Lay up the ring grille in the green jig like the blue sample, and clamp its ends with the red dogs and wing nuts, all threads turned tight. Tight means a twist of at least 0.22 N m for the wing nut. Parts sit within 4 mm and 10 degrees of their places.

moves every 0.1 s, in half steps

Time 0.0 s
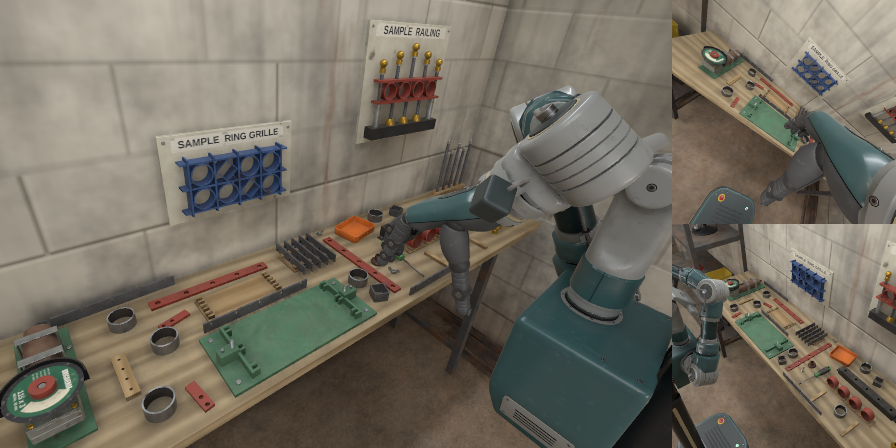C530 R532572344500600500433500574096t515488623i521606624m504606625r487607622l472604602e587535398

R502500498
R501500516500498500500t500502501i500499500m500499500r500498500l500498501e513494513
R499500542502492500500t500508502i500496501m500498500r500495500l500497502e536484533
R499498564502488500500t500504501i500496501m500495500e553480544
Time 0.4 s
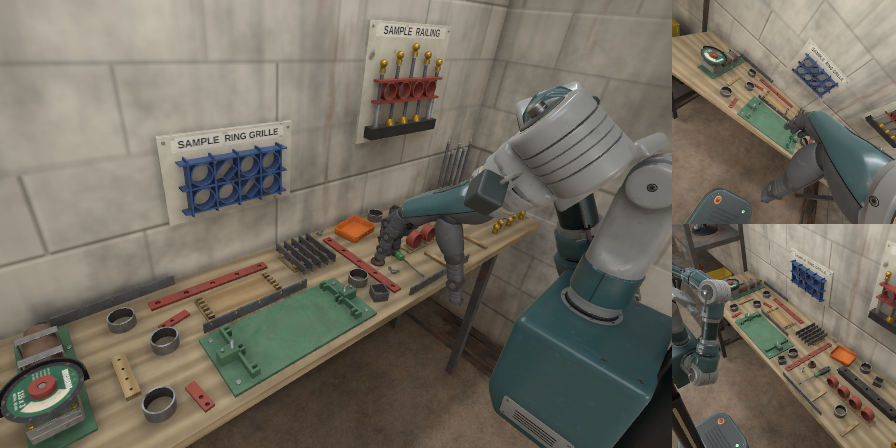C530 R532573350500600500430500572096t515492624i521603625m504605625r488603622l472602603e590534401

R498498572502488500500t500505501i500496501m500499500r500495500l500497502e559482547
R498498574504488500500t500510502i500493502m500498501l500497502e550492550
R496498572504488500500t500502500i500497500m500497500l500499501e534504557
R497498570504488500500t500502500i500496500m500496500r500496500l500497502e523512564
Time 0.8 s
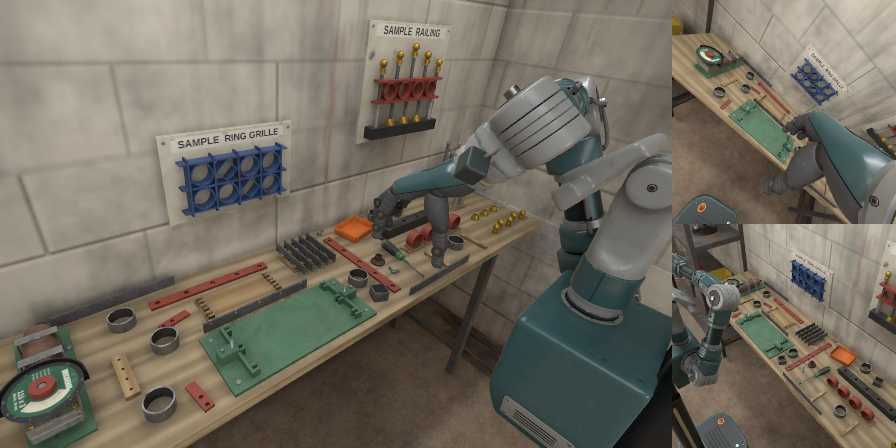C530 R531573366500600502424499565086t515499625i521597626m504601626r488599622l472599605e600532412

R496498572504486500500t500499499i500499499m500496500r500496500e519516564
R497498570504486500500t500502499i500497499m500495500r500495500l501496502
R497498570502488500500i500497500m500495500r500496500l500497501
R497498570502488500500t500503500i500495500m500496500r500495500l500497501
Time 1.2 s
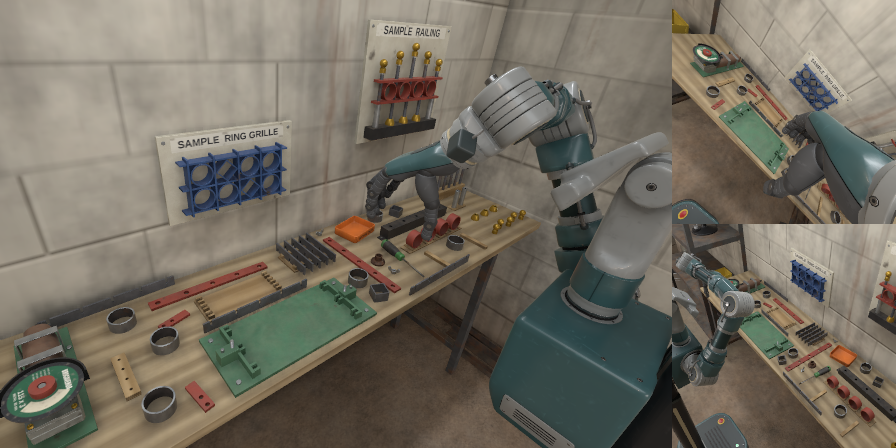C530 R530572381500600504418498558080t515500624i521593625m504595626r488594622l472594607e604536425

R497498570504488500500t500505500i500495500m500495500r500496500l500497501
R497500570504488500500t500505500i500496500m500495500r500495500l500496501
R495500570504488500500t500504500i500496500m500495500r500496500
R495498570504488500500t500504500i500495500m500495500r500495500l500496501e526528546
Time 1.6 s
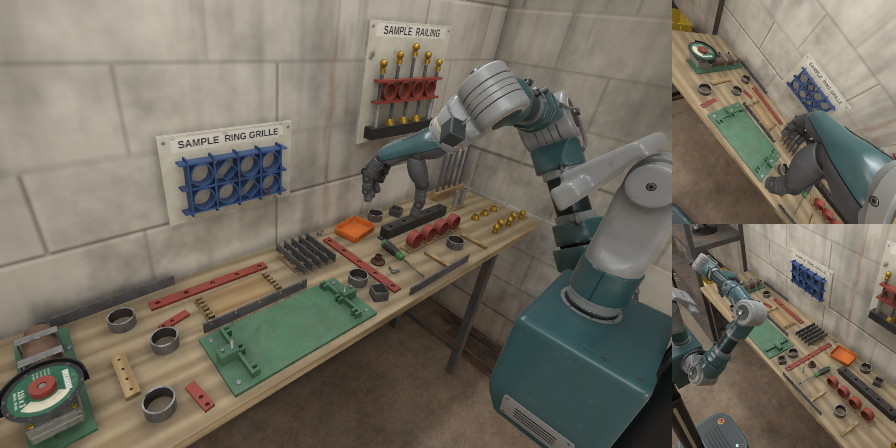C530 R529573397500600506413497550069t515505624i521588625m504590626r488588622l472589609e608543437

R497498570504488500500t500504500m500495500r500496500l500497501e529528542
R497498568504488500500t500504500i500495500m500495500r500495500l500495501e527530542
R495500570502488500500t500504500i500496500m500495500r500496500l500496500e525532540
R495500570502488500500t500504500i500495500m500495500r500495500l500496500
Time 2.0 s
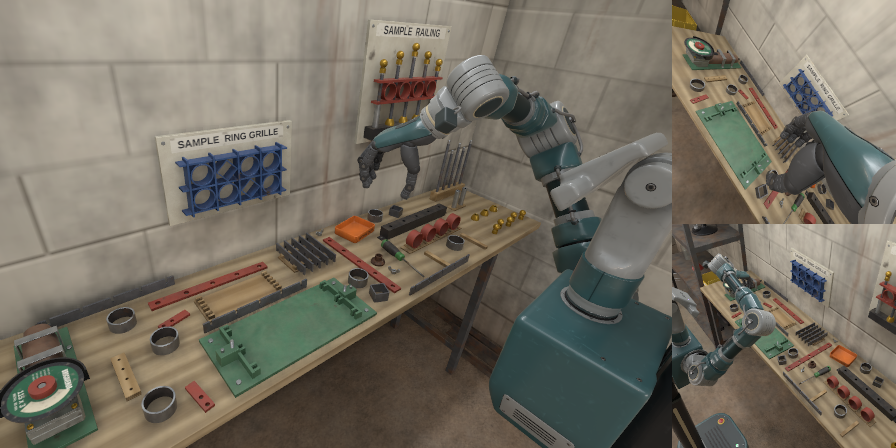C530 R529573413499600508409496542058t515510625i521582625m504584626r488582622l472584609e614549446

R495498570504488502500t500504500i500496500m500495500r500496500l500496500
R495498570504488502500t500504500i500495500m500495500r500495500l500496500
R497498570504488500500t500504500i500496500m500495500r500496500l500496500
R497498570504488500500t500504500i500495500m500494500r500495500l500496500
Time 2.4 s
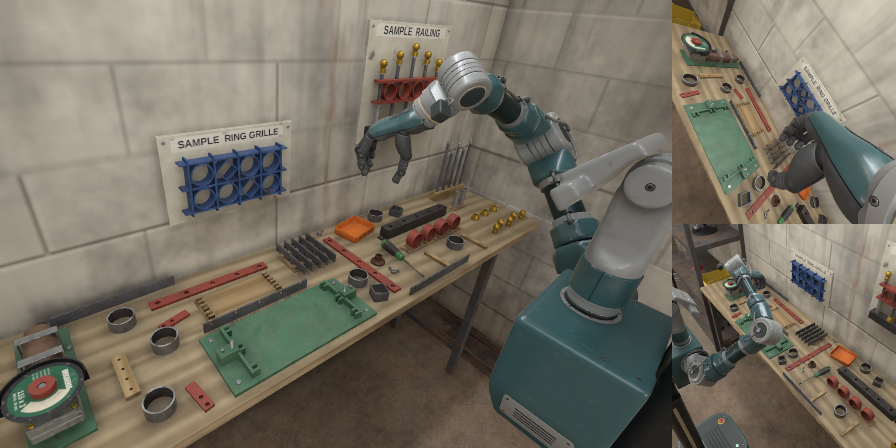C530 R528572427498600509406495534049t515514624i521577625m504578626r488577622l472579609e618556453

R495498568504488502500t500505500i500496500m500495500r500496500l500496500
R495498568502488502500t500504500i500495500m500494500r500495500l500496500
R497498570502488500500t500505500i500496500r500496500l500496500e517524519
R497500570504488500500t500505500i500495500m500495500r500495500l500496500
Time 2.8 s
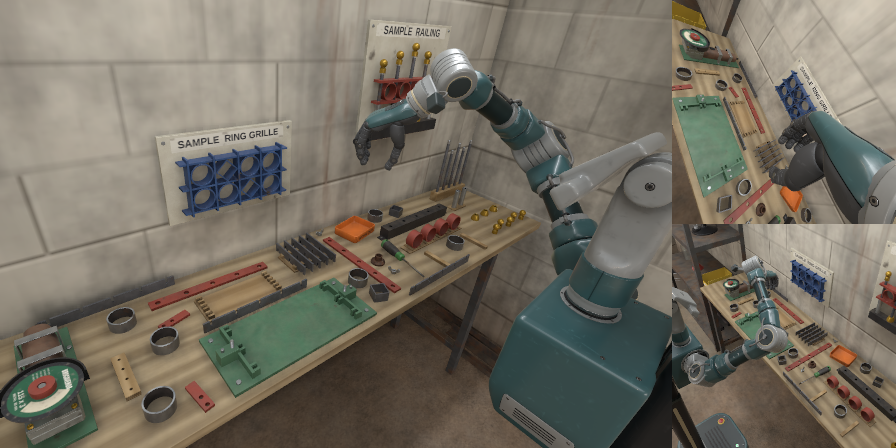C530 R527572444496599511403493524036t515520625i521571625m504571626r488571622l472574609e621562458

R497498570504488502500t500505500i500496500m500496500r500496500l500496500
R495500570502488502500t500505500i500495500m500495500r500495500l500495500
R495498570502488502500t500505500i500496500m500496500r500496500l500495500
R495498568504488500500t500505500i500495500m500495500r500495500l500495500
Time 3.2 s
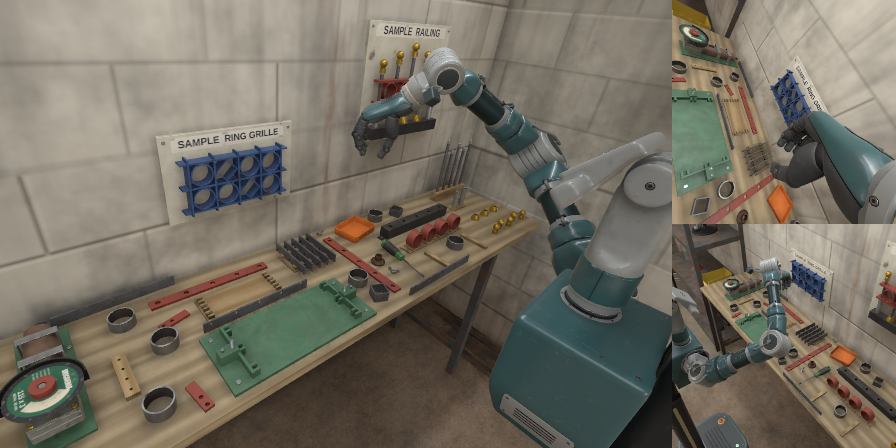C530 R526572460494599512402492515025t515526625i521565625m504565626r488566622l472568609e623567461

R497498564504488500500t500505500l500496500
R498500546502490502500i500499500m500499500
R498500520502496502500t500506498i500497499m500498499
Rt499502500i500499500m500500499
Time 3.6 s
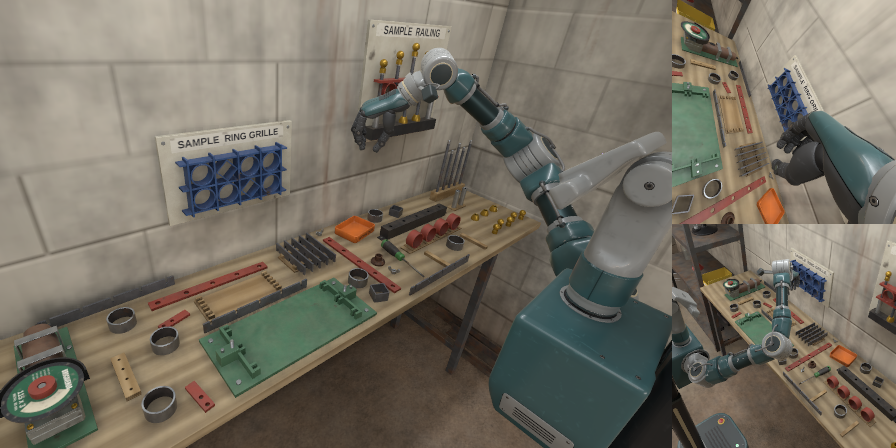C530 R525573469492599513401491510016t516532624i521562625m504562625r488563622l472565609e622570462

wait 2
Rm500500501
hold
R500498494
hold
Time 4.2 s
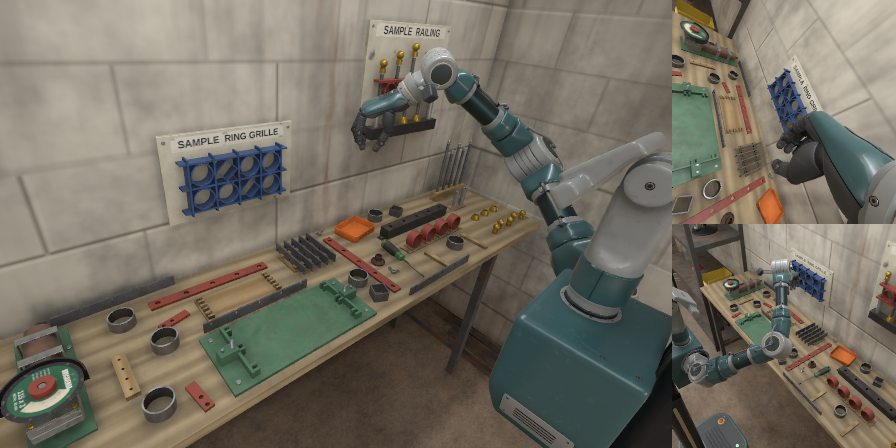C530 R525572468492599513401491510016t515531625i521562625m504562626r488563622l472565609e622570462

hold
hold
B500500499
B500500492
B500501478
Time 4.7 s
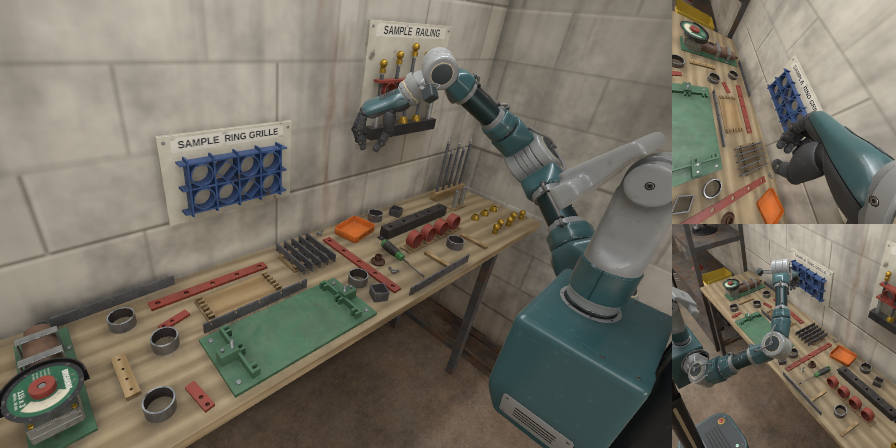C530 R526572469492599513401491511016t515531625i521562625m504562626r488563622l472565609e623570462

B499502463
B499502450
B499503440
B499503431
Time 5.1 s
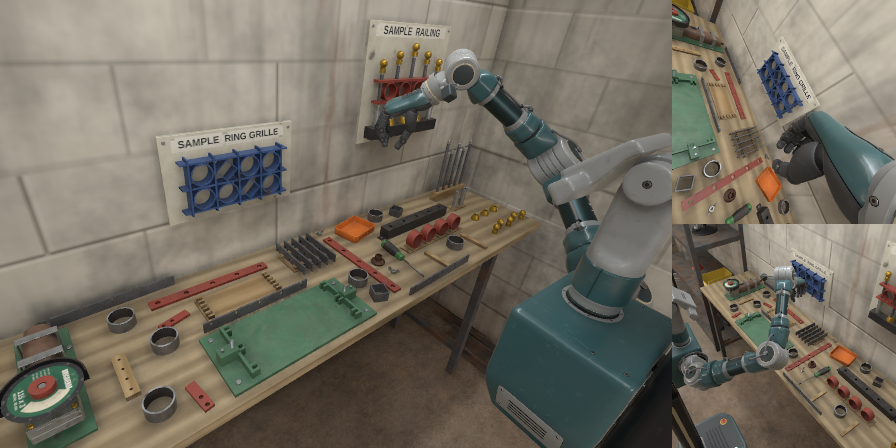C530 R543572478494599514403491524016t515531625i521562625m504562626r488563622l472565609e638569459

B498503426
B498503424
B498503426
B499503430
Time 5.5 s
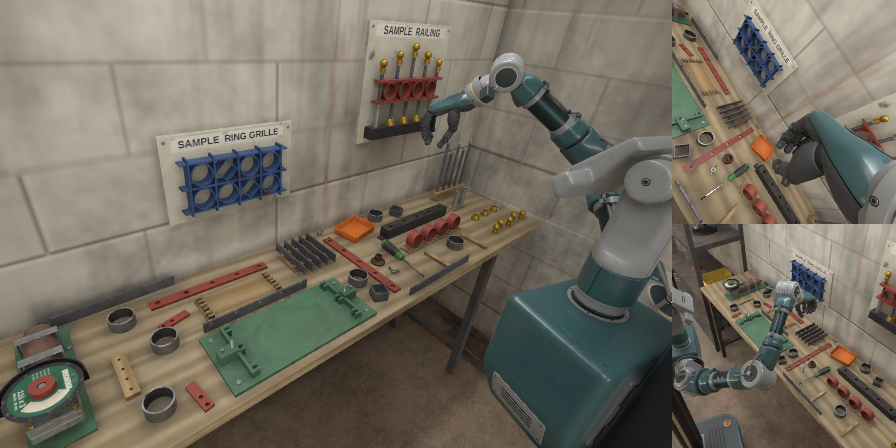C530 R569572488497599515410491542016t515531625i521562625m504562626r488563622l472565609e661570448

B499503437
B499503446
B499502458
B499501471
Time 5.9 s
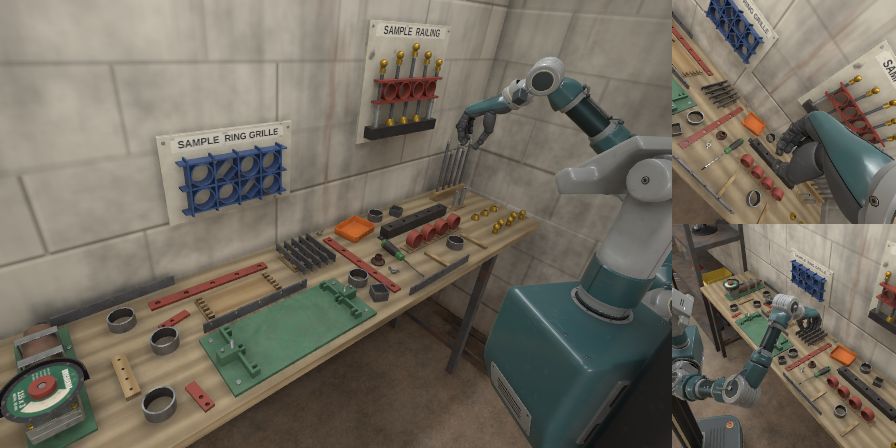C530 R596572492500599515420491559016t515531625i521562625m504562626r488563622l472565609e676570438

B500501486
hold
hold
hold
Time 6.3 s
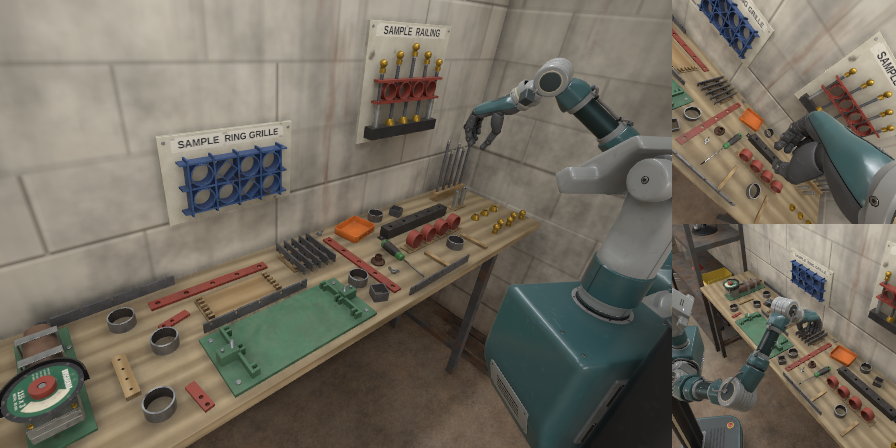C530 R599572492500599515421491561016t515531625i521562625m504562626r488563622l472565609e678570436

hold
R500526496
R498558498
R498586500
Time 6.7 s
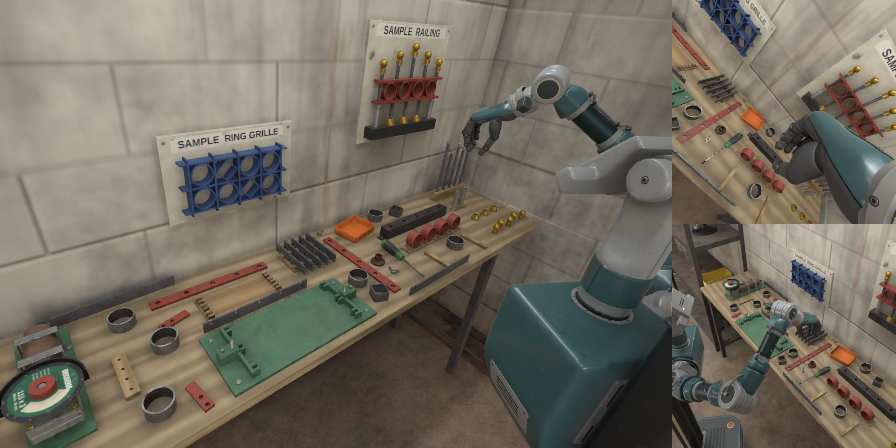C530 R599576492500599516421491561016t515531625i521562625m504562626r488563622l472565609e681573437

R498598500
R498606498e534548501
R498608498e532546499
R496608498e528548500
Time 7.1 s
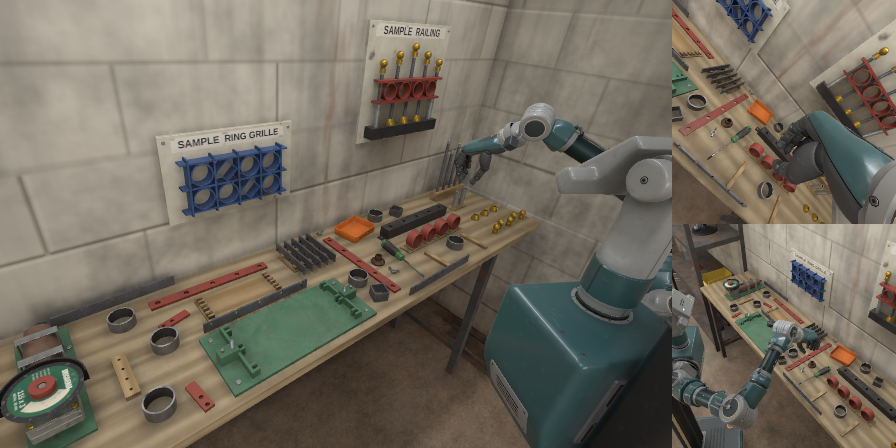C530 R599600492500599515421491561016t515531625i521562625m504562626r488563622l472565609e688583437

R498610500e522550502
R498610500e520546500
R498608500
R498606498
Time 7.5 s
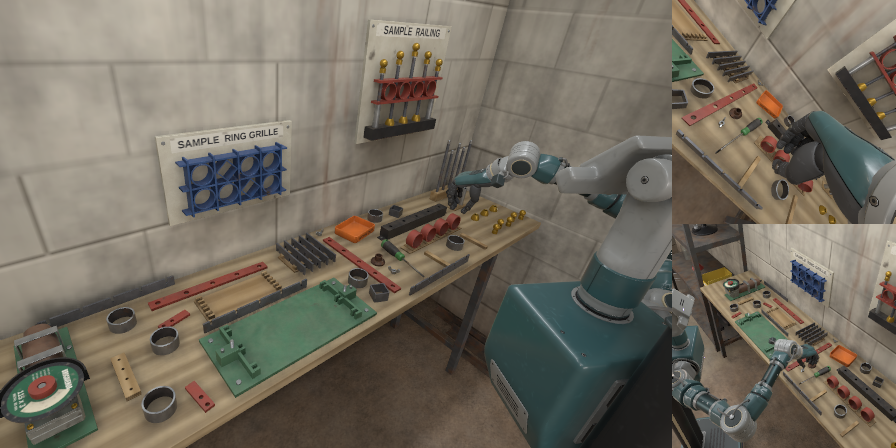C530 R599624492500599515421491560016t515531625i521562625m504562626r488563622l472565609e692593437

R498608500
R498606500
R498600500
R498578498e502528500
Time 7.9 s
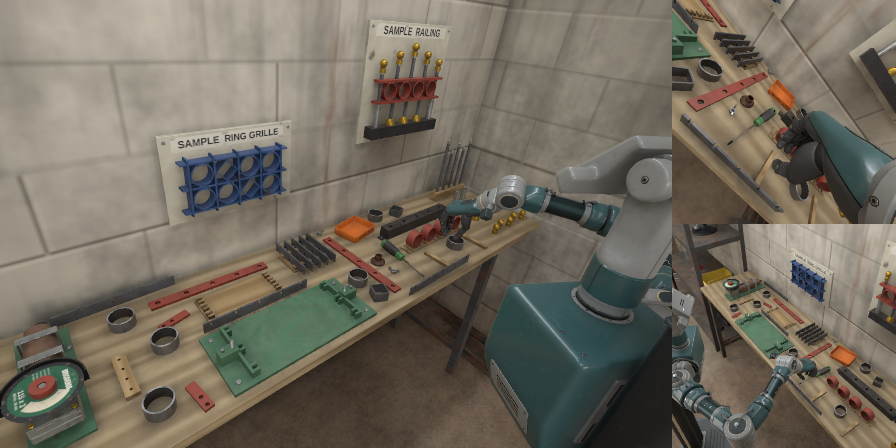C530 R599644492500599515421491560016t515531625i521562625m504562626r488563622l472565609e693603438

R498554498
R498524498
R500508498
R500498498
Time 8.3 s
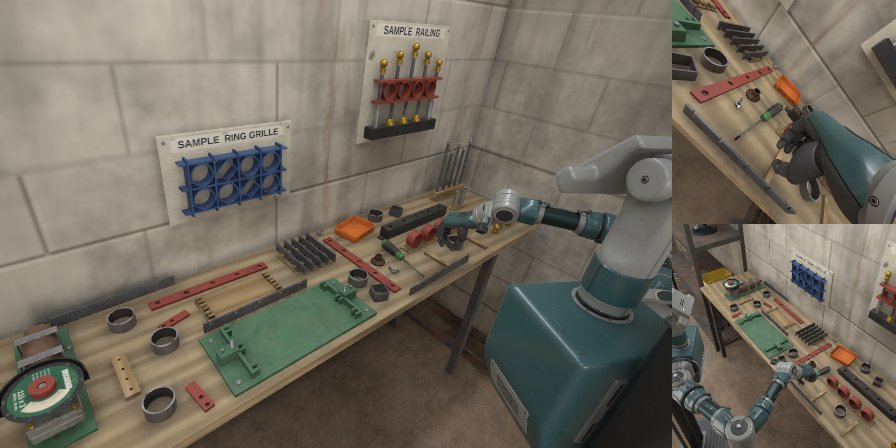C530 R599654492500599515421491560016t515531625i521562625m504562626r488563622l472565609e694605437

hold
hold
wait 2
R523498492500506500500
R551500484500510500500
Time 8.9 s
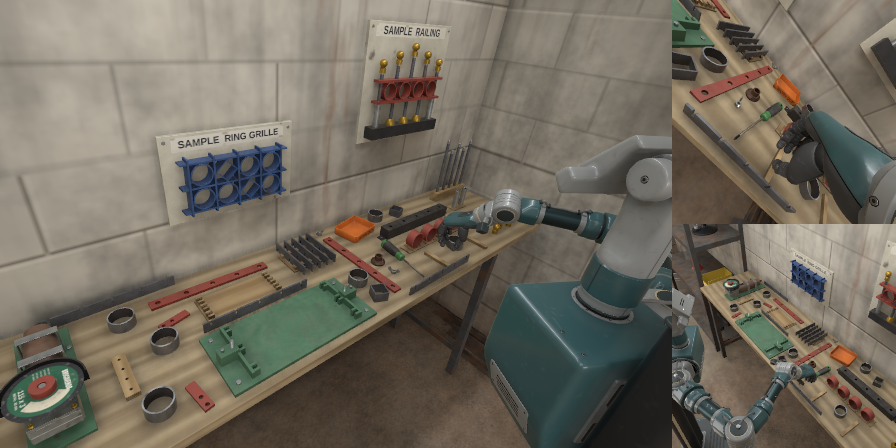C530 R601654492501599515422491562016t515531625i521562625m504562626r488563622l472565609e695605437

R576500476500516500500
R591500471500518500500
R597498471500520498500
R597500471500520498500
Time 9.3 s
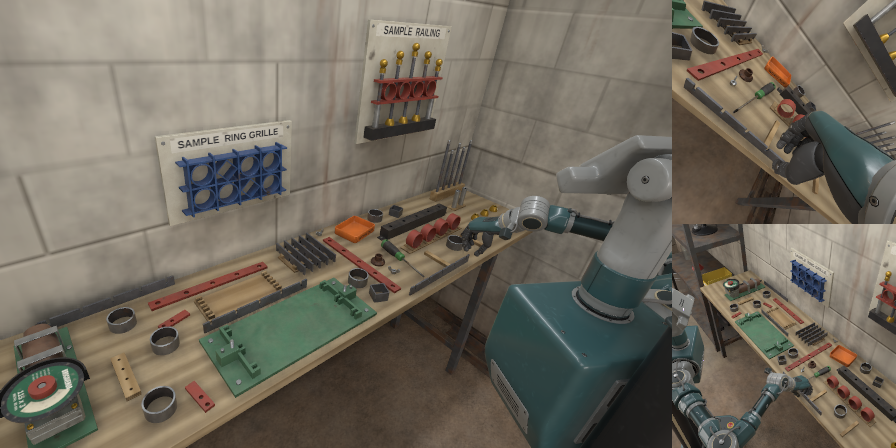C530 R620653487502599515430491571016t515531625i521562625m504562626r488563622l472565609e709606425

R597500471500520500500
R599500470498520500500
R599500470498520500500
R597500471500520498500
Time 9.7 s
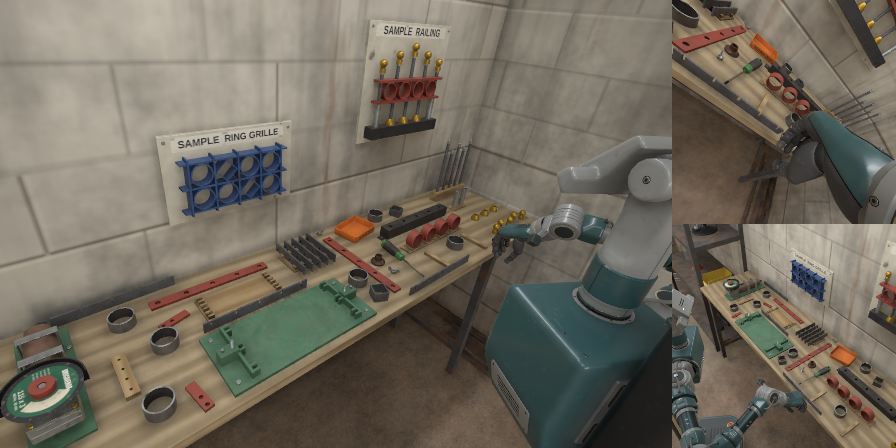C530 R638653482504599514440491580016t515531625i521562625m504562626r488563622l472565609e721607408

R597500471500520498500
R599498472500522500500
R599498472500520500500
R594500473500520500500
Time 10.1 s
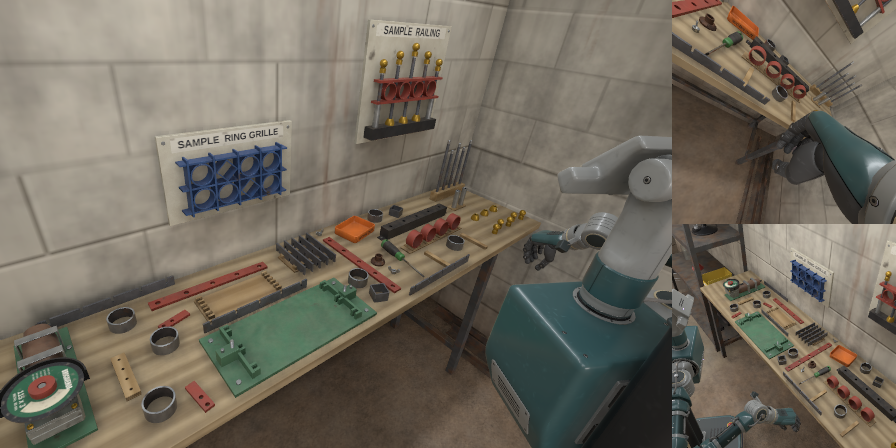C530 R659653476506599514453491588016t515531625i521562625m504562626r488563622l472565609e729607389

R580500476498518498500
R562500481498514498500
R533500489e507504466
R510498495500502500500e503506486
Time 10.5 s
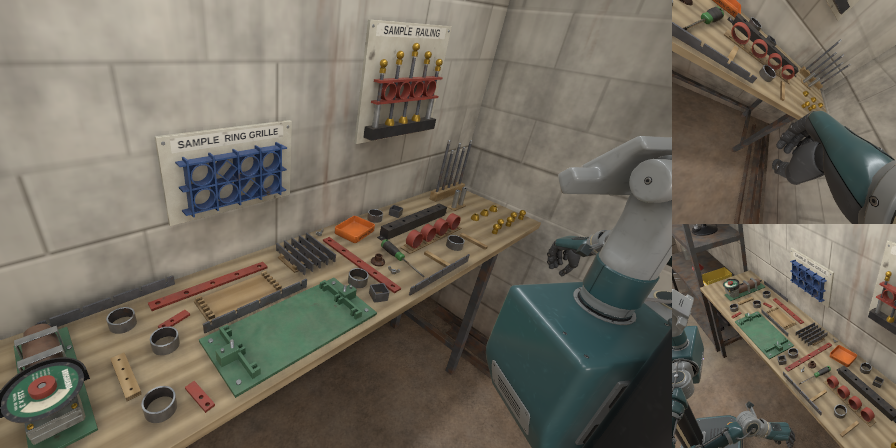C530 R675654471509599512464492593016t515531625i521562625m504562626r488563622l472565609e731606378

Re502504496
hold
R498500498
B500500501
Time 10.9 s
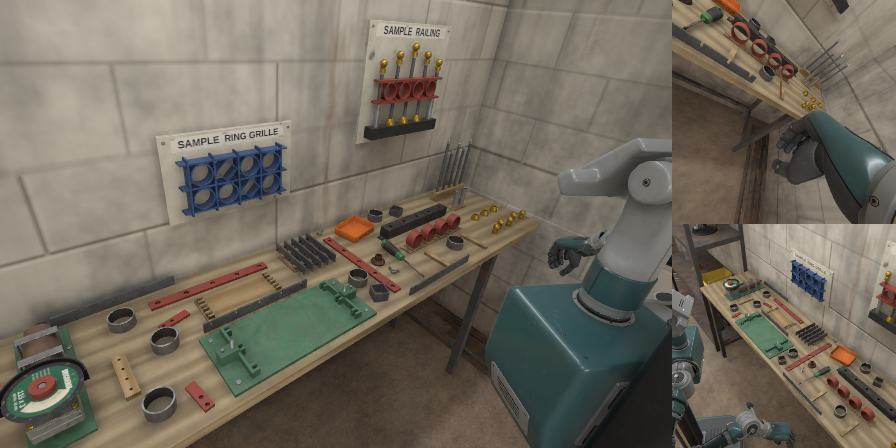C530 R676653471508599512464492593016t515531625i521562625m504562626r488563622l472565609e731607378

B500500508
B501499520
B501499535
B501498549
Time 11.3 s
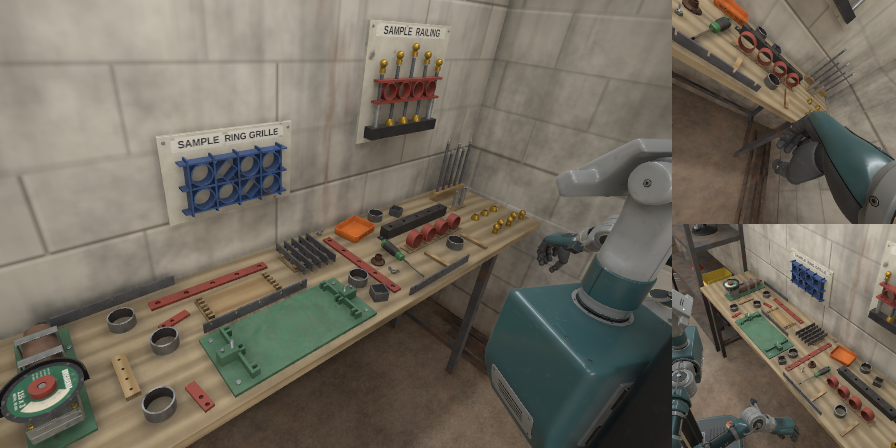C530 R667654476508599513457492590016t515531625i521562625m504562626r488563622l472565609e729607384

B501498560
B502498568
B502498573
B502497575
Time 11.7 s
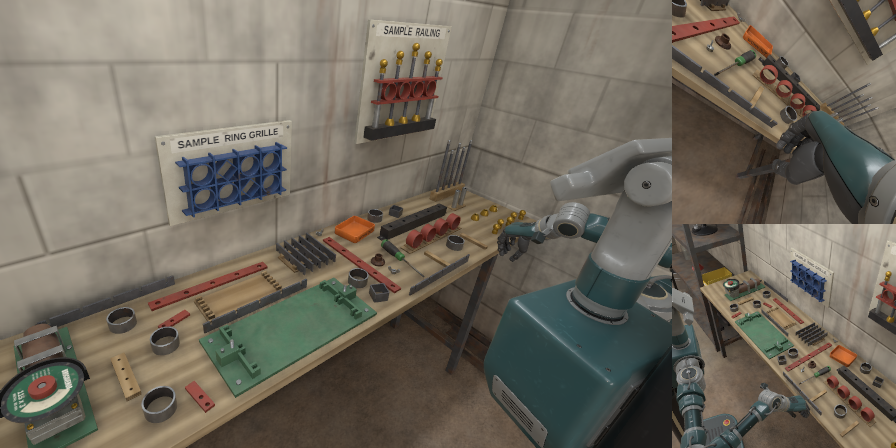C530 R644654485505599514442492581016t515531625i521562625m504562626r488563622l472565609e720607408

B502497575
B502498571
B501498564
B501498554
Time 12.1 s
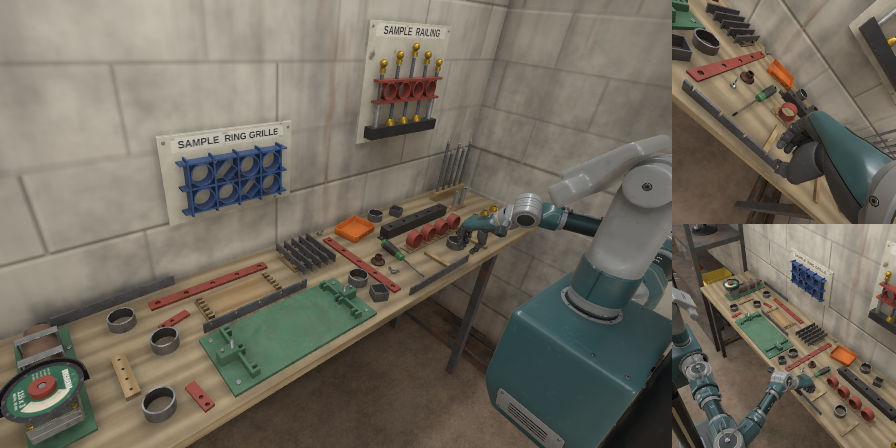C530 R611654490502599515425492566016t515531625i521562625m504562626r488563622l472565609e705607431

B501498542
B501499528
B500500514
hold
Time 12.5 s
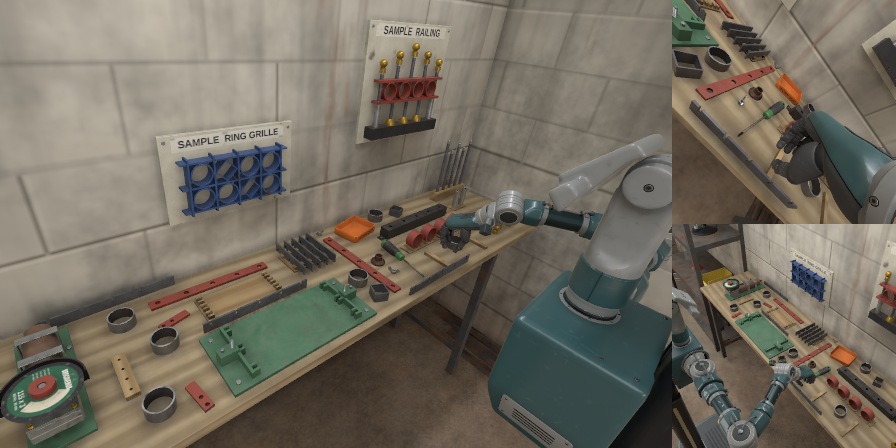C530 R601654490501599515420492560016t515531625i521562625m504562626r488563622l472565609e697607439

hold
hold
hold
hold
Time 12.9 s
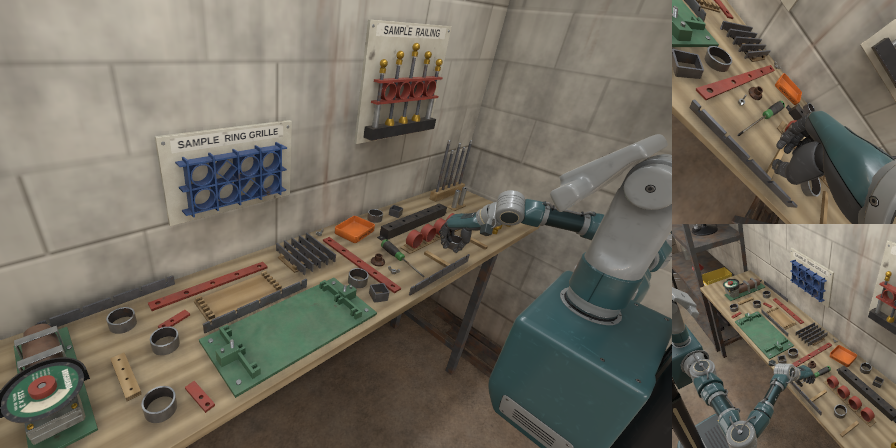C530 R601654490501599515420492560016t515531625i521562625m504562626r488563622l472565609e697607439

R496512496
R494526494
R491542491
R491552489
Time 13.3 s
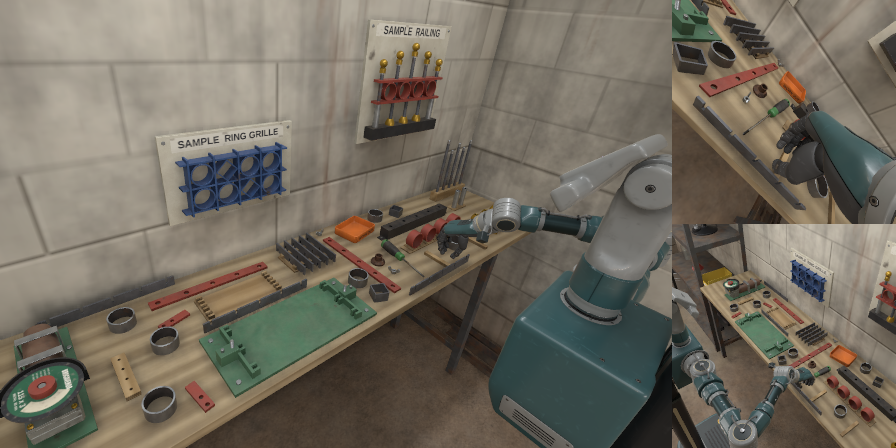C530 R600659490501599515420492560016t515531625i521562625m504562626r488563622l472565609e696607440

R493548491
R494534494
R498516496
hold
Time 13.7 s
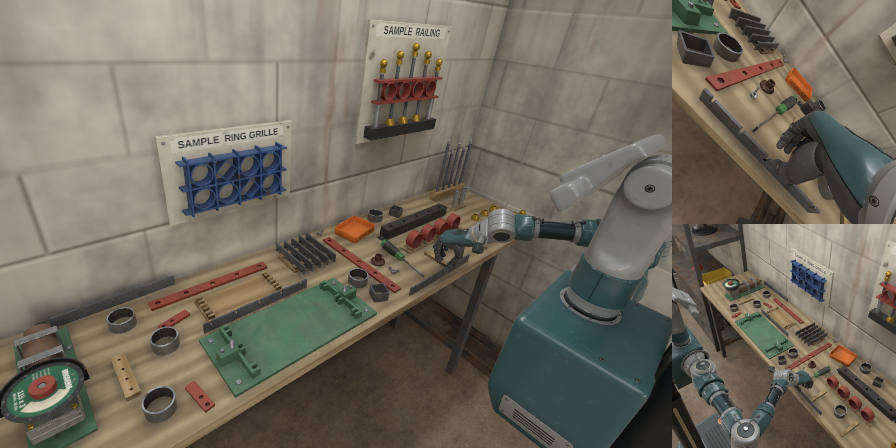C530 R599667489501599515420492560016t515531625i521562625m504562626r488563622l472565609e695607441

R500498498
hold
hold
R500516498
R502534496
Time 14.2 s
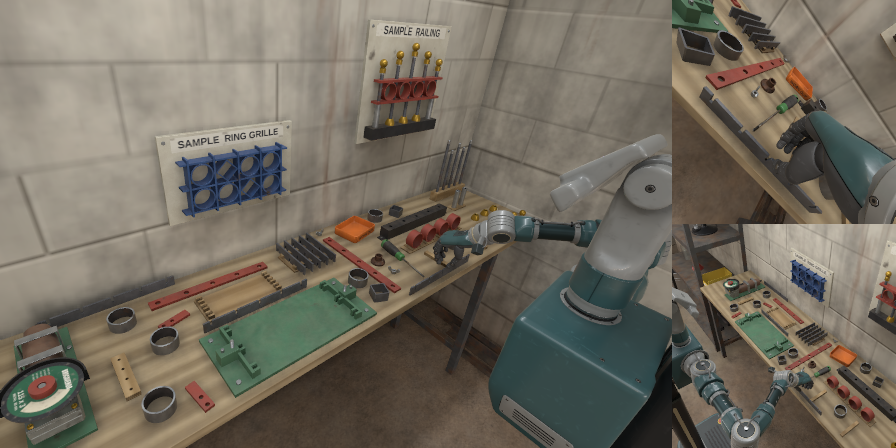C530 R599669489501599515420492560016t515531625i521562625m504562626r488563622l472565609e695607441

R502544496
R502538498t500504500i500497500m500496500r500497500l501496500
R500524498t500506500i500495500m500494500r500495500l501494500
R500510498t500506500i500495500r500495500l500494500
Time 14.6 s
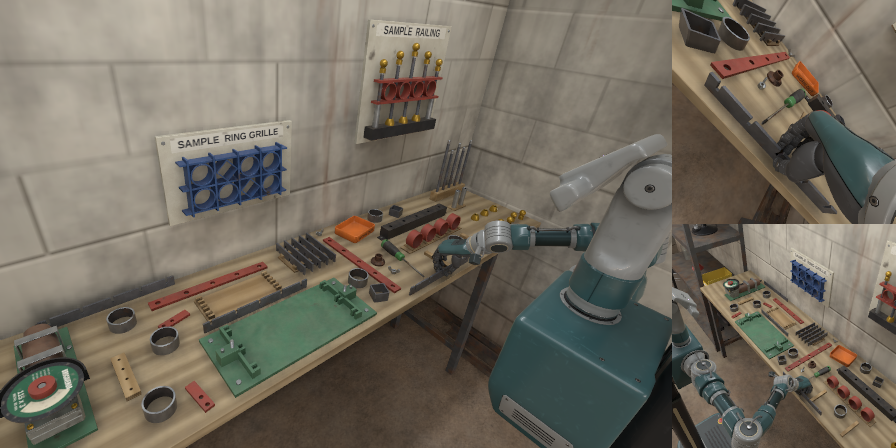C530 R600676489501599515420492560008t515535625i521559626m504558626r488559622l473560610e694608442

Rt500506500i500494500m500494500r500495500l500494500
Rt500505500i500494500m500494500r500495500l500494500
Rt500501500i500497500m500496500r500494500l500494500
Rt501508497i500495498m500499499r500494500
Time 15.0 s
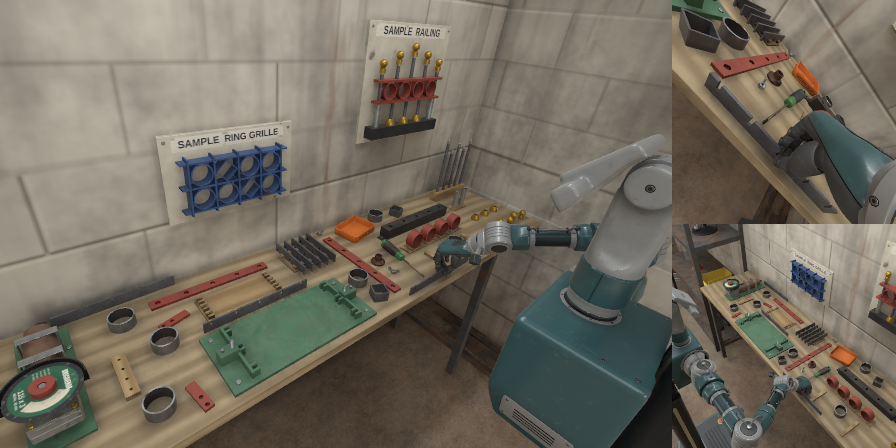C530 R600676489501599515420492560003t515537625i521556626m504553626r488553622l472553610e694608442

Rt502516494i500492496m500499498
Rt502521491i499490495m500497497
Rt502519492
Rt501519493i499488496m500495498r500496498l500498500
Rt501518493i500487495
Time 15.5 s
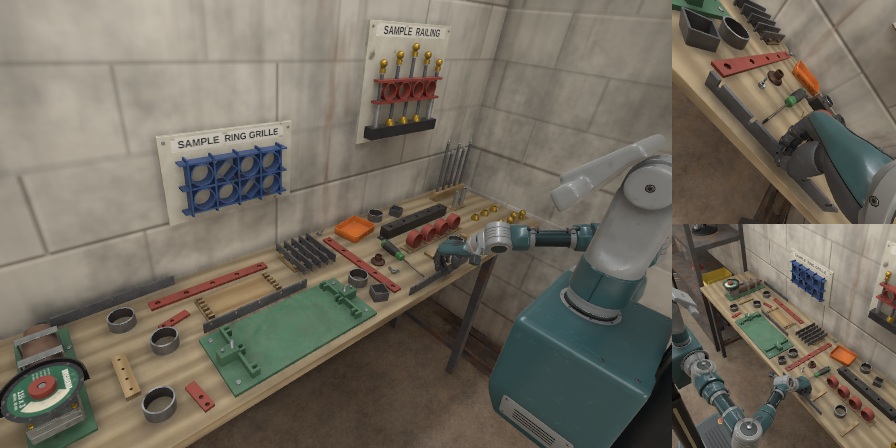C530 R600676489501599515420492560000t515540624i521556626m504553625r487550622l472551610e694608442

hold
hold
hold
R498478496
R498456496
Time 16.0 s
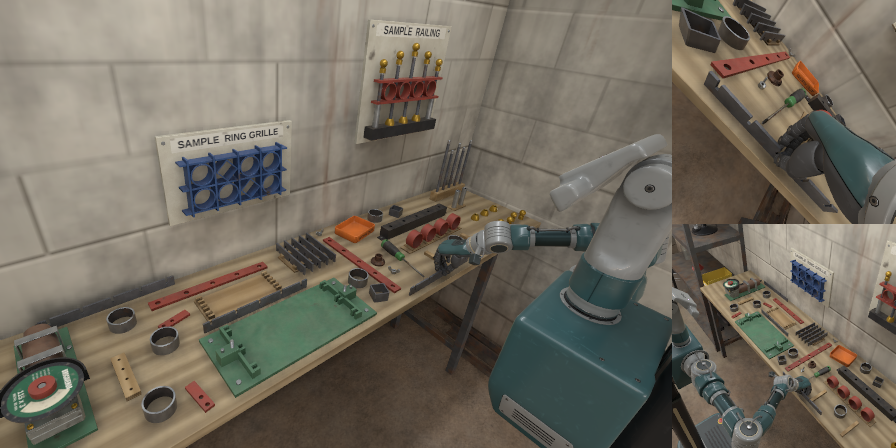C530 R600675489501599515420492560000t516539624i522555626m504553625r487550622l472550610e695608442

R494434494
R485424489
R458428479
R430444468500500498500
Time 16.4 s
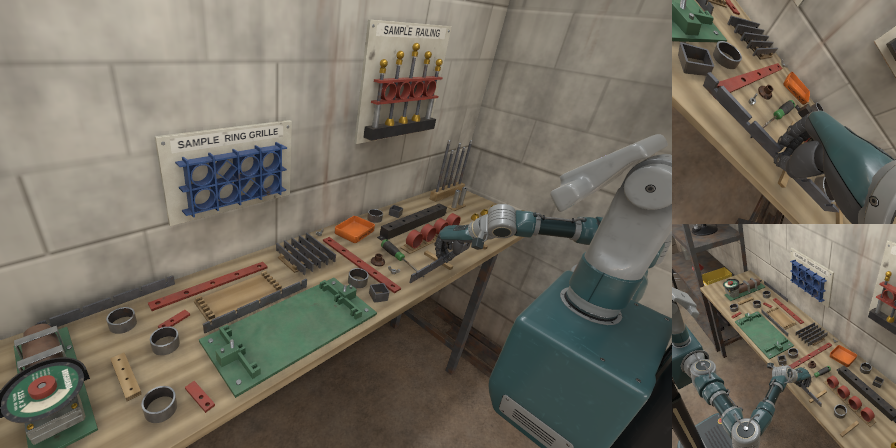C530 R596661487501599515420492560000t516539624i522555626m504553625r487549621l472550610e694607443

R409470459
R399488454
R395496452e408504569
R394494450e399500564
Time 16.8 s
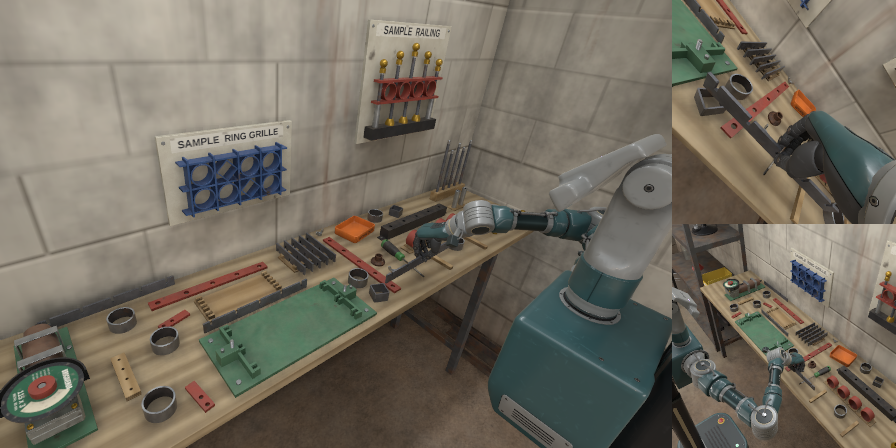C530 R578657480502599515420493560000t516539624i522555626m504553625r487549621l472550610e677609457

R394494450e389498558
R396496450t499519493i498487495m500497499r501497499
R395496452
R396496450500498500500
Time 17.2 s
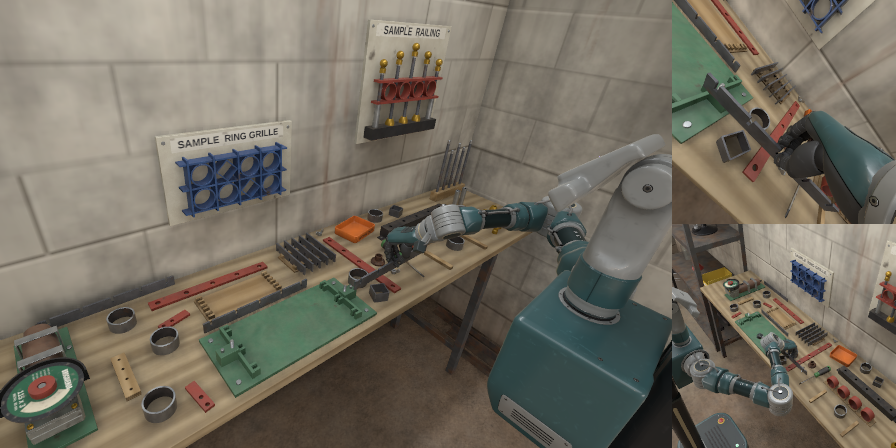C530 R556657470502599515420492560000t516539624i522555626m504553625r487549622l472550610e652610468

R395496452
R395494452e377502508
R395494452e382494501
R396496450
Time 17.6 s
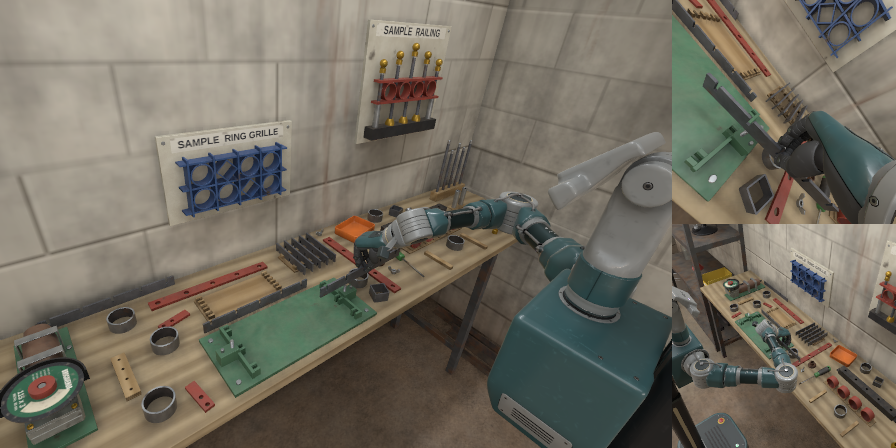C530 R530657459502599515420493560000t515539625i522555626m504553625r487550622l472550610e625610471

R398496450
R397494452
R395494452e394500468
R395494452e395494460
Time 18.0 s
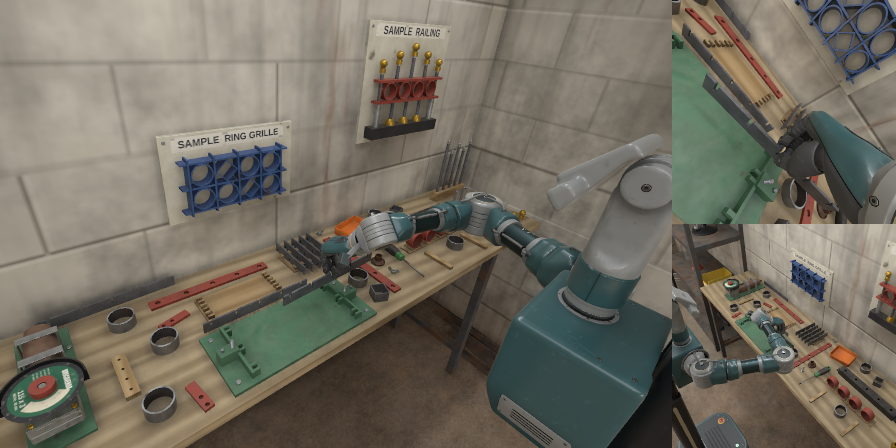C530 R508657450503599515420493560000t515539625i522555626m504553625r487550622l472550610e601610466

R398496450e397496452
R399498452e404498446
R403502454
R413512459502498500500
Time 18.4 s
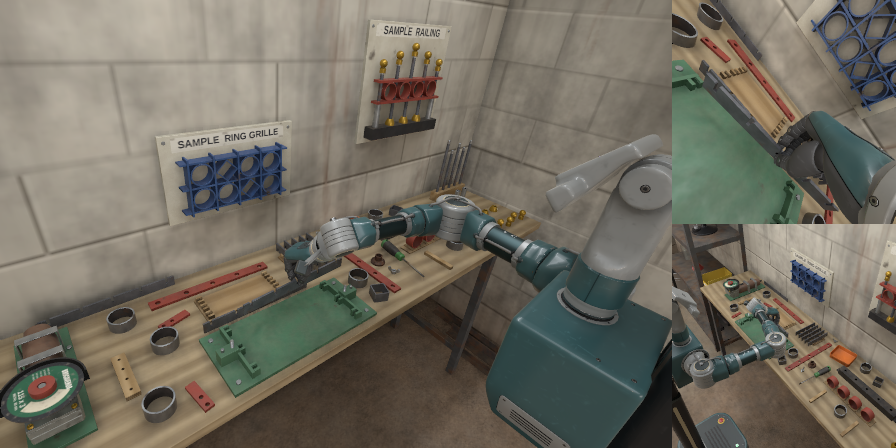C530 R486657440503599515420493560000t515539625i522555626m504553625r487550622l472550610e580609454

R444526474
R475534488
R494524498
hold
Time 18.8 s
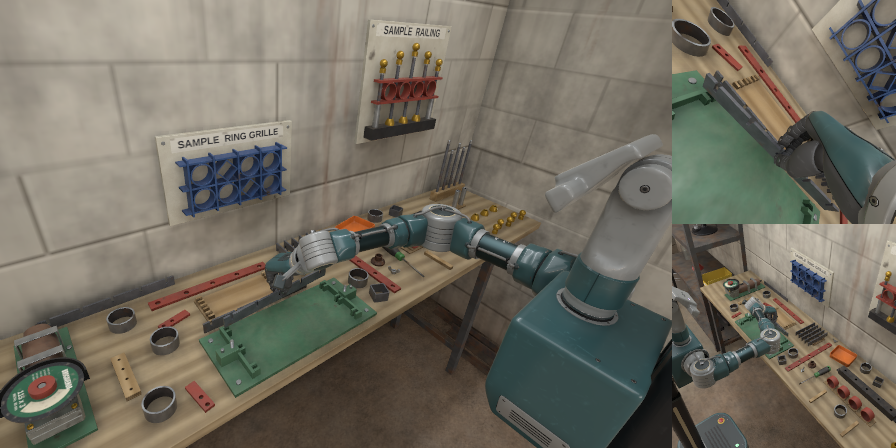C530 R478663436503599516419493559000t515539625i522555626m504553625r487550622l472550610e573613448

hold
hold
hold
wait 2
R502496500
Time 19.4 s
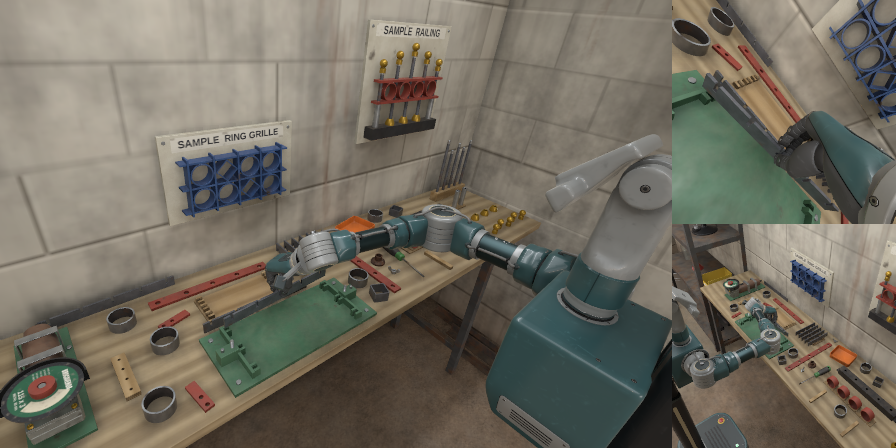C530 R478663437503599516419492559000t515539625i522555626m504553625r487550622l472550610e573613448

Rt498519492i498486494m501497498r501496498
hold
hold
R502500502498504496500
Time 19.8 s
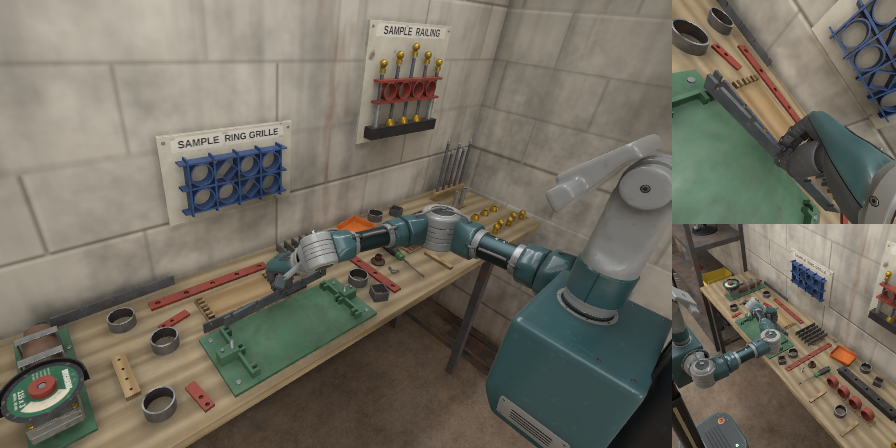C530 R478663437503599516419492559000t515539625i521555626m504553625r488549621l472550610e574613449

R502502506494508494500
R500508506494506494500
R500514504498504496500m500498499
R500516500
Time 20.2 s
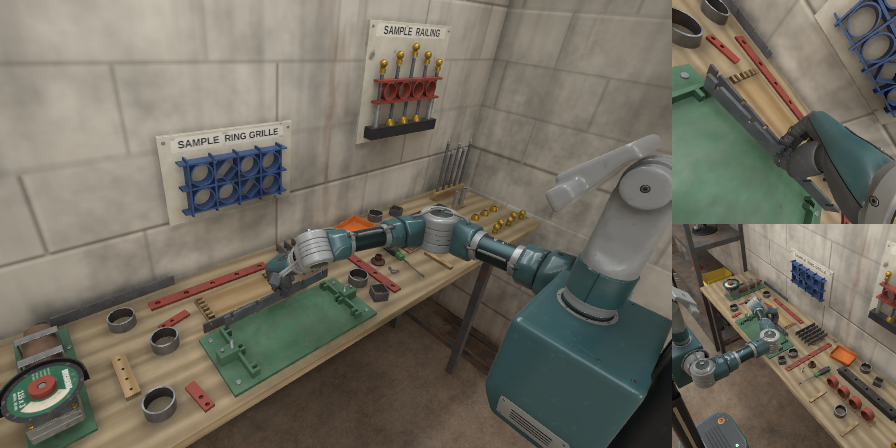C530 R479665438507599513422498562000t515539625i521555626m504553625r488549621l472550610e572614447

R500514498
R498512496498500500500
R496510496
R498510496498500504500
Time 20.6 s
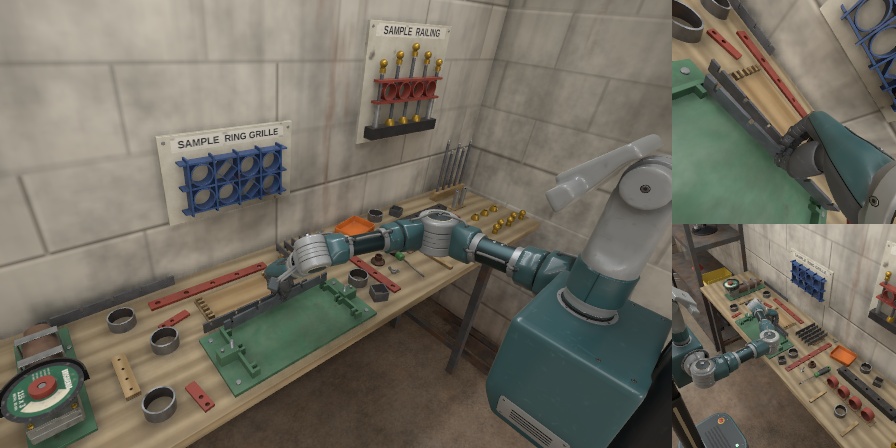C530 R478669438508599512422499563000t515539625i521555626m504553625r488549622l472550610e572616447

R502512498496500506500
hold
R502500498
R500498496500500502500
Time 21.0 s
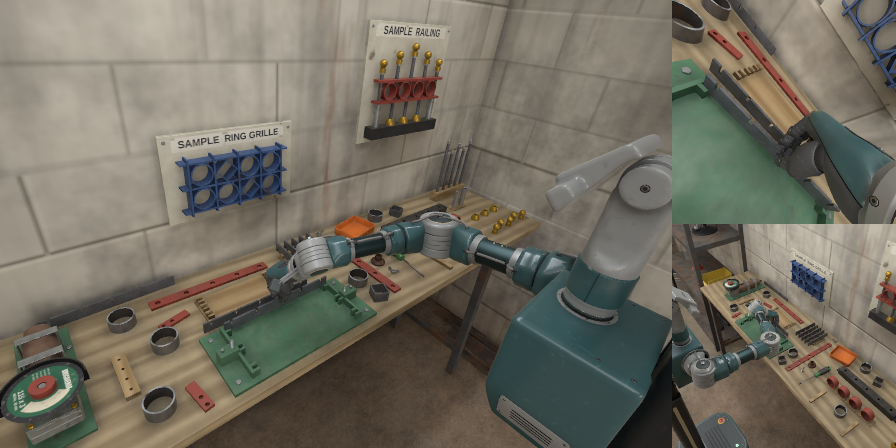C530 R478671438505599510422498563000t515539624i521555626m504553625r488549622l472550610e573618448

hold
hold
R500502498e496496498
R500508498498500500500
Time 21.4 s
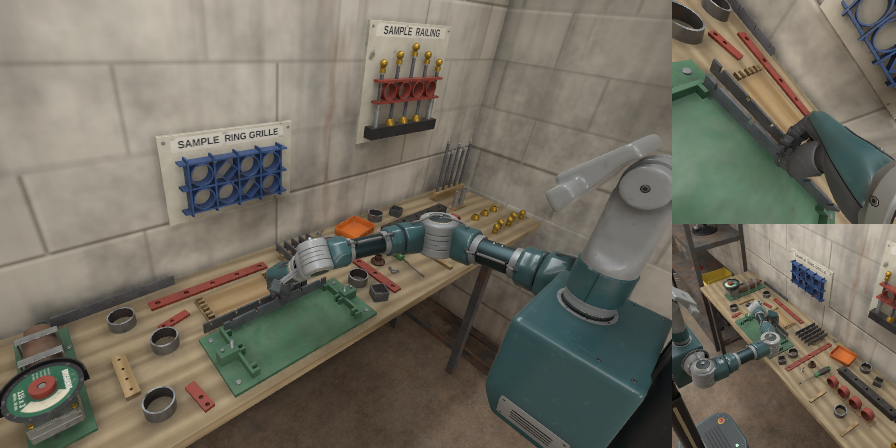C530 R478671438505599510422498563000t515539624i521555626m504553625r488549622l472550610e573618448

R500512498498500502500
R500514498498500502500t499515495i499490496m500499500r500497499
Rt500505499i500497499r500499500
R500498498t500499500i500501500m500501500r500501500l500501500
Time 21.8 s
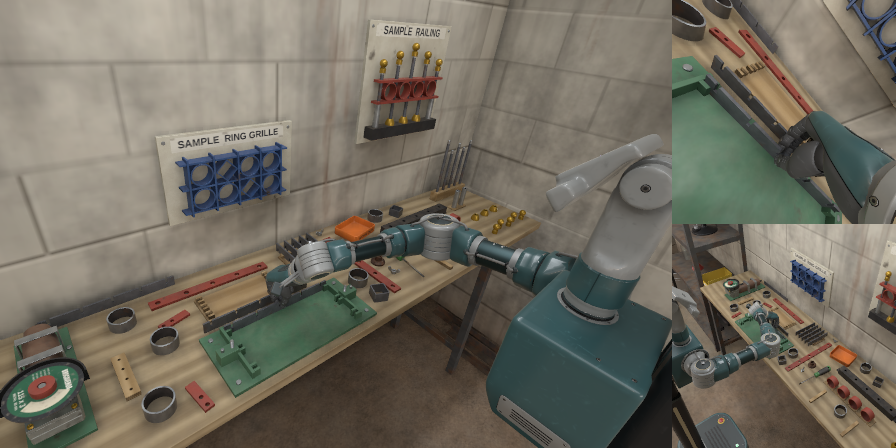C530 R478674438504600508422498563001t514538625i520555626m504553625r487550622l472550610e574619448

Rt500499500l500502500
Rt500499500i500502500m500502500r500502500l500503500
Rt500498500i500502500m500503500r500503500l500503500
Rt500495499i500505500m500506500r500508500l500507500
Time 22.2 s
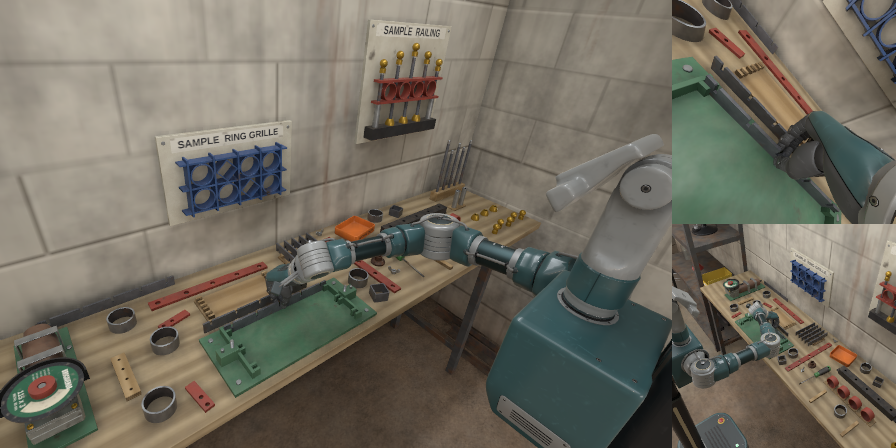C530 R478673438504600508422498563005t515536625i521557626m504555625r487552622l472553609e574619448

Rt500494499i500505500m500507500r500511500l500511500
Rt500496500r500508500l500509500
Rr500505500l500507500
R502496498
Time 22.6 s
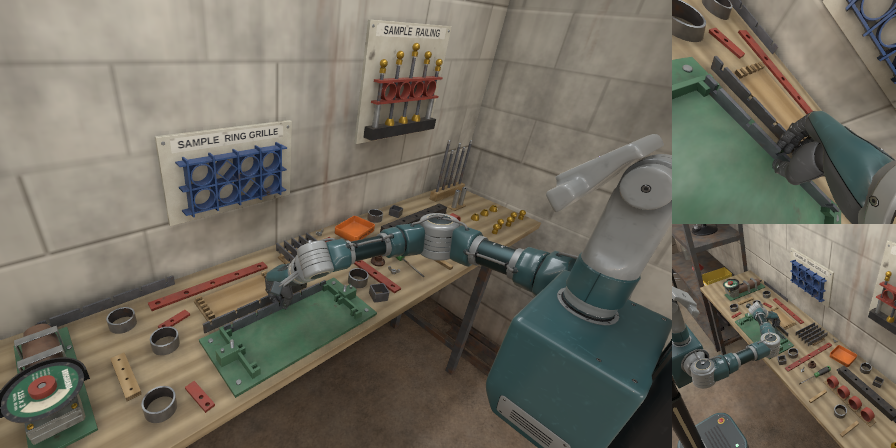C530 R478673438504600508422498563016t514531625i521562626m504562625r487562622l472564609e574619448

R502482498
R502464500
R506446504500502500500
R513434515502504502500
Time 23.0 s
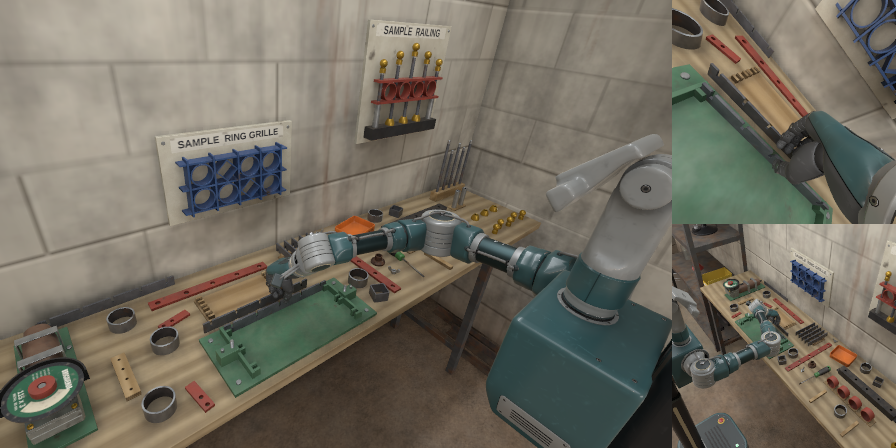C530 R479667439504600508423498563017t515531625i521562626m504562625r487563622l472565609e574616449

R527438538506508504500e528468526
R539450561508512507500e541474535
R548462576509516509500e553480540
R554470580509516509500e559486541
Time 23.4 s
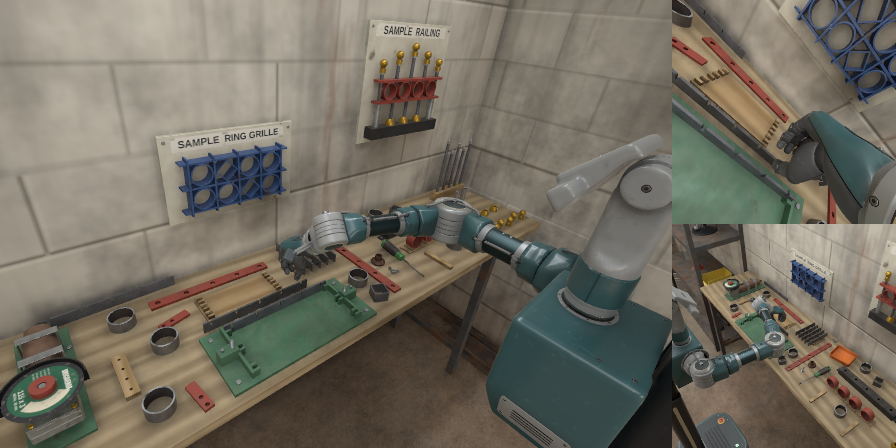C530 R486656451500599513428491569017t515531625i521562626m504562625r487563622l472565609e582610456

R556474585511518509500e559492537
R556476585511518509500e558494533
R554474582511518509500e554488528
R552474582513518507500
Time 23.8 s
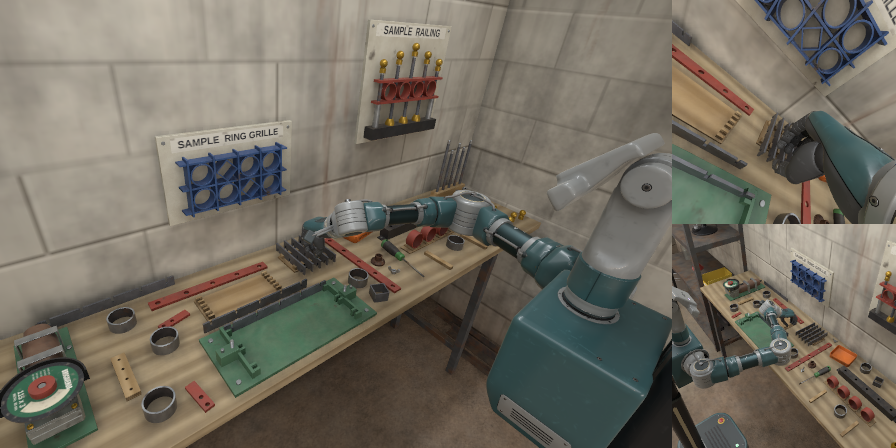C530 R497650469496598521439481577017t515531625i521562626m504562625r487563622l472565609e595608463

R552474580513516507500
R550476578511516507500l500499500
R543480566510514505500
R532484549508512503500
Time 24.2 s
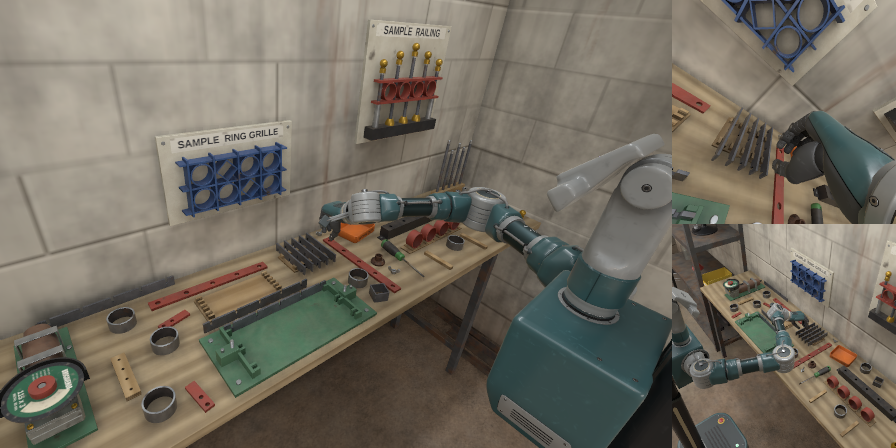C530 R507646485494596529448472581017t515531625i521562626m504562625r487563622l472565609e606607467

R516490525
R506496506
R500498498502500500500
hold
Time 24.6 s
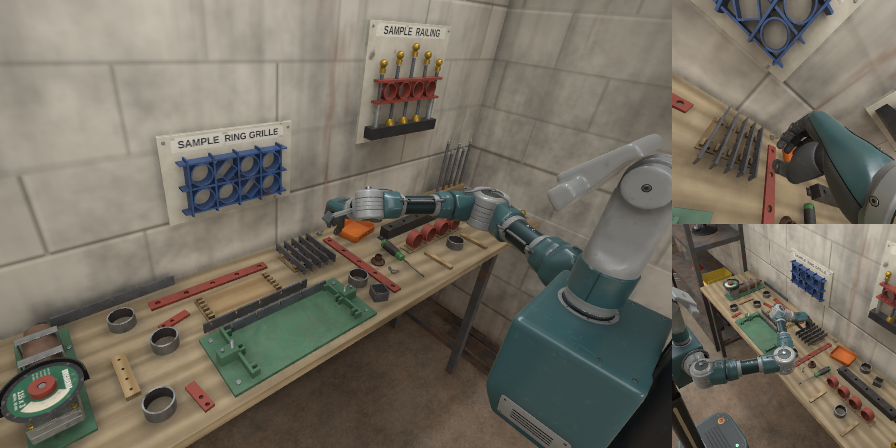C530 R510644490494595532451470582017t515531625i521562626m504562625r487563622l472564609e607607468

R500500496
hold
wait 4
B501501502
B504503510
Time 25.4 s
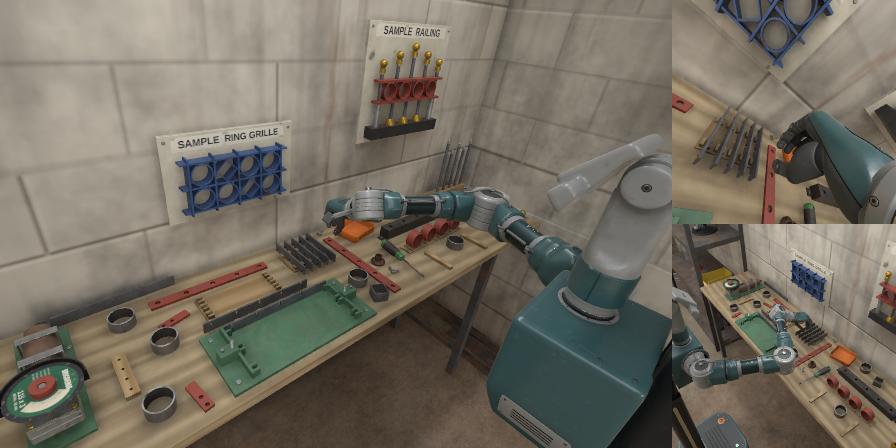C530 R510644490494594532451469582017t515531625i521562626m504562625r487563622l472564609e607607468

R498500496 B509506523
B514510536
B518513547
B521516556
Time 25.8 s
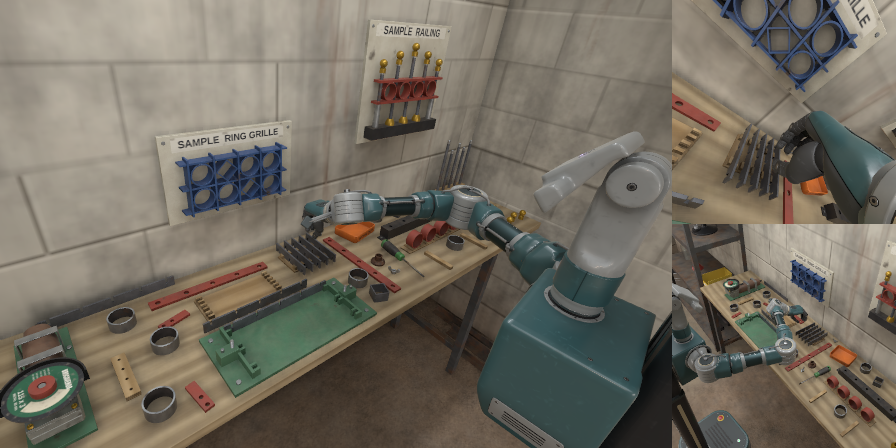C530 R490645481491595531444469577017t515531625i521562626m504562625r487563622l472564609e589607468

B524519565
B527521571
B528522576
B529523579
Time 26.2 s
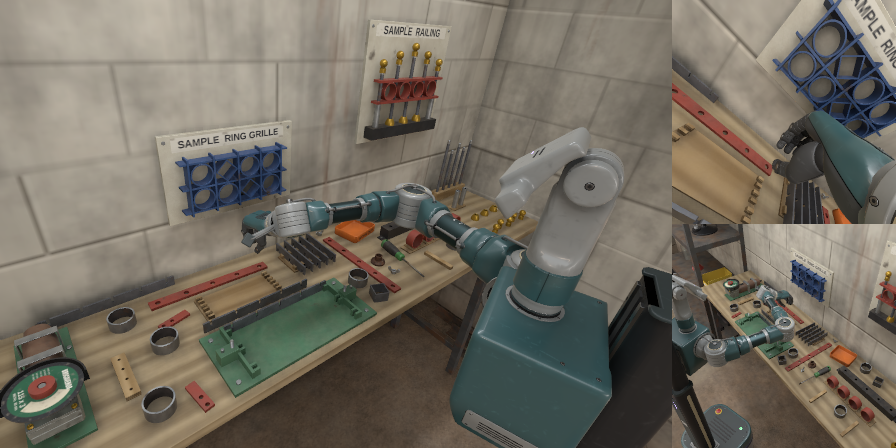C530 R452645455485595529429469564017t515531625i521562626m504562625r487563622l472564609e551607463

B529523580
B529523578
B528522575
B526520570
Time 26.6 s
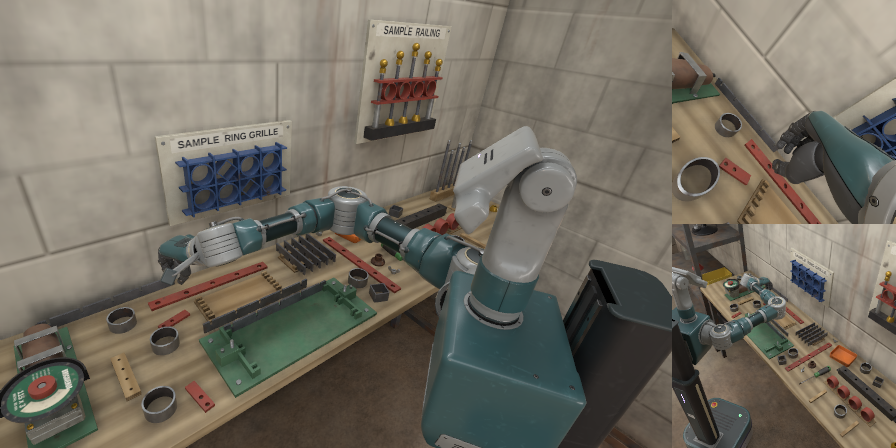C530 R415645418479595525416469546017t515531625i521562626m504562625r487563622l472564609e511607449

B523518564
B520516555
B517513545
B513509534
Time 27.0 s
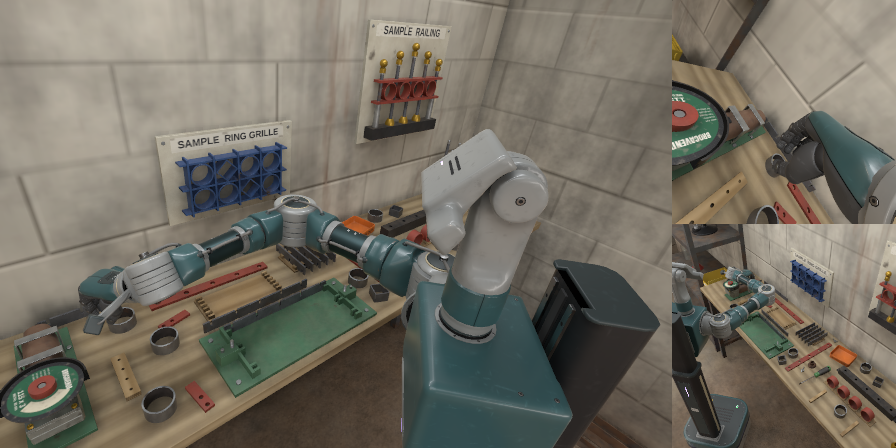C530 R395645386475594521410469531017t515531625i521562626m504562625r487563622l472564609e484607432

B509506523
B504502511
hold
hold
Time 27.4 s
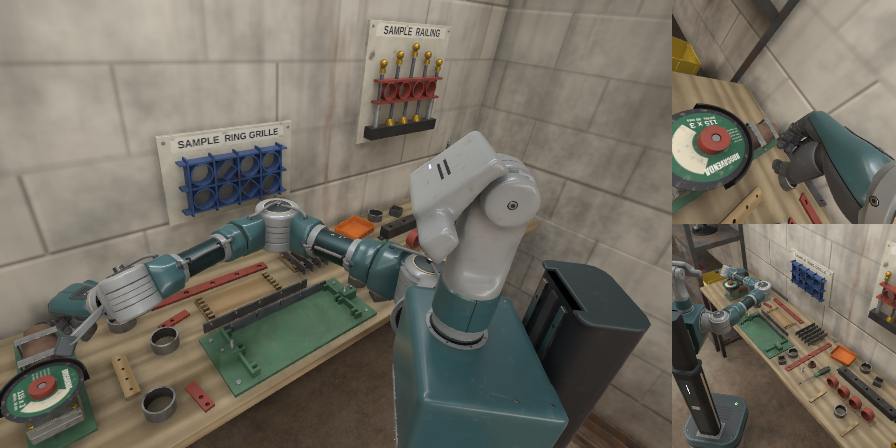C530 R391645377474594520409469527017t515531625i521562626m504562625r487563622l472564609e478607428

hold
hold
hold
hold
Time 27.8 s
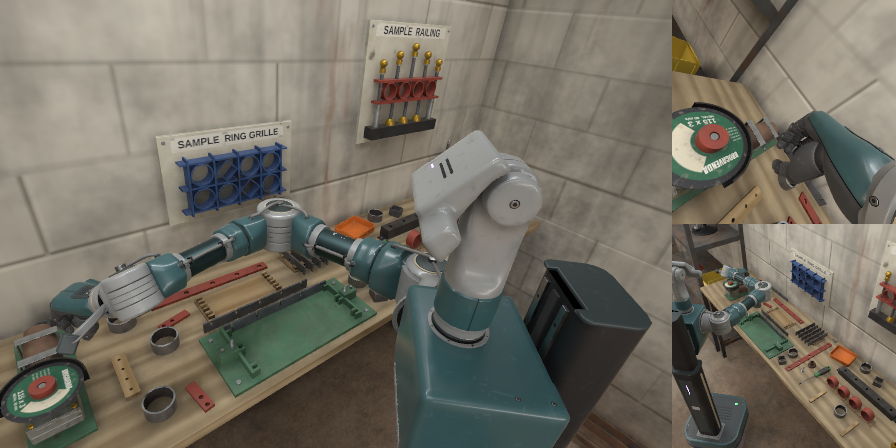C530 R391645378474594520409469527017t515531625i521562626m504562625r487563622l472564609e478607427

hold
R496504520502504504500
R490512545504508506500
R482522571503514510500
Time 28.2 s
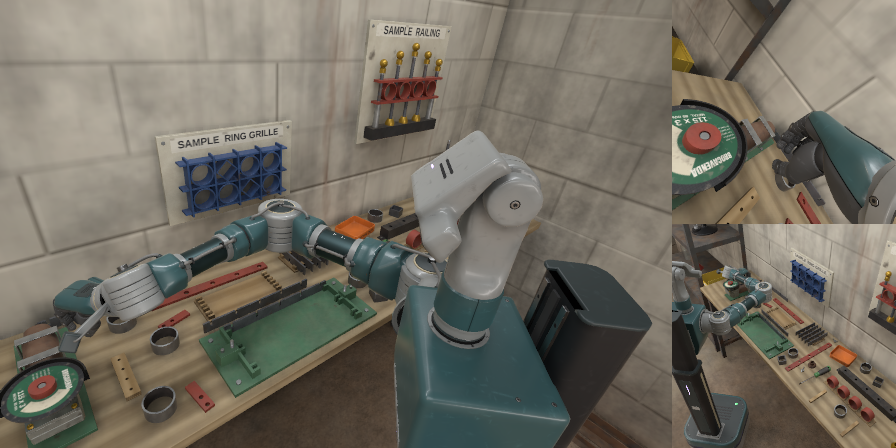C530 R390646382472594521410467529017t515531625i521562626m504562625r487563622l472564609e479608429

R479524585505516512500
R477526592507518513500e516514523
R477526594507518513500e516512521
R477526594507518515500e517518519
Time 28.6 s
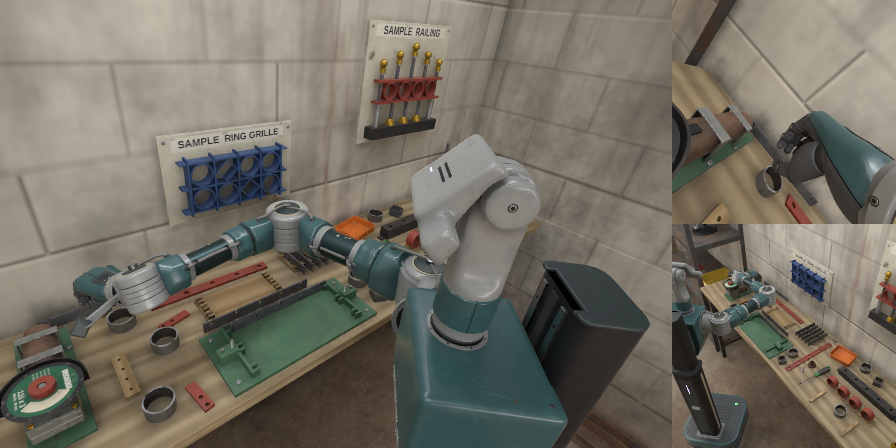C530 R385652402467590529418458538017t515531625i521562626m504562625r487563622l472564609e482612434

R477526594509518515500e509520511
R477530594509520513500e508520507
R477528592509518513500
R479532585509516511500
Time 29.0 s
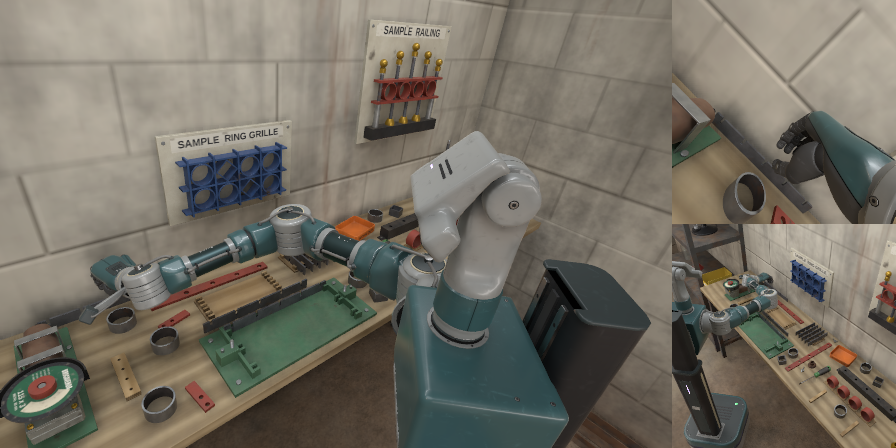C530 R379658423464585539428448546017t515531625i521562626m504562625r487563622l472564609e485616437

R483538569507514509500
R489540541504508506500
R497536516502504504500
R502522502
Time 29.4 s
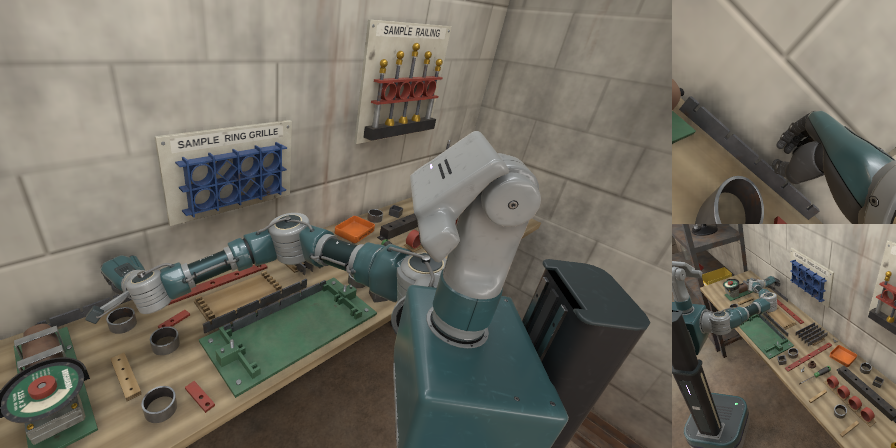C530 R376665433463582544434443549017t515531625i521562626m504562625r487563622l472564609e484621435

hold
hold
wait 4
R500496496
hold
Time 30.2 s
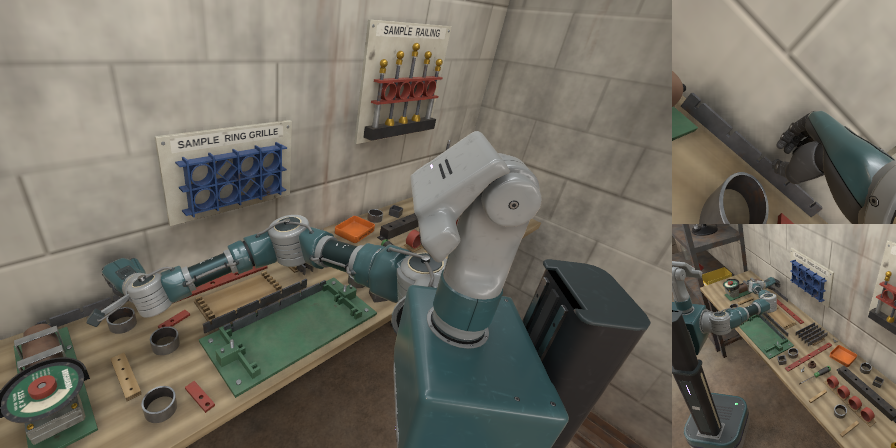C530 R376667433463581544434443549017t515531625i521562626m504562625r487563622l472564609e484622435

hold
hold
R498510504502500500500
R491522509e493506487
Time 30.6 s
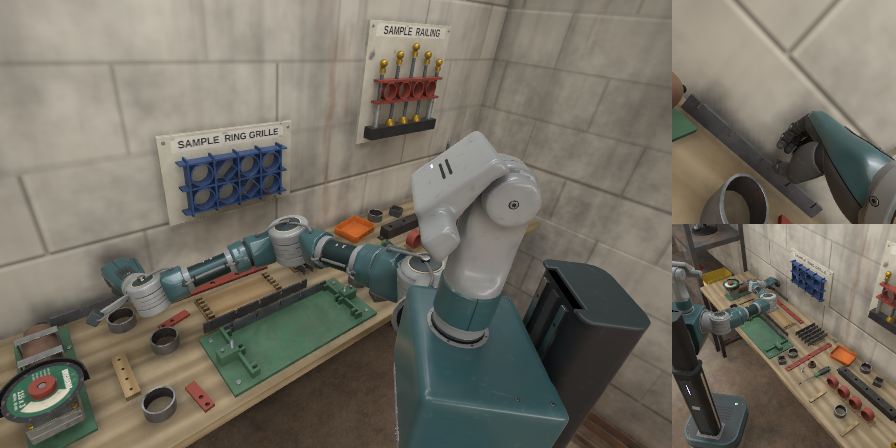C530 R376667434463581545434443549017t515531625i521562626m504562625r487563622l472564609e484622435

R491530509
R496528504
R500532502
R500530502t500505500i500496500m500499501r500497500l501496500
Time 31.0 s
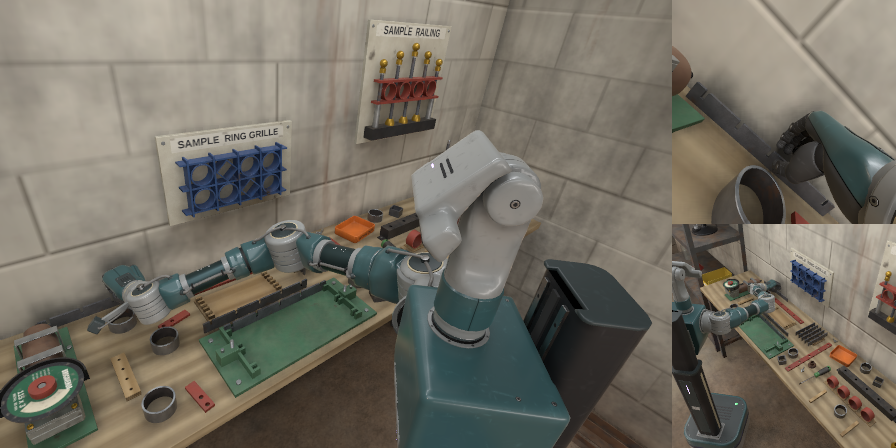C530 R374674435462581545434442548016t515531625i521562626m504560625r487563622l472564609e483625432

R502520502t500507500i500494500m500497501r500495500l501494500
R502508502t500507500i500493500m500496501r500495500l500494500
Rt500507499i500493499m500495500r500494500l500494500
Rt500501499i500498499m500495500r500494500l500494500
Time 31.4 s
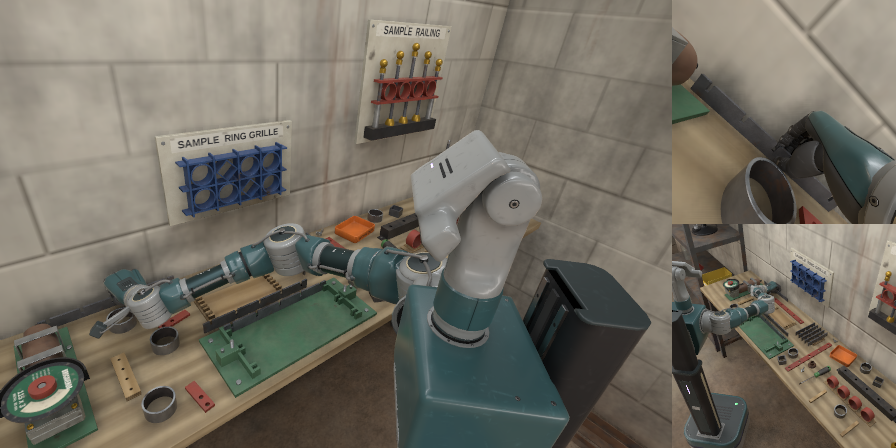C530 R374677435463581545434443549006t515536625i521557626m504556626r487557622l472558610e483626432

Rm500494500r500494500
Rt501511497i500494498m500499499r500494500l500496500
Rt502519494i500490497m500499498
Rt502524491i499488496m500498497
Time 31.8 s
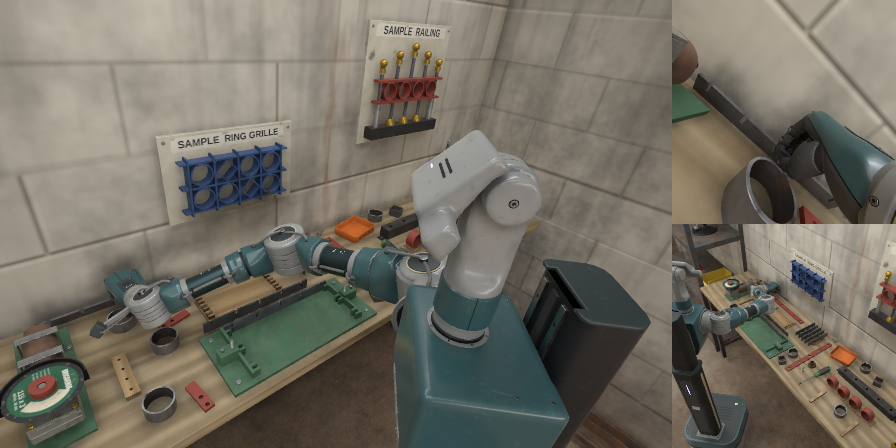C530 R374677435463581545434443549001t515538625i521555625m504553625r487551622l472552610e483626432

Rt502522492i499489496r501496498
hold
Rt502520492
hold
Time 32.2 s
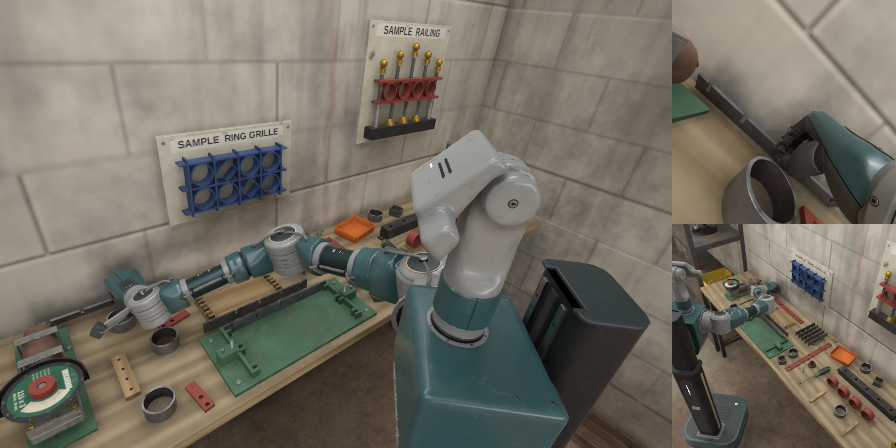C530 R374677435463581545434443549000t515539625i521555626m504553624r487550622l472552610e483626432

Rt501520492
hold
R502494496
hold
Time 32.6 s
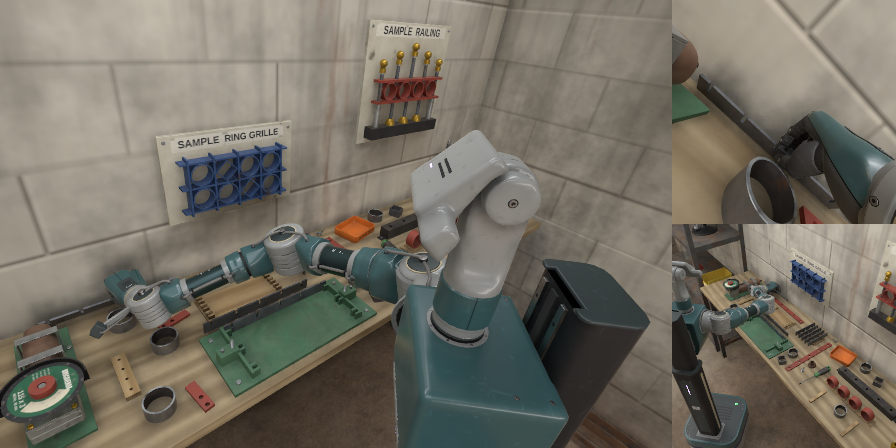C530 R374677435463581545434443548000t515539625i521555626m504553624r488550622l472552610e483626432

hold
hold
R502478498
R504460498
R510440499500500498500
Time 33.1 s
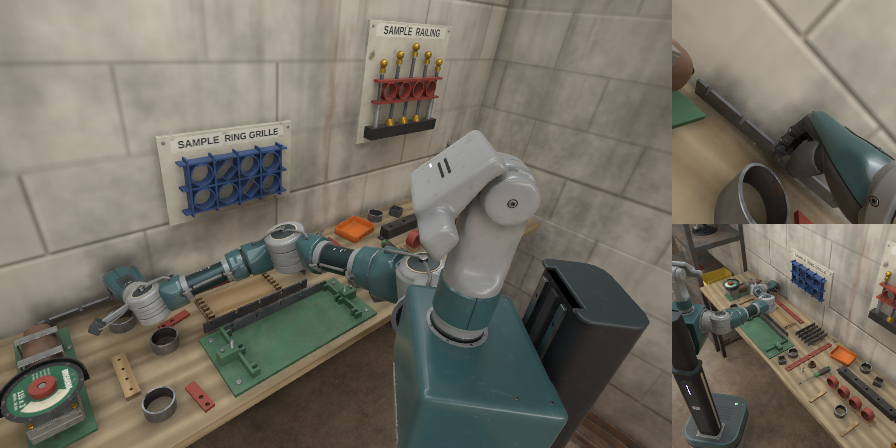C530 R374673435463581545434443548000t515539625i521555626m504553624r488550622l472552610e483624433

R520432496496500496500i499488495m500498499e508464523
R547436494491502489500e523458538
R571450492485502483500e536462549
R587466491481502480500e544472552
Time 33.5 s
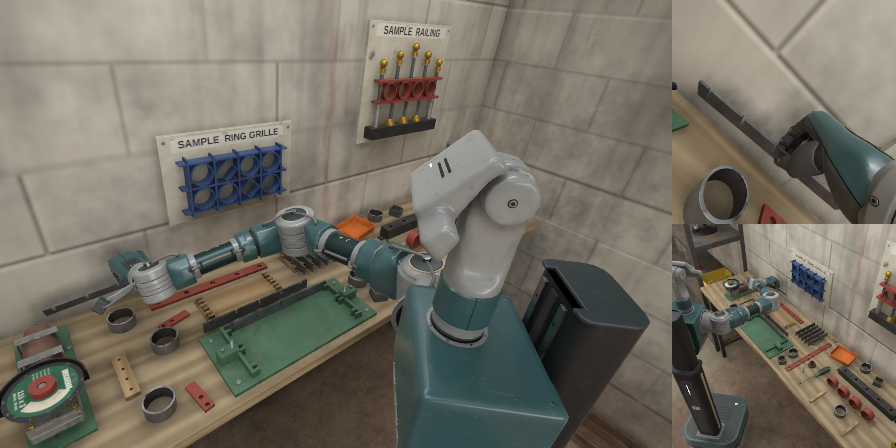C530 R383662434469586540430451552000t515539625i520555626m504553624r488550622l472552610e488616441

R587476491482502478500e545480546
R573484492485502483500e537486535
R551488494489502487500e524490522
R527494494
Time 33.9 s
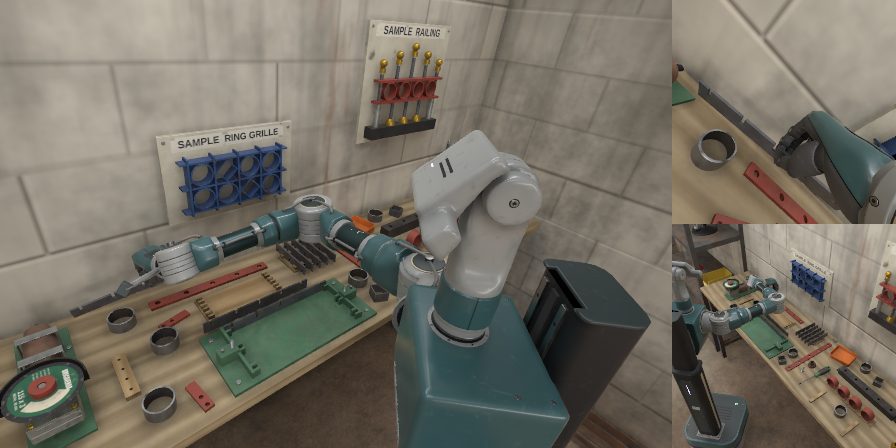C530 R398659433480593532426464558000t515539625i520555626m504553624r488549622l472552610e496613449

R510496497
R504498496498500498500
R502498498
hold
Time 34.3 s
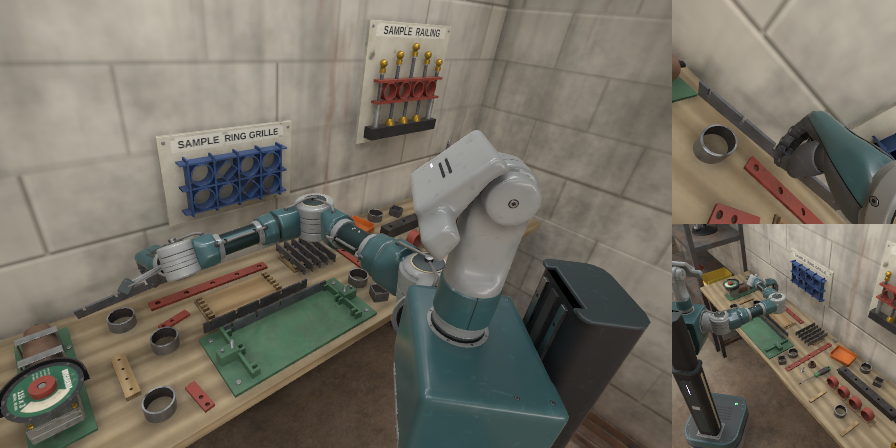C530 R400658433483594529426468559000t515539625i520555626m504553624r488549622l472552610e497613449

B499500500
Rt500520492i500487495m500499500 B493499500
B482499501
B469498501
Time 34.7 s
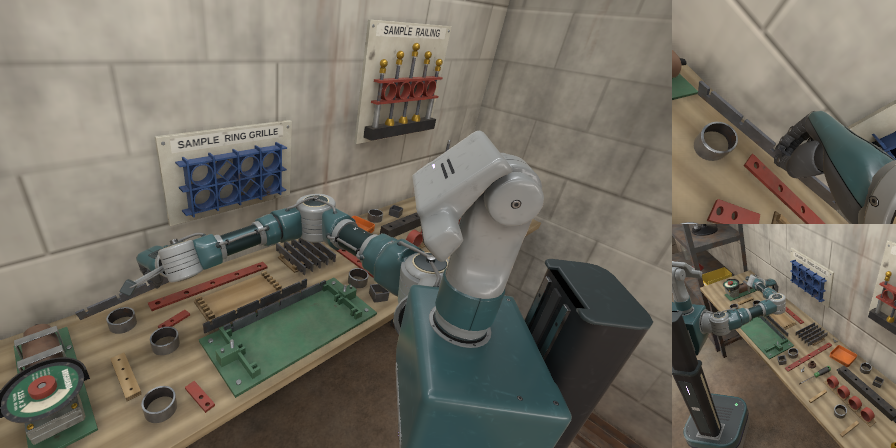C530 R401659433483594529426468559000t515539625i520555626m504553624r488550622l472552610e500613449

B457497501
B448496502
R504496498500500502500 B441495503
B436495503
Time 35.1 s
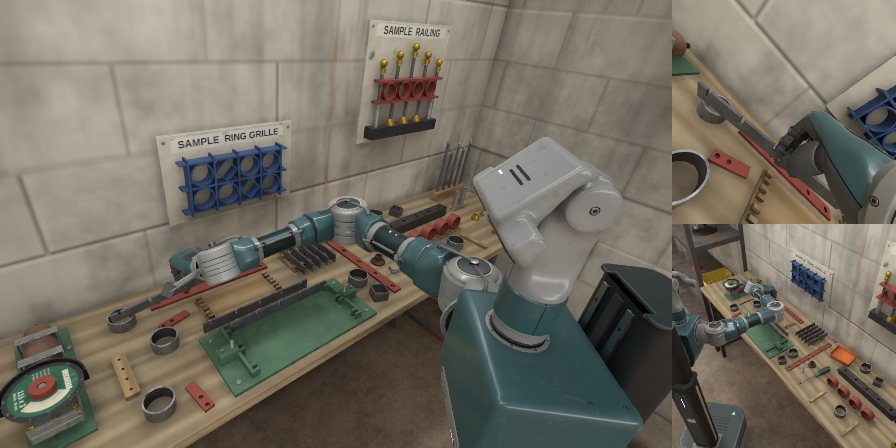C530 R423658431482594529425468558000t515539625i520555626m504553625r488550622l472552610e520613449

B434495502
B436496502
B440496502
B446496503
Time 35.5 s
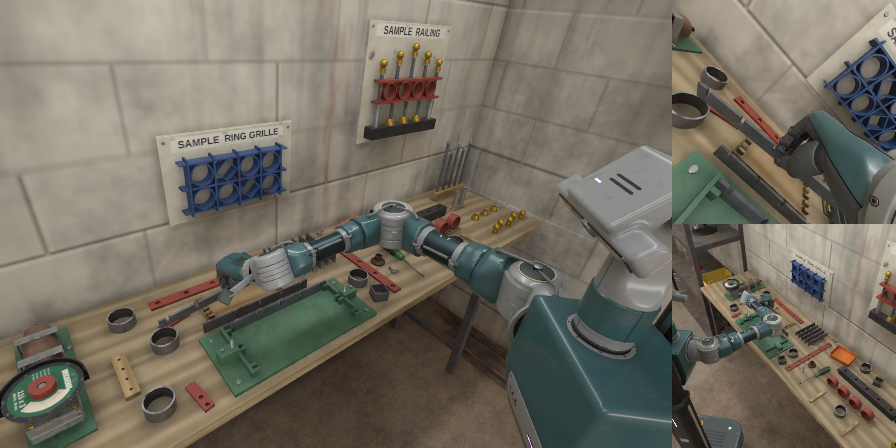C530 R450658430482594529425467558000t515539625i520555626m504553625r488550622l472552610e547613448

B455496502
B465497502
B477499501
B489500501
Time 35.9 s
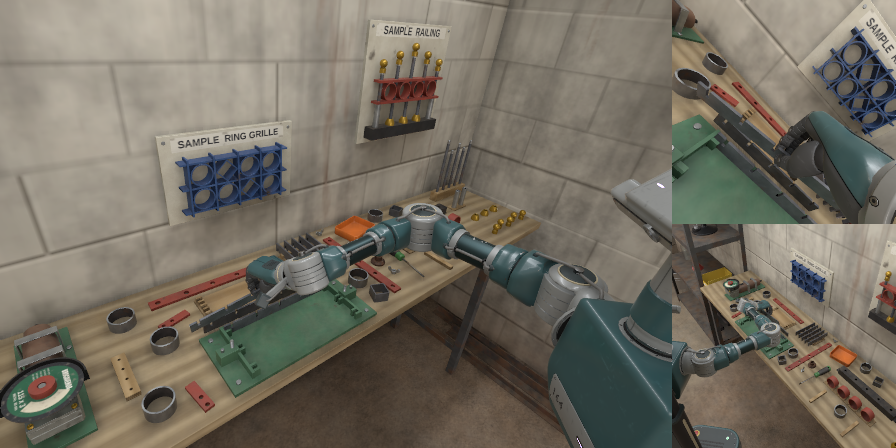C530 R466659429481594529425467557000t515539625i520555626m504553625r488550622l472552610e562613447

hold
hold
hold
R506492498
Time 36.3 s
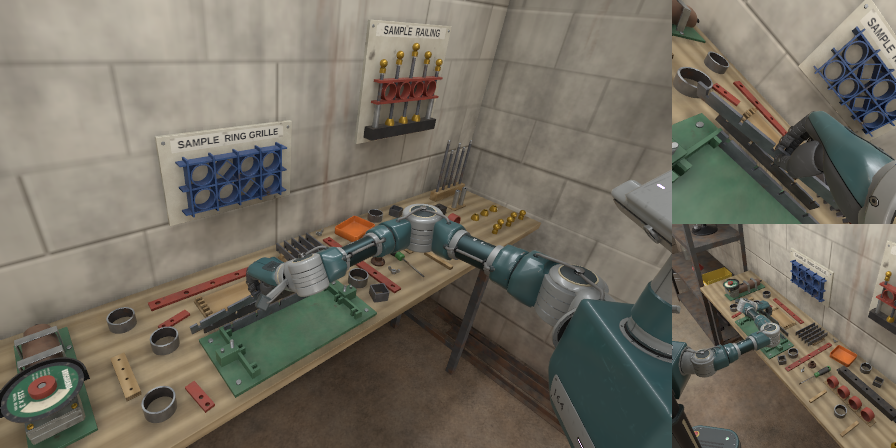C530 R465659429482594529425468557000t515539625i520555626m504553625r488550622l472552610e562613447

hold
hold
hold
hold
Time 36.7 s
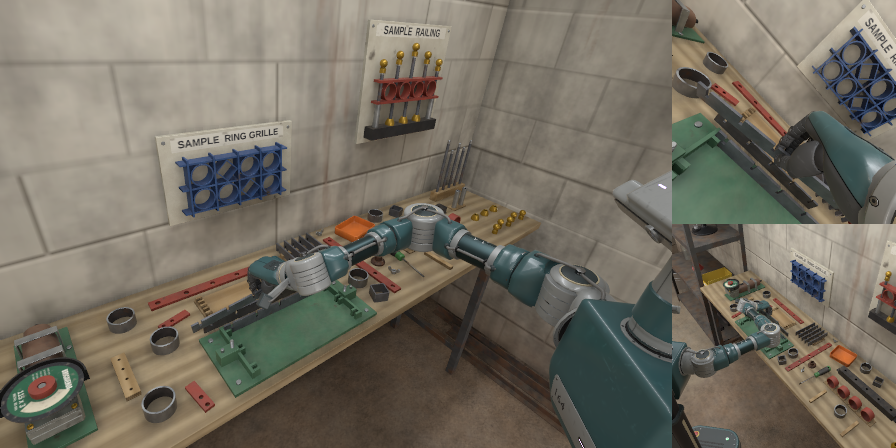C530 R466658429482594529425467557000t515539625i520555626m504553625r488550622l472552610e563613447

R520492496496500496500t500519492i500486494m500499500
R542488495491502491500
R571482496485502485500
R589484495482502478500
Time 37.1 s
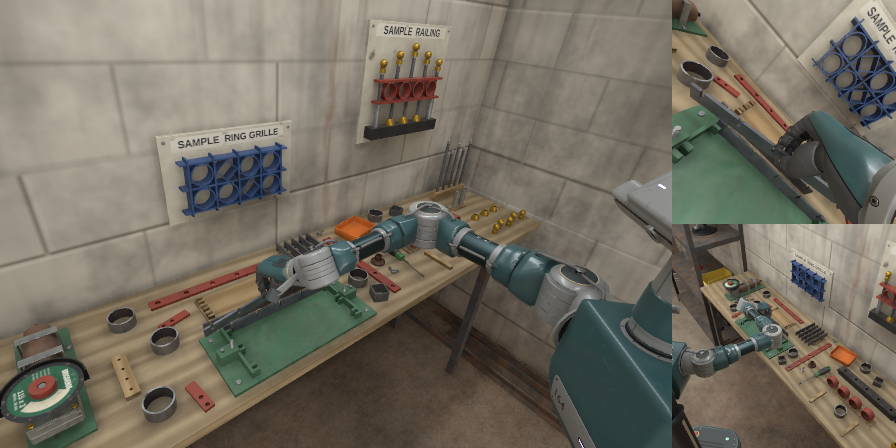C530 R474657428488596523423476560000t515538625i522554625m504553625r487550622l472552610e567612451

R591496493482504478500
R581512492481504480500e540496525
R553528494487502487500e527498516
R524534498
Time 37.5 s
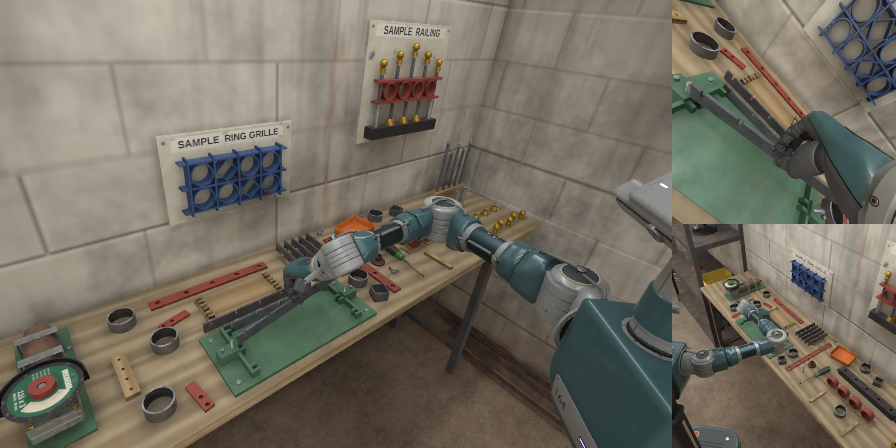C530 R491660427501599512423493563000t515538625i522554625m504553625r487550622l472552610e576611456

R506524496498500498500
hold
hold
hold
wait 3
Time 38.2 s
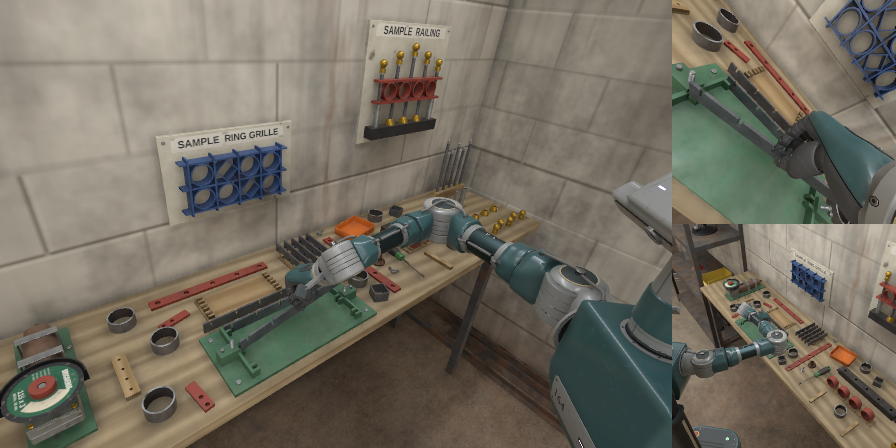C530 R491663427502599511423495563000t515538625i522554625m504553625r487550622l472552610e576612456

R500498500
R500500500
hold
hold
hold
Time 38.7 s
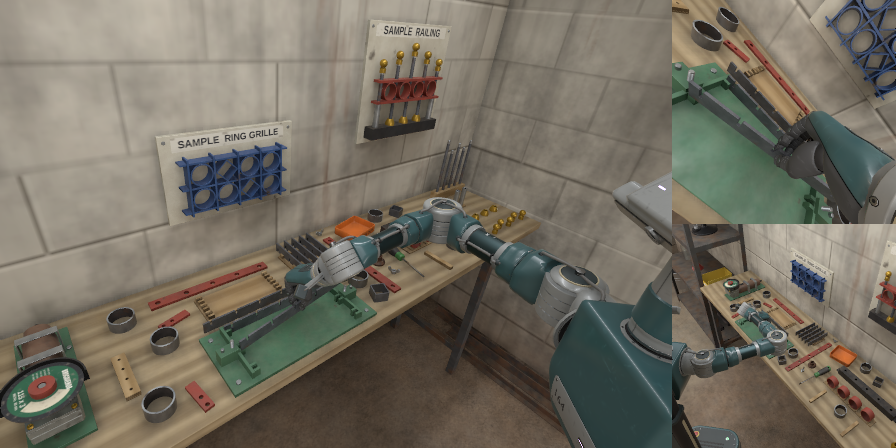C530 R491663427502599511423495563000t515538625i522554625m504553625r487551622l472552610e576612456

R504502500494508506500
R506508504487514511500
R504516504491510509500
R502518500
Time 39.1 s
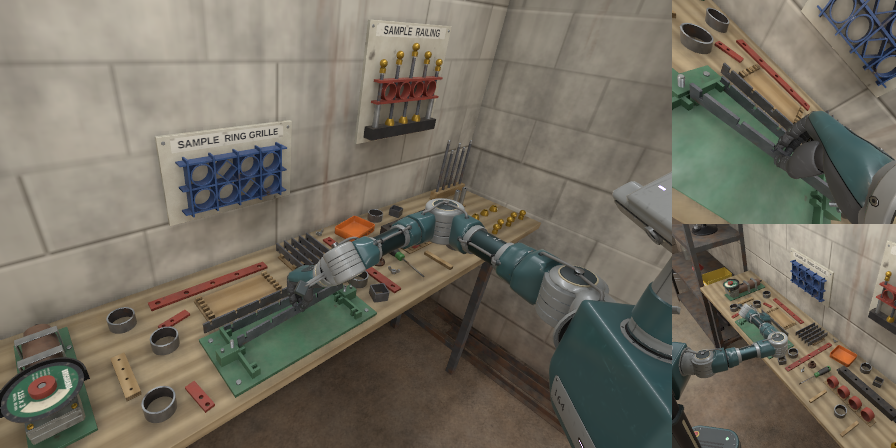C530 R491666428497600505427494568000t515538625i522554625m504553625r487550622l472552610e578613458

R500518494498500502500
R498512494
R500512496498500504500
R502514498496500506500
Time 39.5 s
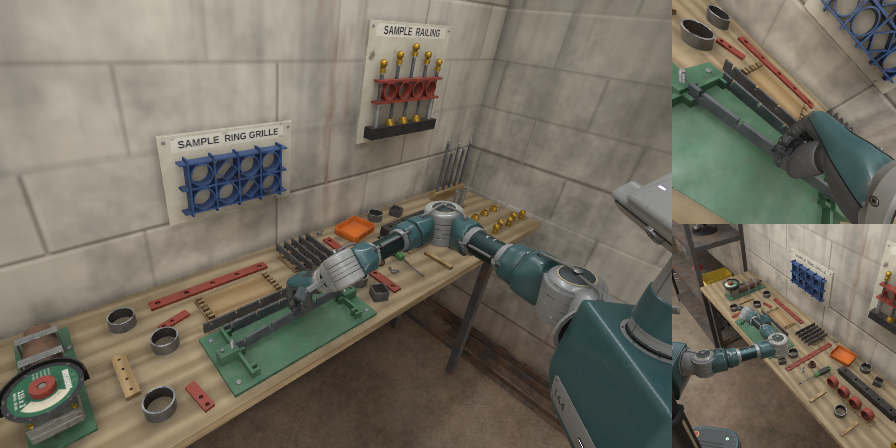C530 R491670427496600504427494569000t515538625i522554625m504553625r487551622l472552610e578615457

R502508498496500506500
hold
Rt501520493i498487494m501500500r501495497
hold
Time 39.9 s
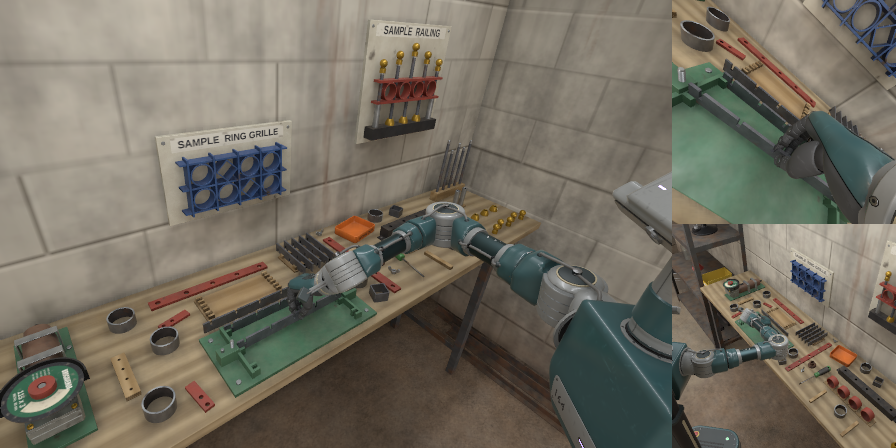C530 R491671427494600502428494569000t515538625i522553625m504554625r488550622l472552610e579616458

R500498496
R500502496
R500508498r501497498
R500512498498500502500
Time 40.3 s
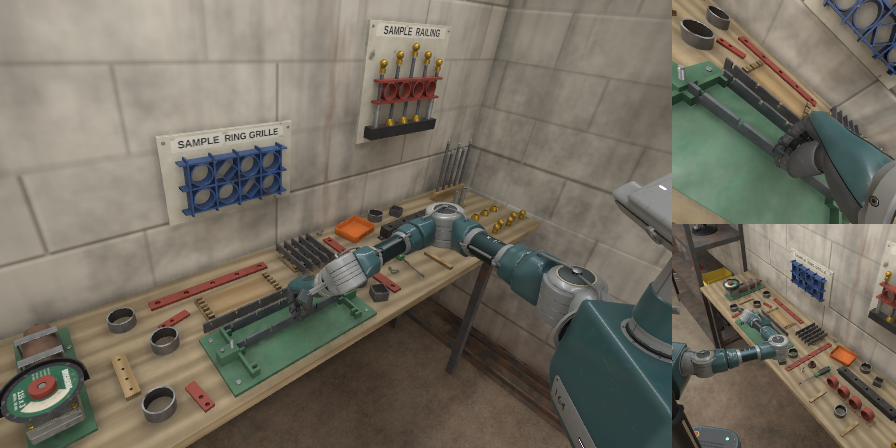C530 R491673427494600502428494569001t514538625i522553625m505554625r488550621l472552610e579616458

R500514498t502516494i499491496m500497498r500497499
Rt501505499i499497499m500499500r500499500
R500500496t500499500i500501500m500501500r500501500l500501500
Rt500499500i500501500m500502501l500502500
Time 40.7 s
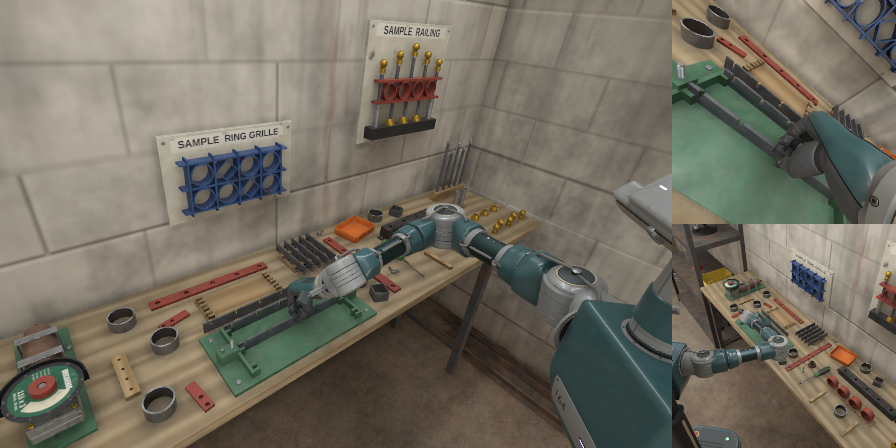C530 R491674427493600501428494569003t514536625i521555625m505554625r488551622l472552610e580617458

Rt500499500i501502500m500503500r500502500l500503500
Rt500498500i500502500m500503500r500503500l500503500
Rt501495500i500506500m500506500r500507500l500506500
Rt501495499i500507500m500506500r500508500l500510500
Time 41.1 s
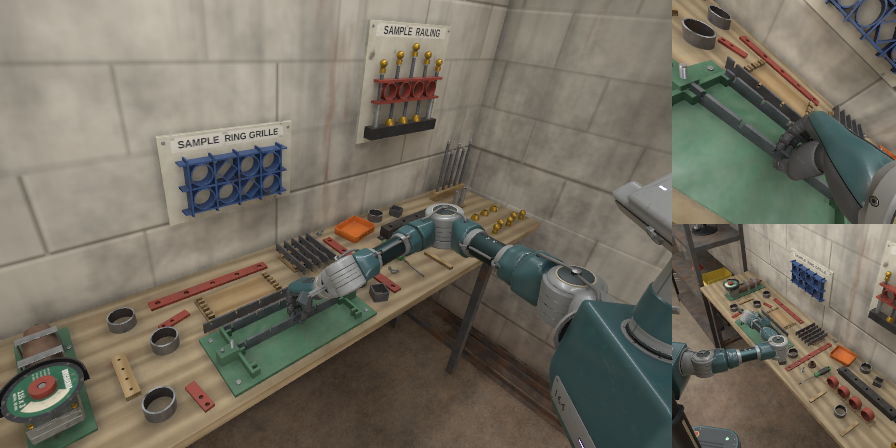C530 R491674427493600501428494569011t514533625i522559625m505559625r488556621l472557610e579617458

Ri500505500r500508500l500508500
Rt500499499l500506500
R504500500i499500500m499501500
hold
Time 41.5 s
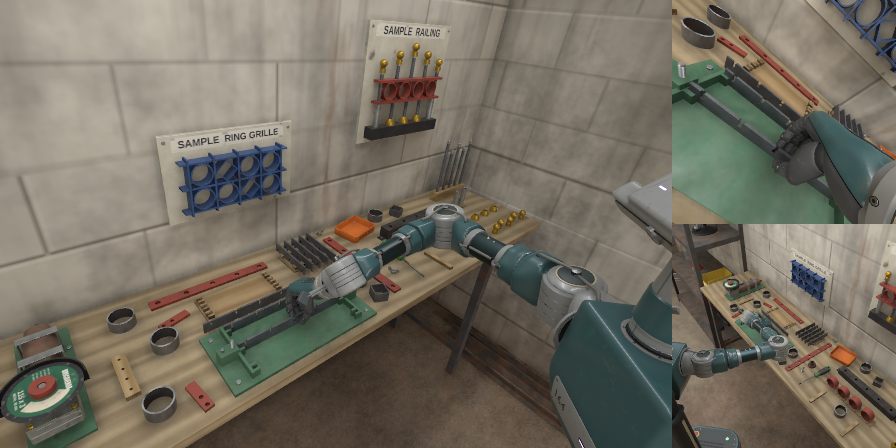C530 R491674427493600501428494569016t515531624i521562625m504562625r488563621l472565610e580617458

hold
hold
R502482496
R500464498
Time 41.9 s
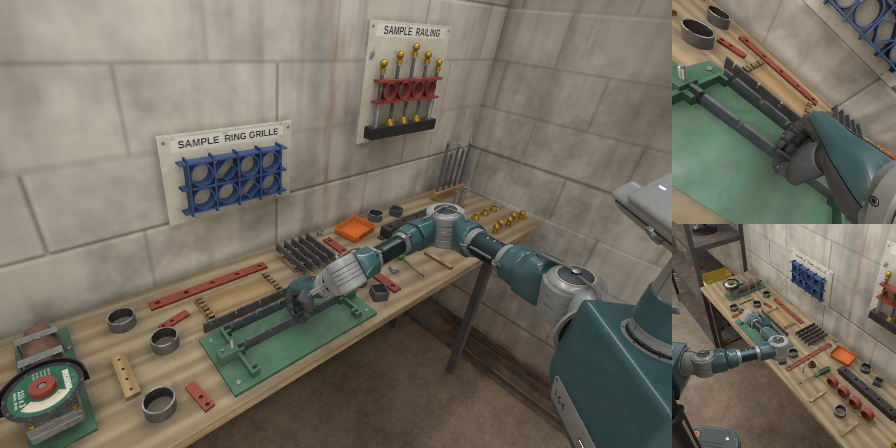C530 R491672427493600501428494569016t515531624i521562625m504562625r488563621l472565610e580616458

R494446502502498500500
R483442509504498498500
R458450519506496494500e475480488
R436468529511494493500e456482476
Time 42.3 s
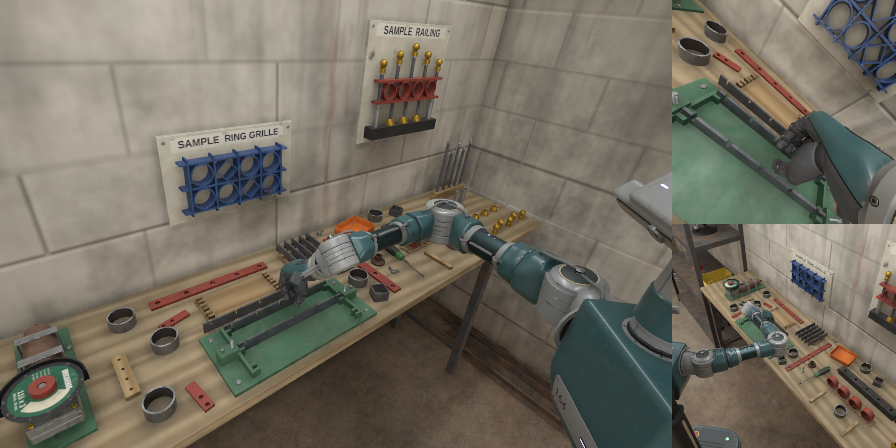C530 R485661431496600504426494567016t515531624i521562625m504562625r488563621l472565610e577613457

R421484536513492491500e448488470
R417496540515492491500
R423506538515492493500
R437518531512492495500
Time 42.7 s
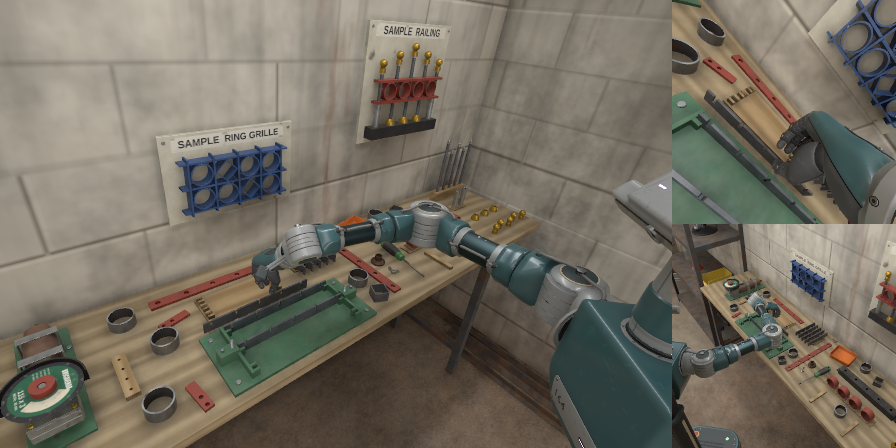C530 R470661438501599512422493562016t515531624i521562625m504562625r488563621l472565610e565612450

R463528517
R485532507504498500500
R500522502
hold
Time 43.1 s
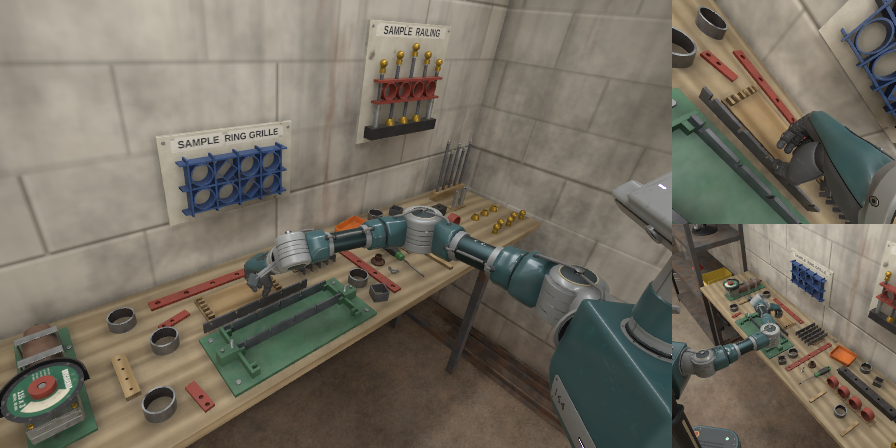C530 R464667441502599516421492560016t515531624i521562625m504562625r488563621l472565610e562614447

R502498496
hold
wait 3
R500498496
hold
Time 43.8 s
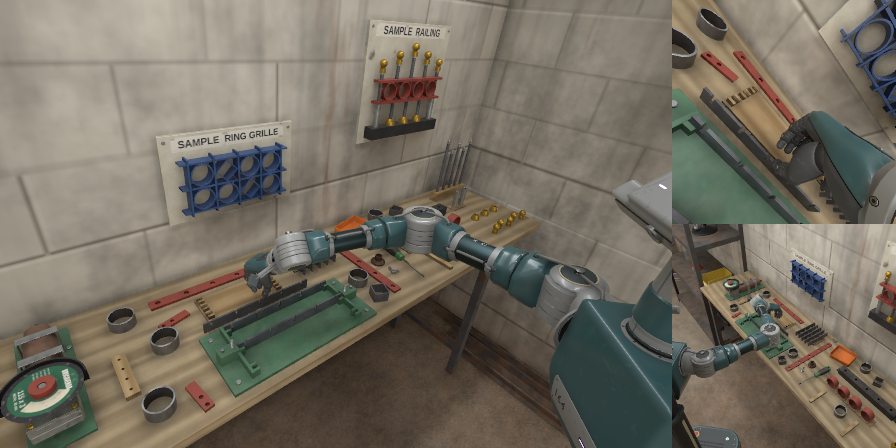C530 R464667441502599516421492560016t515531624i521562625m504562625r488563621l472565610e562614446

hold
hold
R502516498
R502534498
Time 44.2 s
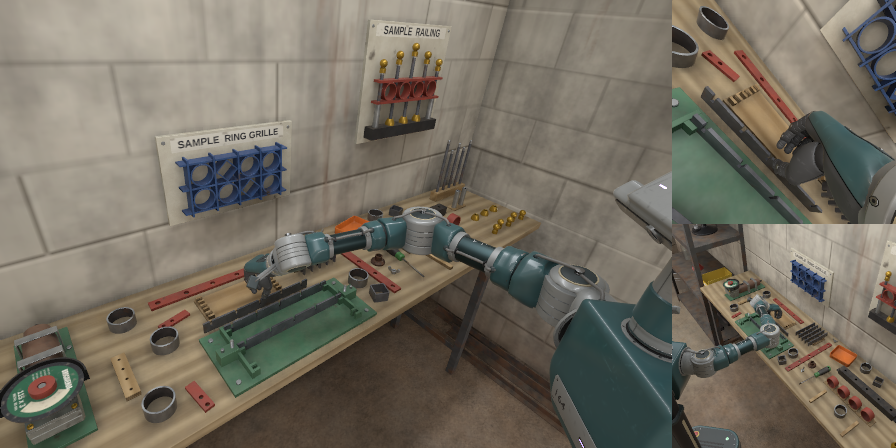C530 R464669441502599516421492560016t515531624i521562625m504562625r488563621l472565610e562615446

R502542496
R502536498t500503500i500498500m500497500r500497500l500496500e496508496
R502522498t500505500i500496500m500495500r500495500l500494500e500502498
R502508498i500496500l500494500e498502498
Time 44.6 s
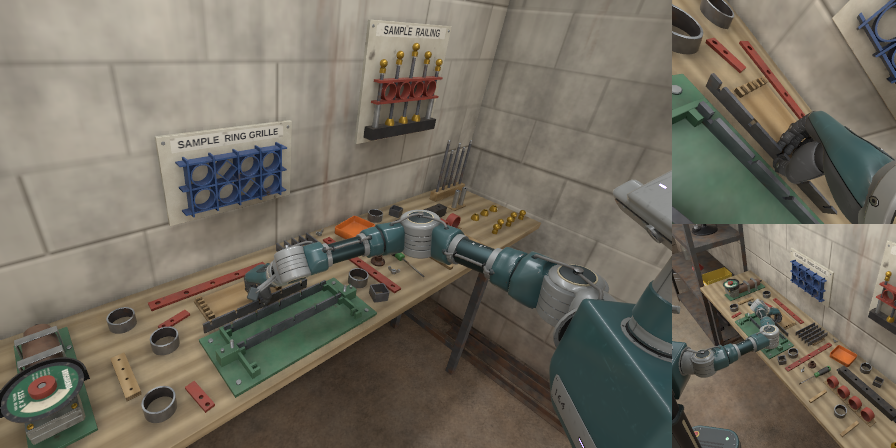C530 R464676441502599516421492560010t515534624i521559625m504559625r488559622l472561610e561617446

Rt500504500i500496500m500495500r500495500l501493500e498504498
Rt500504500i500496500m500495500r500495500l501494500
Rt500504500i500495500m500495500r500495500l500495499
Rt500502500i500498500m500495500r500495500
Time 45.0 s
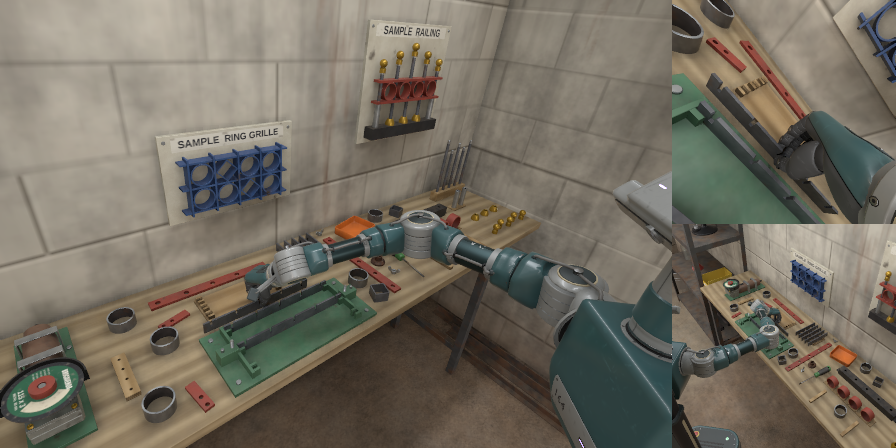C530 R464676441502599516421492560003t515537625i521556626m504554625r488554622l473554610e561617446

Rt501506498i500497499m500499499l500498500
Rt502513495i500493497m501498498
Rt502519492i499490496m501497497
R502498498
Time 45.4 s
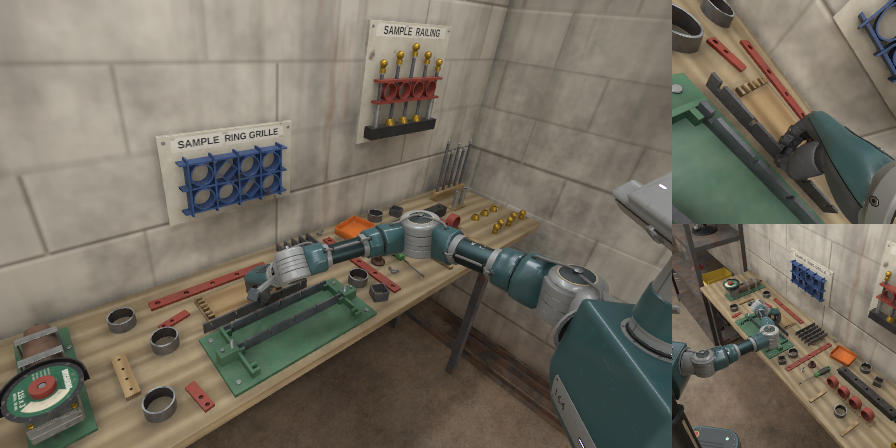C530 R464676441502599516421492560000t516540623i521556625m504553625r488551622l472552610e561617446

Ri499489496m500495498r500498500l500499500
Rt501515494m500494498r500497499
hold
Rt500516494r501496498
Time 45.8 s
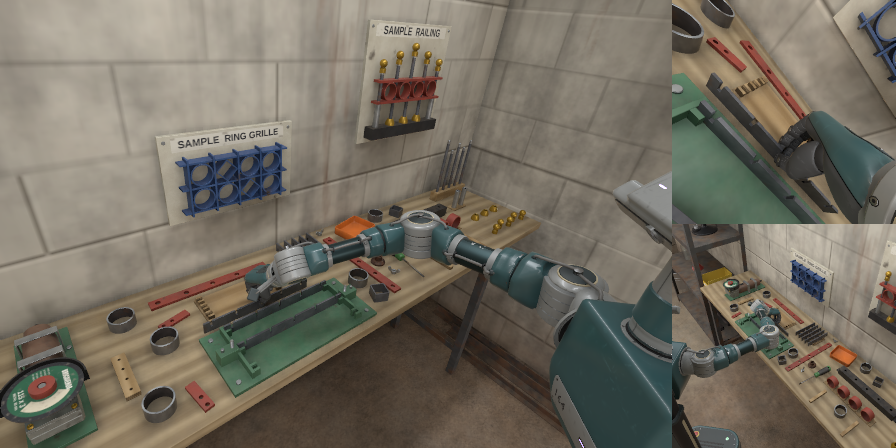C530 R464676441502599516421492560000t516540623i521556626m504553625r487550622l472551610e561617446

R502488498t500513495i500490496m500496498r501497499
R502468498t499511496i500492497m500497498r500498499
R504444496t499512496i499491497
R513424491t499514495i499490496m501496498
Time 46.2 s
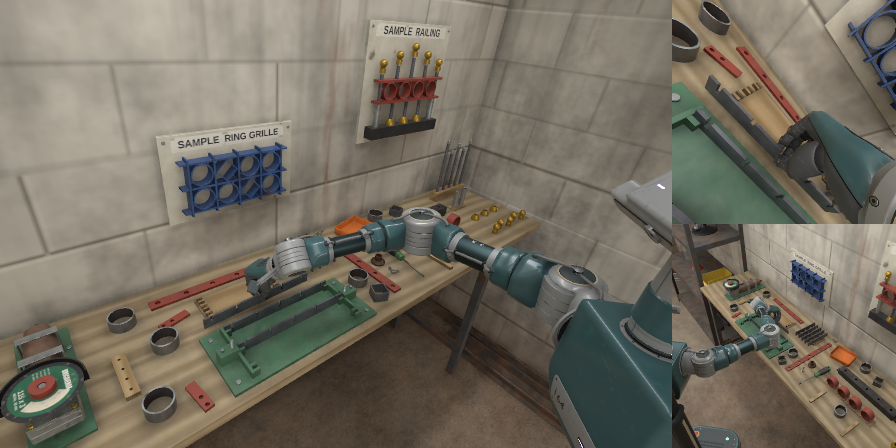C530 R465669441502599516421492560000t516539624i521555626m504553625r487550622l472551610e562615446

R530422476t500517494
R554436456t500518493i499489496r501498499
R573456440
R584472430500500498500t499517493e527486520
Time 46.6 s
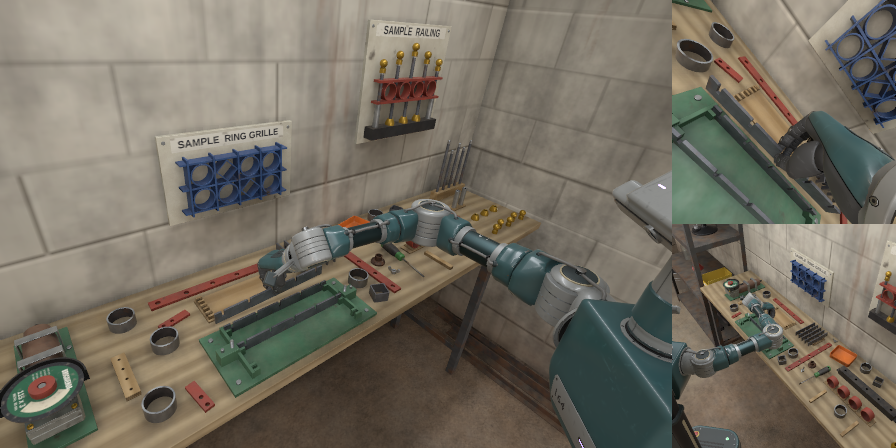C530 R476658431502599516421491560000t516540624i520556626m504553625r488550622l472551610e567611451

R590482427e525490518
R592486427500498498500e523494516
R586496432e513498509
R575510438500500496500
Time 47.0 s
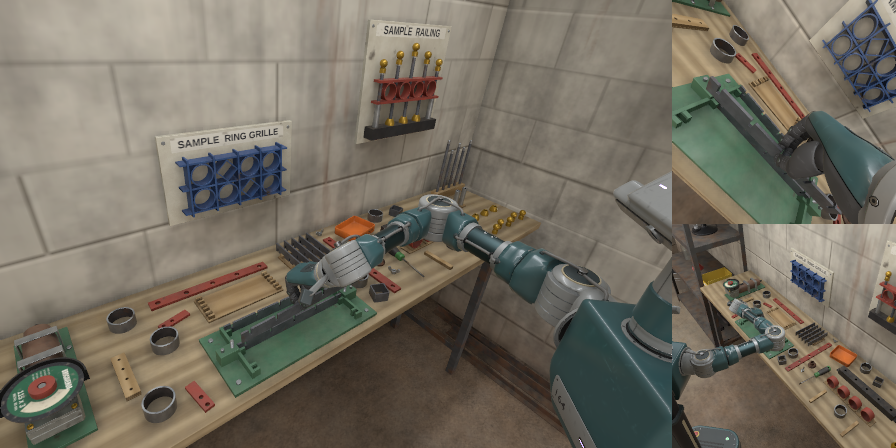C530 R495656417502599516420492559000t516540624i520556626m504553625r488550621l472551610e571609454

R556528454
R530540474
R511536491
hold
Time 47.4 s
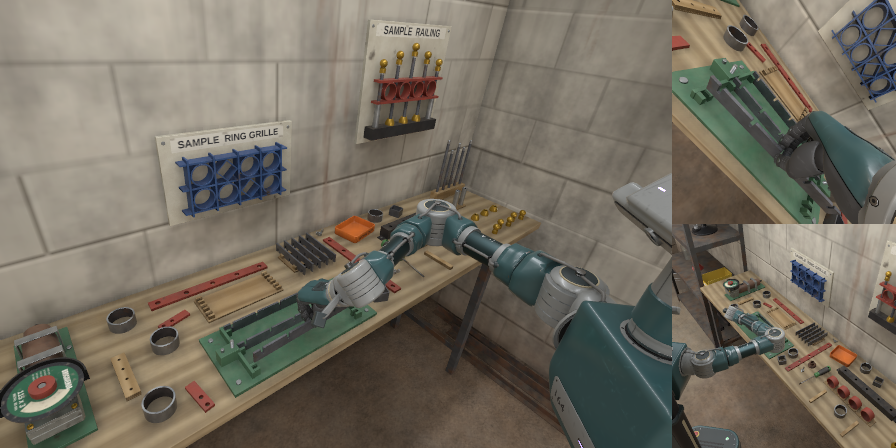C530 R500663413504599516420493560000t516540624i520556626m504553625r488550621l472551610e571612454

hold
R502496496
hold
hold
hold
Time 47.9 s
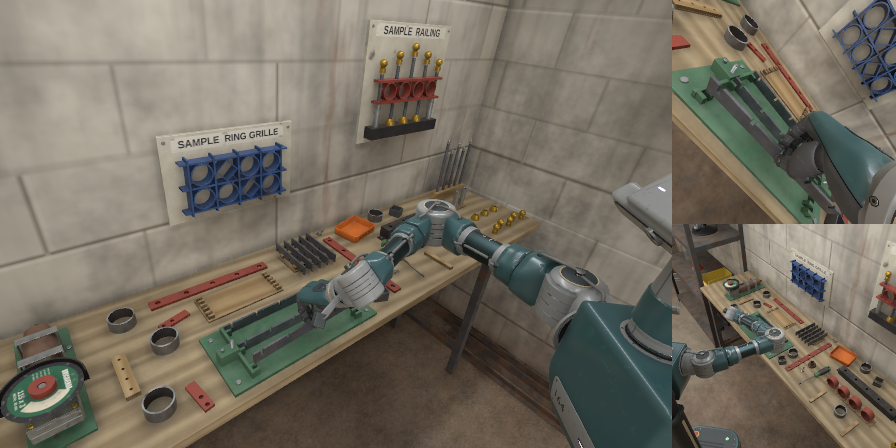C530 R500663412504599516420493560000t516540624i520556626m504553625r488550621l472551610e571612454

R500506496496500498500
R498516496494500498500
R498520496496502498500
R500516498t498516493i500488495
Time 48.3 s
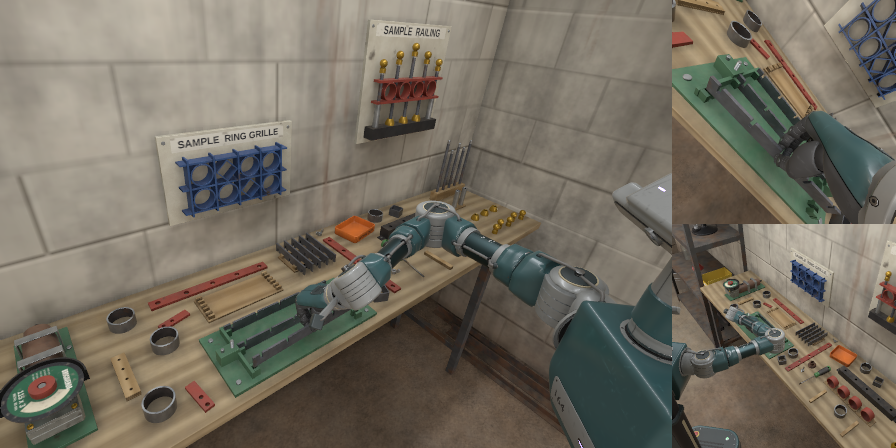C530 R500666412505599513420496560000t516540624i520556626m504553625r488550621l472551610e571614453

R500510496500500500500
R498508496500500502500
R500510496498500504500
R502510496496498506500
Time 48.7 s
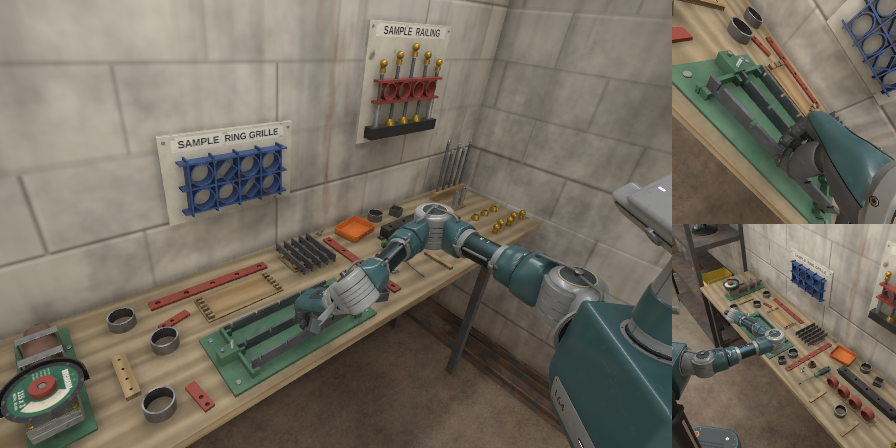C530 R500669412505599513421496561000t515539624i521555626m504553625r488550621l472551610e571615453

R502506496496498506500
hold
hold
hold
R500502496500500498500
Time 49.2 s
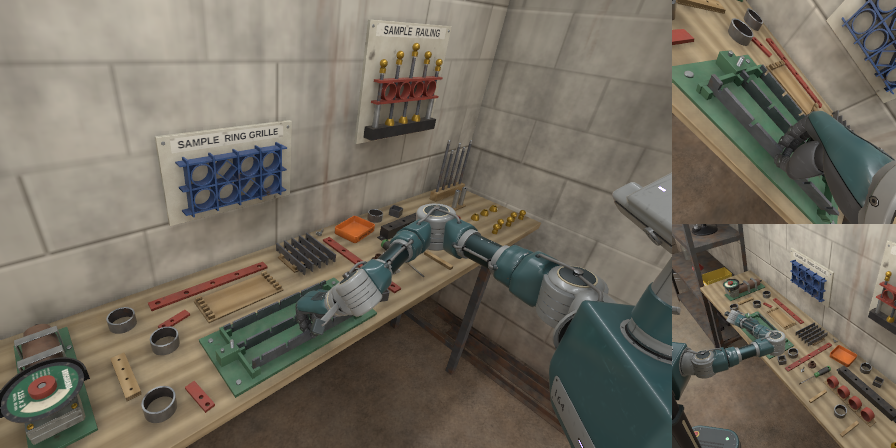C530 R500671412502599511420495560000t515539624i521555626m504553625r488550621l472551610e573616454

R498508496
R498512496502498498500
R498512496502498498500t499513496i500492497m500497499r500499500
Rt500505499i500497499m500499500
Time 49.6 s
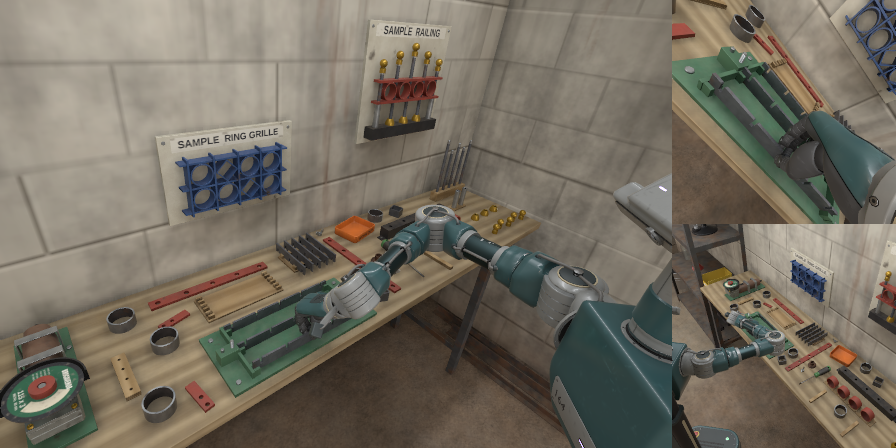C530 R499673412504599512420496560000t515539624i521555625m504552625r488549621l472551610e572617454

Rt500499500i500501500m500501500r500501500l500501500
R500498496i500502500m500502500r500502500l500502500
Rt500499500i500502500m500502500r500503500l500503500
Rt500498500i500502500m500503500r500503500l500503500
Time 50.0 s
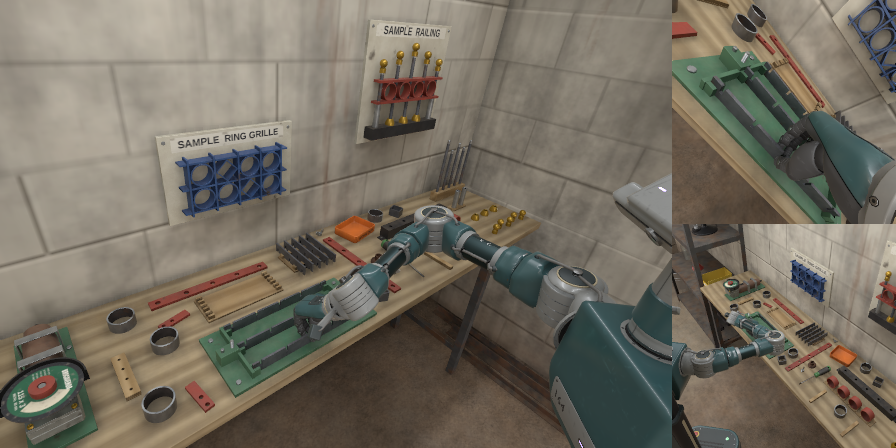C530 R499673411504599512420496560004t515537624i521557626m504554625r488551621l472553609e571617453

Rt500494500i500505500m500507500r500507500l500506500
Rm500507500r500508499l500510500
Rr500508500
Rr500506500l500506500
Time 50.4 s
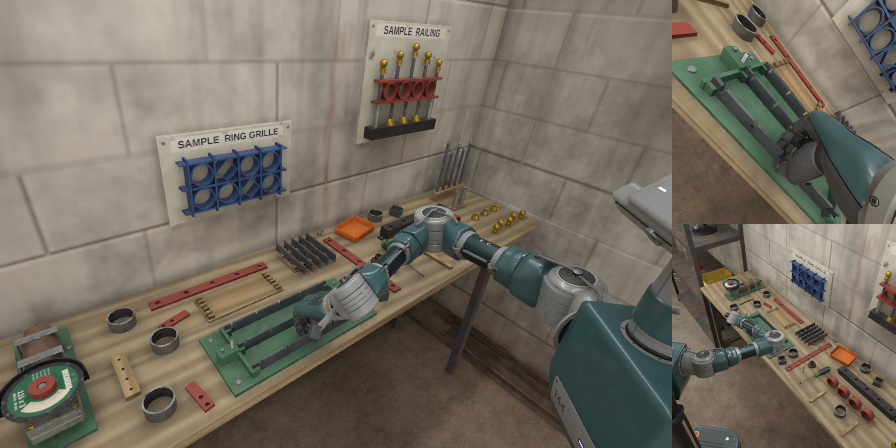C530 R499673411504599512420496560015t514531624i521562626m504561625r488559621l472562609e571617453

R504500500
hold
hold
R500498498
hold
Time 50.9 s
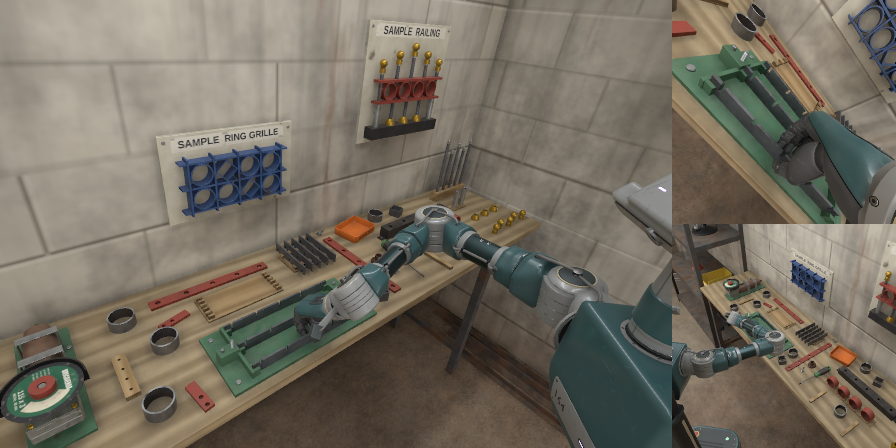C530 R499673412504599512420496560016t515531624i521562626m504562625r488563621l472565610e572617454

R502488498
R502470498
R502458506500492500500e513480509
R503460518502480502500e532476521
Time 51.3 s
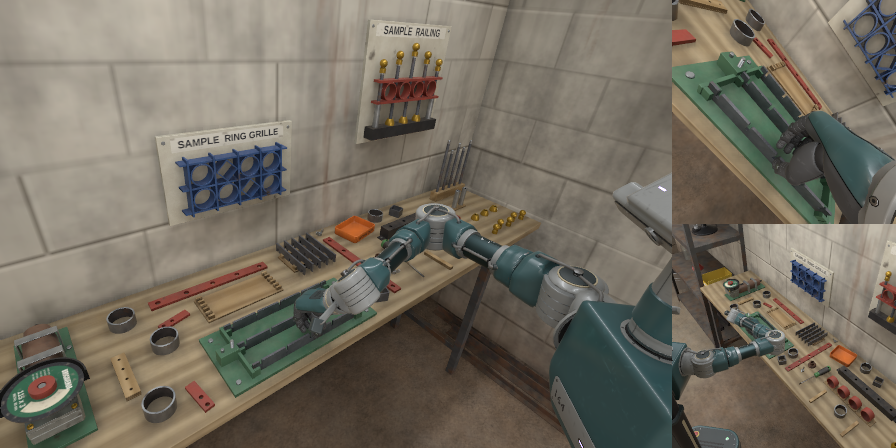C530 R499668412504599512419496558016t515531624i521562626m504562625r488563621l472565610e573615454

R502470530502470502500t500501500
R501484536500466502500
R499492538500464504500
R501498536500462504500
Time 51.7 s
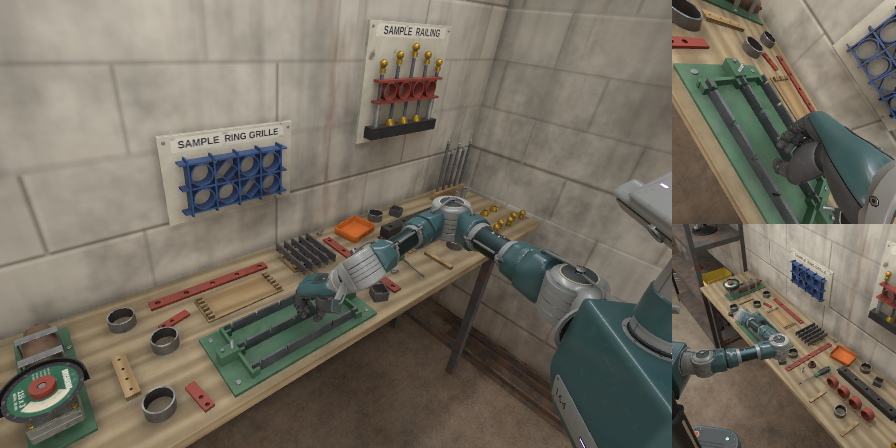C530 R499664420499599512407494537015t515532624i521562626m504562625r488563621l472565610e584612460

R501498534500462502500i500499500r500499500
R499498536498464502500
R499500536498464502500
R501500538500464504500
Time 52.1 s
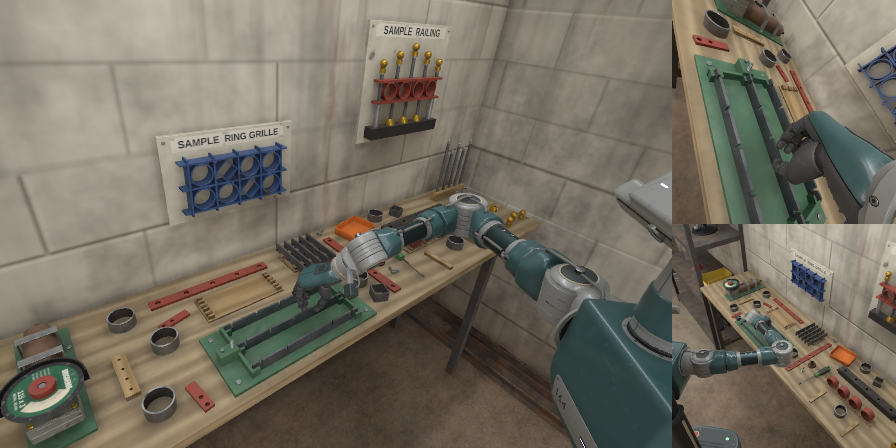C530 R498665428495599510401494511015t515532624i521561626m504562625r488562621l472565610e595611464

R501498536500464504500m500499500l500499500
R501498536498466502500
R500498528498474502500
R499498512500486502500
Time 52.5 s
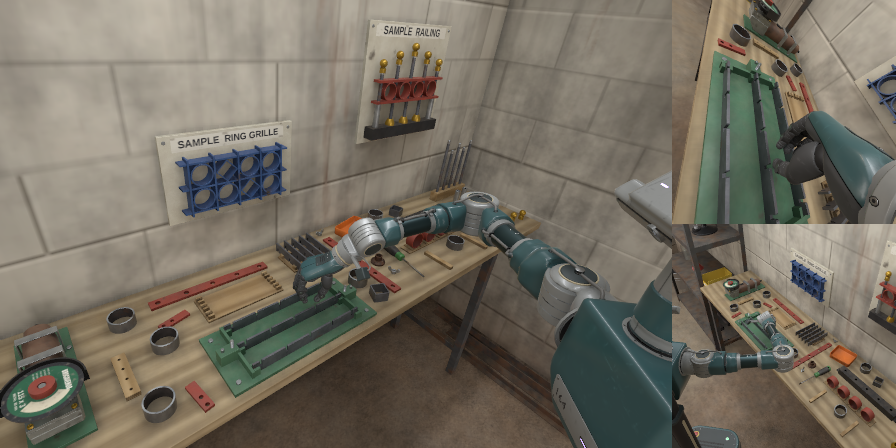C530 R498665434492599507401492489014t515532624i521561626m504561625r488562621l472564609e602610466

hold
hold
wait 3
R502500496
hold
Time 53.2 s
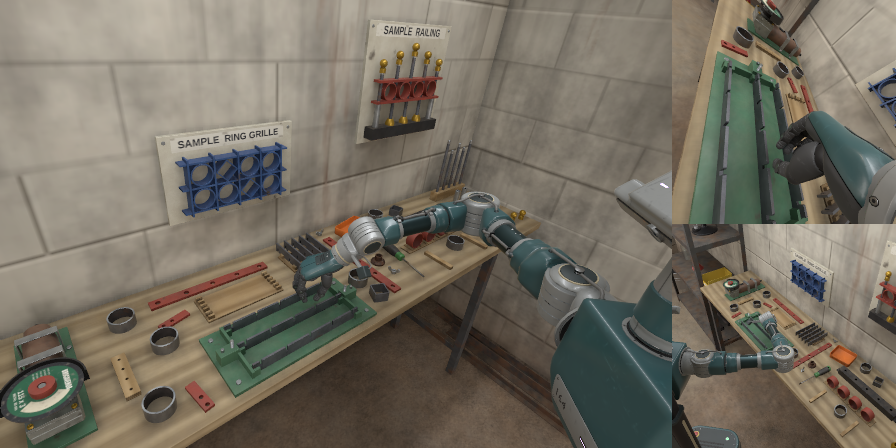C530 R498665435491599507401492486014t515532624i521561626m504561625r488562621l472564609e602610466

hold
hold
B501498500
B501493500
B501484500
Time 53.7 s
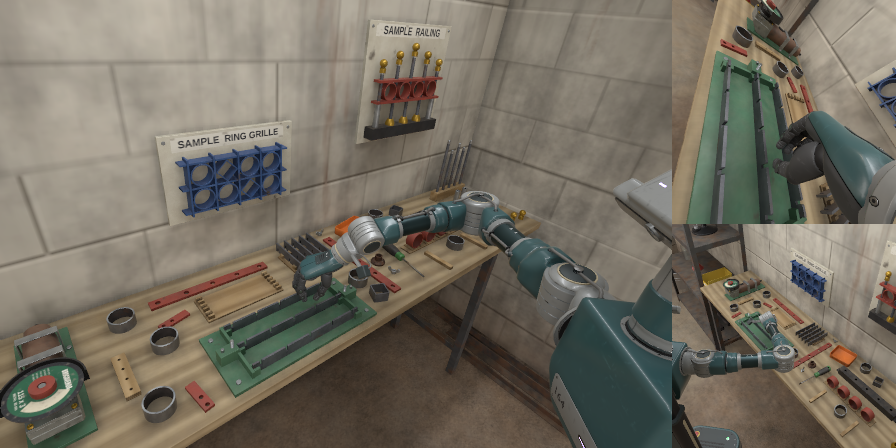C530 R498665436491599507401492486014t515532624i521561626m504561625r488562621l472564609e602610467

B501475500
B502467499
B502462499
B503457499
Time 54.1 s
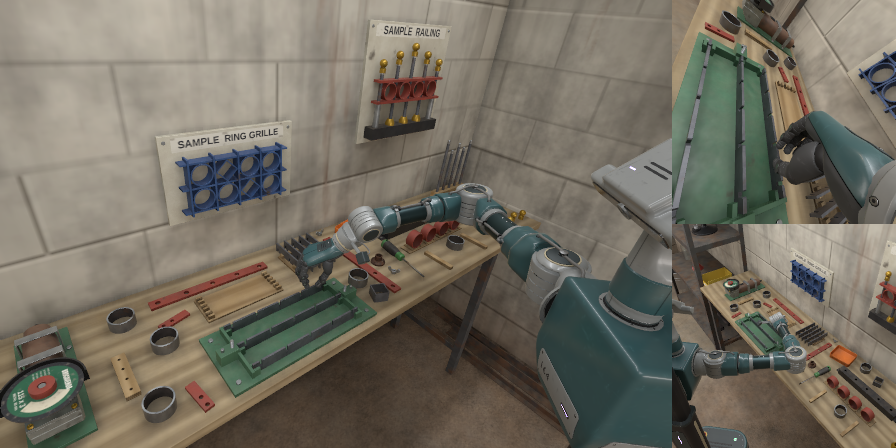C530 R498665452491599507401492486014t515532624i521561626m504561625r488562621l472564609e603610480

B503454500
B503452499
B503453499
B503454499
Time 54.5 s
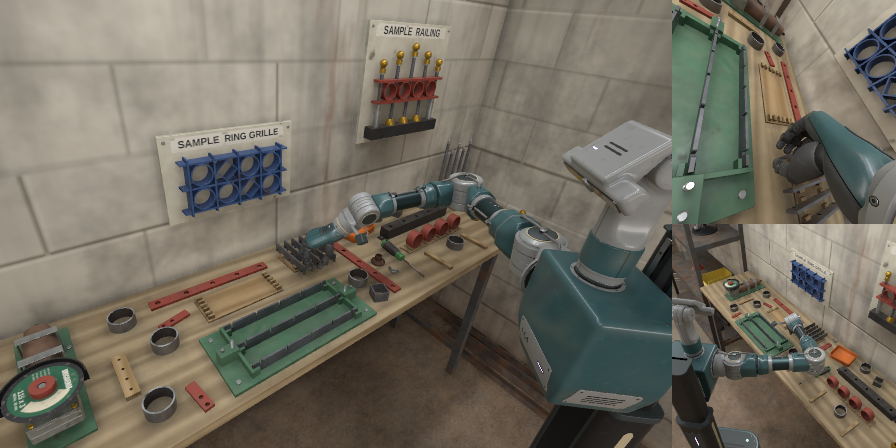C530 R499665472491599507401492486014t515532624i521561626m504561625r488562621l472564609e603610500

B503457500
B502461500
B502467500
B501473499
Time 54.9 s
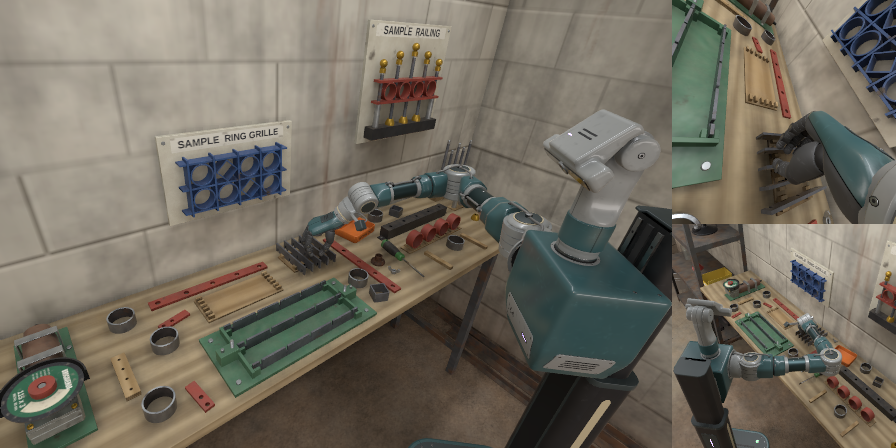C530 R499665488491599507401492486014t515532624i521561626m504561625r488562621l472564609e603610517

B501481499
B501490500
hold
hold
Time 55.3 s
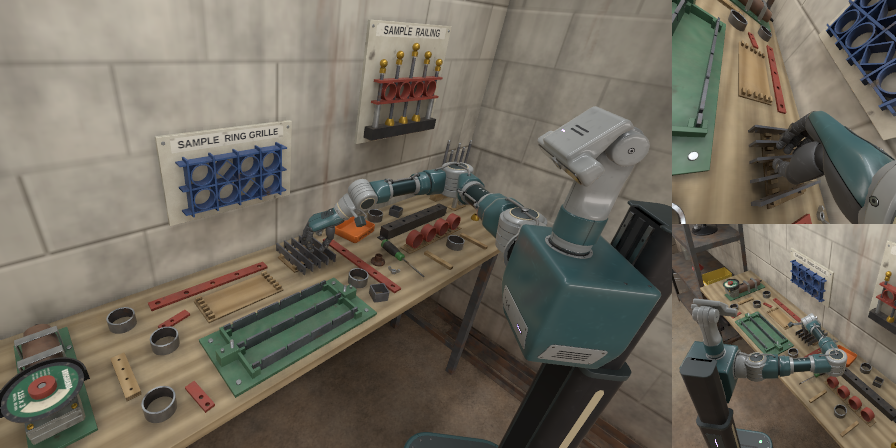C530 R499665492491599507401492486014t515532624i521561626m504561625r488562621l472564609e603610522

hold
hold
hold
hold
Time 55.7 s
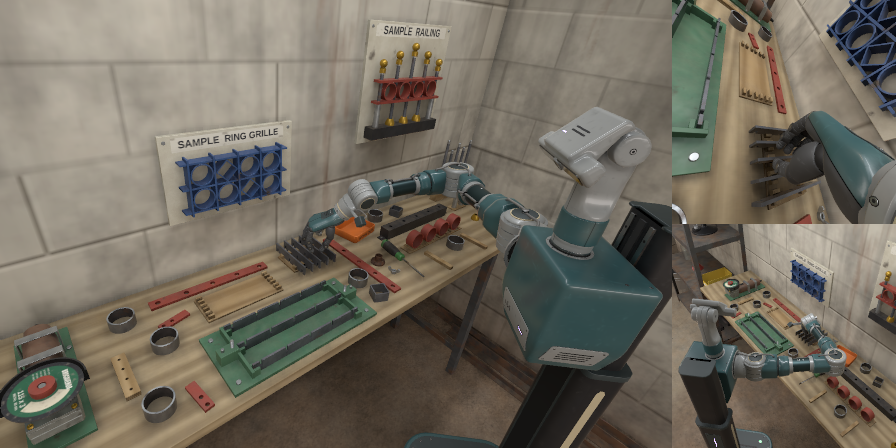C530 R499665492491599507401492486014t515532624i521561626m504561625r488562621l472564609e603610522

hold
R501496512500486500500
R502492526500474502500
R501490536498468502500
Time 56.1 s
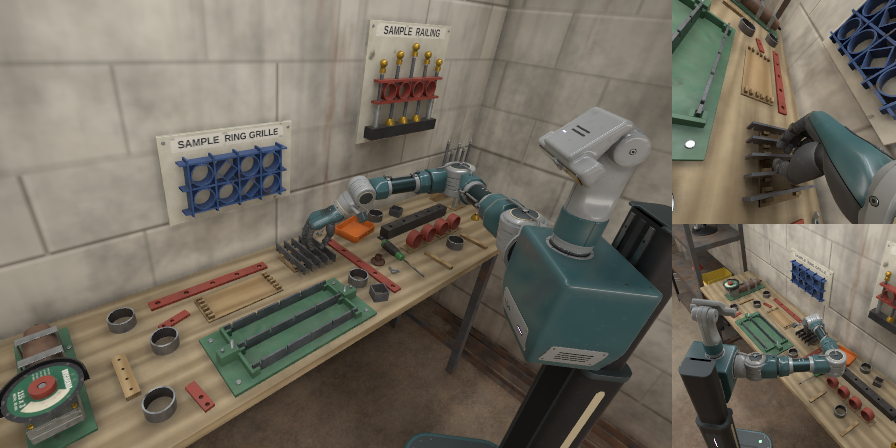C530 R499664496489599506404491474014t515532624i521561626m504561625r488562621l472564609e605610522

R503490536498466502500
R501490536498464502500
R501490534500464502500
R499490534500466502500
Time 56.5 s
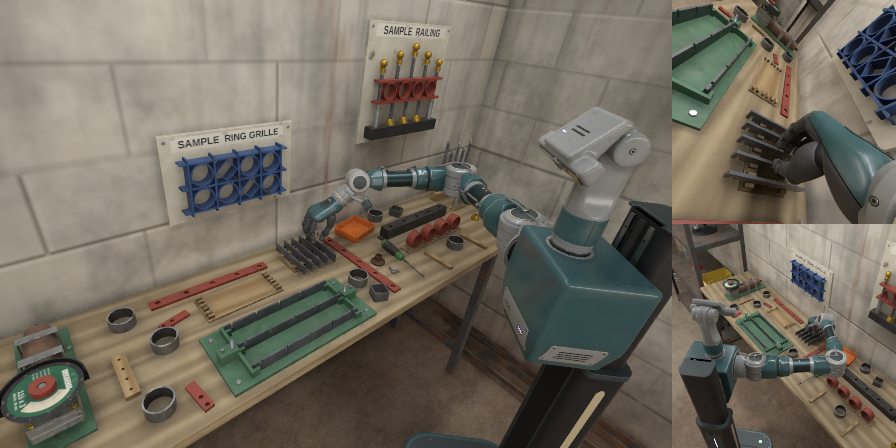C530 R499662504488599501413490451014t515532624i521561626m504561625r488562621l472564609e605610523

R501490534498466502500
R501492534498464500500
R501494534498464500500
R499500534498464502500
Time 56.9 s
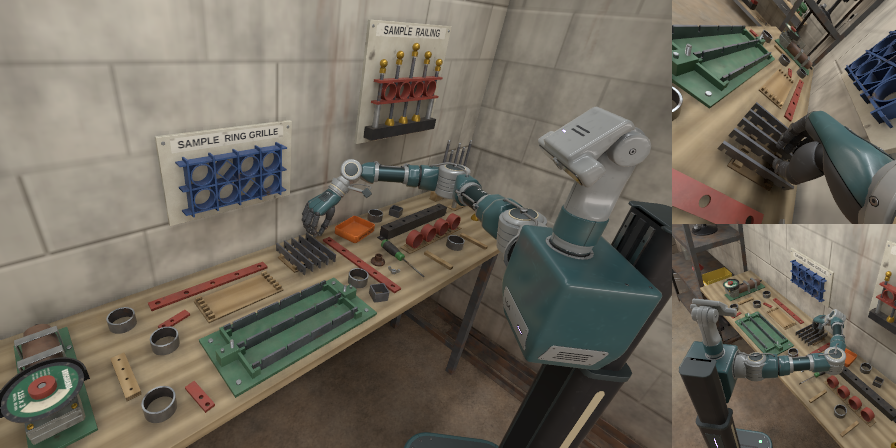C530 R498661511488599495429488431014t515532624i521561626m504561625r488562621l472564609e600611522

R499508534500466502500
R502520522500476500500
R503528510500488500500
R504520502
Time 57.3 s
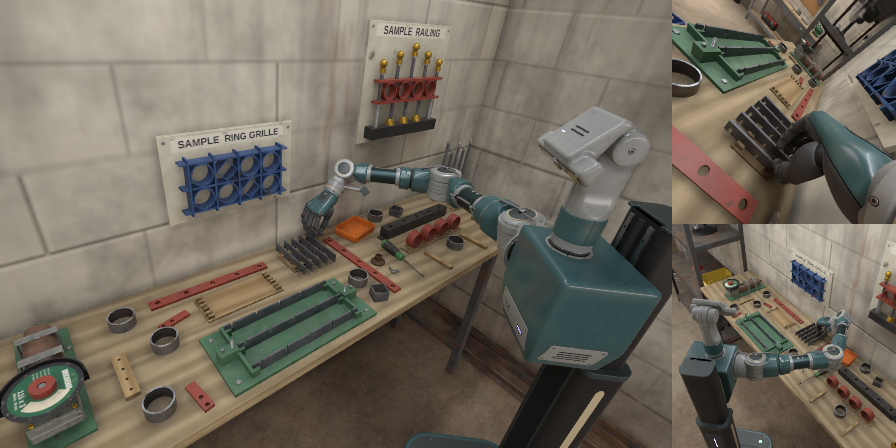C530 R498666516488599493440487421014t515532624i521561626m504561625r488562621l472564609e594614520

hold
hold
R500498498
hold
hold
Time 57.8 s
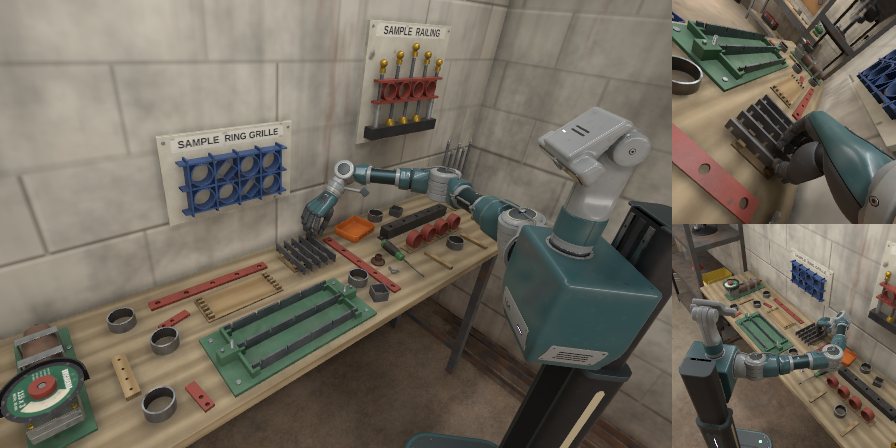C530 R498666516488599493440487421014t515532624i521561626m504561625r488562621l472564609e594614520

hold
hold
hold
R502498496
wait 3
R500506502500498500500
R498516506
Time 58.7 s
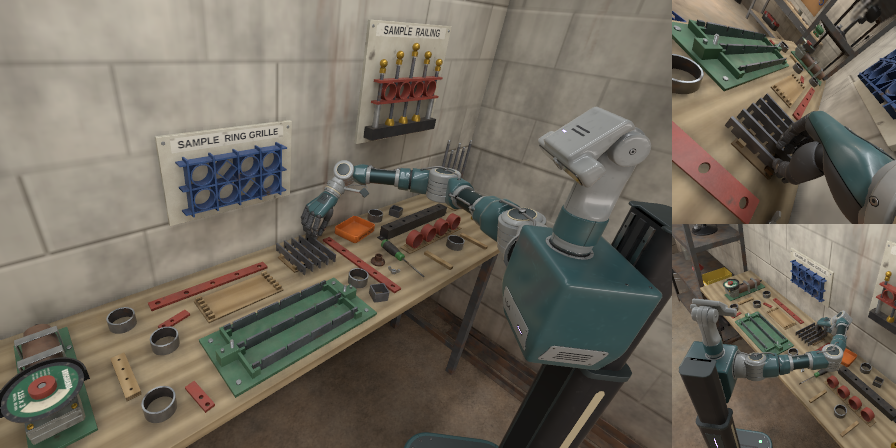C530 R498667516488599493440487421014t515532624i521561626m504561625r488562621l472564609e593614520

R498522504e486506495
R500522500e490500497
R502522498
R502520498t500502500i500496500m500497500r500498500l500496500
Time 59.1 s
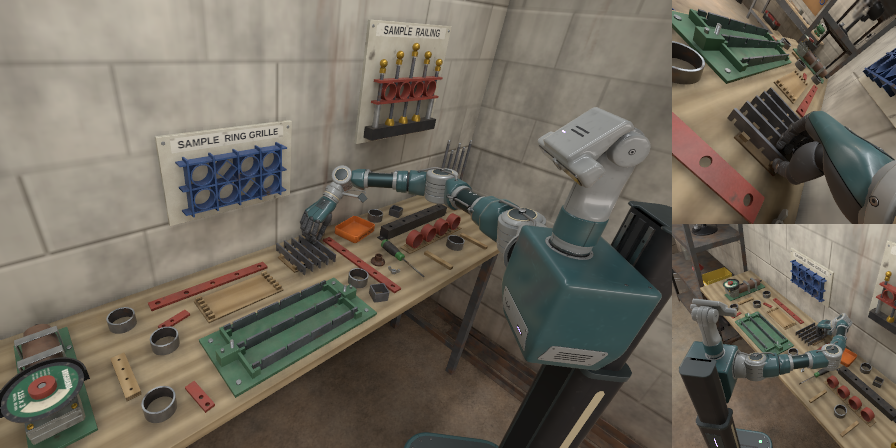C530 R498672517488599493440487421014t515532624i521561626m504561625r488562621l472564609e592615519

R502514496t500505500i500494500m500495500r500496500l500494500
R500506496i500494500m500495500l500494500
R502504498500500500500t500504500i500493499m500496500r500496500l500494500
Rt500504500i500494499m500495500r500496500l500494500
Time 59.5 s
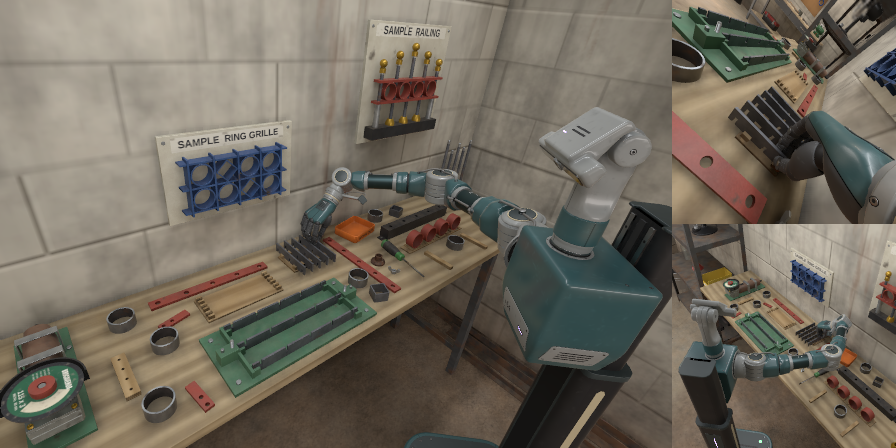C530 R498673516488599492440486421005t515536624i521556626m504556625r488558621l472557610e592616519

Rt500499500i500499499m500495500r500496500
Rt500502499i500498499m500501500r500494500l501496500
Rt501508497i499494498m500501499r500493500
Rt501516495i499490497m500499498r500495500
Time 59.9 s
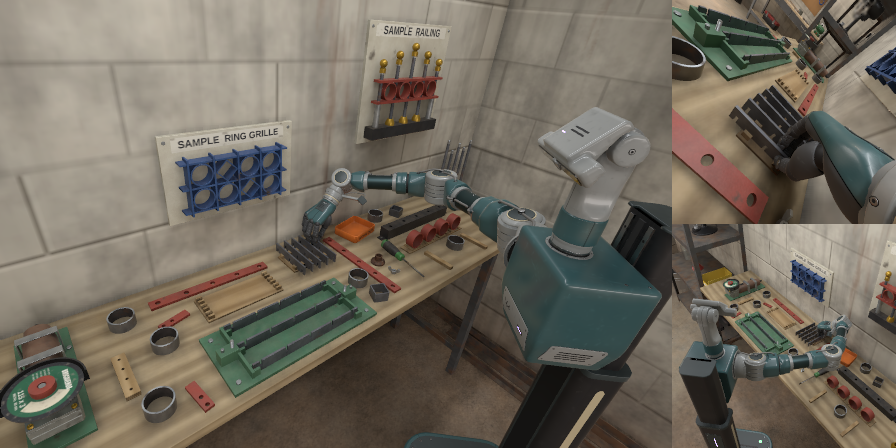C530 R498674517488599492440487421002t515537624i521555626m504554625r488550621l473551610e592616519

Rt502519493i499488495m500497498
Rt502517494i499487495
R502494496m500497499r501497499
R502478496t501516494
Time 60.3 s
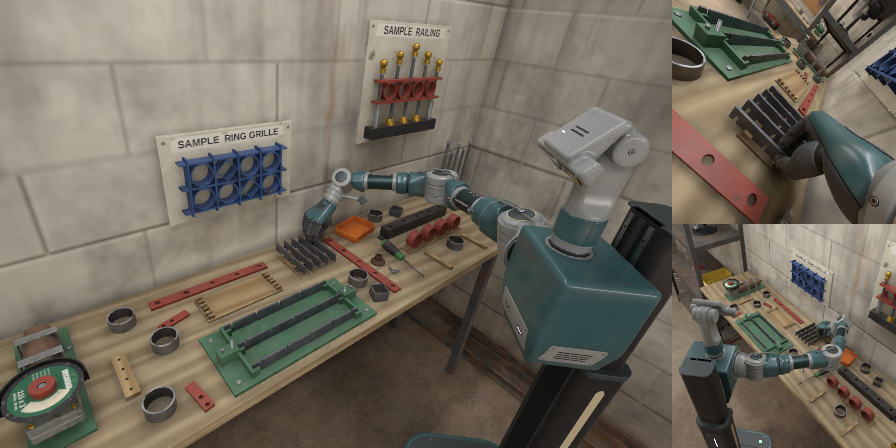C530 R498674517488599492440487421000t515539624i521555626m504553624r488549622l473551610e592616519

R500460496
R499440488
R496432476
R484442447
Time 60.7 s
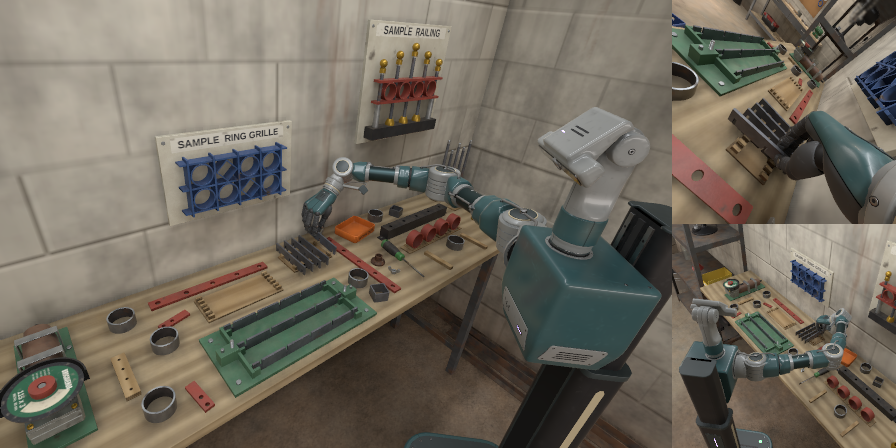C530 R497662514488599493440487421000t515538624i521555626m504553624r488549622l473551610e593613519

R474464420500500498500
R468482401
R466490397e467494489
R466494395500500500500
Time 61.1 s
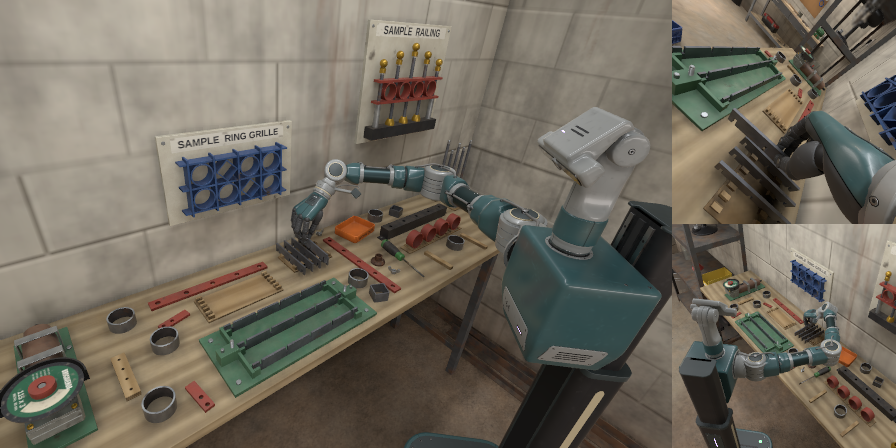C530 R489659493489599493440488421000t515539624i521555626m504553624r488549622l473551610e588612518

R466494397
R468496395500500498500
R468496395
R466494395e446498472
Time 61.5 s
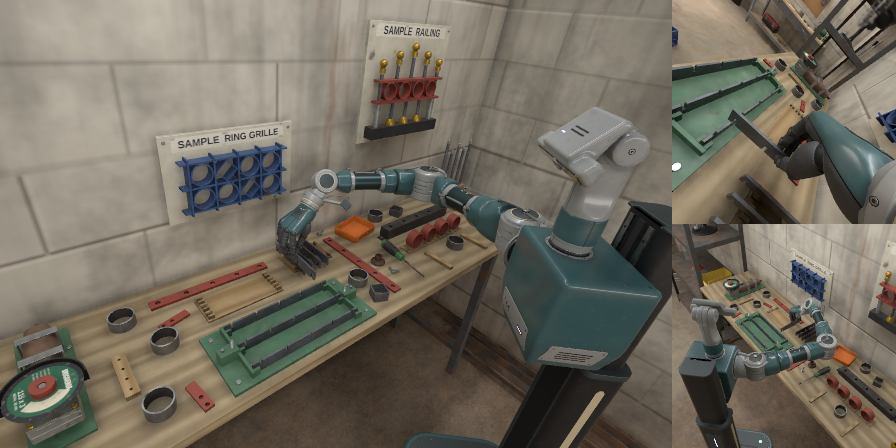C530 R482658472490599493440489421000t515539624i521555626m504553624r488549622l473551610e579612514

R466494397500500500500e442494467
R466494397e441494463
R468496397502500500500e439494459
R468494397e439492455
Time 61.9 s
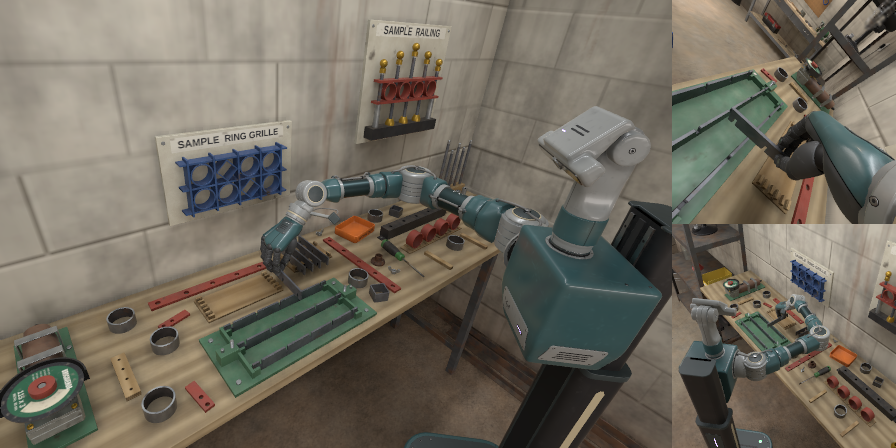C530 R474658450491599494440490421000t515539624i521555626m504552624r488549622l473551610e567610506

R468494397500498498500
R466494395
R466494395
R468494397e443490435
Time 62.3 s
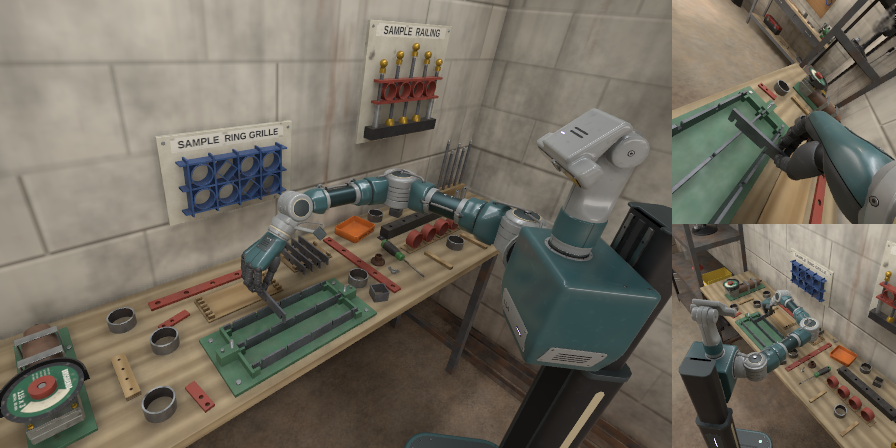C530 R467657431492600494441491420000t515539624i521555626m504552624r488549622l473551610e554609495

R468496399502500500500
R469502403
R473512412
R482522442
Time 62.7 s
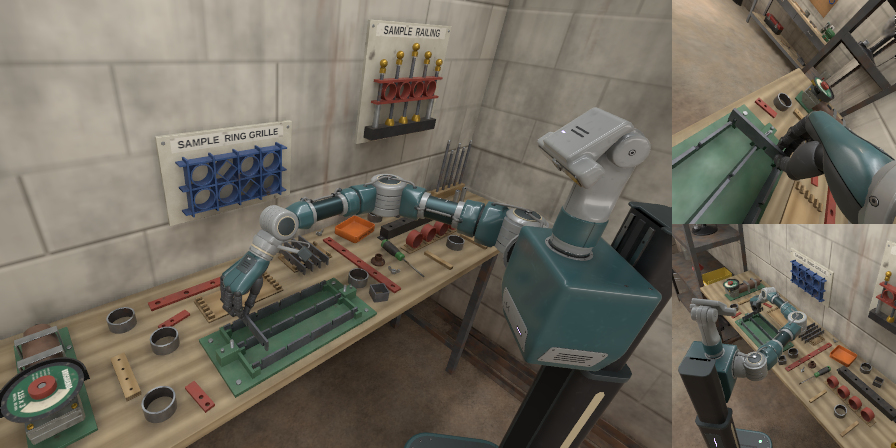C530 R460659411492600495441492420000t515539624i521555626m504552624r488549622l473551610e544608480

R494528471
R501520492t500516494r500497498
hold
hold
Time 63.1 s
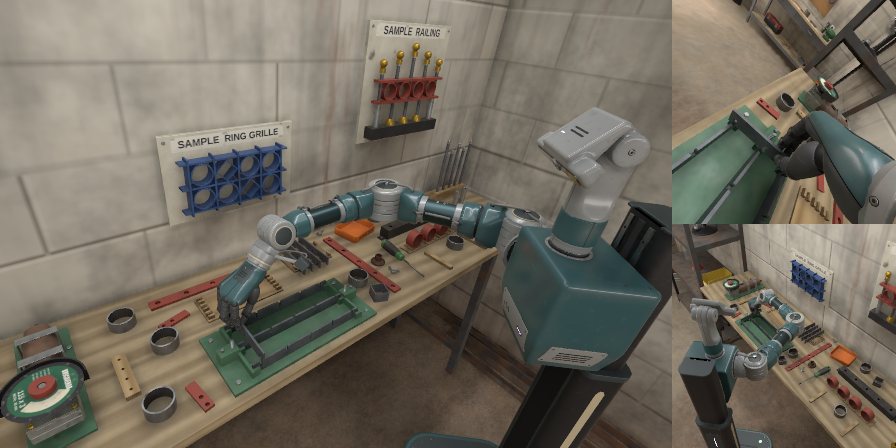C530 R459663408492600495441491420000t515538624i521555626m504552624r488549621l473551610e542611477

hold
hold
R500510500494502494500
R500524500491502491500
R500530498494500494500
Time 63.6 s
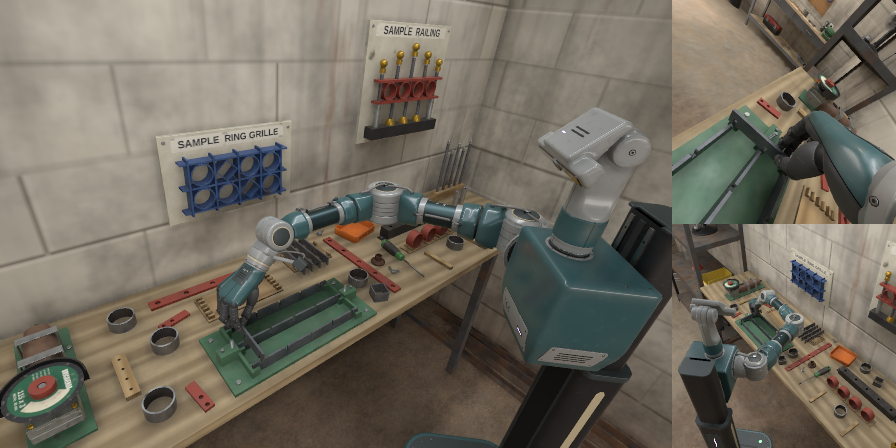C530 R459664408495600493440491421000t515538624i521555626m504552624r488549621l473551610e542613476

R502526496498500498500
R502522496
R504520498e498506496
hold
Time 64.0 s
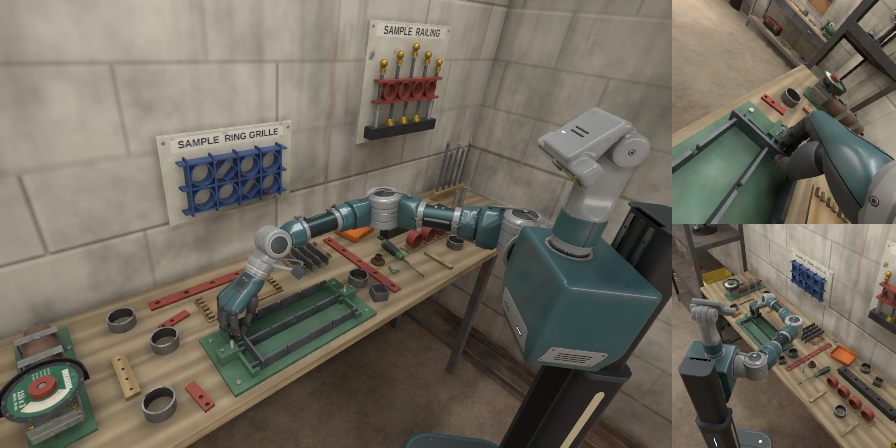C530 R459671408497600491440491421000t515538624i521555626m504552624r488549621l473551610e542616475

R502500498t500516494i499487495r500499499
hold
hold
R500502500498500496500
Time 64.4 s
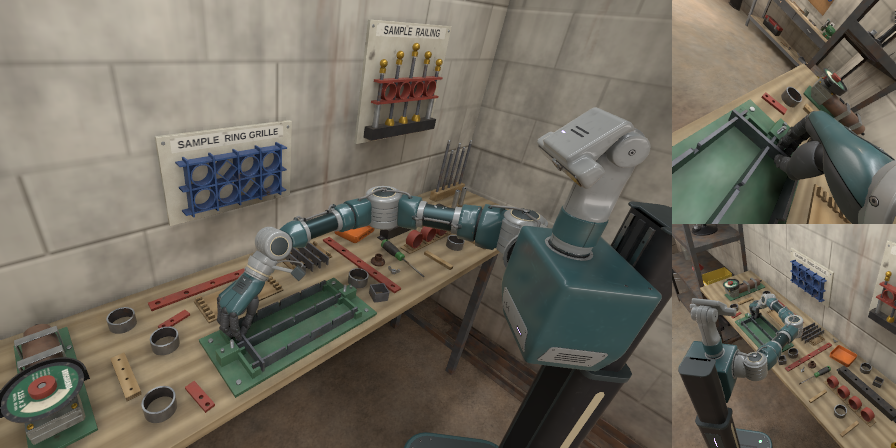C530 R459671408496600491440491421000t515538624i521555626m504552624r487549621l473551610e542616475

R500506500494500494500t500512496i500490496m500498499
Rt500504499i500496499m500499500r500499500
Rt500499500i500501500m500501500r500501500l500501500
Rt500499500i499502500m500502500r500502500l500502500
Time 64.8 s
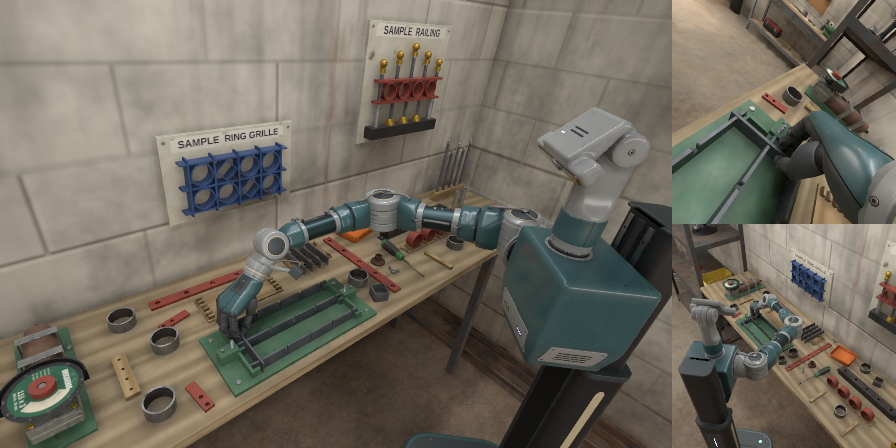C530 R458672408499599488439490421002t515537624i521555626m504553624r487549621l473551610e542617475

Rt500499500i500502500m500502500r500503500l500503500
Rt500498500i500502500m500503500r500503500l500503500
Rt500495499i500506499m500506500r500507500l500506500
Rt500496500m500506501r500509500l500507500
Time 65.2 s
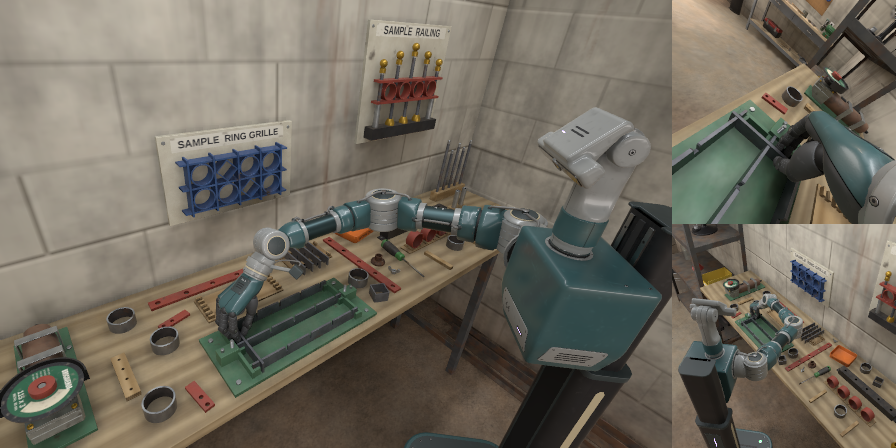C530 R458672408499599488439490421008t515534624i521558626m504556624r487553621l473555610e542617475

Rt500498500i500503500r500508501l500505499
Rl500506500
R502500498m500501500
hold
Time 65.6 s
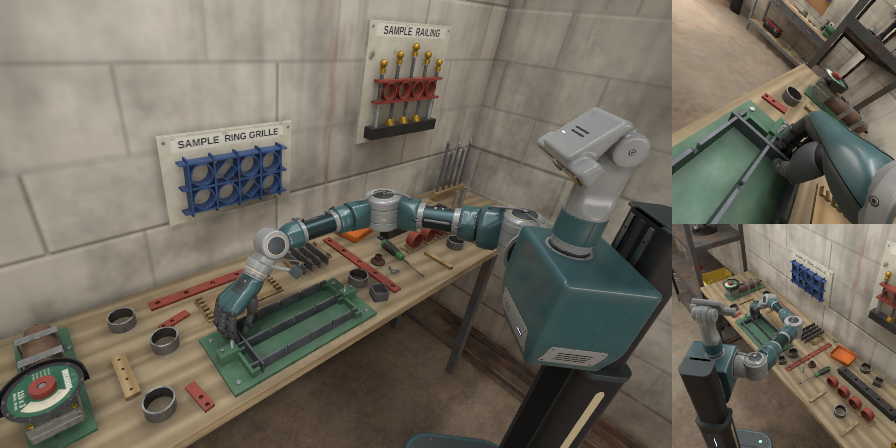C530 R459672408499599488439490421013t515532624i521560626m504561625r487561622l473563609e542617475

Ri501502500
hold
hold
R504482498
R504462500
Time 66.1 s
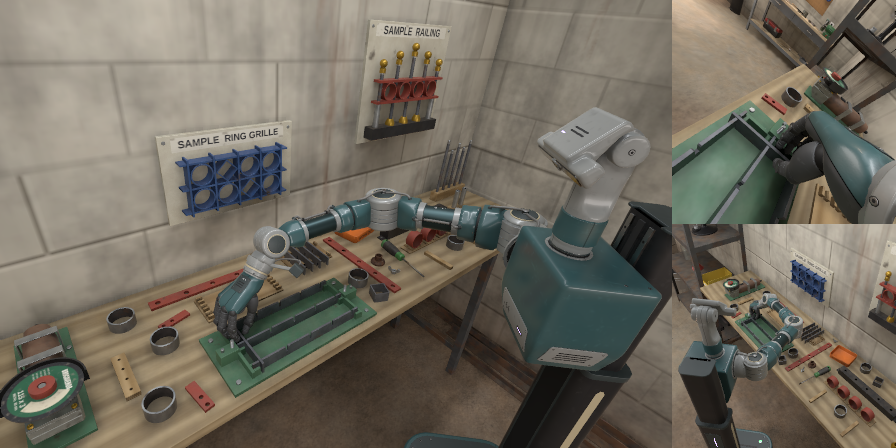C530 R459671408499599488439490421014t515532624i521562625m504561625r487561622l473564610e542617475

R509444517
R515440535i500499500
R525458564
R533480587500500502500e541488567
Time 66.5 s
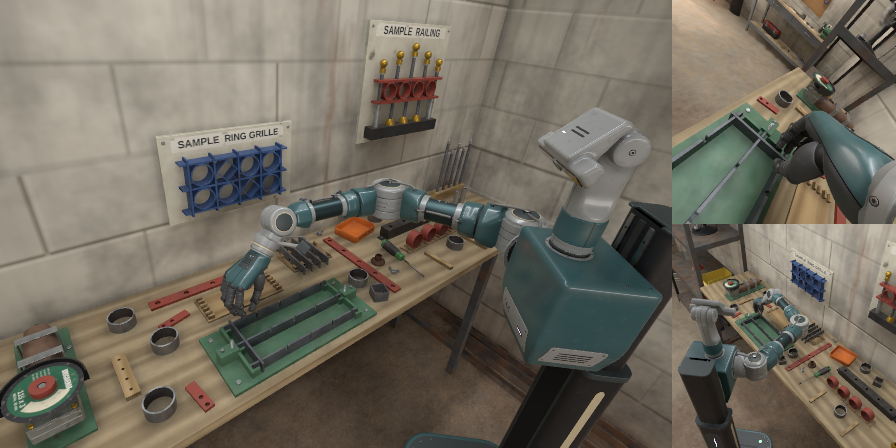C530 R462660418499599488439490421014t515532624i522561626m504561625r487561622l473564610e545612482

R538494601e549496572
R538496601500500502500
R536500599
R536500599502500502500
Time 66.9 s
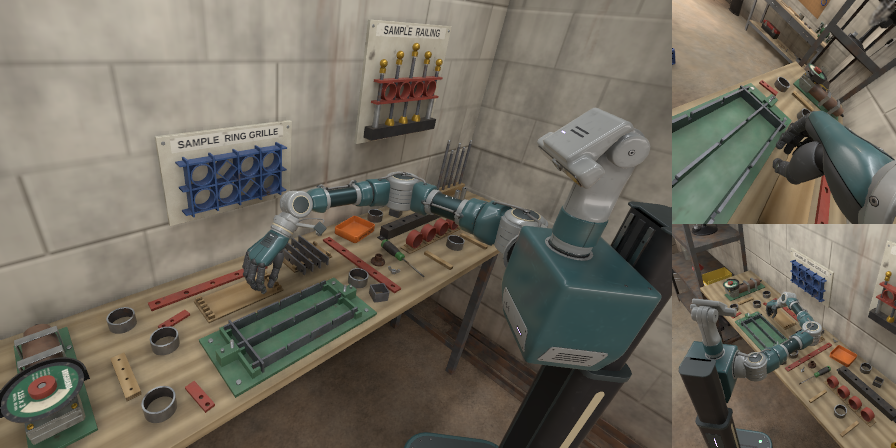C530 R470660440497599488439489421014t515532624i521561626m504561625r487561622l473564610e557612497

R538500599
R538498599e557498547
R538500601500500502500
R536498601
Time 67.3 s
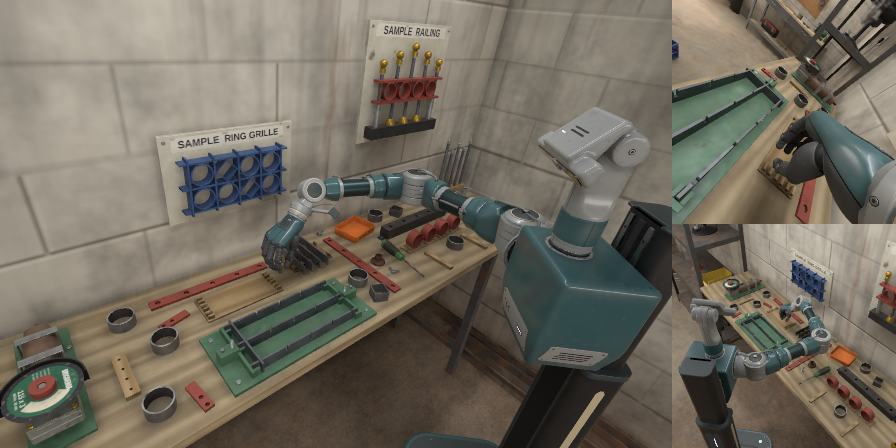C530 R478660462495599489439488421014t515532624i521561626m504561625r487561622l473564610e569613508

R538500599
R536498599502500502500
R536500599e542500523
R538500601e541498519
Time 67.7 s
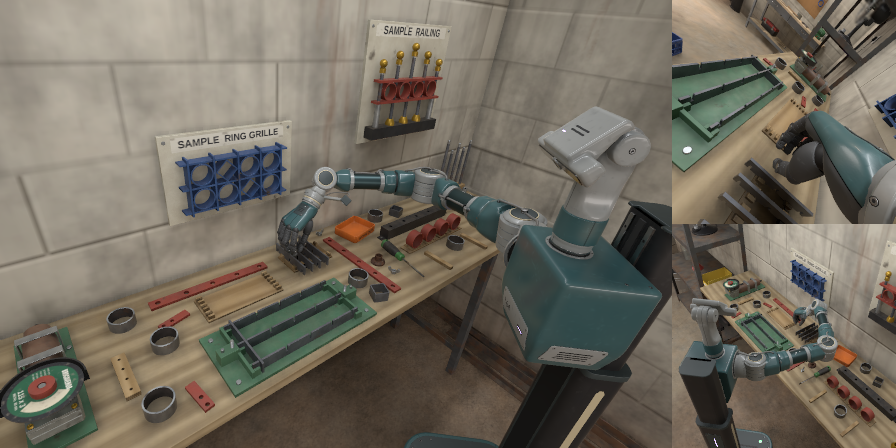C530 R485660483494599489440488421014t515532624i521561626m504561625r487561622l473564610e580614514

R538498599502500502500e535494519
R537500597
R533506593500500502500
R530514581
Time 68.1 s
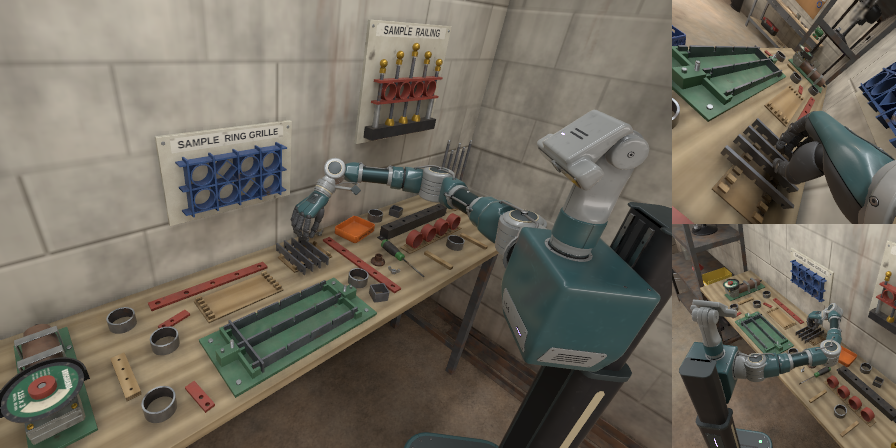C530 R492661504492599489440487421014t515532624i521561626m504561625r487561622l473564610e587613518

R520528550
R510534521502500500500
R504524502
hold
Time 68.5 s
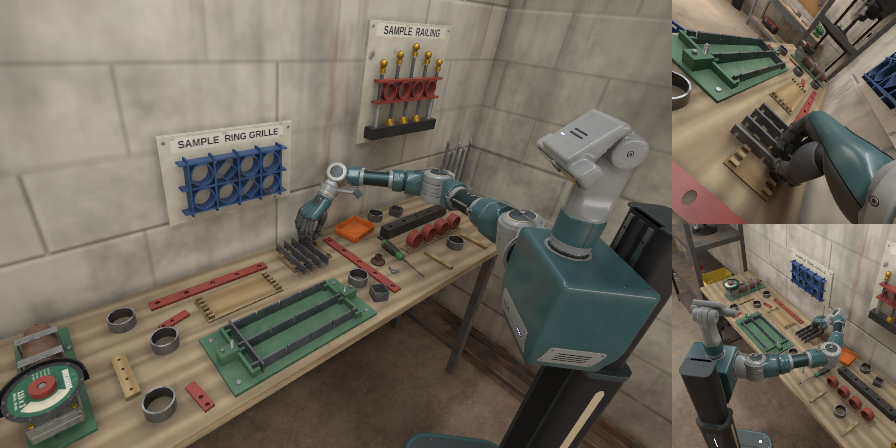C530 R494666509493599489440487421014t515532624i521561626m504561625r487561622l473564610e589615518

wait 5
R500498496
hold
hold
hold
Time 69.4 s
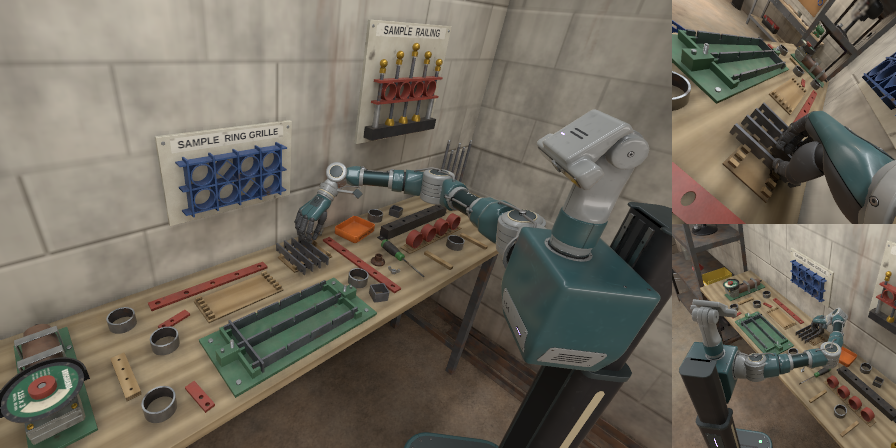C530 R494666509493599490440487421014t515532624i521561626m504561625r487561622l473564610e588615518

R496502506500498500500
R489508511
R489518509
R498524504
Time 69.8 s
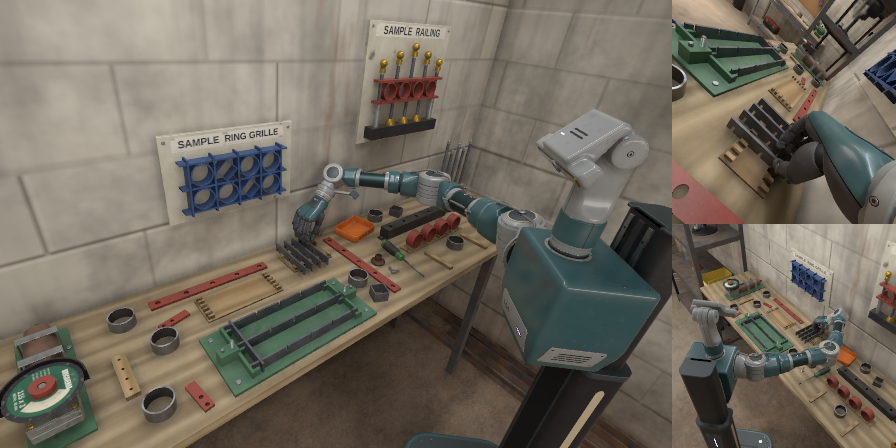C530 R492669511493599489441487421014t515532624i521561626m504561625r487561622l473564610e585616517

R502526500500500502500
R502522498t500503500i500496500m500498500r500497500l500497500
R502514496t500505500i500494500m500496500r500495500l500494500
R500506496m500496500r500495500
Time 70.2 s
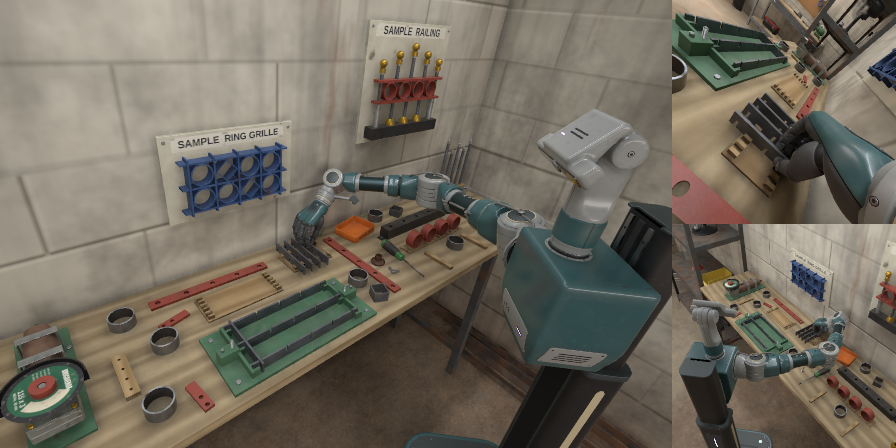C530 R492673511492599489441486421009t515535624i522558626m504559625r487559622l473561610e585618516

Rt500504500i499494499m500496500r500495500l500494500
Rt500499500i499494500m500496501r500495500l500494500
Ri500499500r500495500
Ri500500499m500496500
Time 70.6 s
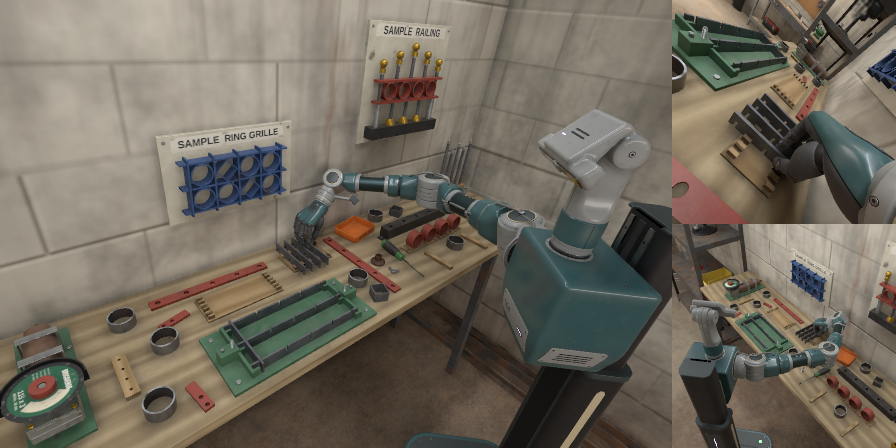C530 R492673511491599489441486421004t515534625i521554627m504554625r487552622l472553610e585618516

Rt500506499i500494498m500500499r500495500l500496500
Rt501513497i499491497m500499499
Rt502519493i499488495m500498498
Rt502519493i499486495
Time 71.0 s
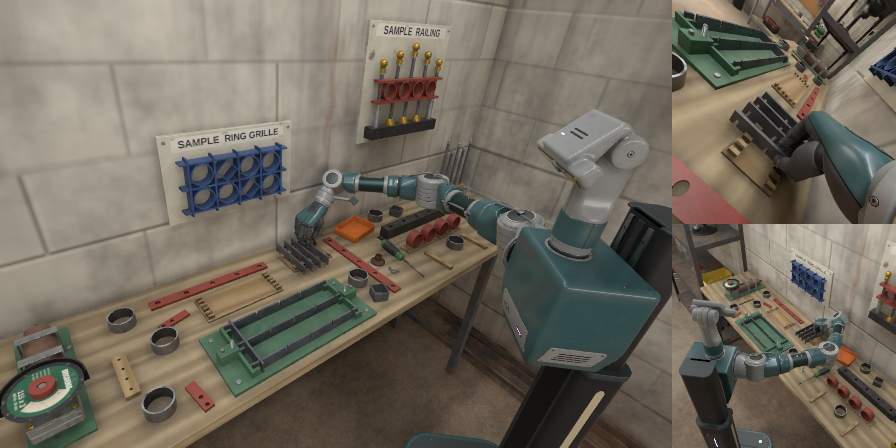C530 R492674511492599489441487421000t515538624i521554626m504552624r487549622l472550610e585618516

Rt502519493i499485494m500497499r501496498l500499499
hold
R502494496t501518493
R504478498
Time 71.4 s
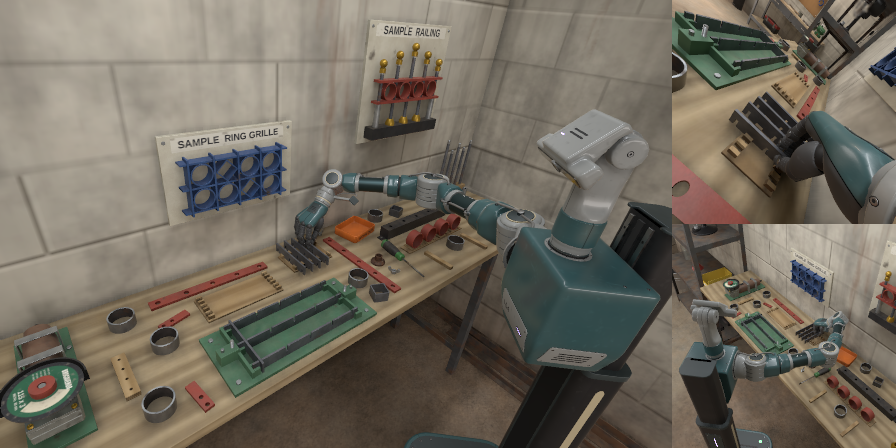C530 R492673511492599489441487421000t515538624i522553626m504552624r487548622l472549609e585618516

R502458496
R501438486
R498430472
R491444441500498498500
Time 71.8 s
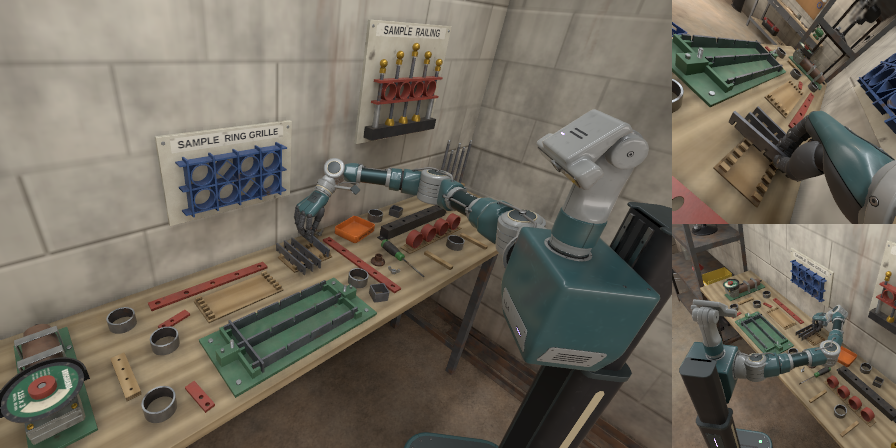C530 R492662507492599489441487421000t515537624i521553626m504551624r487547622l472549609e586615517

R483466412e488488495
R478482394500500498500e483492493
R480490392e479492492
R481494390500500498500
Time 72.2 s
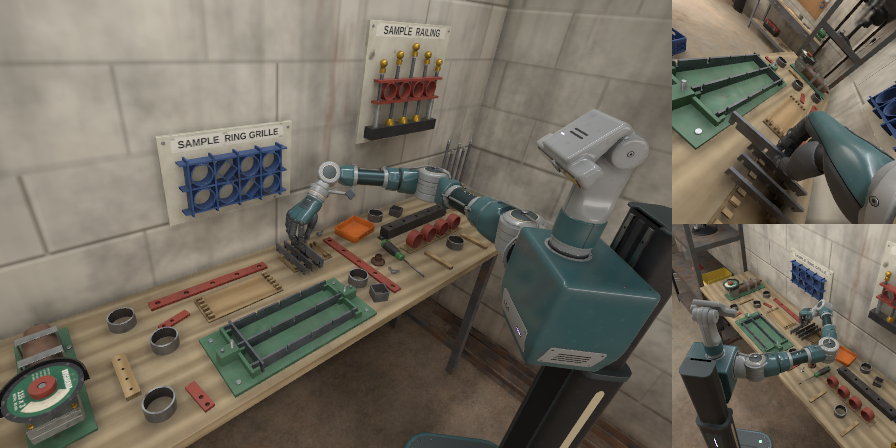C530 R487659486494599490441488420000t515537624i521553626m504551624r487547622l472549609e583613516

R481494390
R479494390
R479496390502500500500
R481494390502500498500
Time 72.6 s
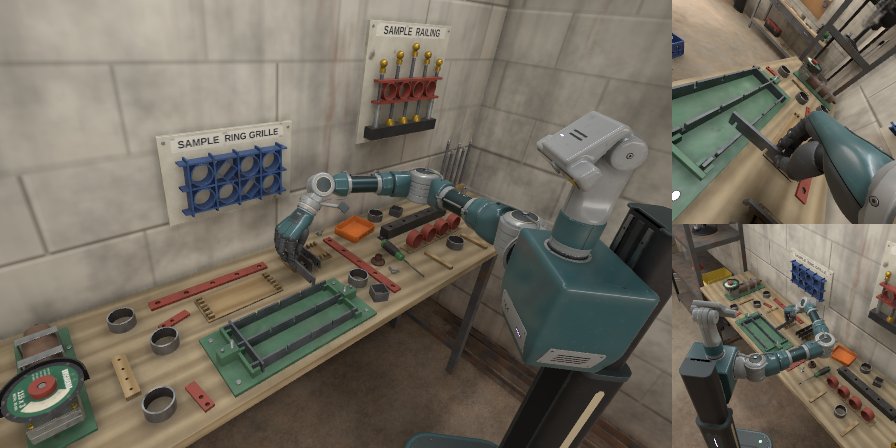C530 R482658466495599490441489420000t515537624i521553626m504551624r487547622l472549609e575613512

R481494390e448488468
R481494390
R479494390500500500500
R480496392500500498500
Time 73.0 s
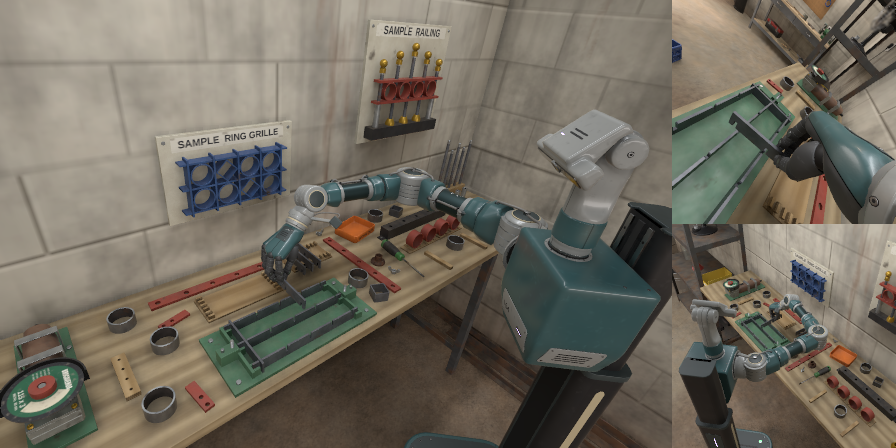C530 R477658440496600491441490420000t515537624i521553626m504551624r487547622l472549609e564611504

R480494392
R482500396e446490448
R483508406500500500500
R489522439
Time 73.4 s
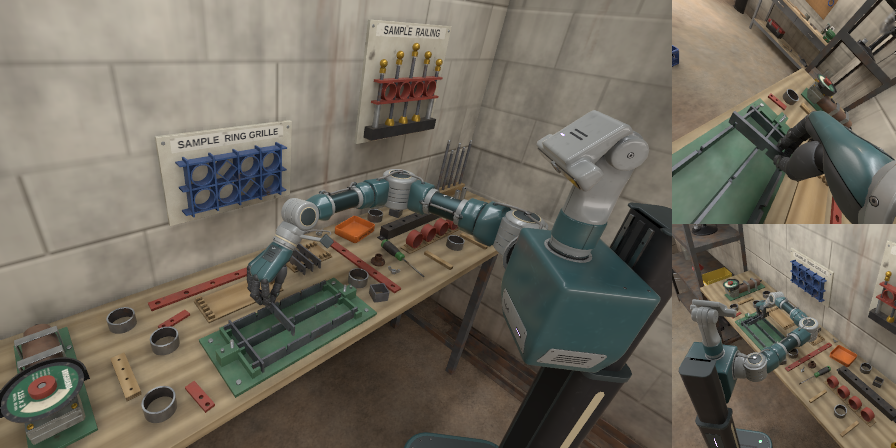C530 R473659419497600491441491420000t515537624i521553626m504551624r487547622l472549609e553609494

R496530470500500500500
R501522492
R502506496500500500500
hold
hold
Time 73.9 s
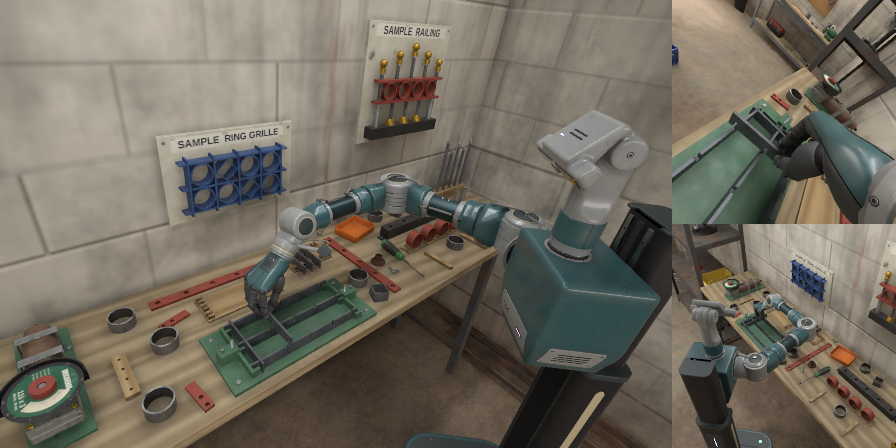C530 R472663418497600492441491420000t515537624i521553626m504551624r487547622l472549609e551611491

hold
R500504498498504502500
R500512498496506502500
R500520498t500519493i498485494r501498499
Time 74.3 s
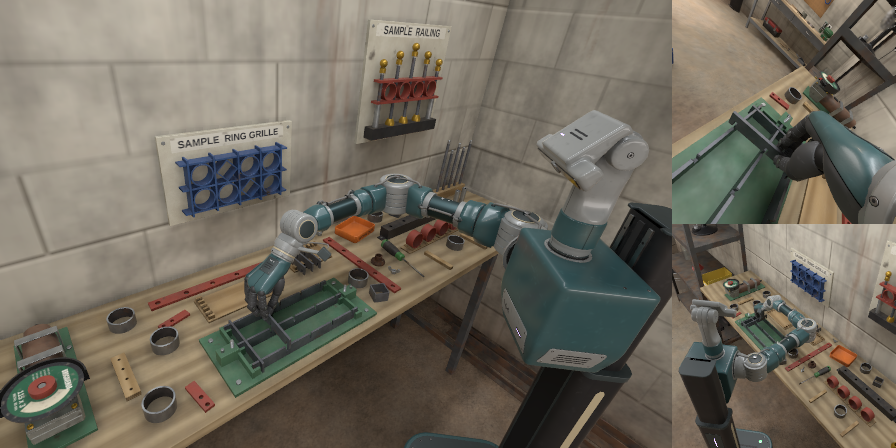C530 R472665418496599490439490422000t515537624i521553626m504551624r487547622l472549609e552612492

R500522498
R502522498
R502518498
R502514498
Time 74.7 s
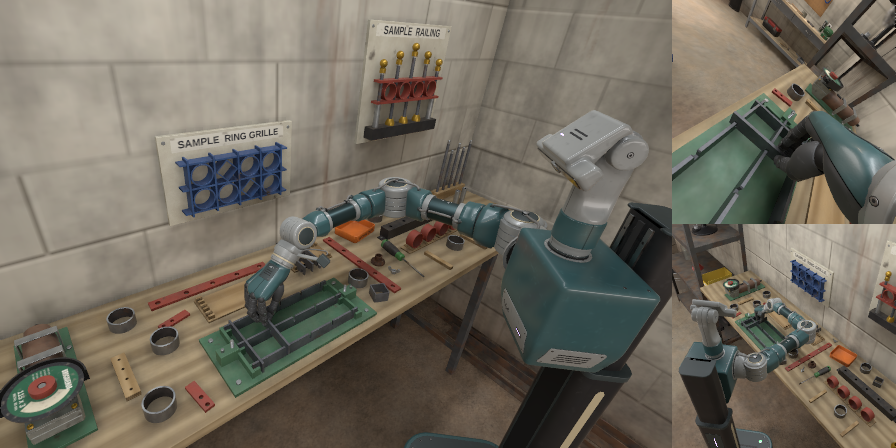C530 R472669418496599490439490422000t515537624i520553626m504551624r488548622l472549609e552615491

R502514498
R502508498
hold
hold
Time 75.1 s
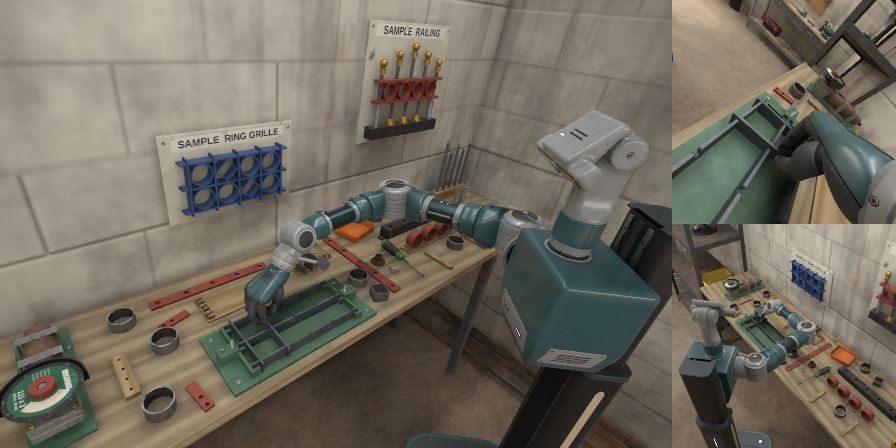C530 R472671418496599490439490422000t515537624i520553626m504551624r488548622l472549609e552616491

R502504498496500498500
R500512500494500494500t500514495i500489496r500499499
Rt500505499i500496499m500499500r500499500
R502502498498500498500t500499500i500501500m500501500r500501500
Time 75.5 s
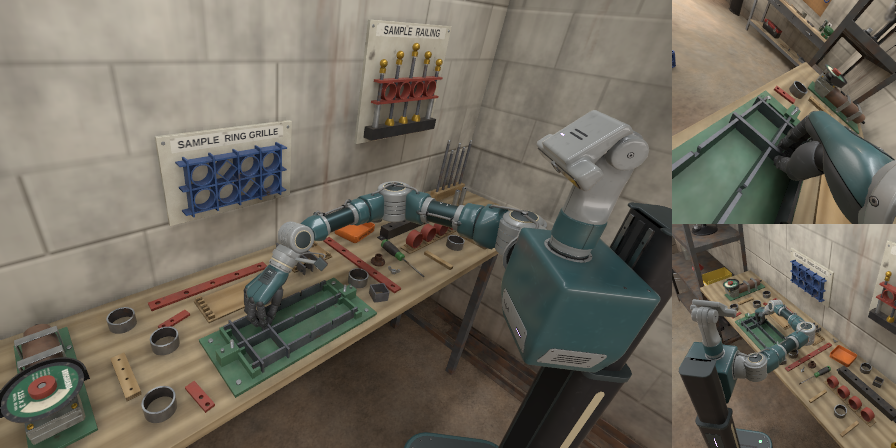C530 R472673418499599487438489422002t515536625i520554627m504552624r487548622l472549609e551618491

R502500498t500499500m500502500r500501500l499502500
R502500498t500499500i500505501m500502500r500502500l500502500
Rt500499499i500505500m500503500r500503500
Rt500496499i499505499m500506500r500508500l500508501
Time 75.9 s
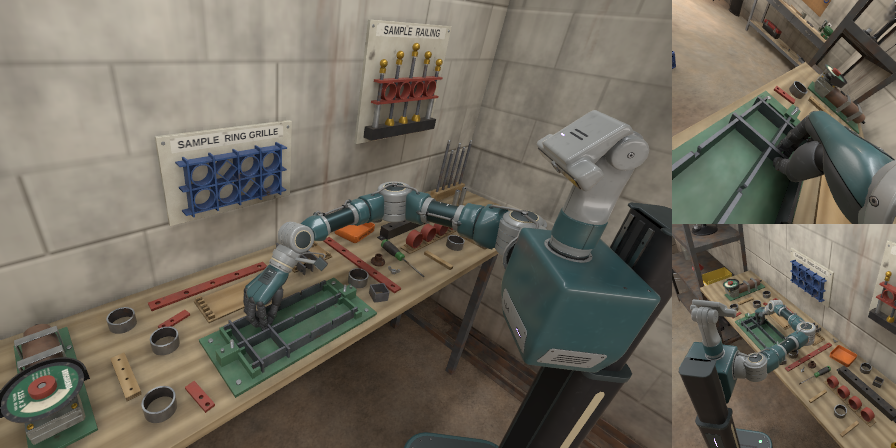C530 R472673418499599487438489422006t515534625i520555627m504554624r487551622l473550608e552618491

Rt500495500i500510499m500507501r500513501l500517501
Rt500497500i501510499r500510500l500517501
Rt500501500i502505499l501512500
R502496498i501499500m500501500l501502500
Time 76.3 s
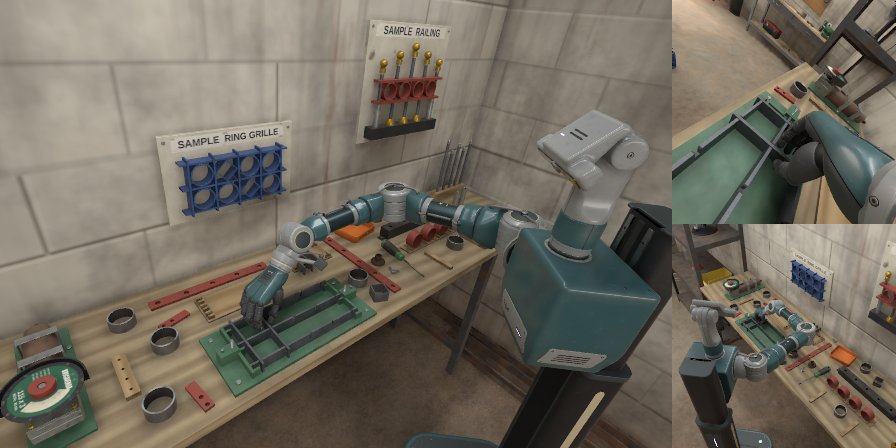C530 R472673418499599487438489422017t514531624i520564626m504561625r487562622l473567609e552618491

R502478498l500498500
R504458502l500497500e504478506
R507442517e507470513
R511440539l500499500
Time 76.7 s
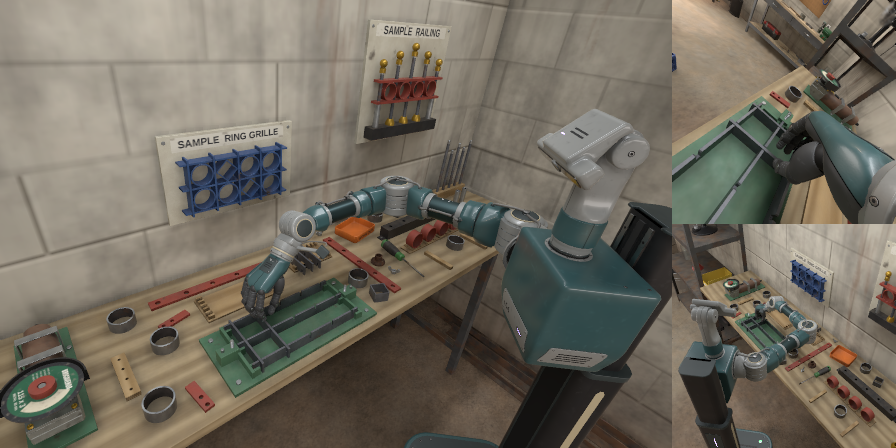C530 R472664420499599487438489422014t515532624i521561626m504561625r487562622l473565609e552614492

R515458569500500502500
R521480596502500502500
R524494608502500502500
R524498608e553502546
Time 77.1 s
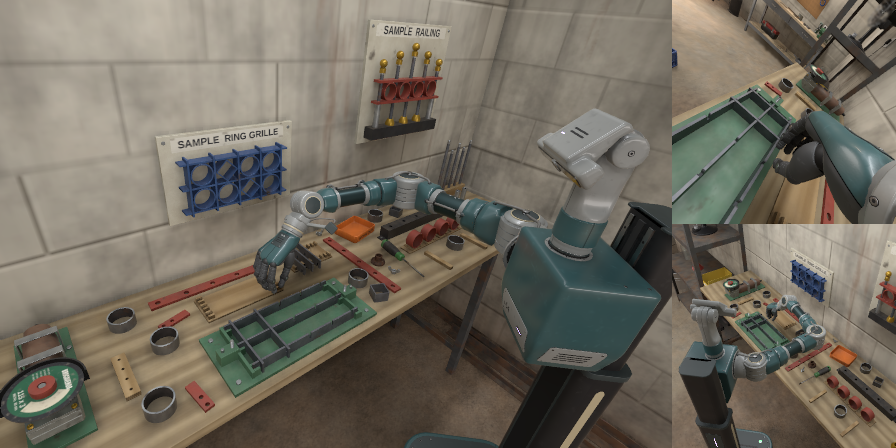C530 R476660441497599487438488422014t515532624i521561626m504561625r487562622l473564609e562613502

R522500606502498502500e551502540
R522500608e546504534
R522500608502500502500e548502532
R524500608
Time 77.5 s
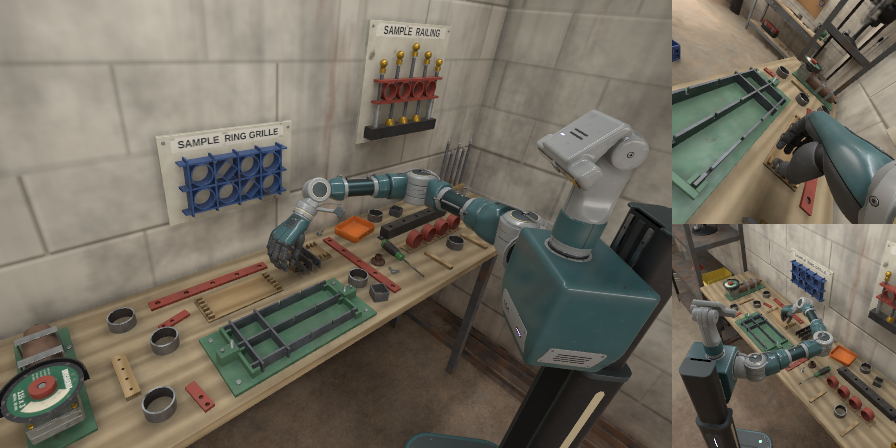C530 R480660461496599488439488422014t515532624i521561626m504561625r487562622l473564609e573613510

R524496608502500502500
R522498608502500504500
R522500608
R522502606502498502500e521500510
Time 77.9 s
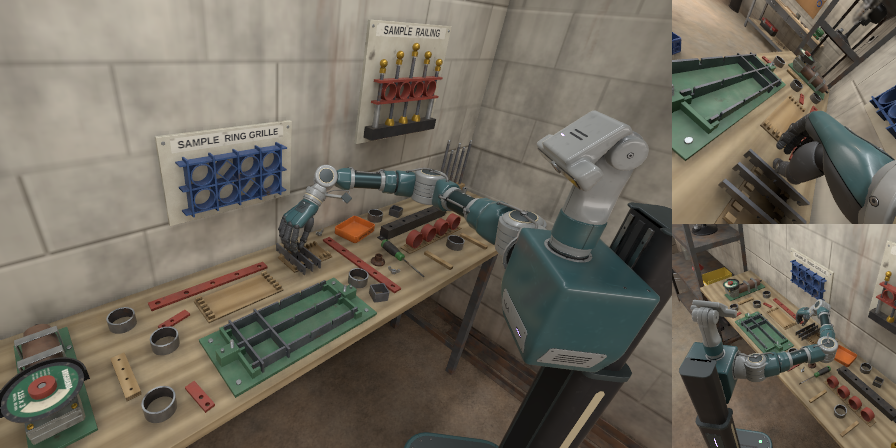C530 R485660488493599489439487422014t515532624i521561626m504561625r487562622l473564609e581615515

R522506600e514500505
R519514588e510504501
R514528557e504510498
R506534525502500500500e496510498
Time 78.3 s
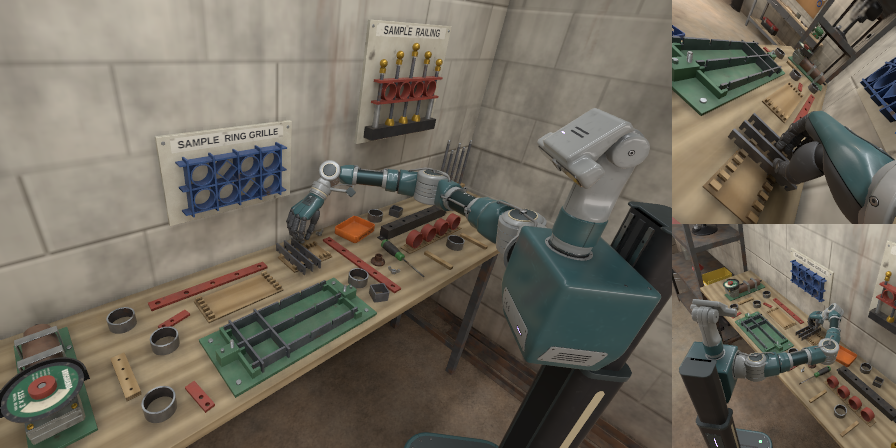C530 R488664504493599489440487421014t515532624i521561626m504561625r487562622l473564609e583615516

R502522504e494506498
Re496504498
R502498496
hold
hold
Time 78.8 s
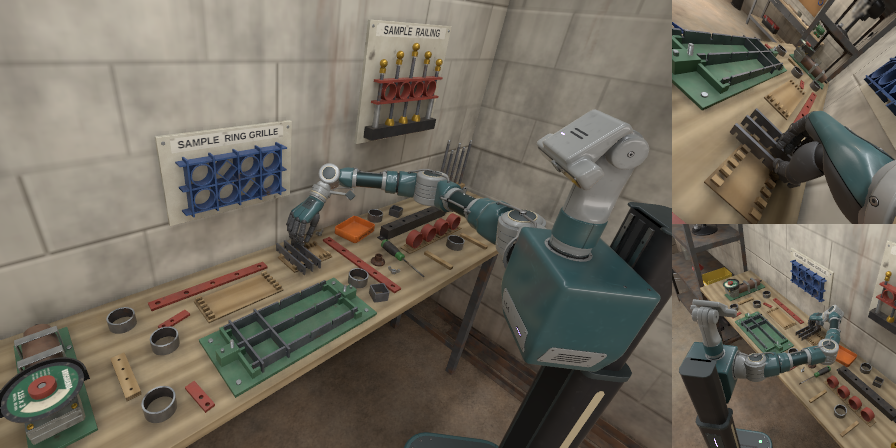C530 R488666504493599490440487421014t515532624i521561626m504561625r487562622l473564609e583616516

R496506506500500502500
R491512511
R493520509
R498524502
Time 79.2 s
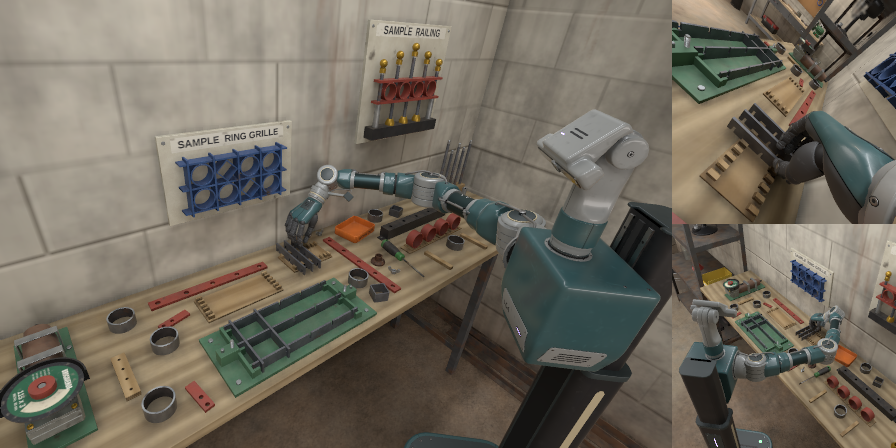C530 R487669506492599489440487421014t515532624i521561626m504561625r487562622l473564609e581617515

R502526498
R502522498t500502500i500496500m500498500r500497500l500497500
R502514498t500504500i500494500m500495500r500495500l500495500
R502506498t500504500i500493499r500495500l500495500
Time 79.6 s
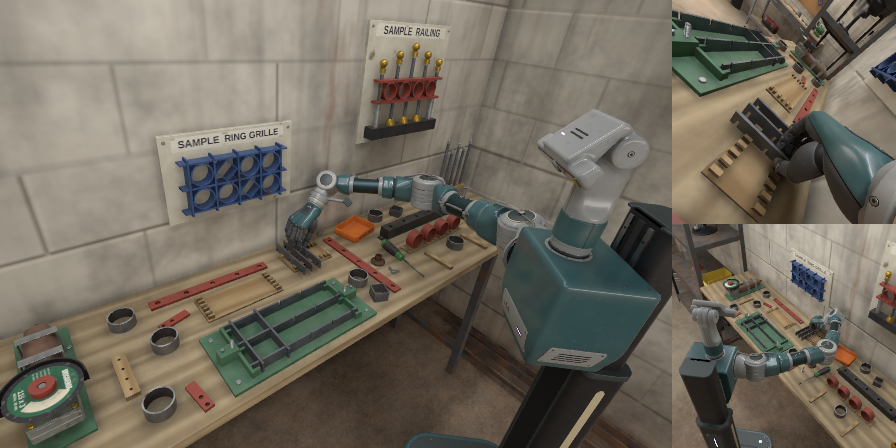C530 R487673506492599489440486421010t515534624i521558626m504559625r487560622l472562609e581619514

Rt500504500i500493499m500496500r500495500l500495500
Rt500504500i500494499m500496500r500495500l500495500
Rt500499500i500499500m500496500r500495500l500495500
Rt500499500m500496501r500496500l500496500
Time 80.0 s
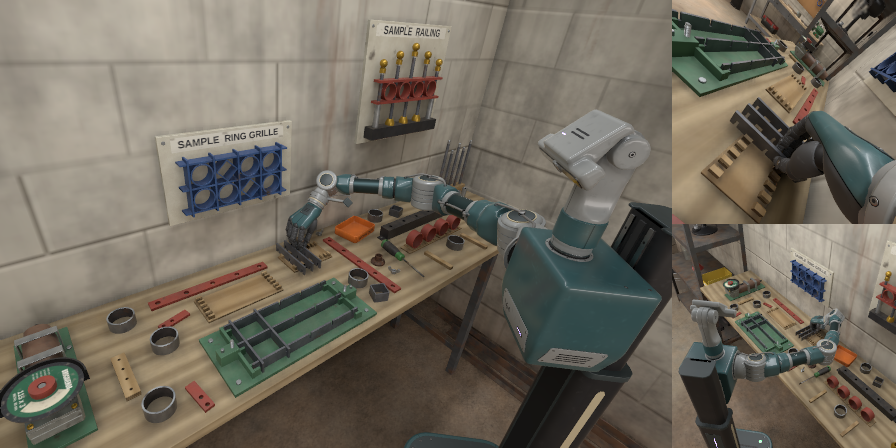C530 R487673506491599489440486421004t515536625i521555626m504554625r487554622l472556609e581619514

R502504498t500505499i500496499m500501500r500495500l500495500
Rt501513497i500493498m500500499
Rt502519493i499489496m500498498
Rt502520492i499488495m500497498
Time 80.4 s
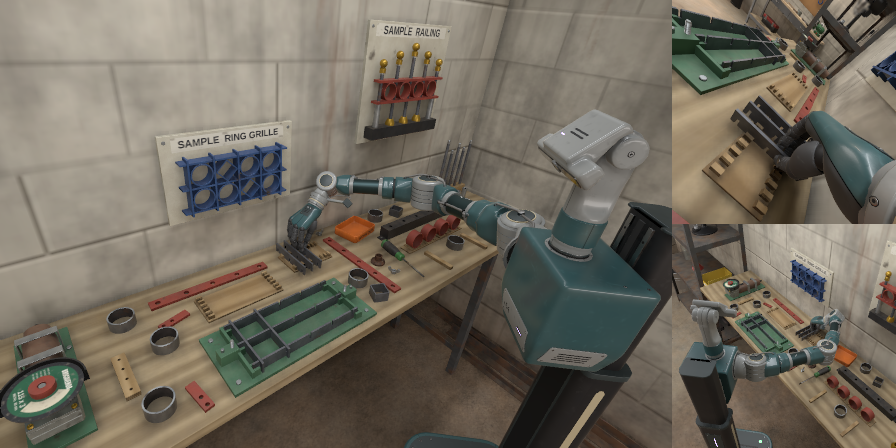C530 R487674506492599489440487421001t515538624i521555626m504553625r487549622l472551609e580619514

Ri499486495m500496498r501496498l500499500
Rt501518493
R502496498
R502482498i498486494
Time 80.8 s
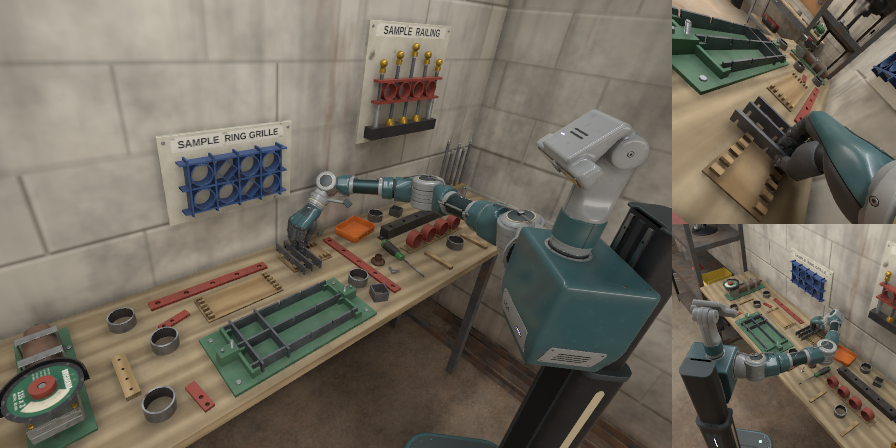C530 R487674506492599489440487421000t516539624i522555626m504552624r488549622l472550609e580619514

R502462496
R503440488
R504432476500500500500
R502442448
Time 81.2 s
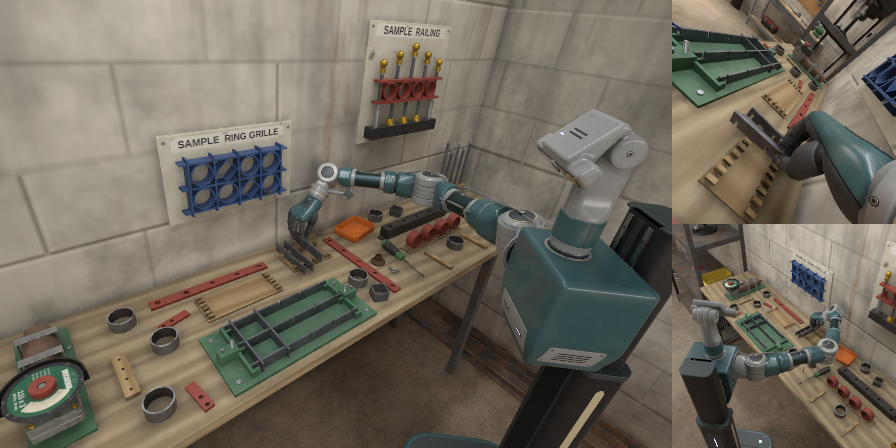C530 R487664504492599490440487421000t516538624i521554626m504552624r488548622l472550609e582616515

R500460422500500498500e504484502
R500476404e498484502
R500488396500500498500
R500494394500500498500
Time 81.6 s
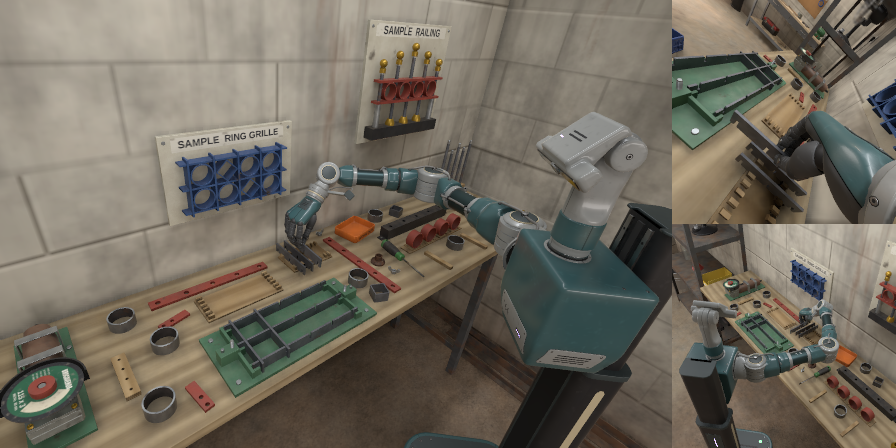C530 R486659486493599490440488421000t516538624i521554626m504552624r488548622l472550609e582613516

R498492392500498498500
R500494394
R500494394500500498500
R500494394e465492481
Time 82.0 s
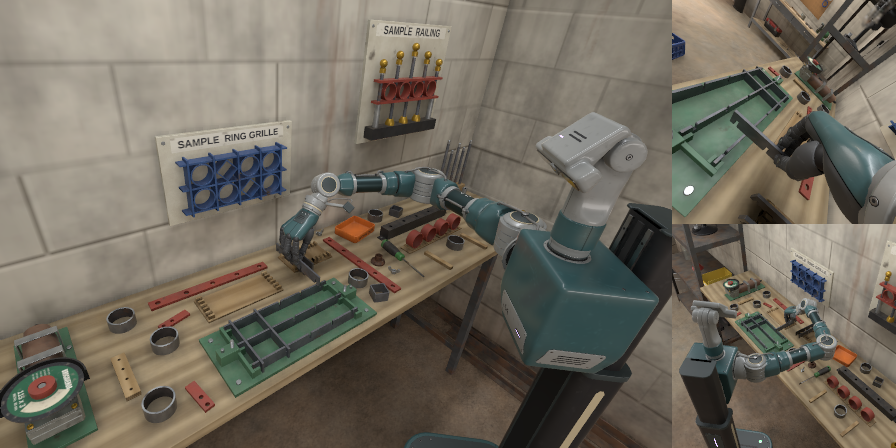C530 R486658464495599491440489421000t516538624i521554626m504552624r488548622l472550609e578613513

R500494392500500498500t500518493m501498499r500498499e464488479
R500494394
R500496396502498498500
R500500402
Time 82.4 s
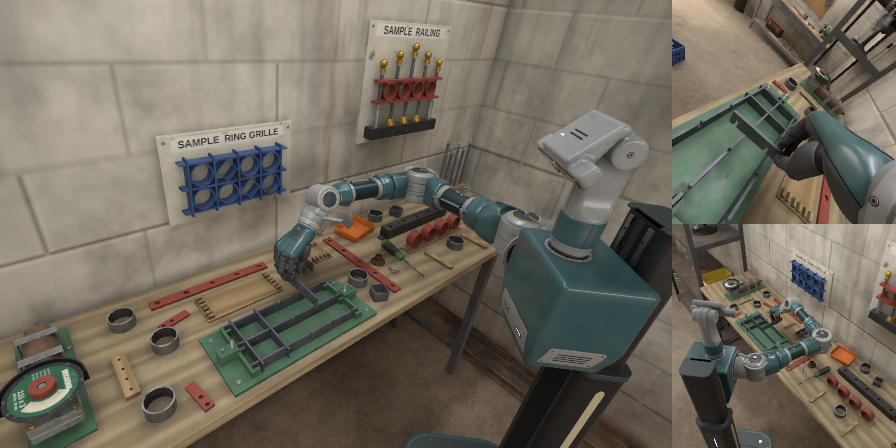C530 R485657442496600491440491420000t515538624i521554626m505552624r487549622l472550609e569611508

R501510412
R503520442
R502528472
R503520492
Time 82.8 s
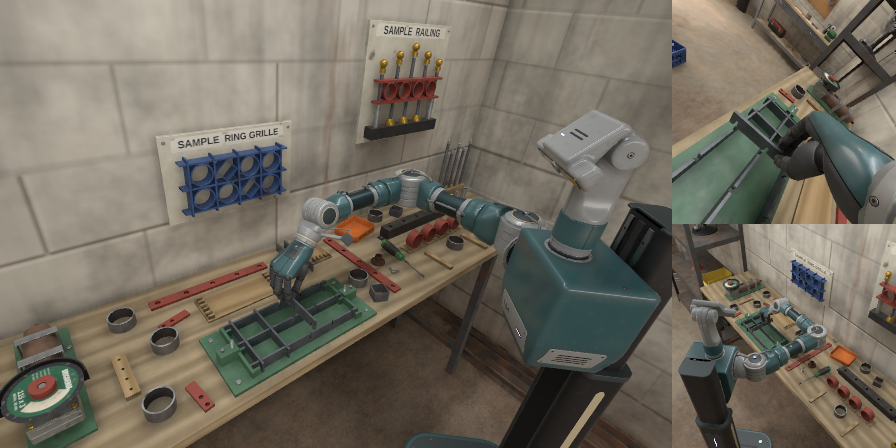C530 R485661429497600492441491420000t515538624i521554626m505552624r487549622l472550609e563612503

hold
hold
hold
hold
R500504498500504500500t499518493i499486494r501497498
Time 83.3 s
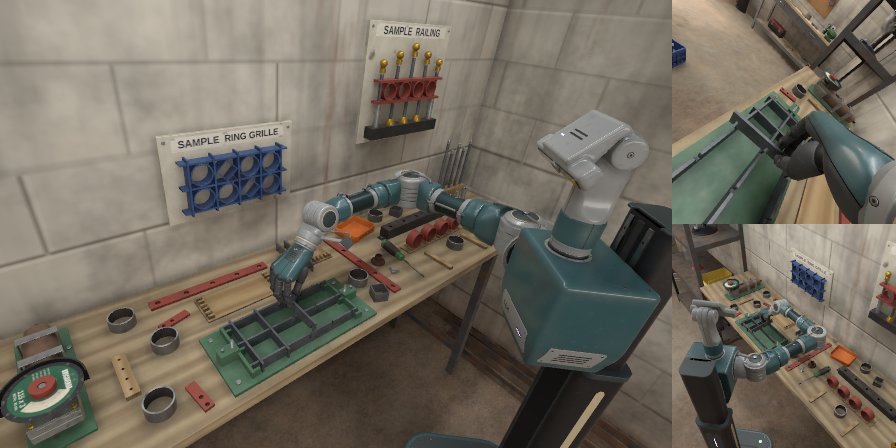C530 R485663429496600492440491420000t515538624i521554626m505552624r487549622l472550609e563613503

R500512498500506500500e500498500
R500520496500506500500
R500522498
R502524498
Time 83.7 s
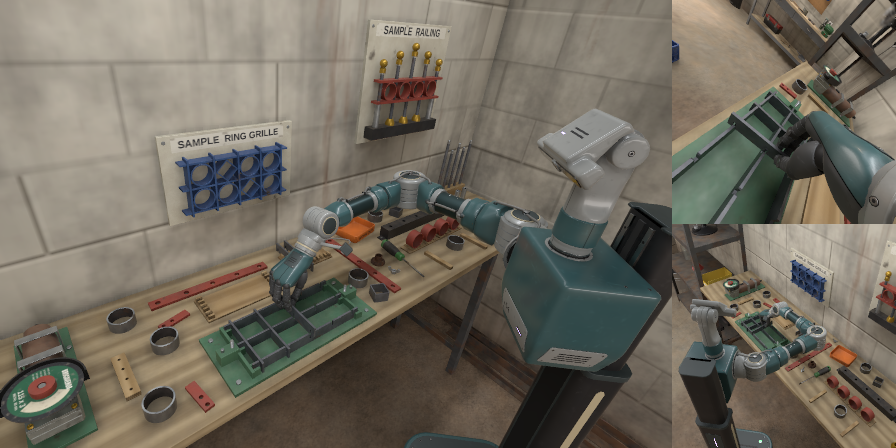C530 R485667429496600492438491422000t515538624i522554626m505552624r487549621l472550609e563613503

R502520498
R502518498
R502514496
hold
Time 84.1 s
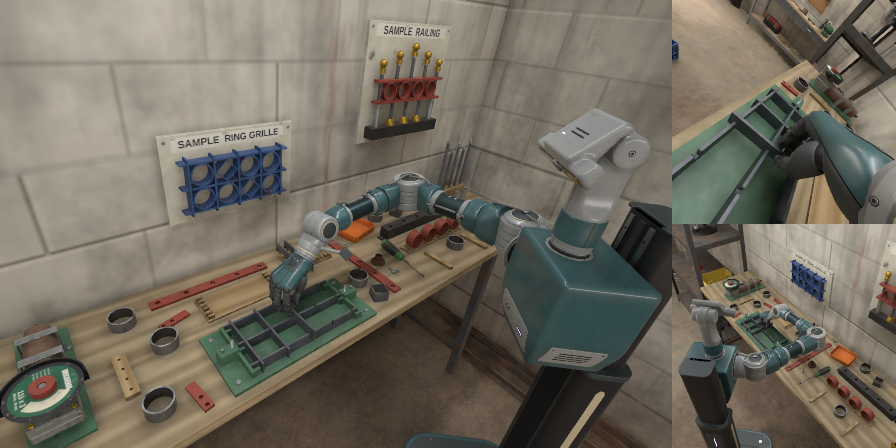C530 R485670429496600491438491422000t515538624i522553626m505552624r487549621l472550609e563615503

R502510498
hold
hold
R504500498
R504488498
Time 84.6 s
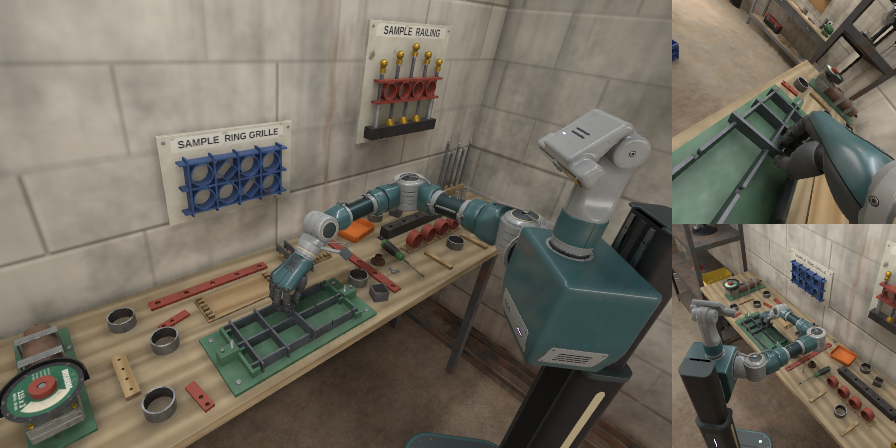C530 R485670429496600492438491422000t515538624i522553626m505552624r487549621l472550609e563615503

R504478496
R504468496
R502468498
R502472498
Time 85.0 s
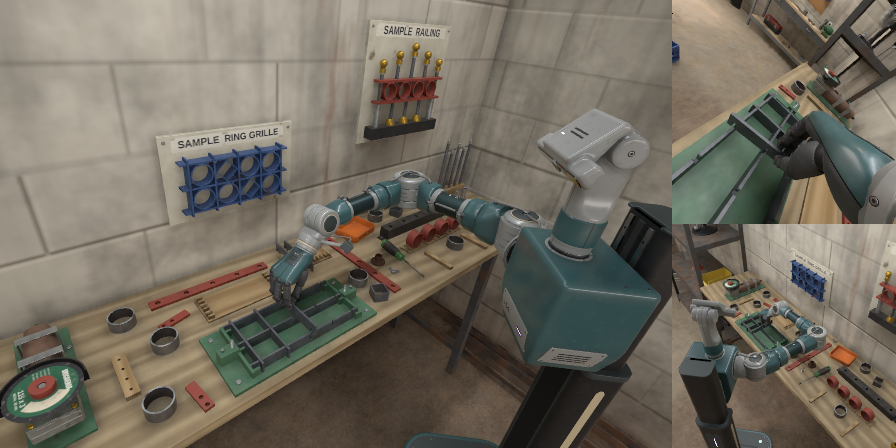C530 R485664429496600492438491422000t515538624i522553626m505552624r487549621l472550609e563613503

R502482498
R502492498
hold
hold
hold
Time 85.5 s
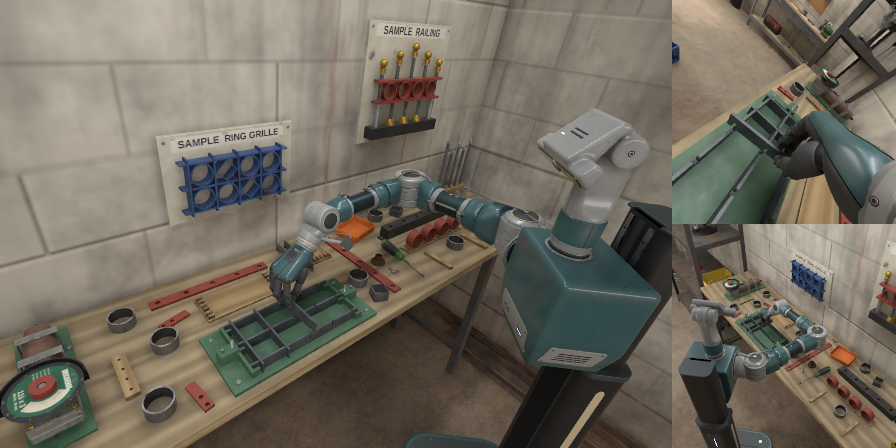C530 R485663429496600492438491422000t515538624i522553626m505552624r487549621l472550609e564613504

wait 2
R500504498504504496500
R498512496509510493500e489488491
R498518496506508494500e489490491
R502522496e492504493
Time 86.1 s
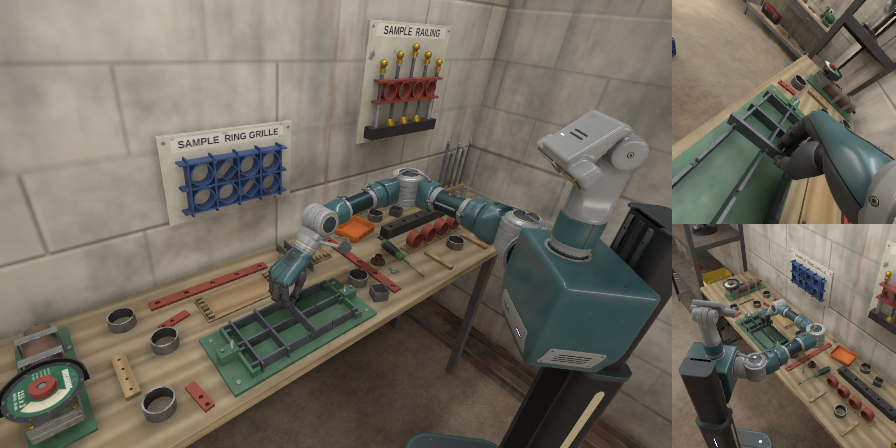C530 R485666428499600496434496425000t515538624i522553626m505552624r487549621l472550609e562611502

R504522500t500519493i497486494m499498500
R502520498
R502516498
R502514498
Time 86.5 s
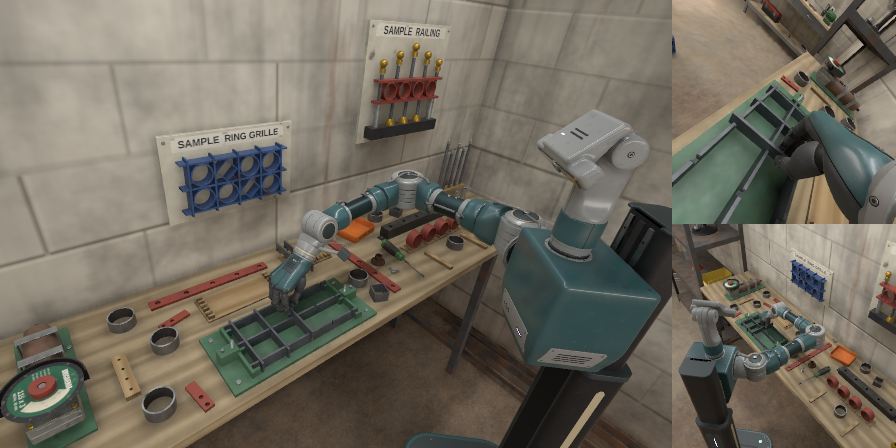C530 R485670429499600496434496425000t514538624i519553626m504552625r487549621l472550609e562613502

R502508498
hold
hold
R500504498498500498500
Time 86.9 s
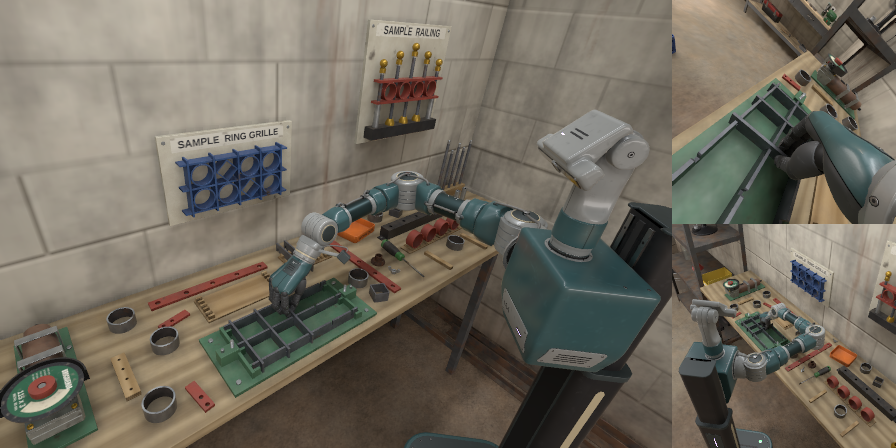C530 R485672429499600496434496425000t514538624i519553626m504552625r487549621l472550609e562614502

R500512498496498496500t501514495i501490496r501498499
R502510498496498496500t500505499i501497499m500499500r500499500
Rt500499500i500501500m500501500r500501500l500501500
Rt500499500i499501500m500502500r500502500l500502500
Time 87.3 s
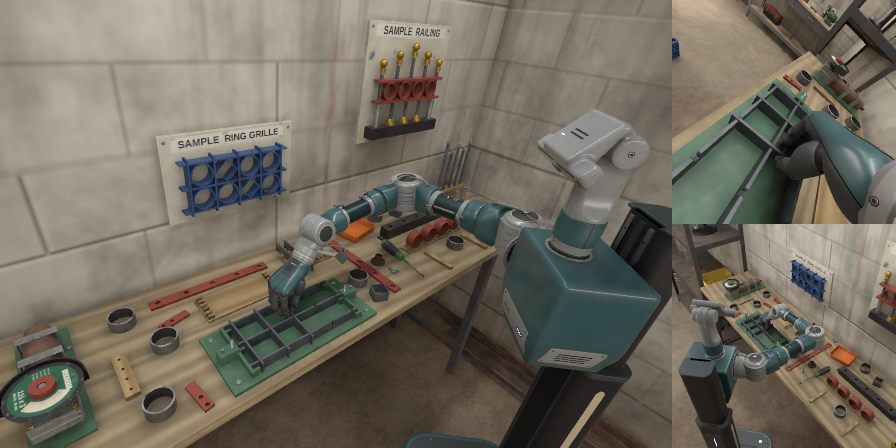C530 R485673428501600494435496424002t514537625i520554626m504552625r487549622l472549609e561615502

Rt500499500i499502500m500503500r500502500
Rt500498500i499502500m500503500r500503500
Rt500495499i500506499m500507500r500507500l500508501
Ri501506500r500507499l500519501
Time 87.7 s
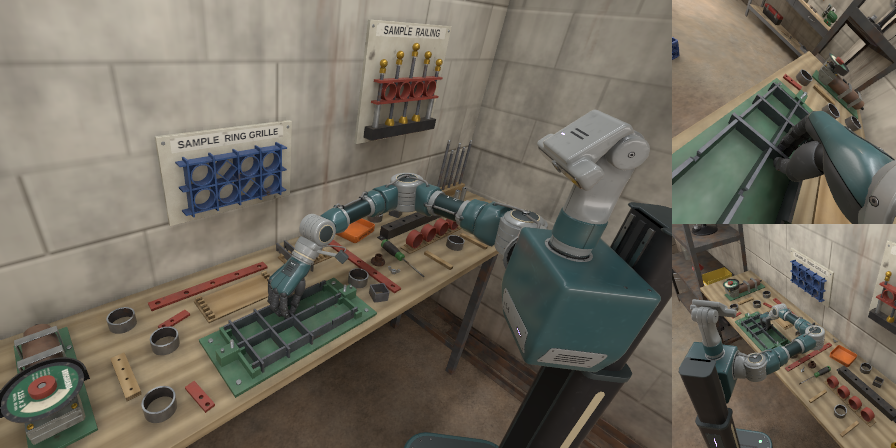C530 R485673429501600494435496424008t514534625i518557626m504557625r487554621l473551609e561615502

Rt501498500i502504500r500508500l501518500
R502500498l501514499
R502482498l500501499
R502460500l499497500
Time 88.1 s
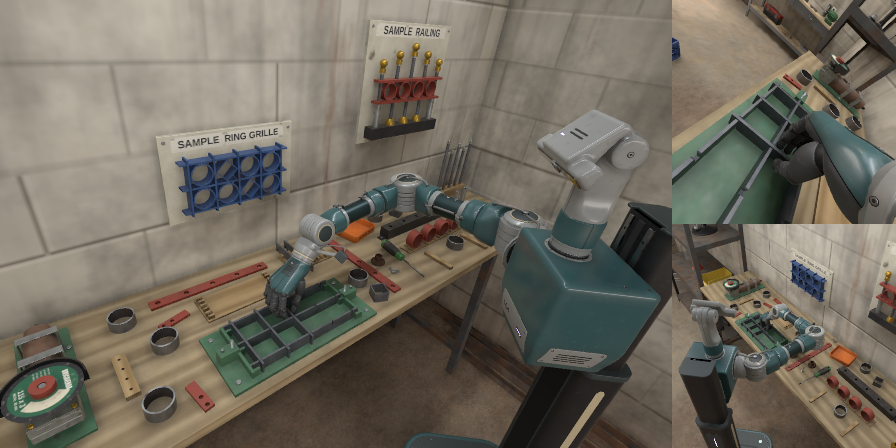C530 R485673429502600493435496424015t515531625i520561626m504561625r487561621l473568609e561615502

R503444512l499496501
R502438530
R501454562500498502500e528486524
R499476588498498504500e540498531
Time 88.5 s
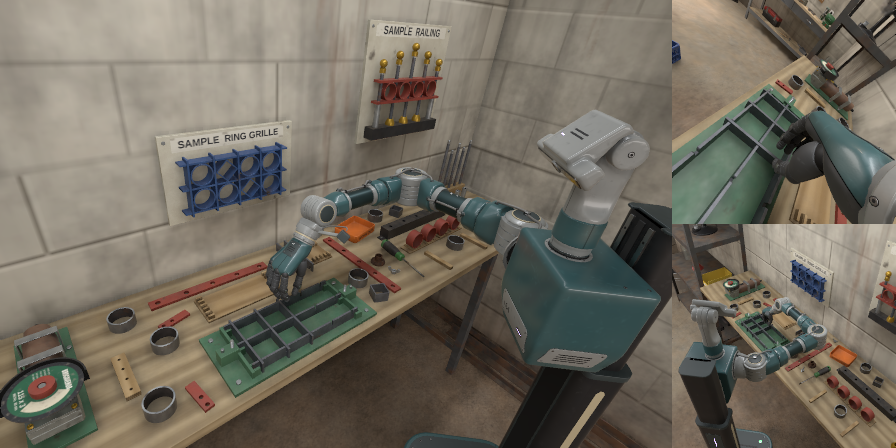C530 R485661435501600493435496424014t515532625i520561626m504561625r487561621l472564609e565611505

R498492604498498504500e542504531
R500498606500496504500
R500498606500496504500
R498498606500498506500
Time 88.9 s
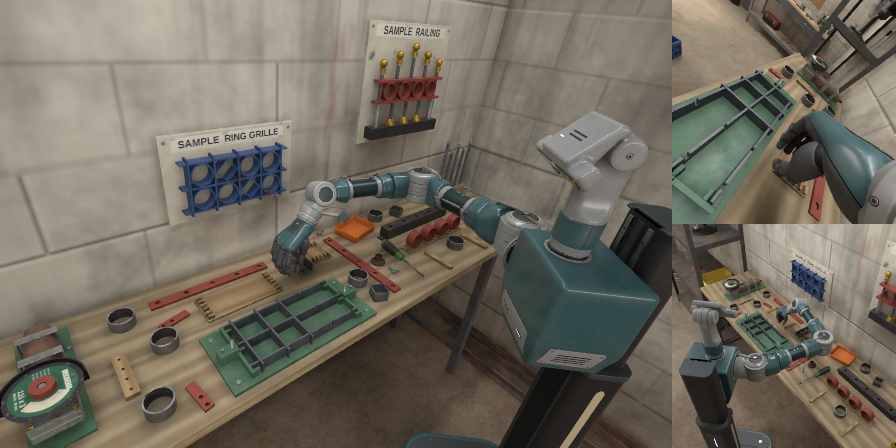C530 R484660458498600492437493423014t515532625i520561626m504561625r487561621l472564609e574612511

R498500606500498506500
R500500604500498504500e517504509
R500498604498498504500e513500507
R498500604498498504500e504500502
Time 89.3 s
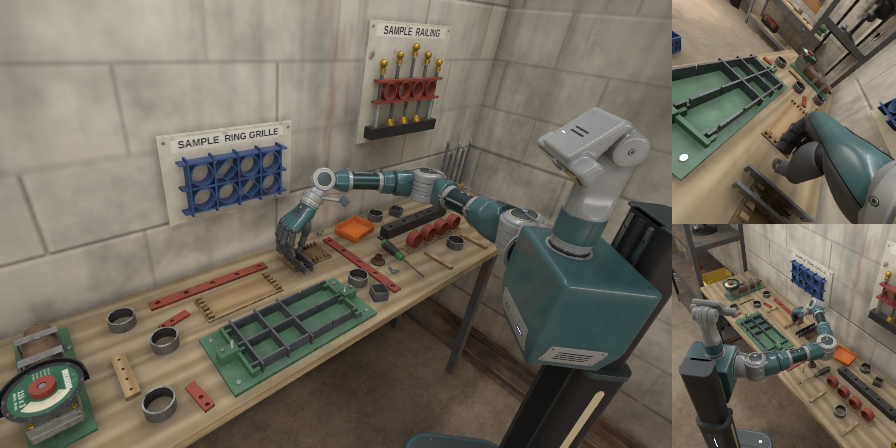C530 R483660481495599490439489422014t515532625i520561626m504561625r487561621l472564609e579613514

R498508598500498504500
R500514582500498504500
R500528550
R500534520
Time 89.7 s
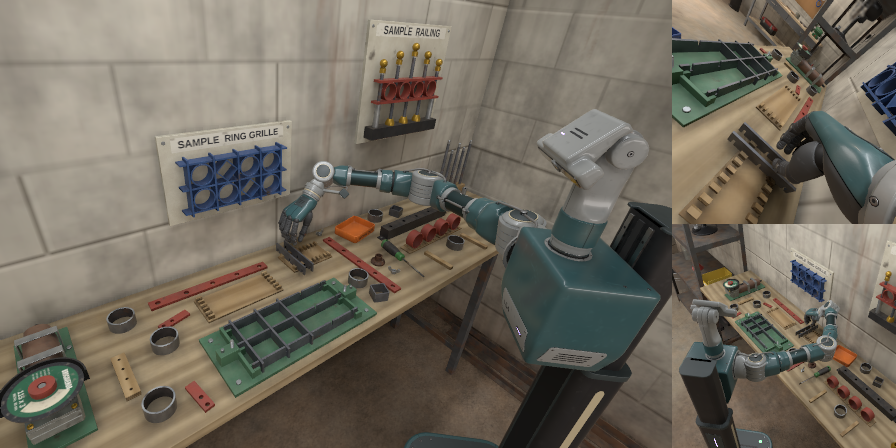C530 R483662498492599489440487421014t515532625i520561626m504561625r487561621l472564609e578615513

R502522504
hold
R502498498
hold
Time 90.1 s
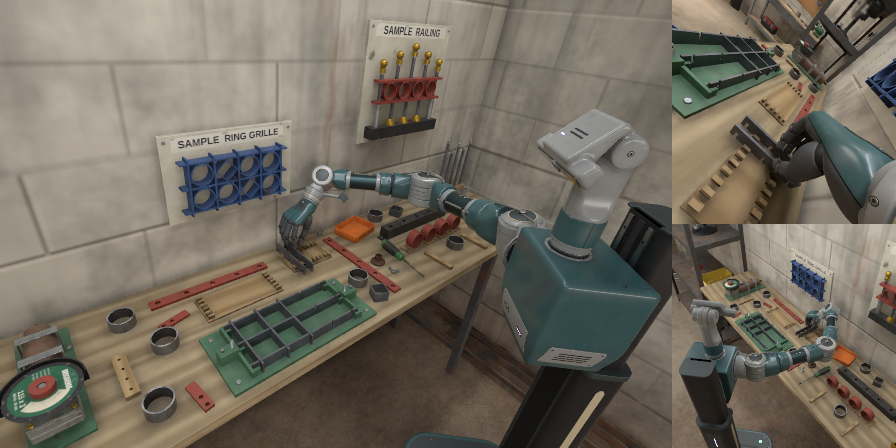C530 R483666499493599489440487421014t515532625i520561626m504561625r487561621l472564609e578617513

hold
R496504506
R491510513
R491518509502500500500
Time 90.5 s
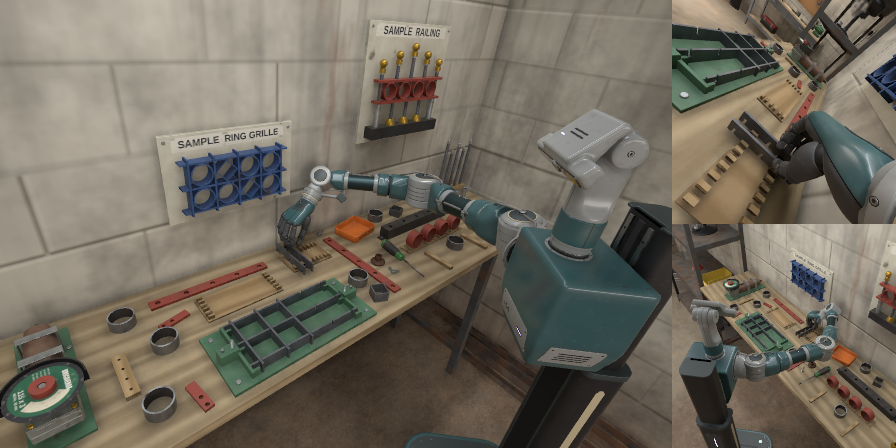C530 R481668501493599489440487421014t515532625i520561626m504561625r487561621l472564609e576617512

R498524502
R502526500
R504524498t500504500i501497500m500498500r500498500l500497500
R502514496t500506500i501494500m500495500r500495500l500494500
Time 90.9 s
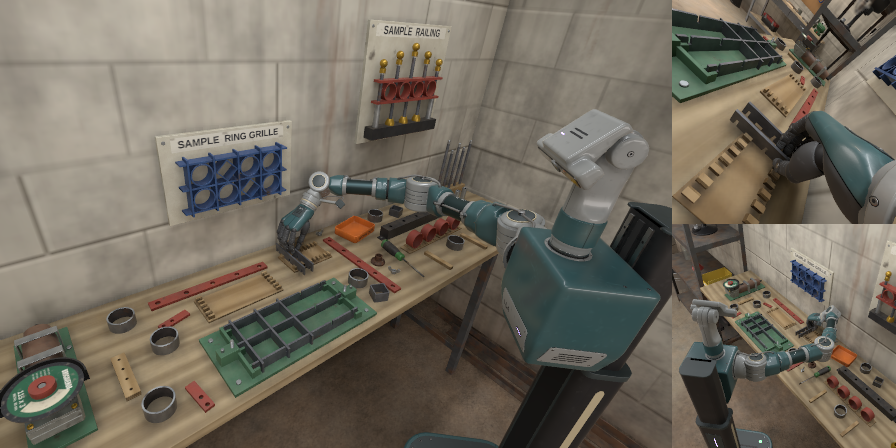C530 R481673502492599490440487421011t515533625i521560626m504560625r487560621l472563609e575619511

R502506496t500506500
R502506498500500500500t500506500i500494500m500496501r500495500l501494500
Ri500498500m500496501r500495500l501494500
Rt500500499m500495500r500495500
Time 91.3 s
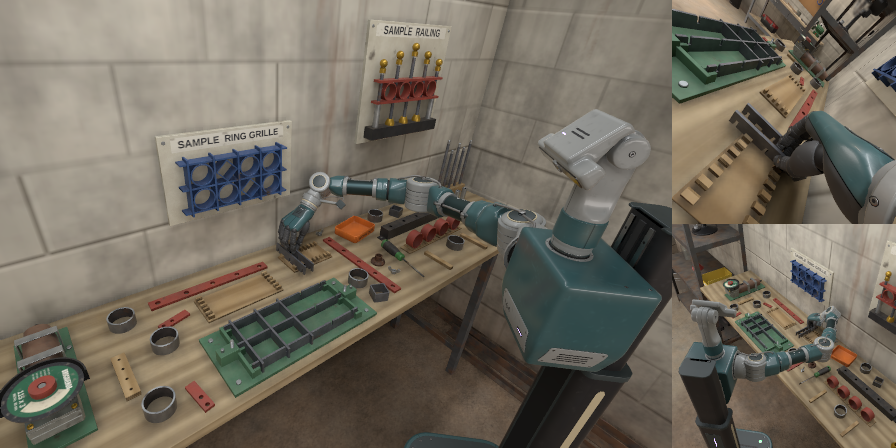C530 R481673502491599489440486421003t515538625i522557627m504554626r487554622l473555610e575620511

Rt500506498i499495498m500500499r500494500l500495500
Rt501513496i499490497m501500499l500496500
Rt502520493i499488495m501498498r500497500
Rt502521492i499486495m500496498r501497499
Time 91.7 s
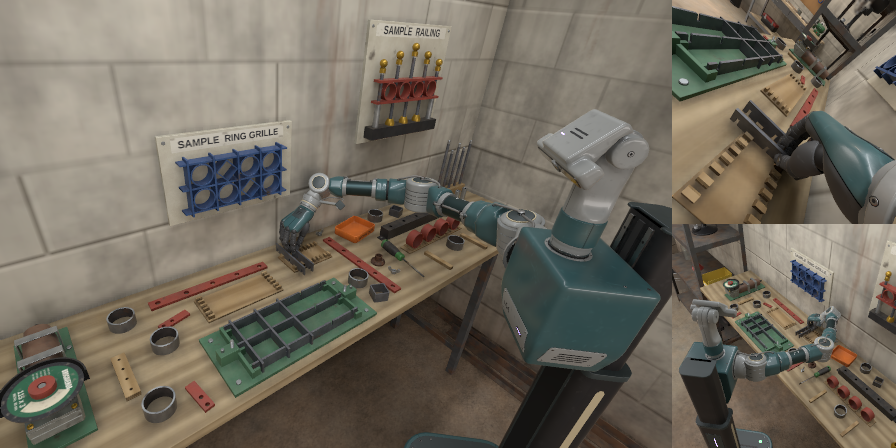C530 R481674502492599490440487421000t515540624i521556626m504554625r487550622l473551610e575620511

Rm500496498r501496498
R502496496
R502480496
R502462496
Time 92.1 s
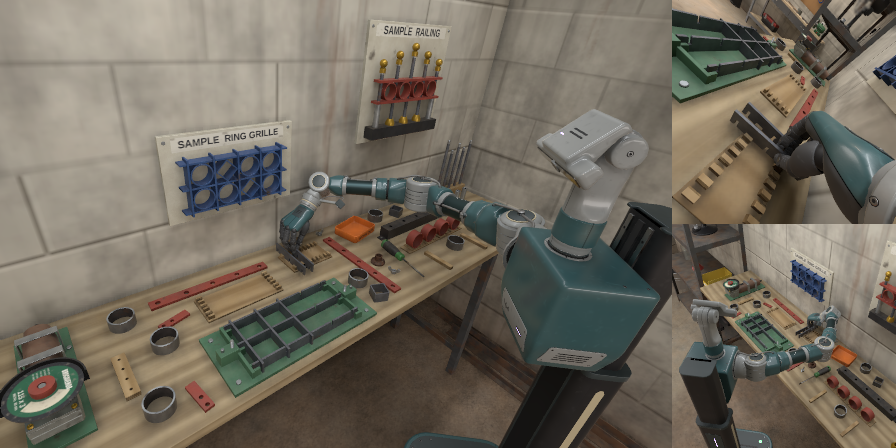C530 R481673502493599490440487421000t516540625i521556626m504553625r488550622l473550610e575620511

R505440492
R507430485e508472507
R513432461e513472511
R519446435500500498500e521480512
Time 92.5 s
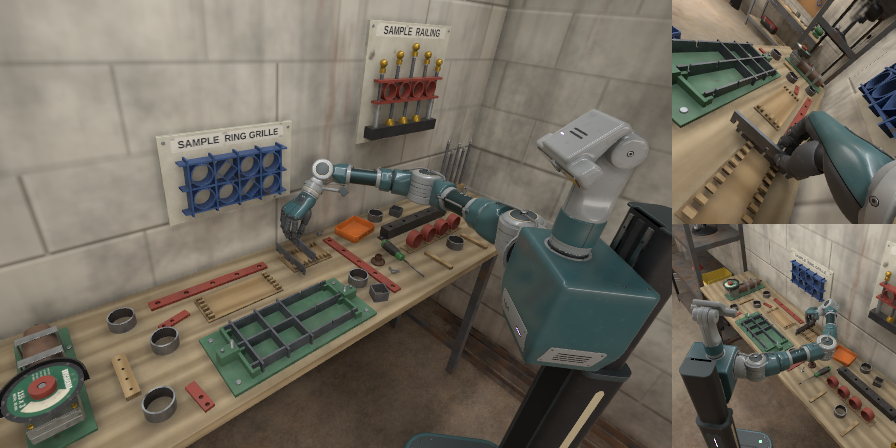C530 R482661498492599490440487421000t516540625i521556626m504553625r488549622l473550610e578614513

R525468414e519490512
R528486402500500498500e517494509
R530496398500498498500e513496507
R530498396500498498500e510494505
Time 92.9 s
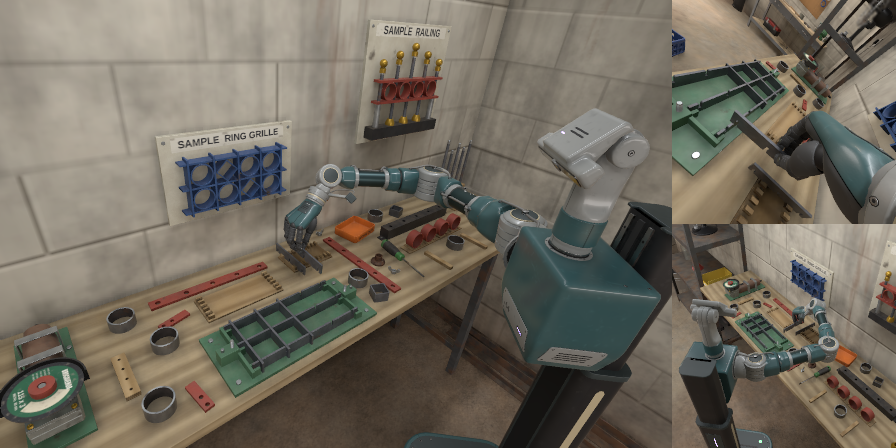C530 R488657476494599491440489420000t516540625i521556626m504553625r488549622l473550610e582612516

R530496396500500498500t501519492m500498499
R530494396500500498500
R530496396500500498500
R528498398500500498500
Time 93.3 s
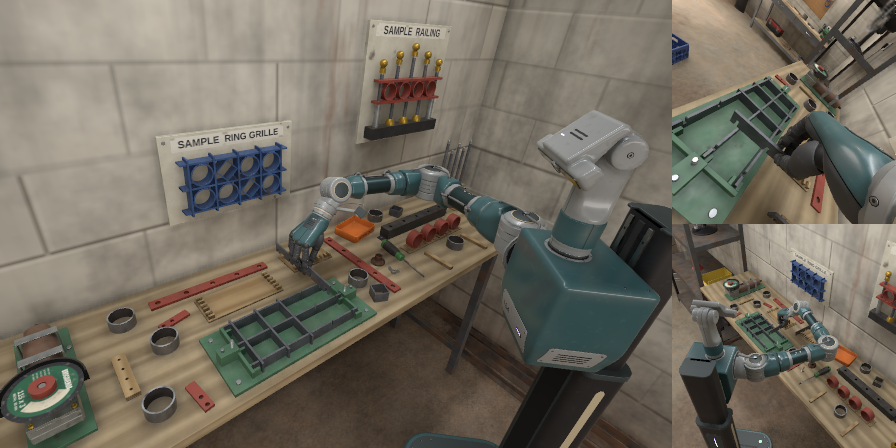C530 R494656454495600491440490421000t516540624i521556626m504553625r488549622l473550610e582611515

R528506404500500498500
R525514416500498498500e477500488
R516526445e483502491
R508530475
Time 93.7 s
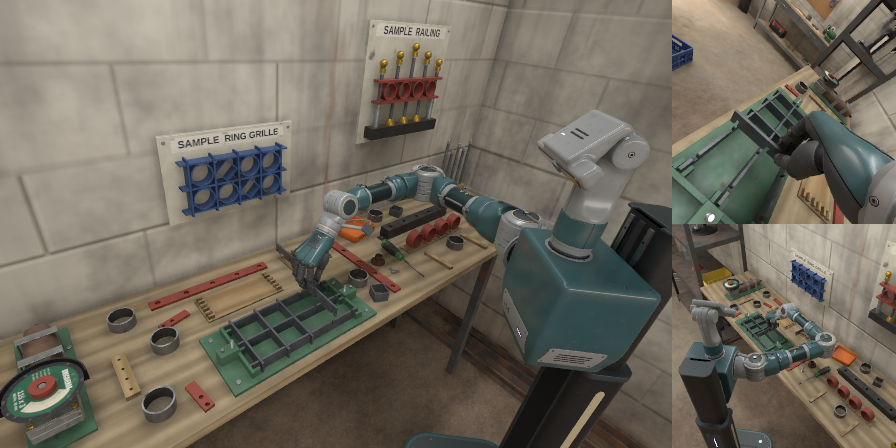C530 R498661440497600492441491420000t516540624i521556626m504553625r488549622l473550610e577611513

R505522492
hold
R502498498
hold
Rt500519493
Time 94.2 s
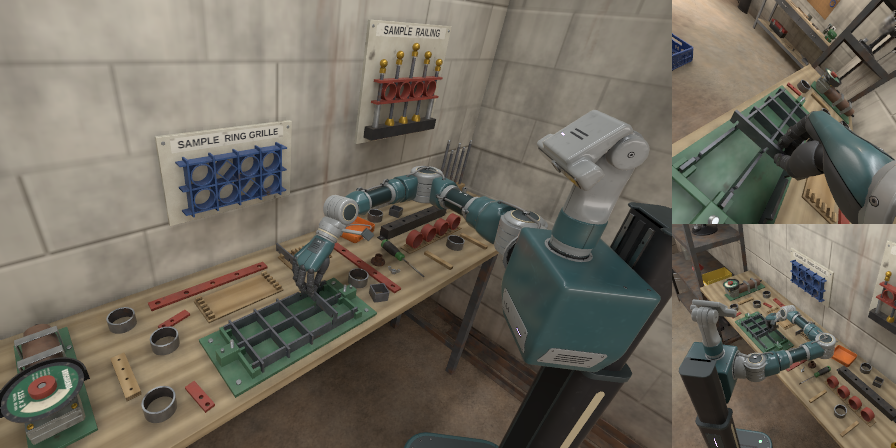C530 R498663440496600492441491420000t516540624i521556626m504553625r488549622l473550610e577612513

hold
hold
R502510500498502498500
R502522500496504498500
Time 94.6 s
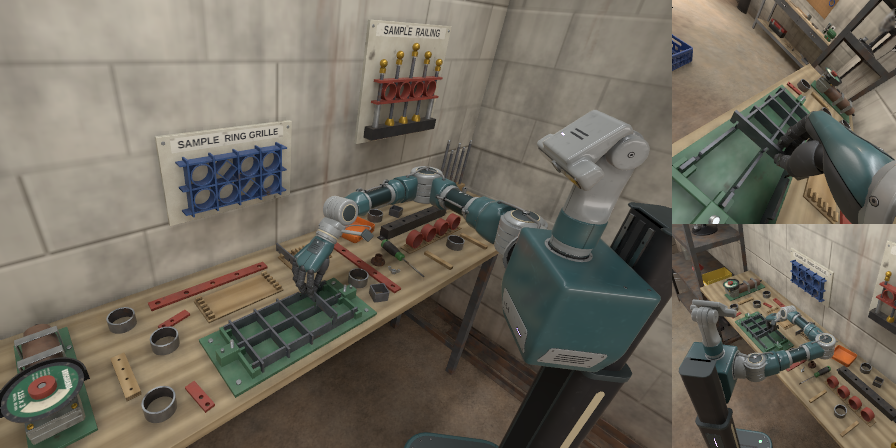C530 R498664440497600491440491421000t515540625i521556626m504553625r488550622l473550610e577613513

R502528500
R502526498
R502524498
R502520498
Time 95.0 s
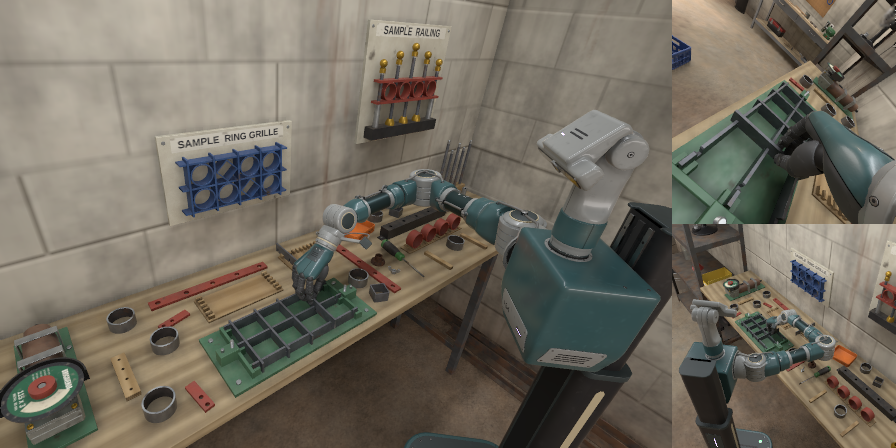C530 R498670440497599490439490421000t515540625i521556626m504553625r488549622l473550610e577615513

hold
R502502498
hold
hold
R500506498498500494500
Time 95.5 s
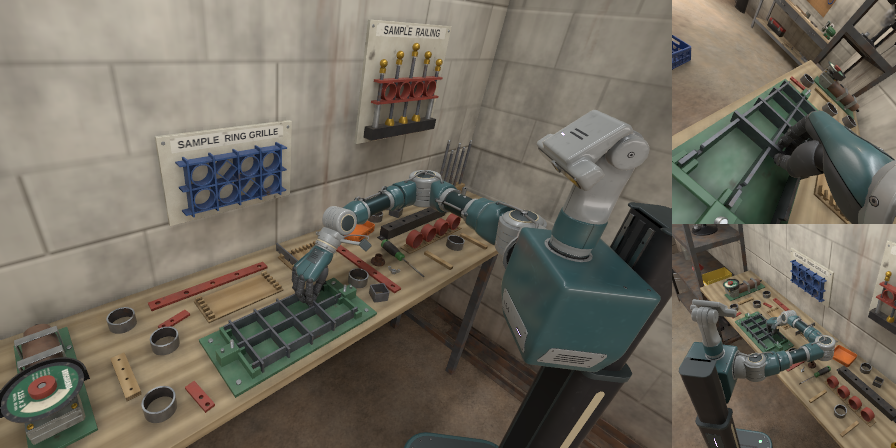C530 R498671440498599490439490421000t515540625i521556626m504553625r488550622l473550610e577616513

R498514498497500490500t500514495i499489496m500499500
R498512498497500492500t500505499i500496499r500499500
R500504498t500499500i500501500m500501500r500501500l500501500
Rt500499500i500502500m500502500r500502500l499502500
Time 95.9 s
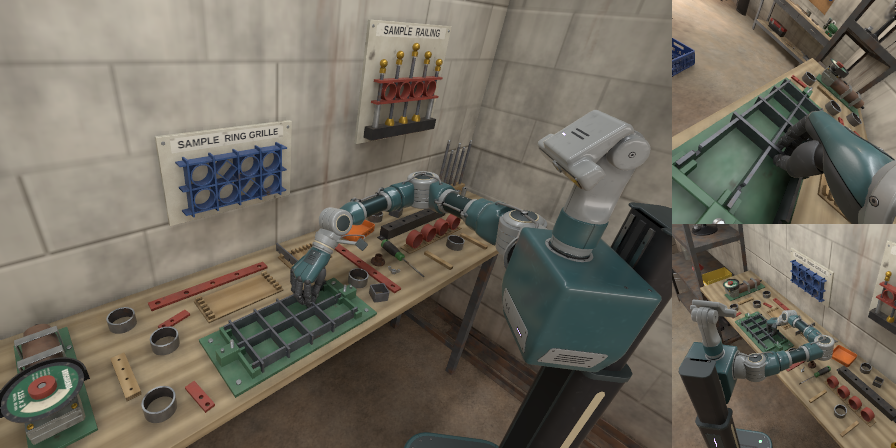C530 R498672440502599488439492421003t516537625i522557627m504554625r487550622l474549609e576616512

Rt500499500i500502500m500503500r500503500l500502500
Rt500499500i500503500m500503500r500503500l499504501
Rt500495499i500506499m500506500r500507500l499510501
Rt500494499i500505499r500508500l498517501
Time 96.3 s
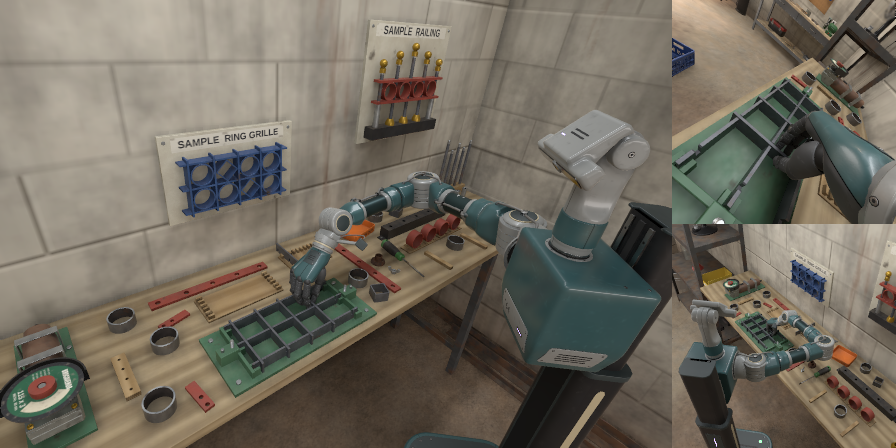C530 R498672440502599488439492421010t515535625i522561626m504559625r487555622l474554609e576616512

R502502498t500496499i500502499r500508500l499514501
R502500498l501509500
R502482498l500503500
R502462500l499500500
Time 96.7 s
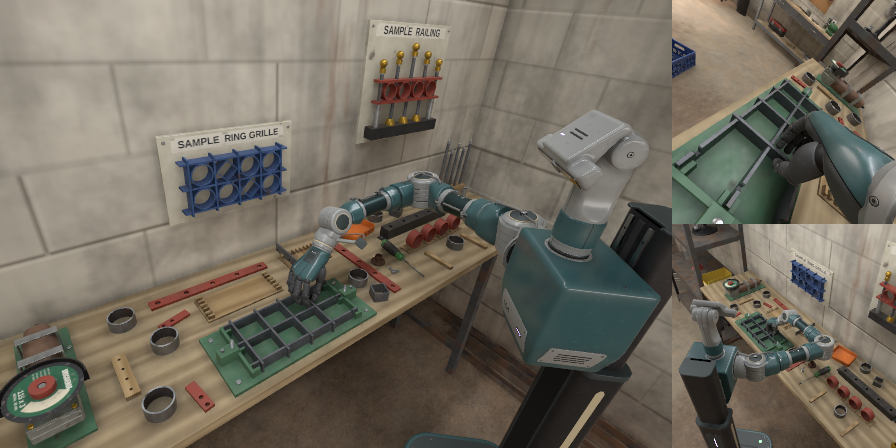C530 R498670440502599488439492421015t516532624i522562625m504561625r487562622l473566609e576616512

R499444514500500502500l499499500
R492440531500500504500e513478509
R479456559497500508500l500499500e519484512
R469478582497500510500
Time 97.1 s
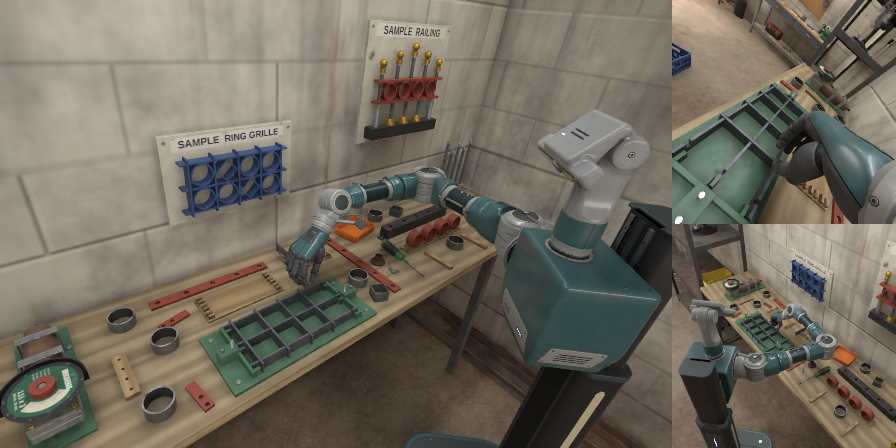C530 R494661449498599487439488422015t516532624i522562625m504561625r487562622l473564609e579612514

R466492596497500512500
R464496599497500514500
R466500600495500512500
R466500598495502512500
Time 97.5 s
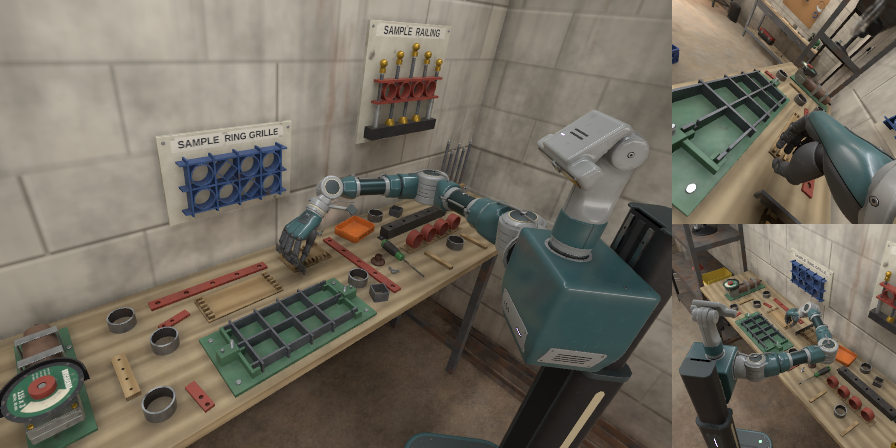C530 R486660471490598483440481422015t516532624i522562625m504561625r487562622l472564609e582615515

R464500598497502514500e498506498
R464500596499502514500
R467506590497500512500
R474518576497500510500
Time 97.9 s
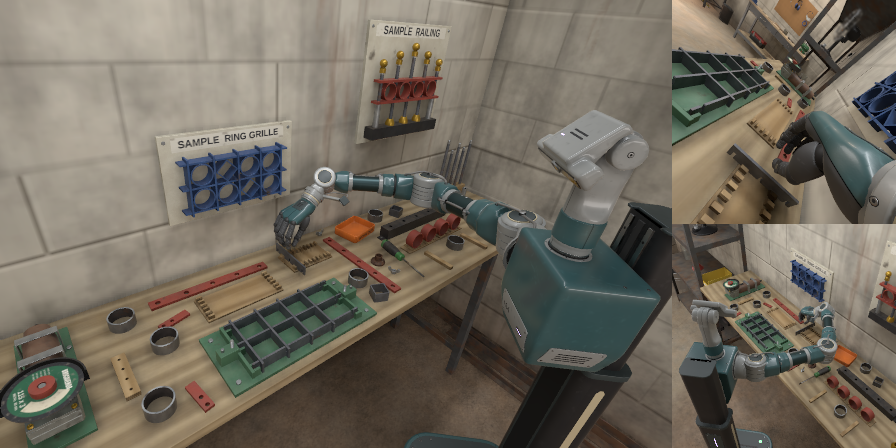C530 R478661491481596481442473423015t516532624i522562625m504561625r487562622l472564609e580617514

R484528549
R494532520
R500522502
hold
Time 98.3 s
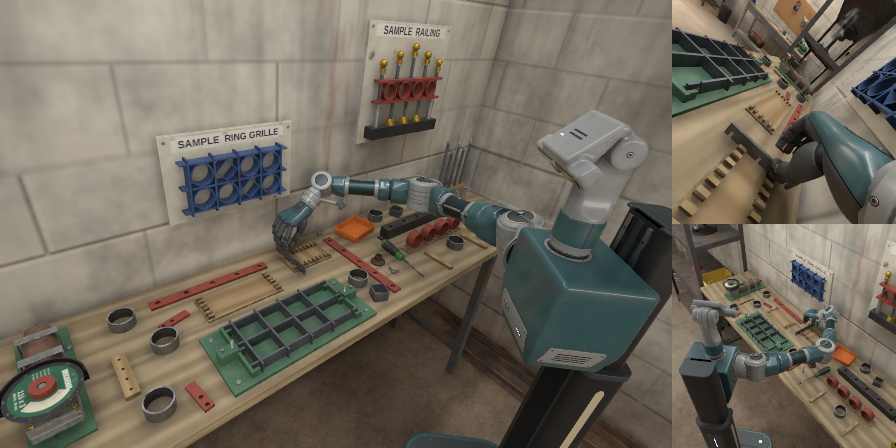C530 R476667496479596480442472423015t516532624i522562625m504561625r487562622l472564609e578620512

hold
R502498498
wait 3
R496504504500500502500
R489510511
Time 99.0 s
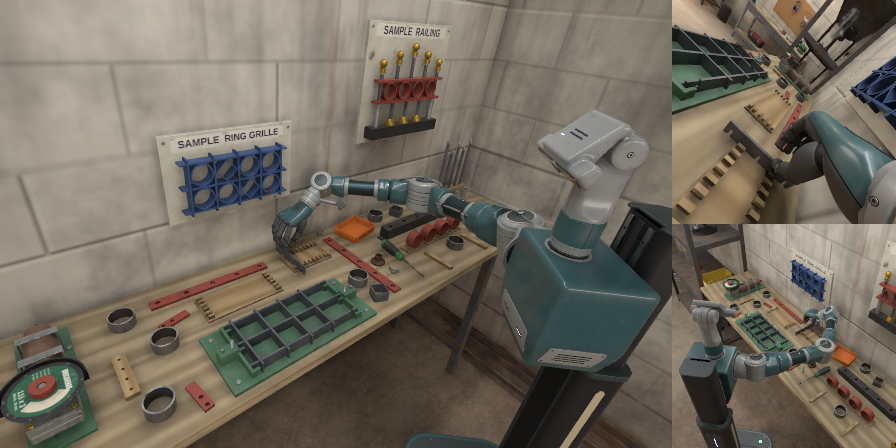C530 R476667496479596481442472424015t516532624i522562625m504561625r487562622l472564609e577621512

R491520509500502502500
R498524502
R502524498
R502522498t499502500i499497500m500498500r500497500l500497500
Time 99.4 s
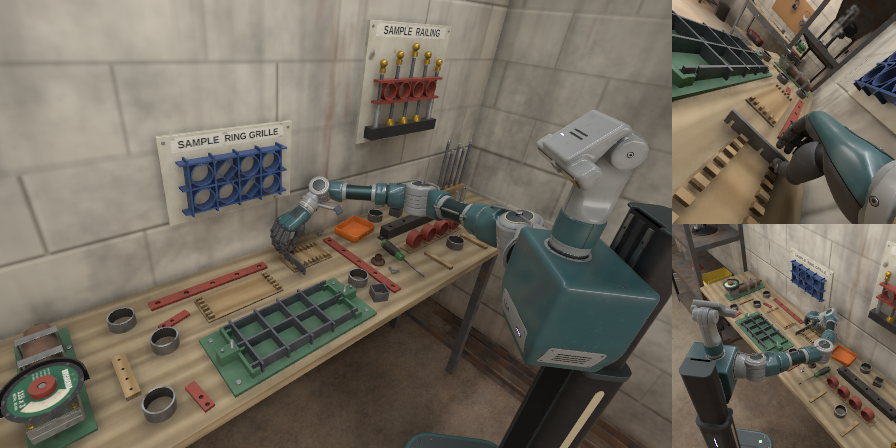C530 R475673498478596481442471424015t516532624i522562625m504561625r487562622l472564609e575623511

R502514498t499504500i499495500m500496500r500495500l500495500
R502506498i500495500r500495500l500495500
Rt500504500i500495500m500496500r500495500l500495500
Rt500505500i500494500m500496500r500495500l500495500
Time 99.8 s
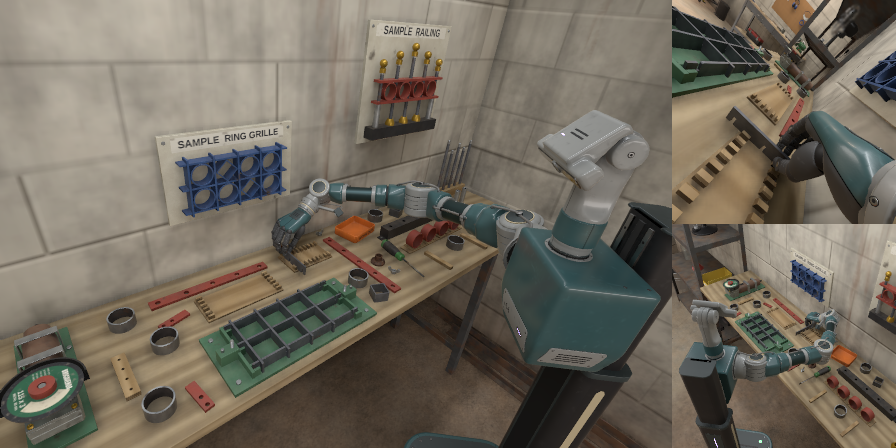C530 R475674498478596481442471424008t515534624i521557626m504557625r487556622l472559609e575624510

Rt500505500i500494500m500496500r500495500l500495500
Rt500506499i500500499m500496500r500496500l500496500
Rt500503499i500497499m500501500r500496500l500496500
Rt500510497i499493498m500500499r500496500l500496500
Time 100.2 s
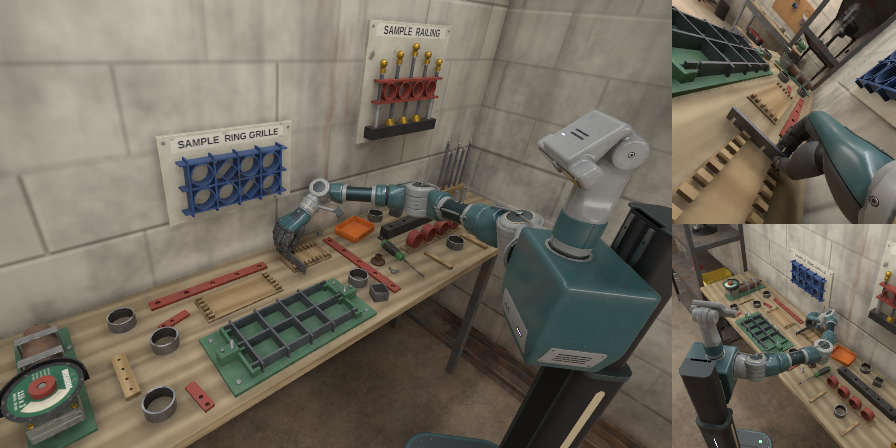C530 R475674498478596481441471424004t515536625i521555626m504554625r487550622l472552609e575624510

Rt501516494i499489496m500498498
Rt502521492i499487495m500496498
R502500494
R502484494t501519493r501496498
R503462492i499487495
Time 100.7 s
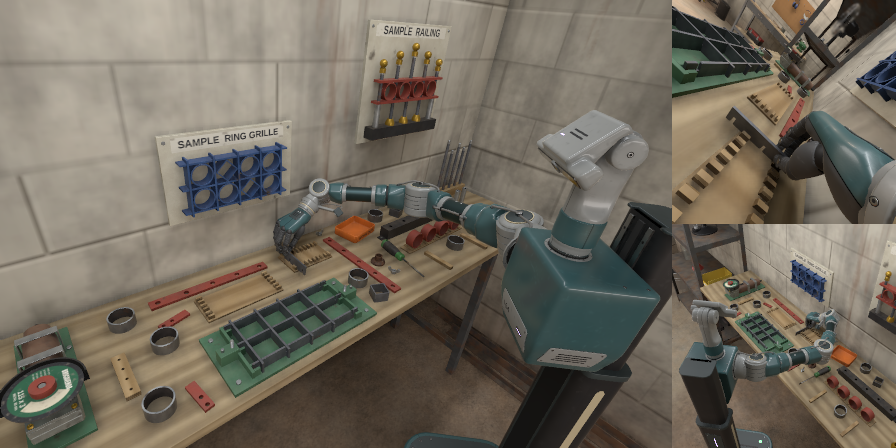C530 R475673498478596481442472424000t516538624i521554626m504552624r487549622l472550609e575624510

R507438489500498500500e506474506
R512430473i499488495e511468511
R524444446500496500500e525476516
R534466420500494498500e531488516
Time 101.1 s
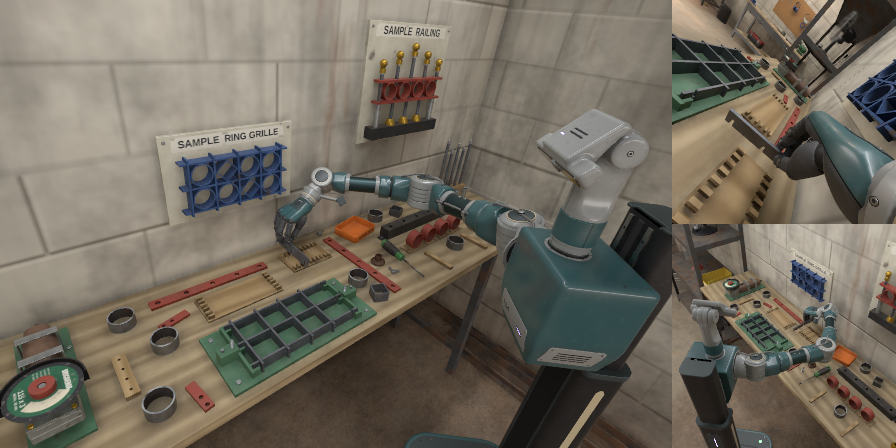C530 R476662494478596481442472423000t516538624i522553626m504552624r487548622l472550609e579618513

R542484405502494498500e531492516
R542494399502494498500e525494512
R544496397500494498500e521494510
R542496397500494498500e510496505
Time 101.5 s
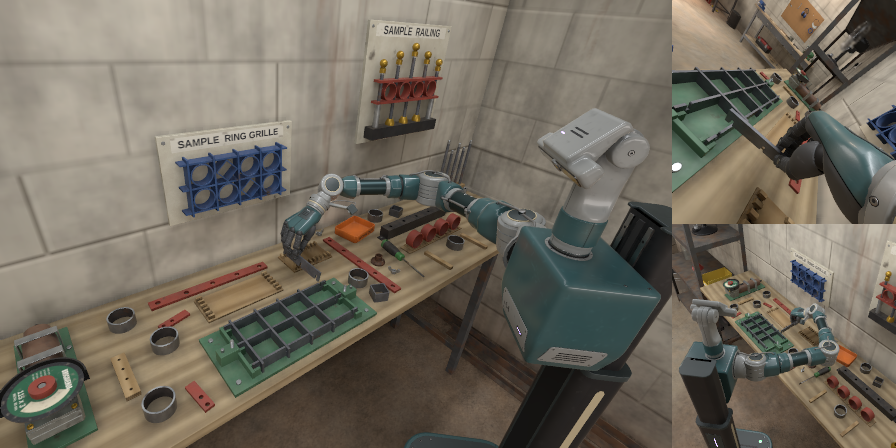C530 R485659472481596481446473420000t516538624i522553626m504552624r487548622l472550609e585616516

R544498397500494498500e504498502
R542496397500492500500e498494500
R544498397502492498500
R542496397502494498500
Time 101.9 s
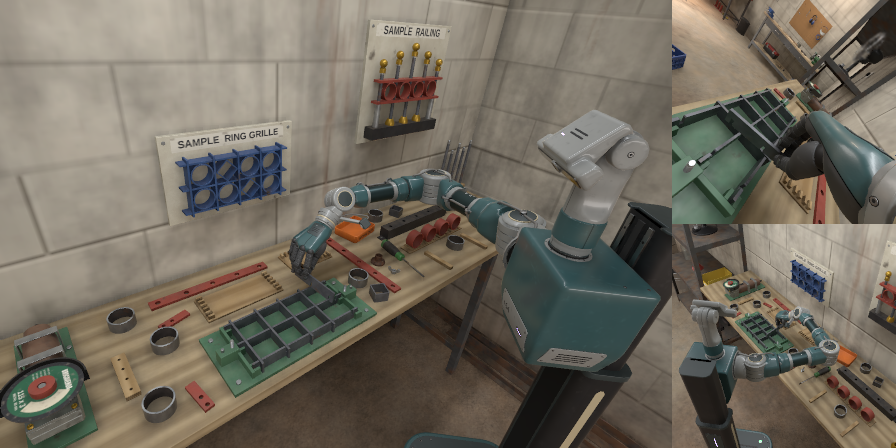C530 R494659450483597481450475417000t516538624i522553626m504552624r487548622l472550609e585615516

R542498397500494498500
R542498399500492498500
R540498397502492498500
R534498394502490498500e454492476
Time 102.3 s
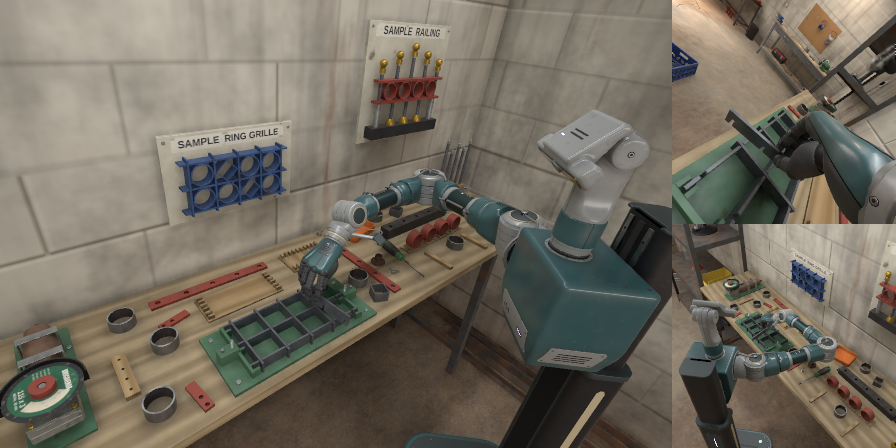C530 R503659429485597482454477415000t516538624i522553626m504552624r487548622l472550609e579615514

R523496391502486498500e437490463
R511496390504482496500
R495498389506476494500
R481496390508472495500
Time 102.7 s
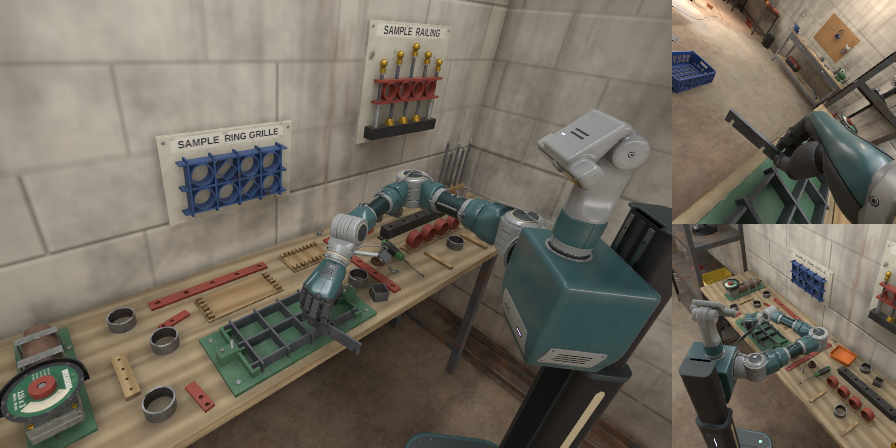C530 R505659406490598483465481408000t516538624i522553626m504552624r487548622l472550609e563613503

R470496395508470497500
R465496405508470497500e423498408
R472496426506474496500
R480494448506482498500
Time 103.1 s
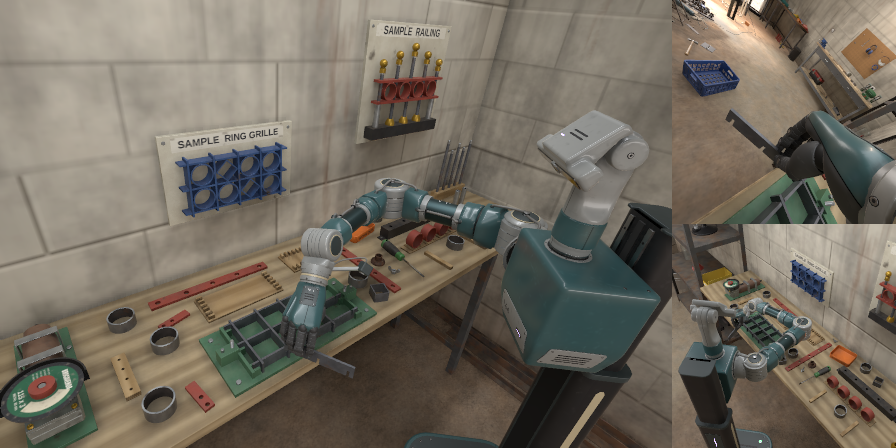C530 R498659387496599488485487402000t516538624i522554626m504552624r487548622l472550609e546613484

R490496473
hold
hold
hold
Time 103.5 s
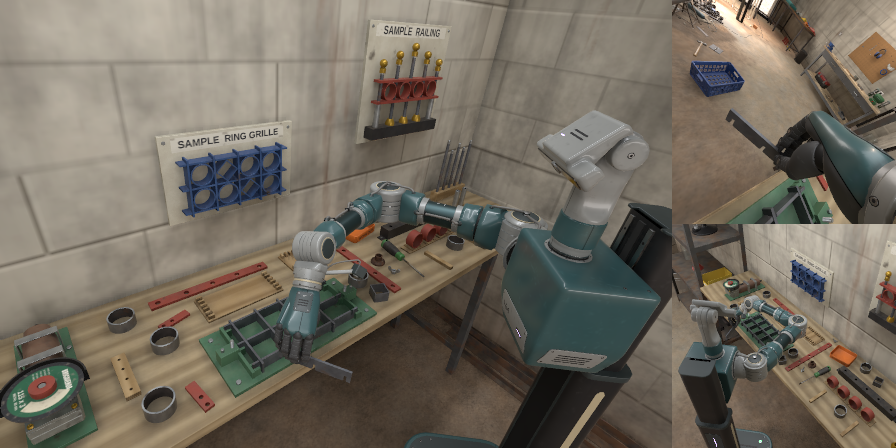C530 R496659384496599489488489401000t516538624i522554626m504552624r487548622l472550609e544613480

hold
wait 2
R502500498
hold
hold
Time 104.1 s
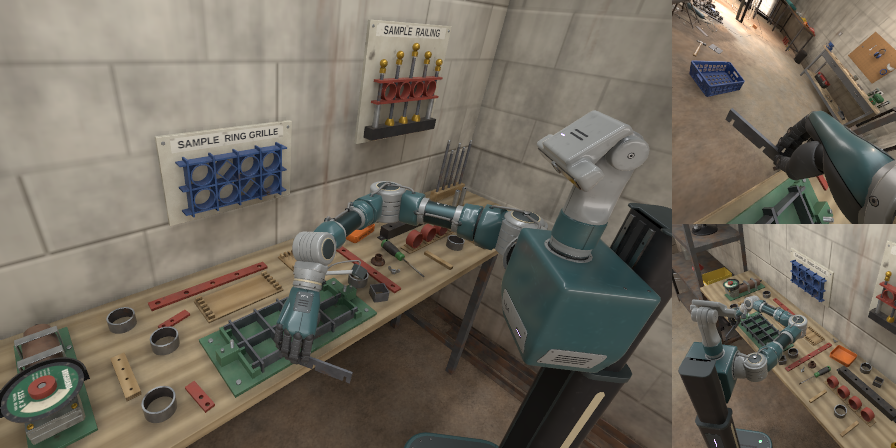C530 R496659384496599489488489401000t516538624i522554626m504552624r487548622l472550609e544613480

hold
B500500497
B500500486
B500500471
B500500456
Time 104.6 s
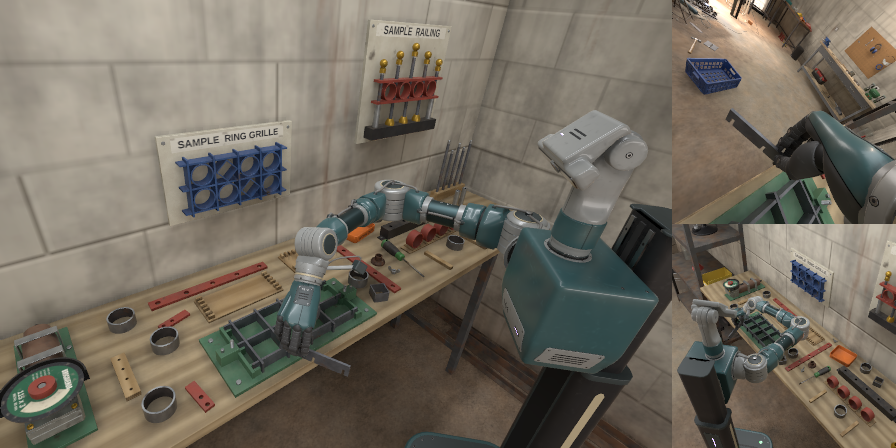C530 R496659391496599489483489402000t516538624i522554626m504552624r487548622l472550609e547613483

R502498500 B499500444
B499500435
Rt500518494i498487495m501497499 B499500429
B499500426
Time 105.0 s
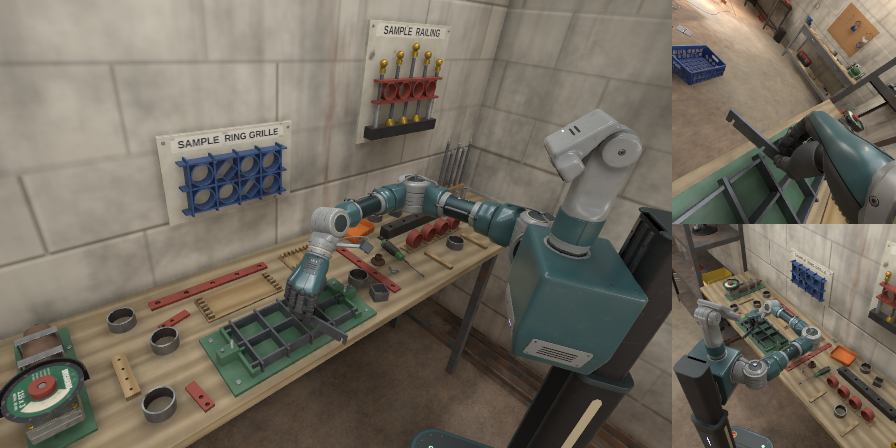C530 R498659417494599490464489407000t516538625i521554626m504552624r488548622l472550609e565613497

B499500426
B500500430
B500500437
B500500447
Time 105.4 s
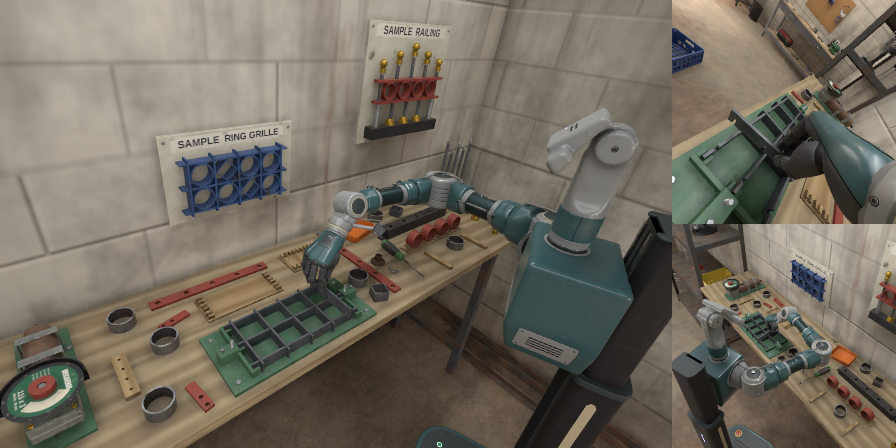C530 R505659443492599492446488417000t515538625i520554626m505551624r488547621l472550609e587614508

B499499459
B499499473
B500500488
hold
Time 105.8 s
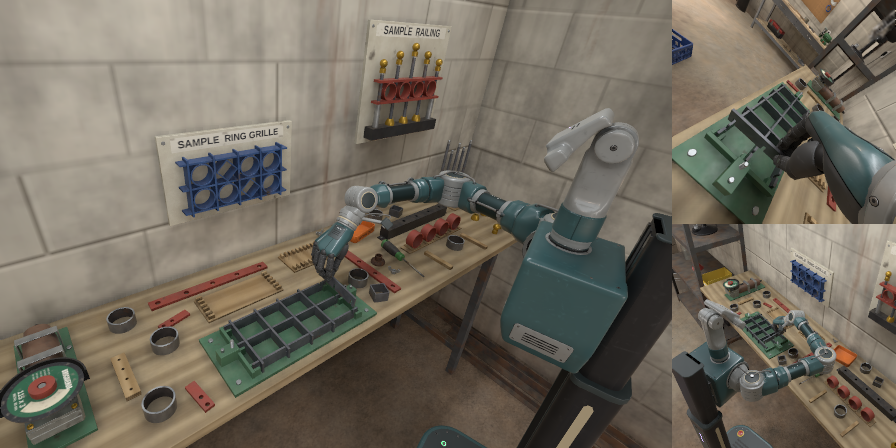C530 R509659452491599492440488420000t515538625i520554626m505551624r488547621l472550609e598614512

hold
hold
hold
R508504499t500518493r500499499
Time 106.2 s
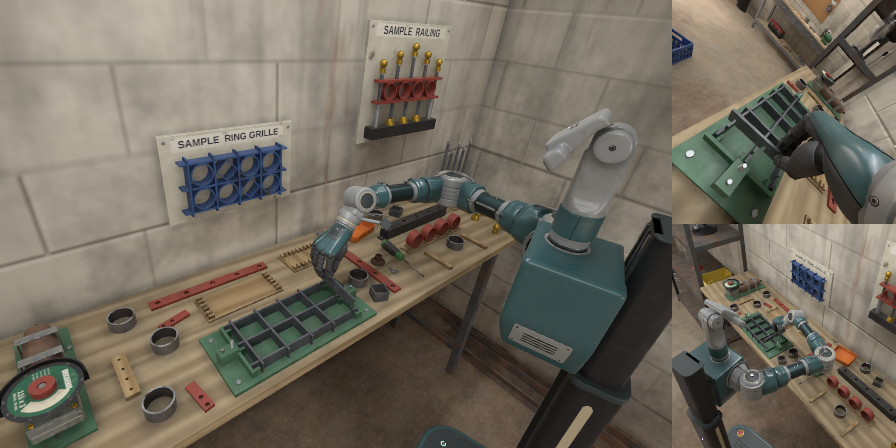C530 R508659451491599492441489420000t515538625i520554626m505551624r488547621l472550609e597614511

R512510497
R512516497
R506516498
hold
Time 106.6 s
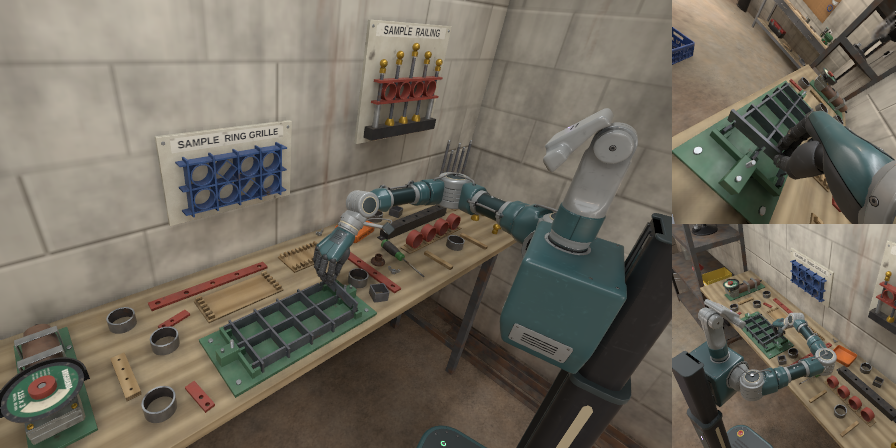C530 R510663451491599492441489420000t515538625i520554626m505551624r487548621l472550609e599615512

R502502498
hold
hold
hold
R496510496499502492500
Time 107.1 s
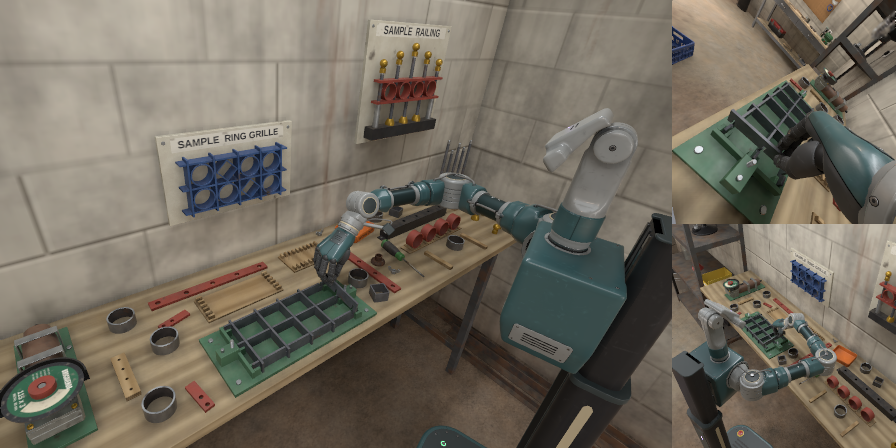C530 R511663452491599492441489420000t515538625i520554626m505551624r487548621l472550609e599615512

R492520495499502484500
R494526496499502486500
R498524496
R502522498500500500500
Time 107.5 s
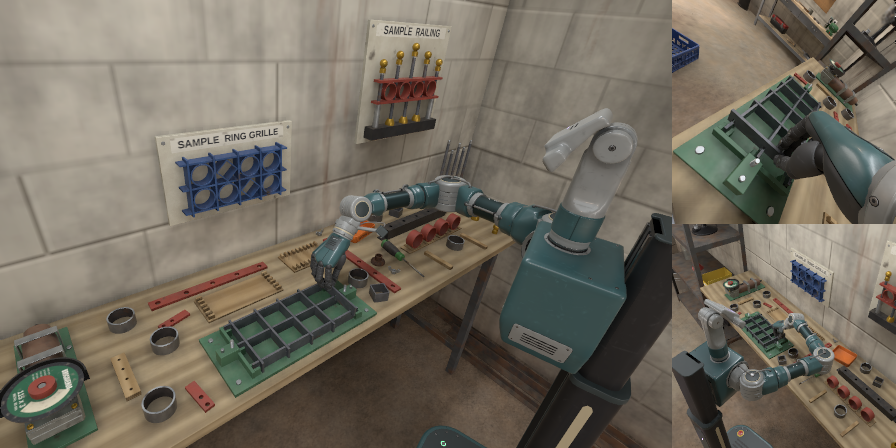C530 R510668451499600492439493421000t515538625i520554626m505551624r487548621l472550609e596617510

R502518498r500499500
hold
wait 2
R500498498
hold
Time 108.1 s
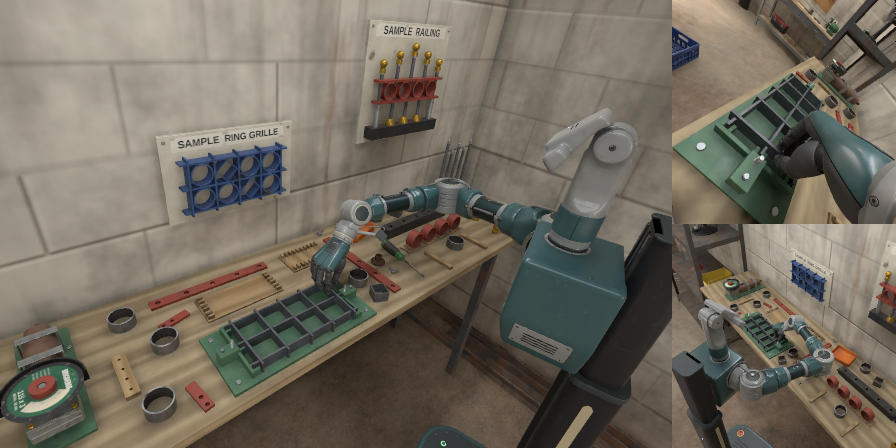C530 R510670451499600492439493421000t515538625i520554626m505552624r487548622l472550609e596619510

R500502498498500498500
R498508498494500496500
R498510498494500496500t500509497i500493497m500499499
R498504498t501500500i500499500m500499500r500499500
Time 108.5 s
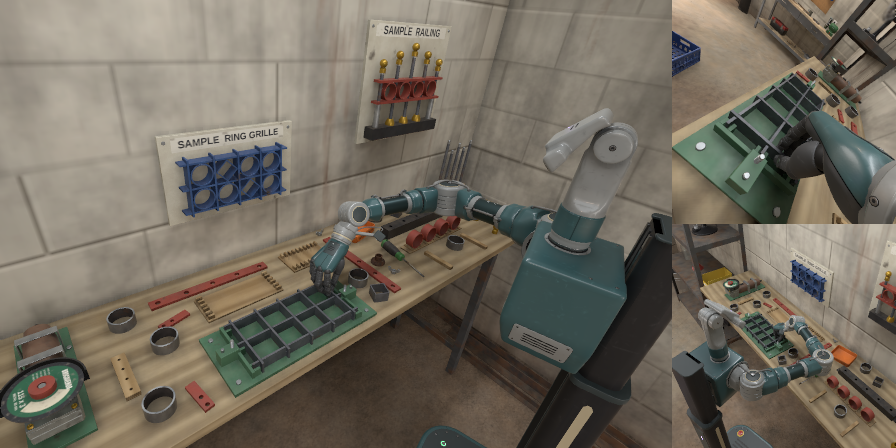C530 R510672451501599489439492421000t515538625i520554626m505552624r487548622l472550609e596621510

R500498498500500498500t500499500i500501500m500501500r500501500l500501500
Rt500499500i500502500m500502500r500502500l500502500
Rt500499500i500502500m500503500r500503500l500503500
Rt500498500i500503500m500503500r500504500l500504500
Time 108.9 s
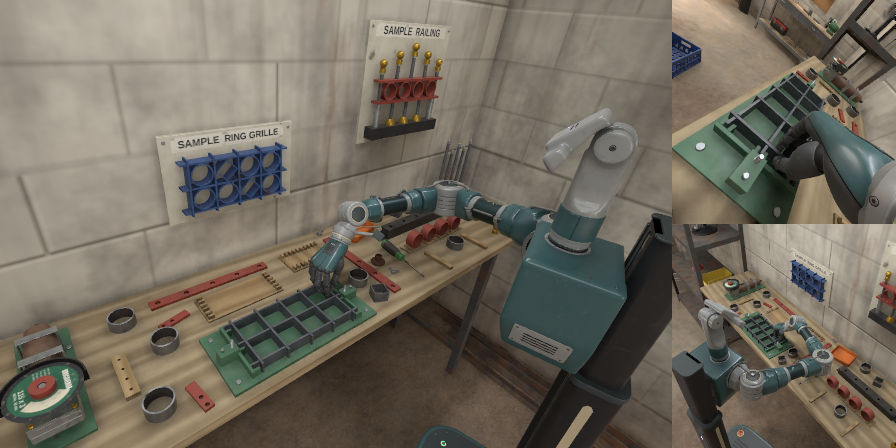C530 R509672451502599489439492421005t516535625i520556626m504554624r487550622l472552609e595621509

Rt500495500i500507500m500506501r500511500l500511500
Rt500497499i500505499m500506501r500511500l500509500
hold
Rl500504500
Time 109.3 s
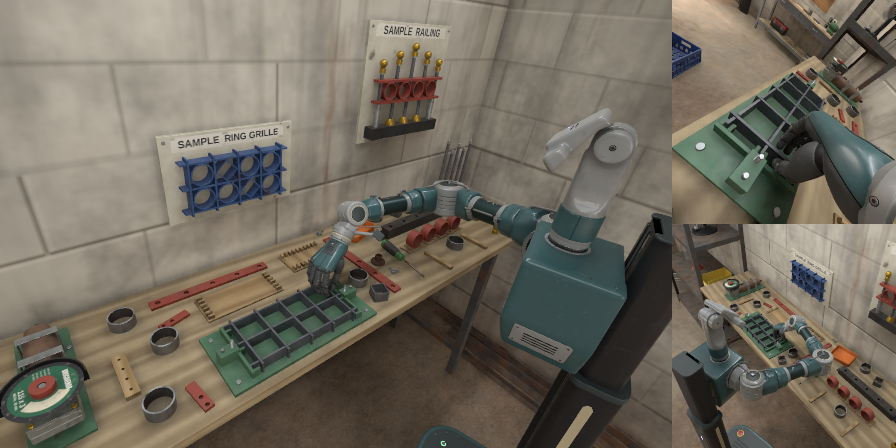C530 R509672451502599489439492421014t515532624i520561626m504560625r487561622l472562609e595621509

R500496498m500501500
R500488498
R500480496t499500500
R502480496e500484502
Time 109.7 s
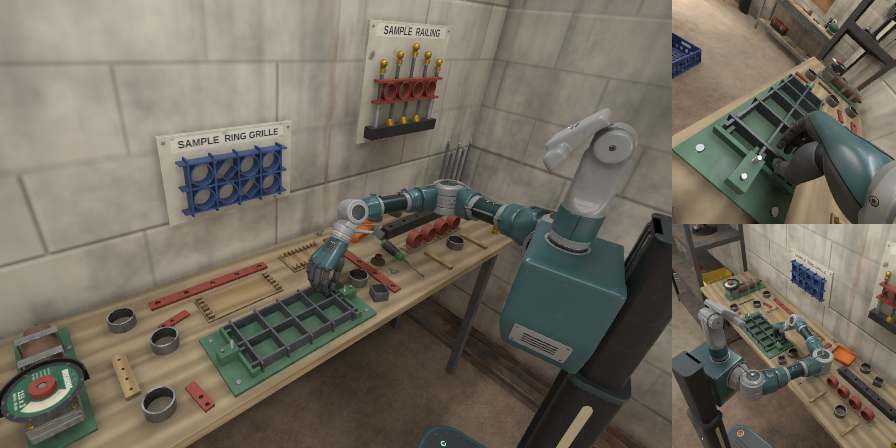C530 R509670451502599489439492421015t515532624i520562625m504561625r487562622l472564609e595620509

R502484498
hold
hold
hold
Rt500499501i500502501
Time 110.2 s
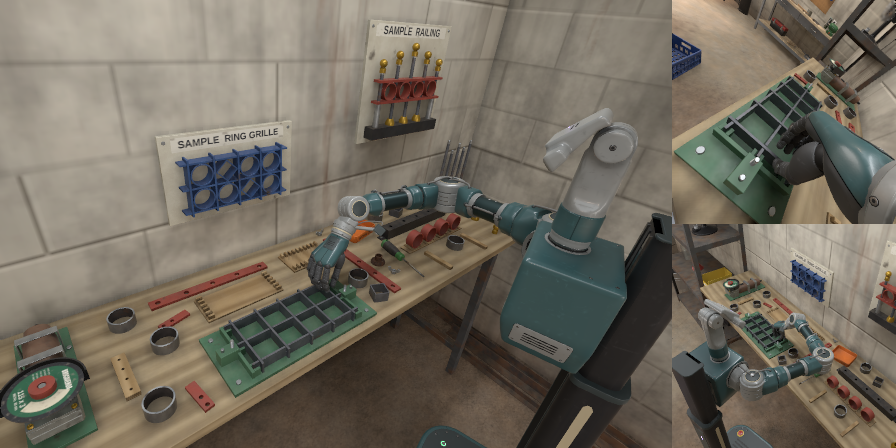C530 R510668452502599489439492421015t515532624i520562625m504561625r487562622l472564609e595618510

Rt500490502i500513502m500494496r501495497l501499499
Rt500475502i498528502m501482476r502482484l504488494
Rt500464499i495537498m501483460r503477464l507477479
Rt500466497i495530496m502490461r502483456l507476460
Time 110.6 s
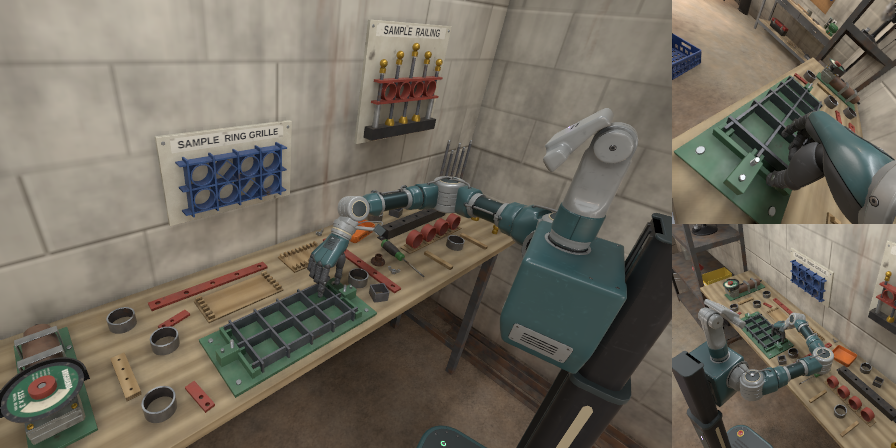C530 R510668452502599489439492421050t515503626i517595627m506542593r490540595l478545595e595618510

Ri497517496m501500474r501495466l502488460
Rr500501483
Rr500503492l500501492
Rm500500498r500501496l500501496
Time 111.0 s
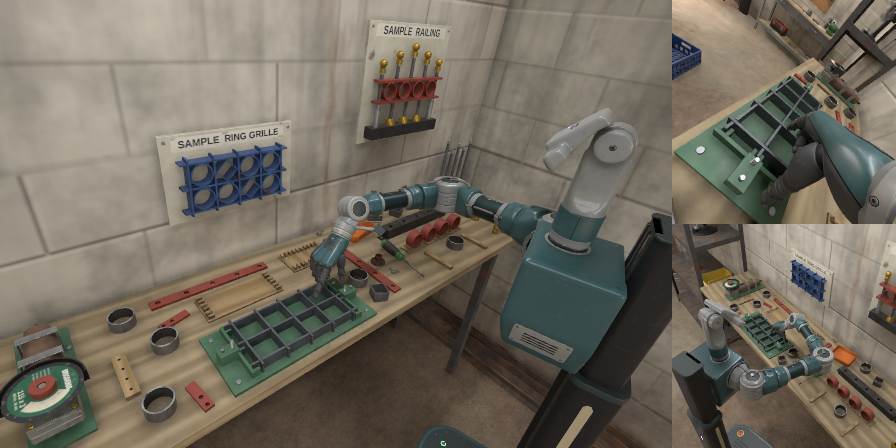C530 R510668451502599489439492421072t515488623i516606624m506544575r490540568l479539562e595618510

R506490500500502500500m500500499l501500498
R513472507r500500498
R534464523502506500500t501502501i500497501l500500499
R561472543502512500500t501507502i500493502m500500498r500501498l500500498
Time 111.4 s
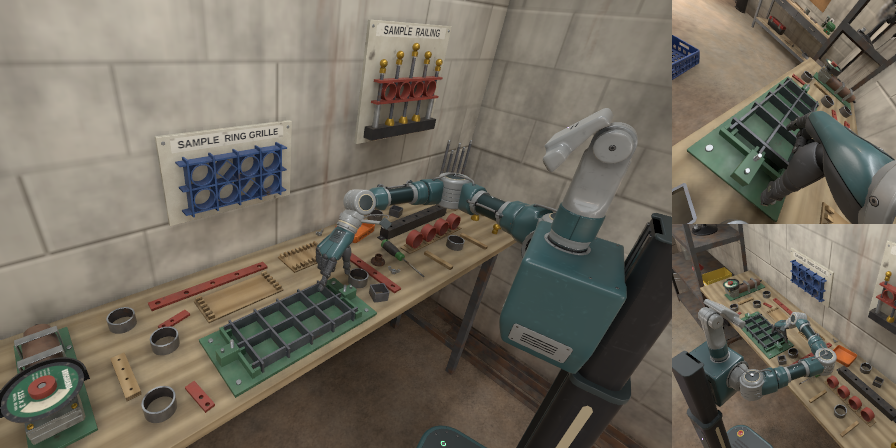C530 R514663455502599489436493423070t515489623i516604624m506544574r490540566l479539560e599615512

R582484559502516500500t500501500i499499500m500499500r500501500l500500499e593482545
R589492565502516500500t500501500i499500500m500500501r500500501
R589494563504516500500t499500500i500501500m500500501r500500501l500500501
R589496563504516500500t500502501
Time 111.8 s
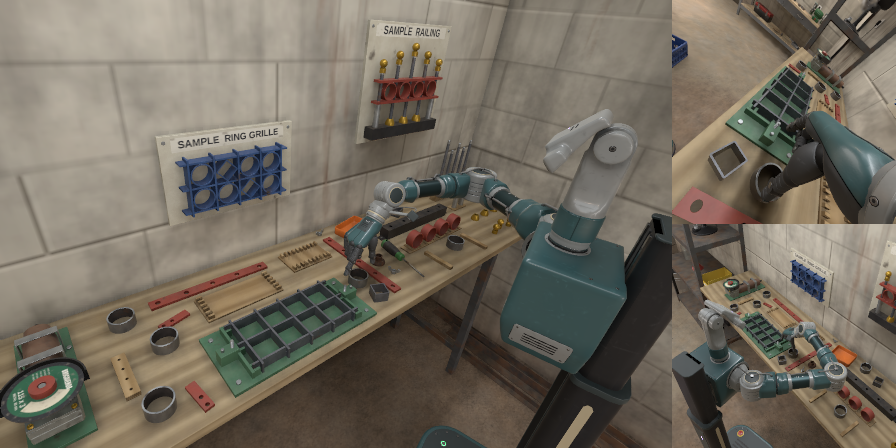C530 R533661469499600491427494432066t515492624i515603625m506543574r490540566l479539560e621613521

R589496563502516498500i500496501
R589498565502516498500t500507502i500491502m500500499r500500499l500500499e612492509
R589496565504516498500t500502500i500498500m499500500r500500499l501500500e614490501
R589494565504516498500t500505501i500496501m500500499l500500499e615490493
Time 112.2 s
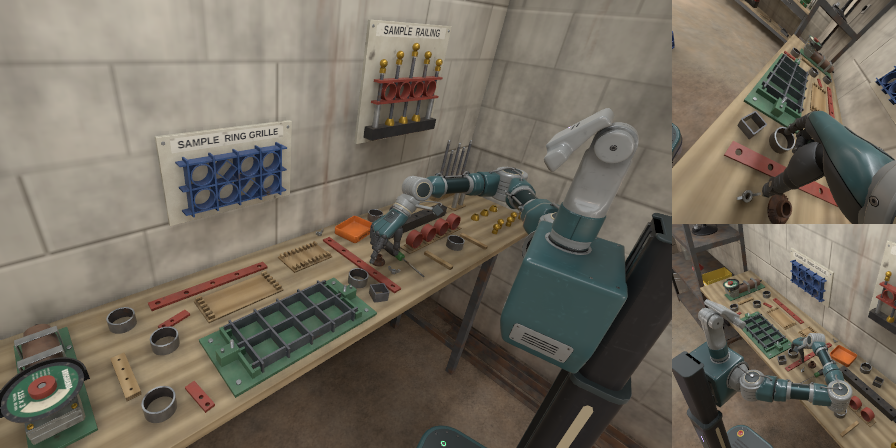C530 R552660483499600494419495441059t515496625i515597626m506543574r490540566l479539559e646611524

R589496565502516498500t500497499i500501499m500500501r500500501l500500501e614494485
R589496565502516498500t500498500e610494477
R589496565502516498500t500503501i500496501m500500499r500500499l500500499
R589496565504516498500t500500499i500500499m500500499r500500499l501500500
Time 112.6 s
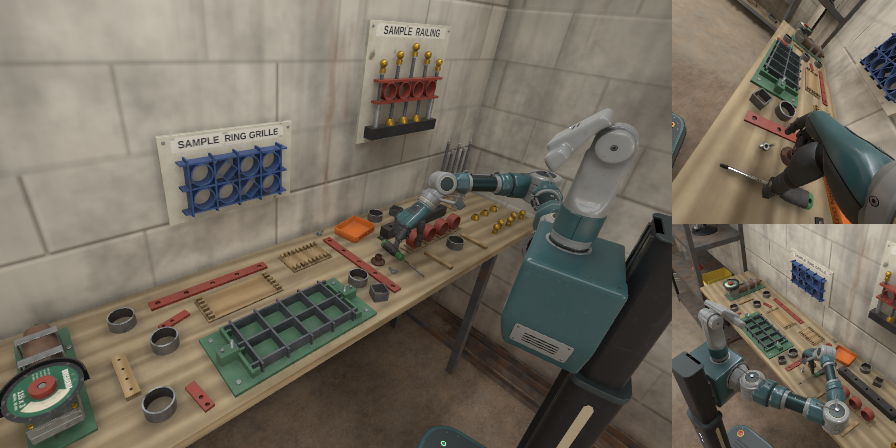C530 R571659498499600495413496451058t515497626i515595626m506544574r490540566l478539559e670610519

R589496565504516498500t500501499i500498499m501500500r500499500
R589496563502516498500t500499499m500500501r500500501
R589496563502516498500t500503500i500498500
R589496565504516498500t500505500
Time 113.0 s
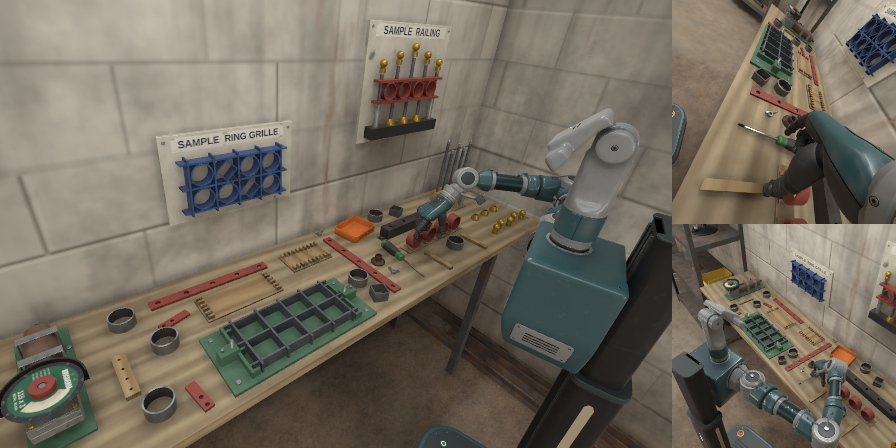C530 R591659512499600497408498462055t515498625i515593625m506544574r490540566l479539560e689608509

R589496565504516498500t500504500i500497501
R589494565502516498500t500503500i500498500e558500452
R589494565502516498500t500503500i500497500e550504454
R589496565502516498500r500500499e541500457
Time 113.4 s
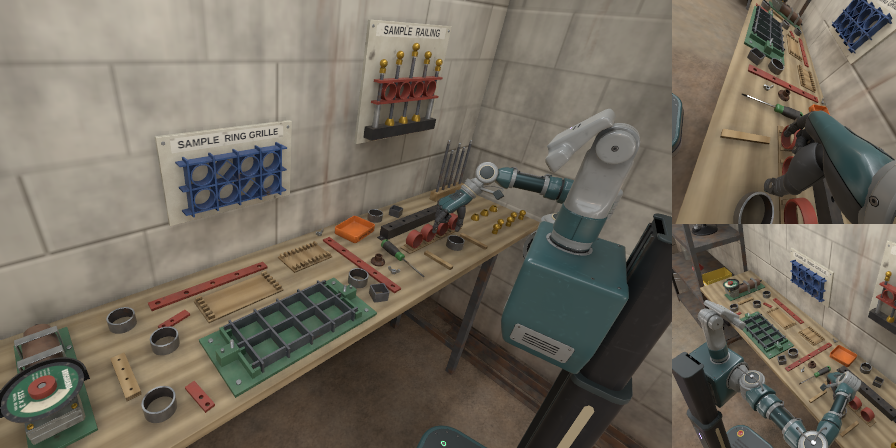C530 R610658526499600499404499473049t515503625i515590626m506544574r490540566l479539560e702608498

R584506559502514496500t500508500i500492500m500500498r500500498l500500498e533496464
R572520552502512496500t500503500i500498500m501500500r499500500l499500500e524500474
R549532536502510498500t500504500i500496500m500500499l499500500
R523540518t500499500i500503500m500500501r500500501l500500501
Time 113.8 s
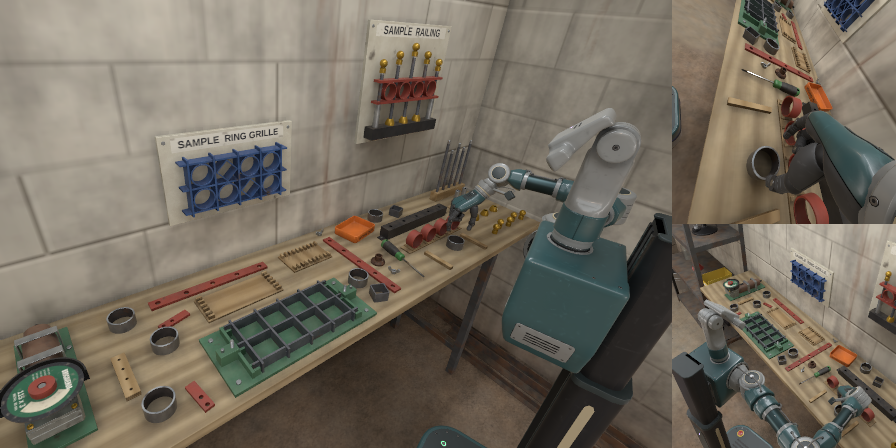C530 R623661536500600500402500481043t515507625i515586626m507543574r490540566l478539559e707607492

R506534504
hold
hold
hold
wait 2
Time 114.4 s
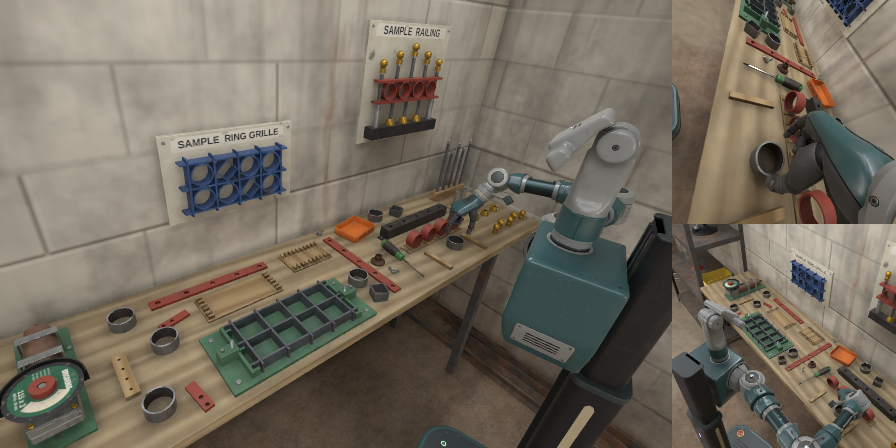C530 R623666537501600500402501481044t515506625i515588626m506544574r490540566l479539560e707607492

hold
hold
R498498498
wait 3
R500514498
R500528500
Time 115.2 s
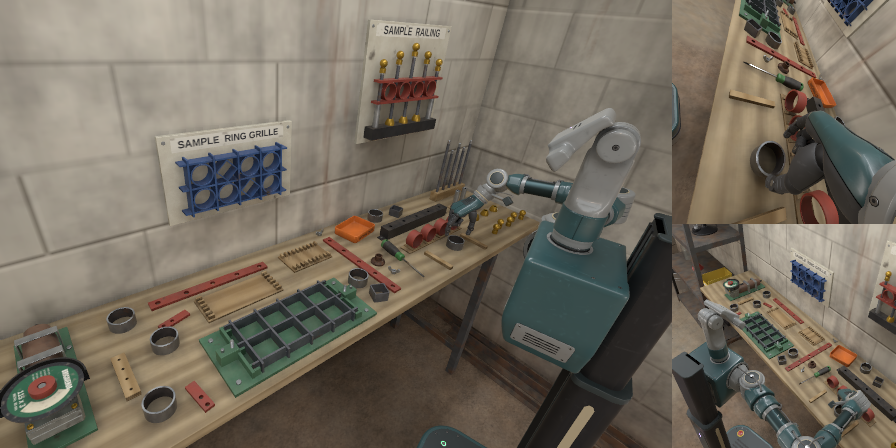C530 R623667537501600500402501481044t515506625i515588626m506544574r490540566l479539560e707607492

R500534500
R500532498498500500500t500501500i500498500
R498520498t500503500i500496500
R498508498
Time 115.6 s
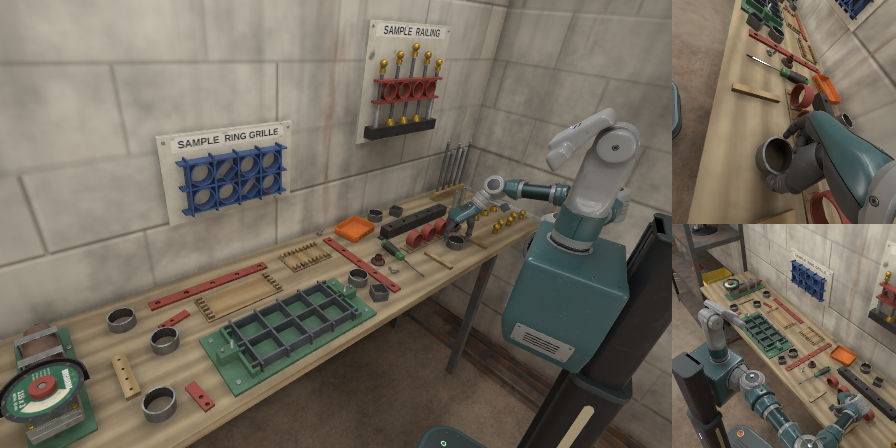C530 R623673537501600499402501481042t515508625i515585626m506544574r490540566l479539560e706607494

Rt500503500i500496500
Rt500503500i500496500
Ri500496500
Rt500498500i499500500
Rt500505500i500494500m500500499r500500499l500500499
Rt501512499i501487499m500500497r500500497l501500497
Rt501517498i502483497
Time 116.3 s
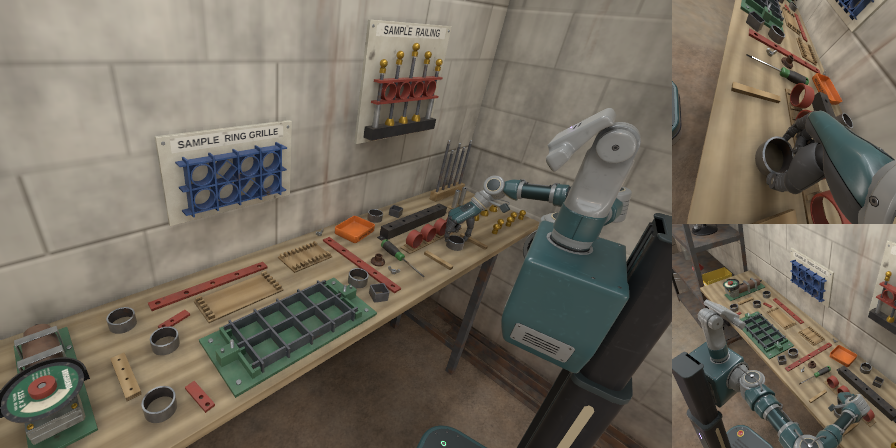C530 R623673537501600499402501481037t515510625i515581626m506544572r490540564l479539558e706607494

Rm500500497r500500497l501501497
Rt501519498i502481497m500500497r500500497l501501497
Ri501482498m500500497
R500496498m500500497r500500497l500500498
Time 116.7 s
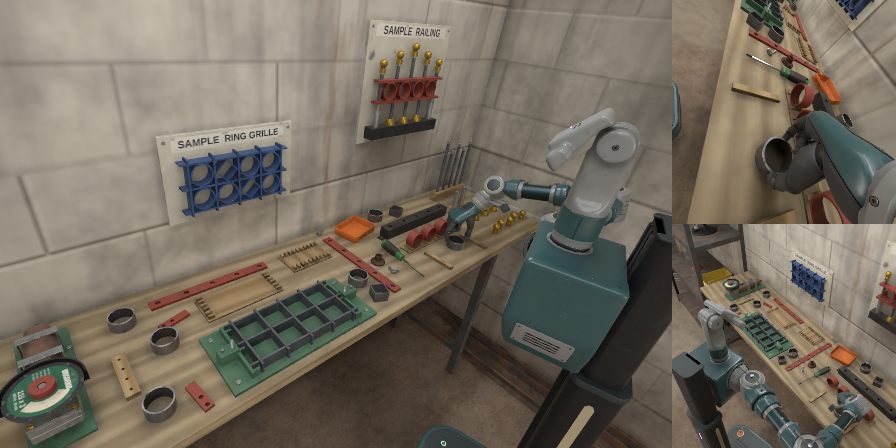C530 R623673537501600499402501481036t515511625i515580625m506544569r490540561l479540555e706607494

R500480496m500500497r500500497l500500498
R500460496
R494438494i502482497m500500497r500501498l500501498
R487426487
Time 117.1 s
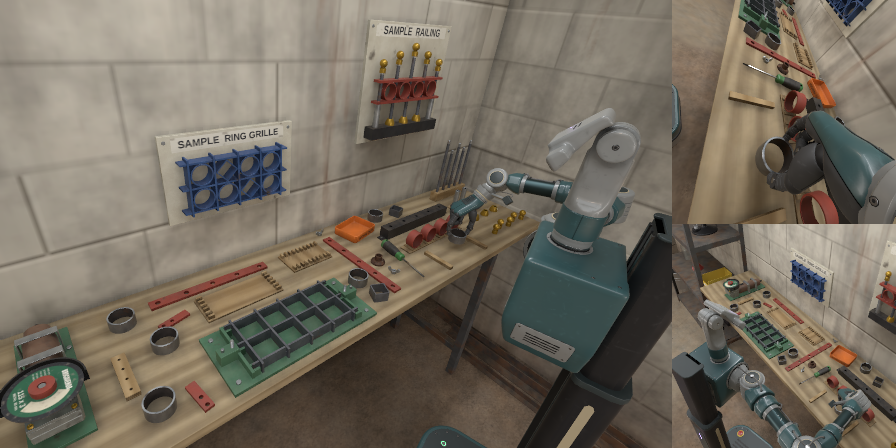C530 R623664536501600500402501481036t515511625i515580625m506544565r490540558l479540552e707607493

R470428474502502500500
R453438462502504500500m500501498r499501499l500501499
R432460449502504500500e484504519
R419482437502504500500e478506526
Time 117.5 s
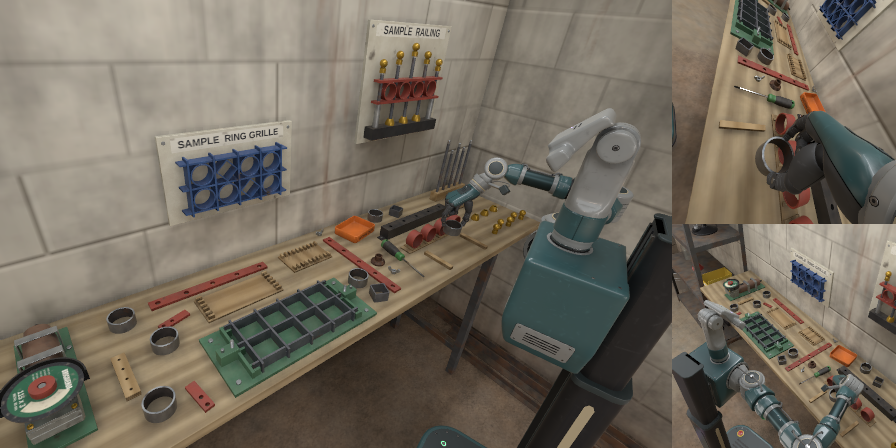C530 R611654528501600501401501484037t515511625i515580625m506545563r490541557l478542551e706607494

R411494433504506500500r500501499
R411496433504506500500
R413496433502506500500
R415494433502506502500
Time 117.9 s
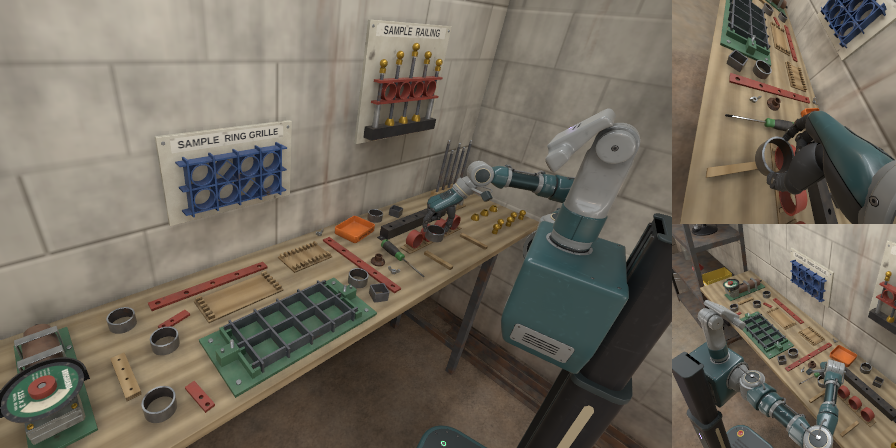C530 R593653514501600504401502488037t515511625i515580625m506545563r490542556l478542551e697607503

R413494431502506502500
R413494431502506502500
R413496431504506500500
R415496431504506500500
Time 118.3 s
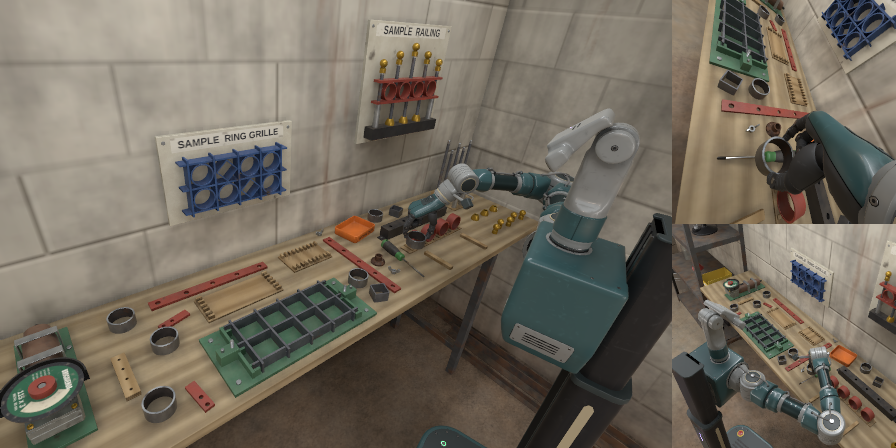C530 R574652501501600506400502492037t515511625i515580625m506545563r490542556l478542551e680609514

R413494431
R415494431502506502500e387500537
R415494433504506502500e380494527
R415492433504506500500
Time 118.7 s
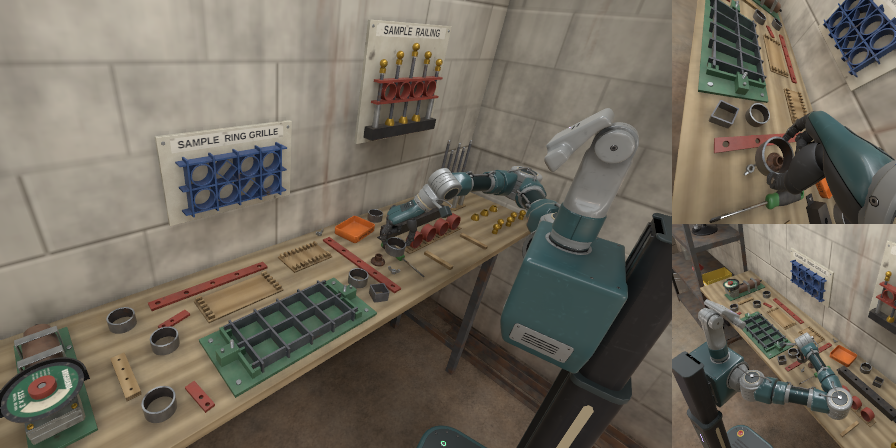C530 R556652487501600508400501496037t515511625i515580625m506545563r490542556l478542551e655610523

R415494431502506500500
R415494431502506500500
R415494431504506502500
R415494433504506502500e377492478
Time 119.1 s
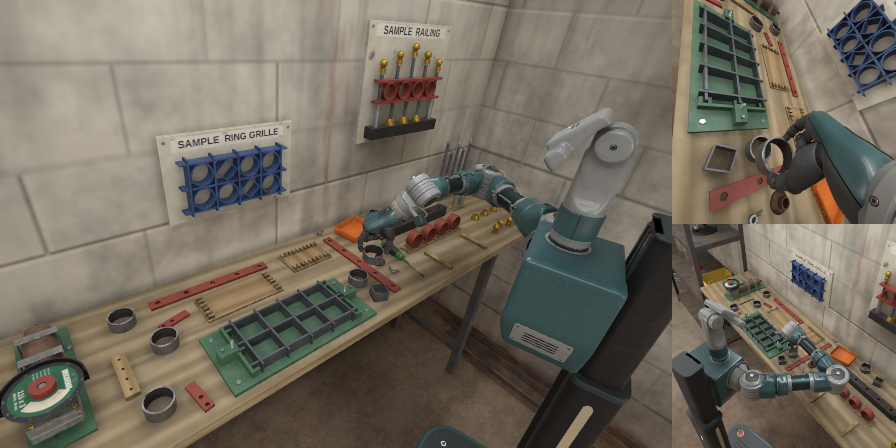C530 R540651475501600510400501500037t515511625i515580625m506545563r490542556l478542551e627610523

R415494433504504500500e382488471
R415494433504504500500e387492461
R415494431504506500500e389494451
R415496431502506500500e398494446
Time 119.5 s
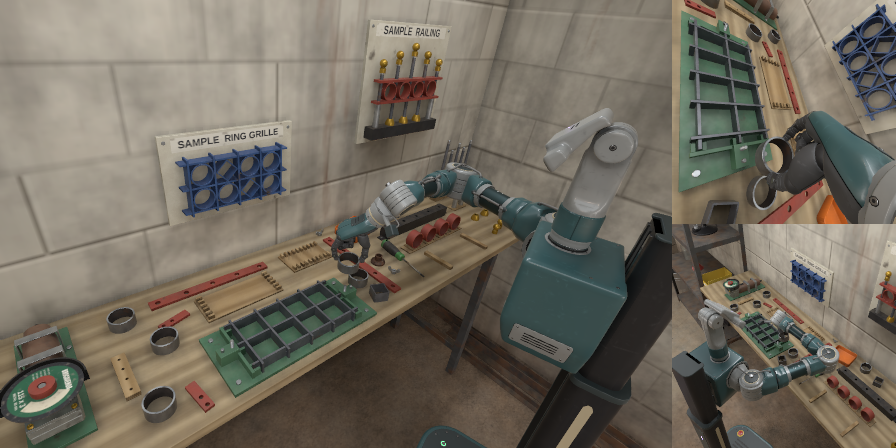C530 R521650462502599512400502504037t515511625i515580625m506545563r490542556l478542551e602608514

R417498433502504502500e406496440
R423506438504504502500e416502439
R440526451504504502500e438512451
R458546467
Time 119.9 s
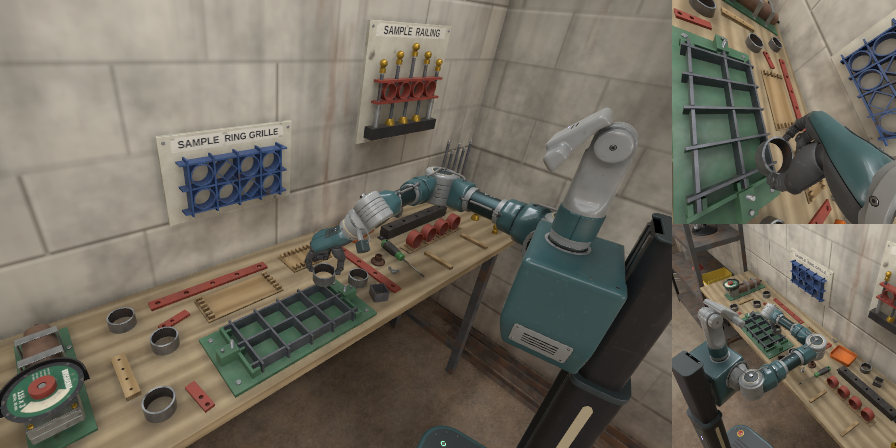C530 R504654448502599515400501507037t515511625i515580625m506545563r490542556l478542551e584608502

R479550484500502500500
R492540493
R500524498
hold
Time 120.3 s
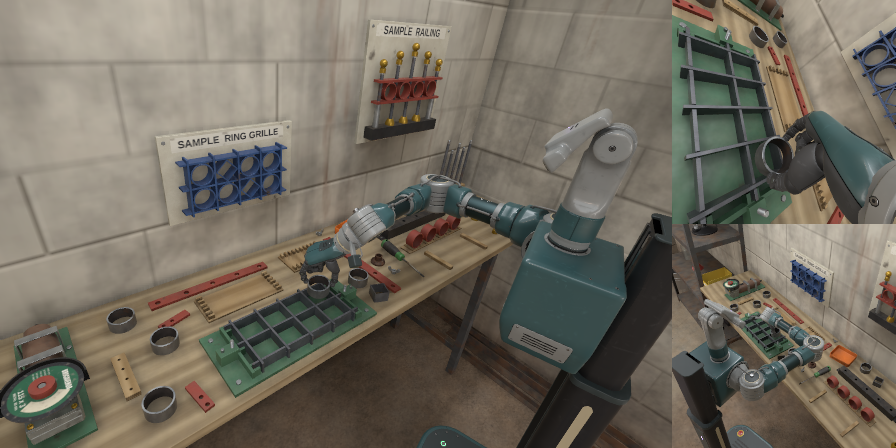C530 R502661447502599514400501508037t515511625i515580625m506545563r490542556l478542551e582613499

hold
hold
hold
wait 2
R502498496
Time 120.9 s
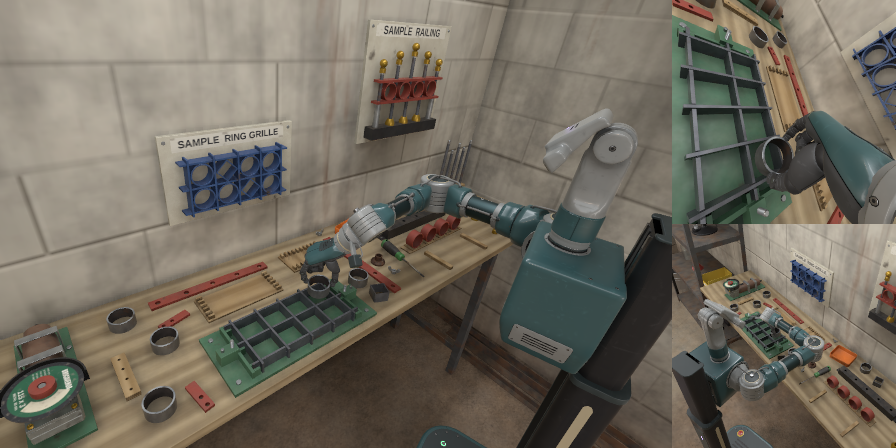C530 R502661447502599514400501508037t515511625i515580625m506545563r490542556l478542551e582613500

hold
hold
hold
R500508498
R498516500498498500500
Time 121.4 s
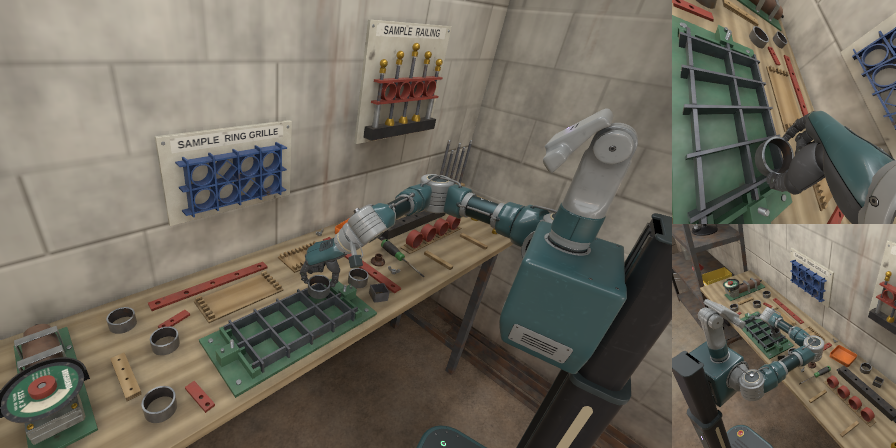C530 R502662447502599514400501508037t515511625i515580625m506545563r490542556l478542551e582613500

R498516498496498500500
R500510496492500501500
R500508498486500503500
R502512504480500502500
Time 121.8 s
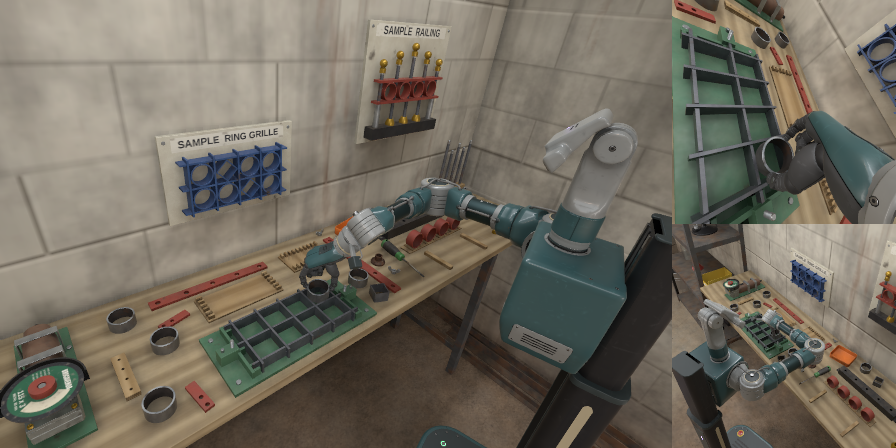C530 R502665447501600508400501507037t515511625i515580625m506545563r490542556l478542551e584617501

R502522506484500501500
R502526504490500501500e511516507
R500518500
hold
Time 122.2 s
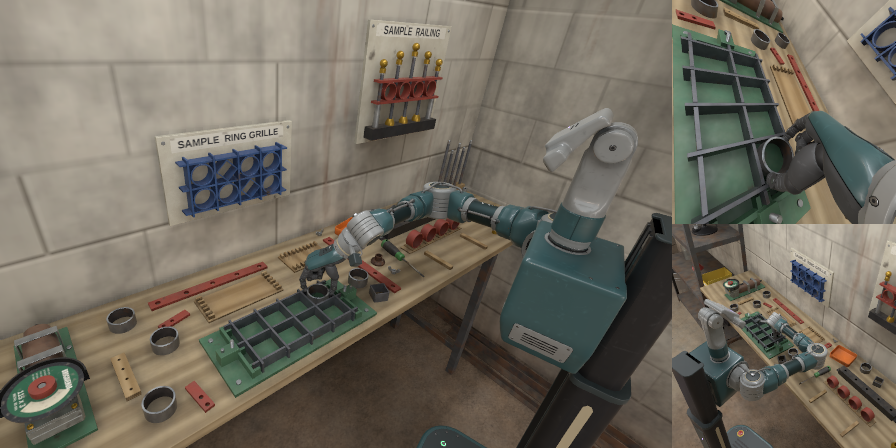C530 R502669448501600499400501507037t515510625i515579625m506545563r490542556l478542551e587620503

hold
hold
Rt502514499i501487499
Rt500505500i500496500
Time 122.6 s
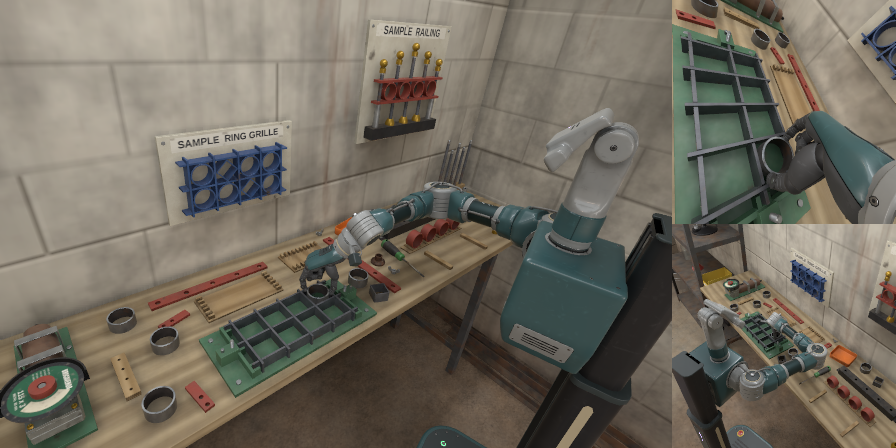C530 R502669448501600499400501507037t515510625i515580625m506545563r490542556l478542551e587620503

R500500498t500499500i500501500
R502498496
R502494496t500499500
R502490498t500498500i500501500
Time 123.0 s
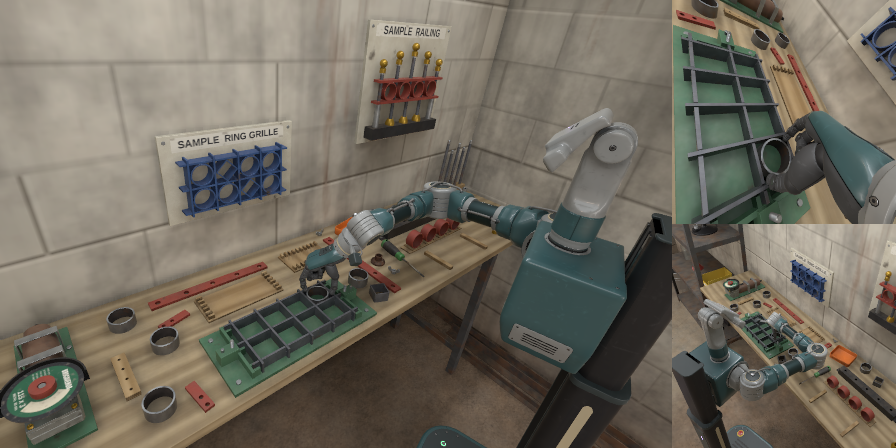C530 R502668448501600499400501507039t515509625i515581625m506545563r490542556l478542551e587620503

R500492498t500495500i500507500m500499503r500499502l500499502
Rt500497500m500499507r500499504l501497503
Rm500498507l500498505
Rm500500506r500499506l500499503
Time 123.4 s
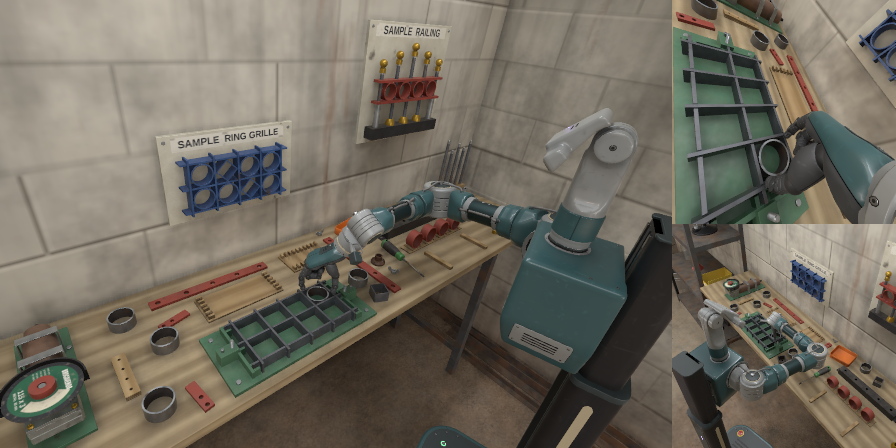C530 R502668448501600499400501507045t515506625i515588625m506543570r490541560l478539555e587619503

Rm500500505l500500502
Rr500499505l501500502
Rr500500502
R502496498r500500502l500500502
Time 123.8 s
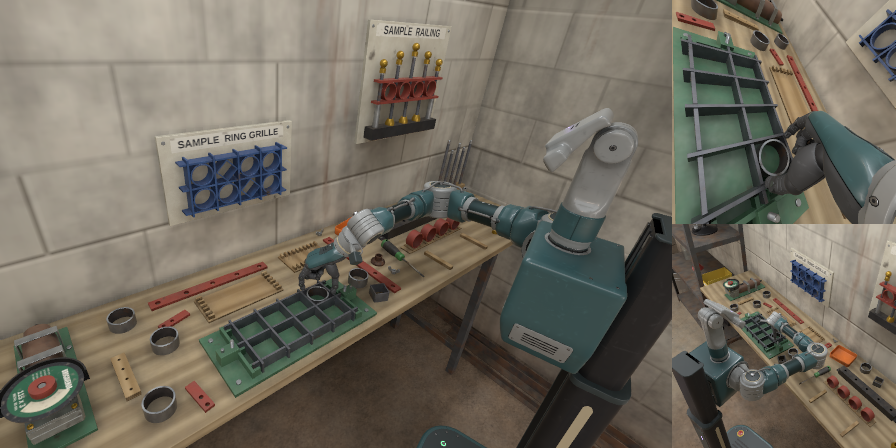C530 R502668448501600499400501507045t515506625i515588625m506543574r490540565l479539557e587619503

R502478500l500500502
R506460506t500501500l500500502
R518452529500504500500t500503500i500496500r500500499
R534456559500506498500t500501500i500499500r500501500
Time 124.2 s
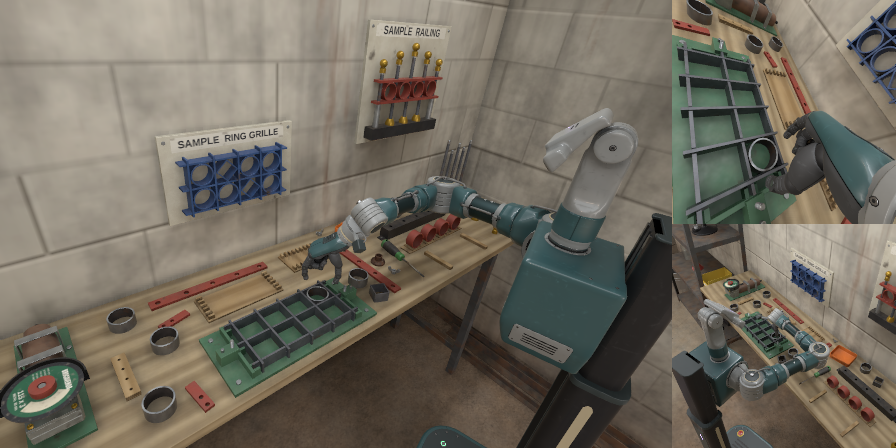C530 R504660453500600500400500509043t515507625i515586625m506543574r490540566l478539559e589616505

R546472582500508498500t500502500i500497500e563482545
R551488594502508500500t500499500i500501500r500500501e580492550
R552496598502508500500t500500499e587498547
R552498598500510500500t500501500i500501500e587496541
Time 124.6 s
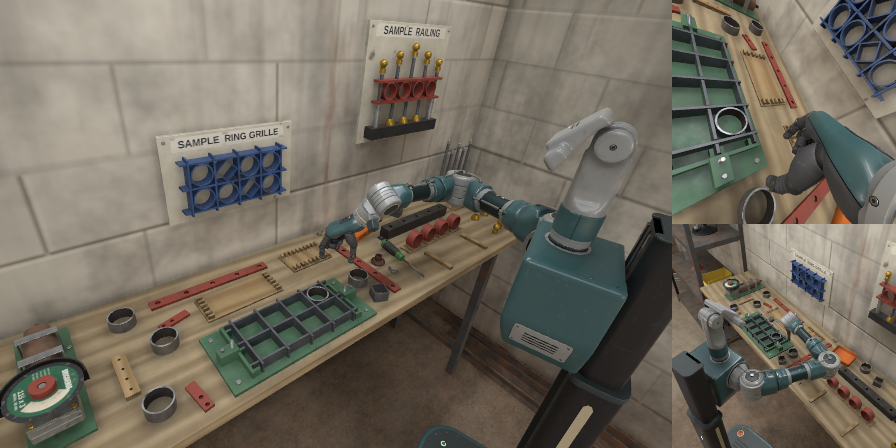C530 R515657473500600500401500515043t515507624i515586625m506543574r490540567l478539560e605614515

R553498596500510500500t500503500i500495500r500500499
R554498599500510500500t500501500i501500500
R554496599500510500500i501500500
R552498598500510498500i500501500
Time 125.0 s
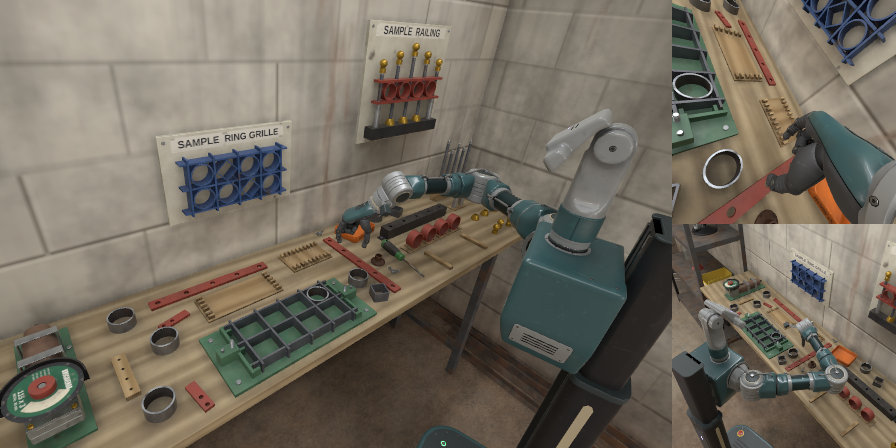C530 R527657494500600500403500522041t515509624i516585625m506543574r490540566l478539560e624614522

R553496596502508498500
R552496598502508500500t500501500e580494508
R554496599500510500500e572492504
R552496598500510500500e568490501
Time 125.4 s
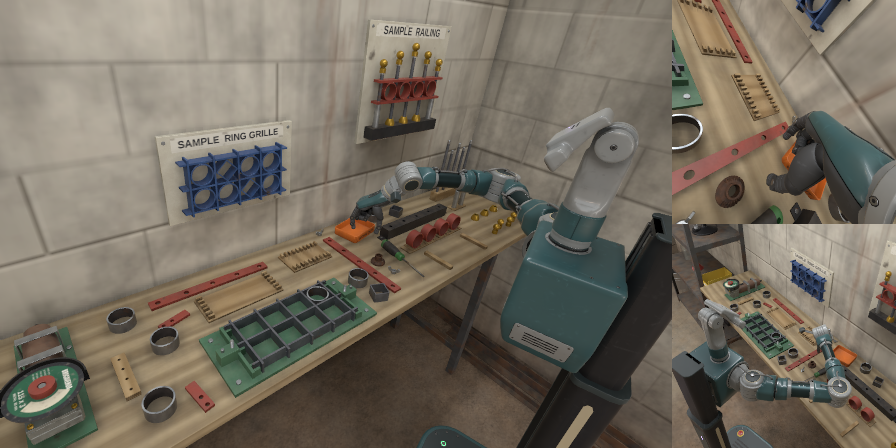C530 R538656516501600500404501529040t515509624i515584625m506543574r490540566l478539560e640613524

R552498598502510500500t500505500i500495500l500500499
R552496598502510500500t500502500i500498500l501500500
R552496598500508500500t500504500i500496500
R554498599500508500500t500499500i500501500l500500501
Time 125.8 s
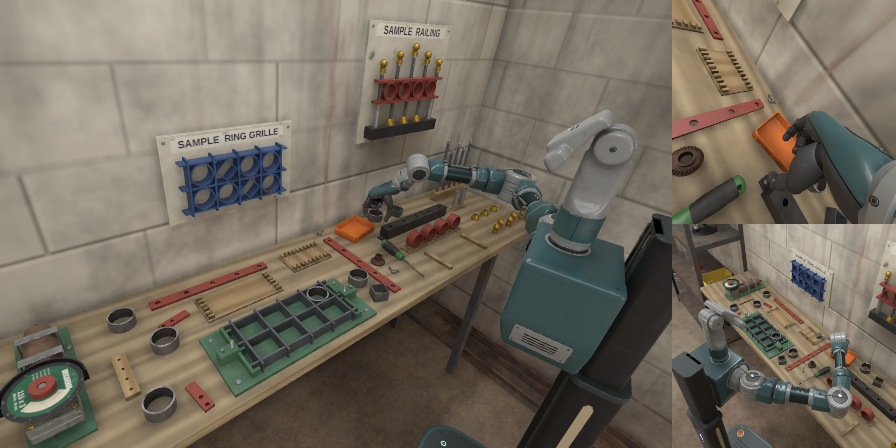C530 R549656537501600500406501535035t515513624i515581625m506543574r490540566l479539559e652612523

R554496599500510500500t500499500
R553496596502510500500t500499500i500501500
R553496596502510498500e522494496
R553496596500510498500t500501500i500499500e514492497
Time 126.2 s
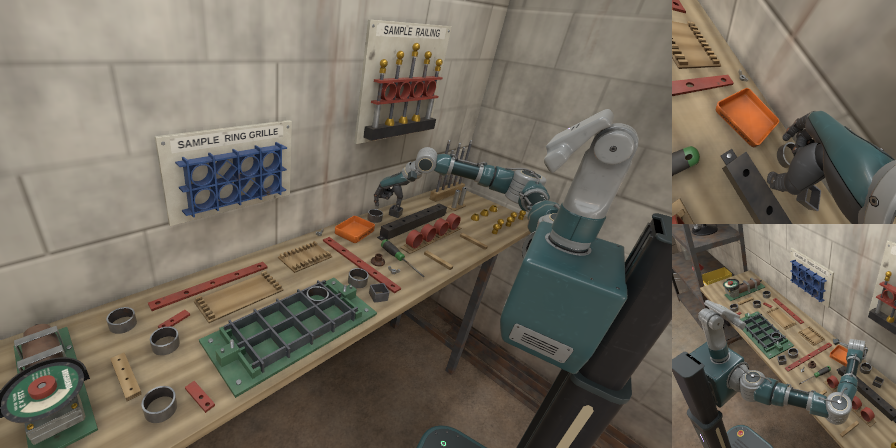C530 R560655559501600500409501541036t515512624i515582625m506543574r490540566l478539560e659612522

R554496599500510500500
R554498599502508500500
R553498596502508500500t500505500i500495500l501500499
R549504590502510500500t500501500i500499500l501500500
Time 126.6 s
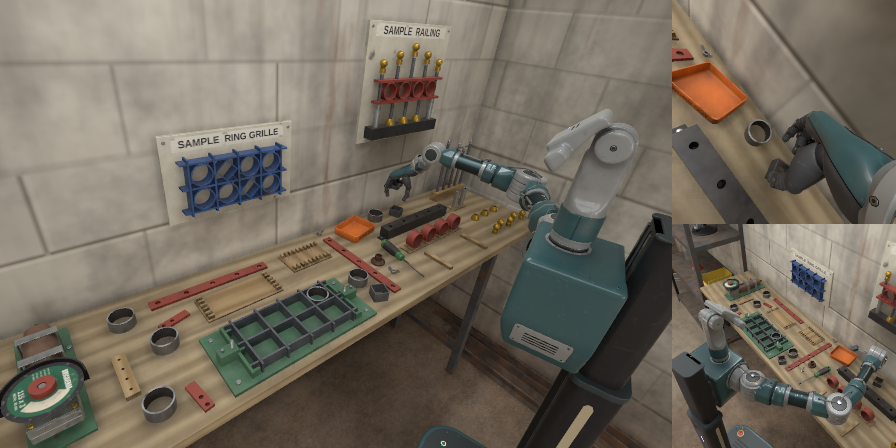C530 R572655580501600500412501547032t515514624i515579626m506543574r490540566l479539560e660612522

R538524573502508500500
R528542550502506500500
R516548525
R506544506
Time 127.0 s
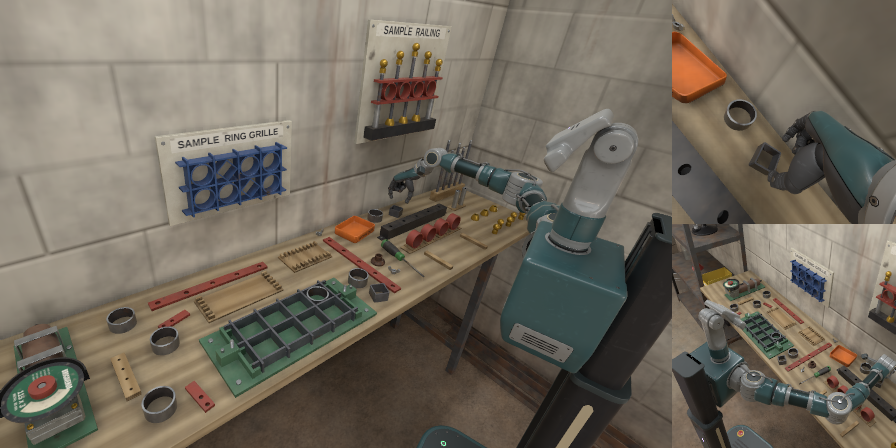C530 R577664590501600500414501550033t515513624i515580625m506543574r490540566l479539560e657614522

R500526498
R500506496500500500500
R500498496
hold
hold
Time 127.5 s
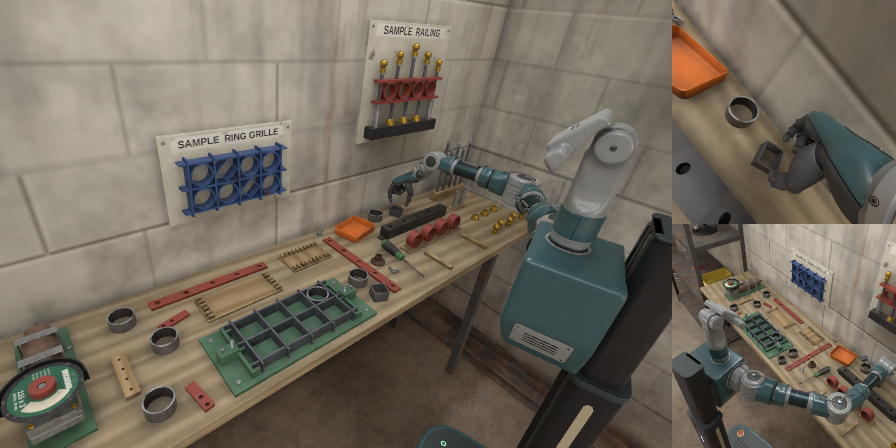C530 R577666590501600500414501550033t515513624i515580625m506543574r490540566l479539560e657615522

hold
R500512498
R498528498
R498534500e490504501
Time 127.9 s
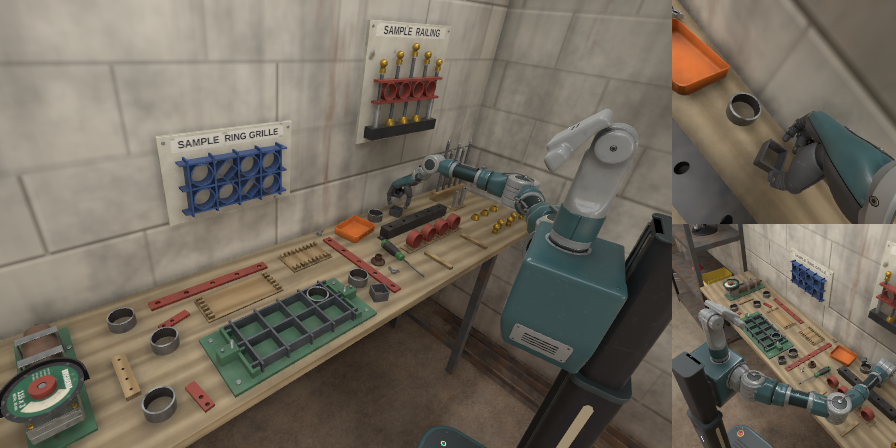C530 R577669590501600500414501550033t515513624i515580625m506543574r490540566l479539560e656616522

R500530500t500502500i500497500e490506501
R500518498t500505500i500495500e492506501
Ri500495500
Rt500504500i500495500
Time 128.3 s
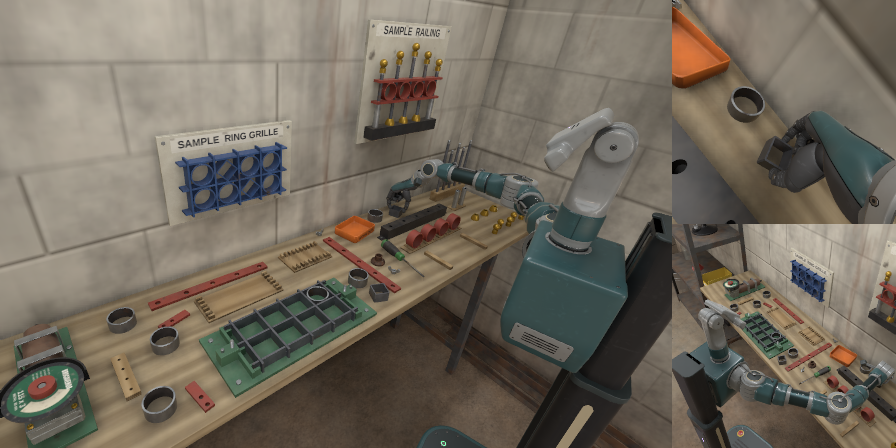C530 R577674590501600500414501550028t515517624i515576626m506543574r490540566l479539560e656617522

R500498496t500504500i500495500
Rt500499500i500499500
Rt500506499i500494499l500500499
Rt501513498i502487497m500500497r500500497l500500497
Rt501518497i502483496
Rm500500497r500500497
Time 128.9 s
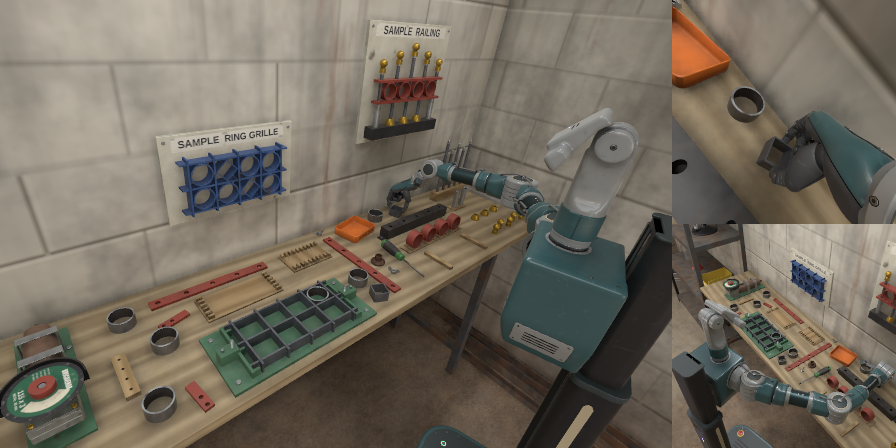C530 R577674590501600500414501550024t515519624i515573625m506543571r490540563l479539557e656617522

Rt501518496i501483496m500500497r500500497l501500497
Ri502483496m500500497
Rm500500497r500500497
Rt501517497m500500497r500500497l500500498
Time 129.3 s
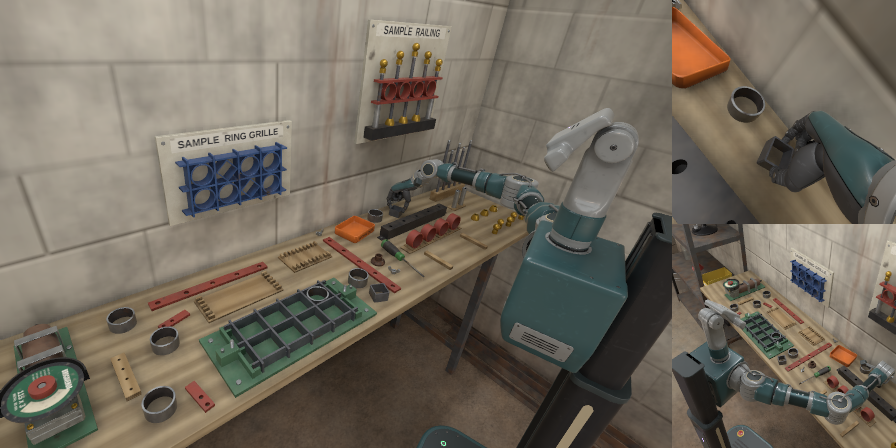C530 R577674590501600500414501550024t515519624i515573625m506543568r490540560l479539555e656617522

hold
R500496496m500500497r500501498l500501498
hold
R500496496
Rm500501498r499501499l500501499
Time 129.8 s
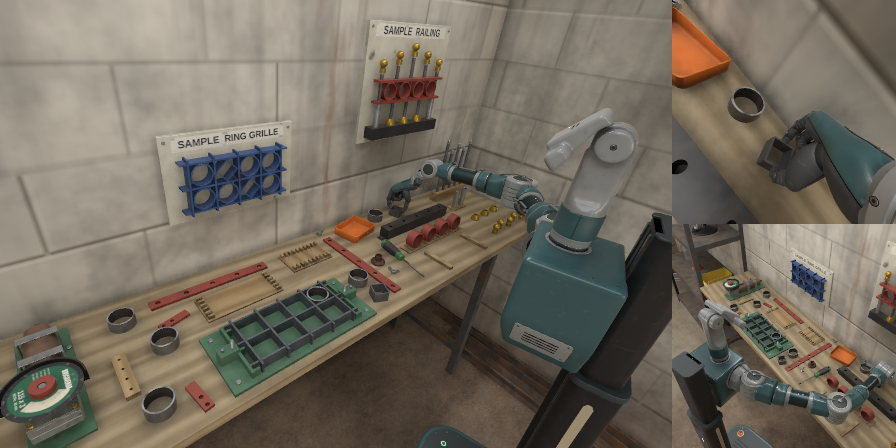C530 R577674590501600500414501550024t515519624i515573625m506543564r491541558l479540552e656617522

hold
hold
R500476496t502517496m500501500r500501499l500501499
R500452496
R499432492
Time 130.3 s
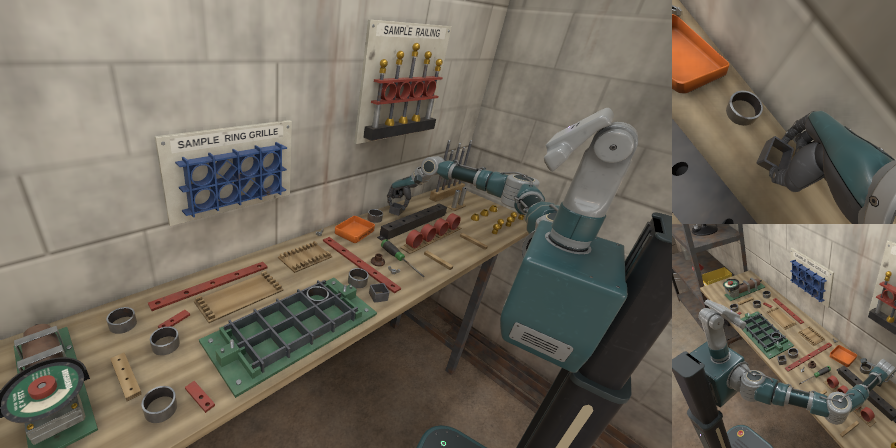C530 R576670590501600500414501550025t515519624i515573625m506545563r490542556l478542551e656615522

R495422484
R489420467500498498500
R478428446502494498500
R466454421502492498500
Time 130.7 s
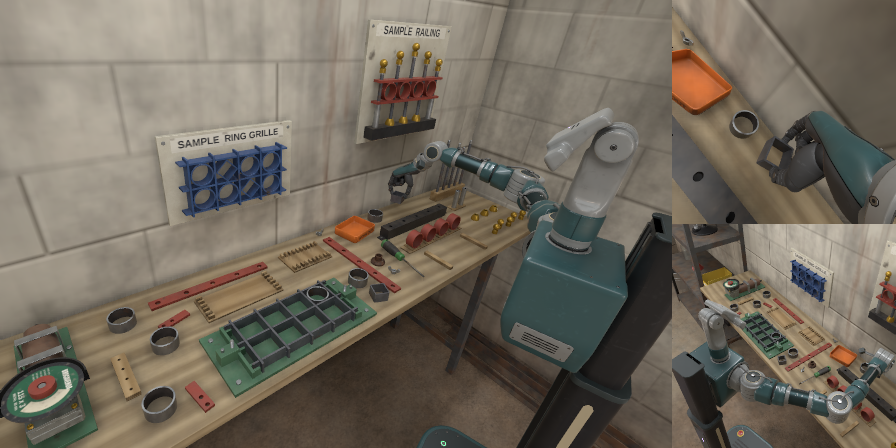C530 R575656586502600500413501549025t515519624i515573625m506545563r490542556l478542551e658611522

R458480402502492498500
R454494394502492498500
R452498392502492500500e504494500
R452498394502492500500
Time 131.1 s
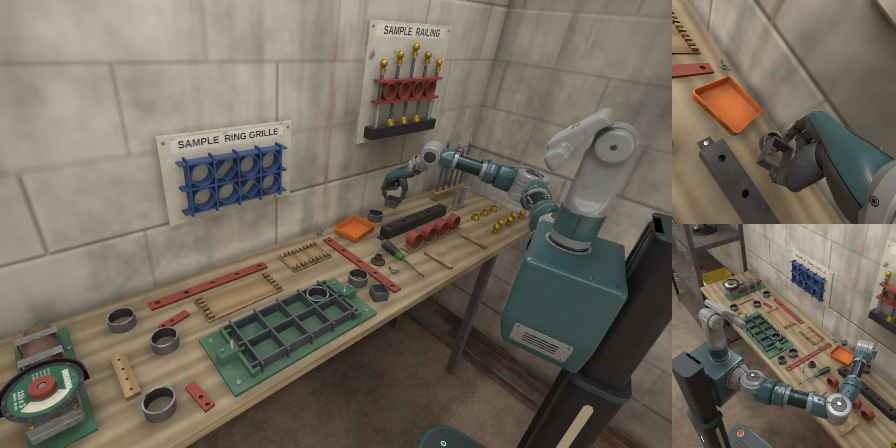C530 R564652563502600503410501544025t515519624i515573625m506545563r490542556l478542551e661610521

R454496394502492500500
R454496394500492498500
R452498392500492498500
R452498392502492500500
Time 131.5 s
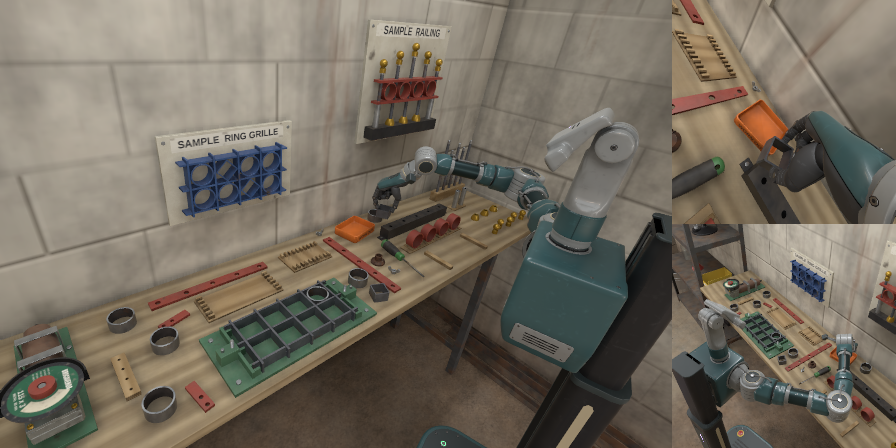C530 R555652544503600504408501539025t515519624i515573625m506545563r490542556l478542551e657611522

R454498394502492500500e459496507
R454496394502492498500
R452496394502492498500
R452496394502492500500
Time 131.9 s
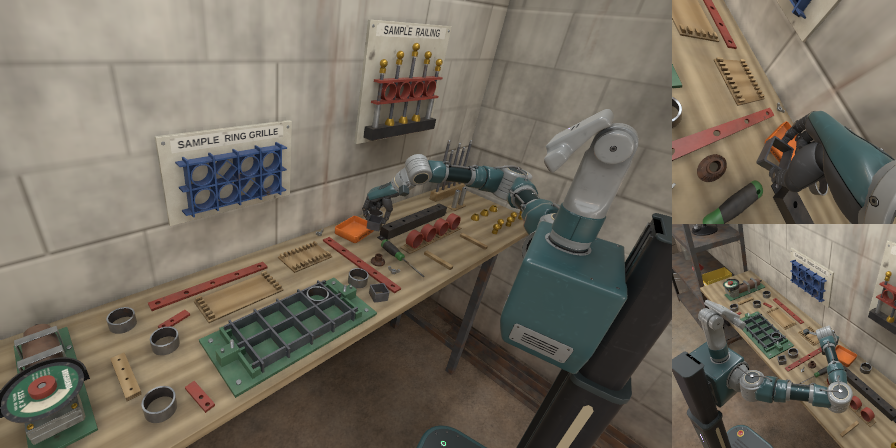C530 R544651519503600506406501533025t515519624i515573625m506545563r490542556l478542551e646610524

R454496394502492500500
R454496392502492500500
R454498394502492498500e420496494
R454498394502492498500e413492487
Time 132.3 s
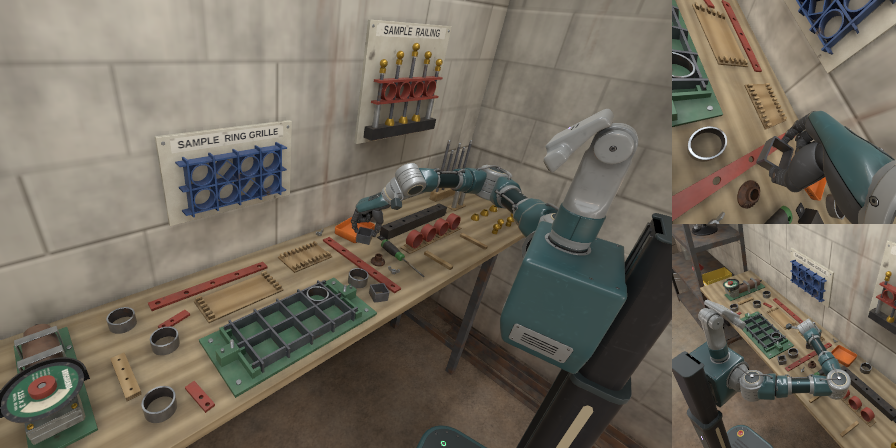C530 R534651497503600508404501528025t515519624i515573625m506545563r490542556l478542551e630610523

R454498394502492500500e413492483
R454498392502490500500
R454496394502490500500
R454496394502492500500
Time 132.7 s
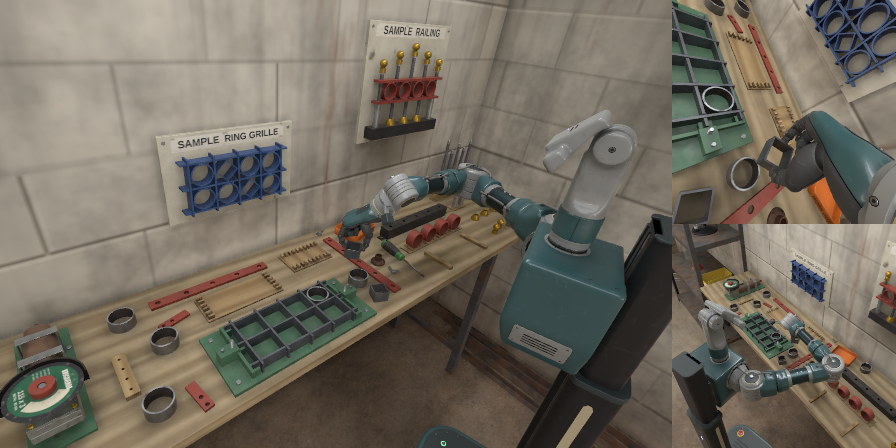C530 R525651478503599510402501522025t515519624i515573625m506545563r490542556l478542551e610609518

R454498394502492500500
R454498394502492500500e410494449
R454498392502492500500e410492441
R454498394502492500500e415492435
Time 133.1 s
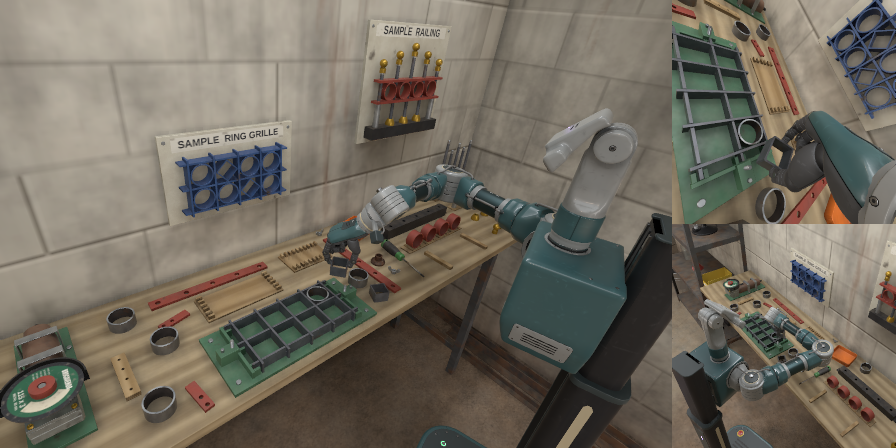C530 R515651456503599511401501516025t515519624i515573625m506545563r490542556l478542551e591608507

R454498394502492500500e419496429
R456498394502492500500
R458504398504492500500
R465522415502494500500
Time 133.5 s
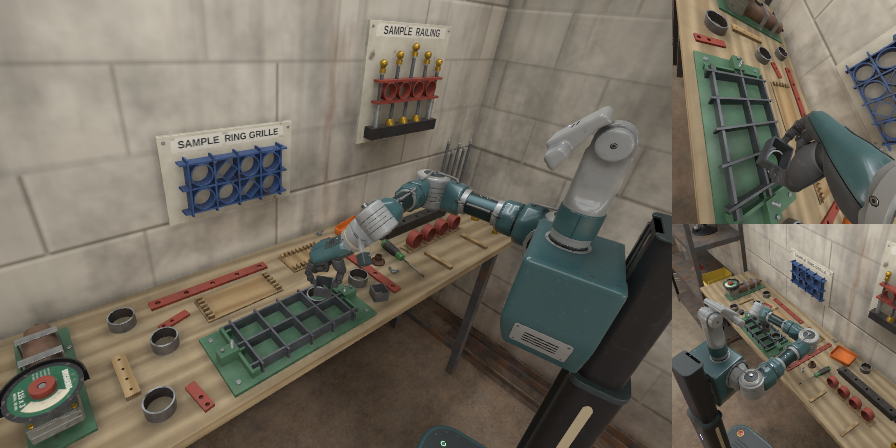C530 R505650434502599513401501511025t515519624i515573625m506545563r490542556l478542551e574607491

R473542438502496500500e464518449
R485548467e482522473
R495542488500498502500e496520494
R502526496
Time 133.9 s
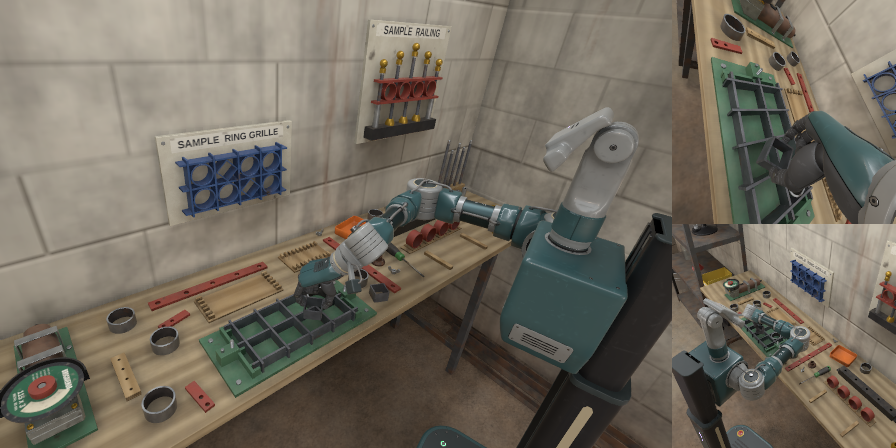C530 R500659423502599515400501508025t516519624i515573625m506545563r490542556l478542551e569611484

hold
hold
hold
R500498500
hold
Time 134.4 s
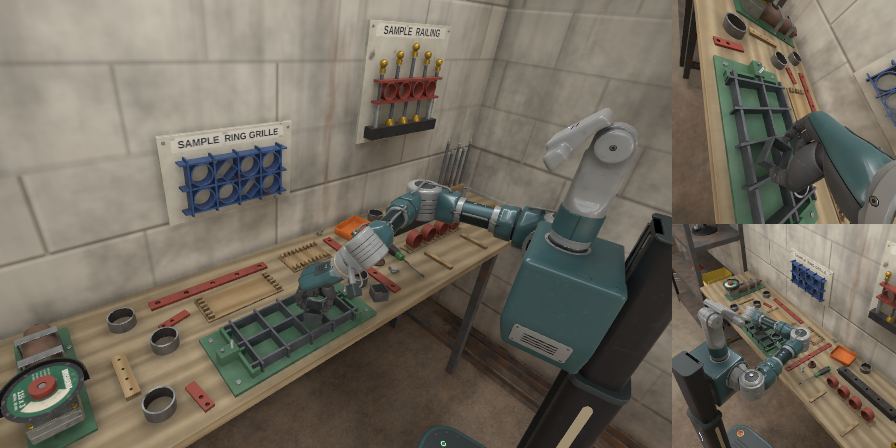C530 R500661423502599514400500507025t516519624i515573625m506545563r490542556l478542551e569612484

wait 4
R502500498
hold
hold
R502498500
hold
R502500498
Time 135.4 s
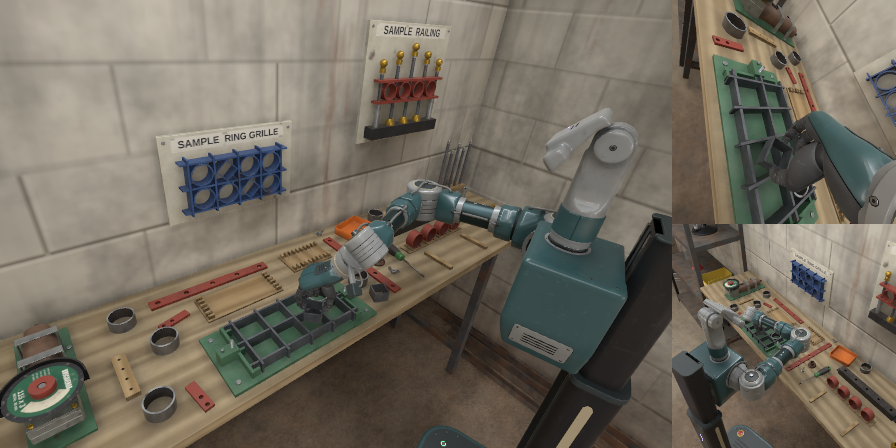C530 R500661423502599514400500507025t516519624i515573625m506545563r490542556l478542551e570612484

R500506498
R500514500
R500514498
R500508496496502500500
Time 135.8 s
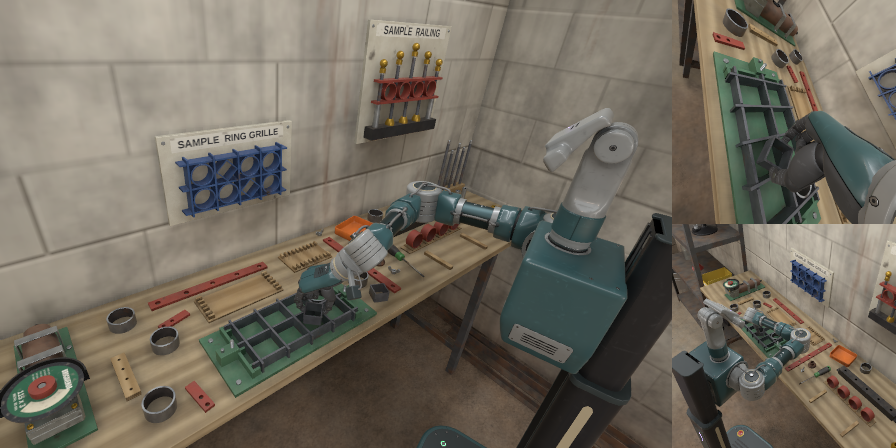C530 R500664424502599514400501508025t516519624i515573625m506545563r490542556l478542551e570613484

R500506498490502499500
R502510502484500501500
R504516506484500503500
R503522508486500503500
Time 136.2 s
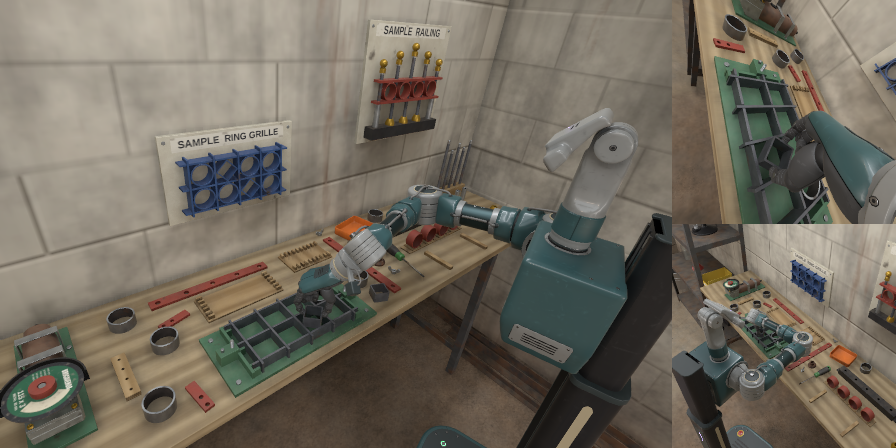C530 R500666424501600505400501508025t516519624i515573625m506545563r490542556l478542551e572617487

R502528504
R502528500
R500516498
R500504498500500500500
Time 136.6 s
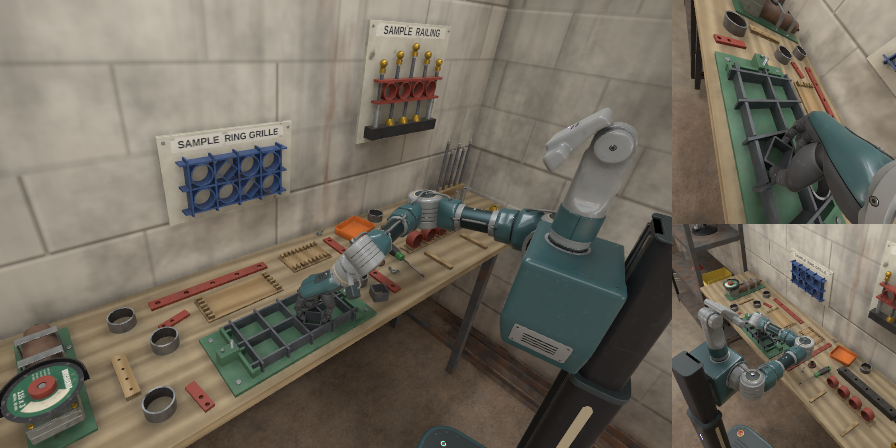C530 R500671424501600501400501508025t516519624i515573625m506545563r490542556l478542551e574621489

hold
hold
Rt501513498i501487498r500501500
Rt500504499i500496499
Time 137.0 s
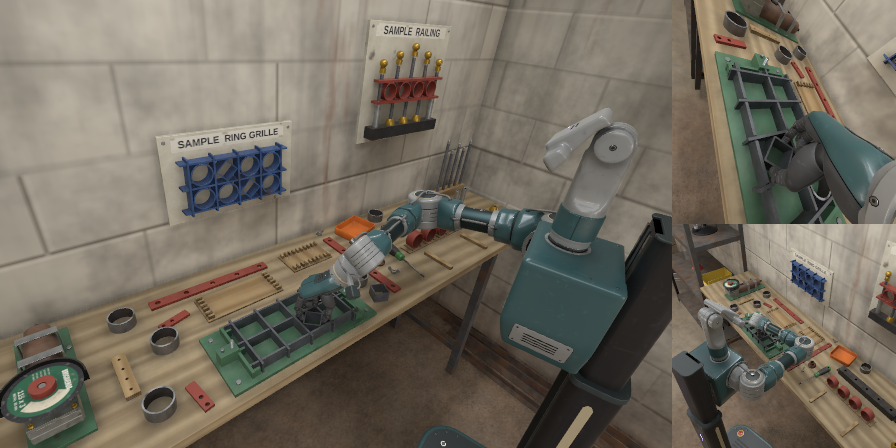C530 R500671424501600501400501508025t516519624i515574625m506545563r490543556l478542551e574622489

Rt500499500i500501500r500499500
Rt500499500i500501500r500499500
Rt500498500i500501500
Rt500498500i500502500
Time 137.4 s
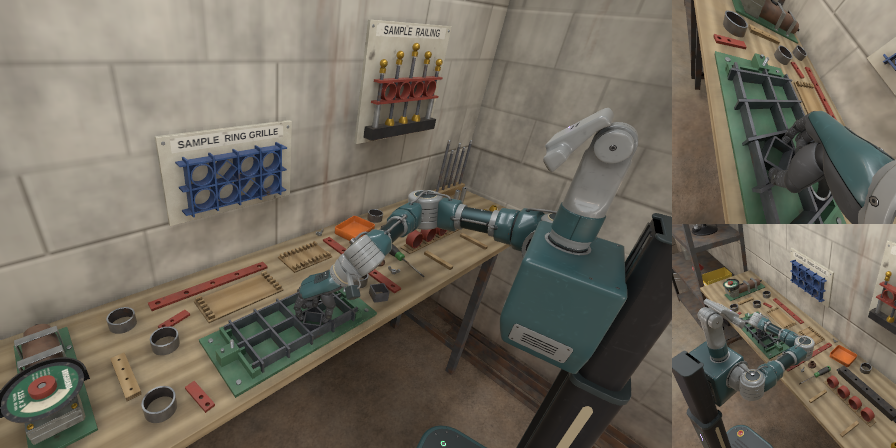C530 R500671424501600501400501508028t515517624i515576625m506545563r490542556l478542551e574622489

R502494500t500498500
R502480500
R502462502
R509446517i500501500m500499502r500500502l500499501e507464517
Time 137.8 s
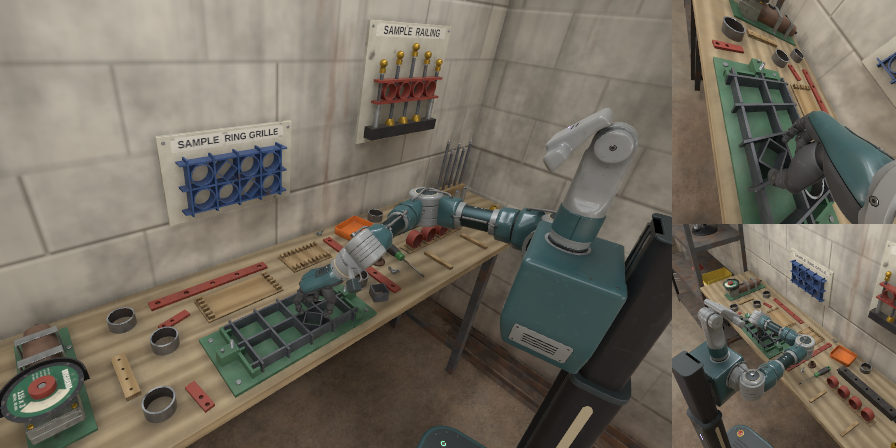C530 R500666425501600501400501508030t516516624i515577625m506545563r490542556l478542551e574620489

R515442535500502500500t499499500i500502500m500499506r500500504l500498504
R525456564500504500500r500499503l501497504
R533478587500504500500t500498500i500502500m500500506r500499506l501499505
R538492601500504500500m500500505
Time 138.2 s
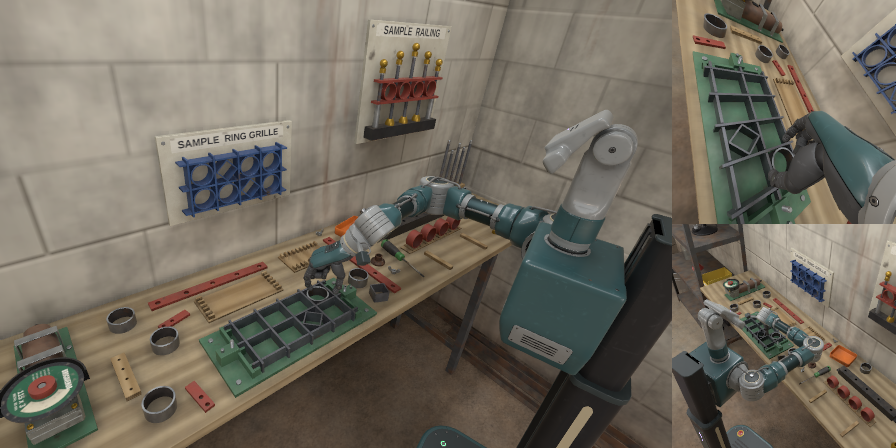C530 R505658437500600501401500510032t515515624i515579625m506544569r490541561l479539555e582614499

R540496601500504498500t500498500i500502500m500500505r500500504l500500503e575498564
R538498601500506498500e578496558
R536496599500506500500r500500502l500500502e582496555
R538498599500506500500t500499500i500501500e581498546
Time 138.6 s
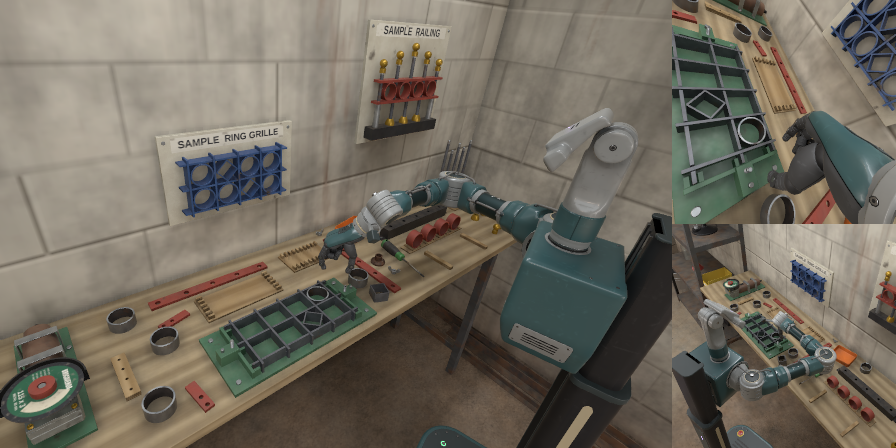C530 R514658462501600500401501514034t515513624i515581625m506544574r490541565l478539559e598614512

R538496599t500498500i500501500
R538496601500504500500i500501500
R538496601500506500500i500502500
R536496599500506500500
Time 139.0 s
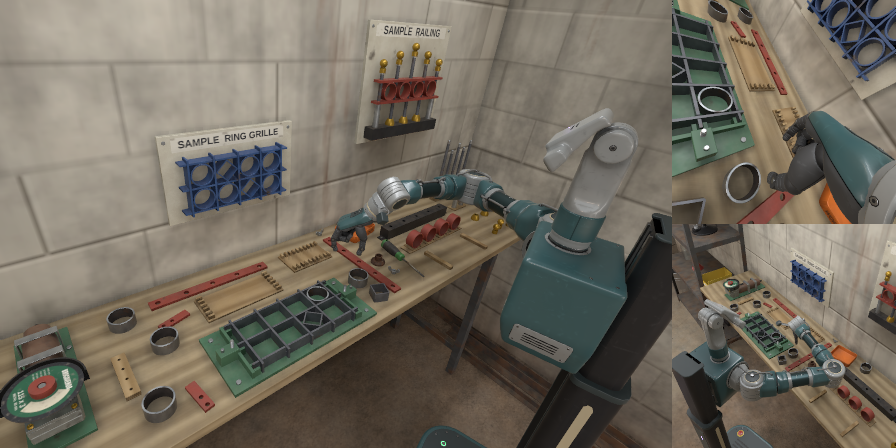C530 R522657484501600500402501518037t515511624i515582625m506544574r490541566l479540559e616614520

R536496599502506500500t500499500e577490520
R538498599
R538496599500504500500t500498500i500501500
R538496601500506500500
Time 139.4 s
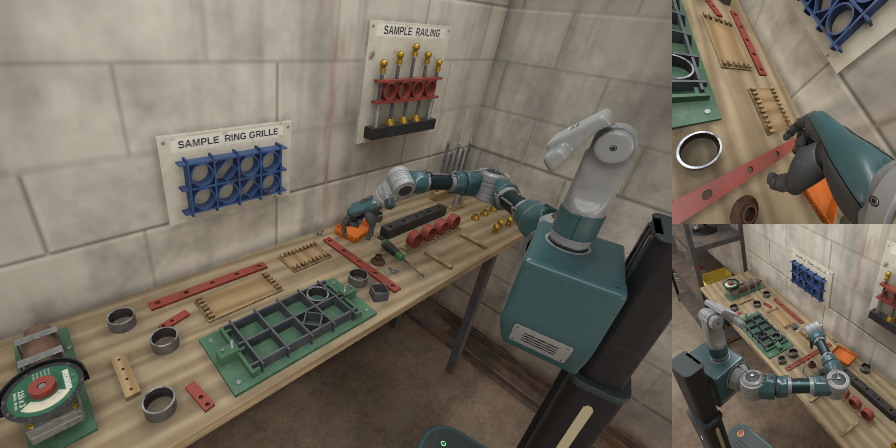C530 R530657506501600500402500521039t515510624i515583625m506544574r490541566l479540559e632613523

R536496601500506498500i500502500
R536496599500506498500t500499500
R538496599500506500500t500499500
R538496599t500499500i500501500e544496499
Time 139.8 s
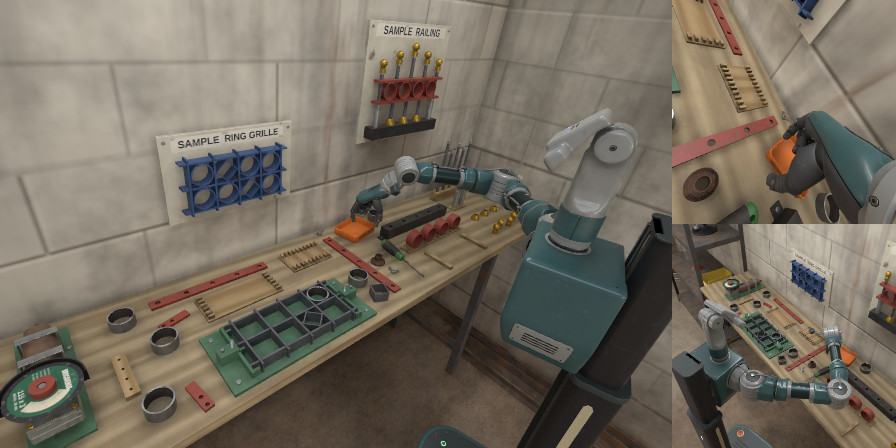C530 R538656528501600500403501525040t515509624i515585625m506544574r490541566l479540559e642613524

R538496599502504500500t500498500i500501500e536492499
R538494599502506500500i500501500
R538496599500506500500i500502500
R538496599500506500500
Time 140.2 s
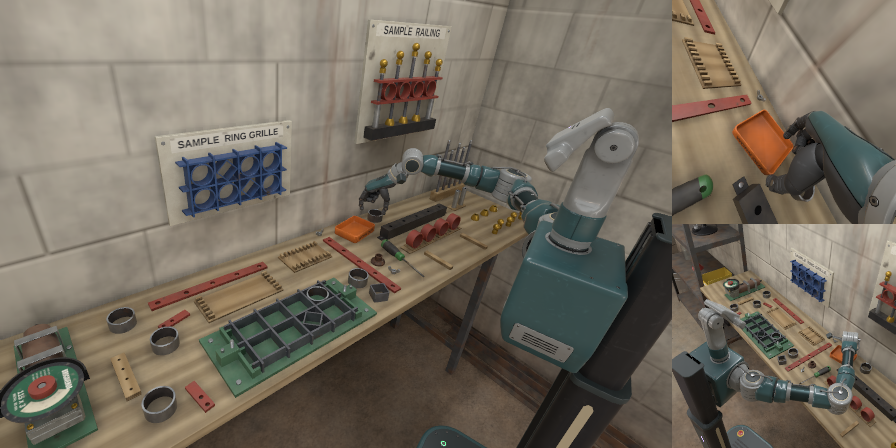C530 R547656549501600500404501529043t515507624i515586625m506544574r490541566l479540559e648612523

R538496599500506500500t500499500
R537498597502506500500
R535506593502504500500t500499500i500501500
R526524572502504500500
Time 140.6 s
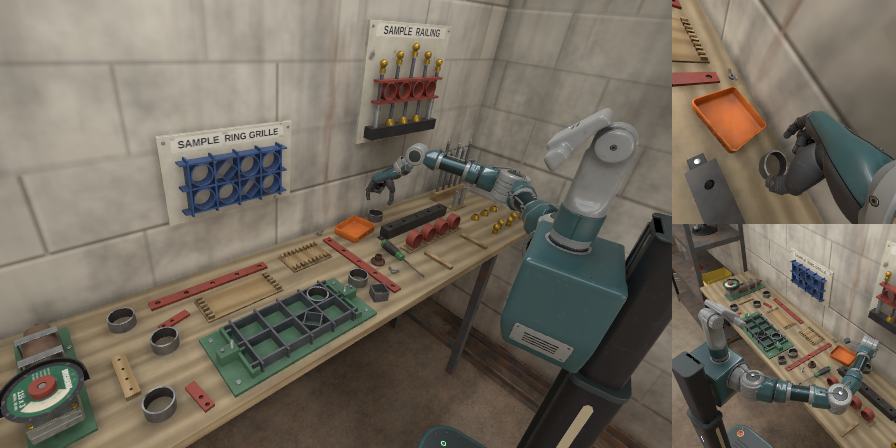C530 R554657570501600500405501532044t515507624i515587625m506544574r490541566l479540559e648613523

R518542548
R510548523e494510500
R504540506
R500522498
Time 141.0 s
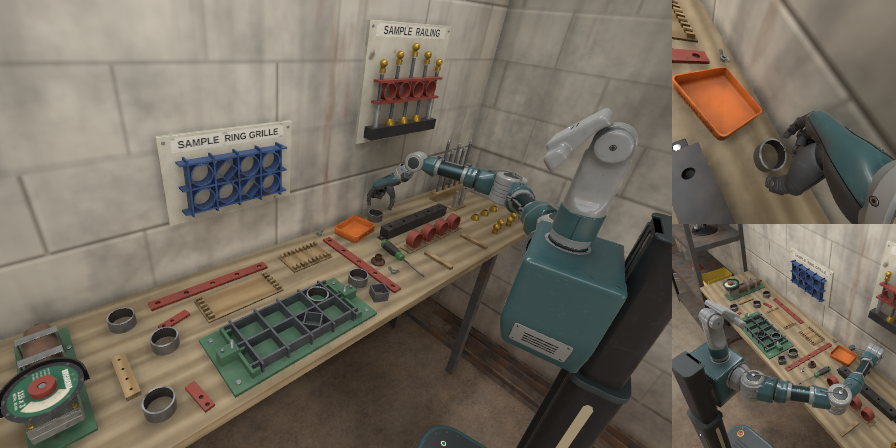C530 R556666575501600500406501533045t515506624i515588625m506544574r490541566l479540559e647615523

R500508496
hold
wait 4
R498496496
hold
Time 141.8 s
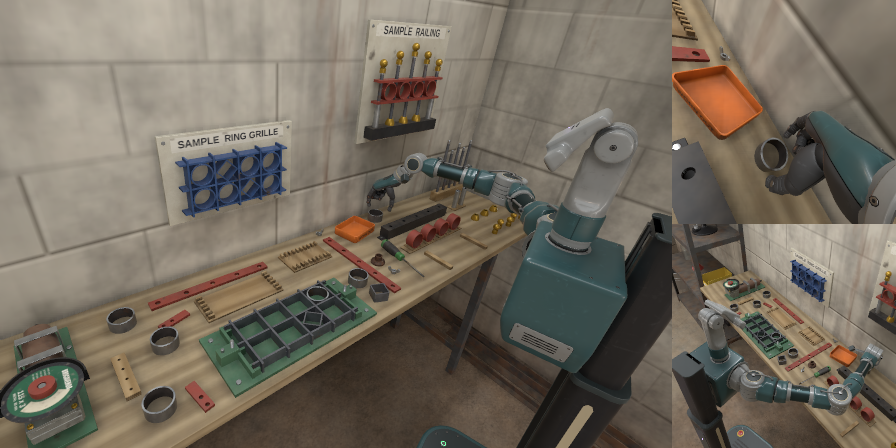C530 R556666575501600500406501533045t515506624i515588625m506544574r490541566l479540559e647616523

hold
hold
R494504504
R487510509498500500500
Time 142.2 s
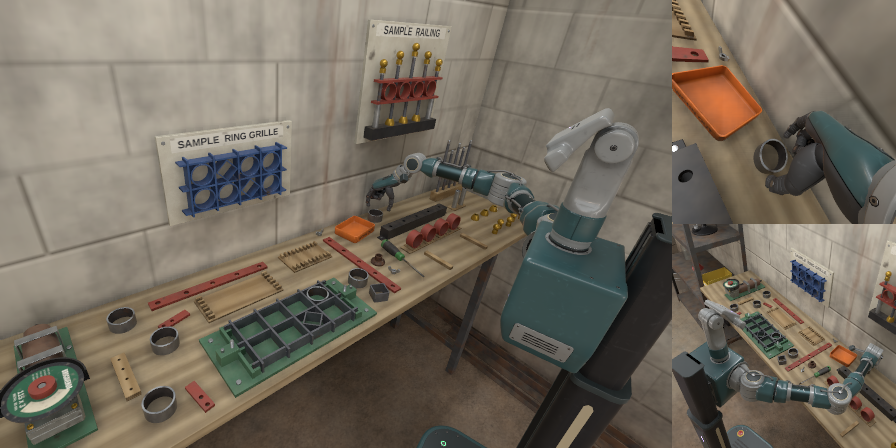C530 R555666576501600501406501533045t515506624i515588625m506544574r490541566l479540559e646616523

R489520507
R496524502
R500524498
R502522496t499503500i500497500
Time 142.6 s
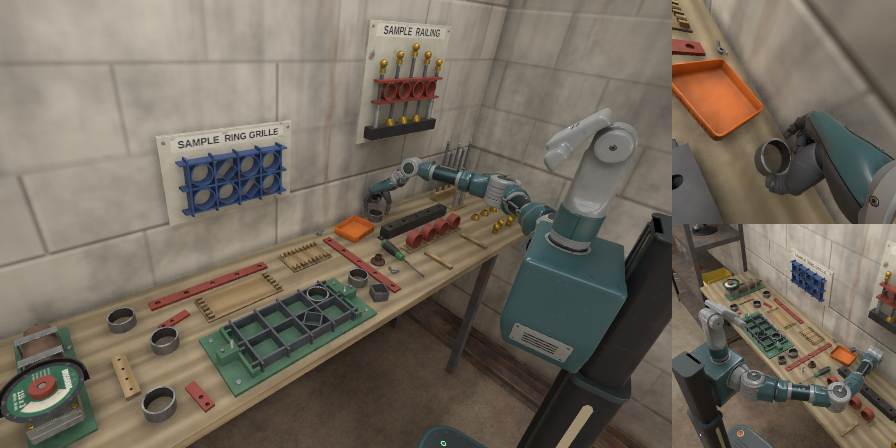C530 R554672577501600499406501533044t515506624i515588625m506544574r490541566l479540559e643618523

R500514496t499505500i500495500
R500506498t500505500i500495500
Rt500504500i500495500
Rt500499500i500495500
Rt500503500
Rt501511499i501490499m500500497r500500498l500500498
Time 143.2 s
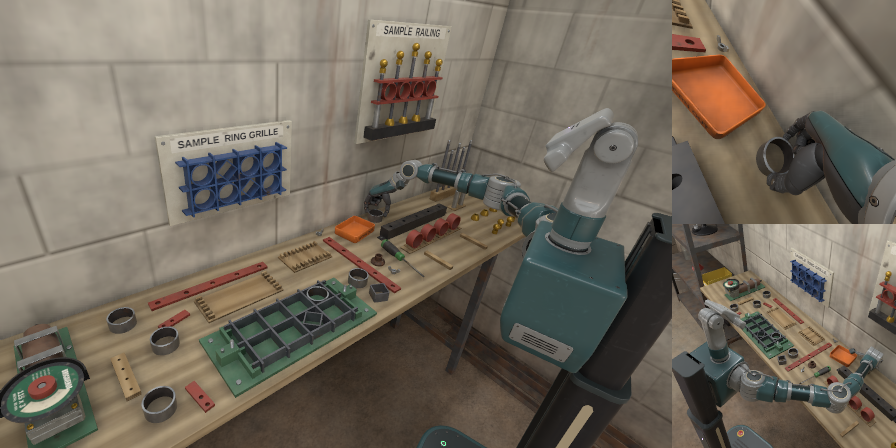C530 R554674577501600500406501533038t515510624i515582625m506544574r490541566l479540559e643619523

Rt501519498i501484498r500500497
Rm500500497l501500497
Rt501520498i502482498m500500497r500500497
Rm500500497r500500497l501501498
Rm500500497l500501498
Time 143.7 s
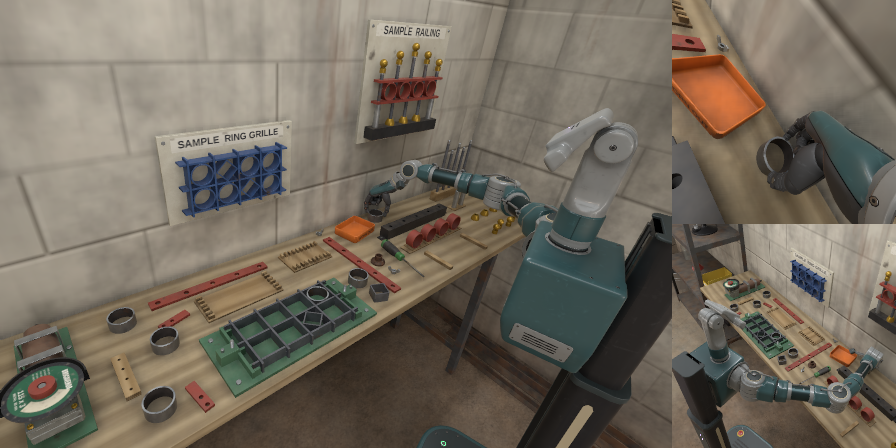C530 R554674577501600500406501533036t515512624i515581625m506544569r490541561l479540556e643619523

Rm500500497r500500497l500500498
R500494496m500500497l500500498
R500476496m500500497r499501497l500501498
R500454496
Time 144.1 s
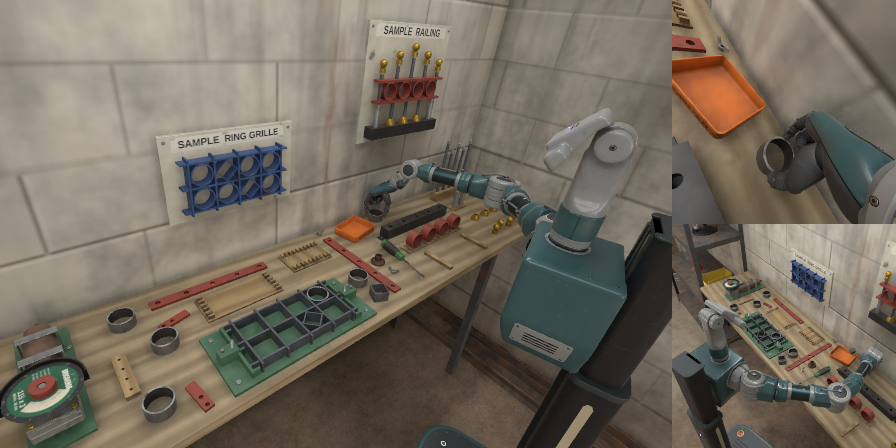C530 R554673577501600499406501533036t514512624i515581625m506544566r490541558l479540553e643618523

R501432492t502518498m500501497l500501498
R499422484r500501498
R494416469502500500500
R488422451502498498500
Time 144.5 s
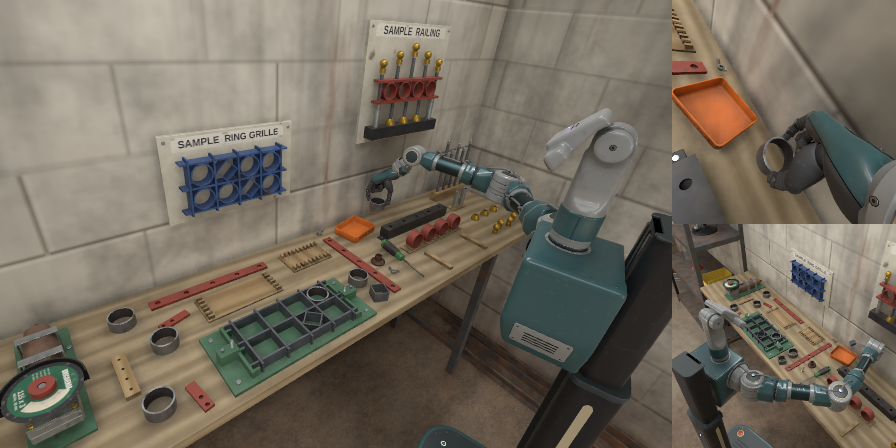C530 R553658574501600500406501533036t515512624i515581625m506545563r490542556l478542551e645614524

R480450424502496498500e512476501
R472478401502494498500
R471496389502494500500
R469498387502494500500
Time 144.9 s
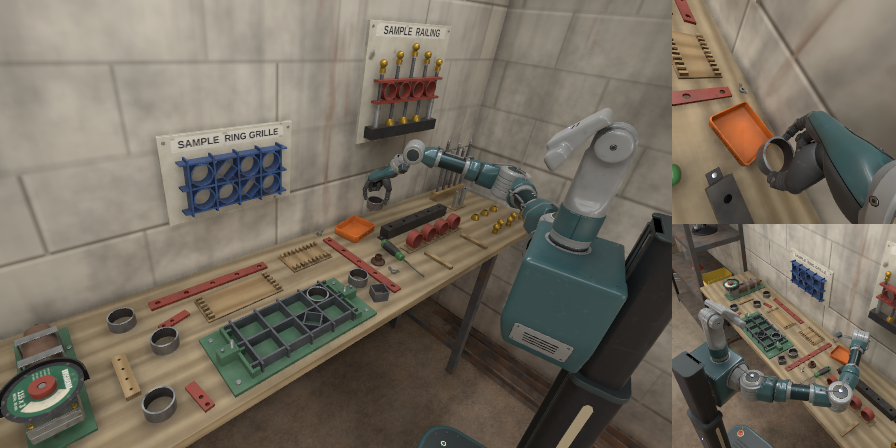C530 R548651556502600502404501530036t515512624i515581625m506545563r490542556l478541551e648610524

R471500387502494498500
R469498387502494498500
R469500387504494500500
R469500387504494500500e470494502
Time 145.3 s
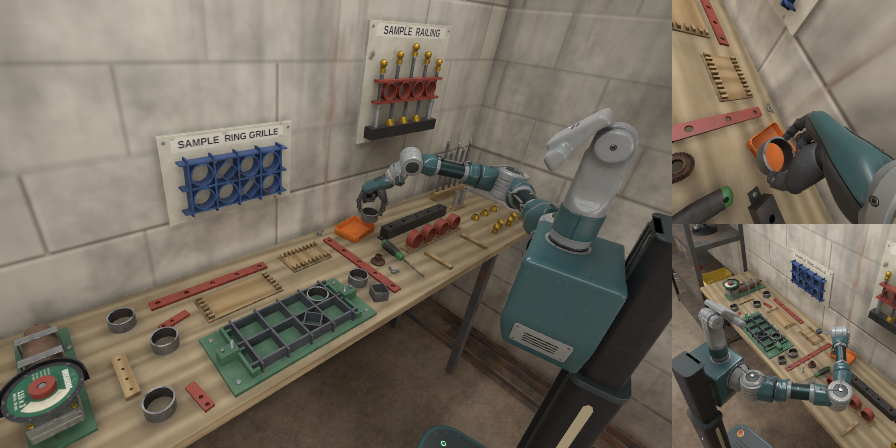C530 R541651532502600505403501526036t515512624i515581625m506545563r490542556l478541551e645611524

R471500387502494498500
R469498387502494498500
R469498387502494500500
R469500387502494500500
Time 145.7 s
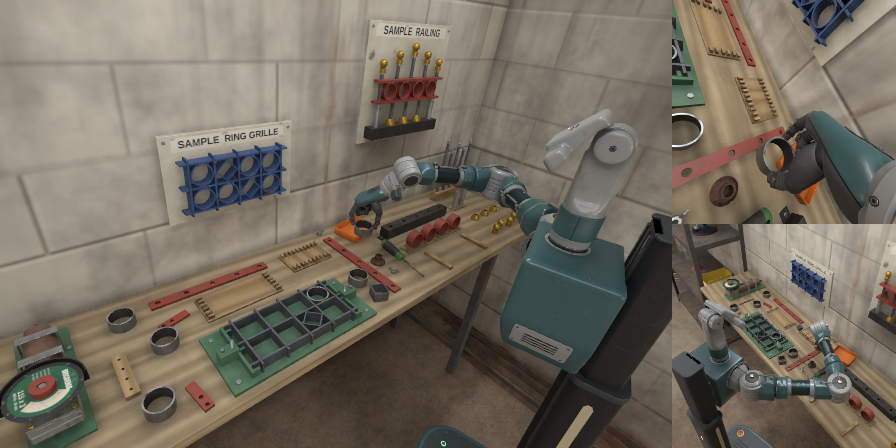C530 R534651509502600507402501522036t515512624i515581625m506545563r490542556l478541551e636610524

R471500387502494498500
R471500387502494498500e427494488
R471500389502494500500e425490484
R471498389504494500500
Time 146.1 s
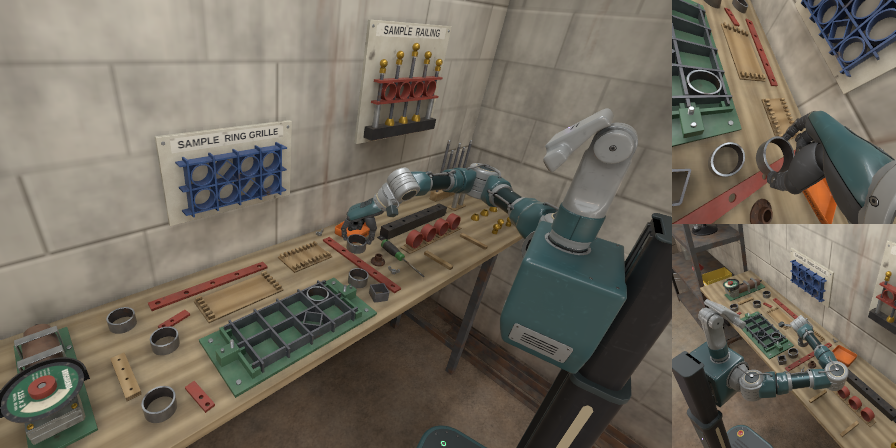C530 R528652486503600509402501518036t515512624i515581625m506545563r490542556l478541551e621609521

R471500387504494500500
R469498387502494500500
R471500387502494498500
R471500387504494500500e410492451
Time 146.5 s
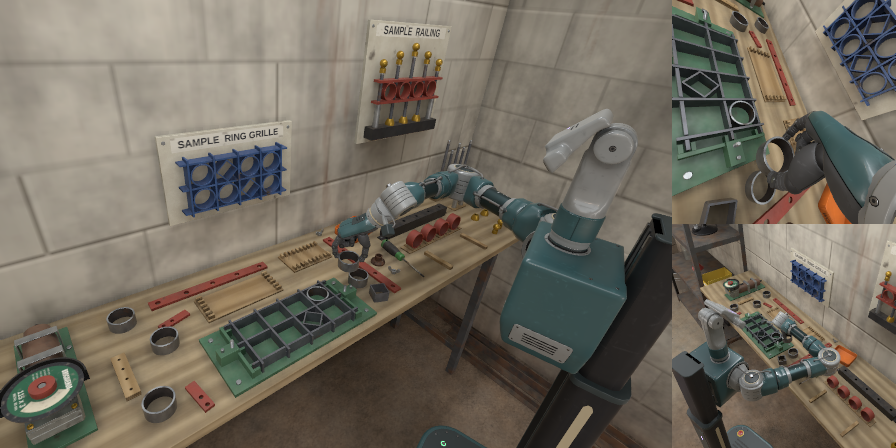C530 R521652463503599511401501513036t515512624i515581625m506545563r490542556l478541551e602609514

R471500387504494500500e412490445
R470502391504494500500e416492439
R474516402502494500500
R478528418502496500500
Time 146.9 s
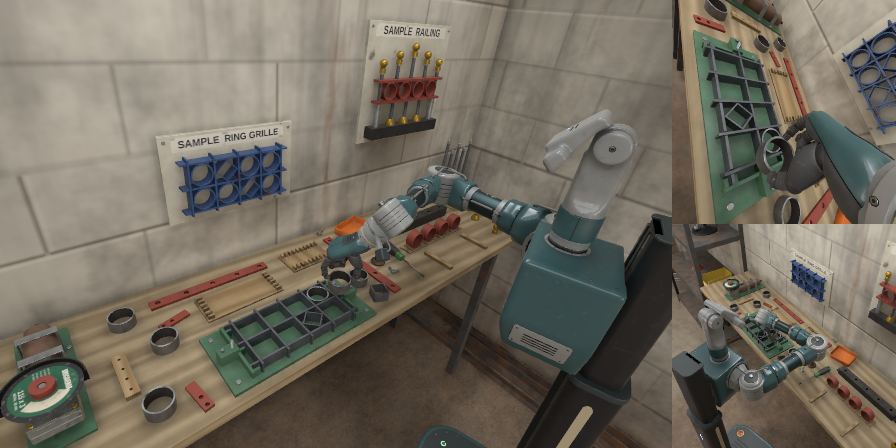C530 R515653441502599514400501509036t515512624i515581625m506545563r490542556l478541551e584608501

R488538451
R496540478500498500500
R500524494
R502508498
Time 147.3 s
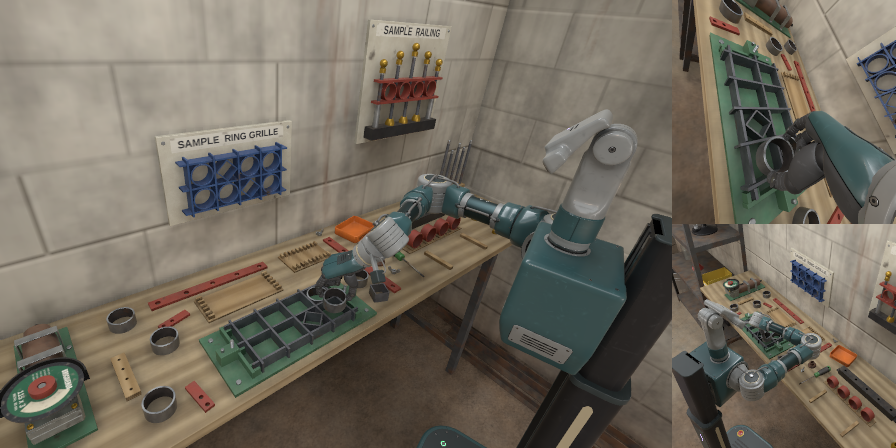C530 R513661434502599514400501508036t515512624i515581625m506545563r490542556l478541551e579612497

hold
hold
hold
hold
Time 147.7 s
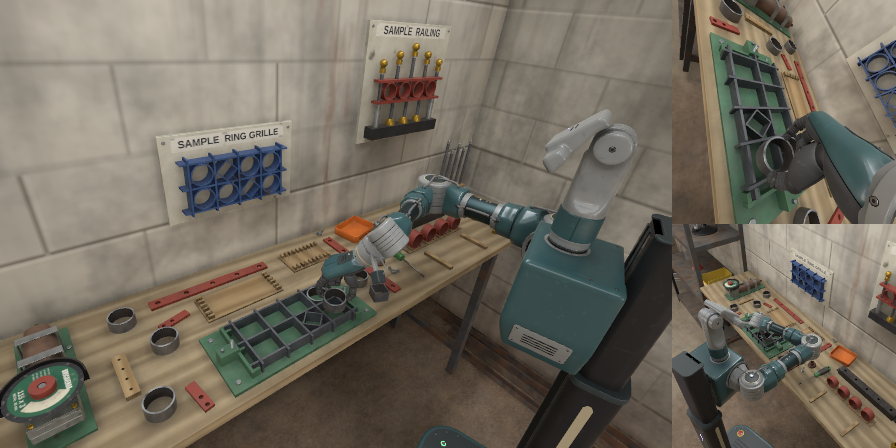C530 R513661434502599514400501507036t515512624i515581625m506545563r490542556l478541551e579612497

hold
R500500498
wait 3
R500508498502500500500
R500516498
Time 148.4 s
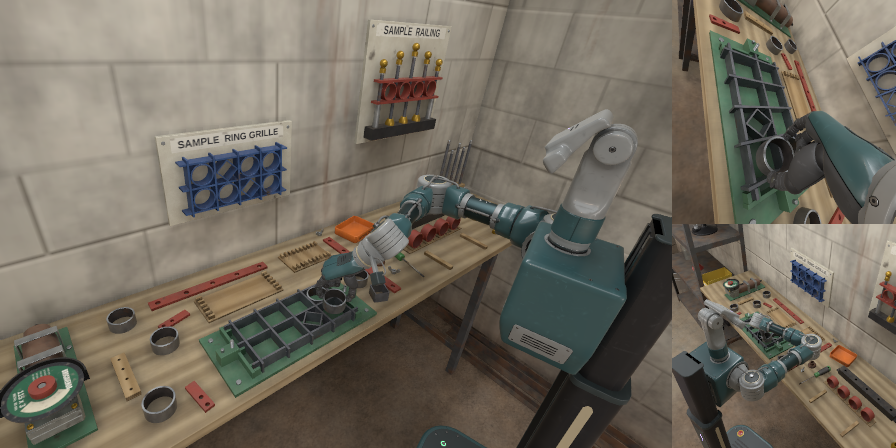C530 R513662434502599515400501507036t515512624i515581625m506545563r490542556l478541551e579613497

R500514494498500500500
R500508494492502499500
R500508500484502501500
R501514508480500502500
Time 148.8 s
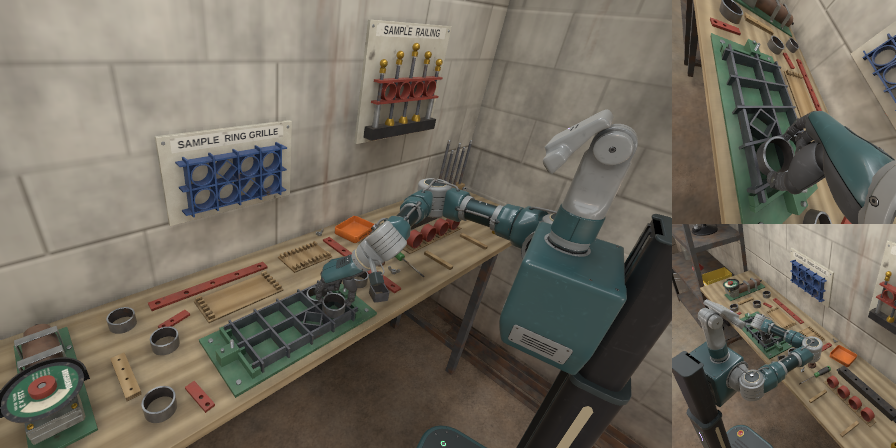C530 R513665434502600507400501508036t515512624i515581625m506545563r490542556l478541551e581616498

R501522508484498501500
R502528502
R500518498
hold
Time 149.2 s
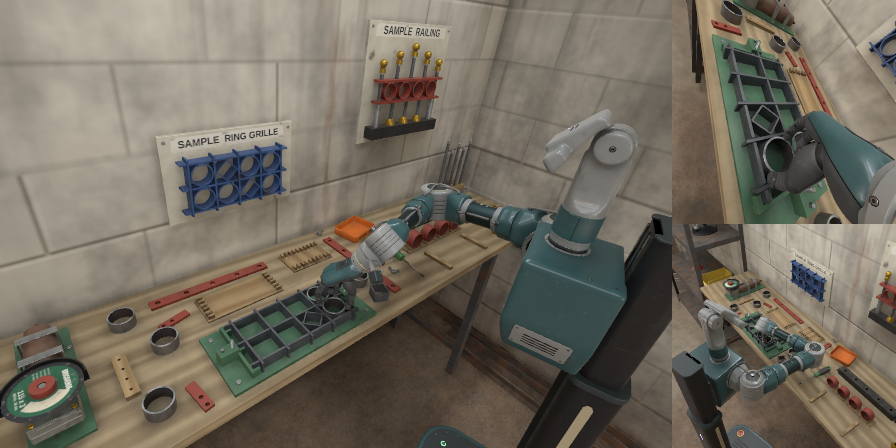C530 R513669435502600502400502507036t515512624i515581625m506545563r490542556l478541551e584620501

hold
Rt501509499i500491499
Rt501500500i500499500
R500500498t500499500i500501500
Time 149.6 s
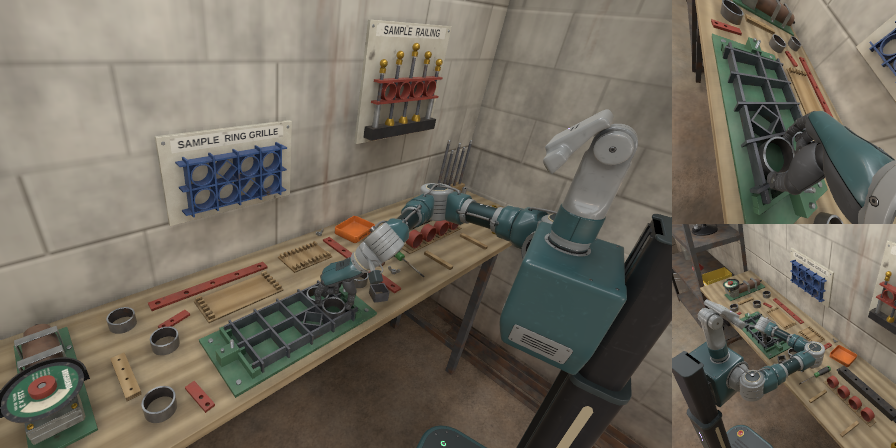C530 R513669435502600502400502507038t515511624i515582625m506545563r490542556l478541551e584620501

R502496498e500494500
R502492498t500499500i500501500e500492500
R500490498t500497500i500503500m500499502r500499501l500499501e500494500
R500494498t500495500i500505500m500499505r500497503l500499504e500498500
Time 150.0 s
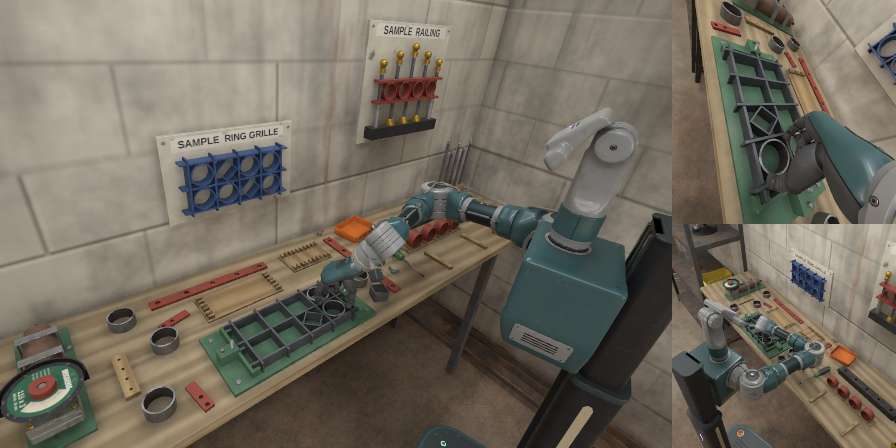C530 R513667435502600502400502507041t515509624i515584625m506544564r490541557l478541552e584619501

Rm500498507r500499506l500499503e500500500
Rm500499507l501499506
Rm500500506r500500503
R502496498r500501504l501499504
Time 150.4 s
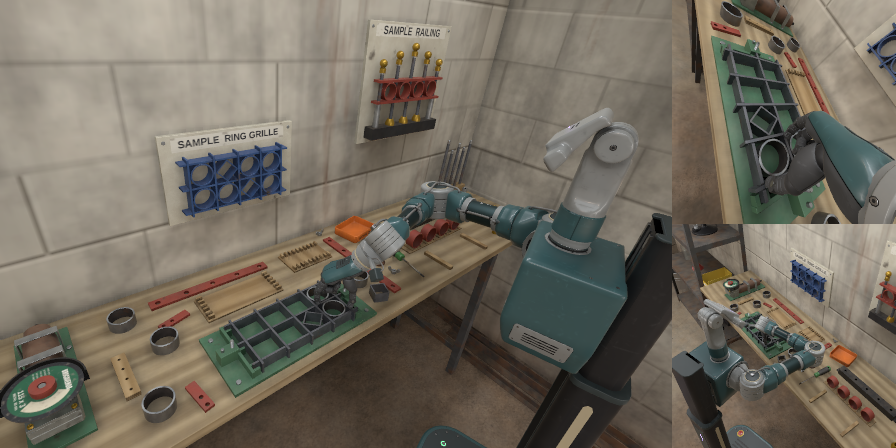C530 R513667435502600502400502507045t515505624i515587625m506543572r490540562l479540558e584619501

R504482498m500500503l500500502
R510466503500498502500t500502500i500499500r500500503
R530462520500490502500t500504500i500495500
R555468540500482500500t500502500i500498500e562480551
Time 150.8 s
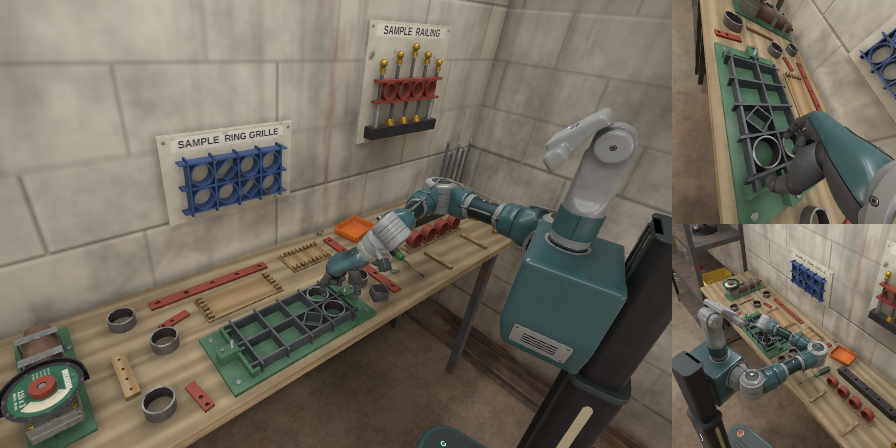C530 R517661438501600502400501503041t515508624i515585625m506543574r490540566l479540559e587616504

R574482556500478500500t500502500i500497500e587482563
R582492561498474500500t500508500i500493500m500500498r500500499l500500499
R585500561498472500500t500504500i500498500m500501500r500500501l500499500
R582500561500472500500t500505500i500495500m500500499r500500499
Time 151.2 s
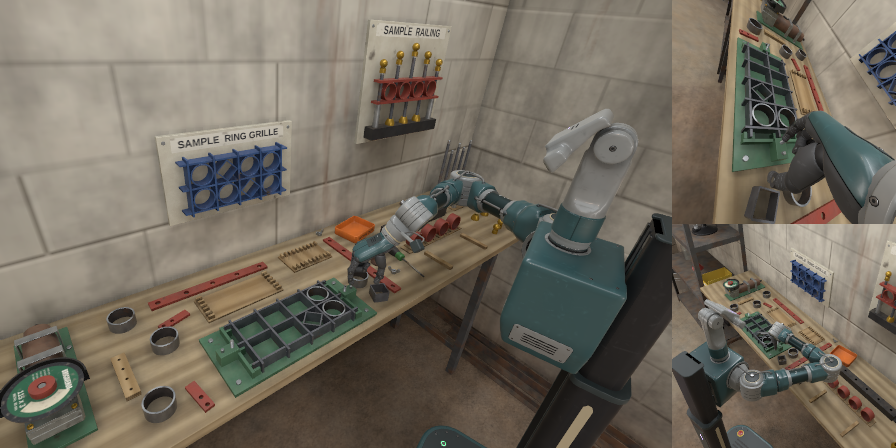C530 R535659451500600501401500484034t515513624i515580625m506544574r490540566l478539559e609615517

R576510556500476498500t500499500i500501500m500500501r500500501
R565518547500480498500t500502500i500496500l501500500
R542530529500486498500t500499500i500501500
R519534512t500501500
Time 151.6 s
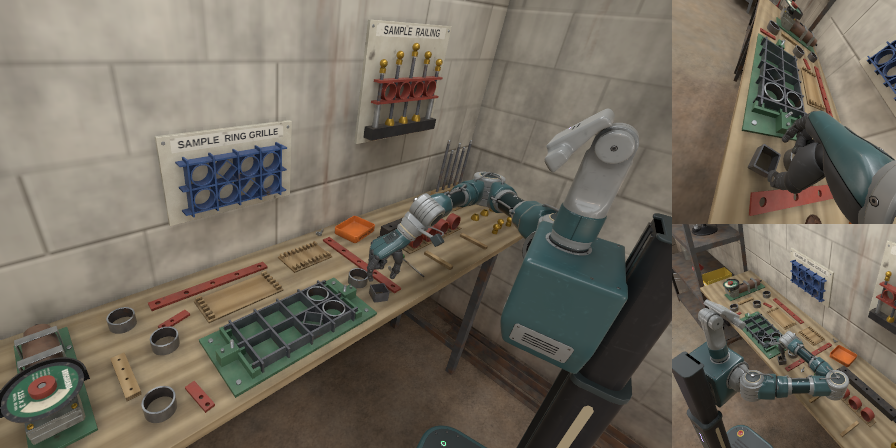C530 R546664460501600501404501471033t515513624i515579625m506543574r490540566l479539559e629616523

R504524500500498500500t500499500
hold
R500500498500500500500
hold
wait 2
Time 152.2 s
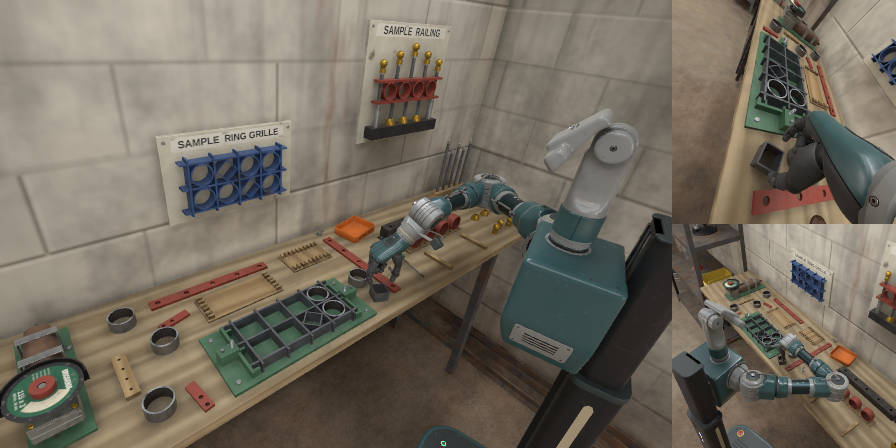C530 R546666460500600500404501471034t515513624i515580625m506543574r490540566l479539559e630618523

R500514498
R500528498500500498500
R500536498e500512498
R500534498t500503500i500497500e504508500
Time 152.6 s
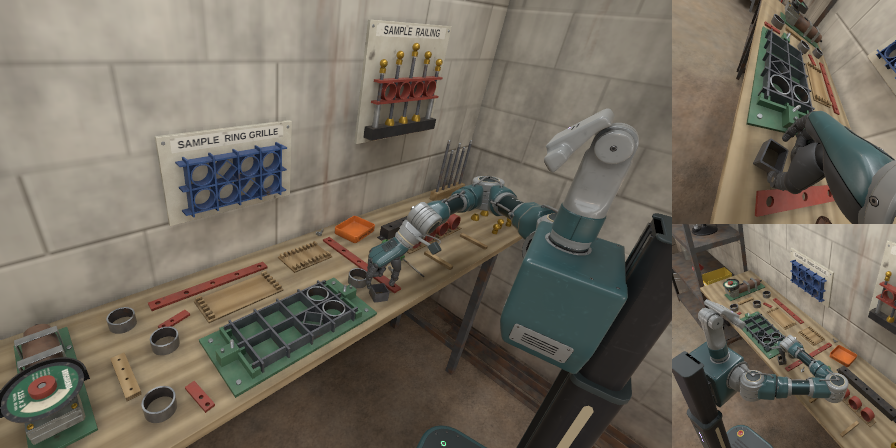C530 R546671460502600500404502471034t515513624i515580625m506543574r490540566l479539559e630619522

R500522498t500505500i500495500
Rt500505500
R500500498t500505500i500495500
Rt500504500i500498500
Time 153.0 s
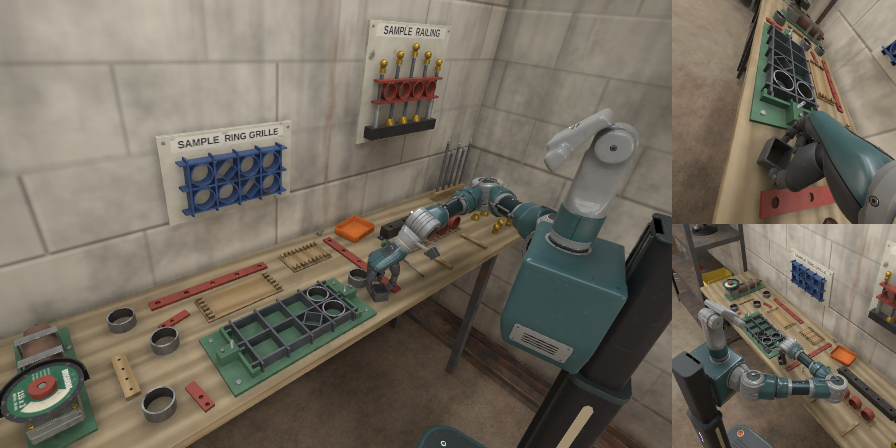C530 R546674460501600500404501471027t515518625i515575626m506543574r490540566l479539559e630620522

Rt500504500i500501500
Rt500505499i500494499r500500499
Rt500511498i501487498m500500497r500500497l500500498
Rt501515497i502481496
Rt501516497m500500497r500500497l501500497
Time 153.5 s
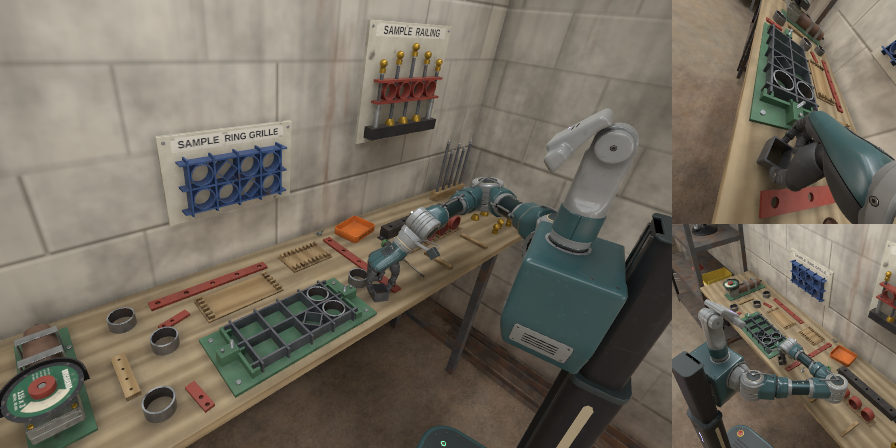C530 R546674461501600500404501471024t515519624i515574625m506543573r490540564l479539558e630620522

Rt501518496i502482496m500500497r500500497
Rm500500497r500500497l501501497
Rm500500497r500500497
R500496498
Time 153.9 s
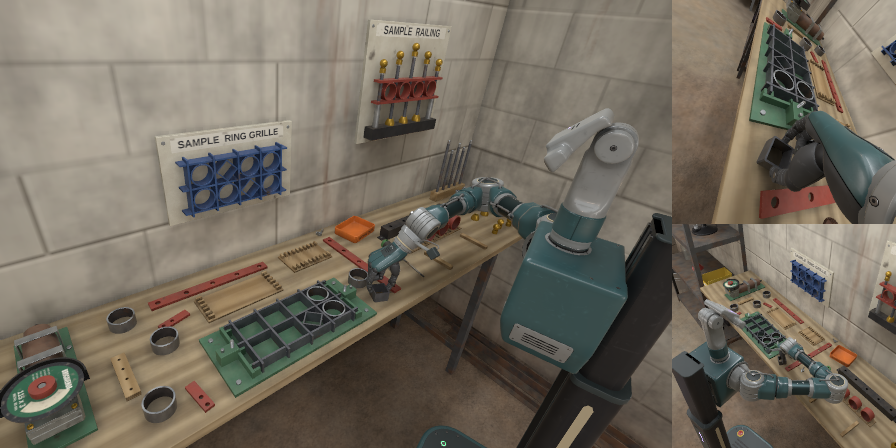C530 R546674461501600500404501471024t515520624i515573625m506543568r490540560l480540554e630620522

R500480496m500500497r500500497l500500498
R500460496
R494438494
R485428489502502500500m500501497r499501498l500501499
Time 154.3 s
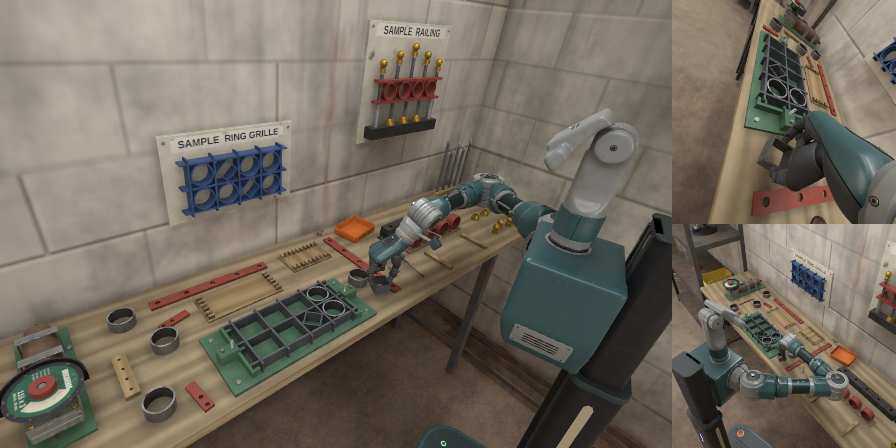C530 R545664460501600500404501471024t515520624i515574625m506543565r491540558l479540553e630617523

R460432475502506500500
R435448463504510500500
R415468453506514502500m500501499r500502499l500501499
R406484448506514502500e389488459
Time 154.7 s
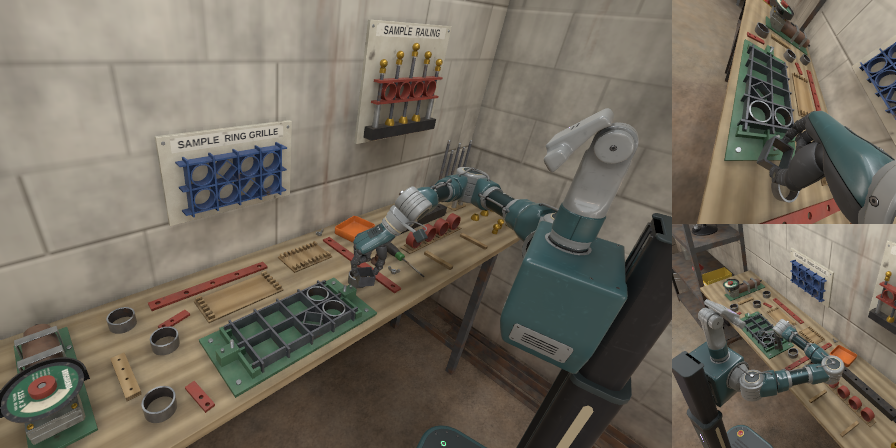C530 R531655453501600503402501479025t515520624i515574625m506545563r490542556l478541551e613612519

R404494446506514502500e390484449
R404494446506516502500
R404494446506516502500
R404492446506516502500
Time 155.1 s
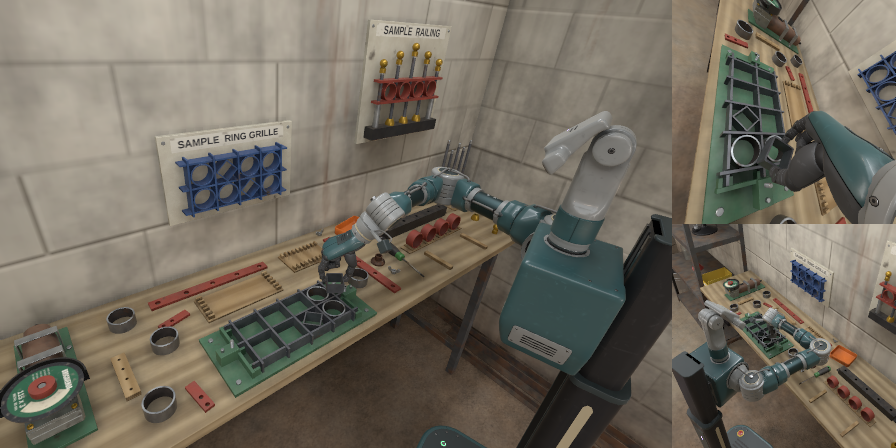C530 R510654442501600507401501490025t515520624i515574625m506545563r490542556l478542551e590609506

R404494448506516502500
R404494448506514502500
R404496448506514500500e423490408
R404498448506516500500
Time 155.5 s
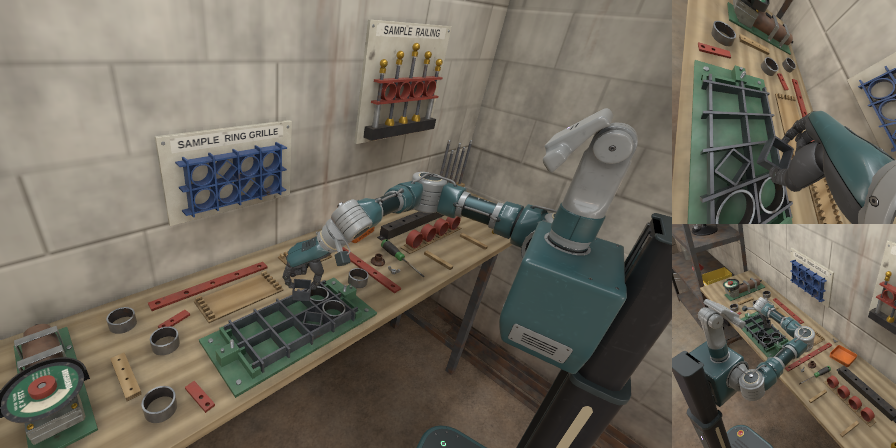C530 R489653432502599511400502501025t515520624i515574625m506545563r490542556l478542551e572608489

R413510453506514502500
R431530462506510502500
R458538479504506502500
R483538493
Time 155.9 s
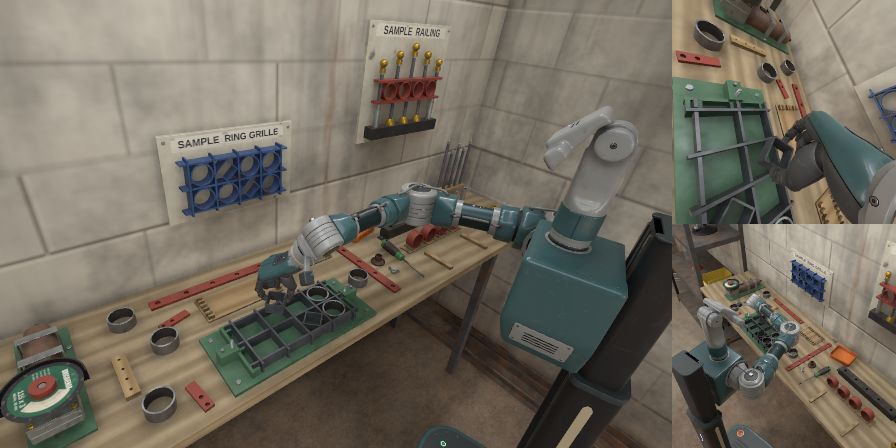C530 R476659425502599514400501508025t515520624i515574625m506545563r490542556l478542551e563609472

R498524502
R504510502
hold
hold
hold
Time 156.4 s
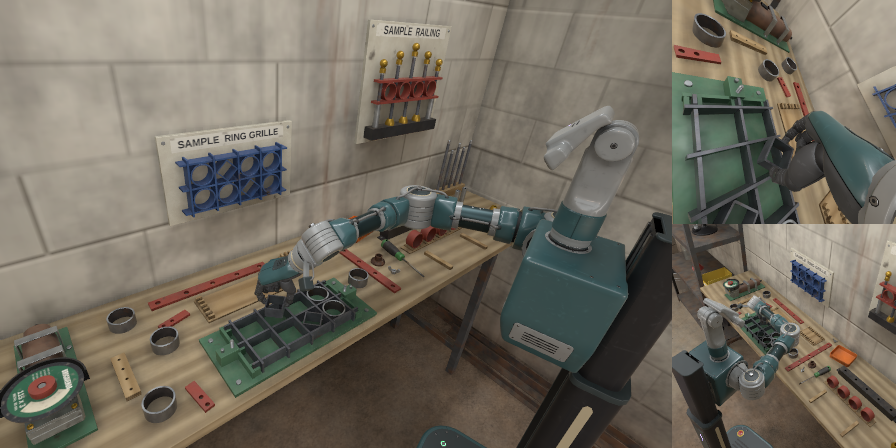C530 R476661425502599514400501508025t515520624i515574625m506545563r490542556l478542551e563611472

R502506500
R502514500
R502514498
R500510496496502500500
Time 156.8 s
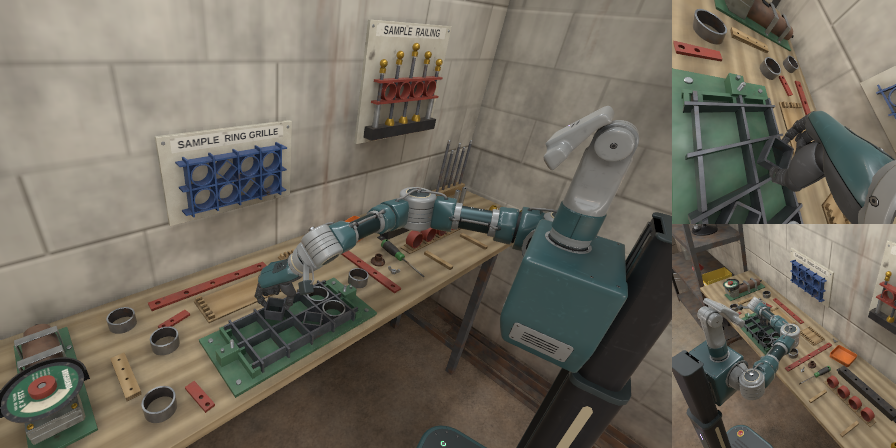C530 R476664426502599514400501508025t515520624i515574625m506545563r490542556l478542551e563613472

R502508498490502499500
R502508502484500501500
R503514508482500503500
R503522508486500503500
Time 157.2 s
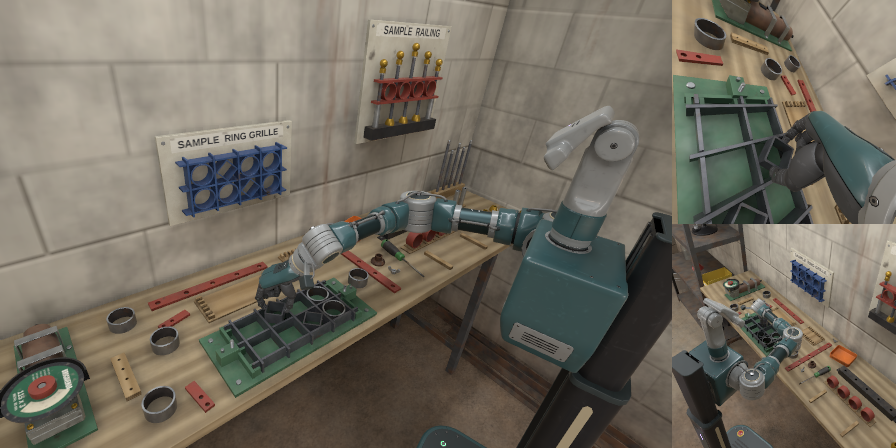C530 R476667426501600503400501508025t515520624i515574625m506545563r490542556l478542551e565616475

R502526504492500501500
R502526500
R502518500
hold
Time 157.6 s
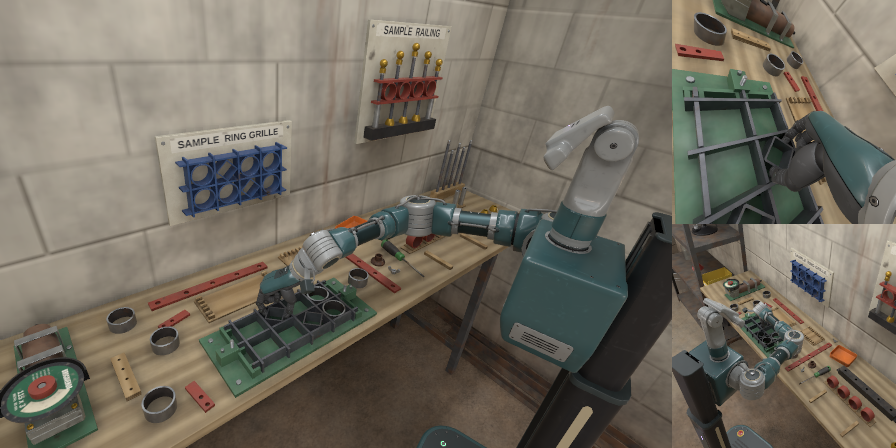C530 R476672426501600501400501508025t515520624i515574625m506545563r490542556l478542551e566620476

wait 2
Rt500509499i501491499
Rt500501500i500499500
R500496498t500499500i500501500
Rt500498500i500501500
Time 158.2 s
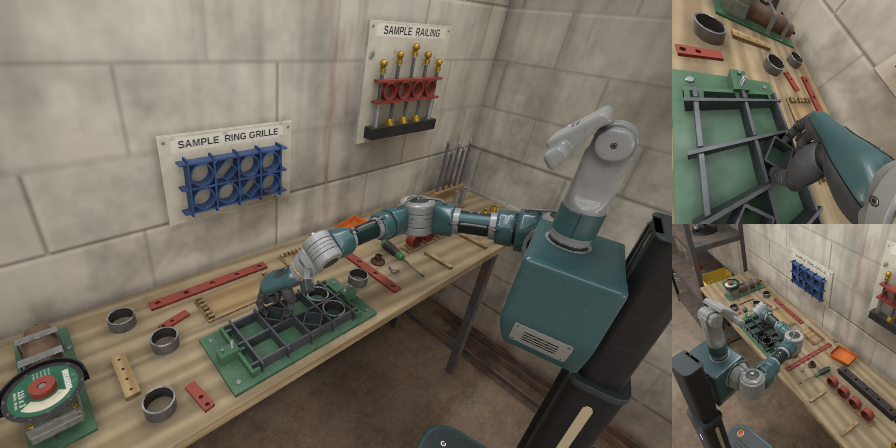C530 R476672426501600501400501508027t515518624i515575626m506545563r490542556l478542551e566620476

R502498498t500498500i500502500
Rt500497500i500502500
Ri500502500
R502496500
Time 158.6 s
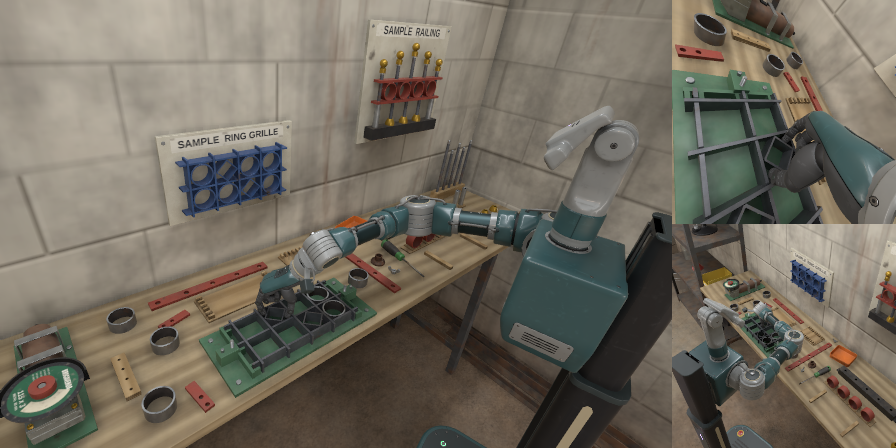C530 R476671426501600501400501508030t515517624i515577626m506545563r490542556l478542551e566620476

R502482500
R506462502t499497500i500501500
R519446514m500500501r500500501l500500501e510470525
R536444529t500498500i500502500m500499505r500498503l501498503e522468546
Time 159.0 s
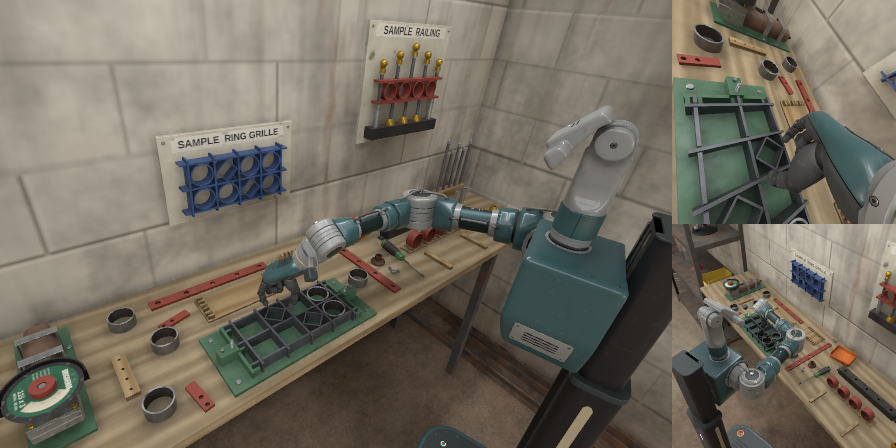C530 R479663428501600501400501508033t515514624i515578625m506545563r490542557l478542552e566616478

R558462549i500502500m500499506r500498506l500498505e539482567
R573484564t500498500i500502500m500500506r500499504l500499503e554496580
R581496571t500498500i500503500m500500506r500500503l500500502e564502583
R583498571t500498500m500499505r500500502l500500502e574506582
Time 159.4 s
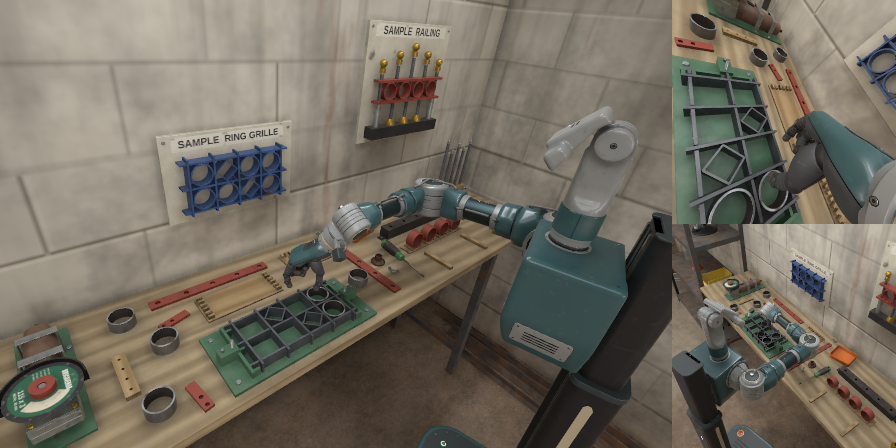C530 R494660442500600501400500508036t515512624i515581625m506544571r490541562l478540556e577614494

R583500571t500497500i500503500m500499504e578504576
R583500571r500500502e583502571
R583504571t500497500i500503500r500500502l501500502e587502565
R581502571r500500502e590502557
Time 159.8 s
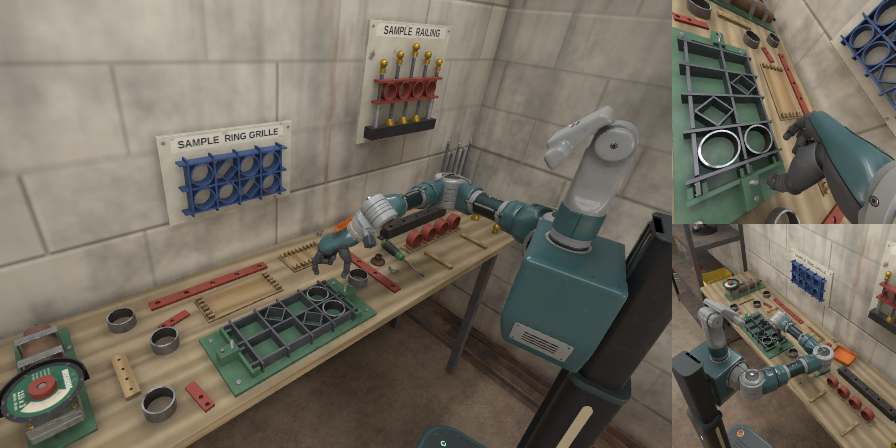C530 R512660457500600501400500508040t515509624i515584626m506543574r490540564l478540558e595615510

R581500571t500497500i500503500r500500502e598500554
R581500569l500500501e601502546
R575508564t500497500i500502500e597500538
R566518557
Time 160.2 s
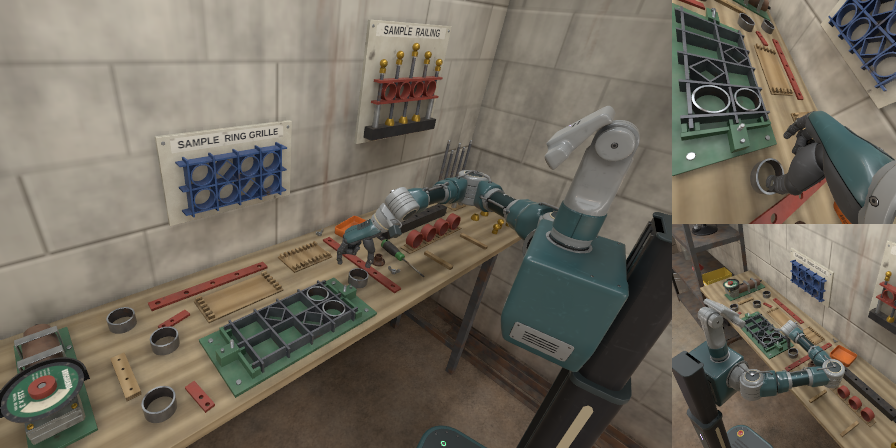C530 R528661472501600501400501508044t515506624i515587626m506543574r490540566l478540559e616615520

R541528535
R517534515
R504524500
R500508498500500500500
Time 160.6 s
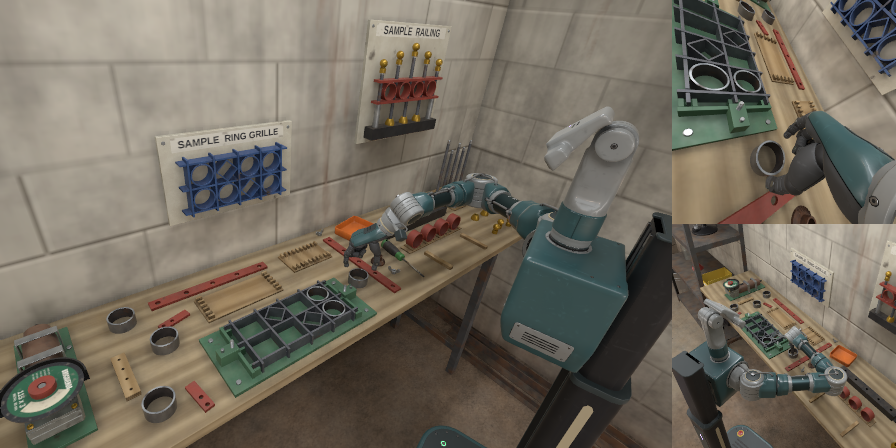C530 R532666476501600500400501508045t515506624i515587626m506543574r490540566l478540559e624617521

hold
hold
hold
R500514498
R500528498500498500500
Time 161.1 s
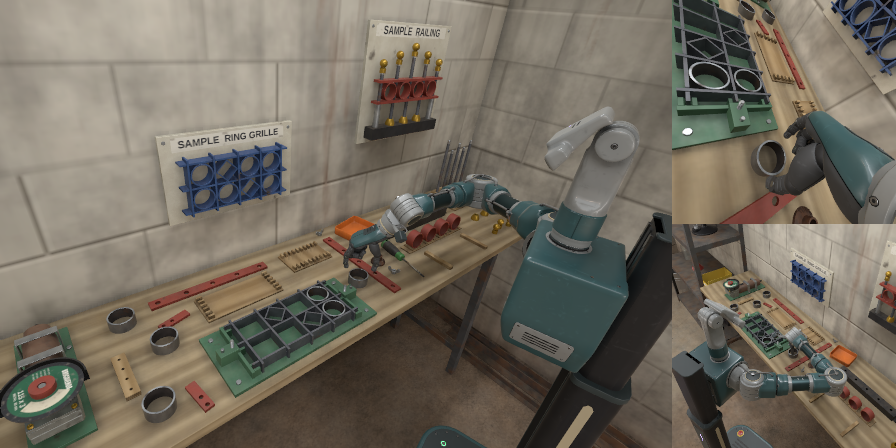C530 R532668476501600500400501508045t515506624i515587626m506543574r490540566l478540559e624618521

R500534498
R500530498t500502500i500498500
R500520496t500504500i500496500
R500510498i500496500
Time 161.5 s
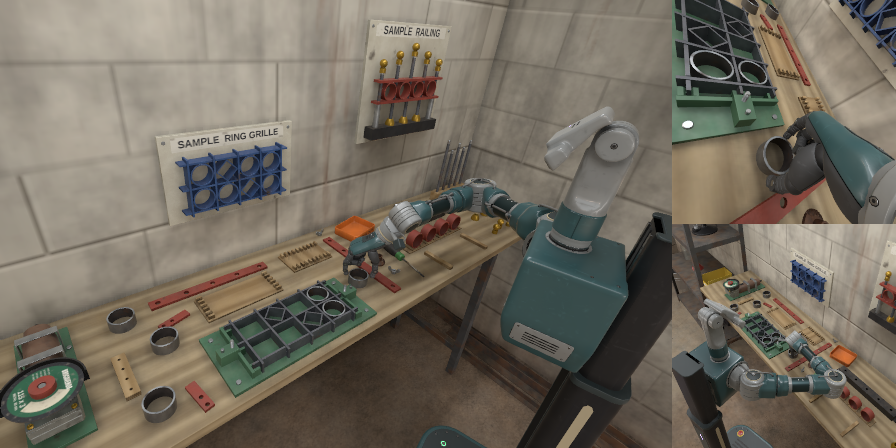C530 R532674476501600500400501507041t515508624i515585626m506543574r490540566l478540559e624621521

Rt500504500i500496500
R500500498t500503500i500496500
Rt500504500i500501500
Rt501500500i500499500
Rt501506500i501492500m500500499r500500499l501500499
Rt501512499i502485499m500500497r500500497l501500497
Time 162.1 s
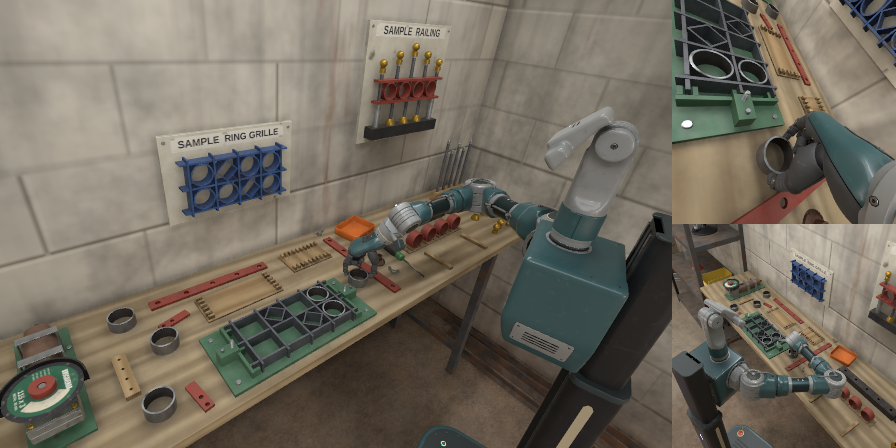C530 R532674476501600500400501507038t515511625i515583626m506543574r490540566l479540559e624621521

Rt501517498i502482498
Rm500500497r500500497
Rt500519497i501482497m500500497r500500497l500500498
Rt500518498m500500497l500500498
R500496496t501518498m500500497r500500497l500500498
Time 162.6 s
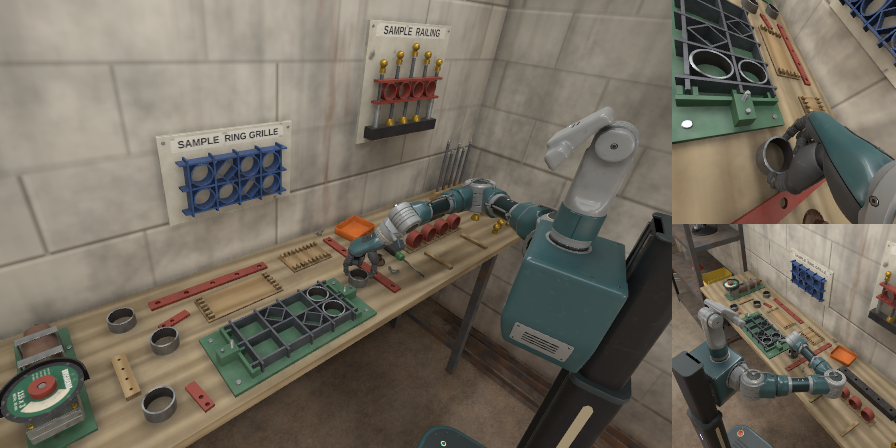C530 R532674476501600500400501507036t515512624i515581625m506544569r490540561l479540556e624621521

R500478496m500500497r500500497l500501498
R498458496
R493436489502500500500m500500497r500501498l500501498
R482426477e470462498
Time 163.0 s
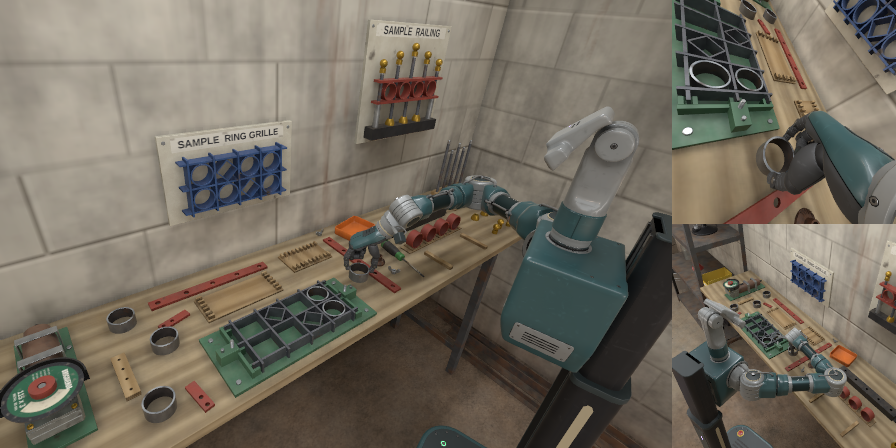C530 R531666475501600501400501507036t515511624i515581625m507544566r491540558l479541553e623618521

R459436457504500500500e439464487
R439454439506500498500m500501498r499501499l500501499
R424472426508500499500
R420482421508500501500
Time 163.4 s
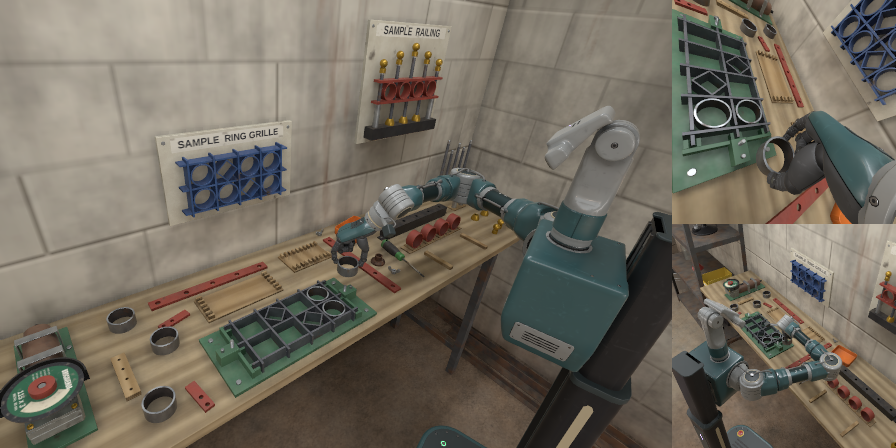C530 R519656464502600504400501507036t515511624i515581625m507544563r490542557l478542552e605612515

R420486419508500501500r500501499l500500499
R420486419508500501500e401482432
R420488419508500501500e406478424
R422490422508502501500
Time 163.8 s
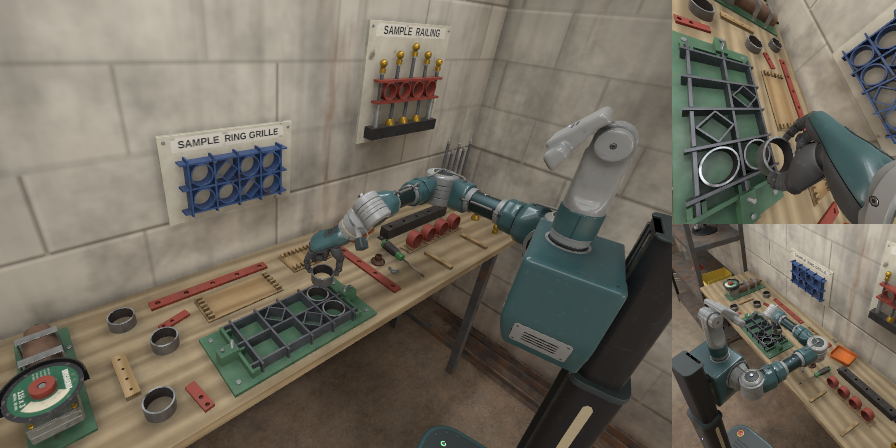C530 R502654448502599510400501507036t515511624i515581625m507545563r490542556l478542551e583609501

R431506430508502501500
R442522443506500500500
R467536465
R487538485502500502500
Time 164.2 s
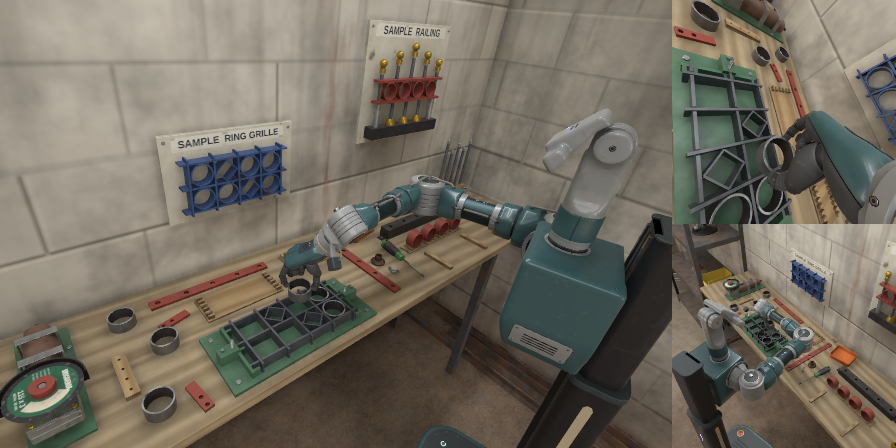C530 R489658436503599514400502508036t515511624i515581625m507545563r490542556l478542551e571610487

R498524498
R502510500
hold
R502498498
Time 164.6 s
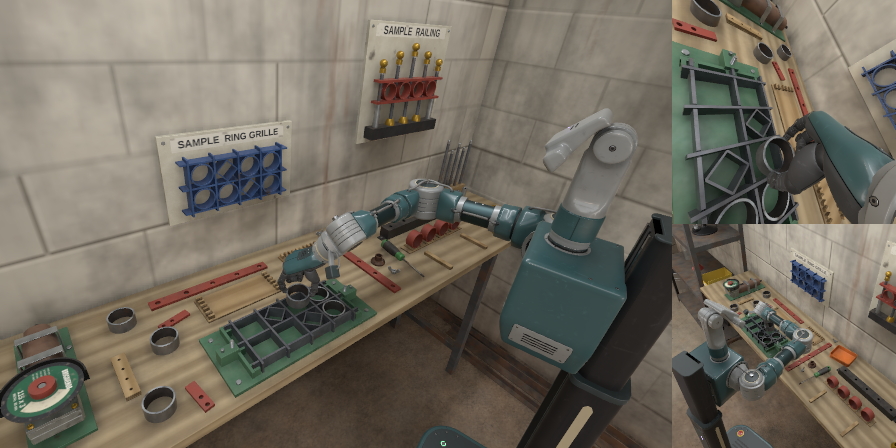C530 R489661436502599515400501508036t515511624i515581625m507545563r490542556l478542551e571612487

hold
hold
R500508498
R500516498498500498500
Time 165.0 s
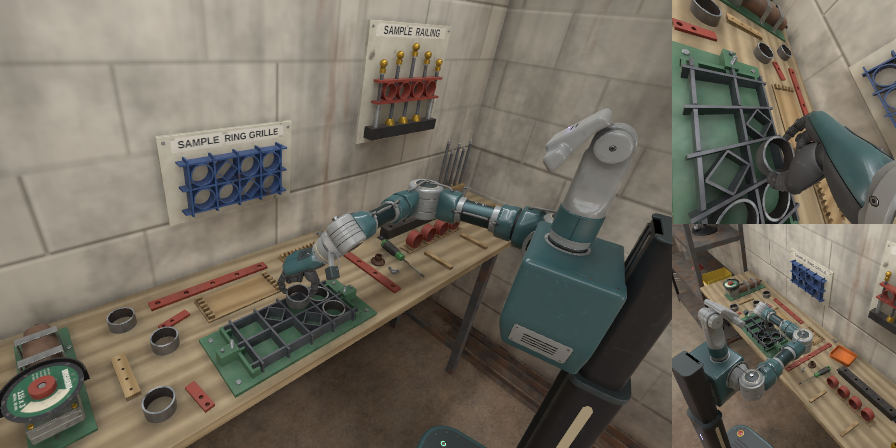C530 R489662436502599514400501508036t515511624i515581625m507545563r490542556l478542551e571613487

R500516496496500498500
R500508496492498499500
R502508500484498501500
R501512508480500502500
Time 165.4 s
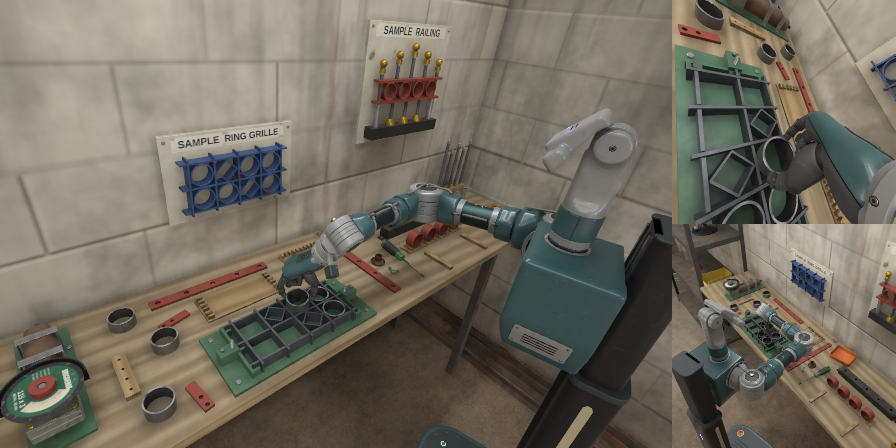C530 R489665436502600506400502507036t515511624i515581625m507545563r490542556l478542551e572616488

R501520508484502503500
R502526504492500501500
R502518498
hold
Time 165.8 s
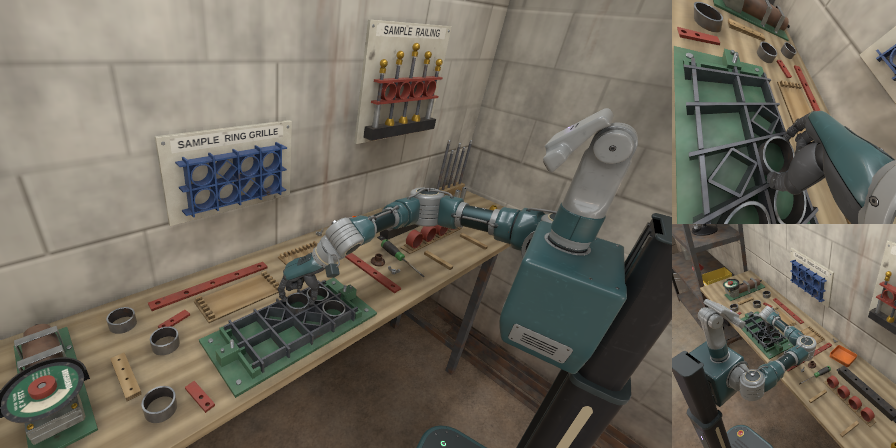C530 R489669437501600500400501507036t515511624i515581625m507545563r490542556l478542551e575620491

hold
hold
hold
Rt500514499i501487499
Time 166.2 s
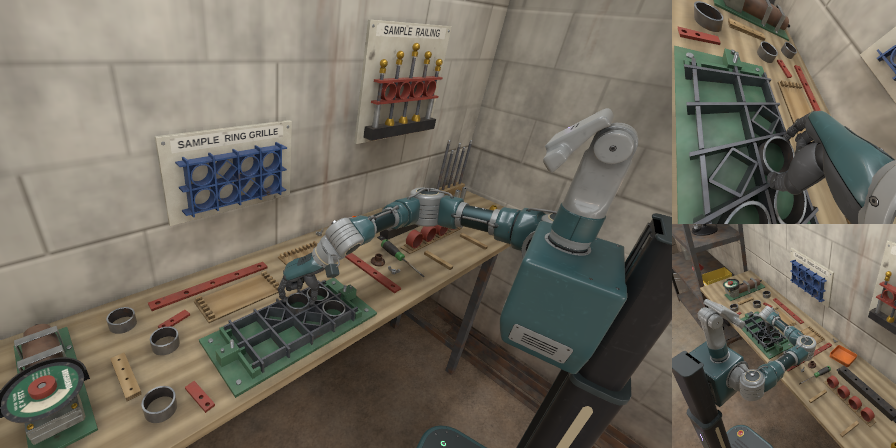C530 R489669437502600500400502507036t515511624i515581625m507545563r490542556l478542551e575620491

R500500498t500505500i500496500
R500498498t500499500i500501500
R500494498
R502490498t500499500i500501500
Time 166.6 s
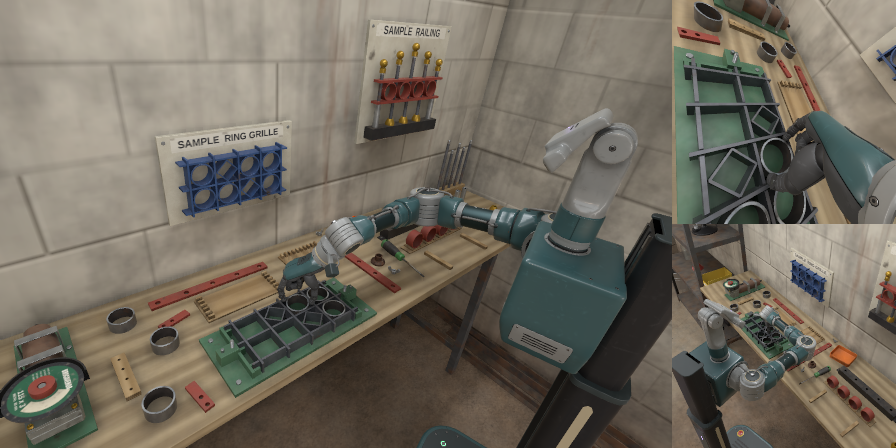C530 R489668437502600500400502507038t515510624i515582625m507545563r490542556l478542551e575620491

R502488498t500498500i500502500m500500501
Rt500495500i500506500m500499505r500498503l500499501
Rt500496500m500500506r500498506l501498505
Rm500500506r500498505l501498504
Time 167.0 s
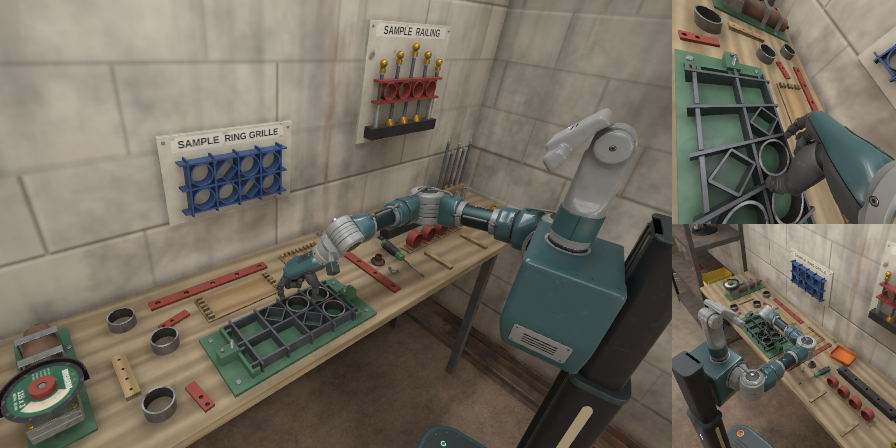C530 R489667437501600500400501507044t515506624i515587625m507544567r490541559l478540552e575619491

Rm500500506l501498504
R500496498m500499505r500500502l500499505
R502484502500496500500r500500502
R503472508500490500500m500500502r500500502
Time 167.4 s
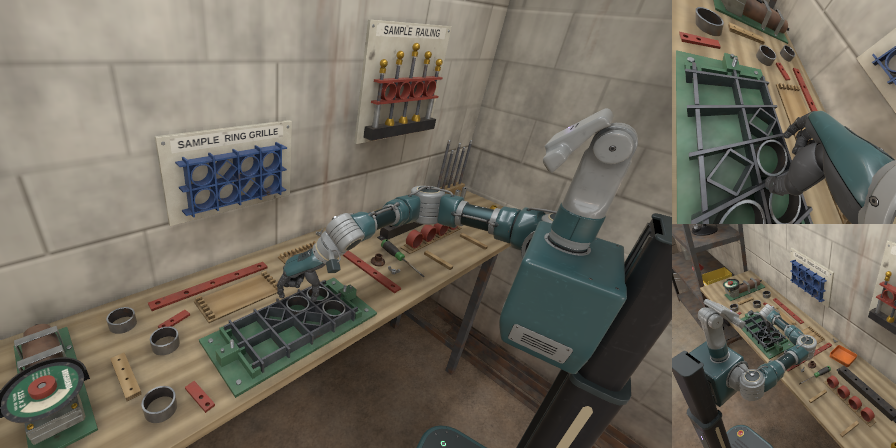C530 R489665437501600500400501505045t515505624i515588625m507543573r490540563l478539559e575619491

R509472519500480500500r500500502
R512482529500472500500r500500502e524488530
R511490535500466500500r500500502
R511496535500466502500
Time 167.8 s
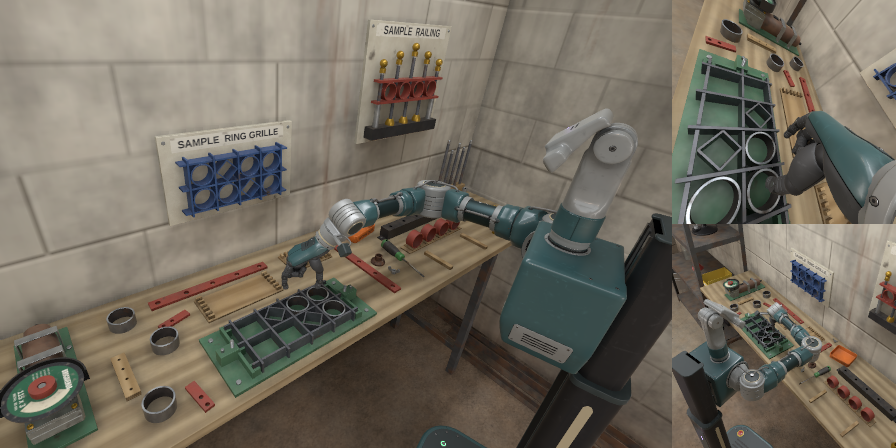C530 R491662443501600500401501487045t515505624i515588625m507544574r490540565l478539559e580616497

R511500533500466500500
R513502533500466500500
R511502535500464500500
R511502533500464500500
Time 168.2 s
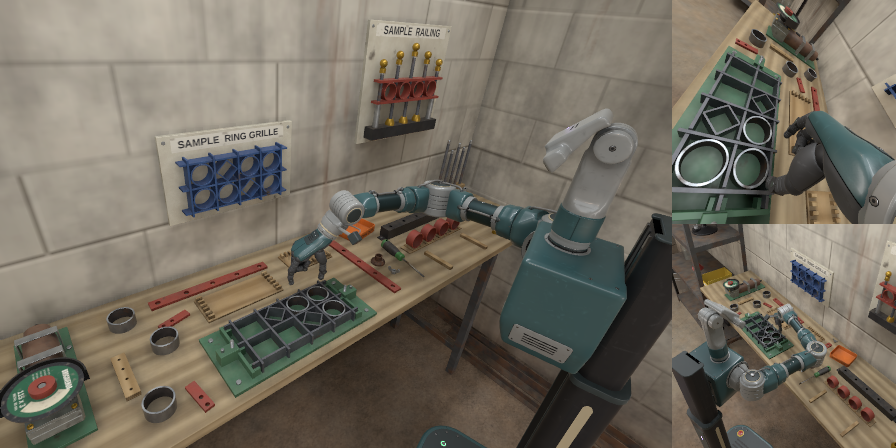C530 R493662451501600500407501463045t515505624i515588625m507544574r490540566l478539559e585618502

R511502533500466500500
R513502533502466500500
R511502535502464500500
R511502533500464500500
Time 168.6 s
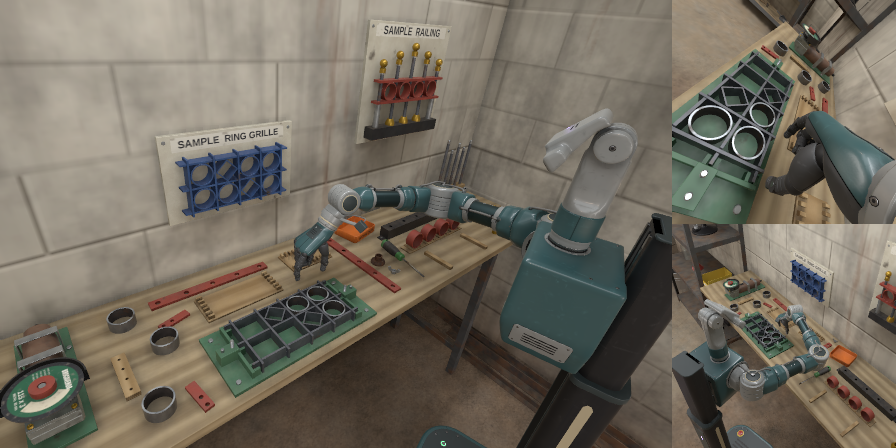C530 R496663458501600501420501440045t515505624i515588625m507544574r490540566l478539559e588621504

R511502533500466500500e504506502
R511502533500466500500e502502500
R511502533500464500500
R513502533500464500500
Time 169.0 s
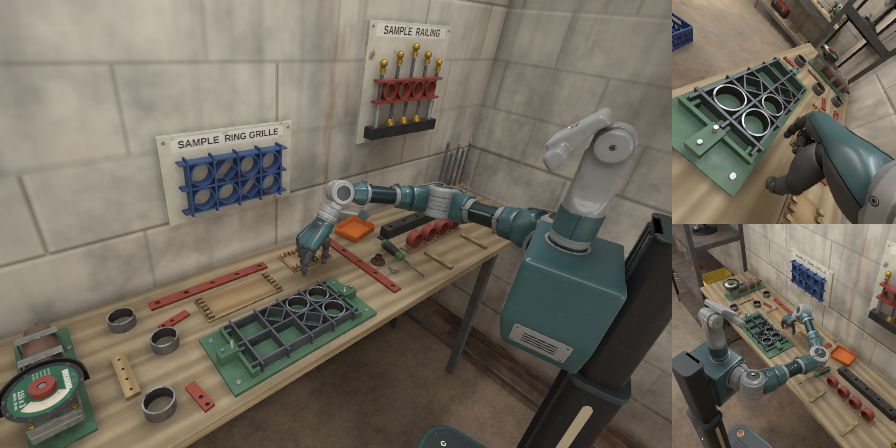C530 R498663466500600500438500422045t515505624i515588625m507544574r490540566l478539559e589622505

R513502533502464500500
R511502533502466500500
R512504531500466500500
R510502527500468500500
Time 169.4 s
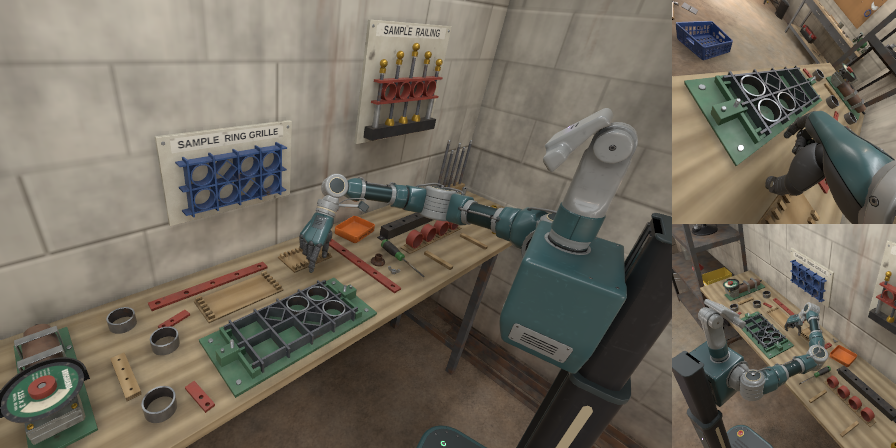C530 R501664473500600500459500409045t515505624i515588625m507544574r490540566l478539559e587623503

R507500517502480500500
hold
hold
R502500498500500500500
hold
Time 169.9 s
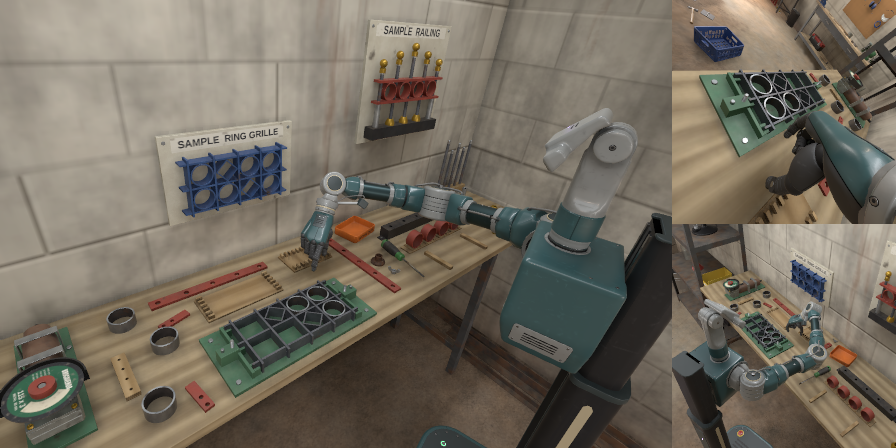C530 R501664476500600500468500405045t515505624i515588625m507544574r490540566l478539559e586622502

hold
R500498496
B501505500
B504512500
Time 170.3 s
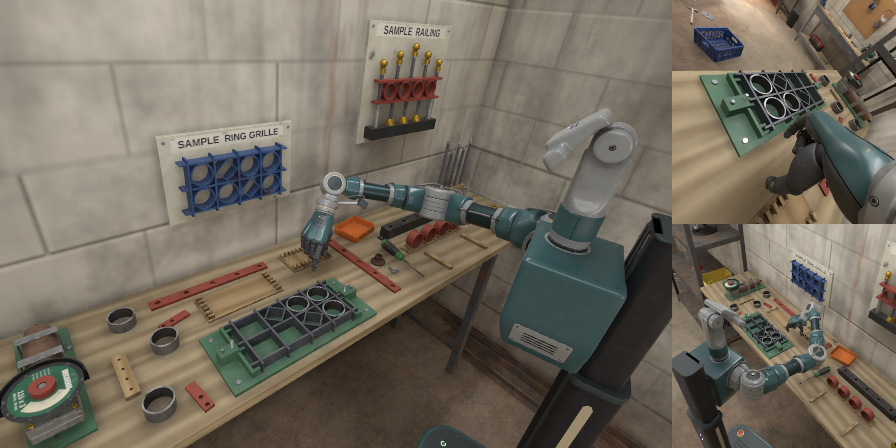C530 R501664476500600500468500405045t515505624i515588625m507544574r490540566l478539559e586622502

B506522500
B509531500
B511540500
B513547500
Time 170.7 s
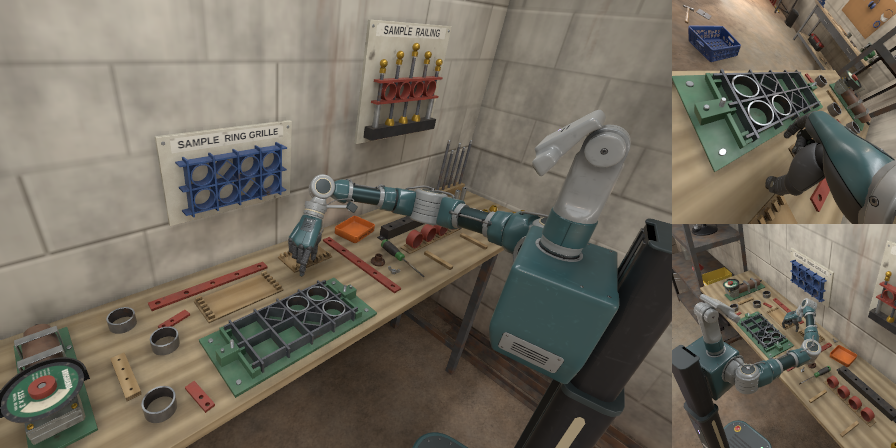C530 R492664467500600500468500405045t515505624i515588625m507544574r490540566l478539559e576622493

B515553500
B517557500
B518562500
B518565500
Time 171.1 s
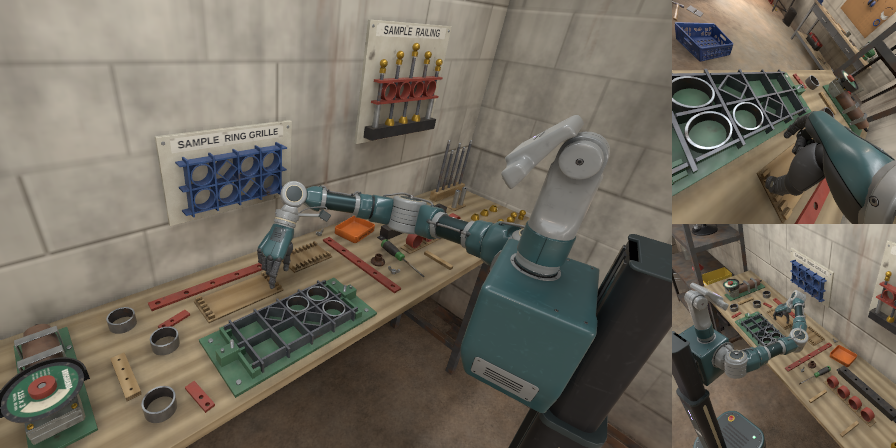C530 R472664451500600500468500405045t515505624i515588625m507544574r490540566l478539559e557622477

B519568499
B520568499
B520568499
B519566500
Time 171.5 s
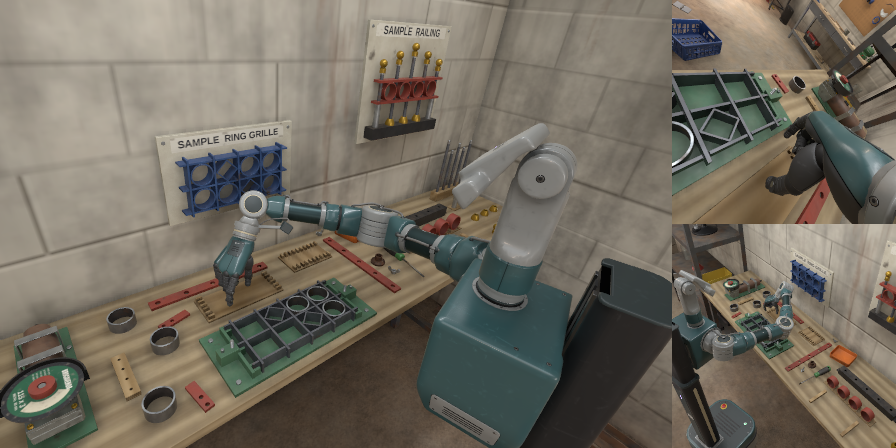C530 R449664432500600500468500405045t515505624i515588625m507544574r490540566l478539559e534622458

B518564500
B516560500
B515554499
B514548499
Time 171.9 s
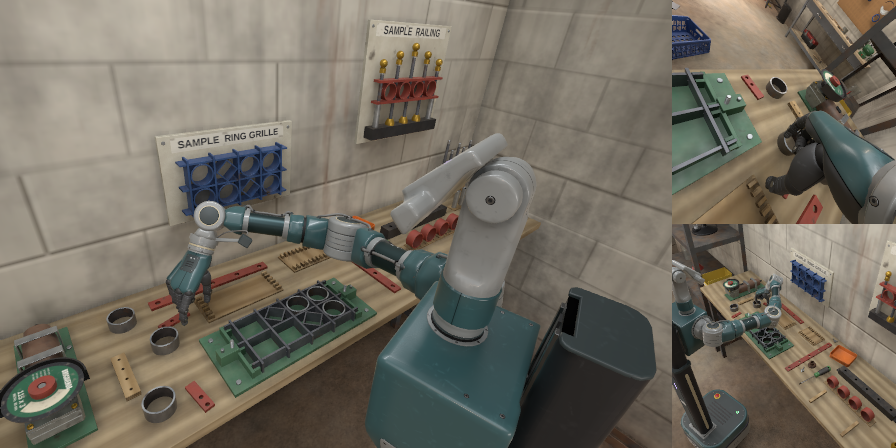C530 R429664415500600500468500405045t515505624i515588625m507544574r490540566l478539559e514622441

B512541500
B509534500
B507525500
B505516500
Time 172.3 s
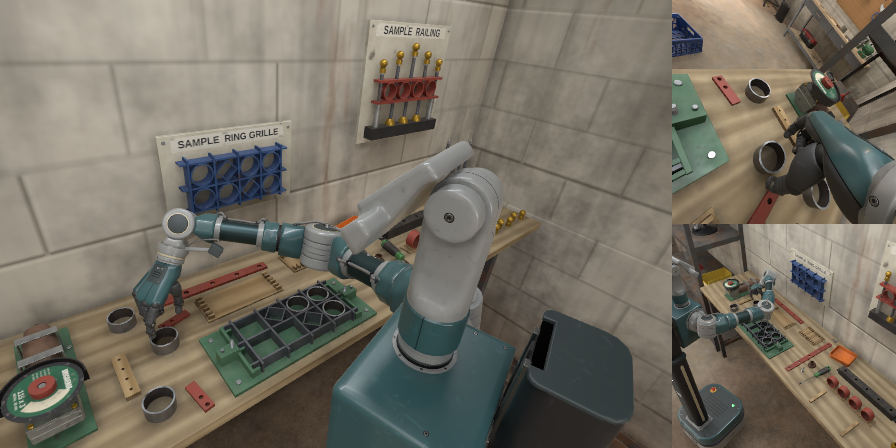C530 R417664405500600500467500405045t515505624i515588625m507544574r490540566l478539559e502622431

B502507500
hold
hold
hold
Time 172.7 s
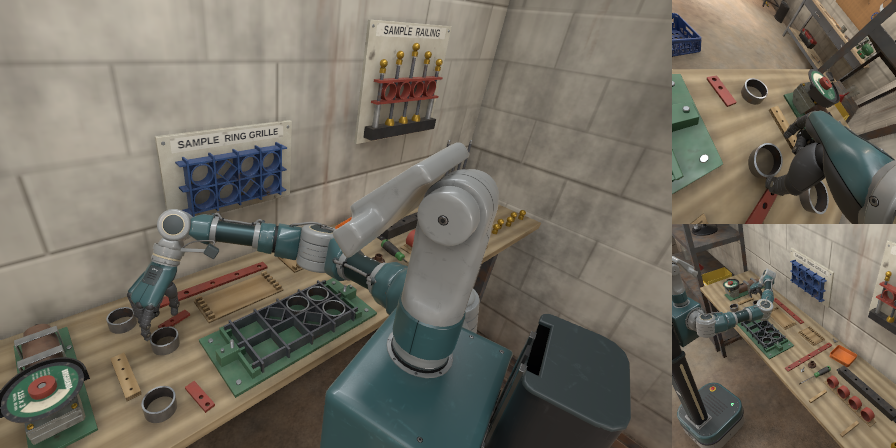C530 R416664404500600500467500405045t515505624i515588625m507544574r490540566l478539559e501622430

hold
hold
hold
hold
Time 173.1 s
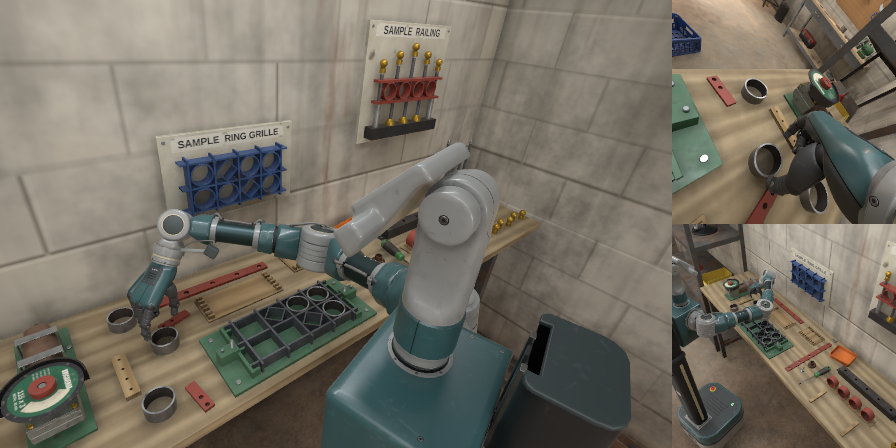C530 R416664404500600500467500405045t515505624i515588625m507544574r490540566l478539559e501622430

R500508500
R498518502
R498516500500500498500
R500504498
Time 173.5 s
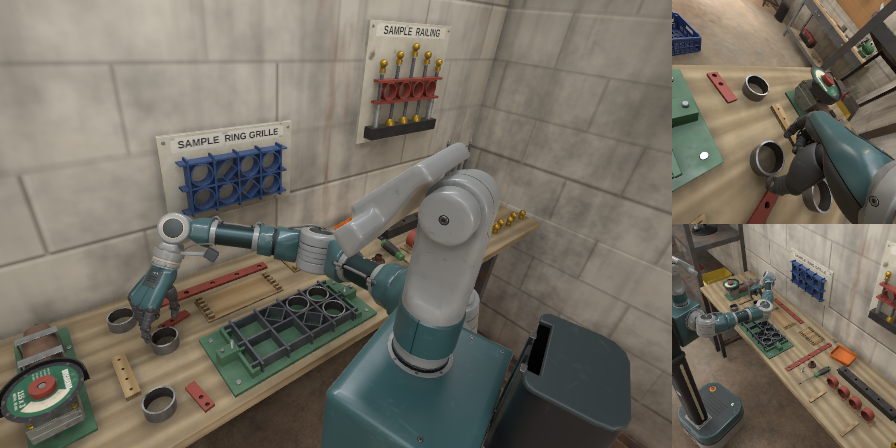C530 R415667405500600500467500405045t515505624i515588625m507544574r490540566l478539559e500623429

hold
hold
hold
hold
R502512498
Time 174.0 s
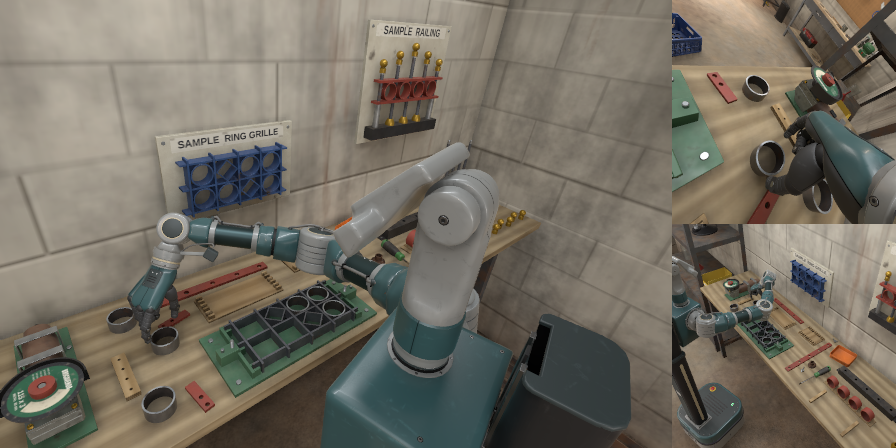C530 R415667404501600500467500405045t515505624i515588625m507544574r490540566l478539559e500623429

R502524498
R502532500
R502528498t500502500i500497500
R502520498t500504500i500495500
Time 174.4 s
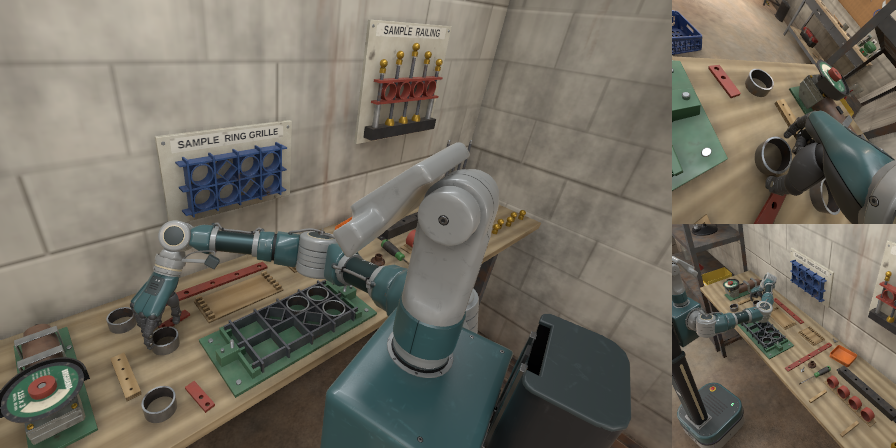C530 R416672405501600500467500405045t515506624i515587625m507544574r490540566l478539559e500626429

hold
R500502498502502500500t500504500i501500500
Rt500504500i500501500
Ri500501500
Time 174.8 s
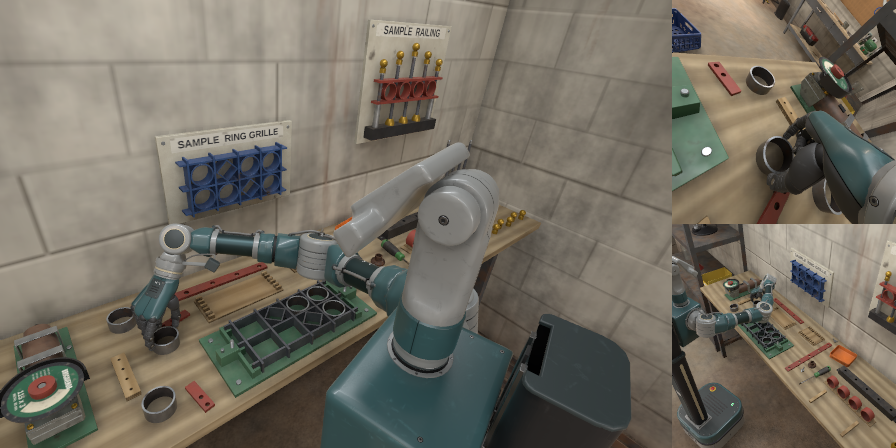C530 R416674405501600501467501406039t515510624i515585625m507544574r490540566l478539559e501627429

R502498496t500504500
Rt500502500i500496500
Rt501508500i501489500m500500498r500501498l501501498
Rt501515499i501483499m500500497r500500497
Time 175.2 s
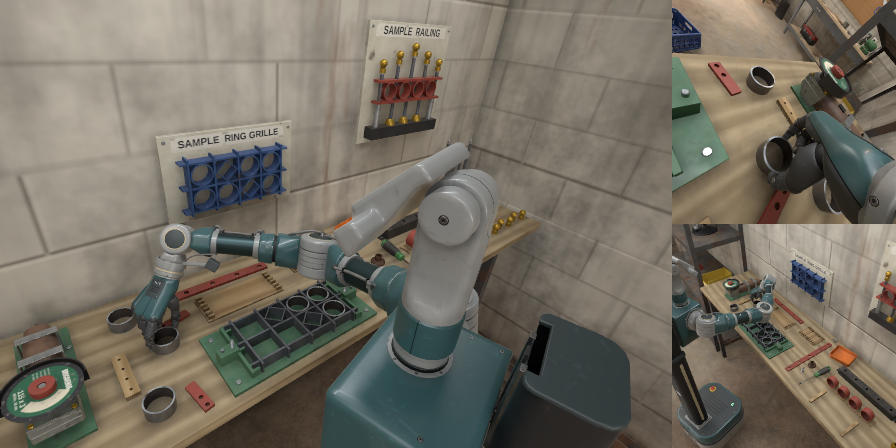C530 R416674405501600501467501406036t515512625i515583626m507544573r490540565l479539558e501627429

Rt501517498i501483498m500500497l501501497
Rt501518497i501483498m500500497r500500497
Rt501518497m500500497r500500497l500500498
R500496498i502483498m500500497r500500497l500500498
R502480498m500500497r500500497l500500498
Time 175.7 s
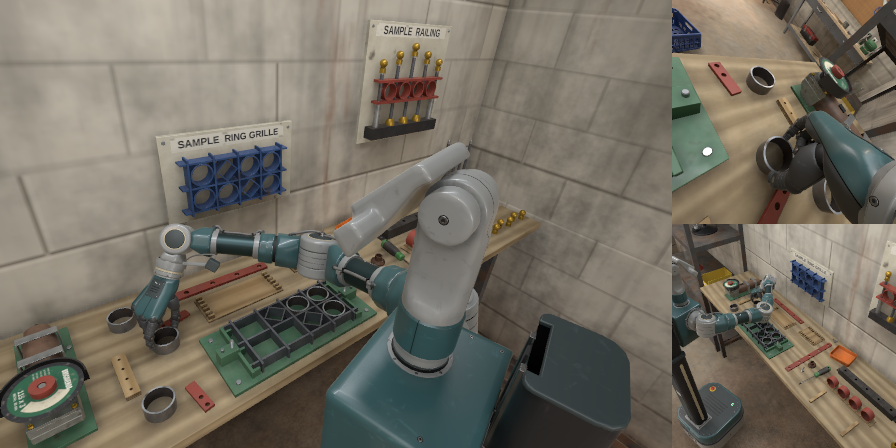C530 R416674405501600501467501406035t515513624i515582625m507544569r490540561l479540556e501627429

R506460496
R520440498500498502500m500500497r500501497l500501498
R540432501500494502500e534472531
R572448508502492504500m500500497l500501498
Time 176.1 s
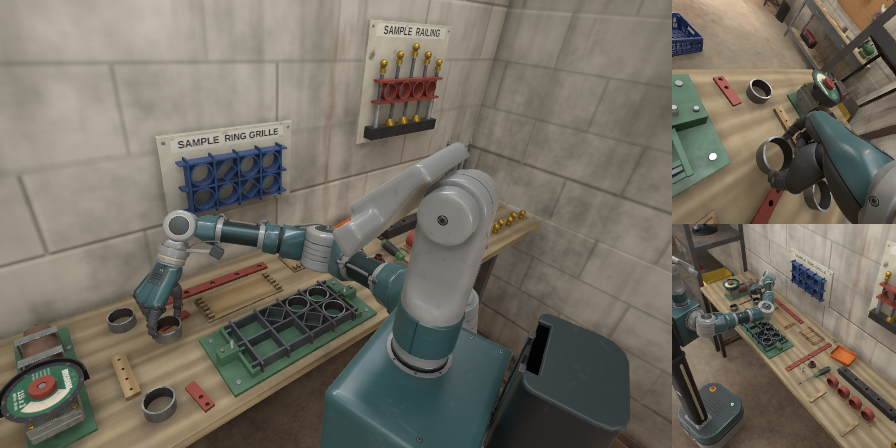C530 R420663405500600501468501405035t514513624i515582626m507544565r490541558l478541553e504623433

R596468510502490504500
R608484508502490504500m500501498r499501499l500501498
R610488509500488504500
R610488509500488504500
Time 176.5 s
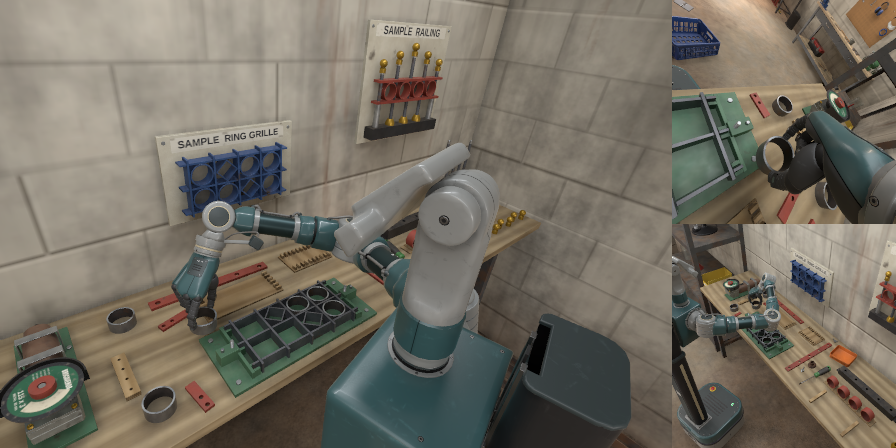C530 R441658407495600502476501403036t514513624i515582626m507545563r490542557l478542551e524624444

R610488511502488504500t502518498r500502499e600498532
R610490509502488506500e602494526
R610490509500488506500e607492520
R610490509500488504500
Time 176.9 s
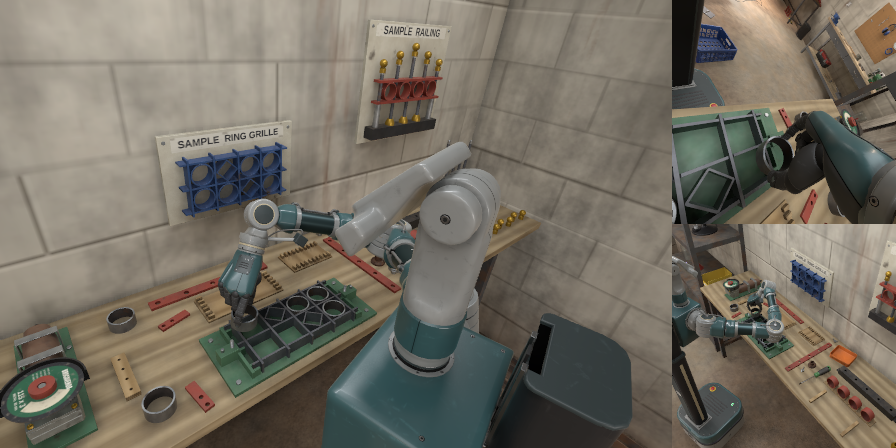C530 R464656410490600502484501401036t515513624i515582626m507545563r490543556l478542550e546623450

R608490510500488504500
R600500510500490504500
R586514509500492504500
R554528504500494502500
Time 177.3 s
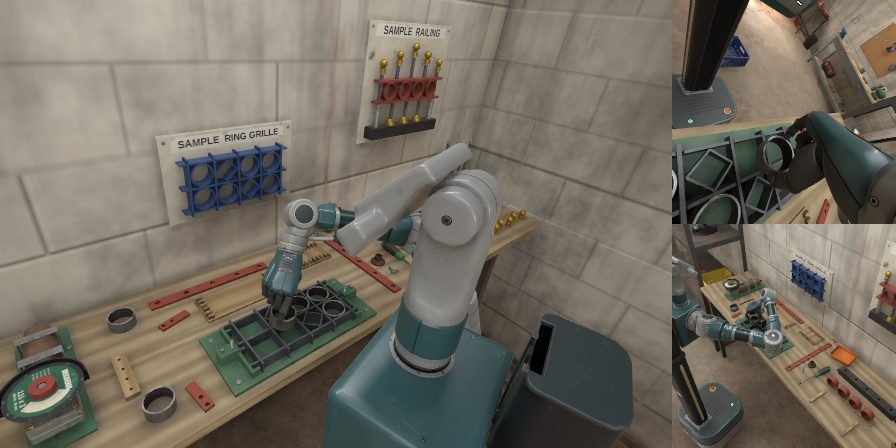C530 R485656412487599501491500400036t515513624i515582626m507545563r490543556l478542550e567621450

R524534500500496500500
R504526498
hold
hold
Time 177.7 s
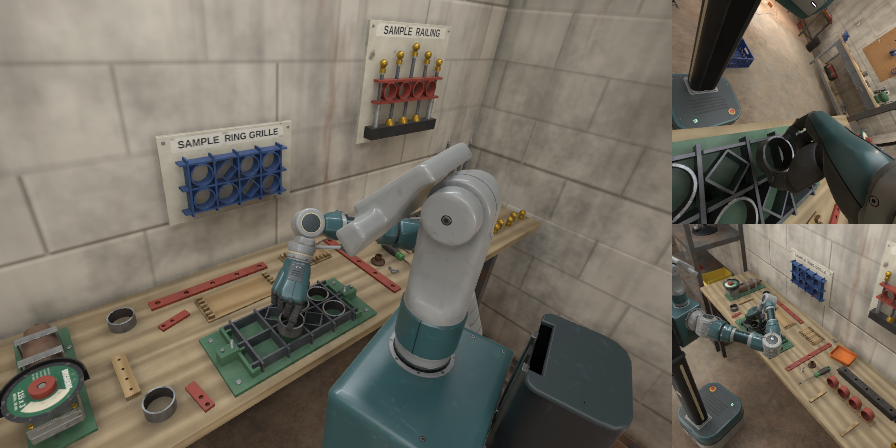C530 R488661412487599501493500400036t515513624i515582626m507545563r490543556l478542550e571621449

hold
hold
R500506498
R500512498500500498500
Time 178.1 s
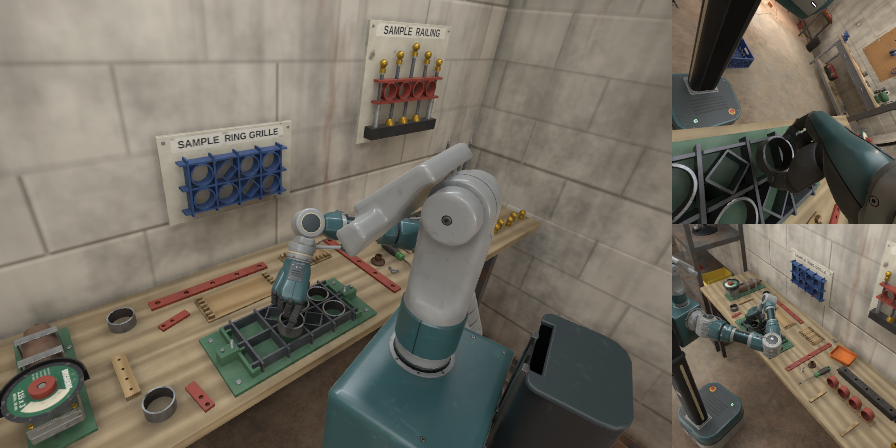C530 R488662412487599501493500400036t515513624i515582626m507545563r490543556l478542550e571622449

R502512496500500494500
R502508496501500490500
R496508498499500484500
R490514499500500480500
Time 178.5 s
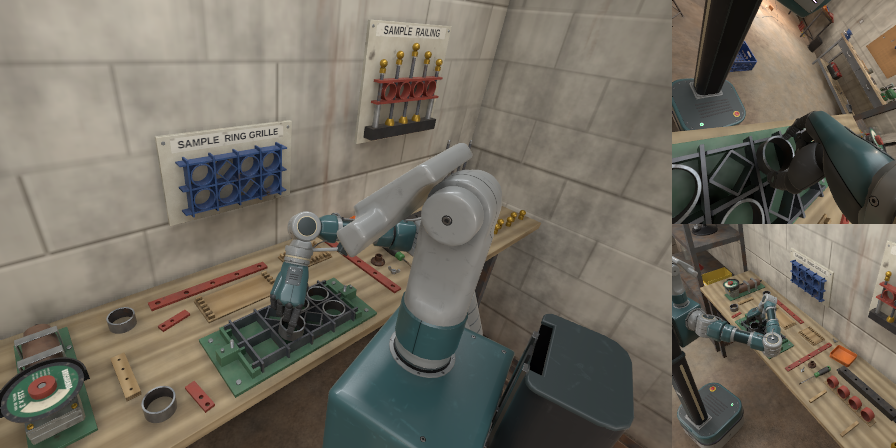C530 R488664412494600501493500400036t515513624i515582626m507545563r490543556l478542550e568623449

R490522499499500486500
R496524498
R500516496
hold
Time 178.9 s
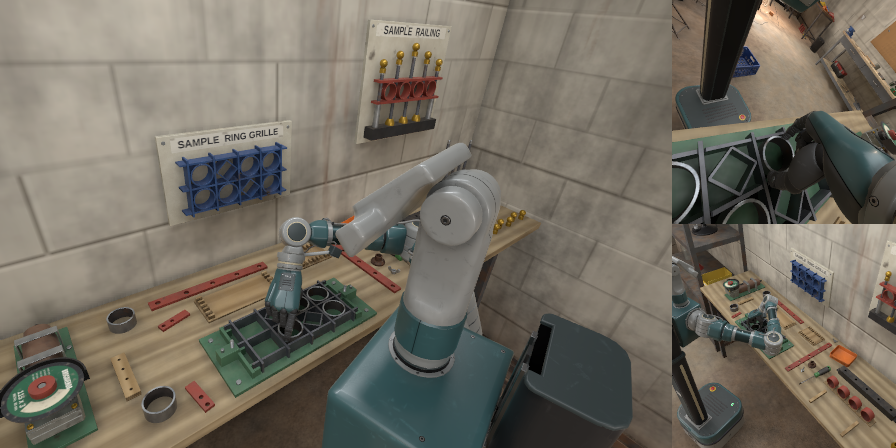C530 R487668413500600500493500400036t515513624i515582626m507545563r490543556l478542550e564625449

hold
Rt500509499i500491499
R500500498t500501500i500500501
R500496498t500499500i500501500
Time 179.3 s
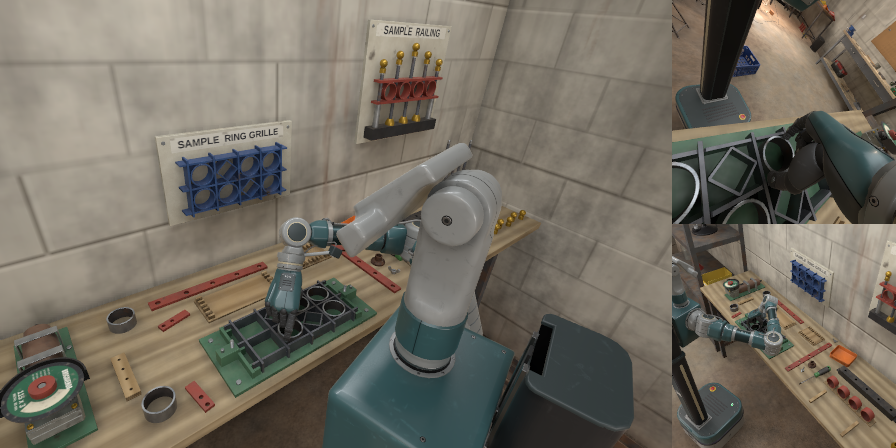C530 R487668412500600501493501400037t515512624i515583626m507545563r490543556l478542550e564625449

R500494498
R500490496t500499500i500500499
R502490496t500494500i500505500m500499504r500498504l500499503
Rm500498507r500499503
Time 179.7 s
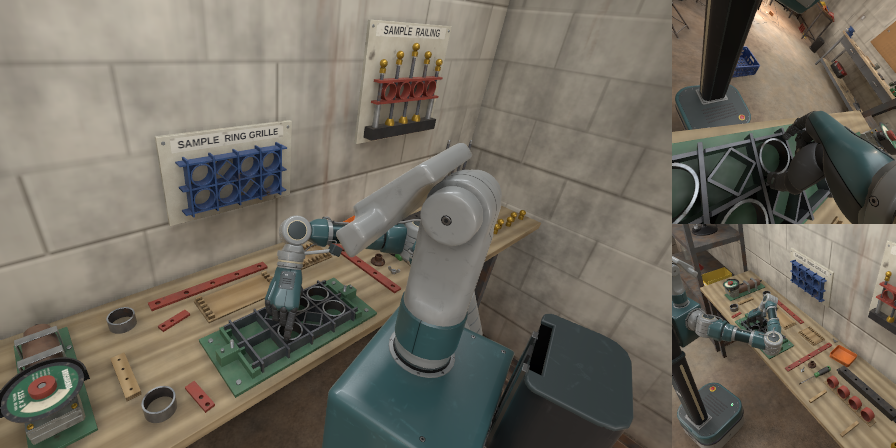C530 R487667412500600500493500400039t515510624i515584625m507544564r490543556l478542551e564625449

R500498498i500503500m500498507r500498507l501498506
Rm500500506r500500504l500499503
Rm500501505r500500504
R500496498r500500502l501499503
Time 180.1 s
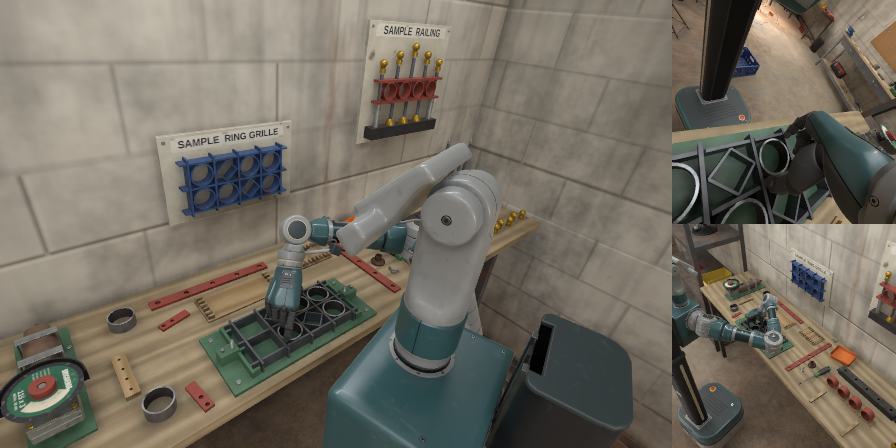C530 R487667413500600500493500400044t515506624i515587625m507543571r490541562l478540556e564625449

R496480498500504500500r500500502e498488502
R486466497500508500500
R462466499500520500500r500499501l500500502
R440476499500530500500r500499501
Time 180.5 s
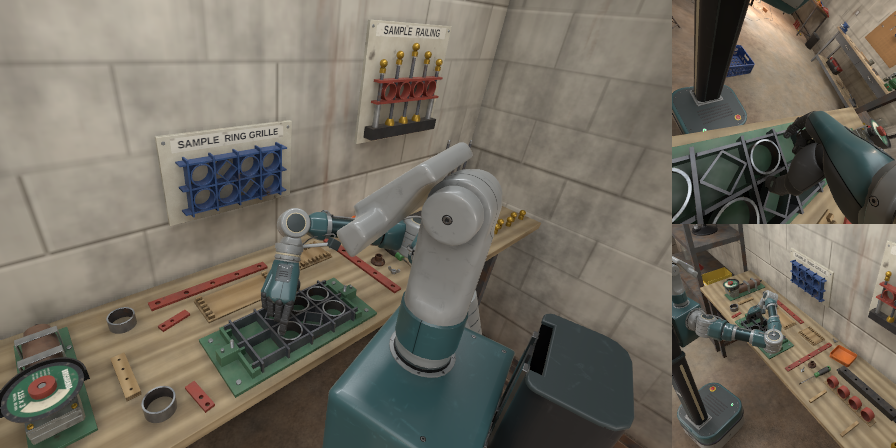C530 R484662413500600500486500401045t515506624i515587625m507544574r490541565l479539559e561623450

R430486502500536500500
R428494502500538500500r500499501
R428498500500538500500
R430498501500536502500
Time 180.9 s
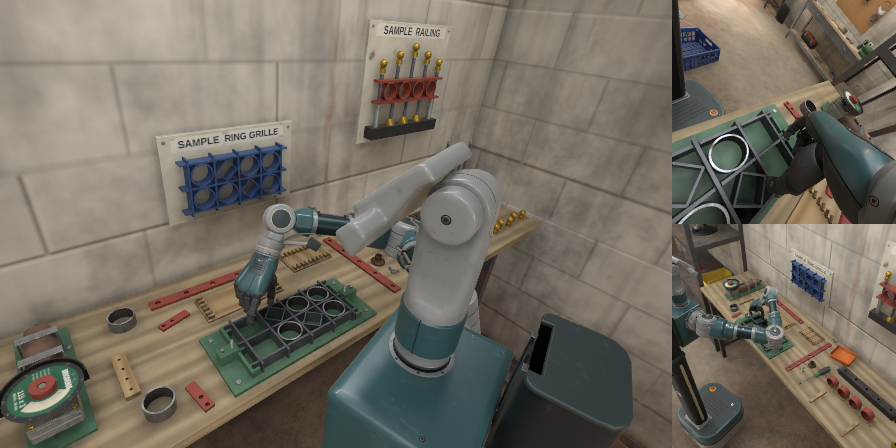C530 R468660414501600500460500408045t515506624i515587625m507544574r490540566l479539560e552624450

R430498501502536502500e464494499
R430498501502538502500e460496497
R428498500500538500500e456500495
R428498500500538502500e454502492
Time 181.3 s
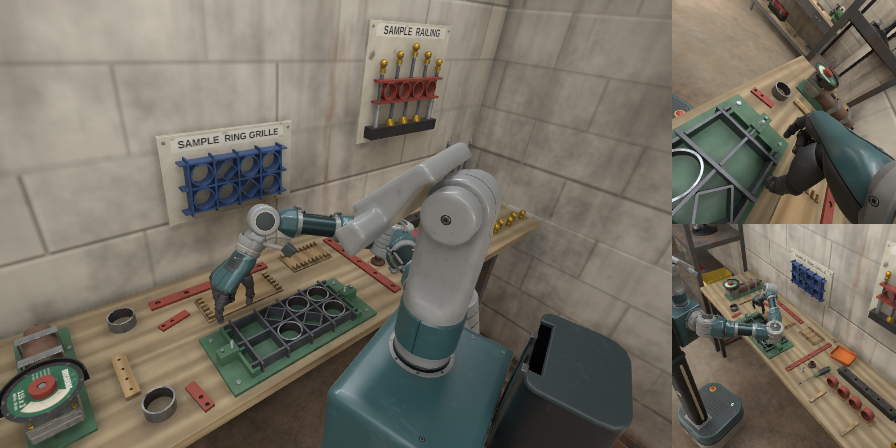C530 R453660414501600500436501423045t515506624i515587625m507544574r490540566l479539560e543624449

R428498500502536502500e456498493
R430498501502536502500e458494493
R430498501500538500500
R430498501500538500500
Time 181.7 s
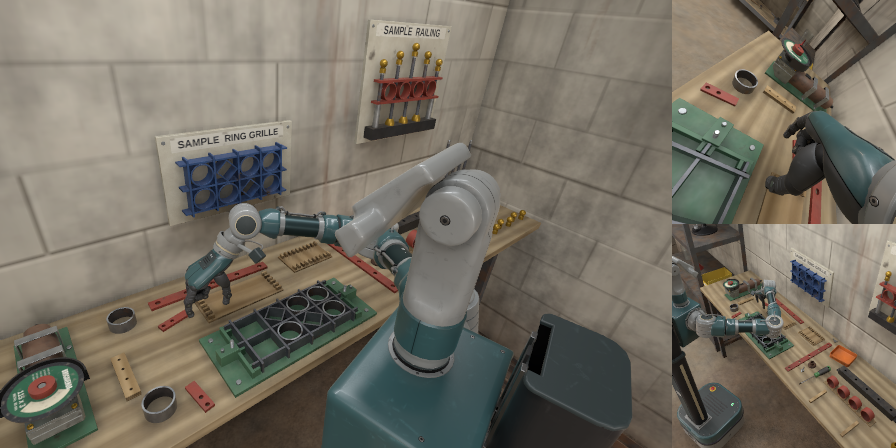C530 R439660415501600500420501440045t515506624i515587625m507544574r490540566l479539560e533622447

R428500500500536502500
R428498500502536502500
R430498501502538500500
R430498501502538500500
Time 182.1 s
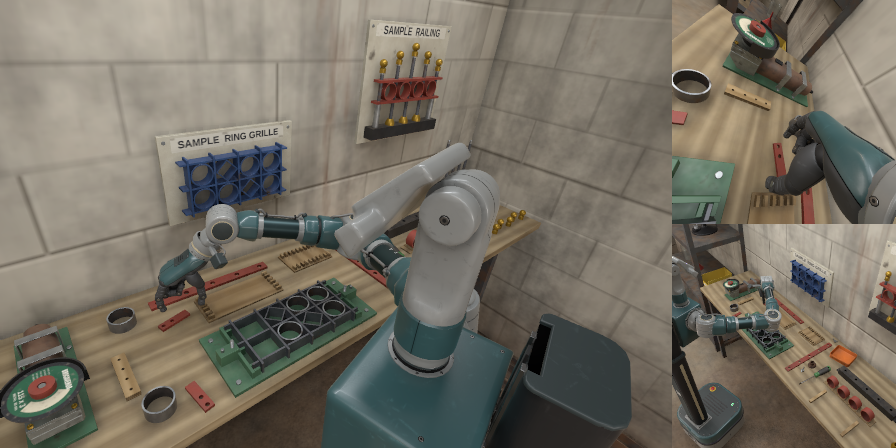C530 R424660416501600500407501464045t515506624i515587625m507544574r490540566l479539560e522621443

R430498501502538502500
R430500501500538502500
R428498500500536502500
R428498500502536500500
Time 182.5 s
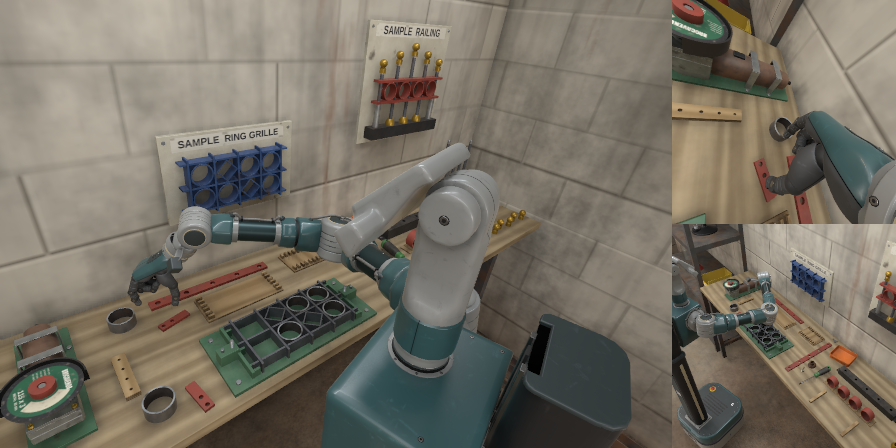C530 R406660417501600500400501494045t515506624i515587625m507544574r490540566l479539560e510620437

R430498501502538500500e433482455
R430500501502538500500
R430506501502536502500
R434516499500534500500
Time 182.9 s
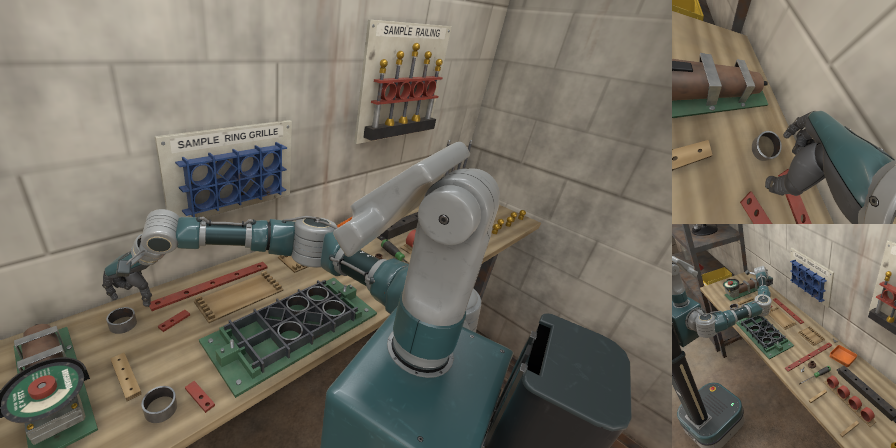C530 R391661418501600501402501521045t515506624i515587625m507544574r490540566l479539560e496617426

R456528501500524500500
R478534498502512500500
R496526500
hold
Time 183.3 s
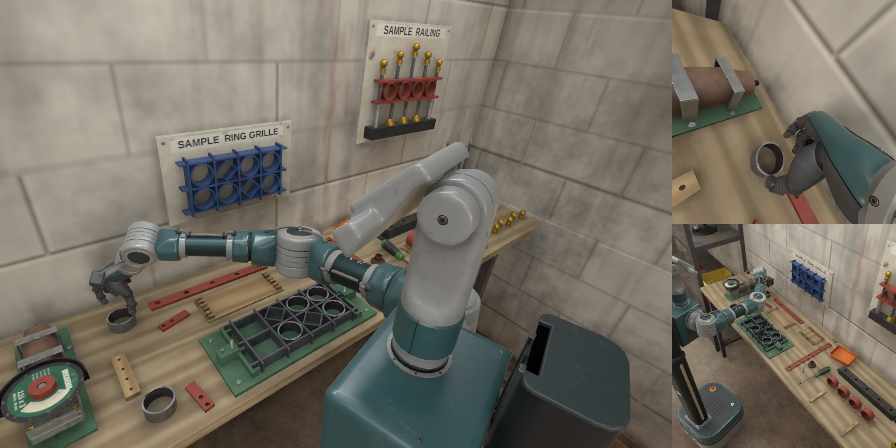C530 R384666418501600501405501532045t515506624i515587625m507544574r490540566l479539560e490618419

hold
hold
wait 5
R502512498500502500500
R504526498
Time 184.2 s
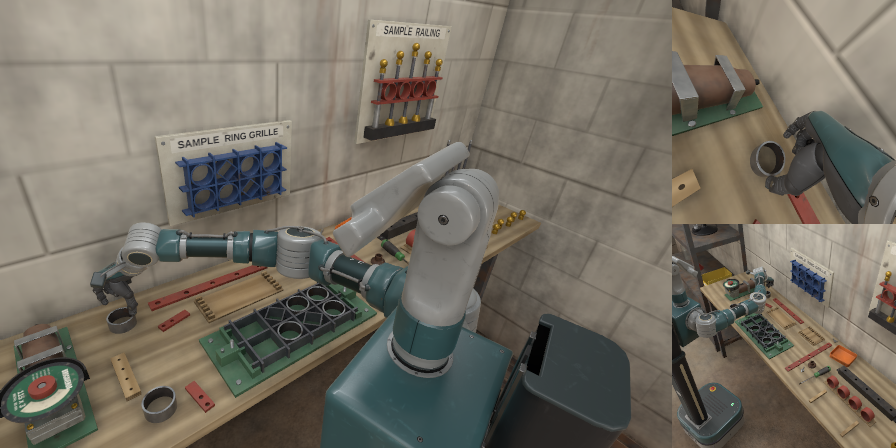C530 R384667418501600501406501533045t515506624i515587625m507544574r490540566l479539560e490619419

R502534496
R502530496500500502500t500502500i500497500
R502520496t500504500i500495500
Rt500504500i500495500
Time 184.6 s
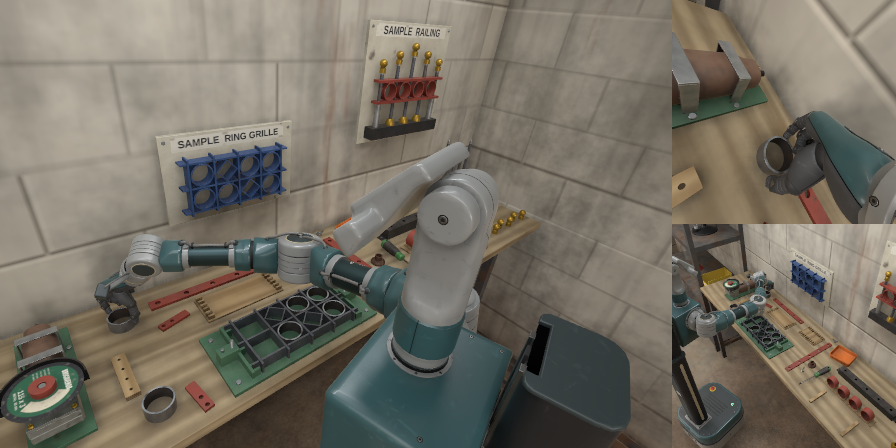C530 R385674418501600500406501533042t515507624i515585625m507544574r490540566l479539560e490623419

R500500498t500504500i500499500
Rt500504500i500501500
Rt500504500
Rt500504500i500493500r500500499l500500499
Rt501510499i501486499m500500497r500500497l501500497
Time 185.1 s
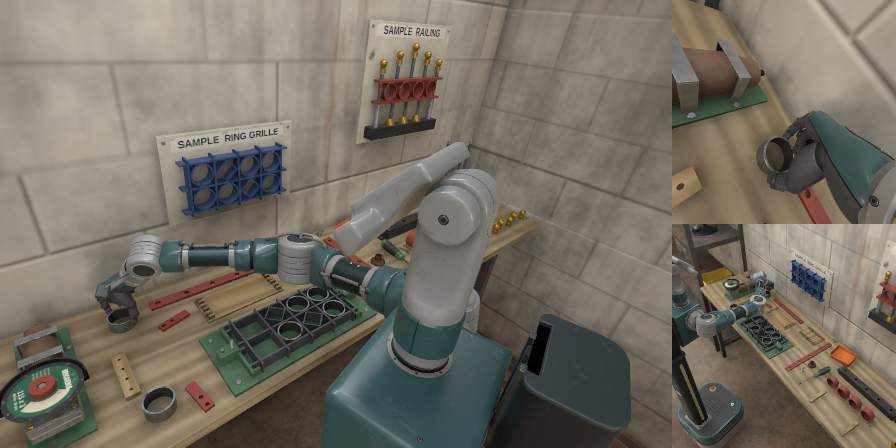C530 R385674418501600500406500533037t515511624i515584625m507544574r490540566l479539560e490623419

Rt501516498i501481498
Rm500500497r500500497l501501497
Rt501519498i501482498m500500497r500500497l501500497
Rt501518498m500500497r500500497
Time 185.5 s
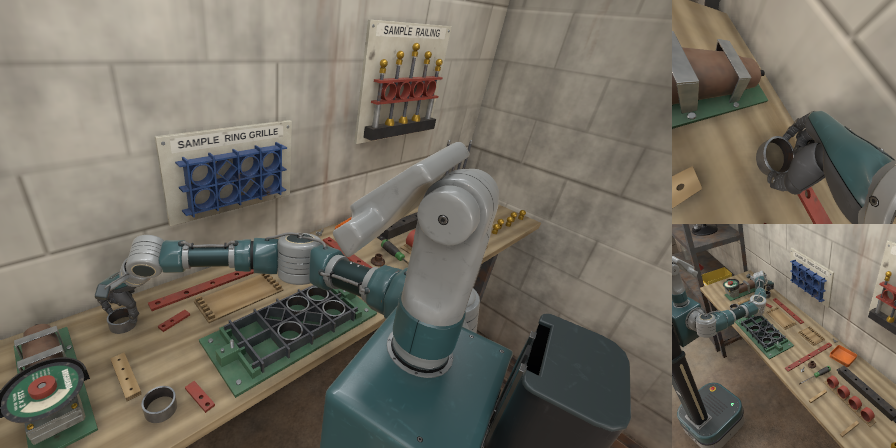C530 R385674418501600500406500533036t515512624i515582625m507544571r490540563l479539556e490623419

Rm500500497r500500497l500500498
R502496498m500500497r500500497l500500498
R502478498
R508458497m500500497r500501498l500501498e499478508
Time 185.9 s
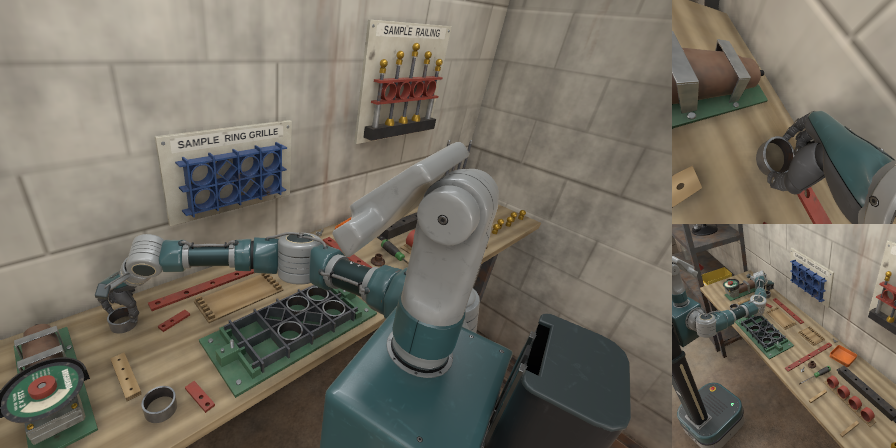C530 R385673418501600500406501533036t515512624i515581625m507544567r490540559l479539553e490622419

R529442494502498500500e522470530
R555438494502494498500
R585454495504492498500m500501498r499501499l500501499
R603474492504490498500
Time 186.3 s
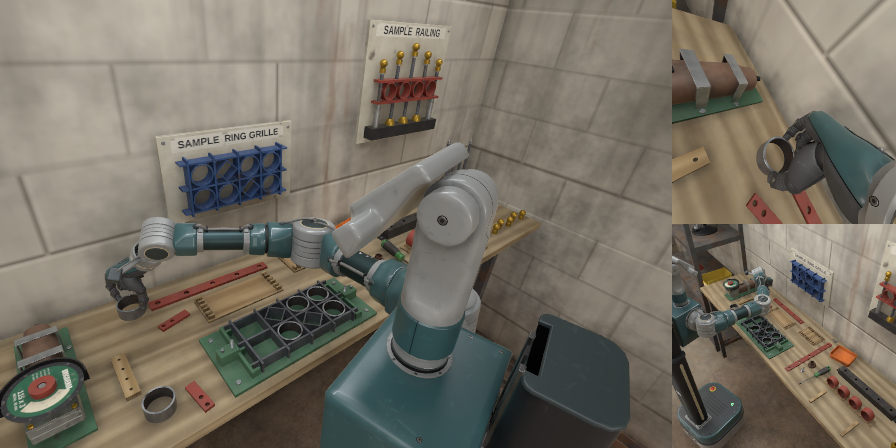C530 R395662417501600502405500530036t515512624i515581625m507544564r490541557l479540552e499617429

R613486491504490496500
R613488491504488496500r500502499l500501499e586494557
R613490491506488496500e588490551
R613490491506488496500
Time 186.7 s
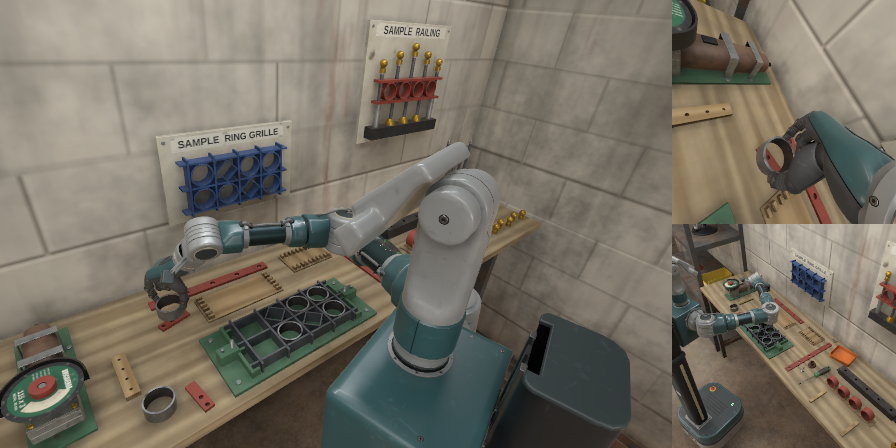C530 R419659416501600506403500522036t515512624i515581625m507545563r490542556l478542551e518616442

R615490491506490496500
R615490491504490496500
R613490491504488496500
R611490491506488498500
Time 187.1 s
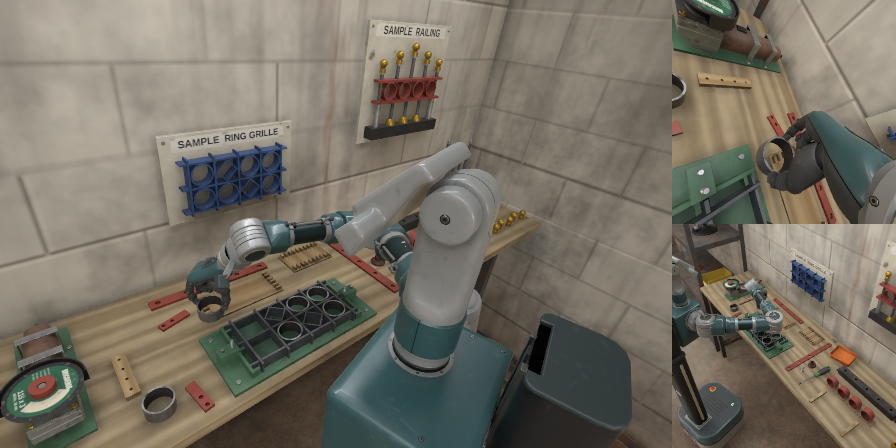C530 R440657415502599510401500516036t515512624i515581625m507545563r490543556l478542551e537615449

R609496493506488498500e595490513
R599504492504490496500e595490512
R569520493502494498500
R535530495502496498500
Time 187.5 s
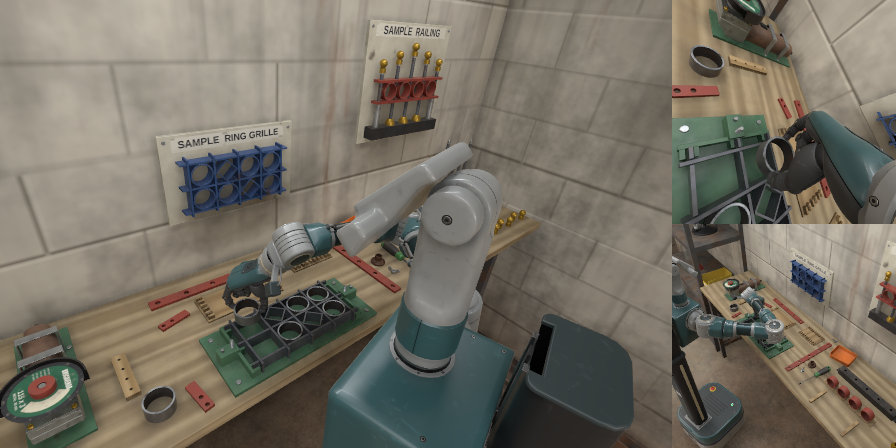C530 R463658414501599514400500508036t515512624i515581625m507545563r490543556l478542551e555614451

R510524497
hold
R500500498
hold
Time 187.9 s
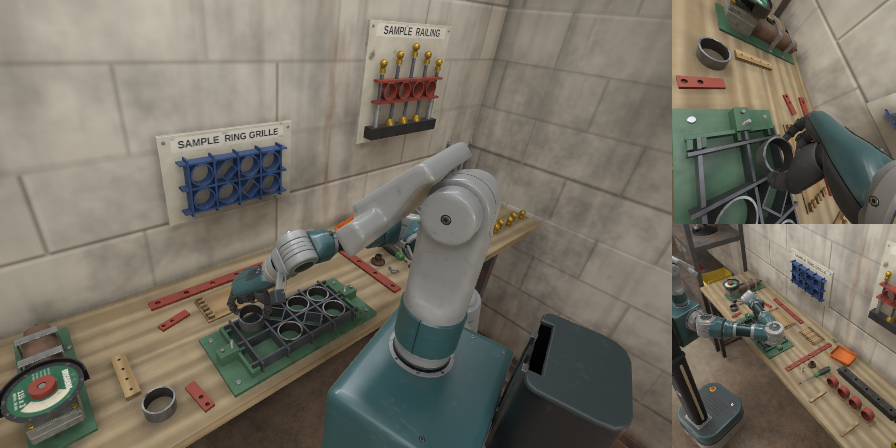C530 R464661414502599515400501507036t515512624i515581625m507545563r490543556l478542551e556615451

hold
hold
R498508498
R498516498498500500500
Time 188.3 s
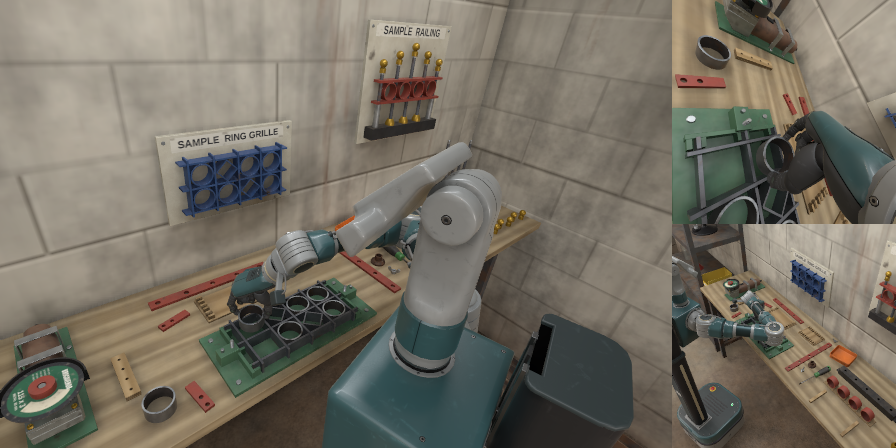C530 R464662414502599514400501507036t515512624i515581625m507545563r490543556l478542551e556616451

R498514494494500502500
R498508494492502501500
R500508498486502501500
R502512506480500502500
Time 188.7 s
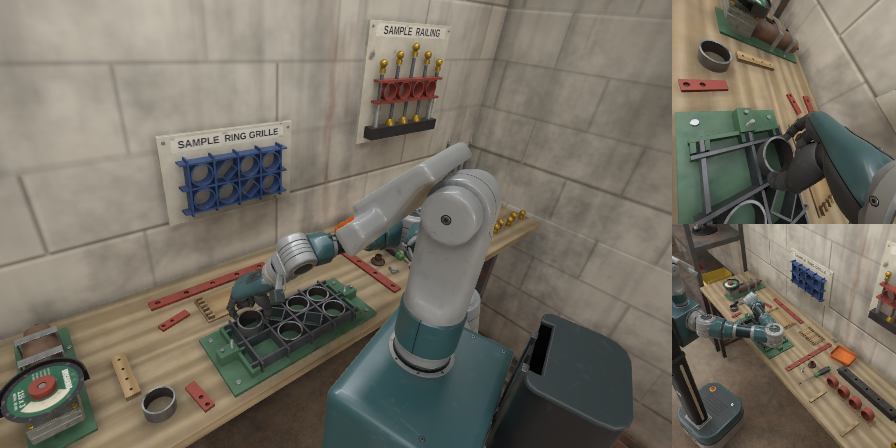C530 R464665413502600506400501508036t515512624i515581625m507545563r490543556l478542551e558617451

R501520508484500503500
R502524504492500501500t500518498i502482498
R500518500
R500506498
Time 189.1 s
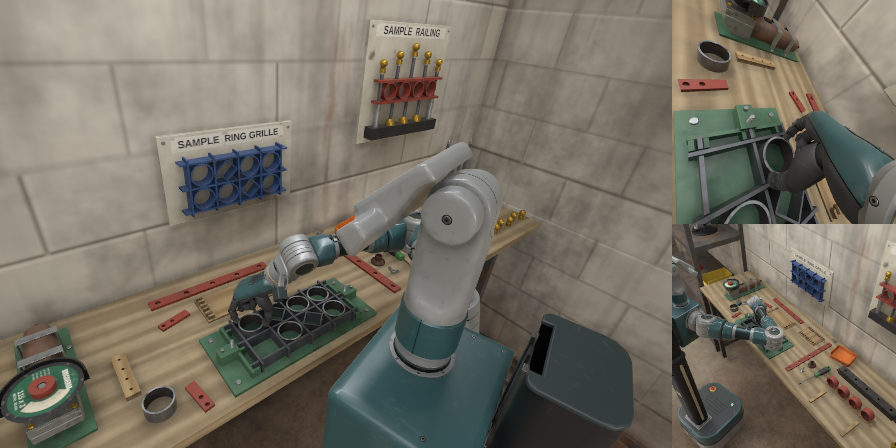C530 R464669414501600500400501508036t514512624i515581625m507545563r490543556l478542551e561619450

hold
hold
hold
hold
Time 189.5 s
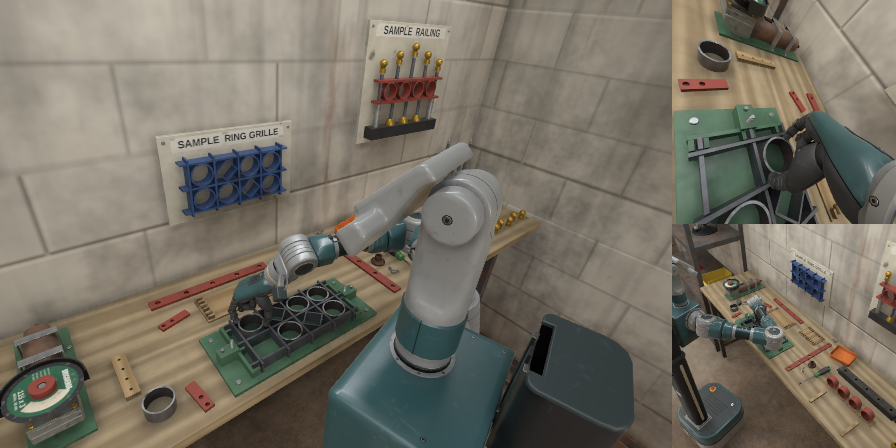C530 R464669415501600500400501508036t514512624i515581626m507545563r490543556l478542551e561619450

hold
Rt501513499i501486499
Rt500505500i500495500
R502498498t500499500i500501500
R502496496
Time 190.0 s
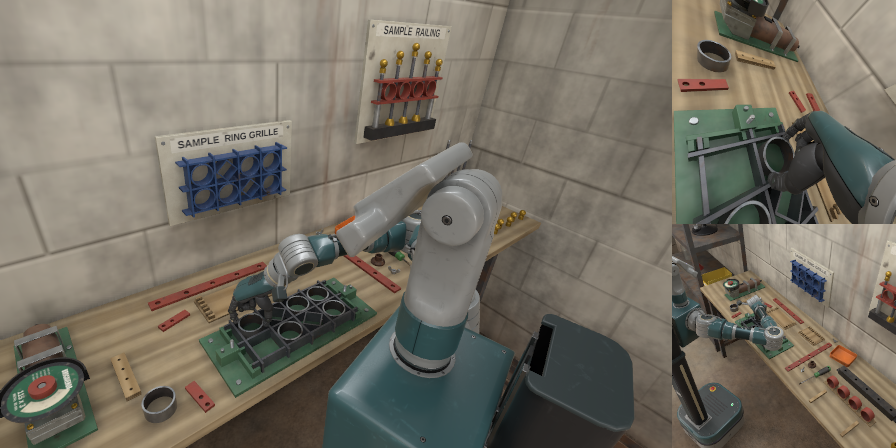C530 R464669415501600500400501508038t513511625i515582626m507545563r490543556l478542551e561619451

R500492496t500499500i500501500
R500490496t500498500i500502500m500500501r500500501l500500501
Rt501495500i500505500m500499505r500500503l500498504
R500496498m500498507r500499504l500499503
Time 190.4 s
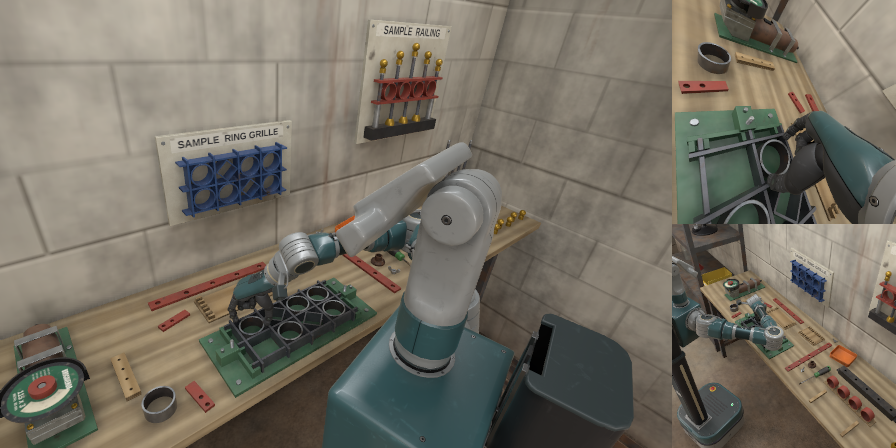C530 R464667414501600500400501508041t514509624i515585626m507544564r490543557l478541552e561618451

Rm500499508r500498507l500499504
Rm500500506
R500496496r500500503l501498504
R498480494500496500500m500500502r500500502
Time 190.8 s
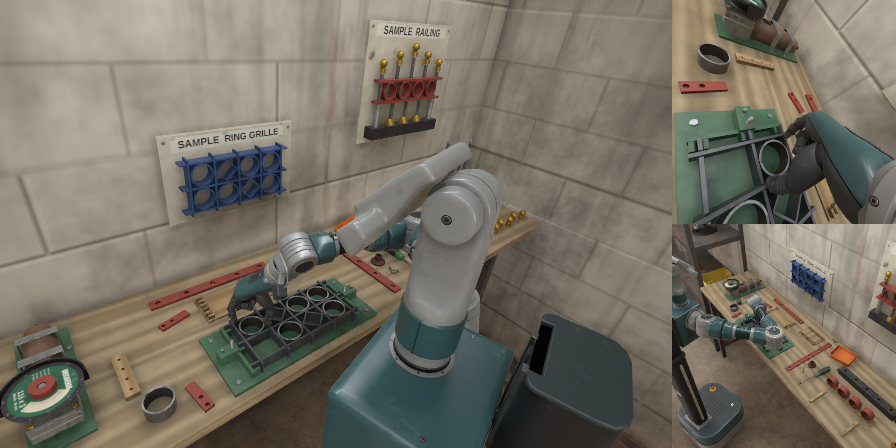C530 R464667414501600500400501508045t515505624i515587626m507543573r490541564l478540556e561618451

R495464488500492500500r500500502l501499503
R486464475500480500500
R477474462500468500500
R471486458500464500500e462492501
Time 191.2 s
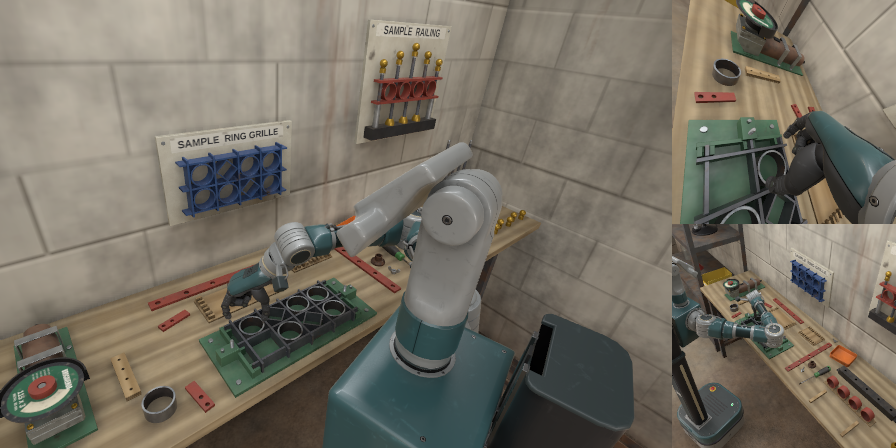C530 R461661410501600500400501494045t515505624i515587626m507543574r490541566l479539559e557616451

R471492458500464500500
R473498456500462500500
R473498456500462500500
R471500456500462500500
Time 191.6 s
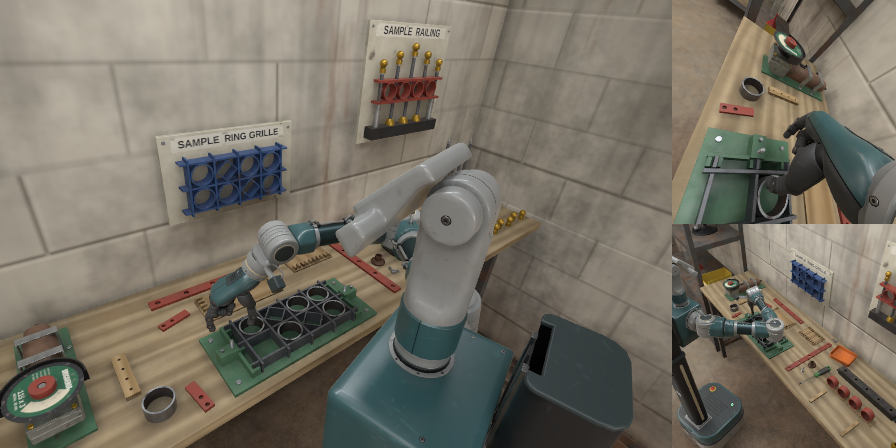C530 R455660402501600500406501467045t515505624i515587626m507543574r490541566l479539559e548616451

R471498456500462500500
R471500456500464500500
R473500458500464502500
R473500458500464502500
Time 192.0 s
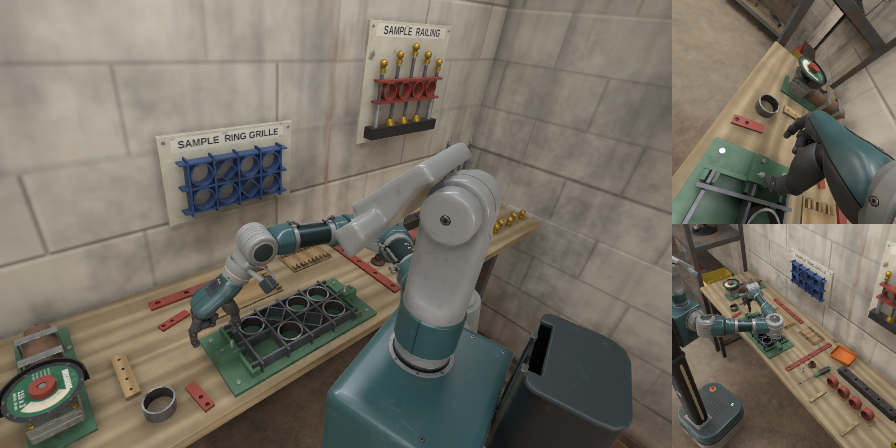C530 R448660393501600500418501442045t515505624i515587626m507543574r490541566l479539559e537618449

R473498458500462500500
R471498456502462500500e441502481
R471500456500464500500e443502480
R473500456500464500500
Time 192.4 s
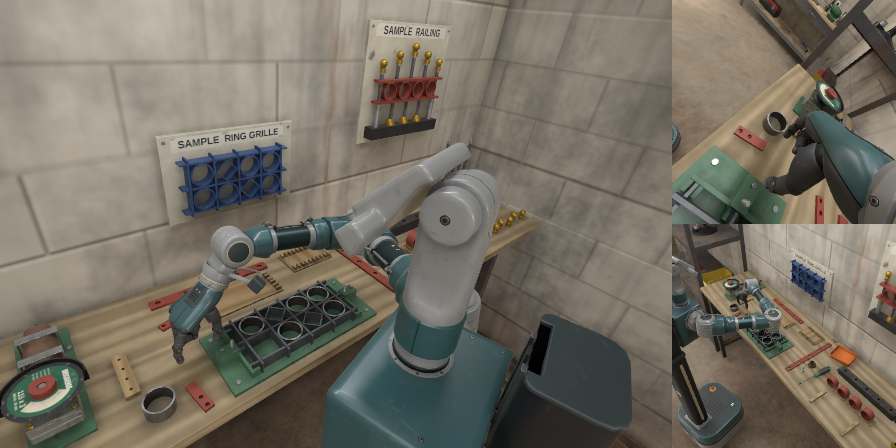C530 R442660384501600500437501422045t515505624i515587626m507543574r490541566l479539559e525618445

R473500458500462500500
R473500458500462500500
R473500456500464500500
R473500456500464500500
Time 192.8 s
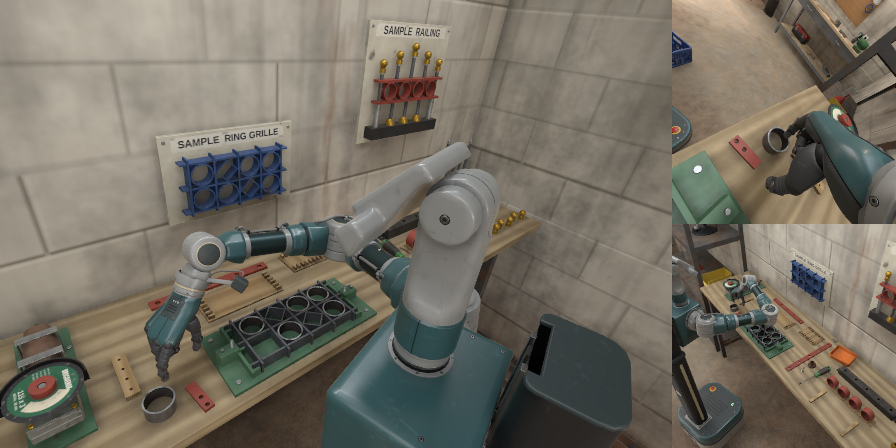C530 R436660376501600500461500408045t515505624i515587626m507543574r490541566l479539559e512620439

R471500456500462502500
R471506458500462502500
R475514460502466500500
R482528471502476500500e462506467
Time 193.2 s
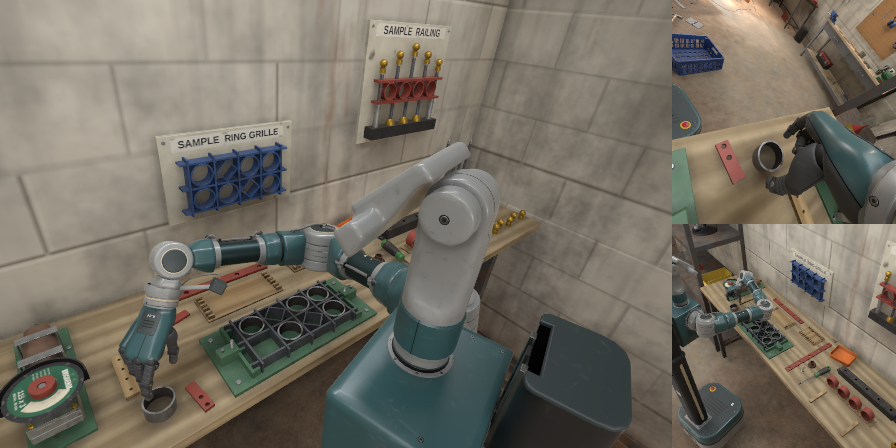C530 R430661367500600500487500401045t515505624i515587626m507543574r490541566l479539559e500622430

R491536483500486500500
R496524494
hold
R500500498
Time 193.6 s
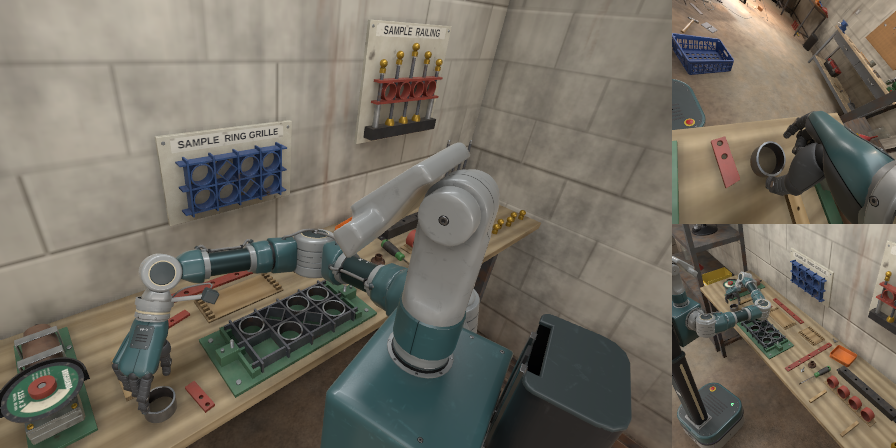C530 R429666365500600500493500400045t515505624i515587626m507543574r490541566l479539559e498624427

hold
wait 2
R500512498
R498526498
R498534498
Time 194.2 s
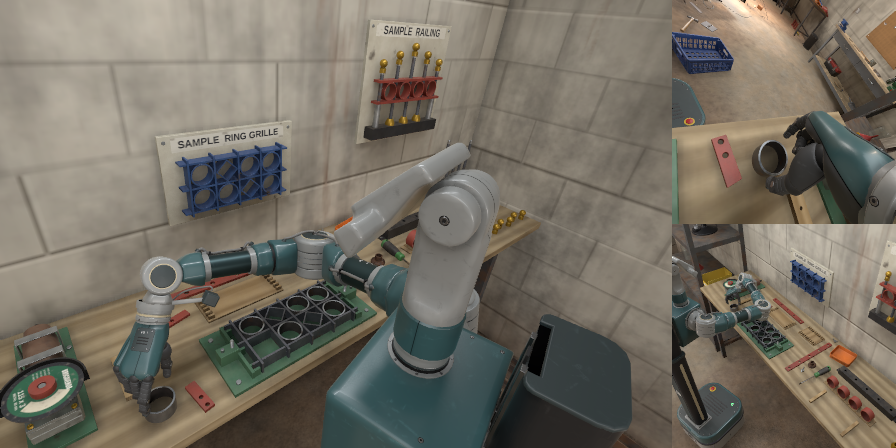C530 R429669365500600500493500400045t515505624i515587626m507543574r490541566l479539559e498625427

R500532498502500500500t501502500i500498500
R502522498t501504500i500496500
Rt500504500
R500502498t500504500i500496500
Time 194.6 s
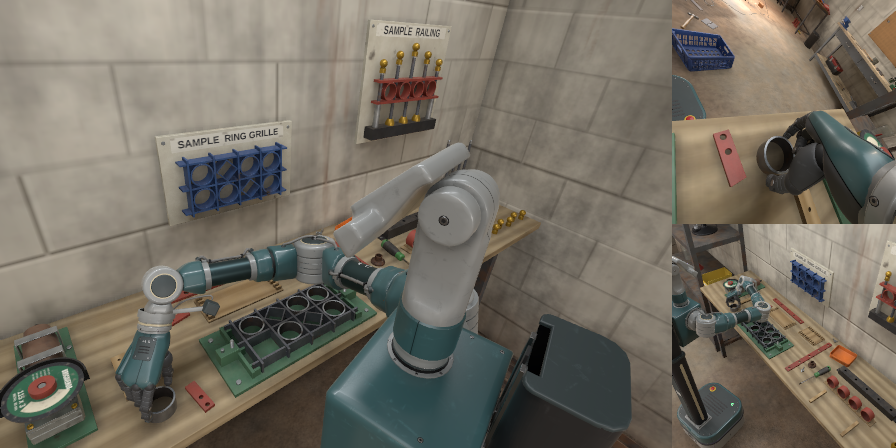C530 R429674365500600501493501400040t515509624i515584626m507543574r490541566l479539559e498628426

R500500498t500504500i500501500
Rt500504500i500501500
Rt500499500i500499500
Rt500505500i500492500m500500499r500500499
Rt501512499i501485499m500500497r500500497l500500498
Rt501517498i501482498l501500497
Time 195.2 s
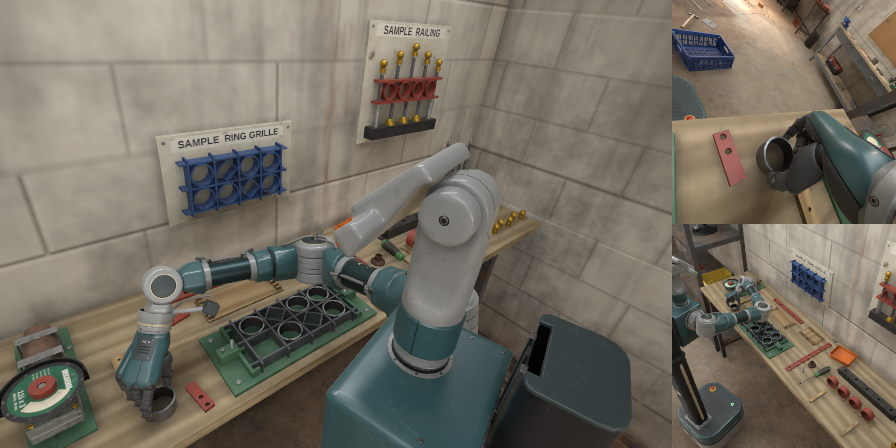C530 R429674365500600501493501400036t515511624i515582626m507543572r490541564l479539558e498628426

Rt501517498m500500497r500500497
Rt501519498i502482498m500500497r500500497l501501497
Rm500500497
R500496498m500500497r500500497l500500498
R502480498m500500497l500500498
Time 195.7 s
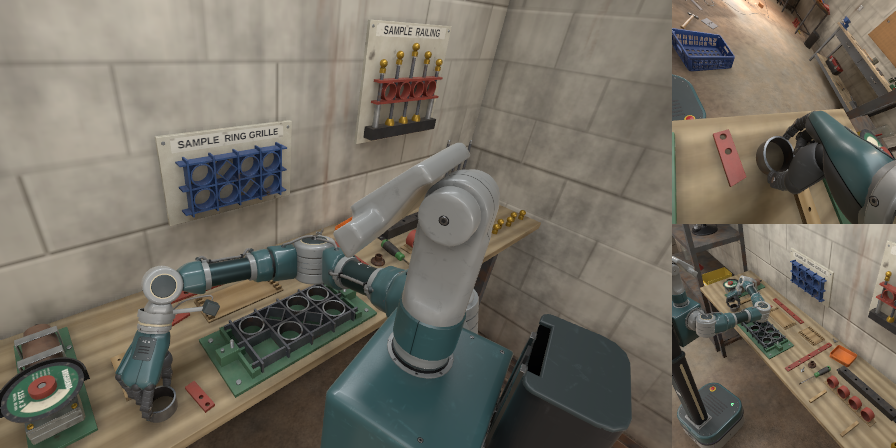C530 R429674365500600501493501400035t515512625i515582626m507543568r490541560l479540555e498628426

R504460500m500500497r500501497l500500498
R515442509500500502500
R532434521m500501498r500501498l500501498e526470530
R555446538500500504500e552474548
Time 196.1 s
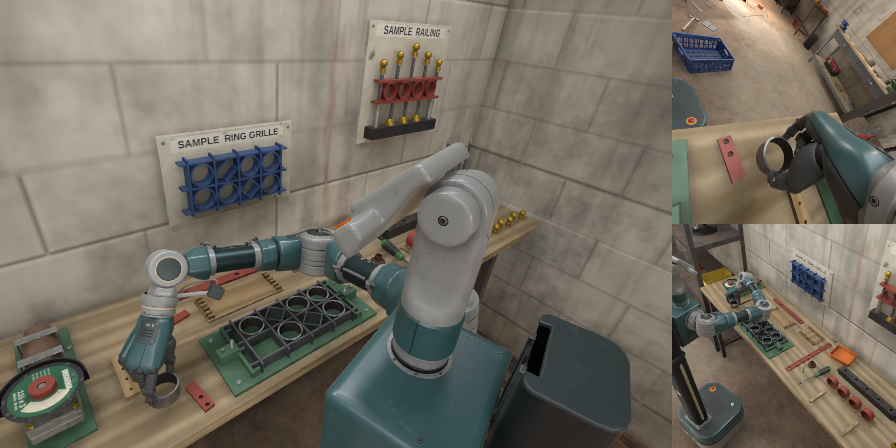C530 R431665367500600501493500400035t515512625i515582626m507543565r490541558l479540553e501623430

R574464554500500506500m500501498r499501498e576488558
R583478563502500506500e590494559
R585482563502500506500m500501499l500501499e596496554
R585484563500500506500e599498546
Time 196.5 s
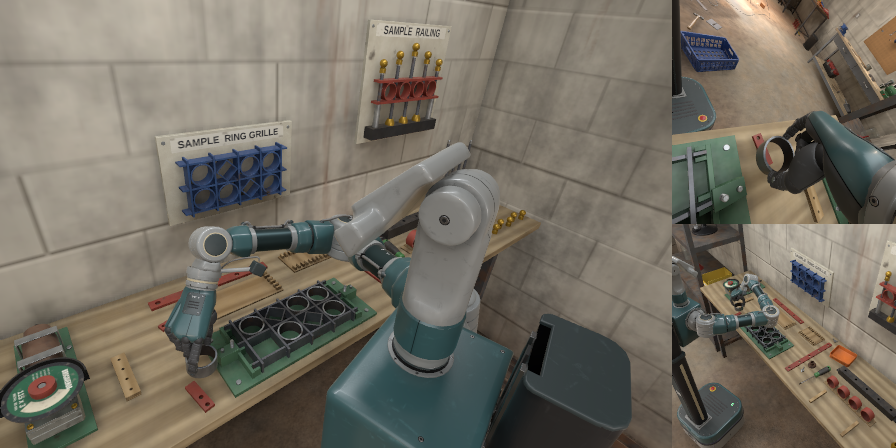C530 R448657381494600501493501400036t515512625i516582626m507545563r490542556l478541551e519621442

R585484563500500506500e607500541
R585484563502500506500e608494533
R583486563502498506500e606492524
R576502556502498504500e601498516
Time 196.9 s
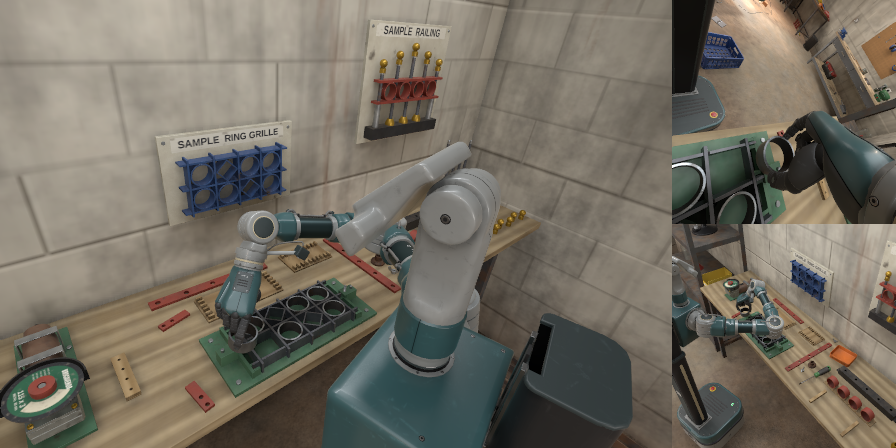C530 R464654393489599501492500400036t515512625i516582626m507545563r490542556l478542551e542619450

R565518547500500504500e588504507
R538530527e560506503
R515534509
R502524500
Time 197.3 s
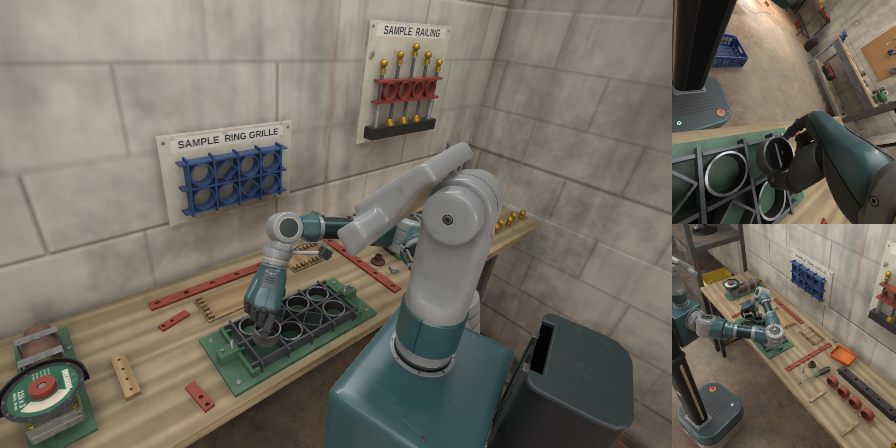C530 R476660401487599501493500400036t515512625i516582626m507545563r490542556l478542551e555621450

hold
hold
Rt503518497r500501500
hold
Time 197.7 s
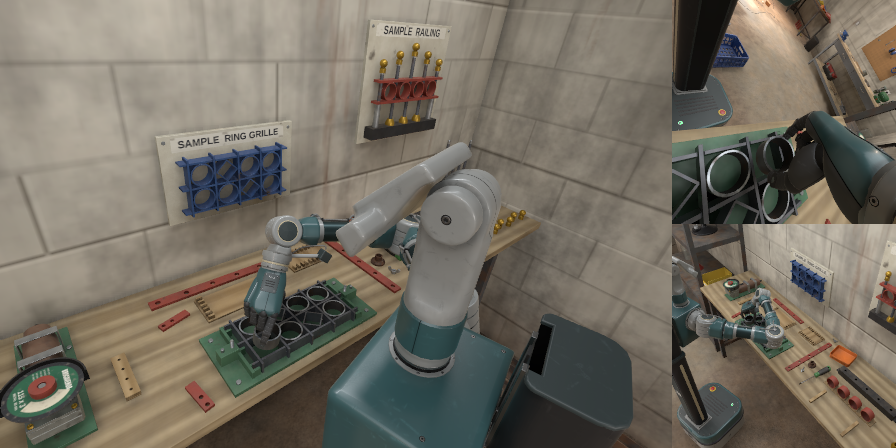C530 R476661402487599501493500400036t515512625i516582626m507545563r490543556l478542551e555621450

hold
R498508496502500502500
R496514496504500502500
R500514496502500498500t500518498
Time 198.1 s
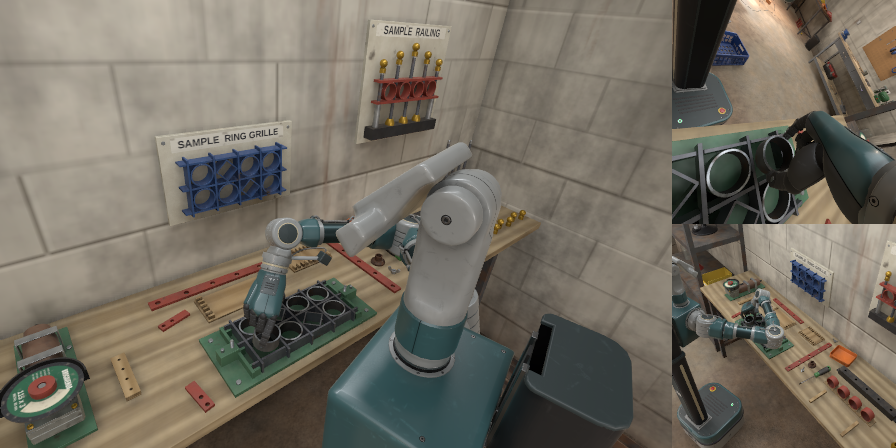C530 R475662401486599501493500400036t517512624i516582626m507545563r490543556l478542551e555622450

R504508496501500492500
R500510496499500486500
R492512497500500480500
R490520499499500484500
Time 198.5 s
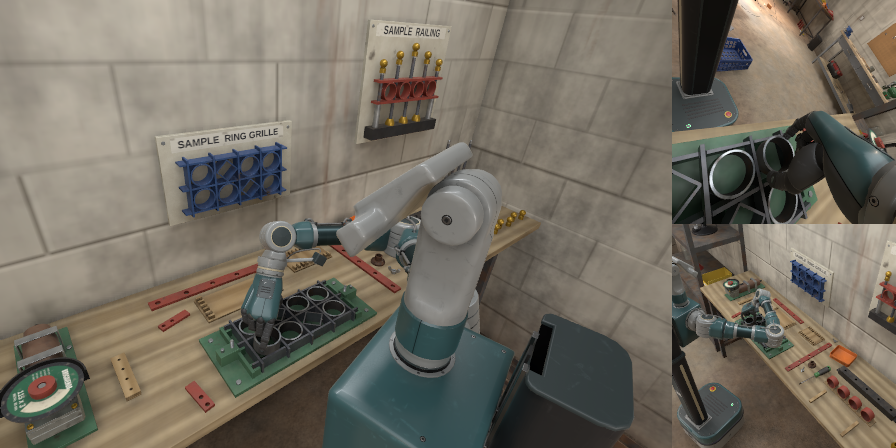C530 R475665401496600502493501400036t516512624i516582626m507545563r490543556l478542551e551623450

R494524498499500492500
R498516498
R500506498
R500502498502500500500
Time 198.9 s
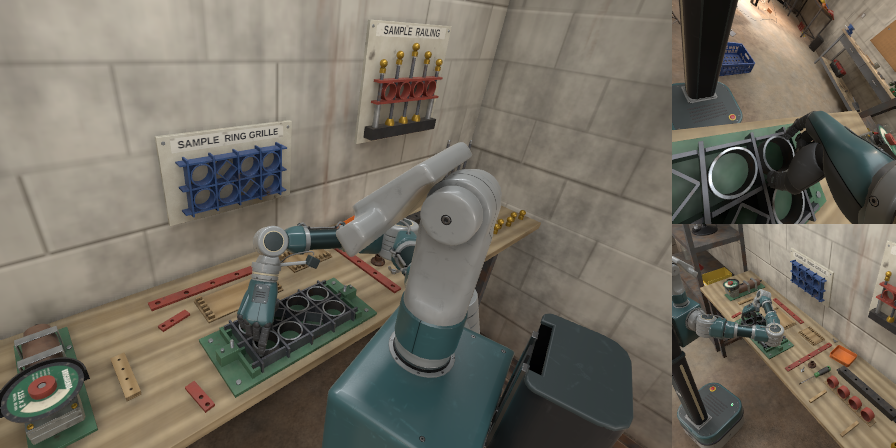C530 R474669401499600501493501400036t516512624i516582626m507545563r490543556l478542551e549624450

hold
R500500498
Rt500513499i501486499
Rt500504500i500495500
R500498498t500499500i500501500
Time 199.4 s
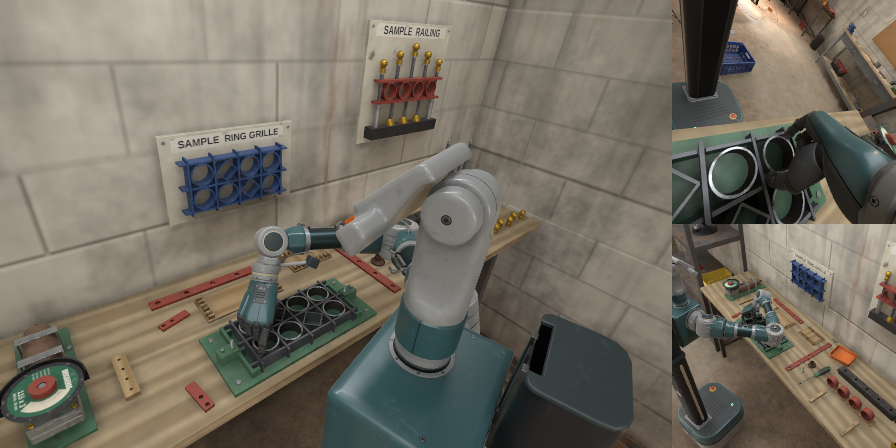C530 R474669402499600502493502400037t516512624i515582626m507545563r490543556l478542551e549624450

R500496498t500498500i500501500
R500494498
R500490496t500498500i500501500m500500501
R502490496t500495500i500505500m500499505r500499502l500499501
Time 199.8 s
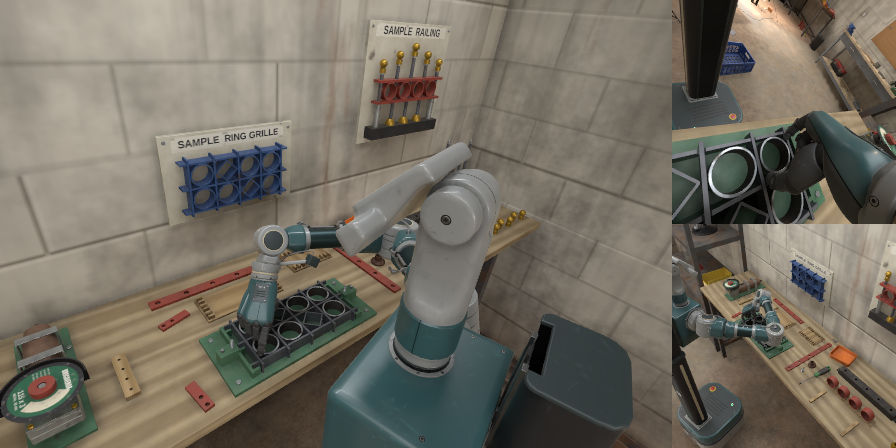C530 R474668402499600502493502400039t516510624i515583626m507545563r490543556l478542551e549624450

Ri500504500m500499506r500498506l501498505
Rm500500506r500499504l500499504
Rm500500506r500499506l501499506
Rt499500500m500499505r500499505
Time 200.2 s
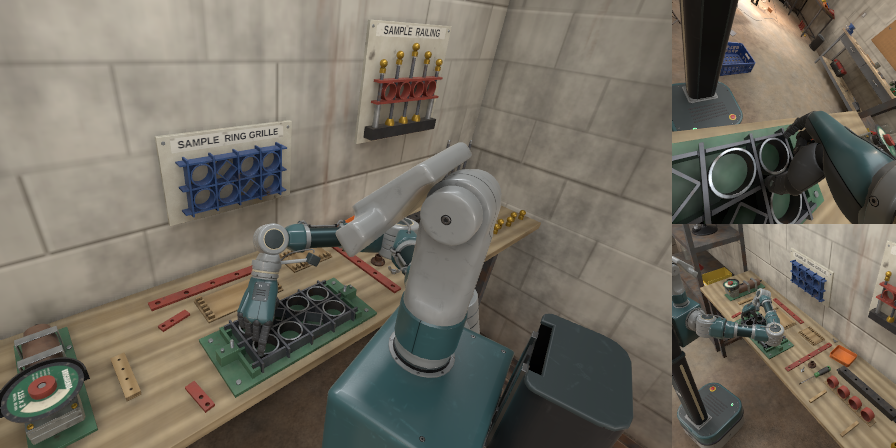C530 R475667402499600501493501400045t516506624i515587626m507545570r490541561l478540555e549624450

R498496498l501499504
R496482498500502500500r500500502
R490466501500504500500t500499500i500502500m500500501r500500501
R463464511500510500500
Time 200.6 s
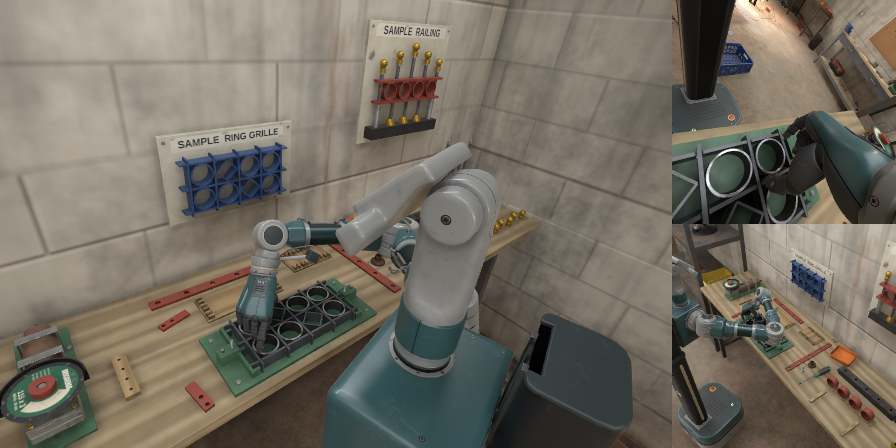C530 R473663402499600501492501400045t515506624i515588626m507543574r490541565l479539559e548622450

R432472521500516500500t500497500i499503500e454486496
R412486527500522500500
R405494531500524500500t500496500i500503500
R403498533500526500500
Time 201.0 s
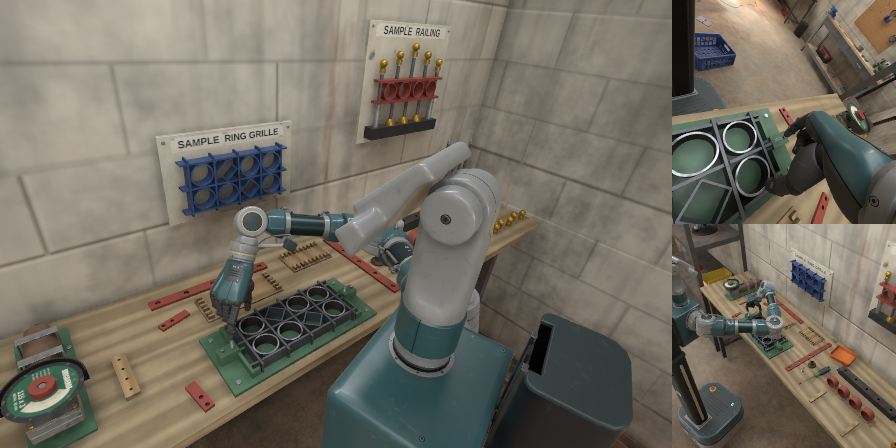C530 R456660408500600501477501403049t515503625i515591626m507543574r490540566l479539559e536621448

R401496532500526500500t500497500i500503500
R401498532500526500500e433490479
R403498533500524502500t500497500i500503500
R403498533502524502500
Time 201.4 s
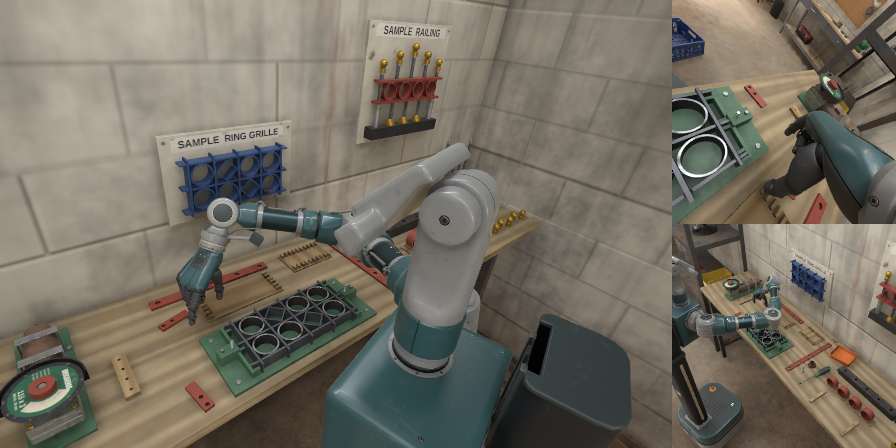C530 R436660415501600500460500409054t515500625i515594626m507543574r490540566l479539559e522619444

R403500531502526500500t500497500i500502500
R409508529502524500500
R424518524500520502500
R453528516500512502500
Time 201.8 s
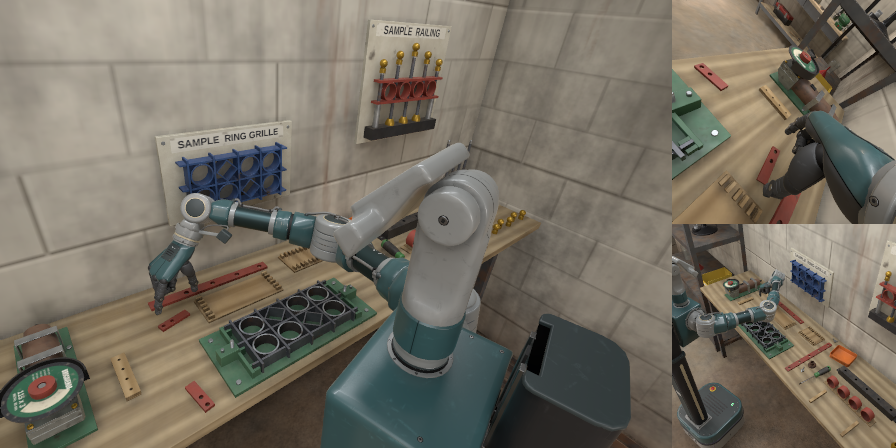C530 R416662422501600500445500417058t515497624i515596626m507543574r490540566l479539559e507619435

R479534506502506502500
R496524500
hold
hold
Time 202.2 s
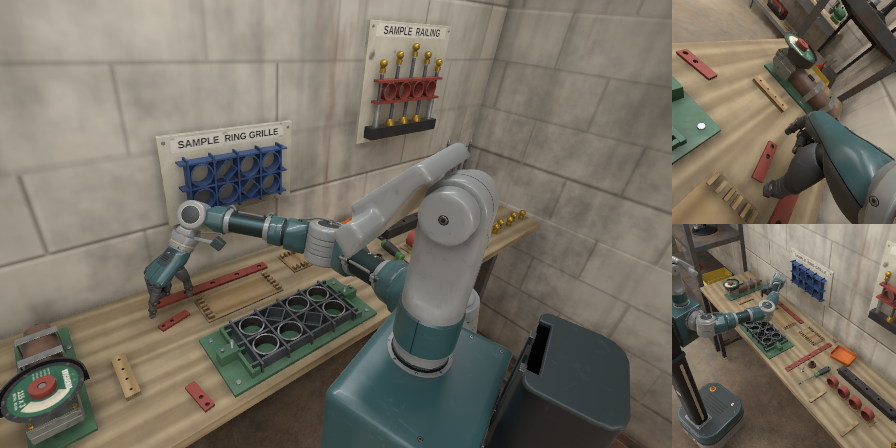C530 R414667423501600500443500418058t515497624i515596626m507543574r490540566l479539559e505621433

hold
hold
R500512498
R500528498e494506496
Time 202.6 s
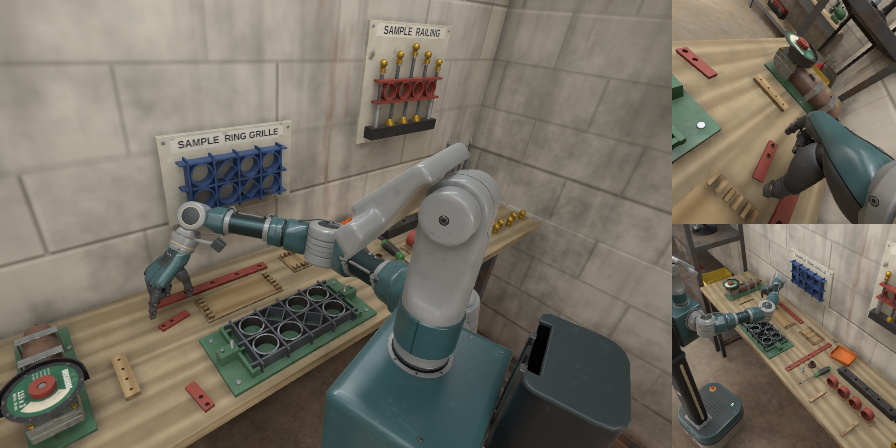C530 R414668423500600500443500418058t515497624i515596626m507543574r490540566l479539559e505621433

R500544498
R500548498
R500546498
R500532498t500502500i500499500
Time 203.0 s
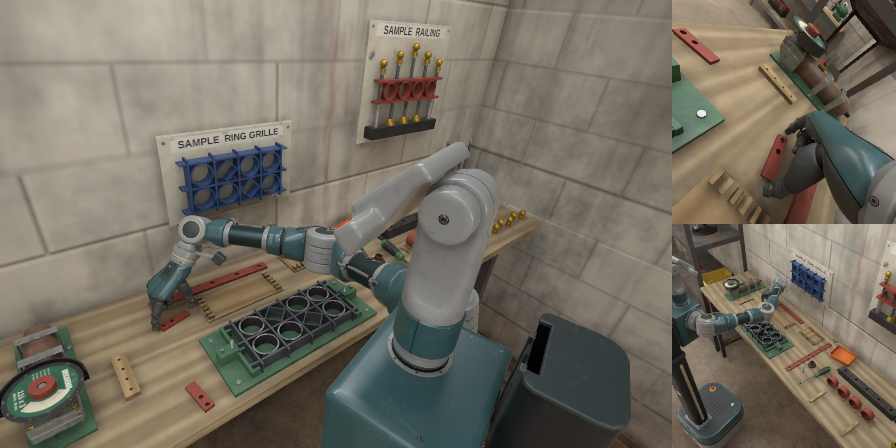C530 R413678423500600500443501418058t515497624i515596626m507543574r490540566l479539559e504625432

R502518496t500504500i500497500
R502506498t500504500
R502504498t500505500i500497500
R500504498500500498500t500505500i500496500
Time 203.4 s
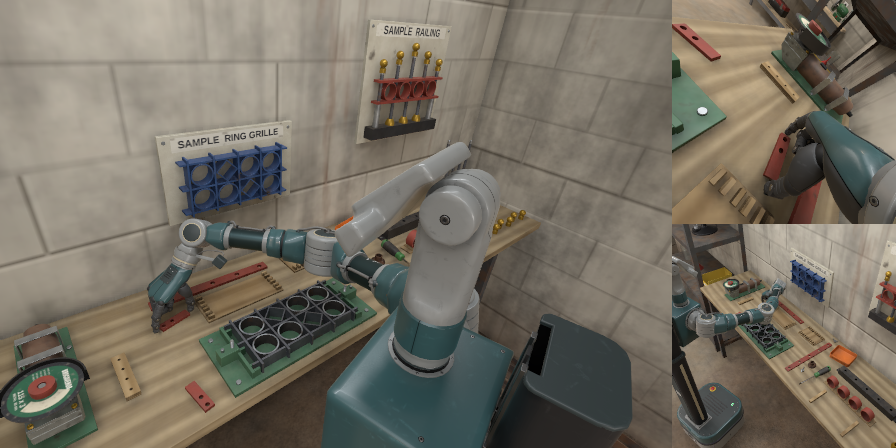C530 R414679423500600500443500418055t514499624i515595625m507543574r490540566l479539559e504626432

Rt500506500
Rt500506500i500495500
Rt500506500i500494500
R502504498t500507500
Ri500494500
Rt501504501i501496501
Rt501508501i501492501m500500498r500500499l500500499
Rt501509501i501491501m500500497r500500497l501500497
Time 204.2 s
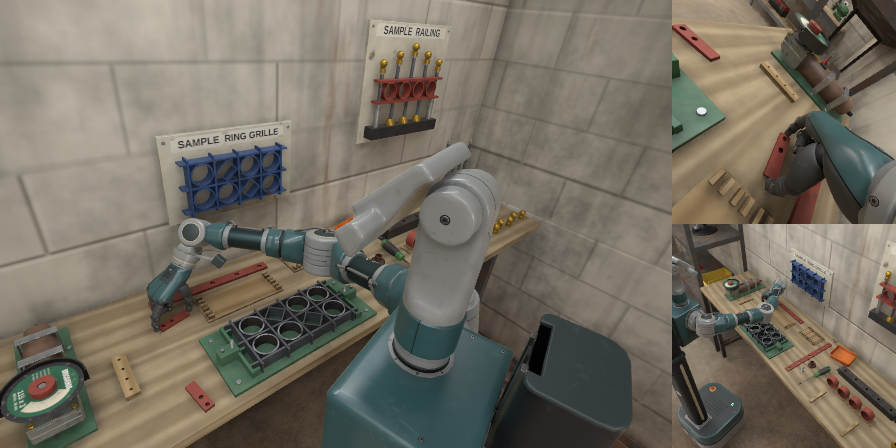C530 R413679423501600500443501418049t515503624i515592625m507544574r490540566l479539559e503626431

Rm500500497
Rm500500497r500500497
R502502498m500500497r500500497l500500497
R504486496
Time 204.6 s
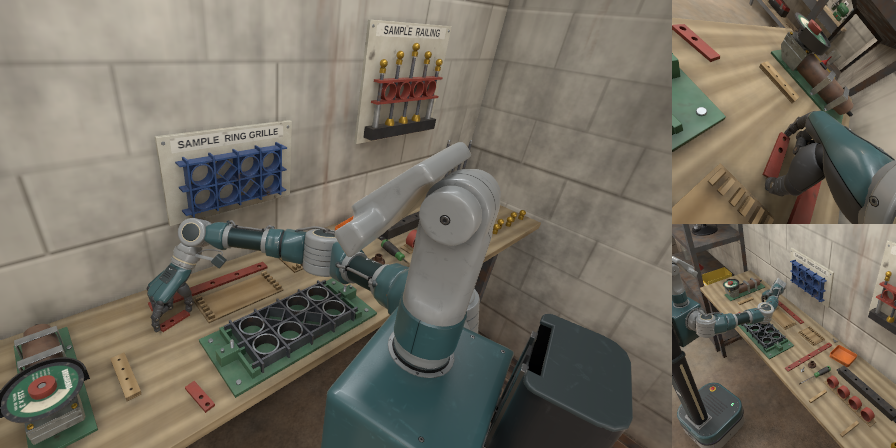C530 R413679423501600500443501418049t515504624i515591625m507544570r490540562l479539556e503626431

R506466494500502500500m500500497r500500497
R521440486500504500500t500508500m500500497l500501498
R540432477500506500500
R563442463500510500500m500501498r500501498e568480548
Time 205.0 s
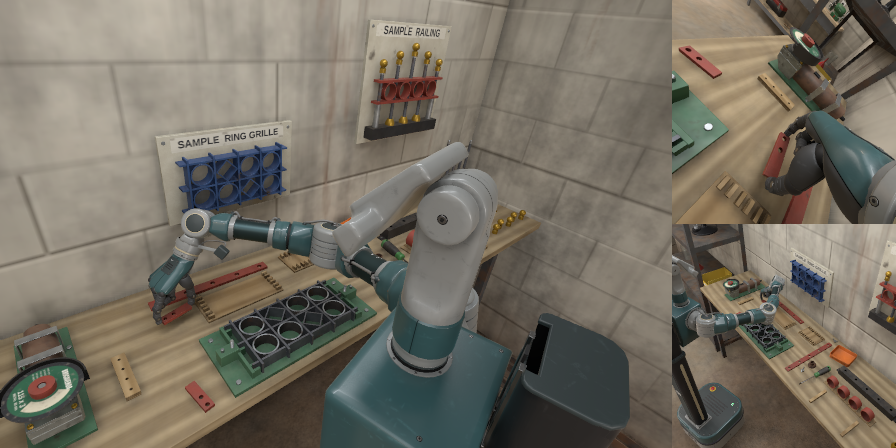C530 R418669421501600500441501419048t515504625i515591625m507544566r490540559l479540553e509623436

R582460452500512500500e586482551
R592470447500514500500m500501499r500501499l500501499
R595474445500514500500
R593474445500514500500
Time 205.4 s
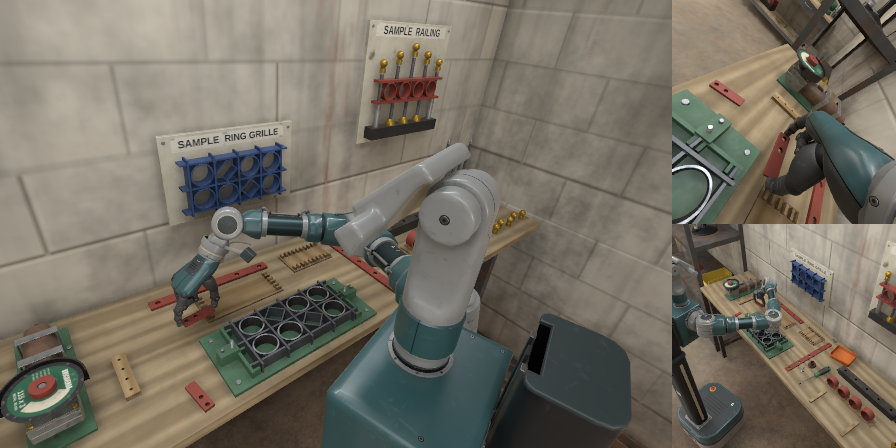C530 R436662411500600501433501426049t515504624i515591625m507545565r490541558l478541552e529619446

R593476445498514500500
R588482447498514500500e575484518
R582492450500512498500
R555510466500508498500
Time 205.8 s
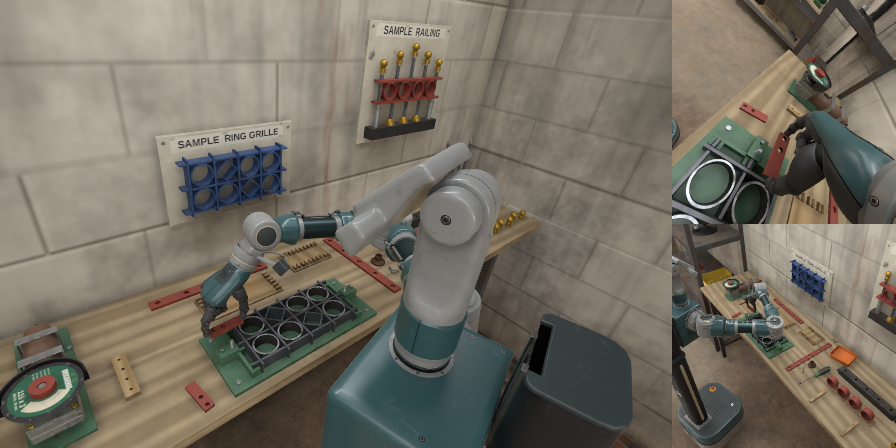C530 R453658402500600501426501432049t515504624i515591625m507545565r490541558l478541552e544617450

R527526482
R509522493
hold
hold
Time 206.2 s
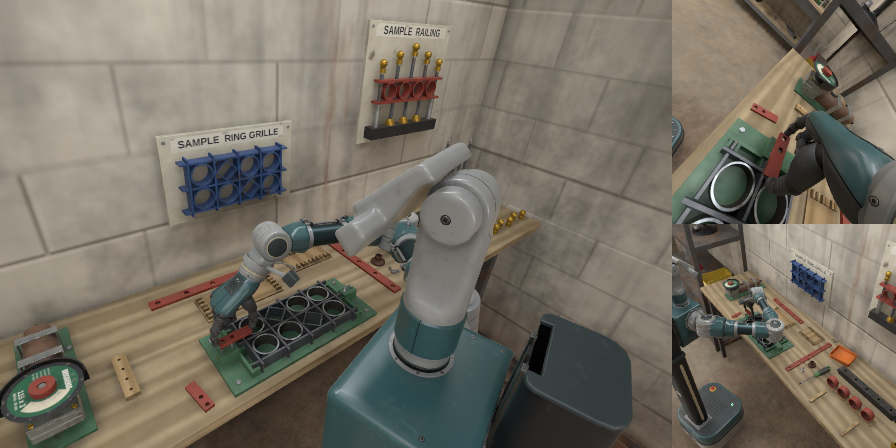C530 R458662398501600500425501434049t515504624i515591625m507545565r490541558l478541552e547618450

hold
hold
R498506500494502496500
R496512500491504491500
R496518500
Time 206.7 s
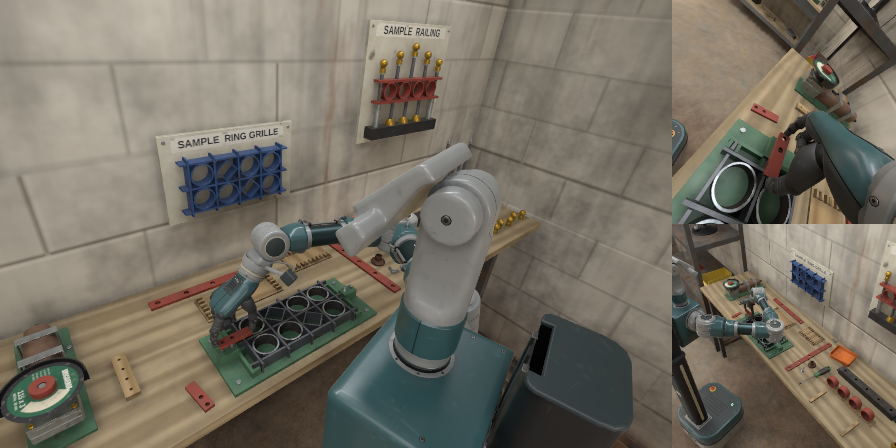C530 R458663398503600498424501435049t515504624i515591625m507545565r490541558l478541552e547619450

R498518498
R500520498
R502520496
R500514496
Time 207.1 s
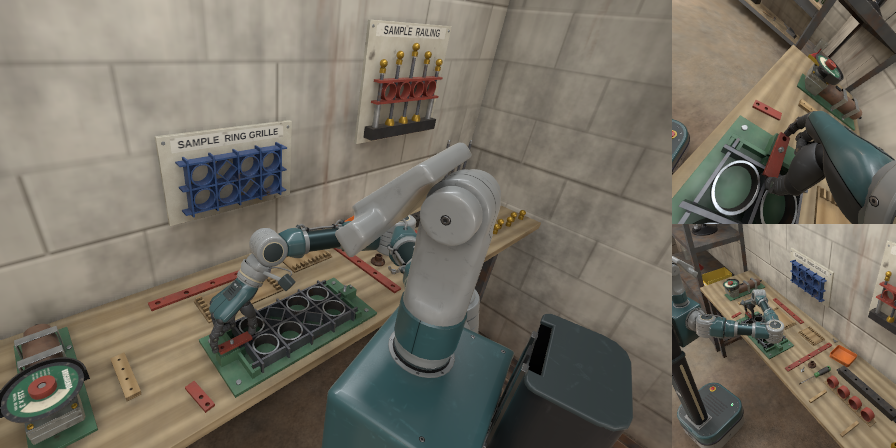C530 R458668399505600496424501435049t515504624i515591625m507545565r490541558l478541552e547621450

hold
hold
hold
Rt501504500i500496500
R500496498t500501500i500499500
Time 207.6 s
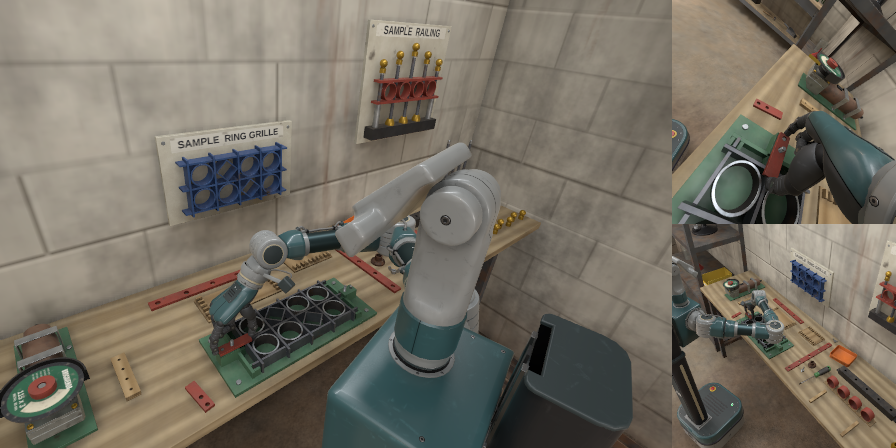C530 R458668398505600496424501435049t515504624i515591625m507545565r490541558l478541552e546621450

Rt500499500i500501500
Rt500498500i500502500
Rt500498500i500502500
Rt500497500i500503500
Rt500496500m500499504r500500502l500500502
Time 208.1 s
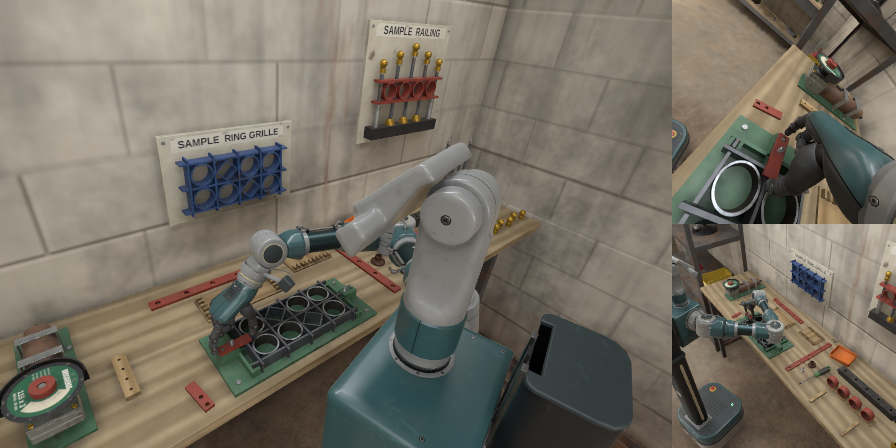C530 R458668399505600496424501435053t515502624i515594625m507545565r490541558l478541552e546621450

Rm500499506l500499503
R502496498m500500506r500499506
R502480496t500499500m500500505l501498503
R502460498500502500500r500499504l501498503
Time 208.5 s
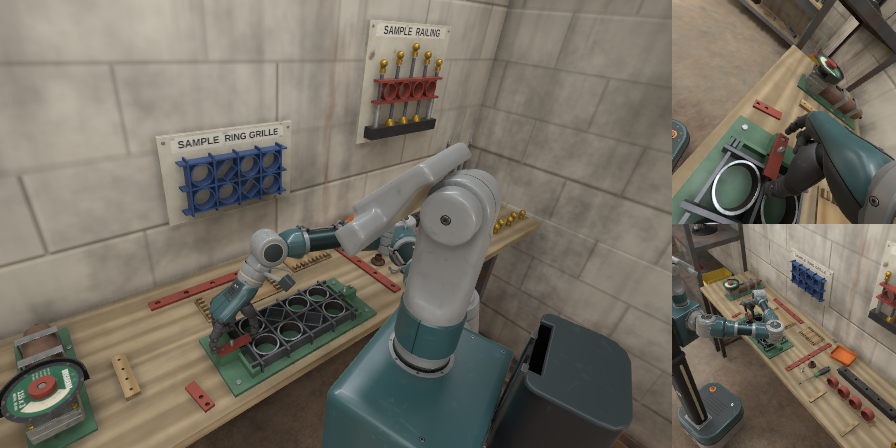C530 R458666399505600496424501435057t515498624i515596625m507544572r490540563l478539555e547620450

R503444508500506500500m500499502r500500502l501499503
R508436523498514500500t500501500i500499500r500500502
R515448539498526498500m500500501
R518464552496534498500i500499500l500501502e548478504
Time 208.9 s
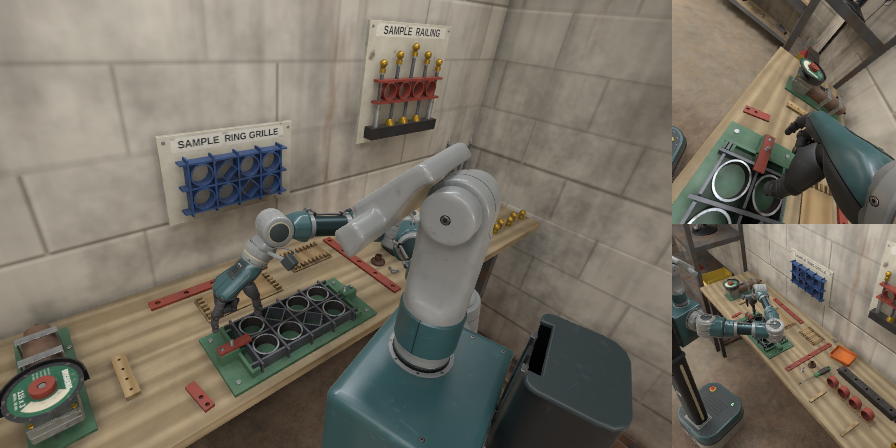C530 R459655403505600495417501444056t515499624i515595625m507543574r490540565l479538558e551616451

R518476558496536498500t500501500i500499500e550482502
R520482558496536498500i500499500e550486500
R520484558496536500500t500505501i500494501m500500499r500500499l500500499e550488498
R520484558496536500500t500502500i500498500m499500500r500500501l501500500
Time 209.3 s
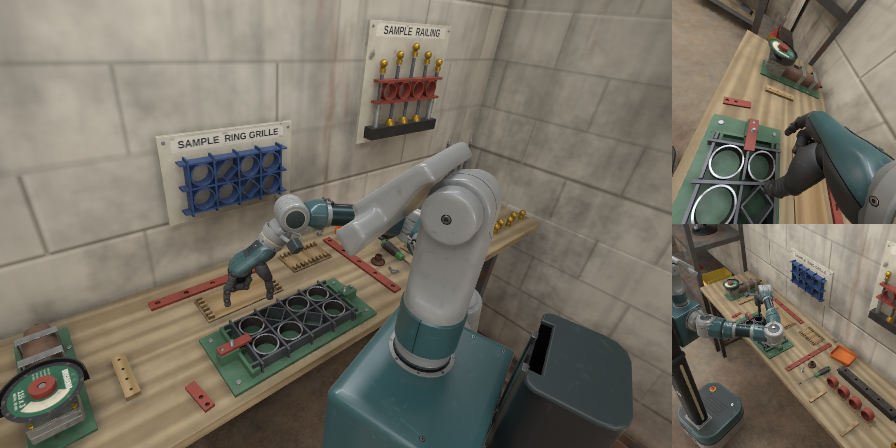C530 R463651416504599490405501468053t515500625i515593625m507544574r490540566l479539559e561612451

R520482558496536500500t500504500i500496500m500500499r499500500l500500499
R518482558496536500500t500499500i500501500m500500501r500500501l500500501
R520484558498536500500t500500499i500501500
R520484558498538500500t500499500i500500499
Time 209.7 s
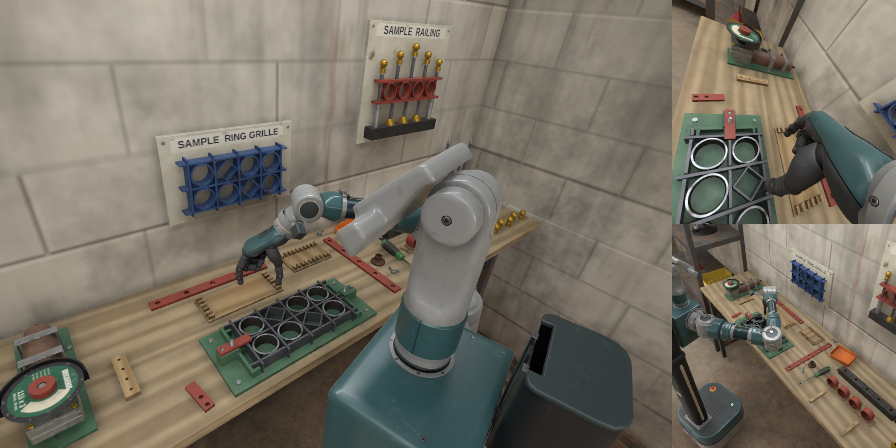C530 R467647429501599487400500494050t515502625i515591626m506544574r490540566l479539560e570611450

R520484558496536500500t500505500i500494500m500500499r500500499l500500499
R520484556496536500500t500502500i500499500m499500500r499500500l501500500
R520484558496536500500t500501500m499500500
R520482556496536502500t499500500i500501500m500500501
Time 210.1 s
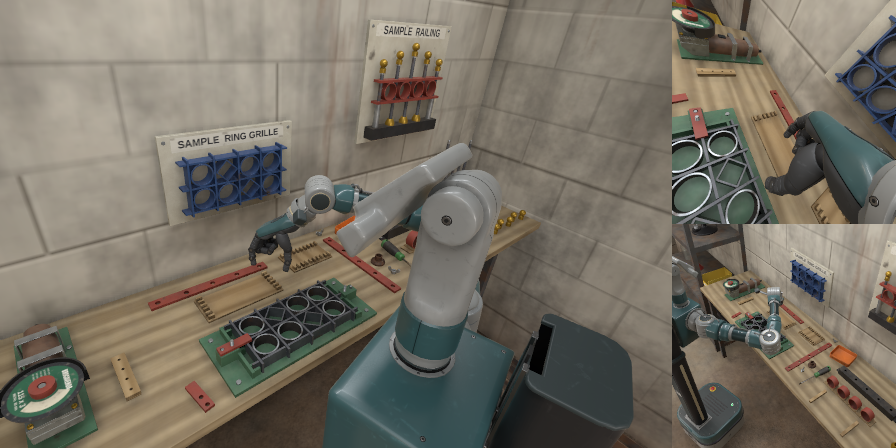C530 R471644441497599484402501521047t515505624i515589625m506544574r490540566l479539560e577610449

R520484556498536502500t499500500m501500500
R520484556498538502500t500499500r501500500
R520482558498536502500t500505500i500495500m500500499r501500499l500500499
R520482558496536502500t501501500i500498500m499500500r501500500l499500500
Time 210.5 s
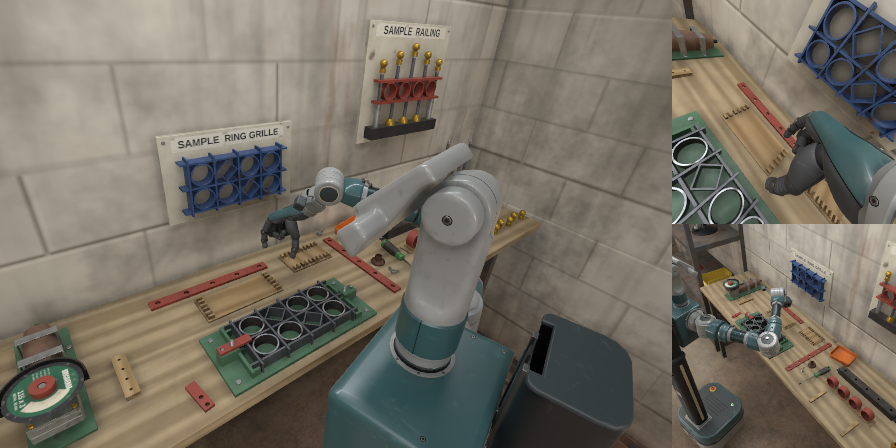C530 R475641454491598483411500547046t515505624i515588625m506544574r490540566l479539560e582609447

R520484556496536502500t500503500i500497500r500500499l500500499
R520484556498536502500i500501500r499500500l500500501
R520482556498536504500m501500500
R520482556498538504500i500499500
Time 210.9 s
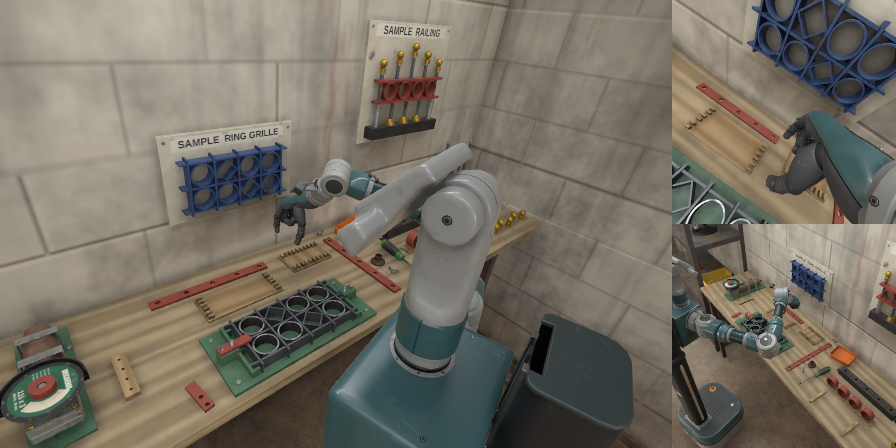C530 R479638467485597484427500568043t515507624i515586625m506544574r490540566l479539560e584609446

R520482556498538504500i500499500
R520484554498536502500t500501500e502492498
R520484554500536502500t500503500i500496500l500500499e502492498
R520484554500536504500t500501500i500499500e498496498
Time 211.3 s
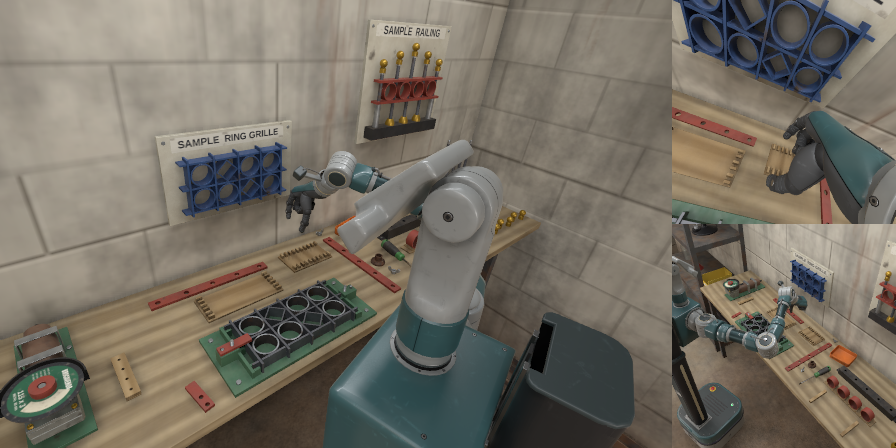C530 R483634479479597487448500586041t515508624i515585625m507544574r490540566l478539560e585607446

R520484556500536504500t500502500i500497500e494498500
R520482556498536504500t500506500i500494500m500500497r500501498l501500498
R518482554500536504500t500501500i500498500m499500500r501500500l501500500
R520484554500536502500t501505500i501495500m500500499r500500499l501500499
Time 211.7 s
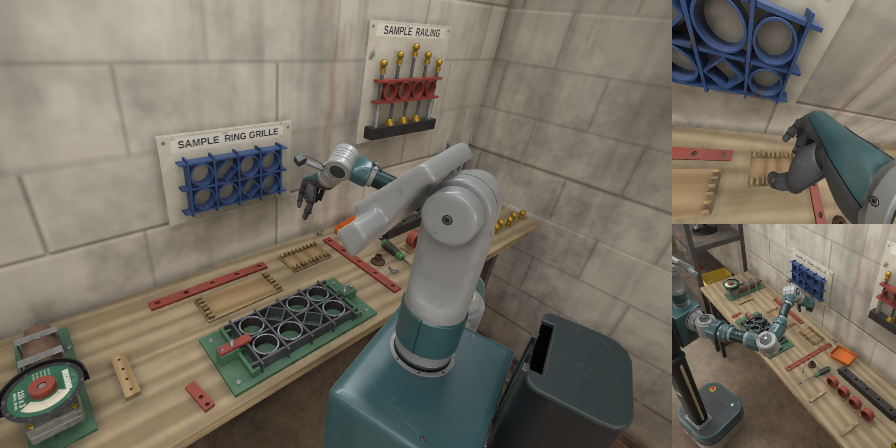C530 R487631492473596492473500596034t515513624i515579625m506544573r490540565l479539558e583607447

R520484554500538504500t500499500i500503500m500500502r500500501l500500501
R520482556500538504500i500502500l500500501
R520482556502536504500r500500501
R518482554502536504500t500501500i499500500
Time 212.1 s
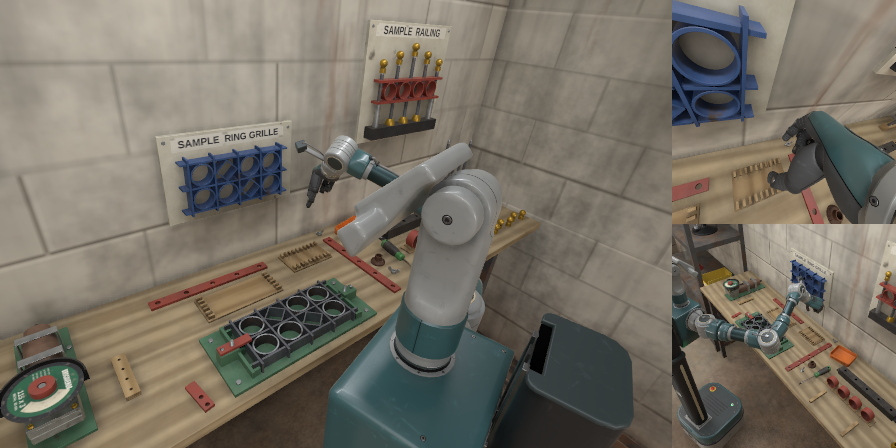C530 R491628505469595500500500600036t515512625i515581625m506544574r490540566l479539559e579606448

R518484554502536504500i500499500
R520484554500536504500t500501500
R520484554502536502500t501505500i501495500m500500499r500500499l500500499
R518484554502538502500t500502500i500498500m499500500r500500501l501500500
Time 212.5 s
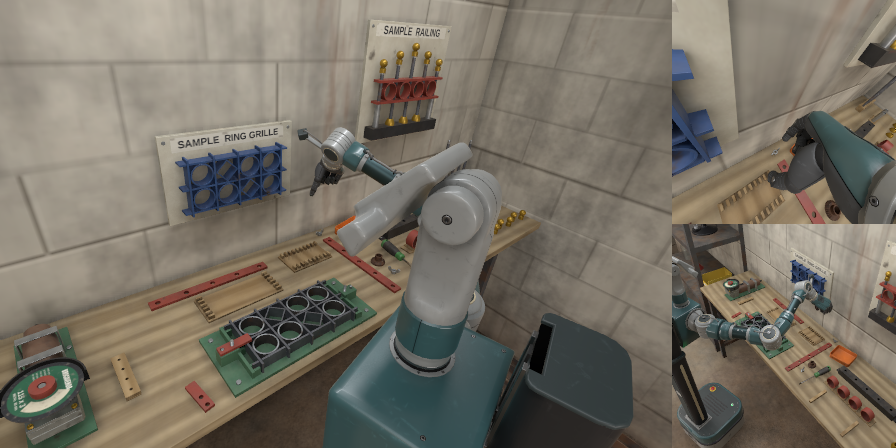C530 R495624517468594509526500597033t515514625i515580625m506544574r490540566l479539559e573606450

R518484552502538504500t500504500i500496500m500500499r500500499e463486505
R518486552502536504500t500499500i500501500m500500501r500500501l500500501
R518502552504536502500
R514526547504534502500t500499500i500501500
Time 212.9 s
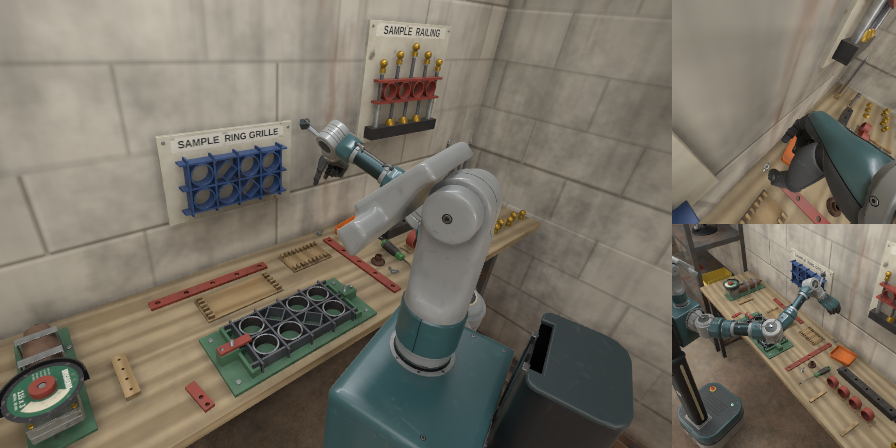C530 R498622528469593517548500588030t515516625i515577625m506544574r490540566l479539560e564603451

R511552537502526502500
R508570525502516502500m500500499
R505576512502510500500
R506574506502508500500
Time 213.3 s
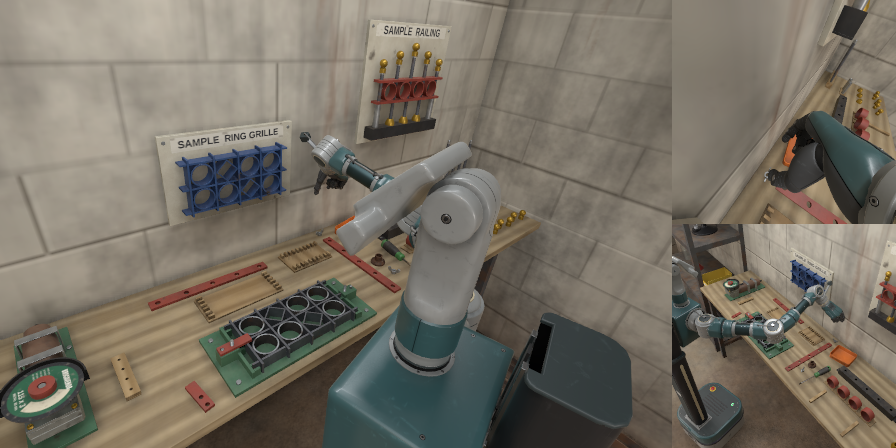C530 R500636536471593524563499578031t515515625i515578625m506544574r490540567l478539560e561607451

R504570504
R502566502500502500500
R500562500500502500500e496518500
R500560498e494514502
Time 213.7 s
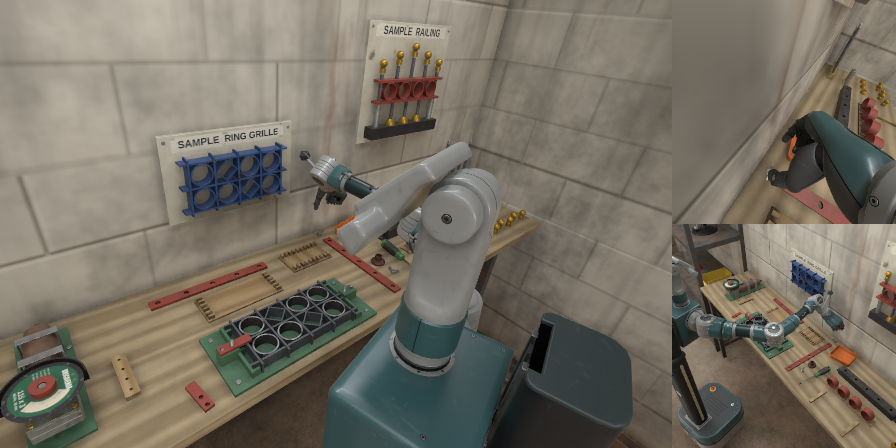C530 R501651538472593525565499576031t515515625i515578625m506544574r490540567l478539560e561612451

R500556498
R500556498
R500550498
R500540496
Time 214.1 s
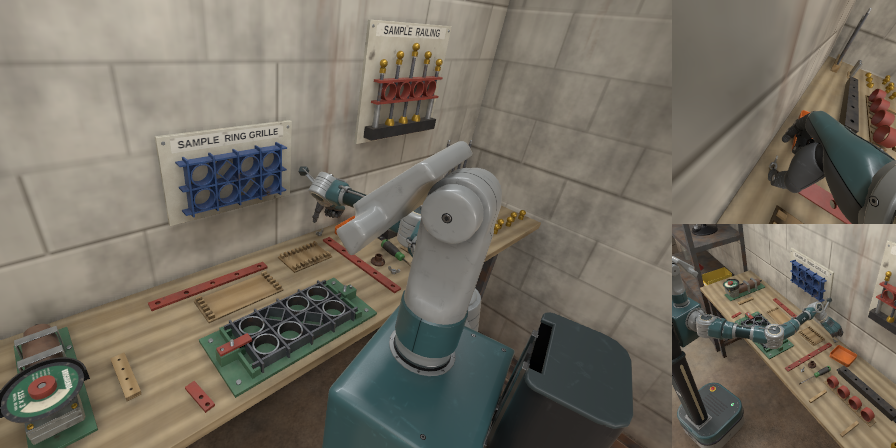C530 R501663538472593525565499576031t515515625i515578625m506544574r490540567l478539560e561616451

R502520496
R502504496
hold
hold
R500498498
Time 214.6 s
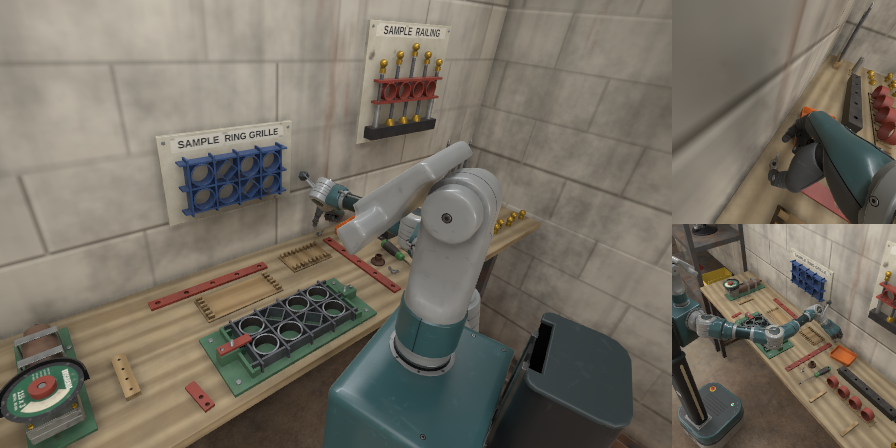C530 R501666538472593525565499576031t515515625i515578625m506544574r490540567l478539560e561617451

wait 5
R500496496
hold
hold
hold
R500510498500502500500
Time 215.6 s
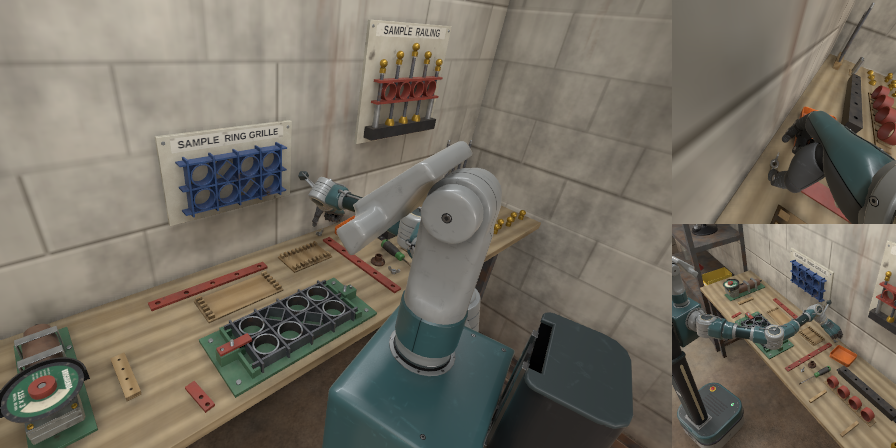C530 R501666538472593525565499576031t515515625i515578625m506544574r490540567l478539560e561617451

R500522498
R498536496
R498540496500502502500
R498536496
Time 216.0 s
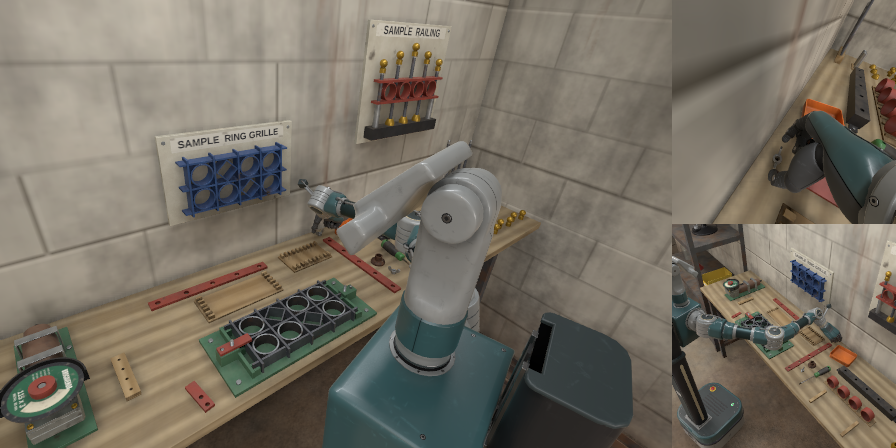C530 R501674538472593525566500575031t515515625i515578625m506544574r490540567l478539560e559619450

R500526498t500503500i500497500
R500514498t500505500i500495500
R500504496t500505500i500495500
R500500496t500505500i500495500
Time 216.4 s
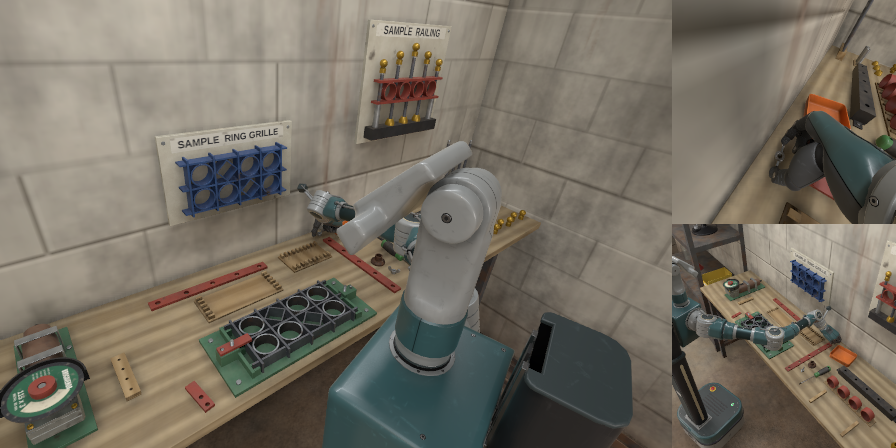C530 R500677538472593525566500575024t515519625i515574625m506544574r490540567l478539560e559621450

Rt500504500i500495500
Rt500501500i500499500
Rt500505499i500495499m500500499r500500498l501500499
Rt500506499i500494499m500500497r500500497l501500497
Rt500507499i500493499
Rm500500497r500500497l500500497
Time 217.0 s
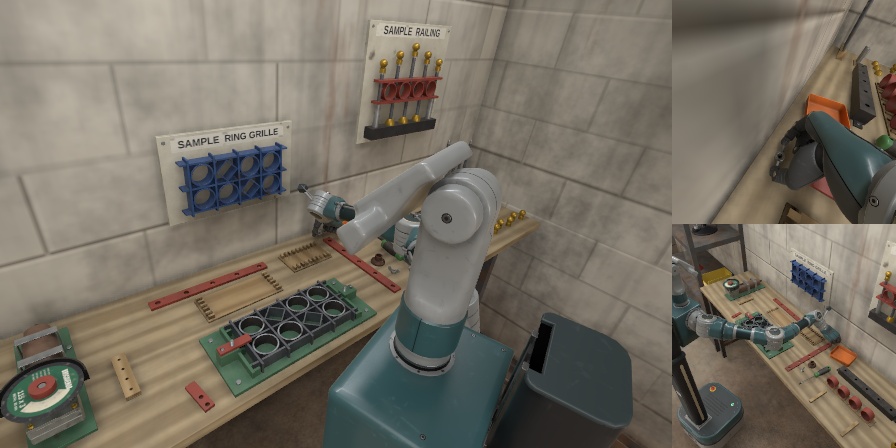C530 R500677538472593525566500575022t515521625i515572625m506544571r490540564l479539557e559621450

Rm500500497r500500497l500500498
Rm500500497r500500497l500500498
hold
Rm500500498r500501498l500501498
hold
R500494498
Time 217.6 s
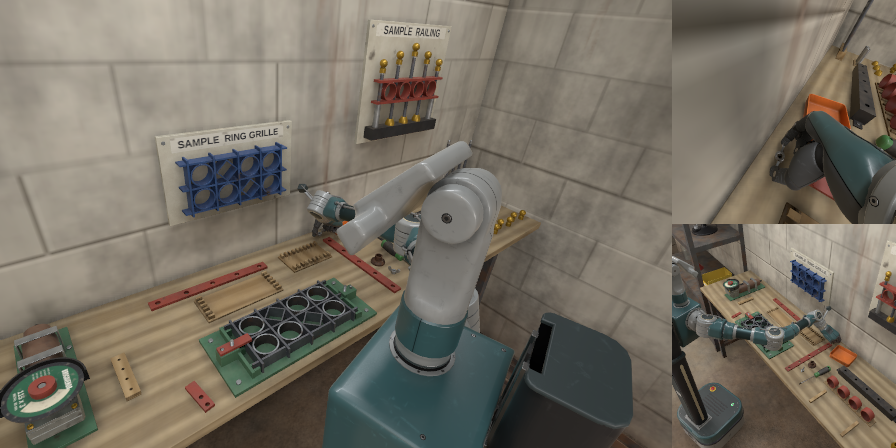C530 R500677538472593525566500575022t515521625i515572625m506544567r490541560l478540554e559621450

R502476496
R500454496
R502436496e508474501
R500428496
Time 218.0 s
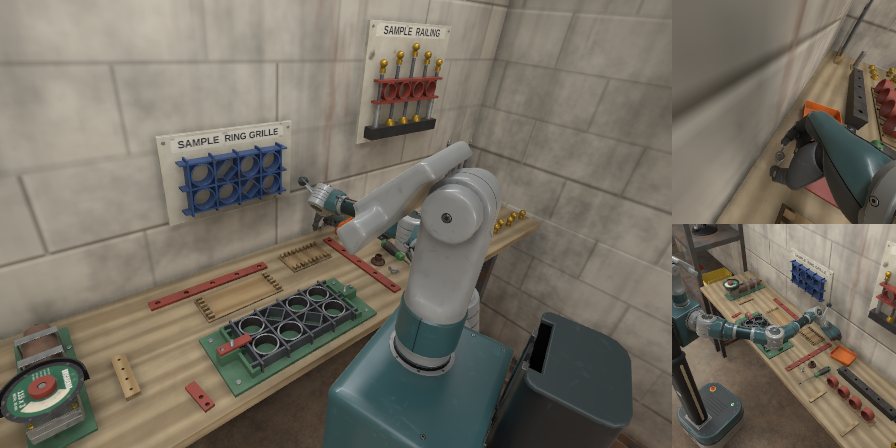C530 R501669538472593525566500575022t515521625i515572626m506544567r490541560l478540554e560618451

R500422496
R500420494500498500500
R500416494
R501414492
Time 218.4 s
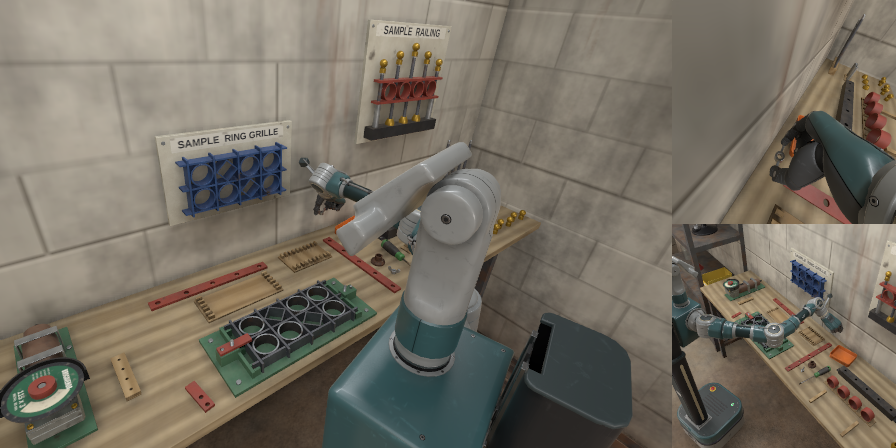C530 R501653537472593525566500575022t515521625i515572626m506544567r490541560l478540554e561613451

R497412490
R495410488502498500500
R495408486502496500500e492466499
R494408477500496500500
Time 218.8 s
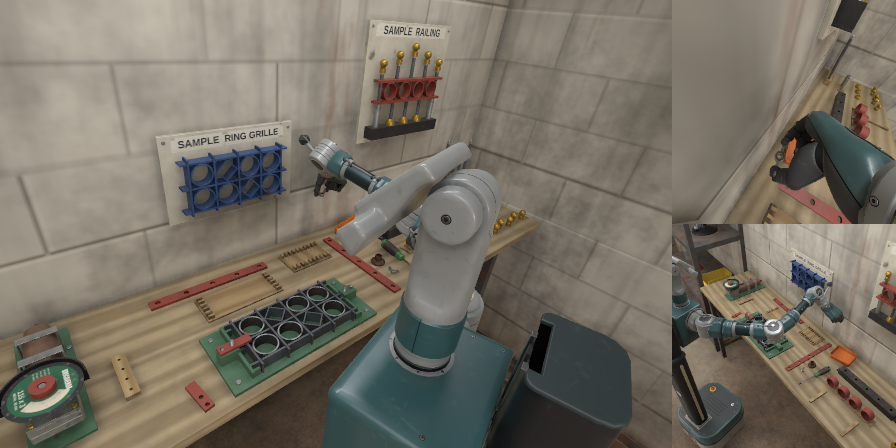C530 R499634536471592525564499576022t515521625i515572626m506544567r490541560l478540554e560607451

R487416459500492500500
R477436438500486500500
R468472419500482500500
R461502405500478500500
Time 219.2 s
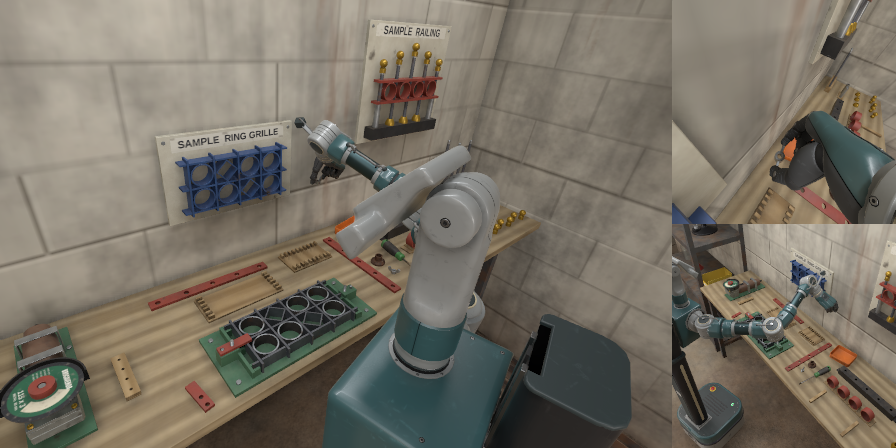C530 R496621527469592523559500581022t515521625i515572626m506544567r490541560l478540554e563603451

R456518396500476500500e528510498
R456520394500476500500e524506498
R456520394500476500500e514506499
R456522394498474500500e510508499
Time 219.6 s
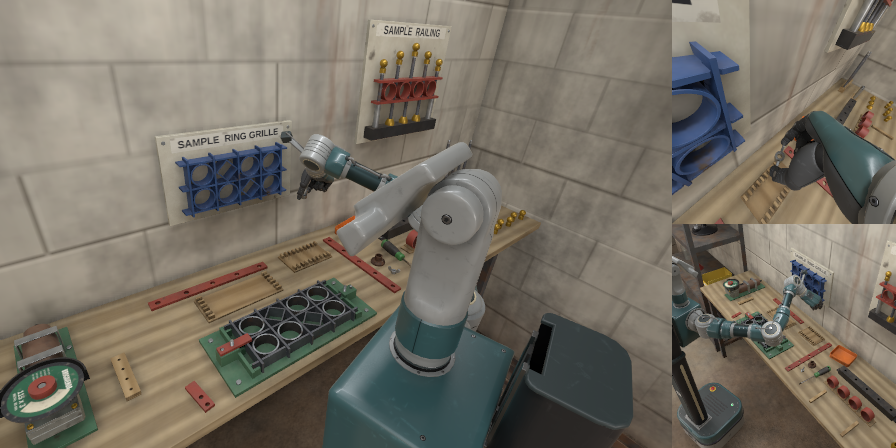C530 R485625502466592517543499590022t515521625i515572626m506544567r490541560l478540554e568605450

R456522394498474500500e502508500
R456520396498476500500e494508502
R454520394500476500500e488504501
R456520396500476500500
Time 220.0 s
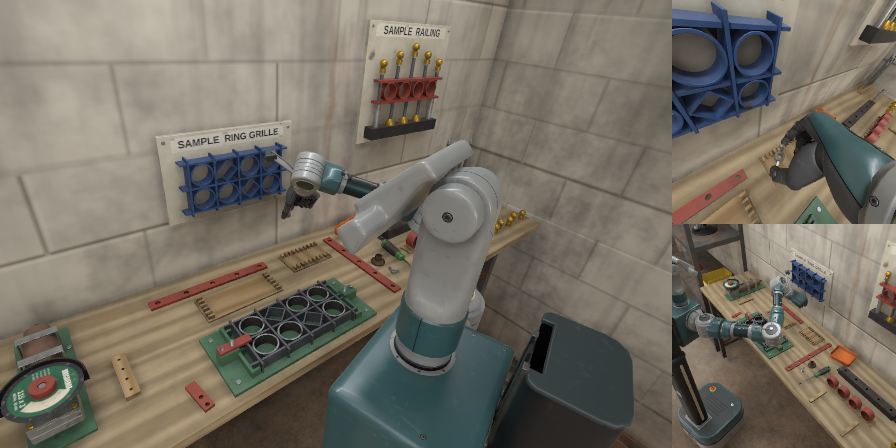C530 R476630480463592511526499597022t515521625i515572626m506544567r490541560l478540554e567606451

R456520396498476500500
R456518394498476500500
R456520394500476500500
R456518396500476500500e462504501
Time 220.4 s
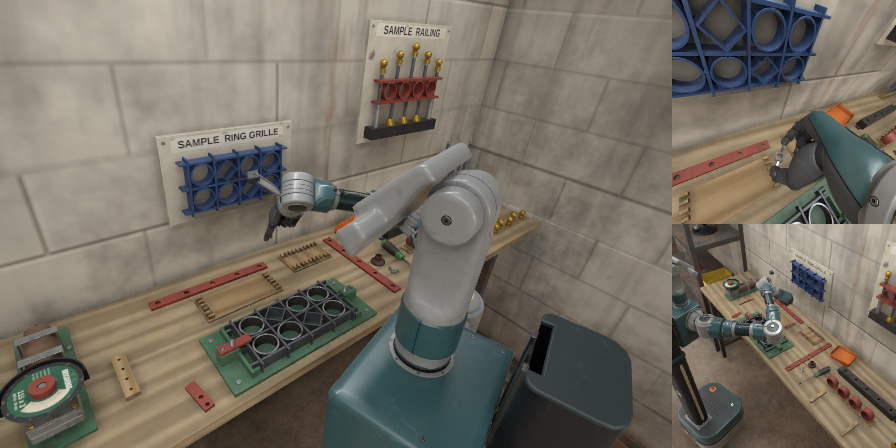C530 R466634458462592504509499600022t515521625i515572626m506544567r490541560l478540554e560608451

R456518396500474500500e456502501
R456518396498474500500t499506499r500501499e448504500
R456520396498476500500e444508498
R456520396500476500500e434508493
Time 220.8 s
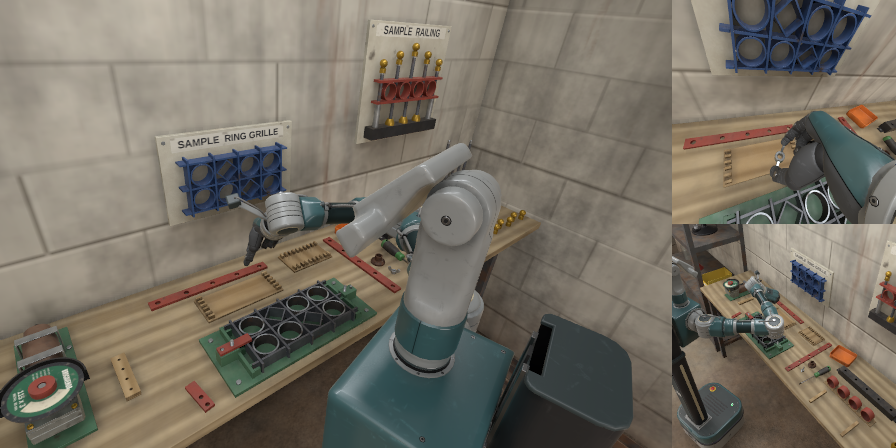C530 R458638439462592497492500600022t514521625i515572626m506544567r490541559l478540554e549609451

R456520394500476500500e431506491
R456520394500476500500
R456518396500476500500
R456518396500476500500
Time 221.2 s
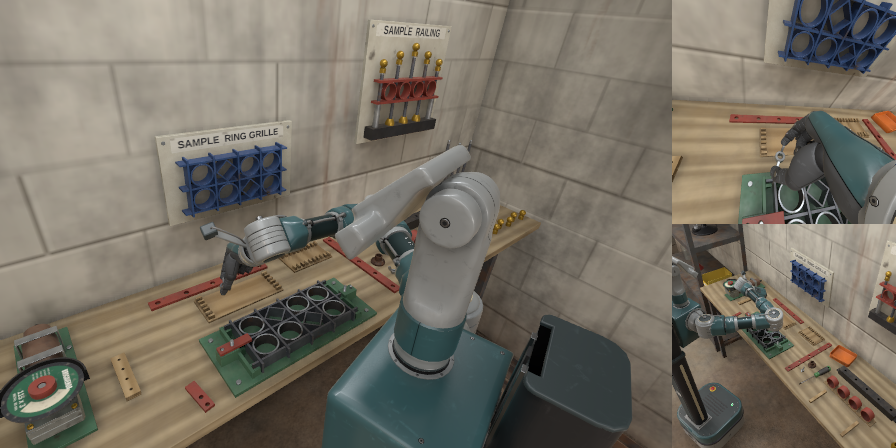C530 R447643415463593490473500596022t514521625i515572626m506544567r490542559l478540554e533611448

R456520396500476500500
R456520396500476500500e426508470
R456520396500476500500e425506464
R456520394500476500500e427508462
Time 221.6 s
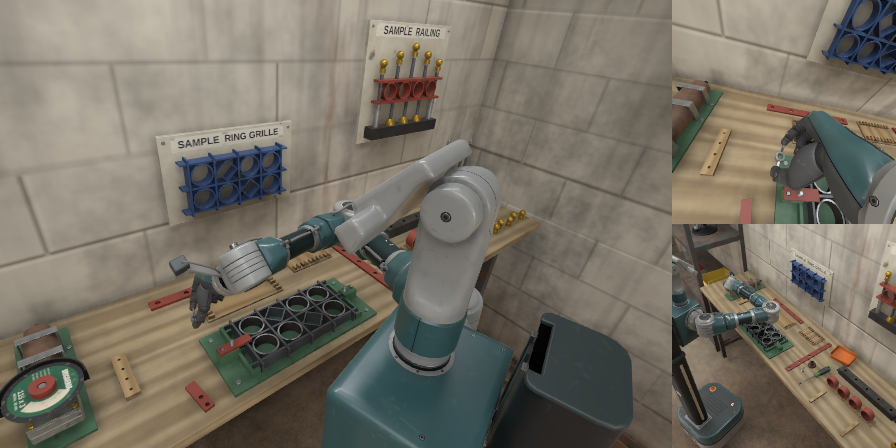C530 R439646396466593485459500591022t514521624i515572626m506544567r490542559l478540554e516612441

R456520396500476500500e427512454
R456516396500476500500e432510452
R458520396498476500500e436512449
R461522405500478500500e444514451
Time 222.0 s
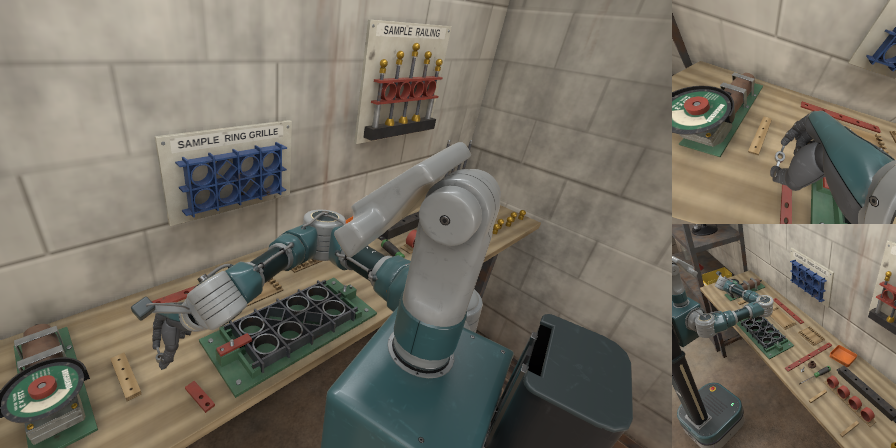C530 R428652371470593478442500581022t514521624i515572626m506544567r490542559l478540554e500615431

R470522427500484502500e459514461
R482526452500490502500t501506499e476516474
R492518475500494500500
hold
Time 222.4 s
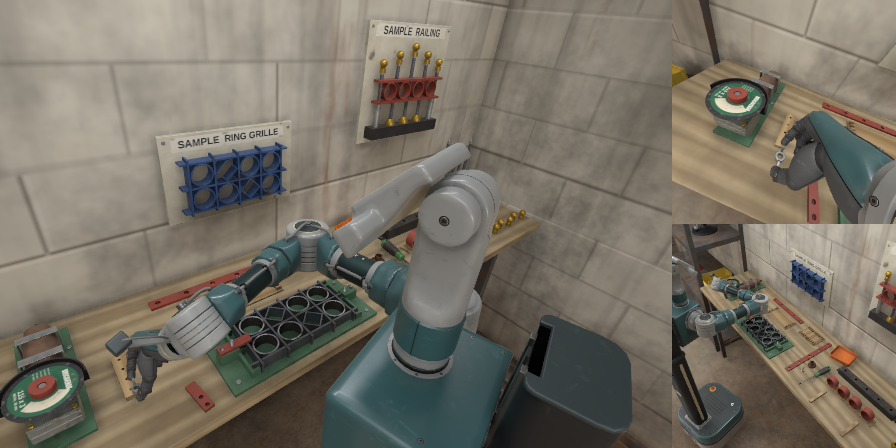C530 R424656360472593475435500576022t514521624i515572626m506544567r490542559l478540554e494617424

hold
hold
R500498498
B500500499
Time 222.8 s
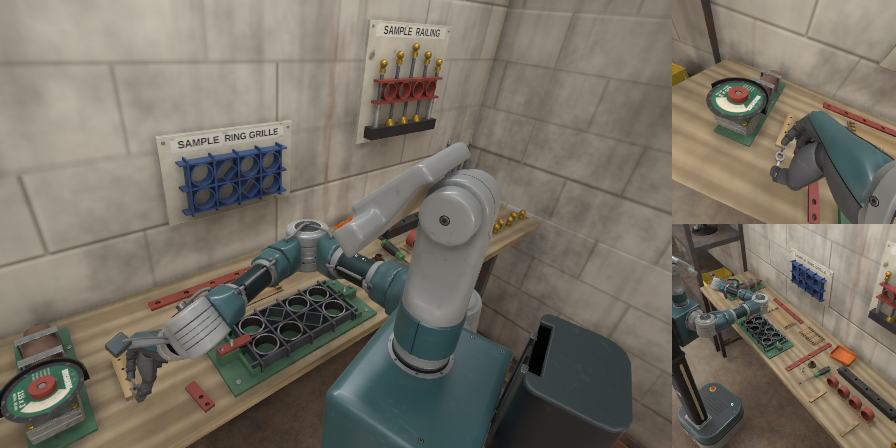C530 R424656360472593475434500575022t514521624i515572626m506544567r490542559l478540554e494617424

B499501492
B496503479
B494507464
B491510450
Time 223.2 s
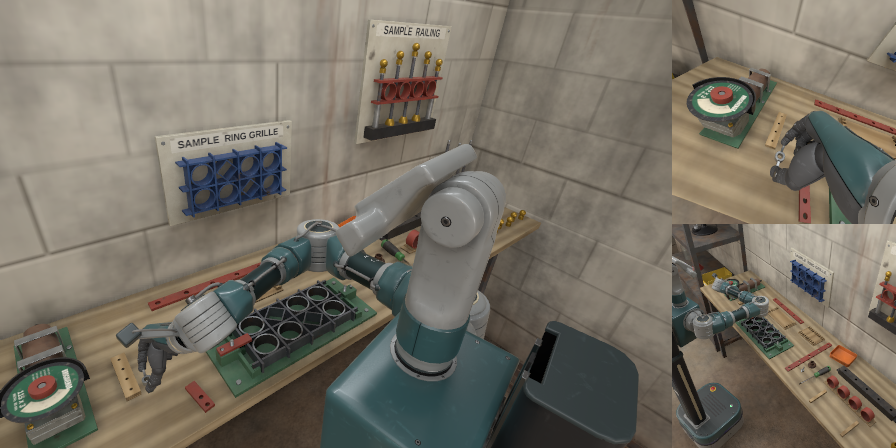C530 R427656366470593477440500580022t514521624i515572626m506544567r490542559l478540554e500617425

B490512439
B489513431
B488514427
B488514425
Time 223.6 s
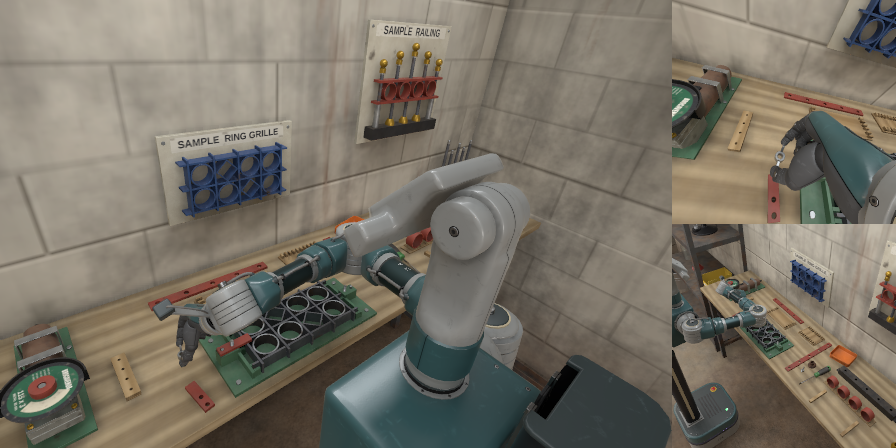C530 R439656382466593484458500591022t514521624i515572626m506544567r490542559l478540554e521617425

B488513428
B489512433
B491511442
B493509452
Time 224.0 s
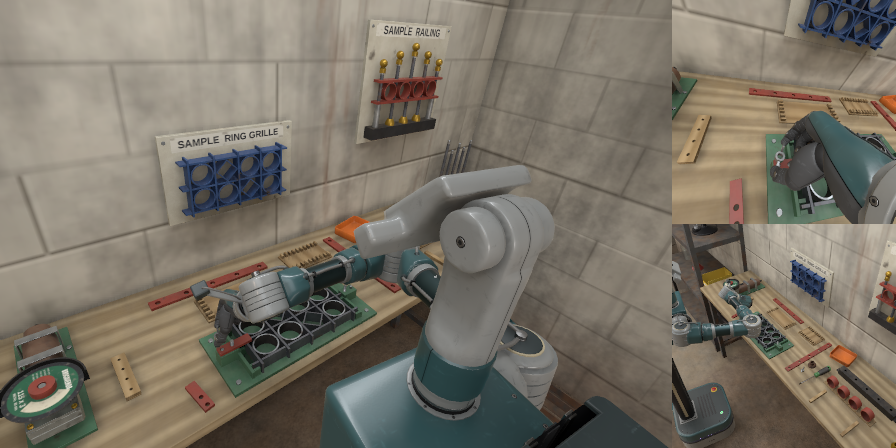C530 R452656394464593491476500597022t514521624i515572626m506544567r490542559l478540554e542617420

B495507466
B497504481
hold
hold
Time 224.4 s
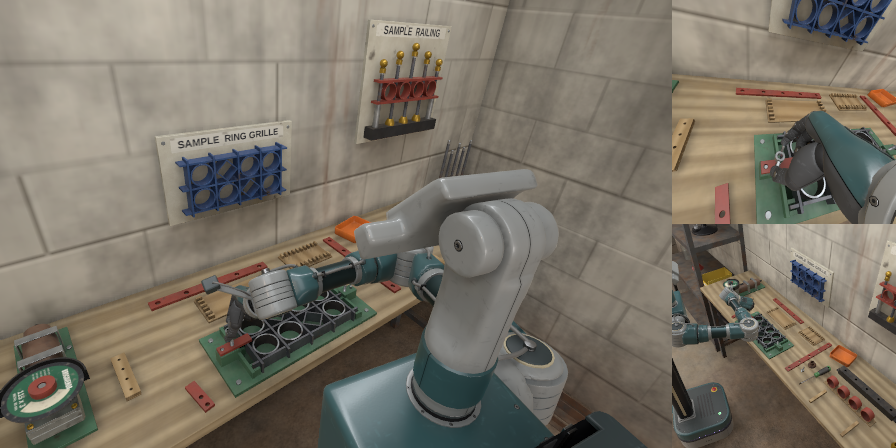C530 R456656397463593493481500598022t514521624i515572626m506544567r490542559l478540554e549617418

hold
hold
Rt502506499
hold
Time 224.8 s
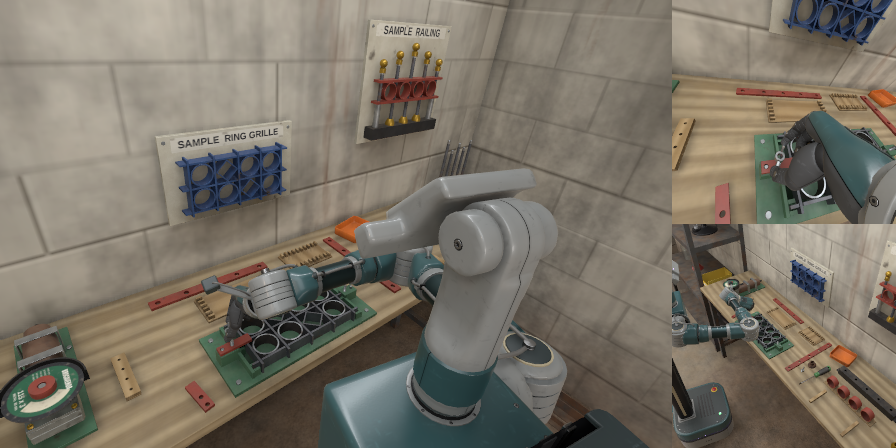C530 R456656397463593493480500598022t514521624i515572626m506544567r490542559l478540554e549617418

hold
R504506498
R510514499500502500500
R510520499
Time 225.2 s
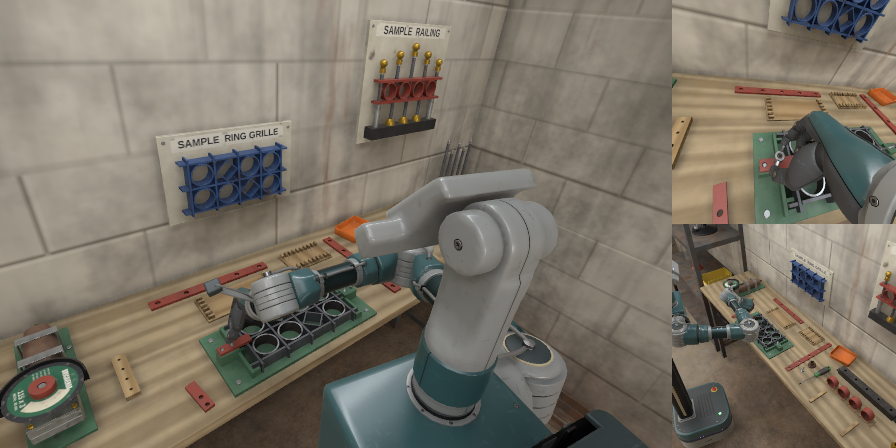C530 R457658397463593493481500598022t516521624i515572626m506544567r490542559l478540554e550618418

R504520498
R500512500
R500504500
hold
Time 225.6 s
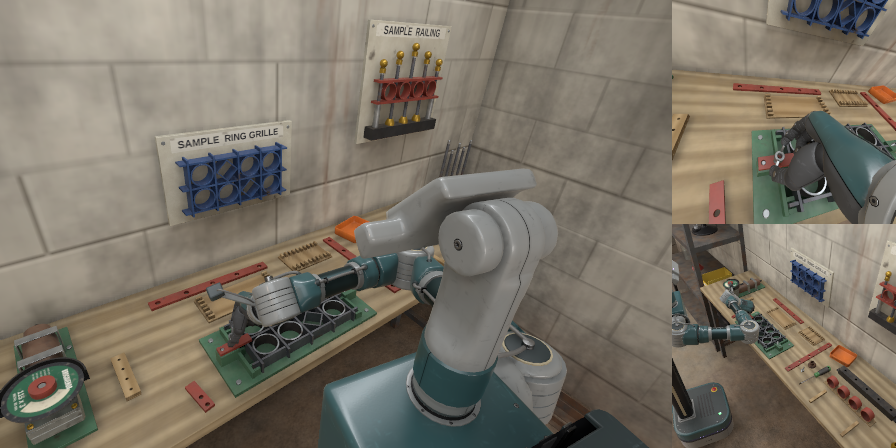C530 R458660397463593493481500598022t516521624i515572626m506544567r490542559l478540554e550620418

Rt499506499
hold
hold
hold
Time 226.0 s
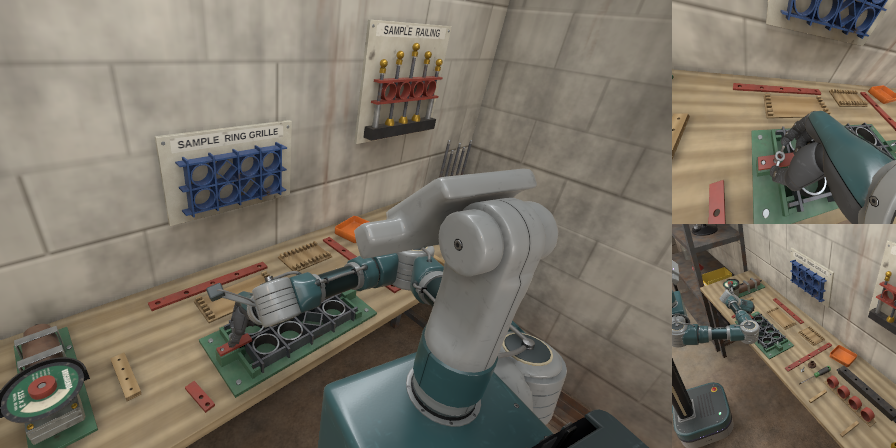C530 R458660397463593493481500598022t514521624i515572626m506544567r490542559l478540554e551620418

hold
R496500498
hold
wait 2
R498506498500502504500
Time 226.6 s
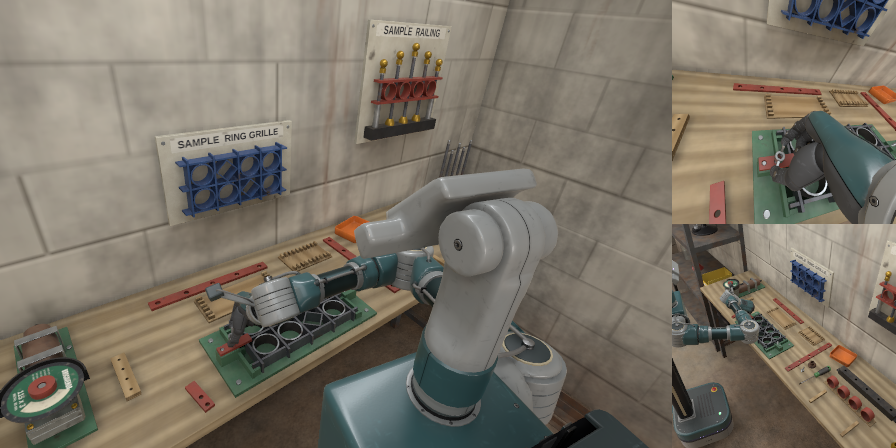C530 R457660397463593493481500598022t514521624i515572626m506544567r490542559l478540554e550620418

R496514498500502506500
R498516498500502504500
R500512498
R500512498
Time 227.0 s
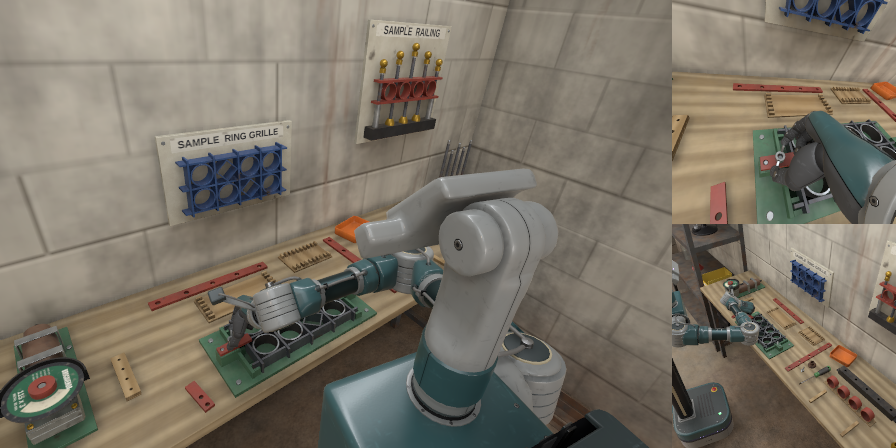C530 R457663397460592493483500598022t514521624i515572626m506544567r490542559l478540554e551622418

R498512498
R498508498
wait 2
Rt500503500i500497500
R498502498t500501500i500501500
Rt500499500
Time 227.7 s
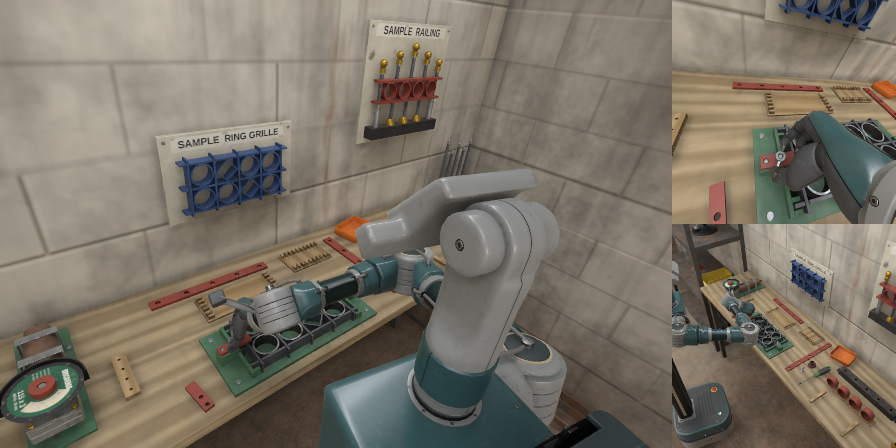C530 R457664397460592493483500598023t514520625i515572626m506544567r490542559l478540554e551623418

Rt500499500i500502500
Rt500498500i500502500
Rt500497500i500503500
Rt500496500i500505500m500500503r500500502l500500502
Rt501498500m500500505r500499505l500500503
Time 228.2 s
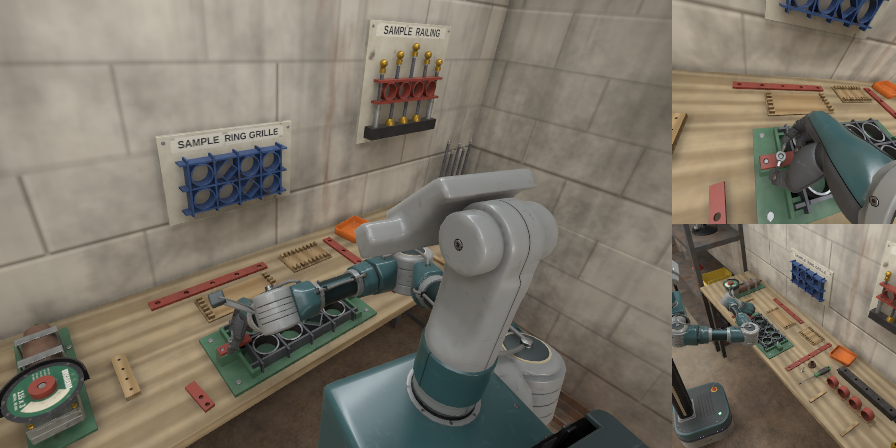C530 R457665397461592493483500598029t514516625i515577626m506543568r490542560l478540555e551623418

Ri500502500m500500506l500500503
R500496498r500499504l500500502
R500482498l500500502
R498466494500498500500t500498500i500502500m500500501r500500502e498474504
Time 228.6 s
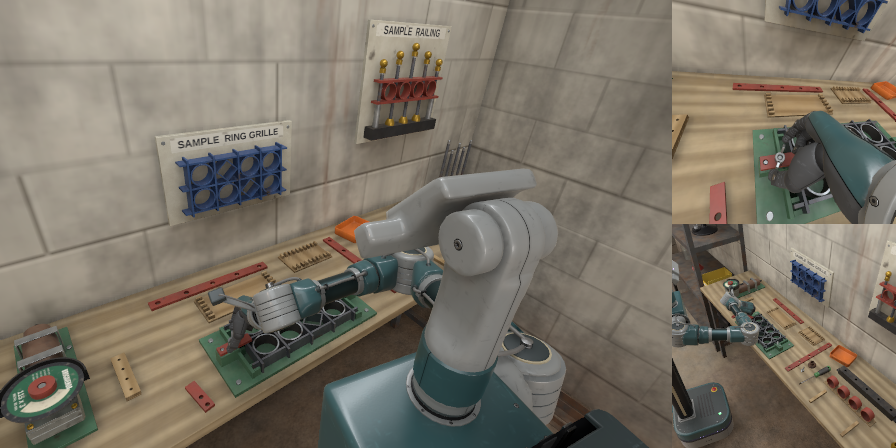C530 R457663397460592493483500598030t515516624i515578626m506543573r490540564l478540557e551623418

R491464483502490494500m500500501e486468501
R486470473503480488500l501500501
R482484469503476484500t500496500i500504500l501499501
R483494467505474484500t500498500i500502500
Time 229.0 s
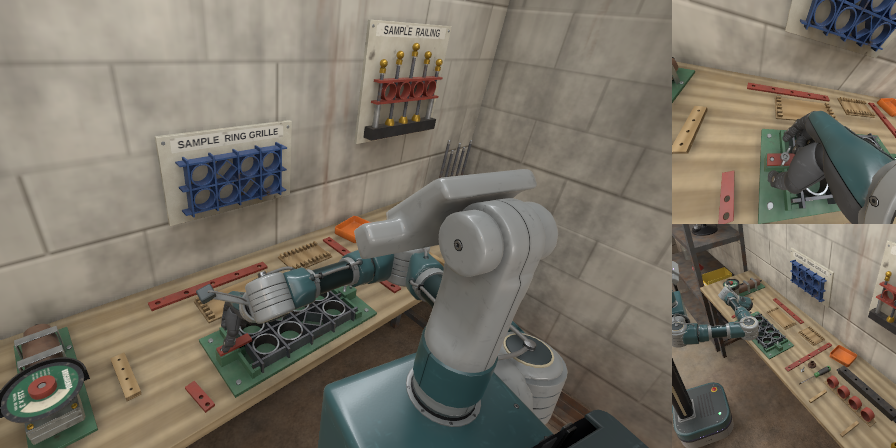C530 R455657393468594490471500596034t515513624i515580626m506543574r490541566l479540559e547617418

R483500465507474485500t500495500i500505500l500499501
R481502464507474485500t500498500i500502500
R481504464507474487500t501494500i501506500
R483504465507474487500t501497500i501502500
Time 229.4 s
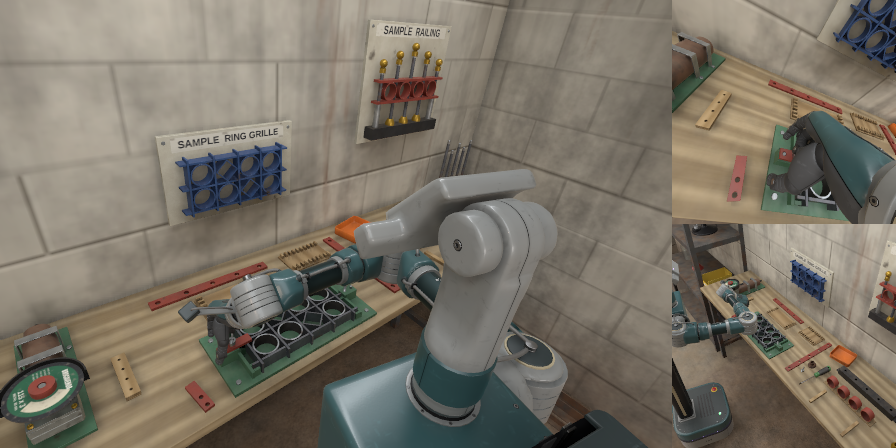C530 R451658385482598490451500587042t515508625i515586626m506543574r490541566l479539560e541614416

R483504465507474487500t500493500i500506500
R483506465509474487500t500497500i500503500e467480489
R483508465509474487500t500494500i500506500
R483508465509474487500
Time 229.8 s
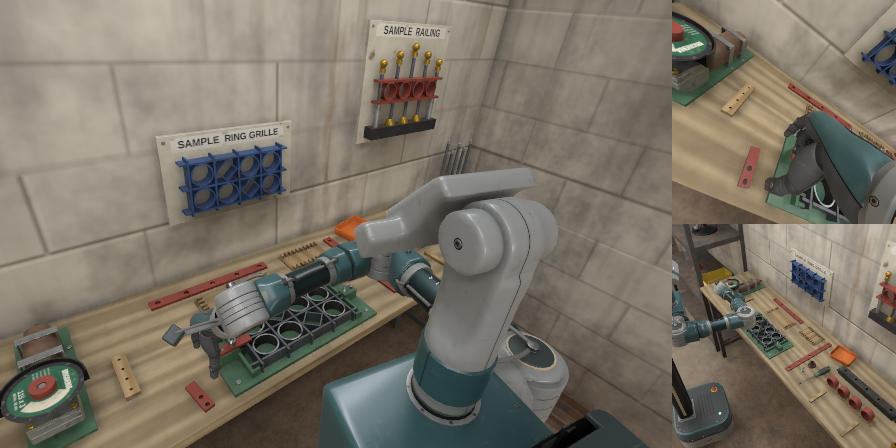C530 R448660378494600494435501576050t515502625i515592626m506543574r490541566l479539560e534610413

R485514465511474487500t500494500i500506500
R485520467511476489500i500503500
R488528475509484493500t500497500i500503500e481522488
R495534486504490496500e492542493
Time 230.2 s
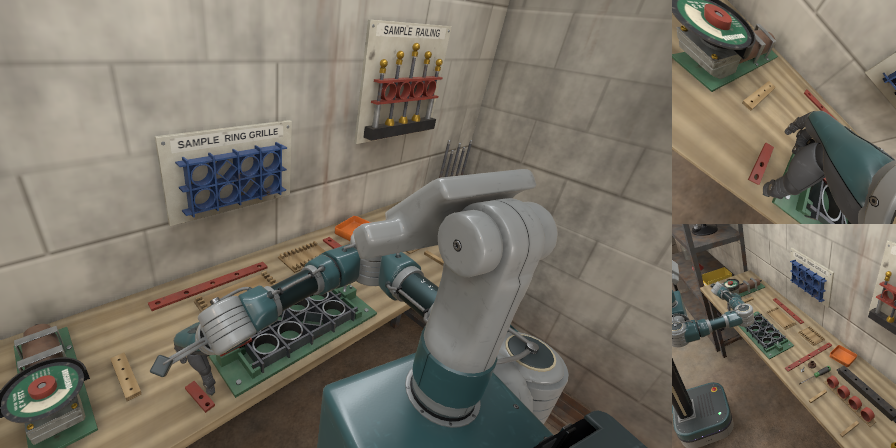C530 R445664373501600500425501566057t515497625i515596626m506543574r490541566l479539560e528611409

R498524494e500536498
R500508498
hold
hold
hold
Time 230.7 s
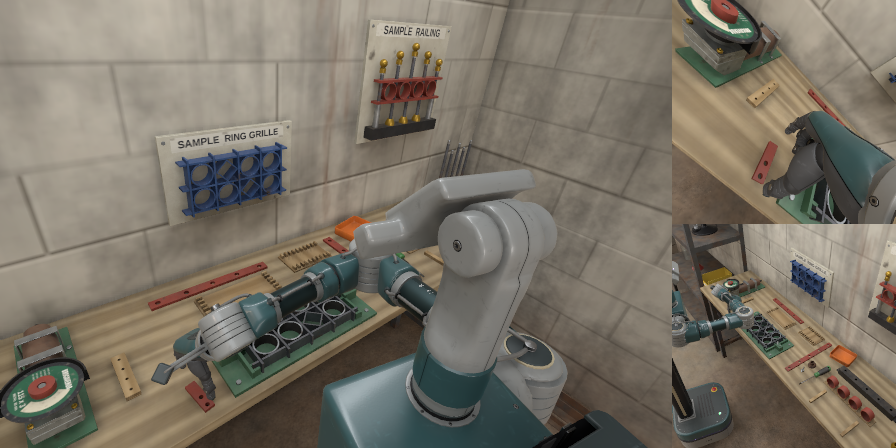C530 R445667372501600500424501565058t515497625i515597626m506543574r490541566l479539560e528615409

hold
hold
hold
R502500498
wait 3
R502512498
R502526500e504534498
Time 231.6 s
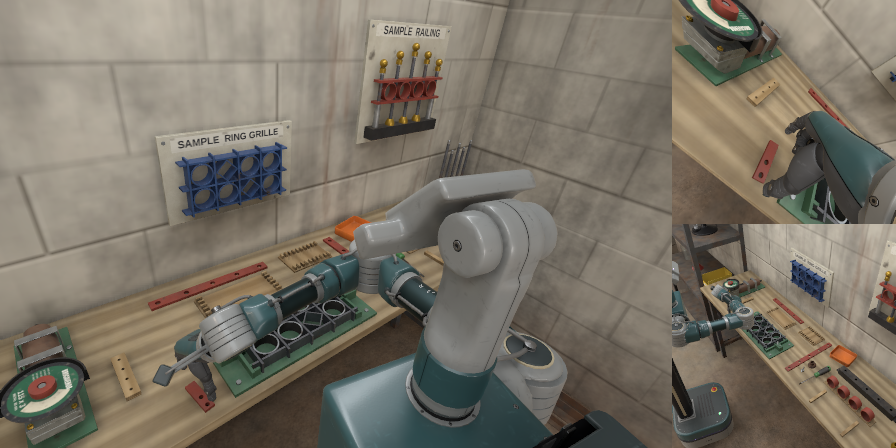C530 R446668372501600500424501565058t515497625i515597626m506543574r490541566l479539560e528616409

R504542500e508554497
R504548498e506550494
R504544498e506542494
R502532498t500502500i500498500e506538494
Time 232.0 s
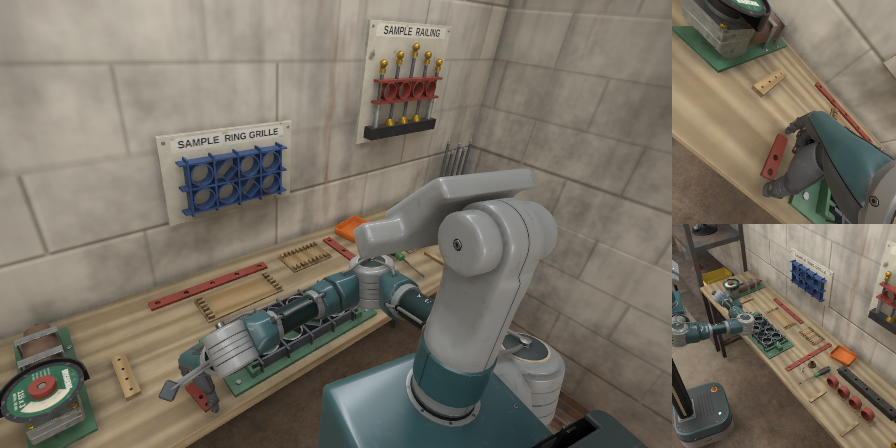C530 R446678372502600500424501565058t515497625i515597626m506543574r490541566l479539560e530626408

R500518498t500504500i500496500e504530494
Rt500504500e502524494
R500504498t500504500i500496500
Rt500505500i500495500
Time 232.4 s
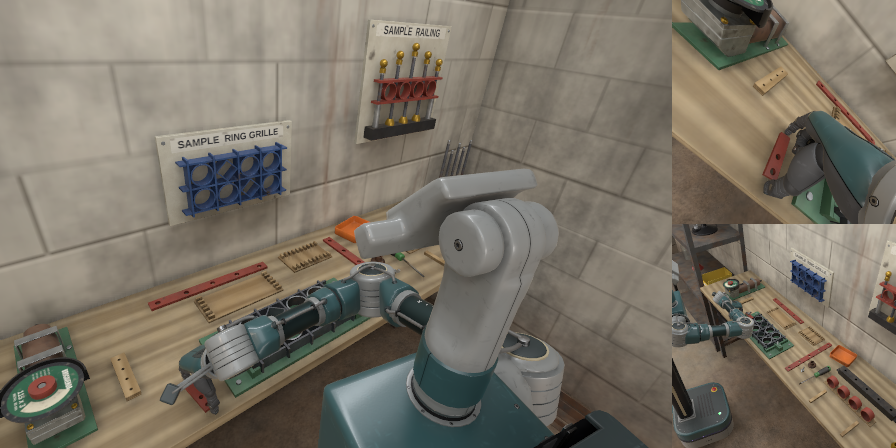C530 R446679372501600500424501565053t515501624i515593625m506543574r490541566l479539560e531631407

hold
Rt500506500i500494500
Rt500506500i500494500
Rt500506500i500493500
Rt500506500i500498500
Ri501494501
Rt501509501i501490501m500500497r500500497l501500498
hold
Rm500500497l501500497
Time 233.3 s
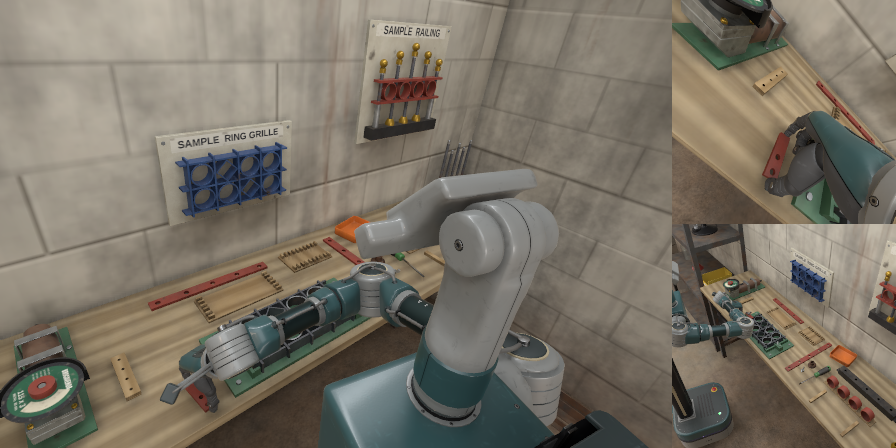C530 R446679372501600500424501565049t515503624i515590625m506544571r490540563l479539558e531631407

Rt500509500m500500497r500500497l501500497
R500502498
R500486498m500500497r500500497l500500498
R502464498
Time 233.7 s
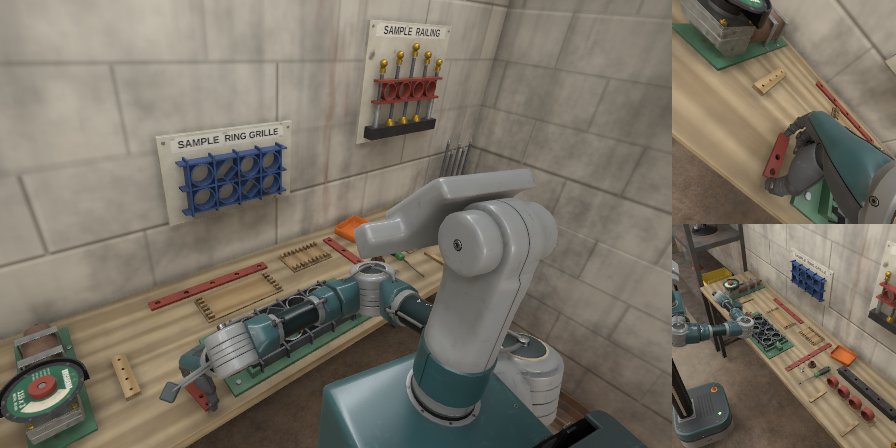C530 R446677373501600500424501565048t515504624i515590625m506544568r491540560l479539555e530630407

R504438500502498500500m500500497r499501497l500501498
R510426505500496500500
R523422520500488500500e528456526
R535430537500480500500m500501498r500501499l500501499e553458536
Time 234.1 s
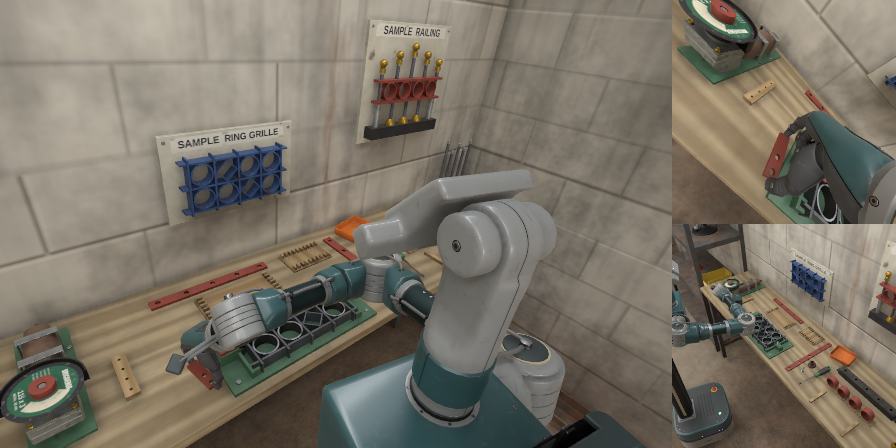C530 R448664375501600500421501562048t515504624i515590625m506544566r490541558l479540553e533623410

R550452554500472500500e581472542
R561478563500468500500e603490542
R565492567500464500500e615500537
R565494567500464500500e620500529
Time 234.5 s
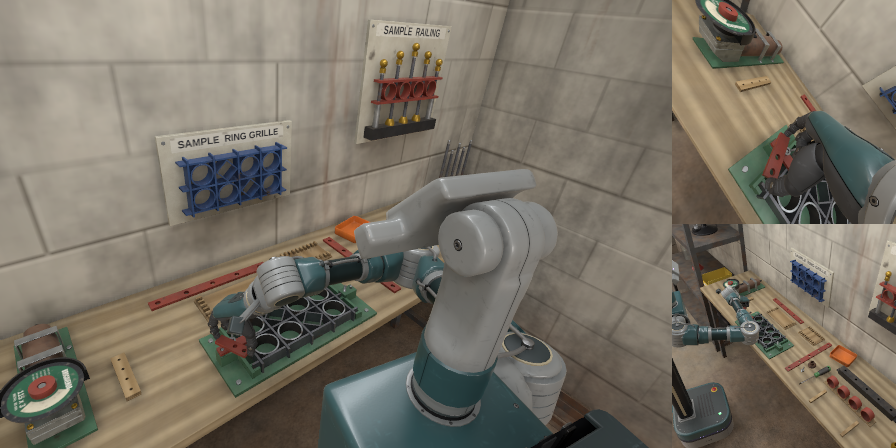C530 R462657389501600501408501539049t515504624i515590625m506545564r490542558l479541553e553620419

R565494567500464500500
R563494567500464500500
R563494567500462500500
R563496569500462500500
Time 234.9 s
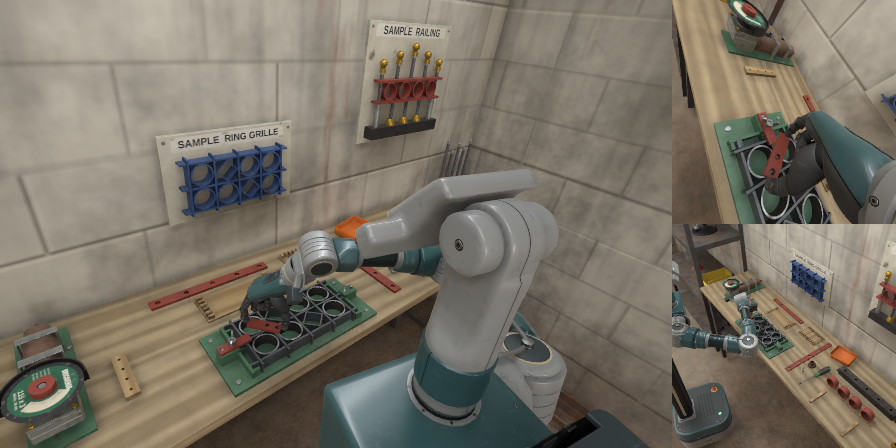C530 R476656404501600500401501513049t515504624i515590625m506545564r490542558l479541553e576619422

R563494569500464500500
R563494569500464498500
R563494567500464498500
R563494567500462500500
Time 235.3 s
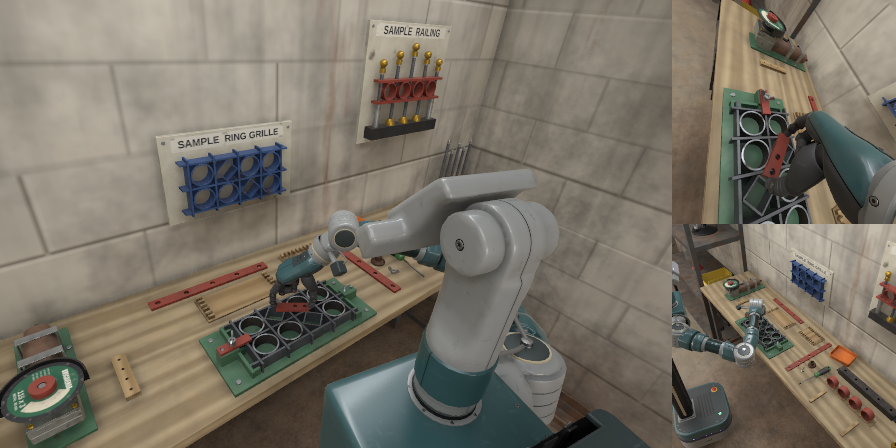C530 R489655419501600500401501487049t515504624i515590625m506545564r490542558l479541553e591620420

R565494567502462500500t501509500
R565494567502464500500e529498492
R563494565500464498500e518494495
R563494567500462498500
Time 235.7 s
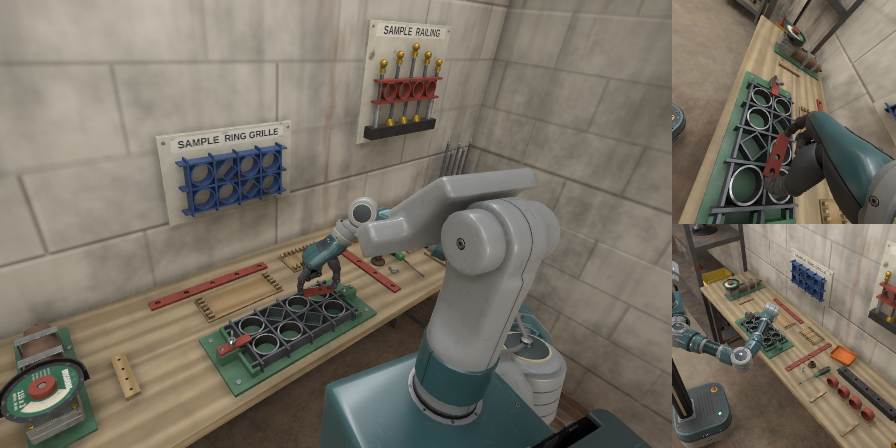C530 R503654434501600500408500461049t515504624i515590625m506545564r490542558l479541553e598620418

R563494567502462498500
R561498565502464500500
R558510559500466500500
R548526550500470498500
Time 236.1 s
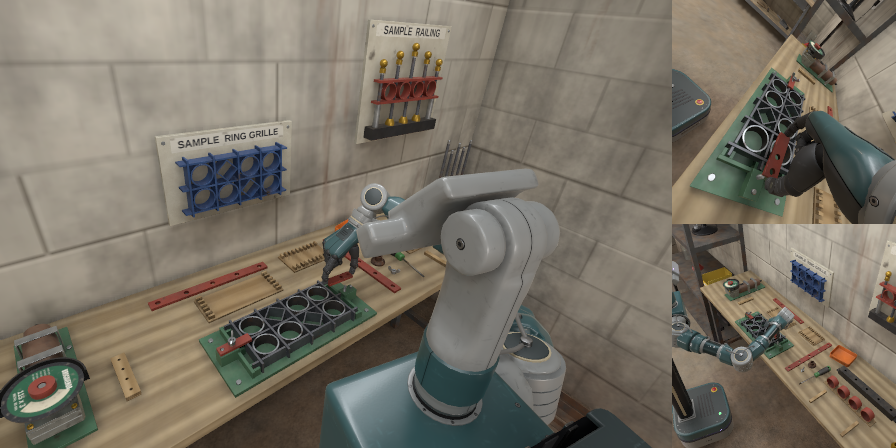C530 R516655448500600500421500439049t515504624i515590625m506545564r490542558l479541553e597620418

R530536532502482498500
R511538513502492498500
R502524500
hold
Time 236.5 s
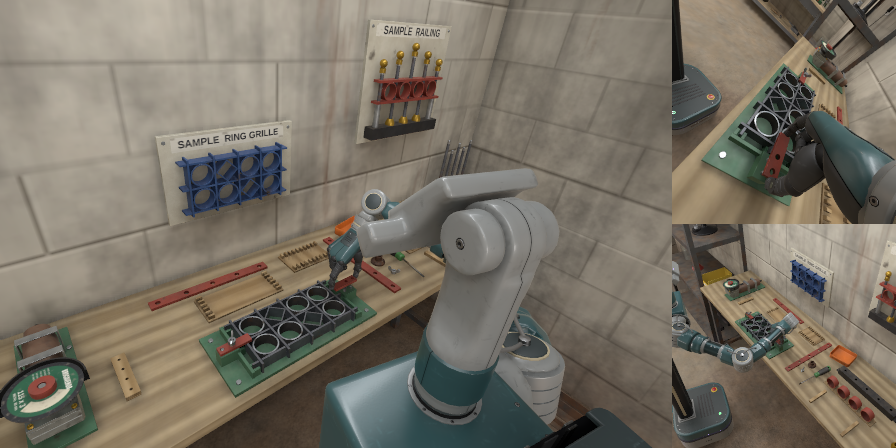C530 R519662451501600500425501434049t515504624i515590625m506545564r490542558l479541553e596622418

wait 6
R498498496
hold
hold
R498498498
hold
R498504498494500498500
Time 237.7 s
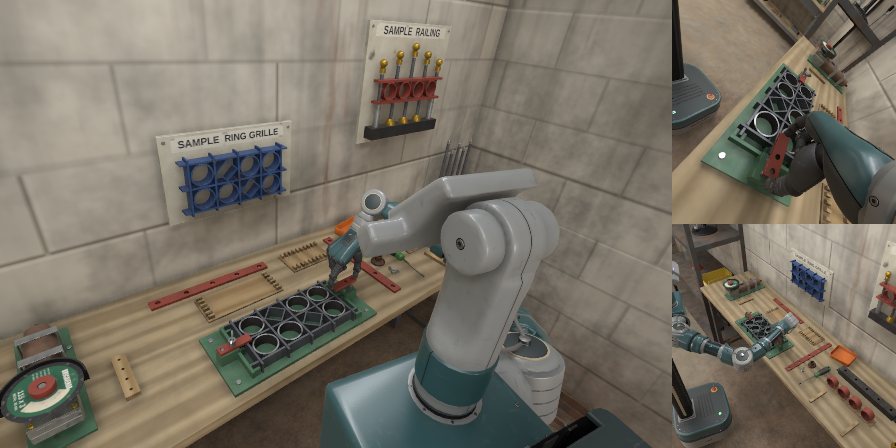C530 R519662451501600500424501434049t515504624i515590625m506545564r490542558l479541553e595622418

R500512500490500495500e482500505
R498518500492500495500e486500503
R498518498
R500520496
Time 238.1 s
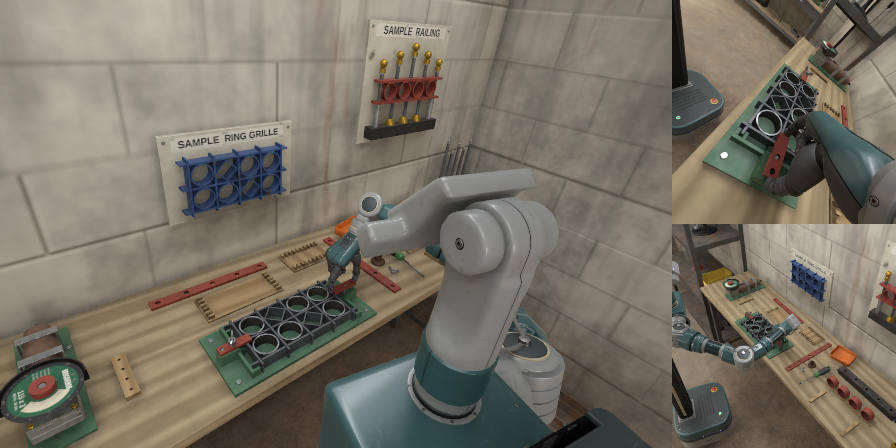C530 R519665451503600495424499434049t515504624i515590625m506545564r490542558l479541553e593623419

R500520498
R500512498
hold
hold
Rt501507500i500493500
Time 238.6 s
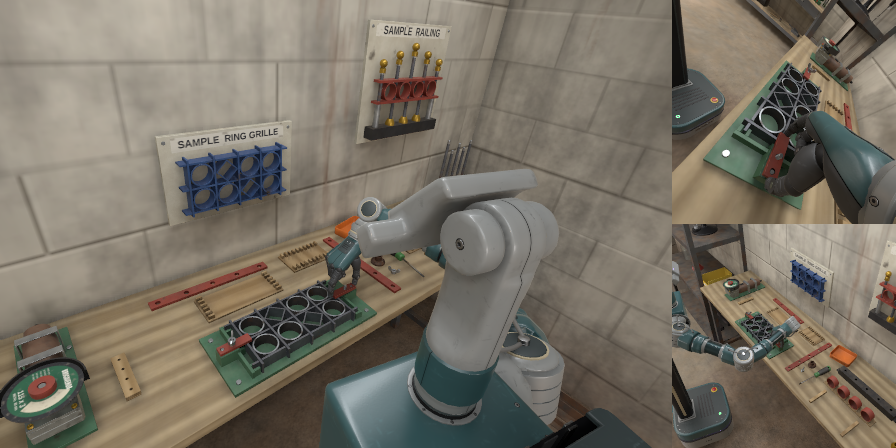C530 R519668451503600495424499434049t515504624i515590625m506545564r490542558l479541553e593624418

Rt500502500i500498500
R498496498t500499500i500501500
Rt500499500i500501500
Rt500498500i500502500
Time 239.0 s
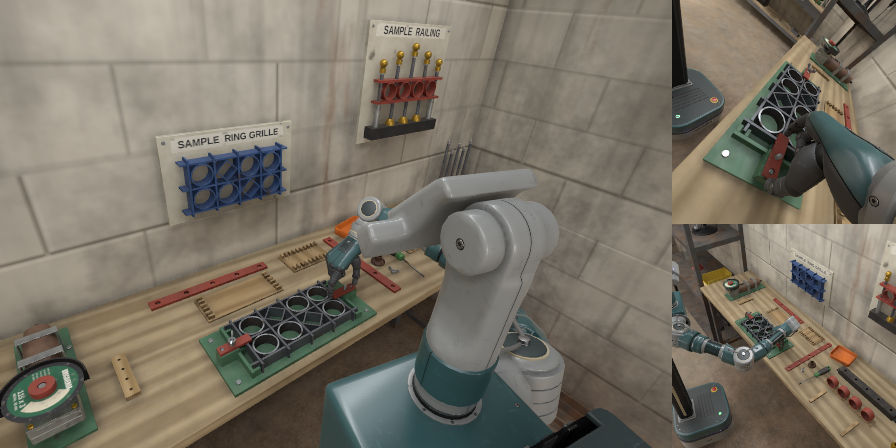C530 R519668451503600495424499434051t515502624i515591625m506545564r490542558l479541553e593624418

Rt500497500i500503500
Rt500495500i500505500m500500502r500500501l500500501
Ri500503500m500499505r500499504l500499504
Rm500499507l500499503
R500496498m500499507l500500503
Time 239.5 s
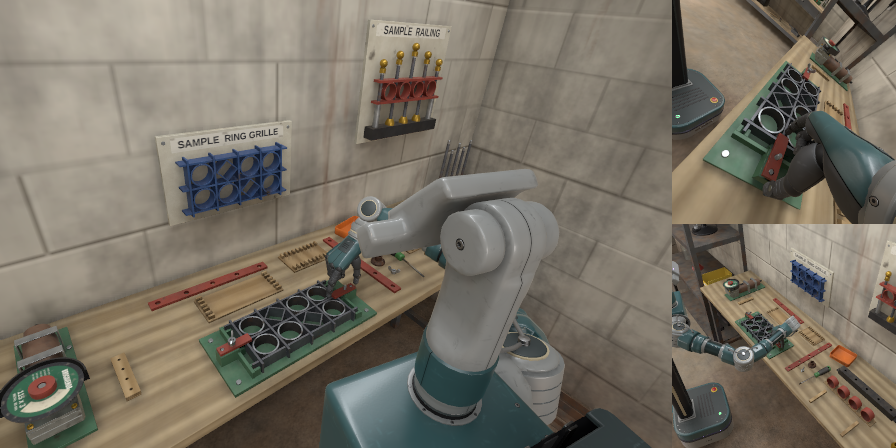C530 R519668451503600495424499434058t515497624i515596625m506544569r490541561l478540555e593624418

R500482496r500500502l500500502
R502464498500502500500t499502500i500499500m500500503r500500502
R511452507500508500500r500500502l500500502
R523454518500518500500t500504500i500497500r500499503l501499502
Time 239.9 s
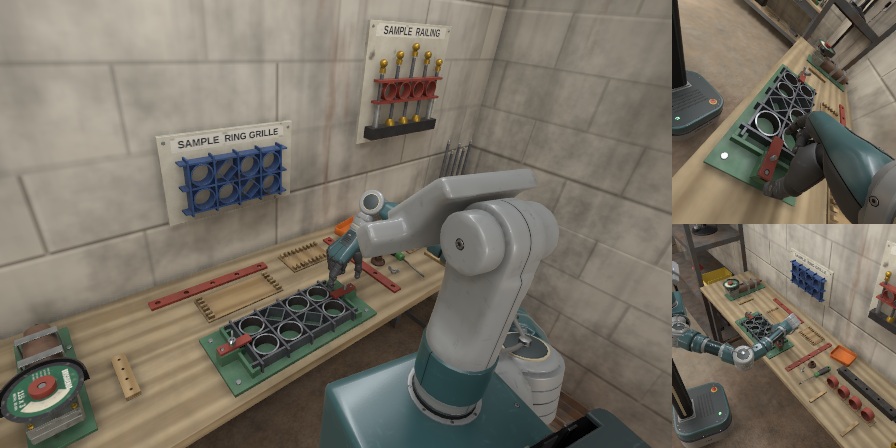C530 R519663451503600495424499435056t515498624i515595625m506543574r490541563l478540557e594622419

R534470529502526500500t500506501i500494501
R541486535502532500500t500504500i500497500
R545496540502534500500t500504500i500496500
R545502540502536502500t500506500i500495500m500500497r500501498l500500498e539494487
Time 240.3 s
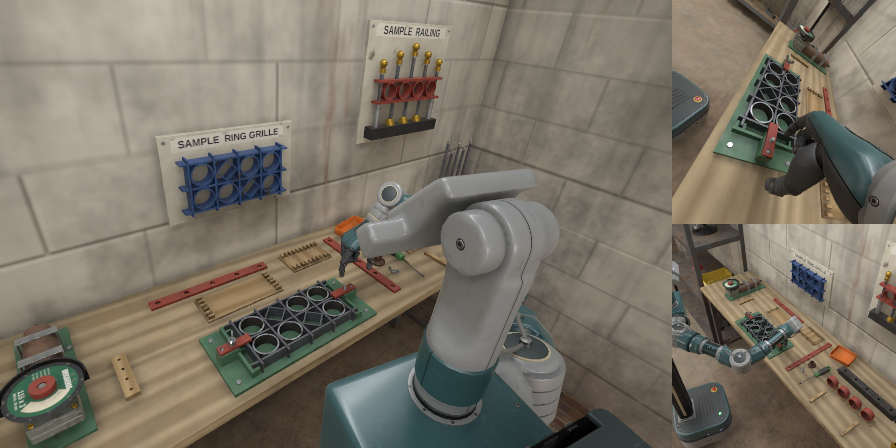C530 R528658459502600496411500455048t515504624i515590625m506543574r490540565l479539559e601620417

R545502540502536500500t500501500i500499500m500500501r500500501l500500501
R545500540502536500500t500506500i500495500m500500499r500501500l500500499
R545500538504534500500t500501500i500499500m500500502r500500502l500500501
R545502538504534500500t500504500i500496500m500501500r499500500
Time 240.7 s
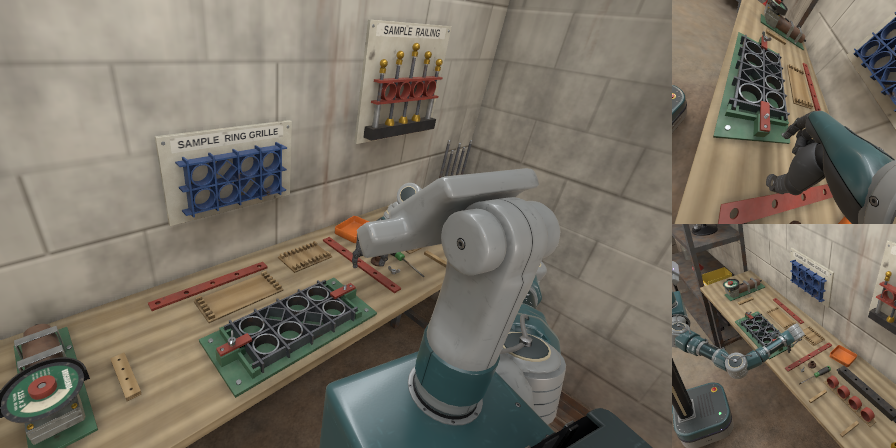C530 R538659468501600497402500479041t515509624i515586625m506543573r490540565l479539559e609619414

R545500538502534500500t500501500i500499500m500500501r500500501
R545502540502536500500t500504500i500496500m500500499r500500499
R545502540502536498500t500501500i500498500m500500501r500500501
R543500539502534498500t500502500i500497500m499500500r500500499
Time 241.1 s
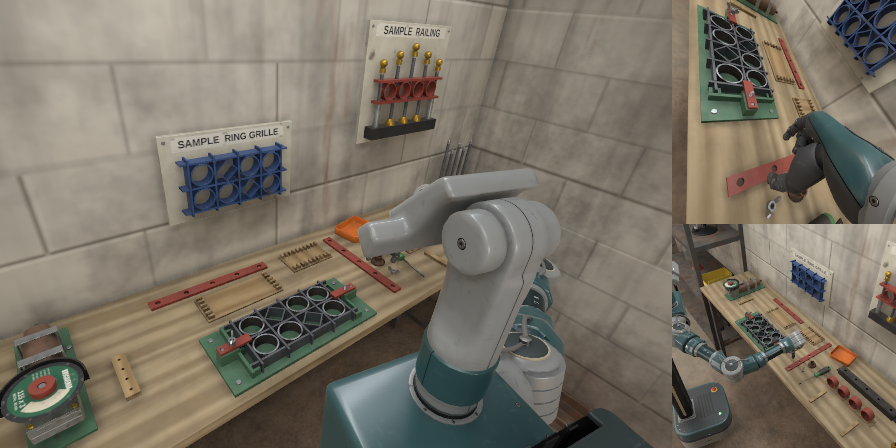C530 R548659477500600498400501505037t515511624i515583625m506544574r490540566l478539559e614619411

R543500539502534500500t501507500i501493500m500500498r500500498l501501498e515492493
R543502537502536500500t500504500i500496500m500500501r500500501l501500500
R545510538502536498500t500501500m500500501r500500501
R541518535502532498500t500505499i500494499m500500499r500500499l500500499
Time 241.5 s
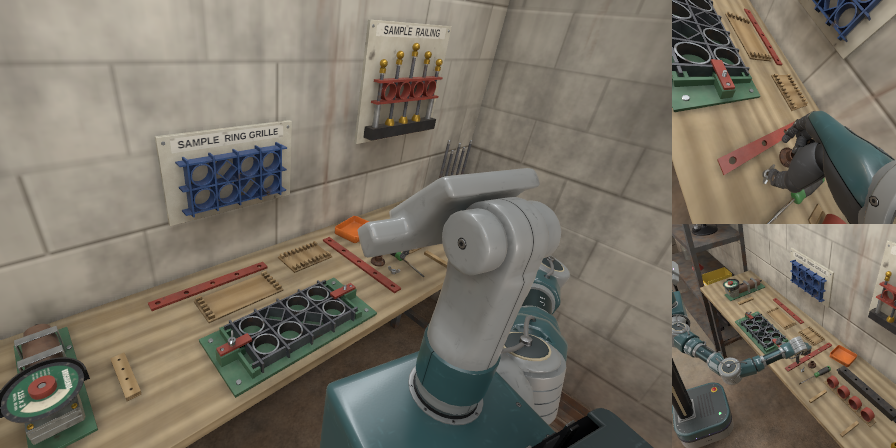C530 R557660486501600499405501531030t515515624i515578625m506544574r490540566l479539559e617618410

R526528524502520498500t500501500i500499500m501500500r499500500l500500501
R511532509502510500500i500501500m500500501r500500501
R502522500m500500501r500500501
Rt500499500
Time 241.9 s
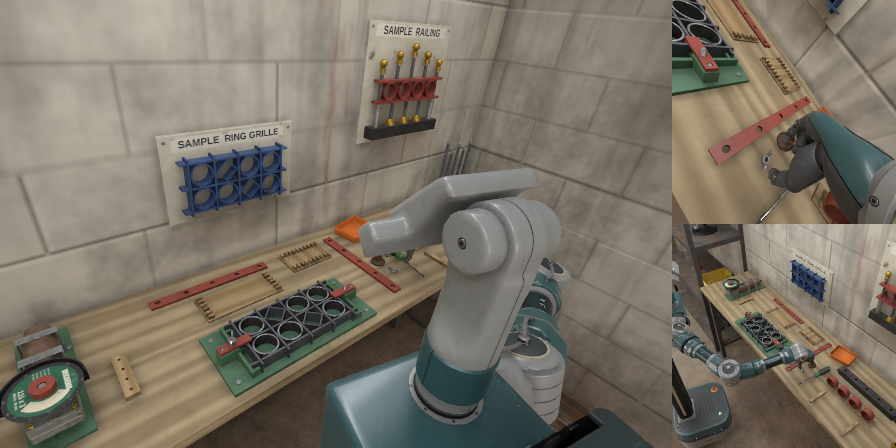C530 R561666489501600499408501540029t515516624i515577625m506544574r490540566l479539560e618620409

hold
hold
R500498498
hold
hold
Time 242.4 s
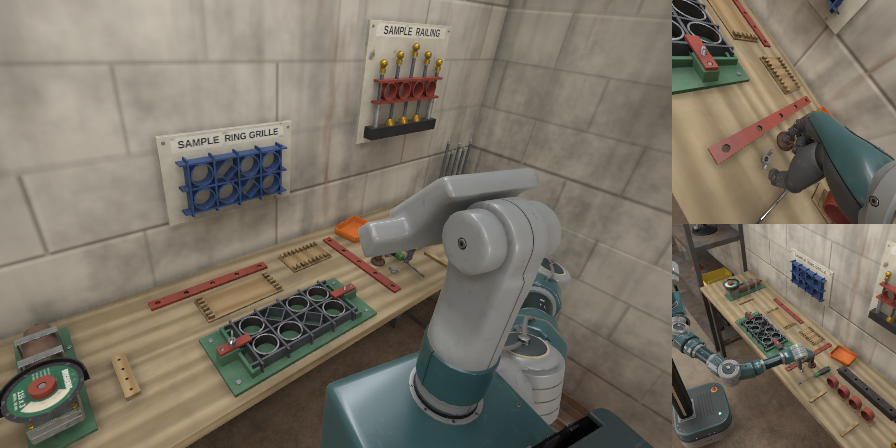C530 R561666490501600500408501540030t515516624i515578625m506544574r490540566l479539560e618620409

hold
R498510496
R500522496500500498500
R500534498
R500540498
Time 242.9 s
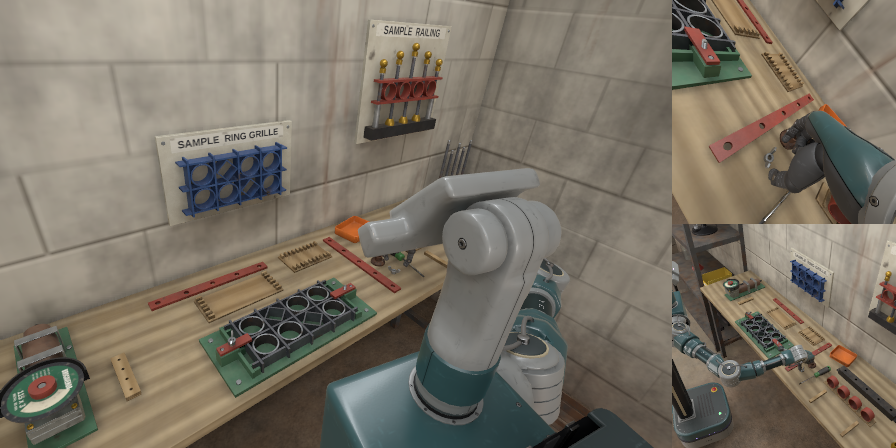C530 R562669489501600500408501540030t515516624i515578625m506544574r490540566l479539560e618621409

R500536498
R500526498t500503500i500497500
R498514498t500505500i500495500
R498506498t500505500
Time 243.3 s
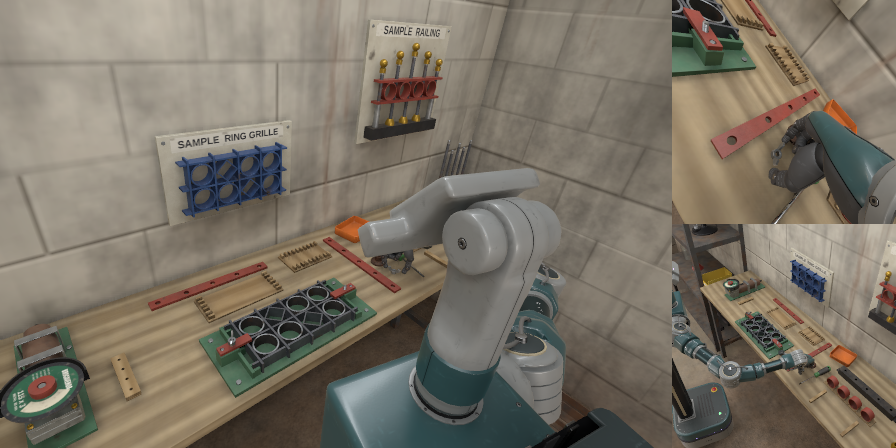C530 R562677490502600500408502540026t515518624i515575625m506544574r490540566l479539560e617624409

Rt500504500i500495500
Rt500504500i500495500
Rt500501500i500498500
Rt500505499i500495499m500500498r500500497l500500498
Rm500500497
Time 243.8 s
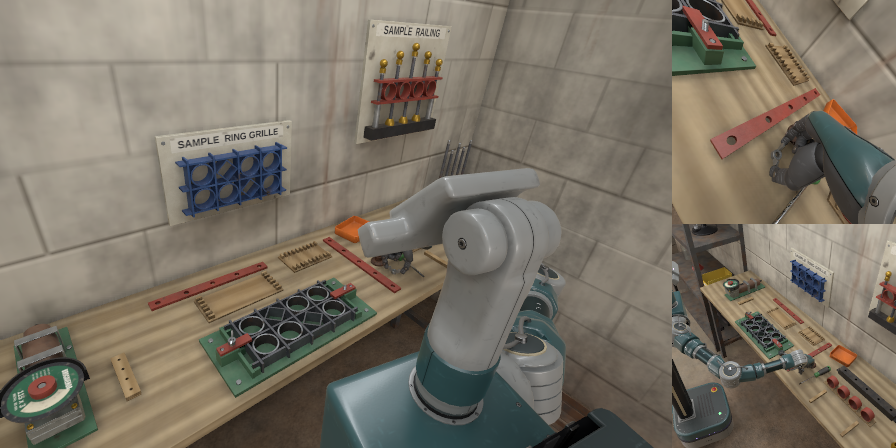C530 R562677490501600500408501540023t515520624i515573626m506543574r490540566l479539559e617624409

Rt501507499i501494499m500500497r500500497l501500497
Rm500500497r500500497
R498498496t500506499m500500497r500500497l501501497
Rm500500497
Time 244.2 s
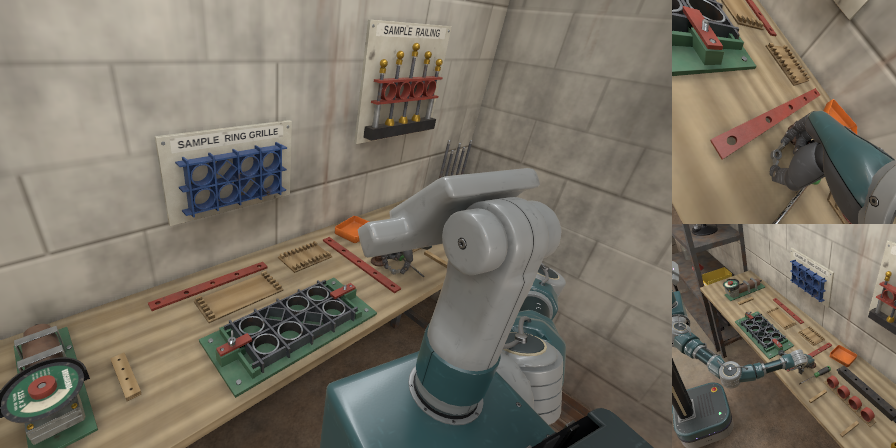C530 R562677490501600500408501540022t515521624i515572625m506544570r490540562l479539556e617624409

hold
Rm500501498r500501498l500501498
hold
R500494498
R500478496
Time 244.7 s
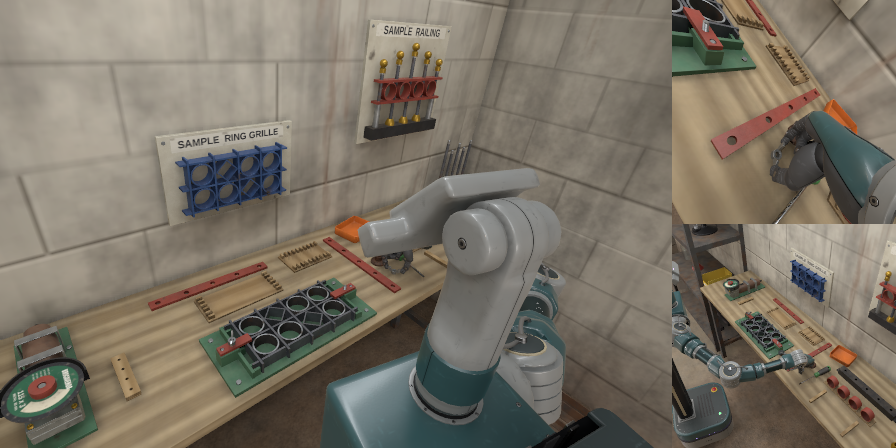C530 R562677490502600500408502540022t515521624i515572625m506545567r490541559l479541553e617624409

R498456496e504478500
R493436491502502500500
R487424485500504500500
R470424470500510500500
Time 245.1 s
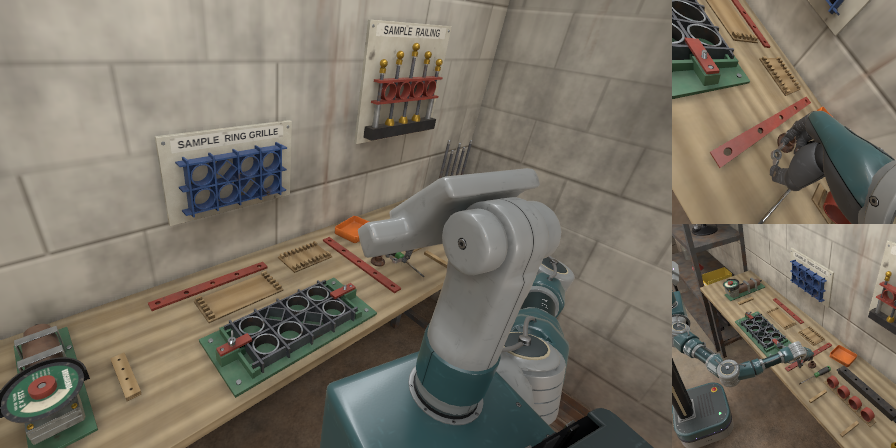C530 R560663488502600500409501542022t515521624i515572625m506545567r490541559l479541553e619619408

R451434454500514500500
R435458435500520500500
R424478426500524500500
R418488421500526500500
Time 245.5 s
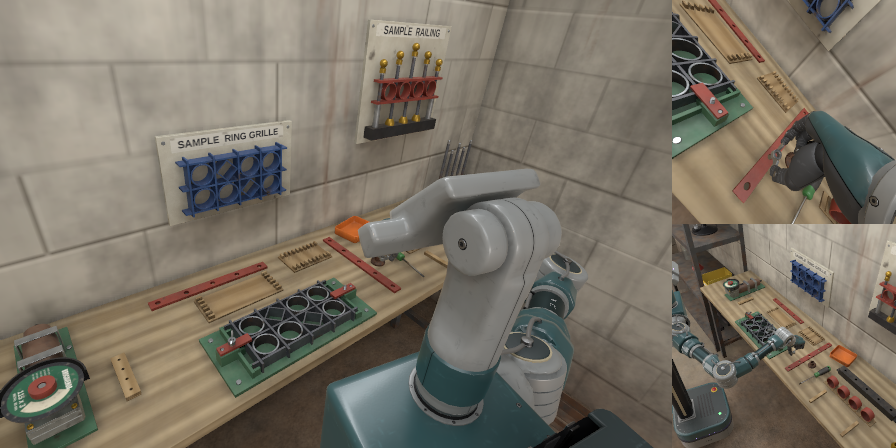C530 R546656475502600500417501555022t515521624i515572625m506545567r490541559l479541553e623615406

R416488421498526502500
R416488419498526502500e485492511
R418492421500526500500e477494516
R424502426500524500500e470500520
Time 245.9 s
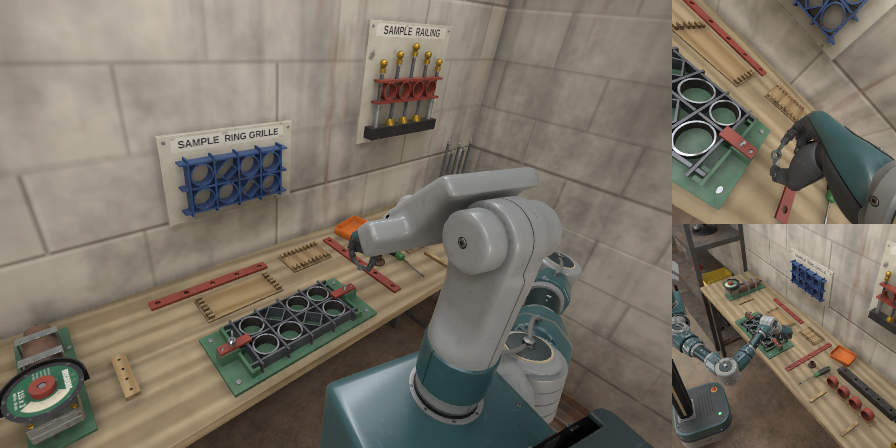C530 R528654458502600500429501570022t515521624i515572625m506545567r490541559l479541553e621614408

R433514435498520502500e468506520
R457526459498514502500
R479536480
R495526492500502500500
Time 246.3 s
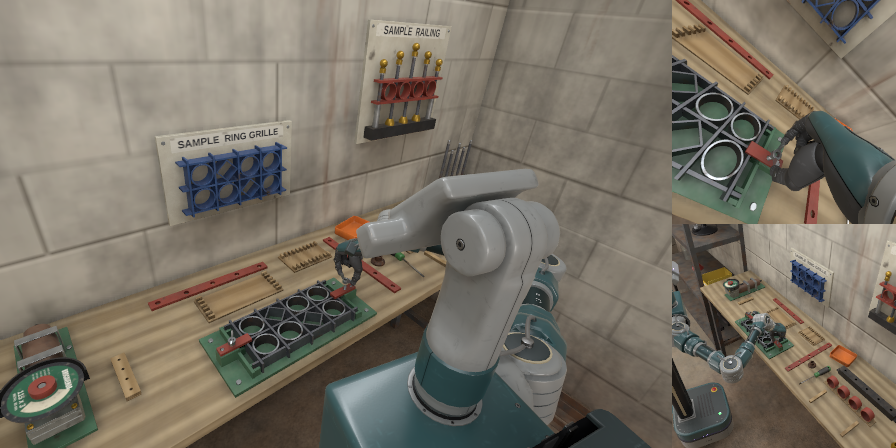C530 R521660451501600499435501576022t515521624i515572625m506545567r490541559l479541553e616616411

R498508496t501506499i500494499r500501500
hold
hold
hold
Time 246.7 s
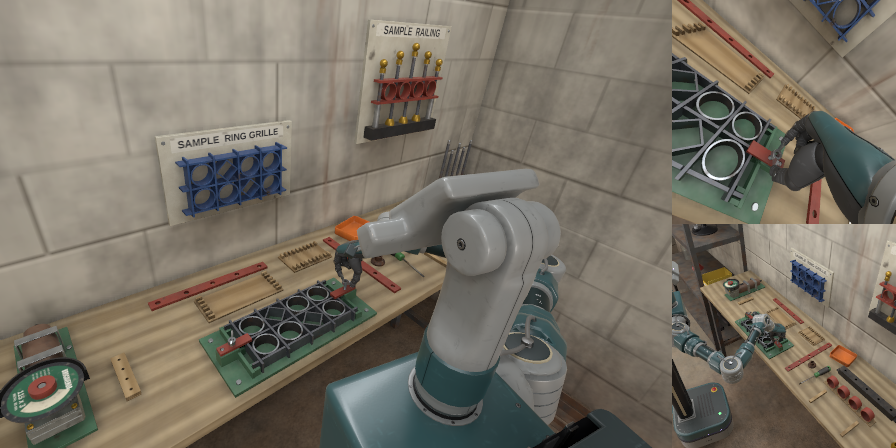C530 R521660451501600499435501576022t515521624i515572625m506545567r490542559l479541553e616617411

R502504500500500502500
R502510502
R502512500500500502500
R500512498
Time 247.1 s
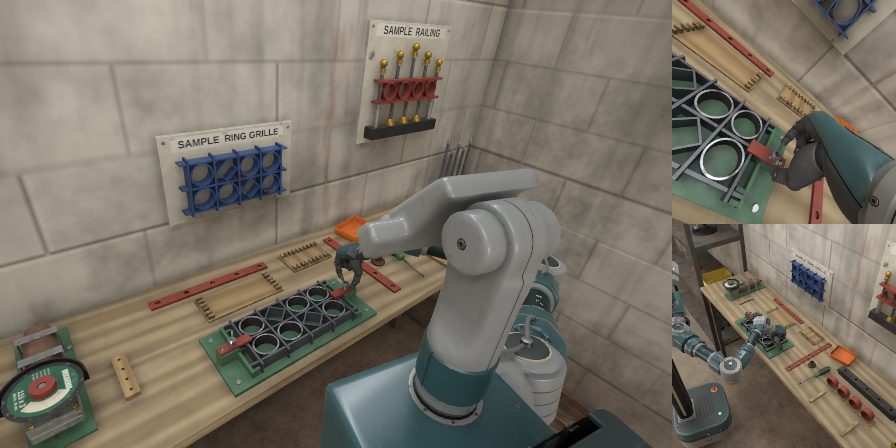C530 R521662452500600499435501576022t515521624i515572625m506545567r490542559l479541553e616617410

R500512498
R498512498
hold
Rt500504500i501496500l500500501
Rt500505500r499500501
Rt500506499i501495499
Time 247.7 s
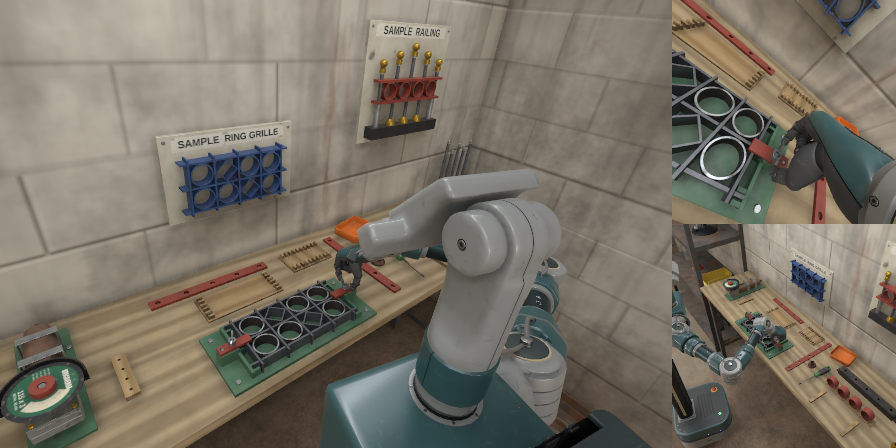C530 R521664452500600499435500576023t516521625i515572626m506545567r490542560l478541554e616618410

Rt500505499i500496499
Rt500502500i500499500r500500499
Rt500499500i500501500r501500499
Rt500498500i500502500
R500498498t500498500i500502500
Rt500497500i500503500
Rt500497500i500505500m500500501r500500501
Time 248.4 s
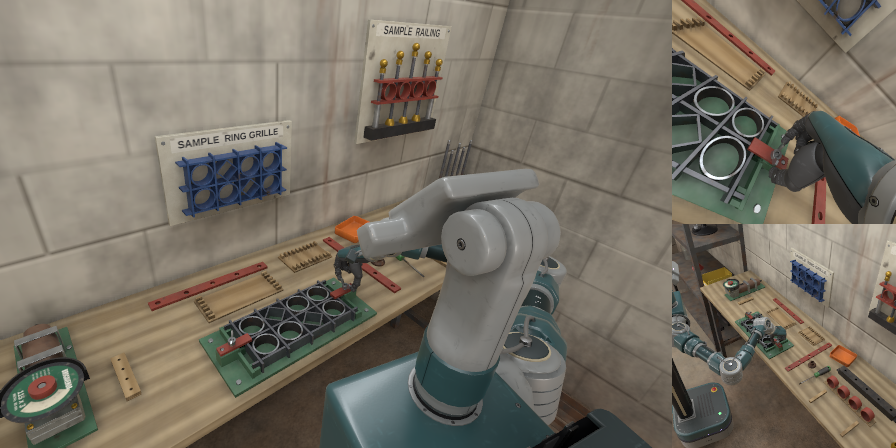C530 R521664452500600499435501576026t515518624i515574625m506545567r491542559l478541554e616618410

R498498496i500504500m500499504r500500502l500499502
Ri500502500m500499505l500498503
R498492496m500499505r499500502l500499504
R498484498m500500504r499500502l501499503
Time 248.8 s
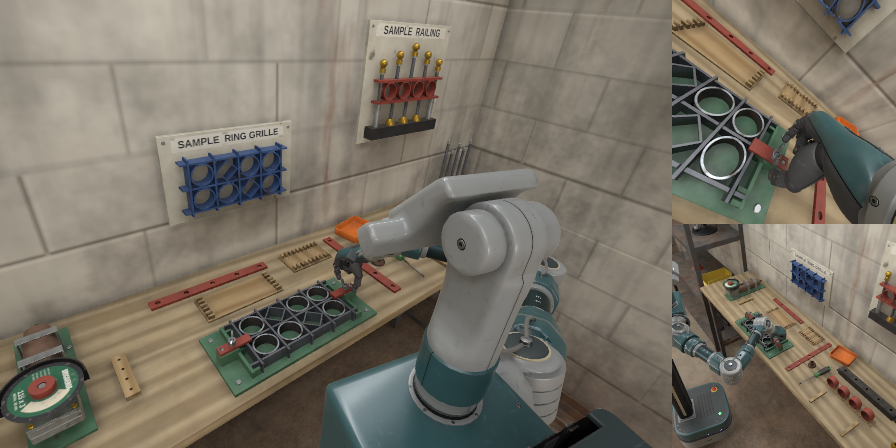C530 R521664452500600499435501576030t515516624i515578625m506543571r491541561l478539556e616618410

R498478498
R500480498r500500502
R500488498r500500502l500500501
Rr500500502
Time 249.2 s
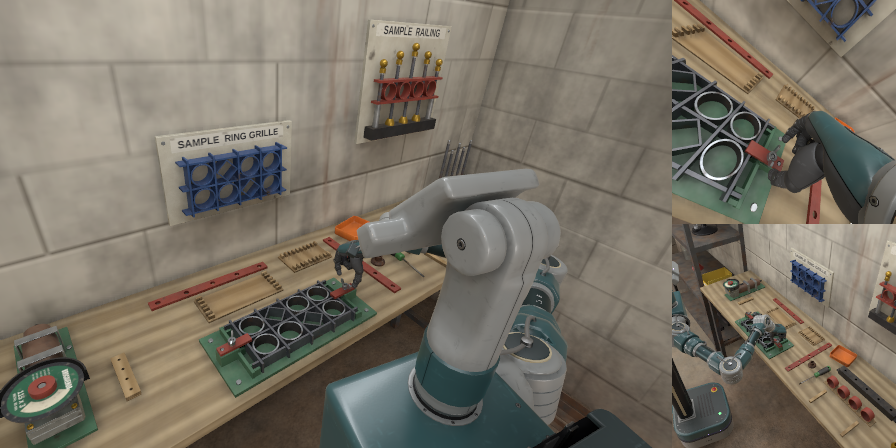C530 R521660452500600499435500576030t515516624i515578625m506544574r490541563l479539559e616617410

hold
R498498496r500499501
hold
Rt515506501i500511500m500500506r500500501
Rt541528493i503531495m498510532r500498515l500499504
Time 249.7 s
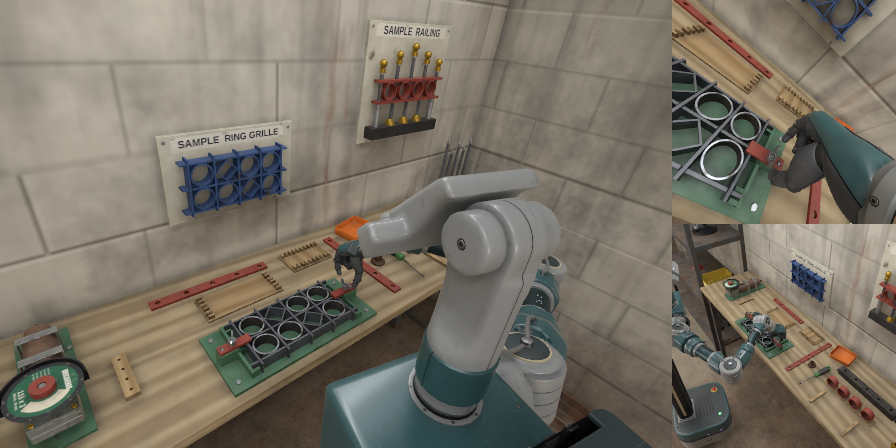C530 R521660451500600499435501576030t516516624i515578625m506544574r490540565l479539560e616617410

Rt552550477i506548485m497553551r497523547l497508529
Rt537566460i510551474m498597529r492573549l487542544
Rt505563455i509531481m500598494r493602516l479574527
Rt486542470i506514489r496581486l482570501
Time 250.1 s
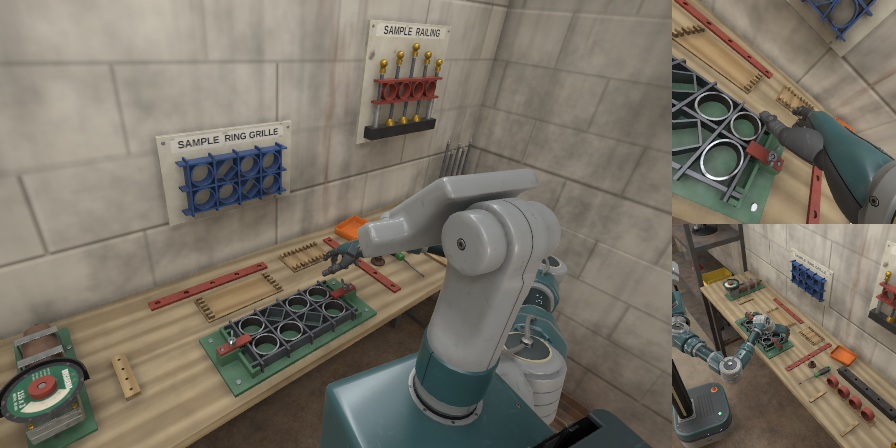C530 R521660452500600499435501576036t573583588i524637604m503632619r483606620l465576605e616617410

Rt490516488i502506494m501513491r500529487l493537489
Rt499499502i497493507m500492506r500504497l500512491
Rt497485510i491464524m499454521r501474515l501497502
Rt487473513i491430528m500412501r504432510l506466512
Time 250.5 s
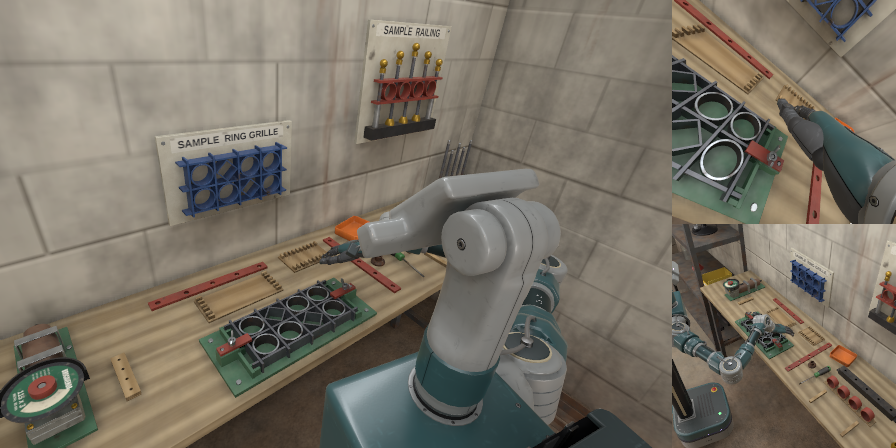C530 R521660452500600499435501576026t563598578i524637605m504642612r483637606l459615593e616617410

Rt473462507i495420515m502409464r507408476l515431495
Rt467459495i499445502m503443454r506432450l517433467
Rt476470492i500476497m502483468r504471455l506459459
Rt487484494i500493498m501497490
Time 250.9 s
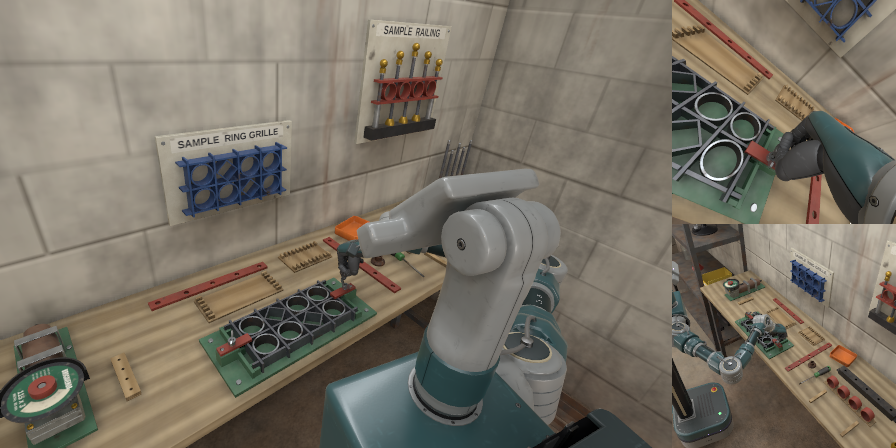C530 R521660452500600499435500576000t532556585i516556627m506544583r490541579l473541579e616617410

Rt495495498i500497499m500499494r500499493l504499492
R500498498500496500500t496497498i501494498m500500495l501500495
R498496498502486502500l501501496
R496494500504474506500t498498499
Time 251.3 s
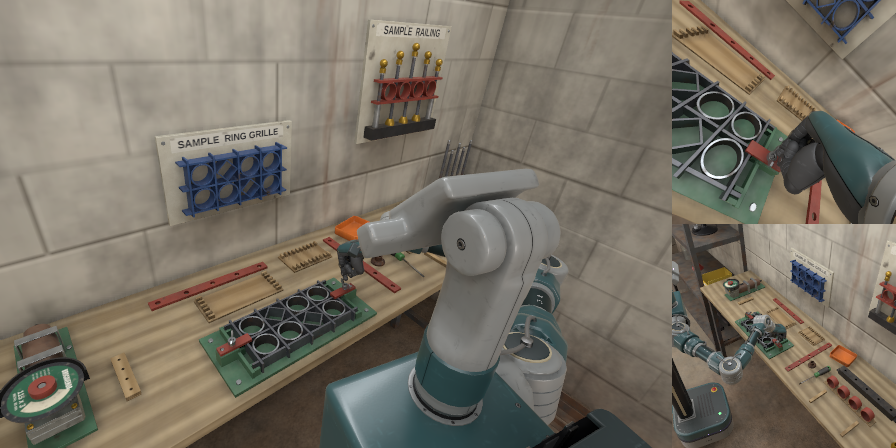C530 R521660452499600499432500573000t522545580i517549625m506544575r490540567l478538560e617617410

R496494498505468508500i500499500
R496496498503466508500
R496494498503466508500
R496494500503466508500
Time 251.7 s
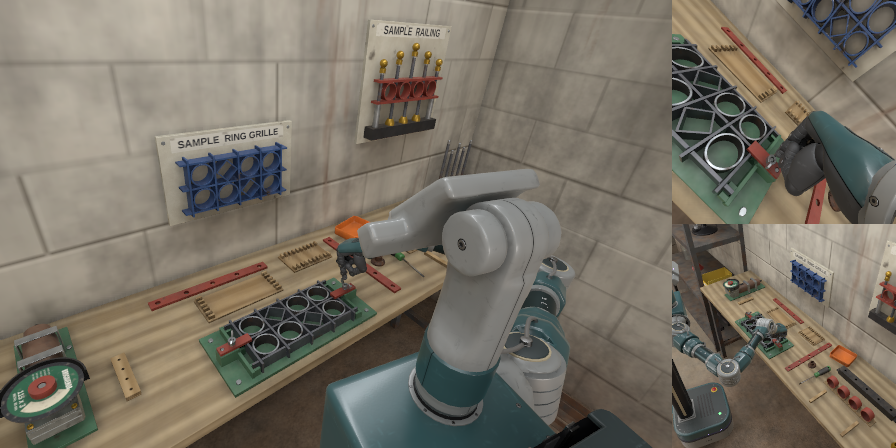C530 R520659452493600501416494554000t521544580i517548625m506544574r490540567l478539560e620618408

R496494500503466508500
R496494498501466508500
R496494500501466508500
R496494500501466508500e494504504
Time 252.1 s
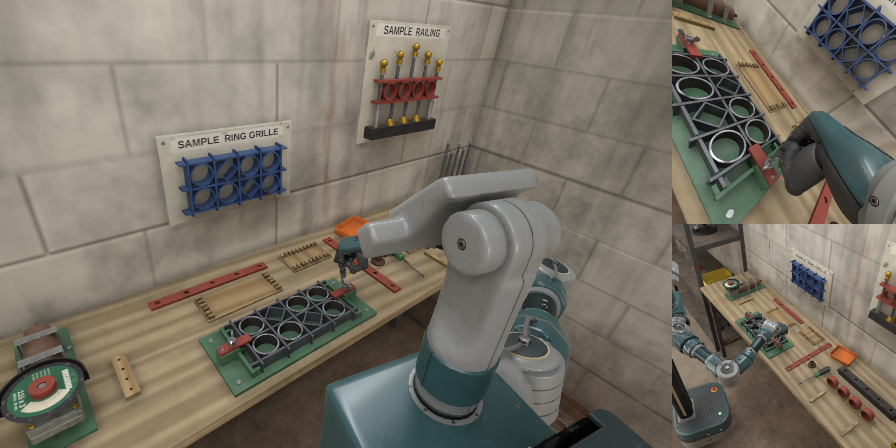C530 R519658452488599500407488535000t521544580i517548625m506544574r490540567l478539560e620619408

R496496500501464508500
R496494500501464510500
R496496500499466510500
R496496500499466508500
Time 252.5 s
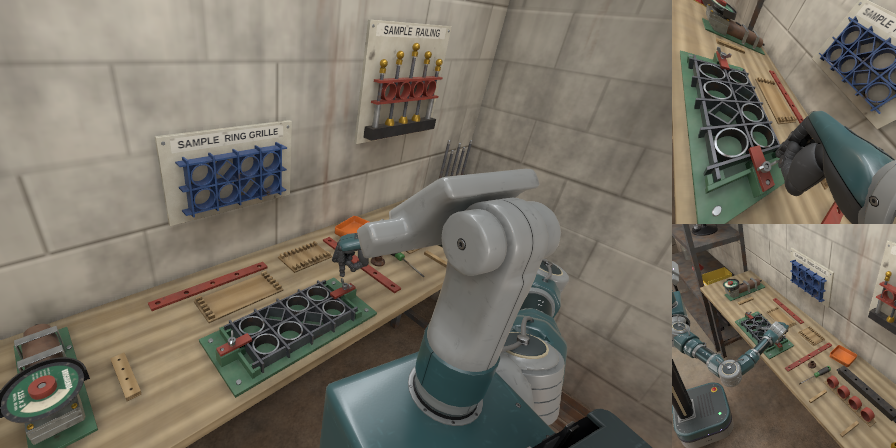C530 R518657452480598495402481507000t521544580i517548625m506544574r490540567l478539560e617621409

R496496500497466508500
R494496500497466508500
R494498500497464508500
R494498500497464508500
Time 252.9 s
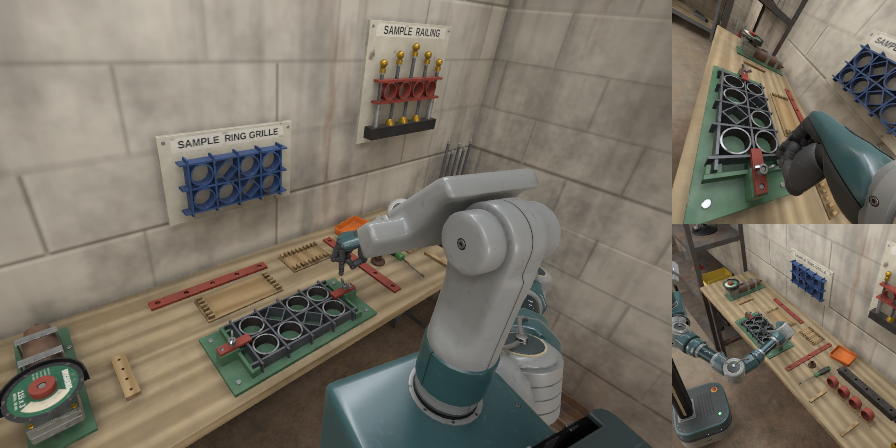C530 R517656453477597489404475486000t521544580i517548625m506544574r490540567l478539560e610624412

R496502500497466508500e456506519
R496506500495468508500
R496514498496474506500
R496520498498484502500
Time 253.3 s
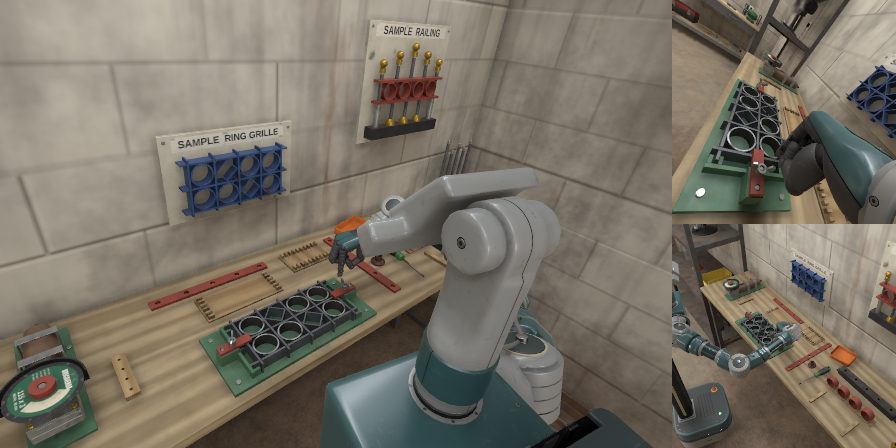C530 R516658453474594479413468462000t521544580i517548625m506544574r490540567l478539560e602626415

R498516498500492500500
hold
hold
hold
hold
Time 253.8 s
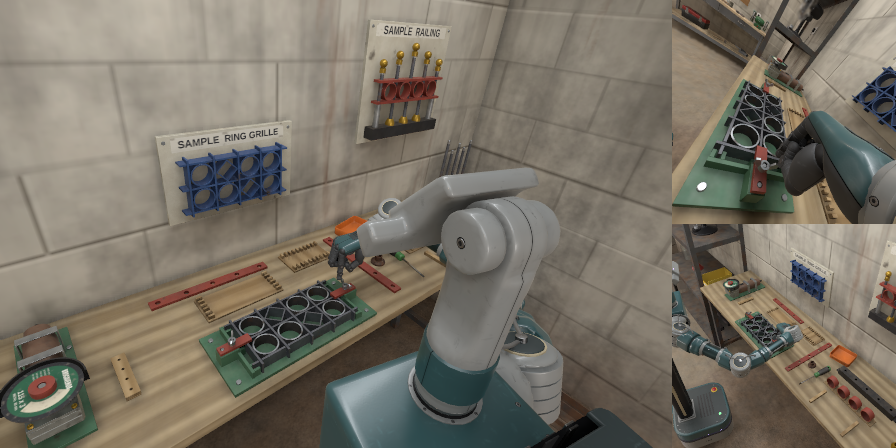C530 R516660453475594478414468459000t521544580i517548625m506544574r490540567l478539559e600627416

R498508498
R496518498
R494524498
R498522500
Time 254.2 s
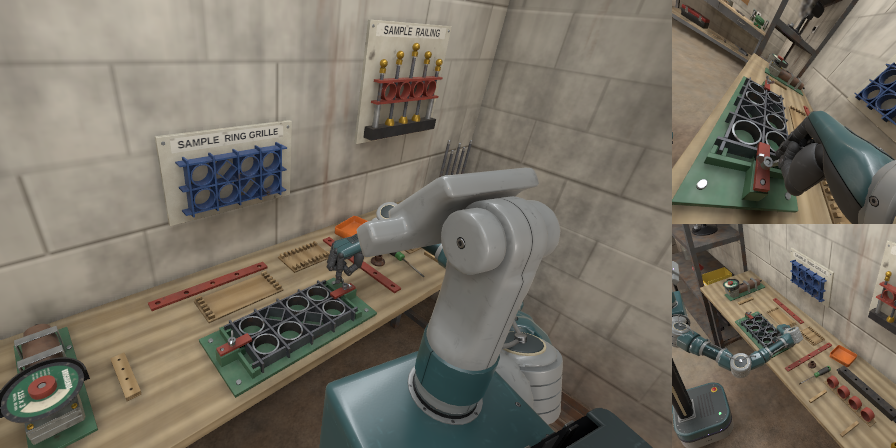C530 R515664453475594478414468459000t521544580i517548625m506544574r490540567l478539559e599629416

R508514507
R517504513
R531498516
R543498513
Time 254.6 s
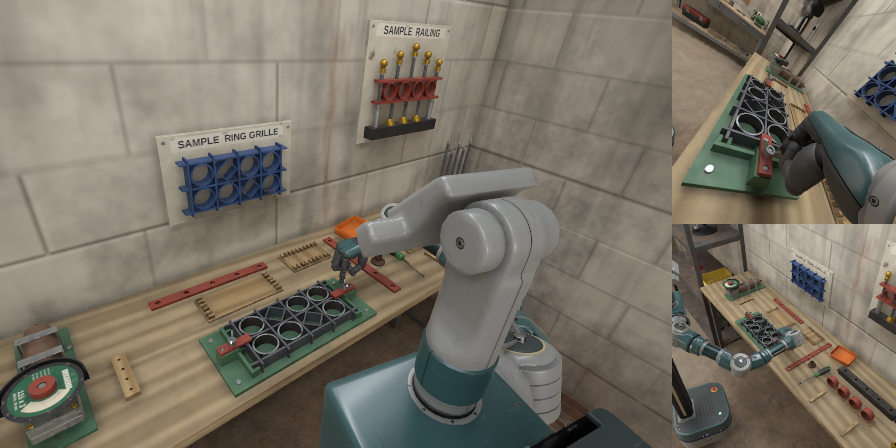C530 R520665456475594478415468459000t521544580i517551625m506544574r490540567l478539559e599629416

R545500491e537494487
R537500467i501496499
R508500450i501495498
R478498446500500500500
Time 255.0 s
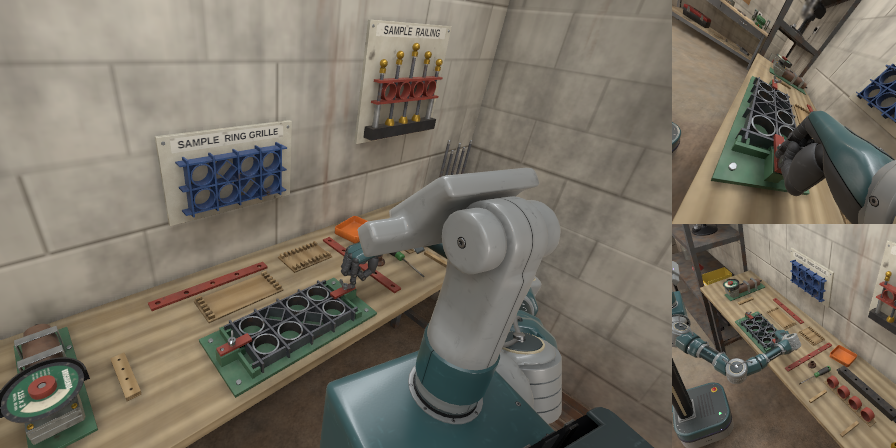C530 R525665450475594478414468460000t521544580i518544623m506544574r490540567l478539559e608629412

R454498470
R448500500i500502501
R462500529i499503502
R486500547i499504502
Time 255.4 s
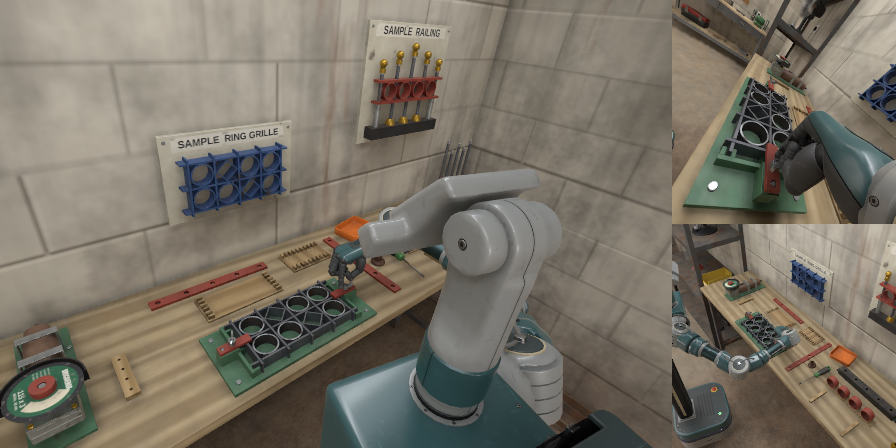C530 R516665451475594478414468460000t521544580i518546624m506544574r490540567l478539559e602630414

R518500548i499503501
R542498533i499503501
R550498502e531490492
R542498473
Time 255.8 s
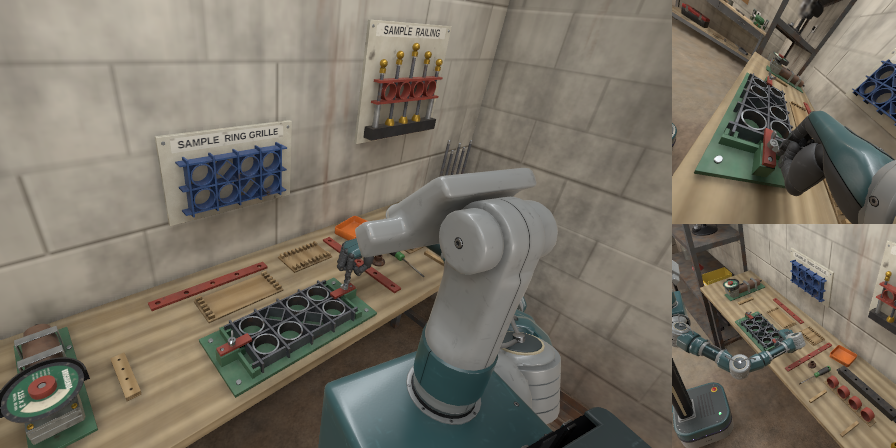C530 R524666456475594478414468460000t521544580i517552626m506544574r490540567l478539559e601629415

R516498451
R488500445i500497499
R461500459
R447500484i500501500
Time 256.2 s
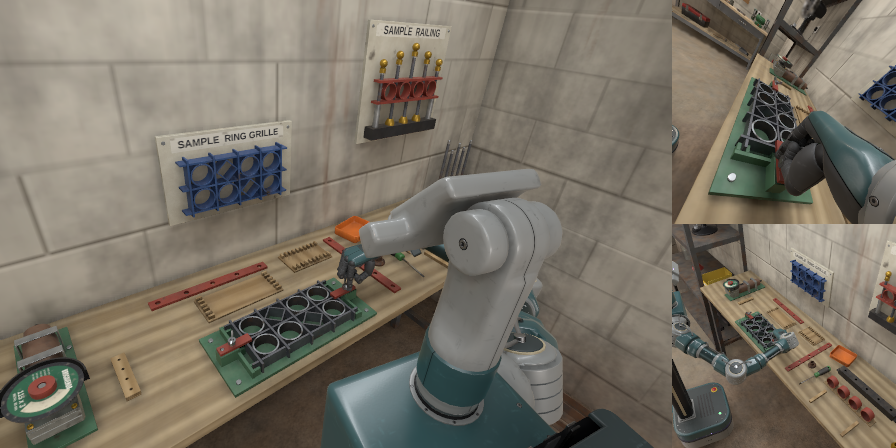C530 R523666448475594479414468460000t521544580i518545623m506544574r490540567l478539559e608629412

R453500514i500502501
R473498540
R504498548
R531498543i499503501
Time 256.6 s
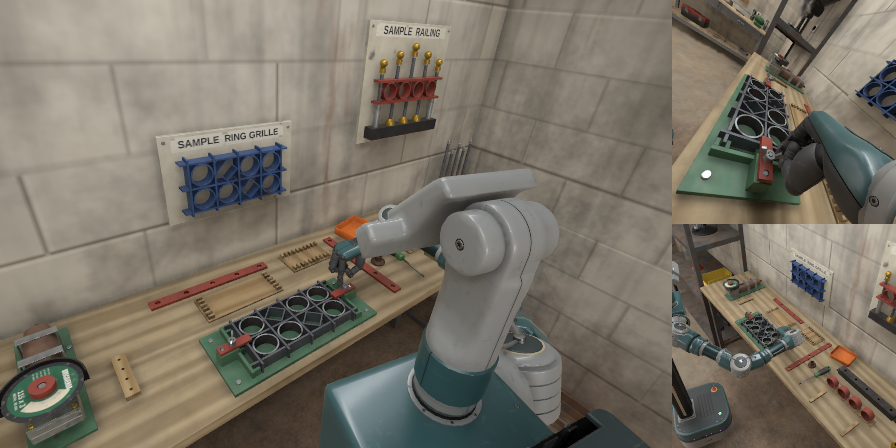C530 R518666455475594478414468460000t521544580i517549625m506544574r490540567l478539559e599630415

R547498516
R547498488e541490487
R529500460e550494482
R502500446i500497499
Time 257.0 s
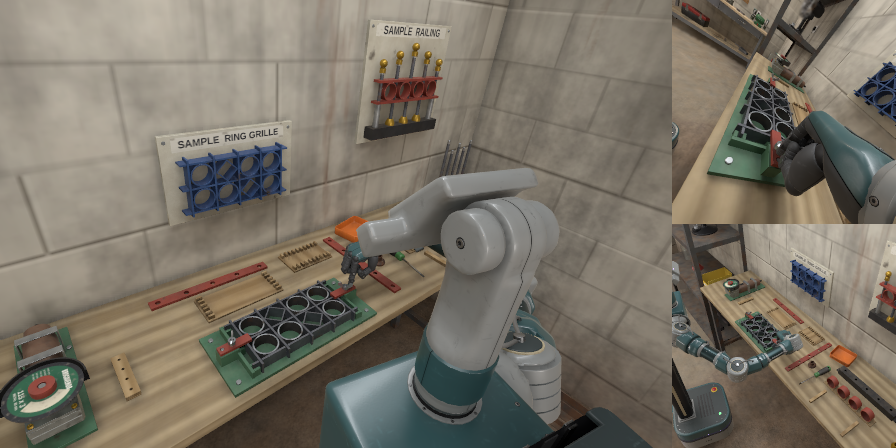C530 R526666453475594479414468460000t521544580i517550625m506544574r490540567l478539559e606628413

R472500450i500496499
R452498468i500498499
R450498500
R460498529i499502501
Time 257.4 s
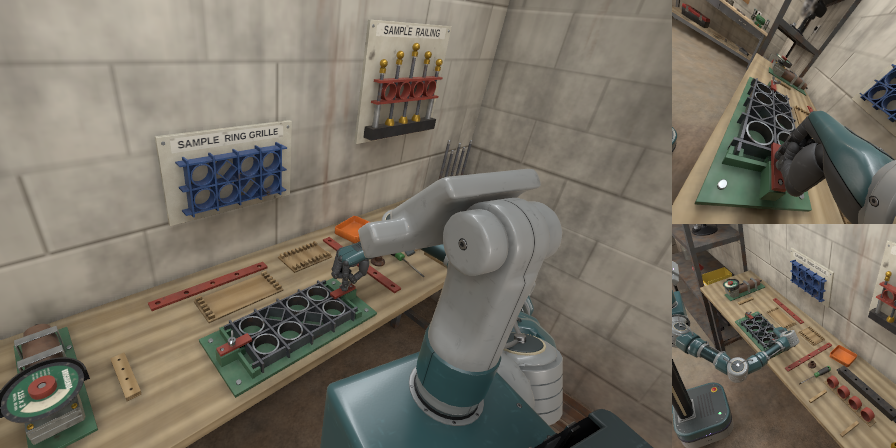C530 R519666448475594478414468460000t521543580i518544623m506544574r490540567l478539559e605630413

R488498547i499505502
R518500550i499502501
R542500529i499502500
R550498500
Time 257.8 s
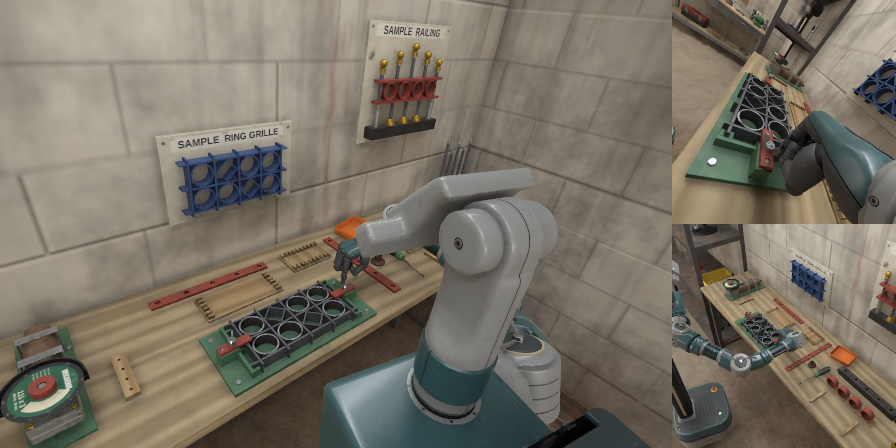C530 R522666457475594478414468460000t521544580i517552626m506544574r490540567l478539559e599629415

R539498469i500499500
R516498449i500495499e548496482
R484500449i501494498
R461500459i500497499
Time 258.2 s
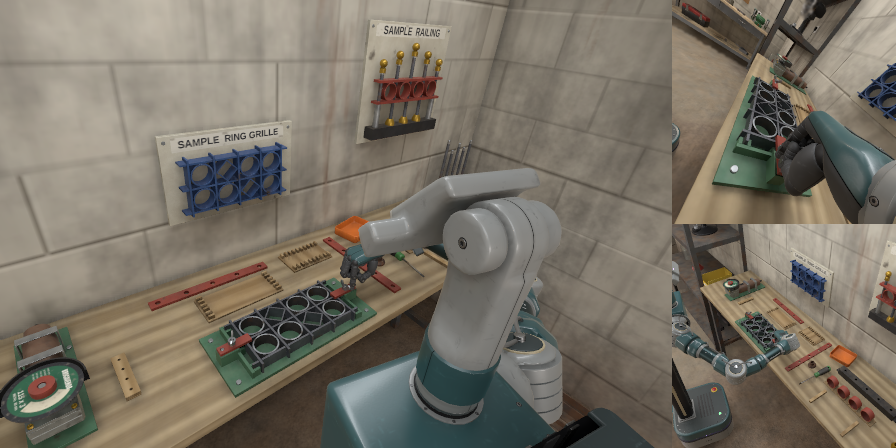C530 R524666449475594479414468460000t521544580i518545623m506544574r490540567l478539559e608629412

R451500482
R457498507i500501500
R470498522i499502501
R486496527i499505501
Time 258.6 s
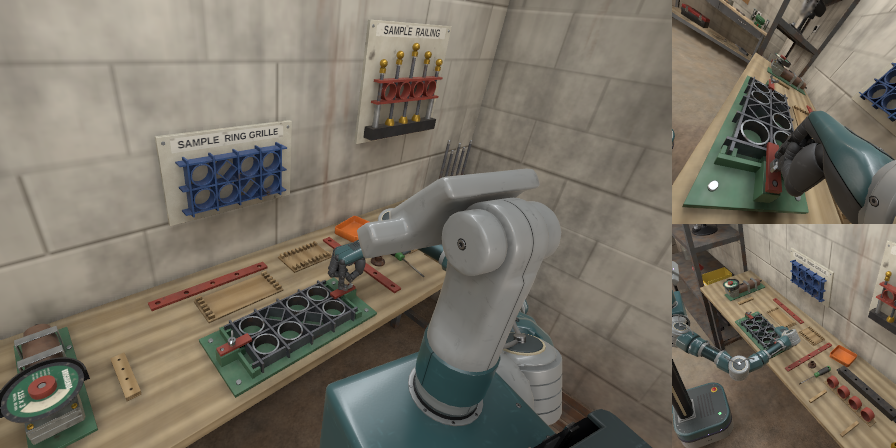C530 R516666450475594478414468460000t521543580i518544623m506544574r490540567l478539559e602630414

R498496524i499506502
R505494518i499503501
R509496513i499503501
R507498509500502500500
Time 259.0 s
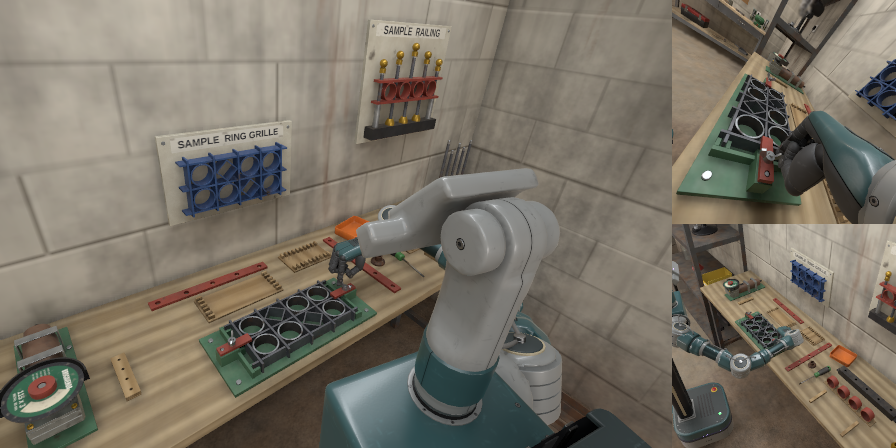C530 R517666454475594478414468460000t521544580i517550625m506544574r490540567l478539559e599630415

R508498507500516500500
R510500505500532500500
R516500503502540500500i500497499
R516500501502540500500e562494473
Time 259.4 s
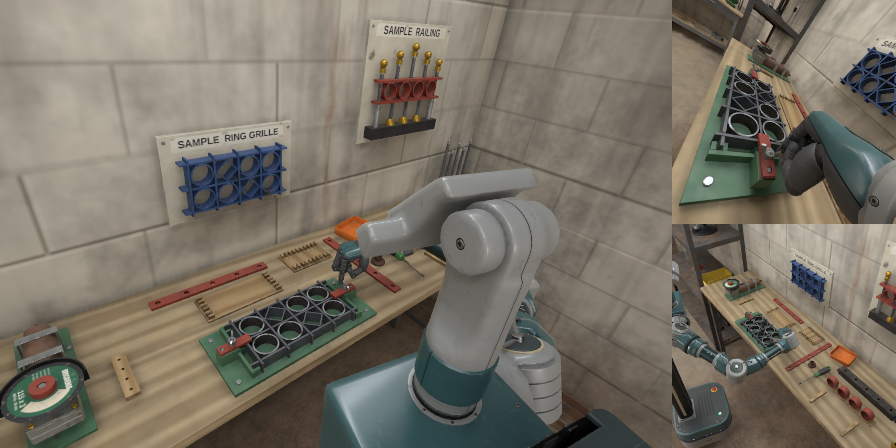C530 R519666455471594483408468476000t521544580i516552626m506544574r490540567l478539559e607630412

R514500499500536500500i500495499e554488476
R514502497500534500500i501494498
R514502497500530500500
R514500497500528500500i501494498
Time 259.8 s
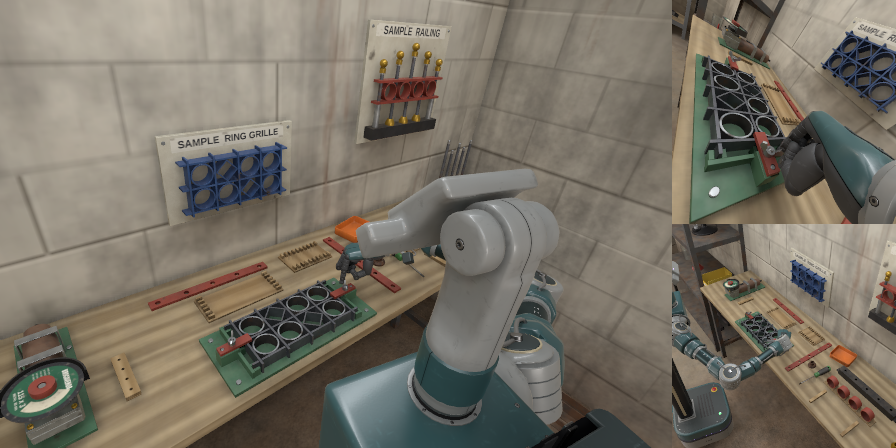C530 R521666455468594492405468501000t521544580i516555626m506544574r490540567l478539559e617628408

R514502497500526500500i501492498
R514502495500526500500i501490497
R514502495500524498500
R515502493500522498500i502487496
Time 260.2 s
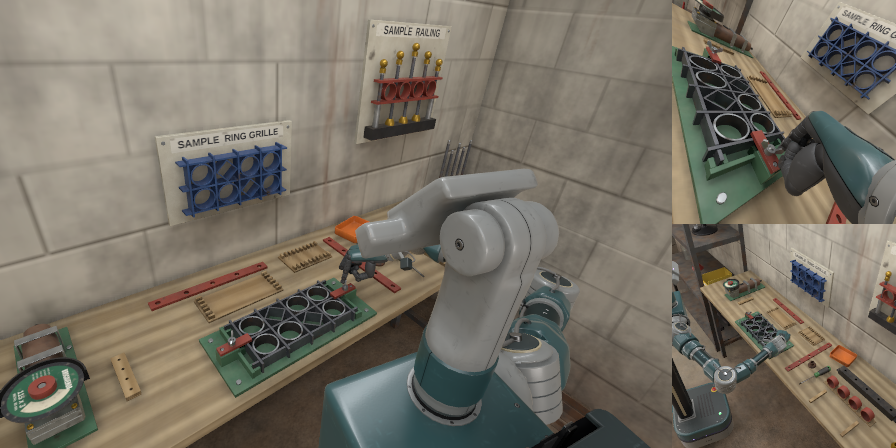C530 R522666455467595498407468517000t521544580i516558627m506544574r490540567l478539559e623626404

R515504493500520500500i502486496
R517504493500520500500i503484495
R517504491498520498500i503482494
R517504491498518498500i503480494
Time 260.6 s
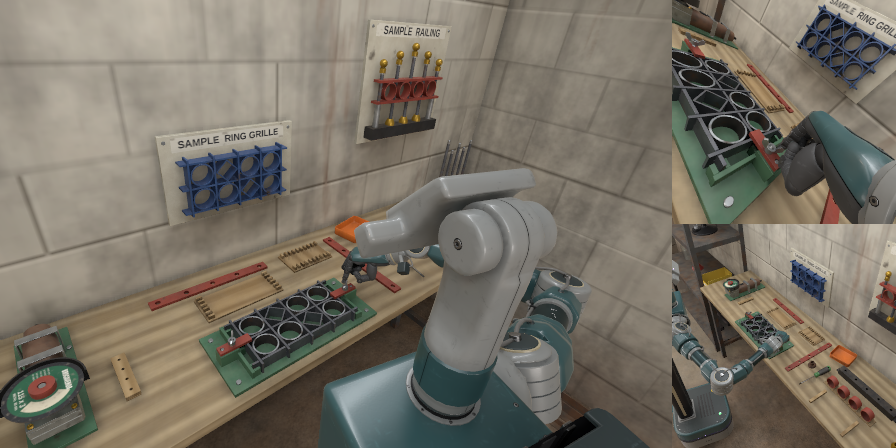C530 R524666455467595502410468530000t521544580i515560628m506544574r490540567l478539559e627623401

R517504491500518500500i503478493
R519504489500516500500i504476492
R519506489500514498500i504474492
R517506489500512498500i505473491
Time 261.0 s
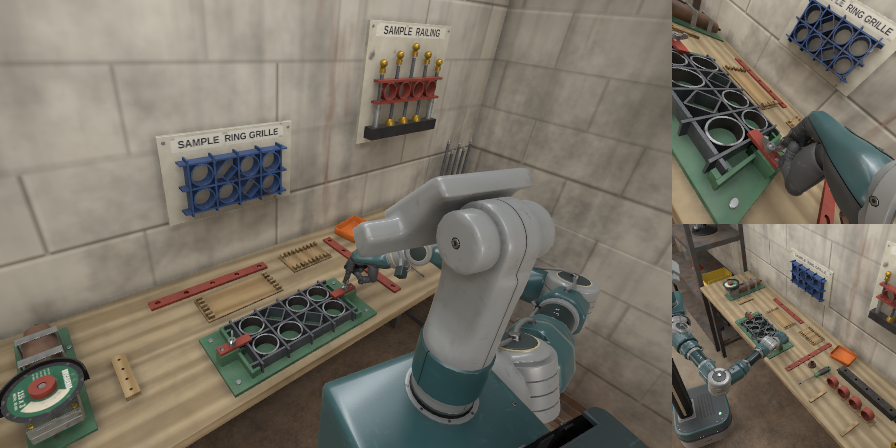C530 R525666455467594507414468540000t521544580i522563628m506544574r490540567l478539559e630622399

R515506487498510498500i503470489
R514506481498508498500
R517506487i505472491
hold
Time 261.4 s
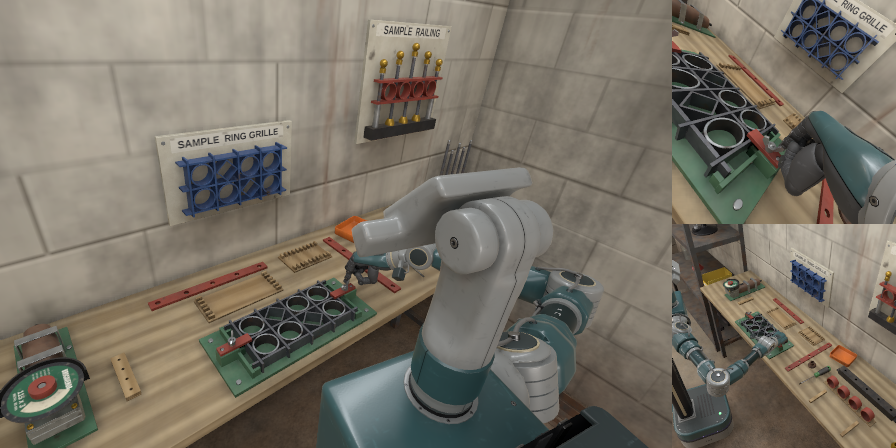C530 R525666454468594508416468544000t521544580i515563628m506544574r490540567l478539559e632621398

hold
hold
R498504500
R483500507i506470490
R479498508
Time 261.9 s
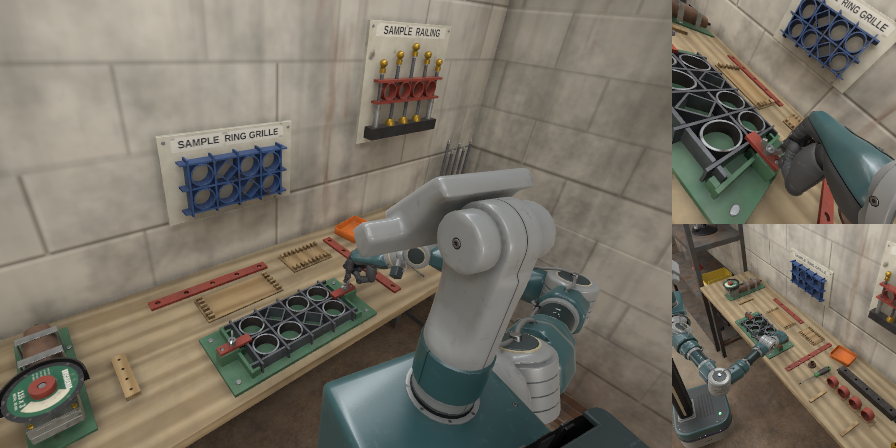C530 R523666455468594508416468544000t521544580i516553626m506544574r490540567l478539559e630622400

R484498505i505475489
R490492501e487498511
R494484498i505481490e496490506
R496468496
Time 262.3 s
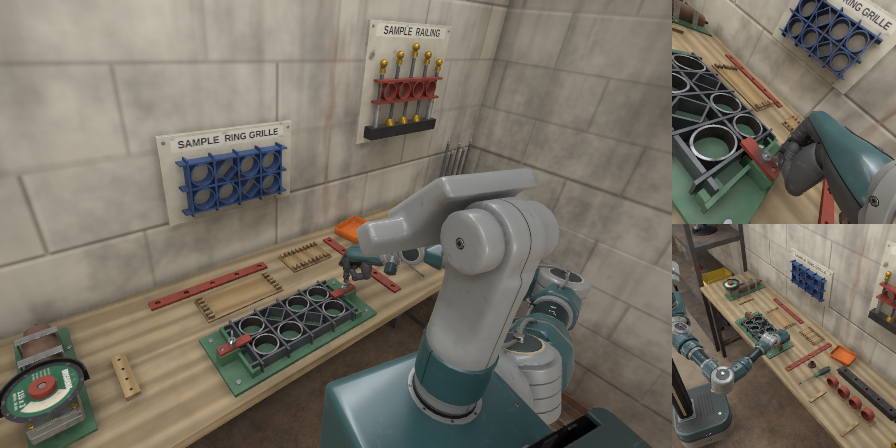C530 R521665457468595507416468544000t521544580i518541622m506544574r490540567l478539559e627621402

R495458492
R480450476500496500500
R455454460500492500500i500502501
R432470445500486500500i499507503
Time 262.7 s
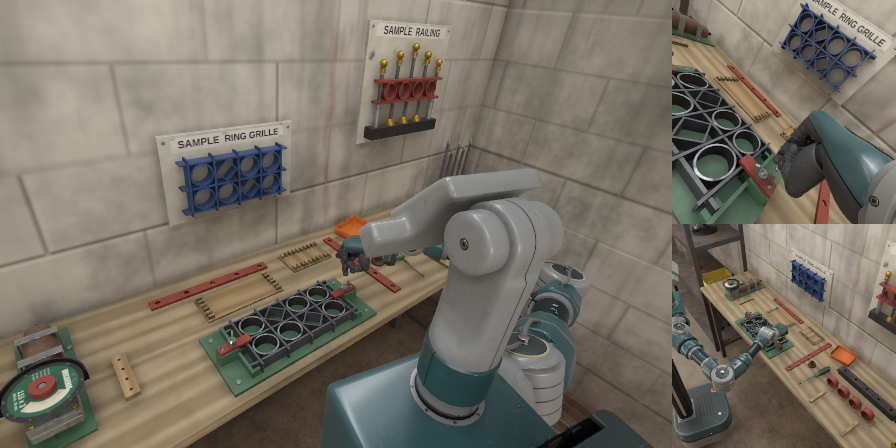C530 R518657454468594507415468543000t521542581i520535619m506544574r490540567l478539559e625619404

R419488431500484500500i499507503
R417498427500484500500i499507503
R417500427500484500500i498507503e449508530
R417500427500484500500e441504532
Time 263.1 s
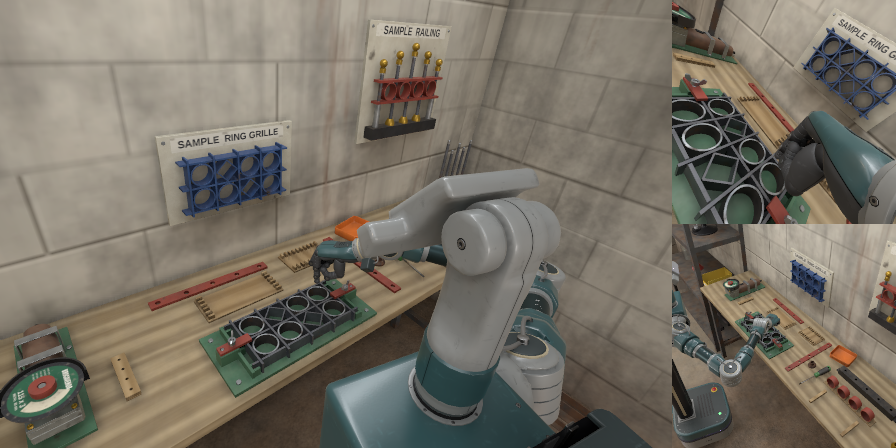C530 R499654438468595503411468532000t521544580i518546624m506544574r490540567l478539559e615621410

R417498429500484500500
R417500427500484500500
R417500427500484500500
R417500427500482500500
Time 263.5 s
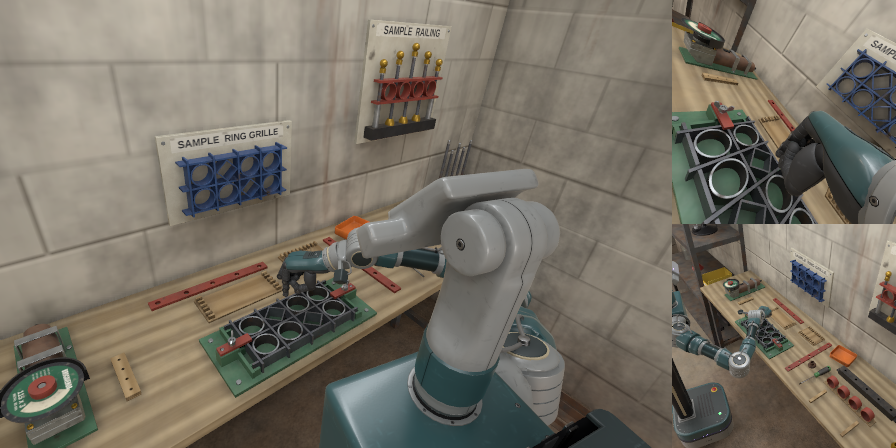C530 R483654425468595499408469522000t521544580i517548625m506544574r490540567l478539559e601624416

R417498429500482500500
R417498429500484500500
R417500429500484500500e415504513
R423506434500486500500
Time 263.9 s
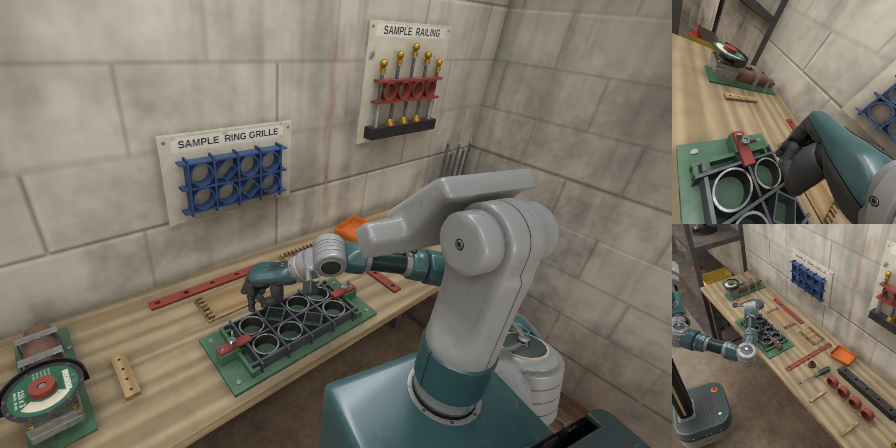C530 R466654411468595495406469510000t521544580i517548625m506544574r490540567l478539559e583626420

R430514440500488502500
R455526458500490502500
R480532478
R494522494
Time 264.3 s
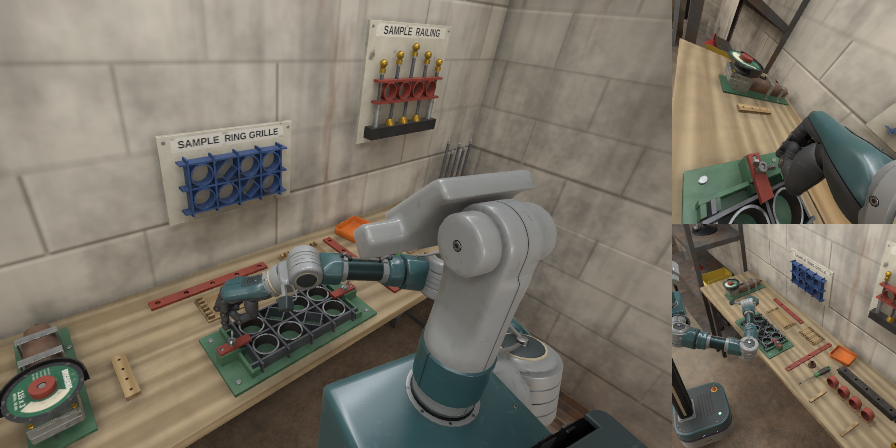C530 R454659400468595492405468502000t521544580i517548625m506544574r490540567l478539559e572629420

hold
hold
hold
hold
R496508500502500500500
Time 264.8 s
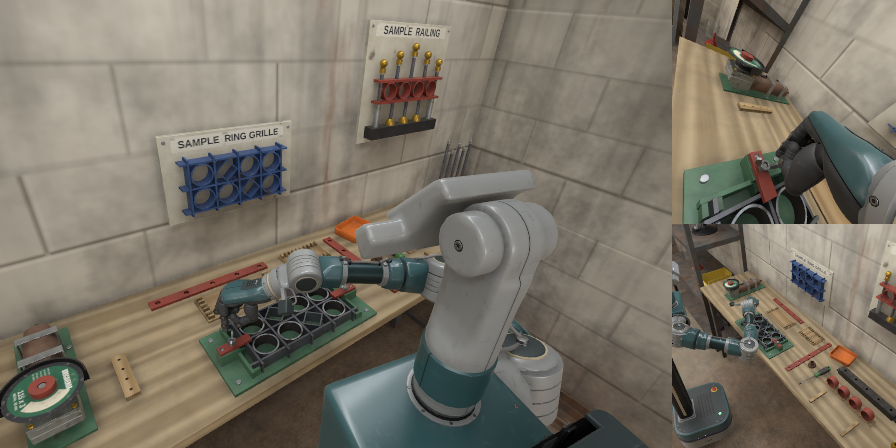C530 R453660400468594492405468503000t521544580i517548625m506544574r490540567l478539559e572630420

R496518502
R496524500
R500522500
R510514501
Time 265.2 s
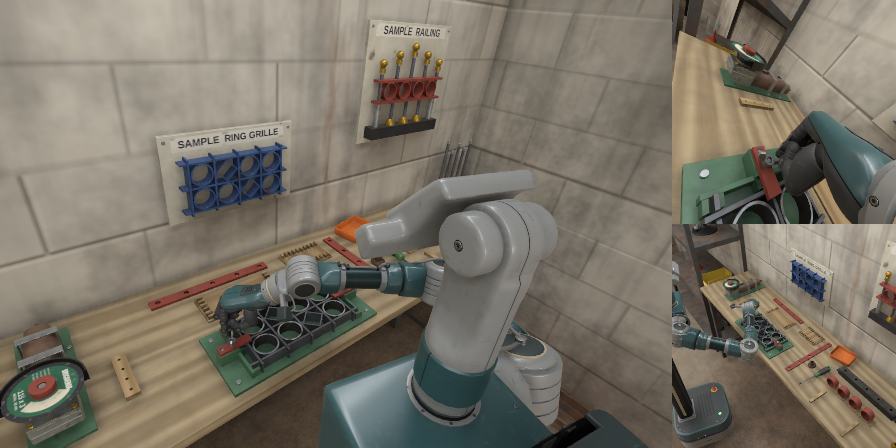C530 R453665401468594493405468502000t521544580i517548625m506544574r490540567l478539559e572632419

R522504504
R536500501
R545500491
R536500473i501496499
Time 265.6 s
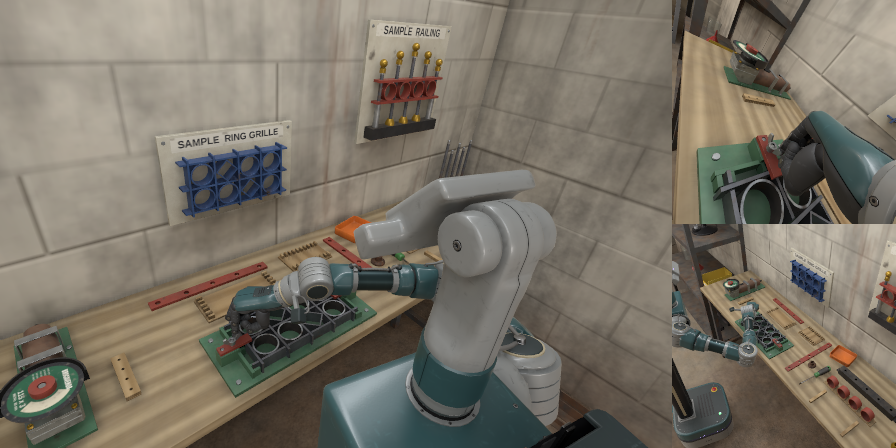C530 R461665400468594493405468503000t521544580i517552626m506544574r490540567l478539559e578633419

R516500455
R484502451i501495498e474508498
R457500463i501496499e450504500
R447500490i500499500
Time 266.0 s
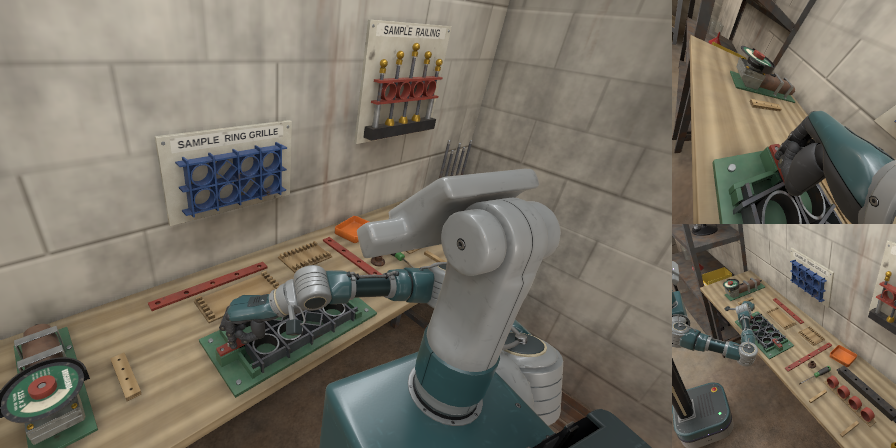C530 R457665393468594493405468502000t521544580i518543623m506544574r490540567l478539559e575634418

R456500521i500500501
R483500543i499503501
R512500547502502500500i499504501
R539500535i499506502
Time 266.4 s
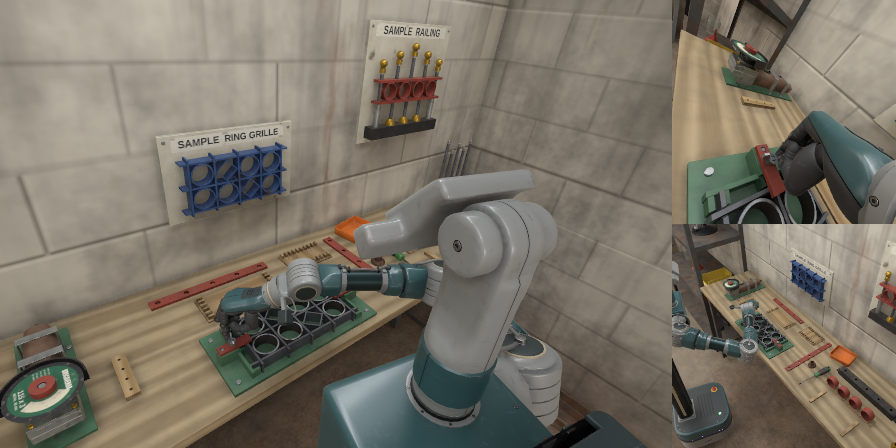C530 R455666401468595493405468503000t521544580i517548624m506544574r490540567l478539559e572633419

R553498512
R546498482i499504501
R526500456
R490502447i500499500
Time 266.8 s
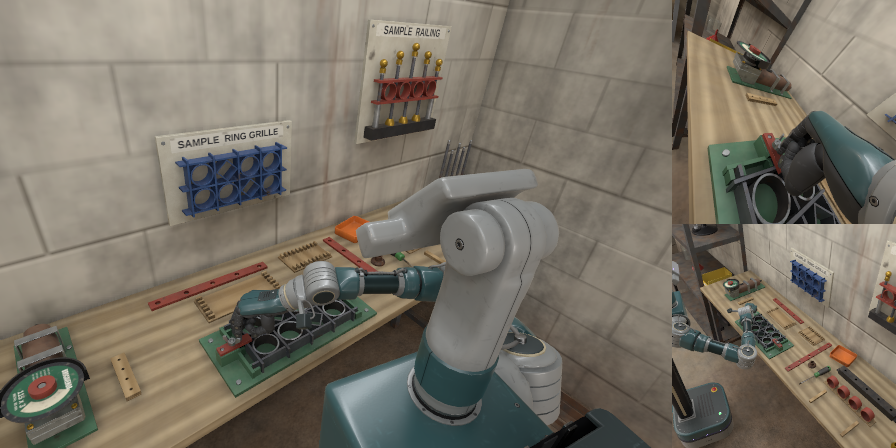C530 R463666397468594494405468503000t521544580i516554626m506544574r490540567l478539559e581634418

R463502455i500496499
R448502476i500497499e448500502
R447500506i500499499
R469498534
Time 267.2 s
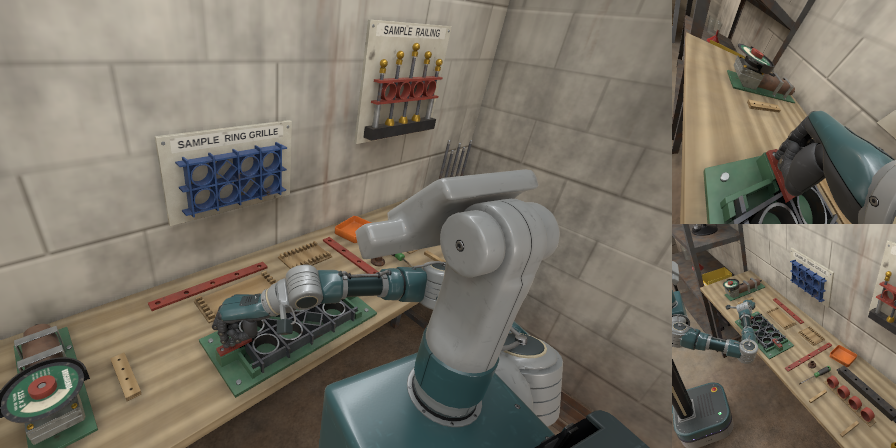C530 R454666394468595493405468503000t521544580i518543623m506544574r490540567l478539559e571634418

R496500548
R529500542i499505502
R548500526i499505502
R549498494i499503501
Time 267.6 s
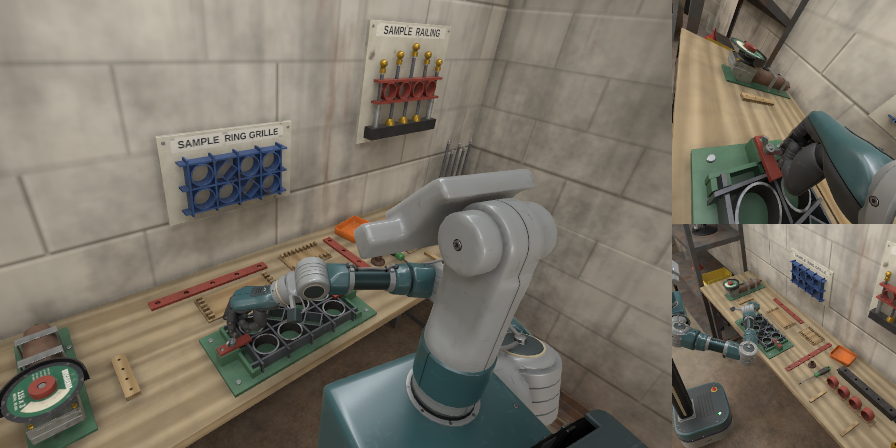C530 R458666402468595493405468503000t521544580i517552625m506544574r490540567l478539559e577632419

R537500467i501493498
R506500450i502490497
R478502450i502488496
R454500466i501492497
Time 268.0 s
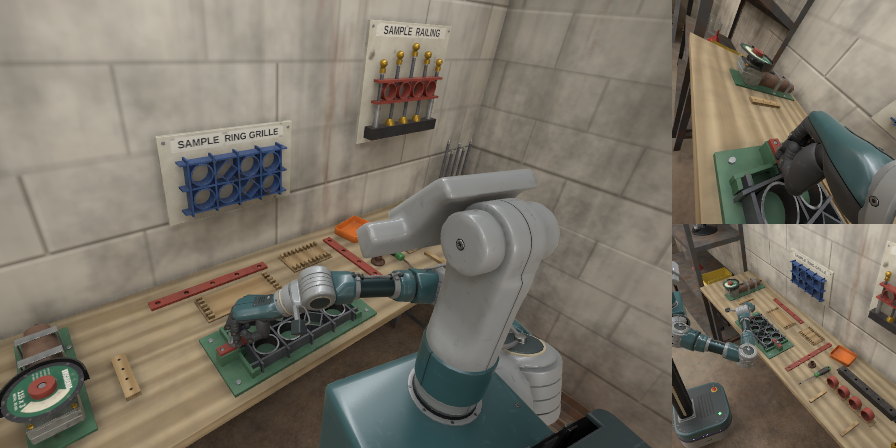C530 R460666394468595494405468503000t521544580i518542622m506544574r490540567l478539559e578635418

R446500492
R458500523
R483500543i500501500e496480506
R514500547
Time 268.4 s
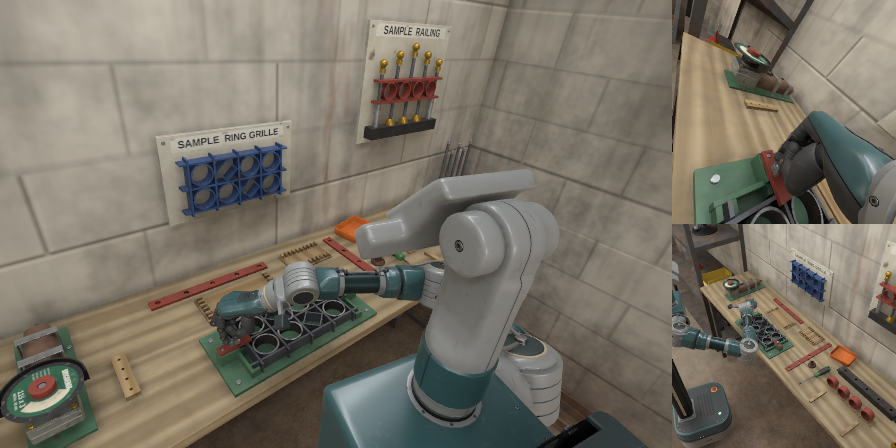C530 R452666397468594493405468502000t521544580i519540621m506544574r490540567l478539559e571634418

R543504543i500502501
R555504512
R550500480
R522500456i500494497
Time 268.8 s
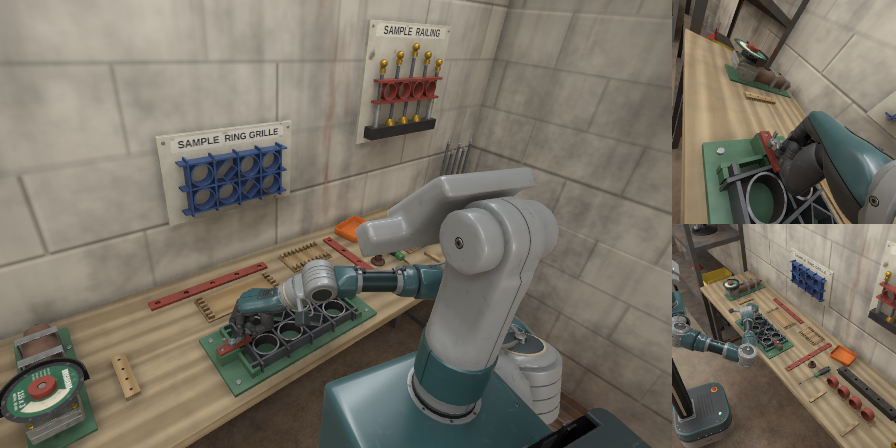C530 R463666400468594494405468503000t521544580i518544623m506544574r490540567l478539559e581633418

R490500447
R461502459
R447500480
R455502509i499505503
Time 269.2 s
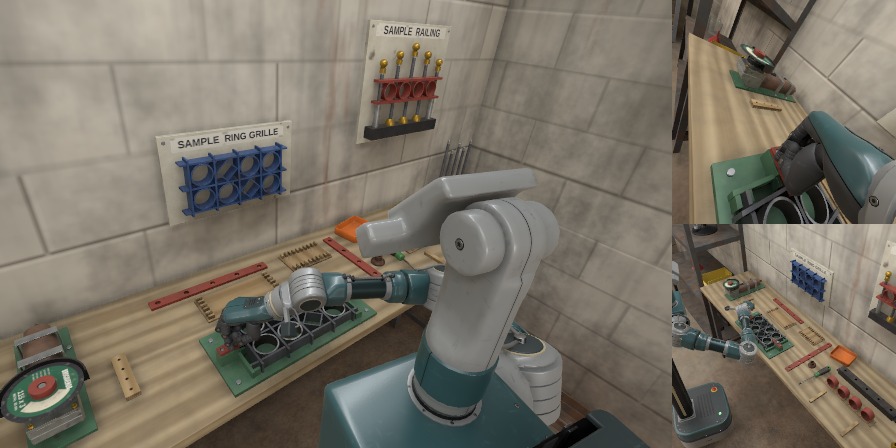C530 R456666393468595493405468503000t521544580i519540621m506544574r490540567l478539559e573635418

R472500526i499507503
R492498531
R502496528
R510496523e516484505
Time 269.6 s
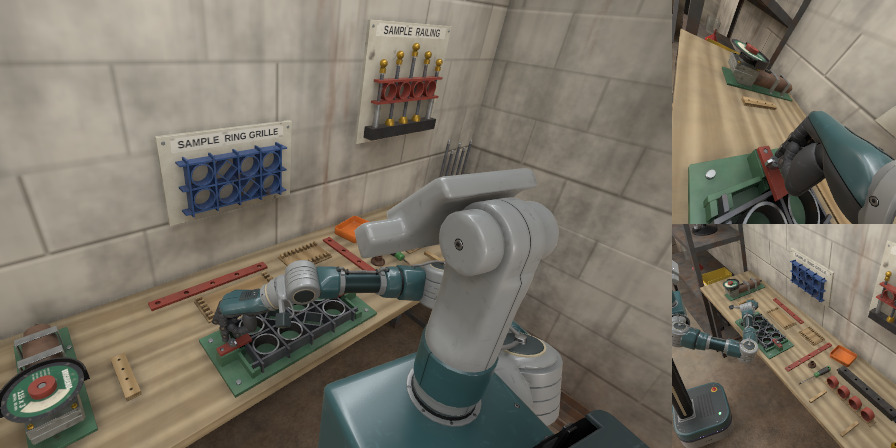C530 R453666399468595493405468503000t521544580i518545624m506544574r490540567l478539559e571634418

R513496515
R513496509i499502501
R512498505500502500500i499503501
R512500499500516500500i499503501
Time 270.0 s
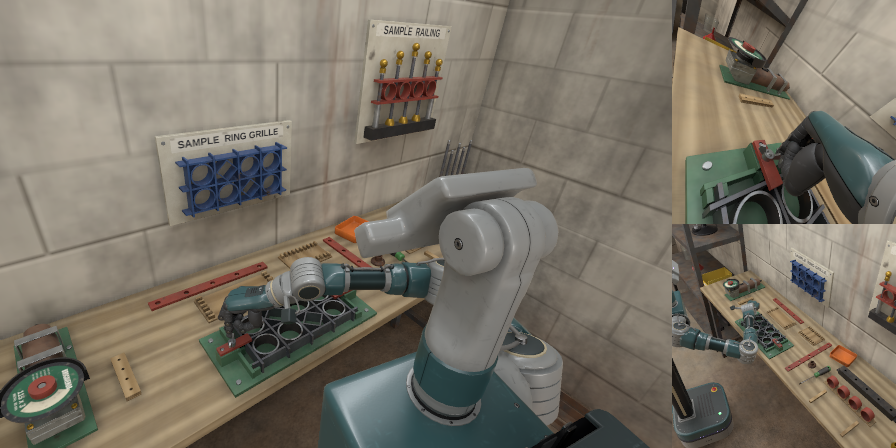C530 R456666401468595494405468504000t521544580i517549625m506544574r490540567l478539559e574632419

R510502495500530500500
R510502495500538500500
R511502493500540500500i500498499
R511502493500536500500i500497499
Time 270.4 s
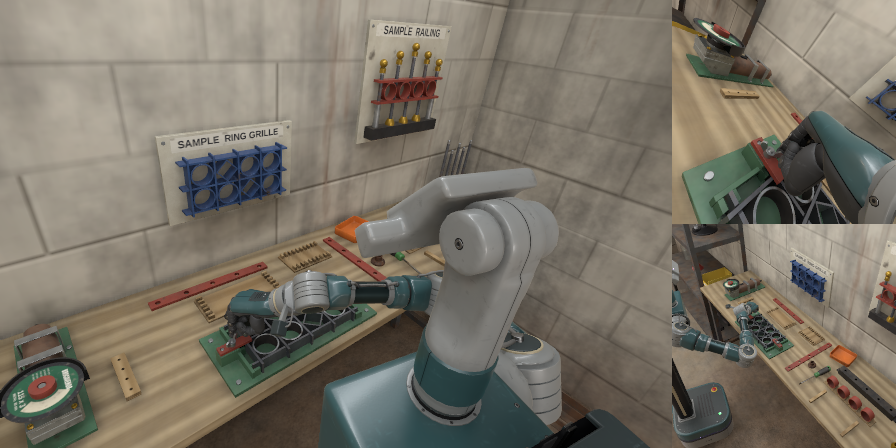C530 R458666401467594503410468530000t521544580i517551625m506544574r490540567l478539559e574639416

R511502493502532500500i500496499
R511502491502528500500
R509500489500526500500i500497499
R507500489500526500500
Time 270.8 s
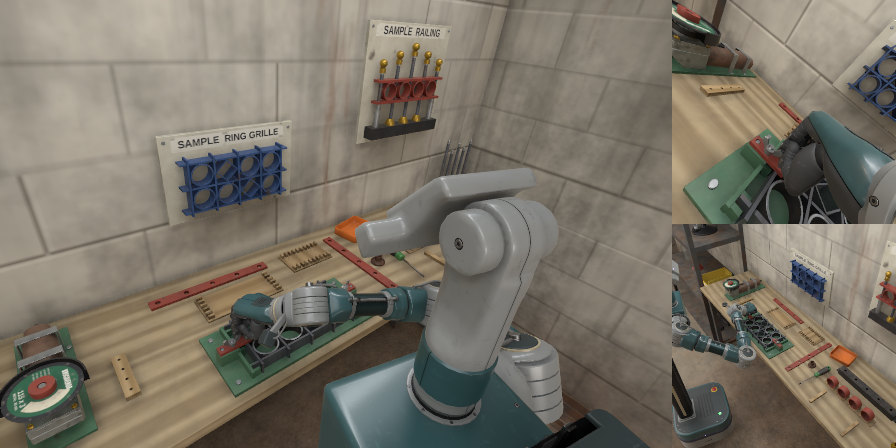C530 R460666400468594509417468546000t521544580i517551625m506544574r490540567l478539559e572645414

R507502489500524500500i501495498
R507502489502522498500i501494498
R505502488500520498500e478508494
R503502486500518500500i500497499e476506494
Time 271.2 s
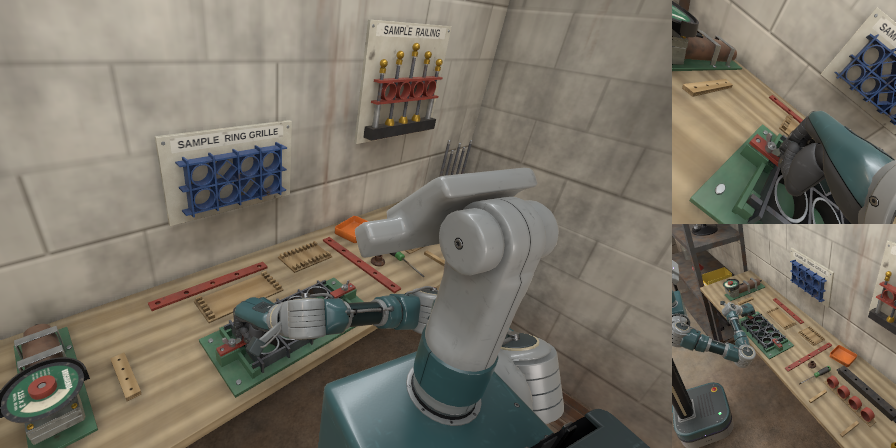C530 R461667399470594514426468559000t521544580i517549625m506544574r490540567l478539559e567648412

R505502488500518500500i501495498
R505502488500518498500
R503502488500516498500i501494498
R501500486502516500500i501495498
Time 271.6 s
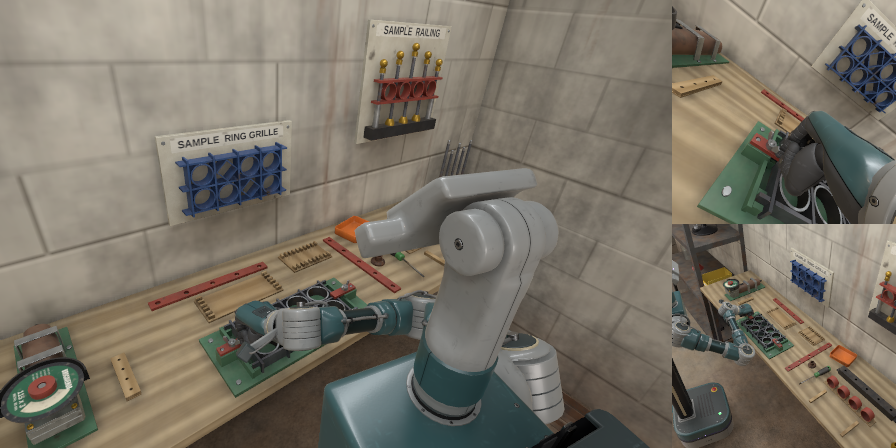C530 R462667398472594518436468570000t521544580i517547624m506544574r490540567l478539559e563650410

R503500486502516500500i501494498
R503502488500512498500i500497499
R503502490500510498500i500497499
R501500490500510500500i499500500
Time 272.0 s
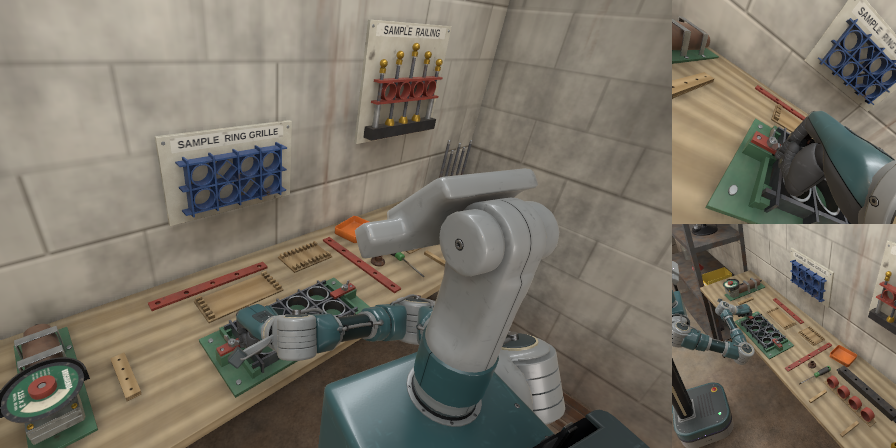C530 R463667396474594521442468575000t521544580i518544623m506544574r490540567l478539559e559652408

R499500492500508500500
R498500494
Ri500501500
hold
hold
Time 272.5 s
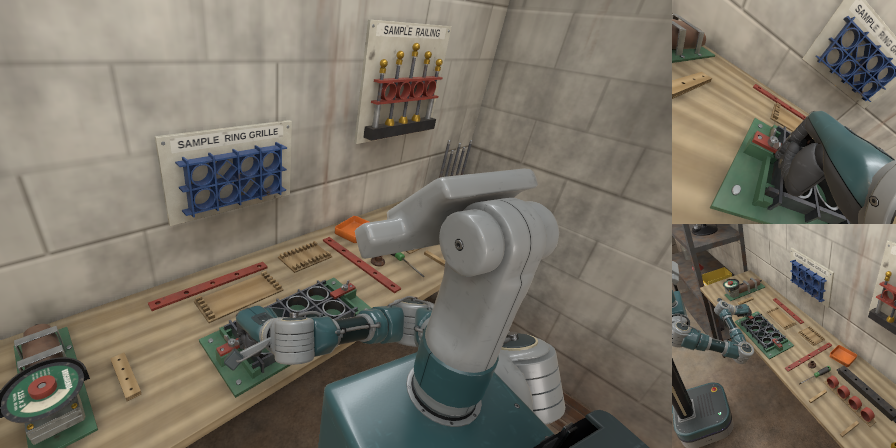C530 R463667395475594522445468577000t521543580i518544623m506544574r490540567l478539559e557653408

Ri499504501
hold
R500496498
R500492498i500502501
R500486498
R500482496
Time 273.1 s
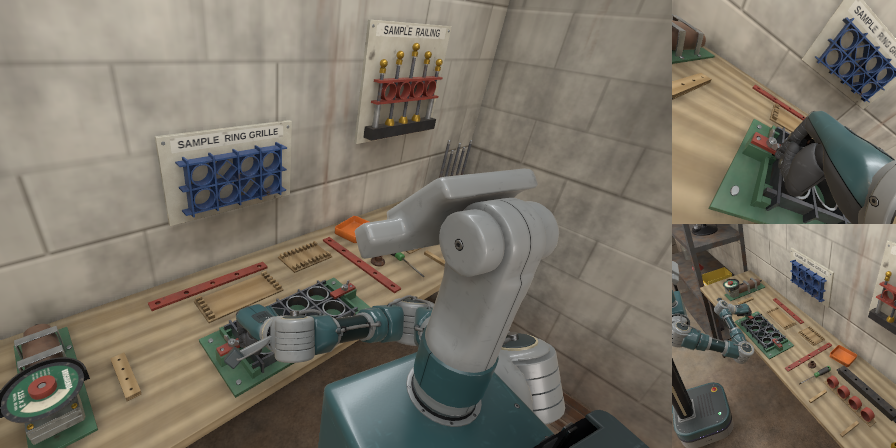C530 R464666395475594522445468577000t521544580i518545624m506544574r490540567l478539559e556652408

R500476496i499503501
R498474496i499503501e493484509
R498484498
R500494498i500501500
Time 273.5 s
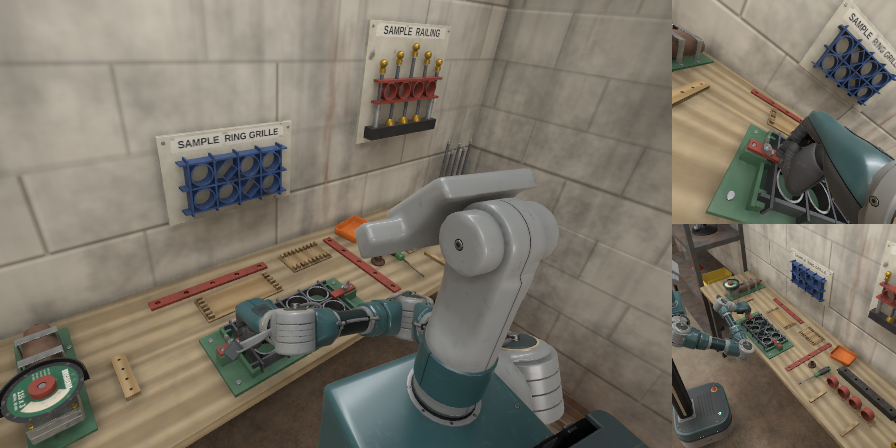C530 R463661395475594522445468577000t521544580i517549625m506544574r490540567l478539559e555650409

Ri500499500
hold
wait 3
R498502500
hold
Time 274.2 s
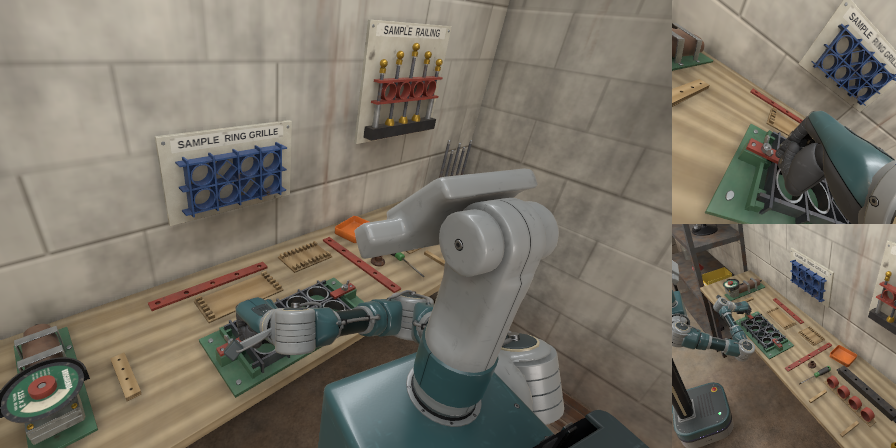C530 R464661395475594522445468577000t521544580i517548624m506544574r490540567l478539559e555650409

hold
hold
R494498498500484500500
R488500499500468500500
R486500501500462500500
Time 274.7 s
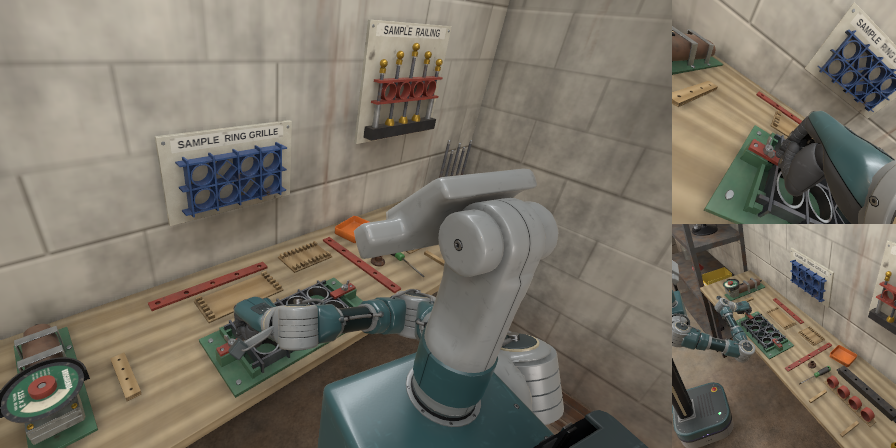C530 R462661395473594519436468570000t521544580i517548624m506544574r490540567l478539559e558649410

R484500501500462500500
R484500501500462500500
R484498499500462500500
R484498499498462500500e531474516
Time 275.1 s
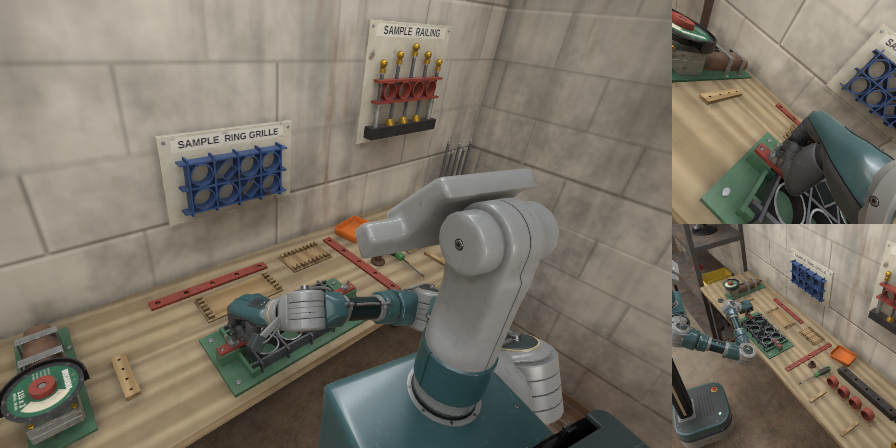C530 R459662395469595511419468550000t521544580i517548624m506544574r490540567l478539559e566646413

R484500501498462500500
R484500501500462500500
R484500501500462502500
R484500501500464502500
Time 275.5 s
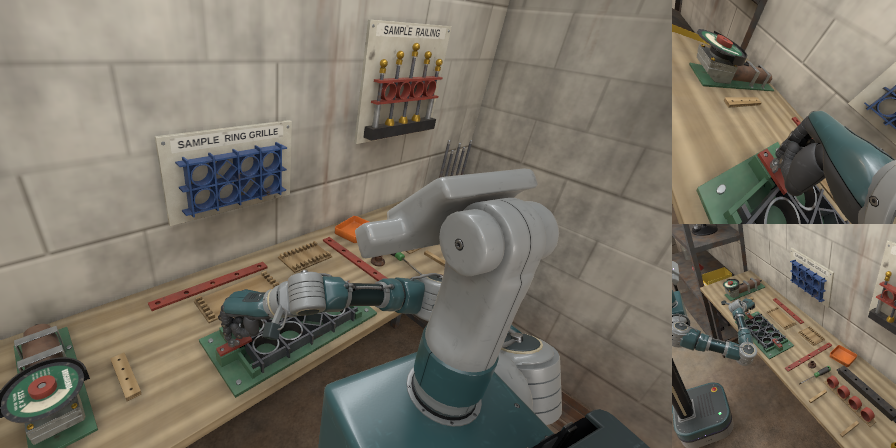C530 R456662396468595501409469526000t521544580i517548624m506544574r490540567l478539559e570641416

R484500501500464500500
R484502499500464500500
R486506501500466500500
R492520499500478500500
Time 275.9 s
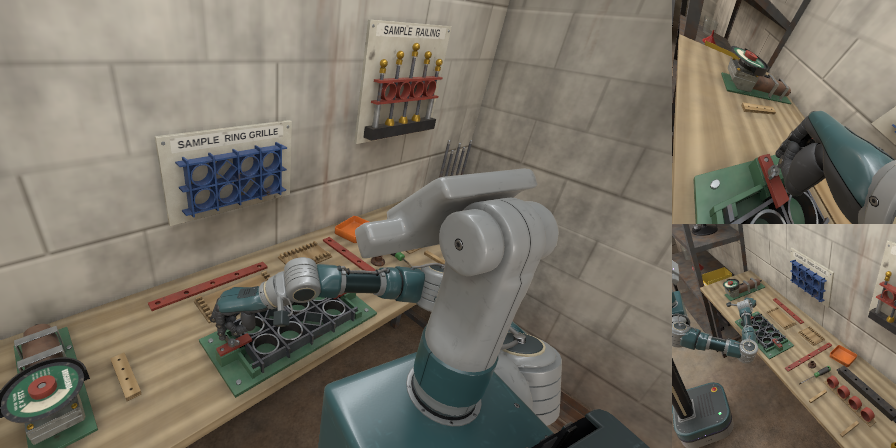C530 R453662396468595493405468504000t521544580i517548624m506544574r490540567l478539559e570635418

R496528500
R501522508
R507508519
R508502521
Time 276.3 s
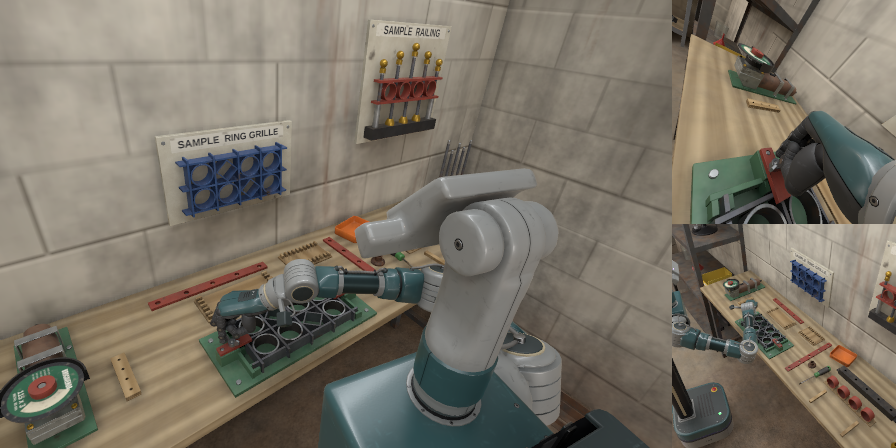C530 R452666397469595491405468498000t521544580i517548625m506544574r490540567l478539559e571636418

R507500519e512492503
R509500515e512490503
R511500511e514492503
R509500507
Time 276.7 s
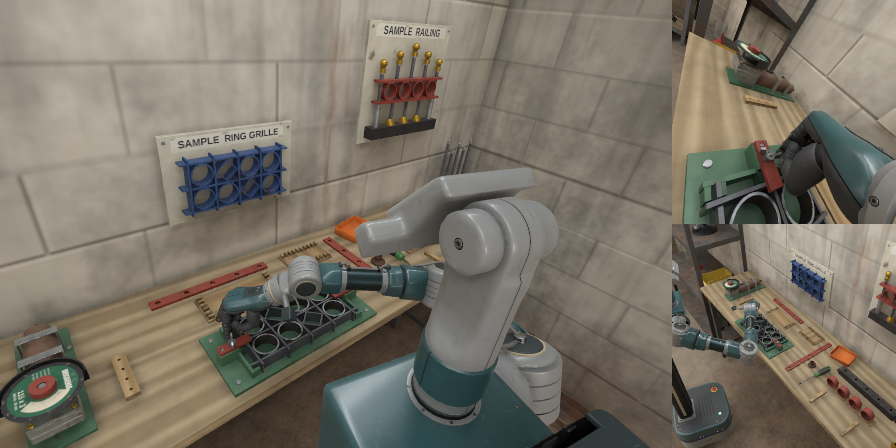C530 R455667401469595491405468498000t521544580i517550625m506544574r490540567l478539559e573634418

hold
hold
R500498498
Ri501497499
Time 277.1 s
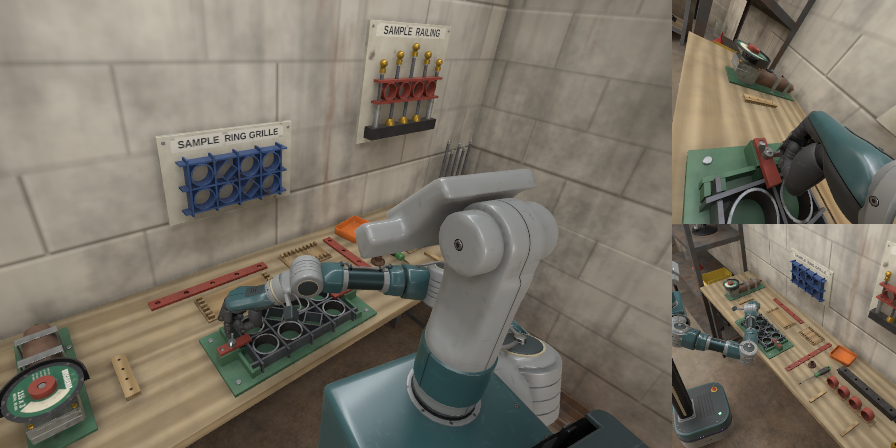C530 R455667402469595491405468498000t521544580i517550625m506544574r490540567l478539559e574634418

R508498499i501496499
R516500501
R520500498
R518500495i500494498
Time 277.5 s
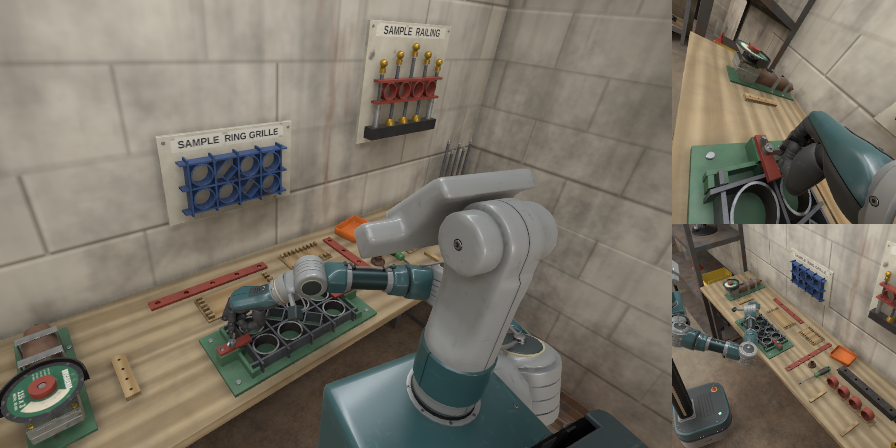C530 R457667402469595491405468498000t521544580i517551626m506544574r490540567l478539559e576634418

R512500495i501493497
hold
Ri501492498
Ri501489497
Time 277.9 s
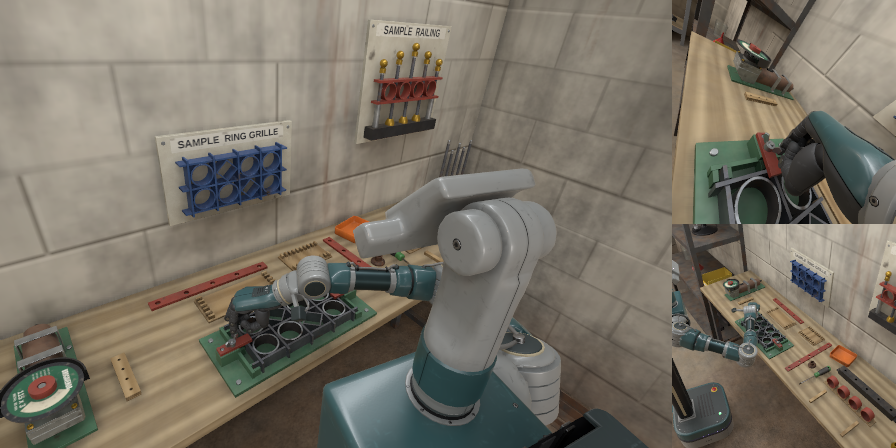C530 R459667402469595491405468498000t521544580i517553626m506544574r490540567l478539559e578634418

R502498496
R500496498i502488496
R500496498i502489496
R502488496
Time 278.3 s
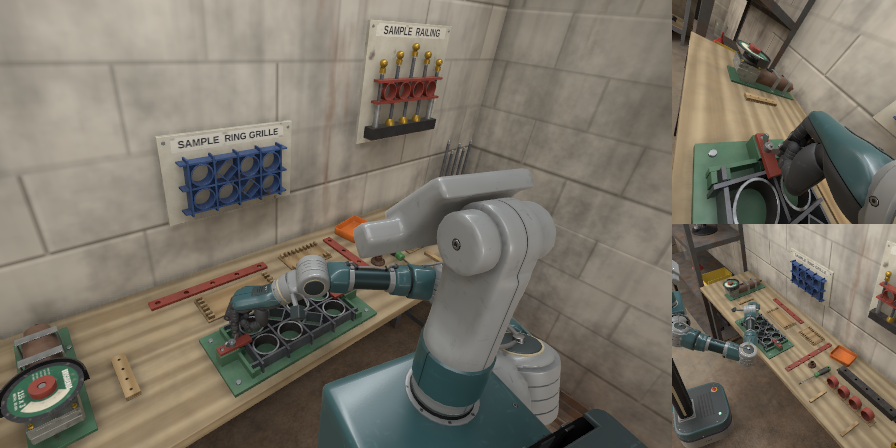C530 R458666402469595491405469498000t521544580i517549625m506544574r490540567l478539559e577634418

R504480496i502490496
R504474494i501492497
R503472492i501492497
R501482492i500497499
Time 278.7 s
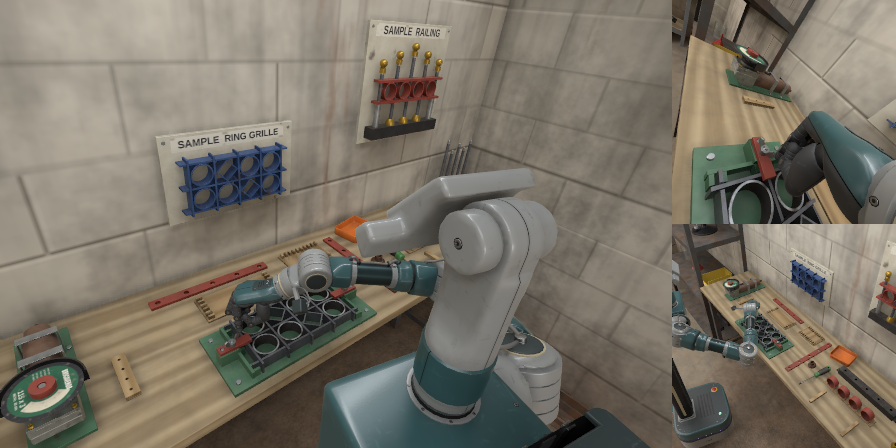C530 R459662402469595491405468498000t521543581i518542623m506544574r490540567l478539559e578632419

Ri499503501
Ri499505502
hold
Ri500502501
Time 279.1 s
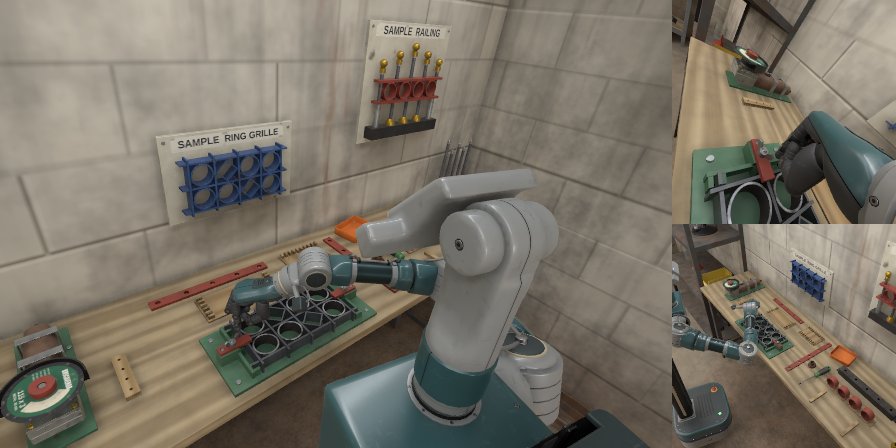C530 R459661402469595491405468498000t521544580i517546624m506544574r490540567l478539559e577631419

Ri500501500
Ri500501500
hold
R500498500i499500500
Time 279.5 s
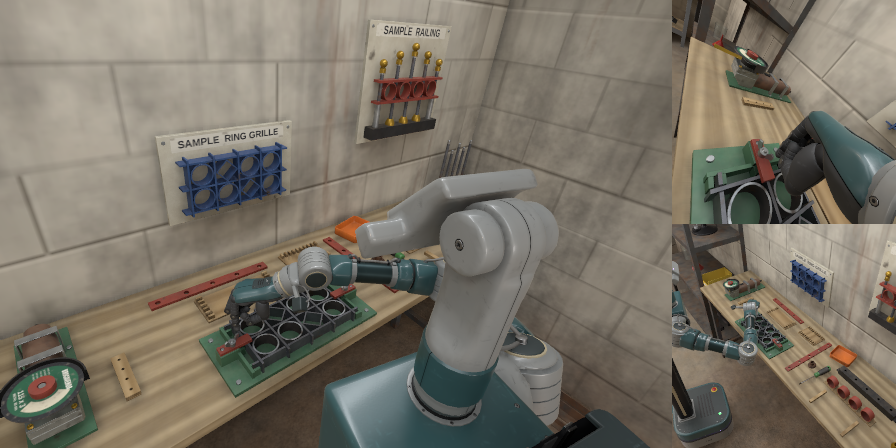C530 R459661402469595491405468498000t521544580i517548624m506544574r490540567l478539559e577631419

R502496520500504500500i500498500
R505494544500510500500
R508492571500516500500i500501500
R511490589500518500500
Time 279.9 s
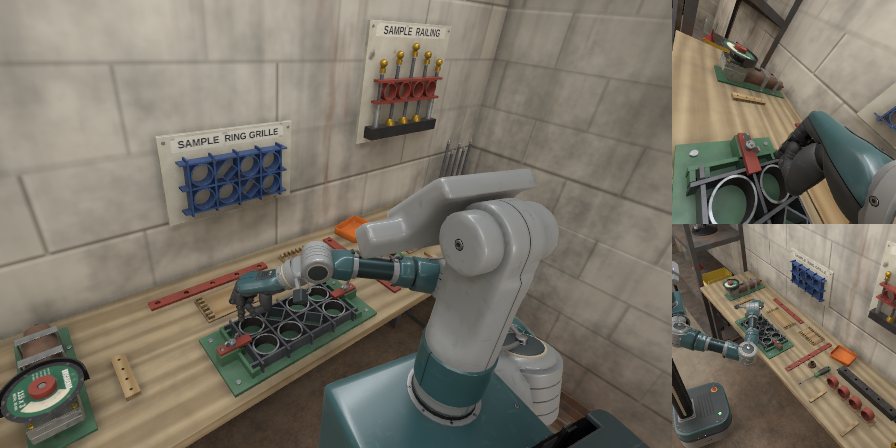C530 R460660411468595493405468504000t521544580i518545624m506544574r490540567l478539559e579631419

R512490599500520500500i500502501
R512490601500522500500e510484503
R512488599500522500500
R513488595502520500500
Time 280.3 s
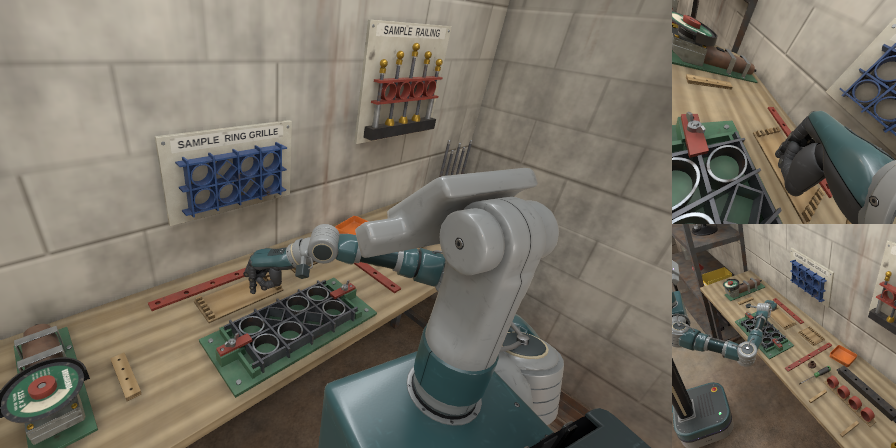C530 R463658433468595497407469519000t521544580i518547624m506544574r490540567l478539559e582628420

R510490579502516500500
R507494559502512500500
R502496530500508500500
hold
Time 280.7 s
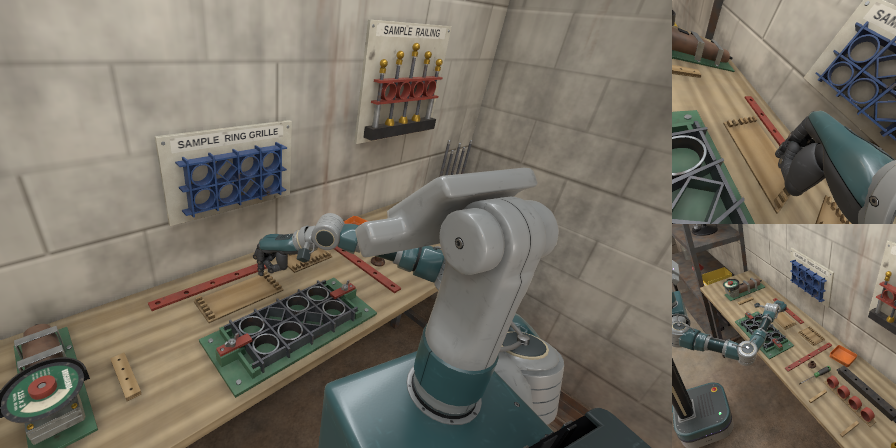C530 R465657447467595501409468527000t521544580i518547624m506544574r490540567l478539559e581627420

hold
hold
hold
hold
B494505500
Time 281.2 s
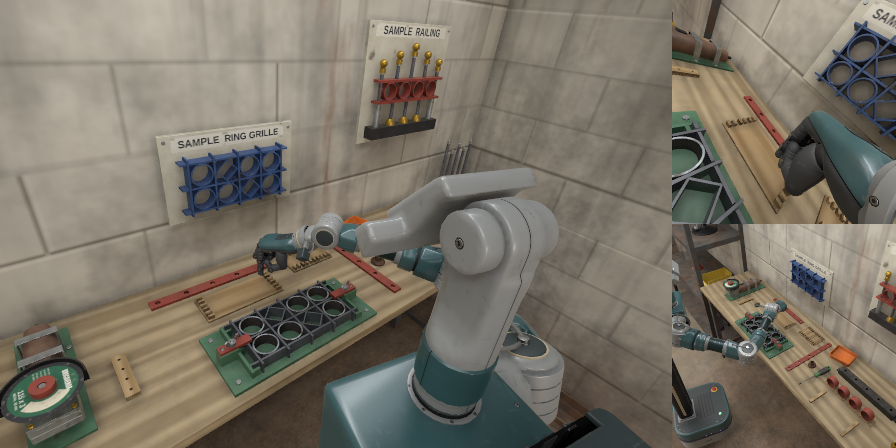C530 R464657447467595501409468528000t521544580i518547624m506544574r490540567l478539559e581627420

B483513500
B470522499
B460529499
B453534499
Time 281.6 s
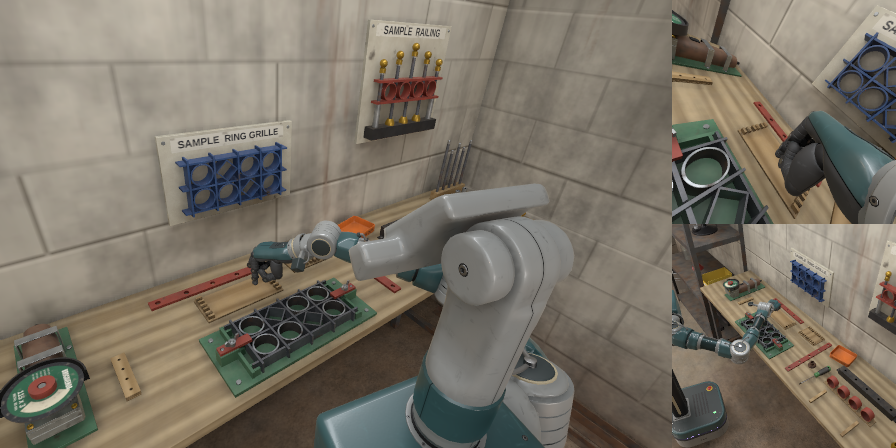C530 R462657434467594501409468528000t521544580i518547624m506544574r490540567l478539559e579626407

B451536499
B453536499
B458532499
B466526499
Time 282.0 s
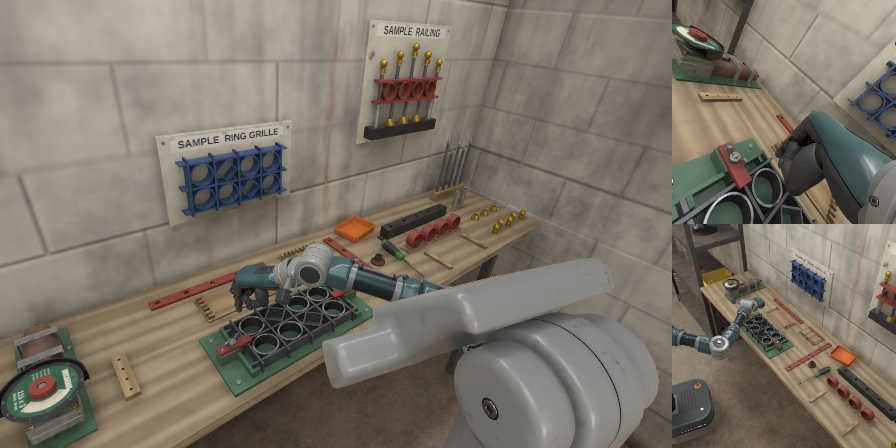C530 R458657409467595501409468528000t521544580i518547624m506544574r490540567l478539559e574627382

B477517499
B489508499
hold
hold
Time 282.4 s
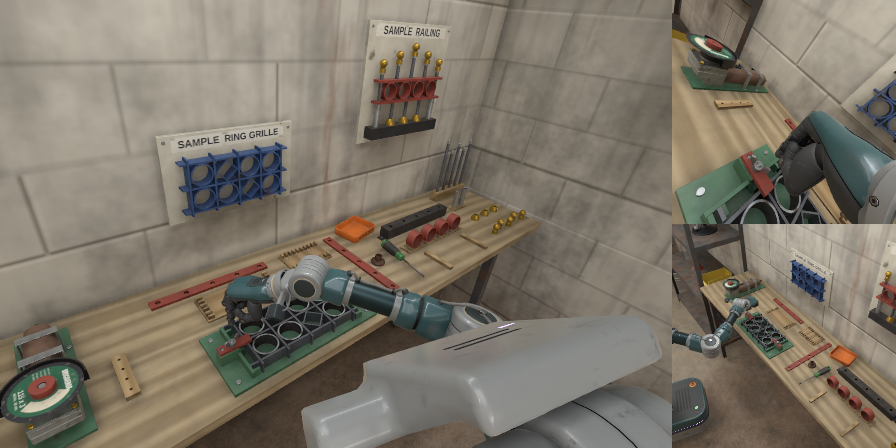C530 R457657402467595501409468528000t521544580i518547624m506544574r490540567l478539559e573627374

hold
hold
hold
hold
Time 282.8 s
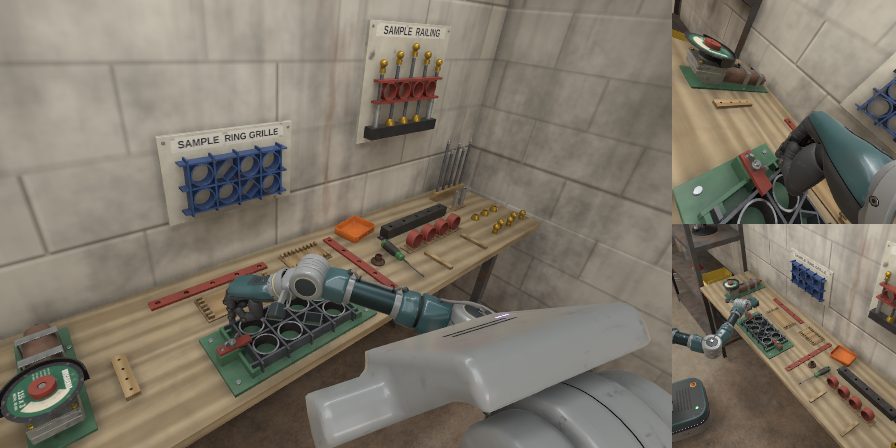C530 R457657402467595501409468528000t521544580i518547624m506544574r490540567l478539559e573627374

hold
hold
R496506496
R494514496502500500500
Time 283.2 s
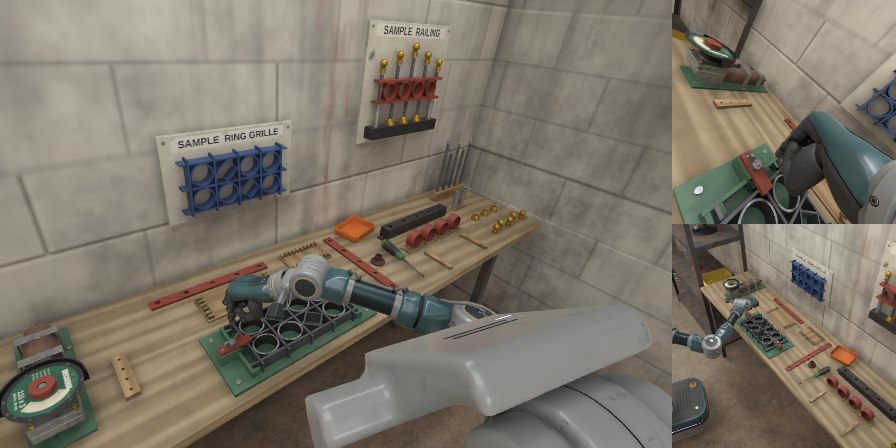C530 R457657402467594501409468528000t521544580i518547624m506544574r490540567l478539559e573627374

R496518496
R498516498
hold
R498502498
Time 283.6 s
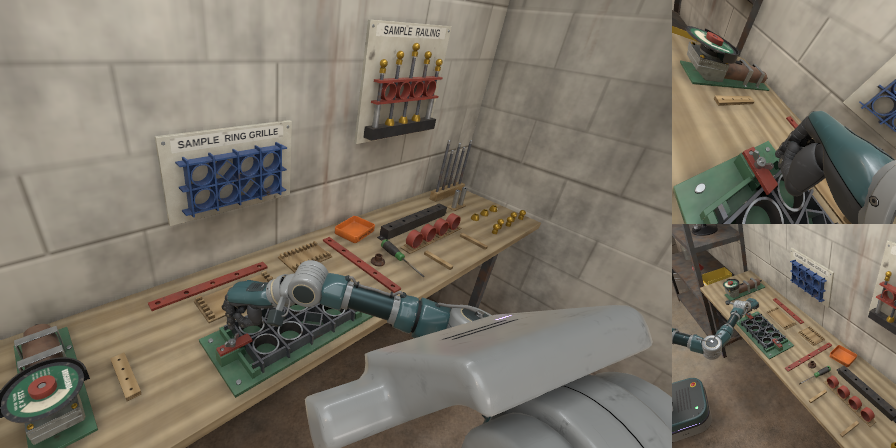C530 R456661402467594502409468528000t521544580i518547624m506544574r490540567l478539559e573629374

hold
hold
hold
R500502496500512500500
R500506496500524500500
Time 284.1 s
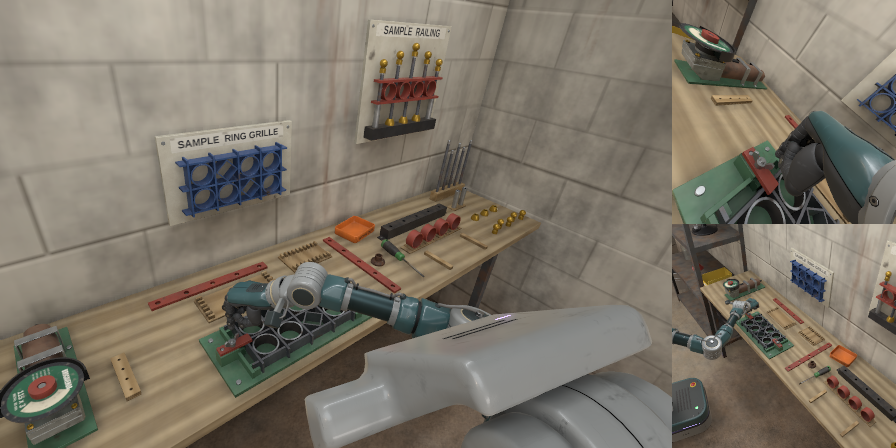C530 R456661402467594504411468533000t521544580i518547624m506544574r490540567l478539559e573629374

R500508496500528500500
R500512496500526500500
R500520496500518500500
R500524496
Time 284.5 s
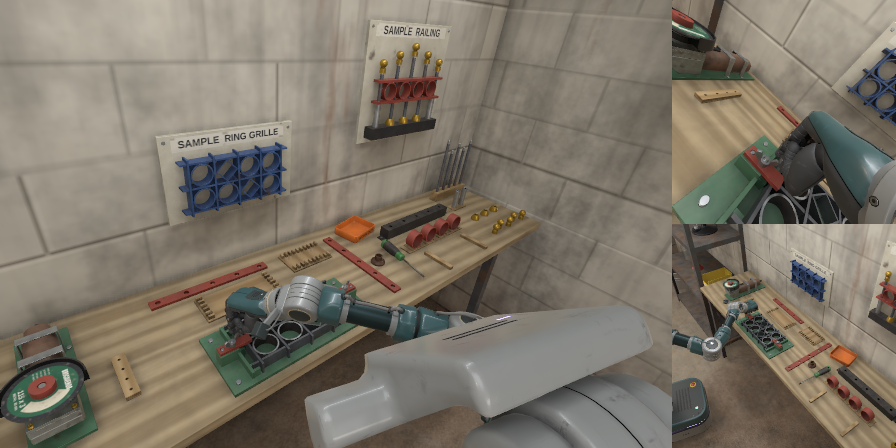C530 R457664402468594508418468547000t521544580i518547624m506544574r490540567l478539559e573632373

R504518494
R511508491
R511502489502508498500
R509502489500518498500
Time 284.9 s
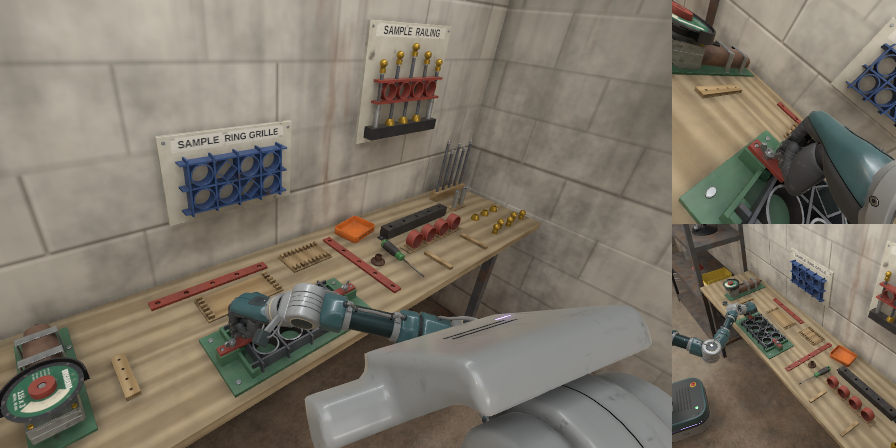C530 R458666401469595510418468548000t521544580i517550625m506544574r490540567l478539559e575634372

R509502489500526500500i500498499
R509502487500528500500i500496499
R509504487500528500500i500494498e492514495
R509504487500528500500i500493498
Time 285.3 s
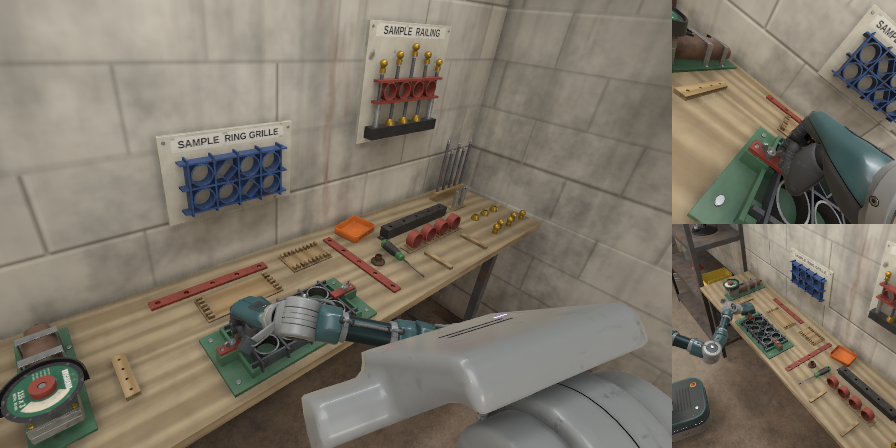C530 R460666399471594516431468565000t521544580i516557627m506544574r490540567l478539559e573637371

R509502487500526498500i501492498
R507502487500524498500i501490497
R507504489i502487497
Ri502486496
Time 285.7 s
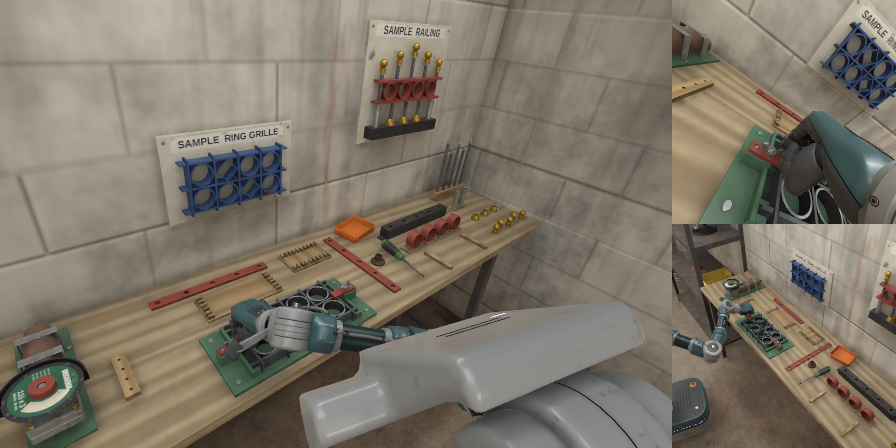C530 R460666399474594520440467573000t521544580i515559627m506544574r490540567l478539559e571640370

Ri502484496
Ri503482495
R504502494i503480494
R504504496500486500500i503479494
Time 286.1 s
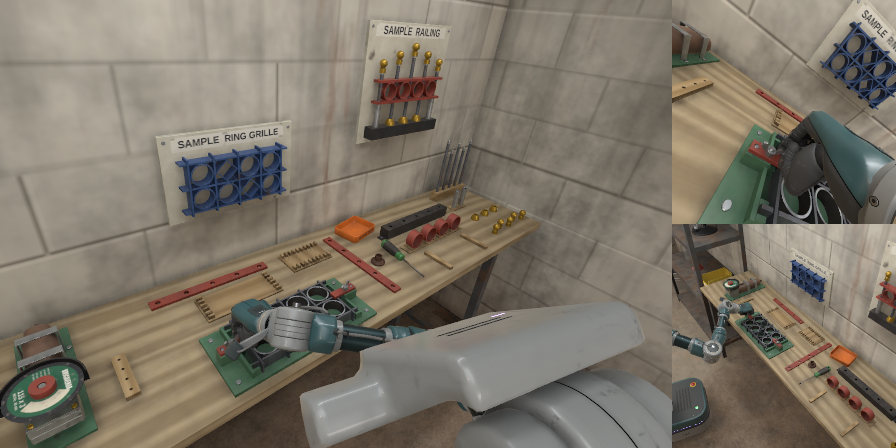C530 R460666399474594520439467573000t521544580i516558627m506544574r490540567l478539559e571640370

R504504498500474500500i504479493
R507504492498486498500i504479493
R509504489498506498500i504478492
R507504483498516500500i501475490
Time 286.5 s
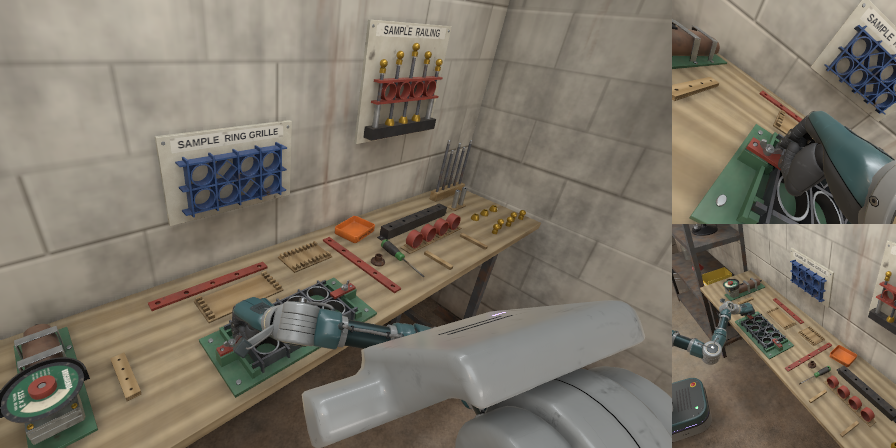C530 R461666399472594518436468570000t521544580i518557627m506544574r490540567l478539559e573639371

R508506479500518500500i500476491
R510506481500518498500i505475491
R510506479500516498500i505474490
R510508477498516498500
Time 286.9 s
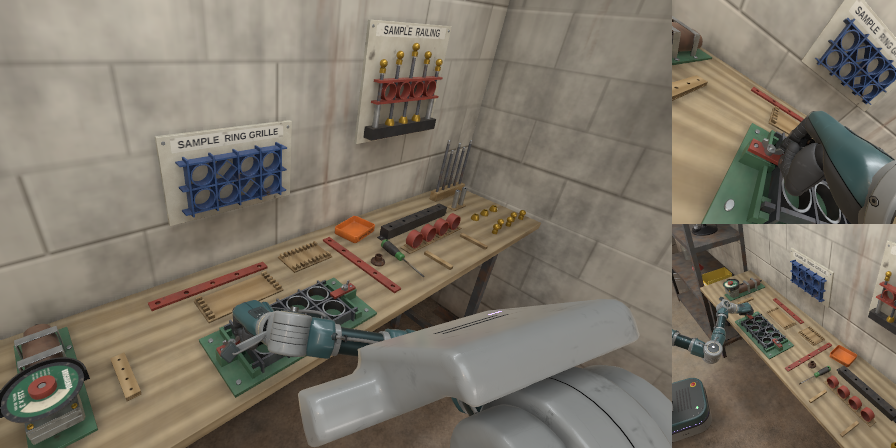C530 R461666398475594522445467576000t521544580i516558627m506544574r490540567l478539559e570641370

R510508475498516498500i506472489
R510508475498512498500i506470488
R510508475498510498500i507468487
R510508477498508498500
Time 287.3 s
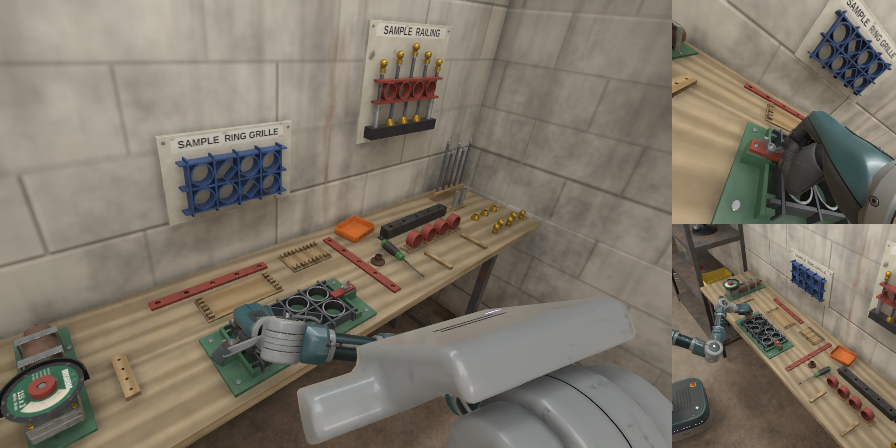C530 R462666397477594525453467582000t521544580i515560628m506544574r490540567l478539559e567643369

R510508477498508498500i507466486e494502500
R510508477
hold
hold
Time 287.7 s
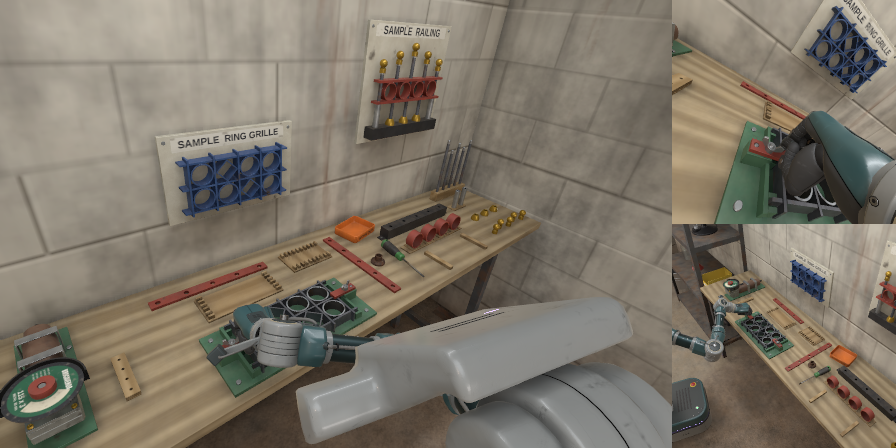C530 R462666397478594525457467584000t521544580i515561628m506544574r490540567l478539559e566642369

R500504494
R493500509i507464485
R491498515
R493496513i507471486
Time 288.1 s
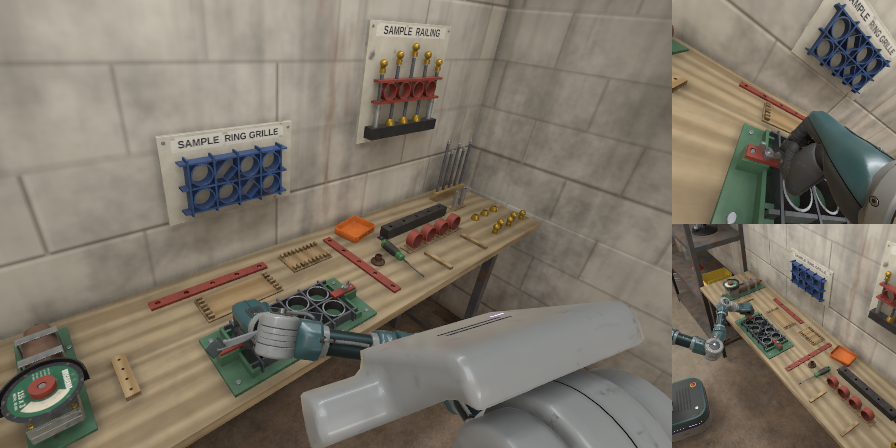C530 R460666400479595525456468584000t521544580i518546624m506544574r490540567l478539559e564642370

R496492506i506474486
R498484500
R500472496i505481489
R501460492i504483490
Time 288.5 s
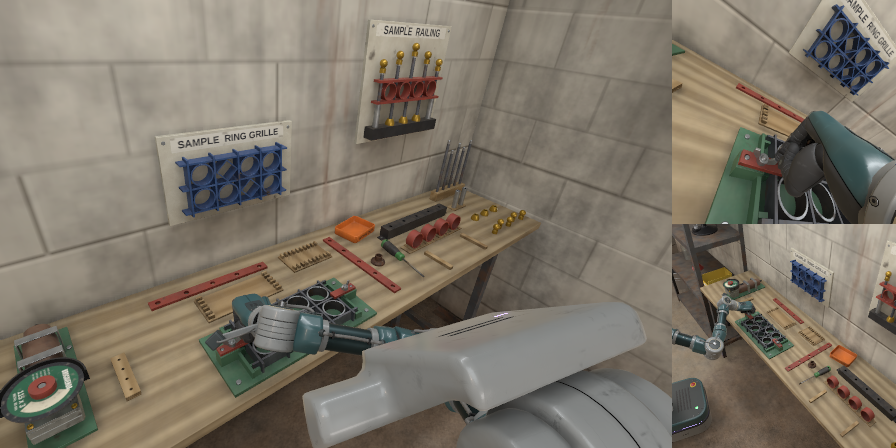C530 R460664402479595525456468584000t521543581i518540622m506544574r490540567l478539559e563641370

R503446486i504484491
R507438483i500499500e501468512
R520434473i498510505e511466513
R533434460i498510504e517472509
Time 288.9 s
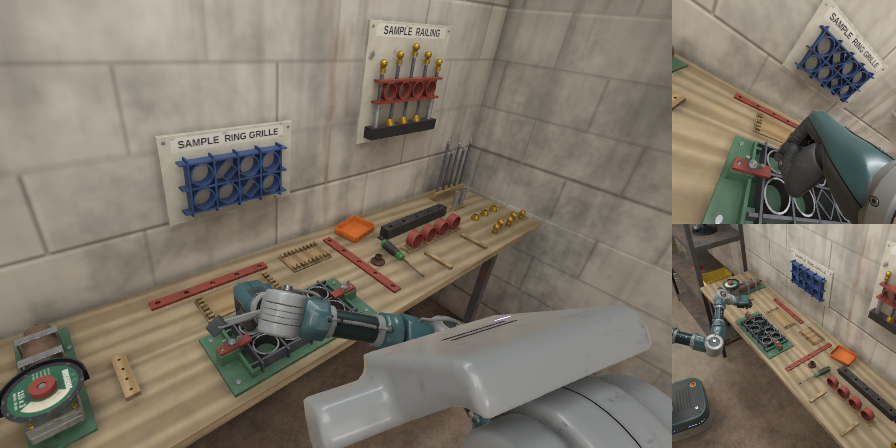C530 R463650397479595525456468584000t521542581i518542622m506544574r490540567l478539559e564635372

R538438453e521476508
R536442453
R529456462
R520468472
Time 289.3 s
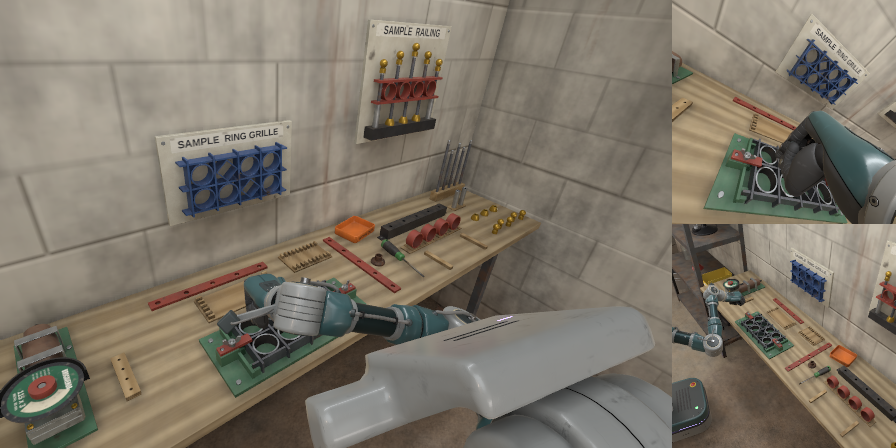C530 R470639389478594525456468584000t521544580i517546624m506544574r490540567l478539559e567630374

R509482485
hold
hold
Ri500502501
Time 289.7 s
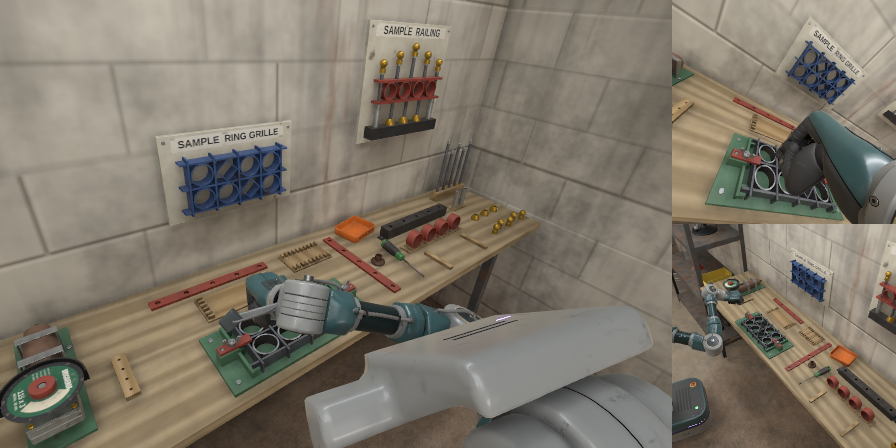C530 R471637388479595524456468584000t521544580i517546624m506544574r490540567l478539559e568629374

Rt500500507i499510503m500500504
Rt498492529i499526505m499503521r500499513l500498506
Rt496469542i501544502m498525542r498511539l500501527
Rt495451535i502543499m498548544r497547553l497525546
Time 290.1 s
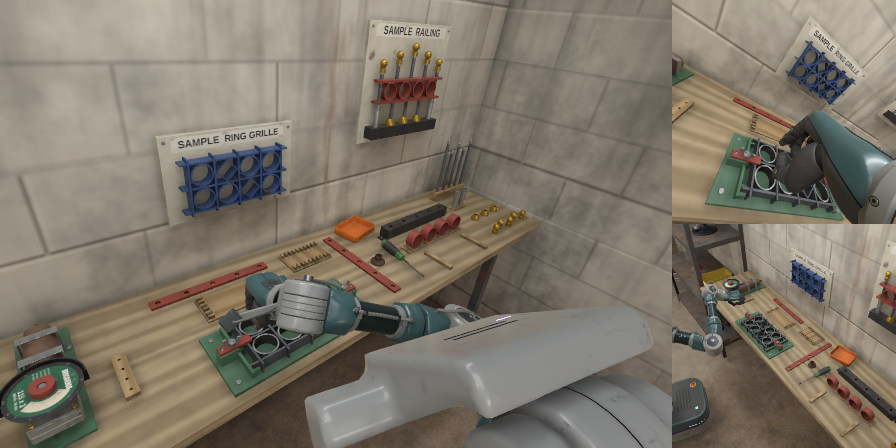C530 R471637388479595524456468584024t518528617i517579629m505555608r489542594l479536577e568629374

Rt496452515i505534495m499557528r496564540l493560537
Rt498473501m500540509r500548517l493560517
Rt499488497m500520500r501523500l498541497
Rr501511498l500516494
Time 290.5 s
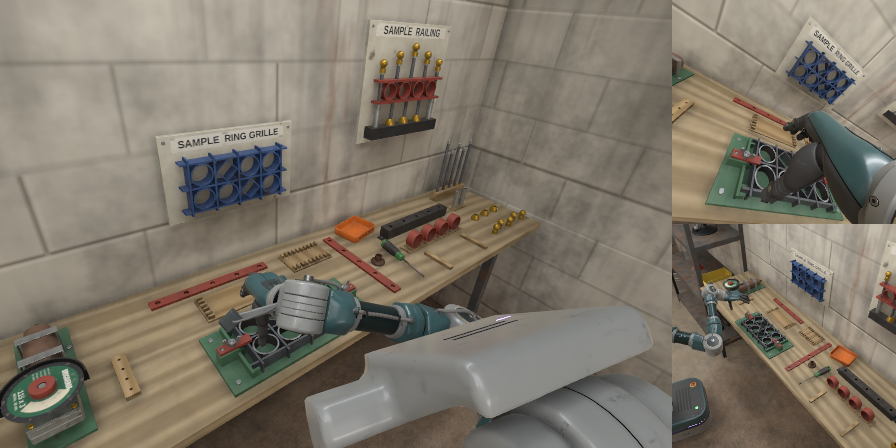C530 R471637388479595524456468584096t515490623i521601626m504605625r488600623l471600605e568629374

hold
hold
Rl500501499
hold
hold
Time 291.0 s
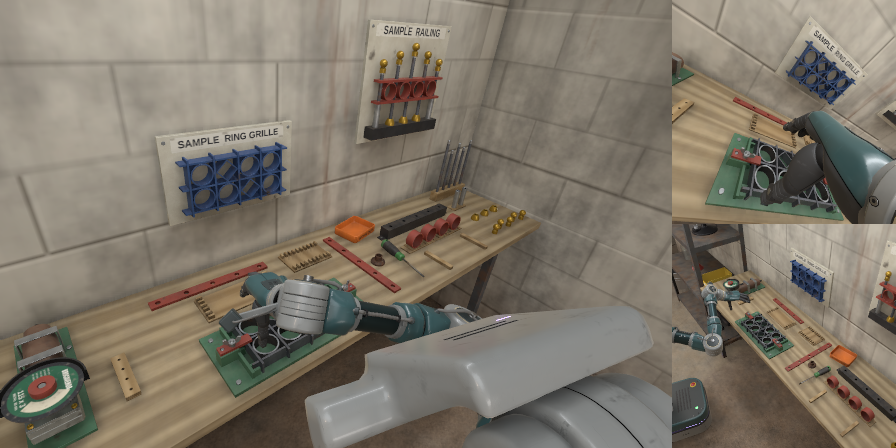C530 R471638388479595524456468584096t515488623i521601626m504606625r488606622l472602603e568629374

hold
hold
hold
hold
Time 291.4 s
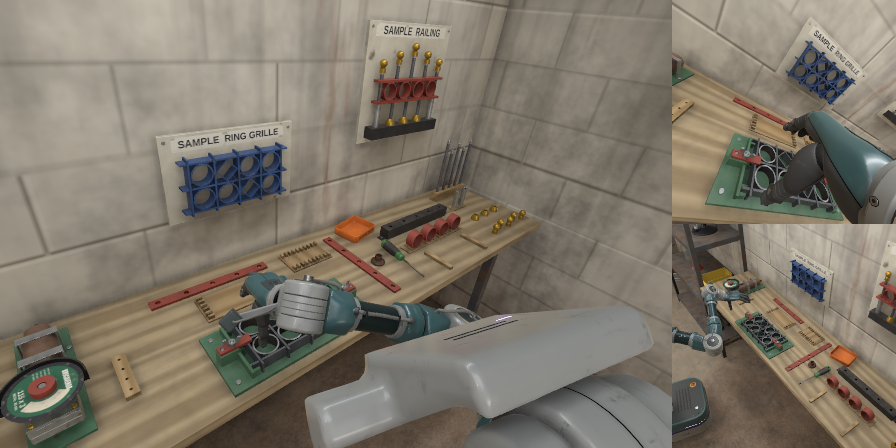C530 R471638388479595524456468584096t515488623i521601626m504606625r488606622l472601604e568629374

hold
hold
hold
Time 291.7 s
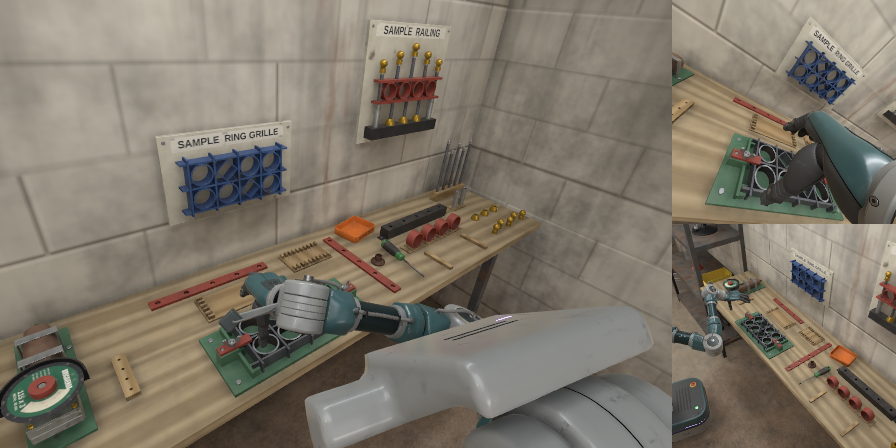C530 R471638388479595524456468584096t515488623i521601626m504606625r488606622l472601604e568629374

hold
hold
hold
hold
hold
hold
hold
hold
hold
hold
hold
hold
hold
hold
hold
hold
hold
hold
hold
hold
hold
hold
hold
hold
hold
hold
hold
hold
hold
hold
hold
hold
hold
hold
hold
hold
hold
hold
hold
hold
hold
hold
hold
hold
hold
hold
hold
hold
hold
hold
hold
Ri500503499
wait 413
done
